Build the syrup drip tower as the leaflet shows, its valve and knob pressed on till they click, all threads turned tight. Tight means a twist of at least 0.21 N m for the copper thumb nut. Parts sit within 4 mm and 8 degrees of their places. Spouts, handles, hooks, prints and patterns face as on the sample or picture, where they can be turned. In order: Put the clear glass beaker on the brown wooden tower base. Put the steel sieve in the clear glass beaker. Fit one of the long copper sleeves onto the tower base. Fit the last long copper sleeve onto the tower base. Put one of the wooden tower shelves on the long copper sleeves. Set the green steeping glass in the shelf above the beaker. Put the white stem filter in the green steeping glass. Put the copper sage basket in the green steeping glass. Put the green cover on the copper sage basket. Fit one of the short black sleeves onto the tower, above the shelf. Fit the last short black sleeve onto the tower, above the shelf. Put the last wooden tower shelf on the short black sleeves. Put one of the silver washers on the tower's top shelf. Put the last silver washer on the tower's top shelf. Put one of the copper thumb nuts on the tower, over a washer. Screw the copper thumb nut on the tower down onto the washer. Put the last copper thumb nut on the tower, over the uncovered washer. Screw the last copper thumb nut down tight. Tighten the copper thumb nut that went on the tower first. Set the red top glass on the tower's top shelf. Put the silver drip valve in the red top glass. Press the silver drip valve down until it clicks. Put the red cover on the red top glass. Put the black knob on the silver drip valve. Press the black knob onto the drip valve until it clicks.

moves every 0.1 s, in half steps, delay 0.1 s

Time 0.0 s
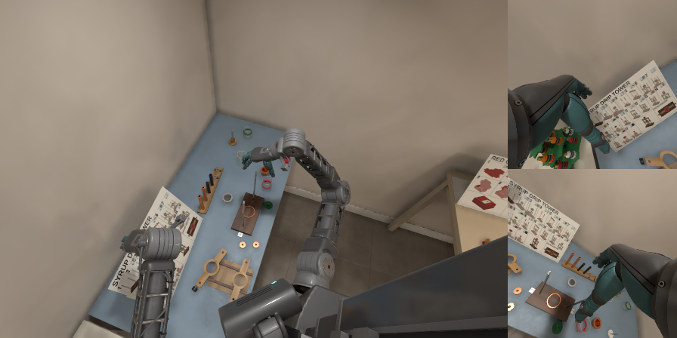C556 R512704386500600500406500533096t515488623i521606624m504606625r487607622e593723373 L427695305500600500594500467096t515512623i521394624m504394625r487393622e454681212

hold
Rm500498500
Ri498500500m500481499r500489501
Ri496500500m500456485r500458494
Ri495500500m502446462r502437467
Rm502461457r503452448
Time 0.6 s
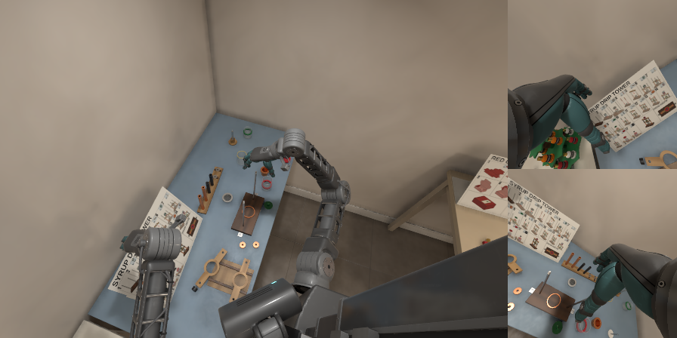C556 R512704386500600500406500533090t515488623i519605624m504582622r487588622e593723373 L427695305500600500594500467096t515512623i521394624m504394625r487393622e454681212

Ri498500500m502484471r502481459
Rr501497481
Rm500499494r500499493
Rm500500495r500500495
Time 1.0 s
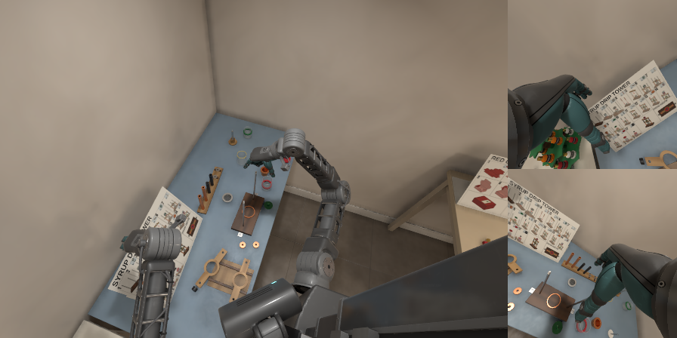C556 R512704386500600500406500533071t515488623i515605624m506543579r490540571e593723373 L427695305500600500594500467096t515512623i521394624m504394625r487393622e454681212

hold
R500502500
R498504502
R498506504498498500500
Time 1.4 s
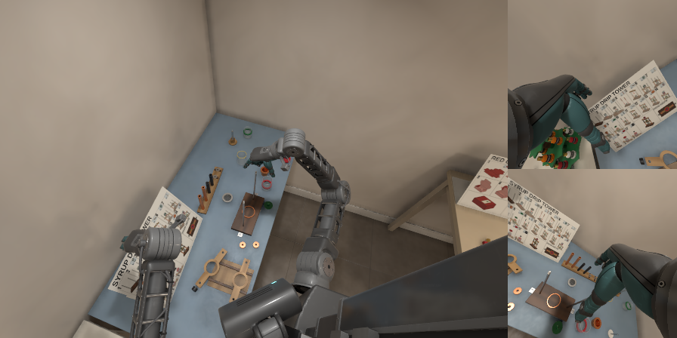C556 R512704386500600500406500533072t515488623i515606624m506543574r490540566e594723373 L427695305500600500594500467096t515512623i521394624m504394625r487393622e454681212

R496508504
R496512506496498500500e498514500
R494516506496498502500e496516500
R492516508496496502500e496516500
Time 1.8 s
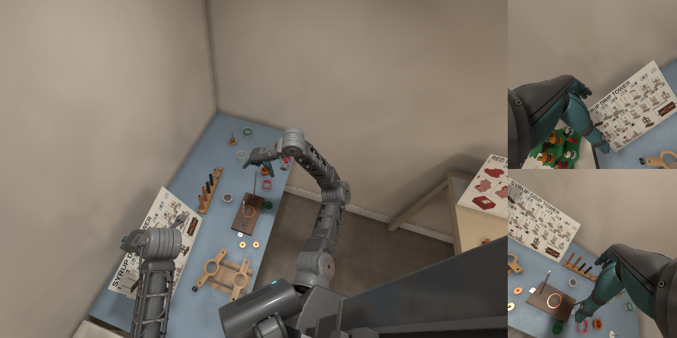C556 R512706387500600498405501532072t515488623i515606624m506543574r490540566e594724373 L427695305500600500594500467096t515512623i521394624m504394625r487393622e454681212

R490520506496494502500e496516500
R488524509494494502500e494518500
R486526507492494502500e494522500
R482526507492492502500e488520503
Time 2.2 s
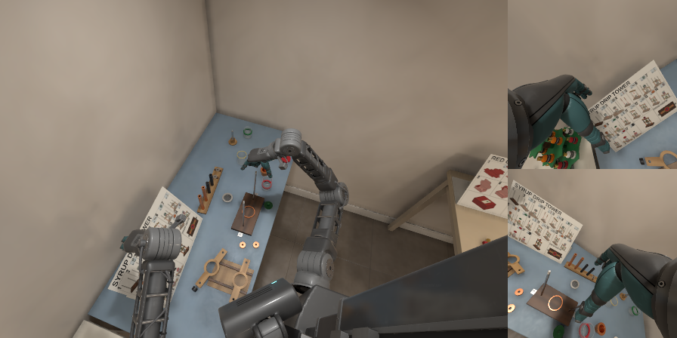C556 R510710388498600495404500529072t515488623i515606624m506543574r490540566e593728373 L427695305500600500594500467096t515512623i521394624m504394625r487393622e454681212

R480530505494492502500e486524503
R476532503494490502500e484524503
R472532501492490502500e482524503
R468534499492488502500e480526503
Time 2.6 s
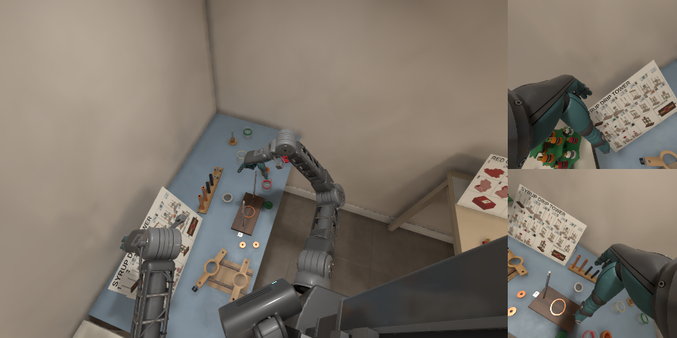C556 R506716389497599490403500524072t515488623i515606624m506543574r490540566e590732374 L427695305500600500594500467096t515512623i521394624m504394625r487393622e454681212

R464534496492486504500e476526503
R460534492492484504500e472526503
R455534488492484504500e470528503
R449534482494482504500e464522506
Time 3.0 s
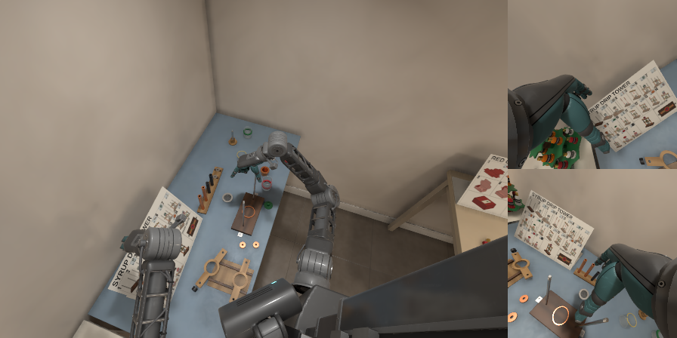C556 R499723388496599484401499514072t515488623i515606624m506543574r490540566e586737374 L428695305500600500594500467096t515512623i521394624m504394625r487393622e454681212

R445532478496482504500e462520506
R443528474496480504500e458518506
R443524470496480504500e458520504
R441522466496478504500e454516504
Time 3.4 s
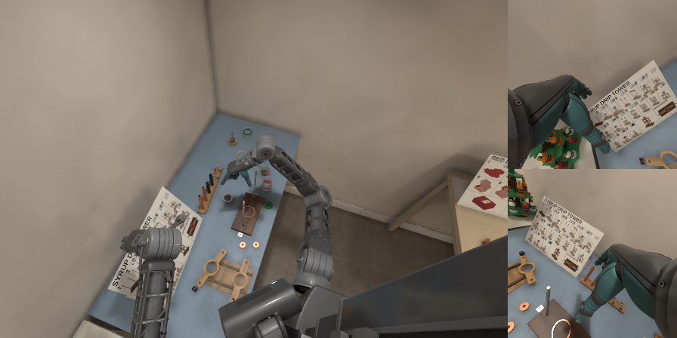C556 R488729384496598480400496501072t515488623i515606624m506543574r490540566e578741376 L427695305500600500594500467096t515512623i521394624m504394625r487393622e454681212

R438520463498478504500e452510504
R438518459500478504500e452508504
R438514457502478504500e452502504
R440512454504478504500
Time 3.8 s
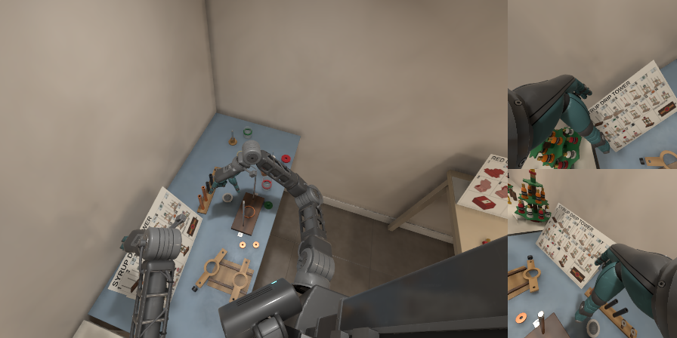C556 R476733376497598478401494486072t515488623i515606624m506543574r490540566e569743377 L427695305500600500594500467096t515512623i521394624m504394625r487393622e454681212

R442508452506478504500
R446508452506480502500e454490504
R450504454506480502500e458484504
R454502456508482502500e460480504
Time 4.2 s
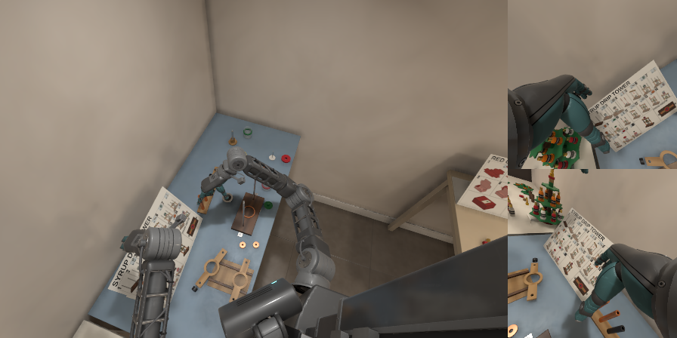C556 R464735366498598481405493471072t515488623i515606624m506543574r490540566e559742377 L427695305500600500594500467096t515512623i521394624m504394625r487393622e454681212

R456502456508482502500e460482502
R460502460508482502500e464480502
R464500463508484502500e468478501
R469500467508486502500e472478501
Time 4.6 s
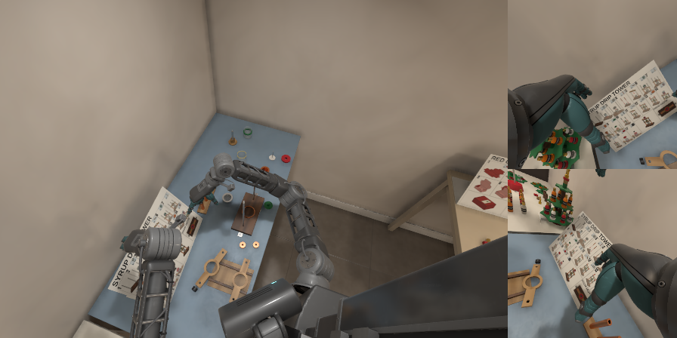C556 R455735358500599487409494458072t515488623i515606624m506543574r490540566e551738378 L427695305500600500594500467096t515512623i521394624m504394625r487393622e454681212

R473500469510488502500e476478501
R477500473510488502500e476480499
R479498477508490500500e478480499
R481500481506492500500e480482499
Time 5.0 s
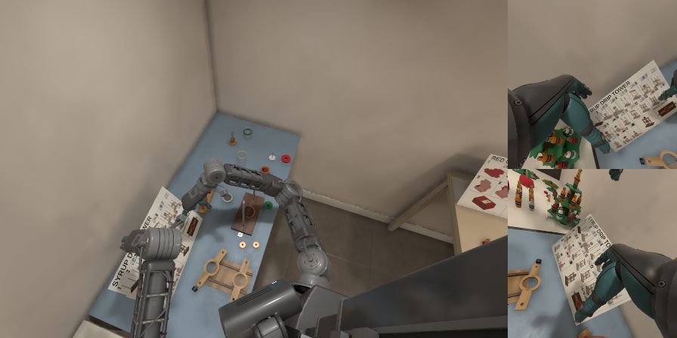C556 R449735352500600494413497450072t515488623i515606624m506543574r490540566e545734378 L428694305500600500594500467096t515512623i521394624m504394625r487393622e454681212

R485500485506494500500e488482501
R490500488506494502500e492486500
R492498490504496500500e494488500
R494500494502498500500
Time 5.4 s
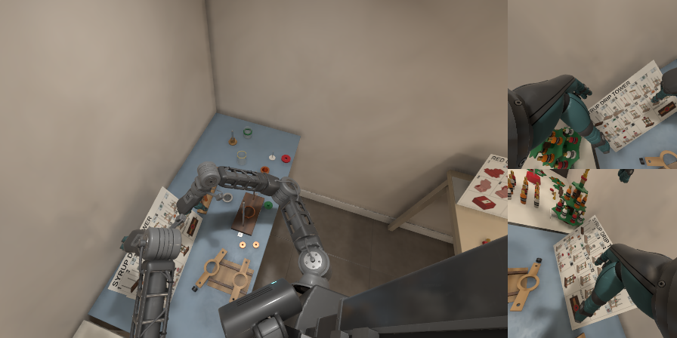C556 R446735349500600498416499446072t515488623i515606624m506543574r490540566e542730378 L427695305500600500594500467096t515512623i521394624m504394625r487393622e454681212

R496500496502498500500
hold
hold
hold
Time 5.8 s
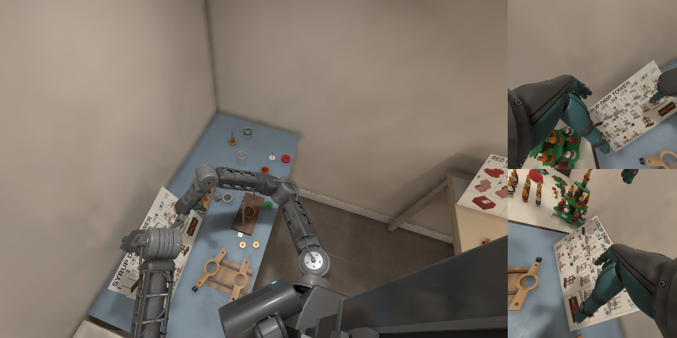C556 R445735348500600500417500444072t515488623i515606624m506543574r490540566e541729378 L427695305500600500594500467096t515512623i521394624m504394625r487393622e454681212

R500498500 L500498500
R500492500e502490500 L500490500e500492500
R500480500e502480500 L500480500e500480500
R500468500e502468500 L500470500e500468500
R500460500e500462500 L500462500e500462500
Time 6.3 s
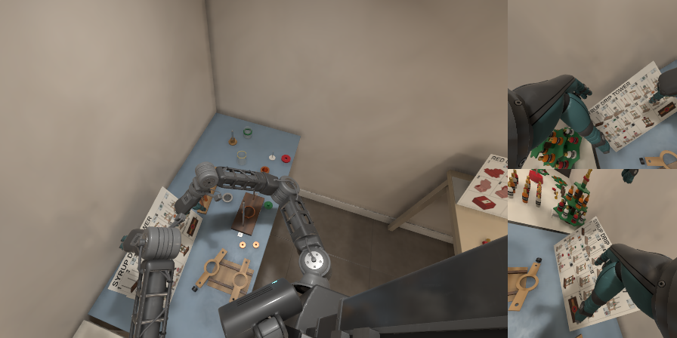C556 R445733348500600500417500444072t515488623i515606624m506543574r490540566e541728378 L428693305500600500594500467096t515512623i521394624m504394625r487393622e454679212

R500452500e498456500 L500452500e502454502
R500446500e496454500 L500444500e504450504
R500448500e496454500 L500446500e504452502
R500456500e500456500 L500456500e500458500
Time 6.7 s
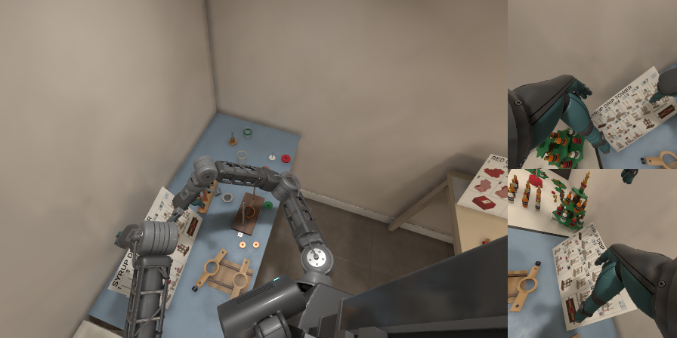C556 R445724348500600500417500444072t515488623i515606624m506543574r490540566e540719378 L427683305500600500594500467096t515512623i521394624m504394625r487393622e454670213

R500458500e500458500 L500460500e498458500
R500456500e500456500 L500458500e498456500
R500454500e500454500 L500454500e500454500
R500454500e500454500 L500454500e500454500
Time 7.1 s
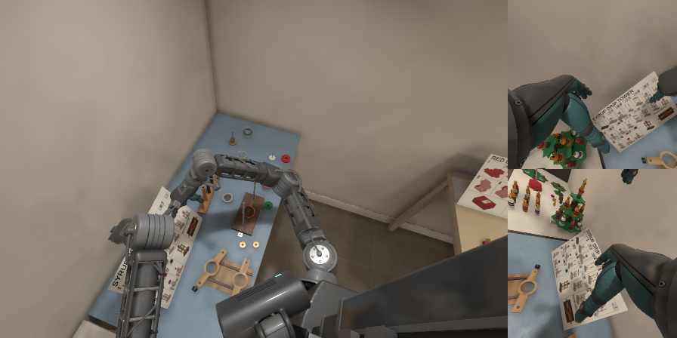C556 R445715348500600500417500444072t515488623i515606624m506543574r490540566e540710378 L428674305500600500594500467096t515512623i521394624m504394625r487393622e455661213

R500456500e502456500 L500456500e500454500
R500454500e500454500 L500454500e500454500
R500458500e502456500 L500456500e500456500
R500454500e500456500 L500454500e500456500
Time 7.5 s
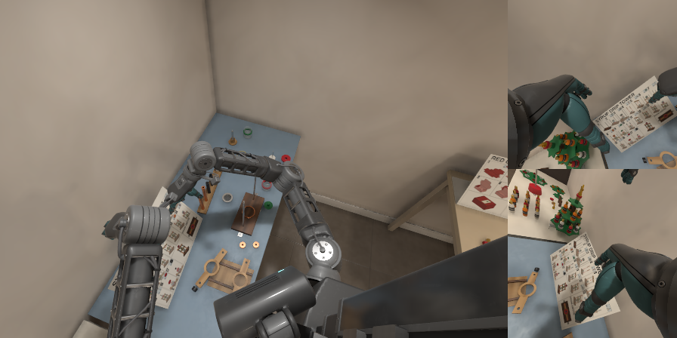C556 R445706348500600500417500444072t515488623i515606624m506543574r490540566e540701378 L428665305500600500594500467096t515512623i521394624m504394625r487393622e455652213

R500458500e502456500 L500458500e500456500
R500456500e500456500 L500456500e500456500
R500456500e500456500 L500456500e500456500
R500454500e500456500 L500454500e500456500
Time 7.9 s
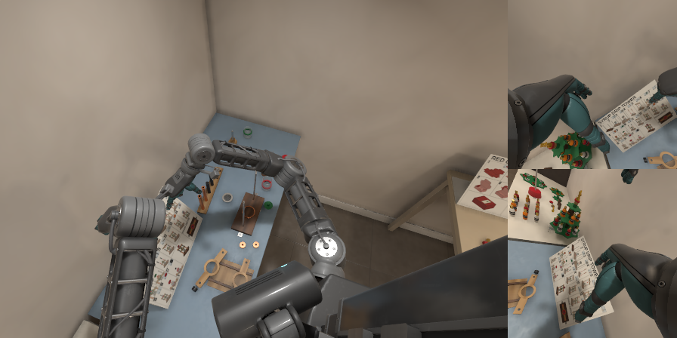C556 R445697348500600500417500444072t515488623i515606624m506543574r490540566e540692378 L428656305500600500594500467096t515512623i521394624m504394625r487393622e455643213

R500456500e500456500 L500458500e500456500
R500460500e502458500 L500460500e498458500
R500458500e502456500 L500458500e498456500
R500454500e500454500 L498454500e500454500
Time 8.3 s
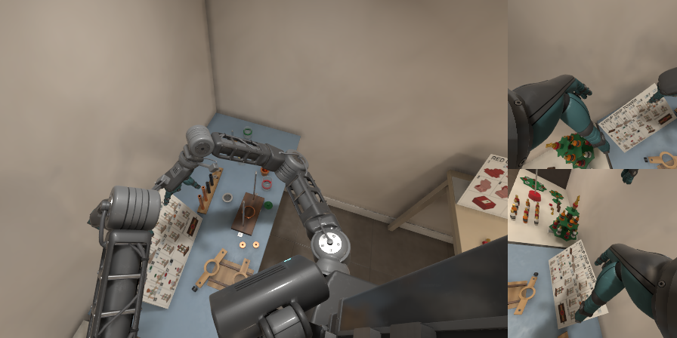C556 R445688348500600500417500444072t515488623i515606624m506543574r490540566e540684378 L428648305500600500594500467096t515512623i521394624m504394625r487393622e455635213

R500454500e500454500 L498454500e500454500
R500460500e502456500 L500458500e498456498
R500468500e506458502 L502468500e496460496
R500478500e504470502 L500478500e496472496
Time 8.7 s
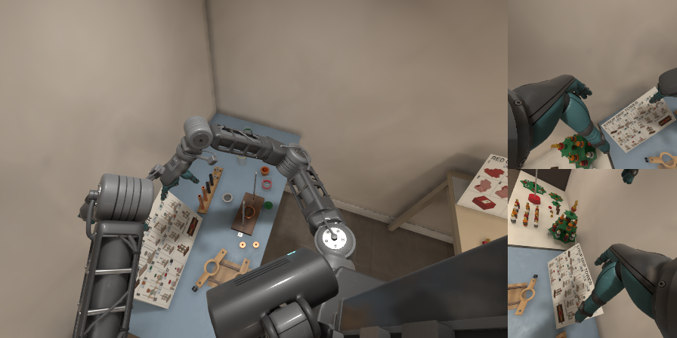C556 R445679348500600500417500444072t515488623i515606624m506543574r490540566e540675378 L427639305500600500594500467096t515512623i521394624m504394625r487393622e454626213

R500488500
hold
hold
hold
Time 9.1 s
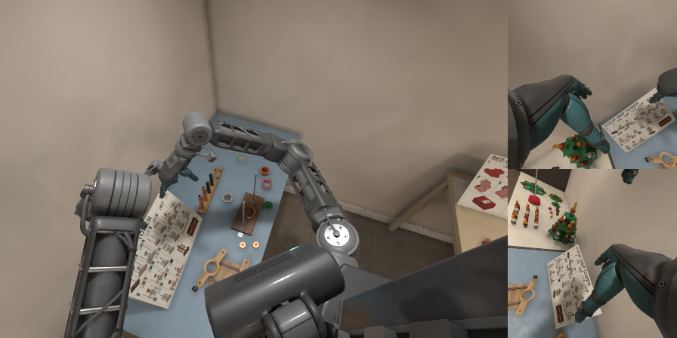C556 R445677348500600500417500444072t515488623i515606624m506543574r490540566e541671378 L427636305500600500594500467096t515512623i521394624m504394625r487393622e454622212

hold
L500498500
B500499500
B500494498
B500485495
B500474492
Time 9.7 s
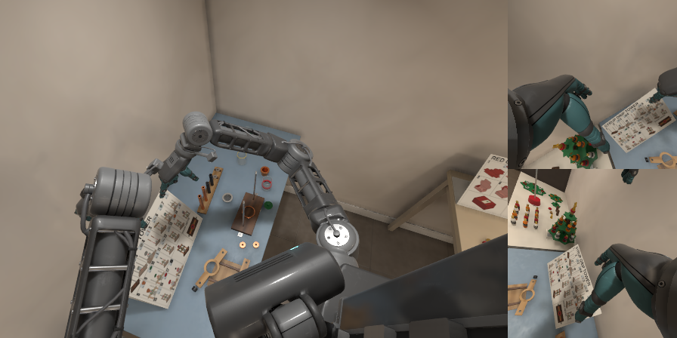C556 R446677348500600500417500444072t515488623i515606624m506543574r490540566e541671378 L428636306500600500594500467096t515512623i521394624m504394625r487393622e454622213

B500463489
B501454486
B502445483
B502439481
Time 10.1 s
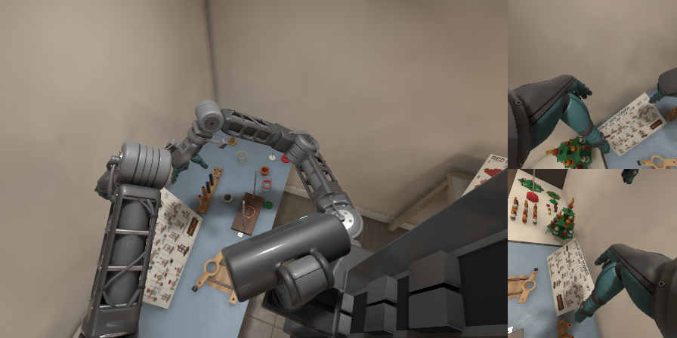C556 R453677364500600500415500447072t515488623i515606624m506543574r490540566e550671391 L434636322500600500593500464096t515512623i521394624m504394625r487393622e458622228

B503433480
B504429479
B505426478
B506425477
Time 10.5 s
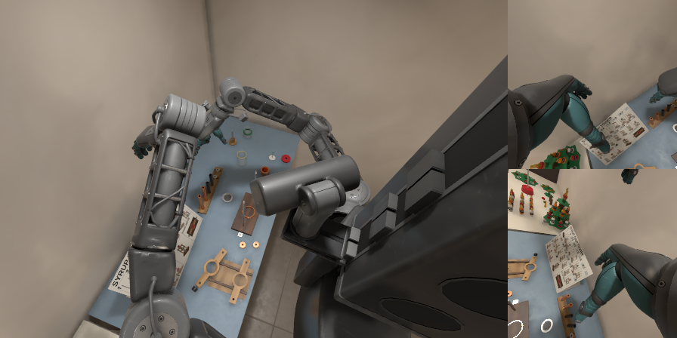C556 R468676394500600500413500451072t515488623i515606624m506543574r490540566e566671415 L446636353500600500591500459096t515512623i521394624m504394625r487393622e465622258

B508426477
B509428478
B510431479
B510436480
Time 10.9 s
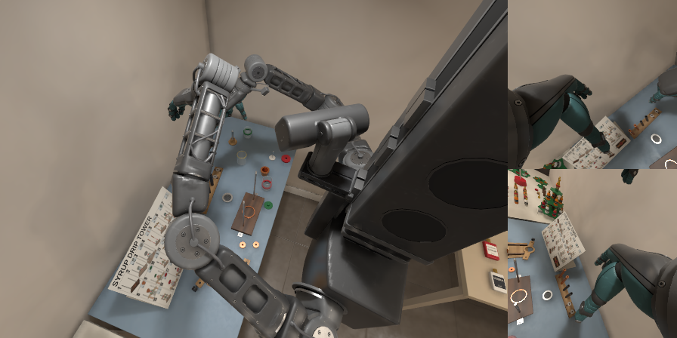C556 R486676428500600500410500457072t515488623i515606624m506543574r490540566e584671443 L461636388500600500589500454096t515512623i521394624m504394625r487393622e474622292

B509442482
B509450484
B509458487
B507467489
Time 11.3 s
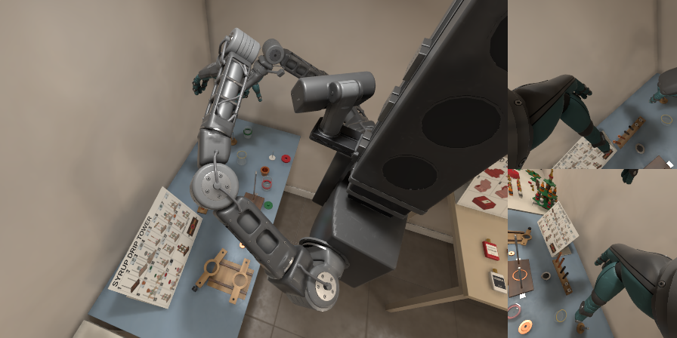C556 R500676455500600500408500462072t515488623i515606624m506543574r490540566e599671465 L474636417500600500586500449096t515512623i521394624m504394625r487393622e482622320

B504477493
B503488496
hold
hold
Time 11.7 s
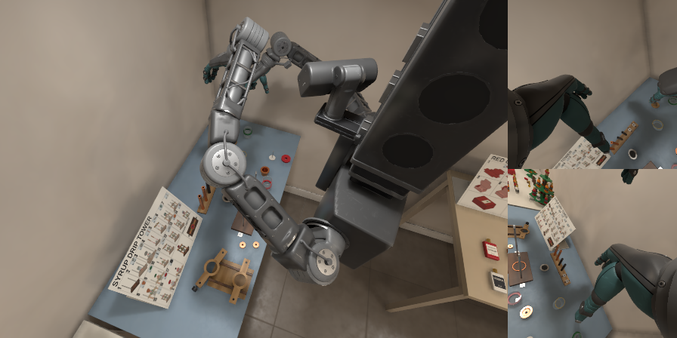C556 R506676467500600500407500464072t515488623i515606624m506543574r490540566e606671475 L479636429500600500585500447096t515512623i521394624m504394625r487393622e485622332

hold
hold
hold
hold
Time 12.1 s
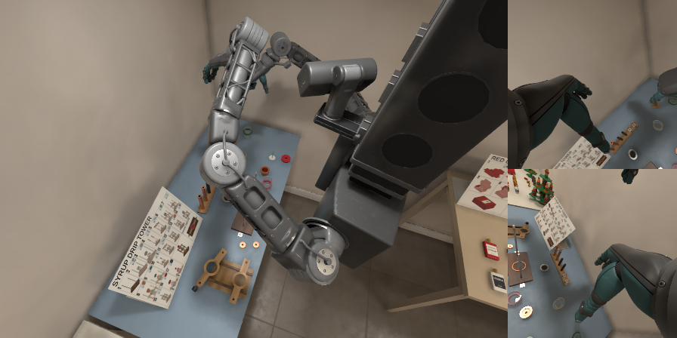C556 R506676466500600500407500464072t515488623i515606624m506543574r490540566e606671474 L479636429500600500585500447096t515512623i521394624m504394625r487393622e485622332

R494530502500504500500t500511502i500489502
R486564505500510500500
R480602507500518500500t500513501i500487501
R476618509500524500500t500504501i500495501
R474630511500528500500t501520500i501480500m500500498r500500498
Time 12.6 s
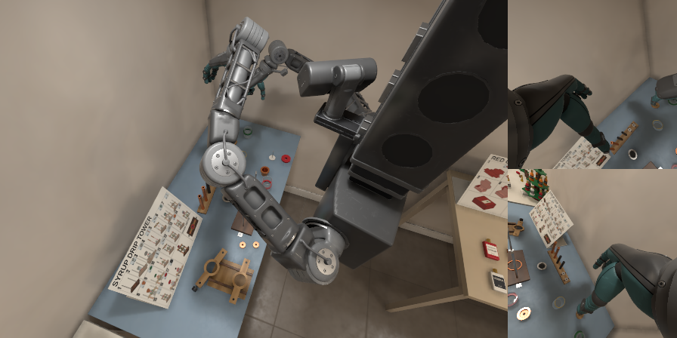C556 R504687467500600500405500470053t515500625i515593626m506543574r490540566e608674474 L479636429500600500585500447096t515512623i521394624m504394625r487393622e485622332

R474630511500530500500t500500499i500499499m500500501r501500500
R476630509502532500500m500500501r500500501
R476630507502530500500t499494499i499508499r500500501
R478630505500528502500e500534490
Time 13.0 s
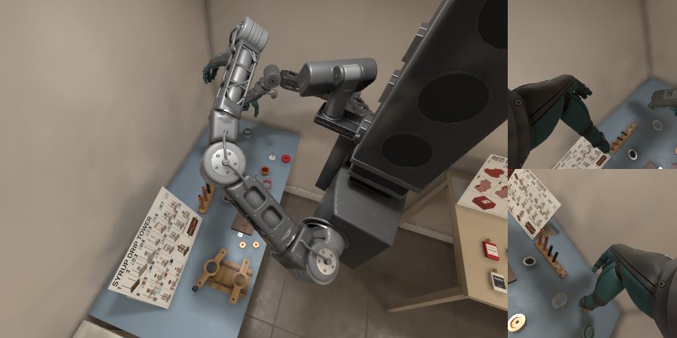C556 R499713469501600500401501490045t516505625i516587626m506543574r490540566e611681472 L479636429500600500585500447096t515512623i521394624m504394625r487393622e485622332

R480632505500526502500
R486632505502524502500
R488632505502522500500
R490632502500520500500
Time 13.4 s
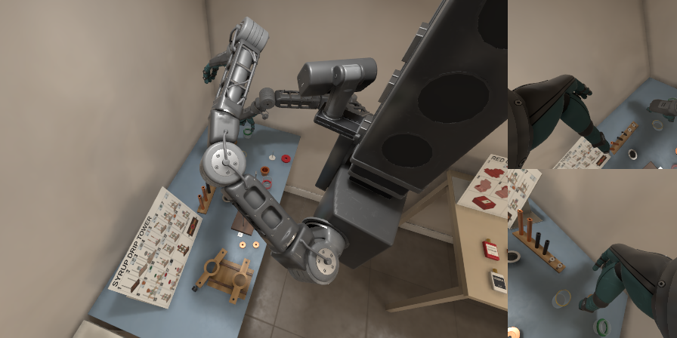C556 R495739470500600500400500508047t515504625i515589625m506543574r490540566e610689470 L479636429500600500585500447096t515512623i521394624m504394625r487393622e485622332

R494630502500516500500
R498630502500514500500
R500622502502510500500
R498600502502506502500
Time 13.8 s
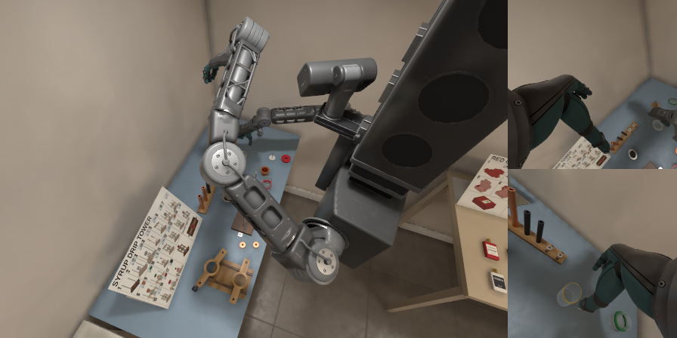C556 R494765470501600499402501520046t515504625i515589625m506543574r490540566e607700465 L479636429500600500585500447096t515512623i521394624m504394625r487393622e485622332

R500572500
R500538502500502500500
hold
hold
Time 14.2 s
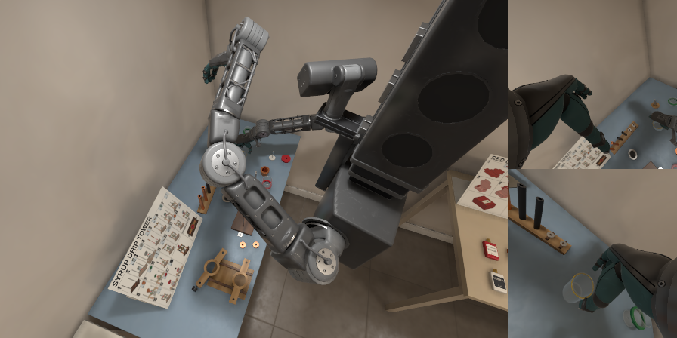C556 R494781470501600499403501522046t515504625i515589625m506543574r490540566e604706461 L479636429500600500585500447096t515512623i521394624m504394625r487393622e485622332

hold
hold
R500516494t500504500i500494500e496500500
R500532490500498502500
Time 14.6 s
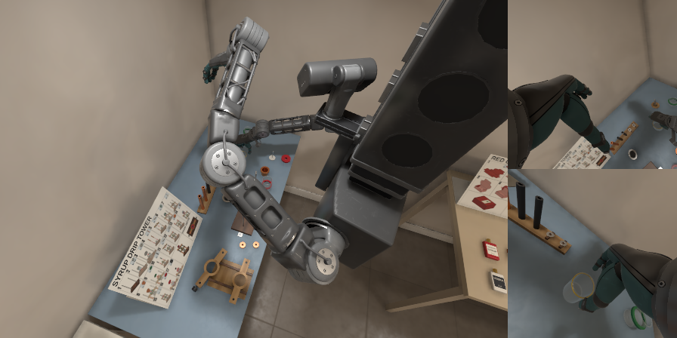C556 R494781471501600499403501523046t515505625i515589625m506543574r490540566e604706461 L479636429500600500585500447096t515512623i521394624m504394625r487393622e485622332

R498542492t500504500i500495500
R500536498t500503500i500495500
R498522500t500503500i500495500
R500510498t500503500i500495500
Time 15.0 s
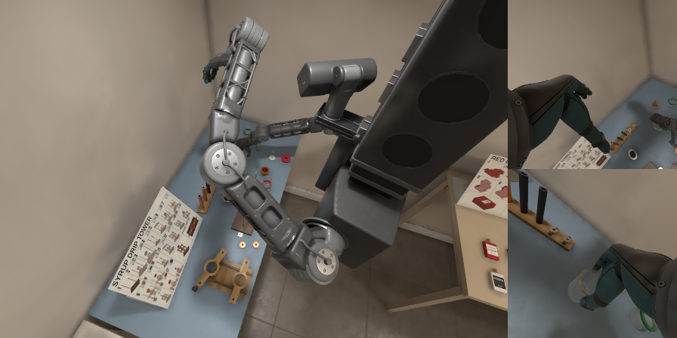C556 R494789469500600499402500522038t515509625i515581625m506543574r490540566e602708460 L479636429500600500585500447096t515512623i521394624m504394625r487393622e485622332

R500502500t500503500i500501500
Rt501500500i500499500
Rt501506499i501492499m500500499r500500499
Rt501513499i502485498m500500497r500500497
Rt501517498i502483497
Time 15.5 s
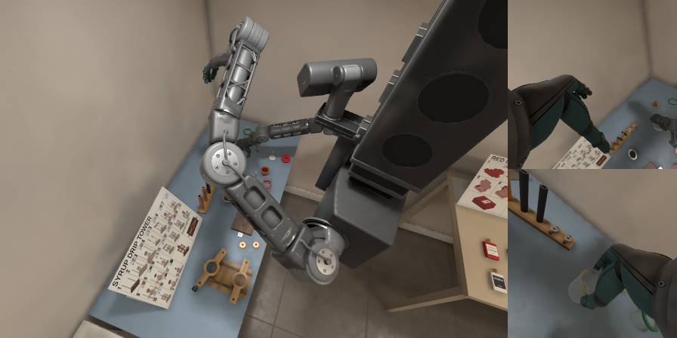C556 R494789469500600499402500522035t515511624i515579625m506543574r490540566e602708460 L479636429500600500585500447096t515512623i521394624m504394625r487393622e485622332

R500486496m500500497r500500497
R497462488t501519497i501482497m500500497r500500497
R488438464t501518498m500500497r500500497
R479426431m500500497r500500497
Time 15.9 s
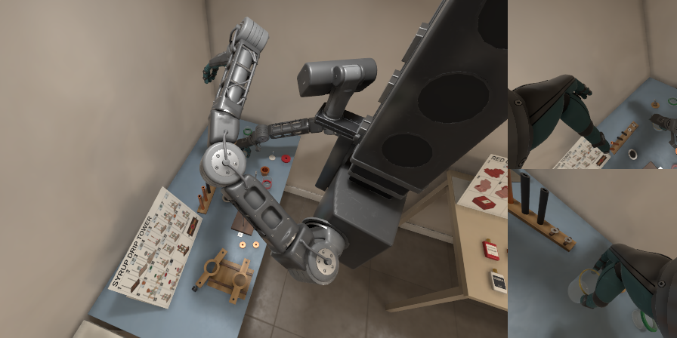C556 R494786468500600499402500522033t515512624i515577625m506543570r490540562e603708460 L479636429500600500585500447096t515512623i521394624m504394625r487393622e485622332

R472428399m500500497r500501497
R471432385
R473438381m500500497r500501498
R475442379
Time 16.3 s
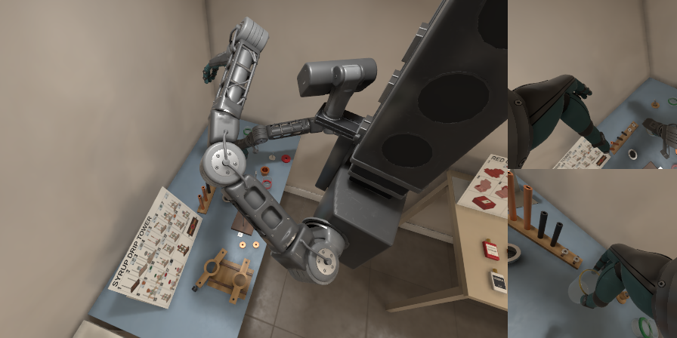C556 R489772451500600499402500522033t515512624i515577625m506543566r490541558e602708460 L479636429500600500585500447096t515512623i521394624m504394625r487393622e485622332

R479448375e455516480
R481450373m500501498r500501499
R487456372
R492464370
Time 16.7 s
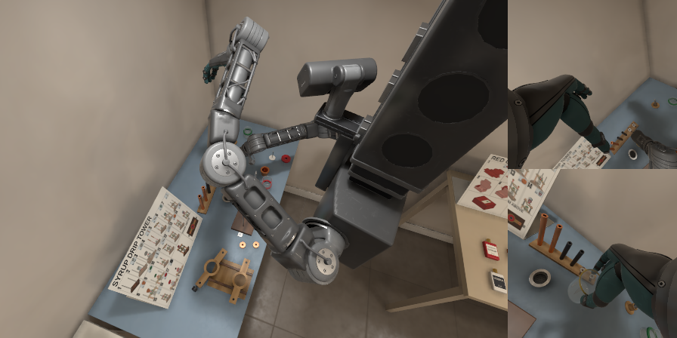C556 R485761427500600499402500522033t515512624i515577625m506544564r490542557e594712456 L479636429500600500585500447096t515512623i521394624m504394625r487393622e485622332

R504476368
R518492367
R539518380e484534457
R560548403e515534467
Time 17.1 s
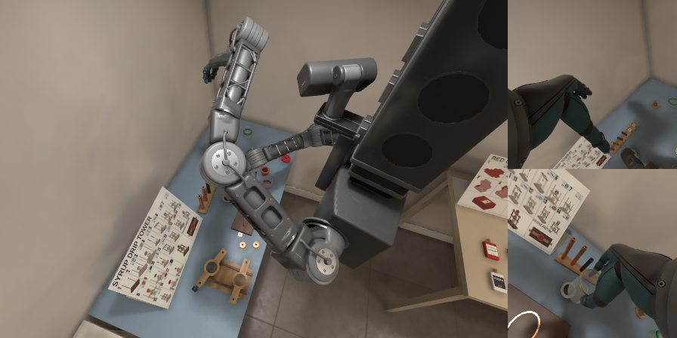C556 R485756401500600499402500522033t515512624i515577625m506545563r490542556e585718447 L479636429500600500585500447096t515512623i521394624m504394625r487393622e485622332

R577576435e545532478
R582592458e564528487
R569590479e560520491
R544576492e542512494
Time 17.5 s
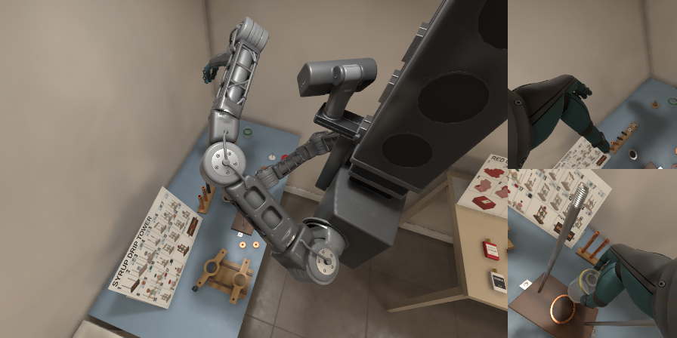C556 R499768385500600499402500522033t515512624i515577625m506545563r490542556e592725442 L479636429500600500585500447096t515512623i521394624m504394625r487393622e485622332

R520550497
R506524500
hold
hold
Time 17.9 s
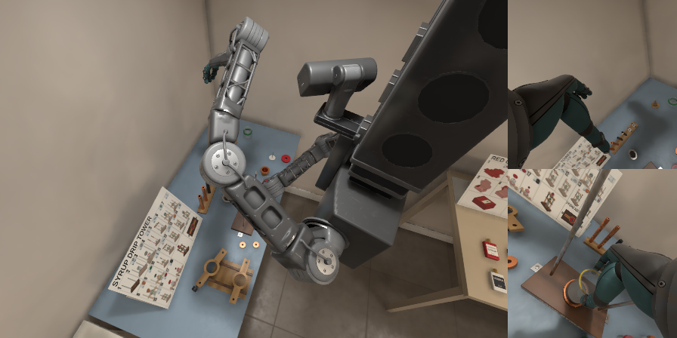C556 R505780384500600499402500522033t515512624i515577625m506545563r490542556e598726441 L479636429500600500585500447096t515512623i521394624m504394625r487393622e485622332

hold
hold
hold
R500502500
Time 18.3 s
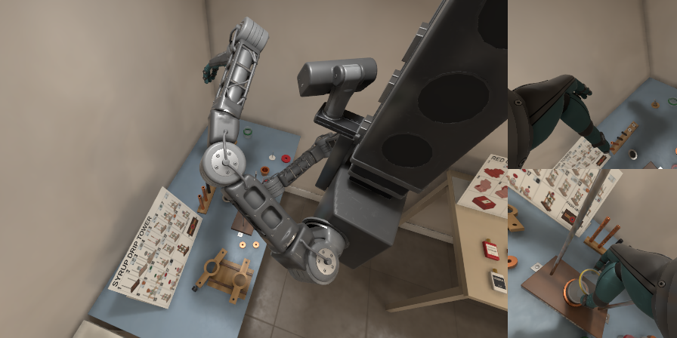C556 R505780384500600499402500522033t515512624i515577625m506545563r490542556e598726441 L479636429500600500585500447096t515512623i521394624m504394625r487393622e485622332

R498506500
R498510498
R500510498
R502508500
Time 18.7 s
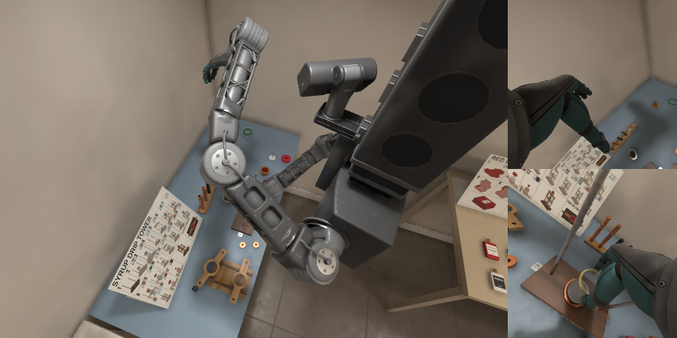C556 R504781384500600499402500522033t515512624i515577625m506545563r490542556e597727440 L479636429500600500585500447096t515512623i521394624m504394625r487393622e485622332

R500508500
R498508500
R498508500
R500506502
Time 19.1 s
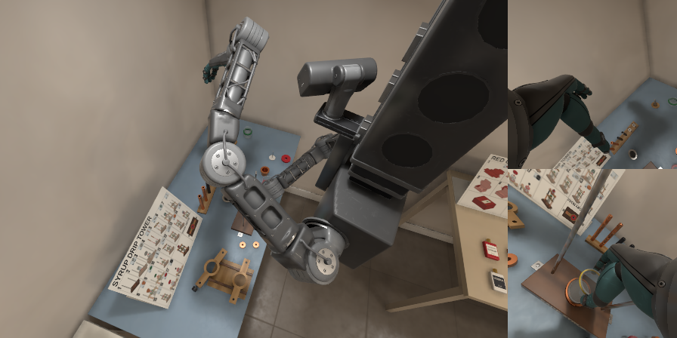C556 R504783384500600499402500522033t515512624i515577625m506545563r490542556e598727440 L479636429500600500585500447096t515512623i521394624m504394625r487393622e485622332

hold
hold
Rt500514498i502487498
Rt500505500i501495500
Rt500499500i500501500
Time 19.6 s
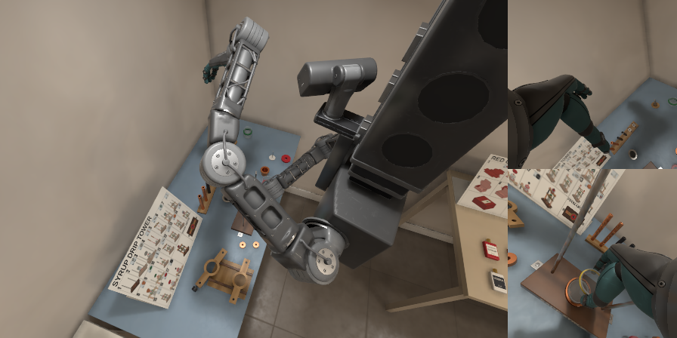C556 R504783384500600499402500522034t515512624i515577625m506545563r490542556e598727440 L479636429500600500585500447096t515512623i521394624m504394625r487393622e485622332

Rt500497500i499503500
Rt500495500i499505500
Rt500493500i500509500m500499505r500499504
Rt500497500i500507500m500498507r500498506
Rm500499507r500498506
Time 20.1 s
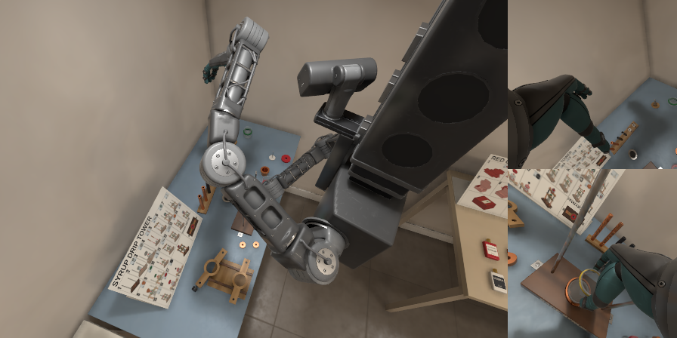C556 R504783384500600499402500522042t515506624i514584625m506544564r490542557e598727440 L479636429500600500585500447096t515512623i521394624m504394625r487393622e485622332

R500498500t500501500m500500506r500499505
R500488500m500501504r500500504
R500476500m500501503
R500468500
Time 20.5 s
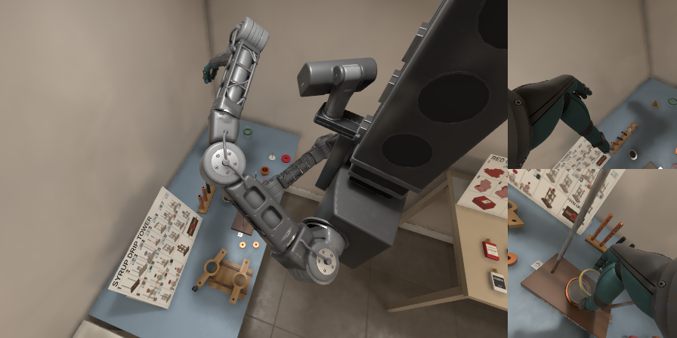C556 R505783384500600499402500522044t515506624i514588625m506543573r490540565e598727440 L479636429500600500585500447096t515512623i521394624m504394625r487393622e485622332

R500466500
R500478500
hold
R500500498
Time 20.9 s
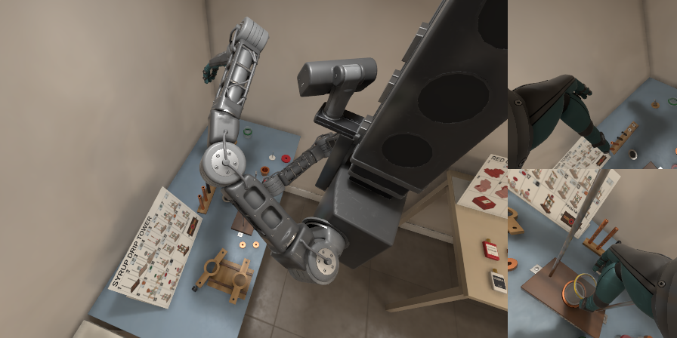C556 R504777384500600499402500522045t515506624i514588625m506544574r490540566e597726441 L479636429500600500585500447096t515512623i521394624m504394625r487393622e485622332

hold
hold
hold
R490470488500492498500t500497500i500503500
R475438479500484498500e460486508
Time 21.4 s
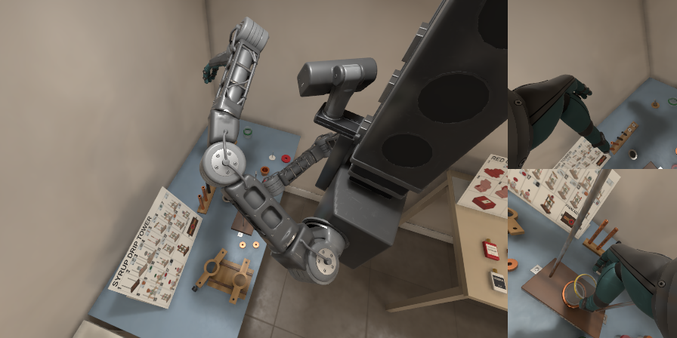C556 R504777384500600499402500522045t515506624i514588625m506544574r490540566e597726441 L479636429500600500585500447096t515512623i521394624m504394625r487393622e485622332

R445414476500472500500t500498500e434474513
R423416487500462500500e423464517
R398442512500452500500e423454523
R388474543500446500500
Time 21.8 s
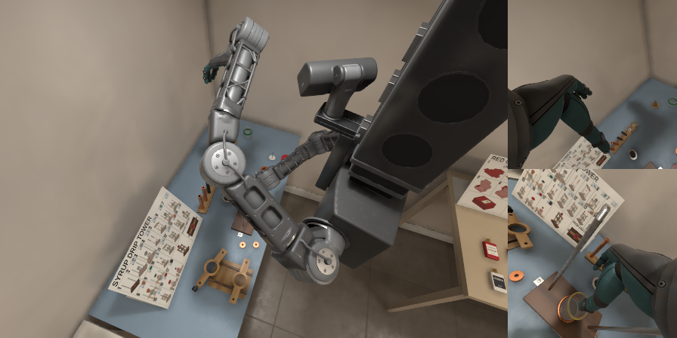C556 R495763380500600499400500505048t515503624i514590625m506544574r490540566e586722443 L479636429500600500585500447096t515512623i521394624m504394625r487393622e485622332

R391514569498440500500
R403540582498436500500
R434572585498438502500
R465596578498440502500e474476507
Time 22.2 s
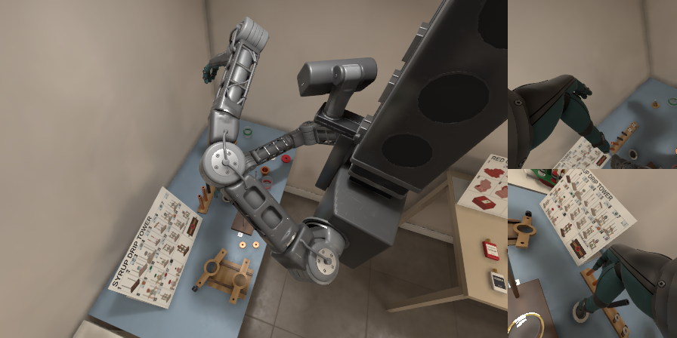C556 R475763391501600500406501465049t515503624i514590625m506544574r490540566e574712448 L479636429500600500585500447096t515512623i521394624m504394625r487393622e485622332

R509616560498444502500e492496500
R534616543500452502500
R541600522500466500500
R528574509500482500500
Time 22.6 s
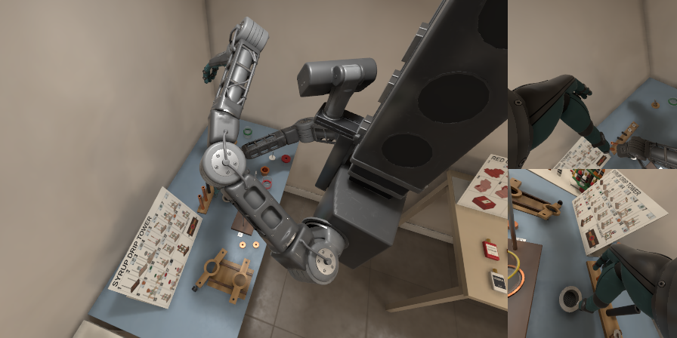C556 R473783404500600499426499433049t515503624i514590625m506544574r490540566e571710448 L479636429500600500585500447096t515512623i521394624m504394625r487393622e485622332

R510538504500492502500
hold
hold
hold
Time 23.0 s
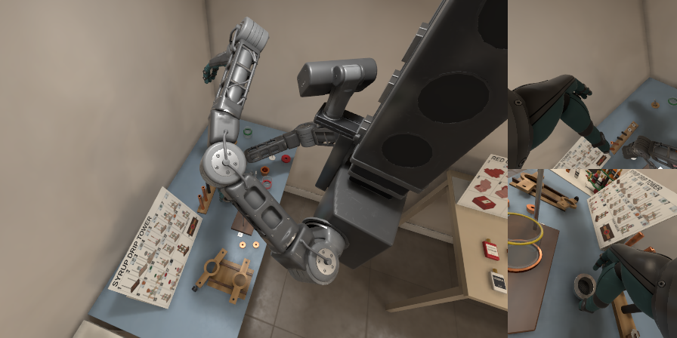C556 R477794405499600499432499427049t515503624i514590625m506544574r490540566e572713445 L479636429500600500585500447096t515512623i521394624m504394625r487393622e485622332

hold
R500514498t500505500i500495500
R500526498
R502532498500500498500i500495500
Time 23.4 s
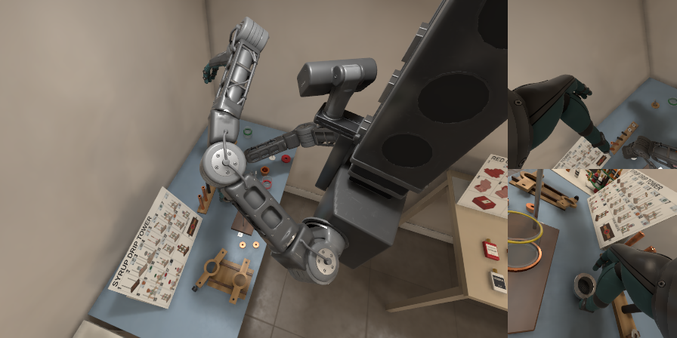C556 R476795405499600499432499427045t515506624i514588625m506544574r490540566e572714445 L479636429500600500585500447096t515512623i521394624m504394625r487393622e485622332

R500528500t500504500i500495500
R500516500t500504500i500495500
R500506498t500504500i500495500
Rt500504500i500495500
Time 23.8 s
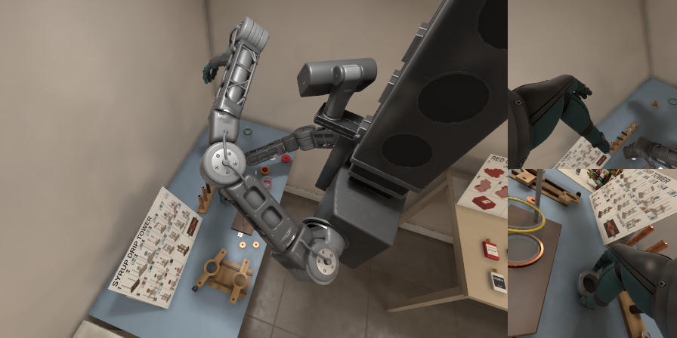C556 R477799404500600499432500427037t515511624i514582625m506544574r490540566e571716442 L479636429500600500585500447096t515512623i521394624m504394625r487393622e485622332

Rt501501500i501498500
Rt501507500i501493500m500500499r500500499
Rt501512499i502488499m500500497r500500497
Rt500514498i501486498
R496482500t500516498i501485498m500500497r500500497
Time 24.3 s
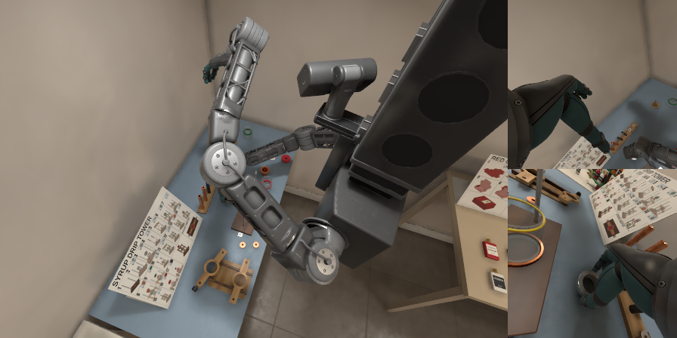C556 R477799404500600499432500427034t515512624i515579626m506544572r490540564e571715442 L479636429500600500585500447096t515512623i521394624m504394625r487393622e485622332

R492452500m500500497r500500497
R480416495500502500500t501516498m500500497r500500497
R467392483500506500500m500500497r500500497e483460529
R470384459500512500500e483458527
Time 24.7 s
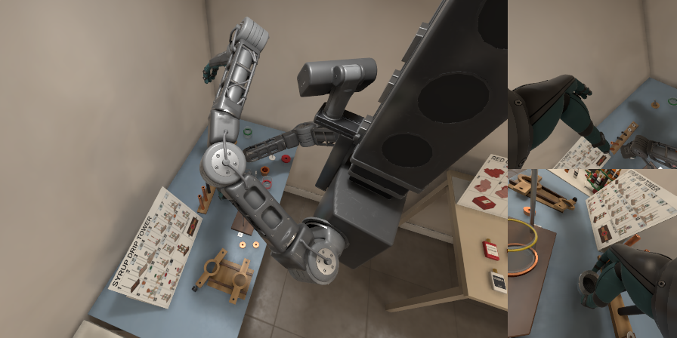C556 R474788404500600499431500427034t515512624i515579625m506544568r490540560e571713445 L479636429500600500585500447096t515512623i521394624m504394625r487393622e485622332

R491392434500518500500i501485498m500500497r500501497
R526412411500528500500
R556430404500540500500m500500497
R583456416500552500500m500501498r500501499
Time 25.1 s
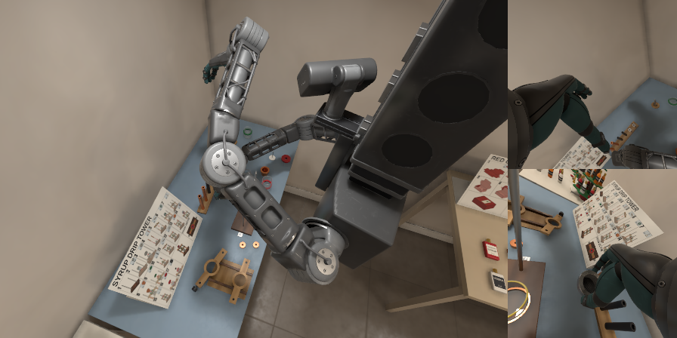C556 R474768390500600500421500438034t515513624i515579625m506544565r490541557e570707450 L479636429500600500585500447096t515512623i521394624m504394625r487393622e485622332

R602482440500562500500
R607510473500568500500
R604530502498570502500
R585542518500558502500
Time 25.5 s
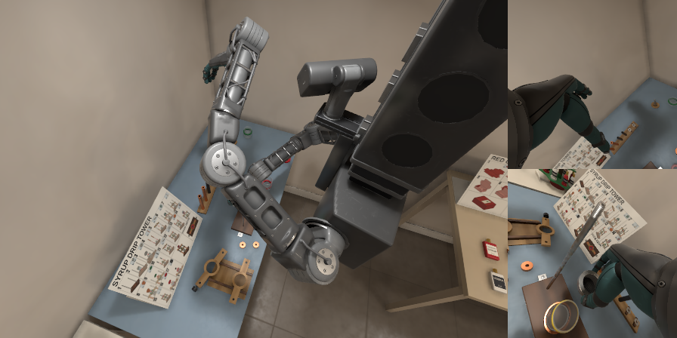C556 R494766380500600500403500476034t515513624i514579625m506545563r490542556e582714450 L479636429500600500585500447096t515512623i521394624m504394625r487393622e485622332

R559546520500540500500
R529538513500522500500
R512522507
hold
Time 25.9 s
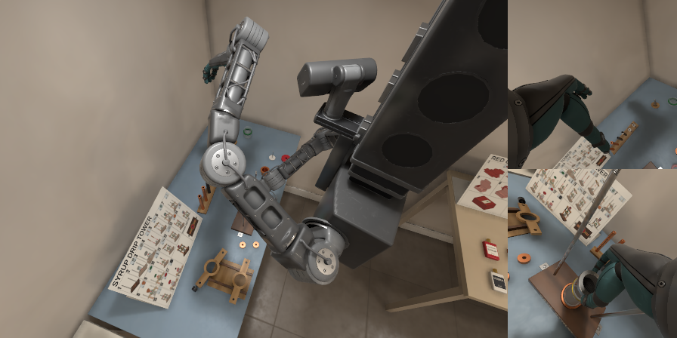C556 R505773383499600499400499501034t515513624i514579625m506545563r490542556e596721447 L479636429500600500585500447096t515512623i521394624m504394625r487393622e485622332

hold
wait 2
R500504498502500500500
R500508498
R500512496
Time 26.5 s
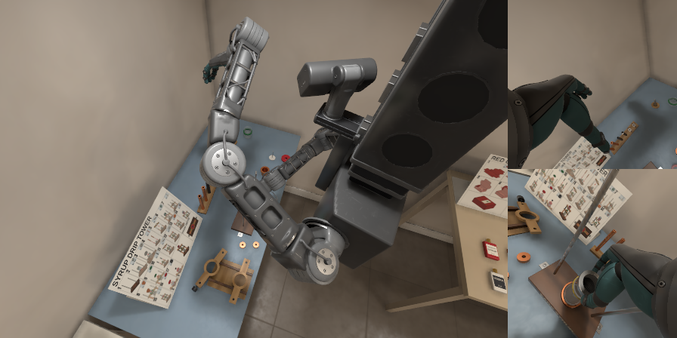C556 R505774384499600500400499501034t515513624i514579625m506545563r490542556e596721447 L479636429500600500585500447096t515512623i521394624m504394625r487393622e485622332

R498512500
R498512500
R500512500
R502512500
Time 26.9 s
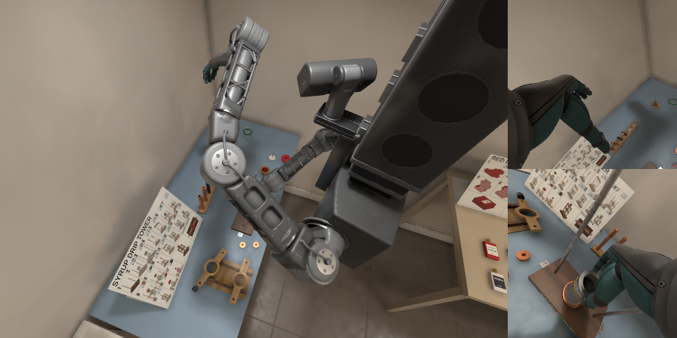C556 R505776383499600500400499501034t515513624i514579625m506545563r490542556e596722446 L479636429500600500585500447096t515512623i521394624m504394625r487393622e485622332

R500512500
R500508500
hold
hold
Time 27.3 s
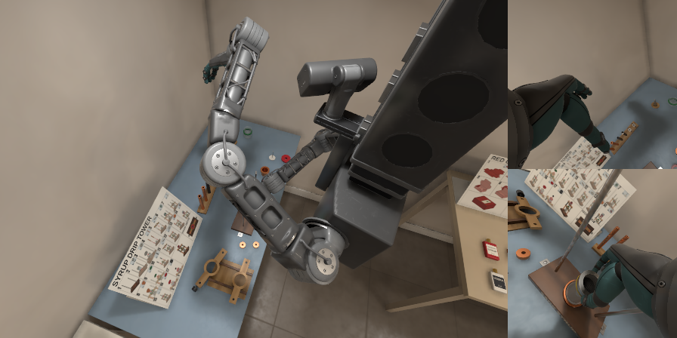C556 R505778383499600500400499501034t515513624i514579625m506545563r490542556e597722446 L479636429500600500585500447096t515512623i521394624m504394625r487393622e485622332

hold
Rt501511499i501488499r500501500
Rt500504500i500496500r500501500
Rt500499500i500501500r500499500
Rt500497500i500503500r500499500
Rt500495500i500505500
Rt500493500i500508500m500499505r500499504
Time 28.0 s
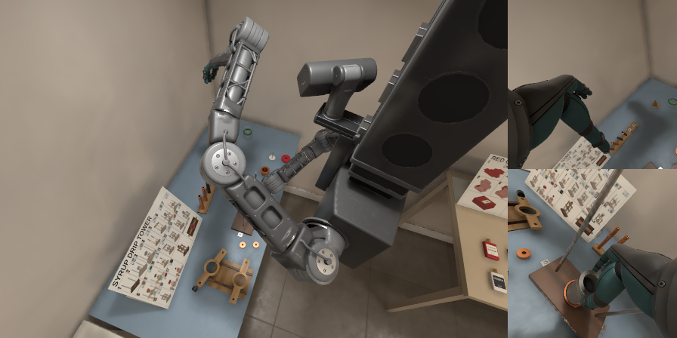C556 R505778383499600500400499501038t515510624i514582626m506545563r490542556e597722446 L479636429500600500585500447096t515512623i521394624m504394625r487393622e485622332

Rt501496500i501506500m500498507r500498506
Ri501503500m500499507r500498506
R500496500m500500505r500500505
R500478500m500500504r500500504
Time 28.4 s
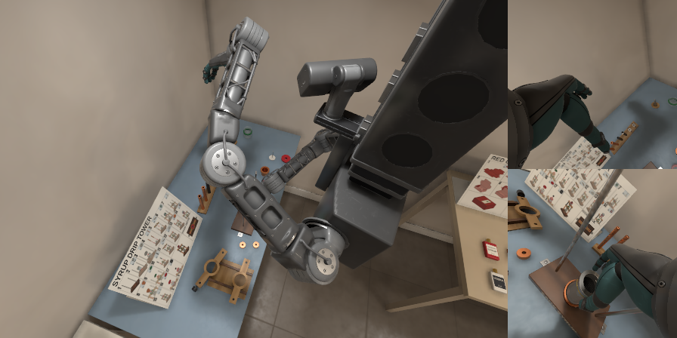C556 R505779383499600500400499501046t516505624i515589626m506543571r490540563e597722446 L479636429500600500585500447096t515512623i521394624m504394625r487393622e485622332

R500462500t499500500
R498468500
R500486500
R500498500
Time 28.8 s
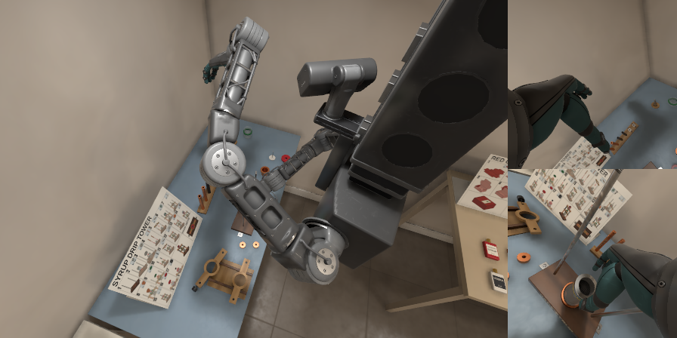C556 R505773383499600500400499501046t515505624i515589626m506543574r490540566e596722447 L479636429500600500585500447096t515512623i521394624m504394625r487393622e485622332

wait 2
Lm500501500
Li498500500m500515500r500508501
Li496500500m500547485r500538496
Li495500500m501554465r502562471
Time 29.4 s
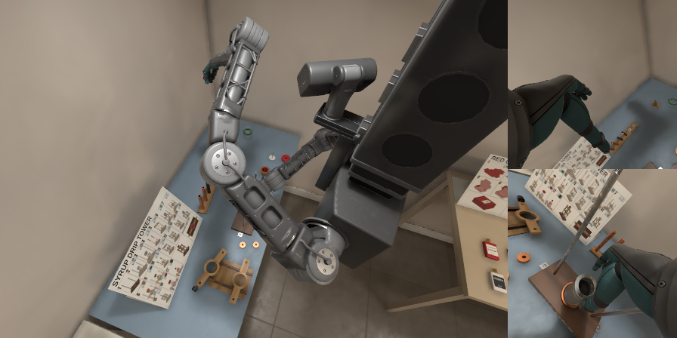C556 R505773383499600500400499501046t515505624i515589626m506543574r490540566e596721447 L479636429500600500585500447096t515512623i520394624m504405625r487400622e485622332

Lm502539454r502551451
Li498500500m502516466r503524456
Lm501504484r501504475
hold
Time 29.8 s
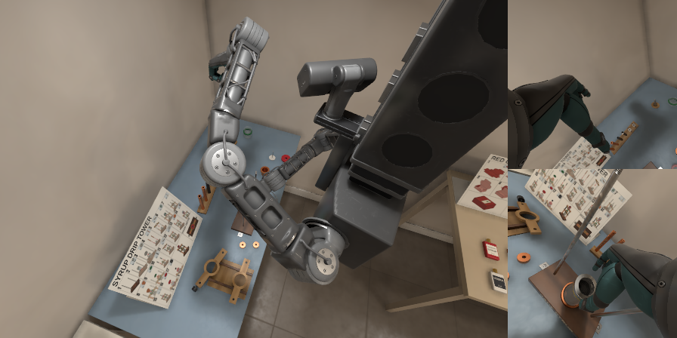C556 R505773383499600500400499501046t515505624i515589626m506543574r490540566e596721447 L479636429500600500585500447072t515512623i515395624m506456577r490460573e485622332

Lr500500496
R512492497 L496516494504496500500t500489501i500511501
R532478491 L487546483510490498500i500511502
R566474487500502502500 L475580469518480497500t500486501i500514501
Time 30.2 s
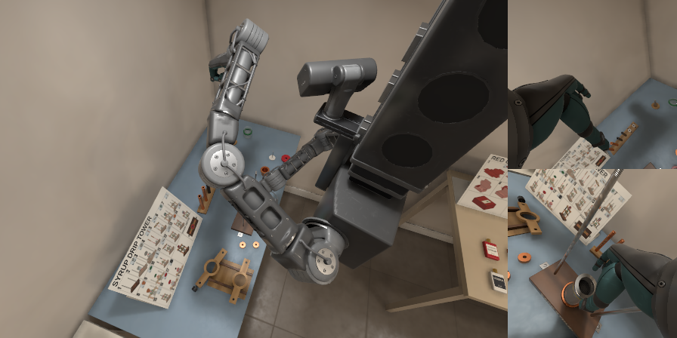C556 R506772383499600500400499501046t515505624i515589626m506543574r490540566e597721447 L479638428500600502586501449062t515506624i515402625m506456575r490460567e484623332

R598482490e567488519 L466606457526472495500t500488500i500512500
R614496509500504500500e587474528 L464622451532466495500t500487500i500511500
R602504538500506498500e592456538 L462628450534462493500t500488500i500511500
R573508573500508498500e586440544 L464626451536460492500t500489500i500512500
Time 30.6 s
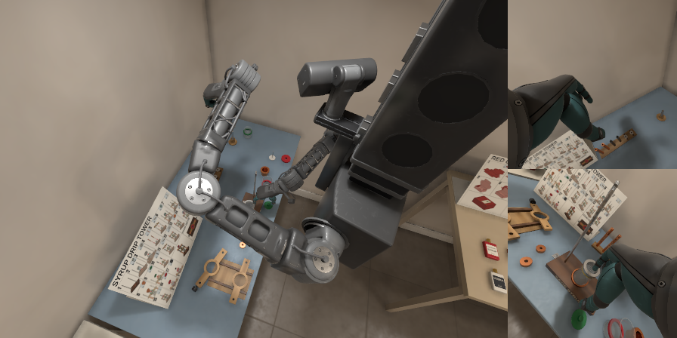C556 R525769383498600500400498503046t515505624i515589626m506543574r490540566e609719451 L472659420501598521594506467038t515490624i515417626m506456575r490460567e471634320

R536508605500510498500e570428549 L464628451534462493500t500490500i500511500
R505506624500514500500e550426546 L466628453532464493500t500492500i500506500
R485504629500518500500 L464626453528468495500t500497499i500506499r500500499
R475502629500520500500 L464626453526472495500t501483496i502520495m500500497r500500497e486570445
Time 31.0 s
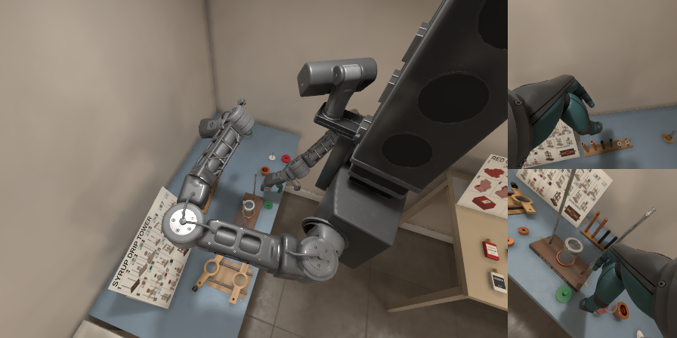C556 R531770403499600500401499511046t515505624i515589626m506543574r490540566e623706460 L465684412498590543600506494021t515478625i515429626m506456574r490460567e462649305

R467502627500524500500e511470514 L462628454522476495500t500496499i500506499m500500499r500500499e490570444
R463502628500530500500e503468516 L462626456520480497500t500503501i499494501m500500501r500500501e496568448
R461504626498534500500 L462626456516482497500e500566450
R461502628500536500500 L460624456512486497500e504562450
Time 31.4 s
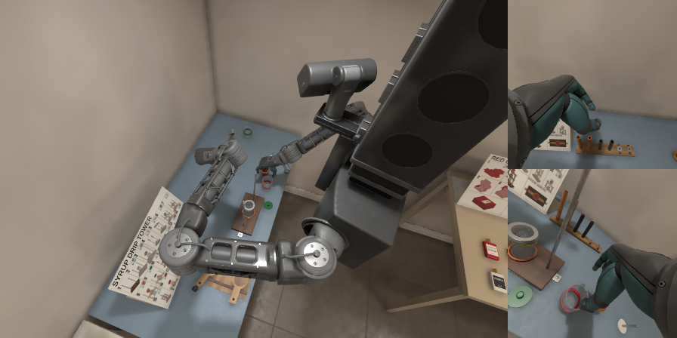C556 R525771429500600500404500529046t515505624i515589626m506543574r490540566e626697464 L458709403492583555599503510014t515474624i515434625m506456574r490460566e460664294

R461506624500538500500 L458624454510488498500e508562454
R465508622500538500500 L458624456508492500500e510554458
R467510624500536500500 L460624458506494500500e513552465
R475512609500530500500 L467626465504496500500e513550477
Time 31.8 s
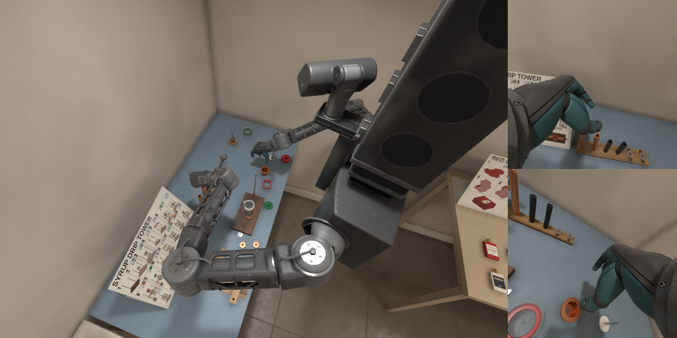C556 R518773454500600499415501552046t515505624i515589626m506543574r490540566e623695466 L450734394489580559599501517019t515477624i515430625m506456574r490460566e461676285

R485514583500522500500 L475628473e514550491
R494512550502512500500 L483614483e514548505
R499506524502506500500 L492592490500498500500e512540509
L498558498
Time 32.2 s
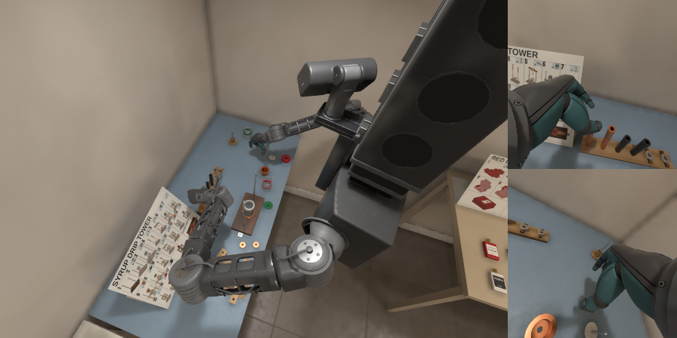C556 R515775469500600499422501563046t515505624i515589626m506543574r490540566e620696466 L445758390488579560598500519019t515477624i515430625m506456574r490460566e464686282

R500500500
L500504500
hold
L500500500
hold
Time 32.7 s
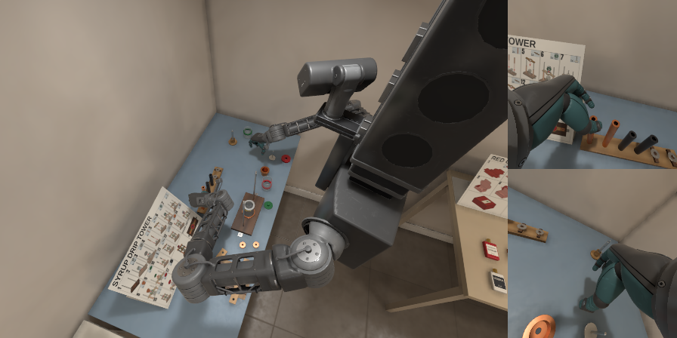C556 R515775469500600499423500563046t515505624i515589626m506543574r490540566e620696466 L445763389488579560598500519019t515477624i515430625m506456574r490460566e465689284

hold
L500526500
L500552500500502500500
L502572500
L502574500e522548509
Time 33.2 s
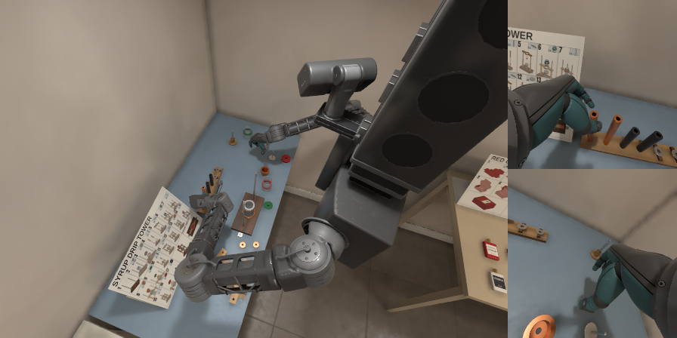C556 R515775469500600499423500563046t515505624i515589626m506543574r490540566e620696466 L445769389488579560598500519019t515477624i515430625m506456574r490460566e466692284

L500570500e524548509
L502560500e524546507
L498534500
L500514500
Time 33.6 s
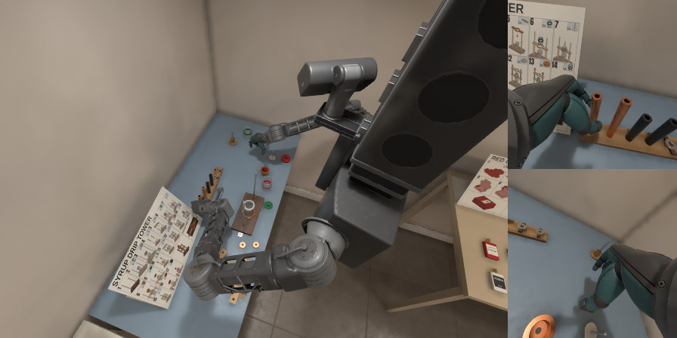C556 R515775469500600499423500563046t515505624i515589626m506543574r490540566e620696466 L445782389489579560598500518019t515477624i515430625m506456574r490460566e471701286

hold
hold
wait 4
L500500498
hold
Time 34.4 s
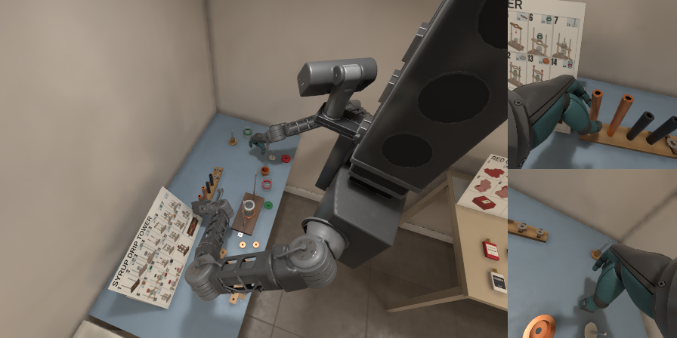C556 R515775469500600499423500563046t515505624i515589626m506543574r490540566e620696466 L445783389488579560598500518019t515477624i515430625m506456574r490460566e471702287

hold
hold
Lt500495500i500504500
hold
Lt500495500i500504500
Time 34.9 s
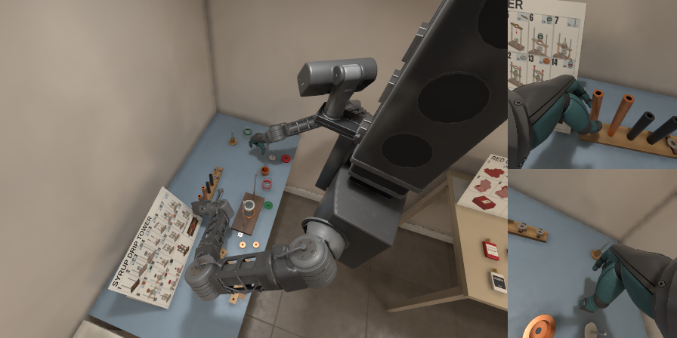C556 R515775469500600499423500563046t515505624i515589626m506543574r490540566e620696466 L445783389488579560598500519017t515476624i515431625m506456574r490460566e471702286

Lt500496500i500504500
Lt500496500i500504500
Lt499496500i500504500
Lt499496500i500505500
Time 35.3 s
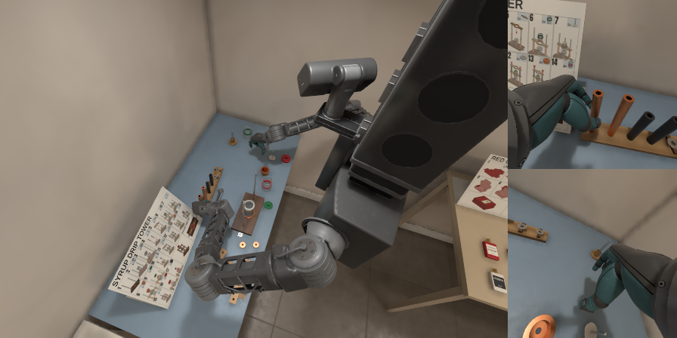C556 R515775469500600499423500563046t515505624i515589626m506543574r490540566e620696466 L445783389488579560598500519009t516470624i515436625m506456574r490460566e471702286

Lt500496500i501505500
Lt500498499i500502499
Lt501494498i501505498m500500498r500499499
Lt501490497i501509497m500500497r500500497
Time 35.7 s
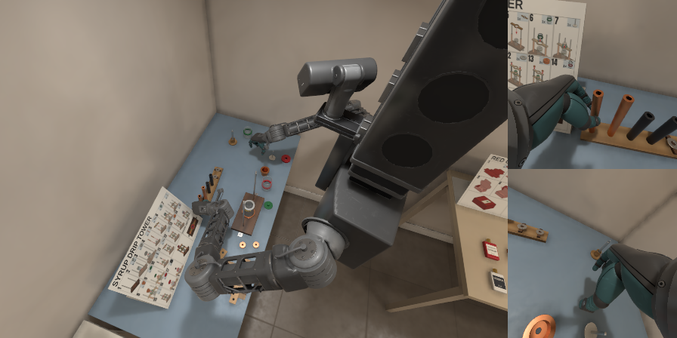C556 R515775469500600499423500563046t515505624i515589626m506543574r490540566e620696466 L445783389488579560598500518005t515468625i516439626m506456574r490460566e471702286

Lt501489497i501510497m500500497
Lt501489497i502511497m500500497r500500497
Lm500500497r500500497
Lm500500497r500500497
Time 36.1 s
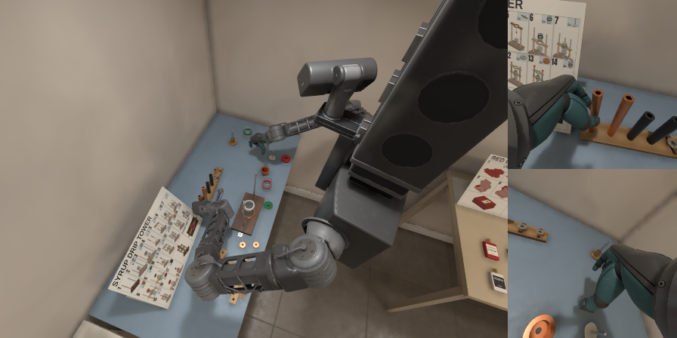C556 R515775469500600499423500563046t515505624i515589626m506543574r490540566e620696466 L445783389488579560598500519004t515467624i516440625m506456571r490460563e471702286

Lm500500497r500500497
hold
Lm500500497r500499497
L500482500
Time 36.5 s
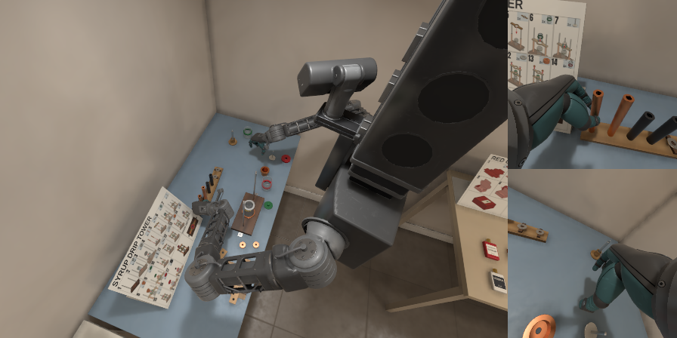C556 R515775469500600499423500563046t515505624i515589626m506543574r490540566e620696466 L445783389488579560598500518004t515467624i516440625m506456567r490460559e471702286

L500450500m500500497r500499498
L504412498500512500500e476452465
L516386491500532498500e471428437
L523376485500552500500t502489497m500499499r500498499e473410419
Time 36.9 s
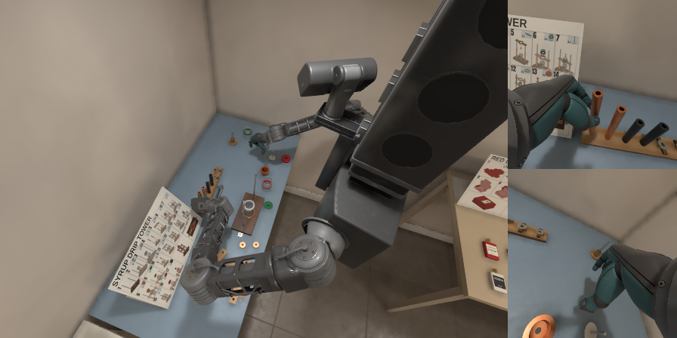C556 R515775469500600499423500563046t515505624i515589626m506543574r490540566e620696466 L446772389491579561599500514004t515467624i516440625m507456564r490459557e469698283

L529378481500564500500e482406413
L531386483500570500500e489402422
L529392483500572498500
L527406485500566498500
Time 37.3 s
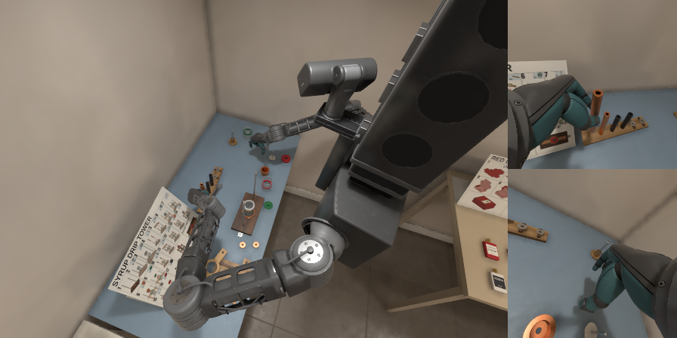C556 R515775469500600499423500563046t515505624i515589626m506543574r490540566e620696466 L453748385517579558596500471004t515467624i516440625m507455563r490457556e465680267

L525424487500556498500
L525440487500548498500
Re498500500 L524450489500542498500e498414504
L518462491502532500500e499422514
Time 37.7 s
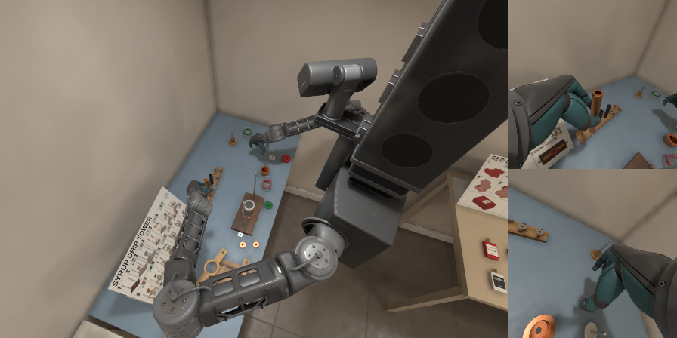C556 R515775469500600499423500563046t515505624i515589626m506543574r490540566e620696466 L459734382538579548579499438004t515467624i516440625m507455563r490457556e465662261

L520476493500526500500e499424524
L516480493500522500500e501418534
L510480494498518500500e503454518
L510478494500516500500e503506488
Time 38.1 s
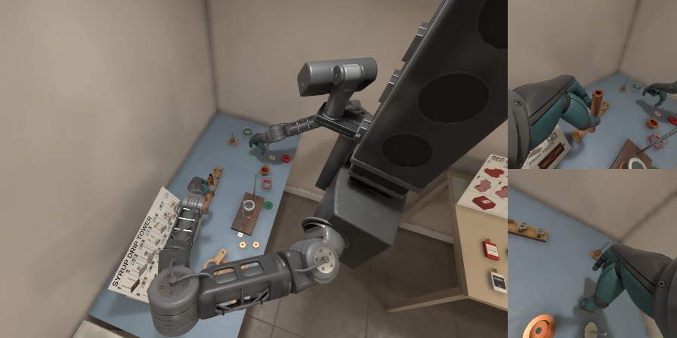C556 R515776469500600499423500563046t515505624i515589626m506543574r490540566e620696466 L462728381546579541567500425004t515467624i516440625m507455563r490457556e465647265

L518482493500520498500e504542464
L526478491500526498500e504556464
L545462484500544500500e508564460
L565448475500560500500
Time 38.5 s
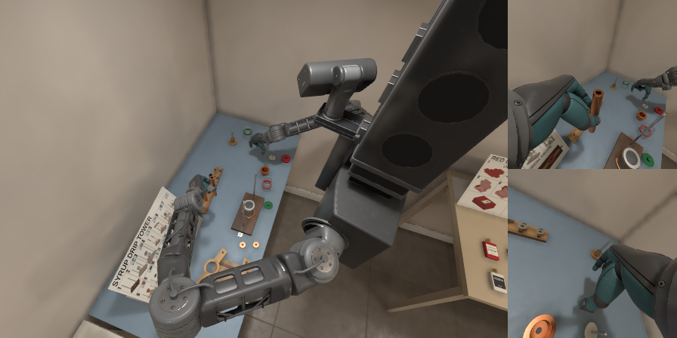C556 R515775469500600499423500563046t515505624i515589626m506543574r490540566e620697466 L466724379552579533555499416004t515467624i516440625m507455563r490457556e465651261

L583448468500570500500
L595448468502570500500
L605456466500566498500e496500508
L601468466500558498500e495494512
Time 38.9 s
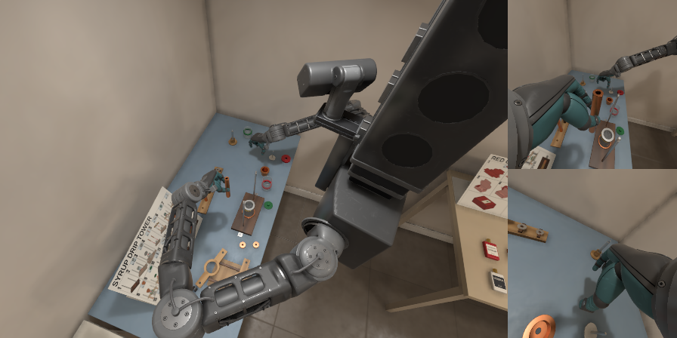C556 R515775469500600499423500563046t515505624i515589626m506543574r490540566e620697466 L483714372560579508513500401004t515467624i516440625m507455563r490457556e466658257

L577488473500540500500
L547506482500522500500
L522510491
hold
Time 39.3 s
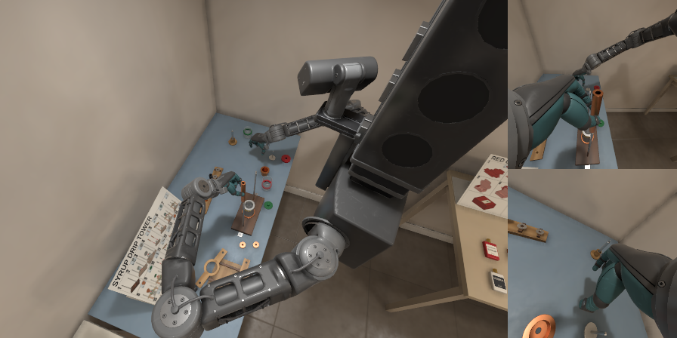C556 R515775469500600499423501563046t515505624i515589626m506543574r490540566e620696466 L497712366561579493488500401004t515467624i516440625m507455563r490457556e466658258

hold
hold
hold
L500502500
L500504502502500500500
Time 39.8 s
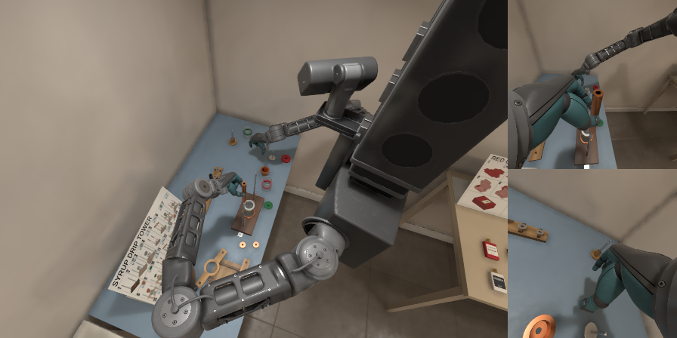C556 R515775469500600499423500563046t515505624i515589626m506543574r490540566e620696466 L497712366561579493488500401004t515467624i516440625m507455563r490457556e466658258

L502508502504500500500
L502508500
L500508498
L498508500500500502500
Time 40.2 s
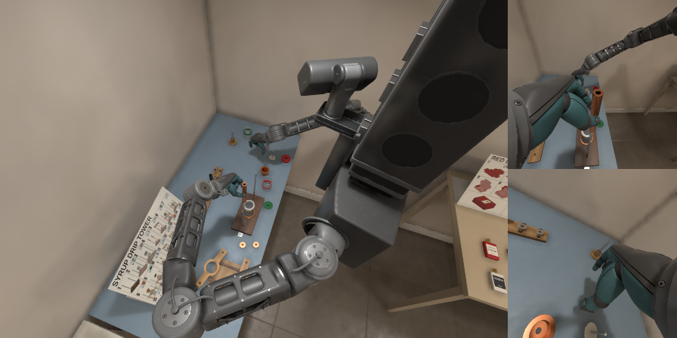C556 R515775469500600499423500563046t515505624i515589626m506543574r490540566e620696466 L497713366561579494488502401004t515467624i516440625m507455563r490457556e466659258

L500510500
L502510500
L500508500
hold
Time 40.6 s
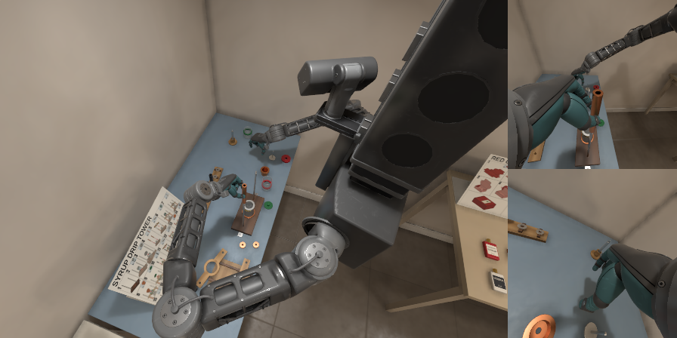C556 R515775469500600499423500563046t515505624i515589626m506543574r490540566e620696466 L497715366560580494488501401004t515467624i516440625m507455563r490457556e466660258

hold
hold
L500526500
L500554500
L502578500e495526516
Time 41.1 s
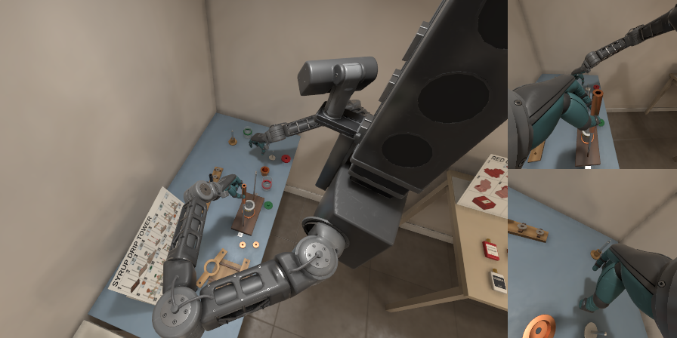C556 R515775469500600499423500563046t515505624i515589626m506543574r490540566e620696466 L497717366560580494488502401004t515467624i516440625m507455563r490457556e466661258

L500584500e495526516
L500588500
L500590500
L500590500
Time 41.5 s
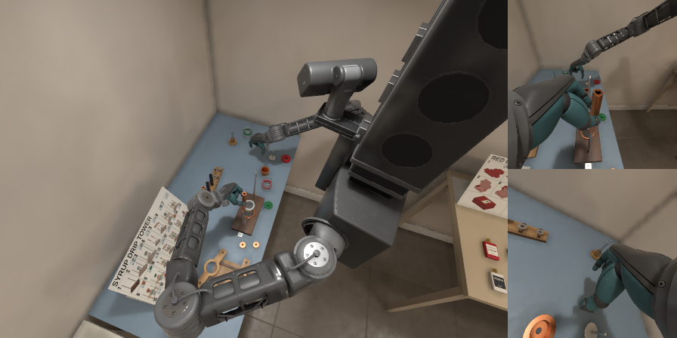C556 R515775469500600499423500563046t515505624i515589626m506543574r490540566e620696466 L497733366560579494488501401004t515467624i516440625m507455563r490457556e465667261

L500590500t503489497e499540520
L500588500e499538524
L500588500e501542524
L500590500e505548522
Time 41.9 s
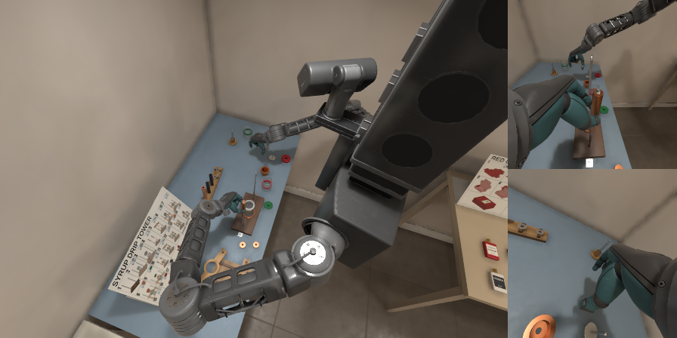C556 R515775469500600499423500563046t515505624i515589626m506543574r490540566e620696466 L497751366560579494488501401004t516467624i516440625m507455563r490457556e465675266

L500590500e507550524
L500590500e509550524
L500586500e511550524
L500572500e511542520
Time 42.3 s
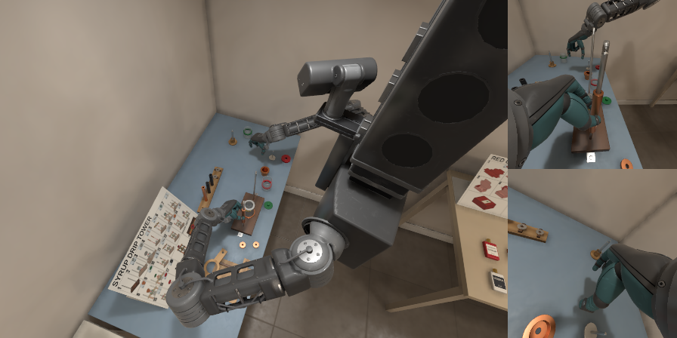C556 R515775469500600499423500563046t515505624i515589626m506543574r490540566e620696466 L497769366560579494488501401004t517467624i516440625m507455563r490457556e466685270

L500554500
L500530500
L500512500t500489496
L500500500
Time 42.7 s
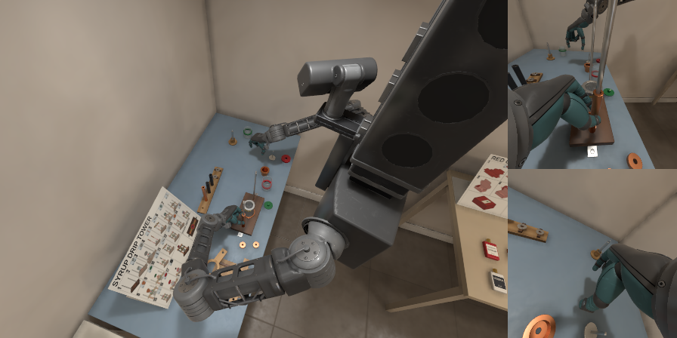C556 R515775469500600499423500563046t515505624i515589626m506543574r490540566e620696466 L497781366560579494488501401004t517467624i516440625m507455563r490457556e468692273

hold
hold
Lt501495499i500505498
Lt501500500i500501500
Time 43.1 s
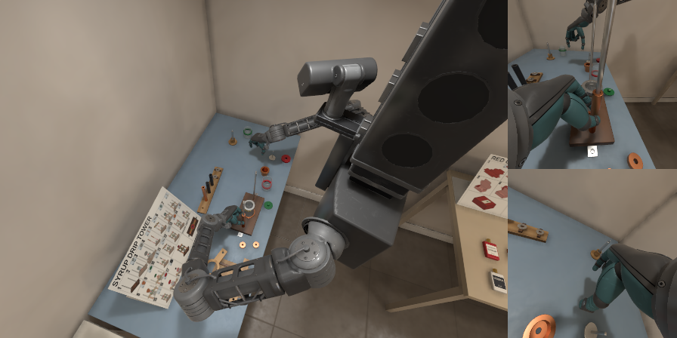C556 R515775469500600499423500563046t515505624i515589626m506543574r490540566e620696466 L497781366560580494488501401004t516467624i516440625m507455563r490457556e468692273

Lt500502500i500498500
Lt500504500i500496500
Lt500507500i500493500m500500502r500501502
Lm500501506r500501505
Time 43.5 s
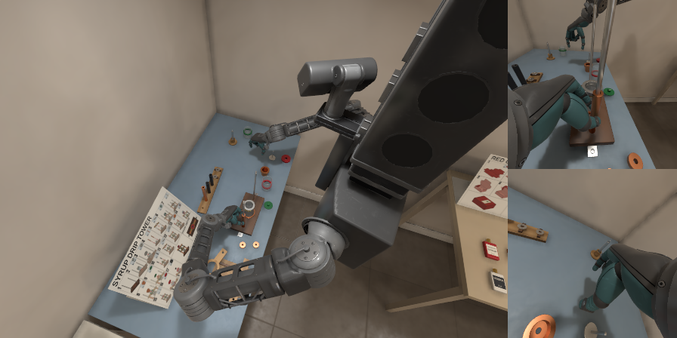C556 R515775469500600499423500563046t515505624i515589626m506543574r490540566e620696466 L497781366560580494488501401008t516469624i516437626m507455563r490457556e468692273

Lt499503500i499497500m500501504r500501505
Lm500500506r500501505
L494494500m500500502r500501505
L486482501m500500502r500501504
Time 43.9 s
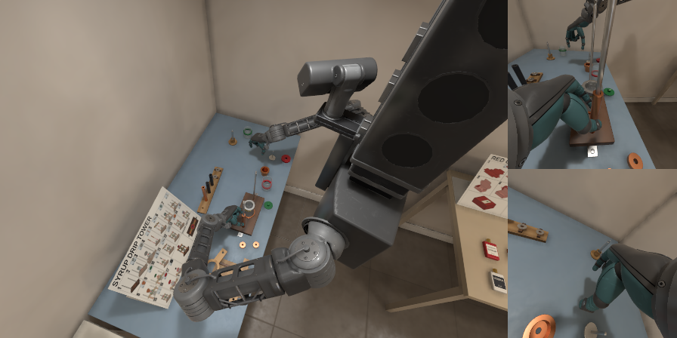C556 R515775469500600499423500563046t515505624i515589626m506543574r490540566e620696466 L497781366560580494488501401016t515475624i515432626m507456569r490458561e468692273

L476468503m500500502r500501503
L472462503
L476470503m500500502
L488484501m499500502
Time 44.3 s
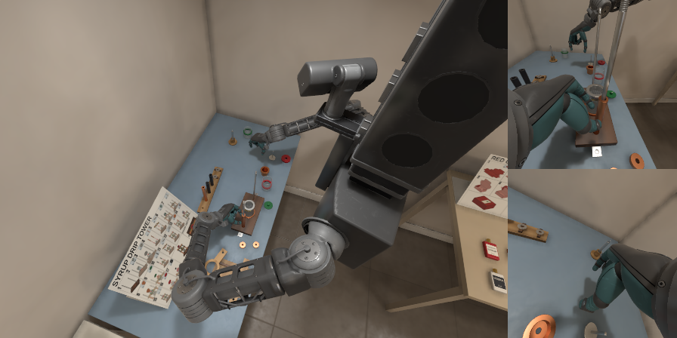C556 R515775469500600499423500563046t515505624i515589626m506543574r490540566e620696466 L493776366560580494488501401016t515475624i515432626m507456572r490460566e467689272

L496496500
Lm500500502
hold
hold
hold
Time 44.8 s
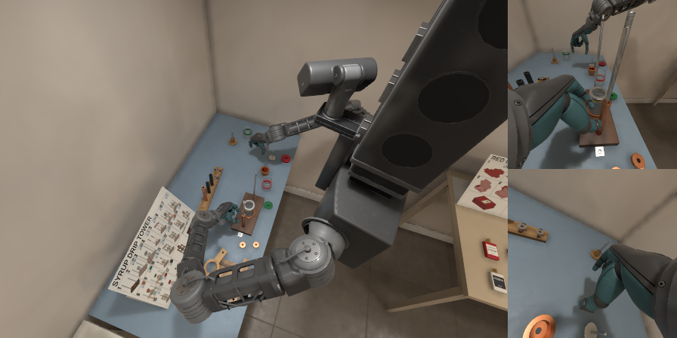C556 R515775469500600499423500563046t515505624i515589626m506543574r490540566e620696466 L492774367560580494488501401016t515475624i515432626m506456574r490460566e467688272

hold
L502502500
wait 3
L481488515500492500500t500502500i500498500
L457476530500480500500e492484506
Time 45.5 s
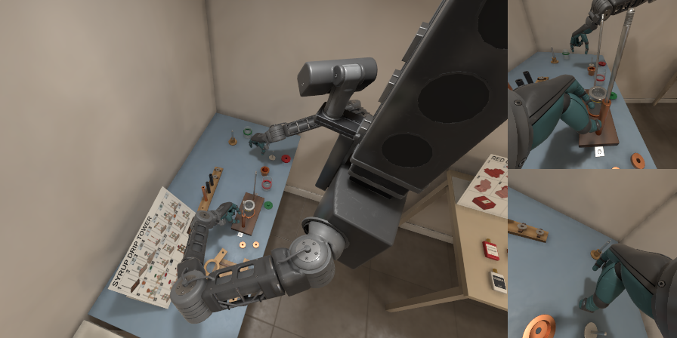C556 R515775469500600499423500563046t515505624i515589626m506543574r490540566e620696466 L492774367560580494488501401016t515475624i515432626m506456574r490460566e467689272

L432464545500464500500e490476504
L422460551500452498500
L420460553500442498500
L422462553500440500500
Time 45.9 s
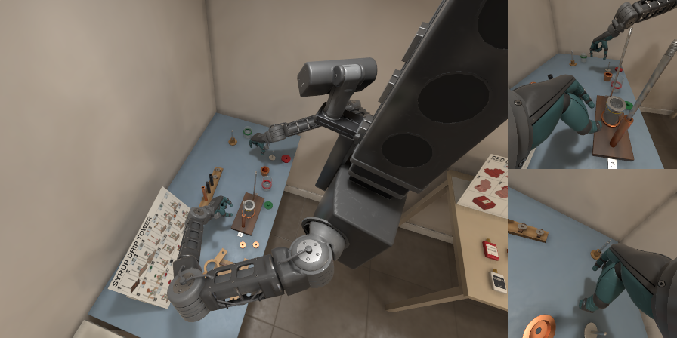C556 R515775469500600499423500563046t515505624i515589626m506543574r490540566e620696466 L481768375560579507510501400019t515477624i515430626m506456575r490460566e465685273

L428468553500440500500
L430472557500440500500e478436543
L429480561500438500500
L423486561500440500500
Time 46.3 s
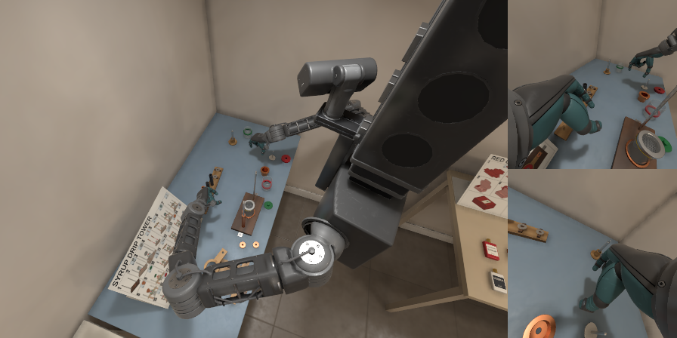C556 R515775469500600499423500563046t515505624i515589626m506543574r490540566e620696466 L466762387554579530549501413019t515477624i515430626m506456575r490460566e463677276

L422494557500448500500
L430502551498460500500
L451514536498474502500
L477526521500486502500
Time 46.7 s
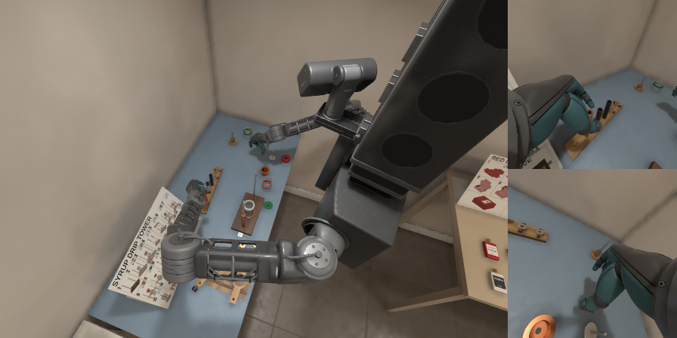C556 R515775469500600499423500563046t515505624i515589626m506543574r490540566e620696466 L450760399540579547576500435019t515477624i515430626m506456575r490460566e460663294

L494524506
hold
hold
hold
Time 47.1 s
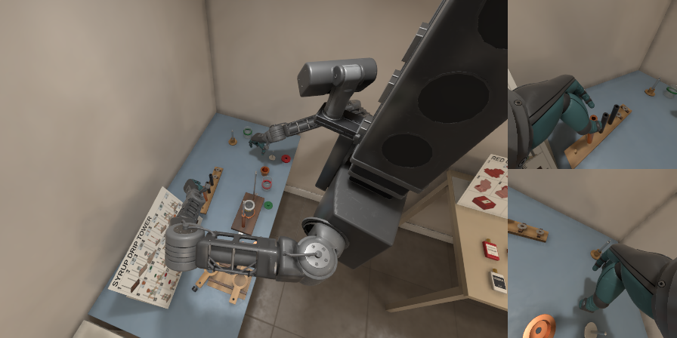C556 R515775469500600499423500563046t515505624i515589626m506543574r490540566e620696466 L447763402536579550580501440019t515477624i515430626m506456575r490460566e461665298

hold
L500524500
L502550500
L504572498
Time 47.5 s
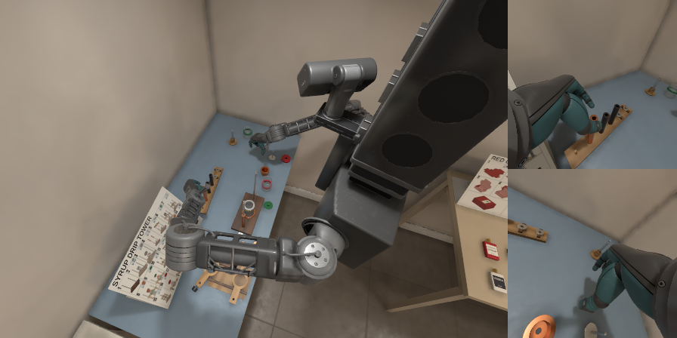C556 R515775469500600499423500563046t515505624i515589626m506543574r490540566e620696466 L447766402536579549580501440019t515477624i515430626m506456575r490460566e461666298

L502574500
L498570500500500500500
L500560500
L500534498
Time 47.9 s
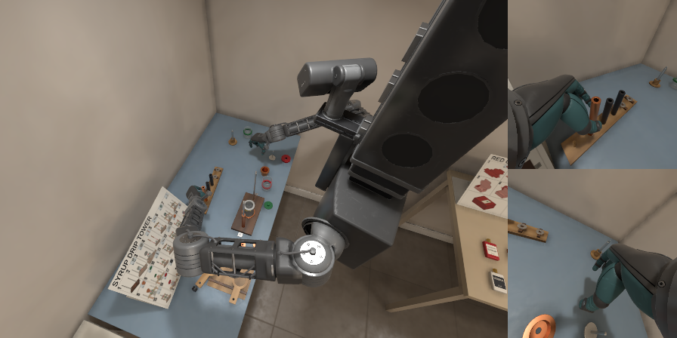C556 R515775469500600499423500563046t515505624i515589626m506543574r490540566e620696466 L447780402537579549580500440019t515477624i515430626m506456575r490460566e463681298

L500514498500500500500
L498500500
hold
hold
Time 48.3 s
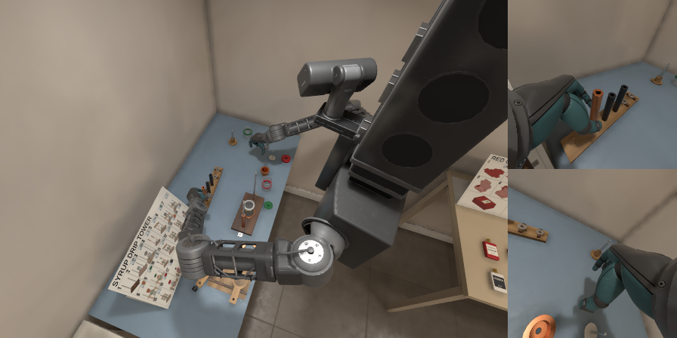C556 R515775469500600499423500563046t515505624i515589626m506543574r490540566e620696466 L447783401537579549580500440019t515477624i515430626m506456575r490460566e465686298

Lt500495500i500506500
hold
Lt500495500i500506500
Lt500496500i500506500
Lt500496500i500506500
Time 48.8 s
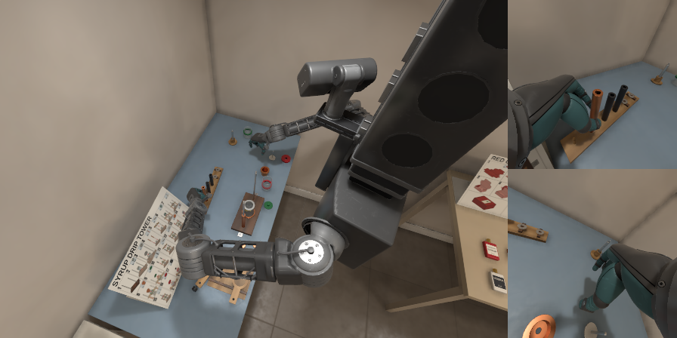C556 R515775469500600499423500563046t515505624i515589626m506543574r490540566e620696466 L447783401537579549580500440011t515472624i515436626m506456575r490460566e465686298

Lt500496500i501507500
Lt500496500i500503500
Lt500497499i501505498m500500499
Lt501493498i502509497m500500497r500500498
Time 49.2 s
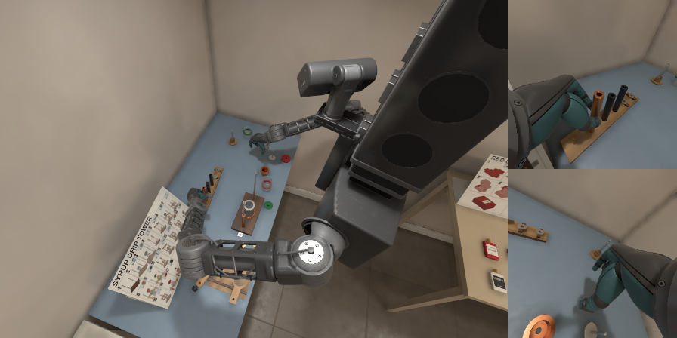C556 R515775469500600499423500563046t515505624i515589626m506543574r490540566e620696466 L447783401537579549580500440006t515469625i515440627m506456575r490460566e465686298

Lt501489496i502513495r500500497
Lm500500497r500500497
Lt501488497m500500497r500500497
Lm500500497r500500497
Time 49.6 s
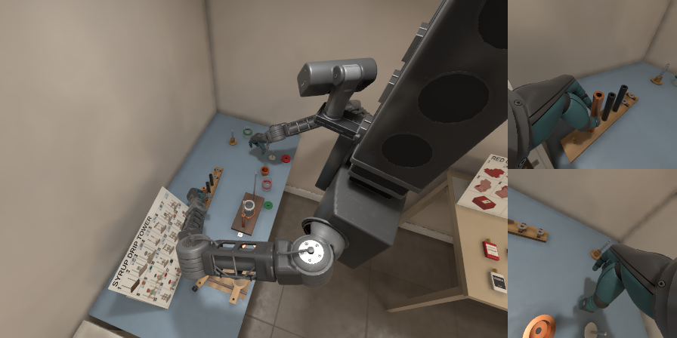C556 R515775469500600499423500563046t515505624i515589626m506543574r490540566e620696466 L447783401537579549580500440005t515469624i516442625m507456572r490460563e465686298

Lm500500497r500500497
hold
L500494500m500500497r500499497
L500470500
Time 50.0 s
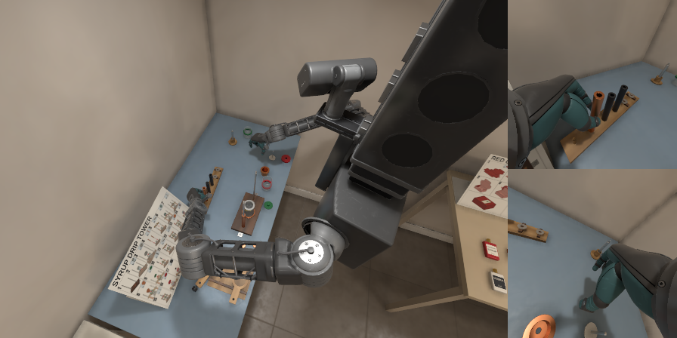C556 R515775469500600499423500563046t515505624i515589626m506543574r490540566e620696466 L447783401537579549580500440005t515469624i516442625m507456568r490460559e465686298

L502440502500502500500m500500497r500499498
L520416503500510500500
L546406504498520500500t502488496m500500497r500499499
L566398505498534498500
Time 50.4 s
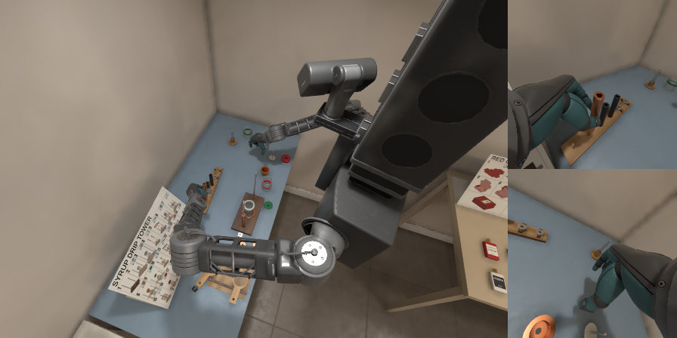C556 R515775469500600499423500563046t515505624i515589626m506543574r490540566e620696466 L450771402539579548577500437005t515469624i516442625m507456564r490458557e462676298

L572390507498542498500
L572384503498548498500
L570380503498552498500
L566378503498554498500
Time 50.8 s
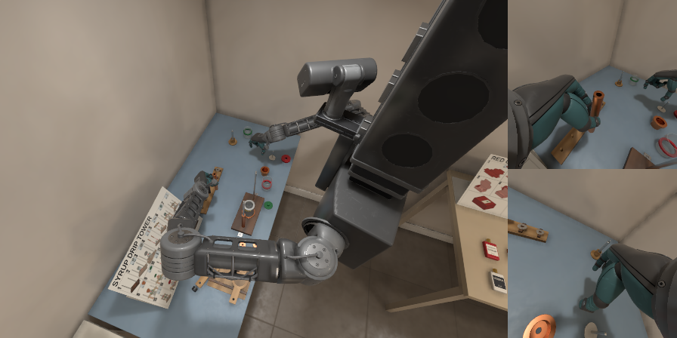C556 R515775469500600499423500563046t515505624i515589626m506543574r490540566e620696466 L465749402551579534556499417005t515469624i516442625m507456563r490458556e460662293

L568380503498556498500e501480478
L574384503498554498500e500476502
L582390505498552498500e501474516
L595402510498548498500e503468528
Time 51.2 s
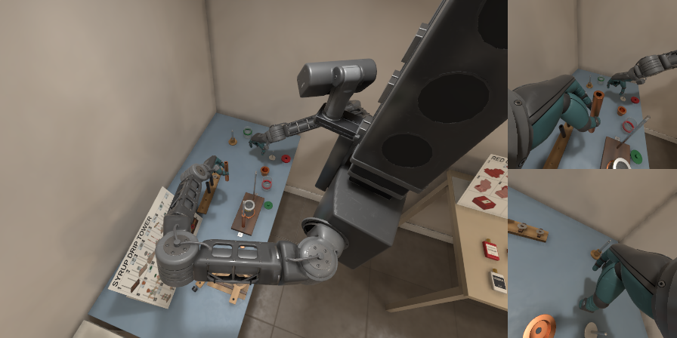C556 R515775469500600499423500563046t515505624i515589626m506543574r490540566e620697466 L479726402560579512523497403005t515469624i516442625m507456563r490458556e460657288

L609422511498544498500e504472538
L617440515500536498500e506472546
L611460515500530498500
L587492512500520498500
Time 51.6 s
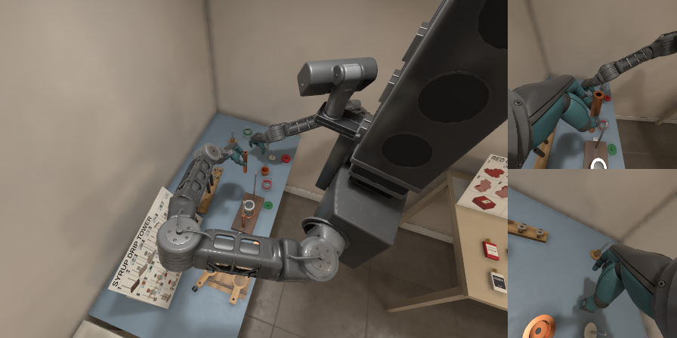C556 R515775469500600499423500563046t515505624i515589626m506543574r490540566e620696466 L500711404561579494495496400005t515468624i516442625m507456563r490458556e461650295

L554510508500512500500
L522514505
L508508502
hold
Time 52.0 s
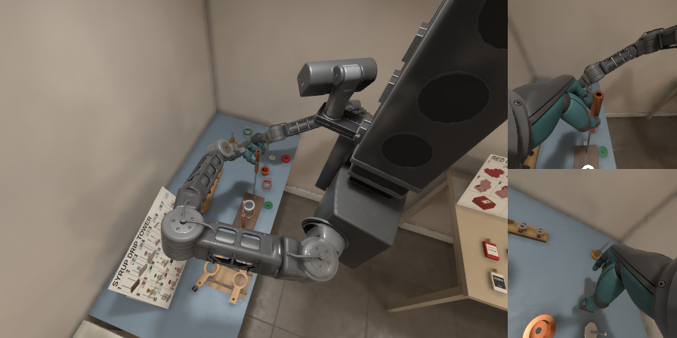C556 R515775469500600499423500563046t515505624i515589626m506543574r490540566e620696466 L510712405560579489488496401005t515468624i516442625m507456563r490458556e462650301

hold
hold
hold
L498504500502500498500
L498508500504500498500
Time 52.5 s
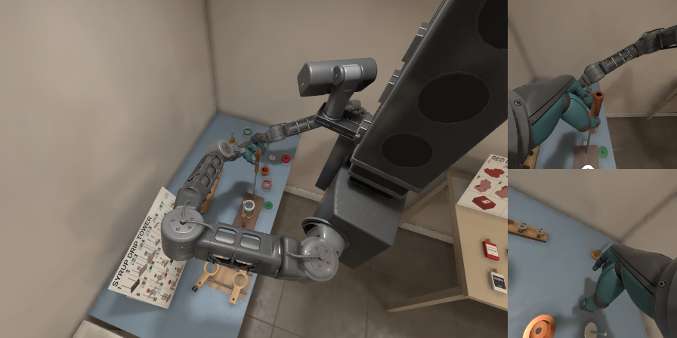C556 R515775469500600499423500563046t515505624i515589626m506543574r490540566e620696466 L510712405560579490488496401005t515468624i516442625m507456563r490458556e462650301

L498510500
L500510500
L500510500
L500510500
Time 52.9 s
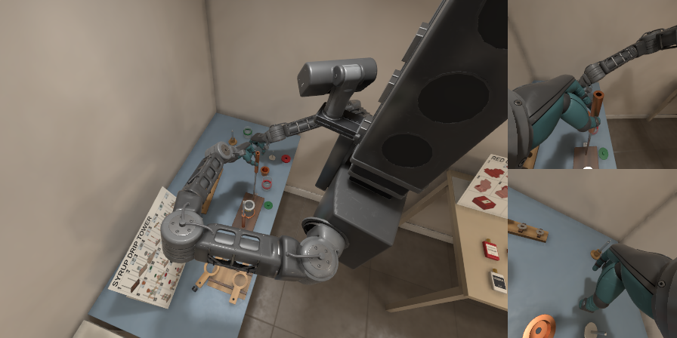C556 R515775469500600499423500563046t515505624i515589626m506543574r490540566e620696466 L510714405561579491488498401005t515468624i516442625m507456563r490458556e461653300

L500508500
L500506500
L500504500
hold
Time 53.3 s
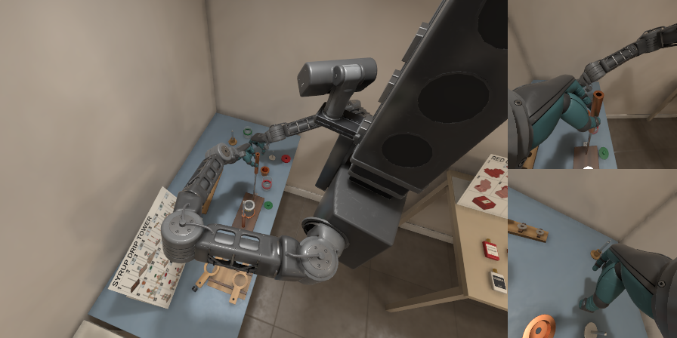C556 R515775469500600499423500563046t515505624i515589626m506543574r490540566e620696466 L510716405561579491488498401005t515468624i516442625m507456563r490458556e461654300

hold
hold
L500526500
L500554500e500522510
Re502504500 L500578498t503488497i502511497m500499500r500499499e501538512
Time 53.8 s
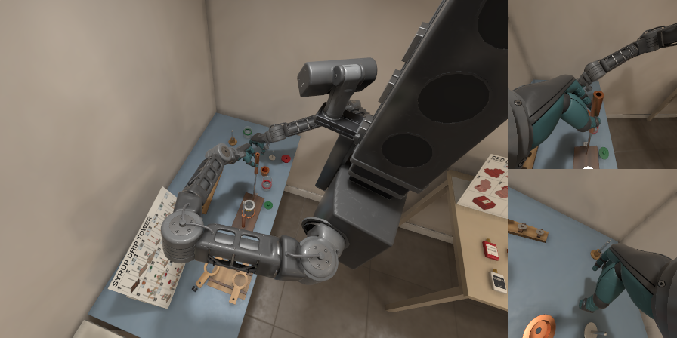C556 R515775469500600499423500563046t515505624i515589626m506543574r490540566e620696466 L510717405561579491488498401005t515468624i516442625m507456563r490458556e461655301

L500582500
L500588500
L502590500
L500590500e507552512
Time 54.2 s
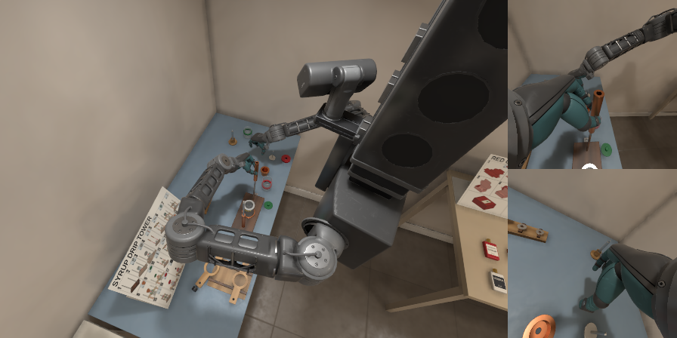C556 R515775469500600499423500563046t515505624i515589626m506543574r490540566e620697466 L510734405561579491488498401005t516468624i516441626m507455563r490457556e461664303

L500590500
L500590500
L502590500
L500588500e519560513
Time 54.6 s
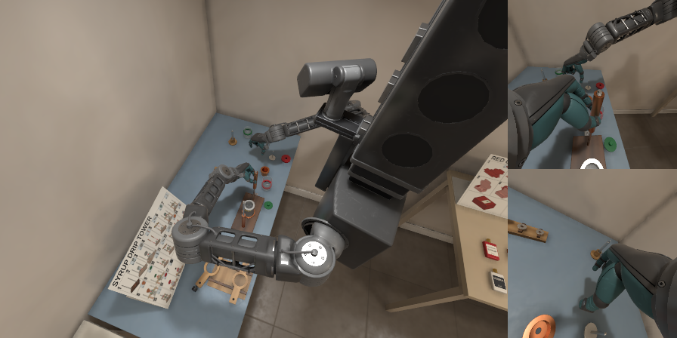C556 R515775469500600499423500563046t515505624i515589626m506543574r490540566e620697466 L510752404561579491488498401005t516468624i516442626m507455563r490457555e463676306

L500590500e521556515
L500590500
L502588500
L500572500
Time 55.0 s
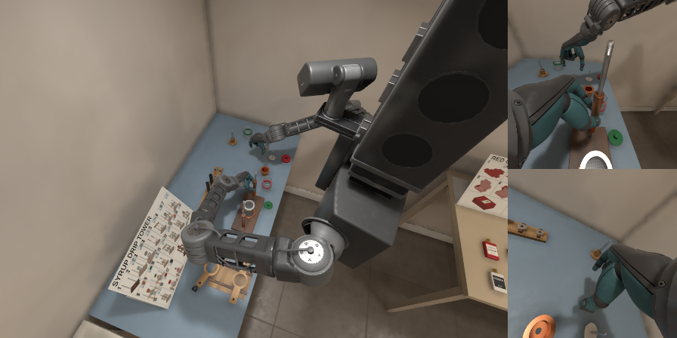C556 R515775469500600499423500563046t515505624i515589626m506543574r490540566e620697466 L510770404561579491487498401005t516468624i516442626m507455563r490457555e467688308

L500554500
L500530500
hold
hold
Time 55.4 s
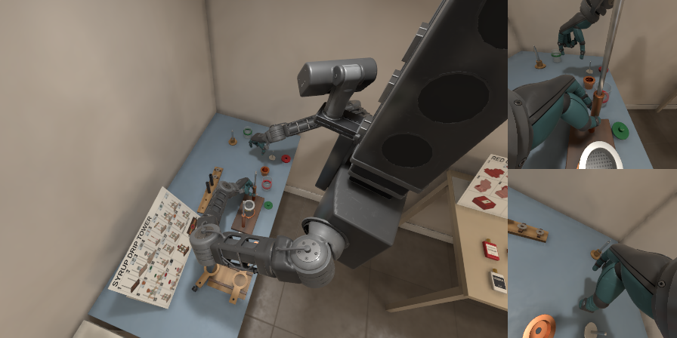C556 R515775469500600499423500563046t515505624i515589626m506543574r490540566e620697466 L510781404561579491488498401005t516468624i516442626m507455563r490457555e472697310

hold
Lt501491497i501509497
Lt500497499i500503499
Lt500501500i500499500
Lt500503500i500497500
Lt501505500i500495500
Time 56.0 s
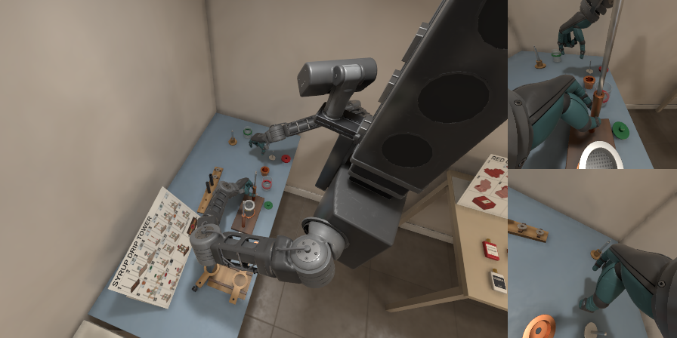C556 R515775469500600499423500563046t515505624i515589626m506543574r490540566e620697466 L510781404561579491488498401008t516470624i516440626m507455563r490457555e472697310

Lt500508500i499490499m500502503r500502504
Lt499504500i499492499m500501504r500503506
Lt499500500i499496500m500501507r500502507
L498498500m499500506r500501506
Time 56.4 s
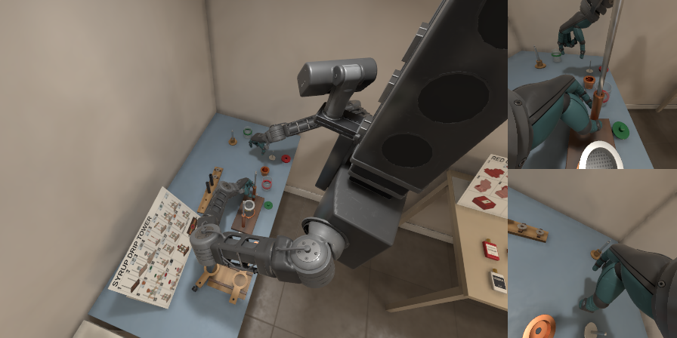C556 R515775469500600499423500563046t515505624i515589626m506543574r490540566e620697466 L510781404561579491488498401018t516476624i515431625m507456566r490459560e472697310

L490488502i500501500m499500503
L480476503m500500502r500500502
L472466505m500500502r500500501e488476499
L474466503m500500502r500500501e486470501
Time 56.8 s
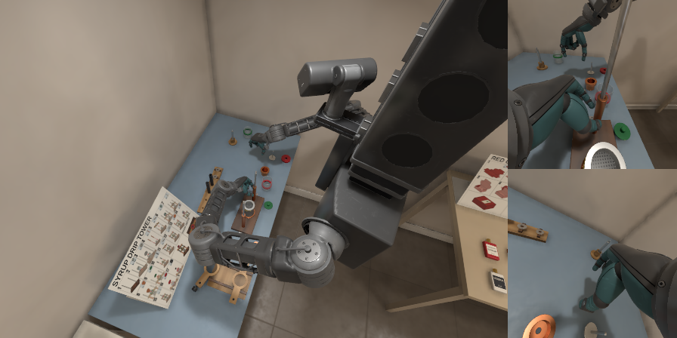C556 R515775469500600499423500563046t515505624i515589626m506543574r490540566e620697466 L508778405561579491488498401016t515475624i515431625m506457571r490460565e471696309

L482476503m500500502e492480498
Lm500500502
hold
hold
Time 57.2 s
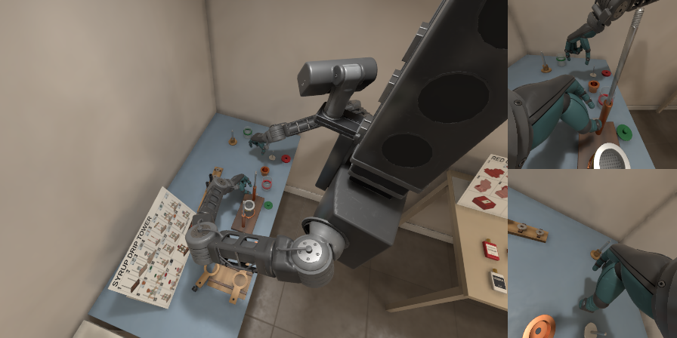C556 R515775469500600499423500563046t515505624i515589626m506543574r490540566e620696466 L505774405561579491488498401016t515475624i515432625m506457573r490460566e469692309

hold
L479488481502506502500t500512500i500488500
L458476460506514504500t500524500i500476500
L433466435510524506500t500524500i500476500
L429464419512532507500e481480441
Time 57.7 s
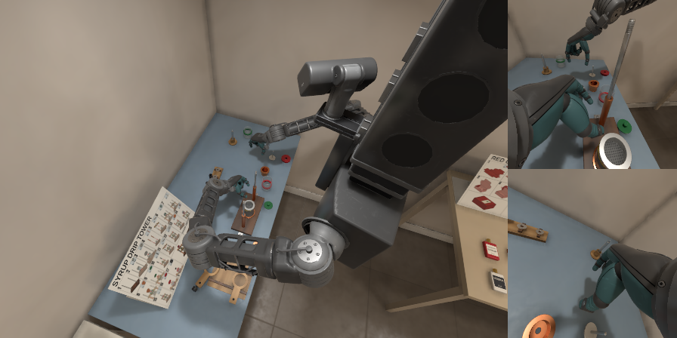C556 R515775469500600499423500563046t515505624i515589626m506543574r490540566e620696466 L499771400559580489482500402041t515491625i515413626m506457574r490460566e468691306

L426464405514540507500e481472441
L432464399516544509500t500502500
L445474390518550509500
L459484382518554511500
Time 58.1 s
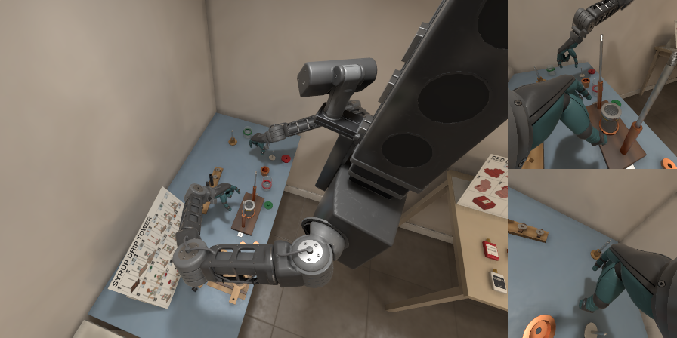C556 R515775469500600499423500563046t515505624i515589626m506543574r490540566e620697466 L485765381550585483456508411056t515501624i515405626m506457574r490460566e464687293

L477496377521558513500e497484436
L495506378521560513500e499480438
L511516381521560513500e502482442
L521524383521560513500
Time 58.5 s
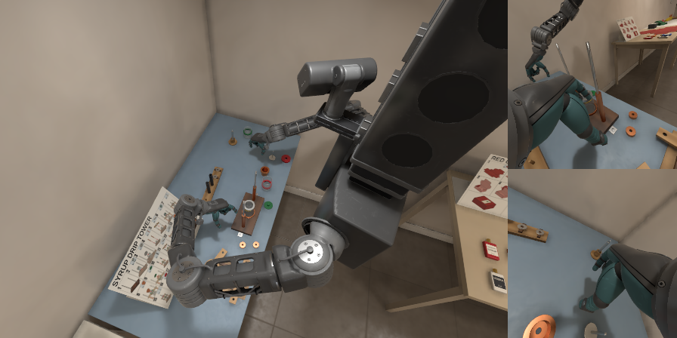C556 R515775469500600499423500563046t515505624i515589626m506543574r490540566e620697466 L480764357534592480424514436056t515502625i515405626m506457574r490460566e464683280

L529528387523562513500
L533532388522562511500
L537536390520560511500
L539540388521558513500e517488439
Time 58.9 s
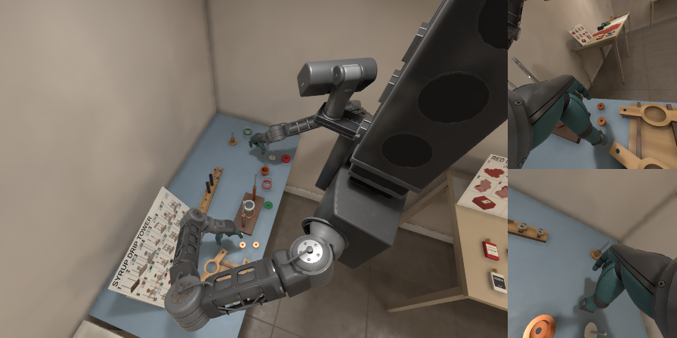C556 R515775469500600499423500563046t515505624i515589626m506543574r490540566e620697466 L485770334518597484404513475056t515502625i515405626m506457574r490460566e466682267

L541546388521558513500
L541550388521556513500
L540560396518550511500
L536566408514540509500
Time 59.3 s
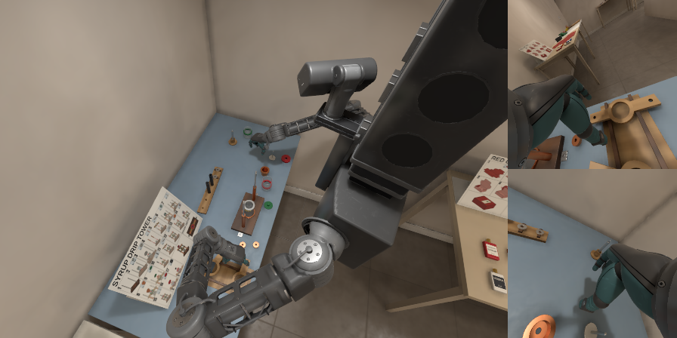C556 R515775469500600499423500563046t515505624i515589626m506543574r490540566e620697466 L493779313504600494401505516056t515502625i515405626m506457574r490460566e470680254

L523564439510528506500
L513556469504516502500
L504534492502506502500
hold
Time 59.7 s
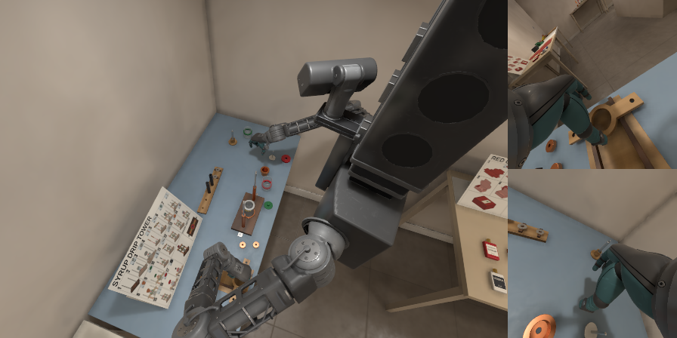C556 R515775469500600499423500563046t515505624i515589626m506543574r490540566e620697466 L497792302500600500406500533056t515501625i515405626m506457574r490460566e473683249

hold
hold
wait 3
Lt500501500i501498500m500500505
Lt500505500i504495500m499495523
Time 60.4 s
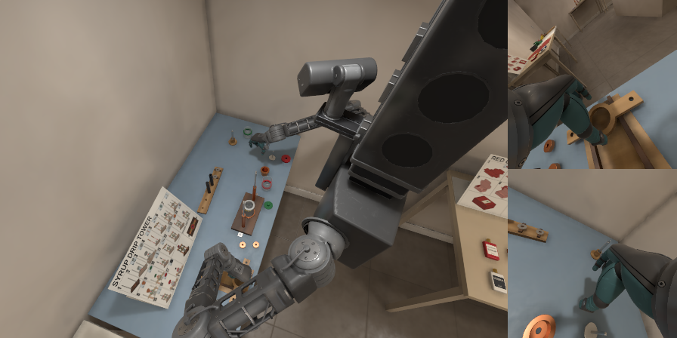C556 R515775469500600499423500563046t515505624i515589626m506543574r490540566e620697466 L497792302500600500406499533056t515501625i515405626m506457574r490460566e473683250

Lt500508499i507492499m498478541
Lt500508499i507493499m499446543
Lt500506499i504495499m500446526
Lm502466505
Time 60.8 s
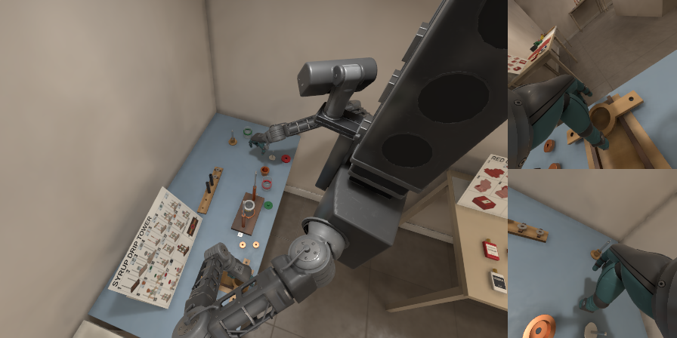C556 R515775469500600499423500563046t515505624i515589626m506543574r490540566e620697466 L497792302499600500406499533080t515509624i522396625m504432619r490460566e473683250

Lm502485499
hold
hold
hold
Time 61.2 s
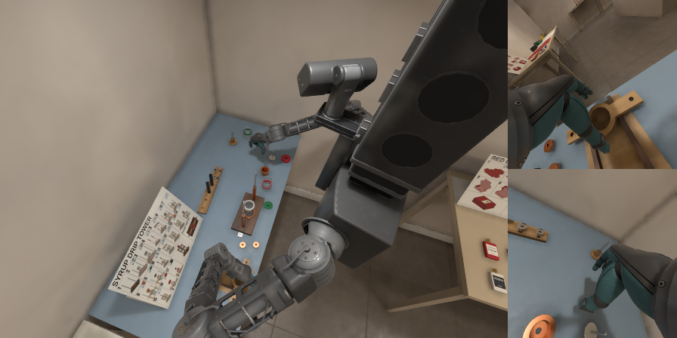C556 R515775469500600499423500563046t515505624i515589626m506543574r490540566e620697466 L497792302500600500406499533096t515512623i523394624m506395625r490460566e473683250

L498508500t500496501i500502501m500502500
L498516500t500490501i500505501m500505500
L500520500t500491501e495506514
L500520500t500493500i501506500m500505500
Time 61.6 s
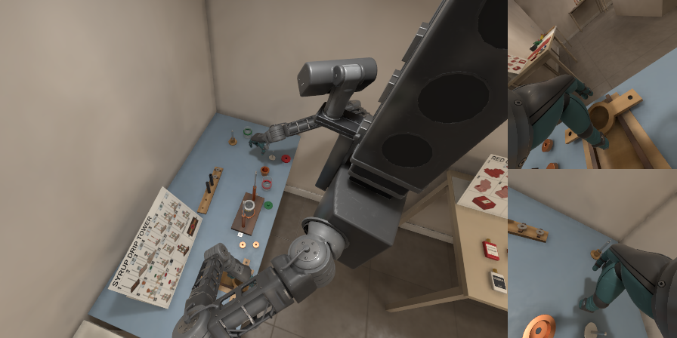C556 R515775469500600499423500563046t515505624i515589626m506543574r490540566e620697466 L497794302500600500406499533092t515505624i523398625m506398625r490460566e473684250

L500520500t500494500i501505500m500505500
L500520500t500493500i500505500m500505500
L500512500t500493500i500505500m500505500
Lt500493500i500505500m500505500
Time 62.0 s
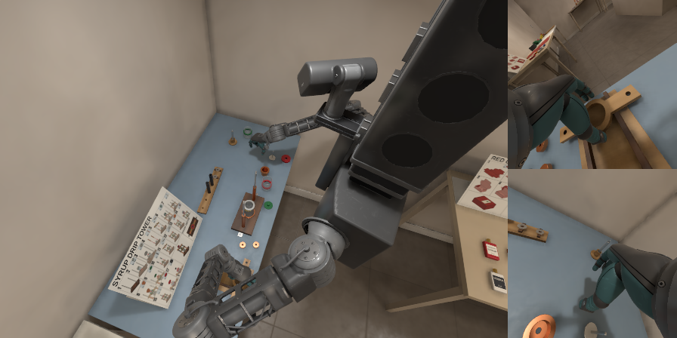C556 R515775469500600499423500563046t515505624i515589626m506543574r490540566e620696466 L497798302500600500406500533078t515497624i524405625m506404625r490460566e473686253

Lt500493500i500505500m500505500
Lt500494500i500505500m500505500
Lt499500500i500501500m500505500
Lt500496500i500502500m500501500
Lt501487500i499506501m500504500r500500498
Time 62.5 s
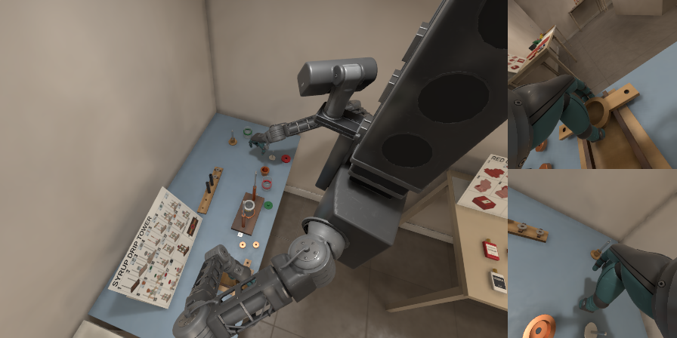C556 R515775469500600499423500563046t515505624i515589626m506543574r490540566e620696466 L497798302500600500406499533068t515493624i524410625m506410625r490460566e473686253

L500486504t501479498i499510500m500508499r500500497
L500460510t501478498i499511500m500510499r500500497
L503430530i499512500m500511499r500500497
L506406554r500500497
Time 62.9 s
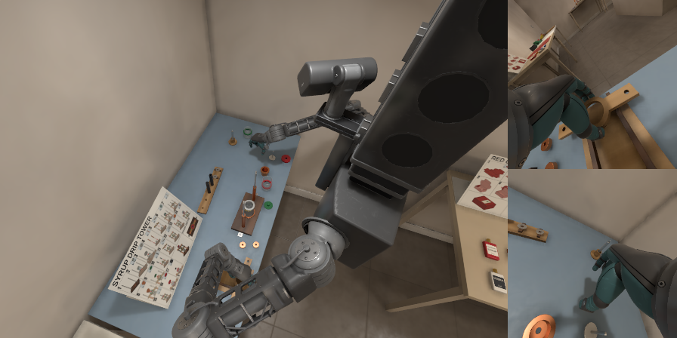C556 R515775469500600499423500563046t515505624i515589626m506543574r490540566e620696466 L497793303499600500406499533065t515490624i524410625m506410625r490460563e473685252

L511394576r500500497e481468517
L514390584500500498500i499511500m500510499r500500497
L517390581
L519388577500498498500r500499498
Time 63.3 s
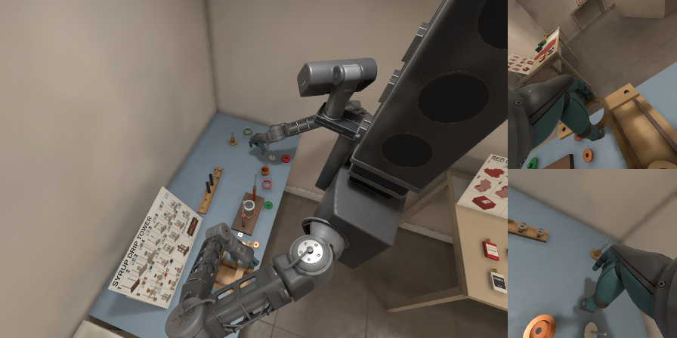C556 R515775469500600499423500563046t515505624i515589626m506543574r490540566e620697466 L499772318500600501405500533065t515490624i524411625m506410625r490460559e470679254

L521388575
L523386575e476468549
L525388577r500499499
L523390581
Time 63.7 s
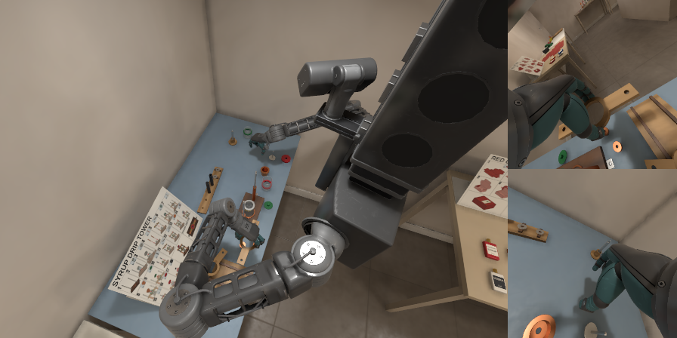C556 R515775469500600499423500563046t515505624i515589626m506543574r490540566e620697466 L504750333500600501405500532065t515490624i524411625m506410625r490459557e466674261

L522400587
L516408597t502479497r500499499e480474593
L509424612e485476609
L499444622e491478616
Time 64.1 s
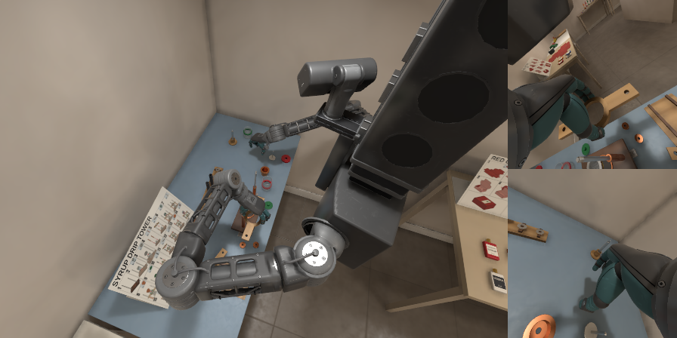C556 R515775469500600499423500563046t515505624i515589626m506543574r490540566e620697466 L508730351500600501405500532065t515490624i524410625m506410625r490457556e461668277

L492468630e501488624
L484486631e511496624
L483502613
L483520581
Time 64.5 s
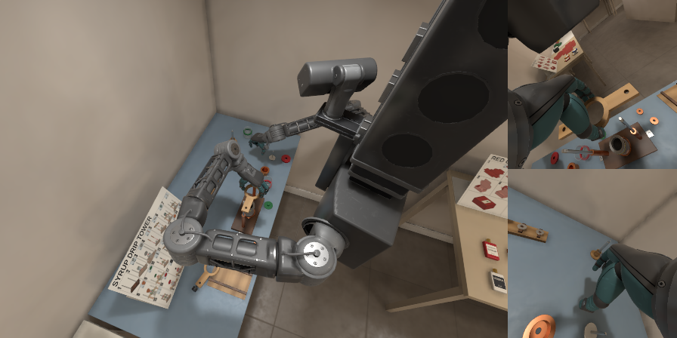C556 R515775469500600499423500563046t515505624i515589626m506543574r490540566e620697466 L506724377501600500405501532065t515490624i524410625m506410625r490457556e461665301

L490524544
L495516520
hold
hold
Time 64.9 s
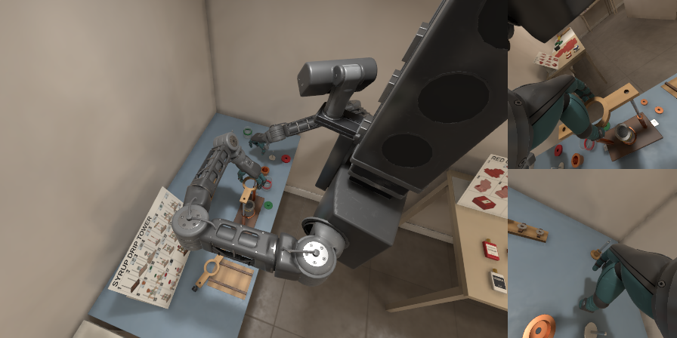C556 R515775469500600499423500563046t515505624i515589626m506543574r490540566e620697466 L504727386501600500405500532065t515490624i524410625m506410625r490457556e464667312

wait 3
L498502498500498502500
L496506498498498502500
L498510498
L500512500
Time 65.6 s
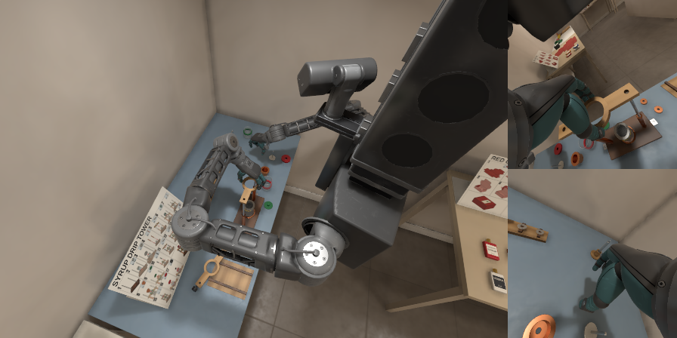C556 R515775469500600499423500563046t515505624i515589626m506543574r490540566e620697466 L504728385500600500405500531065t515490624i524410625m506410625r490457556e463667311

L500512500
L500510500
L500510500
L500510500
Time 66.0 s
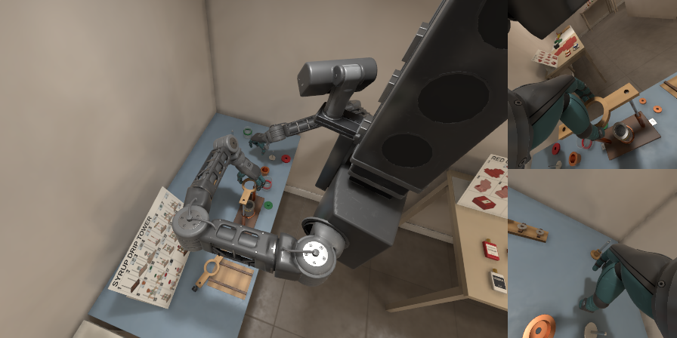C556 R515775469500600499423500563046t515505624i515589626m506543574r490540566e620697466 L504730385500600500405500531065t515490624i524410625m506410625r490457556e464669311

L500510500
L500508500
L500506502
hold
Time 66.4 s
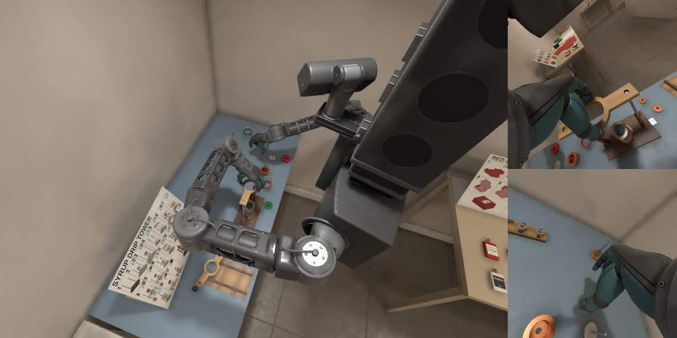C556 R515775469500600499423500563046t515505624i515589626m506543574r490540566e620697466 L504732385500600500405500531065t515490624i524410625m506410625r490457556e464670312

L500500500
hold
hold
L500528500
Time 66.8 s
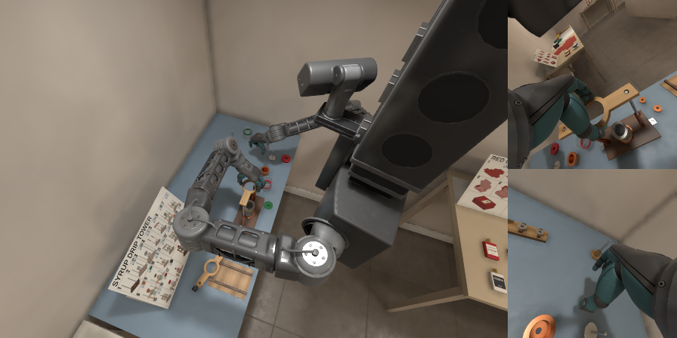C556 R515775469500600499423500563046t515505624i515589626m506543574r490540566e620697466 L504733385500600500405500531065t515490624i524410625m506410625r490457556e464670312

L500558500e504520506
L502584500e509534512
L500588500e510538512
L500594500e512544509
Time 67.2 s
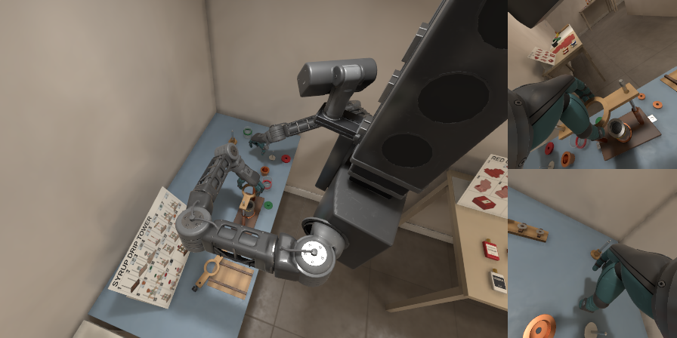C556 R515775469500600499423500563046t515505624i515589626m506543574r490540566e620697466 L504744385500600500405500531065t515490624i524410625m506410625r490457556e465674313

L500592500e515544513
L500578500e512536507
L500558500
L498534500
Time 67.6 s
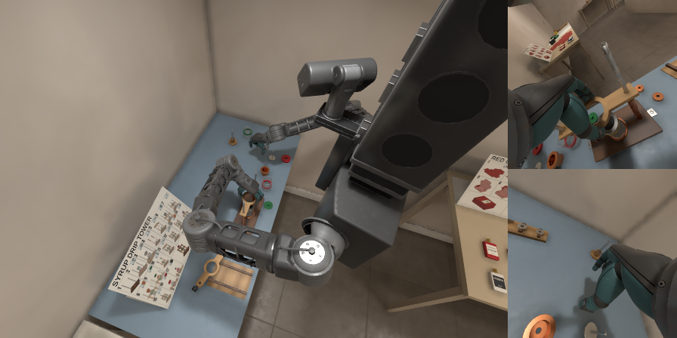C556 R515775469500600499423500563046t515505624i515589626m506543574r490540566e620697466 L504761385500600500405500531065t515490624i524410625m506410625r490457556e467682315

L500512500
hold
hold
hold
Lt500489499i500506500m500505499
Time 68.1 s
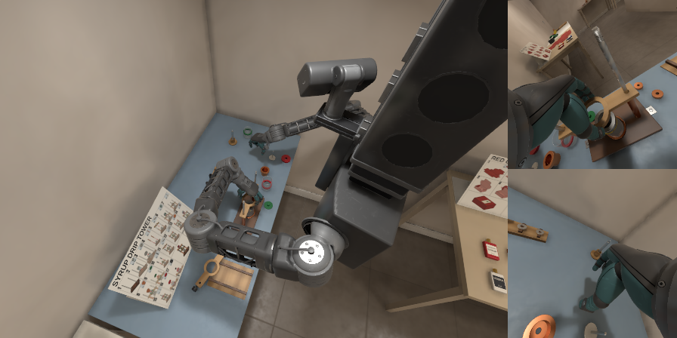C556 R515775469500600499423500563046t515505624i515589626m506543574r490540566e620697466 L504764385500600500405500531065t515490624i524410625m506410625r490457556e468684315

Lt499500500i500501500m500501500
Lt500502500i500498500m500498500
Lt500503500i500496500m500496500
Lt500511500i500491500m500491500r500501502
Li500494500m500493500r500501505
Lt500506500i499500500m500499500r500501505
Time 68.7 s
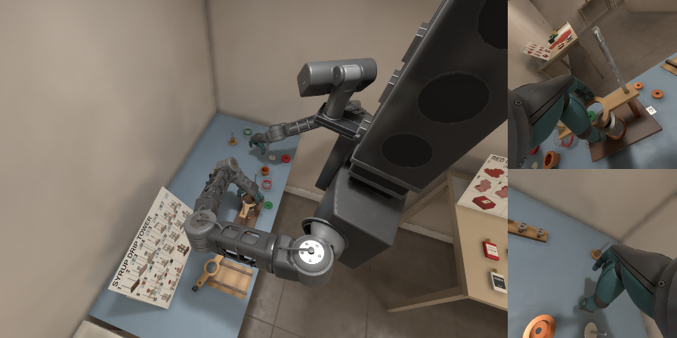C556 R515775469500600499423500563046t515505624i515589626m506543574r490540566e620697466 L504764385499600500405500531081t515499624i524403625m506403625r490458557e468684315

Lm500503500r500501506
L500488500i500502500r500501505
L500468500r500501504
L500462500
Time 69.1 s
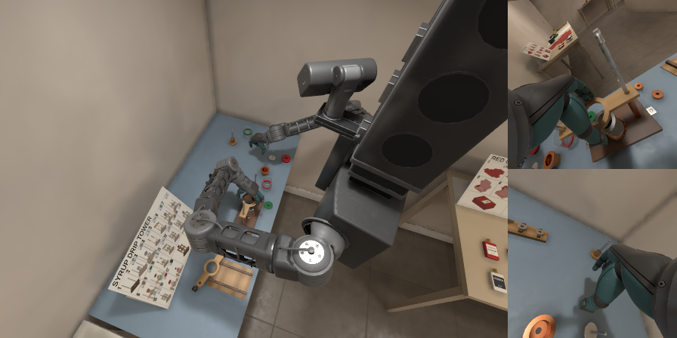C556 R515775469500600499423500563046t515505624i515589626m506543574r490540566e620697466 L504763385500600500405500531083t515502624i524405625m506404625r490459565e468684315

L500476500
hold
hold
hold
R491500526t500503500i500499500 L497474486
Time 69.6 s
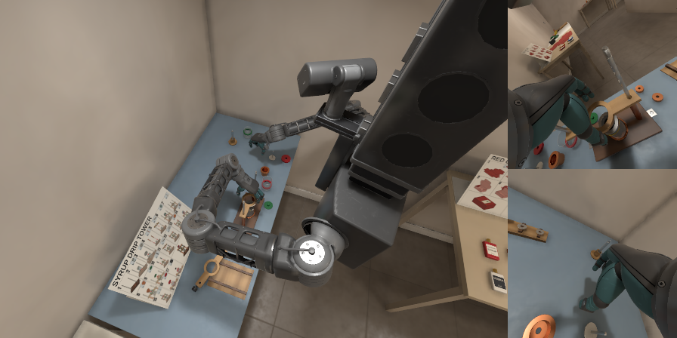C556 R515775469500600499423500563046t515505624i515589626m506543574r490540566e620697466 L504758385500600500405500531083t515502624i524405625m506404625r490460566e467682314

R480500555500498500500t500508500i500494500m500500499r500500499 L497444468e480464465
R468498587500496500500t500502500i500499500m500501500r499500500 L494414444e471448437
R462498604t500507500i500493500m500500499r500500499 L495408422e470444415
R465502618500496500500t500498500i500500499m500500501r500500501 L494422400
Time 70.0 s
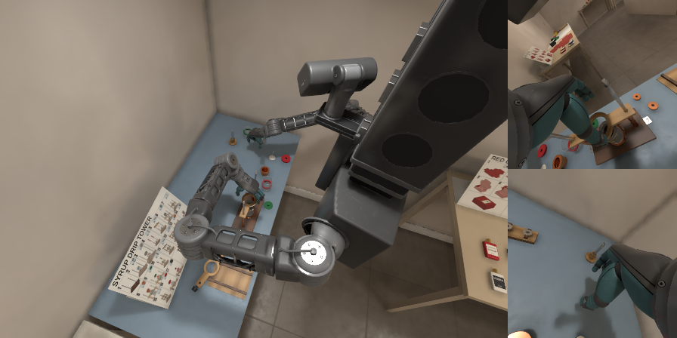C556 R511776481500600499422501562040t515510624i515586626m506544574r490540565e617696466 L503746378499600500405499531083t515502624i524405625m506404625r490460566e464676308

R467504618500496502500t500498500i500501500 L491446386
R475508621 L487484376
R479512619500498500500i500501500 L481516375e507496378
R483516611 L473542379e515500385
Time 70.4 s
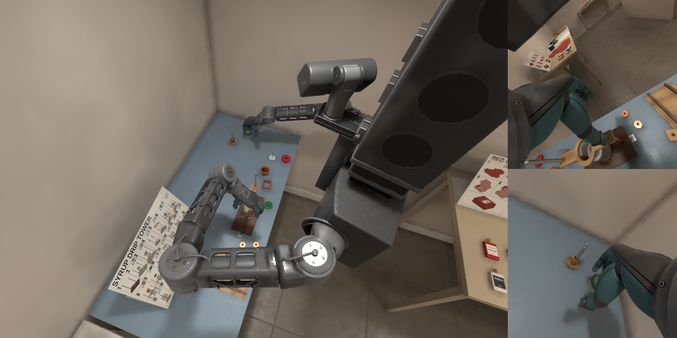C556 R504777505500600499420500560041t515509624i515586626m506543574r490540566e608697467 L501738355499600501405499531083t515502624i524405625m506404625r490460566e460670285

R484520597502498500500 L469550389e522502397
R491528564 L474546413
R495532534 L481534439
R501526512 L489520468
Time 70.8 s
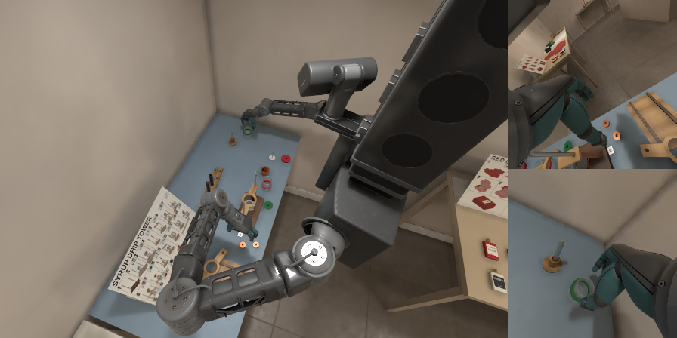C556 R501781521500600499420500560041t515509624i515585625m506543574r490540566e594698465 L496747335500600500405500531083t515502624i524405625m506404625r490460566e464670264

hold
hold
hold
hold
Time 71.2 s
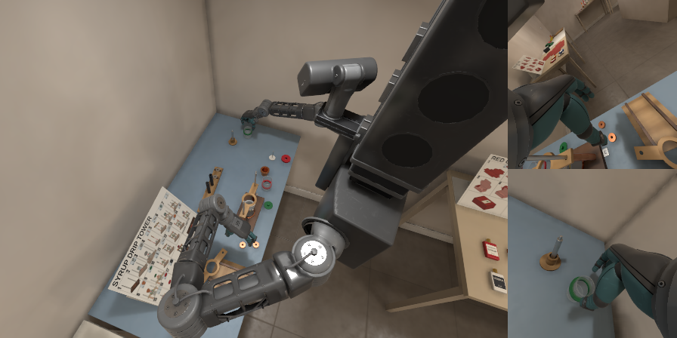C556 R502784522500600500420500560041t515509624i515585625m506543574r490540566e591699463 L495748332500600500405500531083t515502624i524405625m506404625r490460566e465671261

hold
R500514500t500505500i500494500
R500530500
R500538498i500495500
R500532500t500503500i500495500
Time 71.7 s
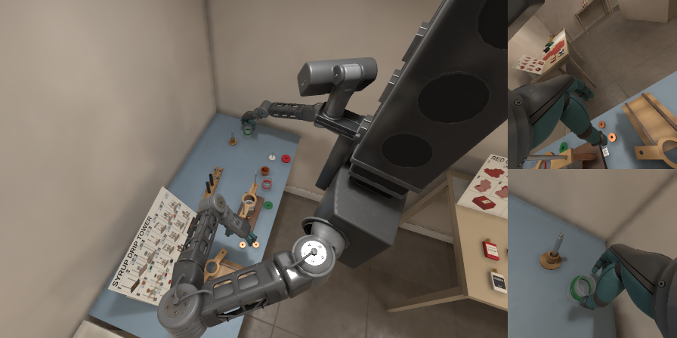C556 R502786522500600500420500560035t515512624i515581625m506543574r490540566e589701462 L495748332499600500405500531083t515502624i524405625m506404625r490460566e465671261

R500518500t500503500i500495500
R500508500t500503500i500495500
Rt500504500i500501500
Rt501500500i500499500
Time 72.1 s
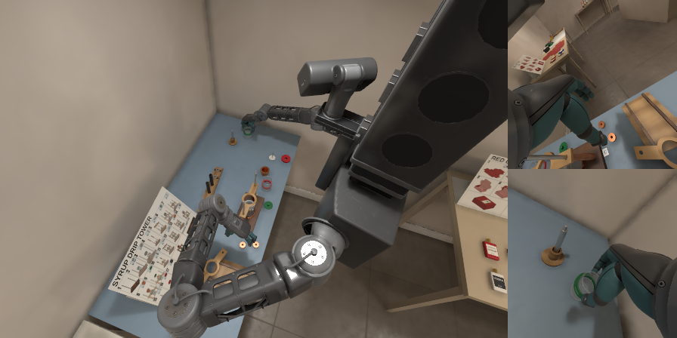C556 R502791522500600500420500560029t515515624i515576625m506543574r490540566e586702460 L494748332499600500405500531083t515502624i524405625m506404625r490460566e465671261

Rt501505499i501494499m500500499r500500499
Rt501511498i501488498m500500497r500500497
Rt500514498i501486498
R498490494m500500497r500500497
R497472486t501515498i502486498m500500497r500500497
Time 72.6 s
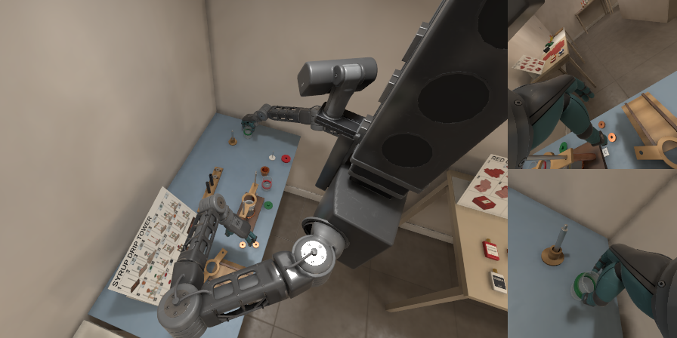C556 R502791522500600500420500560027t515517624i515574625m506543572r490540563e586702460 L495748332499600500405500531083t515502624i524405625m506404625r490460566e465671261

R496460462500498500500m500500497r500500497
R495456426m500500497r500500497
R492460394498496500500e567482523
R491460378498494500500t501514498i501485497m500500497r500501497e557484518
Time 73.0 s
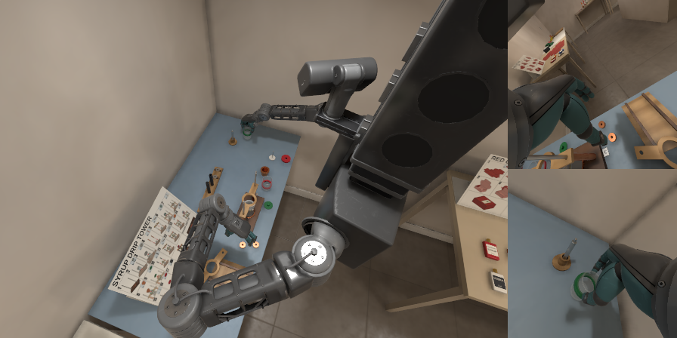C556 R501783512500600500419500559026t515518624i516575626m506543568r490540560e595700464 L495748332500600500405500531083t515502624i524405625m506404625r490460566e465671261

R489458374498492500500e542488510
R487458372498492500500m500500497r500501498e528494505
R485460373498494498500
R485458373498494498500m500501498r500501499
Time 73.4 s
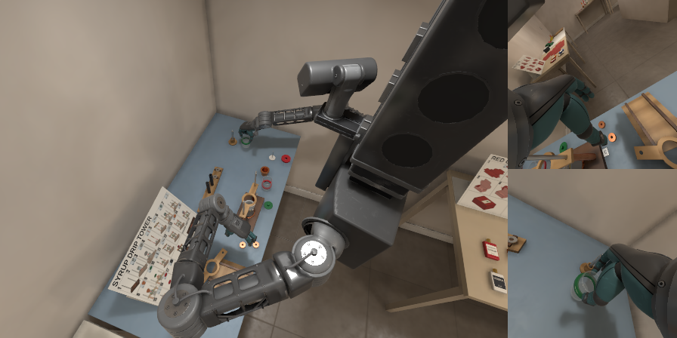C556 R499775487500600499416500555026t515518624i516574625m506544564r490541557e605698466 L495748332499600500405500531083t515502624i524405625m506404625r490460566e465671261

R483456375498492500500
R481456375498492500500
R479452377500492500500
R477450379500492498500e470508493
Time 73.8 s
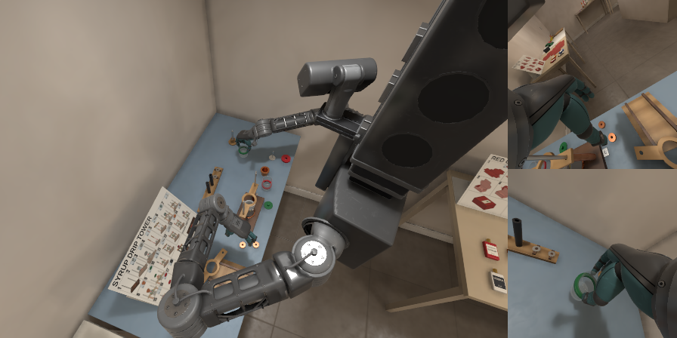C556 R495766462500600498414501551027t515518624i516574625m506544563r490542556e606699466 L495748332499600500405500531083t515502624i524405625m506404625r490460566e465671261

R477446381498492498500e460508492
R477444383498494498500e454510490
R481444381498494500500e449516484
R485446381500494500500e445516480
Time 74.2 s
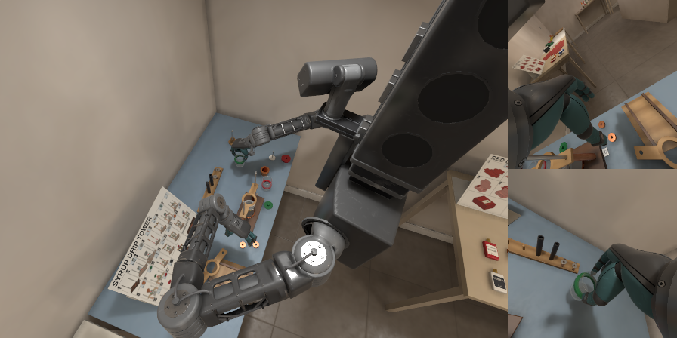C556 R491755438501600498412502547027t515518624i516574625m506544563r490542556e598701464 L495749332499600500405500531083t515502624i524405625m506404625r490460566e465671261

R497450378e445516478
R511458375500496498500
R525466377498496500500
R539478376498496500500
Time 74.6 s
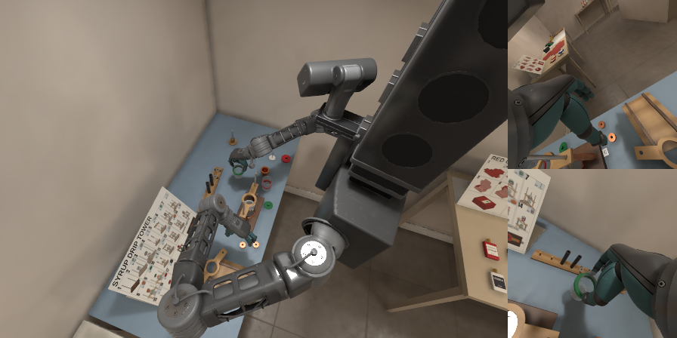C556 R491746414501600498410502544027t515518624i516574625m506544563r490542556e588704460 L495748332499600500405500531083t515502624i524405625m506404625r490460566e465671261

R549490380500496500500
R555500386500496498500e470530461
R550508406e476528465
R537520434e489522474
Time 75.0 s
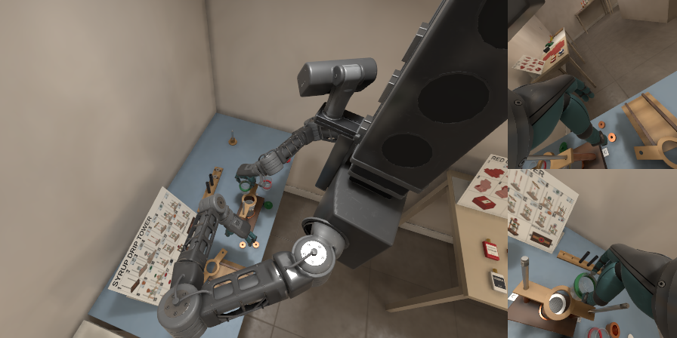C556 R501744391501600497409502542027t515518624i516574625m506544563r490542556e581711452 L494748332499600500405500531083t515502624i524405625m506404625r490460566e465671261

R523522465
R509514486
hold
Rt502514498m500501500r500501500
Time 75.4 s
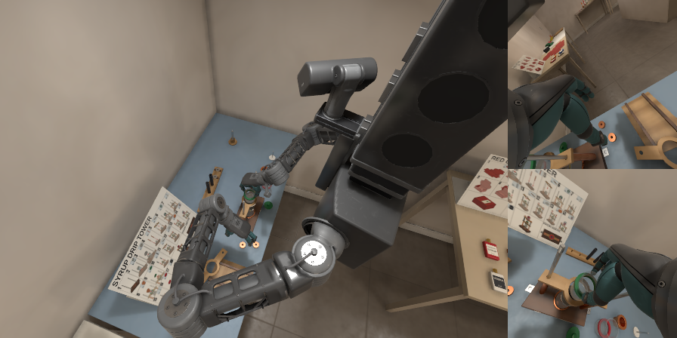C556 R505747384501600497409502542027t515518624i516574625m506544563r490542556e580714449 L495748332499600500405500531083t515502624i524405625m506404625r490460566e465671261

hold
hold
R500504502500500502500
R500508502
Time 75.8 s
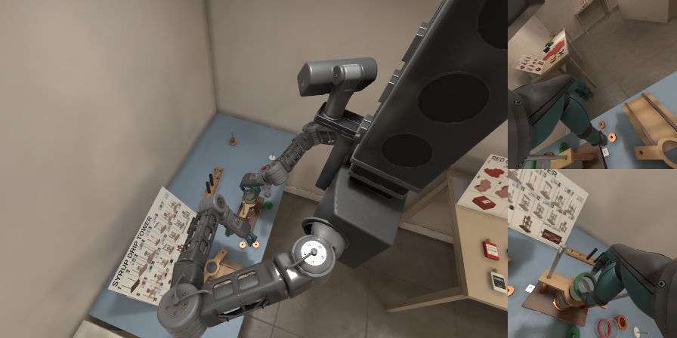C556 R505747384501600497409503542027t516517624i516574625m506545563r490543556e580714449 L495748332499600500405500531083t515502624i524405625m506404625r490460566e465671261

R500512500500500502500
R498512500
R500512500
R500512500
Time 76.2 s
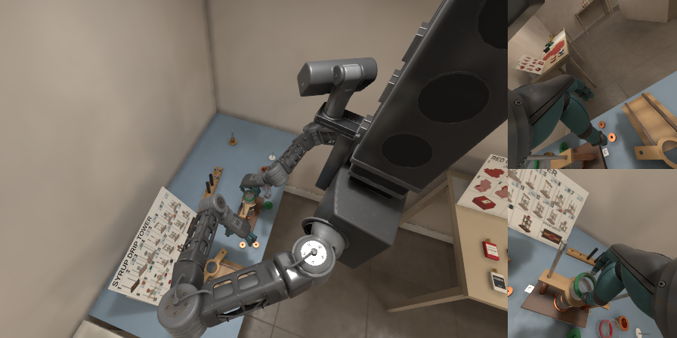C556 R505749384500600497409501542027t516517624i516574625m506545563r490543556e581715449 L495748332499600500405500531083t515502624i524405625m506404625r490460566e465671261

R500512500
R500512500
R500510500
R500512500
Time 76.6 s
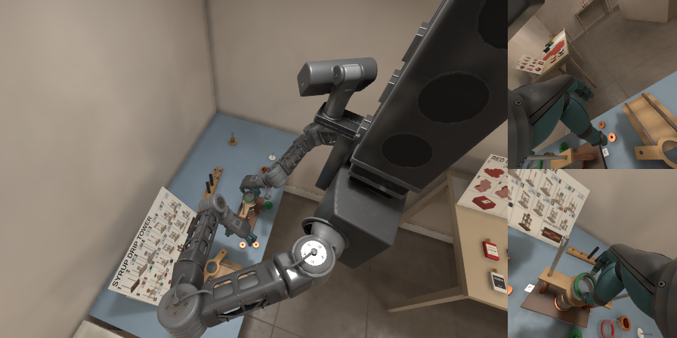C556 R505752384500600497409501542027t516517624i516574625m506545563r490543556e582715448 L495748332499600500405500531083t515502624i524405625m506404625r490460566e465671261

R500512500
R502512500
R500510500
R500512502
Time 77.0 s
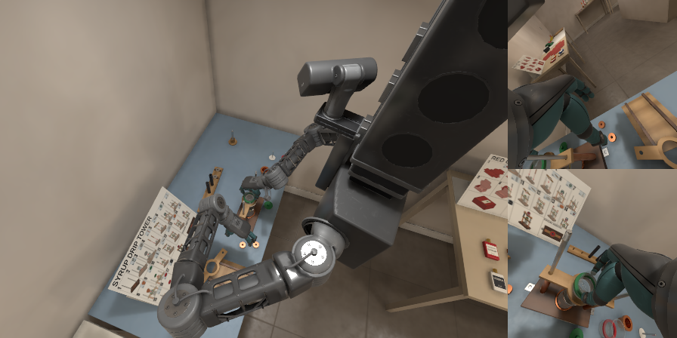C556 R505754384500600497409501542027t516517624i516574625m506545563r490543556e583716448 L495748332499600500405500531083t515502624i524405625m506404625r490460566e465671261

R500512502
R500512500
R500510500
R500510500
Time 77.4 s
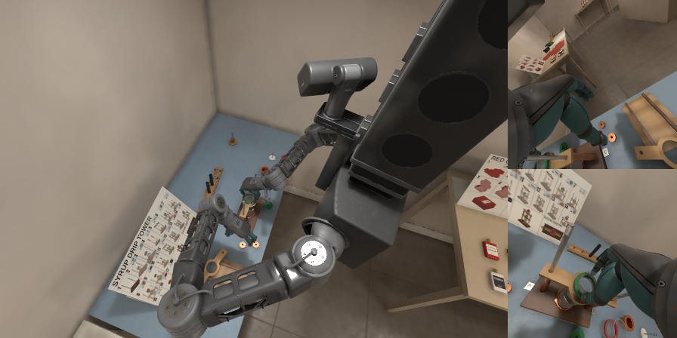C556 R505756384500600497409501542027t516517624i516574625m506545563r490543556e583716448 L495748332499600500405500531083t515502624i524405625m506404625r490460566e465671261

R500508500
hold
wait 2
Rt500508499i500492499
Rt500501500i500499500
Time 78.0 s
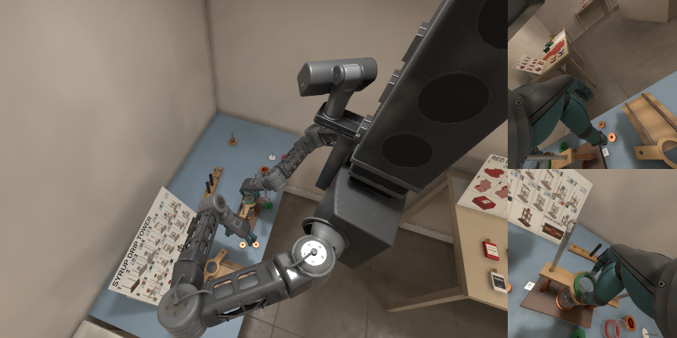C556 R505758384500600497409501542027t516517624i515574625m506545563r490543556e584717448 L495748332499600500405500531083t515502624i524405625m506404625r490460566e465671261

Rt500498500i500502500
Rt500496500i500504500
Rt500493500i500508500m500499502r500499502
Rm500498506r500499505
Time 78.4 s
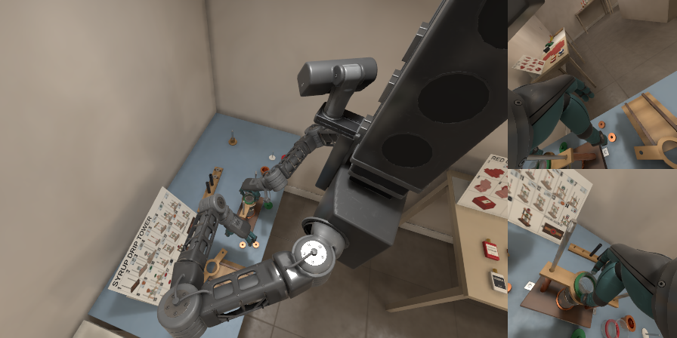C556 R505758384500600497409501542033t516514624i515578625m506545563r490543556e584717448 L495748332499600500405500531083t515502624i524405625m506404625r490460566e465671261

Rt500497500i500504500m500498507r500497506
Rm500499507r500498506
R500490500m500500505r500499505
R500470500
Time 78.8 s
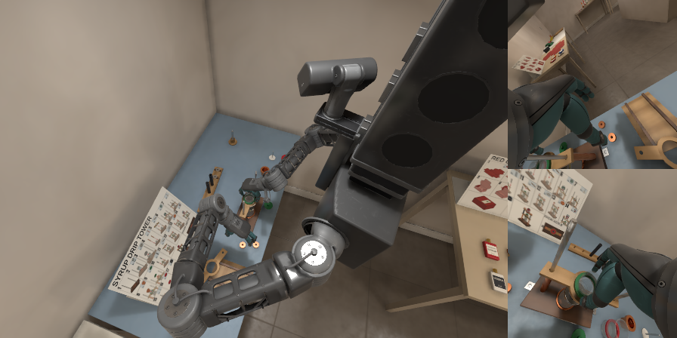C556 R505758384500600497409501542038t516510624i515583626m506543571r490540564e584717448 L495748332499600500405500531083t515502624i524405625m506404625r490460566e465671261

R500460500t499501500m500501502e486488507
R500472500
Rm500500501
hold
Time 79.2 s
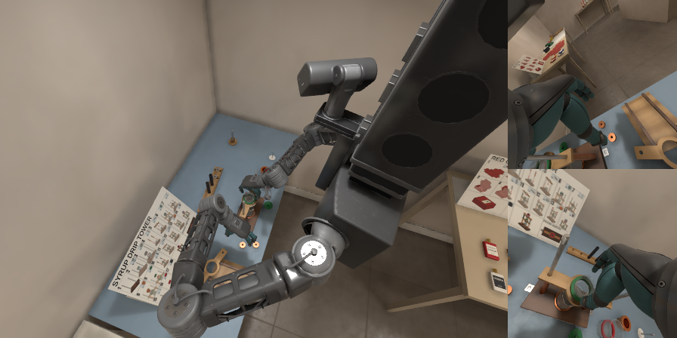C556 R505752384500600497409501542038t515510624i515583626m506544574r490540566e582715449 L494748332499600500405500531083t515502624i524405625m506404625r490460566e465671261

hold
R485480517500496500500t500504500i500496500
R468462537498492500500t500511500i500488500
R449450570496486500500t500511500i500488500
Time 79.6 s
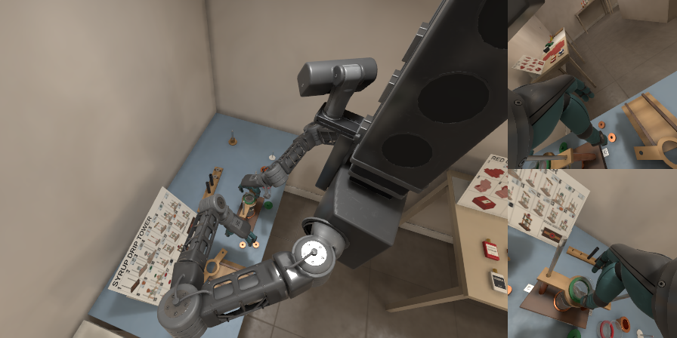C556 R503750386500600497408501540034t515513624i515581626m506543574r490540566e582715449 L495748332499600500405500531083t515502624i524405625m506404625r490460566e465671261

R446456592494480498500t500510500i500487500
R455466612494474498500t500510500i500494500
R471480621492470498500t500505500i500494500
R499502624490466496500t500503499i500494499m500500499e580440557
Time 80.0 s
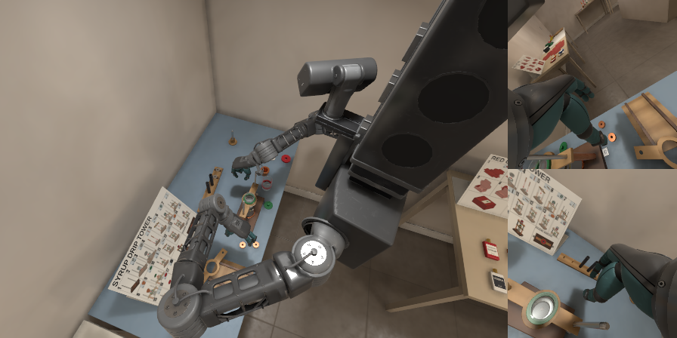C556 R494742404502600494404503526014t515526625i515567626m506543574r490540566e586706458 L494748332499600500405499531083t515502624i524405625m506404625r490460566e465671261

R523518623488462497500t500503500i500497500m500501500e592440550
R545532618488458497500t500505499i500495499m500500499
R559540610488454497500t500501500i500501500m500500501
R566548601486450497500
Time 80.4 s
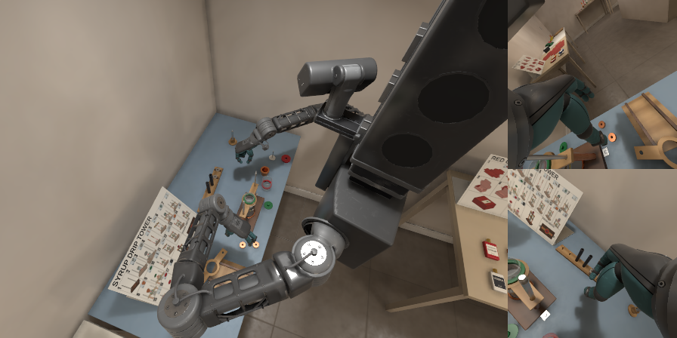C556 R499746428507599488400507499007t515530624i515562625m506544574r490540566e603694468 L495748332499600500405500531083t515502624i524405625m506404625r490460566e465671261

R570550597484448497500
R572554593484444497500
R574556589484442497500
R574556587484440497500
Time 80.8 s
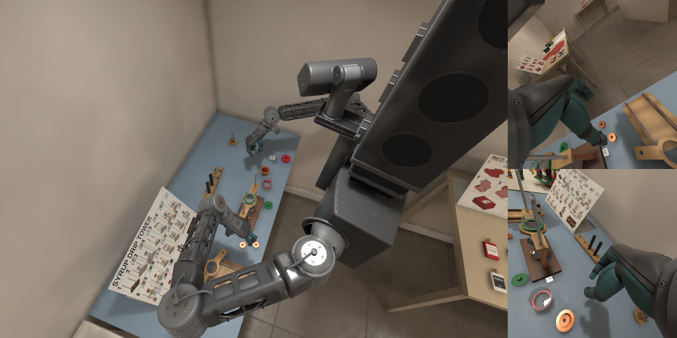C556 R513756448515597482407507464009t515529624i515564625m506544575r490540566e615689470 L495748332499600500405500531083t515502624i524405625m506404625r490460566e465671261

R574558587484440495500
R572558585486442495500
R572562585486446497500
R568564581488452497500
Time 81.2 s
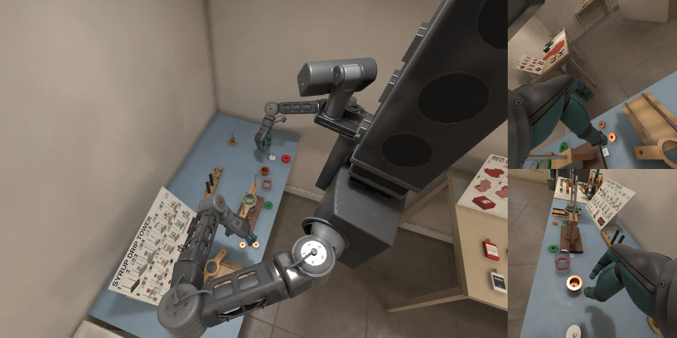C556 R529768465525595479428504430009t515529624i515564625m506544575r490540566e612693468 L495748332499600500405499531083t515502624i524405625m506404625r490460566e465671261

R561564573490458496500
R540560550494472496500
R523550527498484498500
R508532510
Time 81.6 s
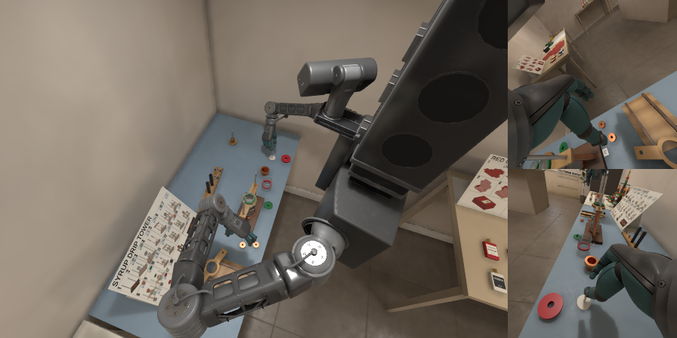C556 R539780478532593479447499415009t515529624i515564625m506544575r490540566e601699465 L495748332499600500405499531083t515502624i524405625m506404625r490460566e465671261

hold
hold
hold
R498512500t500504500i500496500
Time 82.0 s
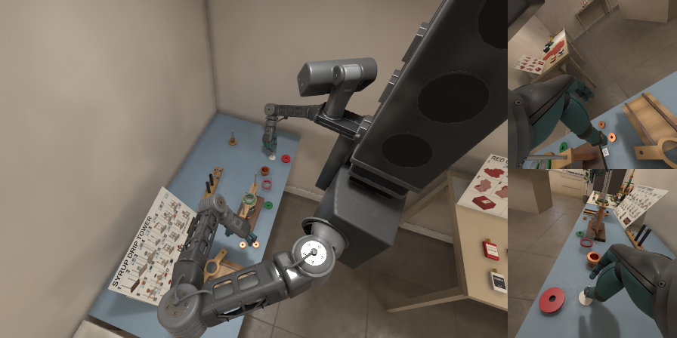C556 R540783478532593480448500414009t515529624i515564625m506544575r490540566e598700464 L495748332499600500405500531083t515502624i524405625m506404625r490460566e465671261

R498526500
R498532498t500504500i500495500
R500526500t500504500i501495500
R500516500i501495500
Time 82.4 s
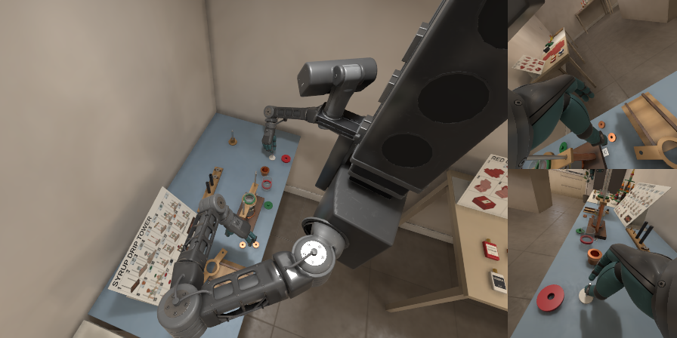C556 R540788478532593480448500414003t515533624i516559626m506544575r490540566e595702463 L495748332499600500405500531083t515502624i524405625m506404625r490460566e465671261

Rt500504500i501495500
Rt500504500i500495500
Rt500504500i500495500
Rt500503499i500496498m500500499
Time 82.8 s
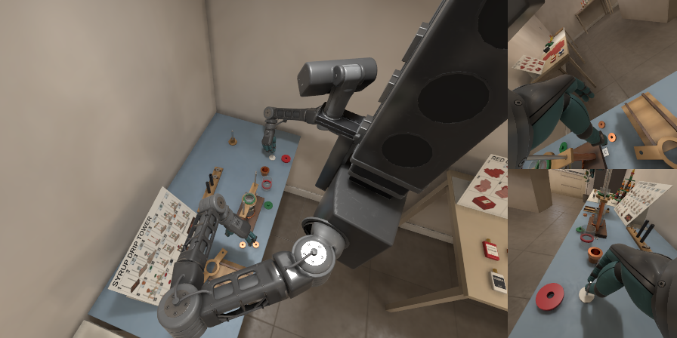C556 R540789478532593480448500414000t515537625i516555626m506544575r490540566e594703462 L495748332499600500405500531083t515502624i524405625m506404625r490460566e465671261

Rt501506497i502492496m500500497r500500497
Rt501508497i501494497
R498488498t501512497i501492497m500500497r500500497
R492468492m500500497r500500497e517480515
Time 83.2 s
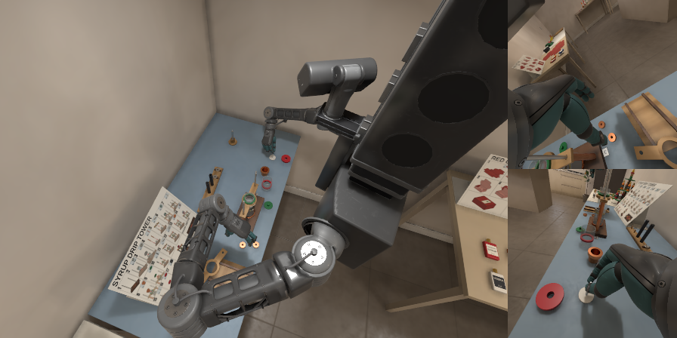C556 R540789478532593480448500414000t515537624i516553625m506544572r490540563e594703462 L495748332499600500405500531083t515502624i524405625m506404625r490460566e465671261

R477446475t501509498i502489497m500500497
R454432448m500500497r500500497
R437426425t501509497m500500497r500501497
R428426417m500500497
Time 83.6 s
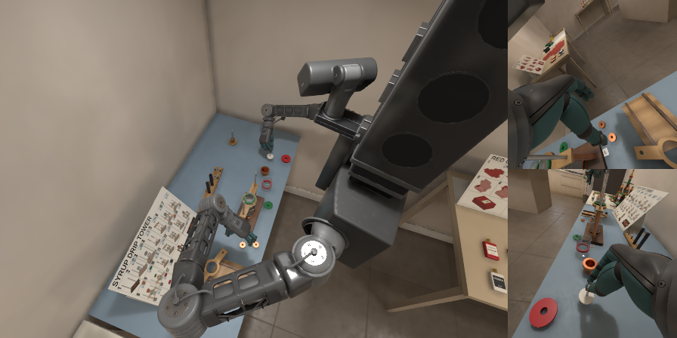C556 R534778471532593481448500414000t515538625i517553626m506544568r490540559e599699465 L495748332499600500405500531083t515502624i524405625m506404625r490460566e465671261

R426428417
R425430419m500500497r500501498
R425428419e464488502
R425428419e458486500
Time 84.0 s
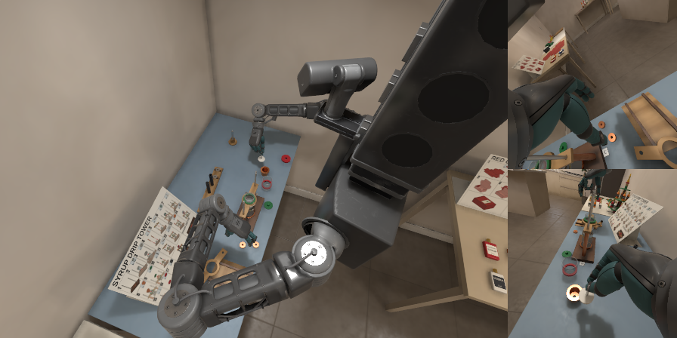C556 R519764455532593481448500414000t515538624i517553626m506544564r490542557e597697466 L495748332499600500405500531083t515502624i524405625m506404625r490460566e465671261

R428428417m500501499r500501499
R432432411
R440434404500500498500
R452440396
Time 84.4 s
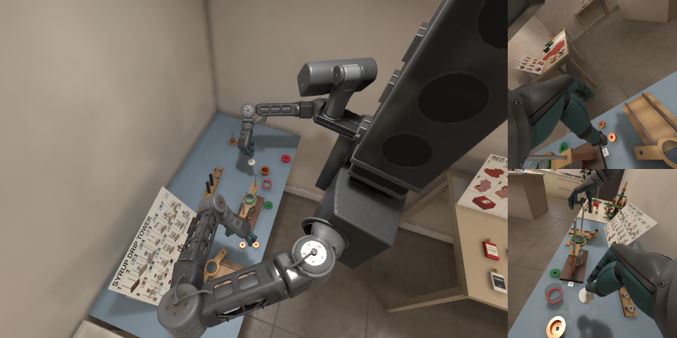C556 R505749438532593481448500414000t515538624i517553626m506545563r490543556e588695465 L495748332499600500405500531083t515502624i524405625m506404625r490460566e465671261

R467446387e468496491
R485456381e478498493
R501464376e484502493
R511472371e486508491
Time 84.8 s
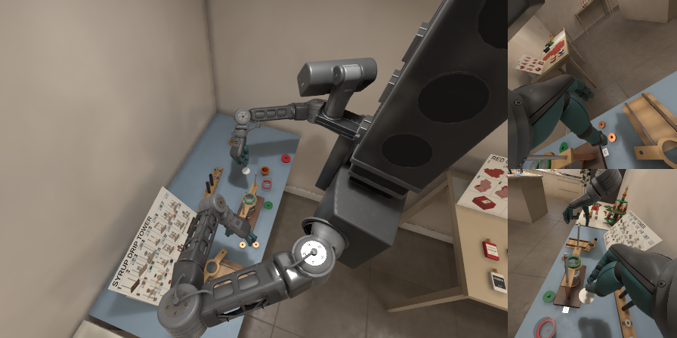C556 R499739415533592481448501414000t515538624i517553626m506545563r490543556e581694463 L495748332499600500405500531083t515502624i524405625m506404625r490460566e465671261

R519482373498500500500e486512489
R521488379
R520500401
R515514433
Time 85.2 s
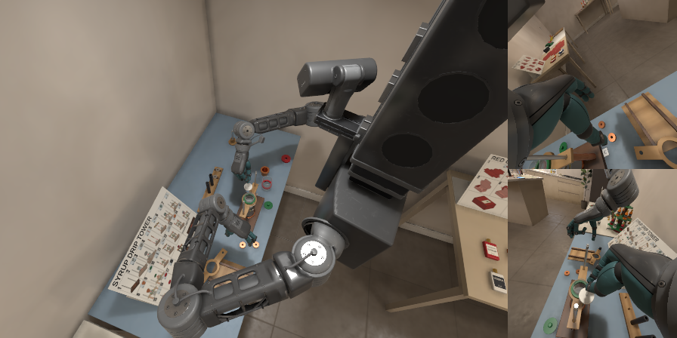C556 R503735391533592480449500414000t515538624i517553626m506545563r490543556e578696461 L495748332499600500405500531083t515502624i524405625m506404625r490460566e465671261

R511520466
hold
Rt502510497
hold
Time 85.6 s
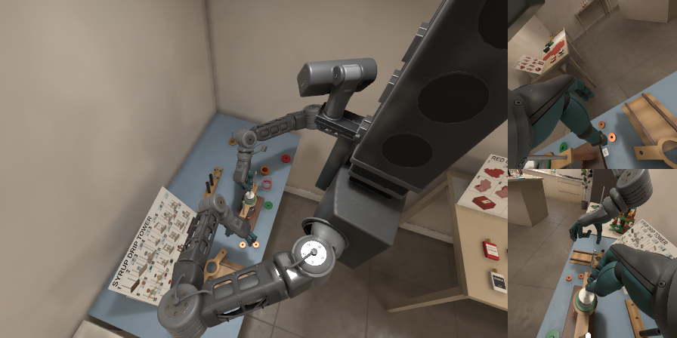C556 R504738384533592480449500414000t515538624i517553626m506545563r490543556e577699459 L495748332499600500405500531083t515502624i524405625m506404625r490460566e465671261

hold
R500504500498500500500
R498508502496500502500
R498512502496500502500
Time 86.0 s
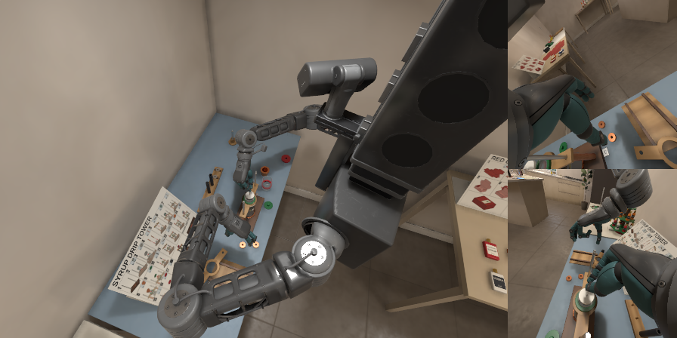C556 R504738384533592479449499414000t515538624i517553626m506545563r490543556e577699459 L495748332499600500405500531083t515502624i524405625m506404625r490460566e465671261

R500512502
R500512500
R500512500
R500510500
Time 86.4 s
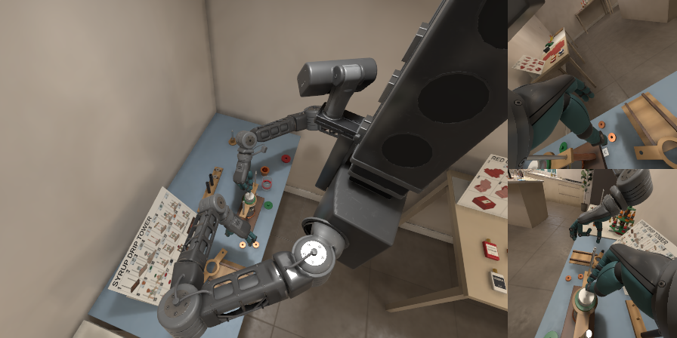C556 R504741384532592478449497414000t515538624i517553626m506545563r490543556e578700459 L495748332499600500405500531083t515502624i524405625m506404625r490460566e465671261

hold
hold
hold
R500518500
R500536500
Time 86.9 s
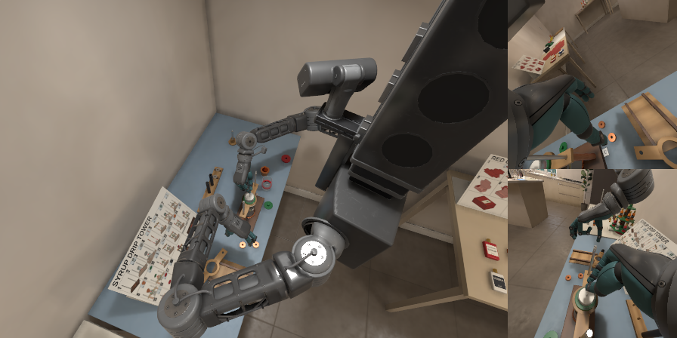C556 R504742384532592478449497414000t515538624i517553626m506545563r490543556e578701459 L495748332499600500405500531083t515502624i524405625m506404625r490460566e465671261

R500554498
R500556500
R500550500
R500536502
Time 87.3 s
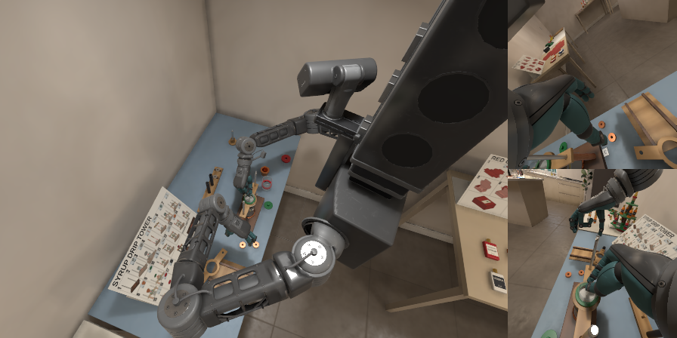C556 R504750384532592478449497414000t515538624i517553626m506545563r490543556e579704457 L495748332499600500405500531083t515502624i524405625m506404625r490460566e465671261

R500518500
hold
hold
Rt502507498i501492497
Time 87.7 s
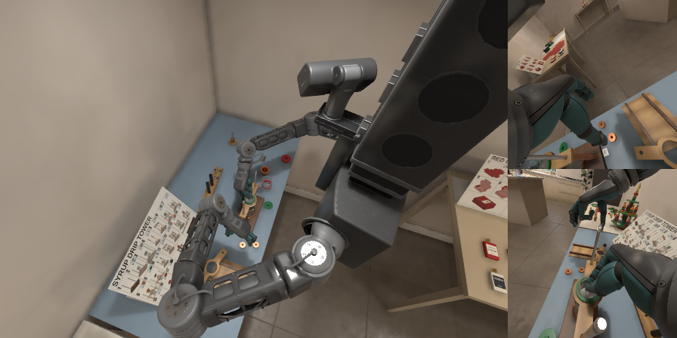C556 R504755384532592478449497414000t515538625i517553626m506545563r490543556e579706456 L495748332499600500405500531083t515502624i524405625m506404625r490460566e465671261

R500498500t501503499i500497499
R500492500t500499500i500501500
R500486500t500497500i500503500
R500476500t500495500i500505500e496486508
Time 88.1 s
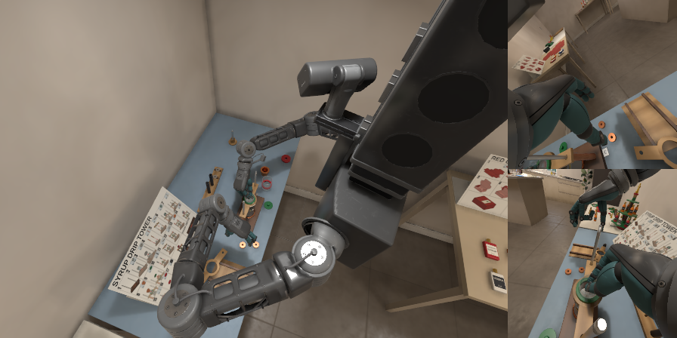C556 R504755384532592478449497414000t515536625i516554626m506545563r490543556e579705456 L495748332499600500405500531083t515502624i524405625m506404625r490460566e465671261

R500470500t500494499i499508499m500498503r500498504
R500476500t500498500i499505500m500497505r500499505
Rt500501500m500499507r500500506
R500500500r500499506
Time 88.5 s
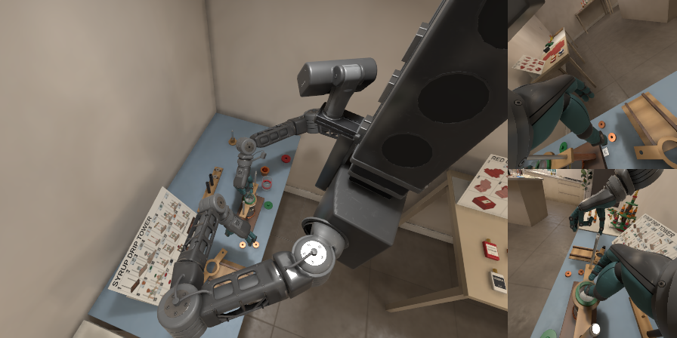C556 R504750384532592478449497414006t515531624i516561626m506543566r490541559e579703457 L495748332499600500405500531083t515502624i524405625m506404625r490460566e465671261

Rm500500503
Ri500499499m500500502r500499503
R488498510500500502500t500489500i499510499m500500502
R469494529502500504500t500477500i499523500m500500502
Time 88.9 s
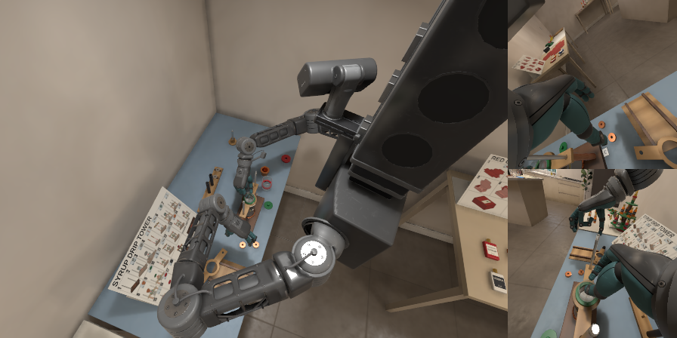C556 R504750384532592478449497414004t515533624i516561626m506542571r490540565e579703457 L495748332499600500405500531083t515502624i524405625m506404625r490460566e465671261

R464498560506500510500t500476500i500524500m500501502
R476512587511500516500i500515500
R502532606513500519500
R527544611515500521500
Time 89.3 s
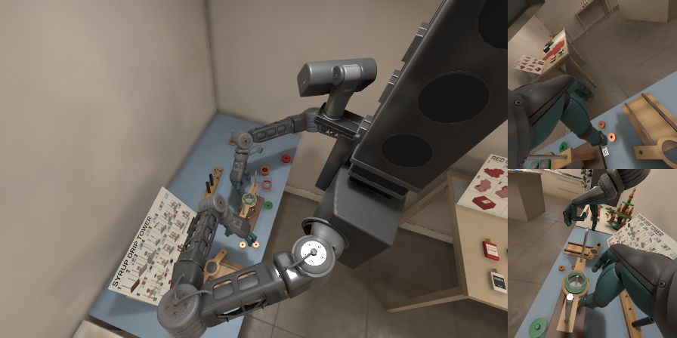C556 R499750394526595482449497414040t515509625i515586626m506543574r490540566e579701458 L494748332499600500405499531083t515502624i524405625m506404625r490460566e465671261

R545550606515500521500e586486534
R556554604513500519500e589484530
R560556600511500518500e589484522
R562558597511500516500
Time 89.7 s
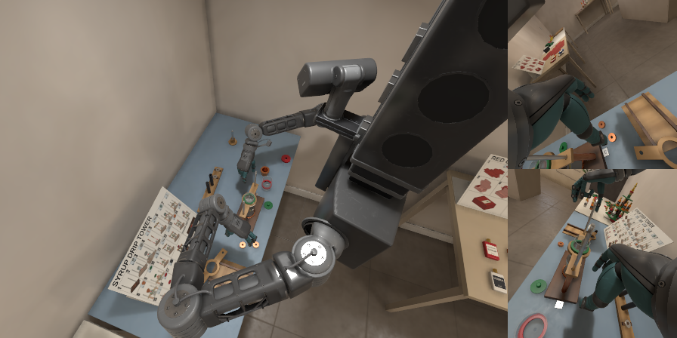C556 R505760416512599491449498414044t515506625i515587626m506544574r490540566e595699465 L495748332499600500405500531083t515502624i524405625m506404625r490460566e465671261

R564562593509500512500
R564566591508500510500
R564570587506500508500
R561574579504500506500
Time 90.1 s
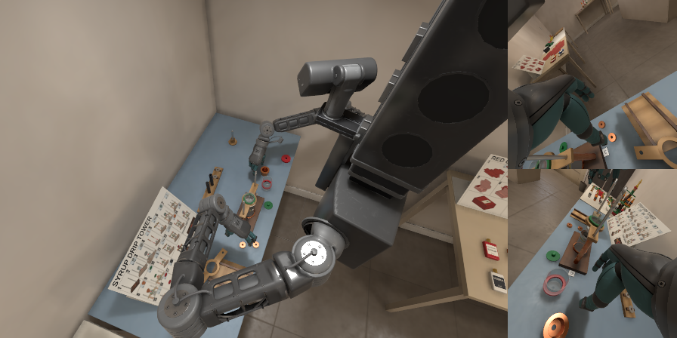C556 R518772436503600497449499414044t515506625i515587626m506544574r490540566e610697466 L495748332499600500405500531083t515502624i524405625m506404625r490460566e465671261

R549572562502500504500
R529564535
R511544514
R502522502
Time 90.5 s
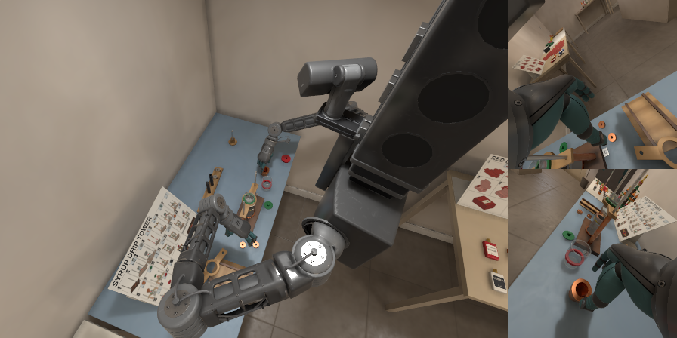C556 R528786448500600499449499414044t515506625i515587626m506544574r490540566e616699465 L495748332499600500405500531083t515502624i524405625m506404625r490460566e465671261

hold
R500500500
hold
R500502500t500505500i500496500
R500512500
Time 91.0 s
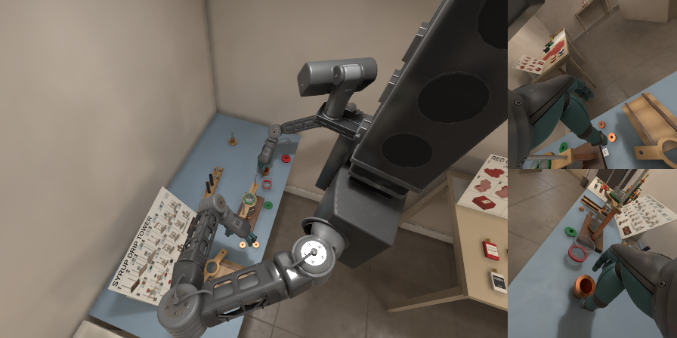C556 R528789449500600499449499414044t515506625i515587626m506544574r490540566e616700464 L495748332499600500405500531083t515502624i524405625m506404625r490460566e465671261

R498524500t500505500i500496500
R500530498t500504500i500496500
R500528498i500496500e490508496
Rt500503500i500495500
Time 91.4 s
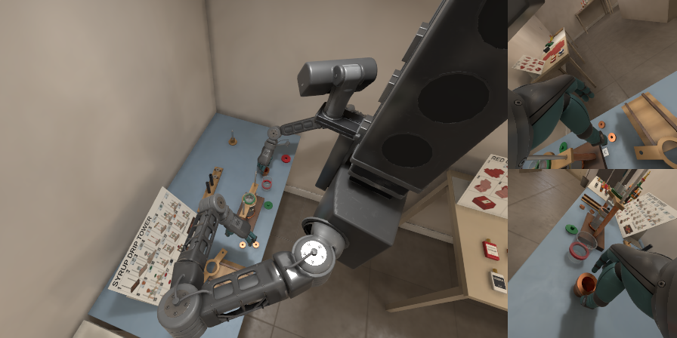C556 R528793449500600499449499414035t515512625i515582626m506544574r490540566e615702463 L494748332499600500405500531083t515502624i524405625m506404625r490460566e465671261

Rt500503500i500495500
R500500502t500499500i500498500
Rt500504499i500495499
Rt501511499i501490499m500500497r500500497
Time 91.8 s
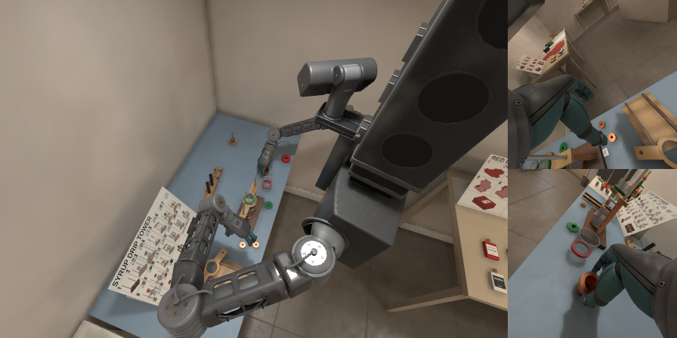C556 R528795448500600499449499414032t515513625i515578626m506544574r490540566e614702463 L495748332499600500405500531083t515502624i524405625m506404625r490460566e465671261

Rt501515498i501487498
Rm500500497r500500497
R498482500t501516498i502485498m500500497r500500497
R498450498i502484497m500500497
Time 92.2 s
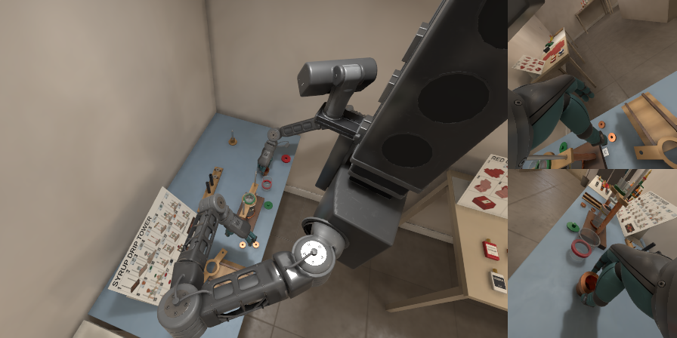C556 R528795448500600499449499414030t515515624i515577625m506544570r490541562e614702463 L495748332499600500405500531083t515502624i524405625m506404625r490460566e465671261

R498414492m500500497r500500497
R499388476m500500497r500501497
R502382452
R501390428m500500497r500501498
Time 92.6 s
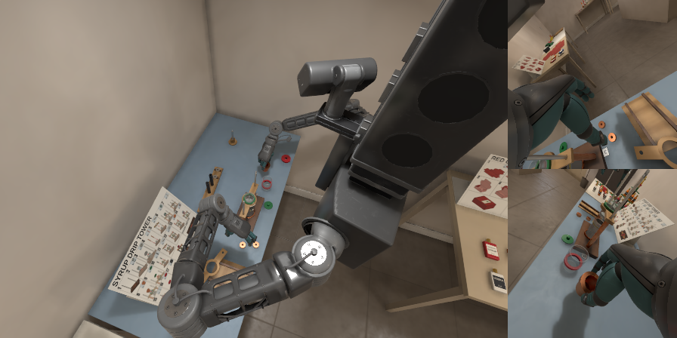C556 R527777445500600499449500414029t515515624i516576625m506544566r490541558e618696466 L495748332499600500405500531083t515502624i524405625m506404625r490460566e465671261

R504406408
R507418394
R513428385m500501498r500501499e506478508
R517432381
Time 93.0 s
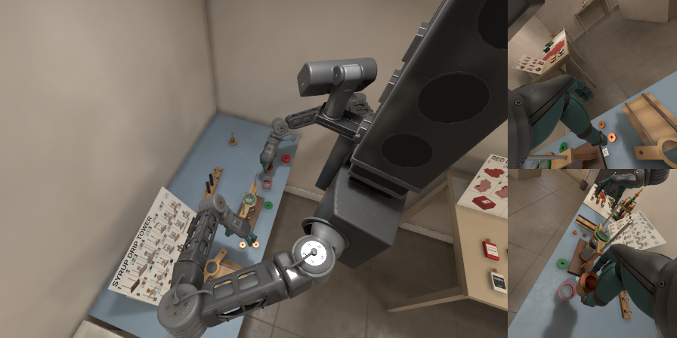C556 R529759427500600500449500414030t515515624i516576625m507544564r490542557e623689469 L495748332499600500405500531083t515502624i524405625m506404625r490460566e465671261

R509434384
R495436384
R465444389
R434454399496500500500
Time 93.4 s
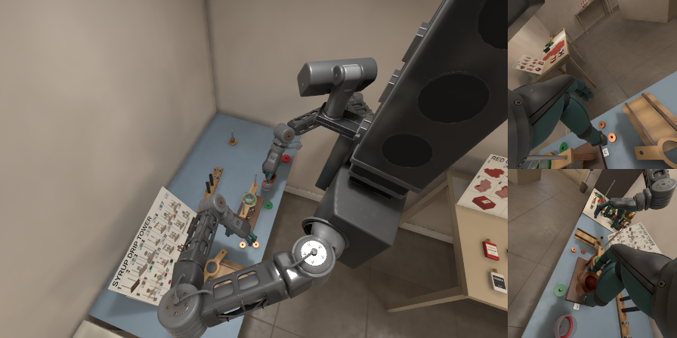C556 R529745404500600499449499414030t515515624i516576625m506545562r490543556e619689469 L495748332499600500405500531083t515502624i524405625m506404625r490460566e465671261

R408470412
R397484426
R410500446
R437514467
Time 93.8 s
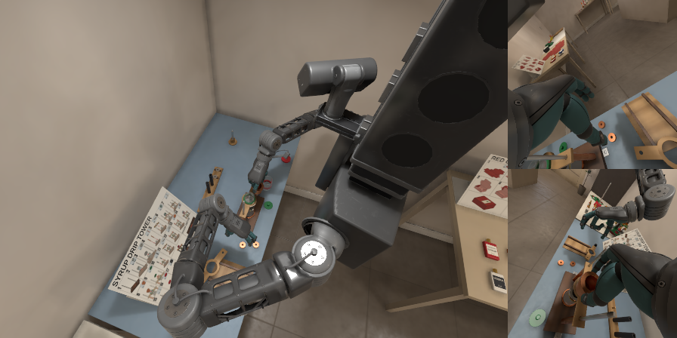C556 R511740387500600498449498414030t515515624i516576625m506545562r490543556e596699465 L495748332499600500405500531083t515502624i524405625m506404625r490460566e465671261

R467522485
R488514495
hold
hold
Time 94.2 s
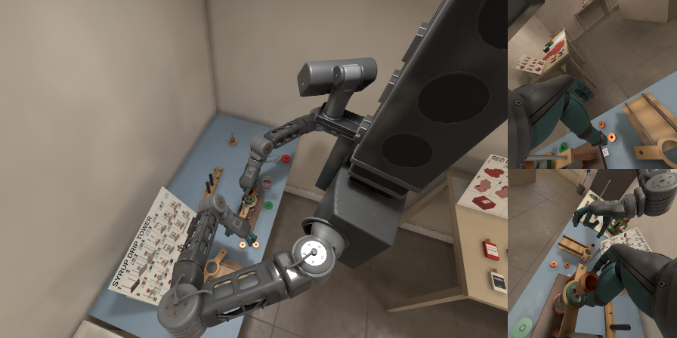C556 R505743383500600497449498414030t515515624i516576625m506545562r490543556e587703460 L495748332499600500405500531083t515502624i524405625m506404625r490460566e465671261

hold
R500502500
R500506500502500502500
R500510500
R502512500
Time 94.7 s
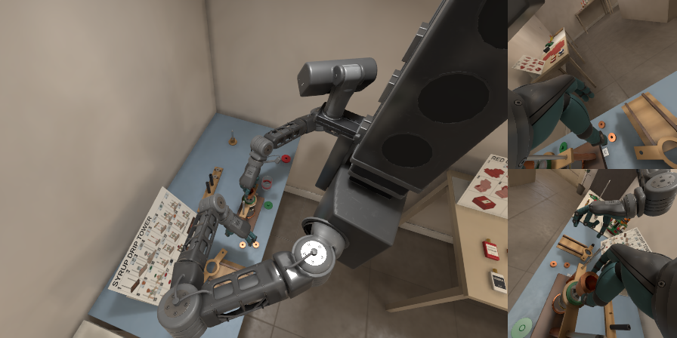C556 R505744384500600498449498414030t515515624i516576625m506545562r490543556e587703460 L495748332499600500405500531083t515502624i524405625m506404625r490460566e465671261

R500512502
R500512502
R500510500
R500510498
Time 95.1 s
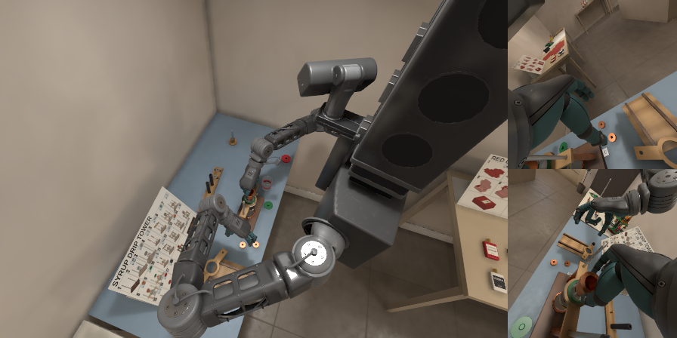C556 R505746384499600498449498414030t515515624i516576625m506545562r490543556e588703460 L495748332499600500405500531083t515502624i524405625m506404625r490460566e465671261

R500512500
R500512500e498496502
R500512500e498496502
R500510500
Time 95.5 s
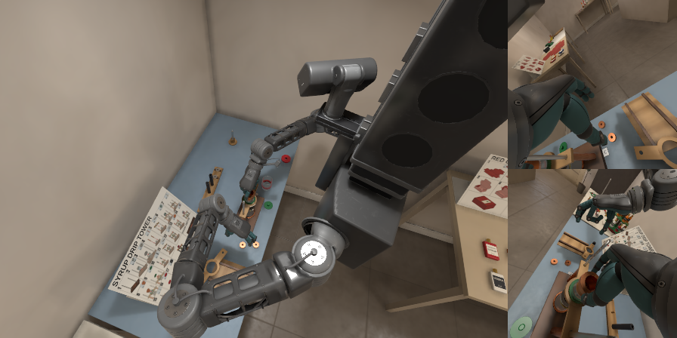C556 R505748384499600498449498414030t515515624i516576625m506545562r490543556e588704460 L495748332499600500405500531083t515502624i524405625m506404625r490460566e465671261

R500510500
R500512500
R500512500
R500512500
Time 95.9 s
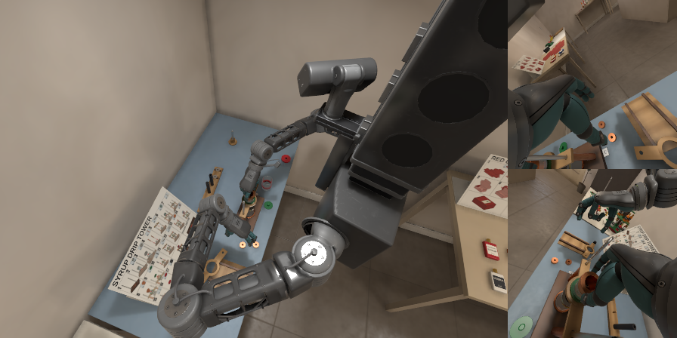C556 R505750384499600498449498414030t515515624i516576625m506545562r490543556e588704460 L495748332499600500405500531083t515502624i524405625m506404625r490460566e465671261

R500510500
R500510500
R500510500
hold
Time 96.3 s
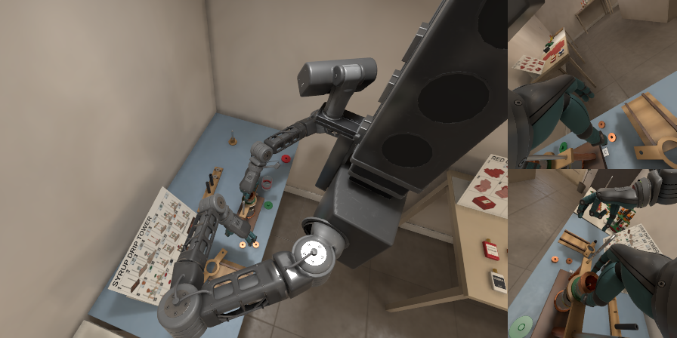C556 R505753384499600498449498414030t515515624i516576625m506545562r490543556e588705460 L495748332499600500405500531083t515502624i524405625m506404625r490460566e465671261

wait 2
Rt501512498i501489498
Rt500504500i500496500
Rt500499500i500501500
Rt500497500i500503500
Rt500495500i500505500
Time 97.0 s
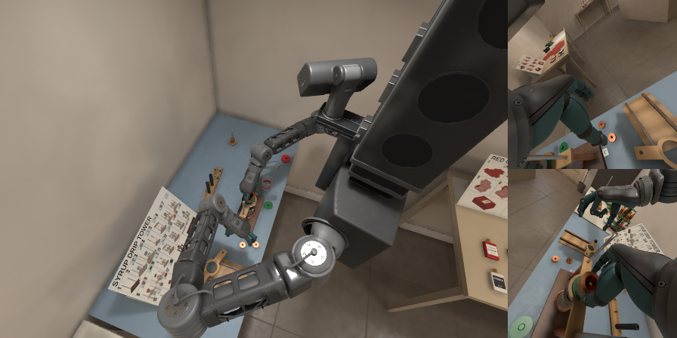C556 R505753384499600498449498414032t515514624i515578626m506545562r490543556e588705459 L495748332499600500405500531083t515502624i524405625m506404625r490460566e465671261

Rt500493500i500508500m500499505r500498504
Rt500496500i500506500m500499506r500499505
Ri500502500m500500507r500499505
R500496500m500500506r500499506
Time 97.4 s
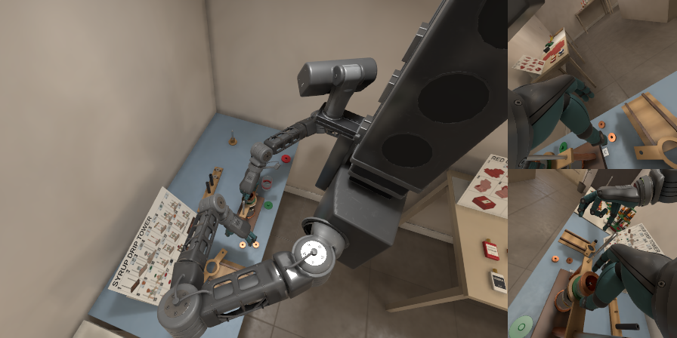C556 R505753384499600498449498414041t515508624i515586626m506544568r490541560e588705459 L495748332499600500405500531083t515502624i524405625m506404625r490460566e465671261

R500478500m500500505
R500462500
R500468500m500500502r500500501
R500486500
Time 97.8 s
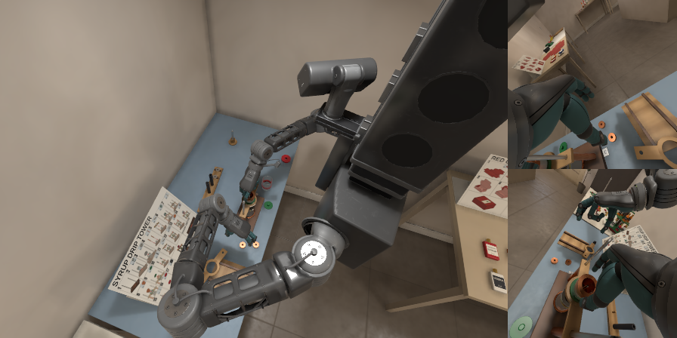C556 R505749384499600498449498414041t515508624i515585626m506544573r490540565e588704460 L495748332499600500405500531083t515502624i524405625m506404625r490460566e465671261

hold
hold
hold
R530488493t500511500i500489500
R560480487
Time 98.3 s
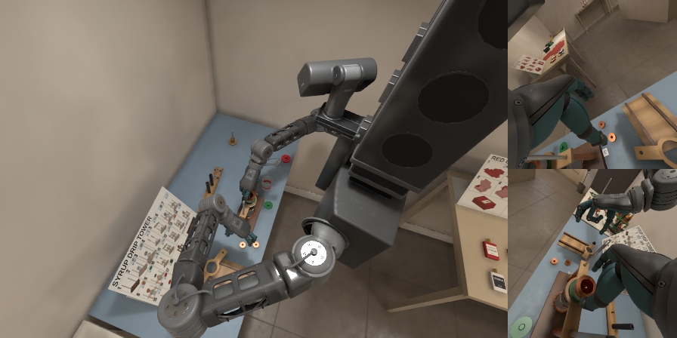C556 R505748384499600498449498414041t515508624i515584626m506544574r490540566e588703460 L495748332499600500405500531083t515502624i524405625m506404625r490460566e465671261

R586498490t500511500i500489500 L502500500
R586532502t500509500
R579574519500500498500t500503500i500494500
R561602533t500502499i500494499m500500499
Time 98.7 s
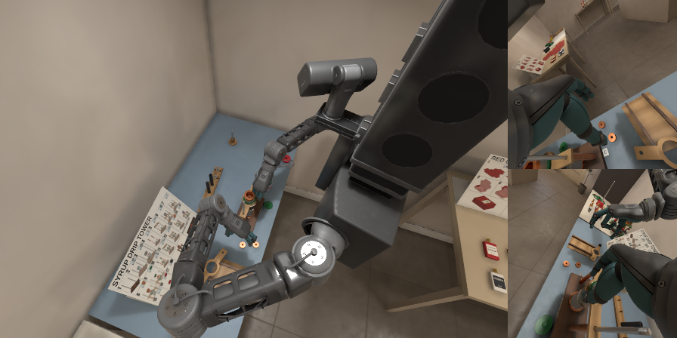C556 R521750383499600498449498414020t515522625i515572626m507544574r490540566e599702463 L495748332499600500405500531083t515502624i524405625m506404625r490460566e465671261

R546620546t500503500i500498500m499500500
R534624551t500504499i500496499
R524624549t500502500i500501500m500500501
R516620541
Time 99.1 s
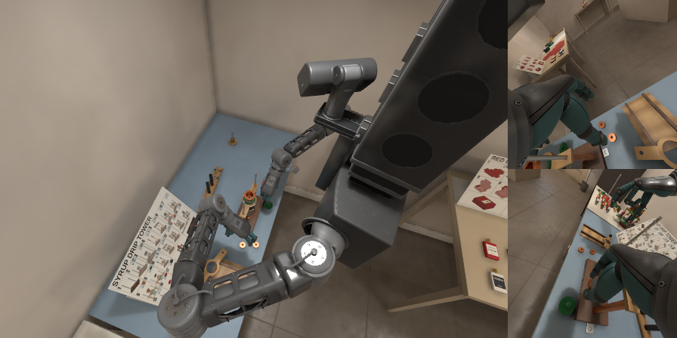C556 R530773391500600498449498414014t515526624i516567625m506543574r490540566e612703463 L495748332499600500405500531083t515502624i524405625m506404625r490460566e465671261

R509600526
R505576512502500500500
R500540502
hold
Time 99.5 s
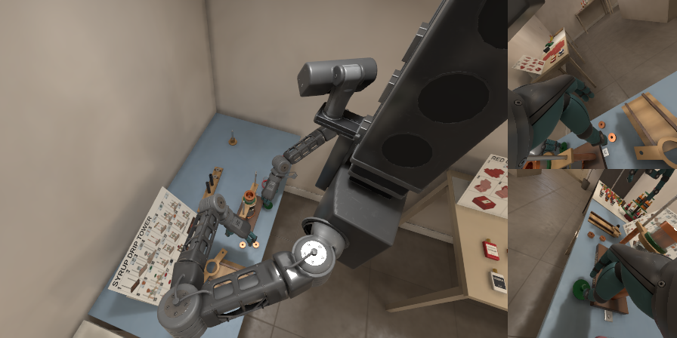C556 R532792396500600499449499414016t515525624i516569625m506544575r490540566e613707460 L495748332499600500405500531083t515502624i524405625m506404625r490460566e465671261

R500500500
hold
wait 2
R500512500t500504500i500496500e494500500
R498526500
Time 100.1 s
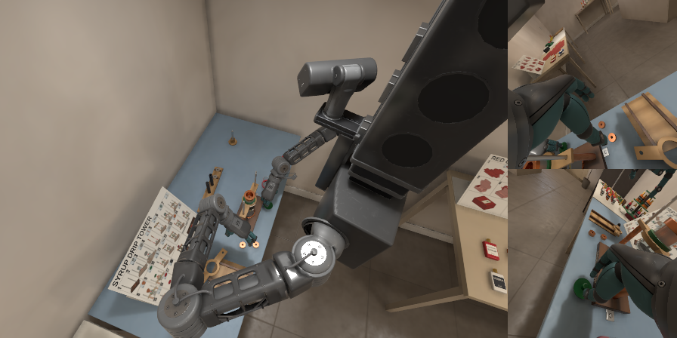C556 R532792396500600499449499414016t515525624i516569625m506544575r490540566e613708460 L495748332499600500405500531083t515502624i524405625m506404625r490460566e465671261

R498532500t500504500i500496500
R500526500t500503500i500495500
R502516502t500503500
R500506500t500503500i500495500
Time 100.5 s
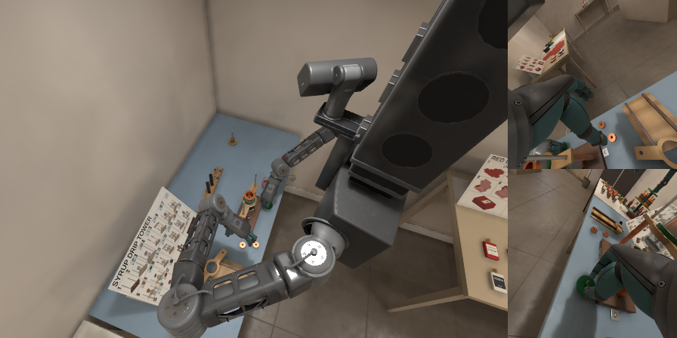C556 R532798396500600499449499414008t515530624i516564625m506544575r490540566e611709459 L495748332499600500405500531083t515502624i524405625m506404625r490460566e465671261

Rt499503500i500495500
Rt499503500i500495500
Rt500501500i500498500
Rt501505499i501495498m500500498r500500499
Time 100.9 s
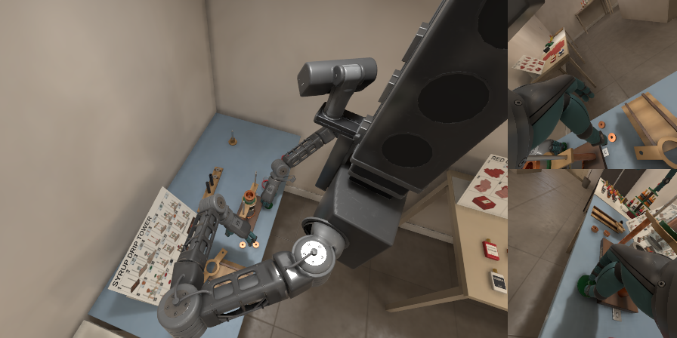C556 R532798396500600499449499414004t515532624i516559626m506544575r490540566e611710458 L495748332499600500405500531083t515502624i524405625m506404625r490460566e465671261

Rt502509497i502491496m500500497r500500497
R500484500t501510497m500500497
R500454500t501511497i501491497m500500497r500500497
R498418498t501510497m500500497r500500497
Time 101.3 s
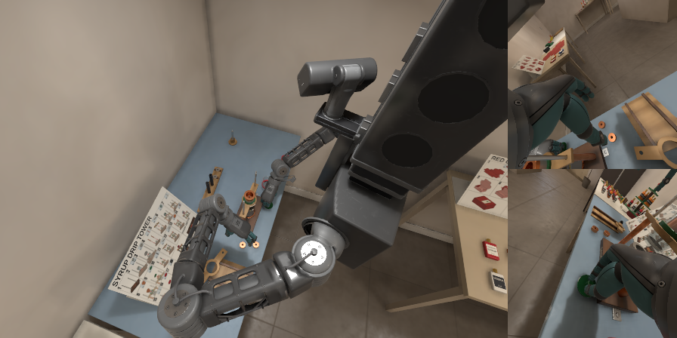C556 R532798396500600499449499414002t515533624i516558625m506544572r490540563e612709459 L495748332499600500405500531083t515502624i524405625m506404625r490460566e465671261

R498392494i501490497m500500497
R493376484498500500500m500500497r500500497
R487374477
R477374473m500500497r500501497
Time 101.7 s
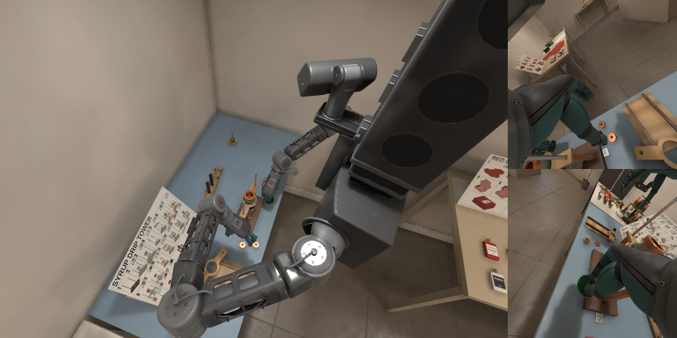C556 R531778395499600499449499414002t515534624i516558625m506544568r490540560e614703463 L495748332499600500405500531083t515502624i524405625m506404625r490460566e465671261

R467376477
R455382484m500500497e450480512
R441392486m500500497r500501499e434484509
R425416481
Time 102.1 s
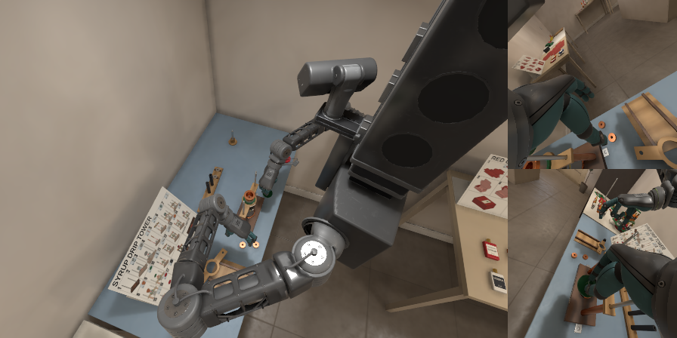C556 R525753390499600498449498414002t515534624i516558625m507544565r490541557e608699466 L495748332499600500405500531083t515502624i524405625m506404625r490460566e465671261

R409450470
R415486468
R439514475
R471524487
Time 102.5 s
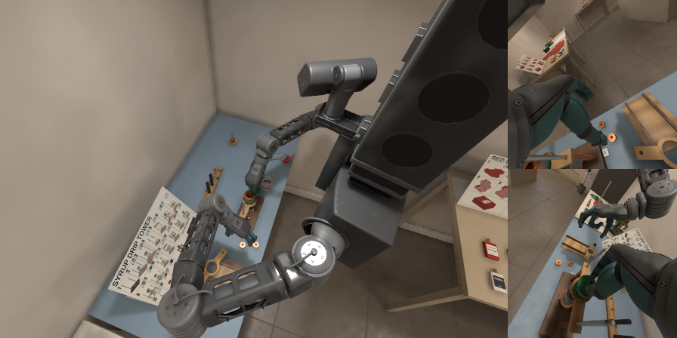C556 R509742385500600498449498414002t515534624i516558625m507544563r490542556e590700463 L494748332499600500405499531083t515502624i524405625m506404625r490460566e465671261

R490518494
hold
hold
hold
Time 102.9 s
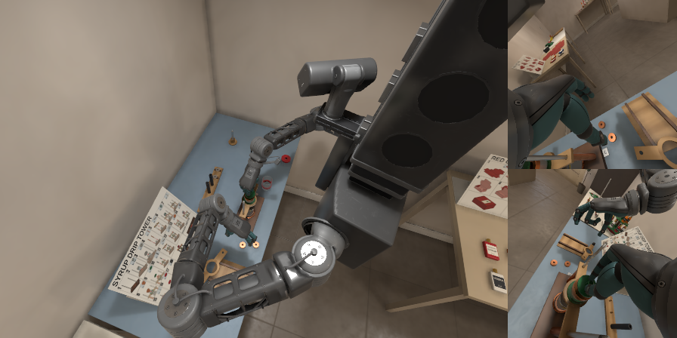C556 R505745384500600498449498414002t515534624i516558625m507544563r490542556e587702461 L495748332499600500405500531083t515502624i524405625m506404625r490460566e465671261

R500502502498500500500
R500504502
R500508502
R500510500
R500510500
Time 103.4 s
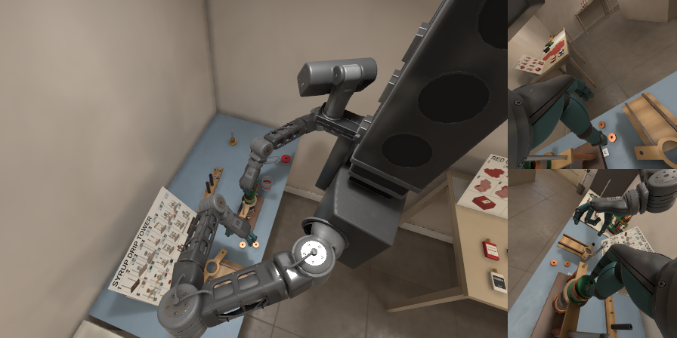C556 R505746384500600497449498414002t515534624i516558625m507544563r490542556e587702461 L495748332499600500405500531083t515502624i524405625m506404625r490460566e465671261

R500510500
hold
R500504500
hold
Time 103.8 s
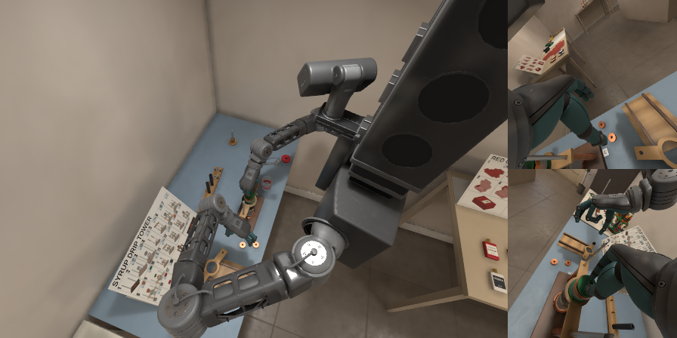C556 R505748384500600497449498414002t515534624i516558625m507544563r490542556e588703461 L495748332499600500405500531083t515502624i524405625m506404625r490460566e465671261

hold
Rt501505499i501495499
Rt500501500i500499500
R500498498t500498500i500502500
Rt500496500i500504500
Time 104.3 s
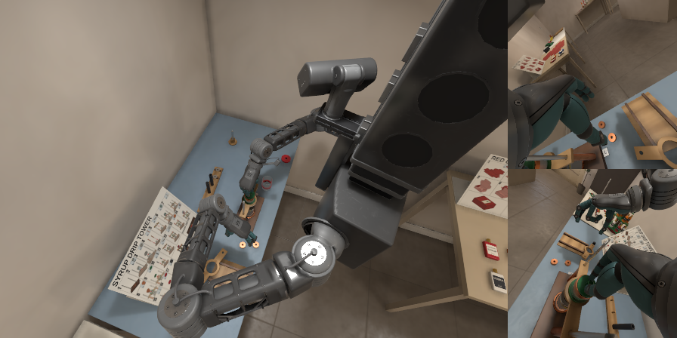C556 R505748384500600497449498414003t516533624i516559626m507544563r490542556e588703461 L495748332499600500405500531083t515502624i524405625m506404625r490460566e465671261

hold
Rt500498500i499504500m500500501r500500501
Rm500500504r500499505
Rr500499505
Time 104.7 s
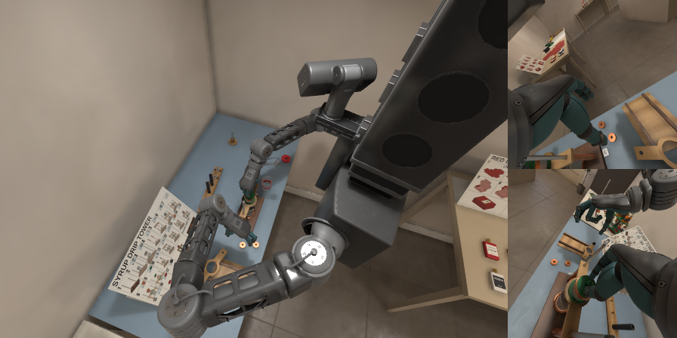C556 R505748384500600497449498414009t515530624i516563626m507544563r490542556e587703460 L495748332499600500405500531083t515502624i524405625m506404625r490460566e465671261

R500490500m500499507r500499506
R500470502r500499505
R500464502m500501504
R500476502m500500502r500500502
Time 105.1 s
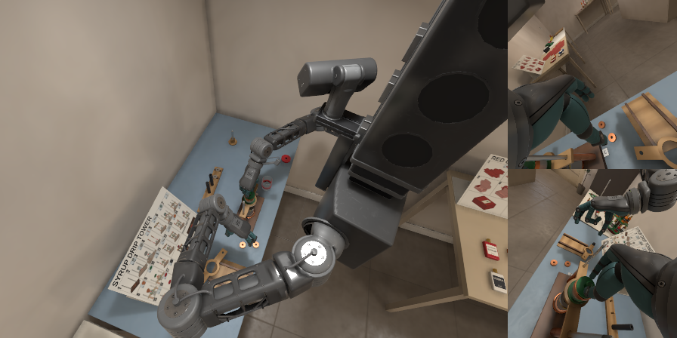C556 R505745384500600497449497414009t515530624i515565626m507543570r490540564e587702461 L495748332499600500405500531083t515502624i524405625m506404625r490460566e465671261

R500494498500500500500m499500502
Rm499500502
hold
hold
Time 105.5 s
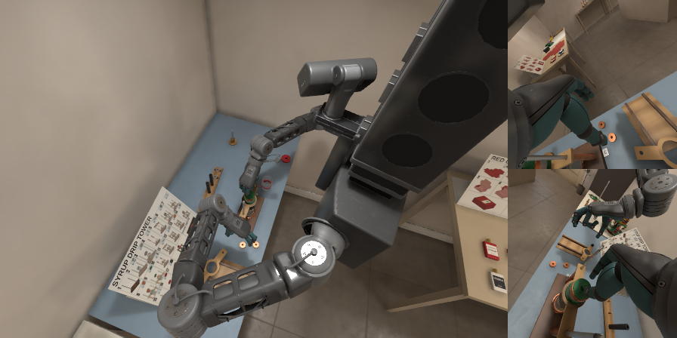C556 R505742384499600498449498414009t515529624i515565626m506543573r490540566e587701461 L495748332499600500405500531083t515502624i524405625m506404625r490460566e465671261

Rm500500501
R488500510496504498500t500494500i500506499
R465498529490514496500
R438498553482528495500i500505500
R421502567474540491500
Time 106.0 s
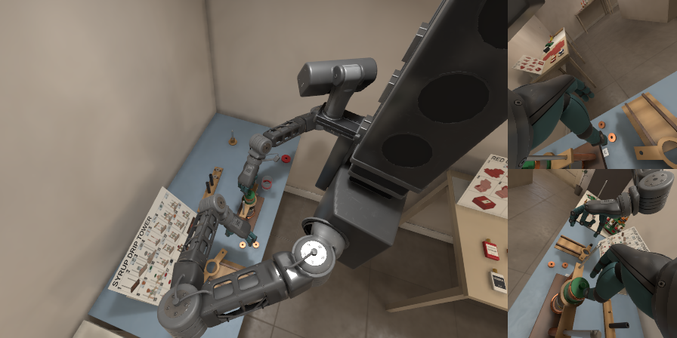C556 R502742386501600495446496416016t515525624i515569625m506543574r490540566e587701461 L495748332499600500405500531083t515502624i524405625m506404625r490460566e465671261

R417508572468548489500
R421510569464552490500e502512494
R429514565464554490500
R435518565466554489500
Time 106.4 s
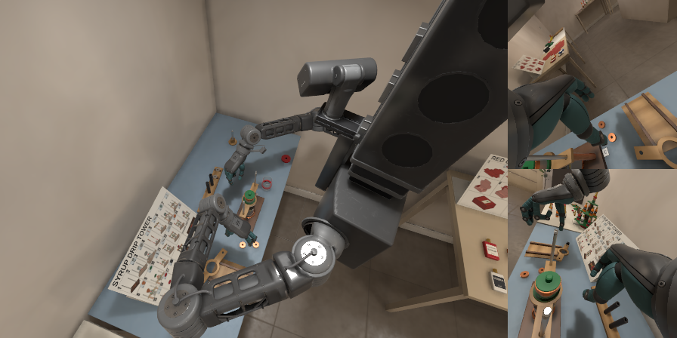C556 R487743398503596473423485438018t515524624i515571625m506543574r490540566e586703460 L495748332499600500405499531083t515502624i524405625m506404625r490460566e465671261

R443524562466552489500
R451534560464552490500
R457542562463552488500
R461548562465554487500
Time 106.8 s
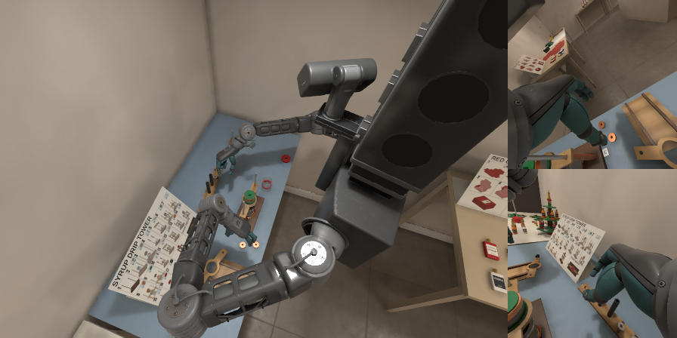C556 R475748410496587450405481474018t515524624i515571625m506543574r490540566e587707457 L495748332499600500405499531083t515502624i524405625m506404625r490460566e465671261

R461552566466554489500
R461556568466552489500
R459560570466550489500
R455564572468548489500
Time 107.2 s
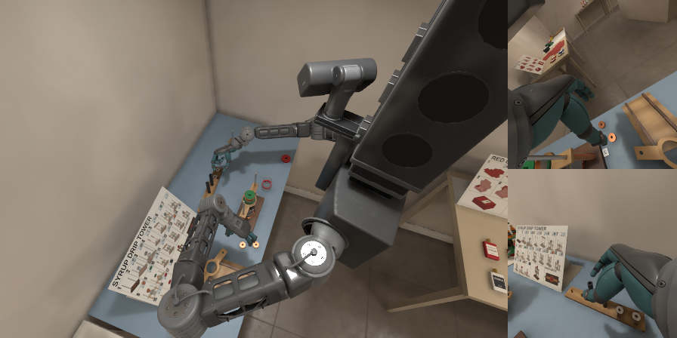C556 R466758423482573434402488514018t515524624i515571625m506543574r490540566e588713453 L495748332499600500405500531083t515502624i524405625m506404625r490460566e465671261

R462566560474540491500e469518469
R478562537486526495500
R489542516494512498500
R496522506
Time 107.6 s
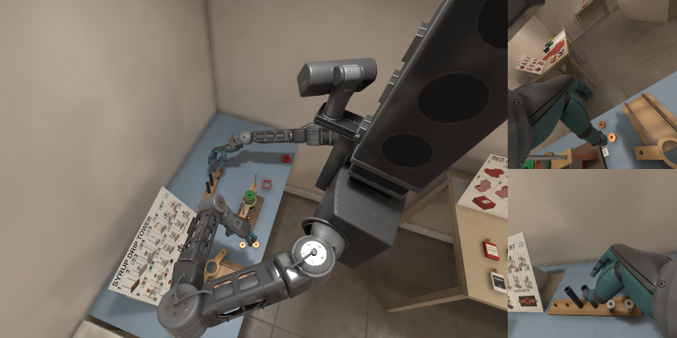C556 R459770434468562428409500541018t515524624i515571625m506543574r490540566e582717447 L495748332499600500405499531083t515502624i524405625m506404625r490460566e465671261

hold
hold
hold
hold
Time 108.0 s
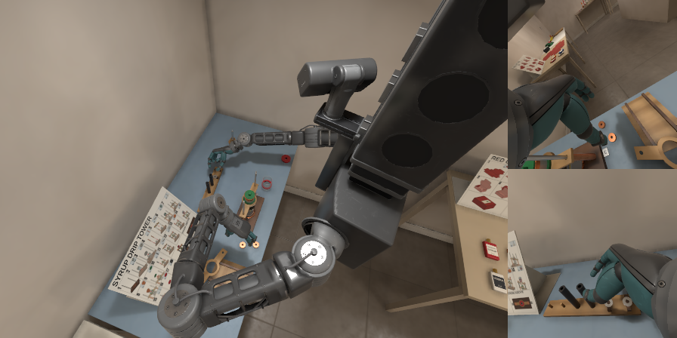C556 R458773435467561428409500542018t515524624i515571625m506543574r490540566e581718445 L495748332499600500405500531083t515502624i524405625m506404625r490460566e465671261

hold
R491514480
R482530463
R480548453
R484556465
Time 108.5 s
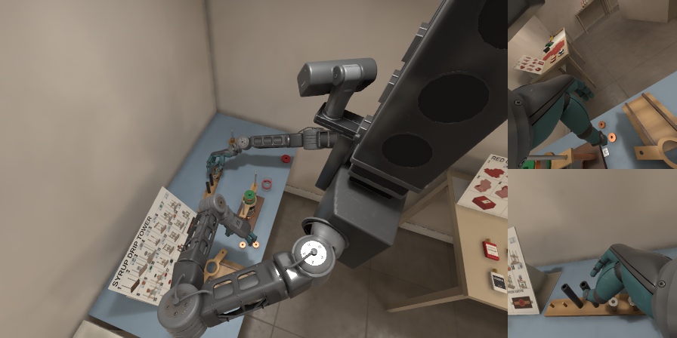C556 R456776430467561428409500542018t515524624i515571625m506543574r490540566e579719443 L495748332499600500405500531083t515502624i524405625m506404625r490460566e465671261

R491558482
R496554492
R498534500
R500516500
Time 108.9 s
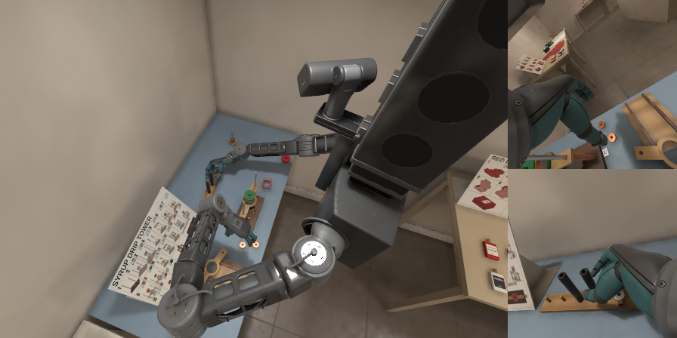C556 R454787427467561428409500542018t515524624i515571625m506543574r490540566e573722434 L495748332499600500405500531083t515502624i524405625m506404625r490460566e465671261

hold
hold
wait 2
Rt500505500i500495500
hold
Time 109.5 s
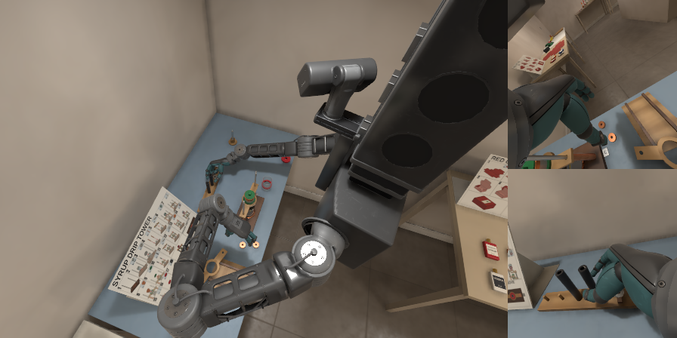C556 R454788427467561428409500542018t515524624i515571625m506543574r490540566e572723433 L495748332499600500405500531083t515502624i524405625m506404625r490460566e465671261

Ri500495500
Rt500504500i500495500
Ri500495500
Rt499503500i500494500
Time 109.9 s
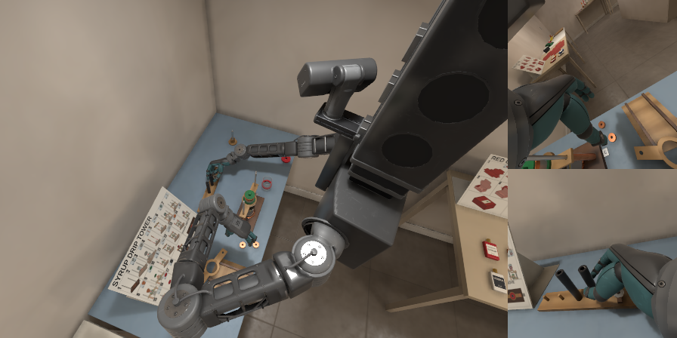C556 R454788427467561428409500542010t515529624i515565626m506543574r490540566e572723433 L495748332499600500405500531083t515502624i524405625m506404625r490460566e465671261

Rt499504500i500494500
Rt500501500i500498500
Rt501504499i501495498m500500499
Rt501508498i501491497m500500497r500500498
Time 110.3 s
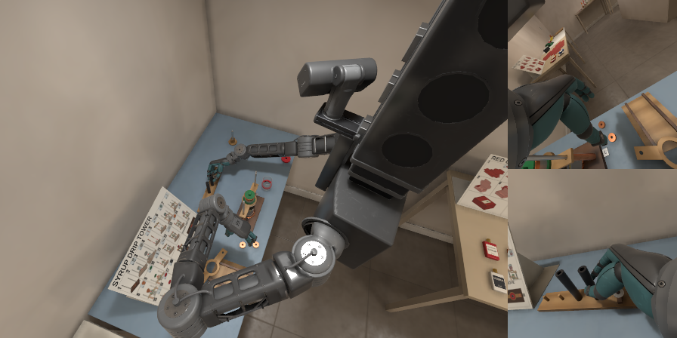C556 R454788427467561428409500542006t515531625i515561626m506543574r490540566e572723433 L495748332499600500405500531083t515502624i524405625m506404625r490460566e465671261

Rt501511497i502488496r500500497
Ri502489496m500500497r500500497
Rt501512496i502488496m500500497r500500497
Rm500500497r500500497
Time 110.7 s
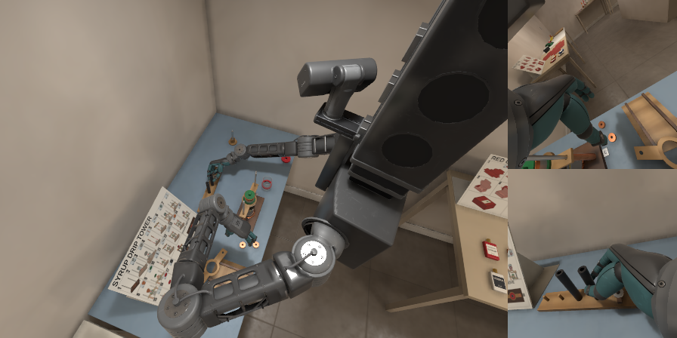C556 R454788427467561428409500542004t515532624i516559625m506544571r490541563e572723433 L495748332499600500405500531083t515502624i524405625m506404625r490460566e465671261

Rm500500497r500500497
hold
R500482500m500500497r500501497
R500450500
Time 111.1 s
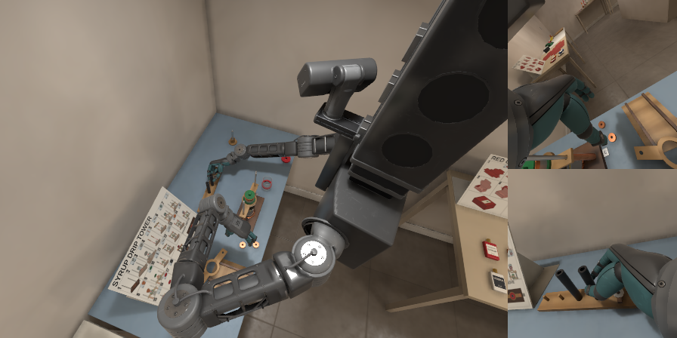C556 R454788427467561428409500542004t515532624i516559626m506544568r490541559e572723433 L495748332499600500405500531083t515502624i524405625m506404625r490460566e465671261

R506416498500496500500t502511497m500500497r500501498e541478560
R520390489500488500500e547466576
R535380480500480500500m500501498r500501499e549458576
R545378472500474500500
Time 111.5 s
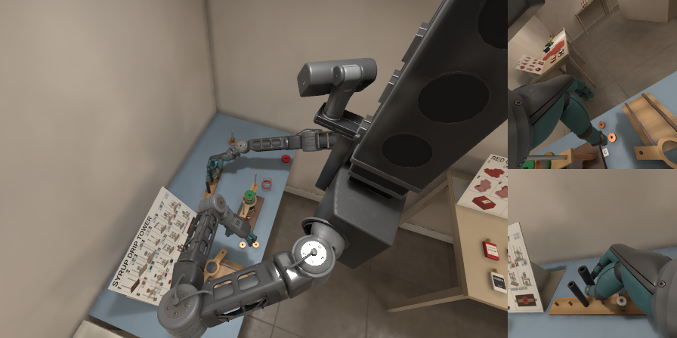C556 R456774426469561427408500539004t515532624i516559625m506544565r490542557e579719443 L495748332499600500405500531083t515502624i524405625m506404625r490460566e465671261

R549380470500468498500
R551380468500464498500
R555382470498460498500
R561386467498458500500
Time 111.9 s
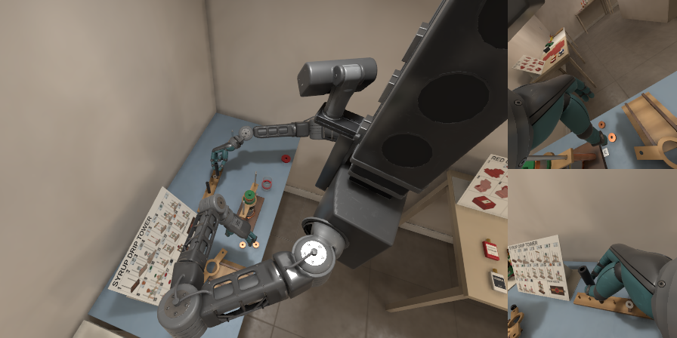C556 R466750420484562423402500521005t515532624i516559625m506545564r490543556e587711455 L495748332499600500405500531083t515502624i524405625m506404625r490460566e465671261

R569392467498456500500
R579398467500456500500e519462531
R589410466500458498500
R601424466500458498500
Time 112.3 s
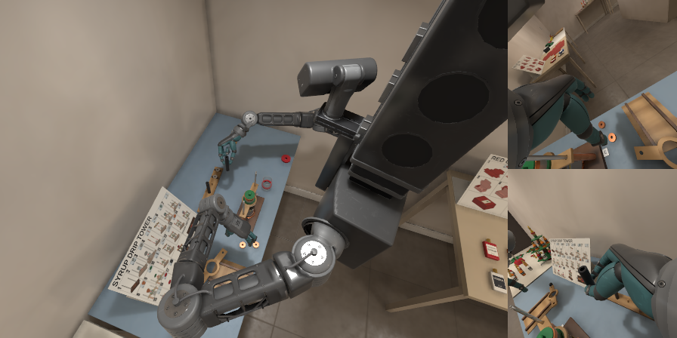C556 R480729413506562422400501493005t515532624i516559625m506545564r490543556e591704461 L495748332499600500405500531083t515502624i524405625m506404625r490460566e465671261

R607440465498462498500
R611456467498466500500
R595478474498474500500
R565500483498484500500
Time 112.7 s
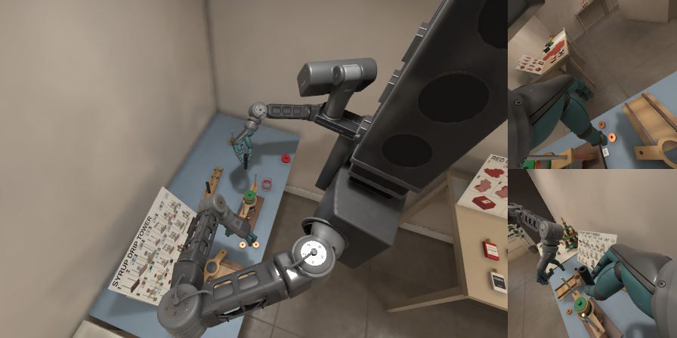C556 R501716407526562426405502468005t515532624i516559625m506545564r490543556e600699465 L495748332499600500405500531083t515502624i524405625m506404625r490460566e465671261

R534510493498492500500
R512508497
hold
hold
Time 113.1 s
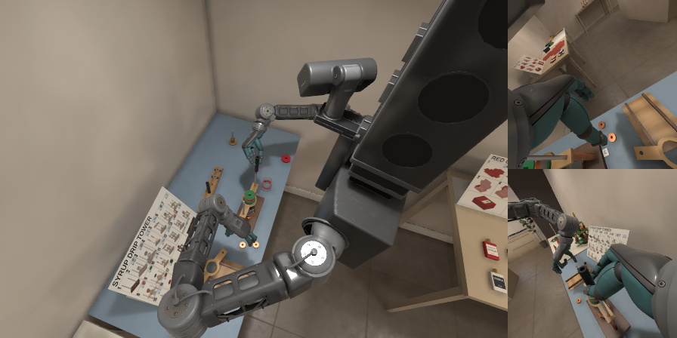C556 R511717404531562428408501461005t515532624i516559625m506545564r490543556e605699466 L495748332499600500405500531083t515502624i524405625m506404625r490460566e465671261

hold
R500500500
R500504500498500500500
R500510500
R500512500
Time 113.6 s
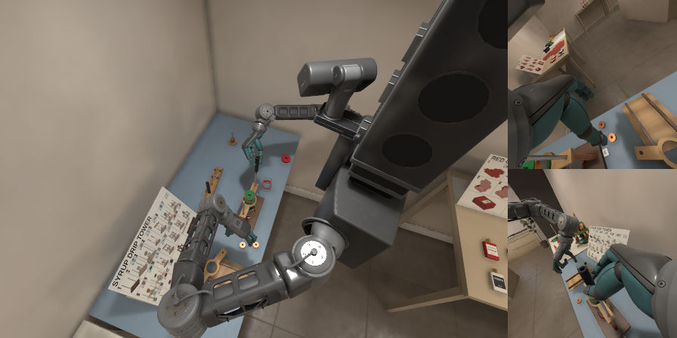C556 R511717404531562428408501461005t515532624i516559625m506545564r490543556e605699466 L495748332499600500405500531083t515502624i524405625m506404625r490460566e465671261

R500512500t503512497m500500499
R500512500
R500512500
R500508500
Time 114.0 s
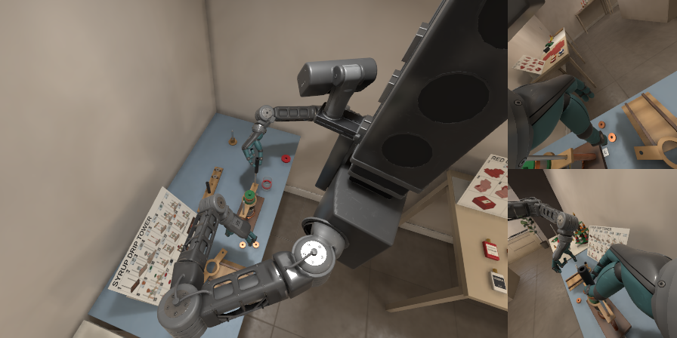C556 R511719404531561427408501461004t516532624i516559626m506545563r490543556e606700465 L495748332499600500405500531083t515502624i524405625m506404625r490460566e465671261

R500504500
hold
hold
hold
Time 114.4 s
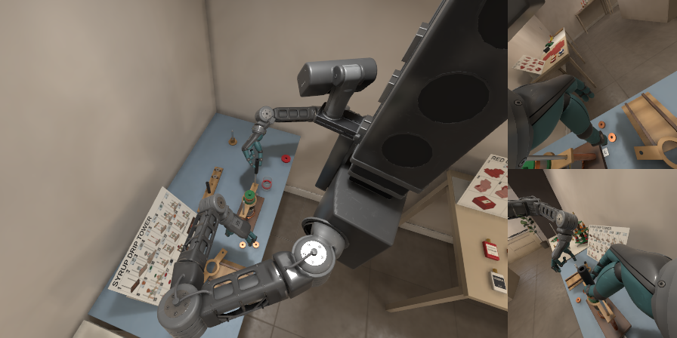C556 R511720404531561427408501461004t516532624i516559626m506545563r490543556e606700465 L495748332499600500405500531083t515502624i524405625m506404625r490460566e465671261

R500526500e502502500
R500552500
R500576500
R500582500
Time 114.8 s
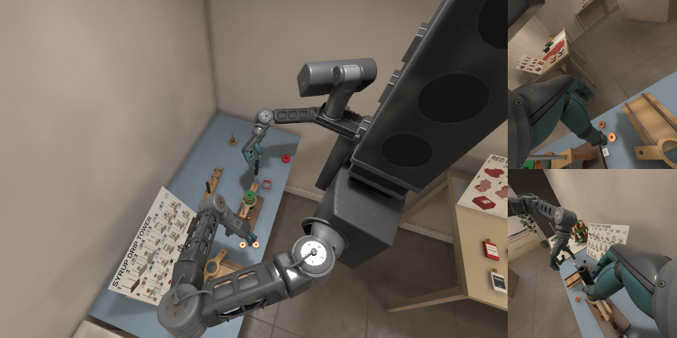C556 R511725404531561427408501461005t516532624i516559626m506545563r490543556e606701465 L495748332499600500405500531083t515502624i524405625m506404625r490460566e465671261

R500590500
R502586500
R500572500
R500554500
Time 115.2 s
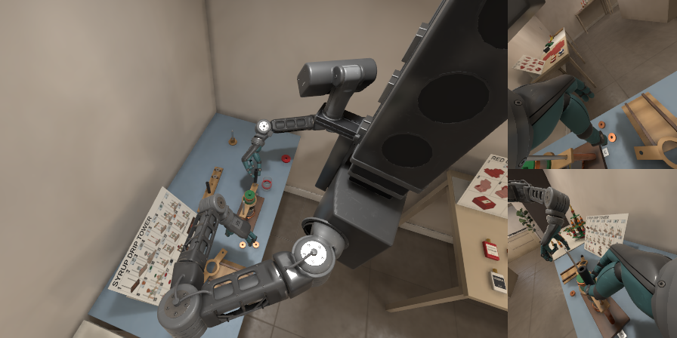C556 R511742404531561427408501461004t516532624i516559626m506545563r490543556e606707461 L495748332499600500405500531083t515502624i524405625m506404625r490460566e465671261

R500530500
R500512500
hold
hold
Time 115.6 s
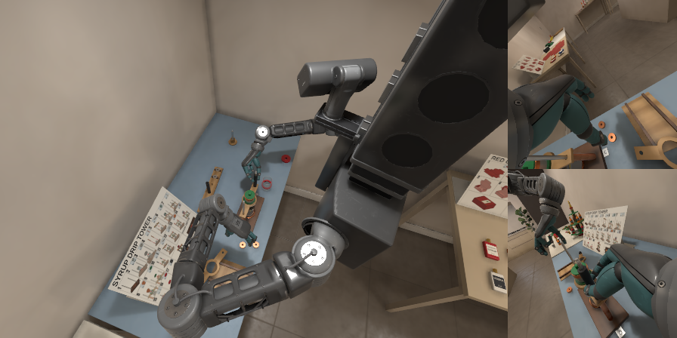C556 R511750404531561427408501461004t516532624i516559626m506545563r490543556e606710459 L495748332499600500405500531083t515502624i524405625m506404625r490460566e465671261

hold
Rt501506498i501494498
Rt501500500i500499500
Rt500498500i500502500
Rt500496500i499504500
Rt500493500i499509500m500500502r500499502
Rt500495500m500497504r500499505
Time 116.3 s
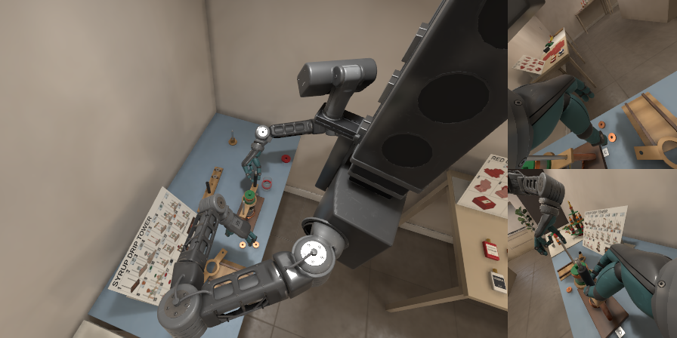C556 R511749404531561427408501461008t516530624i516562626m506545563r490543556e606710459 L495748332499600500405500531083t515502624i524405625m506404625r490460566e465671261

Ri500504500m500500505r500498506
Rt499500500m500500504r500499506
R498494506m500502505r500499505
R493484516m500500506
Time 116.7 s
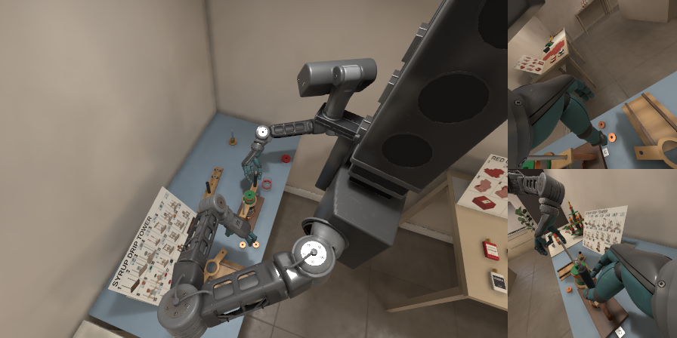C556 R511749404531561427408501461016t516525624i515569626m506544568r490540563e606710459 L495748332499600500405500531083t515502624i524405625m506404625r490460566e465671261

R487476529m500499504
R485472533m500499503
R489476526
R493486516
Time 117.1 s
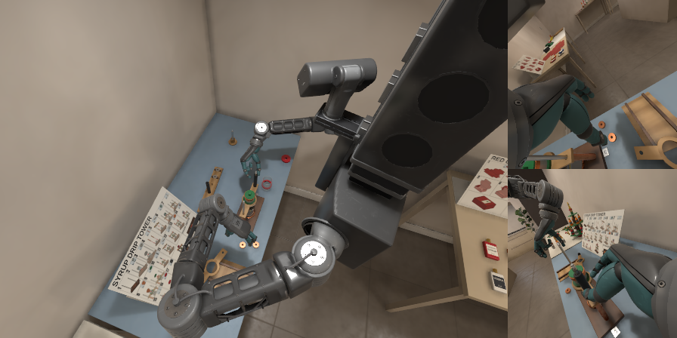C556 R509746409531561427408501461016t515525624i515569626m506543573r490540566e604708460 L495748332499600500405500531083t515502624i524405625m506404625r490460566e465671261

hold
hold
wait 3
R500502498
hold
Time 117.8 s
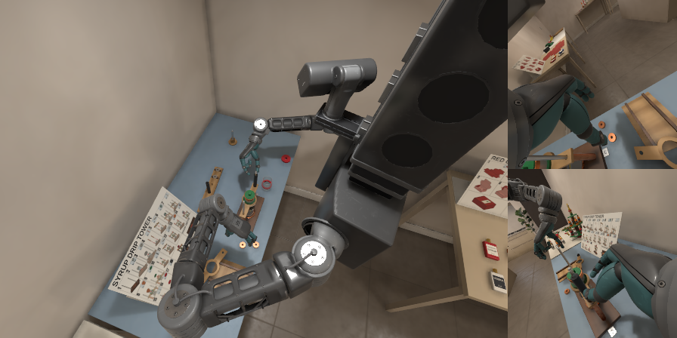C556 R508744411531561427408501461016t515525624i515569626m506543574r490540566e604707460 L495748332499600500405500531083t515502624i524405625m506404625r490460566e465671261

hold
hold
R472514505504508502500t500498500i500501500e486498499
R442528510506518502500
R411542516512530501500
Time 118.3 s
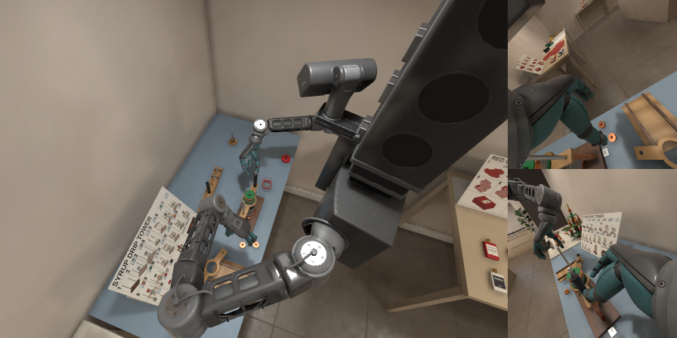C556 R506745411530562427407501463016t515525624i515569626m506543574r490540566e603708460 L495748332499600500405500531083t515502624i524405625m506404625r490460566e465671261

R397552516516540501500
R387554515520548503500
R382550511520550503500
R380546503518546503500
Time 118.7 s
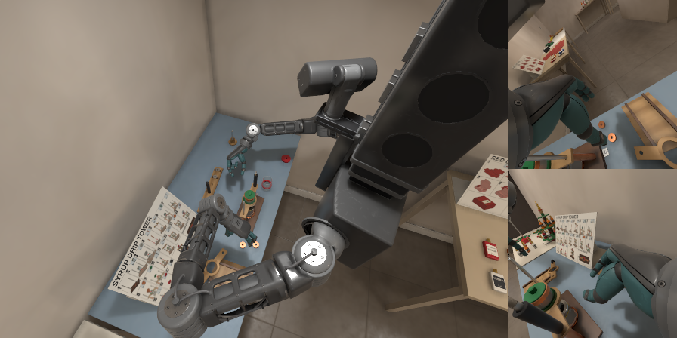C556 R486755414512569428401503487018t515523624i515570626m506543574r490540566e594710457 L495748332499600500405500531083t515502624i524405625m506404625r490460566e465671261

R378542499516542503500
R382542497514534503500e414502462
R392544499512526503500
R424544501508516502500
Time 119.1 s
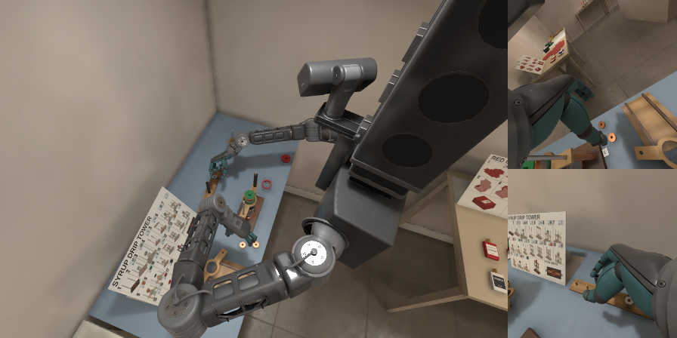C556 R462764414492576435401501515018t515523624i515570626m506543574r490540566e579712450 L495748332499600500405500531083t515502624i524405625m506404625r490460566e465671261

R458542500506510500500
R486530501
hold
hold
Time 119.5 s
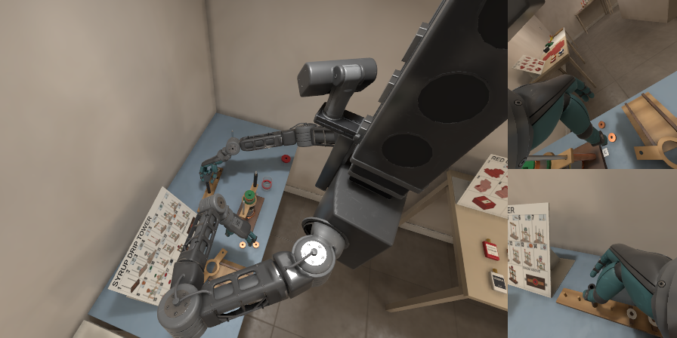C556 R451772414487578439402501522018t515523624i515570626m506543574r490540566e569713443 L495748332499600500405500531083t515502624i524405625m506404625r490460566e465671261

hold
R500520502
R500540502
R500556500
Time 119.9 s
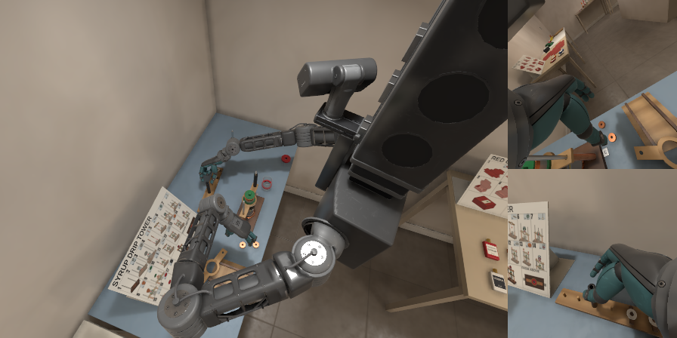C556 R451773414486579440403500522018t515523624i515570626m506543574r490540566e569713443 L495748332499600500405500531083t515502624i524405625m506404625r490460566e465671261

R498558500
R498554500
R500546500
R500528500500500502500
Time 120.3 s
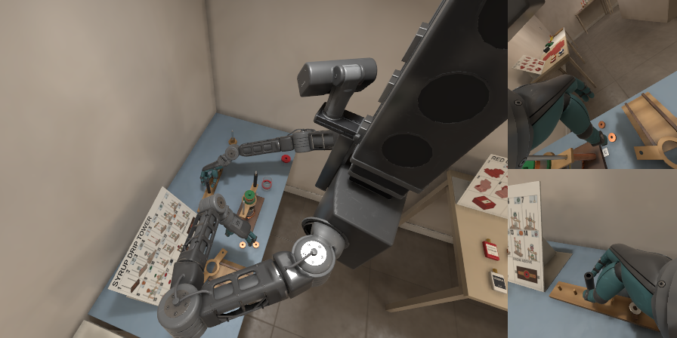C556 R451784414487579440403500522018t515523624i515570626m506543574r490540566e566717436 L495748332499600500405500531083t515502624i524405625m506404625r490460566e465671261

hold
hold
hold
hold
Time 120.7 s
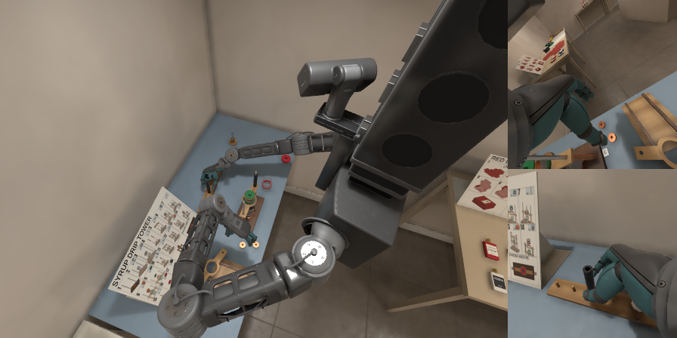C556 R451788414486578440403500522018t515523624i515570626m506543574r490540566e565718434 L495748332499600500405500531083t515502624i524405625m506404625r490460566e465671261

Rt500506500i500493500
hold
Rt500505500i500493500
Rt500505500i500493500
Rt500504500i501493500
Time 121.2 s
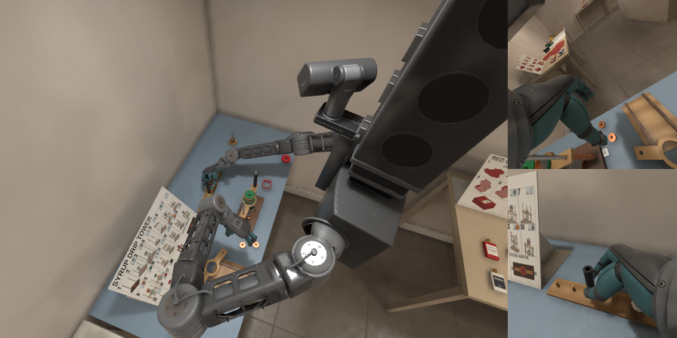C556 R451788414486579440403500522009t515529624i515563626m506543574r490540566e565718434 L495748332499600500405500531083t515502624i524405625m506404625r490460566e465671261

Rt500504500
Rt500504499i501494498
Rt501508497i502490496m500500497r500500498
Rt501512496i502487495r500500497
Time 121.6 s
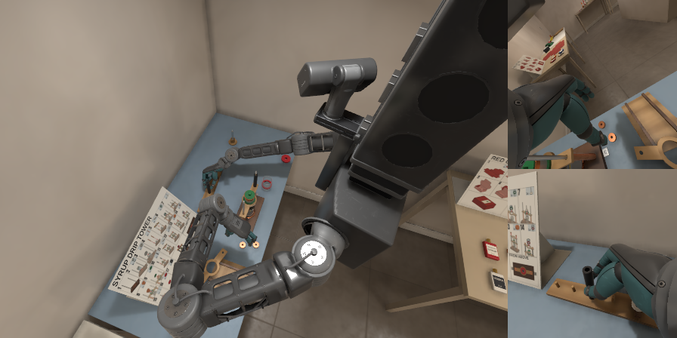C556 R451788415486579440403500522006t515530625i516559627m506543574r490540566e565718434 L495748332499600500405500531083t515502624i524405625m506404625r490460566e465671261

Rt501513496m500500497r500500497
Rm500500497r500500497
Rm500500497r500500497
Rm500500497r500500497
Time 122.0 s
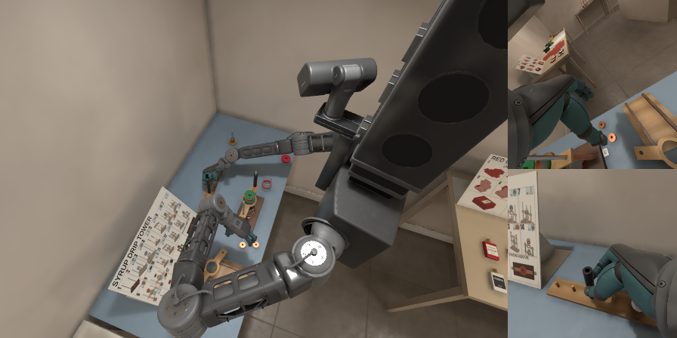C556 R451788414486579440403500522005t515531624i516558625m507544570r490540562e565718434 L495748332499600500405500531083t515502624i524405625m506404625r490460566e465671261

hold
R500482500m500500497r500501497
R500452500
R510422494500498500500m500500497e530478557
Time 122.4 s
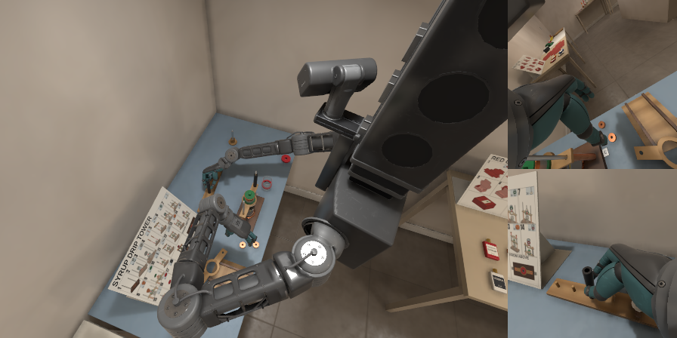C556 R451787414486578440403500522005t515531624i516558625m507544567r490540559e565718434 L495748332499600500405500531083t515502624i524405625m506404625r490460566e465671261

R529404479500496498500t502513496m500500497r500501499e545472568
R548396460500494498500e555472570
R560392447500492498500t502512497m500501498r500501499
R562388443498488498500
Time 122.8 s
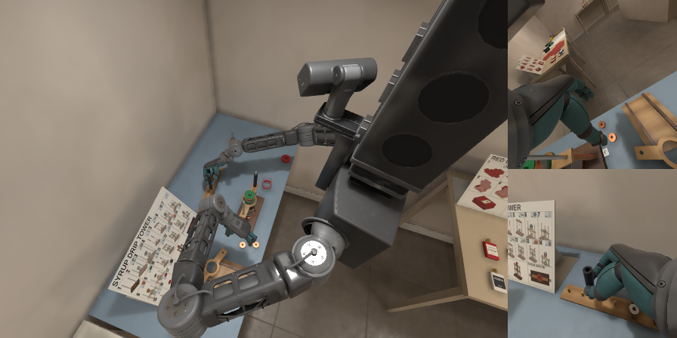C556 R456769411488579440402500520005t516531624i516558626m507544563r490542557e574713446 L495748332499600500405500531083t515502624i524405625m506404625r490460566e465671261

R560386443498488498500
R556382444500488498500
R552380444500488498500
R549382440498488498500
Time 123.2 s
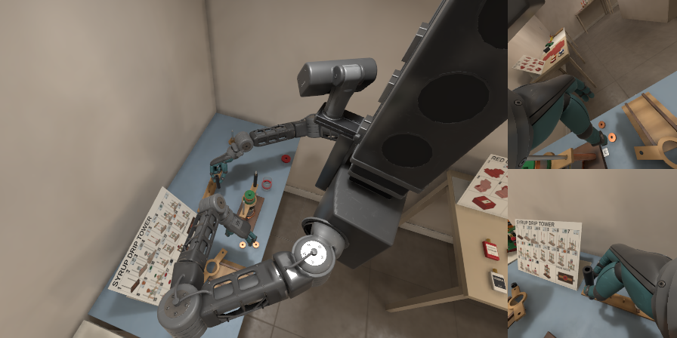C556 R468747400493579439401501513005t516531624i516558625m507545562r490542556e582708455 L495748332500600500405500531083t515502624i524405625m506404625r490460566e465671261

R553390434498488498500
R563402423500490498500t500513496r499501500e501474518
R573416417500492498500
R578436413500492498500
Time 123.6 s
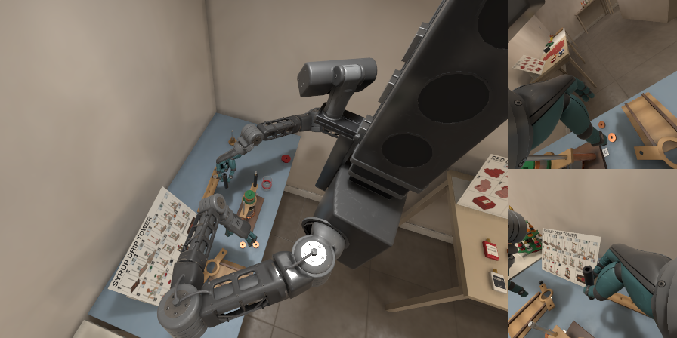C556 R479725387498579439400502506005t516531624i516558625m507545562r490543556e583703459 L495748332499600500405500531083t515502624i524405625m506404625r490460566e465671261

R580452411
R569472423498494500500
R548498446
R525512473
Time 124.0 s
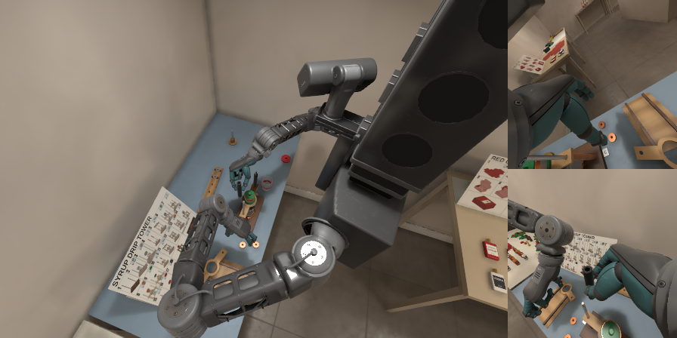C556 R495714370500579439400502502005t516531624i516558626m507545562r489543556e583702459 L495748332499600500405500531083t515502624i524405625m506404625r490460566e465671261

R509510488
R502504498
hold
hold
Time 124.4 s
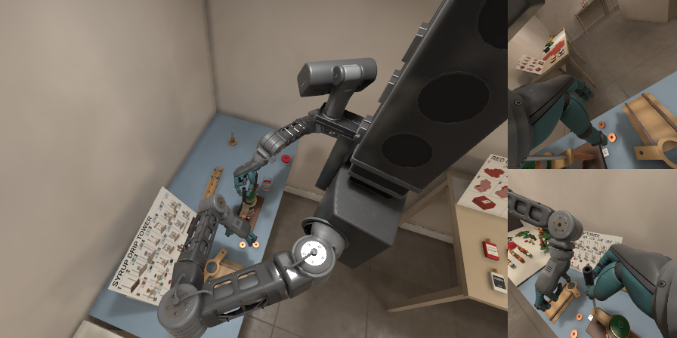C556 R498716366501579438400502501005t516531624i516558626m507545562r489543556e584704459 L495748332499600500405500531083t515502624i524405625m506404625r490460566e465671261

hold
R500502500502500504500
R502506502502500506500
R502510502
R500510502500500502500
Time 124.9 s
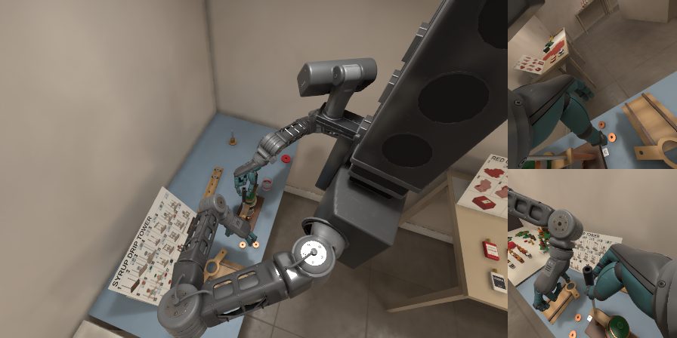C556 R498717366499579439400500501005t516531624i516558626m507545562r489543556e585704459 L495748332499600500405500531083t515502624i524405625m506404625r490460566e465671261

R498510500
R500510500
R500510500
R500508500
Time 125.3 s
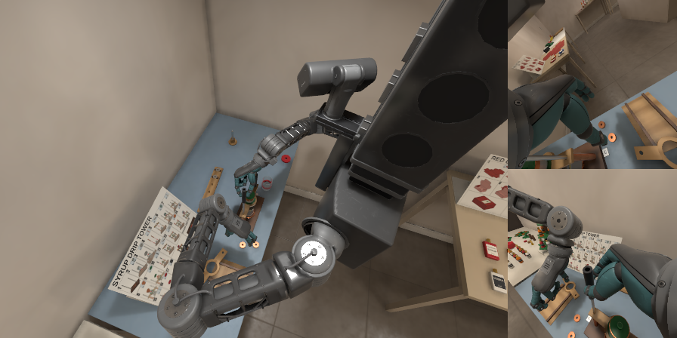C556 R498719366499579439400499501005t516531624i516558626m507545562r489543556e586705458 L495748332499600500405500531083t515502624i524405625m506404625r490460566e465671261

hold
R500502500
hold
hold
R500526500
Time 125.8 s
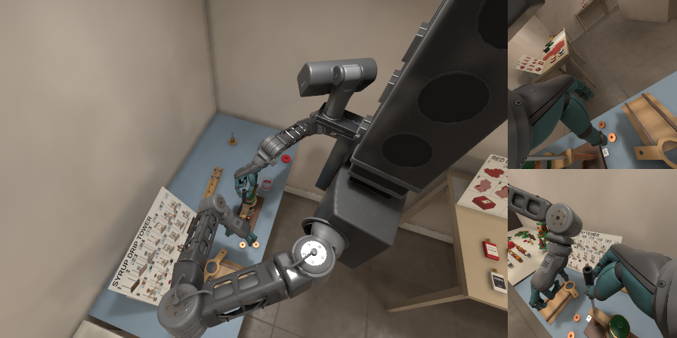C556 R498720366499579439400499501005t516531624i516558626m507545562r489543556e586706458 L495748332499600500405500531083t515502624i524405625m506404625r490460566e465671261

R500552500
R502576498e524520493
R500582500e524520491
R500588500e524524489
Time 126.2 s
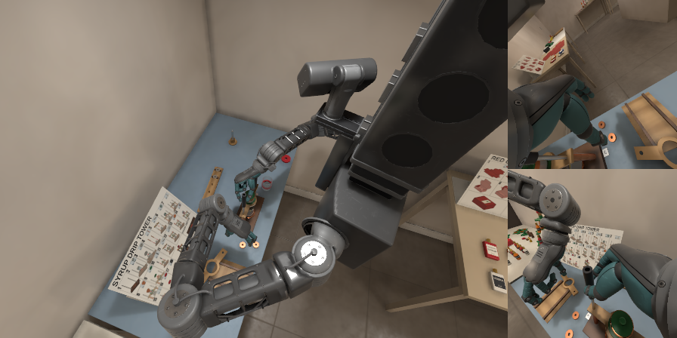C556 R498730366499579439400499501005t516531624i516558626m507545562r489543556e589708457 L495748332499600500405500531083t515502624i524405625m506404625r490460566e465671261

R500588500e521524487
R500574500
R500554500
R500528500
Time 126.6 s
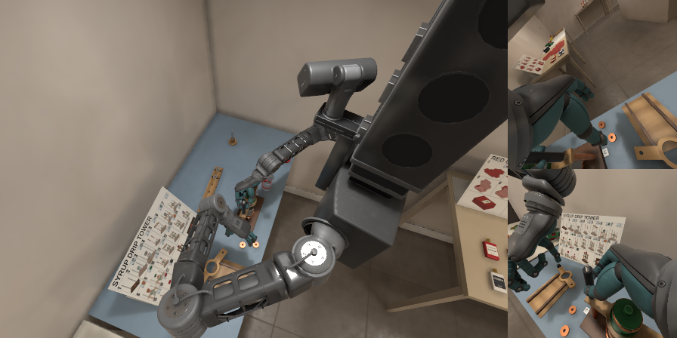C556 R498746366499579439400499501005t516531624i516558626m507545562r489543556e593713455 L495748332499600500405500531083t515502624i524405625m506404625r490460566e465671261

Rt500512497
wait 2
R500500500
Rt499510497i501492497
Rt500503499i500497499
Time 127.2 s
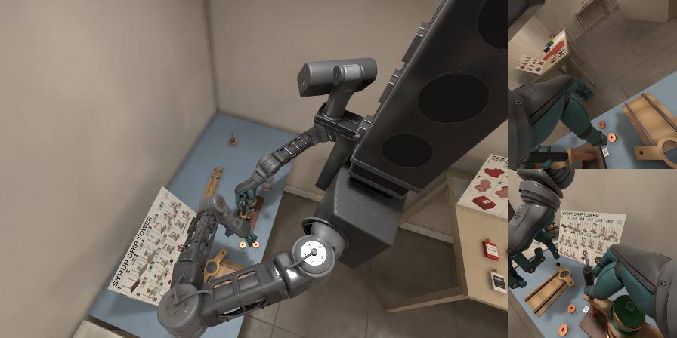C556 R498749366499579439400499501005t516531624i516558626m507545562r489543556e594714454 L495748332499600500405500531083t515502624i524405625m506404625r490460566e465671261

Rt500499500i500501500
Rt500497500i500503500
Rt500495500i500505500
Rt500493500i499509500m500499505r500498504
Rt500497500i499507500m500499504r500499505
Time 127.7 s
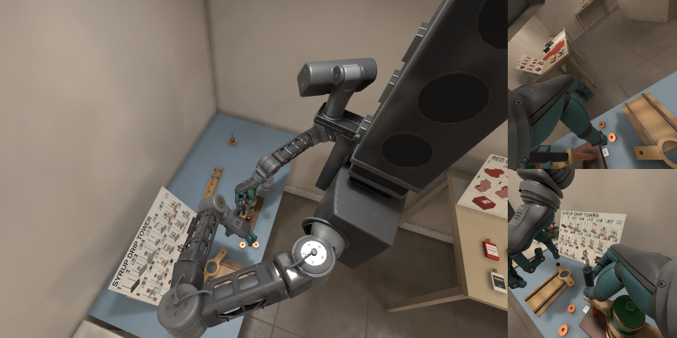C556 R498749366499579439400499501010t515528624i516562626m507545562r489543556e594714454 L495748332499600500405500531083t515502624i524405625m506404625r490460566e465671261

Rm500499507r501499505
R500498502t500501500m500500504r501499505
R500488510r500499504
R501474520m499500502r500499503
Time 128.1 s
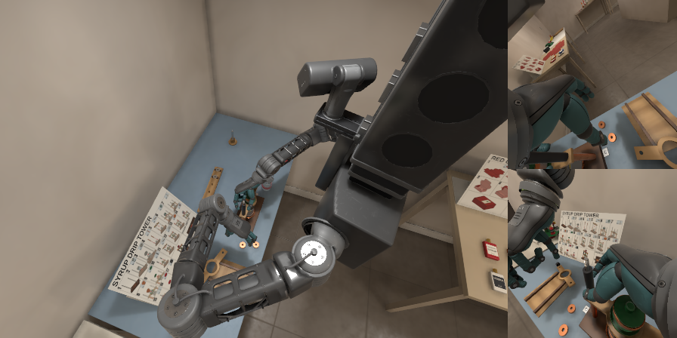C556 R498749366499579439400499501016t515524624i515569626m507543569r490541562e594714454 L495748332499600500405500531083t515502624i524405625m506404625r490460566e465671261

R499464528r500499502
R501464528m500500502
R501476518i500499500m500500502
Rm500500502
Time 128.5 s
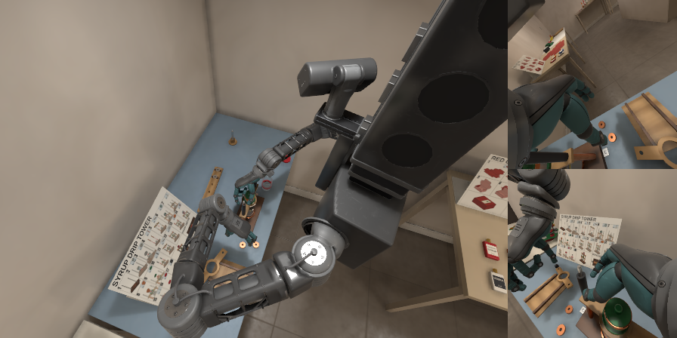C556 R498743371498579439400499501016t515525624i515569626m506543571r490540566e595710457 L495748332499600500405500531083t515502624i524405625m506404625r490460566e465671261

Rm500500502
hold
hold
R489502530506506498500 L486518491502506498500
R481504563512514495500 L467540477506514498500
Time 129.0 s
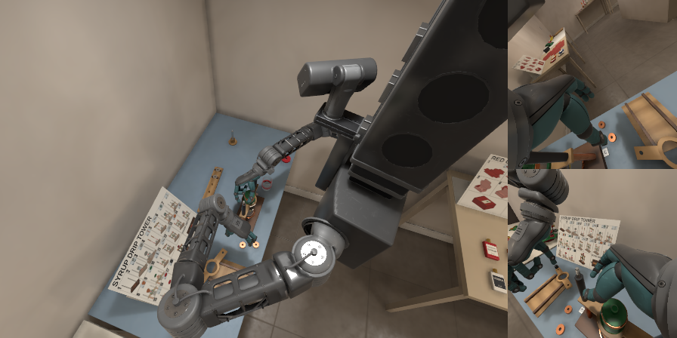C556 R498742372499579439400499501016t515525624i515568626m506543574r490540566e595709458 L495748332499600500405500531083t515502624i524405625m506404625r490460566e465671261

R474506599522524493500 L449564466510524496500
R477512615528530491500 L440578458512530493500e506516492
R483518627534534489500 L436588459512530493500e504518498
R491524628535536486500 L434590461512528493500e502522506
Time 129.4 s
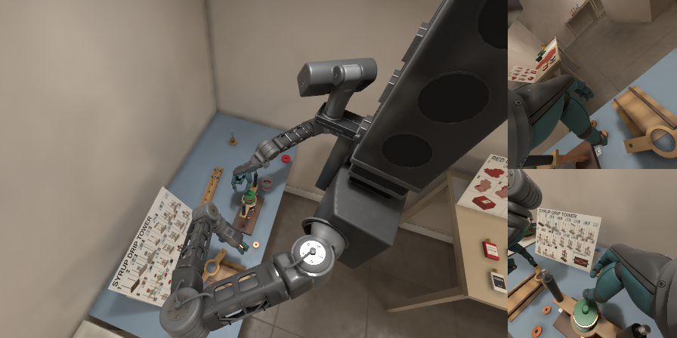C556 R494743389495586450401503515016t515525624i515568626m506543574r490540566e597706461 L486759326503600505410501544083t515502624i524405625m506404625r490460566e467674259

R507530626533536487500 L434592465510522496500e501528514
R519538623531534487500 L433590469506514498500e499530522
R533544619530530489500 L437588471502508500500
R539548614528528491500 L441582474502504500500
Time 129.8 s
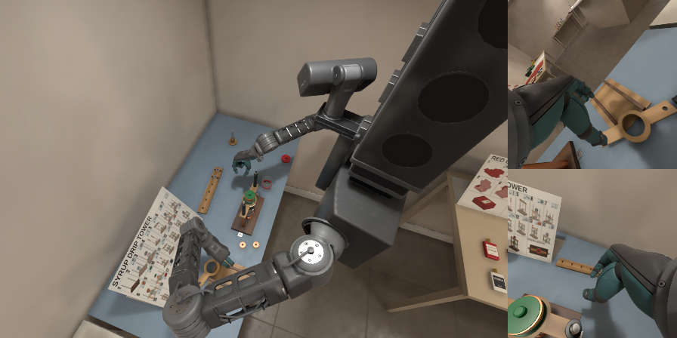C556 R495750415494596472408505539016t515525624i515568626m506543574r490540566e601702464 L473778319508599511418501557083t515502624i524405625m506404625r490460566e467679262

R545552612524524491500e543482512 L459570482
R547552610520520491500e543480512 L480552491
R545552614518516493500e542478510 L494528498500502502500
R545554612514514495500
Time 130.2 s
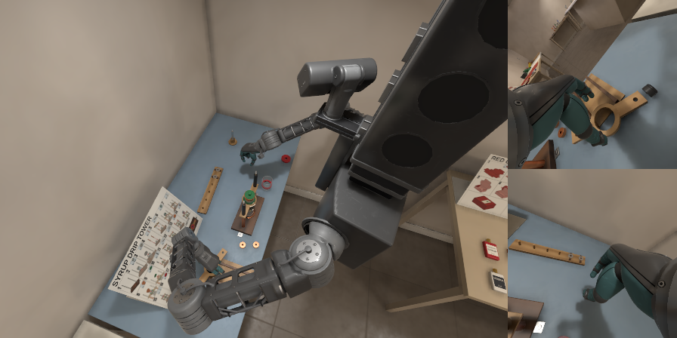C556 R503760438497599489417503555016t515525624i515568626m506543574r490540566e609698466 L464792315509599511419501559083t515502624i524405625m506404625r490460566e467686267

R543556612512512495500
R541554606508508498500 L500500500
R532542587506506498500
R523530563
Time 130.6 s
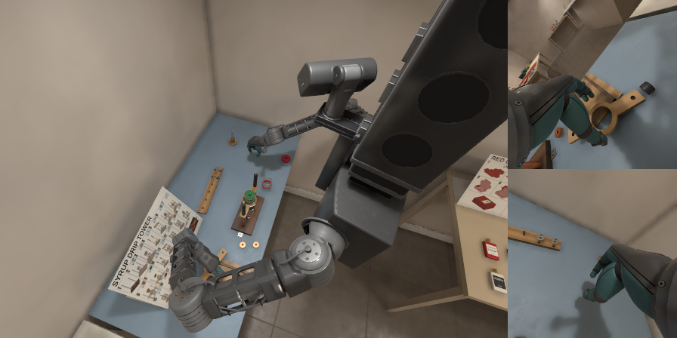C556 R512771460499600497421501562016t515525624i515568626m506543574r490540566e617695467 L464793315509599511420500560083t515502624i524405625m506404625r490460566e467686267

R509516532502502500500
hold
hold
R498500500
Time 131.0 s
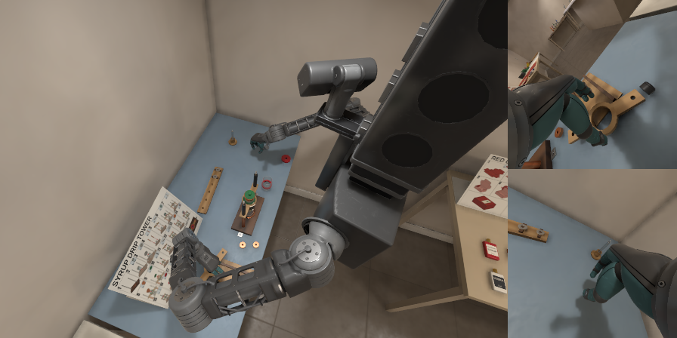C556 R515775469500600499422500563016t515525624i515568626m506543574r490540566e619694467 L464793315508599511420500560083t515502624i524405625m506404625r490460566e467686267

hold
L498506500
L498520500500500502500
L498528500
L500530500
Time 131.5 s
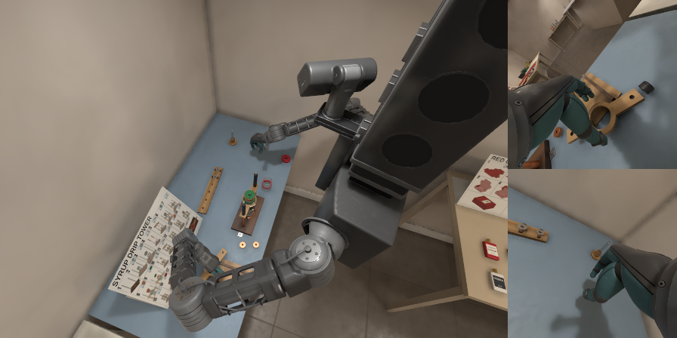C556 R514775469500600499423500563016t515525624i515568626m506543574r490540566e619695467 L464795315508599511420500560083t515502624i524405625m506404625r490460566e467687268

L500522500
hold
hold
L500500500
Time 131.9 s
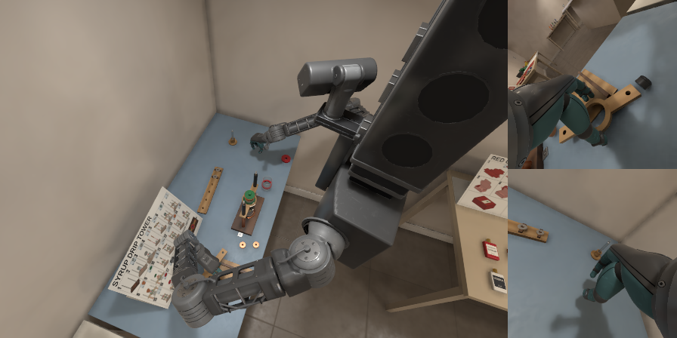C556 R515775469500600499423500563016t515525624i515568626m506543574r490540566e619695467 L464799315508599511420499560083t515502624i524405625m506404625r490460566e468690270

hold
Lt500494500i500505500m500505500
hold
Lt500495500i500505500m500505500
Lt500495500i500505500m500505500
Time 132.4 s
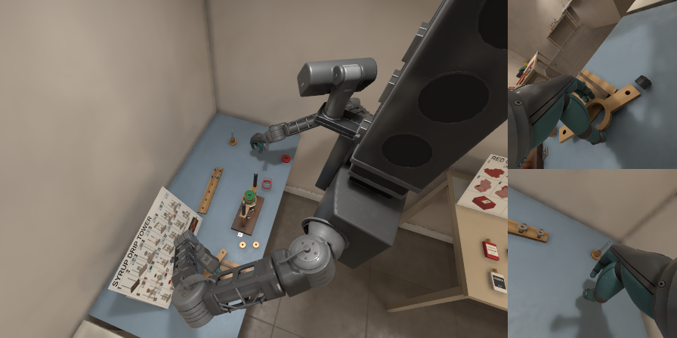C556 R514775469500600499423500563016t515525624i515568626m506543574r490540566e619695467 L464799315508599511420499560073t515497624i524409625m506409625r490460566e468690270

Lt500495500i500505500m500505500
Lt500499500i500505500m500505500
Lt500496500i500502500m500501500
Lt500487500i499505500m500504499r500500498
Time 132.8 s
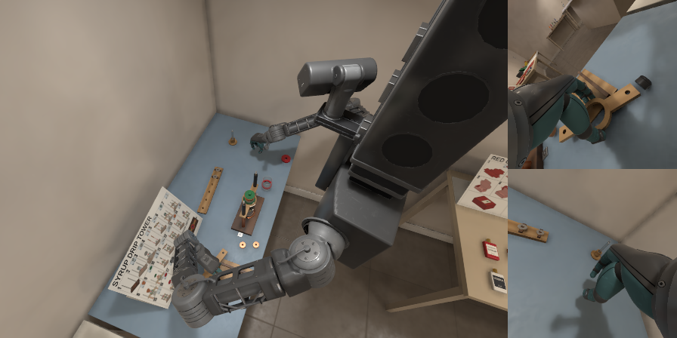C556 R515775469500600499423500563016t515525624i515568626m506543574r490540566e619695467 L464799315508599511420499560068t515496624i524413625m506413625r490460566e468690270

Lt501478499i499508500m500507499r500500497
Lt501478499i499510500m500509499r500500497
Lt501478499i499512500m500511499r500500497
Lt501478498r500500497
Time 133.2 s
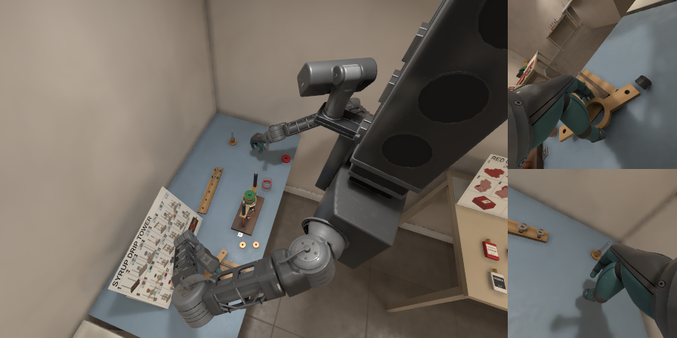C556 R514775469500600499423500563016t515525624i515568626m506543574r490540566e619695467 L464799315508599511420499560065t515493624i524413625m506413625r490460563e468690270

Lr500500497
Lr500500497
hold
Lr500499498
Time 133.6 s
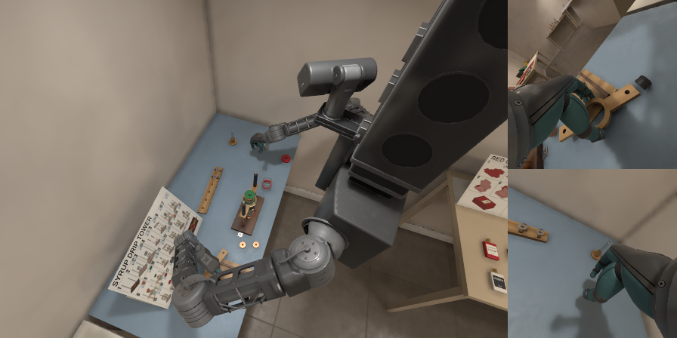C556 R515775469500600499423500563016t515525624i515568626m506543574r490540566e619695467 L464799315508599511420499560065t515493625i524413626m506413625r490459559e468690270

L500482502
L500452504e493470482
L503418518r500499499e491454476
L510394540500498500500e489450482
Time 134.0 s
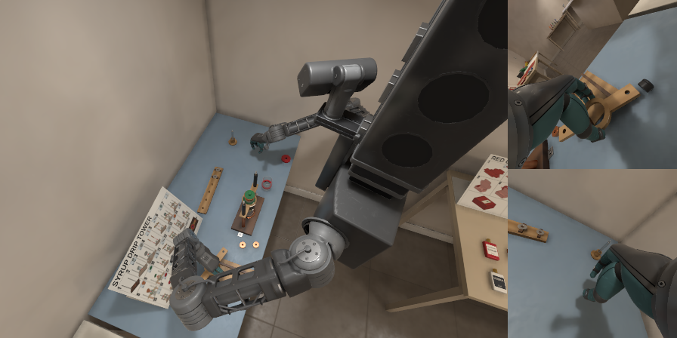C556 R515775469500600499423500563016t515525624i515568626m506543574r490540566e619695467 L464793316507599511420499559065t515493625i524413626m506413625r490458557e467687268

L519386561498498500500e488456499
L521388575498498500500e487464515
L523390579498498500500e485464525
L523392581498496500500
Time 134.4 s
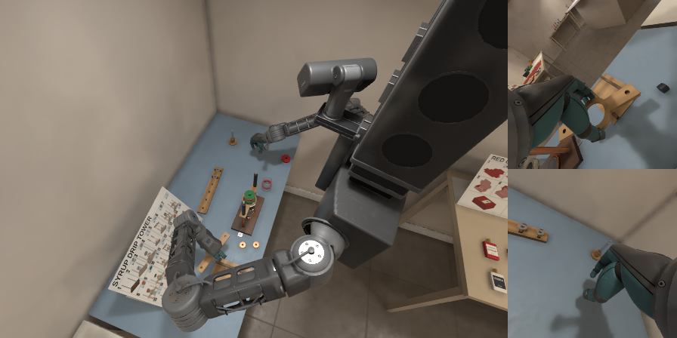C556 R515775469500600499423500563016t515525624i515568626m506543574r490540566e619695467 L467771328507599511419499558065t515493625i524413626m506413625r490458556e465678267

L523390579498494500500
L525390575498492500500
L529390573496490500500e488464541
L535392575496488500500e488462549
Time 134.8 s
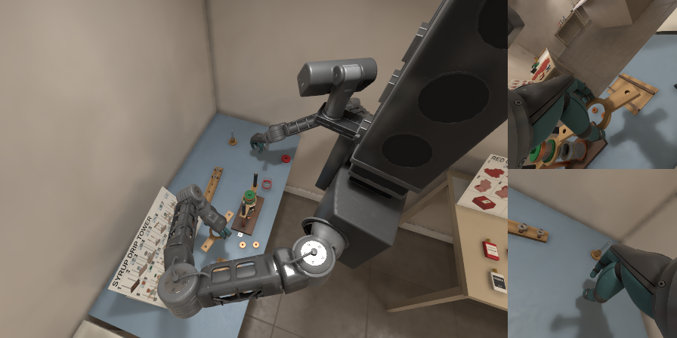C556 R514775469500600499423500563016t515525624i515568626m506543574r490540566e619695467 L472749343505599510416499555065t515493625i524413626m506413625r490458556e462672273

L543400580494488500500e490464554
L556412586494486500500e493474564
L568430593492484502500e495480578
L578450599492482502500e500486590
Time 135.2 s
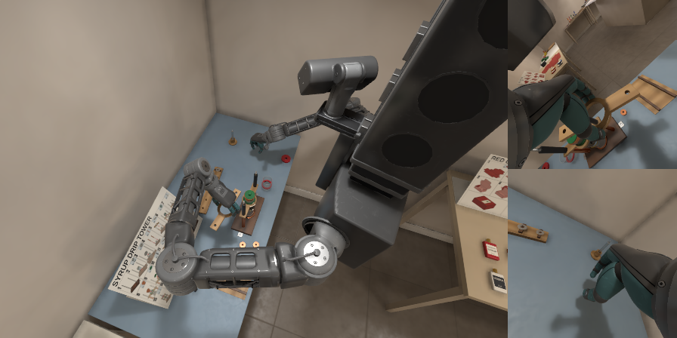C556 R514775469500600499423500563016t515525624i515568626m506543574r490540566e619694467 L482730360504600506412501547065t515493625i524413626m506413625r490458556e460665284

L586470598494482502500e506492598
L588486598494482502500e512494598
L578504583496484502500e516502587
L557518560496490500500e515508563
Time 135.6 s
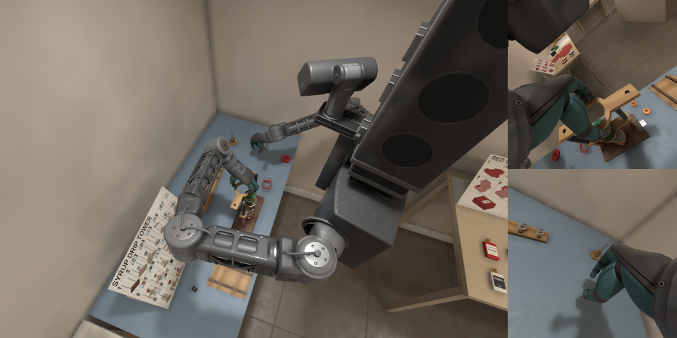C556 R514776469500600499423500563016t515525624i515568626m506543574r490540566e619694467 L499725379501600501407501536065t515493625i524413626m506413625r490458556e461663303

L531518533500494500500e509514534
L515512513e505508516
hold
L498500500
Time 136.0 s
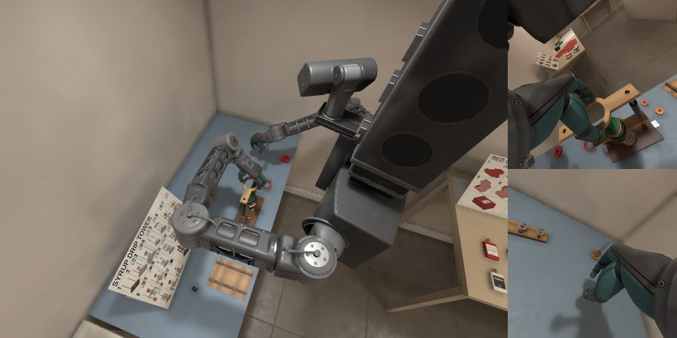C556 R515775469500600499423500563016t515525624i515568626m506543574r490540566e619694467 L505727385501600500405501532065t515493625i524413626m506413625r490458556e464665312

hold
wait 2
L500502500
L498506500498500502500
L498510500
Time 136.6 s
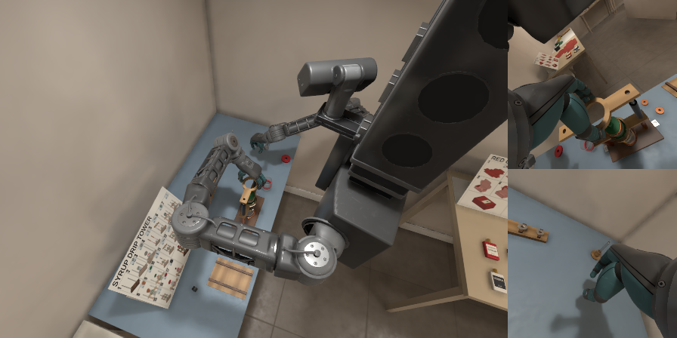C556 R514775469500600499423500563016t515525624i515568626m506543574r490540566e619694467 L505727385501600501405501532065t515493625i524413626m506413625r490458556e463664312

L500512500
L500512500
L500512500500502500500
L500510500
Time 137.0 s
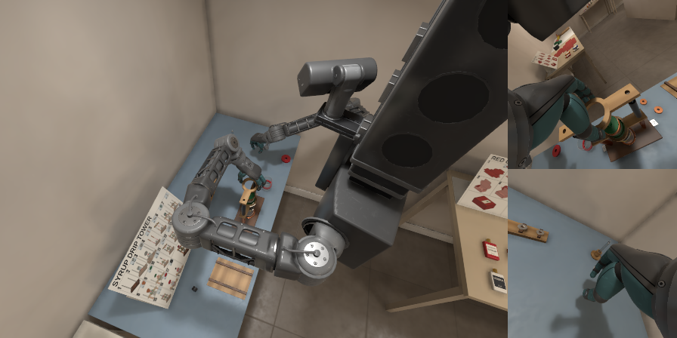C556 R515775469500600499423500563016t515525624i515568626m506543574r490540566e619694467 L504730385500600500405500532065t515493625i524413626m506413625r490458556e464665312

L502512500
L500512500
L500512500
L500510500
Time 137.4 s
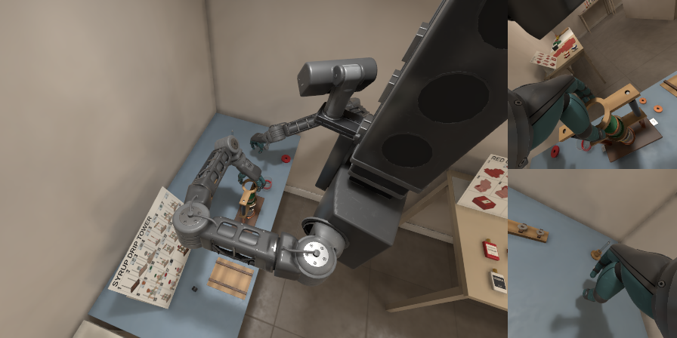C556 R515775469500600499423500563016t515525624i515568626m506543574r490540566e619694467 L504732385500600500406500533065t515493625i524413626m506413625r490458556e464667313

L500510500
L500510500
L500512500
L500512500
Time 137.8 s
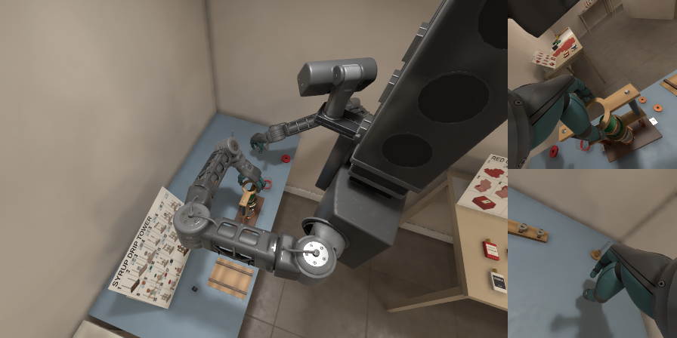C556 R514775469500600499423500563016t515525624i515568626m506543574r490540566e619694467 L504734385500600500406500533065t515493625i524413626m506413625r490458556e464668313

L500512500
L500508500
hold
hold
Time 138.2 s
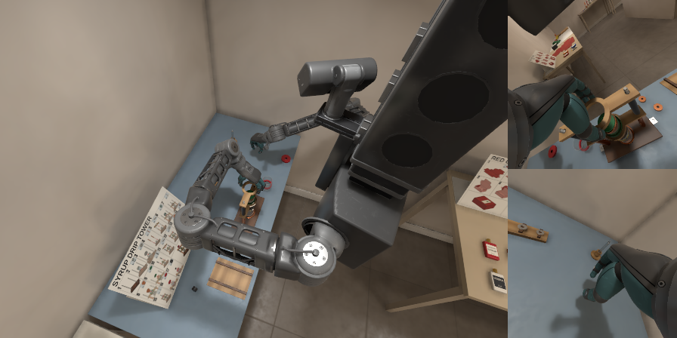C556 R514775469500600499423500563016t515525624i515568626m506543574r490540566e619694467 L504736385500600500406500533065t515493625i524413626m506413625r490458556e464669313

L500502500t501489500i500506500m500506500
Lt501500500i500501500m500501500
Lt500502500i500498500m500498500
Lt500504500i500496500m500496500
Lt500507500i500492500m500492500r500501502
Lr500501505
Lt500503500i500497500r500502506
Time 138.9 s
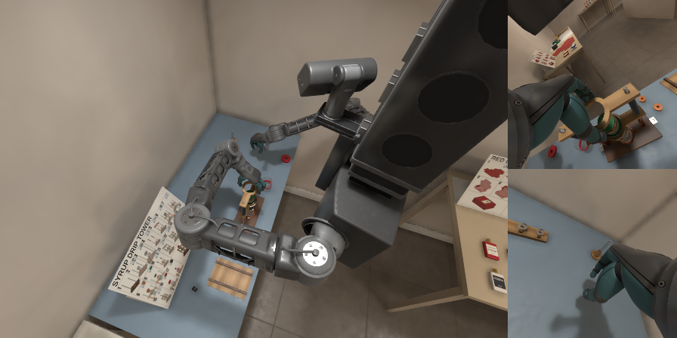C556 R515775469500600499423500563016t515525624i515568626m506543574r490540566e619694467 L504737385500600500406500533076t515499625i524408626m506408626r490458557e464669313

Lm500499500r500501506
L500488500r500501504
L500468500r500500503e498480500
L498462500
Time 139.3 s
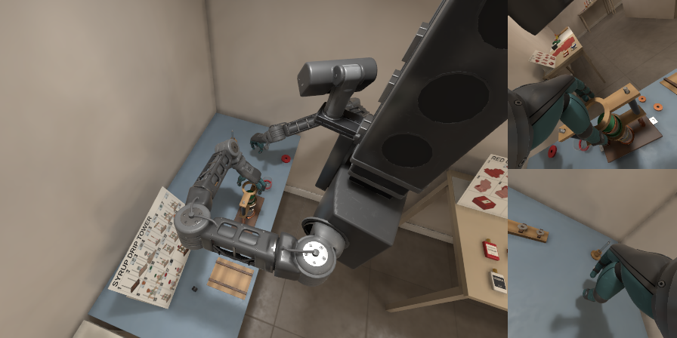C556 R515775469500600499423500563016t515525624i515568626m506543574r490540566e619694467 L505736385500600500406500533082t515502625i524405626m506404626r490460564e464669313

L498476500
hold
L502500500
hold
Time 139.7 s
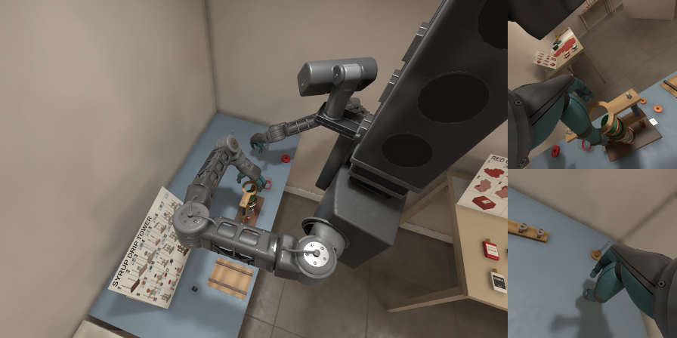C556 R514775469500600499423500563016t515525624i515568626m506543574r490540566e619694467 L504731385500600500406500533082t515502625i524405626m506404626r490460566e464666313

R496500498t500499500i500502500 L498498498500498500500
R477504487498504504500 L477488485500486500500
R451510474494510506500 L455474472500470500500
R422516457491518512500e439546483 L432468457500454500500e480478407
R406518450489526516500 L424468451500442500500
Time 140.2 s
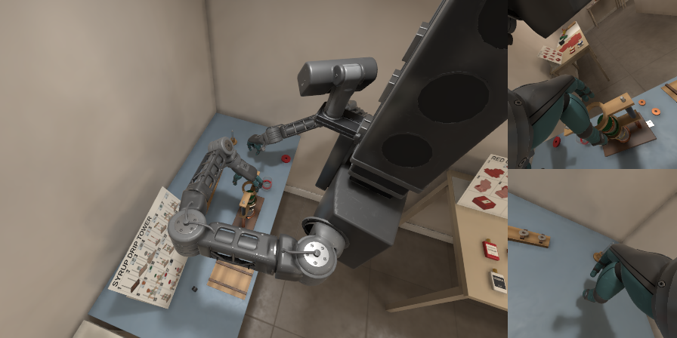C556 R508777466497600497425500566018t515524625i515570626m506543574r490540566e616697466 L499728382500600500402500520082t515502625i524405626m506404626r490460566e462665307

R400518444487532519500 L422478449500436500500
R397518440485534521500 L426488453500434500500
R399520440487532521500 L432502457500434500500e506494402
R399524442487530521500e452534462 L436510459500436500500e510494405
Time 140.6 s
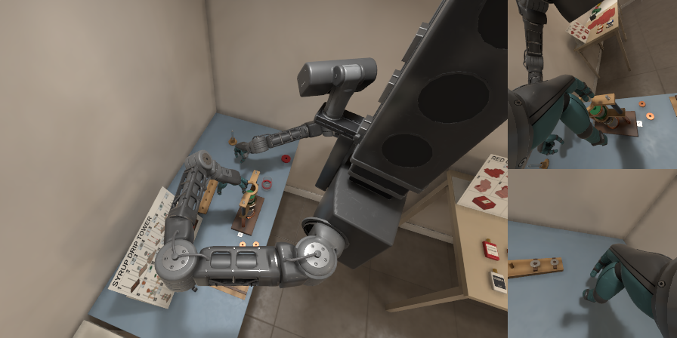C556 R488780454482598489441498581018t515524625i515570626m506543574r490540566e600709459 L484724372500600500403500476082t515502625i524405626m506404626r490460566e460662285

R400530444489528518500e411542436 L440518458500436500500e514498411
R400530448491526514500 L444522462500436500500
R406532444490520510500 L446526462500436500500
R418534455494514510500 L446530462500436500500
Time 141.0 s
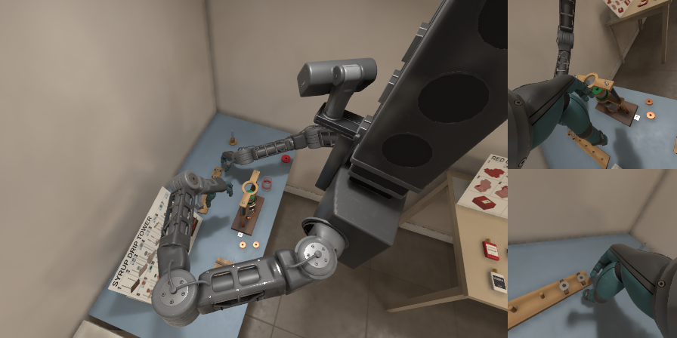C556 R467786443469594486458500591018t515524625i515570626m506543574r490540566e583718446 L472727364500600500423500437082t515502625i524405626m506404626r490460566e463662267

R445536472496508506500 L448530464500434500500e525498435
R471534483 L448530464500434502500
R492522496500502502500 L448532464500436502500
L448534462500436500500
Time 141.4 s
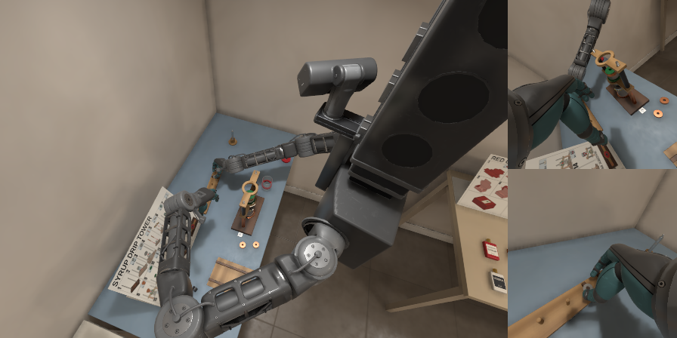C556 R457792438465593485462501593018t515524625i515570626m506543574r490540566e571721435 L461734357500600500458500409082t515502625i524405626m506404626r490460566e468662254

R500502500 L444534460500436500500
L444534460500434500500
L440536458500434502500
L438540457500436502500
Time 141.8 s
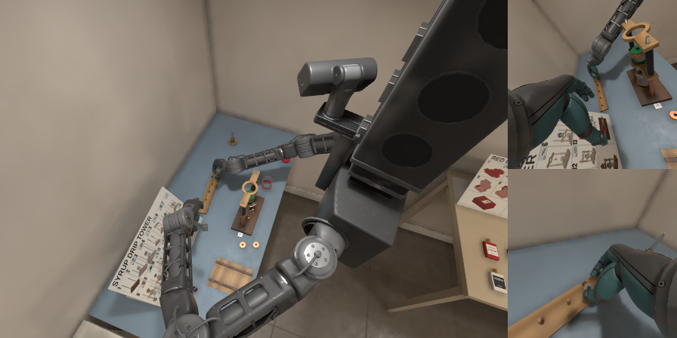C556 R457793437465592485463501593018t515524625i515570626m506543574r490540566e570721434 L450740349500600500502500400082t515502625i524405626m506404626r490460566e473663245

L432544451500436500500
L430544449502440500500e511502484
L438540457500452502500e504504496
L453532468500468502500
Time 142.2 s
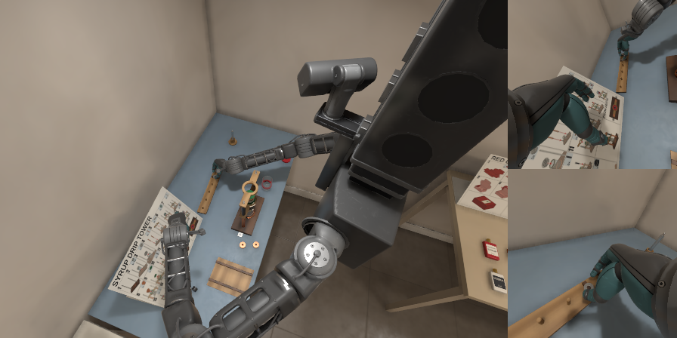C556 R457793437465592485463501593018t515524625i515570626m506543574r490540566e570721434 L437749339500600500542500409082t515502625i524405626m506404626r490460566e476664240

L473520483500482500500
hold
hold
hold
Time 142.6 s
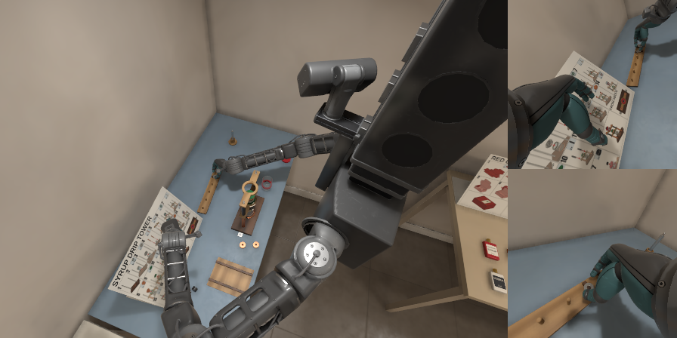C556 R457793437465592485463501593018t515524625i515570626m506543574r490540566e570721434 L432752336500600500552500415082t515502625i524405626m506404626r490460566e476665240

R500514500
R500526500
R502532498
R502528498
R500518500
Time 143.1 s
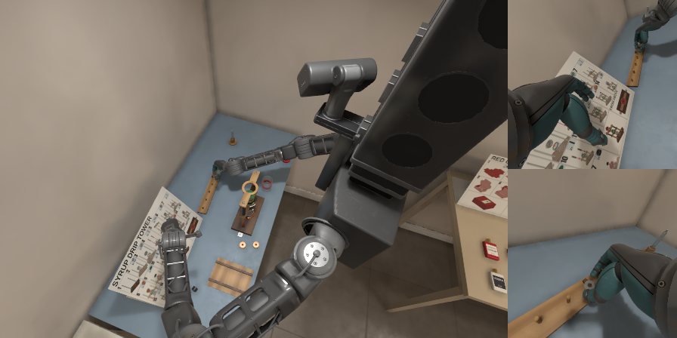C556 R457797437465592485463501593018t515524625i515570626m506543574r490540566e569722432 L432752336500600500552500415082t515502625i524405626m506404626r490460566e476665240

hold
hold
hold
Rt500506500i500494500
hold
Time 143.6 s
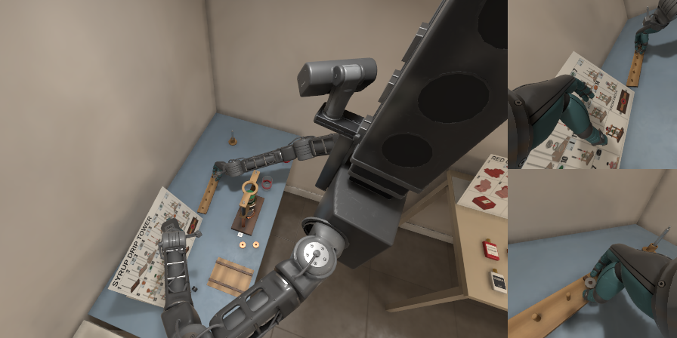C556 R457799437465592485463501593018t515523625i515570626m506543574r490540566e569722431 L432752336500600500552500415082t515502625i524405626m506404626r490460566e476665240

Rt500506500i500493500
Rt499506500i500493500
Ri501493500
Rt500503499i501496499
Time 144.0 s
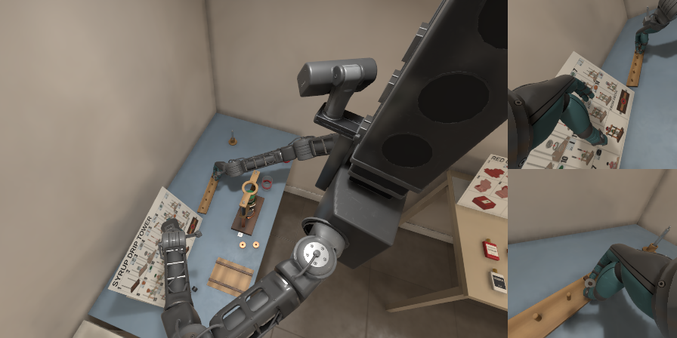C556 R457799437465592485463501593010t515527625i515563626m506543574r490540566e569722431 L432752336500600500552500415082t515502625i524405626m506404626r490460566e476665240

Rt500508497i501493497m500500499r500501499
Rt500510497i501492497m500500497r500500497
Rt500508498i501494498r500500497
Rt500505499i501496499m500500497r500500497
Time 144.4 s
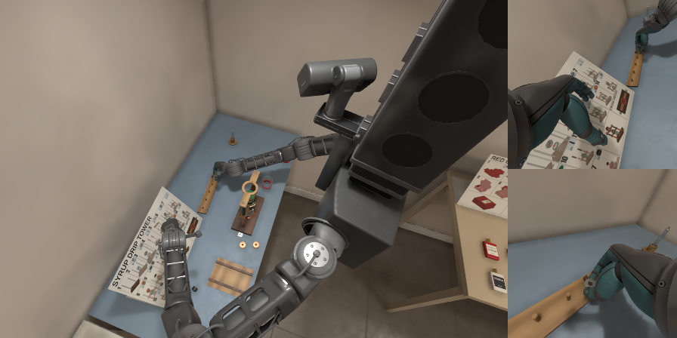C556 R457799437465592485463501593009t516528624i515561625m506543572r490540564e569722431 L432752336500600500552500415082t515502625i524405626m506404626r490460566e476665240

Rm500500497r500500497
Rr500501498
hold
R500494500
R500468500500494500500e509490524
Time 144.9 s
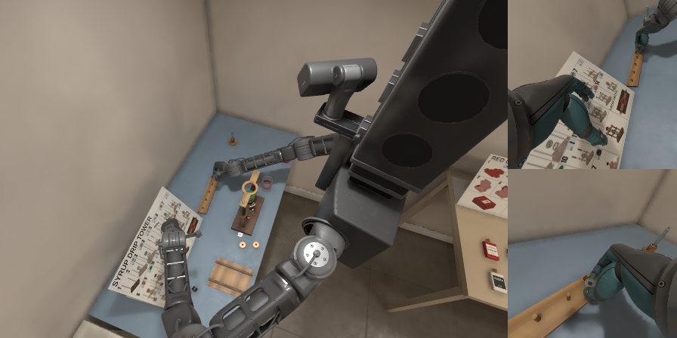C556 R457799437465592485463501593009t516528625i516562626m507543569r490541560e569722431 L432752336500600500552500415082t515502625i524405626m506404626r490460566e476665240

R502432498500486500500e522484545
R506396492500474500500e537474566 L500500500
R513378475500460500500e543468574
R524376457500452500500e545462574
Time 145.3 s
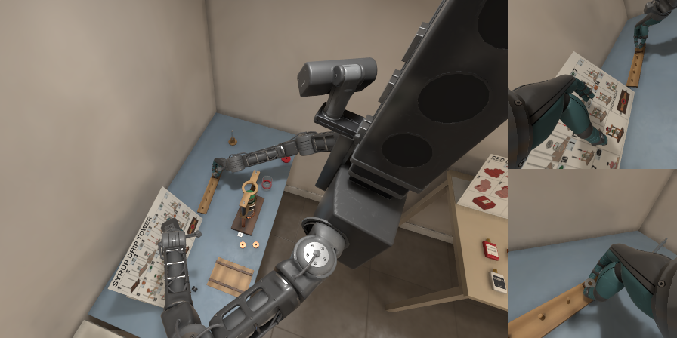C556 R458787437466592482455500589009t515528625i516562626m507543569r490541560e573719438 L432752336500600500552500415082t515502625i524405626m506404626r490460566e476665240

R534384443500448498500e543460566
R541390430500448498500t501507498i500494498m500501499e539458558
R547394426498450500500m500501498r500500499e534458551
R551396424498456500500t502508498i501493498r500501498e530460545
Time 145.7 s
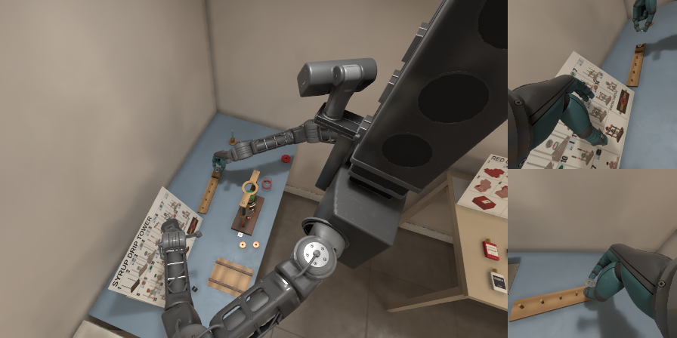C556 R464764426474593473428500569009t515528624i516562626m507544568r490541560e581712452 L432752336500600500552500415082t515502625i524405626m506404626r490460566e476665240

R555400424498460500500m500500498e524462537
R556406416500466500500i501492498m500500498r500501498e515470527
R558416409500472498500e507478516
R560430397498478498500t500508498m500500499e494490504
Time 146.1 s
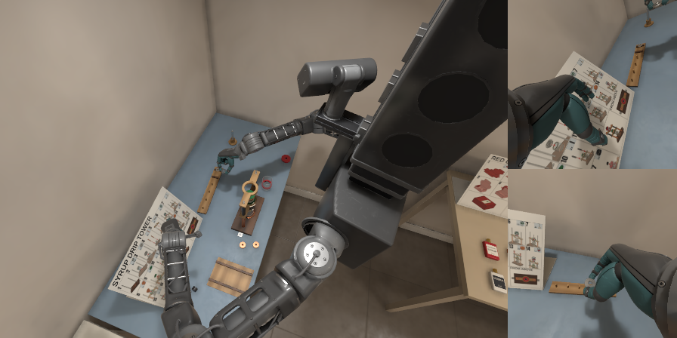C556 R475744411481592467412499547009t516529624i516562625m507544566r490542558e587705459 L432752336500600500552500415082t515502625i524405626m506404626r490460566e476665240

R557440391498482500500e486498497
R559452385498486500500
R557460381500490500500t501506499i501494498
R555472382500494498500t501505500i501495499m500500501r500500501
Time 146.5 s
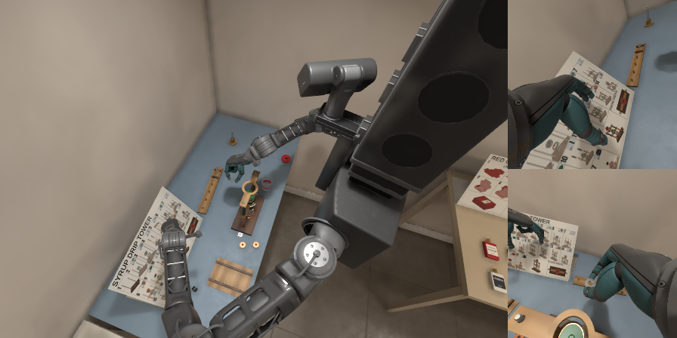C556 R487731390486592464406499535009t516529624i515562626m507544565r490542558e584704459 L432752336500600500552500415082t515502625i524405626m506404626r490460566e476665240

R551482390500496498500m500500502r500499502
R539500418t500506499e469522469
R524516451500498500500
R509516480
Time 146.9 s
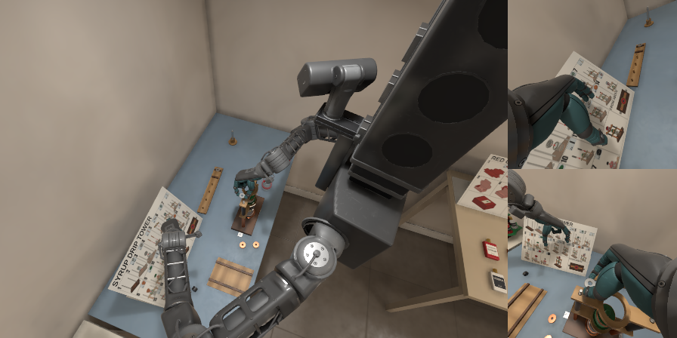C556 R497727368488592464405500532010t516529625i516562626m507544567r490542559e576709451 L432752336500600500552500415082t515502625i524405626m506404626r490460566e476665240

hold
R500502500
hold
hold
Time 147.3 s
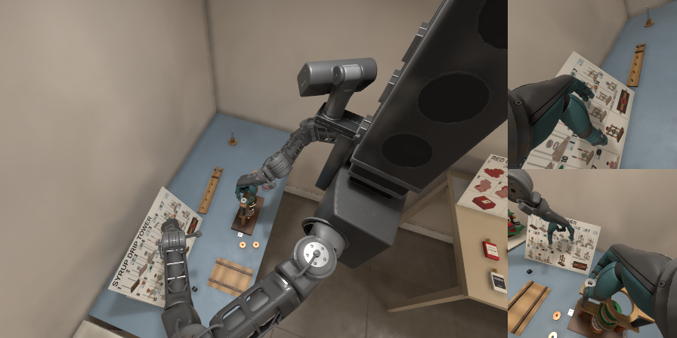C556 R498729366488592464405500532009t516529625i516562626m507544567r490542559e576710450 L432752336500600500552500415082t515502625i524405626m506404626r490460566e476665240

R500502500
R500506500
R500510500500500498500
R498512500
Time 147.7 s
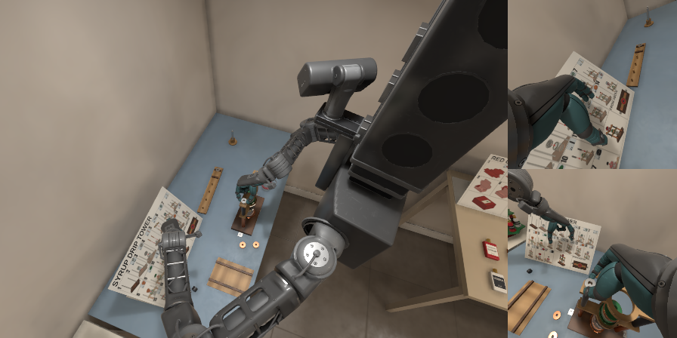C556 R498730366488592464405500532009t516529625i516562626m507544567r490542559e576711450 L432752336500600500552500415082t515502625i524405626m506404626r490460566e476665240

R498510500
R500510500
R500508502
hold
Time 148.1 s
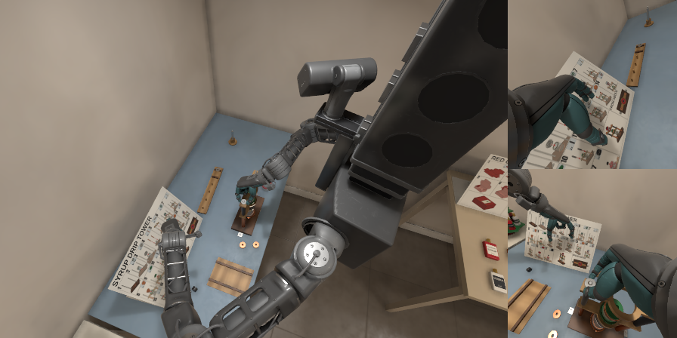C556 R498732366489592464405501532009t516529625i516562626m507544567r490542559e577711450 L432752336500600500552500415082t515502625i524405626m506404626r490460566e476665240

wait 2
Rt500502499i500497499
Rt500501500i500499500
Rt500498500i500502500
Rt500496500i500504500
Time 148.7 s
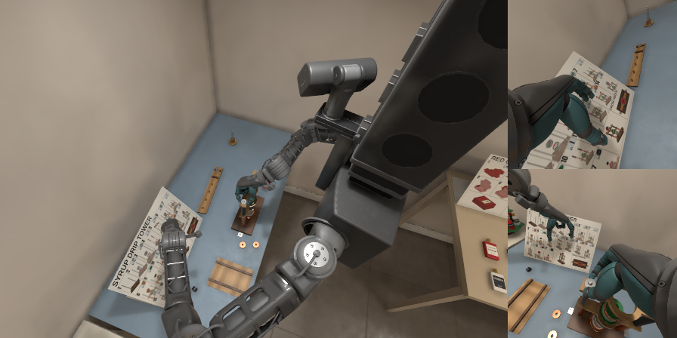C556 R498732366488592464405501532010t516528625i515563626m507544567r490542559e577711450 L432752336500600500552500415082t515502625i524405626m506404626r490460566e476665240

Rt500494500i500508500m500500502r500500502
Rt500497500i500506500r500499504
Rm500500502r500499505
Rt500501499i500500499m500500502
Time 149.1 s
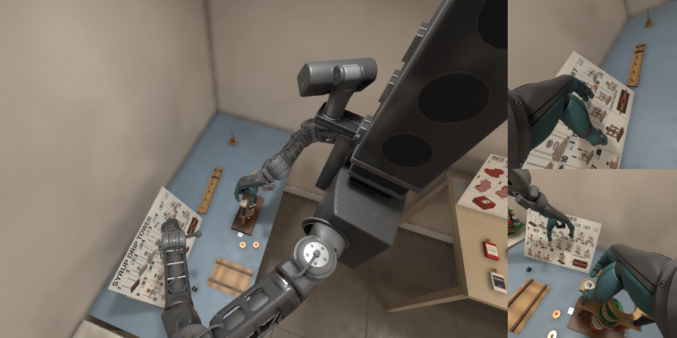C556 R498732366488592464405501532019t515523625i516570626m507544568r490541562e577711450 L432752336500600500552500415082t515502625i524405626m506404626r490460566e476665240

R500490498m499499505r500500502
R500468498r500500501
R500462500i499500500r500500501
R500476502m500500501
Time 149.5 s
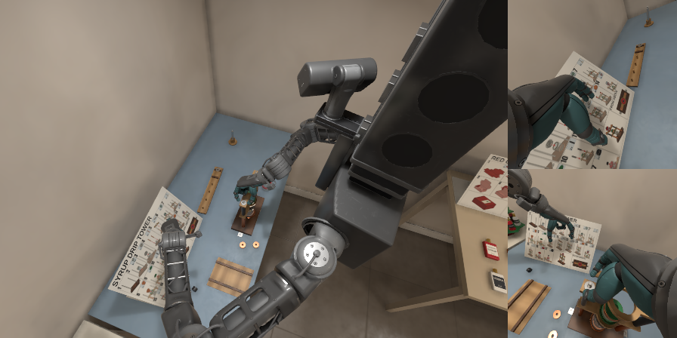C556 R498730366488592463405501532017t516524624i516570625m506543573r490540565e576711450 L432752336500600500552500415082t515502625i524405626m506404626r490460566e476665240

hold
Ri500499500
hold
R498500504500502500500t499499500i500501500
R489494528500508500500i500501500
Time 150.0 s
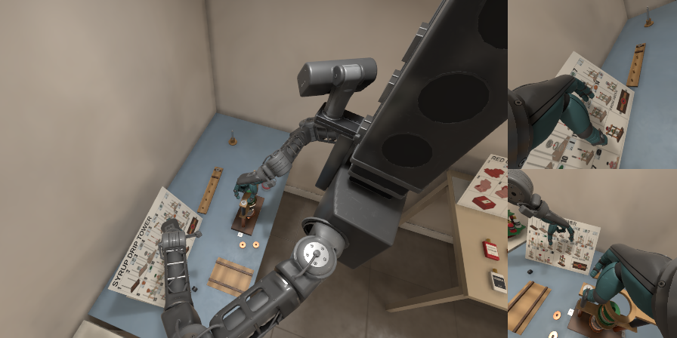C556 R498727366488592464405501532017t515524624i515570625m506543574r490540566e575710450 L432752336500600500552500415082t515502625i524405626m506404626r490460566e476665240

R476490559500518500500e513484519
R464494592500534500500i500499500e521484525
R455506610500544500500e523490521
R451528614500550500500e524500511
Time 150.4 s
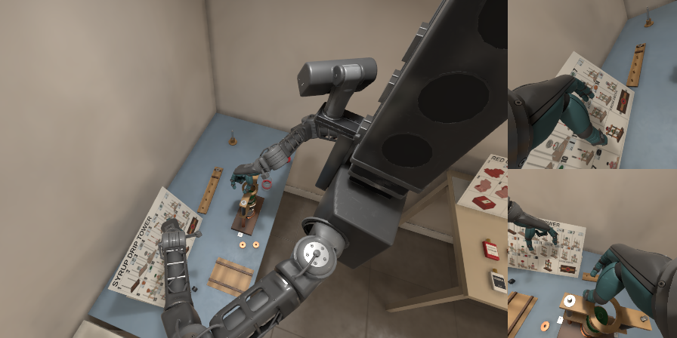C556 R493726379483592466412501547018t515523624i515571625m506543574r490540566e577708453 L432752336500600500552500415082t515502625i524405626m506404626r490460566e476665240

R449548610500552500500e520508503
R450566602502550502500e514514493
R454578596502546502500e510520490
R456584592502542500500e505520486
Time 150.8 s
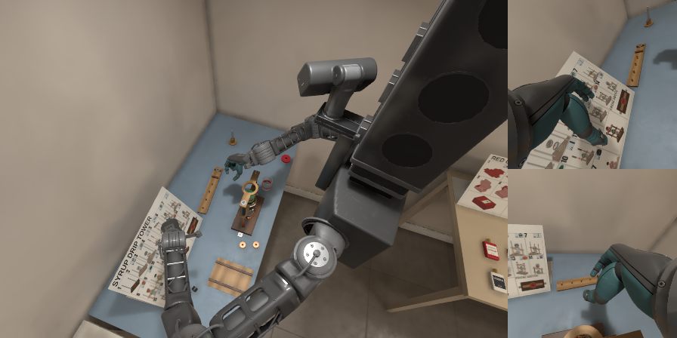C556 R482736401472592474432501574018t515523624i515570625m506543574r490540566e581709454 L432752336500600500552500415082t515502625i524405626m506404626r490460566e476665240

R456588588500536500500e501520484
R456588588500530502500e499516486
R458590590500524502500e497514486
R458588592502520500500e491510486
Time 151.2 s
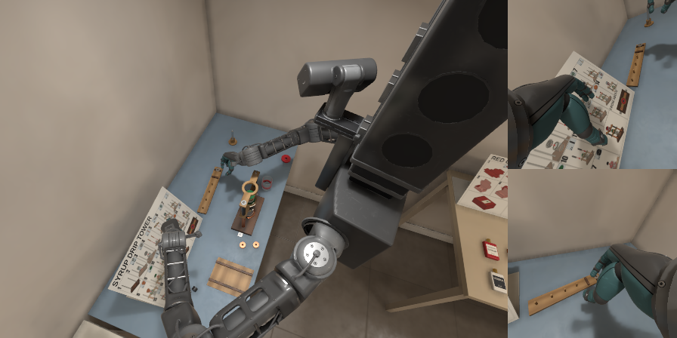C556 R473754419467592481452501588018t515523624i515570625m506543574r490540566e582713451 L432752336500600500552500415082t515502625i524405626m506404626r490460566e476665240

R458586592502516500500e487508487
R460588592500510500500e483506485
R462590590500508502500e479506483
R466594584e473506477
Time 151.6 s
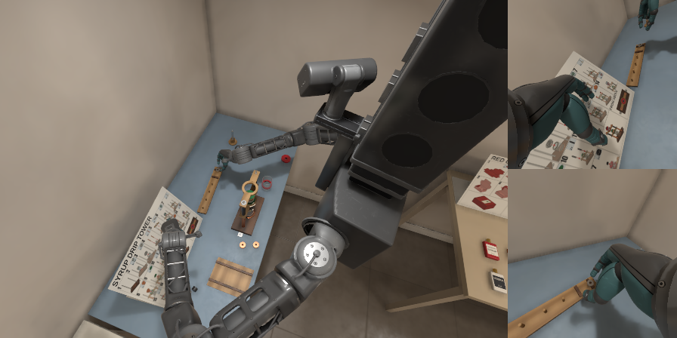C556 R465772437466593484461502592018t515523624i515570625m506543574r490540566e579714448 L432752336500600500552500415082t515502625i524405626m506404626r490460566e476665240

R471598569e467510471
R482586545e471510469
R491566518500500500500e477512473
R496536502
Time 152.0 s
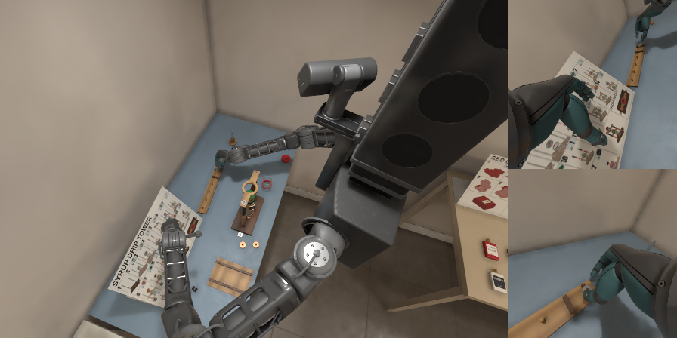C556 R460790449465593485462501592018t515523624i515570625m506543574r490540566e574716443 L432752336500600500552500415082t515502625i524405626m506404626r490460566e476665240

R498514500
hold
hold
hold
R500514500
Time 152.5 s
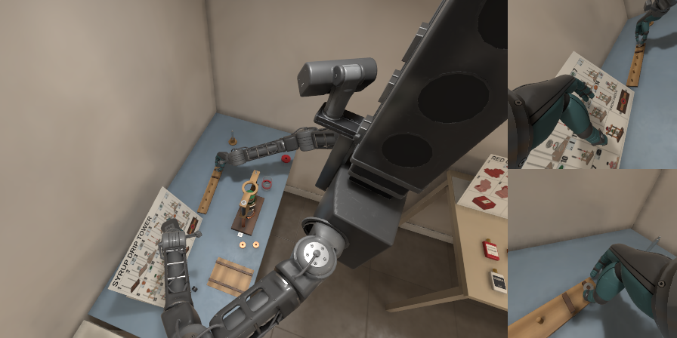C556 R460793450465593485462501593018t515523624i515570625m506543574r490540566e572717441 L432752336500600500552500415082t515502625i524405626m506404626r490460566e476665240

R498526500
R500532498
R498526498
R502518500
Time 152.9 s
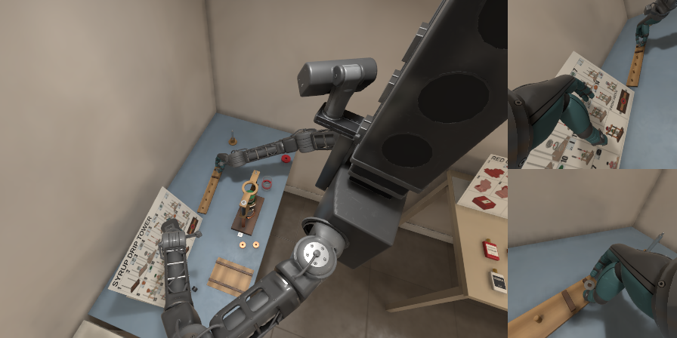C556 R460797449465593485462501593018t515523624i515570625m506543574r490540566e571718439 L432752336500600500552500415082t515502625i524405626m506404626r490460566e476665240

hold
R500500500
hold
Rt500500501
hold
Rt501504500i500495500
Rt501506500
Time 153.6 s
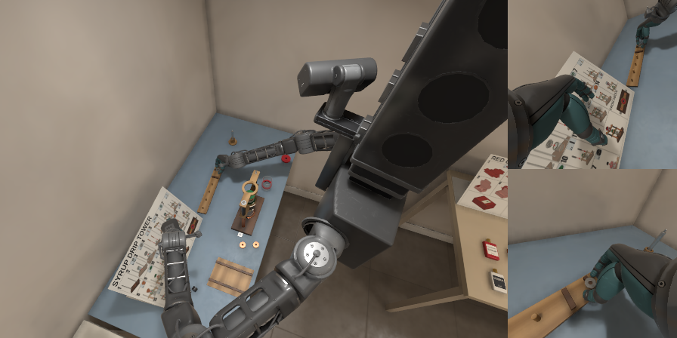C556 R460799450465593485462501593018t515523625i515570625m506543574r490540566e570718438 L432752336500600500552500415082t515502625i524405626m506404626r490460566e476665240

Rt500506500i500495500
Rt500505500i500495500
Rt500505500i500495500
Rt500506500
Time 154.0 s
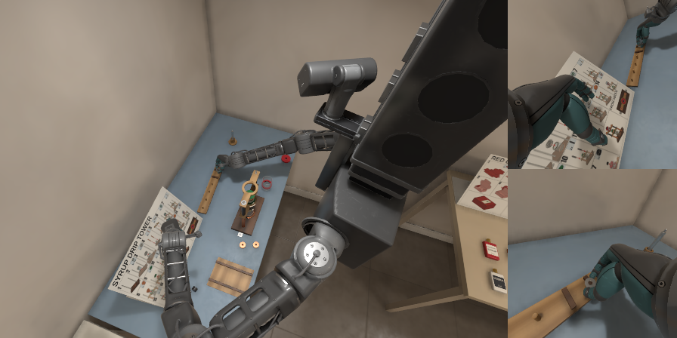C556 R460799449465593485462501593011t515528625i515565626m506543574r490540566e570718438 L432752336500600500552500415082t515502625i524405626m506404626r490460566e476665240

Rt500505499i500496499
Rt500508497i501493497m500500497r500500497
hold
Rt500509498i501492499m500500497r500500497
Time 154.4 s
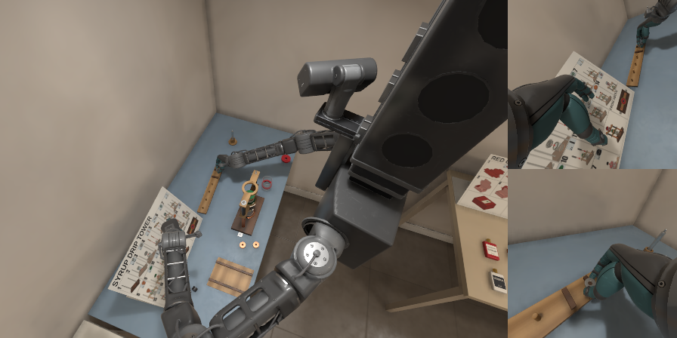C556 R460799450465593485462501593009t515529625i515563625m506543573r490540565e570718438 L432752336500600500552500415082t515502625i524405626m506404626r490460566e476665240

Rt500507499i501494500m500500497r500500497
Ri501494499m500500497
Ri501493498r500501498
hold
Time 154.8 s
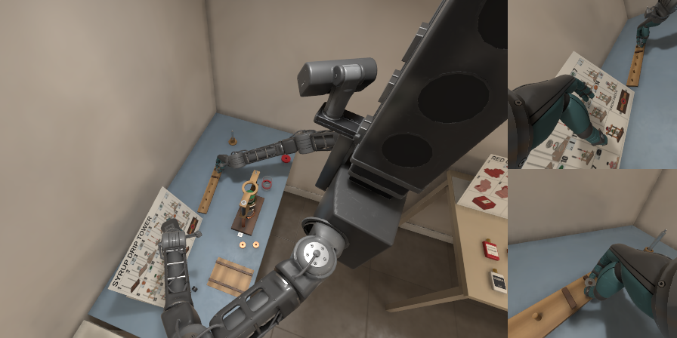C556 R460799450465593485462501593008t515530625i516563626m506543569r490541561e570718438 L432752336500600500552500415082t515502625i524405626m506404626r490460566e476665240

R504484496500498500500
R508454490500494500500
R517420479500484500500e542480554
R529396467500472500500e559468570
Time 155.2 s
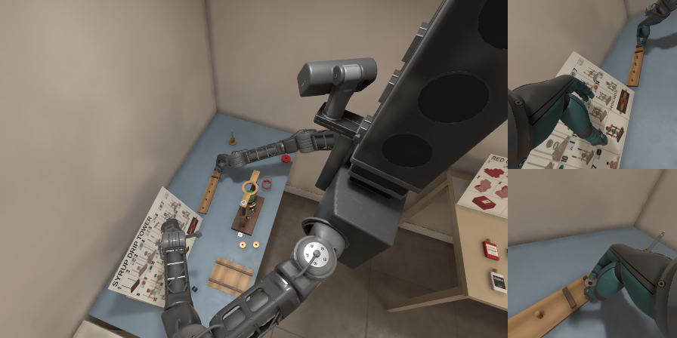C556 R461795449466593484461501592008t515530625i516563626m506543568r490542560e572718440 L432752336500600500552500415082t515502625i524405626m506404626r490460566e476665240

R542384458500460500500e567458577
R548382454500450500500e569448577
R552380458500444500500t502508498e565438573
R554380460500440500500t502509498i501492498m500501499e561426569
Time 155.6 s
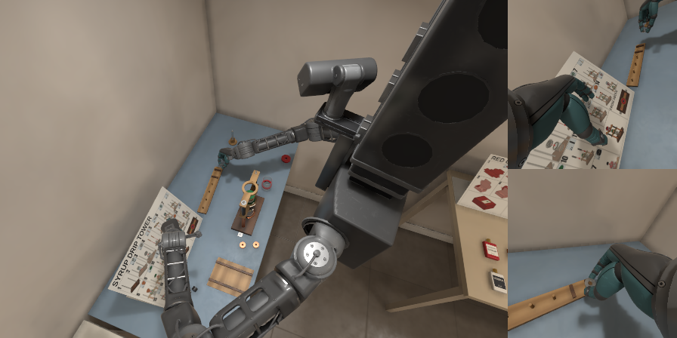C556 R468774441470592477440500580008t515530625i516563626m506543568r490542560e585710454 L432752336500600500552500415082t515502625i524405626m506404626r490460566e476665240

R558382459498436500500t502510498m500501498r500500499
R562386459498434498500i501491497m500501498r500501498
R566390453498434498500m500500498
R572396447498434500500
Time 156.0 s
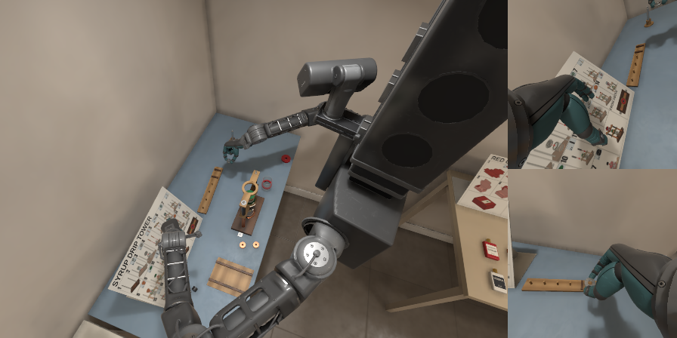C556 R480751433482593467413500549008t516530625i516563626m506545566r490542559e597696467 L432752336500600500552500415082t515502625i524405626m506404626r490460566e476665240

R577412435498436500500m500500499r500500499
R583428422498438500500
R584446412500444498500
R582462408500452500500e524476507
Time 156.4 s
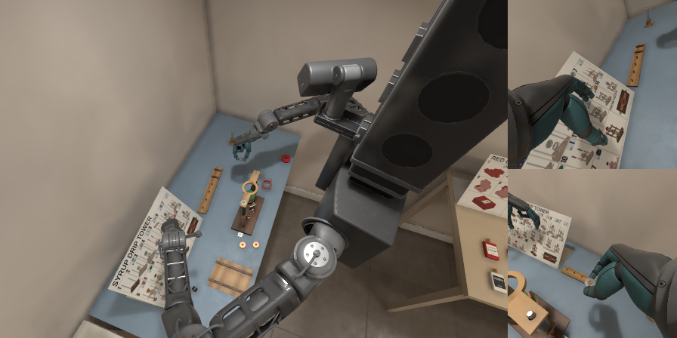C556 R496733420497593462400500508009t516530625i516562626m506545565r490542557e606684472 L432752336500600500552500415082t515502625i524405626m506404626r490460566e476665240

R569482419498464500500
R548504444498478498500
R527514469498488498500
Rt500507498i501493498
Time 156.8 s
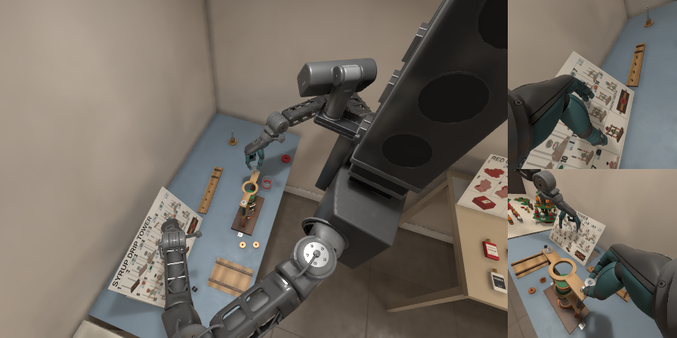C556 R510728405506593463402500483009t516530625i516562626m506545565r490542557e610682472 L432752336500600500552500415082t515502625i524405626m506404626r490460566e476665240

Ri501494499m500499501r500500501
Rm500499502r500499502
hold
R500502500t501506499m500500502r500499502
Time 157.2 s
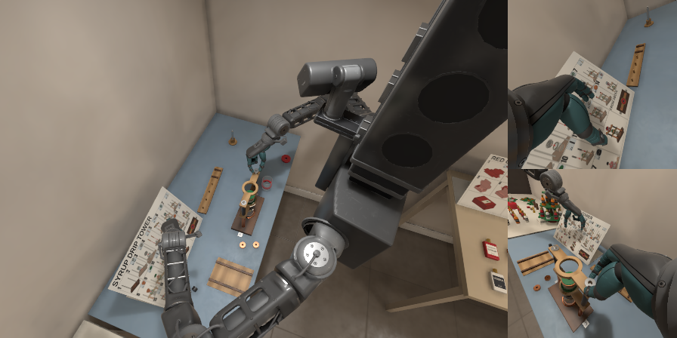C556 R511730403507592462402500480008t515530625i516563626m506544566r490542558e610682472 L432752336500600500552500415082t515502625i524405626m506404626r490460566e476665240

R500506500
R498510500
R498510500
R500510500
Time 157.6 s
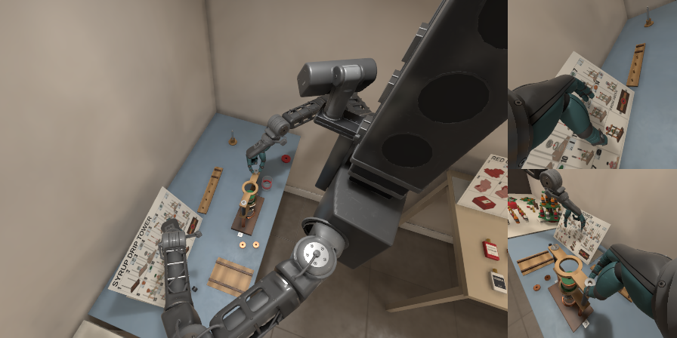C556 R511730404507592462402500480008t515530625i516563626m506544568r490541560e610683472 L432752336500600500552500415082t515502625i524405626m506404626r490460566e476665240

R500510500
R500510500
R500506500500500502500
hold
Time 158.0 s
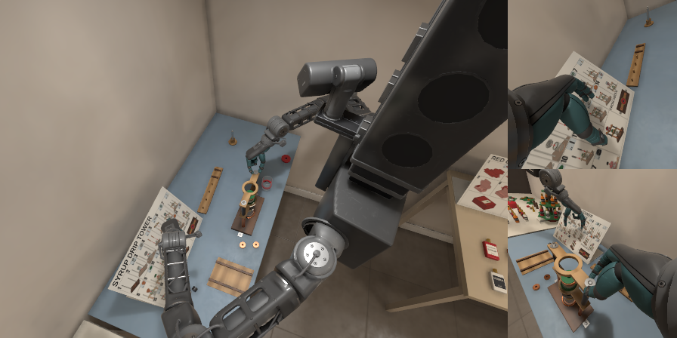C556 R511732404507592462402500480008t515530625i516563626m506544568r490541560e610683472 L432752336500600500552500415082t515502625i524405626m506404626r490460566e476665240

hold
hold
hold
R500502500t500504499i500496499
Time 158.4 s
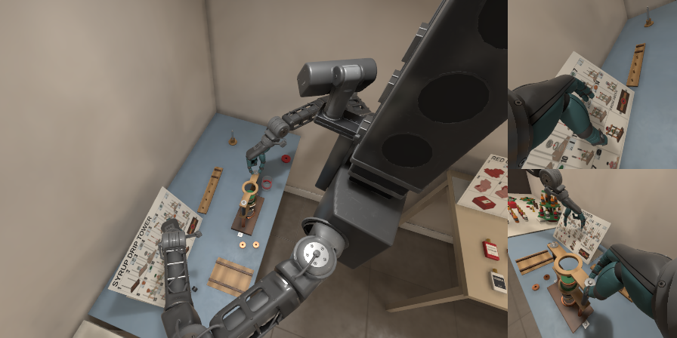C556 R511733404507592462402499480008t516530625i516563626m506544568r490541560e611683472 L432752336500600500552500415082t515502625i524405626m506404626r490460566e476665240

Rt500501500i500499500
Rt500498500i500502500
Rt500496500i500504500
Rt500492499i500507499m500500501r500500501
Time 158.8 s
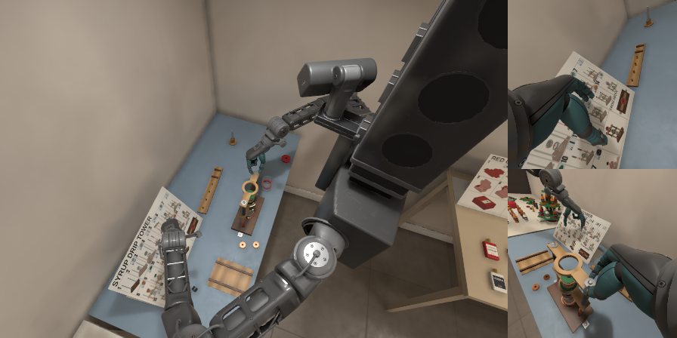C556 R511733404507592462402499480010t516529625i516565626m506544568r490541560e611683472 L432752336500600500552500415082t515502625i524405626m506404626r490460566e476665240

Rt500495499i500505499m500500502r500499503
Rt500498500m500500502r500499504
Ri499500500m500500502r500500504
R500492500m500499503
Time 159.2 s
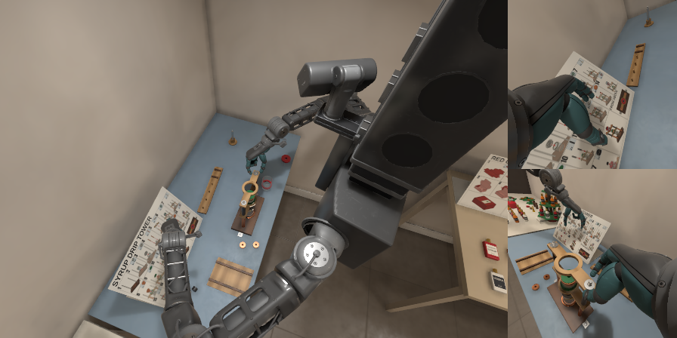C556 R511733404507592462402499480019t515523624i516570625m506544570r490540563e611683472 L432752336500600500552500415082t515502625i524405626m506404626r490460566e476665240

R500472500t500501500i500499500m500499503
R500460500i500499500m500500502r500500501
R500472500m500501502
hold
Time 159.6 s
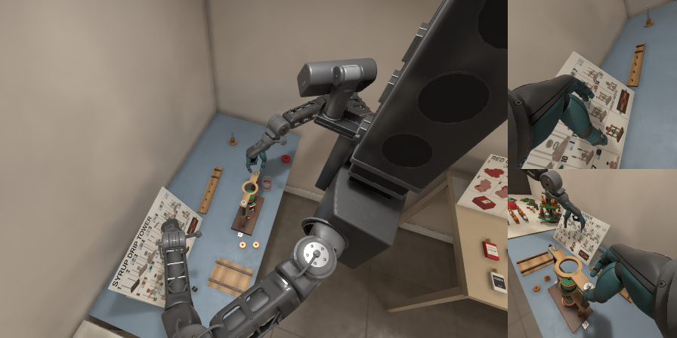C556 R511729404507592462402499480018t516524625i515570626m506543573r490541566e611682472 L432752336500600500552500415082t515502625i524405626m506404626r490460566e476665240

hold
hold
Rt499498500i500503501m500500503
Rt499488502i500514502m499502518
Rt499475501i503523501m497522540
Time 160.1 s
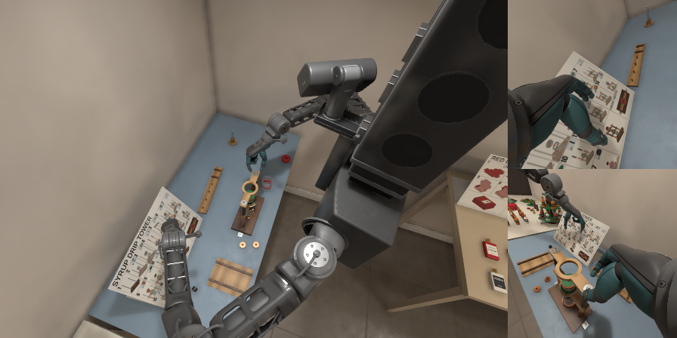C556 R511727403507592462402499480020t515522625i515573626m506543577r490540566e611682472 L432752336500600500552500415082t515502625i524405626m506404626r490460566e476665240

Rt500470498i507528498m497550544
Rt501477497i508521497m501556529
Rm503537508
Rm503518500
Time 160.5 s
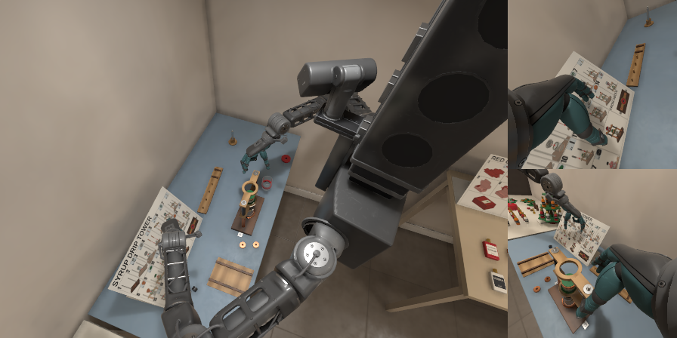C556 R511728403507592462402499480095t515490624i523604625m505596626r490540566e611682472 L432752336500600500552500415082t515502625i524405626m506404626r490460566e476665240

Rt500499500
Rm500503500
Rt500502500i500499500m500498500
R499496482502496500500t500516501i500488500m500488500
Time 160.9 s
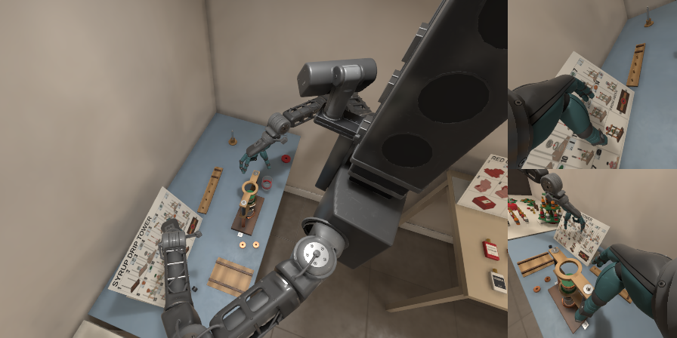C556 R511728403507592462402499480096t515488623i524604625m507606625r490540566e611682472 L432752336500600500552500415082t515502625i524405626m506404626r490460566e476665240

R496488452504490502500i500489500m500488500
R494484414510480506500t500513500i500491499m500488500
R493484388516472509500t500513500i500490500m500488500
R495490372518466511500t499513500i500488500m500488500e389524477
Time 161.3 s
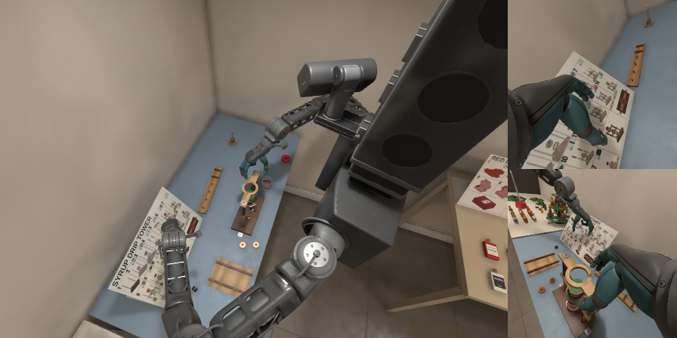C556 R510725392508594467404498471070t516506624i523591625m507591625r490540566e604684472 L432752336500600500552500415082t515502625i524405626m506404626r490460566e476665240

R496498366520462511500t500508500i500488500m500488500e376524465
R500514370520462511500t500504500i500496500m500495500e378526453
R503532374518466511500t500502500i500496500m500495500e387534443
R507556388516470511500t500502500i500498500m500499500r500500499e409538440
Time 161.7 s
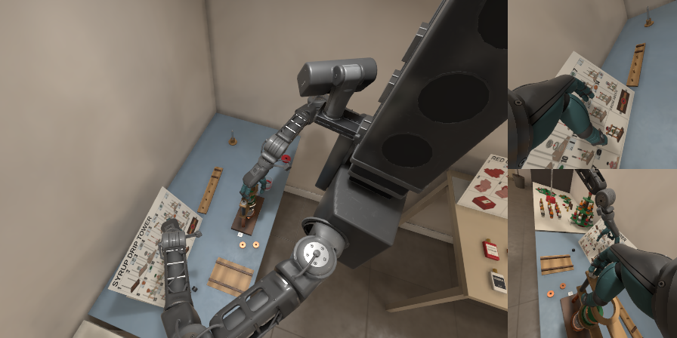C556 R510726367507598483415497448048t515516624i523579626m506579625r490540566e581689465 L432752336500600500552500415082t515502625i524405626m506404626r490460566e476665240

R512578403514474509500t500506499i500496499m500497499r500500497
R515600423512478507500t500501500i500499500m500499500r500499500
R516614441510480506500t500499500r500500501
R516622457508484504500
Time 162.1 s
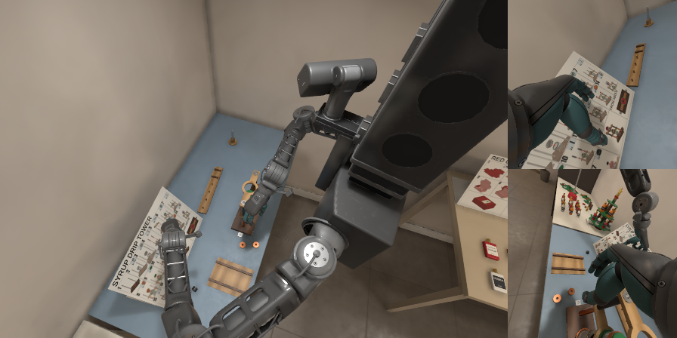C556 R512743349503600493425498434042t515519624i523576625m506577625r490540565e566698454 L432752336500600500552500415082t515502625i524405626m506404626r490460566e476665240

R515624467506488504500
R511626476504492504500e513548467
R507626484502494504500e515544469
R506626490502496502500e517542469
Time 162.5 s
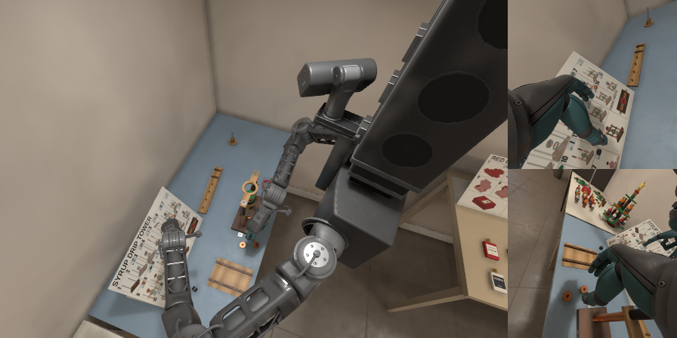C556 R515767342501600498431499428043t515518624i523576625m506577625r490540566e567709446 L432752336500600500552500415082t515502625i524405626m506404626r490460566e476665240

R504624494
R502606498
R500582500
R500548500
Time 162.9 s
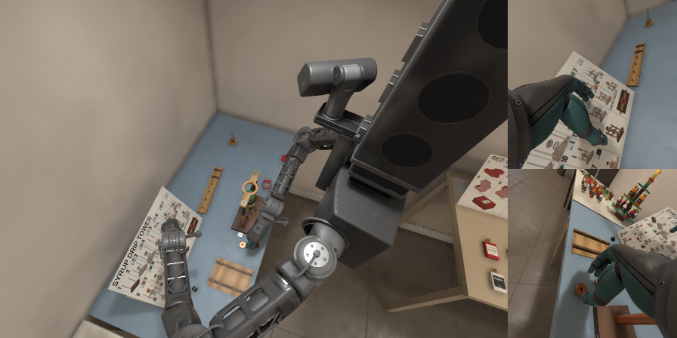C556 R515790341500600498432499427043t515518624i523576625m506577625r490540566e570717439 L432752336500600500552500415082t515502625i524405626m506404626r490460566e476665240

R500522500
hold
R500498502500498500500
R500498500
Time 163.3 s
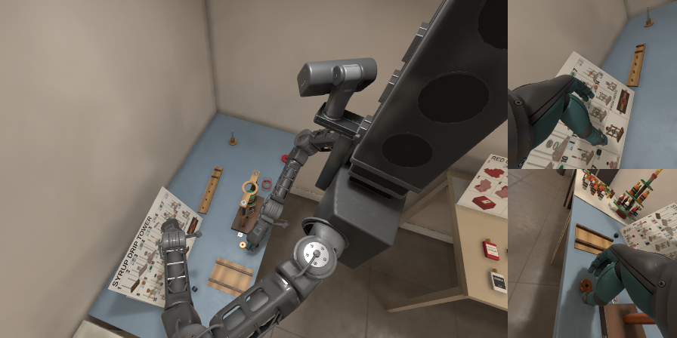C556 R515795341500600498432499427043t515518624i523576625m506577625r490540566e571719437 L432752336500600500552500415082t515502625i524405626m506404626r490460566e476665240

hold
R500504500
R498514500
R498526500
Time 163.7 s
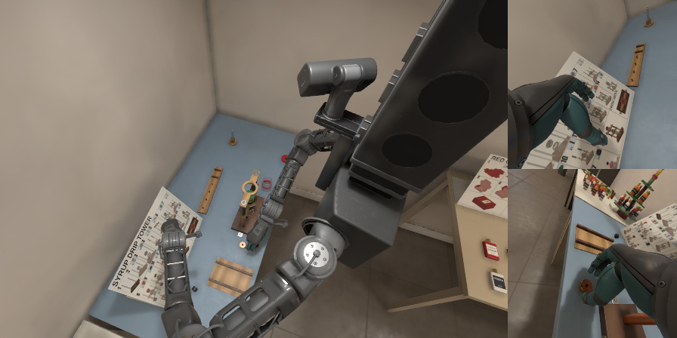C556 R515795341500600498432499426043t515518624i523576625m506577625r490540566e571719438 L432752336500600500552500415082t515502625i524405626m506404626r490460566e476665240

R498530500
R500526500
R500516502
hold
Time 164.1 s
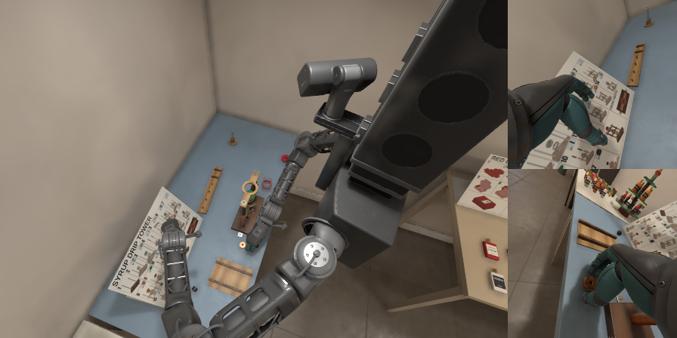C556 R515800341500600498432499426043t515518624i523576625m506577625r490540566e571720436 L432752336500600500552500415082t515502625i524405626m506404626r490460566e476665240

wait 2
Rt500501500i500499500m500499500
Rt500504500i500495500m500495500
hold
Rt500504500i500495500m500495500
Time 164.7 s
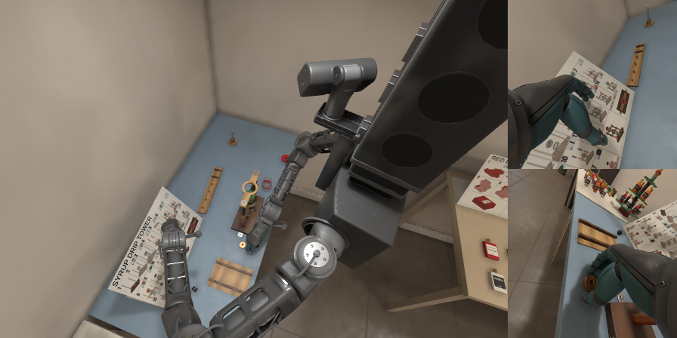C556 R515801341500600498432499426038t515520624i523573626m506573625r490540566e571721436 L432752336500600500552500415082t515502625i524405626m506404626r490460566e476665240

Rt500503500i500495500m500495500
Rt500503500i500495500m500495500
Rt500503500i500495500m500495500
Rt500503500i500495500m500495500
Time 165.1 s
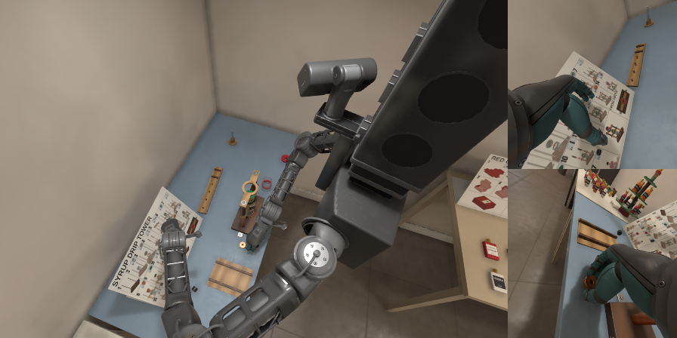C556 R515801341500600498432499426028t515524624i523567626m506567625r490540566e571721436 L432752336500600500552500415082t515502625i524405626m506404626r490460566e476665240

Rt500504500i500494500m500495500
Rt500499500i500499500m500495500
Rt500504499i500498499m500499499
Rt501509498i499496498m500498498r500500498
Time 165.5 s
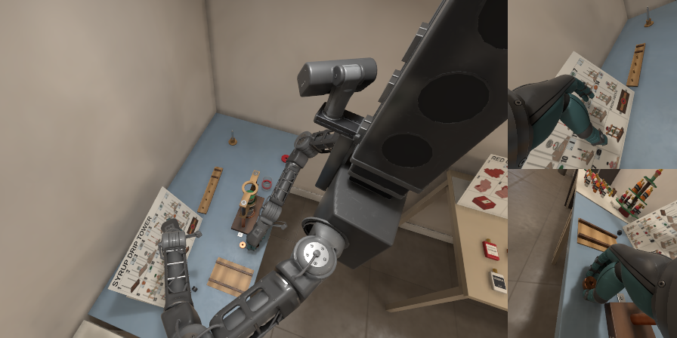C556 R515801341500600498432499426025t515523625i524564626m506563626r490540566e571721436 L432752336500600500552500415082t515502625i524405626m506404626r490460566e476665240

Rt501512497r500500497
Rt501510498m500497499r500500497
Rt500510498i500494499m500496499r500500497
Rr500500497
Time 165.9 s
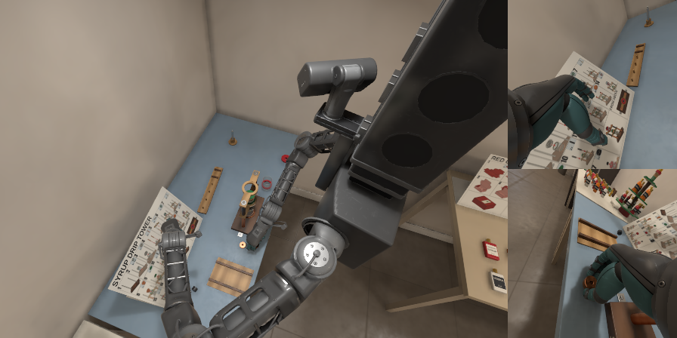C556 R515801341500600498432499426023t516526624i524564625m507564625r490541563e571721436 L432752336500600500552500415082t515502625i524405626m506404626r490460566e476665240

Rm499495498r500500497
Rt501510498r500501497
R500492500t501511498r500501497
R500466500500498500500e489484512
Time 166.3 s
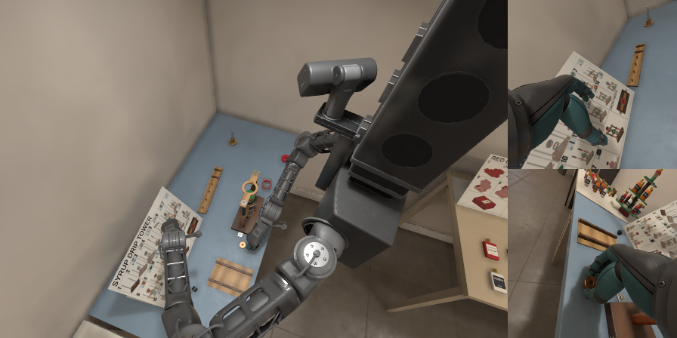C556 R515801341500600498432499426023t515526624i524563626m506563625r490541559e571721436 L432752336500600500552500415082t515502625i524405626m506404626r490460566e476665240

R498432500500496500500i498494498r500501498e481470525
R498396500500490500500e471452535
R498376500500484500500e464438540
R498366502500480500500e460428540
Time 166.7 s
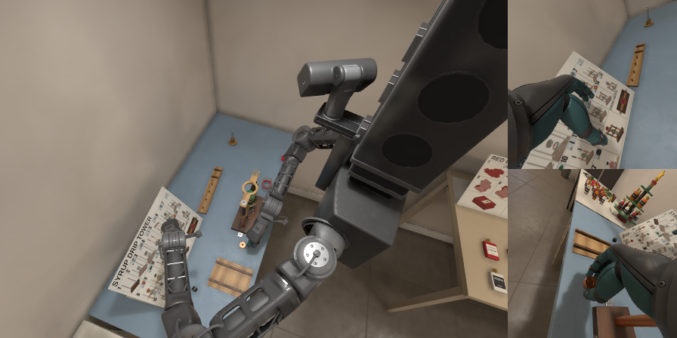C556 R515786341500600498436499423023t515526624i523563626m506563625r490542556e569716440 L432752336500600500552500415082t515502625i524405626m506404626r490460566e476665240

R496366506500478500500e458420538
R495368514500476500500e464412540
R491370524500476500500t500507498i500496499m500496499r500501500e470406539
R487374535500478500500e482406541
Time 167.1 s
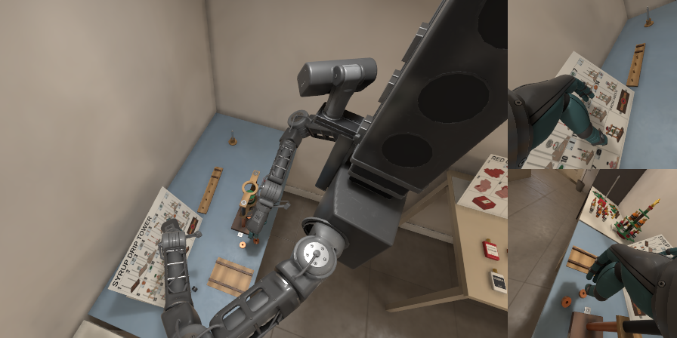C556 R514759344499600498448498414008t516536622i523557624m506559623r490542556e561700448 L432752336500600500552500415082t515502625i524405626m506404626r490460566e476665240

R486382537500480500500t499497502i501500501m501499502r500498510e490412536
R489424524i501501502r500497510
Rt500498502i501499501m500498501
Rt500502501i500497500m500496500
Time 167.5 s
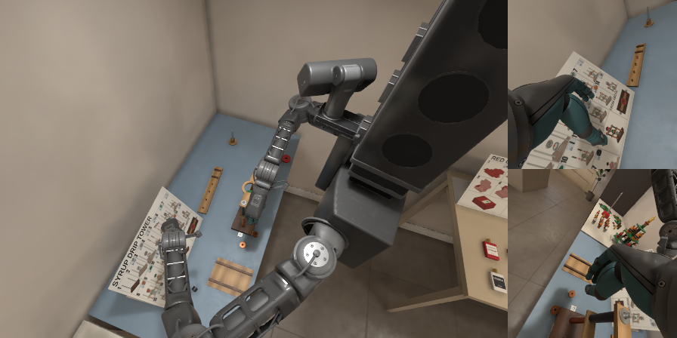C556 R512740350499600499458498409009t515534624i524557625m506558625r490540565e558684455 L432752336500600500552500415082t515502625i524405626m506404626r490460566e476665240

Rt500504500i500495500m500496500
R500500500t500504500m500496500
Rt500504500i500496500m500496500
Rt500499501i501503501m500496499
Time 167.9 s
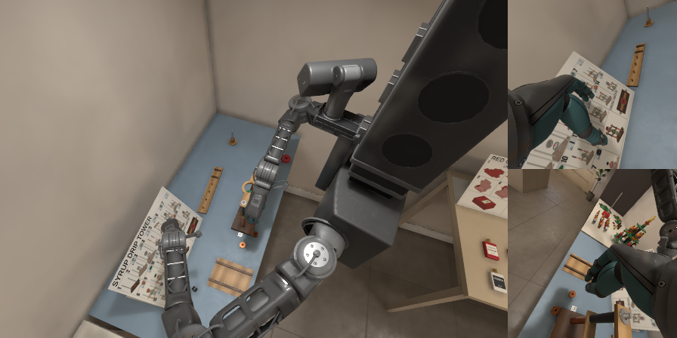C556 R512740349499600498458498409000t515538624i524552625m506553625r490540566e558684455 L432752336500600500552500415082t515502625i524405626m506404626r490460566e476665240

Rt499484503i501521504m499490488
Rt500466503i498538503m499487469
Rt500461499i494542498m499494459
Rt501469496i492530495m501501468
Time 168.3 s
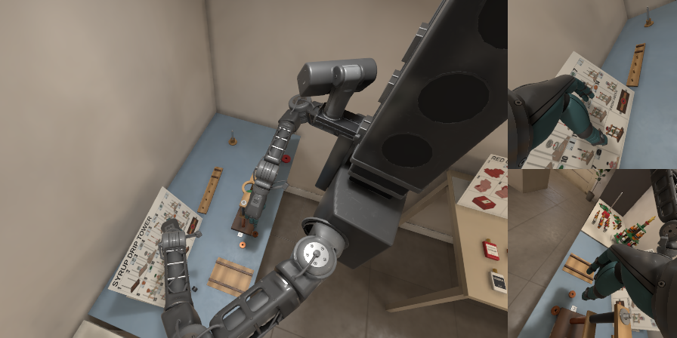C556 R512740349499600498458498409031t515514628i524582629m504538600r490540566e558684455 L432752336500600500552500415082t515502625i524405626m506404626r490460566e476665240

Rt500480495i493517495m501504485
Rt500490497m501502496
Rm501502497
hold
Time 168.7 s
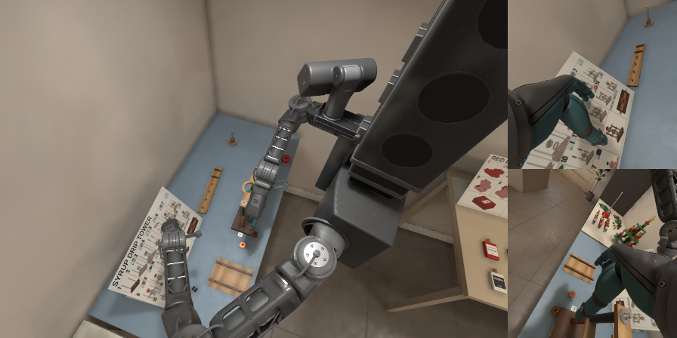C556 R512740349499600498458498409070t515489623i516605624m506542577r490540566e558684455 L432752336500600500552500415082t515502625i524405626m506404626r490460566e476665240

Rt500501501i499498501m500501498
R502516504502498506500t500518502i499482502
R504542510505498514500t500517502i500483502
R509576516511496526500t500513500i500488500
R513602517516494541500t500509499i500491499
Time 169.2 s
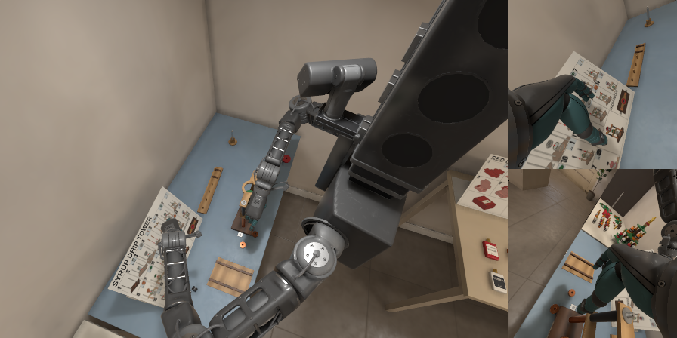C556 R512744350495600500459498409050t515502625i515590626m506543575r490540566e560685455 L432752336500600500552500415082t515502625i524405626m506404626r490460566e476665240

R519612515520492551500t500512500i500489500
R524610511520492555500t500507500i500492500
R520606509522492557500t500505500m500500499r500500499
R516606507523490559500i500496500r500500501
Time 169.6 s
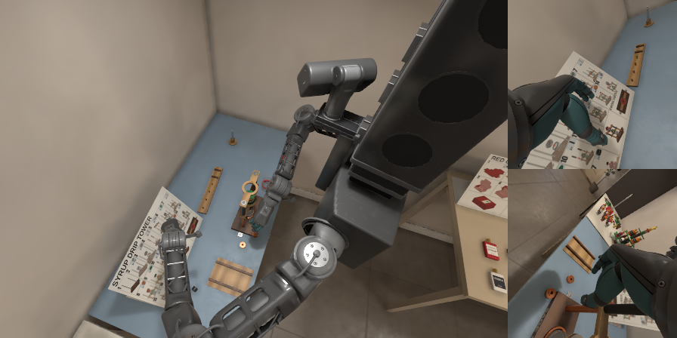C556 R514764354465593511464497407032t515514625i515579625m506543575r490540566e570701454 L432752336500600500552500415082t515502625i524405626m506404626r490460566e476665240

R510610506522490557500t500503500r500500501
R508614504520492553500t500503500e588586450
R506602500516494541500i500496500r500500499
R504578500509496526500t501507499i501492499m500500498r500500497
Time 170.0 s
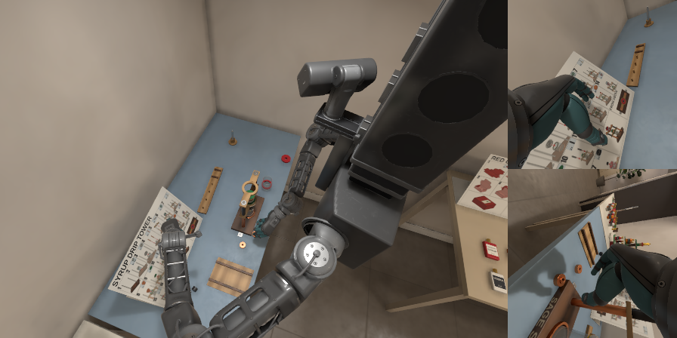C556 R515785355432571520470498405027t515517624i515575625m506543574r490540567e588719447 L432752336500600500552500415082t515502625i524405626m506404626r490460566e476665240

R498546500505498512500t500502500i500497500m500500501r500500499
Ri500503500r500500501
R498504500t500498500
R500500502
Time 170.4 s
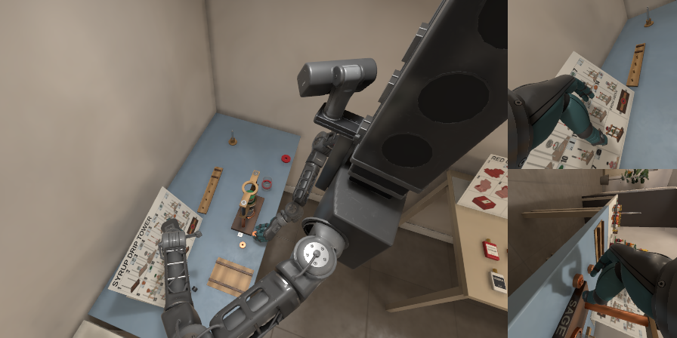C556 R515795354424562521472499404022t515521624i515572625m506543574r490540565e594726441 L432752336500600500552500415082t515502625i524405626m506404626r490460566e476665240

Rt500499500
hold
hold
R500498502
hold
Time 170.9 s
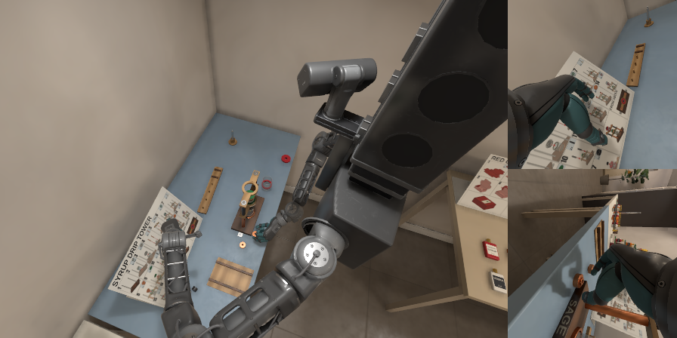C556 R515795355424562521472499404025t515519624i515574625m506543575r490540566e594725442 L432752336500600500552500415082t515502625i524405626m506404626r490460566e476665240

hold
hold
R500514500
R498526500
R500532500
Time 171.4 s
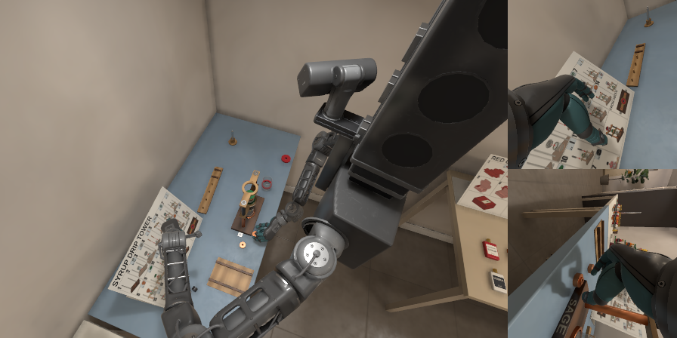C556 R515796355424562521472499404025t515519624i515574625m506543575r490540566e595726442 L432752336500600500552500415082t515502625i524405626m506404626r490460566e476665240

R500528500
R502518500
R500508498
R498500500
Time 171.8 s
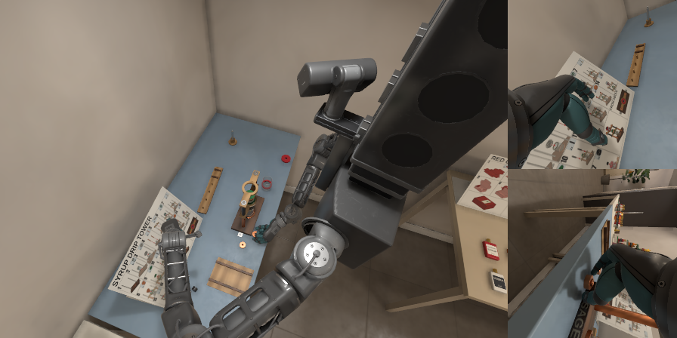C556 R516802355424562522472499404025t515519624i515574625m506543575r490540566e596728439 L432752336500600500552500415082t515502625i524405626m506404626r490460566e476665240

hold
hold
Rt500505500i500496500
hold
Rt500505500i500496500
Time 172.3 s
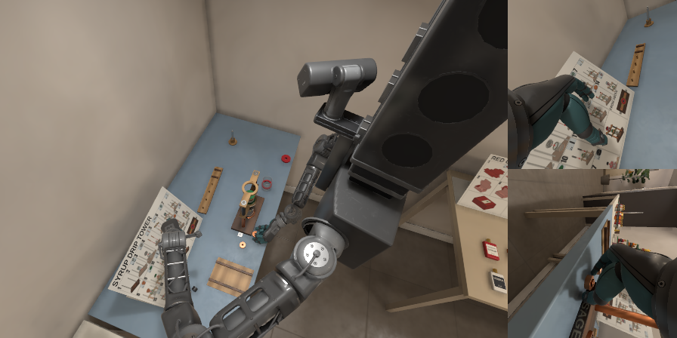C556 R515802355424562521472499404023t515520624i515574625m506543574r490540566e596728439 L432752336500600500552500415082t515502625i524405626m506404626r490460566e476665240

Rt500504500i500496500
Rt500503500i500496500
Rt500504500i500495500
Rt500504500i499500500
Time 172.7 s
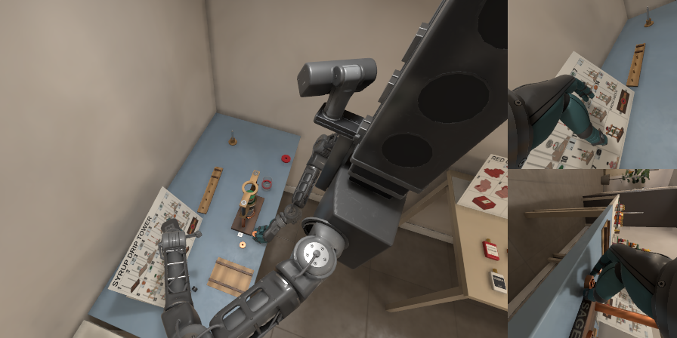C556 R515802355424562521472499404015t515526624i515569625m506543574r490540566e596728439 L432752336500600500552500415082t515502625i524405626m506404626r490460566e476665240

Rt500505499i500495499m500500499r500500499
Rt501511497i502488497m500500497r500500497
Rt501515495i503482494
Ri502483495m500500497r500500497
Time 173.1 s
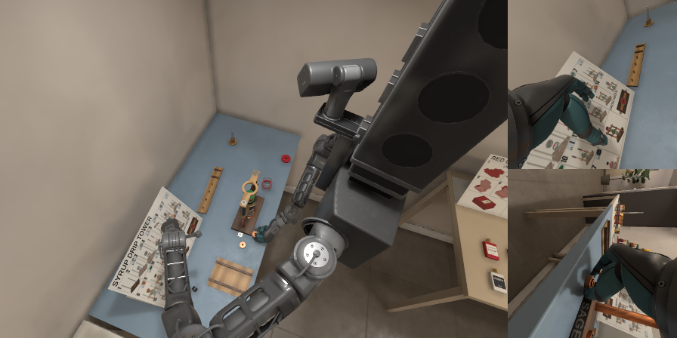C556 R515802355424562521472499404012t515528624i515568626m506543573r490540565e596728439 L432752336500600500552500415082t515502625i524405626m506404626r490460566e476665240

Rt501516495i502483495m500500497r500500497
Rm500500497r500500497
Rm500500497r500500497
hold
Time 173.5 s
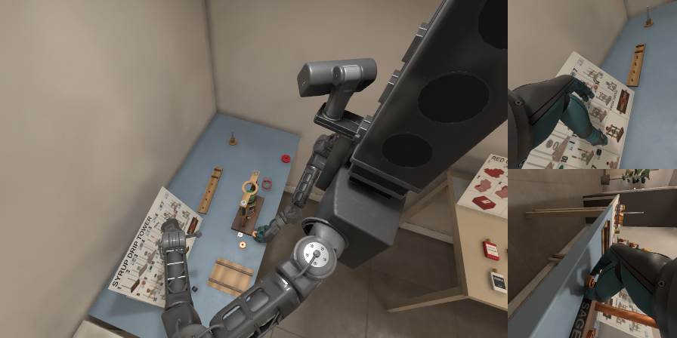C556 R515802355424562521472499404012t515528624i516566625m506543569r490540561e596728439 L432752336500600500552500415082t515502625i524405626m506404626r490460566e476665240

Rm500500497r500501497
R500496500
R500492500m500500497r500501498
R500486498500502498500
R502482496500504496500m500501498r500501499
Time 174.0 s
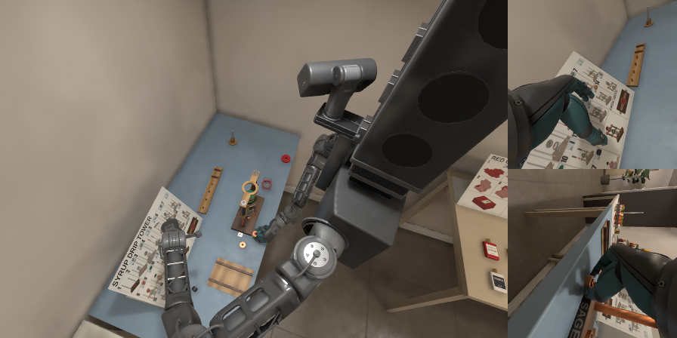C556 R515801355424562521472499404012t515528624i516567625m506543565r490541557e596727439 L432752336500600500552500415082t515502625i524405626m506404626r490460566e476665240

R500480492498508490500e480492505
R497478488493514482500e472492501
R491478486491520478500e468496495
R491480484489522474500
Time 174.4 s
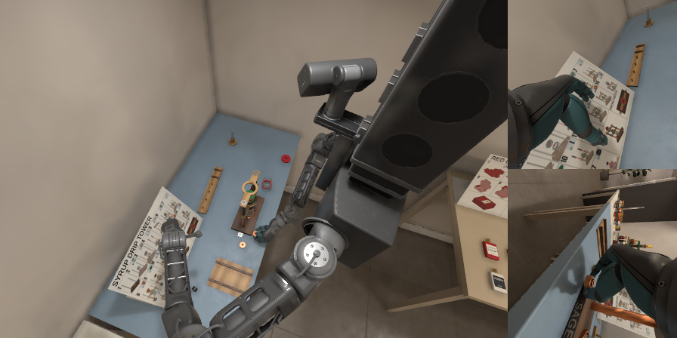C556 R515797354430567524467499406012t515528624i516567625m506544563r490542556e592726440 L432752336500600500552500415082t515502625i524405626m506404626r490460566e476665240

R491482484489522474500
R487480481487524473500
R487482479485526473500
R487484477483526473500
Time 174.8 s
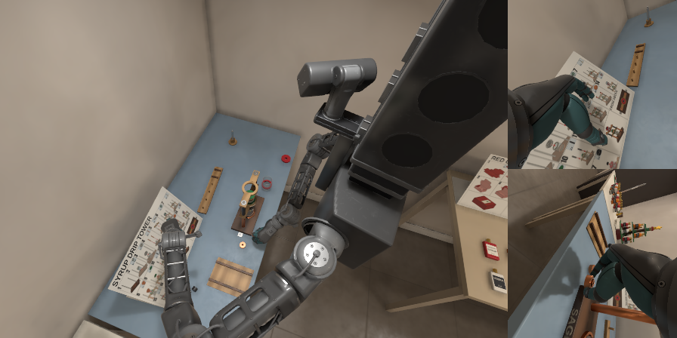C556 R514794351447580528452499412012t515528624i516567625m506544563r490542556e587726438 L432752336500600500552500415082t515502625i524405626m506404626r490460566e476665240

R485486479481526473500
R483488479479528473500
R483490479477528473500
R483492479475528473500
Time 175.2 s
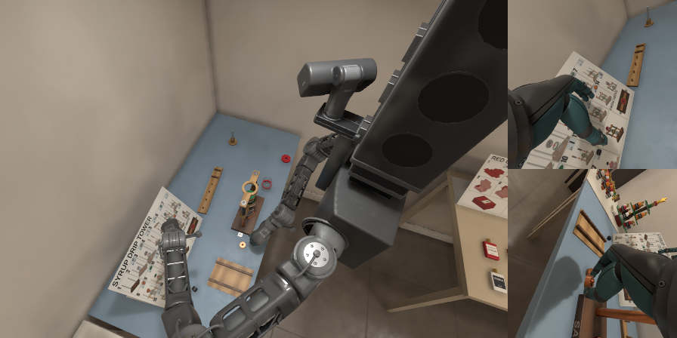C556 R512792346469592524437499423012t515528624i516567625m506544563r490542556e583728433 L432752336500600500552500415082t515502625i524405626m506404626r490460566e476665240

R481494479473530475500e487506481
R481494479471530475500
R483496479471530477500
R483498481471530479500
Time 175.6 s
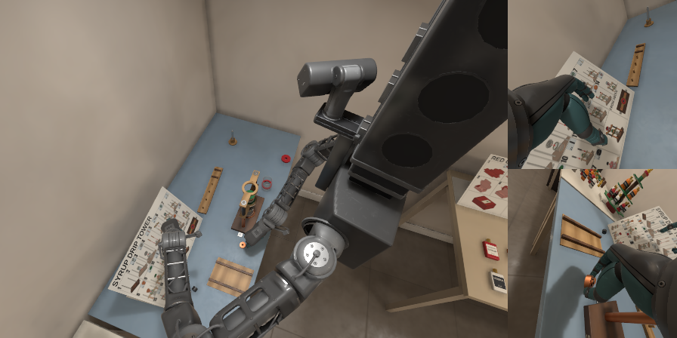C556 R509791341490599511422499437012t515528624i516567625m506544563r490542556e580729429 L432752336500600500552500415082t515502625i524405626m506404626r490460566e476665240

R483500479469530481500
R483504481467528483500
R483506483467528483500
R485506483467528485500
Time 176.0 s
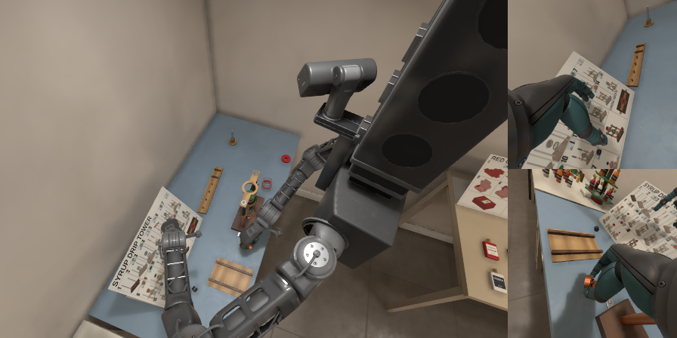C556 R506791337504599490411499454012t515528624i516567625m506544563r490542556e582732425 L432752336500600500552500415082t515502625i524405626m506404626r490460566e476665240

R485508485468528489500
R487510487468526491500
R488514489470526491500
R488514489470524493500
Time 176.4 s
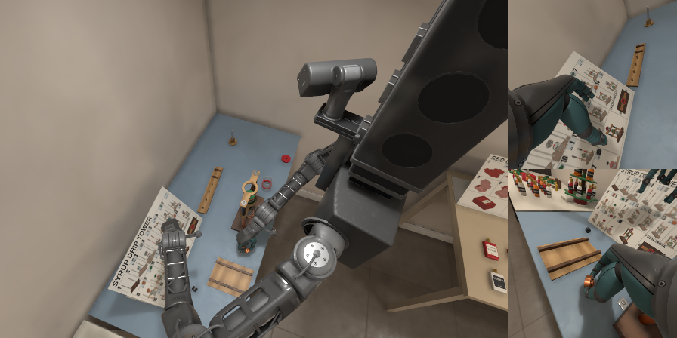C556 R504792333509594467404499472012t515528624i516567625m506544563r490542556e586735421 L432752336500600500552500415082t515502625i524405626m506404626r490460566e476665240

R491516488472524495500
R492516492472522497500
R494518492474520497500
R492518496478518499500
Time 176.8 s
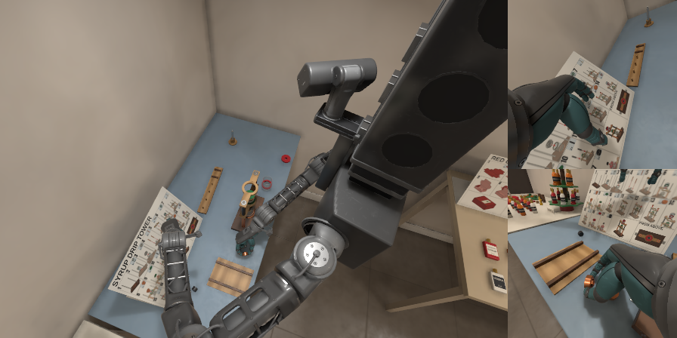C556 R501795330506585447401499488012t515528624i516567625m506544563r490542556e591737417 L432752336500600500552500415082t515502625i524405626m506404626r490460566e476665240

R494518496486514499500
R494516498492508500500
hold
R498504500
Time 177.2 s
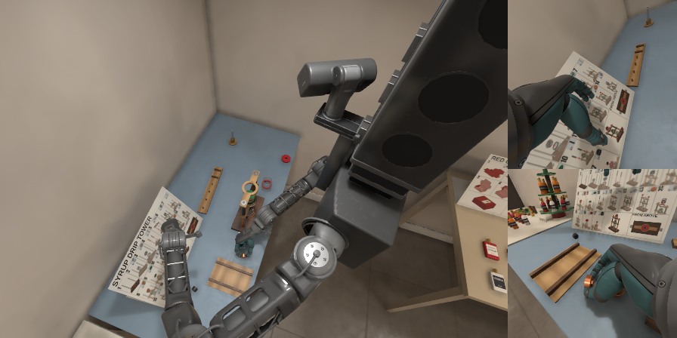C556 R500798329501578438400500498012t515528624i516567625m506544563r490542556e594739413 L432752336500600500552500415082t515502625i524405626m506404626r490460566e476665240

hold
hold
hold
R500502502
R500504500
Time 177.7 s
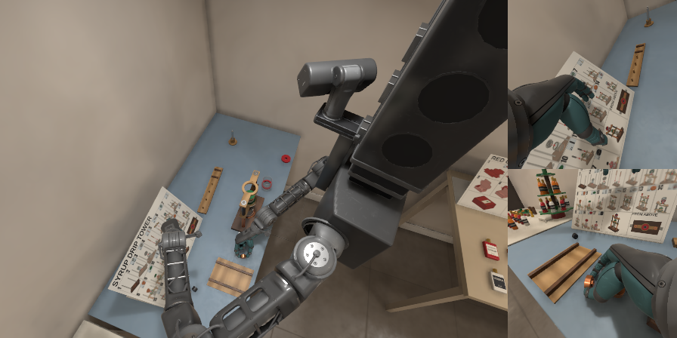C556 R499799329500578438400499498012t515528624i516567625m506544563r490542556e593739413 L432752336500600500552500415082t515502625i524405626m506404626r490460566e476665240

R500506500
R500506500
R500506500
hold
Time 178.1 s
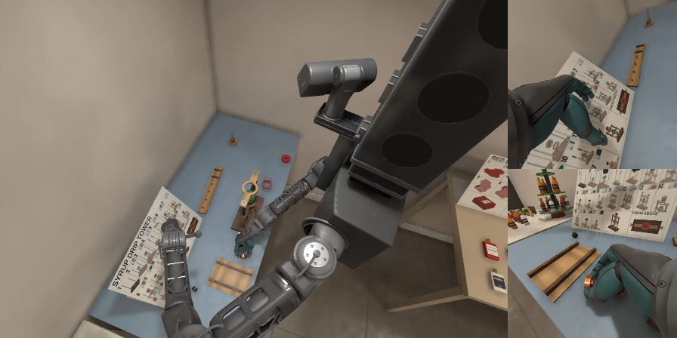C556 R500800329501578438400499498012t515528624i516567625m506544563r490542556e593739413 L432752336500600500552500415082t515502625i524405626m506404626r490460566e476665240

hold
hold
Rt501508498i501491498
Rt500499500i500499500
Rt500498500i500502500
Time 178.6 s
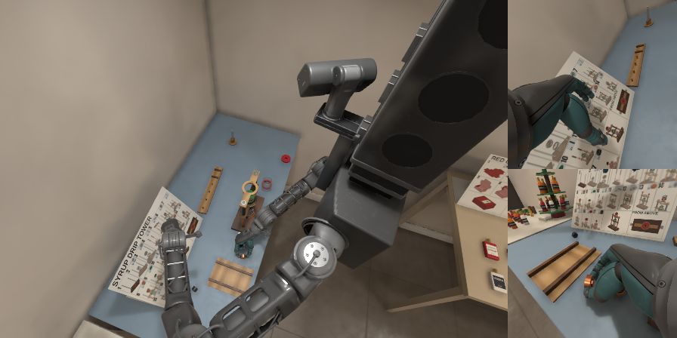C556 R499800329500578438400499498013t515527624i515567625m506544563r490542556e593739413 L432752336500600500552500415082t515502625i524405626m506404626r490460566e476665240

Rt500496500i500504500
Ri500504500
Rt500497500
Rt500497500m500499505r500499504
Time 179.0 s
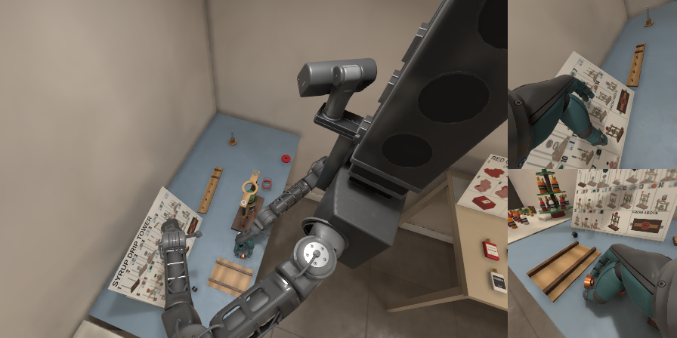C556 R500800329501578438400499498019t515524624i515571625m506544563r490542556e593739413 L432752336500600500552500415082t515502625i524405626m506404626r490460566e476665240

R500500500i500501500m500500506r500498506
Rm500500506r500498506
Ri500501500m500500506r500499505
Rr500500504
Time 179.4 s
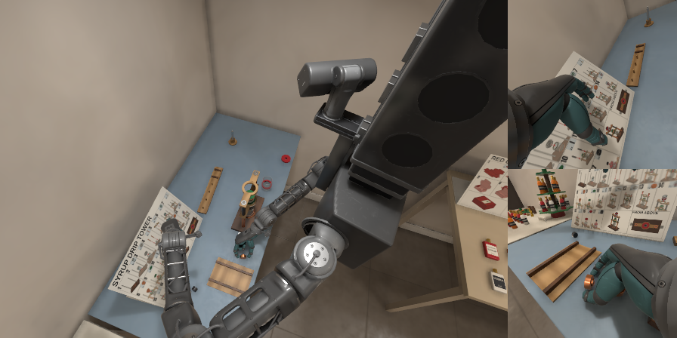C556 R500800329500578438400499498022t515521624i515573625m506544570r490540562e593739413 L432752336500600500552500415082t515502625i524405626m506404626r490460566e476665240

Rm500500503
hold
hold
R500498496514498499500
R500496494530498501500
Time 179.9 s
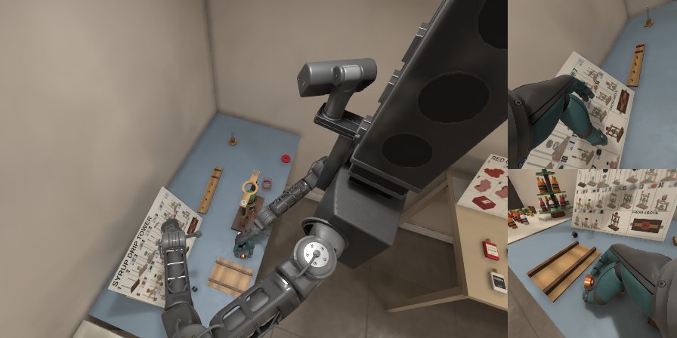C556 R500800329501578438400499498022t515521624i515573625m506544574r490540566e593739413 L432752336500600500552500415082t515502625i524405626m506404626r490460566e476665240

R499494488544500502500e502510454
R499494488552500502500e496508448
R499494488558500502500e483504441
R499494486562500501500
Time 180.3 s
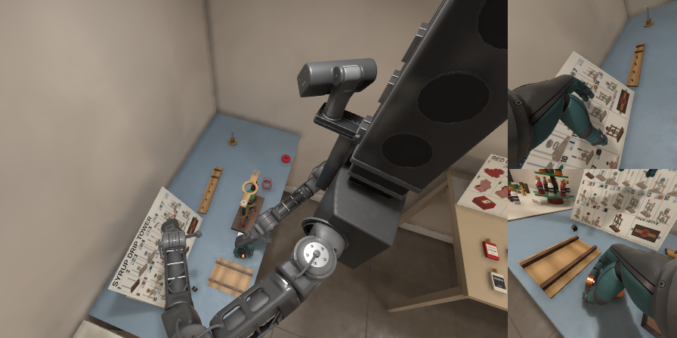C556 R499800328500592460400499497022t515521624i515573625m506544574r490540566e593740405 L432752336500600500552500415082t515502625i524405626m506404626r490460566e476665240

R499498488562500501500e464496443
R497498488558498502500e444488460
R498498492550498502500e435484473
R498498494542500502500e441482478
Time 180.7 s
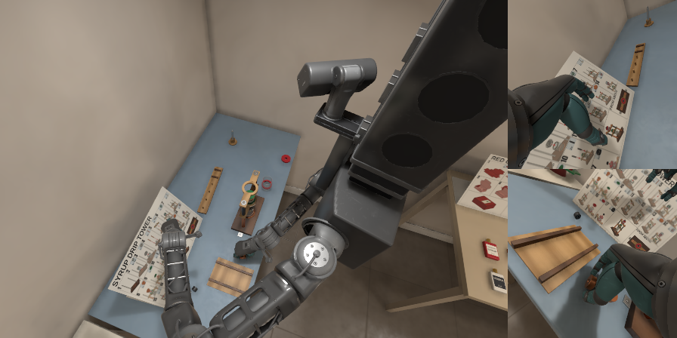C556 R499800327500600500400500497022t515521624i515573625m506544574r490540566e586740395 L432752336500600500552500415082t515502625i524405626m506404626r490460566e476665240

R500500496526500501500
hold
hold
hold
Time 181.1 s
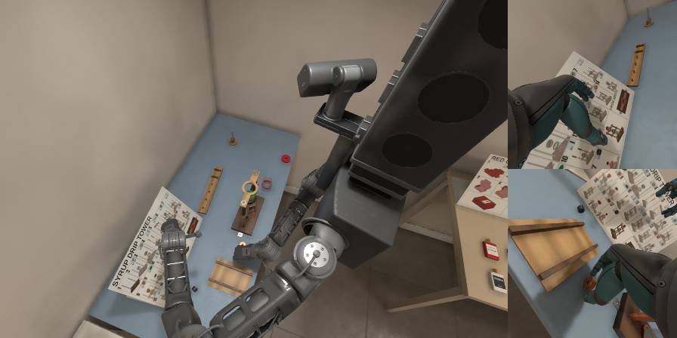C556 R499799327499598520400499496022t515521624i515573625m506544574r490540566e579737391 L432752336500600500552500415082t515502625i524405626m506404626r490460566e476665240

hold
hold
Rt500504501i500495500
hold
Rt500504500i500495500
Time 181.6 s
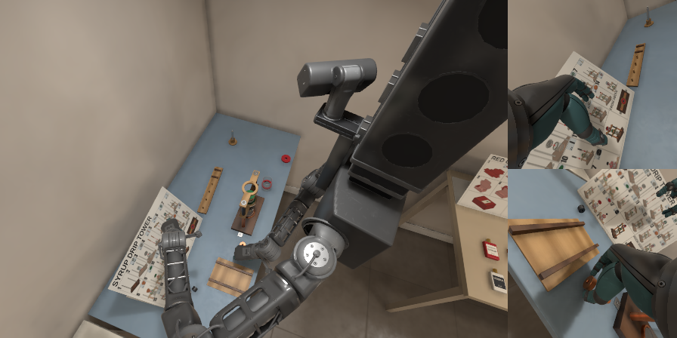C556 R499799327499598520400500496019t515523624i515571625m506544574r490540566e579737391 L432752336500600500552500415082t515502625i524405626m506404626r490460566e476665240

Rt500505500i500495500
Rt500505500i500495500
Rt500501500i500499500
Rt500506498i500494498
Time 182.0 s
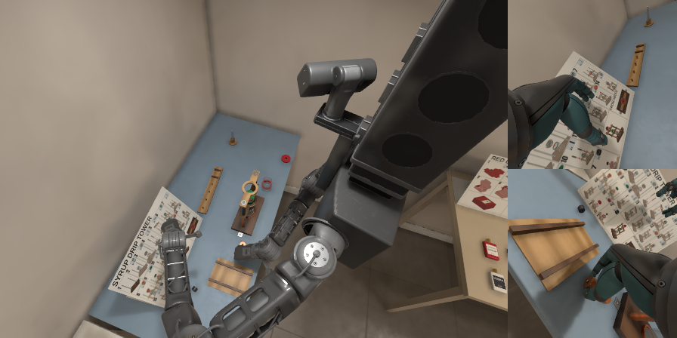C556 R499799327499598520400500496014t515526625i515567626m506544574r490540566e579737391 L432752336500600500552500415082t515502625i524405626m506404626r490460566e476665240

Rt501511497i502489497m500500497r500500497
Rt501514496i502486496
Rm500500497r500500497
Rt501514496i501486496m500500497r500500497
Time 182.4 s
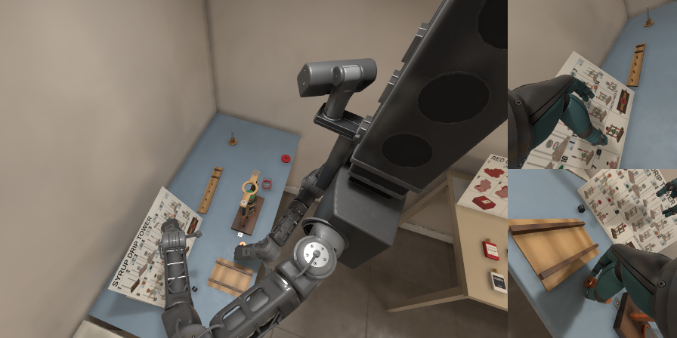C556 R499799327499598520400500496013t515527624i516566625m507544571r490540563e579737391 L432752336500600500552500415082t515502625i524405626m506404626r490460566e476665240

Rm500500497
Rm500500497r500500497
hold
R500482500498500500500m500500497r500501497
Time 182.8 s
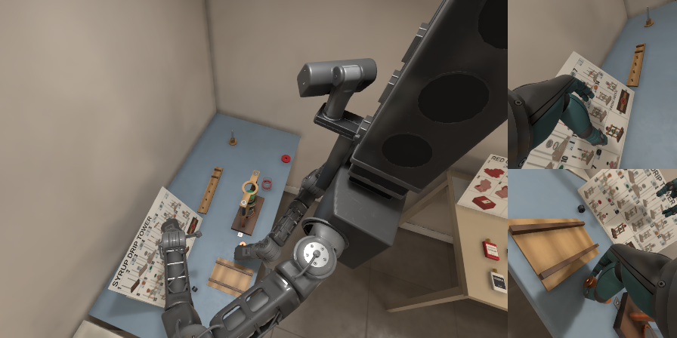C556 R499799327499598520400500496012t515527624i515566625m507544567r490540559e579737391 L432752336500600500552500415082t515502625i524405626m506404626r490460566e476665240

R500452502496500500500
R500416506492498498500m500500497r500501498e484492539
R501388512488496495500e461480564
R501370522482494493500e455474578
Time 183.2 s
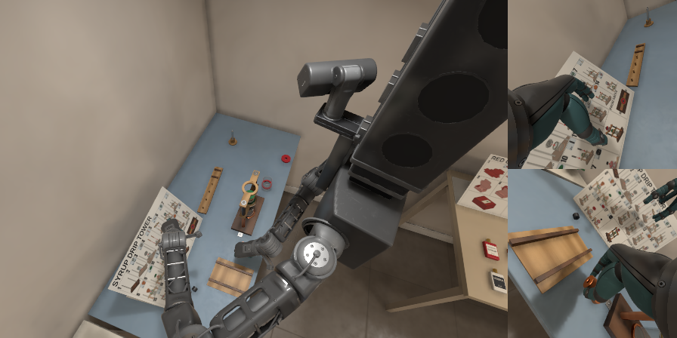C556 R499788327499599516400500495012t515527624i515566625m507544564r490542557e578737395 L432752336500600500552500415082t515502625i524405626m506404626r490460566e476665240

R507368530476492491500m500501499r500502499e475480573
R512372540472492489500e497488568
R514374549467490487500e511490566
R515378559461488486500e519490569
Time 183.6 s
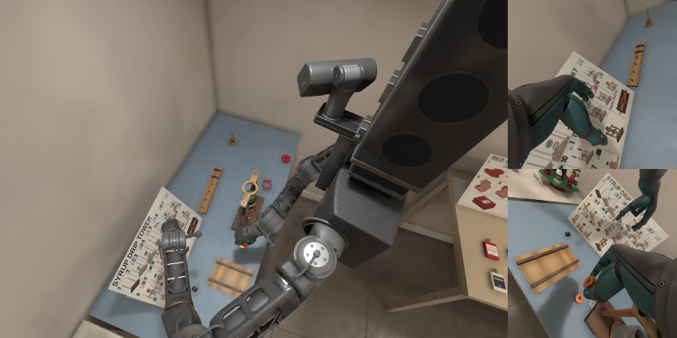C556 R501763333505600499401505490013t515527624i515566625m507545563r490543556e573733409 L432752336500600500552500415082t515502625i524405626m506404626r490460566e476665240

R517382569457486486500
R517390577451486484500
R517394581447484482500
R514408591443482480500
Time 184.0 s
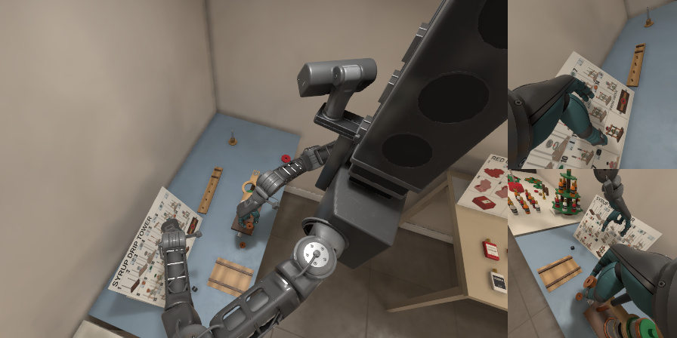C556 R505740346516594470403509478013t515527624i515566625m507545563r490544555e579731423 L432752336500600500552500415082t515502625i524405626m506404626r490460566e476665240

R510424604441480478500
R507446618439480479500
R505468626439482479500
R506488630437482479500e537498516
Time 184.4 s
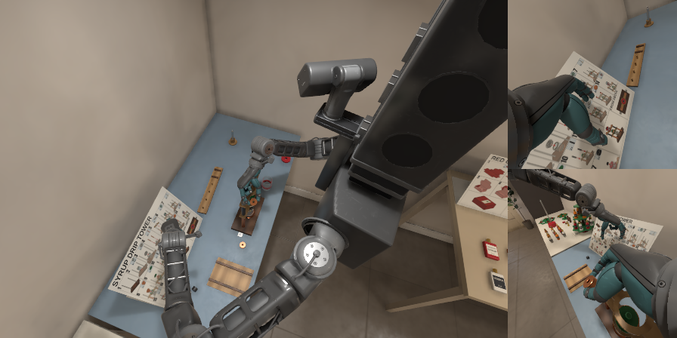C556 R508725366533572439408509462013t515527624i515566625m507545563r490544555e588729435 L432752336500600500552500415082t515502625i524405626m506404626r490460566e476665240

R506500632437480479500e518500505
R506508630441480480500t500513497i503485496e500498502
R505516626447482482500
R504524604459486486500
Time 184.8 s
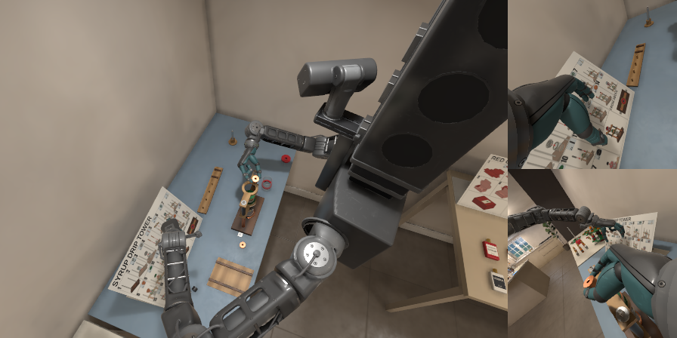C556 R509724392549538422415502448013t515527624i516566625m507545563r490544555e593728437 L432752336500600500552500415082t515502625i524405626m506404626r490460566e476665240

R503530570474490489500
R502526536488494495500
Rt502515496i501486496
R500504502
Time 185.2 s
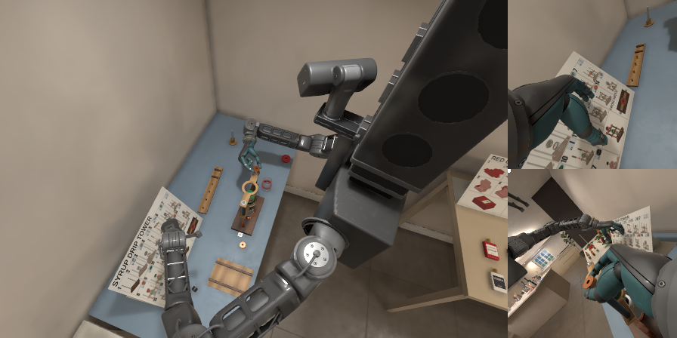C556 R510729405555522419418498443013t514527624i516565625m507545563r490544555e590727438 L432752336500600500552500415082t515502625i524405626m506404626r490460566e476665240

R500500498500500498500
hold
hold
R500502500
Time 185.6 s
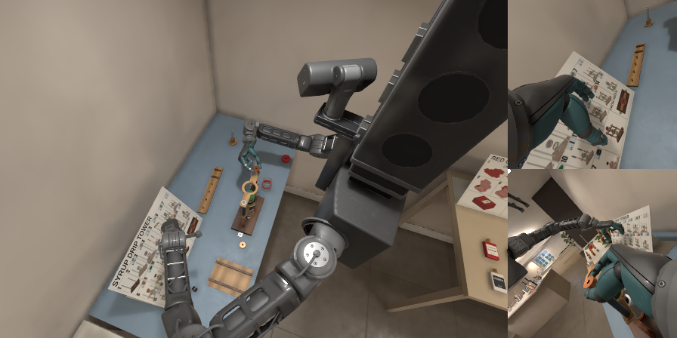C556 R510729405555521419418499443013t514527624i515565625m507545563r490544555e589727438 L432752336500600500552500415082t515502625i524405626m506404626r490460566e476665240

R500506498502500496500
R498510498502500492500
R498510498502500492500
R500510500
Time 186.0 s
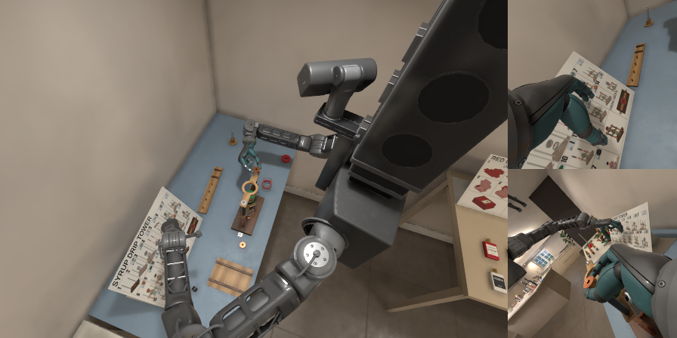C556 R510730405556520419418502443013t514527624i515565625m507545563r490544555e589727438 L432752336500600500552500415082t515502625i524405626m506404626r490460566e476665240

R500512500t503515496i502486496
R500512500
hold
R500502500
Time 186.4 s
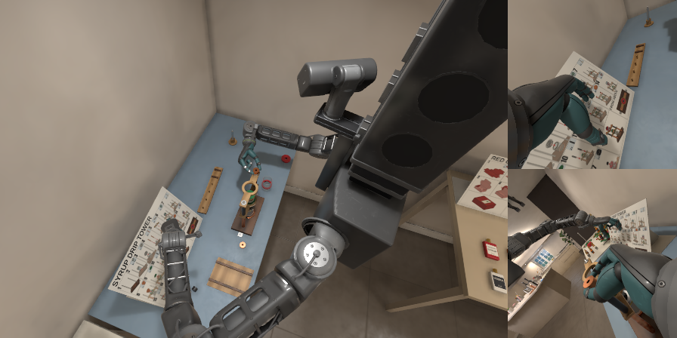C556 R510732405556519420418503443013t515527624i515565625m507545563r490544555e589727438 L432752336500600500552500415082t515502625i524405626m506404626r490460566e476665240

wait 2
Rt501507498i501493498
Rt499500500i500500501
Rt500498500i500502500
Rt500496500i500504500
Rt501491500i500510499m500500502r500499502
Rm500499507r500499505
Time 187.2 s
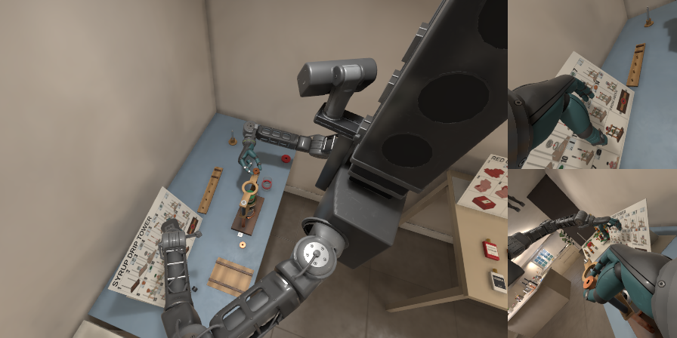C556 R510732405556519419418503443019t514523624i515569626m507545563r490543556e589727437 L432752336500600500552500415082t515502625i524405626m506404626r490460566e476665240

Rt501495500m500498508r500499505
Rm500499507r500499505
R500498500508500506500m499500504r500499505
R500494500523500517500m499501503r500499504
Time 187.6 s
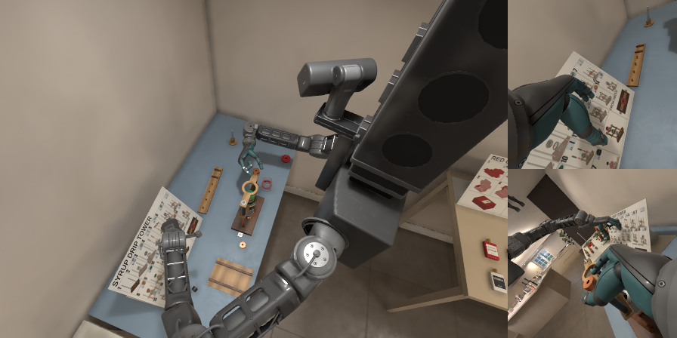C556 R510732405556520420418503443028t515517624i515577625m507543572r490542562e589727437 L432752336500600500552500415082t515502625i524405626m506404626r490460566e476665240

R502492498535500527500r500499503
R502492498539498528500m500500501
R504492496539498528500
R502490496541500530500
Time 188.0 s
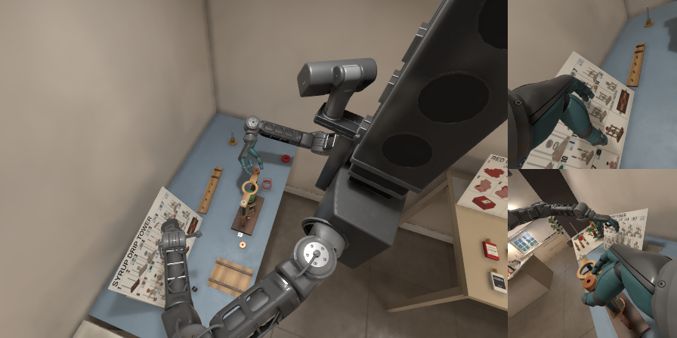C556 R510732405551547428418502443029t515516624i515577625m506544574r490540566e591725441 L432752336500600500552500415082t515502625i524405626m506404626r490460566e476665240

R504492496541500530500
R504494494539500528500
R504494494539500528500
R506494494539500528500
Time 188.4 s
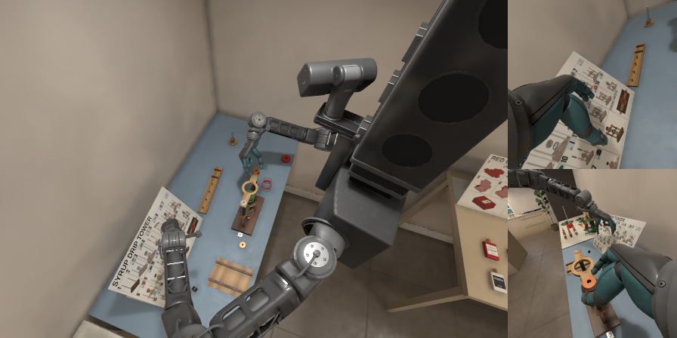C556 R510731404539574445417501444029t515516624i515577625m506543574r490540566e595723445 L432752336500600500552500415082t515502625i524405626m506404626r490460566e476665240

R506494494539498530500
R506494494539498528500
R504496492539498528500
R506496494539500528500
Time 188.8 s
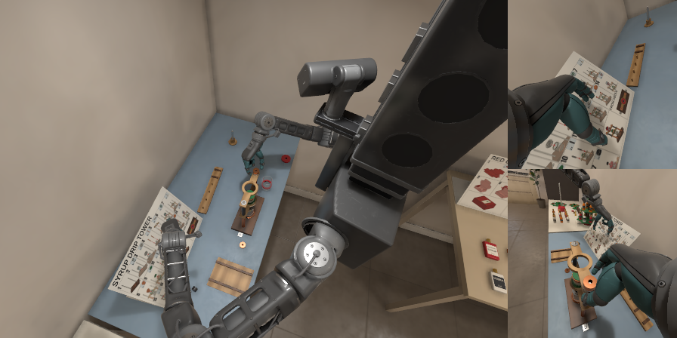C556 R511731404522592468418500443029t515516624i515577625m506543574r490540566e600721448 L432752336500600500552500415082t515502625i524405626m506404626r490460566e476665240

R506498494535500527500
R506498496529500521500
R504500496523500517500
R502500498519500515500
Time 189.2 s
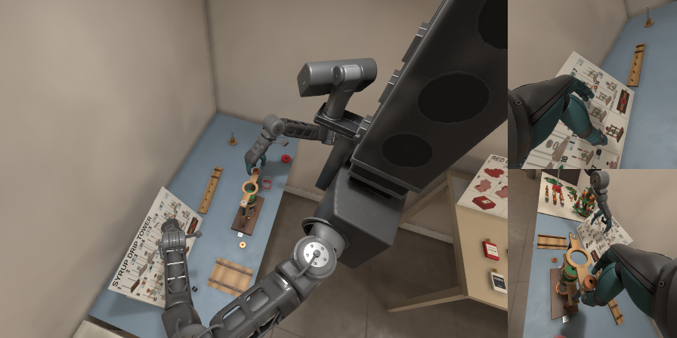C556 R511731404506599491418500443029t515516624i515577625m506543574r490540566e604719450 L432752336500600500552500415082t515502625i524405626m506404626r490460566e476665240

R502500498514498511500
hold
hold
R500500500
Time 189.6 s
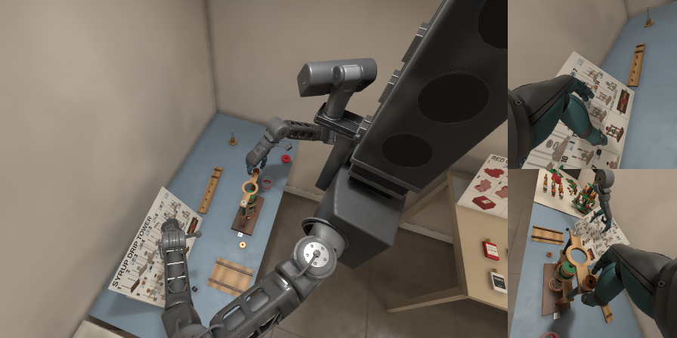C556 R511730404500600499418499443029t515516624i515577625m506543574r490540566e605719451 L432752336500600500552500415082t515502625i524405626m506404626r490460566e476665240

hold
hold
R502502498500502500500
R502502496
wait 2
R500500500
hold
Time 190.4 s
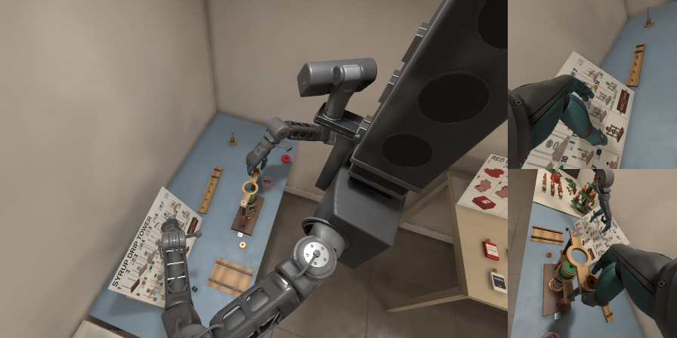C556 R511731403499600499418499443029t515516624i515577625m506543574r490540566e606719450 L432752336500600500552500415082t515502625i524405626m506404626r490460566e476665240

hold
Ri500501501m500500501
Rt500494501i501508502m500501512
Rt500483501i502517501m499511532
Rt500476500i506520500m499540546
Rt500479497i504518497m499558535
Ri506511497m501543515
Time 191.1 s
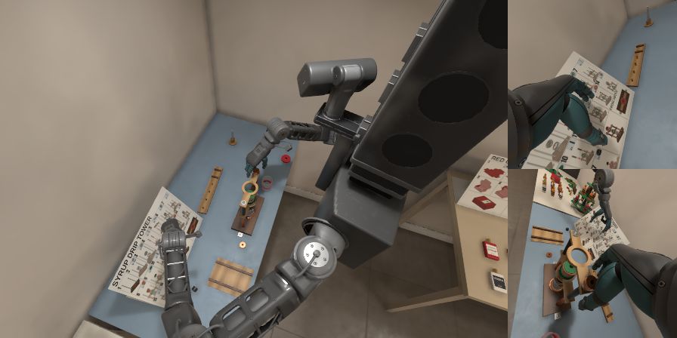C556 R511731403500600499418499443061t515500626i518595627m505557610r490540566e606719450 L432752336500600500552500415082t515502625i524405626m506404626r490460566e476665240

Ri504506499m502538506
Rt500498500m501513500
Rm501505500
R500500500
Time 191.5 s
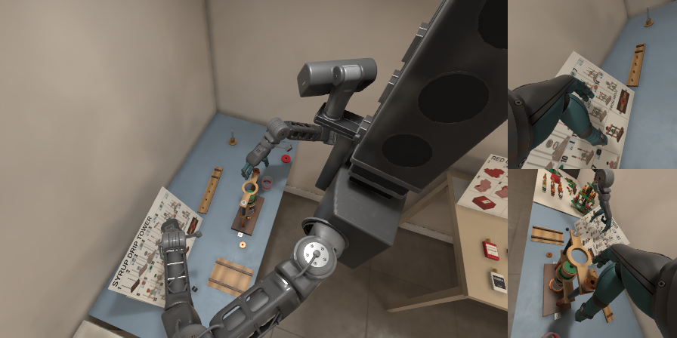C556 R511731403500600499418499443096t515488623i524606624m506606626r490540566e606719450 L432752336500600500552500415082t515502625i524405626m506404626r490460566e476665240

Rt500515502i500486502m500490500
Rt500517502i500484502m500488500
Rt500514500i500487500m500489499
Rt500510500i500491500m500489500
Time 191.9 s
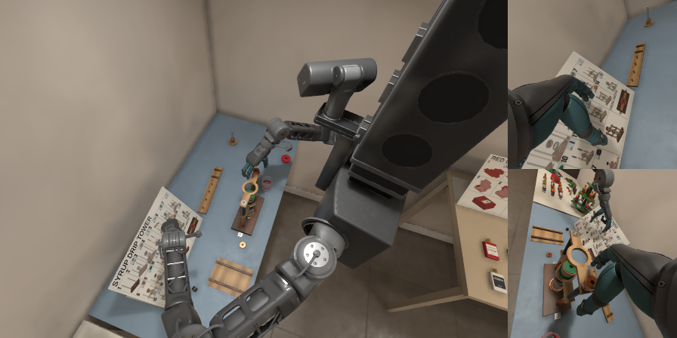C556 R511731403500600499418499443081t515500625i524594626m506598626r490540566e606719450 L432752336500600500552500415082t515502625i524405626m506404626r490460566e476665240

Rt500512500i500490500m500488500
Rt500513500i500489500m500488500
Rt500511500i500489500m500488500
Rt500508500m500488500
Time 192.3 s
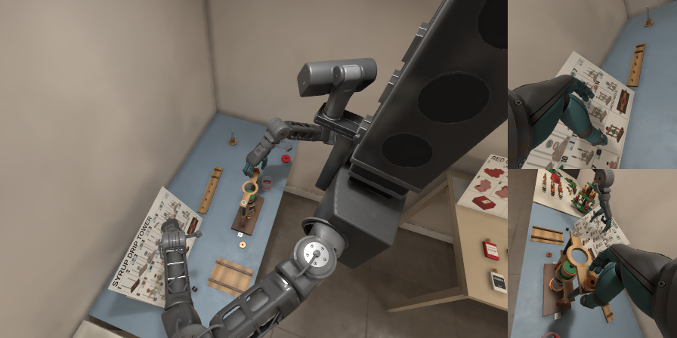C556 R511731403500600499418499443052t515514625i524581626m506583625r490540566e606719450 L432752336500600500552500415082t515502625i524405626m506404626r490460566e476665240

Rt500502500i500494500m500495500
Rt500503500m500496500
Rt500503499i500496499m500498499
Rt500502500i500499500m500498500
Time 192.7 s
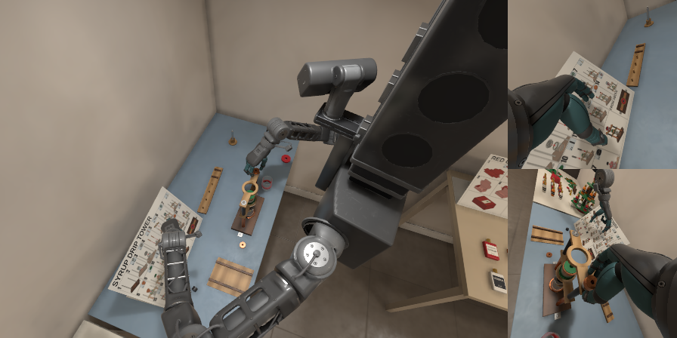C556 R511731403500600499418499443035t515522625i524571626m506572625r490540566e606719450 L432752336500600500552500415082t515502625i524405626m506404626r490460566e476665240

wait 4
R502500498
R513500481
R527500467
R539502476
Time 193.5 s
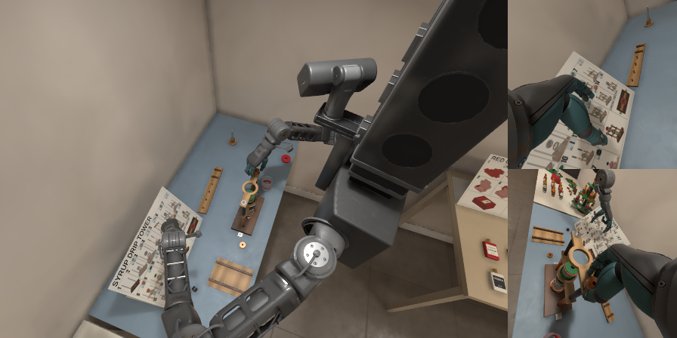C556 R513731401499600499418499443033t515523625i524571626m506571625r490540566e606719450 L432752336500600500552500415082t515502625i524405626m506404626r490460566e476665240

R538502500
R513500521
R481500527
R463500536
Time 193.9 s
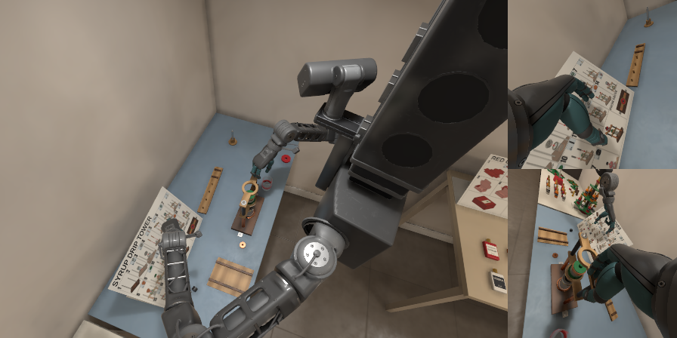C556 R518731401500600499418499443034t515523625i524571626m507573626r490540566e612718451 L432752336500600500552500415082t515502625i524405626m506404626r490460566e476665240

R464500546m498496499
R476500551
R480500547i499496499m499493498
R464500512i498492499
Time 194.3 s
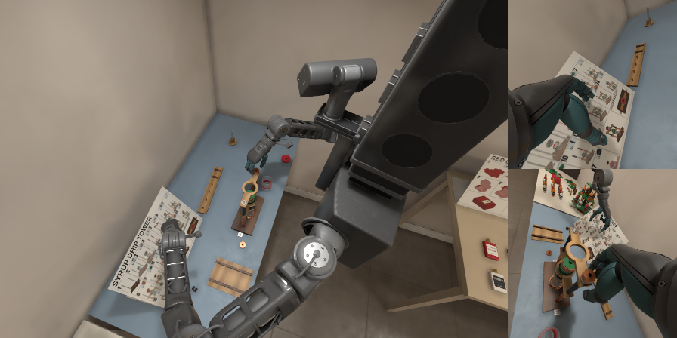C556 R512731408499600498418499443037t515523625i525579626m506571625r490540566e608717452 L432752336500600500552500415082t515502625i524405626m506404626r490460566e476665240

R455500466i499490498m500501500e439520477
R478500445i500496499
R514500455i501500500
R532502459i500502501
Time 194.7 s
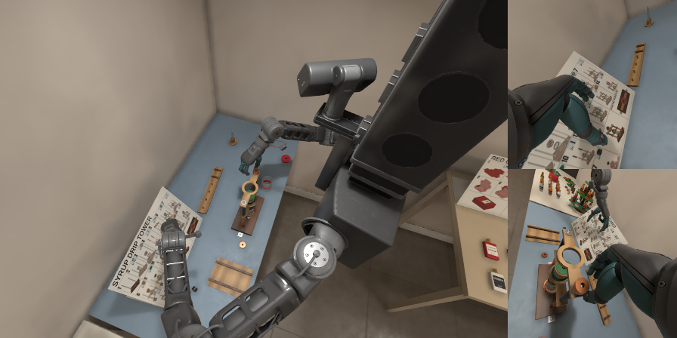C556 R506731404499600499418499443034t511521625i524569625m506571625r490540566e601720450 L432752336500600500552500415082t515502625i524405626m506404626r490460566e476665240

R528502451t507503500
R545502474t509507499
R562500509t506510499
R541500534t501503500
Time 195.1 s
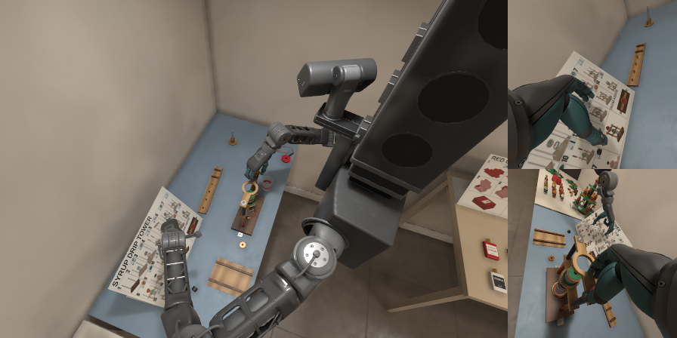C556 R514731398499600499418499443034t516522624i524571626m506571625r490540566e604721449 L432752336500600500552500415082t515502625i524405626m506404626r490460566e476665240

R493500534t499500500
R463500536t498499500m500498500
R464500546m499496500
R476500551m499493499
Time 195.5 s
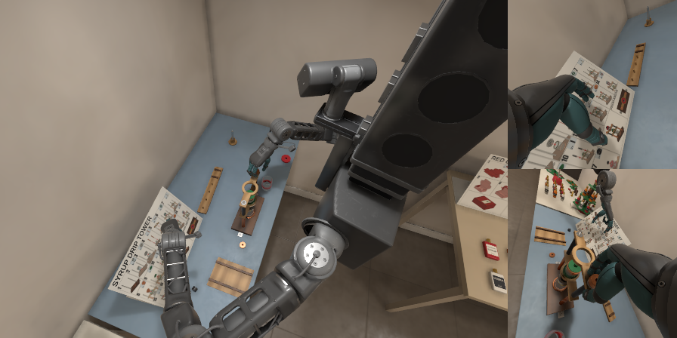C556 R514731404499600498418499443036t516523624i524572626m507577626r490540566e609718451 L432752336500600500552500415082t515502625i524405626m506404626r490460566e476665240

R480500547m499493499
R466502511i498492498m500497499
R455502466i499490498m500501500
R476500445
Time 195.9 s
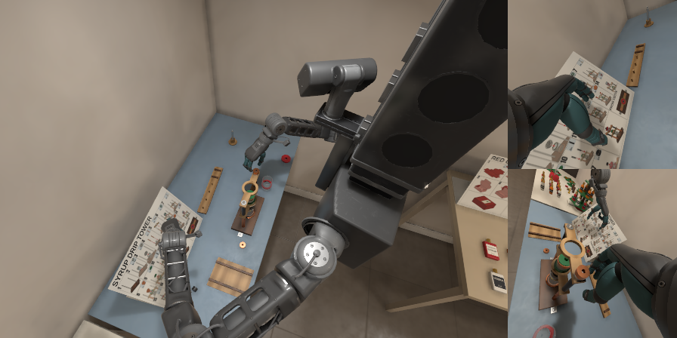C556 R508731409500600499418499443032t515523624i523571625m506569625r490540566e607717452 L433752336500600500552500415082t515502625i524405626m506404626r490460566e476665240

R512500455i500500501
R532500459i500502501
R530502451t507503500
R545500474t509507500
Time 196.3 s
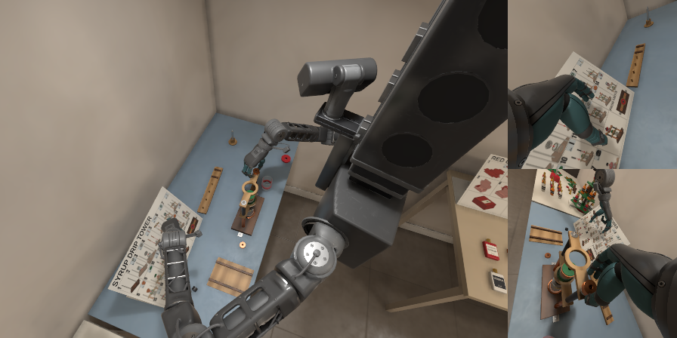C556 R510731400500600500418499443040t509515624i524570625m506571625r490540566e602719450 L432752337500600500552500415082t515502625i524405626m506404626r490460566e476665240

R562500509t506510500e567490511
R539500534t501503500
R493502532t499500500
R463500536t498499500
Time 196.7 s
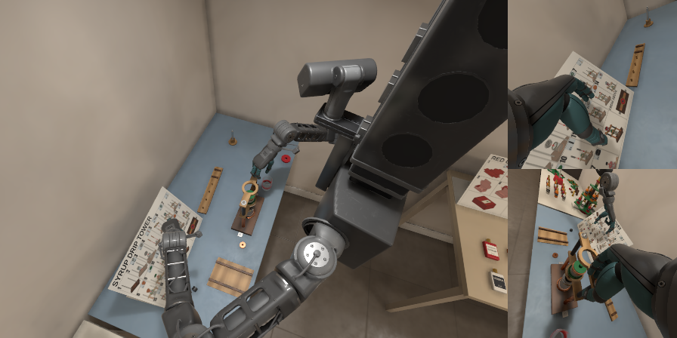C556 R518731400500600499418499443032t517524624i524571625m507573626r490540566e611719451 L433753336500600500552500415082t515502625i524405626m506404626r490460566e476665240

R466500545
R476500551t499499500m499493499
R480500547m499493498
R464502512i498492499m500497499
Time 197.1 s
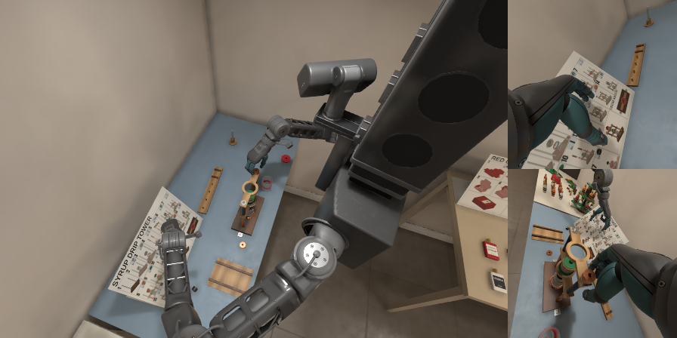C556 R512731408499600498418499443036t515523624i525579626m506571625r490540566e608718452 L432752336500600500552500415082t515502625i524405626m506404626r490460566e476665240

R455502466i499490499m500501500
R476500445
R514500455i501500500
R532500459i500502500
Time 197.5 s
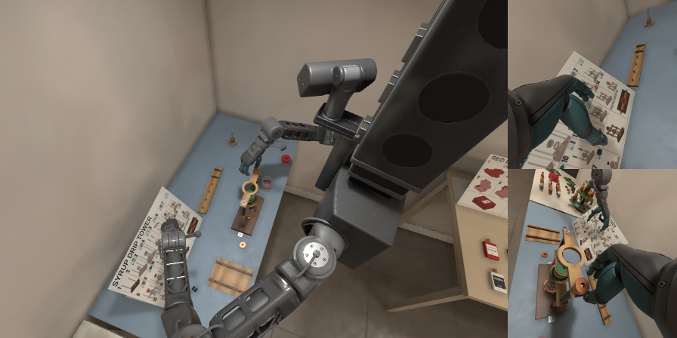C556 R506731404499600499418499443034t511520624i524569625m506571625r490540566e601719450 L432752336500600500552500415082t515502625i524405626m506404626r490460566e476665240

R530500453t507504500
R545500474t509508500
R562500509t506510499
R539502534t501503499
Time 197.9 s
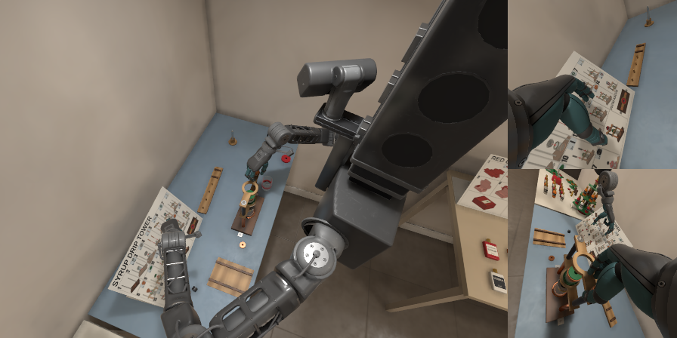C556 R514731398499600499418499443033t516523625i524571625m506571625r490540566e604720450 L432752336500600500552500415082t515502625i524405626m506404626r490460566e476665240

R493500534t499499500
R463500536t498498500
R464500546
R476500551m499493499
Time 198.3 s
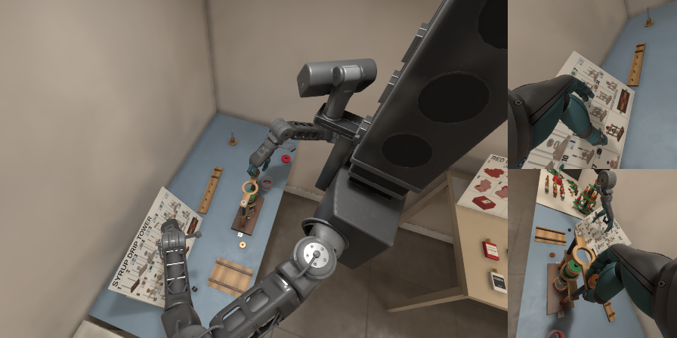C556 R514731404499600499418499443036t516523624i524572625m507577626r490540566e610718452 L432752336500600500552500415082t515502625i524405626m506404626r490460566e476665240

R480500547m499492498
R464502512i498492499m500497499
R455502466i499489499m500501500e439520477
R476500445i500495500e457522474
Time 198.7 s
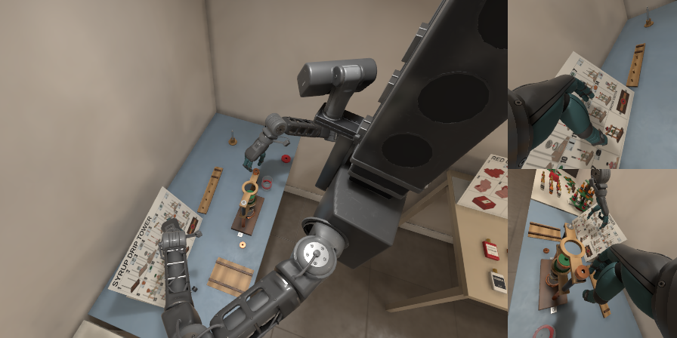C556 R508732409500600499418499443032t515523624i523571625m506569625r490540566e607717453 L433752336500600500552500415082t515502625i524405626m506404626r490460566e476665240

R514500455i501500500
R532500459i500502500
R530502451t507504500
R545500474t509508500
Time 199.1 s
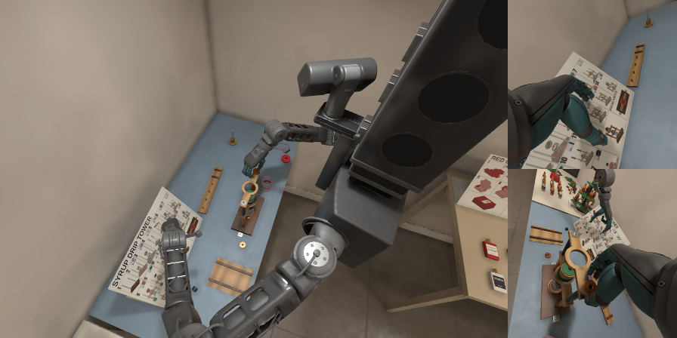C556 R510732400500600499418499443040t510515624i524570625m506571625r490540566e603720450 L433752337500600500552500415082t515502625i524405626m506404626r490460566e476665240

R562500509t506510500
R539500534t501503500
R493502534t498499500
R463500536
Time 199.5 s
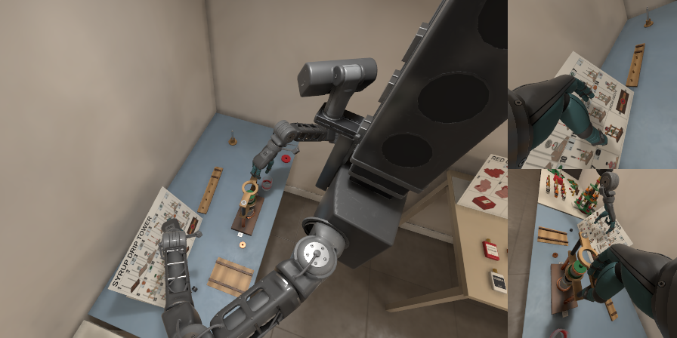C556 R518732401500600499418499443032t517525624i524570625m507572625r490540566e612718451 L433752336500600500552500415082t515502625i524405626m506404626r490460566e476665240

R464500546
R476500551m498493499
R482500549m499493499
R483494525i498492499
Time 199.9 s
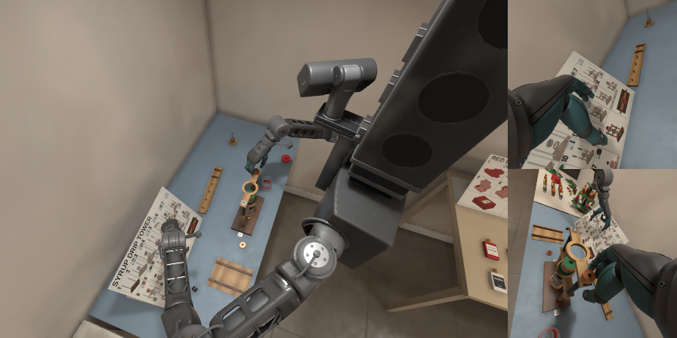C556 R512731408499600498418498443037t515523624i525579626m506571625r490540566e609717453 L432752336500600500552500415082t515502625i524405626m506404626r490460566e476665240

R484486491i498489499m501500500
R496476462i499492499m501502500
R510470454
R515478469m500501500
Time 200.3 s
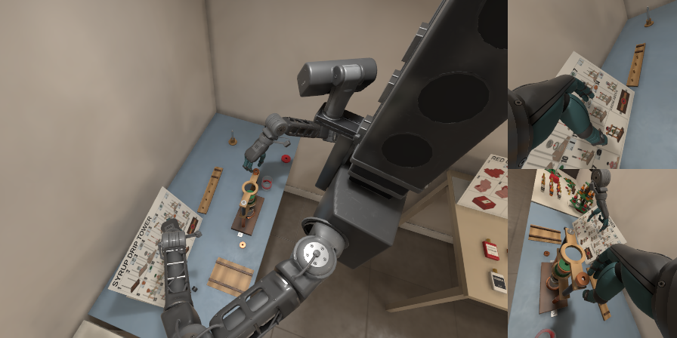C556 R510728406500600499418499443031t515523624i523568625m507571625r490540566e605717453 L432752336500600500552500415082t515502625i524405626m506404626r490460566e476665240

Ri501502500
Ri501503500
hold
hold
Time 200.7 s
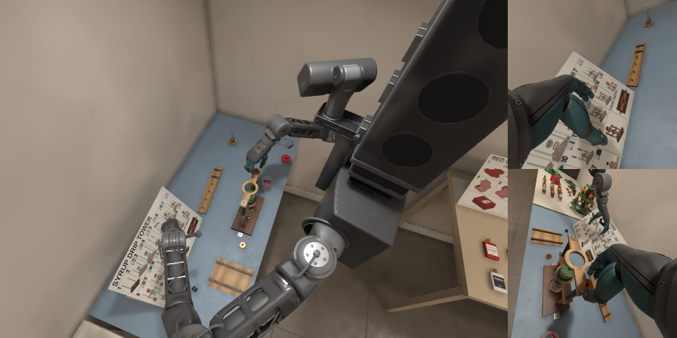C556 R511726403499600499418499443032t515523624i524569625m507571625r490540566e604717452 L432752336500600500552500415082t515502625i524405626m506404626r490460566e476665240

R497490470t500494500i500507500m500505500
R493480438500502500500
R488480400
R487490380500504500500
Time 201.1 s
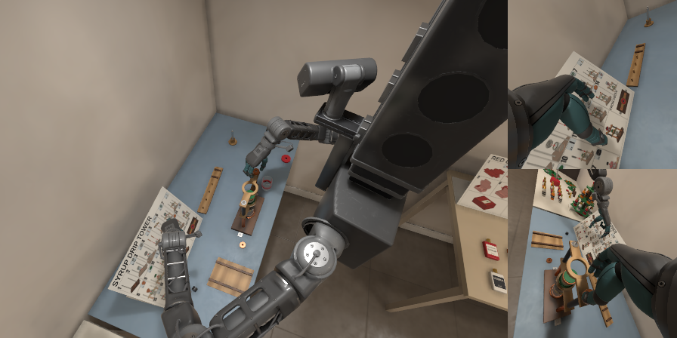C556 R511724395500600499417499444042t515518624i524576625m507575625r490540566e600718451 L432752336500600500552500415082t515502625i524405626m506404626r490460566e476665240

R486500366500504500500e413534432
R486508364500506500500
R486520366500508500500
R488534370500510500500
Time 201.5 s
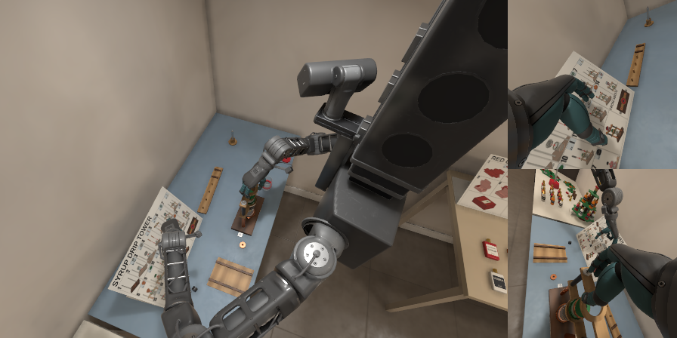C556 R508724369500600499415499447044t515517624i524577625m507576625r490540566e583724439 L432752336500600500552500415082t515502625i524405626m506404626r490460566e476665240

R491556382500510500500
R496580400500512502500
R495604428500516502500
R492622454498518500500
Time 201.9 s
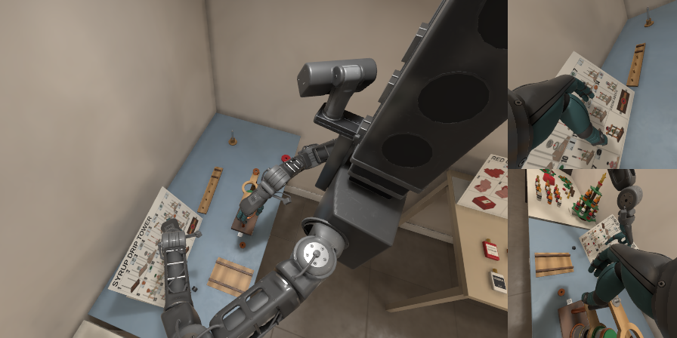C556 R506736347500600500411500453044t515517624i524577625m507576625r490540566e576729424 L432752336500600500552500415082t515502625i524405626m506404626r490460566e476665240

R485632475498520500500
R481634487500520500500
R478634495500522502500
R476634499500522502500
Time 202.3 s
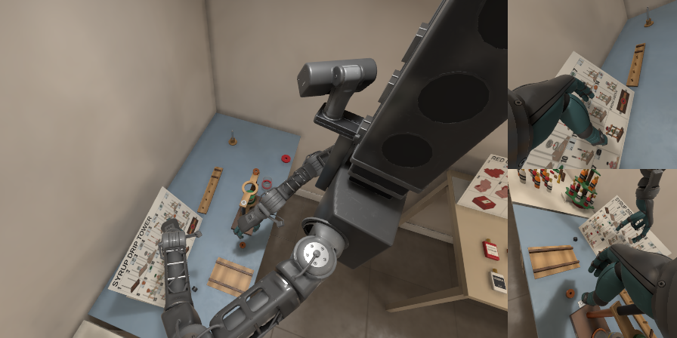C556 R503762341500600499406500466044t515517624i524577625m507576625r490540566e583735418 L432752336500600500552500415082t515502625i524405626m506404626r490460566e476665240

R478632501500520502500
R480626501500518500500e515510471
R486604503498514500500
R492574504
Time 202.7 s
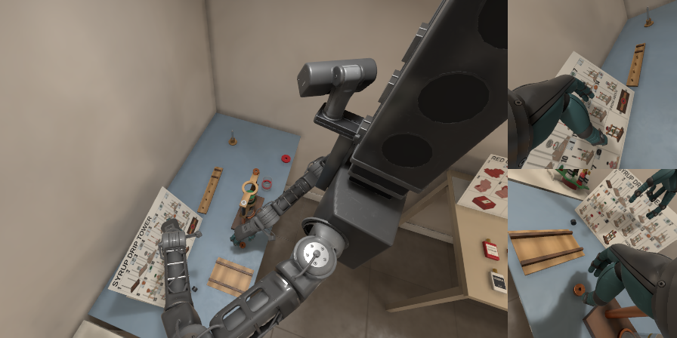C556 R499788341500600499402500479044t515517624i524577625m507576625r490540566e588738412 L432752336500600500552500415082t515502625i524405626m506404626r490460566e476665240

R498540502
R500516502
hold
hold
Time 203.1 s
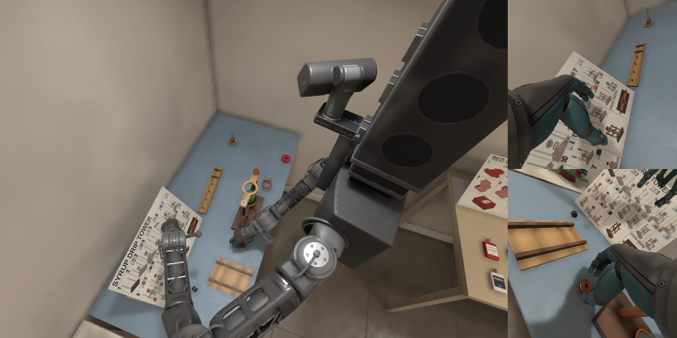C556 R498795341500600498402500481044t515517624i524577625m507576625r490540566e589739409 L432752336500600500552500415082t515502625i524405626m506404626r490460566e476665240

R500512502
R500526502
R500532502
R500526500
R500516500
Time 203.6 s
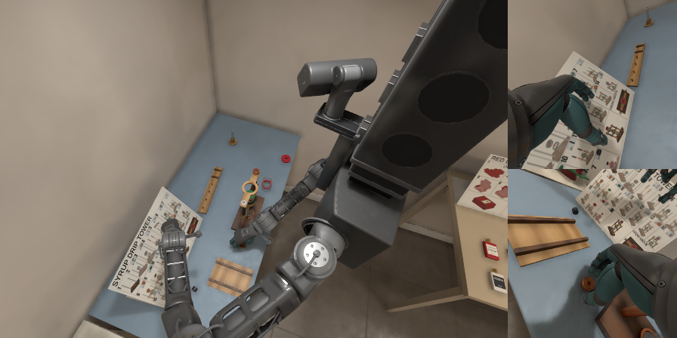C556 R498799341500600499402500481044t515517624i524577625m507576625r490540566e589739409 L432752336500600500552500415082t515502625i524405626m506404626r490460566e476665240

hold
hold
hold
Rt500506500i500496500m500495500
hold
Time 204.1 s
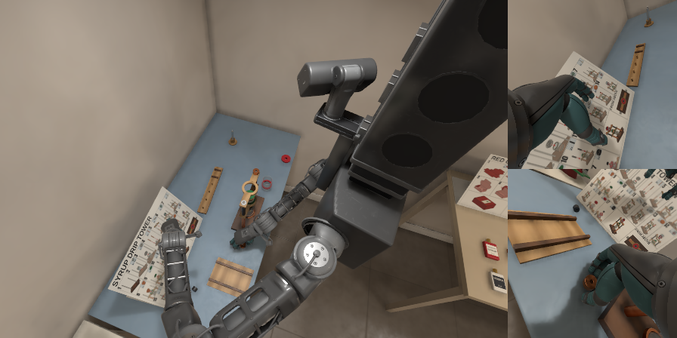C556 R498801341500600498402500481044t515517624i524577625m507576625r490540566e589739408 L432752336500600500552500415082t515502625i524405626m506404626r490460566e476665240

Rt500505500i500496500m500495500
Rt500504500i500496500m500495500
Rt500504500m500495500
Ri500496500m500495500
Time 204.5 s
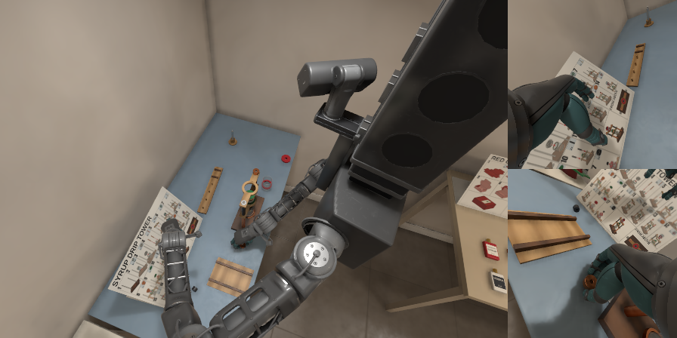C556 R498801341500600498402500481030t515524624i524571625m507569625r490540566e589739408 L432752336500600500552500415082t515502625i524405626m506404626r490460566e476665240

Rt500504500i500497500m500495500
Rt500504500i500496500m500498500
Rt500499500m500501500
Ri500496501
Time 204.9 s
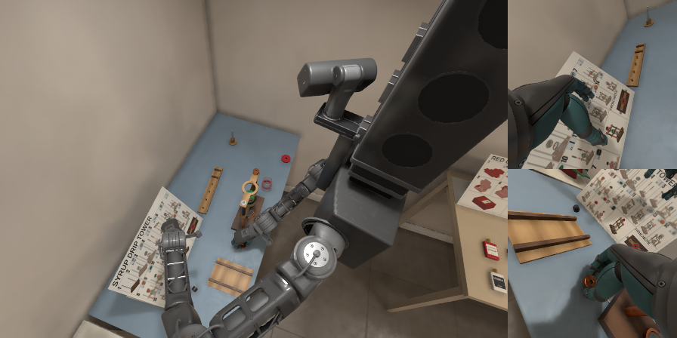C556 R498801341500600498402500481025t515526625i524567625m507566626r490540566e589739408 L432752336500600500552500415082t515502625i524405626m506404626r490460566e476665240

Rt500505499i500501500m500497499
Rt501511498i499499499m500495498r500500498
Rt501509498m500496499r500500497
Rt500508498i499497499m499495498r500500497
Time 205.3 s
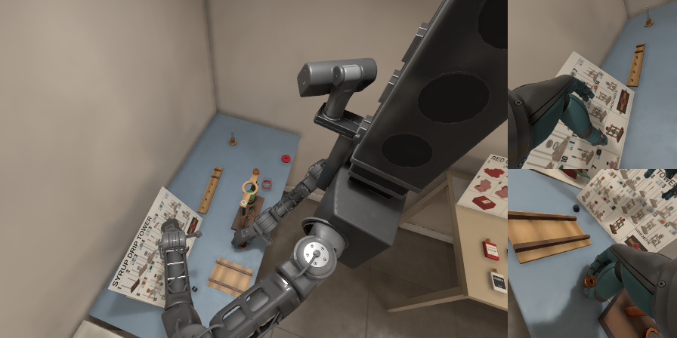C556 R498801341500600499402500481023t516527624i524567625m507565625r490541565e589739408 L432752336500600500552500415082t515502625i524405626m506404626r490460566e476665240

Rr500500497
Rr500500497
Rm500495499r500500497
hold
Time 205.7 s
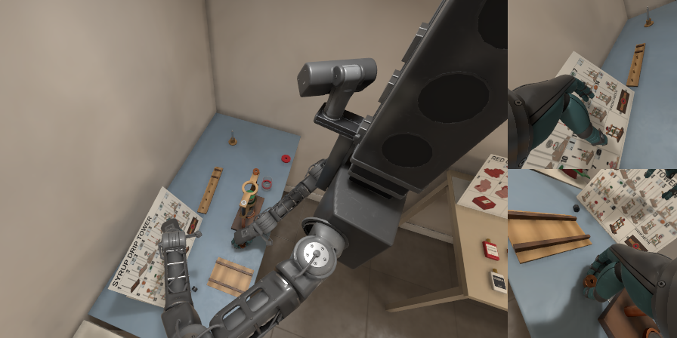C556 R498801341500600499402500481023t516528624i523567625m506565625r490541561e589739408 L432752336500600500552500415082t515502625i524405626m506404626r490460566e476665240

Rr500501497
R500494500
R500468500502498500500
R500434500500494500500r500501499e491494522
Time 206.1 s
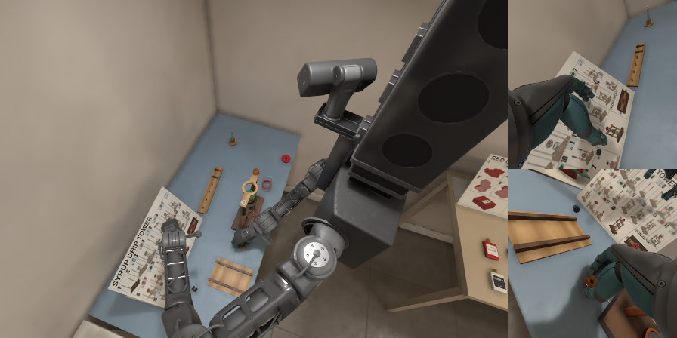C556 R498800341500600499402500481023t516528624i523567625m506565626r490542557e589739408 L432752336500600500552500415082t515502625i524405626m506404626r490460566e476665240

R504398498500484500500e486488537
R510378498500474500500t499508498m500495498e478484545
R518368493500466500500t499509498i500496499m500494498r500501499e472478547
R522368493500460500500t500510498i500495499e464474550
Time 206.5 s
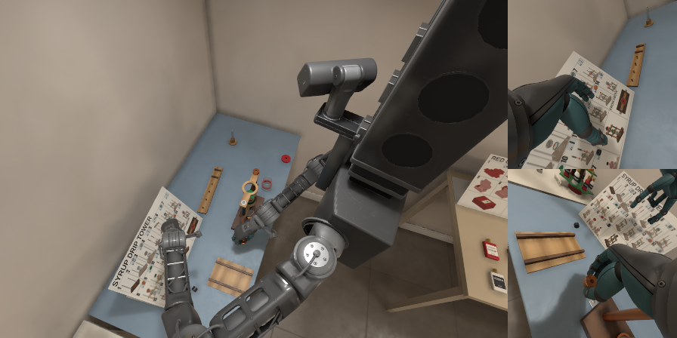C556 R500780341499600499405499469023t515528624i523567625m506565626r490542557e587737414 L432752336500600500552500415082t515502625i524405626m506404626r490460566e476665240

R520366497500454500500t500511497m500493497
R516366503500448500500
R509366516500444500500
R501368526500440500500
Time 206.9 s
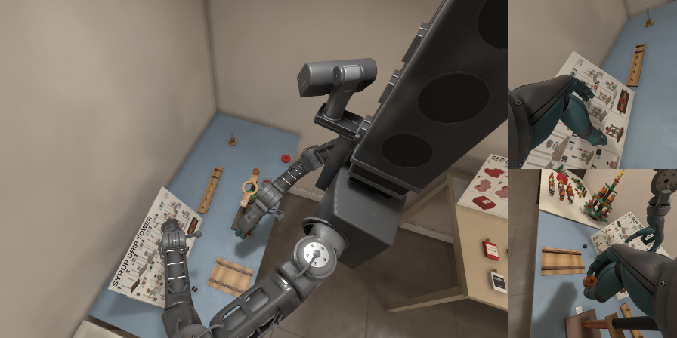C556 R504753341499600499420498440022t515528624i524566625m506565625r490543556e579731424 L432752336500600500552500415082t515502625i524405626m506404626r490460566e476665240

R492378548502440500500
R485390567500442500500
R478416589500448498500
R474442595500456498500
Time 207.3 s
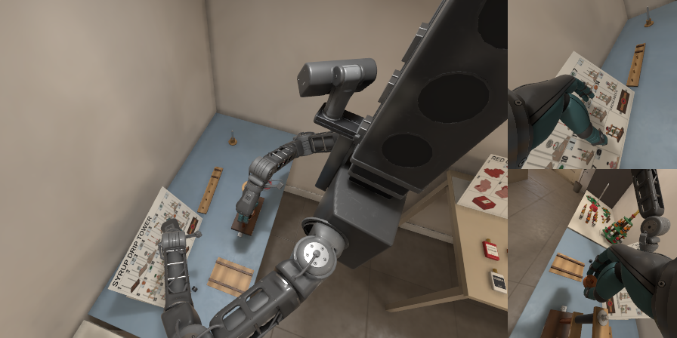C556 R502730351498600499450498413022t515528624i524566625m506565625r490543556e568719435 L432752336500600500552500415082t515502625i524405626m506404626r490460566e476665240

R475480579500470498500
R484506549500484500500
R493514522
hold
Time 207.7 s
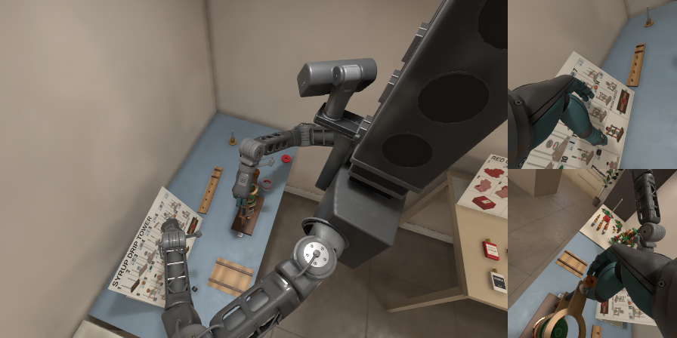C556 R499727365498600499467499406022t515528624i524566625m506565625r490543556e567712443 L432752336500600500552500415082t515502625i524405626m506404626r490460566e476665240

hold
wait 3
R500504500
R500508498500500504500
R500510498500500506500
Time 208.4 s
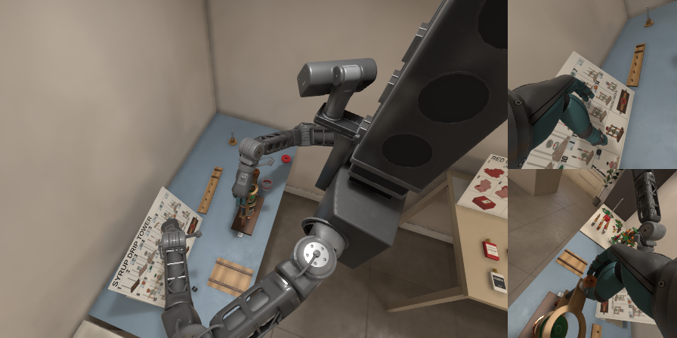C556 R498728365498600499467499406022t515528624i524566625m506565625r490543556e568712443 L432752336500600500552500415082t515502625i524405626m506404626r490460566e476665240

R500510500
R500512502
R500512500
R500510500
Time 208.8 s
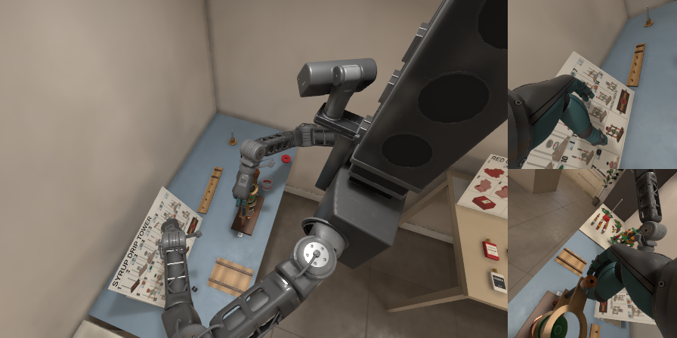C556 R498730365496600499467498406022t515528624i524566625m506565625r490543556e570713443 L432752336500600500552500415082t515502625i524405626m506404626r490460566e476665240

Rt501511498
R500502500
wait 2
Rt501506499i500498500m500497499
Rt500500499i500499500m500499500
Rt500498500i500502500m500502500
Rt500496500i500504500m500504500
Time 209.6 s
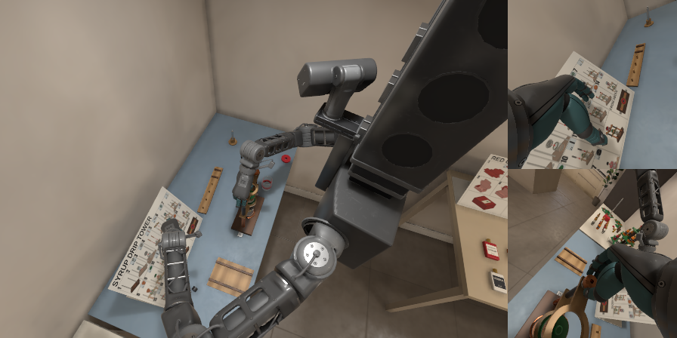C556 R498731365496600499467498406024t515526624i524566625m506565625r490543556e570714443 L432752336500600500552500415082t515502625i524405626m506404626r490460566e476665240

Ri500504500
Rt500497500i500501500m500504500r500499501
Rt500499500i500501500r500498505
Rr500499505
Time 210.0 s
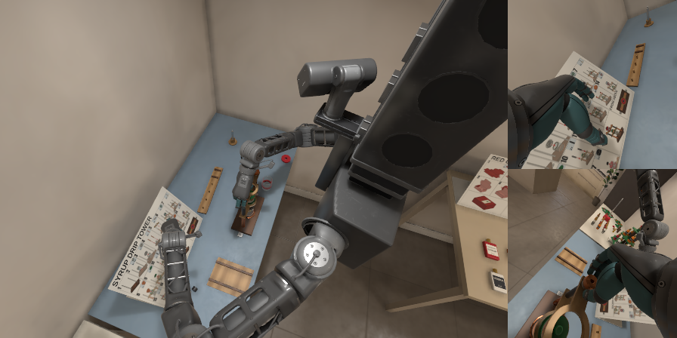C556 R498731365496600499467498406032t515523624i524570625m506570625r490543557e570714443 L432752336500600500552500415082t515502625i524405626m506404626r490460566e476665240

R512500495500500498500r500499505
R532498489500500494500r500499505
R544498494500500492500r500499504
R541498514r500499503
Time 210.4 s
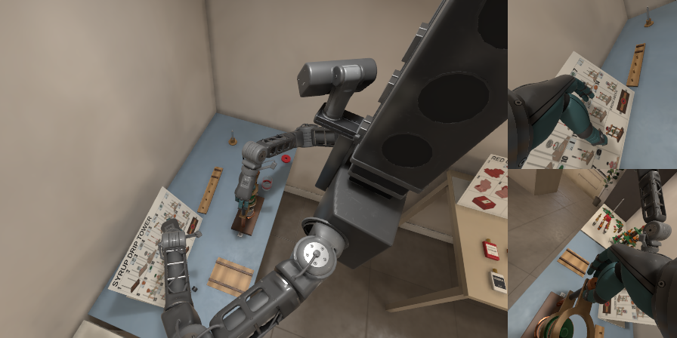C556 R502731364498600499467499406033t515523624i524570625m506571625r490541564e571714443 L432752336500600500552500415082t515502625i524405626m506404626r490460566e476665240

R515500523
R481502517r500500501
R456500508
R446498512
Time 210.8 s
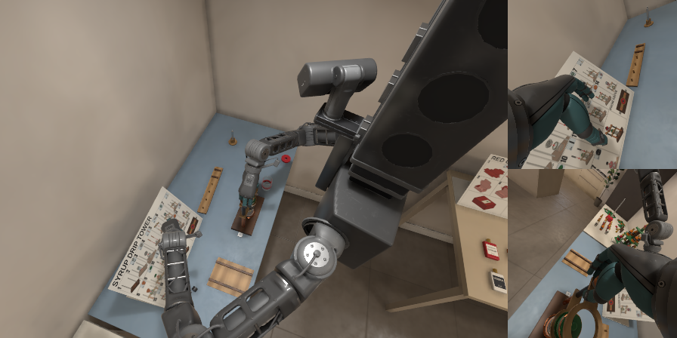C556 R504731366500600499467499406035t515523624i524571625m508574626r490540566e574714445 L433752336500600500552500415082t515502625i524405626m506404626r490460566e476665240

R451500524m498494499
R453500532m499493498
R460500512m500495499
R472502463i498490499m501500500
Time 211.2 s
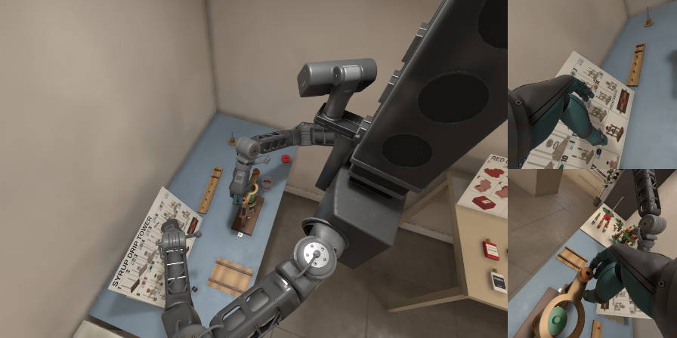C556 R494731370500600499467499406036t515523624i525578626m506570625r490540566e569712444 L432752336500600500552500415082t515502625i524405626m506404626r490460566e476665240

R497502438i498492499m500501501
R526500457i499499500
R545500484i500502500m500501500
R551500478
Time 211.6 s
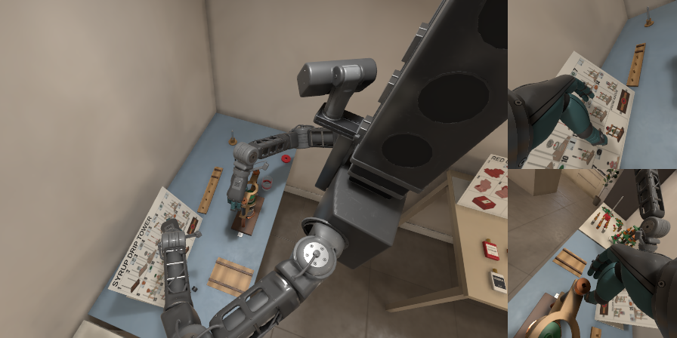C556 R495731363499600500467499406034t509520624i523569625m506570626r490540566e565713440 L432752336500600500552500415082t515502625i524405626m506404626r490460566e476665240

R552500488t508505500
R551500526t509510499
R530502551t505509499
R492500538t500501500
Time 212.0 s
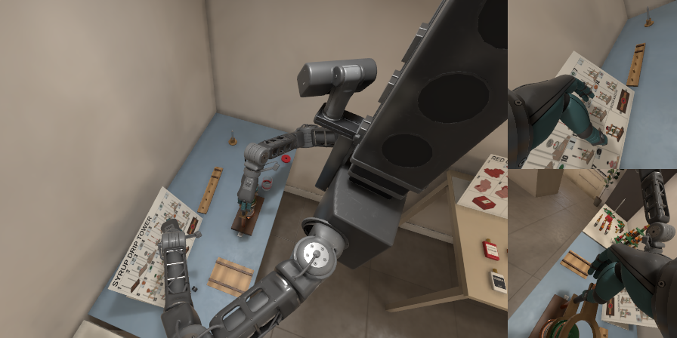C556 R505731364499600499467499406032t517523624i523571625m506571625r490540566e571714443 L432752336500600500552500415082t515502625i524405626m506404626r490460566e476665240

R460500512t498499500
R448500512
R451500524m498494499
R455500532m498493498
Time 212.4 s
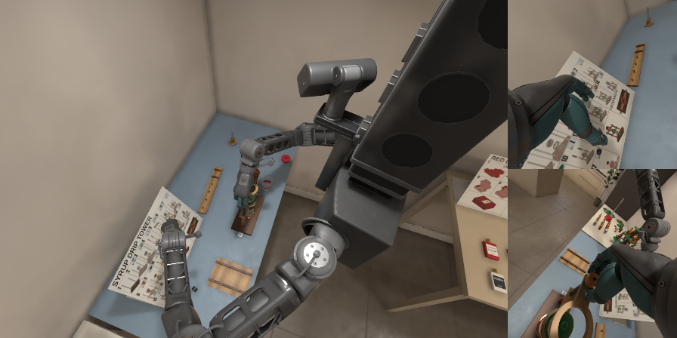C556 R499731367500600499467499405036t516523624i524574625m507575626r490540566e571713444 L432752336500600500552500415082t515502625i524405626m506404626r490460566e476665240

R460500510i499494500m499495499
R472502463i499490499m501500500
R497500438i499492499
R526500459i500499500
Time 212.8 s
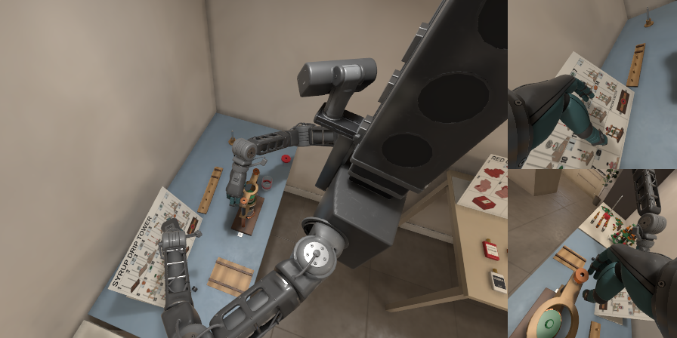C556 R492731365500600499467499406031t516523624i524570625m506569625r490540566e566712442 L432752336500600500552500415082t515502625i524405626m506404626r490460566e476665240

R545500484i500502500m500501500
R551502478
R551500486t508505500i500501500
R551500526t508510500
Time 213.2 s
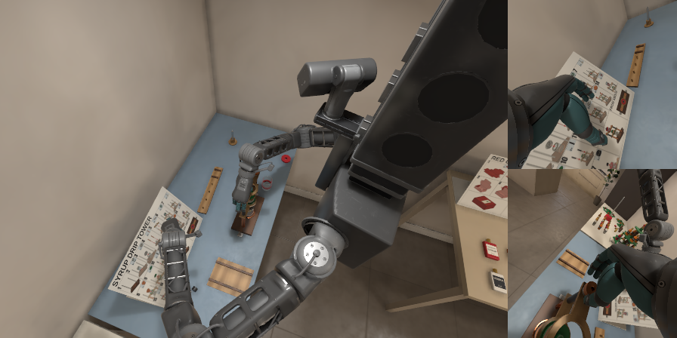C556 R500731361499600500467499406041t512515625i523570625m507571625r490540566e567714441 L432752336500600500552500415082t515502625i524405626m506404626r490460566e476665240

R530502553
R492502538t499501500
R460500512t498499500
R448500512
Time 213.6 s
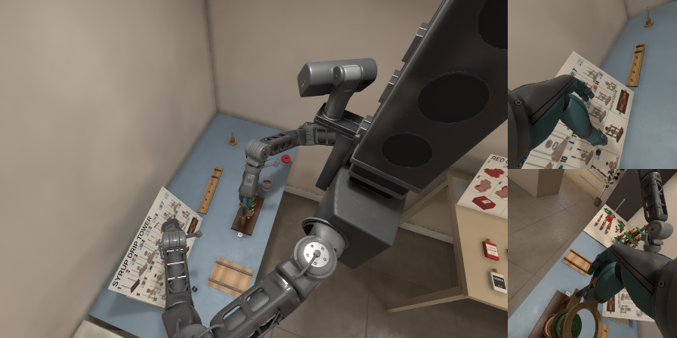C556 R504731366500600499467499406033t516524624i523571625m508574626r490540566e574714446 L433752336500600500552500415082t515502625i524405626m506404626r490460566e476665240

R451500524t499499500m498494499
R453500532m498493499
R460500510m499495499
R472502463i499491499m500499500
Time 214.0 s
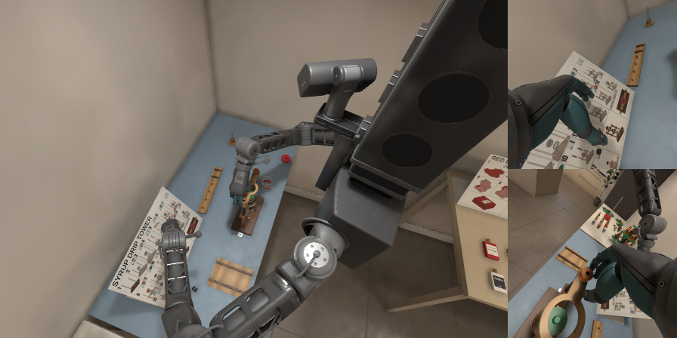C556 R494731370500600499467499406035t515523624i524577626m506570625r490540566e569712444 L432752336500600500552500415082t515502625i524405626m506404626r490460566e476665240

R497502438i499493499m501501500
R526500457i500499500
R545500484m500502500
R551502478i500502500
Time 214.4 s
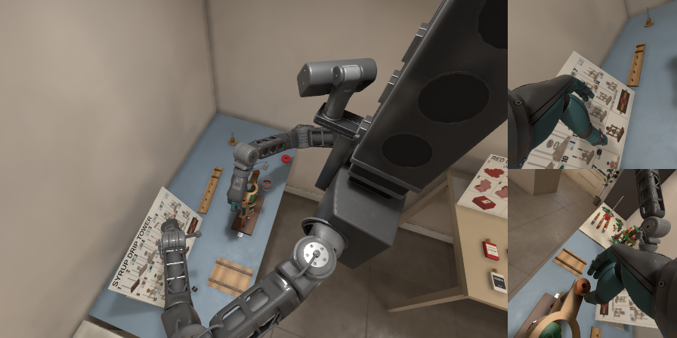C556 R495731363499600500467499406034t509520624i523569625m506570625r490540566e565712440 L432752336500600500552500415082t515502625i524405626m506404626r490460566e476665240

R552500488t508505500i500501500
R551500526t509510499
R530500553t505509499
R492500538t500501500
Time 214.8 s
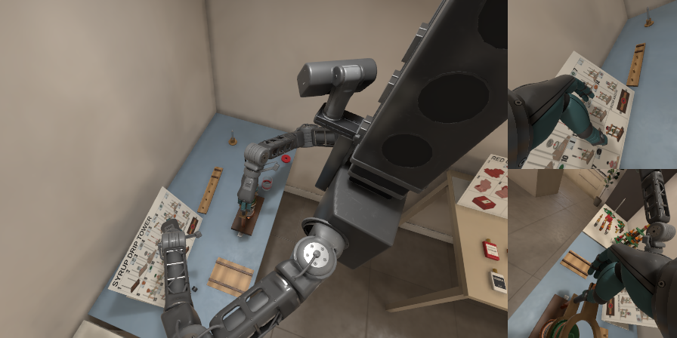C556 R505731364499600499467499406032t517523624i523571625m506571625r490540566e571714444 L432752336500600500552500415082t515502625i524405626m506404626r490460566e476665240

R460500512m500499500
R446500510t498498500
R451500522m499493499
R455500532m499493499
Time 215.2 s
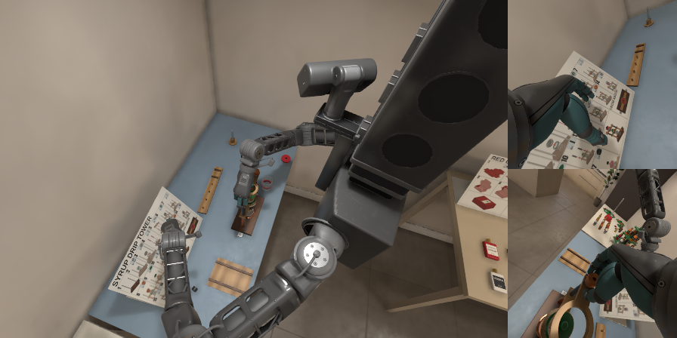C556 R499731367500600499467499405036t516523624i524574626m506574626r490540566e571713445 L432752336500600500552500415082t515502625i524405626m506404626r490460566e476665240

R460502512m500496499
R471502465i499491499m501500500
R497500438i499492499m500502500
R526498457i500499500
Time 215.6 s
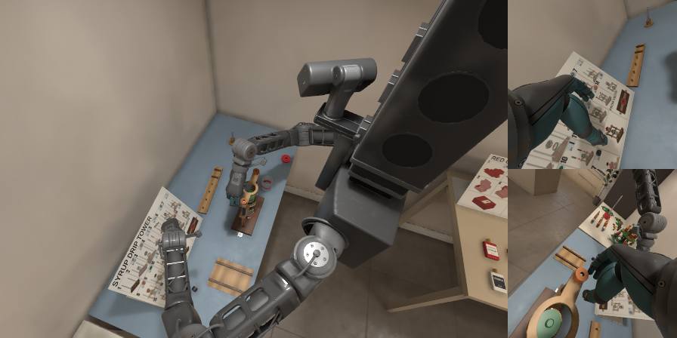C556 R492732366500600499467499406032t516523624i524570625m507569625r490540566e566712442 L432752336500600500552500415082t515502625i524405626m506404626r490460566e476665240

R545500482
R551502478
R551502486t507505500i500501500
R551502526t508510500
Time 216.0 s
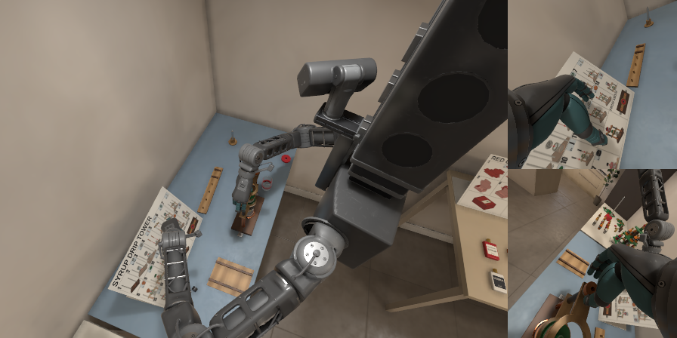C556 R500731361499600500467499406041t512515624i524570625m506571625r490540566e567713441 L432752336500600500552500415082t515502625i524405626m506404626r490460566e476665240

R530500553t503508500
R492500538t500501500
R460500512t498499500
R448500512m499496500
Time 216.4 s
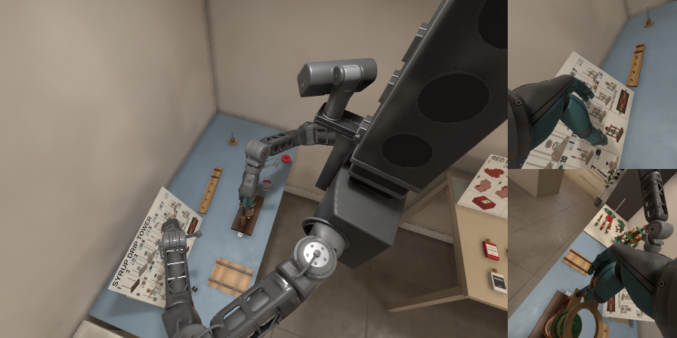C556 R504732366500600499467499406034t516524624i524571625m507575626r490540566e574714446 L433752336500600500552500415082t515502625i524405626m506404626r490460566e476665240

R451500524m499494499
R453500532m499493499
R460500510m500495499
R472502463i498490499m500499500
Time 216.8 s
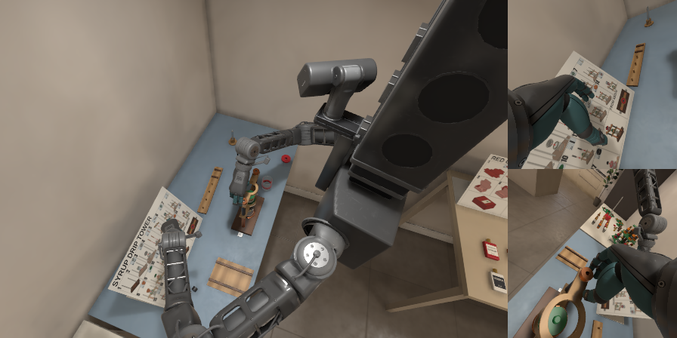C556 R494732370500600499467499406035t515523624i525578626m506570625r490540566e569712444 L432752336500600500552500415082t515502625i524405626m506404626r490460566e476665240

R497502438i499492499m500501500
R526500457i500499500m500502500
R536500490
R528502499t504502500i500502500
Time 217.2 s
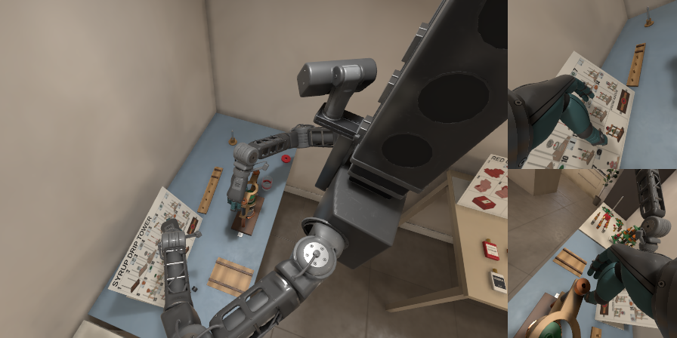C556 R495732363499600500467499406034t509521624i523569625m506570625r490540566e565712441 L432752336500600500552500415082t515502625i524405626m506404626r490460566e476665240

R512500495t507504500
Rt508506500i500501500
Rt508507499
Rt508509499
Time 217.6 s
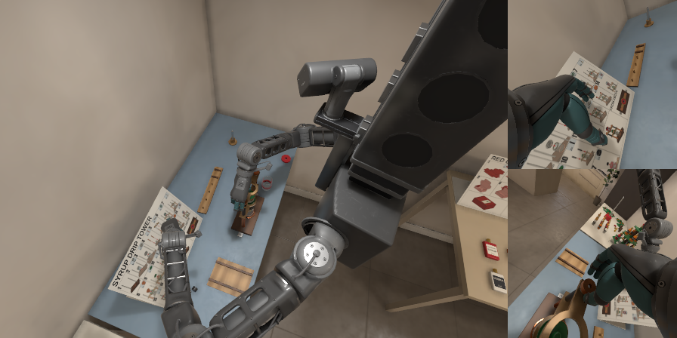C556 R497732363499600500467499406038t512517625i523570625m506571625r490540566e567713442 L432752336500600500552500415082t515502625i524405626m506404626r490460566e476665240

Rt507510499
R513500485t506511499
R529500473t505512499
R544500494t504514498
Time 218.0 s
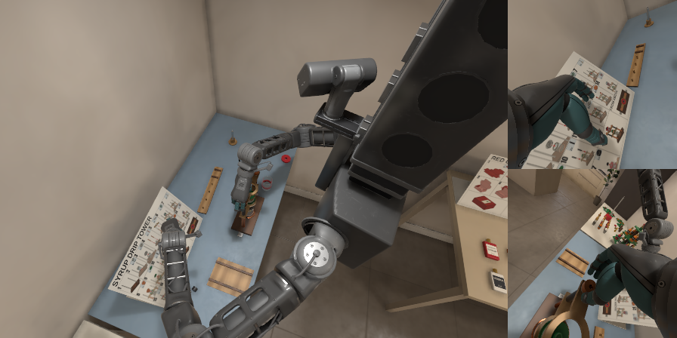C556 R499732362500600500467500406039t517517625i523571625m506571625r490540566e567713442 L432752336500600500552500415082t515502625i524405626m506404626r490460566e476665240

R548500536t502513498
R522500555t497500500
R485500531t496494501
R454500510t496494501
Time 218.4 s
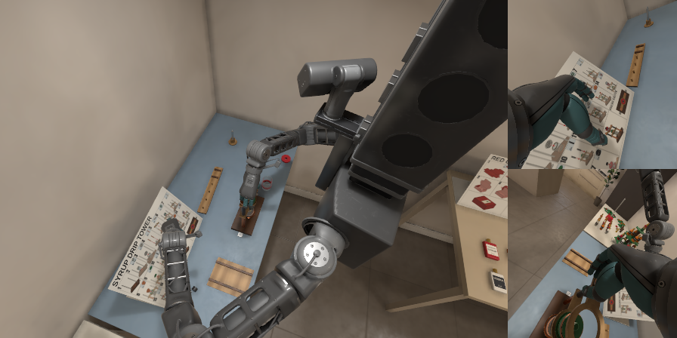C556 R505732367500600499467499406029t518528624i523571625m507573626r490540566e574714446 L433752336500600500552500415082t515502625i524405626m506404626r490460566e476665240

R447500514
R449500526t499498500m499494499
R455500532m499493499
R462500502i499493499
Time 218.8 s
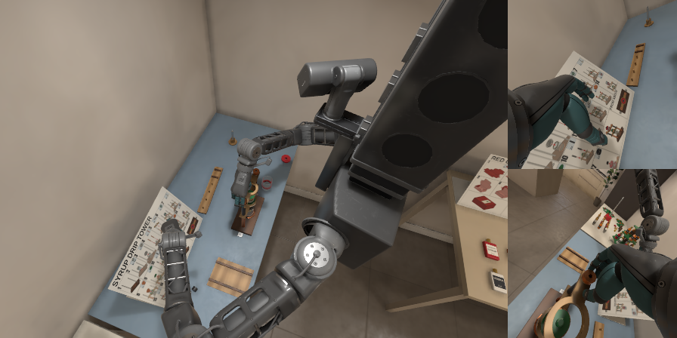C556 R496732369500600499467499406036t516523624i525578626m506571625r490540566e570712445 L432752336500600500552500415082t515502625i524405626m506404626r490460566e476665240

R476502453i499490499m501500500
R503502438m501502500
R531500465i500499500
R547500486i500502500
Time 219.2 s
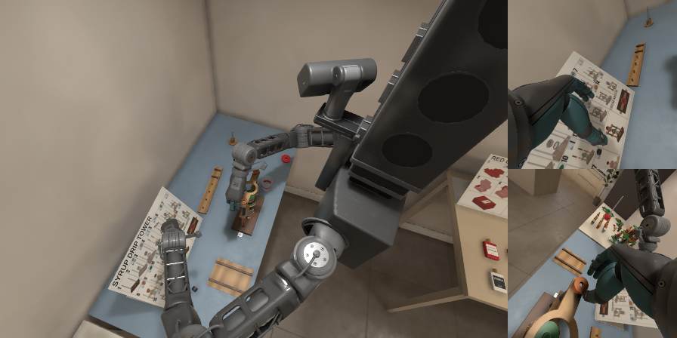C556 R493732363499600499467499406033t513521624i524569625m507571625r490540566e564712441 L432752336500600500552500415082t515502625i524405626m506404626r490460566e476665240

R551502476
R552502492t508506500
R551500534t508511500
R524500553t503506499
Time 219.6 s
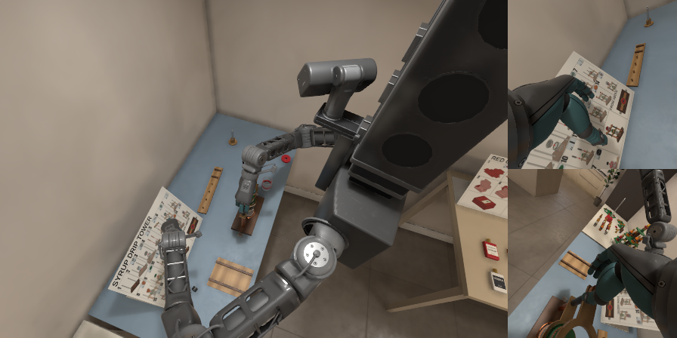C556 R503732361499600499467499406035t515521624i524571625m507571625r490540566e569714442 L432752336500600500552500415082t515502625i524405626m506404626r490460566e476665240

R485500533t499501500
R454500510t498499500
R445498514m498497500
R449498526t499499500m498494499
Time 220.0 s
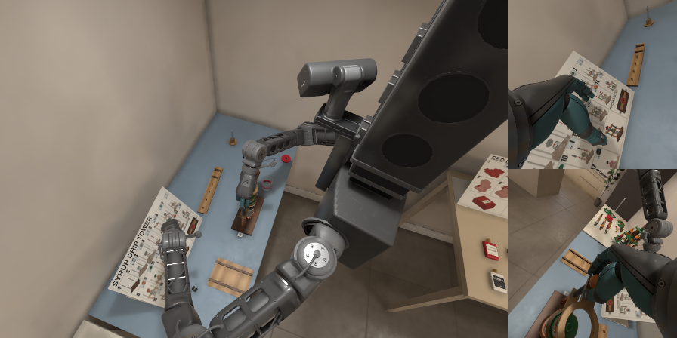C556 R501732367500600499467499405035t516524624i524571625m508577626r490540566e572713446 L432752336500600500552500415082t515502625i524405626m506404626r490460566e476665240

R453500532m498492498
R460500502i498493500m499495499
R474500455i498490499m501500500
R503500438
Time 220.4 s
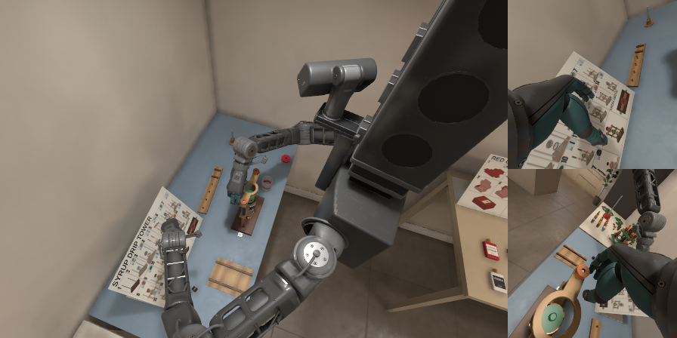C556 R493732369500600499467499406032t515523624i524572626m506569625r490540566e568711444 L432752336500600500552500415082t515502625i524405626m506404626r490460566e476665240

R531500465i500499500m500502500
R547500486i500501500
R551502476t505501500
R545502482t510504500
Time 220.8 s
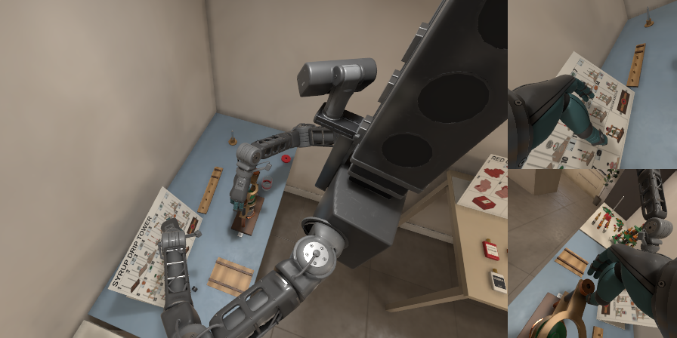C556 R498732362499600500467499406038t506517624i523570625m506571625r490540566e566712442 L432752336500600500552500415082t515502625i524405626m506404626r490460566e476665240

R534502507t512510500
R511500526t507510499
R489500524t500502500
R477502513t497499500
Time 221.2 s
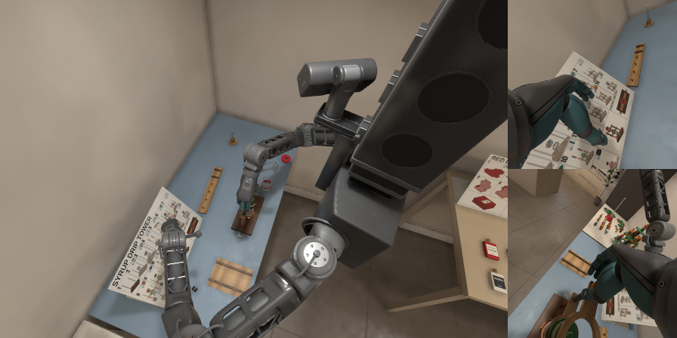C556 R503732363499600499467499406031t518525624i523570625m506571625r490540566e571713444 L432752336500600500552500415082t515502625i524405626m506404626r490460566e476665240

R472504509
R480502507
hold
hold
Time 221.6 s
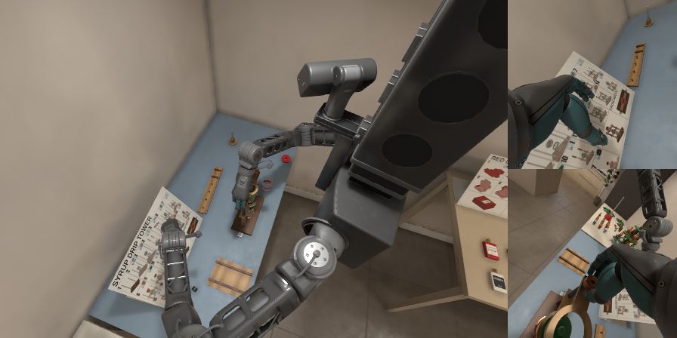C556 R498732365500600499467499406032t515523624i523570625m506571625r490540566e569713444 L432752336500600500552500415082t515502625i524405626m506404626r490460566e476665240

hold
Rt500504500i500496500m500496500
hold
Rt500504500i500496500m500496500
Rt500499500i500496500m500496500
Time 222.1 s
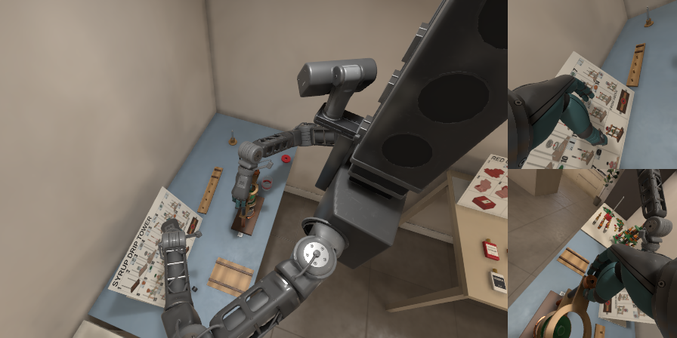C556 R498732365500600499467499406027t515526624i523567625m506568625r490540566e569713444 L432752336500600500552500415082t515502625i524405626m506404626r490460566e476665240

Rt500498500i500501500m500496500
Rm500498500
Rt501512498i500495499m500496499r500500499
Rt502526492i499487496m500490495r500500497
Rt503530489i498485495m500486493
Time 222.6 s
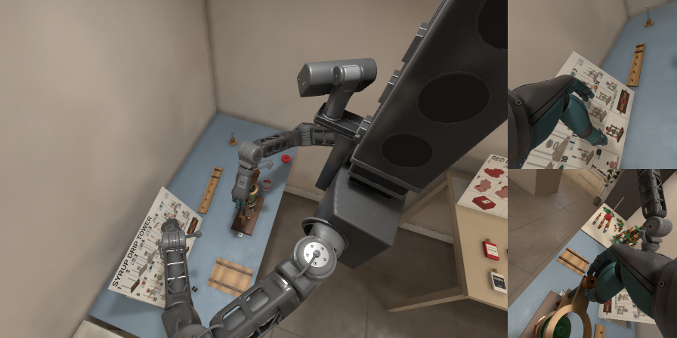C556 R498732365500600499467499406025t515526624i523566625m506565625r490540566e569713444 L432752336500600500552500415082t515502625i524405626m506404626r490460566e476665240

Rt503527490i498487496m500487494r500500497
Rt503527490i498486496m499487494r500500497
Rr500500497
Rr500500497
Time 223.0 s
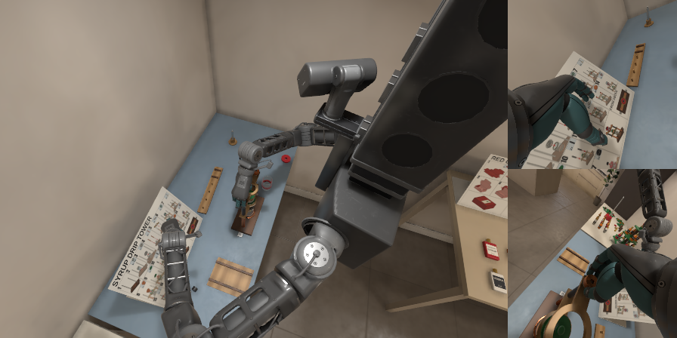C556 R498732365500600499467499406021t515528624i524565625m506564625r490540562e569713444 L432752336500600500552500415082t515502625i524405626m506404626r490460566e476665240

hold
Rm500487495r500501497
hold
R500500500500508500500
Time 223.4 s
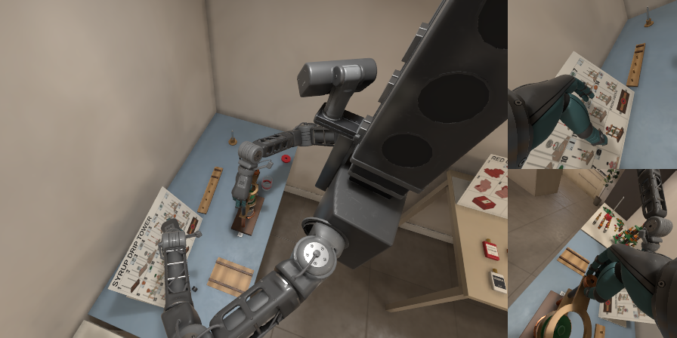C556 R498732365500600499467499406021t515528624i524564625m505564624r490541558e569713444 L432752336500600500552500415082t515502625i524405626m506404626r490460566e476665240

R500500500500520500500r500501499
R500500500500526500500t504529489i497486495m500486494
R500502500500528500500t505533487i497484495m500484493r500501499
R498502500500528500500t507536484i497482494m500482492r499501499
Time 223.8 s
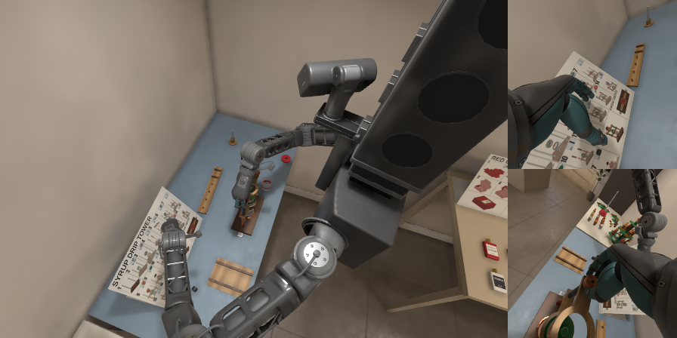C556 R498732365500600499457499410021t513528624i524564625m505564625r490542557e570713444 L432752336500600500552500415082t515502625i524405626m506404626r490460566e476665240

R498500500500528500500t508538482i497480493m500481491
R500500500500528500500
R500502500500530502500t508539482
R500502500500530502500
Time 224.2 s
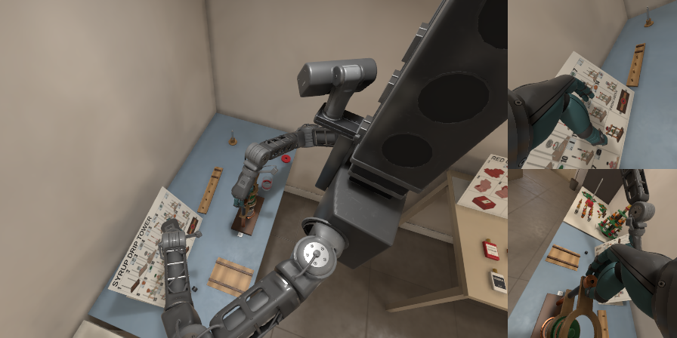C556 R498732365500600499441499419020t513528624i525563625m508564625r489543556e573715444 L432752336500600500552500415082t515502625i524405626m506404626r490460566e476665240

R500502500500528500500
R500502500502528500500t512539481m497480490
R498502500502528500500
R498502500500524500500
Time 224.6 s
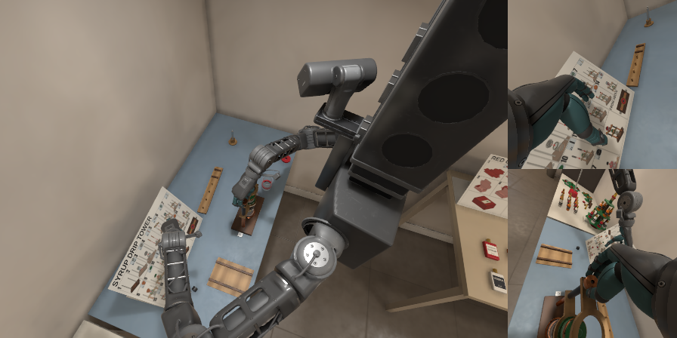C556 R498732365499600499427499432020t510528624i525563625m508565625r489543556e574717443 L432752336500600500552500415082t515502625i524405626m506404626r490460566e476665240

R498500500500518500500
R498500500500512500500t513539481i495482492
R498502500500510500500
R498502500500510500500
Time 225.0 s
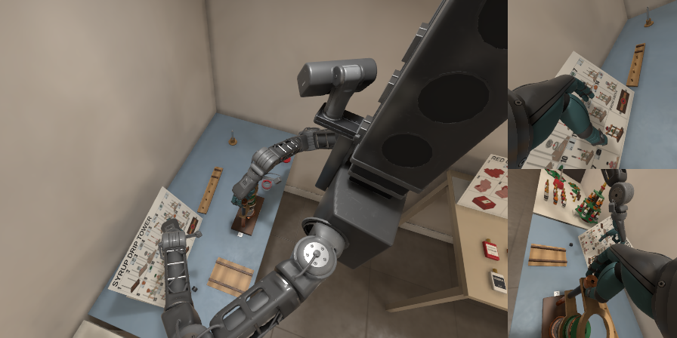C556 R498732365499600499419499442020t512528624i525563625m506564625r489543556e575718442 L432752336500600500552500415082t515502625i524405626m506404626r490460566e476665240

R500500500500510500500
R500500500500510500500
R500502500500510500500
R500502500502510500500t513539481i498480492m499481491
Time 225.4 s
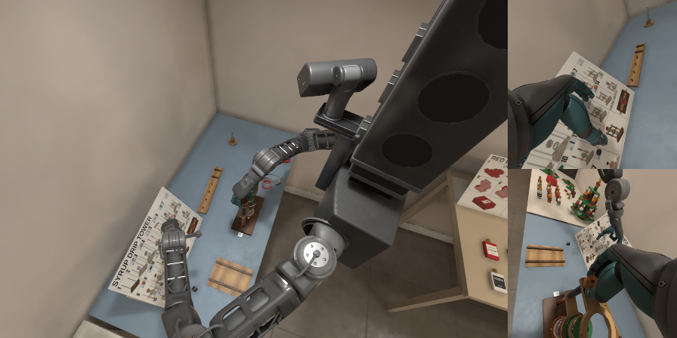C556 R498732365499600499415499447021t513528624i523564625m506564625r489543556e575719441 L432752336500600500552500415082t515502625i524405626m506404626r490460566e476665240

R500500500502510500500
R500500500500512500500
R500502500500512500500
R500502498500510502500
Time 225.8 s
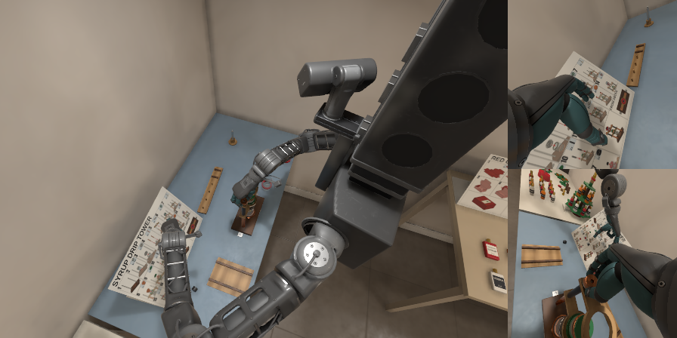C556 R498732365499600500412499452020t513529624i525564625m505564625r489543556e575720440 L432752336500600500552500415082t515502625i524405626m506404626r490460566e476665240

R500500498500510500500t514539481i496479492
R500500498500510500500
R500502498500512500500
R500502496500512500500
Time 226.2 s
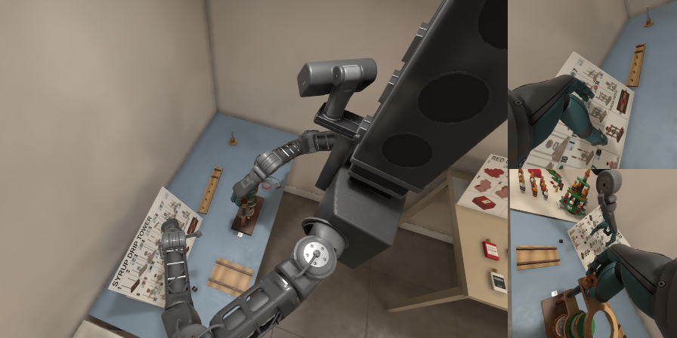C556 R498732366499600500409499458019t513529624i525564625m505563624r489543556e575720439 L432752336500600500552500415082t515502625i524405626m506404626r490460566e476665240

R500500496500510500500t515539480i495478491m500483492
R500500500500498500500
hold
hold
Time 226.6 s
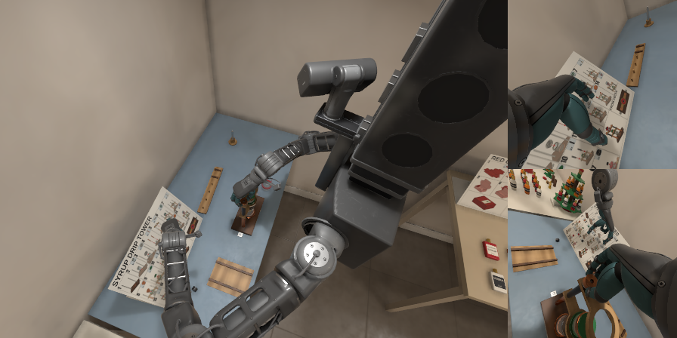C556 R498732366499600500408499462019t513529624i526564625m505563624r489543556e575721439 L432752336500600500552500415082t515502625i524405626m506404626r490460566e476665240

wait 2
Rt513531488i495483494m500488495
Rt505511497i498494498m500496498
Rt500499500i500501500m500501500
Rt500497500i501503500m500503500
Rt501496500i501505500m500504500
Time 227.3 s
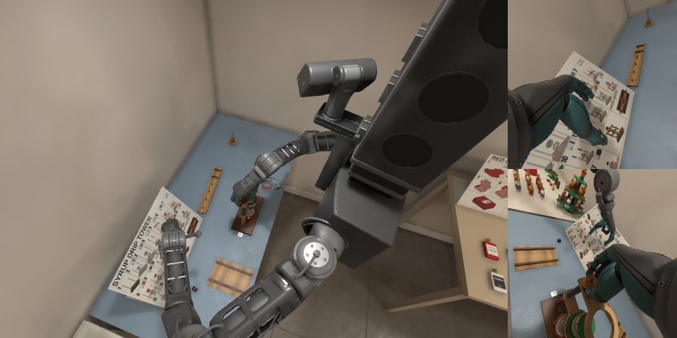C556 R498732366499600500408499460023t512527624i526566625m505564625r489543556e575720439 L432752336500600500552500415082t515502625i524405626m506404626r490460566e476665240

Rt502490500i500510500m500511500r500498504
Rt502492500i498507500m501509500r500499505
R498500500t502496500i498503500m501505500r501500506
R498496500r501499506
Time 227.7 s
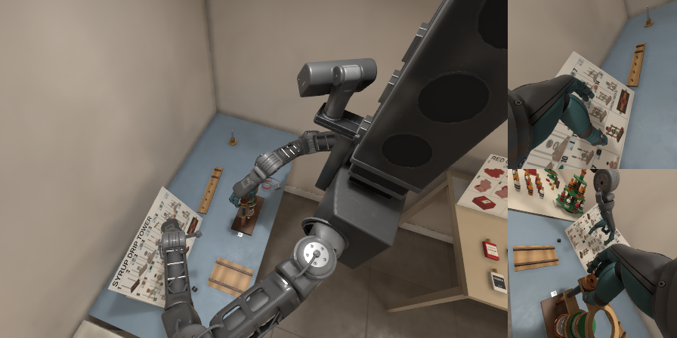C556 R498732366499600500408499460041t514518624i525575625m506574625r489542560e575721439 L432752336500600500552500415082t515502625i524405626m506404626r490460566e476665240

R500478500i499500500
R500462500r500499503
R500468500
hold
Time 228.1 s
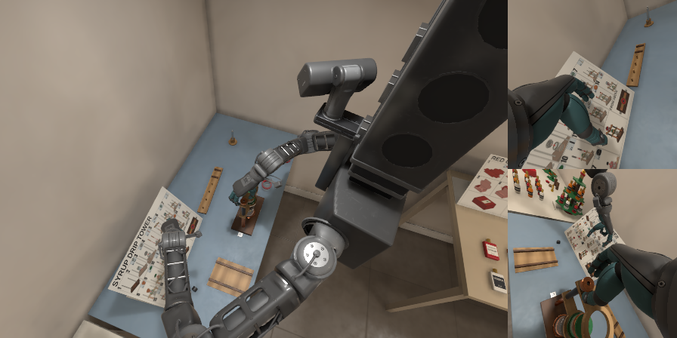C556 R498728365499600500408499460041t515518624i524574625m506575625r490540565e573720439 L432752336500600500552500415082t515502625i524405626m506404626r490460566e476665240

L500500500
R500500500
hold
R501488514500494500500t500503500i500499500m500499500
R504470536500482500500t501516498i499492499m500493499r500500498
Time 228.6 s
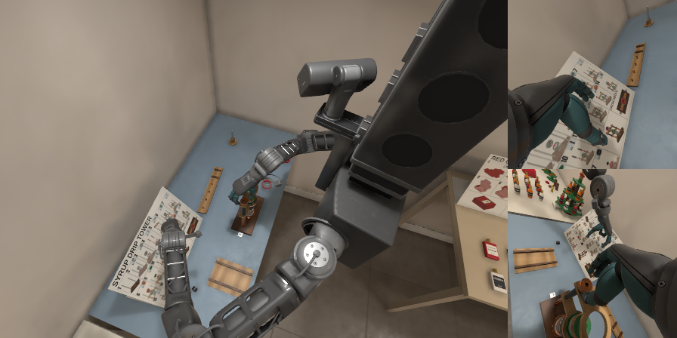C556 R498727366499600500408499460041t515519624i524574625m506575625r490540566e572719439 L432752336500600500552500415082t515502625i524405626m506404626r490460566e476665240

R509456562500468500500t500505500i500497500m500498500r500499500
R515452579500452500500t501517496i499491498m500491498r500500498
R526468589500440500500t499494501i501502500m500502501r500500501
R536492593498434498500i501503501
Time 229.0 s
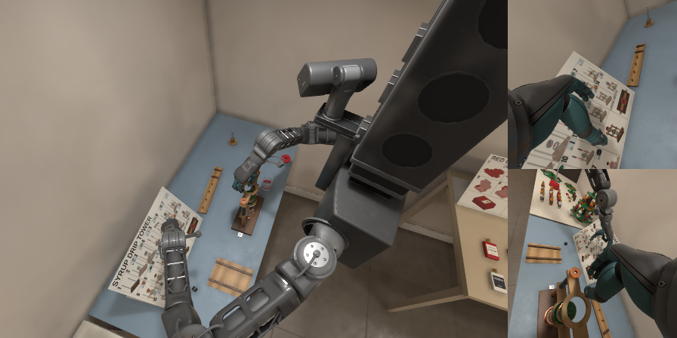C556 R500719378499600500421499439019t516533622i523567624m506567624r490540564e576714447 L432752336500600500552500415082t515502625i524405626m506404626r490460566e476665240

R542514592498434498500t499489502
R544526594498436498500
R540532582500446500500
R529538561500464498500
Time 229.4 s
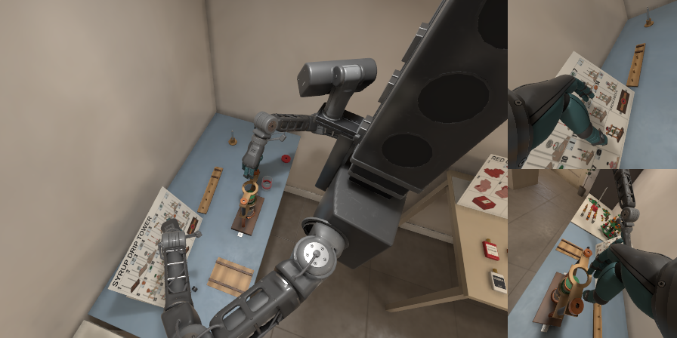C556 R509722397499600499455498411035t515522624i524571625m506572625r490540566e589708458 L432752336500600500552500415082t515502625i524405626m506404626r490460566e476665240

R515532533500480498500
R507516514
hold
hold
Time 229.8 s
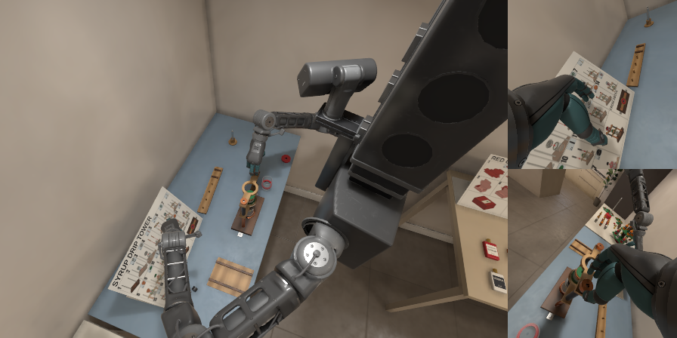C556 R512727403500600498466498406035t515522624i524571625m506572625r490540566e595707460 L432752336500600500552500415082t515502625i524405626m506404626r490460566e476665240

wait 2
R510514496t500501500i500499500
R522526493m500499500
R530530491
R528520493
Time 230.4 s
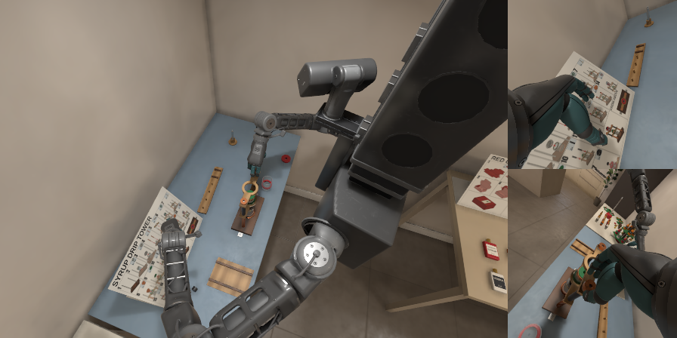C556 R514729402500600499466499406034t515522624i524571625m506572625r490540566e597708459 L432752336500600500552500415082t515502625i524405626m506404626r490460566e476665240

R528510509
R523504525
R497500524
R466502511
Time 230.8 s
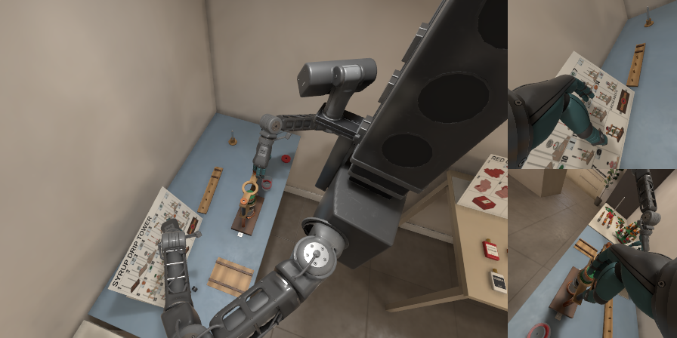C556 R519732404500600499466499406033t515523624i524570625m506571625r490540566e604707461 L432752336500600500552500415082t515502625i524405626m506404626r490460566e476665240

R450500506
R447500516m498497500
R453500528m498494499
R457500526m499494498
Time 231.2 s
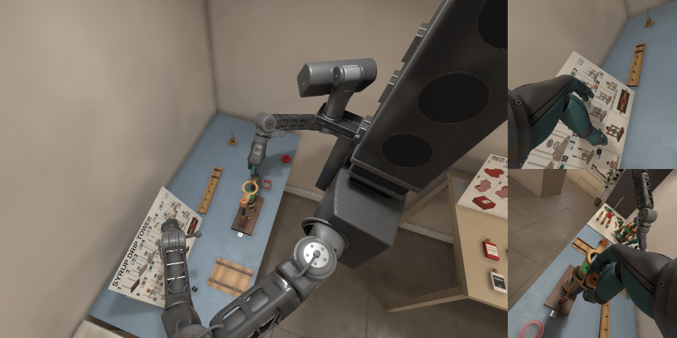C556 R512732405500600498467498406036t515523624i525573626m507575626r490540566e597708459 L432752336500600500552500415082t515502625i524405626m506404626r490460566e476665240

R468500489i498493499m500498499
R484500447i498491498m501500500
R514500443i499496499
R537500472i500500501
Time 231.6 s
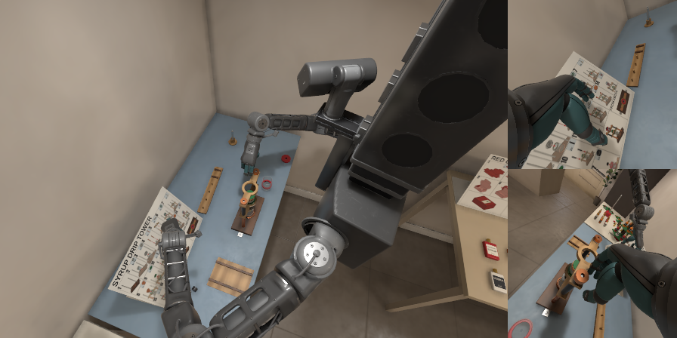C556 R506732403500600499466499406032t515523624i524570625m506570625r490540566e591709457 L432752336500600500552500415082t515502625i524405626m506404626r490460566e476665240

R549500484500500500500i500502501m500501500
R551500476t508504500
R550500504t509508500
R546502544t506511500
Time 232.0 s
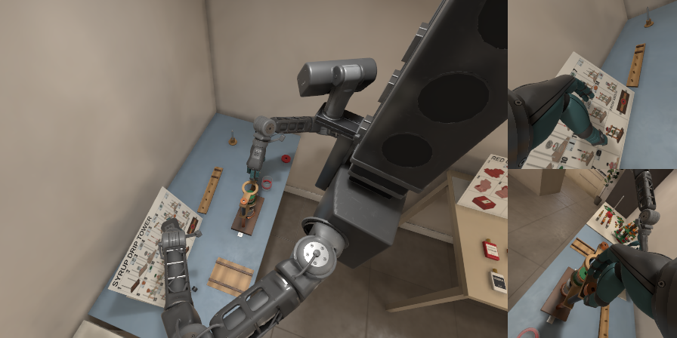C556 R513732399500600499466499406040t512515625i524571626m507571625r490540566e596709458 L432752336500600500552500415082t515502625i524405626m506404626r490460566e476665240

R512500552t501503500
R475500523t498500500
R450500506t498498500
R447500516
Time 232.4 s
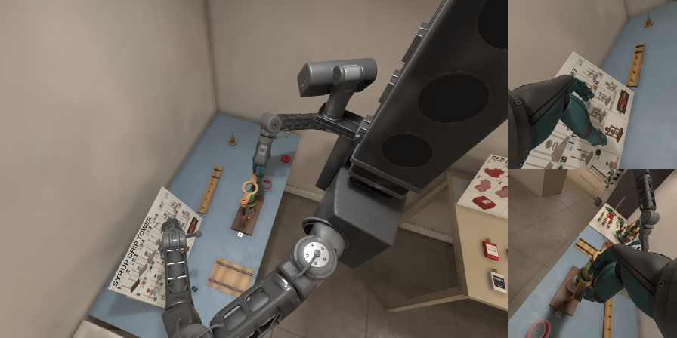C556 R517732404500600498467498406033t516524624i523571626m508573625r490540566e602707460 L433752336500600500552500415082t515502625i524405626m506404626r490460566e476665240

R453500528m498495499
R457500528i500497499m499494499
R468500489i499493499m500498500
R484500447i499491499
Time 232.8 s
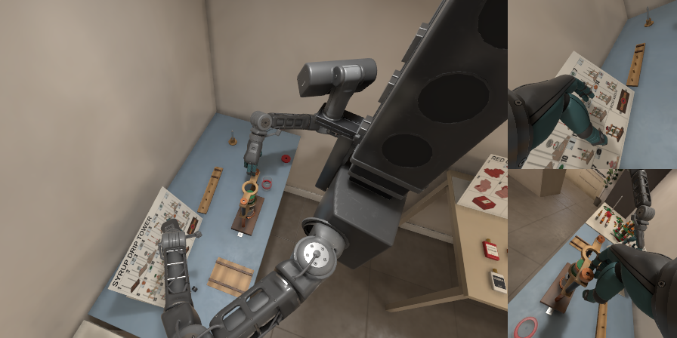C556 R508732408500600498467498406036t515523624i525578626m506570625r490540566e594708459 L432752336500600500552500415082t515502625i524405626m506404626r490460566e476665240

R514500441m500501500
R537500472i499500500m500501500
R549500484i500501500
R551502478t508504500
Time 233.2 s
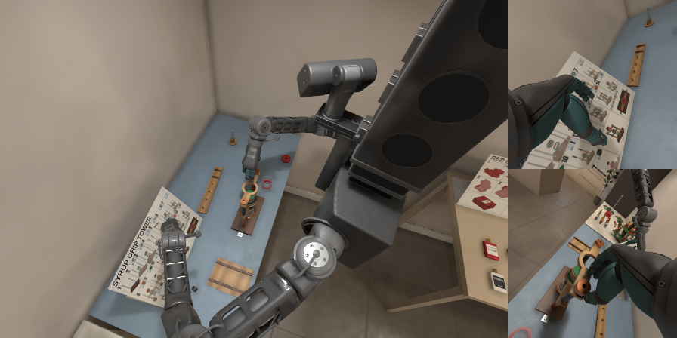C556 R508732400499600499466499406035t508520624i524569625m506571625r490540566e593709457 L432752336500600500552500415082t515502625i524405626m506404626r490460566e476665240

R554500504t512507500
R548500542t510512499i500501500
R512500550t502504499
R473500525t499500500
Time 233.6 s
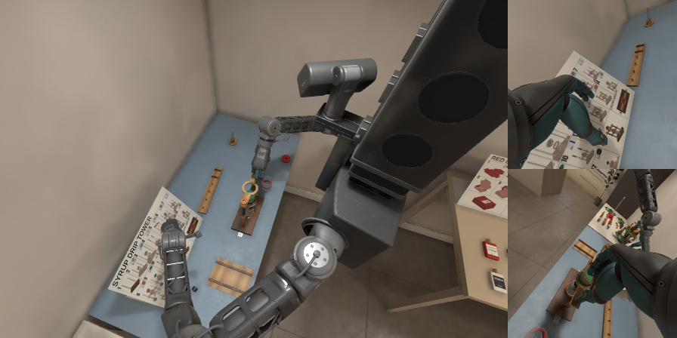C556 R518732402499600499466499406032t517523624i524570625m506571625r490540566e602708460 L432752336500600500552500415082t515502625i524405626m506404626r490460566e476665240

R452500508t497498500
R447498516
R449500528m498494499
R457500530m499493499
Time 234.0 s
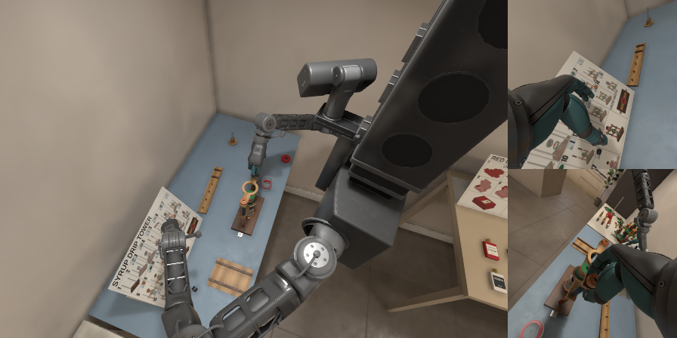C556 R512732405500600498467498406036t515523624i524573626m507576626r490540566e598708459 L432752336500600500552500415082t515502625i524405626m506404626r490460566e476665240

R470500511i498493499m500498499
R491500484i498490499m500501500
R511502472i499493499
R521502477
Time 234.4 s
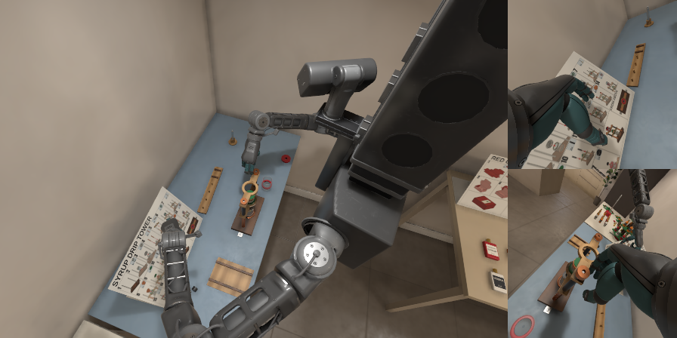C556 R507732407500600499466499406033t515523624i523571625m506570625r490540566e593708458 L432752336500600500552500415082t515502625i524405626m506404626r490460566e476665240

R525502485i501501500
R524502489
R514502493
Ri500501500
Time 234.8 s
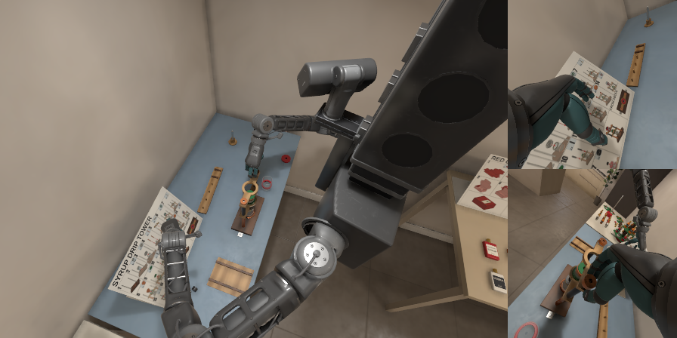C556 R511732403500600499466499406032t515523624i524570625m506571625r490540566e596709459 L432752336500600500552500415082t515502625i524405626m506404626r490460566e476665240

hold
R500500500
hold
hold
R498500502500498500500
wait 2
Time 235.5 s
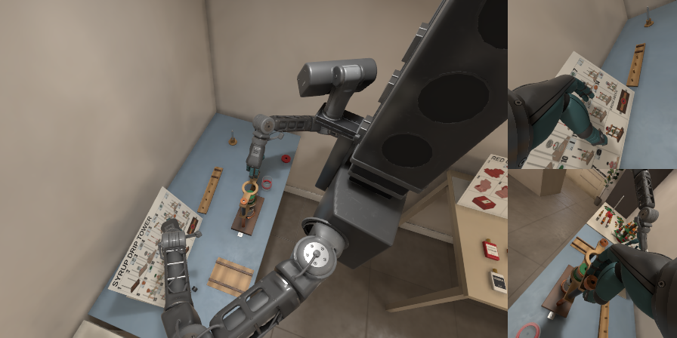C556 R511733403500600499467499406033t515523624i524570625m506571625r490540566e596709459 L432752336500600500552500415082t515502625i524405626m506404626r490460566e476665240

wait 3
Rt500503500i500496500m500495500
hold
Rt500503500i500496500m500495500
Rt500503500i500496500m500495500
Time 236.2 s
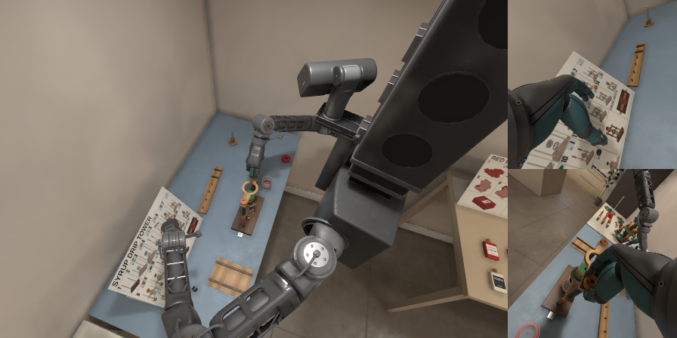C556 R511733403500600499467499406027t515525624i524567625m506567625r490540566e596709459 L432752336500600500552500415082t515502625i524405626m506404626r490460566e476665240

Rm501500500
Rt500499500i500501500m500499499
Rt501514496i499494498m500492496r500500499
Rt503529490i498487496m499485494r500500497
Rt504533487i498484495m499483493
Rt503532487r500500497
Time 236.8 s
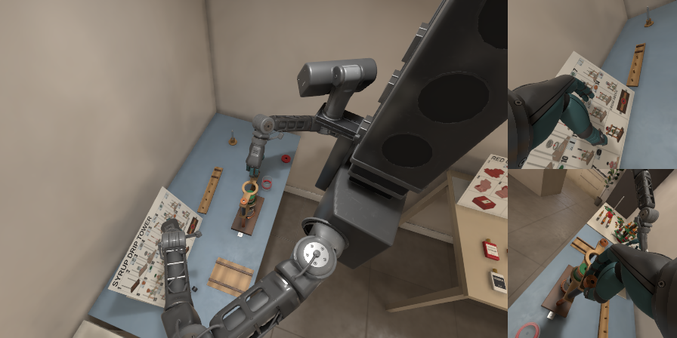C556 R511733403500600499467499406022t515528623i524564625m506565625r490540564e596709459 L432752336500600500552500415082t515502625i524405626m506404626r490460566e476665240

Rt502526491i498487496m500486495r500500497
hold
Rr500500497
Rt503531488i497485495m499484493
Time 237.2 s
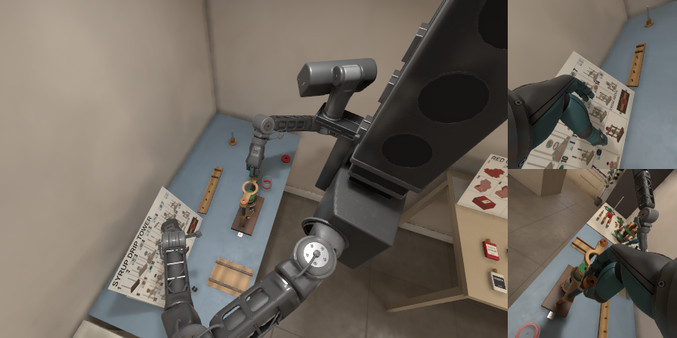C556 R511733403500600499467499406021t516528624i524564625m506564625r490540561e596709459 L432752336500600500552500415082t515502625i524405626m506404626r490460566e476665240

Rt503534486i497483494m499482492r500501497
Rt503533486m499483492
Rt502527490i498487496m500486494r500501498
Rr500501499
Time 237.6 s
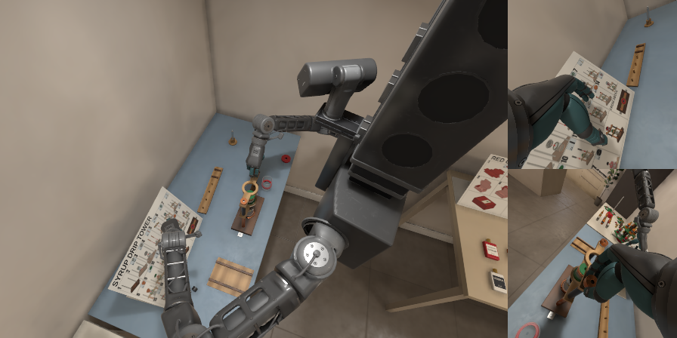C556 R511733403500600499467499406021t515528624i524564625m506564625r490541557e596709459 L432752336500600500552500415082t515502625i524405626m506404626r490460566e476665240

Rr500501499
Rt502527490r500502499
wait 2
R502500500502510500500
R502500500502520500500
R502502500500526502500
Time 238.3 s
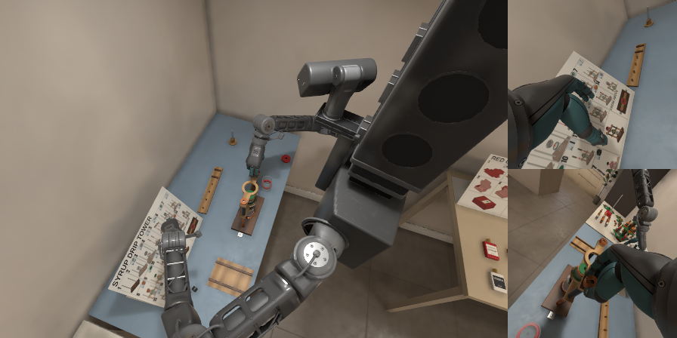C556 R511733403500600499463499407021t515528624i524564625m506565625r490544555e596709459 L432752336500600500552500415082t515502625i524405626m506404626r490460566e476665240

R500502500500528502500t504531488i498485495m499484493
R500500500500528500500t505532486i498485494m499483492
R498500500500528500500t507536484i497483493m499480491
R498500500500528500500t509537483i497483493m499479490
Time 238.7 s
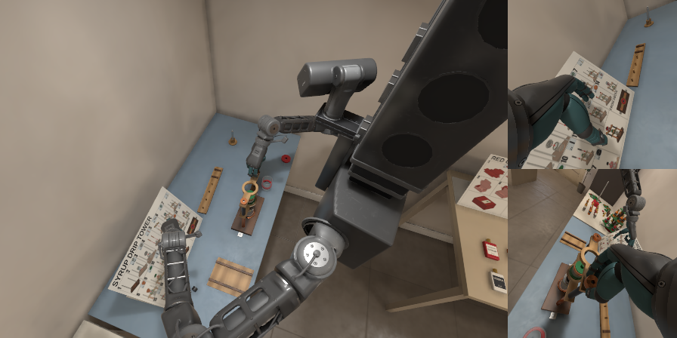C556 R512733403499600499447499415020t511528623i524563625m507565625r490544555e601709459 L432752336500600500552500415082t515502625i524405626m506404626r490460566e476665240

R498500502500530500500
R498500502500530500500t511538482
R500500502500528500500
R498500502502522500500
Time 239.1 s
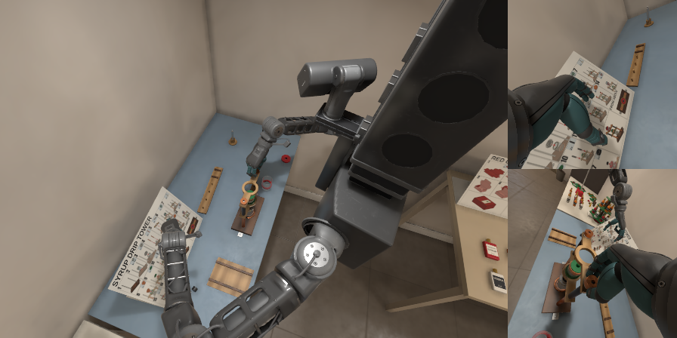C556 R512733403499600499431499427020t510529623i525562624m508565625r490544555e604709459 L432752336500600500552500415082t515502625i524405626m506404626r490460566e476665240

R498500502502514502500t514537483
R498500502500510502500
R498500502500510500500t514538482
R498500502500512500500
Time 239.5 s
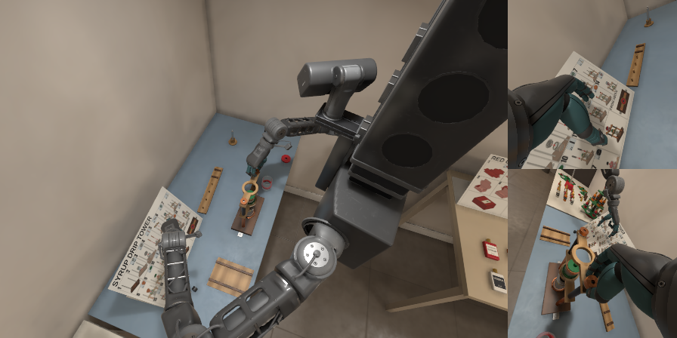C556 R511733403499600499425498434020t510529623i525562624m508565625r490544555e606710459 L432752336500600500552500415082t515502625i524405626m506404626r490460566e476665240

R500500502502510500500t515538482
R500500502500510500500
R498500502500510500500
R500500500500510500500
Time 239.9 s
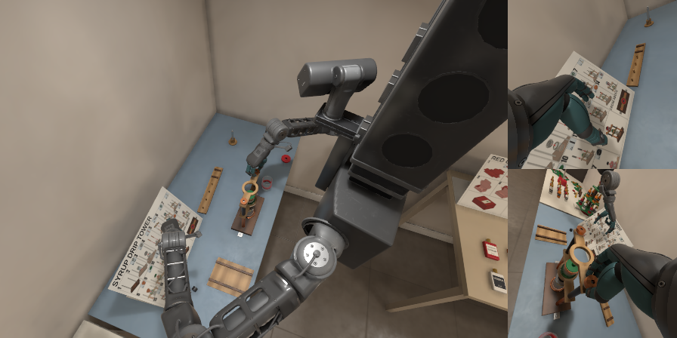C556 R511733403499600499421499439020t512529623i525562624m508565625r490544555e606710459 L432752336500600500552500415082t515502625i524405626m506404626r490460566e476665240

R500500500502510500500t515538481i496483493m497478489
R500502500500512500500
R500502502500512500500
R500500500500518500500t516539481m496477489
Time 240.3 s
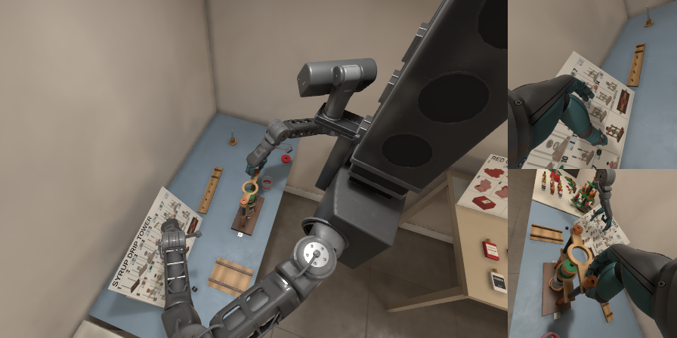C556 R511733403498600500417498444020t512529623i526562624m509565625r490544555e607710458 L432752336500600500552500415082t515502625i524405626m506404626r490460566e476665240

R500500500500524500500
R500502500500530500500
R502502500500530500500t517539480i495483493m494476488
R502500500500522500500
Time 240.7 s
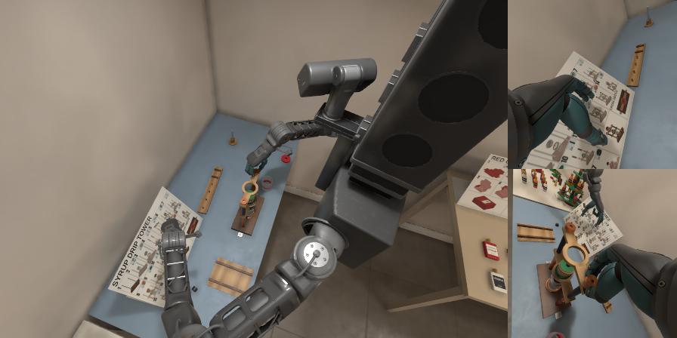C556 R511733403499600500409499458020t512529624i526562624m511565625r490544555e608712457 L432752336500600500552500415082t515502625i524405626m506404626r490460566e476665240

R500500500500516500500
R500500500500500500500i495482493m501481491
Ri495480492m503485493
hold
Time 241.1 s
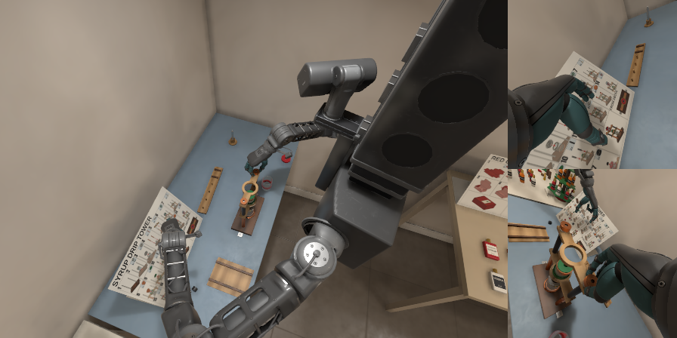C556 R511733403498600500407499463019t515529623i525564625m503562625r490544555e608712457 L432752336500600500552500415082t515502625i524405626m506404626r490460566e476665240

Rt514538481m501483492
R500500496
R500500498500500500500
Rt513537481i494478491m502484492
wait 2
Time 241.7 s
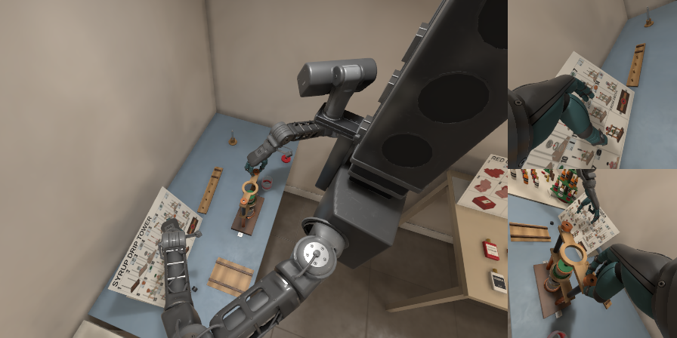C556 R511733404498600500408498461019t517529623i525565625m504562625r490544555e608712457 L432752336500600500552500415082t515502625i524405626m506404626r490460566e476665240

hold
R502500496t510538481 L498500500
Rt509537483i498478492 L498500500
R502500494t505518494i499489497m500493497
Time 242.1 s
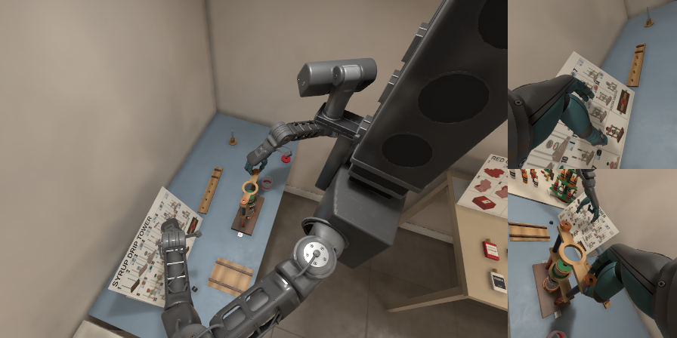C556 R511733404498600500408498462020t518529624i522566625m506562624r490544555e608712457 L432752336500600500552500415082t515502625i524405626m506404626r490460566e476665240

Rt500499500i500501500m500501500
R504500492t500498500i500502500m500502500
Rt501497500i499504500m500504500
Rt501491500i500510500m500510500r500499503
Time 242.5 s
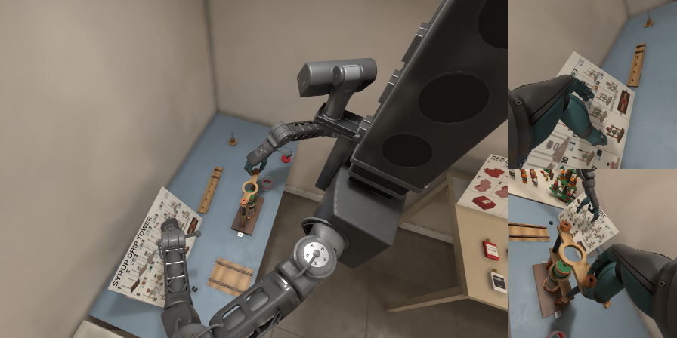C556 R511733404498600500407498462024t517526624i522568625m506564625r490544555e608712457 L432752336500600500552500415082t515502625i524405626m506404626r490460566e476665240

Rt499491500i501508500m500511500r500499505
R500500500500502500500t498495500i501502500m500507500r500499505
Rm500502500r500499505
R500488500t499501500i501498500r500499505
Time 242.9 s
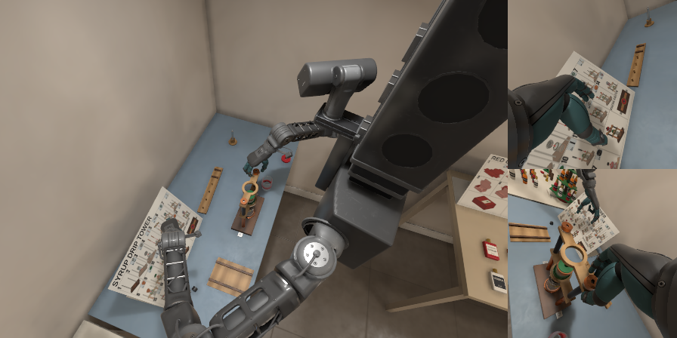C556 R511733403498600500407498463043t517518624i523576625m506575625r490542560e608712457 L432752336500600500552500415082t515502625i524405626m506404626r490460566e476665240

R500466500r500498504
R498462500 L500500500
R498478500r500499501
Rr500500501
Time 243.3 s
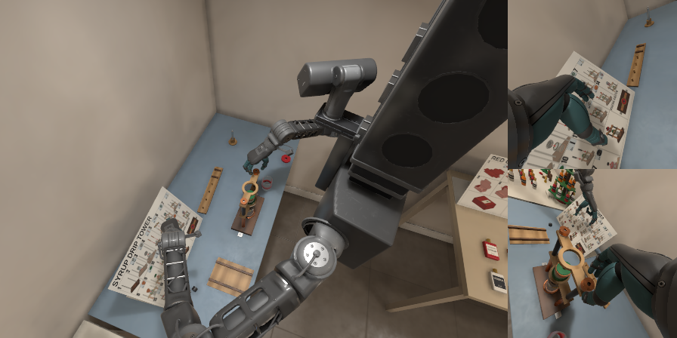C556 R511728403498600500407498463041t516519624i524574625m506575625r490540565e606711458 L432752336500600500552500415082t515502625i524405626m506404626r490460566e476665240

hold
R500500500
Ri500501500
Rt499496501i499506501m500494498
Rt499487502i497516502m499482487
Rt499477501i495525500m499471468
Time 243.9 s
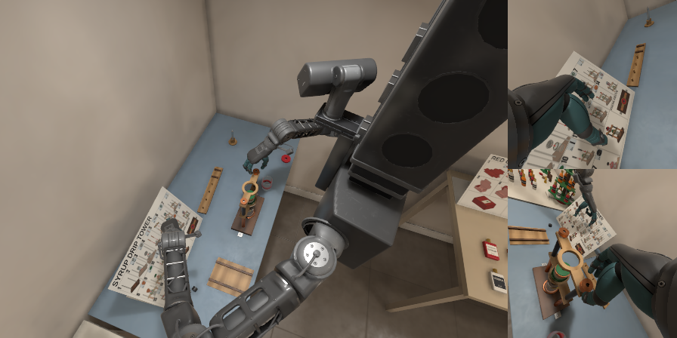C556 R511727403498600500407498463042t516518624i524576626m506573625r490540566e606711458 L432752336500600500552500415082t515502625i524405626m506404626r490460566e476665240

Rt500475498i494523497m501476460
Ri494514496m501489467
Rm501498486
Rt500497499m500500494
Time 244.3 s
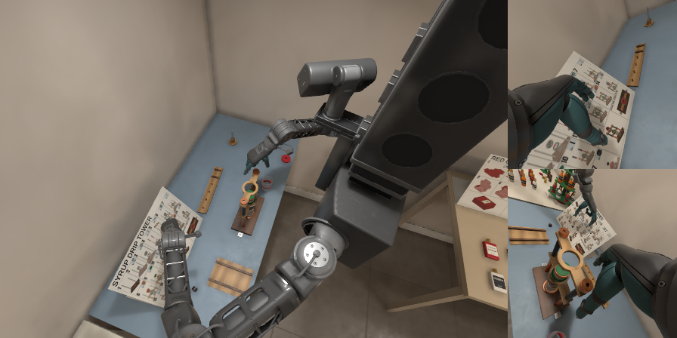C556 R511727403498600500407498463067t515491624i517603625m506543581r490540566e606711458 L432752336500600500552500415082t515502625i524405626m506404626r490460566e476665240

Rm500501497
hold
R500502502t500508501i500496501
R495520520500494500500t500515501i500488501m500500499
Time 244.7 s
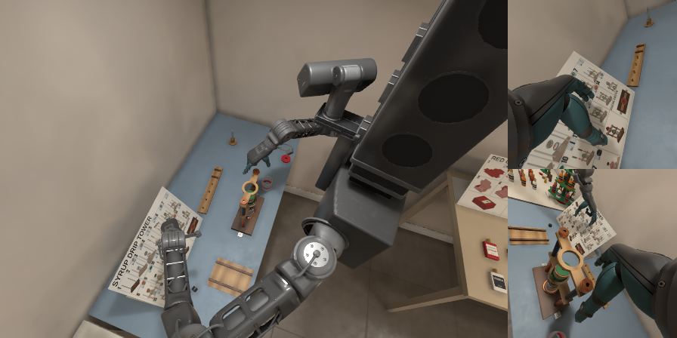C556 R511727403498600500407498463071t515488623i515604624m506544575r490540566e606711458 L432752336500600500552500415082t515502625i524405626m506404626r490460566e476665240

R492542540500488500500t500513501i500488501
R495570562500480498500t500509501i500493501r500500499
R505588574500472498500t500502500i500501499r499500500
R523598577500464500500t500510500i500493500r500500499
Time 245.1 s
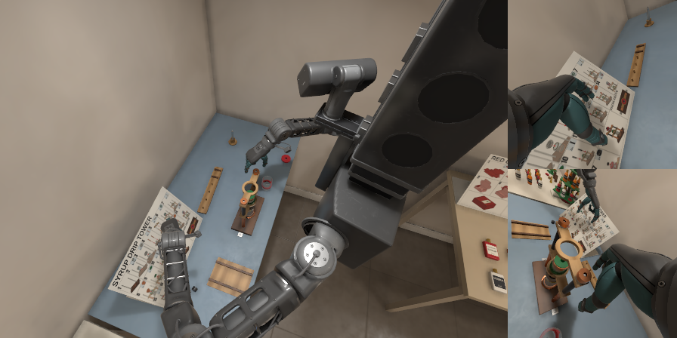C556 R510735410499600500410499456049t515503625i515591626m506544574r490540566e611710459 L432752336500600500552500415082t515502625i524405626m506404626r490460566e476665240

R543600570498458500500t501525498i501477499m500500497r500500498
R562598551498454500500t500502500i500499500m500499500r501500500
R574598535500452500500t500489500i500509499m500500501r500500501
R571602515500454500500m500500502
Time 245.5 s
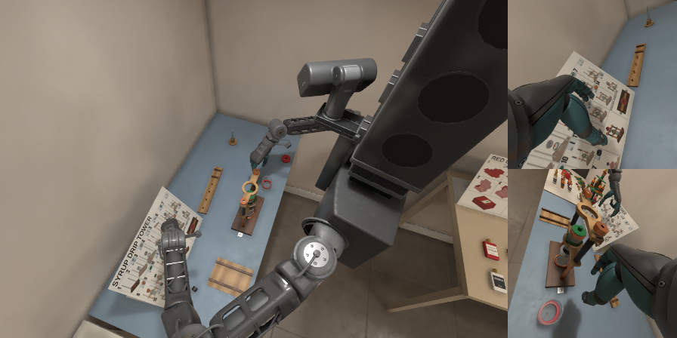C556 R518754423499600499425499434026t515519624i515577626m506544573r490540565e622705461 L432752336500600500552500415082t515502625i524405626m506404626r490460566e476665240

R558606502500460498500
R534592495500472500500
R516570495502484500500
R502538498
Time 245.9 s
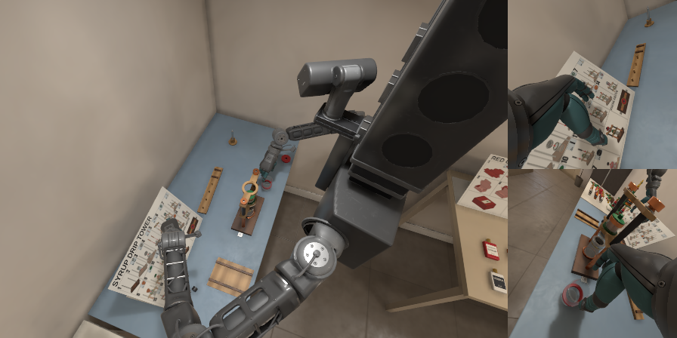C556 R530775425500600499446499416048t515504625i515590625m506544574r490540566e626706459 L432752336500600500552500415082t515502625i524405626m506404626r490460566e476665240

R500516500
hold
hold
hold
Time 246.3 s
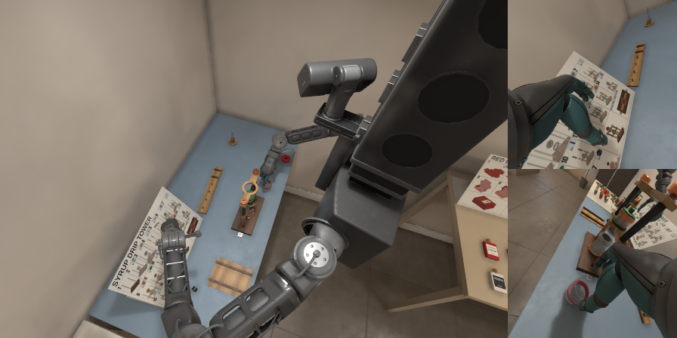C556 R530780425500600499448499415048t515503625i515590625m506544574r490540566e625708457 L432752336500600500552500415082t515502625i524405626m506404626r490460566e476665240

R498514502t500504500i500495500
R498530504
R498538502t500504500i500495500
R500532502t500504500i500495500
R500520500i500495500
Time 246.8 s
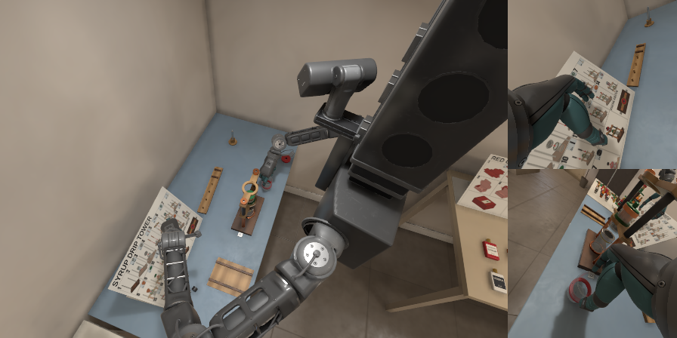C556 R530784425500600499448499415042t515507625i515585625m506544574r490540566e624710456 L432752336500600500552500415082t515502625i524405626m506404626r490460566e476665240

R500508500t500503500i500495500
Rt500503500i499500500
Rt500504500i500501500
Rt500502500i500496500
Rt500507499i501489499m500500497r500500498
Rt500512499i501483498r500500497
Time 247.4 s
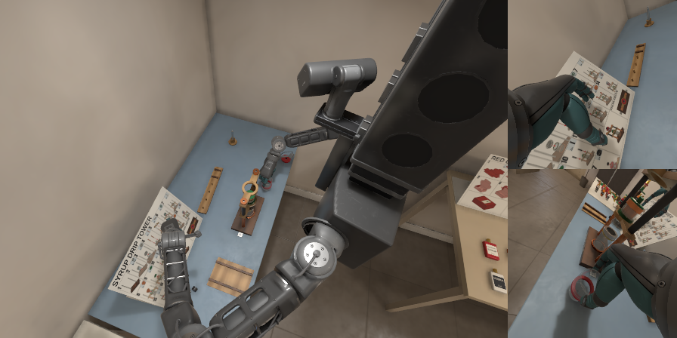C556 R530787425500600499448499415036t515511625i515582625m506544574r490540566e624711456 L432752336500600500552500415082t515502625i524405626m506404626r490460566e476665240

R500482500t500513499i501485498m500500497r500500497
R500448498t501516498i502485498m500500497r500500497
R498410494i502485498m500500497r500500497
R497380484m500500497r500500497
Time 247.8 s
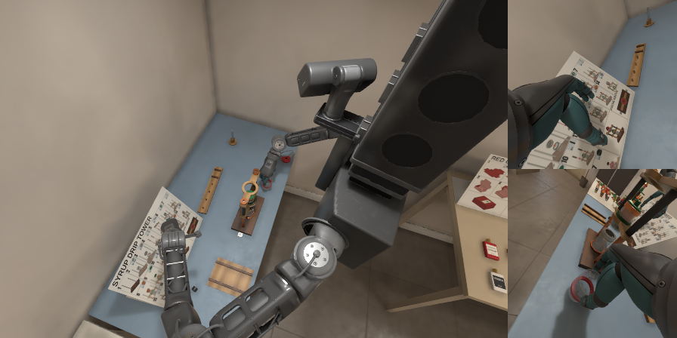C556 R530783425500600499448499415035t515511624i515579625m506544570r490540562e625709457 L432752336500600500552500415082t515502625i524405626m506404626r490460566e476665240

R497366474m500500497r500501497
R497362466
R496366460m500500497r500501498
R496368456
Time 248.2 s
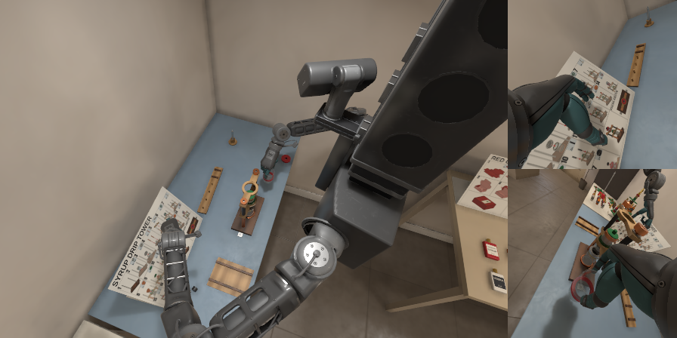C556 R529758421500600500448500415034t515512624i515579625m506544567r490541558e626702462 L432752336500600500552500415082t515502625i524405626m506404626r490460566e476665240

R496370454m500500497r500501498
R494370448500500498500
R489372440m500501498r500501499
R483378435
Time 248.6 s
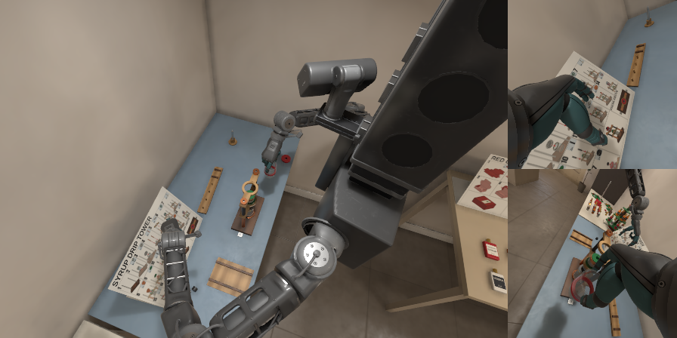C556 R528731411500600500448500415034t515512624i515579625m506544563r490542556e621698465 L432752336500600500552500415082t515502625i524405626m506404626r490460566e476665240

R469396427
R447422420
R423460419
R405498424
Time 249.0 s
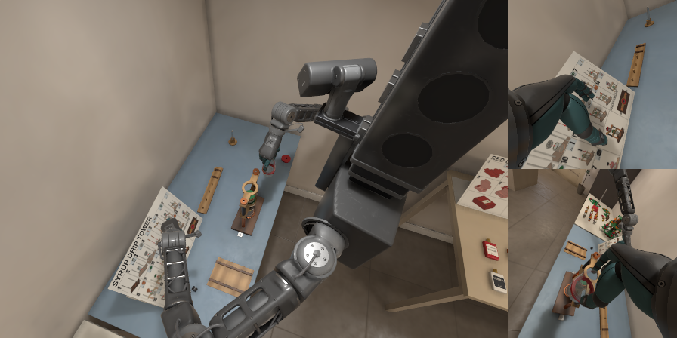C556 R522711397500600500448500415035t515512624i515579625m506545562r490543556e599700464 L432752336500600500552500415082t515502625i524405626m506404626r490460566e476665240

R411528440
R436544461
R467540483
R488522497
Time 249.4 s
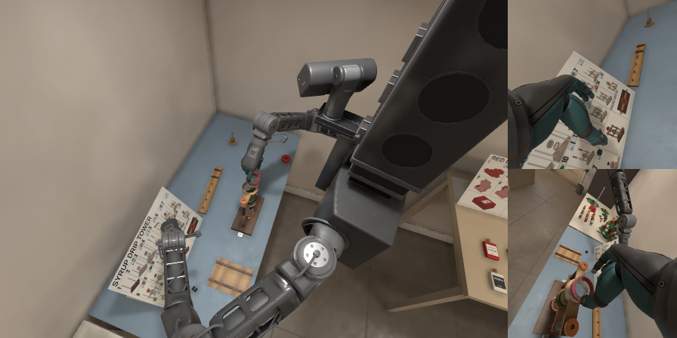C556 R506713385501600500448500415035t515512624i515579625m506545562r490543556e579704457 L432752336500600500552500415082t515502625i524405626m506404626r490460566e476665240

R496506500500500500500
hold
hold
R502500500500500502500
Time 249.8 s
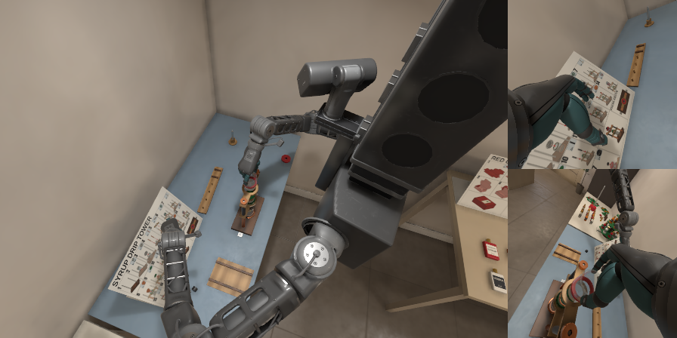C556 R504716384501600500448500415035t515512624i515579625m506545562r490543556e578705456 L432752336500600500552500415082t515502625i524405626m506404626r490460566e476665240

R502504500
R504506498498502504500
R504510498
R502510498
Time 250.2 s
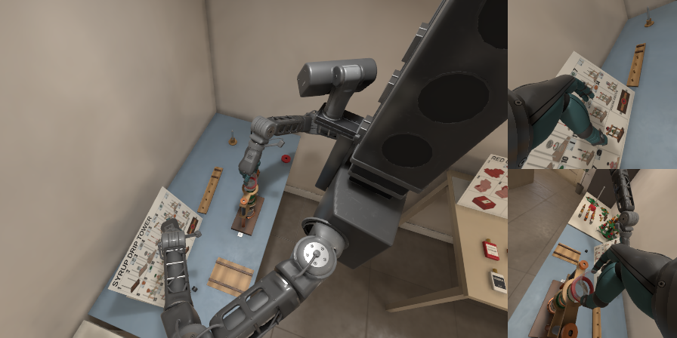C556 R505717384500600499448499415035t515512624i515579625m506545562r490543556e580706456 L432752336500600500552500415082t515502625i524405626m506404626r490460566e476665240

R500512500
R500512500
R500512500
R500510500
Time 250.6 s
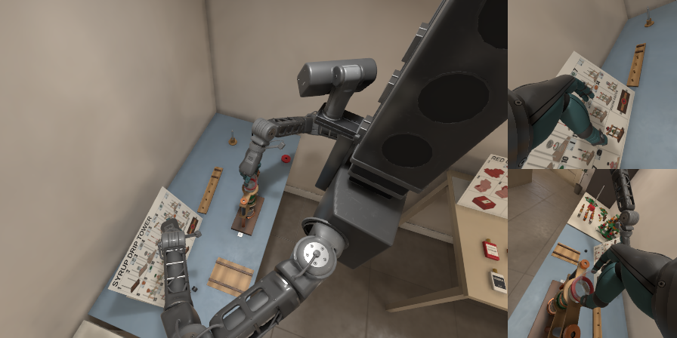C556 R505719384499600499447499415035t515512624i515579625m506545562r490543556e581707456 L432752336500600500552500415082t515502625i524405626m506404626r490460566e476665240

R500510500
R500512500
R500512500
R500512500
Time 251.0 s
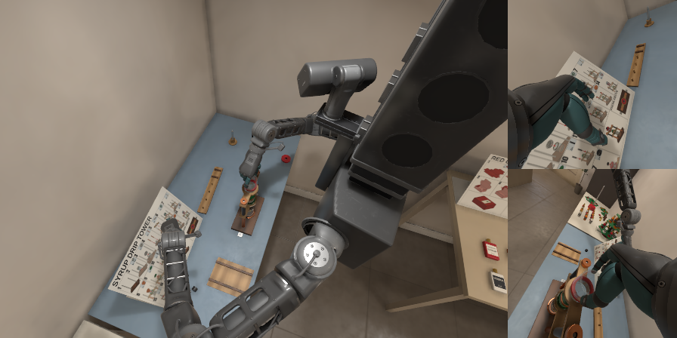C556 R505721384499600499447499415035t515512624i515579625m506545562r490543556e582708455 L432752336500600500552500415082t515502625i524405626m506404626r490460566e476665240

R500512500
R500512500
R500512500
R500510500
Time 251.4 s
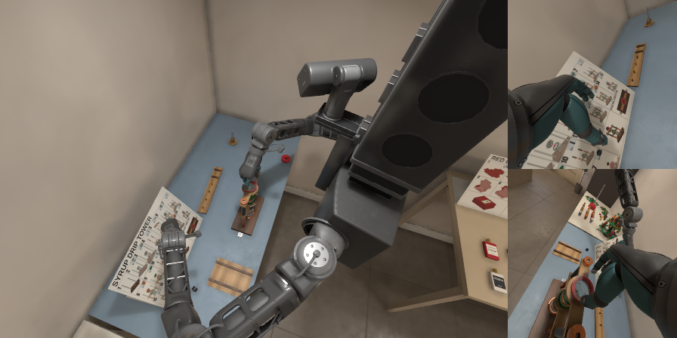C556 R505724384499600499447499415035t515512624i515579625m506545562r490543556e583708455 L432752336500600500552500415082t515502625i524405626m506404626r490460566e476665240

R500506500
hold
hold
R500502500t500508499i500492499
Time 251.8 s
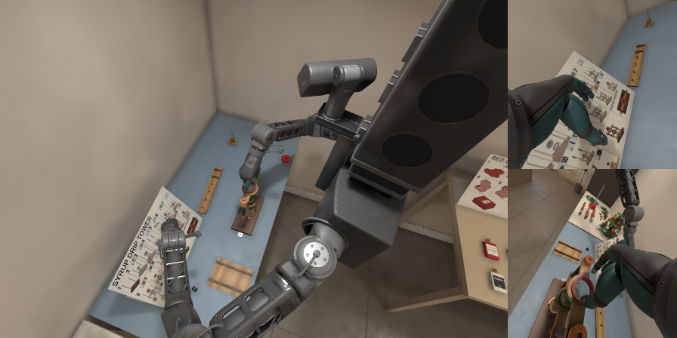C556 R505725384499600499447498415036t515511624i515579625m506545562r490543556e584709455 L432752336500600500552500415082t515502625i524405626m506404626r490460566e476665240

Rt500499500i500499500
Rt500498500i500502500
Rt500496500i500504500
Rt500494500i500509500m500499503r500499502
Rt500495500m500499507r500499505
Rt500498500i500504500m500498507r500499505
Rm500500506r500499506
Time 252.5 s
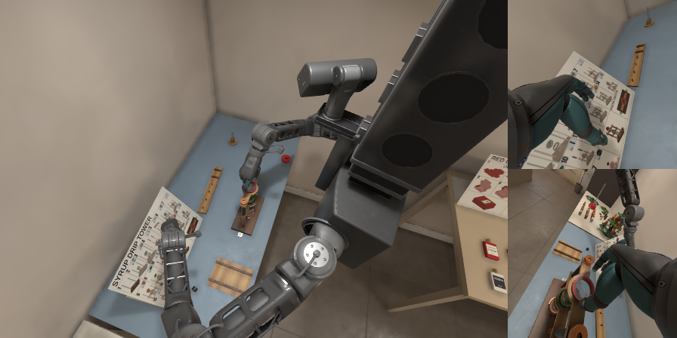C556 R505726384499600499447499415046t515505624i515588625m506544566r490542558e584709455 L432752336500600500552500415082t515502625i524405626m506404626r490460566e476665240

R500486500t500501500m500500505r500499505
R500464500r500499504
R500456500m500500502
R500472500
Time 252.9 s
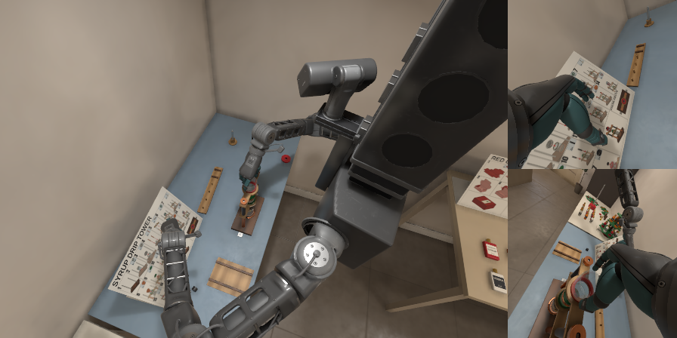C556 R505723384499600499447499415046t515505624i515588625m506543573r490541565e583708455 L432752336500600500552500415082t515502625i524405626m506404626r490460566e476665240

hold
R500500500
Rm500500501
R498498504t500507500i500494500
R493488524500506500500t500513500i500488500
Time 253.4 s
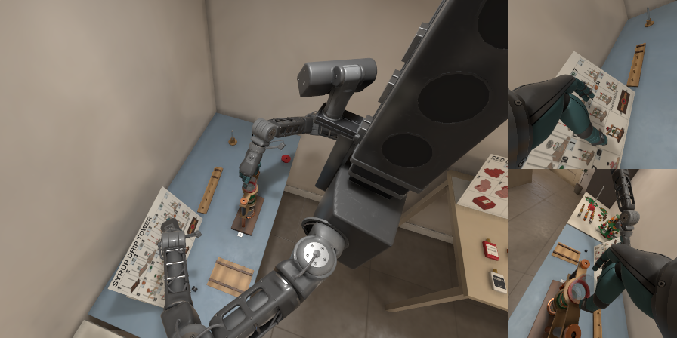C556 R505719384499600499447499415045t515505624i515588625m506543574r490540566e581707456 L432752336500600500552500415082t515502625i524405626m506404626r490460566e476665240

R484480553500514500500t500512500i500488500
R476486589500524500500t500510500i500488500
R469502611500532500500t500509500i500490500
R467516625500538500500t500508500i500495500
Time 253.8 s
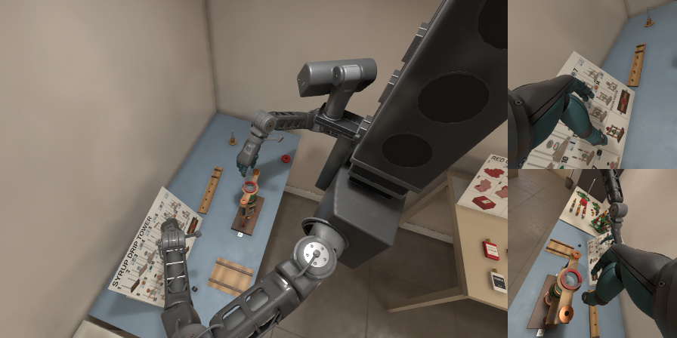C556 R501717396499600499438499422023t515520624i515573625m506543574r490540566e584704458 L432752336500600500552500415082t515502625i524405626m506404626r490460566e476665240

R465524626500542500500t500502500i500496500
R467530625500548500500t500502500
R469538623500550500500t500502499i500495499m500500499
R471544621502552500500t500502500i500499500m500501500
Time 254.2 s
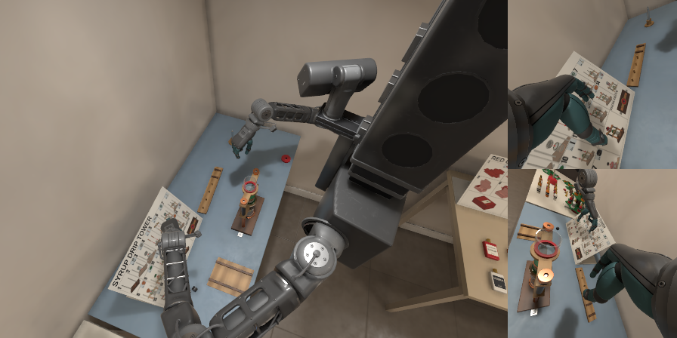C556 R495722421499600499417499444015t515525624i515568626m506543574r490540566e593702462 L432752336500600500552500415082t515502625i524405626m506404626r490460566e476665240

R471552617502554500500t500504499i500495499m500500499
R473556615502556500500t500498500i500501500m500500501
R475562613500556500500t500499500
R475564613500556500500t500499501
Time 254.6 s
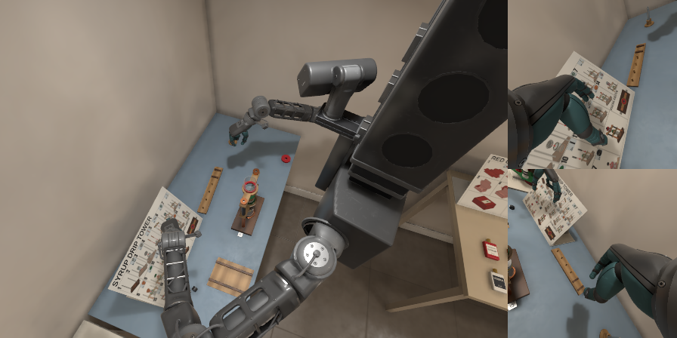C556 R489732445500600499403500478013t515527624i516565625m506543574r490540566e599703463 L432752336500600500552500415082t515502625i524405626m506404626r490460566e476665240

R475566611500556500500
R477566611502554502500
R479566611502552502500
R481566611502550500500
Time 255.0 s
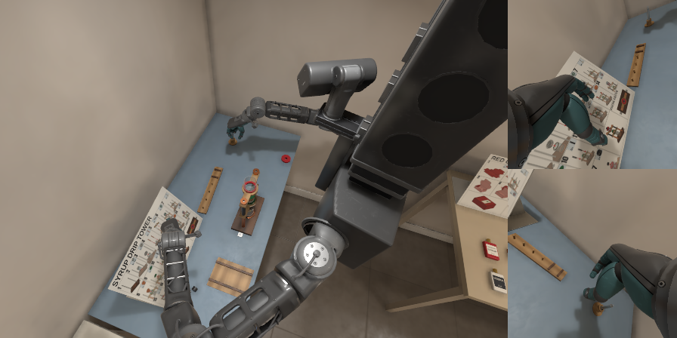C556 R485746467500600499401500515014t515526624i516567625m506543575r490540566e599706461 L432752336500600500552500415082t515502625i524405626m506404626r490460566e476665240

R481564613502548500500
R481562613502544500500
R483562613502540500500
R483560609500534500500
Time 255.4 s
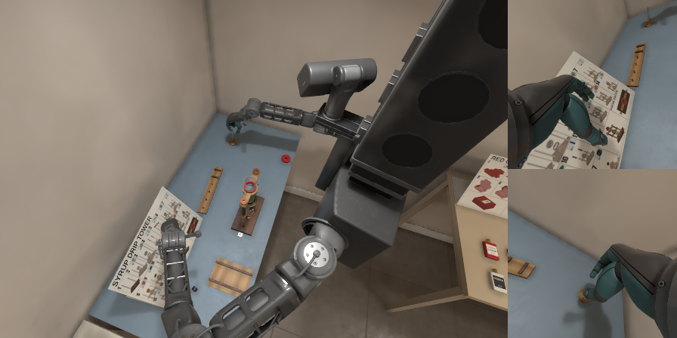C556 R482759490500600499411501545013t515526625i516567625m506543575r490540566e593708458 L432752336500600500552500415082t515502625i524405626m506404626r490460566e476665240

R484558601500528502500
R489554571502518502500
R494546536502510500500
R496530510
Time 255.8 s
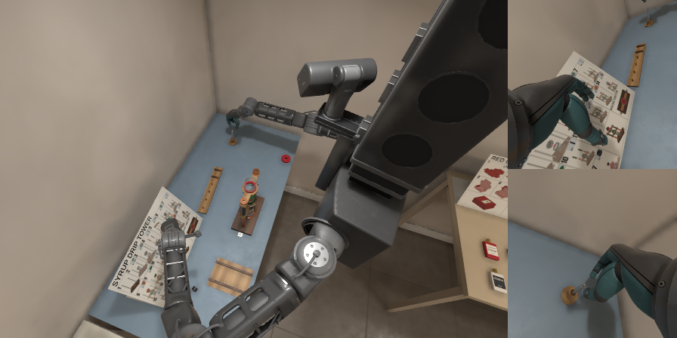C556 R479770507500600499420500560013t515526625i516567625m506543575r490540566e581707455 L432752336500600500552500415082t515502625i524405626m506404626r490460566e476665240

hold
hold
hold
hold
R494518498t500506500i500496500
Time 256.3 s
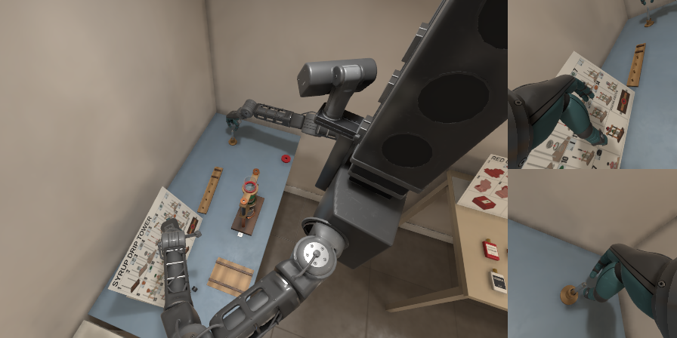C556 R479773508500600499420501560013t515526625i516567625m506543575r490540566e578707454 L432752336500600500552500415082t515502625i524405626m506404626r490460566e476665240

R492534498
R492544496t500506500i500496500
R498538498t500505500i500496500
R500524500t500505500i500496500
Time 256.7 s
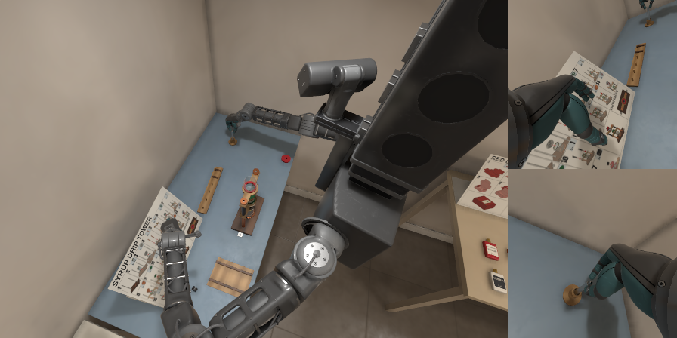C556 R478779508500600499420501560005t515533625i516563625m506543575r490540566e575707452 L432752336500600500552500415082t515502625i524405626m506404626r490460566e476665240

R500510500t500505500i500496500
Rt500505500i500496500
Rt500503499i500497499m500500499
Rt500507497i501493497m500500497r500500498
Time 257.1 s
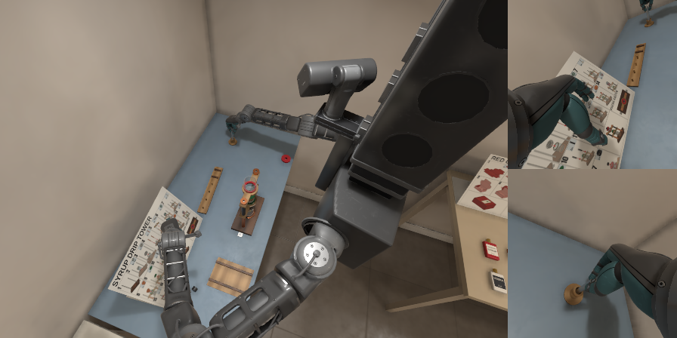C556 R478781508500600499420500560000t515537625i515560626m506543575r490540566e573708451 L432752336500600500552500415082t515502625i524405626m506404626r490460566e476665240

Rt501511496i502489496r500500497
Rt501511496m500500497r500500497
R500484500m500500497r500500497
R500454500m500500497r500500497
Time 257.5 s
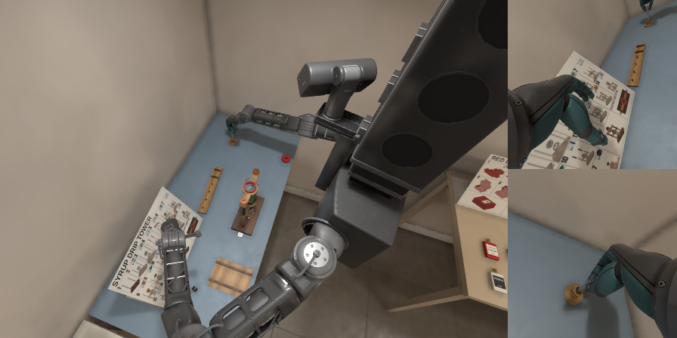C556 R478781508500600499420501560000t515537624i516559625m506544571r490540563e573708451 L432752336500600500552500415082t515502625i524405626m506404626r490460566e476665240

R501430488500494500500m500500497r500500497e541492526
R504424464500486500500
R507426434500472500500m500500497r500501497
R510424407500460500500
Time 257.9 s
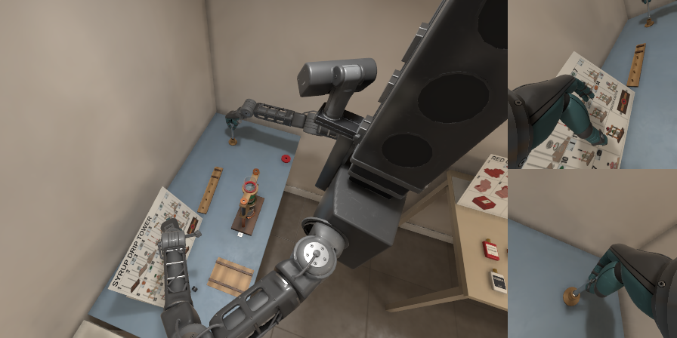C556 R478768503500600500417500555000t515538624i516559625m506544568r490540559e580707455 L432752336500600500552500415082t515502625i524405626m506404626r490460566e476665240

R512418395498450500500m500500497r500501498
R515418389498442500500
R513414391498438500500t502510497m500501497r500501499
R515412393498434500500
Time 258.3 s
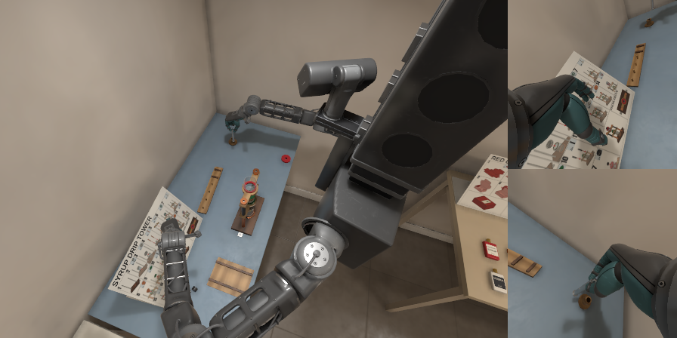C556 R481752483500600500403500523000t515538624i516559625m506544565r490542557e592706459 L432752336500600500552500415082t515502625i524405626m506404626r490460566e476665240

R514408397498434500500
R516404401498432500500
R518404401498434500500
R520404401498434500500e485470515
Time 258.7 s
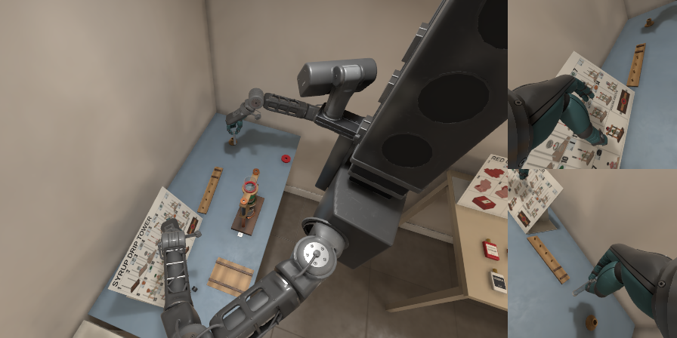C556 R484734462500600500402499479000t515537624i516559625m506545563r490542556e596702463 L432752336500600500552500415082t515502625i524405626m506404626r490460566e476665240

R524410397498436500500
R528414395498440500500
R529424387498444500500
R529432383498446500500
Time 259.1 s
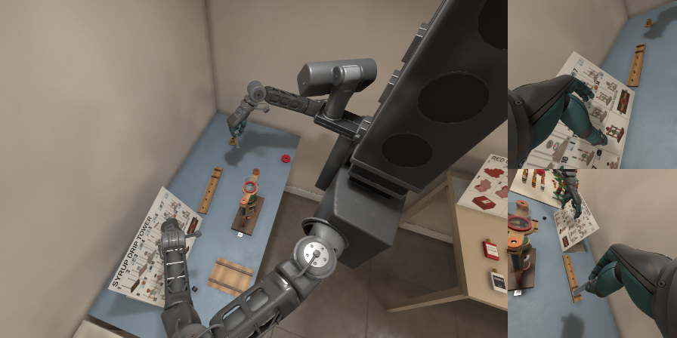C556 R489716442499600499419499441000t515537624i516559625m506545563r490542556e592698465 L432752336500600500552500415082t515502625i524405626m506404626r490460566e476665240

R529440379498450500500
R531444377498454500500
R531450375498458500500
R531454375500462500500
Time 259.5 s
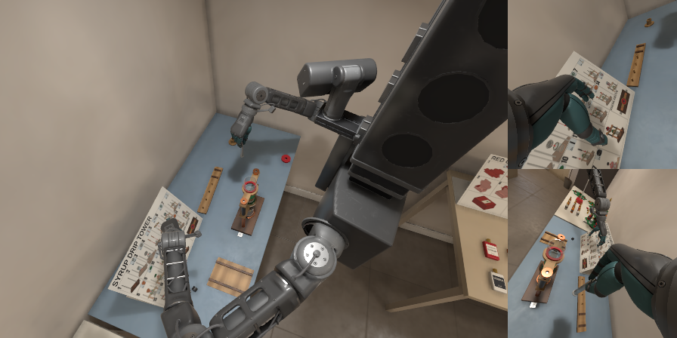C556 R496705418499600499443498418000t515537624i516559625m506545563r490542556e585696464 L432752336500600500552500415082t515502625i524405626m506404626r490460566e476665240

R531460375500468498500
R531464375498472498500
R527482391498478500500
R521504421498486500500
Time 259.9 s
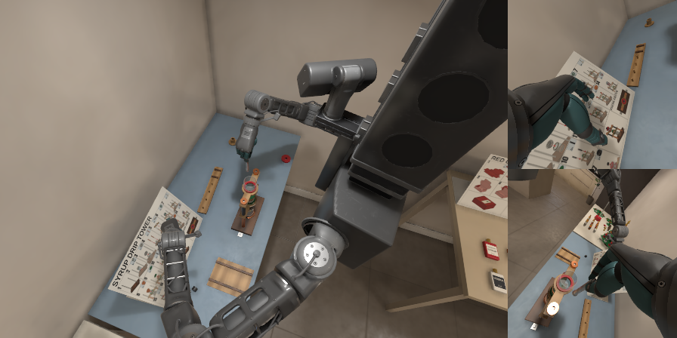C556 R502697393500600498463498407000t515537624i516559625m506545563r490542556e573696459 L432752336500600500552500415082t515502625i524405626m506404626r490460566e476665240

R512544455500494500500
R505584480
R502602496
R500590500
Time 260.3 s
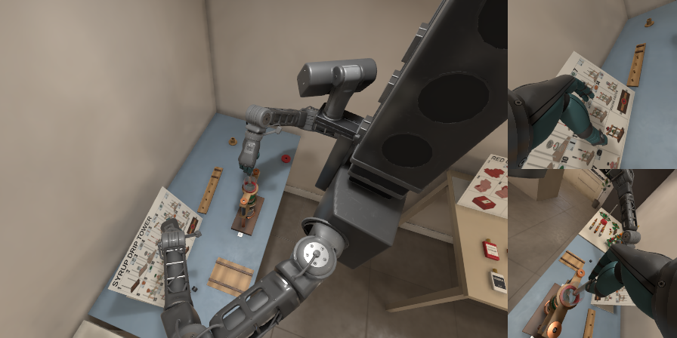C556 R504708384499600499467499406000t515537624i516559625m506545563r490542556e572700456 L432752336500600500552500415082t515502625i524405626m506404626r490460566e476665240

R500558502
R500528500
hold
hold
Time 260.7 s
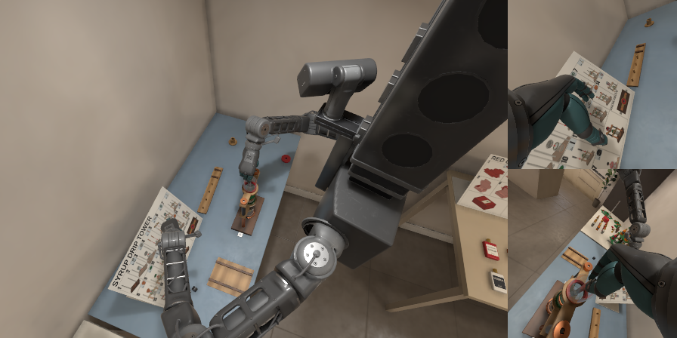C556 R504718384499600498467498406000t515537624i516559625m506545563r490542556e577705455 L432752336500600500552500415082t515502625i524405626m506404626r490460566e476665240

hold
R504502502498500502500
R508504504496502502500
R508504504496502502500
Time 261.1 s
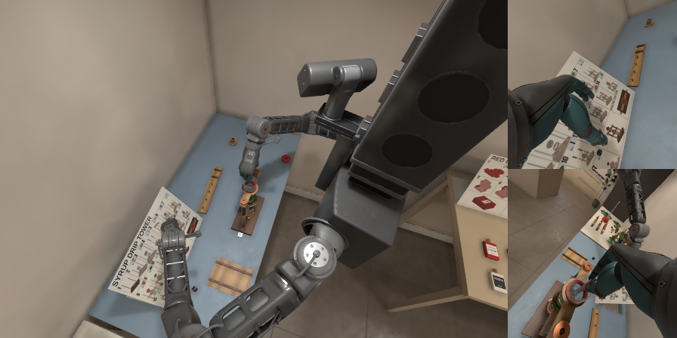C556 R505718384498600498467497406000t515537624i516559625m506545563r490542556e578706455 L432752336500600500552500415082t515502625i524405626m506404626r490460566e476665240

hold
R500500500
hold
hold
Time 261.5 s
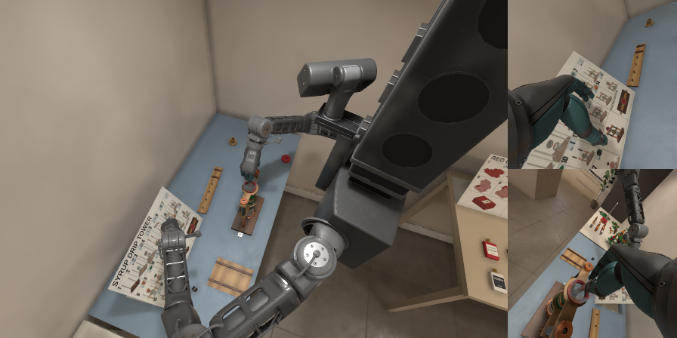C556 R505718385498600496466496406000t515537624i516559625m506545563r490542556e580706456 L432752336500600500552500415082t515502625i524405626m506404626r490460566e476665240

R500504500
R500508500
R500510500500502502500
R500508500t503511497r500501499
hold
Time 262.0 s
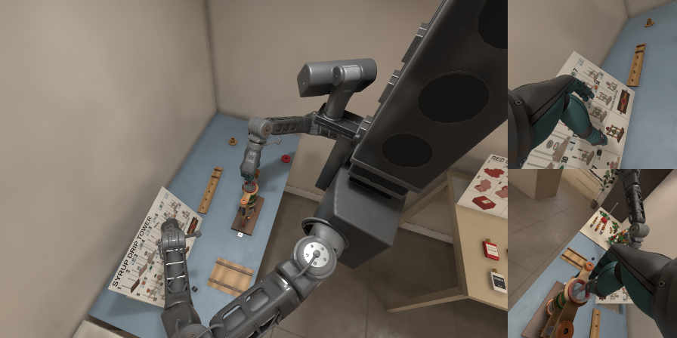C556 R505719385497600496466496406000t515537624i516559625m506545563r490542556e580707455 L432752336500600500552500415082t515502625i524405626m506404626r490460566e476665240

hold
R500500500
hold
hold
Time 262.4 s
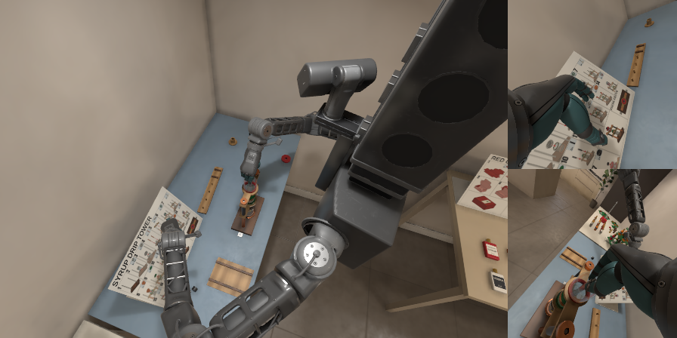C556 R505720385497600496465495406000t516538624i516559625m506545563r490543555e581707456 L432752336500600500552500415082t515502625i524405626m506404626r490460566e476665240

Rt501505498i501495498
Rt500499500i500499500
Rt500498500i500502500
Rt500496500i499504500
Rt500492500i499507500m500500502r500499503
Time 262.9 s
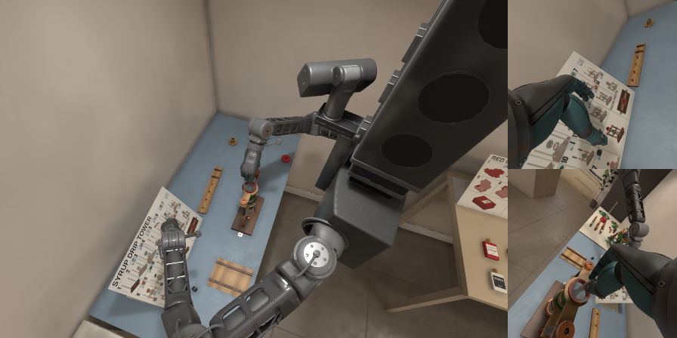C556 R505720385497600496465495406002t516535625i516561625m506545563r490543555e581707456 L432752336500600500552500415082t515502625i524405626m506404626r490460566e476665240

Ri499505500m500497504r500499505
Ri500501500m500500505r500499505
Rt499499500i500499500m500500504r500499505
R500492500m500500502r500499505
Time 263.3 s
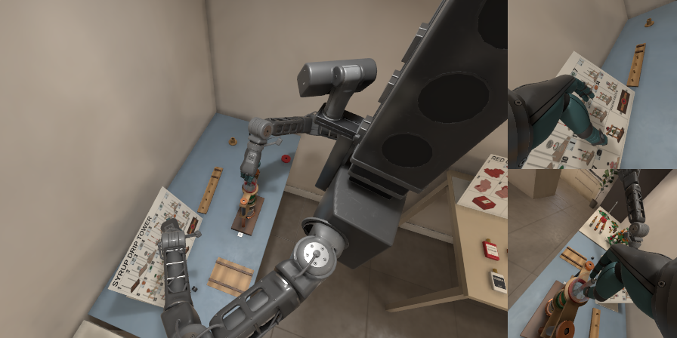C556 R505720385497600496465495406011t516528625i515566625m507544567r490542561e581707456 L432752336500600500552500415082t515502625i524405626m506404626r490460566e476665240

R500474500m500501504r500499504
R500458500r500499503
R500452500m500501503
R500460500m500500502
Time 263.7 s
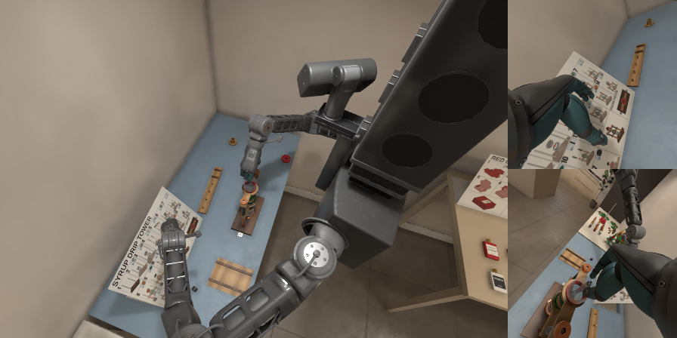C556 R505715385497600496465496406011t515528625i515565625m507545571r490541566e579706456 L432752336500600500552500415082t515502625i524405626m506404626r490460566e476665240

R500478500
Rm499500501
Rm499499501
hold
Ri500501500m500500501
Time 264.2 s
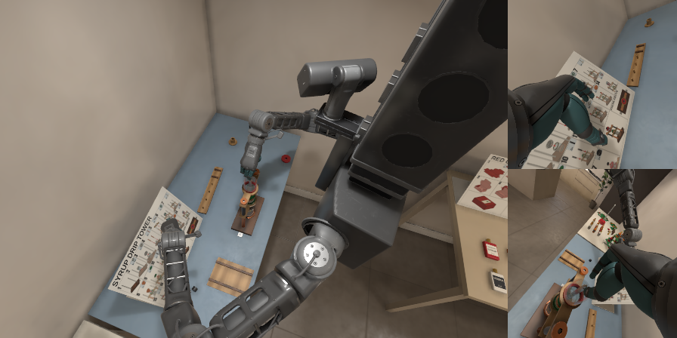C556 R505711385497600496465496406011t515528625i515565625m506543574r490540566e577704456 L432752336500600500552500415082t515502625i524405626m506404626r490460566e476665240

Rt515506500i499511501m500500505r500500501
Rt539523491i501538497m499511532r500499516
Rt548542476i503558486m497553551r497525548
Rt533554462i508556476m498597527r493577546
Rt501554458i509535480m500594491r493597514
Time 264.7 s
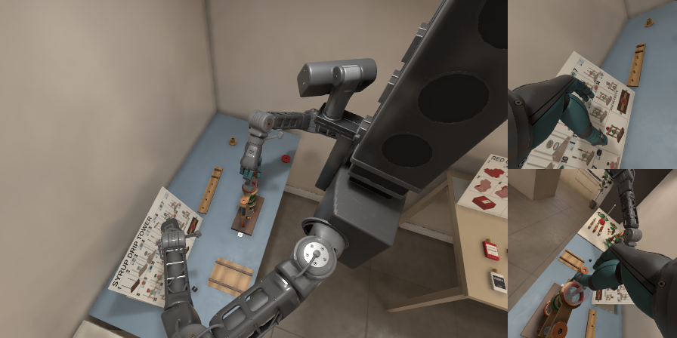C556 R505711385497600496465496406016t555550616i516604622m505558612r490541590e577704456 L432752336500600500552500415082t515502625i524405626m506404626r490460566e476665240

Rt489534473i508515489r496570485
Rt493512490i504506494m501511492r499527484
Rt501497502i498492507m500492507r500509492
Rt498484511i491464523m499452521r501481512
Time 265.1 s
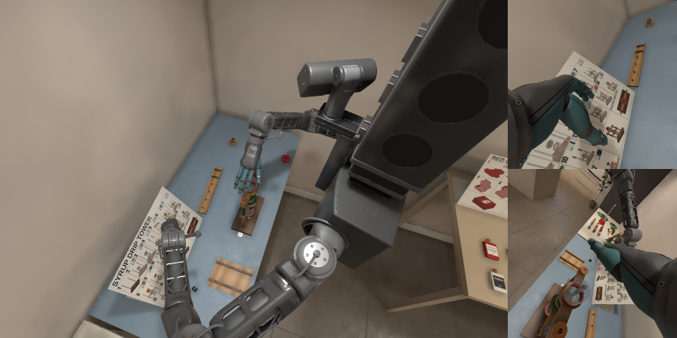C556 R505711385497600496465495406028t560601575i526639602m504650605r482638604e577704456 L432752336500600500552500415082t515502625i524405626m506404626r490460566e476665240

Rt487472514i491430526m500411499r504434514
Rt475462507i495428514m502414465r507407481
Rt468460494i500448500m503450453r506431453
Rt477472493r504472453
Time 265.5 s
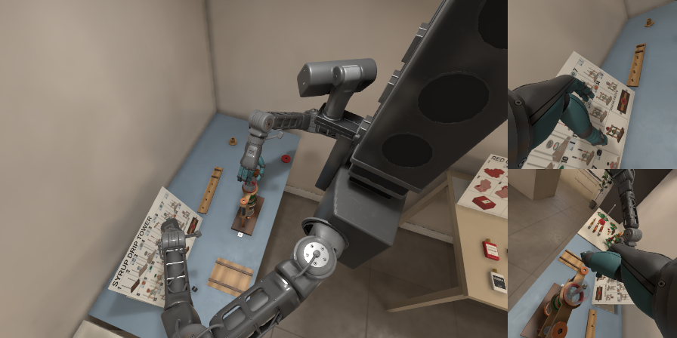C556 R505711385497600496465496406000t546574590i516573629m504558607r486568614e577704456 L432752336500600500552500415082t515502625i524405626m506404626r490460566e476665240

Rt487486495i501490497
Rt495496497i500497499m500500494
R500500500498500500500t499498499i500498500m500500496r500500498
R498500502488500499500t498498498i500498500
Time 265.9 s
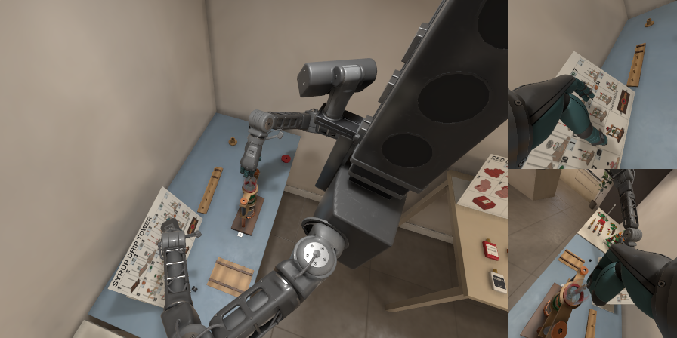C556 R505711385497600496465495406000t523546582i517549625m506544577r490540567e577704456 L432752336500600500552500415082t515502625i524405626m506404626r490460566e476665240

R496502506474500499500i500498499
R496504508466500499500
R496506506464500502500
R496510504468500501500i500499500
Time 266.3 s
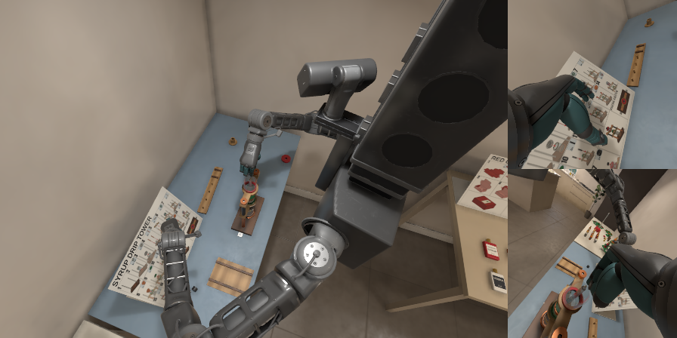C556 R505711385497598482465482408000t521544580i517547624m506544575r490540566e582707456 L432752336500600500552500415082t515502625i524405626m506404626r490460566e476665240

R496516504474500501500i500498500
Ri500499500
Ri500501500
R500500500500500500500
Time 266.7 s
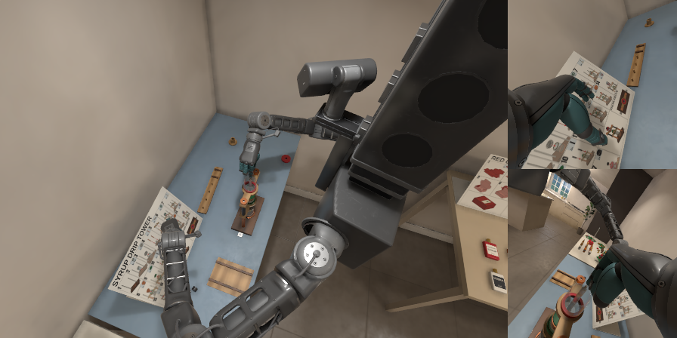C556 R504713385496594465465466413000t521544580i517547624m506543575r490540566e587712454 L432752336500600500552500415082t515502625i524405626m506404626r490460566e476665240

hold
hold
R500504500i500502501
R500508498
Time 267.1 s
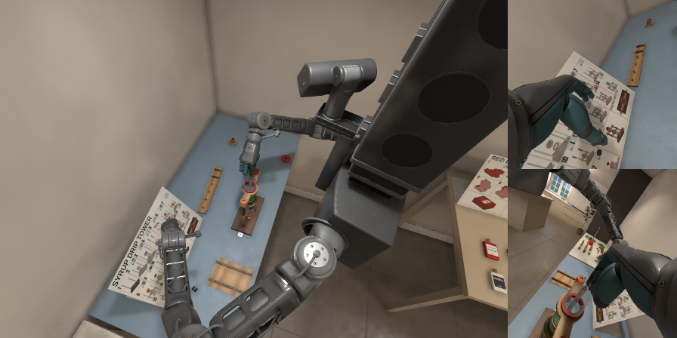C556 R504713385496594465465466413000t521544580i518546624m506543575r490540566e587712454 L432752336500600500552500415082t515502625i524405626m506404626r490460566e476665240

R500510498
R498508498
hold
hold
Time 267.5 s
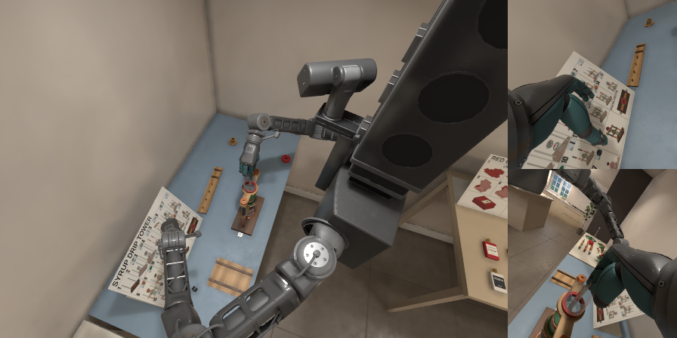C556 R504715385496594465465466413000t521544580i518548625m506543575r490540566e588713453 L432752336500600500552500415082t515502625i524405626m506404626r490460566e476665240

Ri499500500
hold
R500502500
R502506500
R502510502i500501500
R504516502500498498500
R504520502
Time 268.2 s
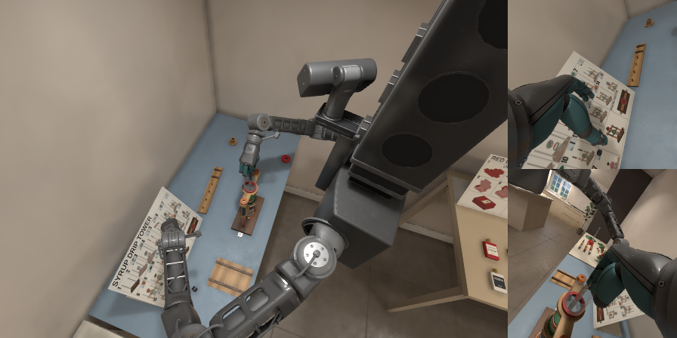C556 R504715385496594465465466413000t521544580i517547624m506543575r490540566e588713453 L432752336500600500552500415082t515502625i524405626m506404626r490460566e476665240

R504522500
R504524500i499503501
Ri499503501
R504524498i499503501
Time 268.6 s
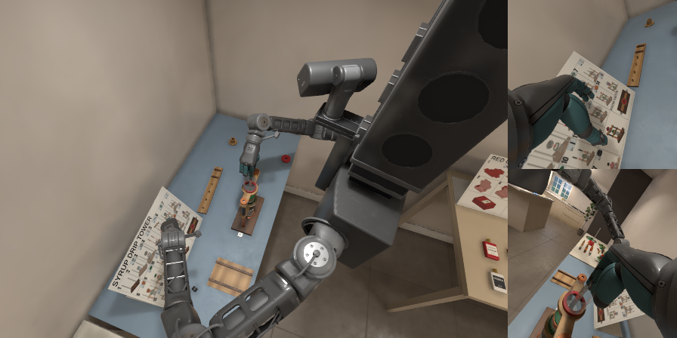C556 R504715385497593464466465413000t521544580i517546624m506544575r490540566e588713453 L432752336500600500552500415082t515502625i524405626m506404626r490460566e476665240

hold
hold
R504512500
R504498500
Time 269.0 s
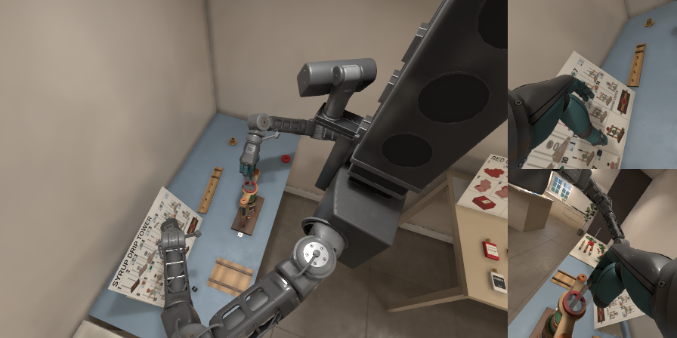C556 R504715385497593464466465413000t521544580i517549625m506544575r490540566e588713453 L432752336500600500552500415082t515502625i524405626m506404626r490460566e476665240

R502482498502500500500
R500472498i500499500
R498474498
R500488500i500499500
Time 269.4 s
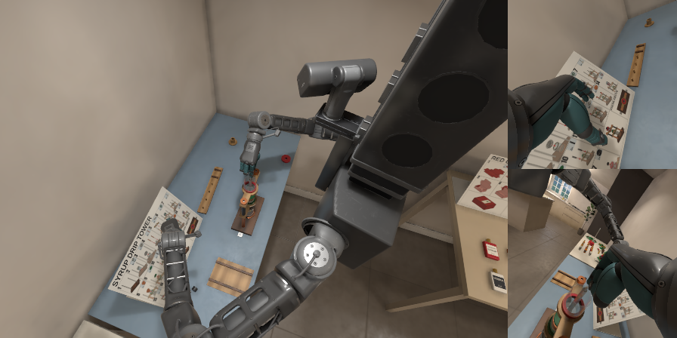C556 R505712385497594465466466412000t521544580i517549625m506543575r490540566e587712454 L432752336500600500552500415082t515502625i524405626m506404626r490460566e476665240

hold
hold
hold
Rt500500502i500504501
Rt499499515i498518504
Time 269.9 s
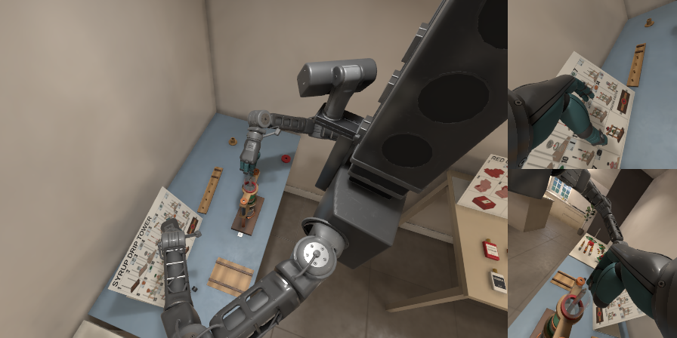C556 R505711385497594465466466412000t521544580i517547624m506543575r490540566e586712454 L432752336500600500552500415082t515502625i524405626m506404626r490460566e476665240

Rt497483537i497538504
Rt495455540i498550499
Rt495447524i500540495
Rt497463506
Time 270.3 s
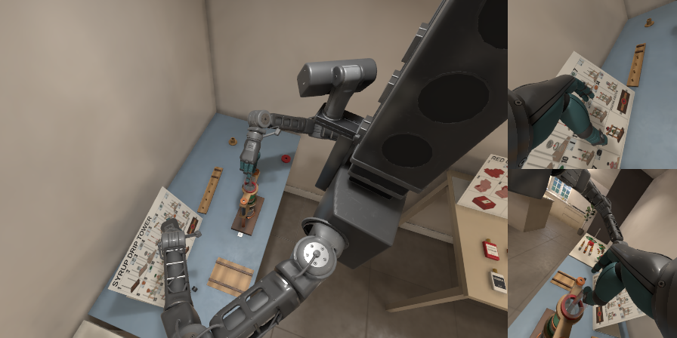C556 R505711385497594465466466412037t517515623i515590628m506544575r490540566e587712454 L432752336500600500552500415082t515502625i524405626m506404626r490460566e476665240

Rt499484498
Rt500495499
hold
hold
R525512519502500500500t500507501i500494500
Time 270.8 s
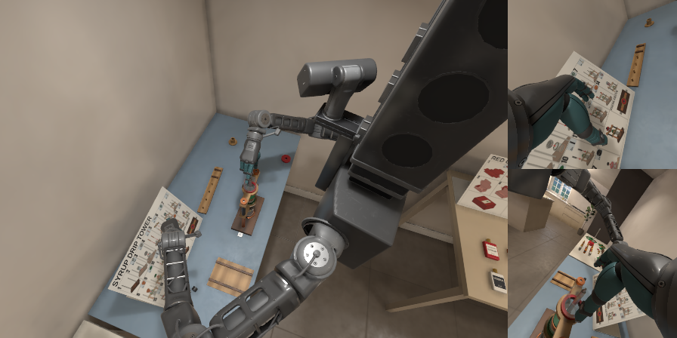C556 R505711385497594465466466412069t515488623i515601625m506543575r490540566e587712454 L432752336500600500552500415082t515502625i524405626m506404626r490460566e476665240

R552524540506500500500t500515501i500489500
R577542565512500499500t500508502i500497501m500500499r500500499
R583552577516500497500t500504500i500499500m500500499r499500500
R584564585518500497500t500501500i500498500r499500500
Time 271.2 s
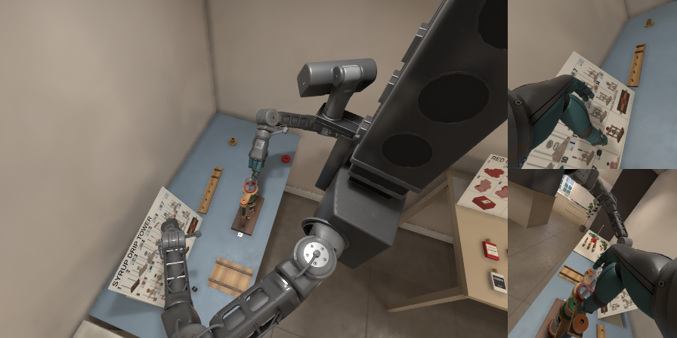C556 R515717394497595470466471411056t515499625i515596626m506544574r490540566e598711457 L432752336500600500552500415082t515502625i524405626m506404626r490460566e476665240

R578570587518498497500t500506500i500492500m500500499r500500499
R566576589518498499500t500502499i500500499m500500501r501500500
R558582594518498499500t500499500i500503500m500500501
R552586594516498497500t500504500i500497500m500500499r500500499
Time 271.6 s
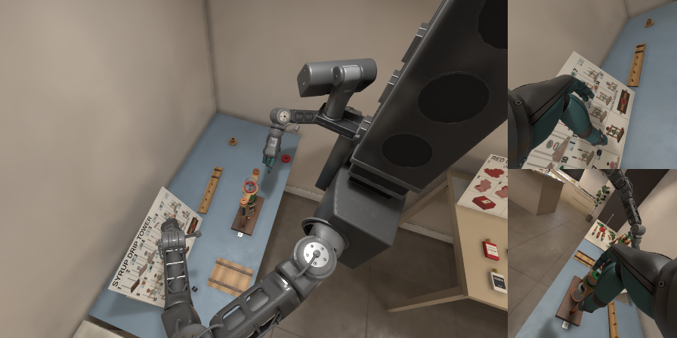C556 R530731412498598482466482408049t515503624i515591626m506543574r490540566e620704462 L432752336500600500552500415082t515502625i524405626m506404626r490460566e476665240

R548588594514498497500t500501500i500498500m499500500r500500501
R542588594512500497500t500504500m499500500r499500500
R542590596512500499500t500508500i500495500m500500498r500500498
R542590596512500499500t500501500i500499500m501500500r501500500
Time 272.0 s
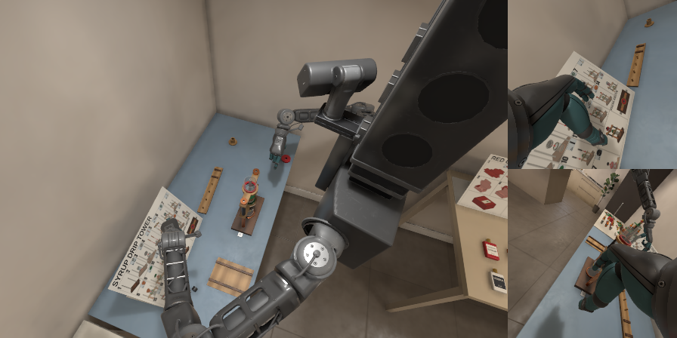C556 R540749431499600491466491406046t515505625i515589626m505543574r490540566e632697462 L432752336500600500552500415082t515502625i524405626m506404626r490460566e476665240

R542590596510500500500t500496500i500502500m501500501r500500501
R542588596508500500500i500504499m500500502
R544588596506500500500
R548588596
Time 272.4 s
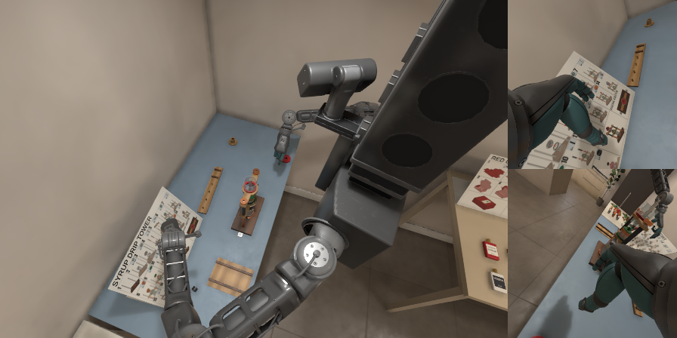C556 R548767451499600497467497406048t515504625i515590625m506543574r490540566e637695462 L432752336500600500552500415082t515502625i524405626m506404626r490460566e476665240

R548588594504500500500
R548588590
R546586582
R532578557
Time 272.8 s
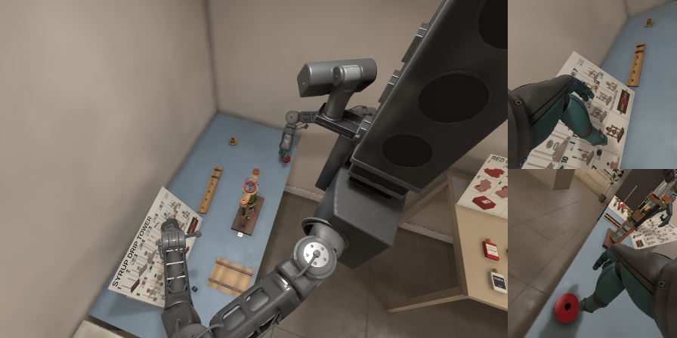C556 R558785469499600498466498406048t515503625i515590625m506544574r490540566e636699460 L432752336500600500552500415082t515502625i524405626m506404626r490460566e476665240

R519564531504498498500
R507538512
R500514504502500500500
hold
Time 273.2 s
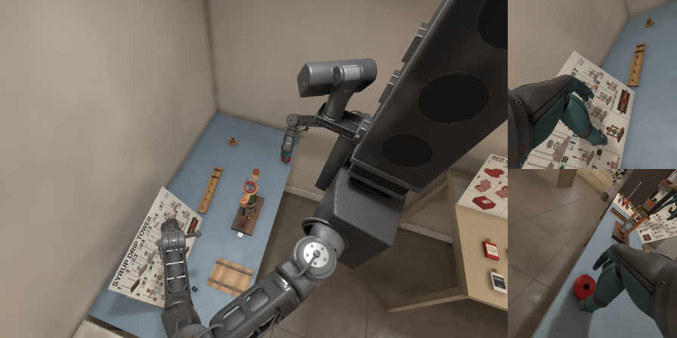C556 R562796475500600500467500405049t515503625i515590625m506544574r490540566e631706457 L432752336500600500552500415082t515502625i524405626m506404626r490460566e476665240

hold
hold
R500512502
R500524502
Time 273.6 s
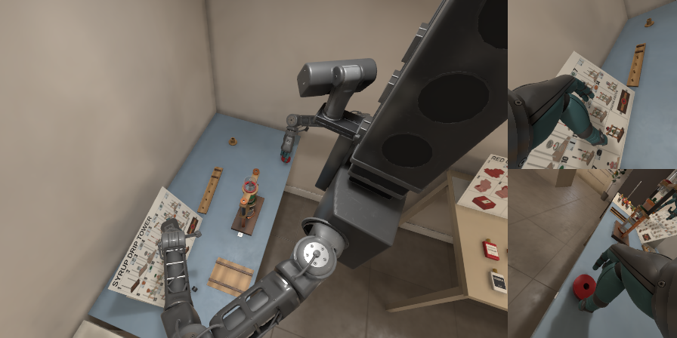C556 R562796475500600500467500406049t515503625i515590625m506544574r490540566e631706457 L432752336500600500552500415082t515502625i524405626m506404626r490460566e476665240

R498532500e482512497
R500528500
R500516500
hold
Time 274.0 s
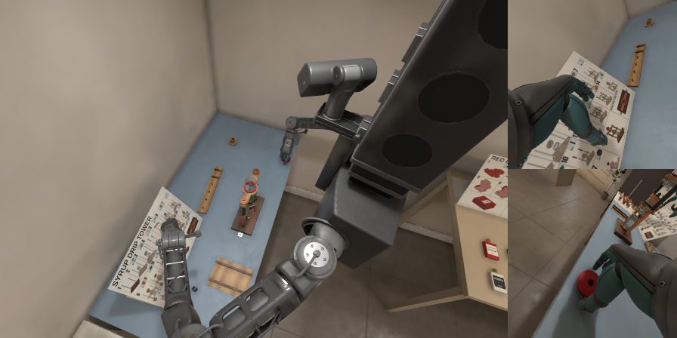C556 R562801476500600500467500406049t515503625i515590625m506544574r490540566e628708457 L432752336500600500552500415082t515502625i524405626m506404626r490460566e476665240

hold
hold
Rt500503499i500493500
hold
Rt500504500i500494500
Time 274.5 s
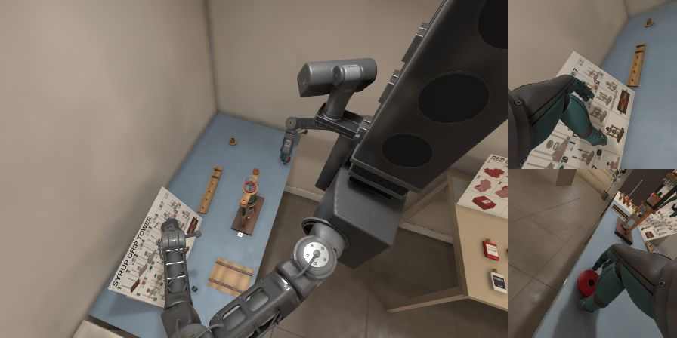C556 R562802475500600500467500406045t515505624i515586625m506544574r490540566e628708457 L432752336500600500552500415082t515502625i524405626m506404626r490460566e476665240

Rt500506500i500494500
Ri500494500
Rt500504500i500495500
Rt500501500i500499500
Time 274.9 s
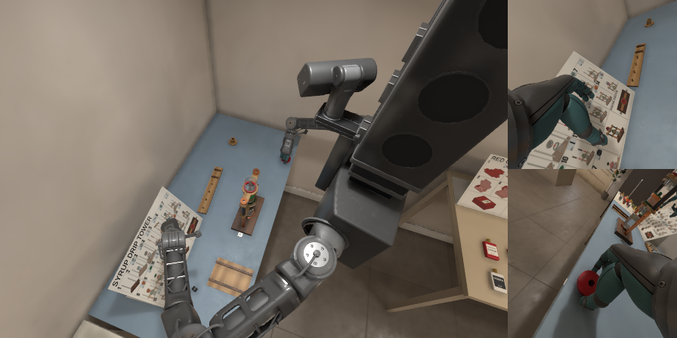C556 R562802475500600500467500406036t515510624i515580625m506544574r490540566e628708457 L432752336500600500552500415082t515502625i524405626m506404626r490460566e476665240

Rt500506500i500494500m500500499r500500499
Rt501512499i501489499m500500497r500500497
Rt501515499i501486498
Rm500500497r500500497
Rt500516499i501485498m500500497r500500497
Rm500500497
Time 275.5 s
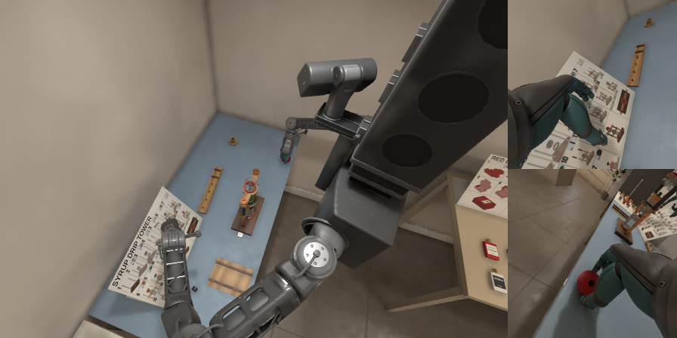C556 R562802475500600500467500406034t515512624i515578625m506544571r490540562e628708457 L432752336500600500552500415082t515502625i524405626m506404626r490460566e476665240

Rm500500497r500501497
hold
Rt501515498m500500497r500501497
R498484496
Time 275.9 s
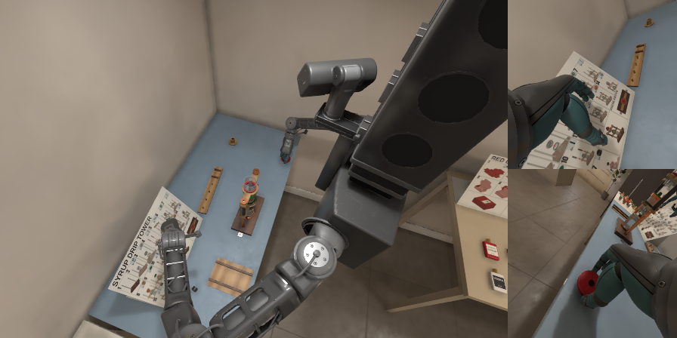C556 R562802475500600500467500406034t515512625i515579625m506544567r490541559e628708457 L432752336500600500552500415082t515502625i524405626m506404626r490460566e476665240

R494456490m500500497r500501498
R483424475
R470402453
R459394434m500501499r500501499
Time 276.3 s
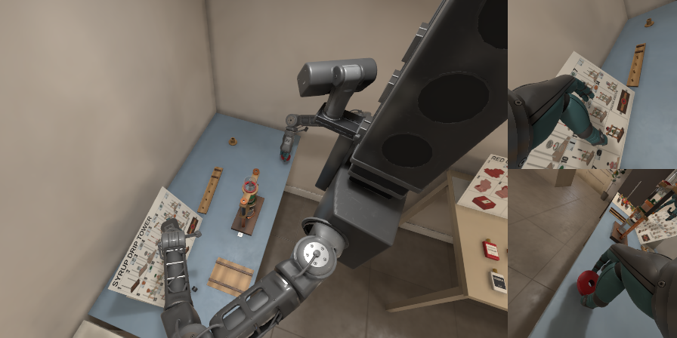C556 R559791472500600500467500406034t515512624i515579625m506544564r490542556e632704458 L432752336500600500552500415082t515502625i524405626m506404626r490460566e476665240

R455392426
R453394424
R451394424
R449394426
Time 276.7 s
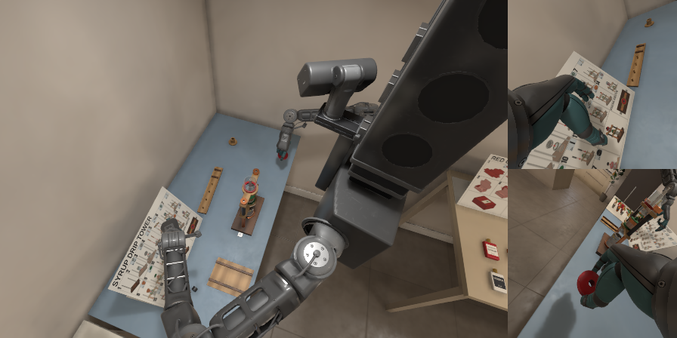C556 R550770458500600500467500406034t515512624i515579625m506545563r490543556e637695461 L432752336500600500552500415082t515502625i524405626m506404626r490460566e476665240

R449392430
R451392430
R451392430e466502511
R449394430498500502500e454510510
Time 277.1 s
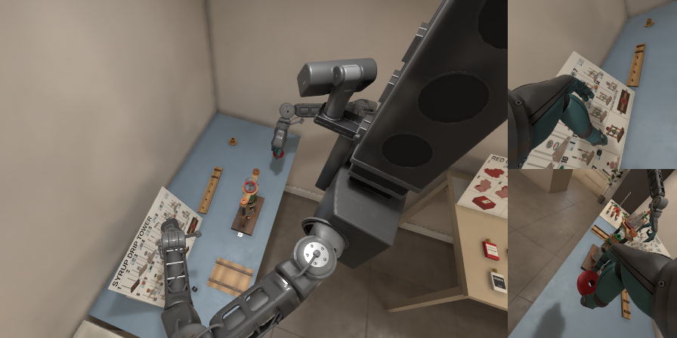C556 R540748443500600500467500406034t515512624i515579625m506545563r490543556e634693463 L432752336500600500552500415082t515502625i524405626m506404626r490460566e476665240

R445396428e440520509
R443402420
R442410412498500500500
R442422404
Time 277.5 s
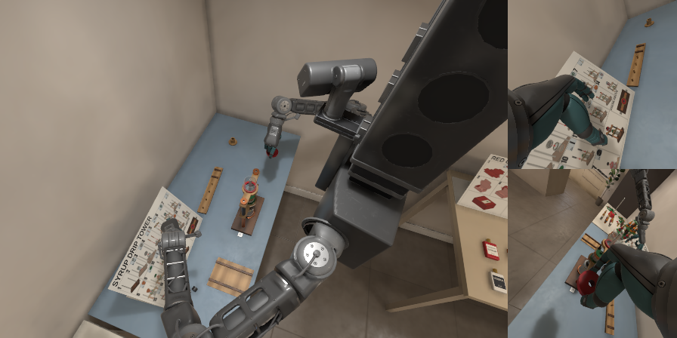C556 R529728428499600499467499406034t515512624i515579625m506545563r490543556e623696465 L432752336500600500552500415082t515502625i524405626m506404626r490460566e476665240

R440432398
R437442391
R437452387
R439464384
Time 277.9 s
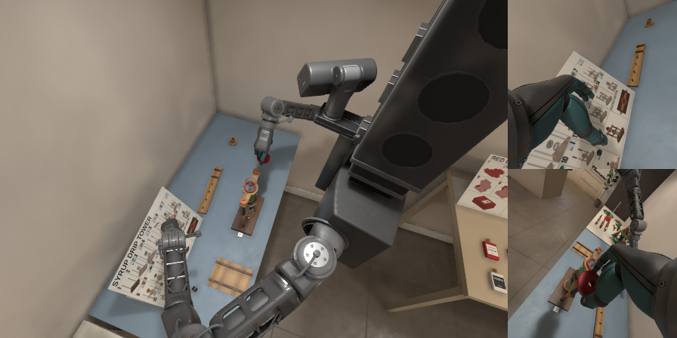C556 R517714408499600499467499406034t515512624i515579625m506545563r490543556e601702463 L432752336500600500552500415082t515502625i524405626m506404626r490460566e476665240

R441474386
R452488404498500502500
R465506433
R482514465
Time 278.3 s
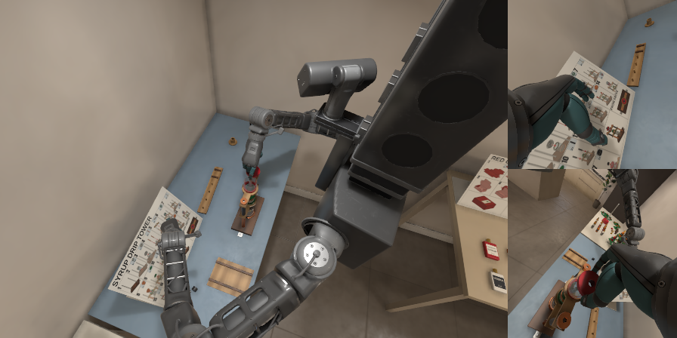C556 R506710387499600498467498406034t515512624i515579625m506545563r490543556e578705456 L432752336500600500552500415082t515502625i524405626m506404626r490460566e476665240

R493510486
hold
R500500500
hold
R500502500
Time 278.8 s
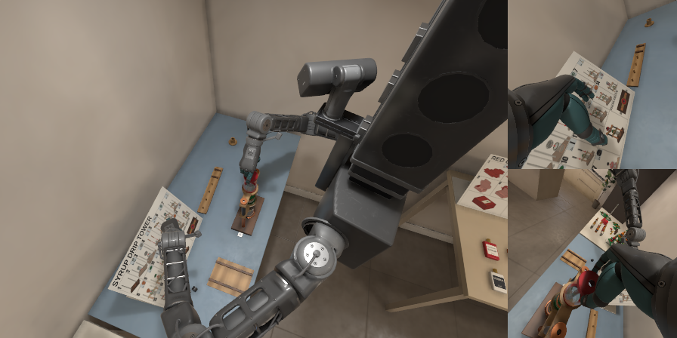C556 R505712384498600498467497406034t515512624i515579625m506545563r490543556e575706454 L432752336500600500552500415082t515502625i524405626m506404626r490460566e476665240

R500506500500500496500
R500510502500500492500
R500510500
R500510500
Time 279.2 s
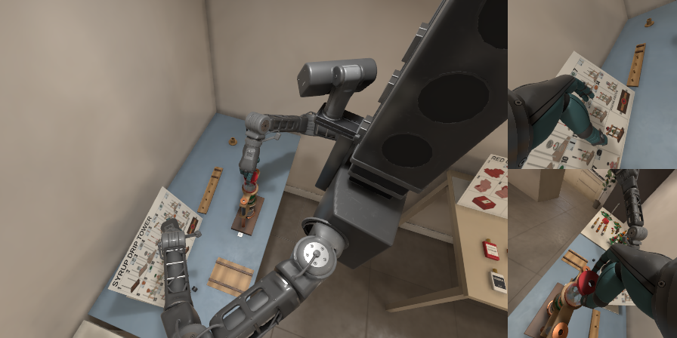C556 R505713384502600498467498406034t515512624i515579625m506545563r490543556e575706453 L432752336500600500552500415082t515502625i524405626m506404626r490460566e476665240

R500512500
R498512500
R500512500
R500512500
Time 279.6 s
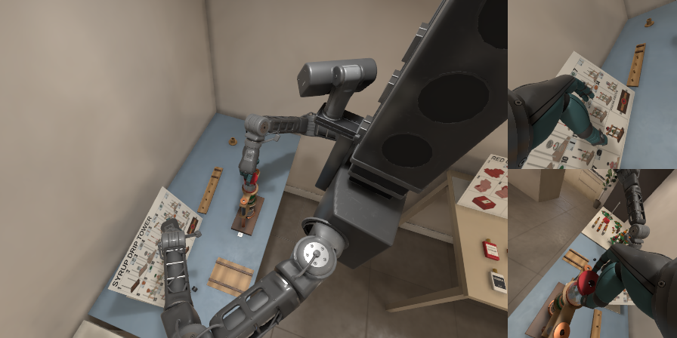C556 R505715384502600498467498406034t515512624i515579625m506545563r490543556e575707453 L432752336500600500552500415082t515502625i524405626m506404626r490460566e476665240

R500512502
R500512500
R500512500
R500512500
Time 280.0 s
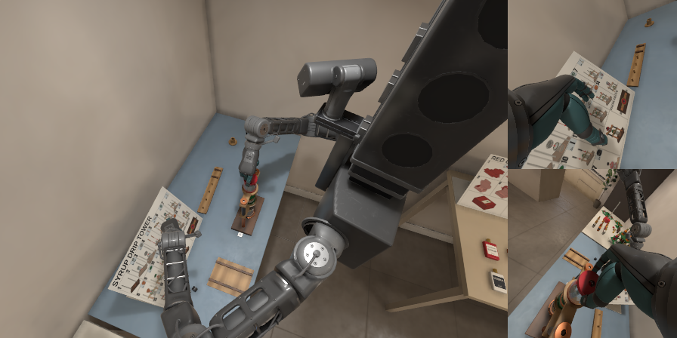C556 R505718384502600498467498406034t515512624i515579625m506545563r490543556e576707453 L432752336500600500552500415082t515502625i524405626m506404626r490460566e476665240

R500512500
R500512500
R500512500
R500510500
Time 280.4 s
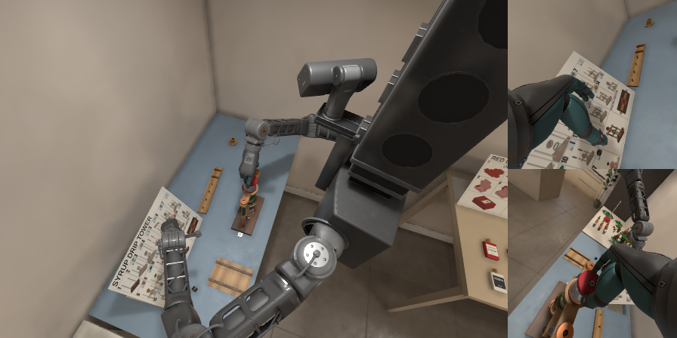C556 R505720384502600498467498406034t515512624i515579625m506545563r490543556e577708453 L432752336500600500552500415082t515502625i524405626m506404626r490460566e476665240

R500506500
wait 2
R500502500t501508499i501492499
Rt500500501i500499500
Rt500498500i500502500
Rt500496500i500504500
Rt500493500i500509500m500499503r500499502
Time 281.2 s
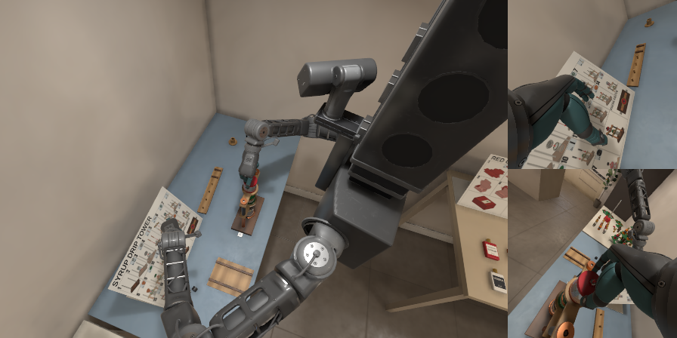C556 R505721384502600498467498406037t515510625i515580625m506545563r490543556e578709453 L432752336500600500552500415082t515502625i524405626m506404626r490460566e476665240

Rt500495500m500500506r500499505
Rt500498500m500499507r500499505
Ri500501500m500500506r500499505
R500488500m500500505r500499505
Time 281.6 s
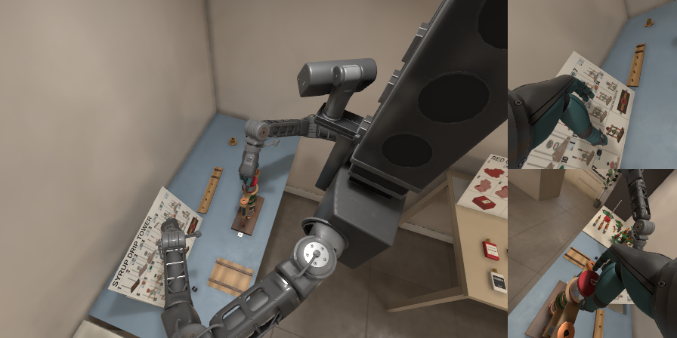C556 R505722384502600498467498406046t515505625i515588625m506544569r490542560e578709453 L432752336500600500552500415082t515502625i524405626m506404626r490460566e476665240

R500468500m500500503r500499504
R500462500r500499503
R500476500m500500501
hold
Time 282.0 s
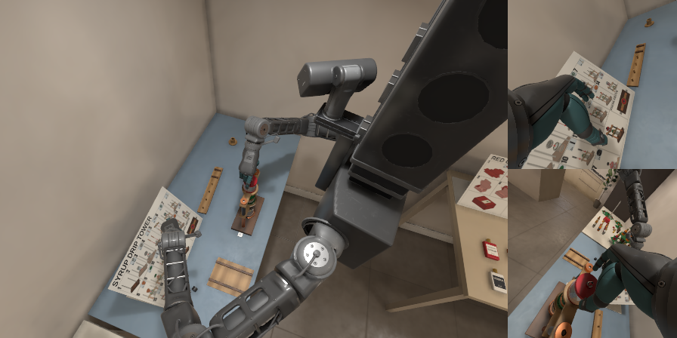C556 R505717384502600498467498406046t515505625i515589625m506544574r490541565e576707453 L432752336500600500552500415082t515502625i524405626m506404626r490460566e476665240

hold
hold
R497474514t500511500i500488500 L511480516
R497448528 L521456533500502500500
R503434526t500510500i500488500 L534430557500506500500
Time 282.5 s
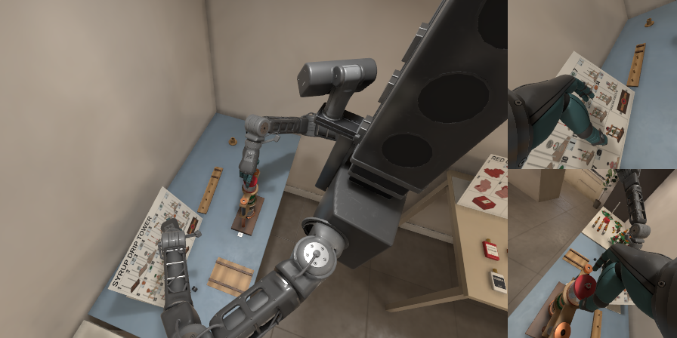C556 R505715384502600498467498406042t515507625i515585625m506544574r490540566e576706453 L433751337500600500552500415082t515502625i524405626m506404626r490460566e476665240

R510442508t500509500i500495500 L543422566500510500500
R505468484t500508500i500495500 L549414574500514500500
R495494474t500499500 L549414574500518500500
R493508476t501504499i501490499m500500498r500500498 L549412572500524500500e478470539
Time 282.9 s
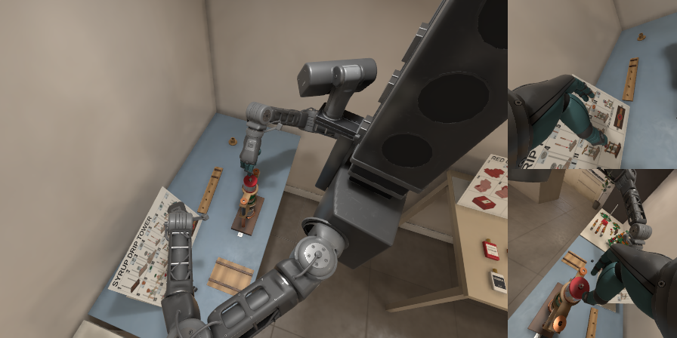C556 R506704387502600498467498406023t515520625i515574625m506544574r490540566e573702455 L440736349500600500547500412082t515502625i524405626m506404626r490460566e473662244

Rt500503499i500497499m500500499r501500500 L547412568500528500500e478464541
Rt501509499i501494499m500500499r500500499 L545410566500528500500
Rt500501500i499500500m500500501r500500501 L541414560500528498500
Rt500504499i500495499m500500499r500500499 L532428549500522498500
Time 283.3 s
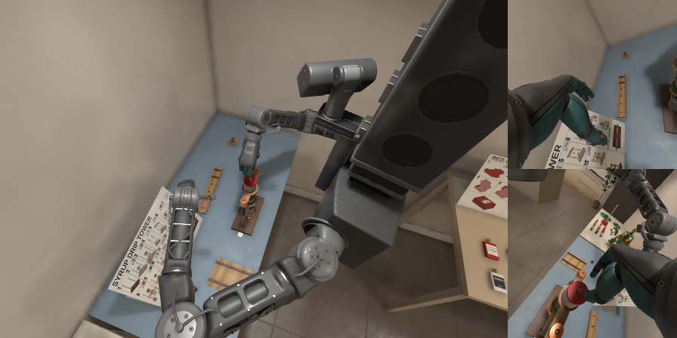C556 R505705384502600498467498406016t515525624i516567625m506544573r490540565e571702454 L450719363499600500531500405082t515502625i524405626m506404626r490460566e469656251

Rt499497501i499504501m500500501r500500501 L522450535500514500500
L513476519500506500500
Rt500497501 L504490508
hold
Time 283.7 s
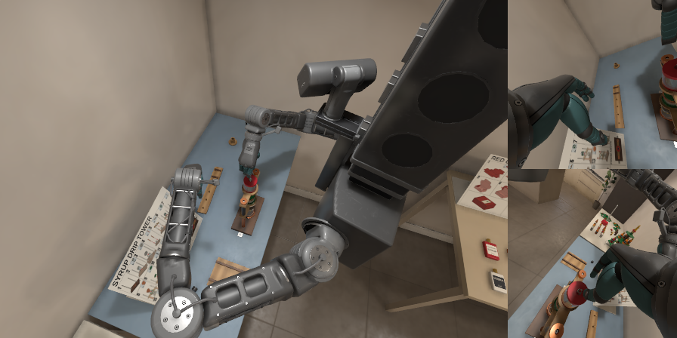C556 R505705384502600498467498406017t515524624i515569625m506543574r490540566e571702454 L455708371500600500520500402082t515502625i524405626m506404626r490460566e467652257

hold
hold
B499502499
B498507498
B496516496
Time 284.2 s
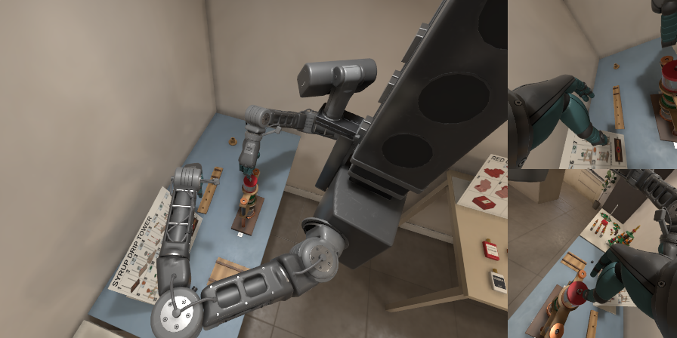C556 R505705384502600498467498406018t515523625i515570626m506543574r490540566e571702454 L455708371500600500520500402082t515502625i524405626m506404626r490460566e466652257

R500500498 L500500498 B494526494
B492535491
B490543489
B487550487
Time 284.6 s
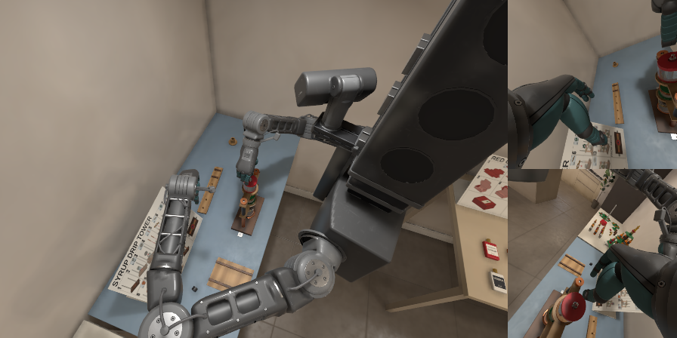C556 R502705375502600498465498406018t515523625i515570626m506543574r490540566e570702445 L452708363500600500518500402082t515502625i524405626m506404626r490460566e462652250

B485557485
B484562484
B482567483
B480570482
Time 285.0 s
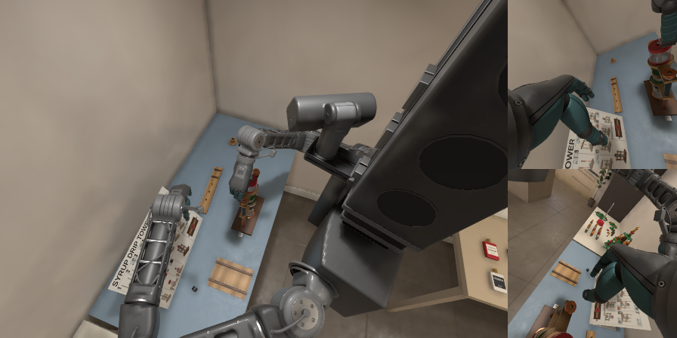C556 R496705355502600498461498408018t515523625i515570626m506543574r490540566e567702424 L446708345500600500514500401082t515502625i524405626m506404626r490460566e452652234

B478572481
B477573480
B476573480
B475571481
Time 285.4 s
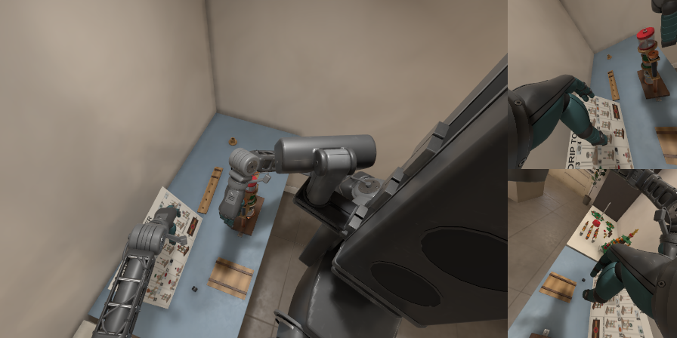C556 R490705331502600497457498410018t515523625i515570626m506543574r490540566e564702396 L439708324500600500509500400082t515502625i524405626m506404626r490460566e439652212

B475568482
B475565483
B476561483
B478555485
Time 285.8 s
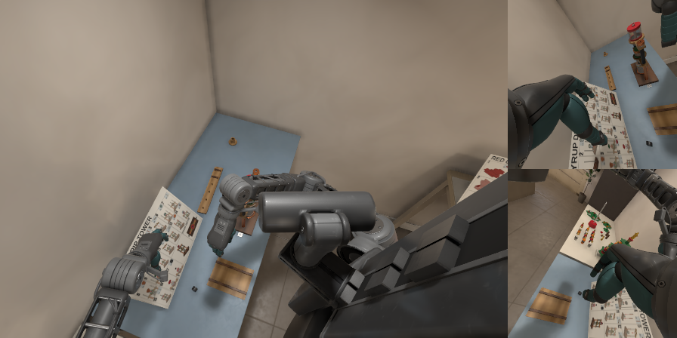C556 R483705307501600497452498412018t515523625i515570626m506543574r490540566e560702368 L432708302500600500504500400082t515502625i524405626m506404626r490460566e426652191

B480549487
B482542489
B485534490
B488525492
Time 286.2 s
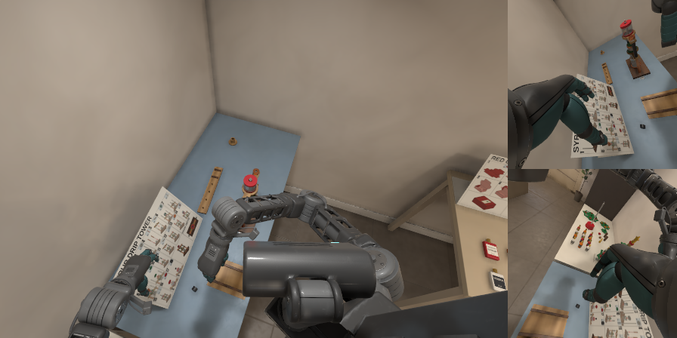C556 R479705290501600497449498414018t515523625i515570626m506543574r490540566e557702347 L427708287500600500500500400082t515502625i524405626m506404626r490460566e417652175

B492517495
B496509498
hold
hold
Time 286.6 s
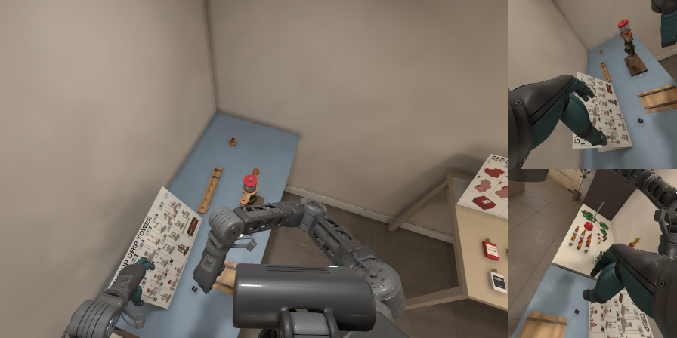C556 R477705284501600497448498415018t515523625i515570626m506543574r490540566e557702339 L426708282500600500499500400082t515502625i524405626m506404626r490460566e413652169

hold
hold
hold
R486528503502508500500
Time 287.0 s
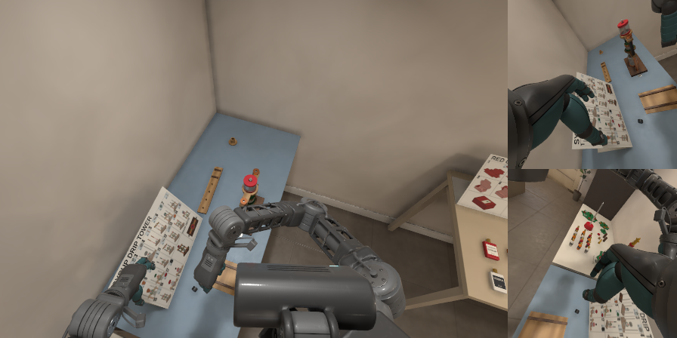C556 R477705284501600497448498415018t515523625i515570626m506543574r490540566e557702339 L426708282500600500499500400082t515502625i524405626m506404626r490460566e413652169

R470558507506520502500
R456592510508536502500
R448606512512548503500
R446614512514558503500
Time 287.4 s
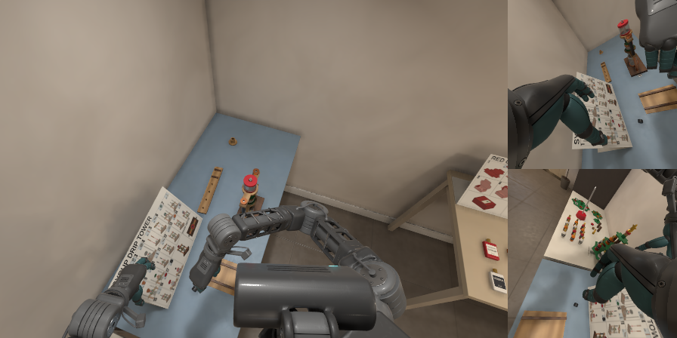C556 R471717286501600501434501425018t515523625i515570626m506543574r490540566e558706337 L426708282500600500499500400082t515502625i524405626m506404626r490460566e413652169

R448612510518562505500
R452606508518564505500
R456602506518564505500
R460598508516566505500
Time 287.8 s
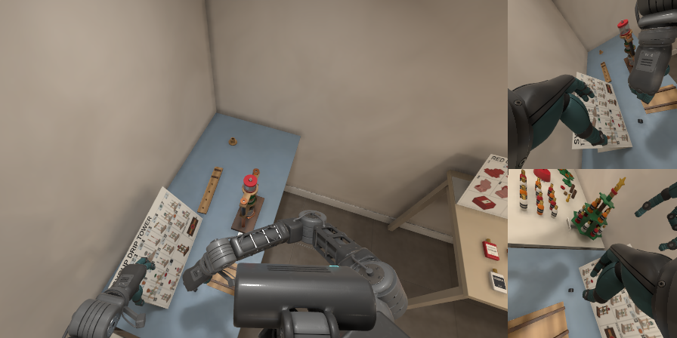C556 R461739288502599512409507458018t515523625i515570626m506543574r490540566e560713332 L426708282500600500499500400082t515502625i524405626m506404626r490460566e413652169

R462598508516566505500
R462598506518566505500
R462598506518566503500
R462604506518566503500
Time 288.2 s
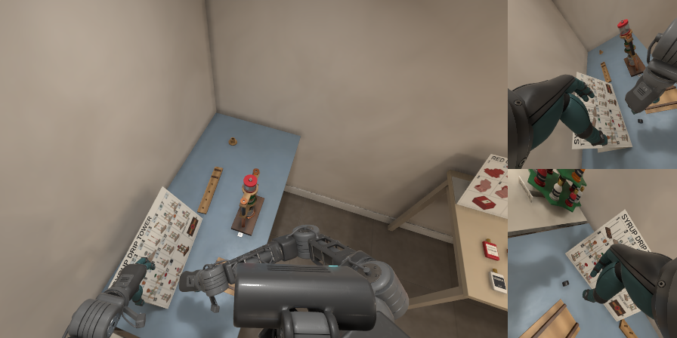C556 R454759290507598521400507502018t515523625i515570626m506543574r490540566e556722321 L426708282500600500499500400082t515502625i524405626m506404626r490460566e413652169

R462610506518564505500
R468616505518560505500
R474616503516554503500
R486600503510538504500
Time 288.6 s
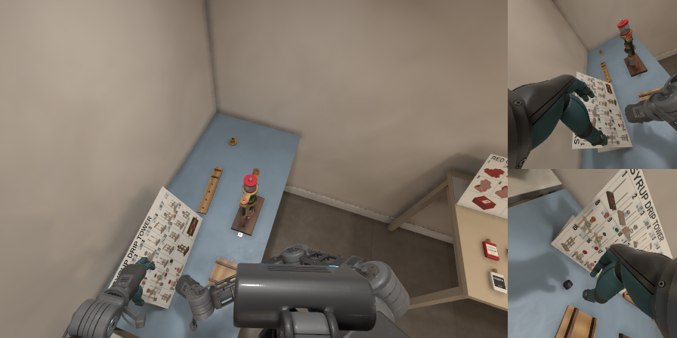C556 R448781291516595527410503544018t515523625i515570626m506543574r490540566e548728305 L426708282500600500499500400082t515502625i524405626m506404626r490460566e413652169

R492572500506522504500
R500540502e489498486
Re492496498
hold
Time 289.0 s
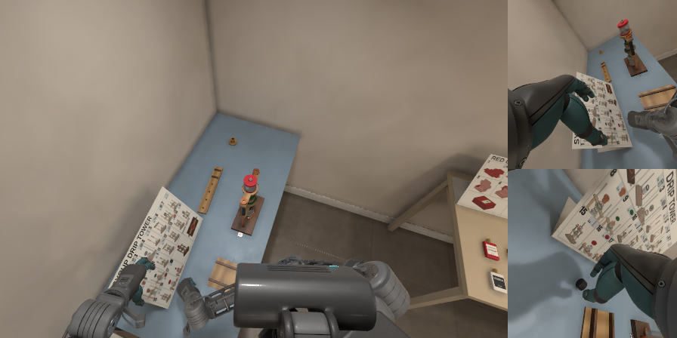C556 R446793291519594528417500556018t515523625i515570626m506543574r490540566e542730296 L426708282500600500499500400082t515502625i524405626m506404626r490460566e413652169

hold
hold
R500518500498502498500e490496502
R498534502e482490507
R498538502e478486509
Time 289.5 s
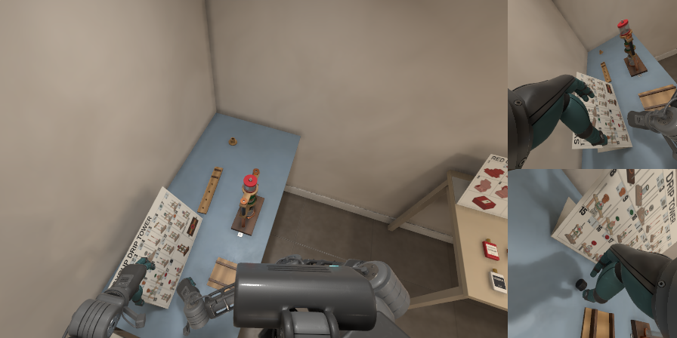C556 R446794291519594527417501556018t515523625i515570626m506543574r490540566e542729296 L426708282500600500499500400082t515502625i524405626m506404626r490460566e413652169

R498530502e482486507
R500520500e488490505
hold
hold
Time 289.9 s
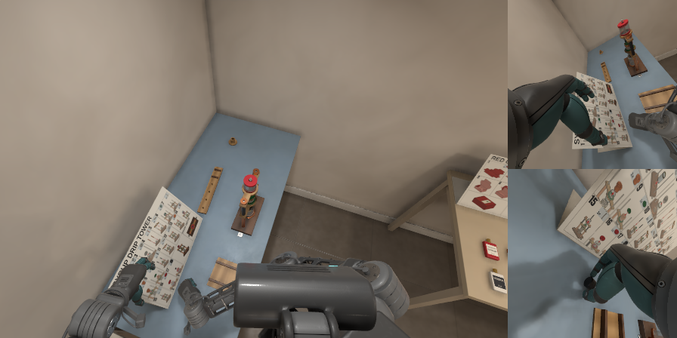C556 R446801291520594527418501557018t515523625i515570626m506543574r490540566e538727298 L426708282500600500499500400082t515502625i524405626m506404626r490460566e413652169

hold
Rt500507500i500494500
hold
Rt500506500i500494500
Rt500505500i501494500
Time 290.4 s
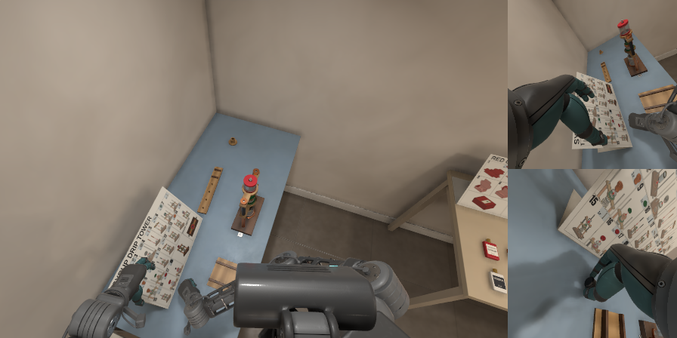C556 R446801291520594527418501557011t515528625i515566626m506543574r490540566e538726298 L426708282500600500499500400082t515502625i524405626m506404626r490460566e413652169

Rt500502499i500497499
Rt500506498i501493498m500500499r500500499
Rt501508497i501491497m500500497r500500497
Rt501509498
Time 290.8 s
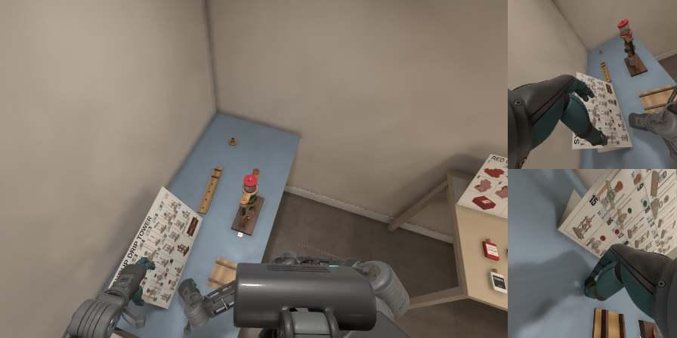C556 R446801291520594527418501557009t515530625i515564626m506544574r490540566e538726298 L426708282500600500499500400082t515502625i524405626m506404626r490460566e413652169

Ri501491498m500500497r500500497
Rt500509498m500500497r500500497
Rm500500497r500500497
Rm500500497r500500497
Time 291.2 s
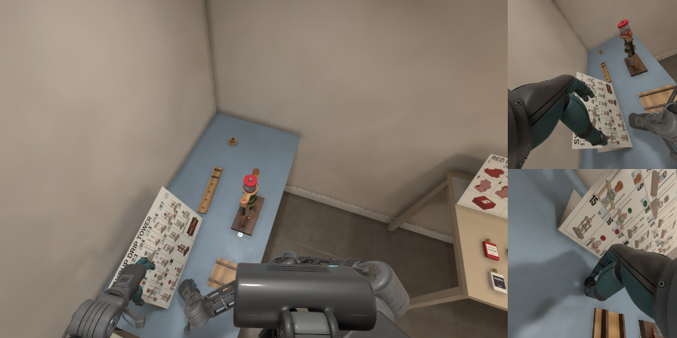C556 R446801291520594527418501557008t515530624i515563626m506544570r490540562e538726298 L426708282500600500499500400082t515502625i524405626m506404626r490460566e413652169

hold
R500498500m500500497r500501497
R500482500
R500464500m500500497r500501498
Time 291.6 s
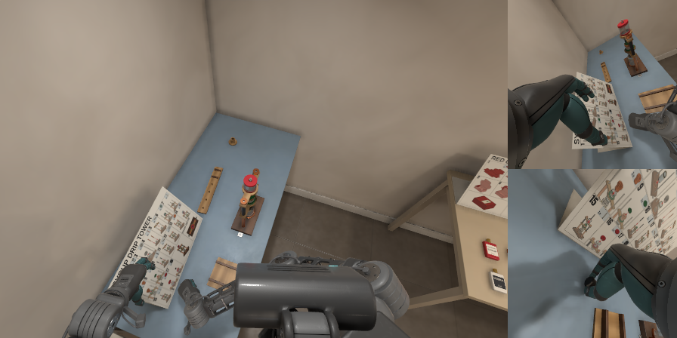C556 R446801291520594527418501557008t515530624i515563626m507544566r490541558e538726298 L426708282500600500499500400082t515502625i524405626m506404626r490460566e413652169

R498454500
R500460500t501509497m500501498r500501499
R500476502
hold
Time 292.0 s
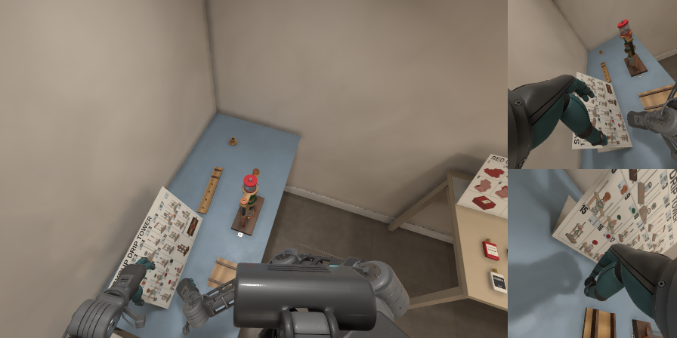C556 R446794291520594527418501557008t515530624i515563626m507544563r490542556e539726300 L426708282500600500499500400082t515502625i524405626m506404626r490460566e413652169

hold
Rt501507499i501493498r500501500
Rt501505499i501495498m500500501r500500501
R504488510m500499502r500499502
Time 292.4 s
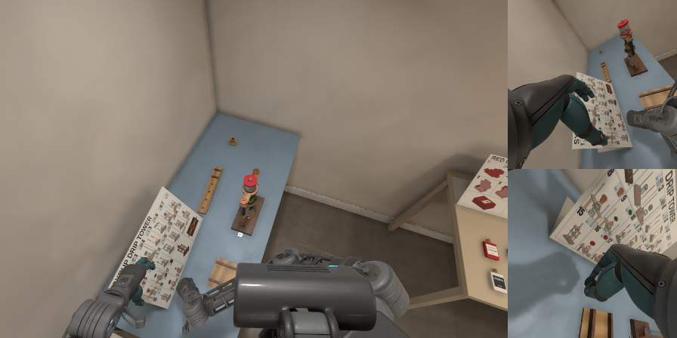C556 R446792291520594527418501557009t515530624i515563626m507545563r490543556e539726301 L426708282500600500499500400082t515502625i524405626m506404626r490460566e413652169

R515466529496502502500m500499503r500499502
R526440555494502504500r500500502
R537422574490500506500e559488580
R542410582488500509500e568480587
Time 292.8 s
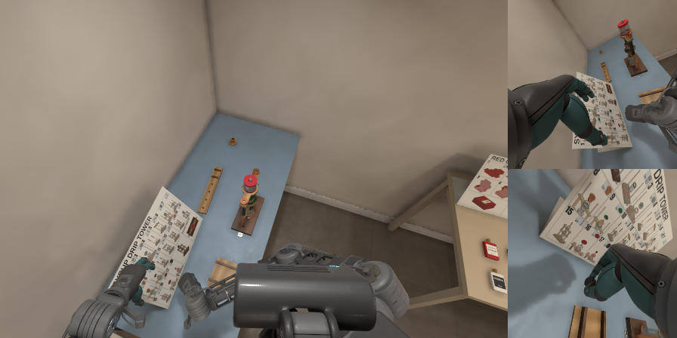C556 R449786297519595524418501557008t516530624i515564625m507544566r490542558e544726306 L426708282500600500499500400082t515502625i524405626m506404626r490460566e413652169

R546406586486500511500t501507498i501492498
R546406584483500513500t500508498i501491498m500501499r500500499
R546406586479500515500t500509498i501490498m500501498r500500498
R546404586477500517500t501510498i502489497
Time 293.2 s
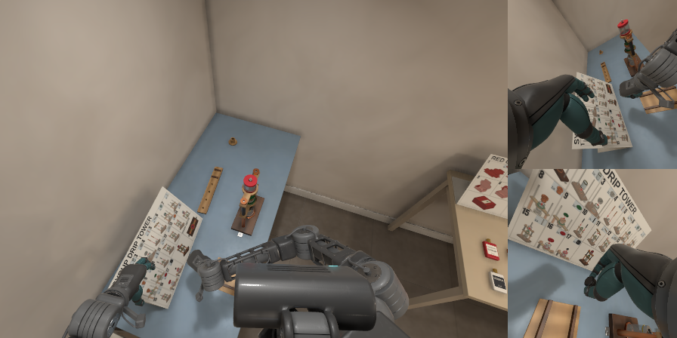C556 R457768313511598516418500557008t516531624i515563625m507544565r490542559e559722323 L426708282500600500499500400082t515502625i524405626m506404626r490460566e413652169

R546404586475502519500t501511497i502488496r500501498
R548404584469502521500m500500499e588454552
R548404584465500524500
R550404584463500528500
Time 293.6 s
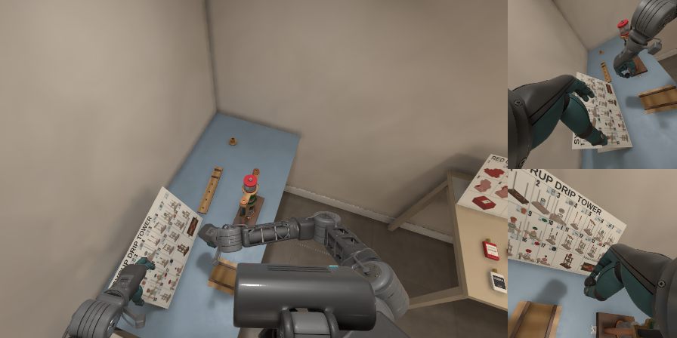C556 R466749329498600498418500558008t516530624i515562625m507545564r490543556e576714334 L426708282500600500499500400082t515502625i524405626m506404626r490460566e413652169

R552408584459500530500
R556412586455502532500t501511497i501491497
R558414590453502534500t501509498i501492498
R560422590451500534500t501511497i502491497
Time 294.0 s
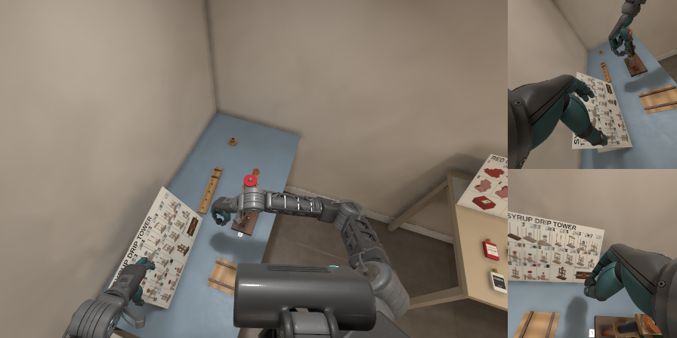C556 R475730346479593471419499558008t515530624i515562625m507545563r490543556e595704340 L426708282500600500499500400082t515502625i524405626m506404626r490460566e413652169

R564430593449500536500t501510498i501491498
R570442597449502536500t501511497i501490497
R576456601451502536500t501512497i501489497
R578474599455500534500t501510497i502489497
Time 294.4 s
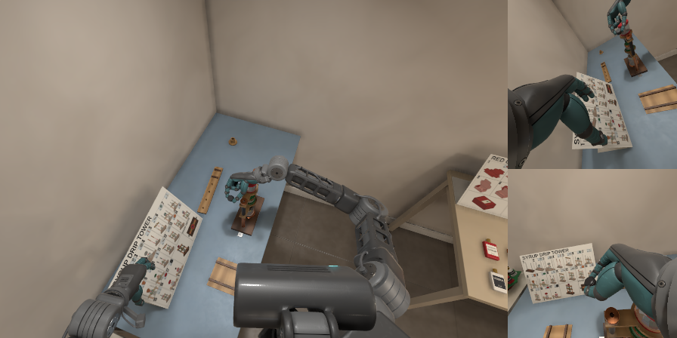C556 R488715364458571444420499559008t516531624i515563625m507545563r490543556e608698339 L426708282500600500499500400082t515502625i524405626m506404626r490460566e413652169

R578490597459500532500t501511497i502488497
R565508579467500523500
R544522554479500515500
R521524525490500506500
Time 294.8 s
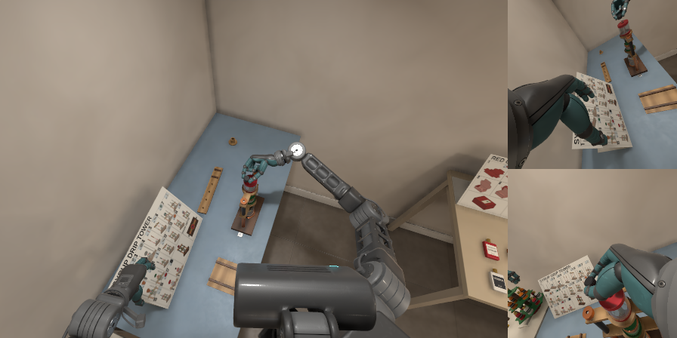C556 R502712382445544429421498561008t516531624i515563625m507545563r490543556e608703336 L426708282500600500499500400082t515502625i524405626m506404626r490460566e413652169

R506514508496500502500t501508498i501492498
Rt500505499i500495499m500500501r500499501
R500500500m500500502r500499502
Rm500500503r500499502
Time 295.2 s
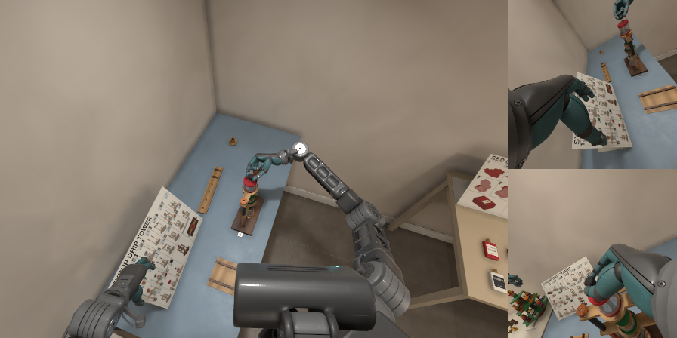C556 R505714386443538427421499561008t516530624i515563626m507545563r490543556e606705336 L426708282500600500499500400082t515502625i524405626m506404626r490460566e413652169

Ri501494498r500499502
R500504500502500502500
R500508502504500502500
R500510502
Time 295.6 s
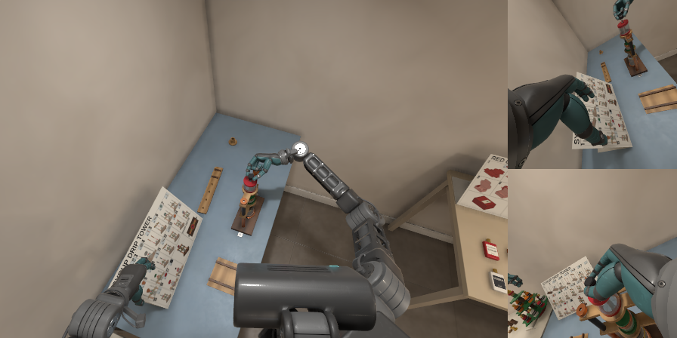C556 R505715386443538427421498561009t515530625i515563625m507545566r490542559e606705336 L426708282500600500499500400082t515502625i524405626m506404626r490460566e413652169

R500510500
R500510500
R500512500
R500510500
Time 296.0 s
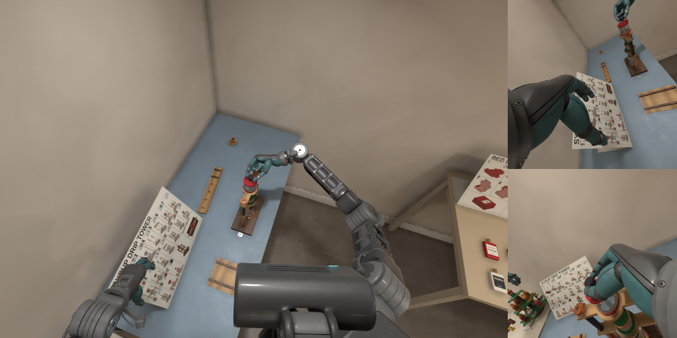C556 R505717386443539428421497561009t515530625i515563625m507545566r490541559e606706335 L426708282500600500499500400082t515502625i524405626m506404626r490460566e413652169

R500510498
R500506500
hold
Rm500499501
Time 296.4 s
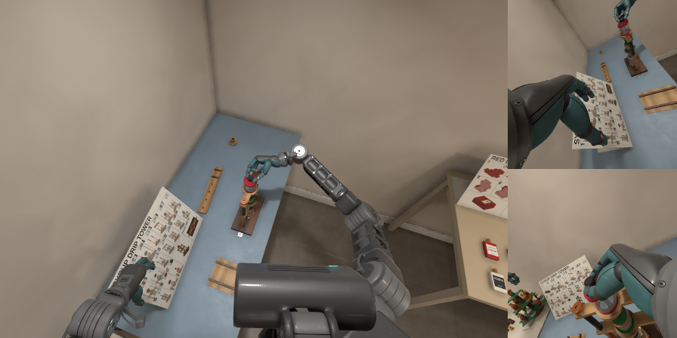C556 R505718386443539428421497561009t516530625i515563625m507545566r490541559e606706335 L426708282500600500499500400082t515502625i524405626m506404626r490460566e413652169

Rt500507498i501493498
Rt500508498i501492498m500500499r500501499
Rt500504499i501496499
Rt500499500i500501500m500501500r500499500
Rt500497500i500502500m500500501r500499501
Rt500496500i500504500
Rt499493500i499507500m500500502r500500502
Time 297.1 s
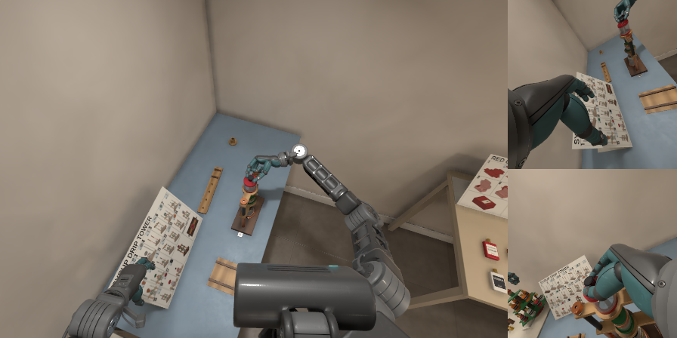C556 R505719386443539428421497561011t516529625i516565625m507544566r490541559e605706335 L426708282500600500499500400082t515502625i524405626m506404626r490460566e413652169

Rm500499504r500499504
Rt499497500m499499505r500499505
Rm499500505r500499504
R500494500m500500502r500500503
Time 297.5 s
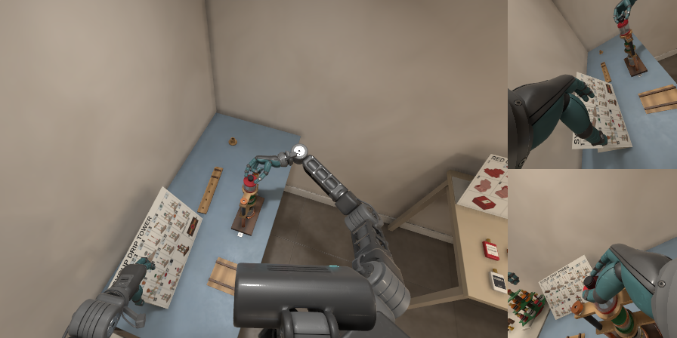C556 R505719386443539428421497561020t515522625i515572625m507543570r490540563e605706335 L426708282500600500499500400082t515502625i524405626m506404626r490460566e413652169

R500482500i500499500m500500502
R500470500m500500502
R500462500
R500470500
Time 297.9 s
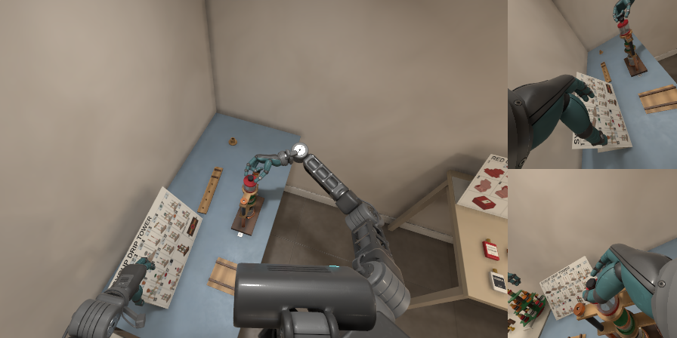C556 R505716386443539428421497561020t515522625i515572625m506543573r490540566e606705335 L426708282500600500499500400082t515502625i524405626m506404626r490460566e413652169

R500482500
hold
hold
hold
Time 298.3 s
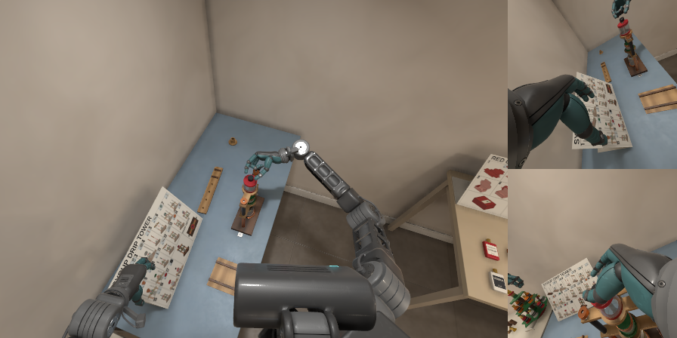C556 R505712386443539428421497561020t515522625i515572625m506543574r490540566e607704336 L426708282500600500499500400082t515502625i524405626m506404626r490460566e413652169

hold
hold
R500500502
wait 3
Rt504502500i500503500m500500501
Rt528514498i500521499m499501514r500499507
Rt547535486i501547491m497530546r498508533
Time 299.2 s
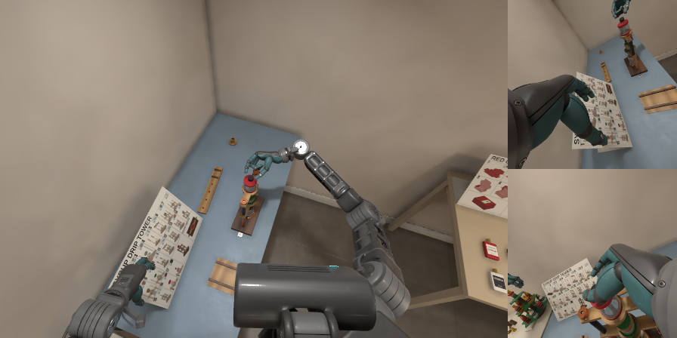C556 R505712386443539428421497561020t516523625i515572625m506543574r490540566e606704336 L426708282500600500499500400082t515502625i524405626m506404626r490460566e413652169

Rt545553469i509556480m497582543r495549553
Rt519560457i509542478m499600511r491593530
Rt493548463i509521484m501571484r493588497
Rt486526480i504508492m501529483r499549480
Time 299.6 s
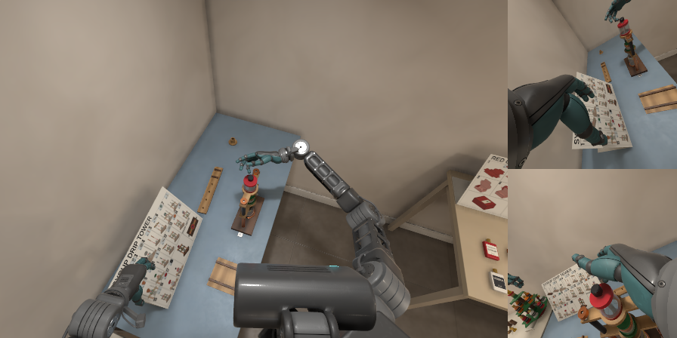C556 R505712386443539428421497561035t572576595i522632608m503620624r484591622e606704336 L426708282500600500499500400082t515502625i524405626m506404626r490460566e413652169

Rt492508496i501499501m501506495r501514491
Rt498493506i494476518m500478513r502495504
Rt494479512i491445527m499430515r503453518
Rt483466510i493424518m501405480r506413496
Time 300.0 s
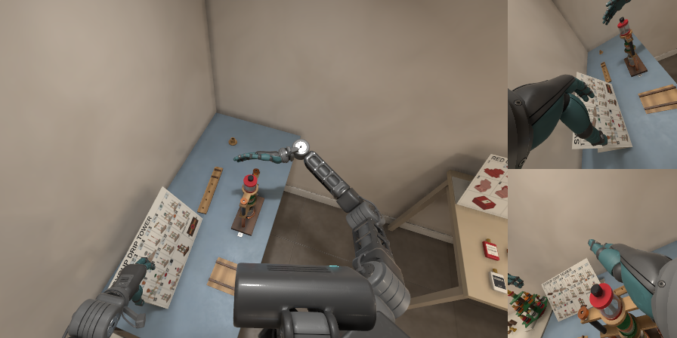C556 R505712386443539428421497561022t559600579i524632608m504641613r483637605e606704336 L426708282500600500499500400082t515502625i524405626m506404626r490460566e413652169

Rt471458500i498434503m502428454r506418458
Rt473465493i501464496m503470457r504455451
Rt482478495i501489497
Rt492491497i500498500
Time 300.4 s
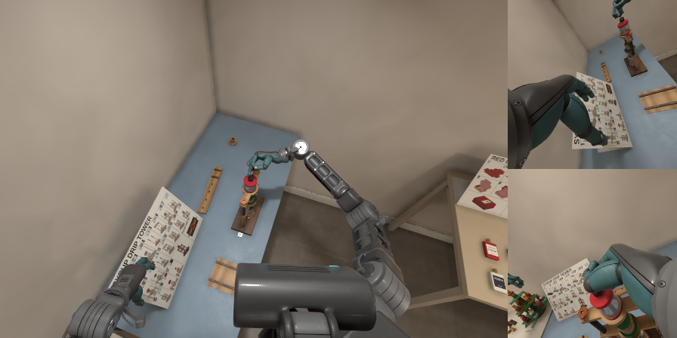C556 R505712386443539428421497561000t531555584i517551625m506544581r489541578e606704336 L426708282500600500499500400082t515502625i524405626m506404626r490460566e413652169

Ri500498500m500500497r500500494
R498500500508498500500t497497498
R498498500520492499500t498498499
R498494498530488499500
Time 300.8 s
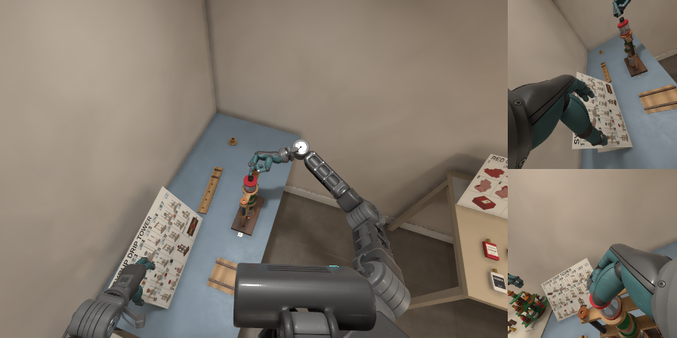C556 R505712386443540428420496560000t522545581i517549625m506543574r490540567e606704336 L426708282500600500499500400082t515502625i524405626m506404626r490460566e413652169

R498494498534488499500
R498494498538488498500
R498496498538486496500
R498494496536486496500
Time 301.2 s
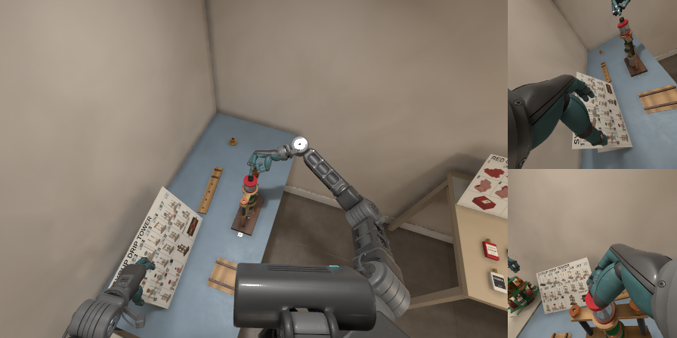C556 R505711386449556435416484552000t521544581i517547624m506543574r490540566e605703337 L426708282500600500499500400082t515502625i524405626m506404626r490460566e413652169

R498496496536486496500
R500496496536486498500
R500496498538486498500
R498496496538488498500
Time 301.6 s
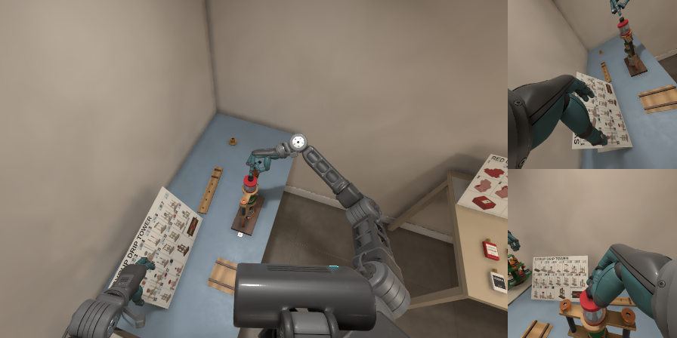C556 R505711386457573447411475538000t521544581i517547624m506543574r490540566e605701339 L426708282500600500499500400082t515502625i524405626m506404626r490460566e413652169

R498496496536488498500
R498498496536486496500e510486504
R500498496536486496500
R500498496536488498500
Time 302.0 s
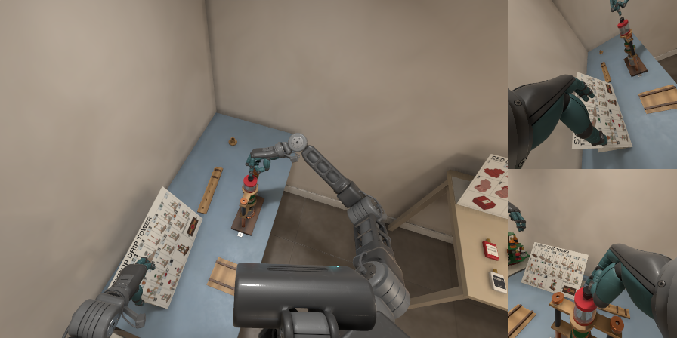C556 R505711386462585463408468522000t521544581i517547624m506543574r490540566e607699339 L426708282500600500499500400082t515502625i524405626m506404626r490460566e413652169

R500500494536488498500
R498504494534488499500
R498508496530488497500
R500508498520492497500
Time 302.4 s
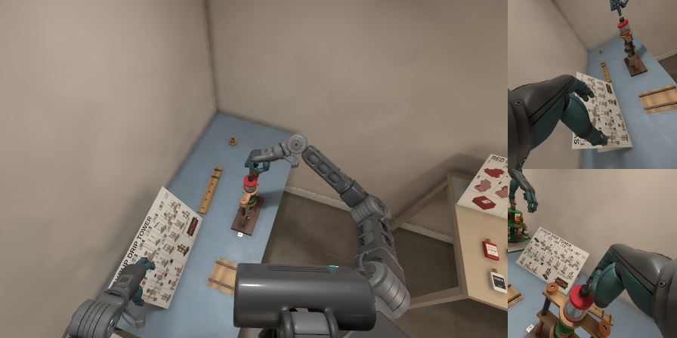C556 R505711386466592482406466506000t521544581i517547624m506543574r490540566e609697339 L426708282500600500499500400082t515502625i524405626m506404626r490460566e413652169

R500504500510496500500
hold
hold
hold
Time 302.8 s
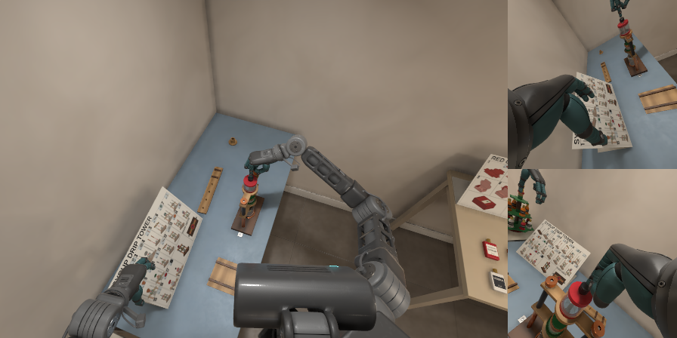C556 R505712386467594490406467499000t521544581i517547624m506543574r490540566e610697339 L426708282500600500499500400082t515502625i524405626m506404626r490460566e413652169

R500504498
R498506498
R498508498
R500508500
hold
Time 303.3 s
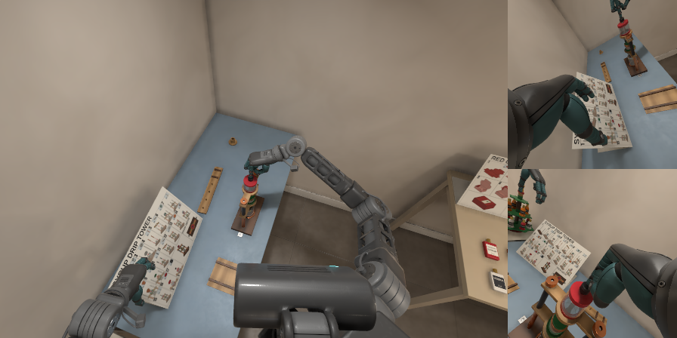C556 R504713385467594490406467499000t521544581i517547624m506543574r490540566e610698339 L426708282500600500499500400082t515502625i524405626m506404626r490460566e413652169

hold
hold
R500504500
R502510498
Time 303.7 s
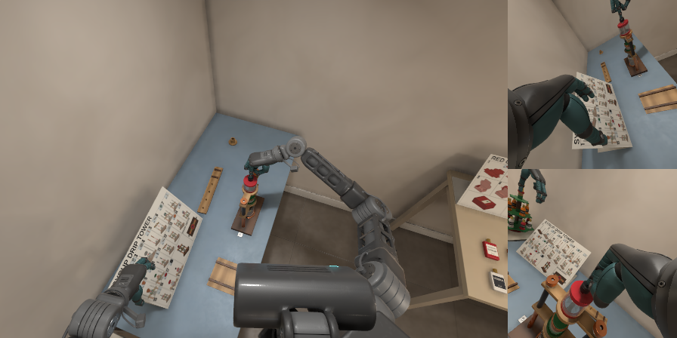C556 R505714385467594490406467499000t521544581i517547624m506543574r490540566e610698338 L426708282500600500499500400082t515502625i524405626m506404626r490460566e413652169

R502514498i500501500
R504520496
R504522496i500501500
R506526494i500501500
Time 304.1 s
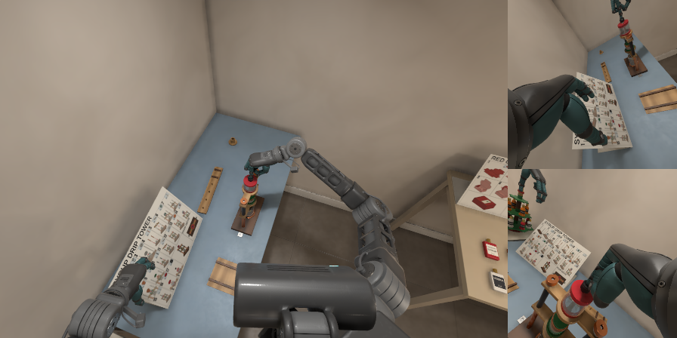C556 R505714385466594490406466499000t521544581i517548624m506543574r490540566e610698338 L426708282500600500499500400082t515502625i524405626m506404626r490460566e413652169

R504528494
R504530494
R504532494
Ri500499500
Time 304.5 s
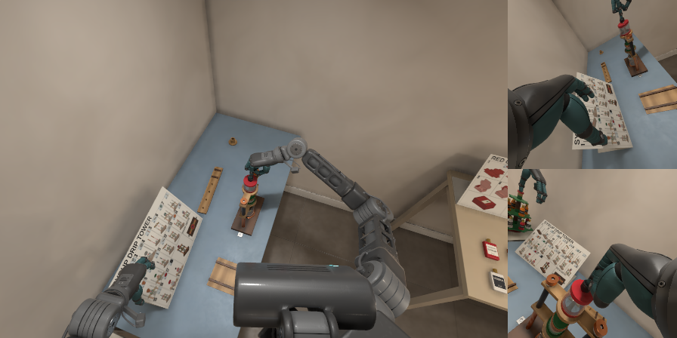C556 R505714385465593490406465500000t521544581i517549625m506543574r490540566e611698337 L426708283500600500499500400082t515502625i524405626m506404626r490460566e413652169

hold
hold
hold
R500520494i500496499
R498506494
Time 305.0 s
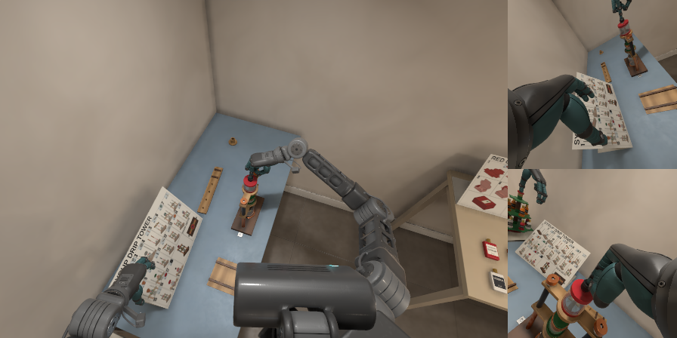C556 R506714385465593490406465500000t521544581i517551626m506543574r490540566e611699337 L426708283500600500499500400082t515502625i524405626m506404626r490460566e413652169

R498490494i501495498
R498478496i501494498
R500478498i500497499
Ri500501500
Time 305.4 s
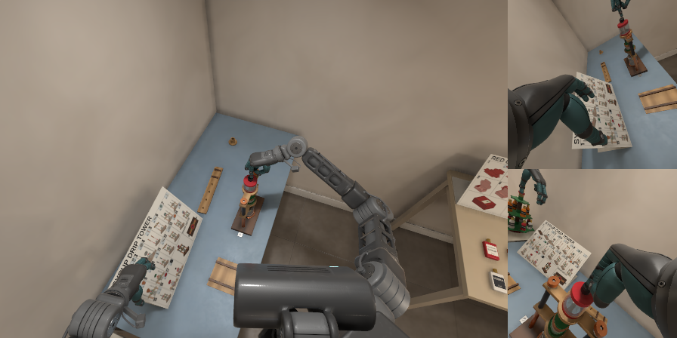C556 R505712385467594490406467499000t521544581i518546624m506543574r490540566e611698338 L426708282500600500499500400082t515502625i524405626m506404626r490460566e413653169

R500498500i500502501
hold
hold
R524490497
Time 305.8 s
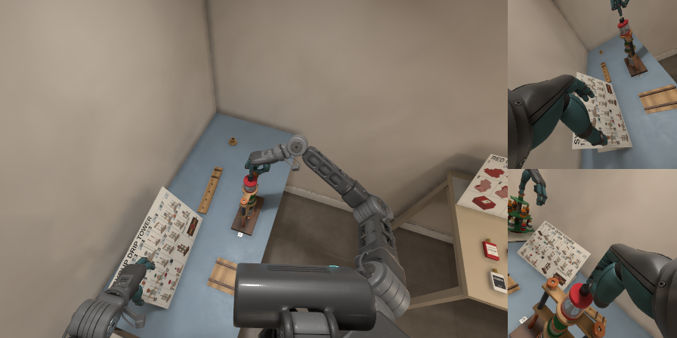C556 R505711385467594490406467499000t521544581i517548625m506543574r490540566e611697339 L426708282500600500499500400082t515502625i524405626m506404626r490460566e413652169

R552478496
R584462490
R598454488
R606454492
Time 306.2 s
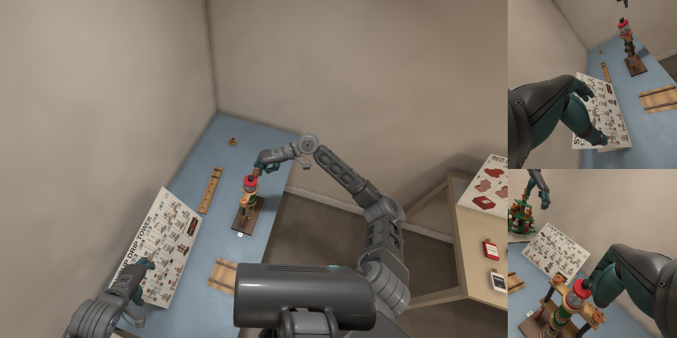C556 R517706383467594490406467500000t521544581i518548625m506543574r490540566e618693336 L426708282500600500499500400082t515502625i524405626m506404626r490460566e413652169

R602462502
R583474511
R561486513
R532496511
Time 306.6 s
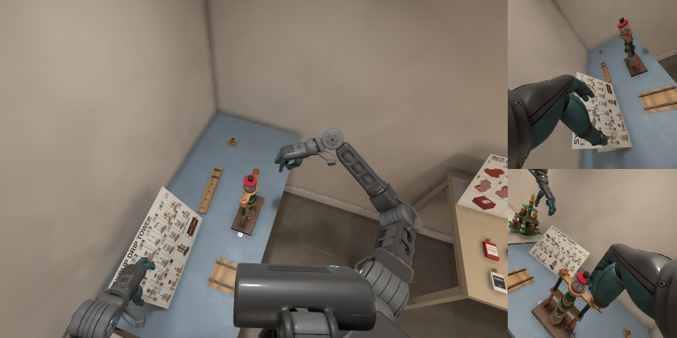C556 R535699384467594490406467500000t521544581i518548625m506543574r490540566e629691330 L426708282500600500499500400082t515502625i524405626m506404626r490460566e413652169

hold
R502500500
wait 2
Rt500500502i499503501m500500501
Rt499498517i499517504m499501512r500499505
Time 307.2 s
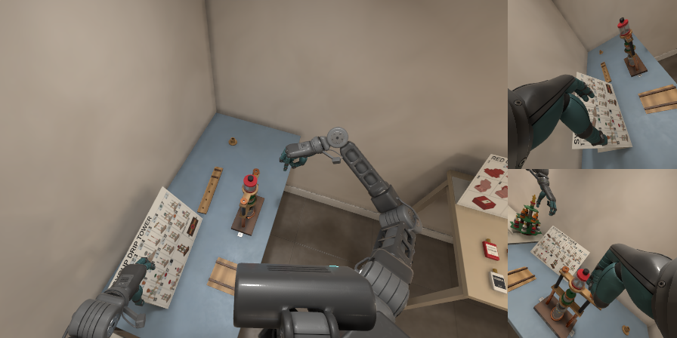C556 R538698385467594490406467500000t521544581i518548625m506543574r490540566e629692329 L426708282500600500499500400082t515502625i524405626m506404626r490460566e413652169

Rt497481537i500532504m498510532r499502526
Rt495458539i502548499m498538546r498529551
Rt495449522i504536497m498559535r498557547
Rt497464505i504526495m500542516r499557525
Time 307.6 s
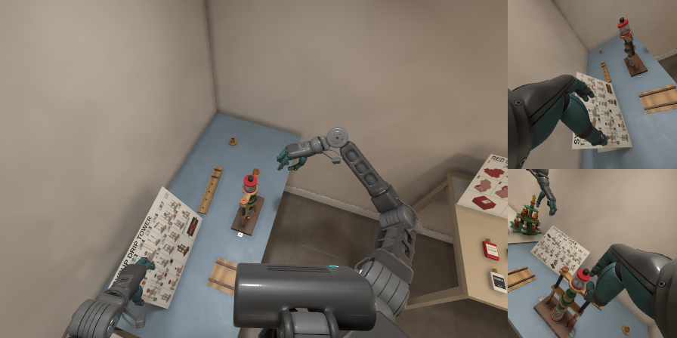C556 R538699385467594490406467500027t518526618i517580629m504556610r489544598e629692329 L426708282500600500499500400082t515502625i524405626m506404626r490460566e413652169

Rm500524501r500533505
Rt500493499m500510500r500517498
Rm500507500
Rm500503500
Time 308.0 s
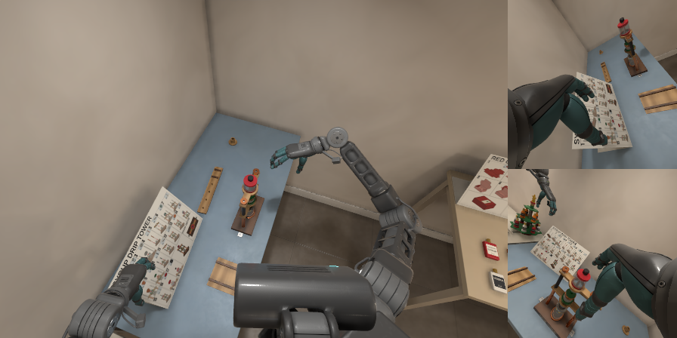C556 R538698385467594490406467500096t515489623i521603625m504603626r488602623e629692329 L426708282500600500499500400082t515502625i524405626m506404626r490460566e413652169

hold
hold
hold
hold
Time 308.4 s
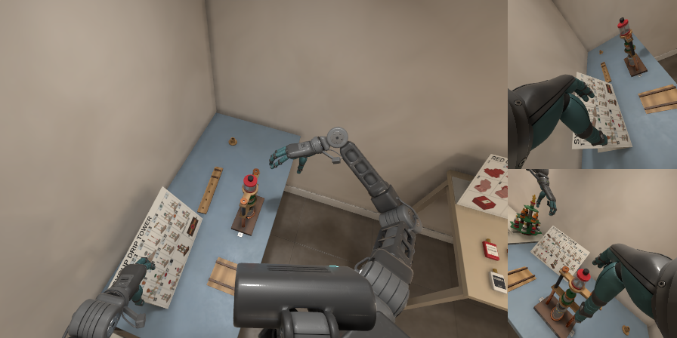C556 R538698385467594490406467500096t515488623i521604625m504606626r488607622e629692329 L426708282500600500499500400082t515502625i524405626m506404626r490460566e413652169

hold
hold
hold
hold
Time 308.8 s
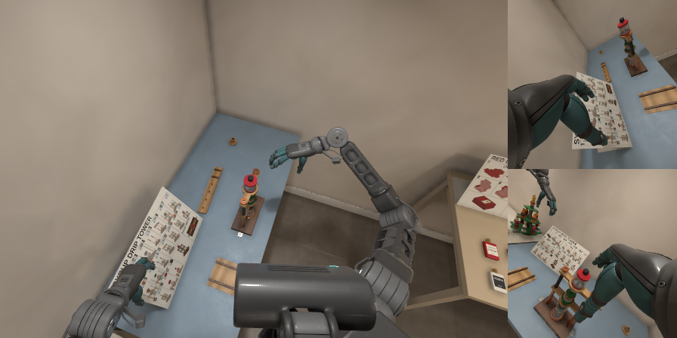C556 R538699385467594490406467500096t515487623i521604625m504606626r488607622e629692329 L426708282500600500499500400082t515502625i524405626m506404626r490460566e413652169

done
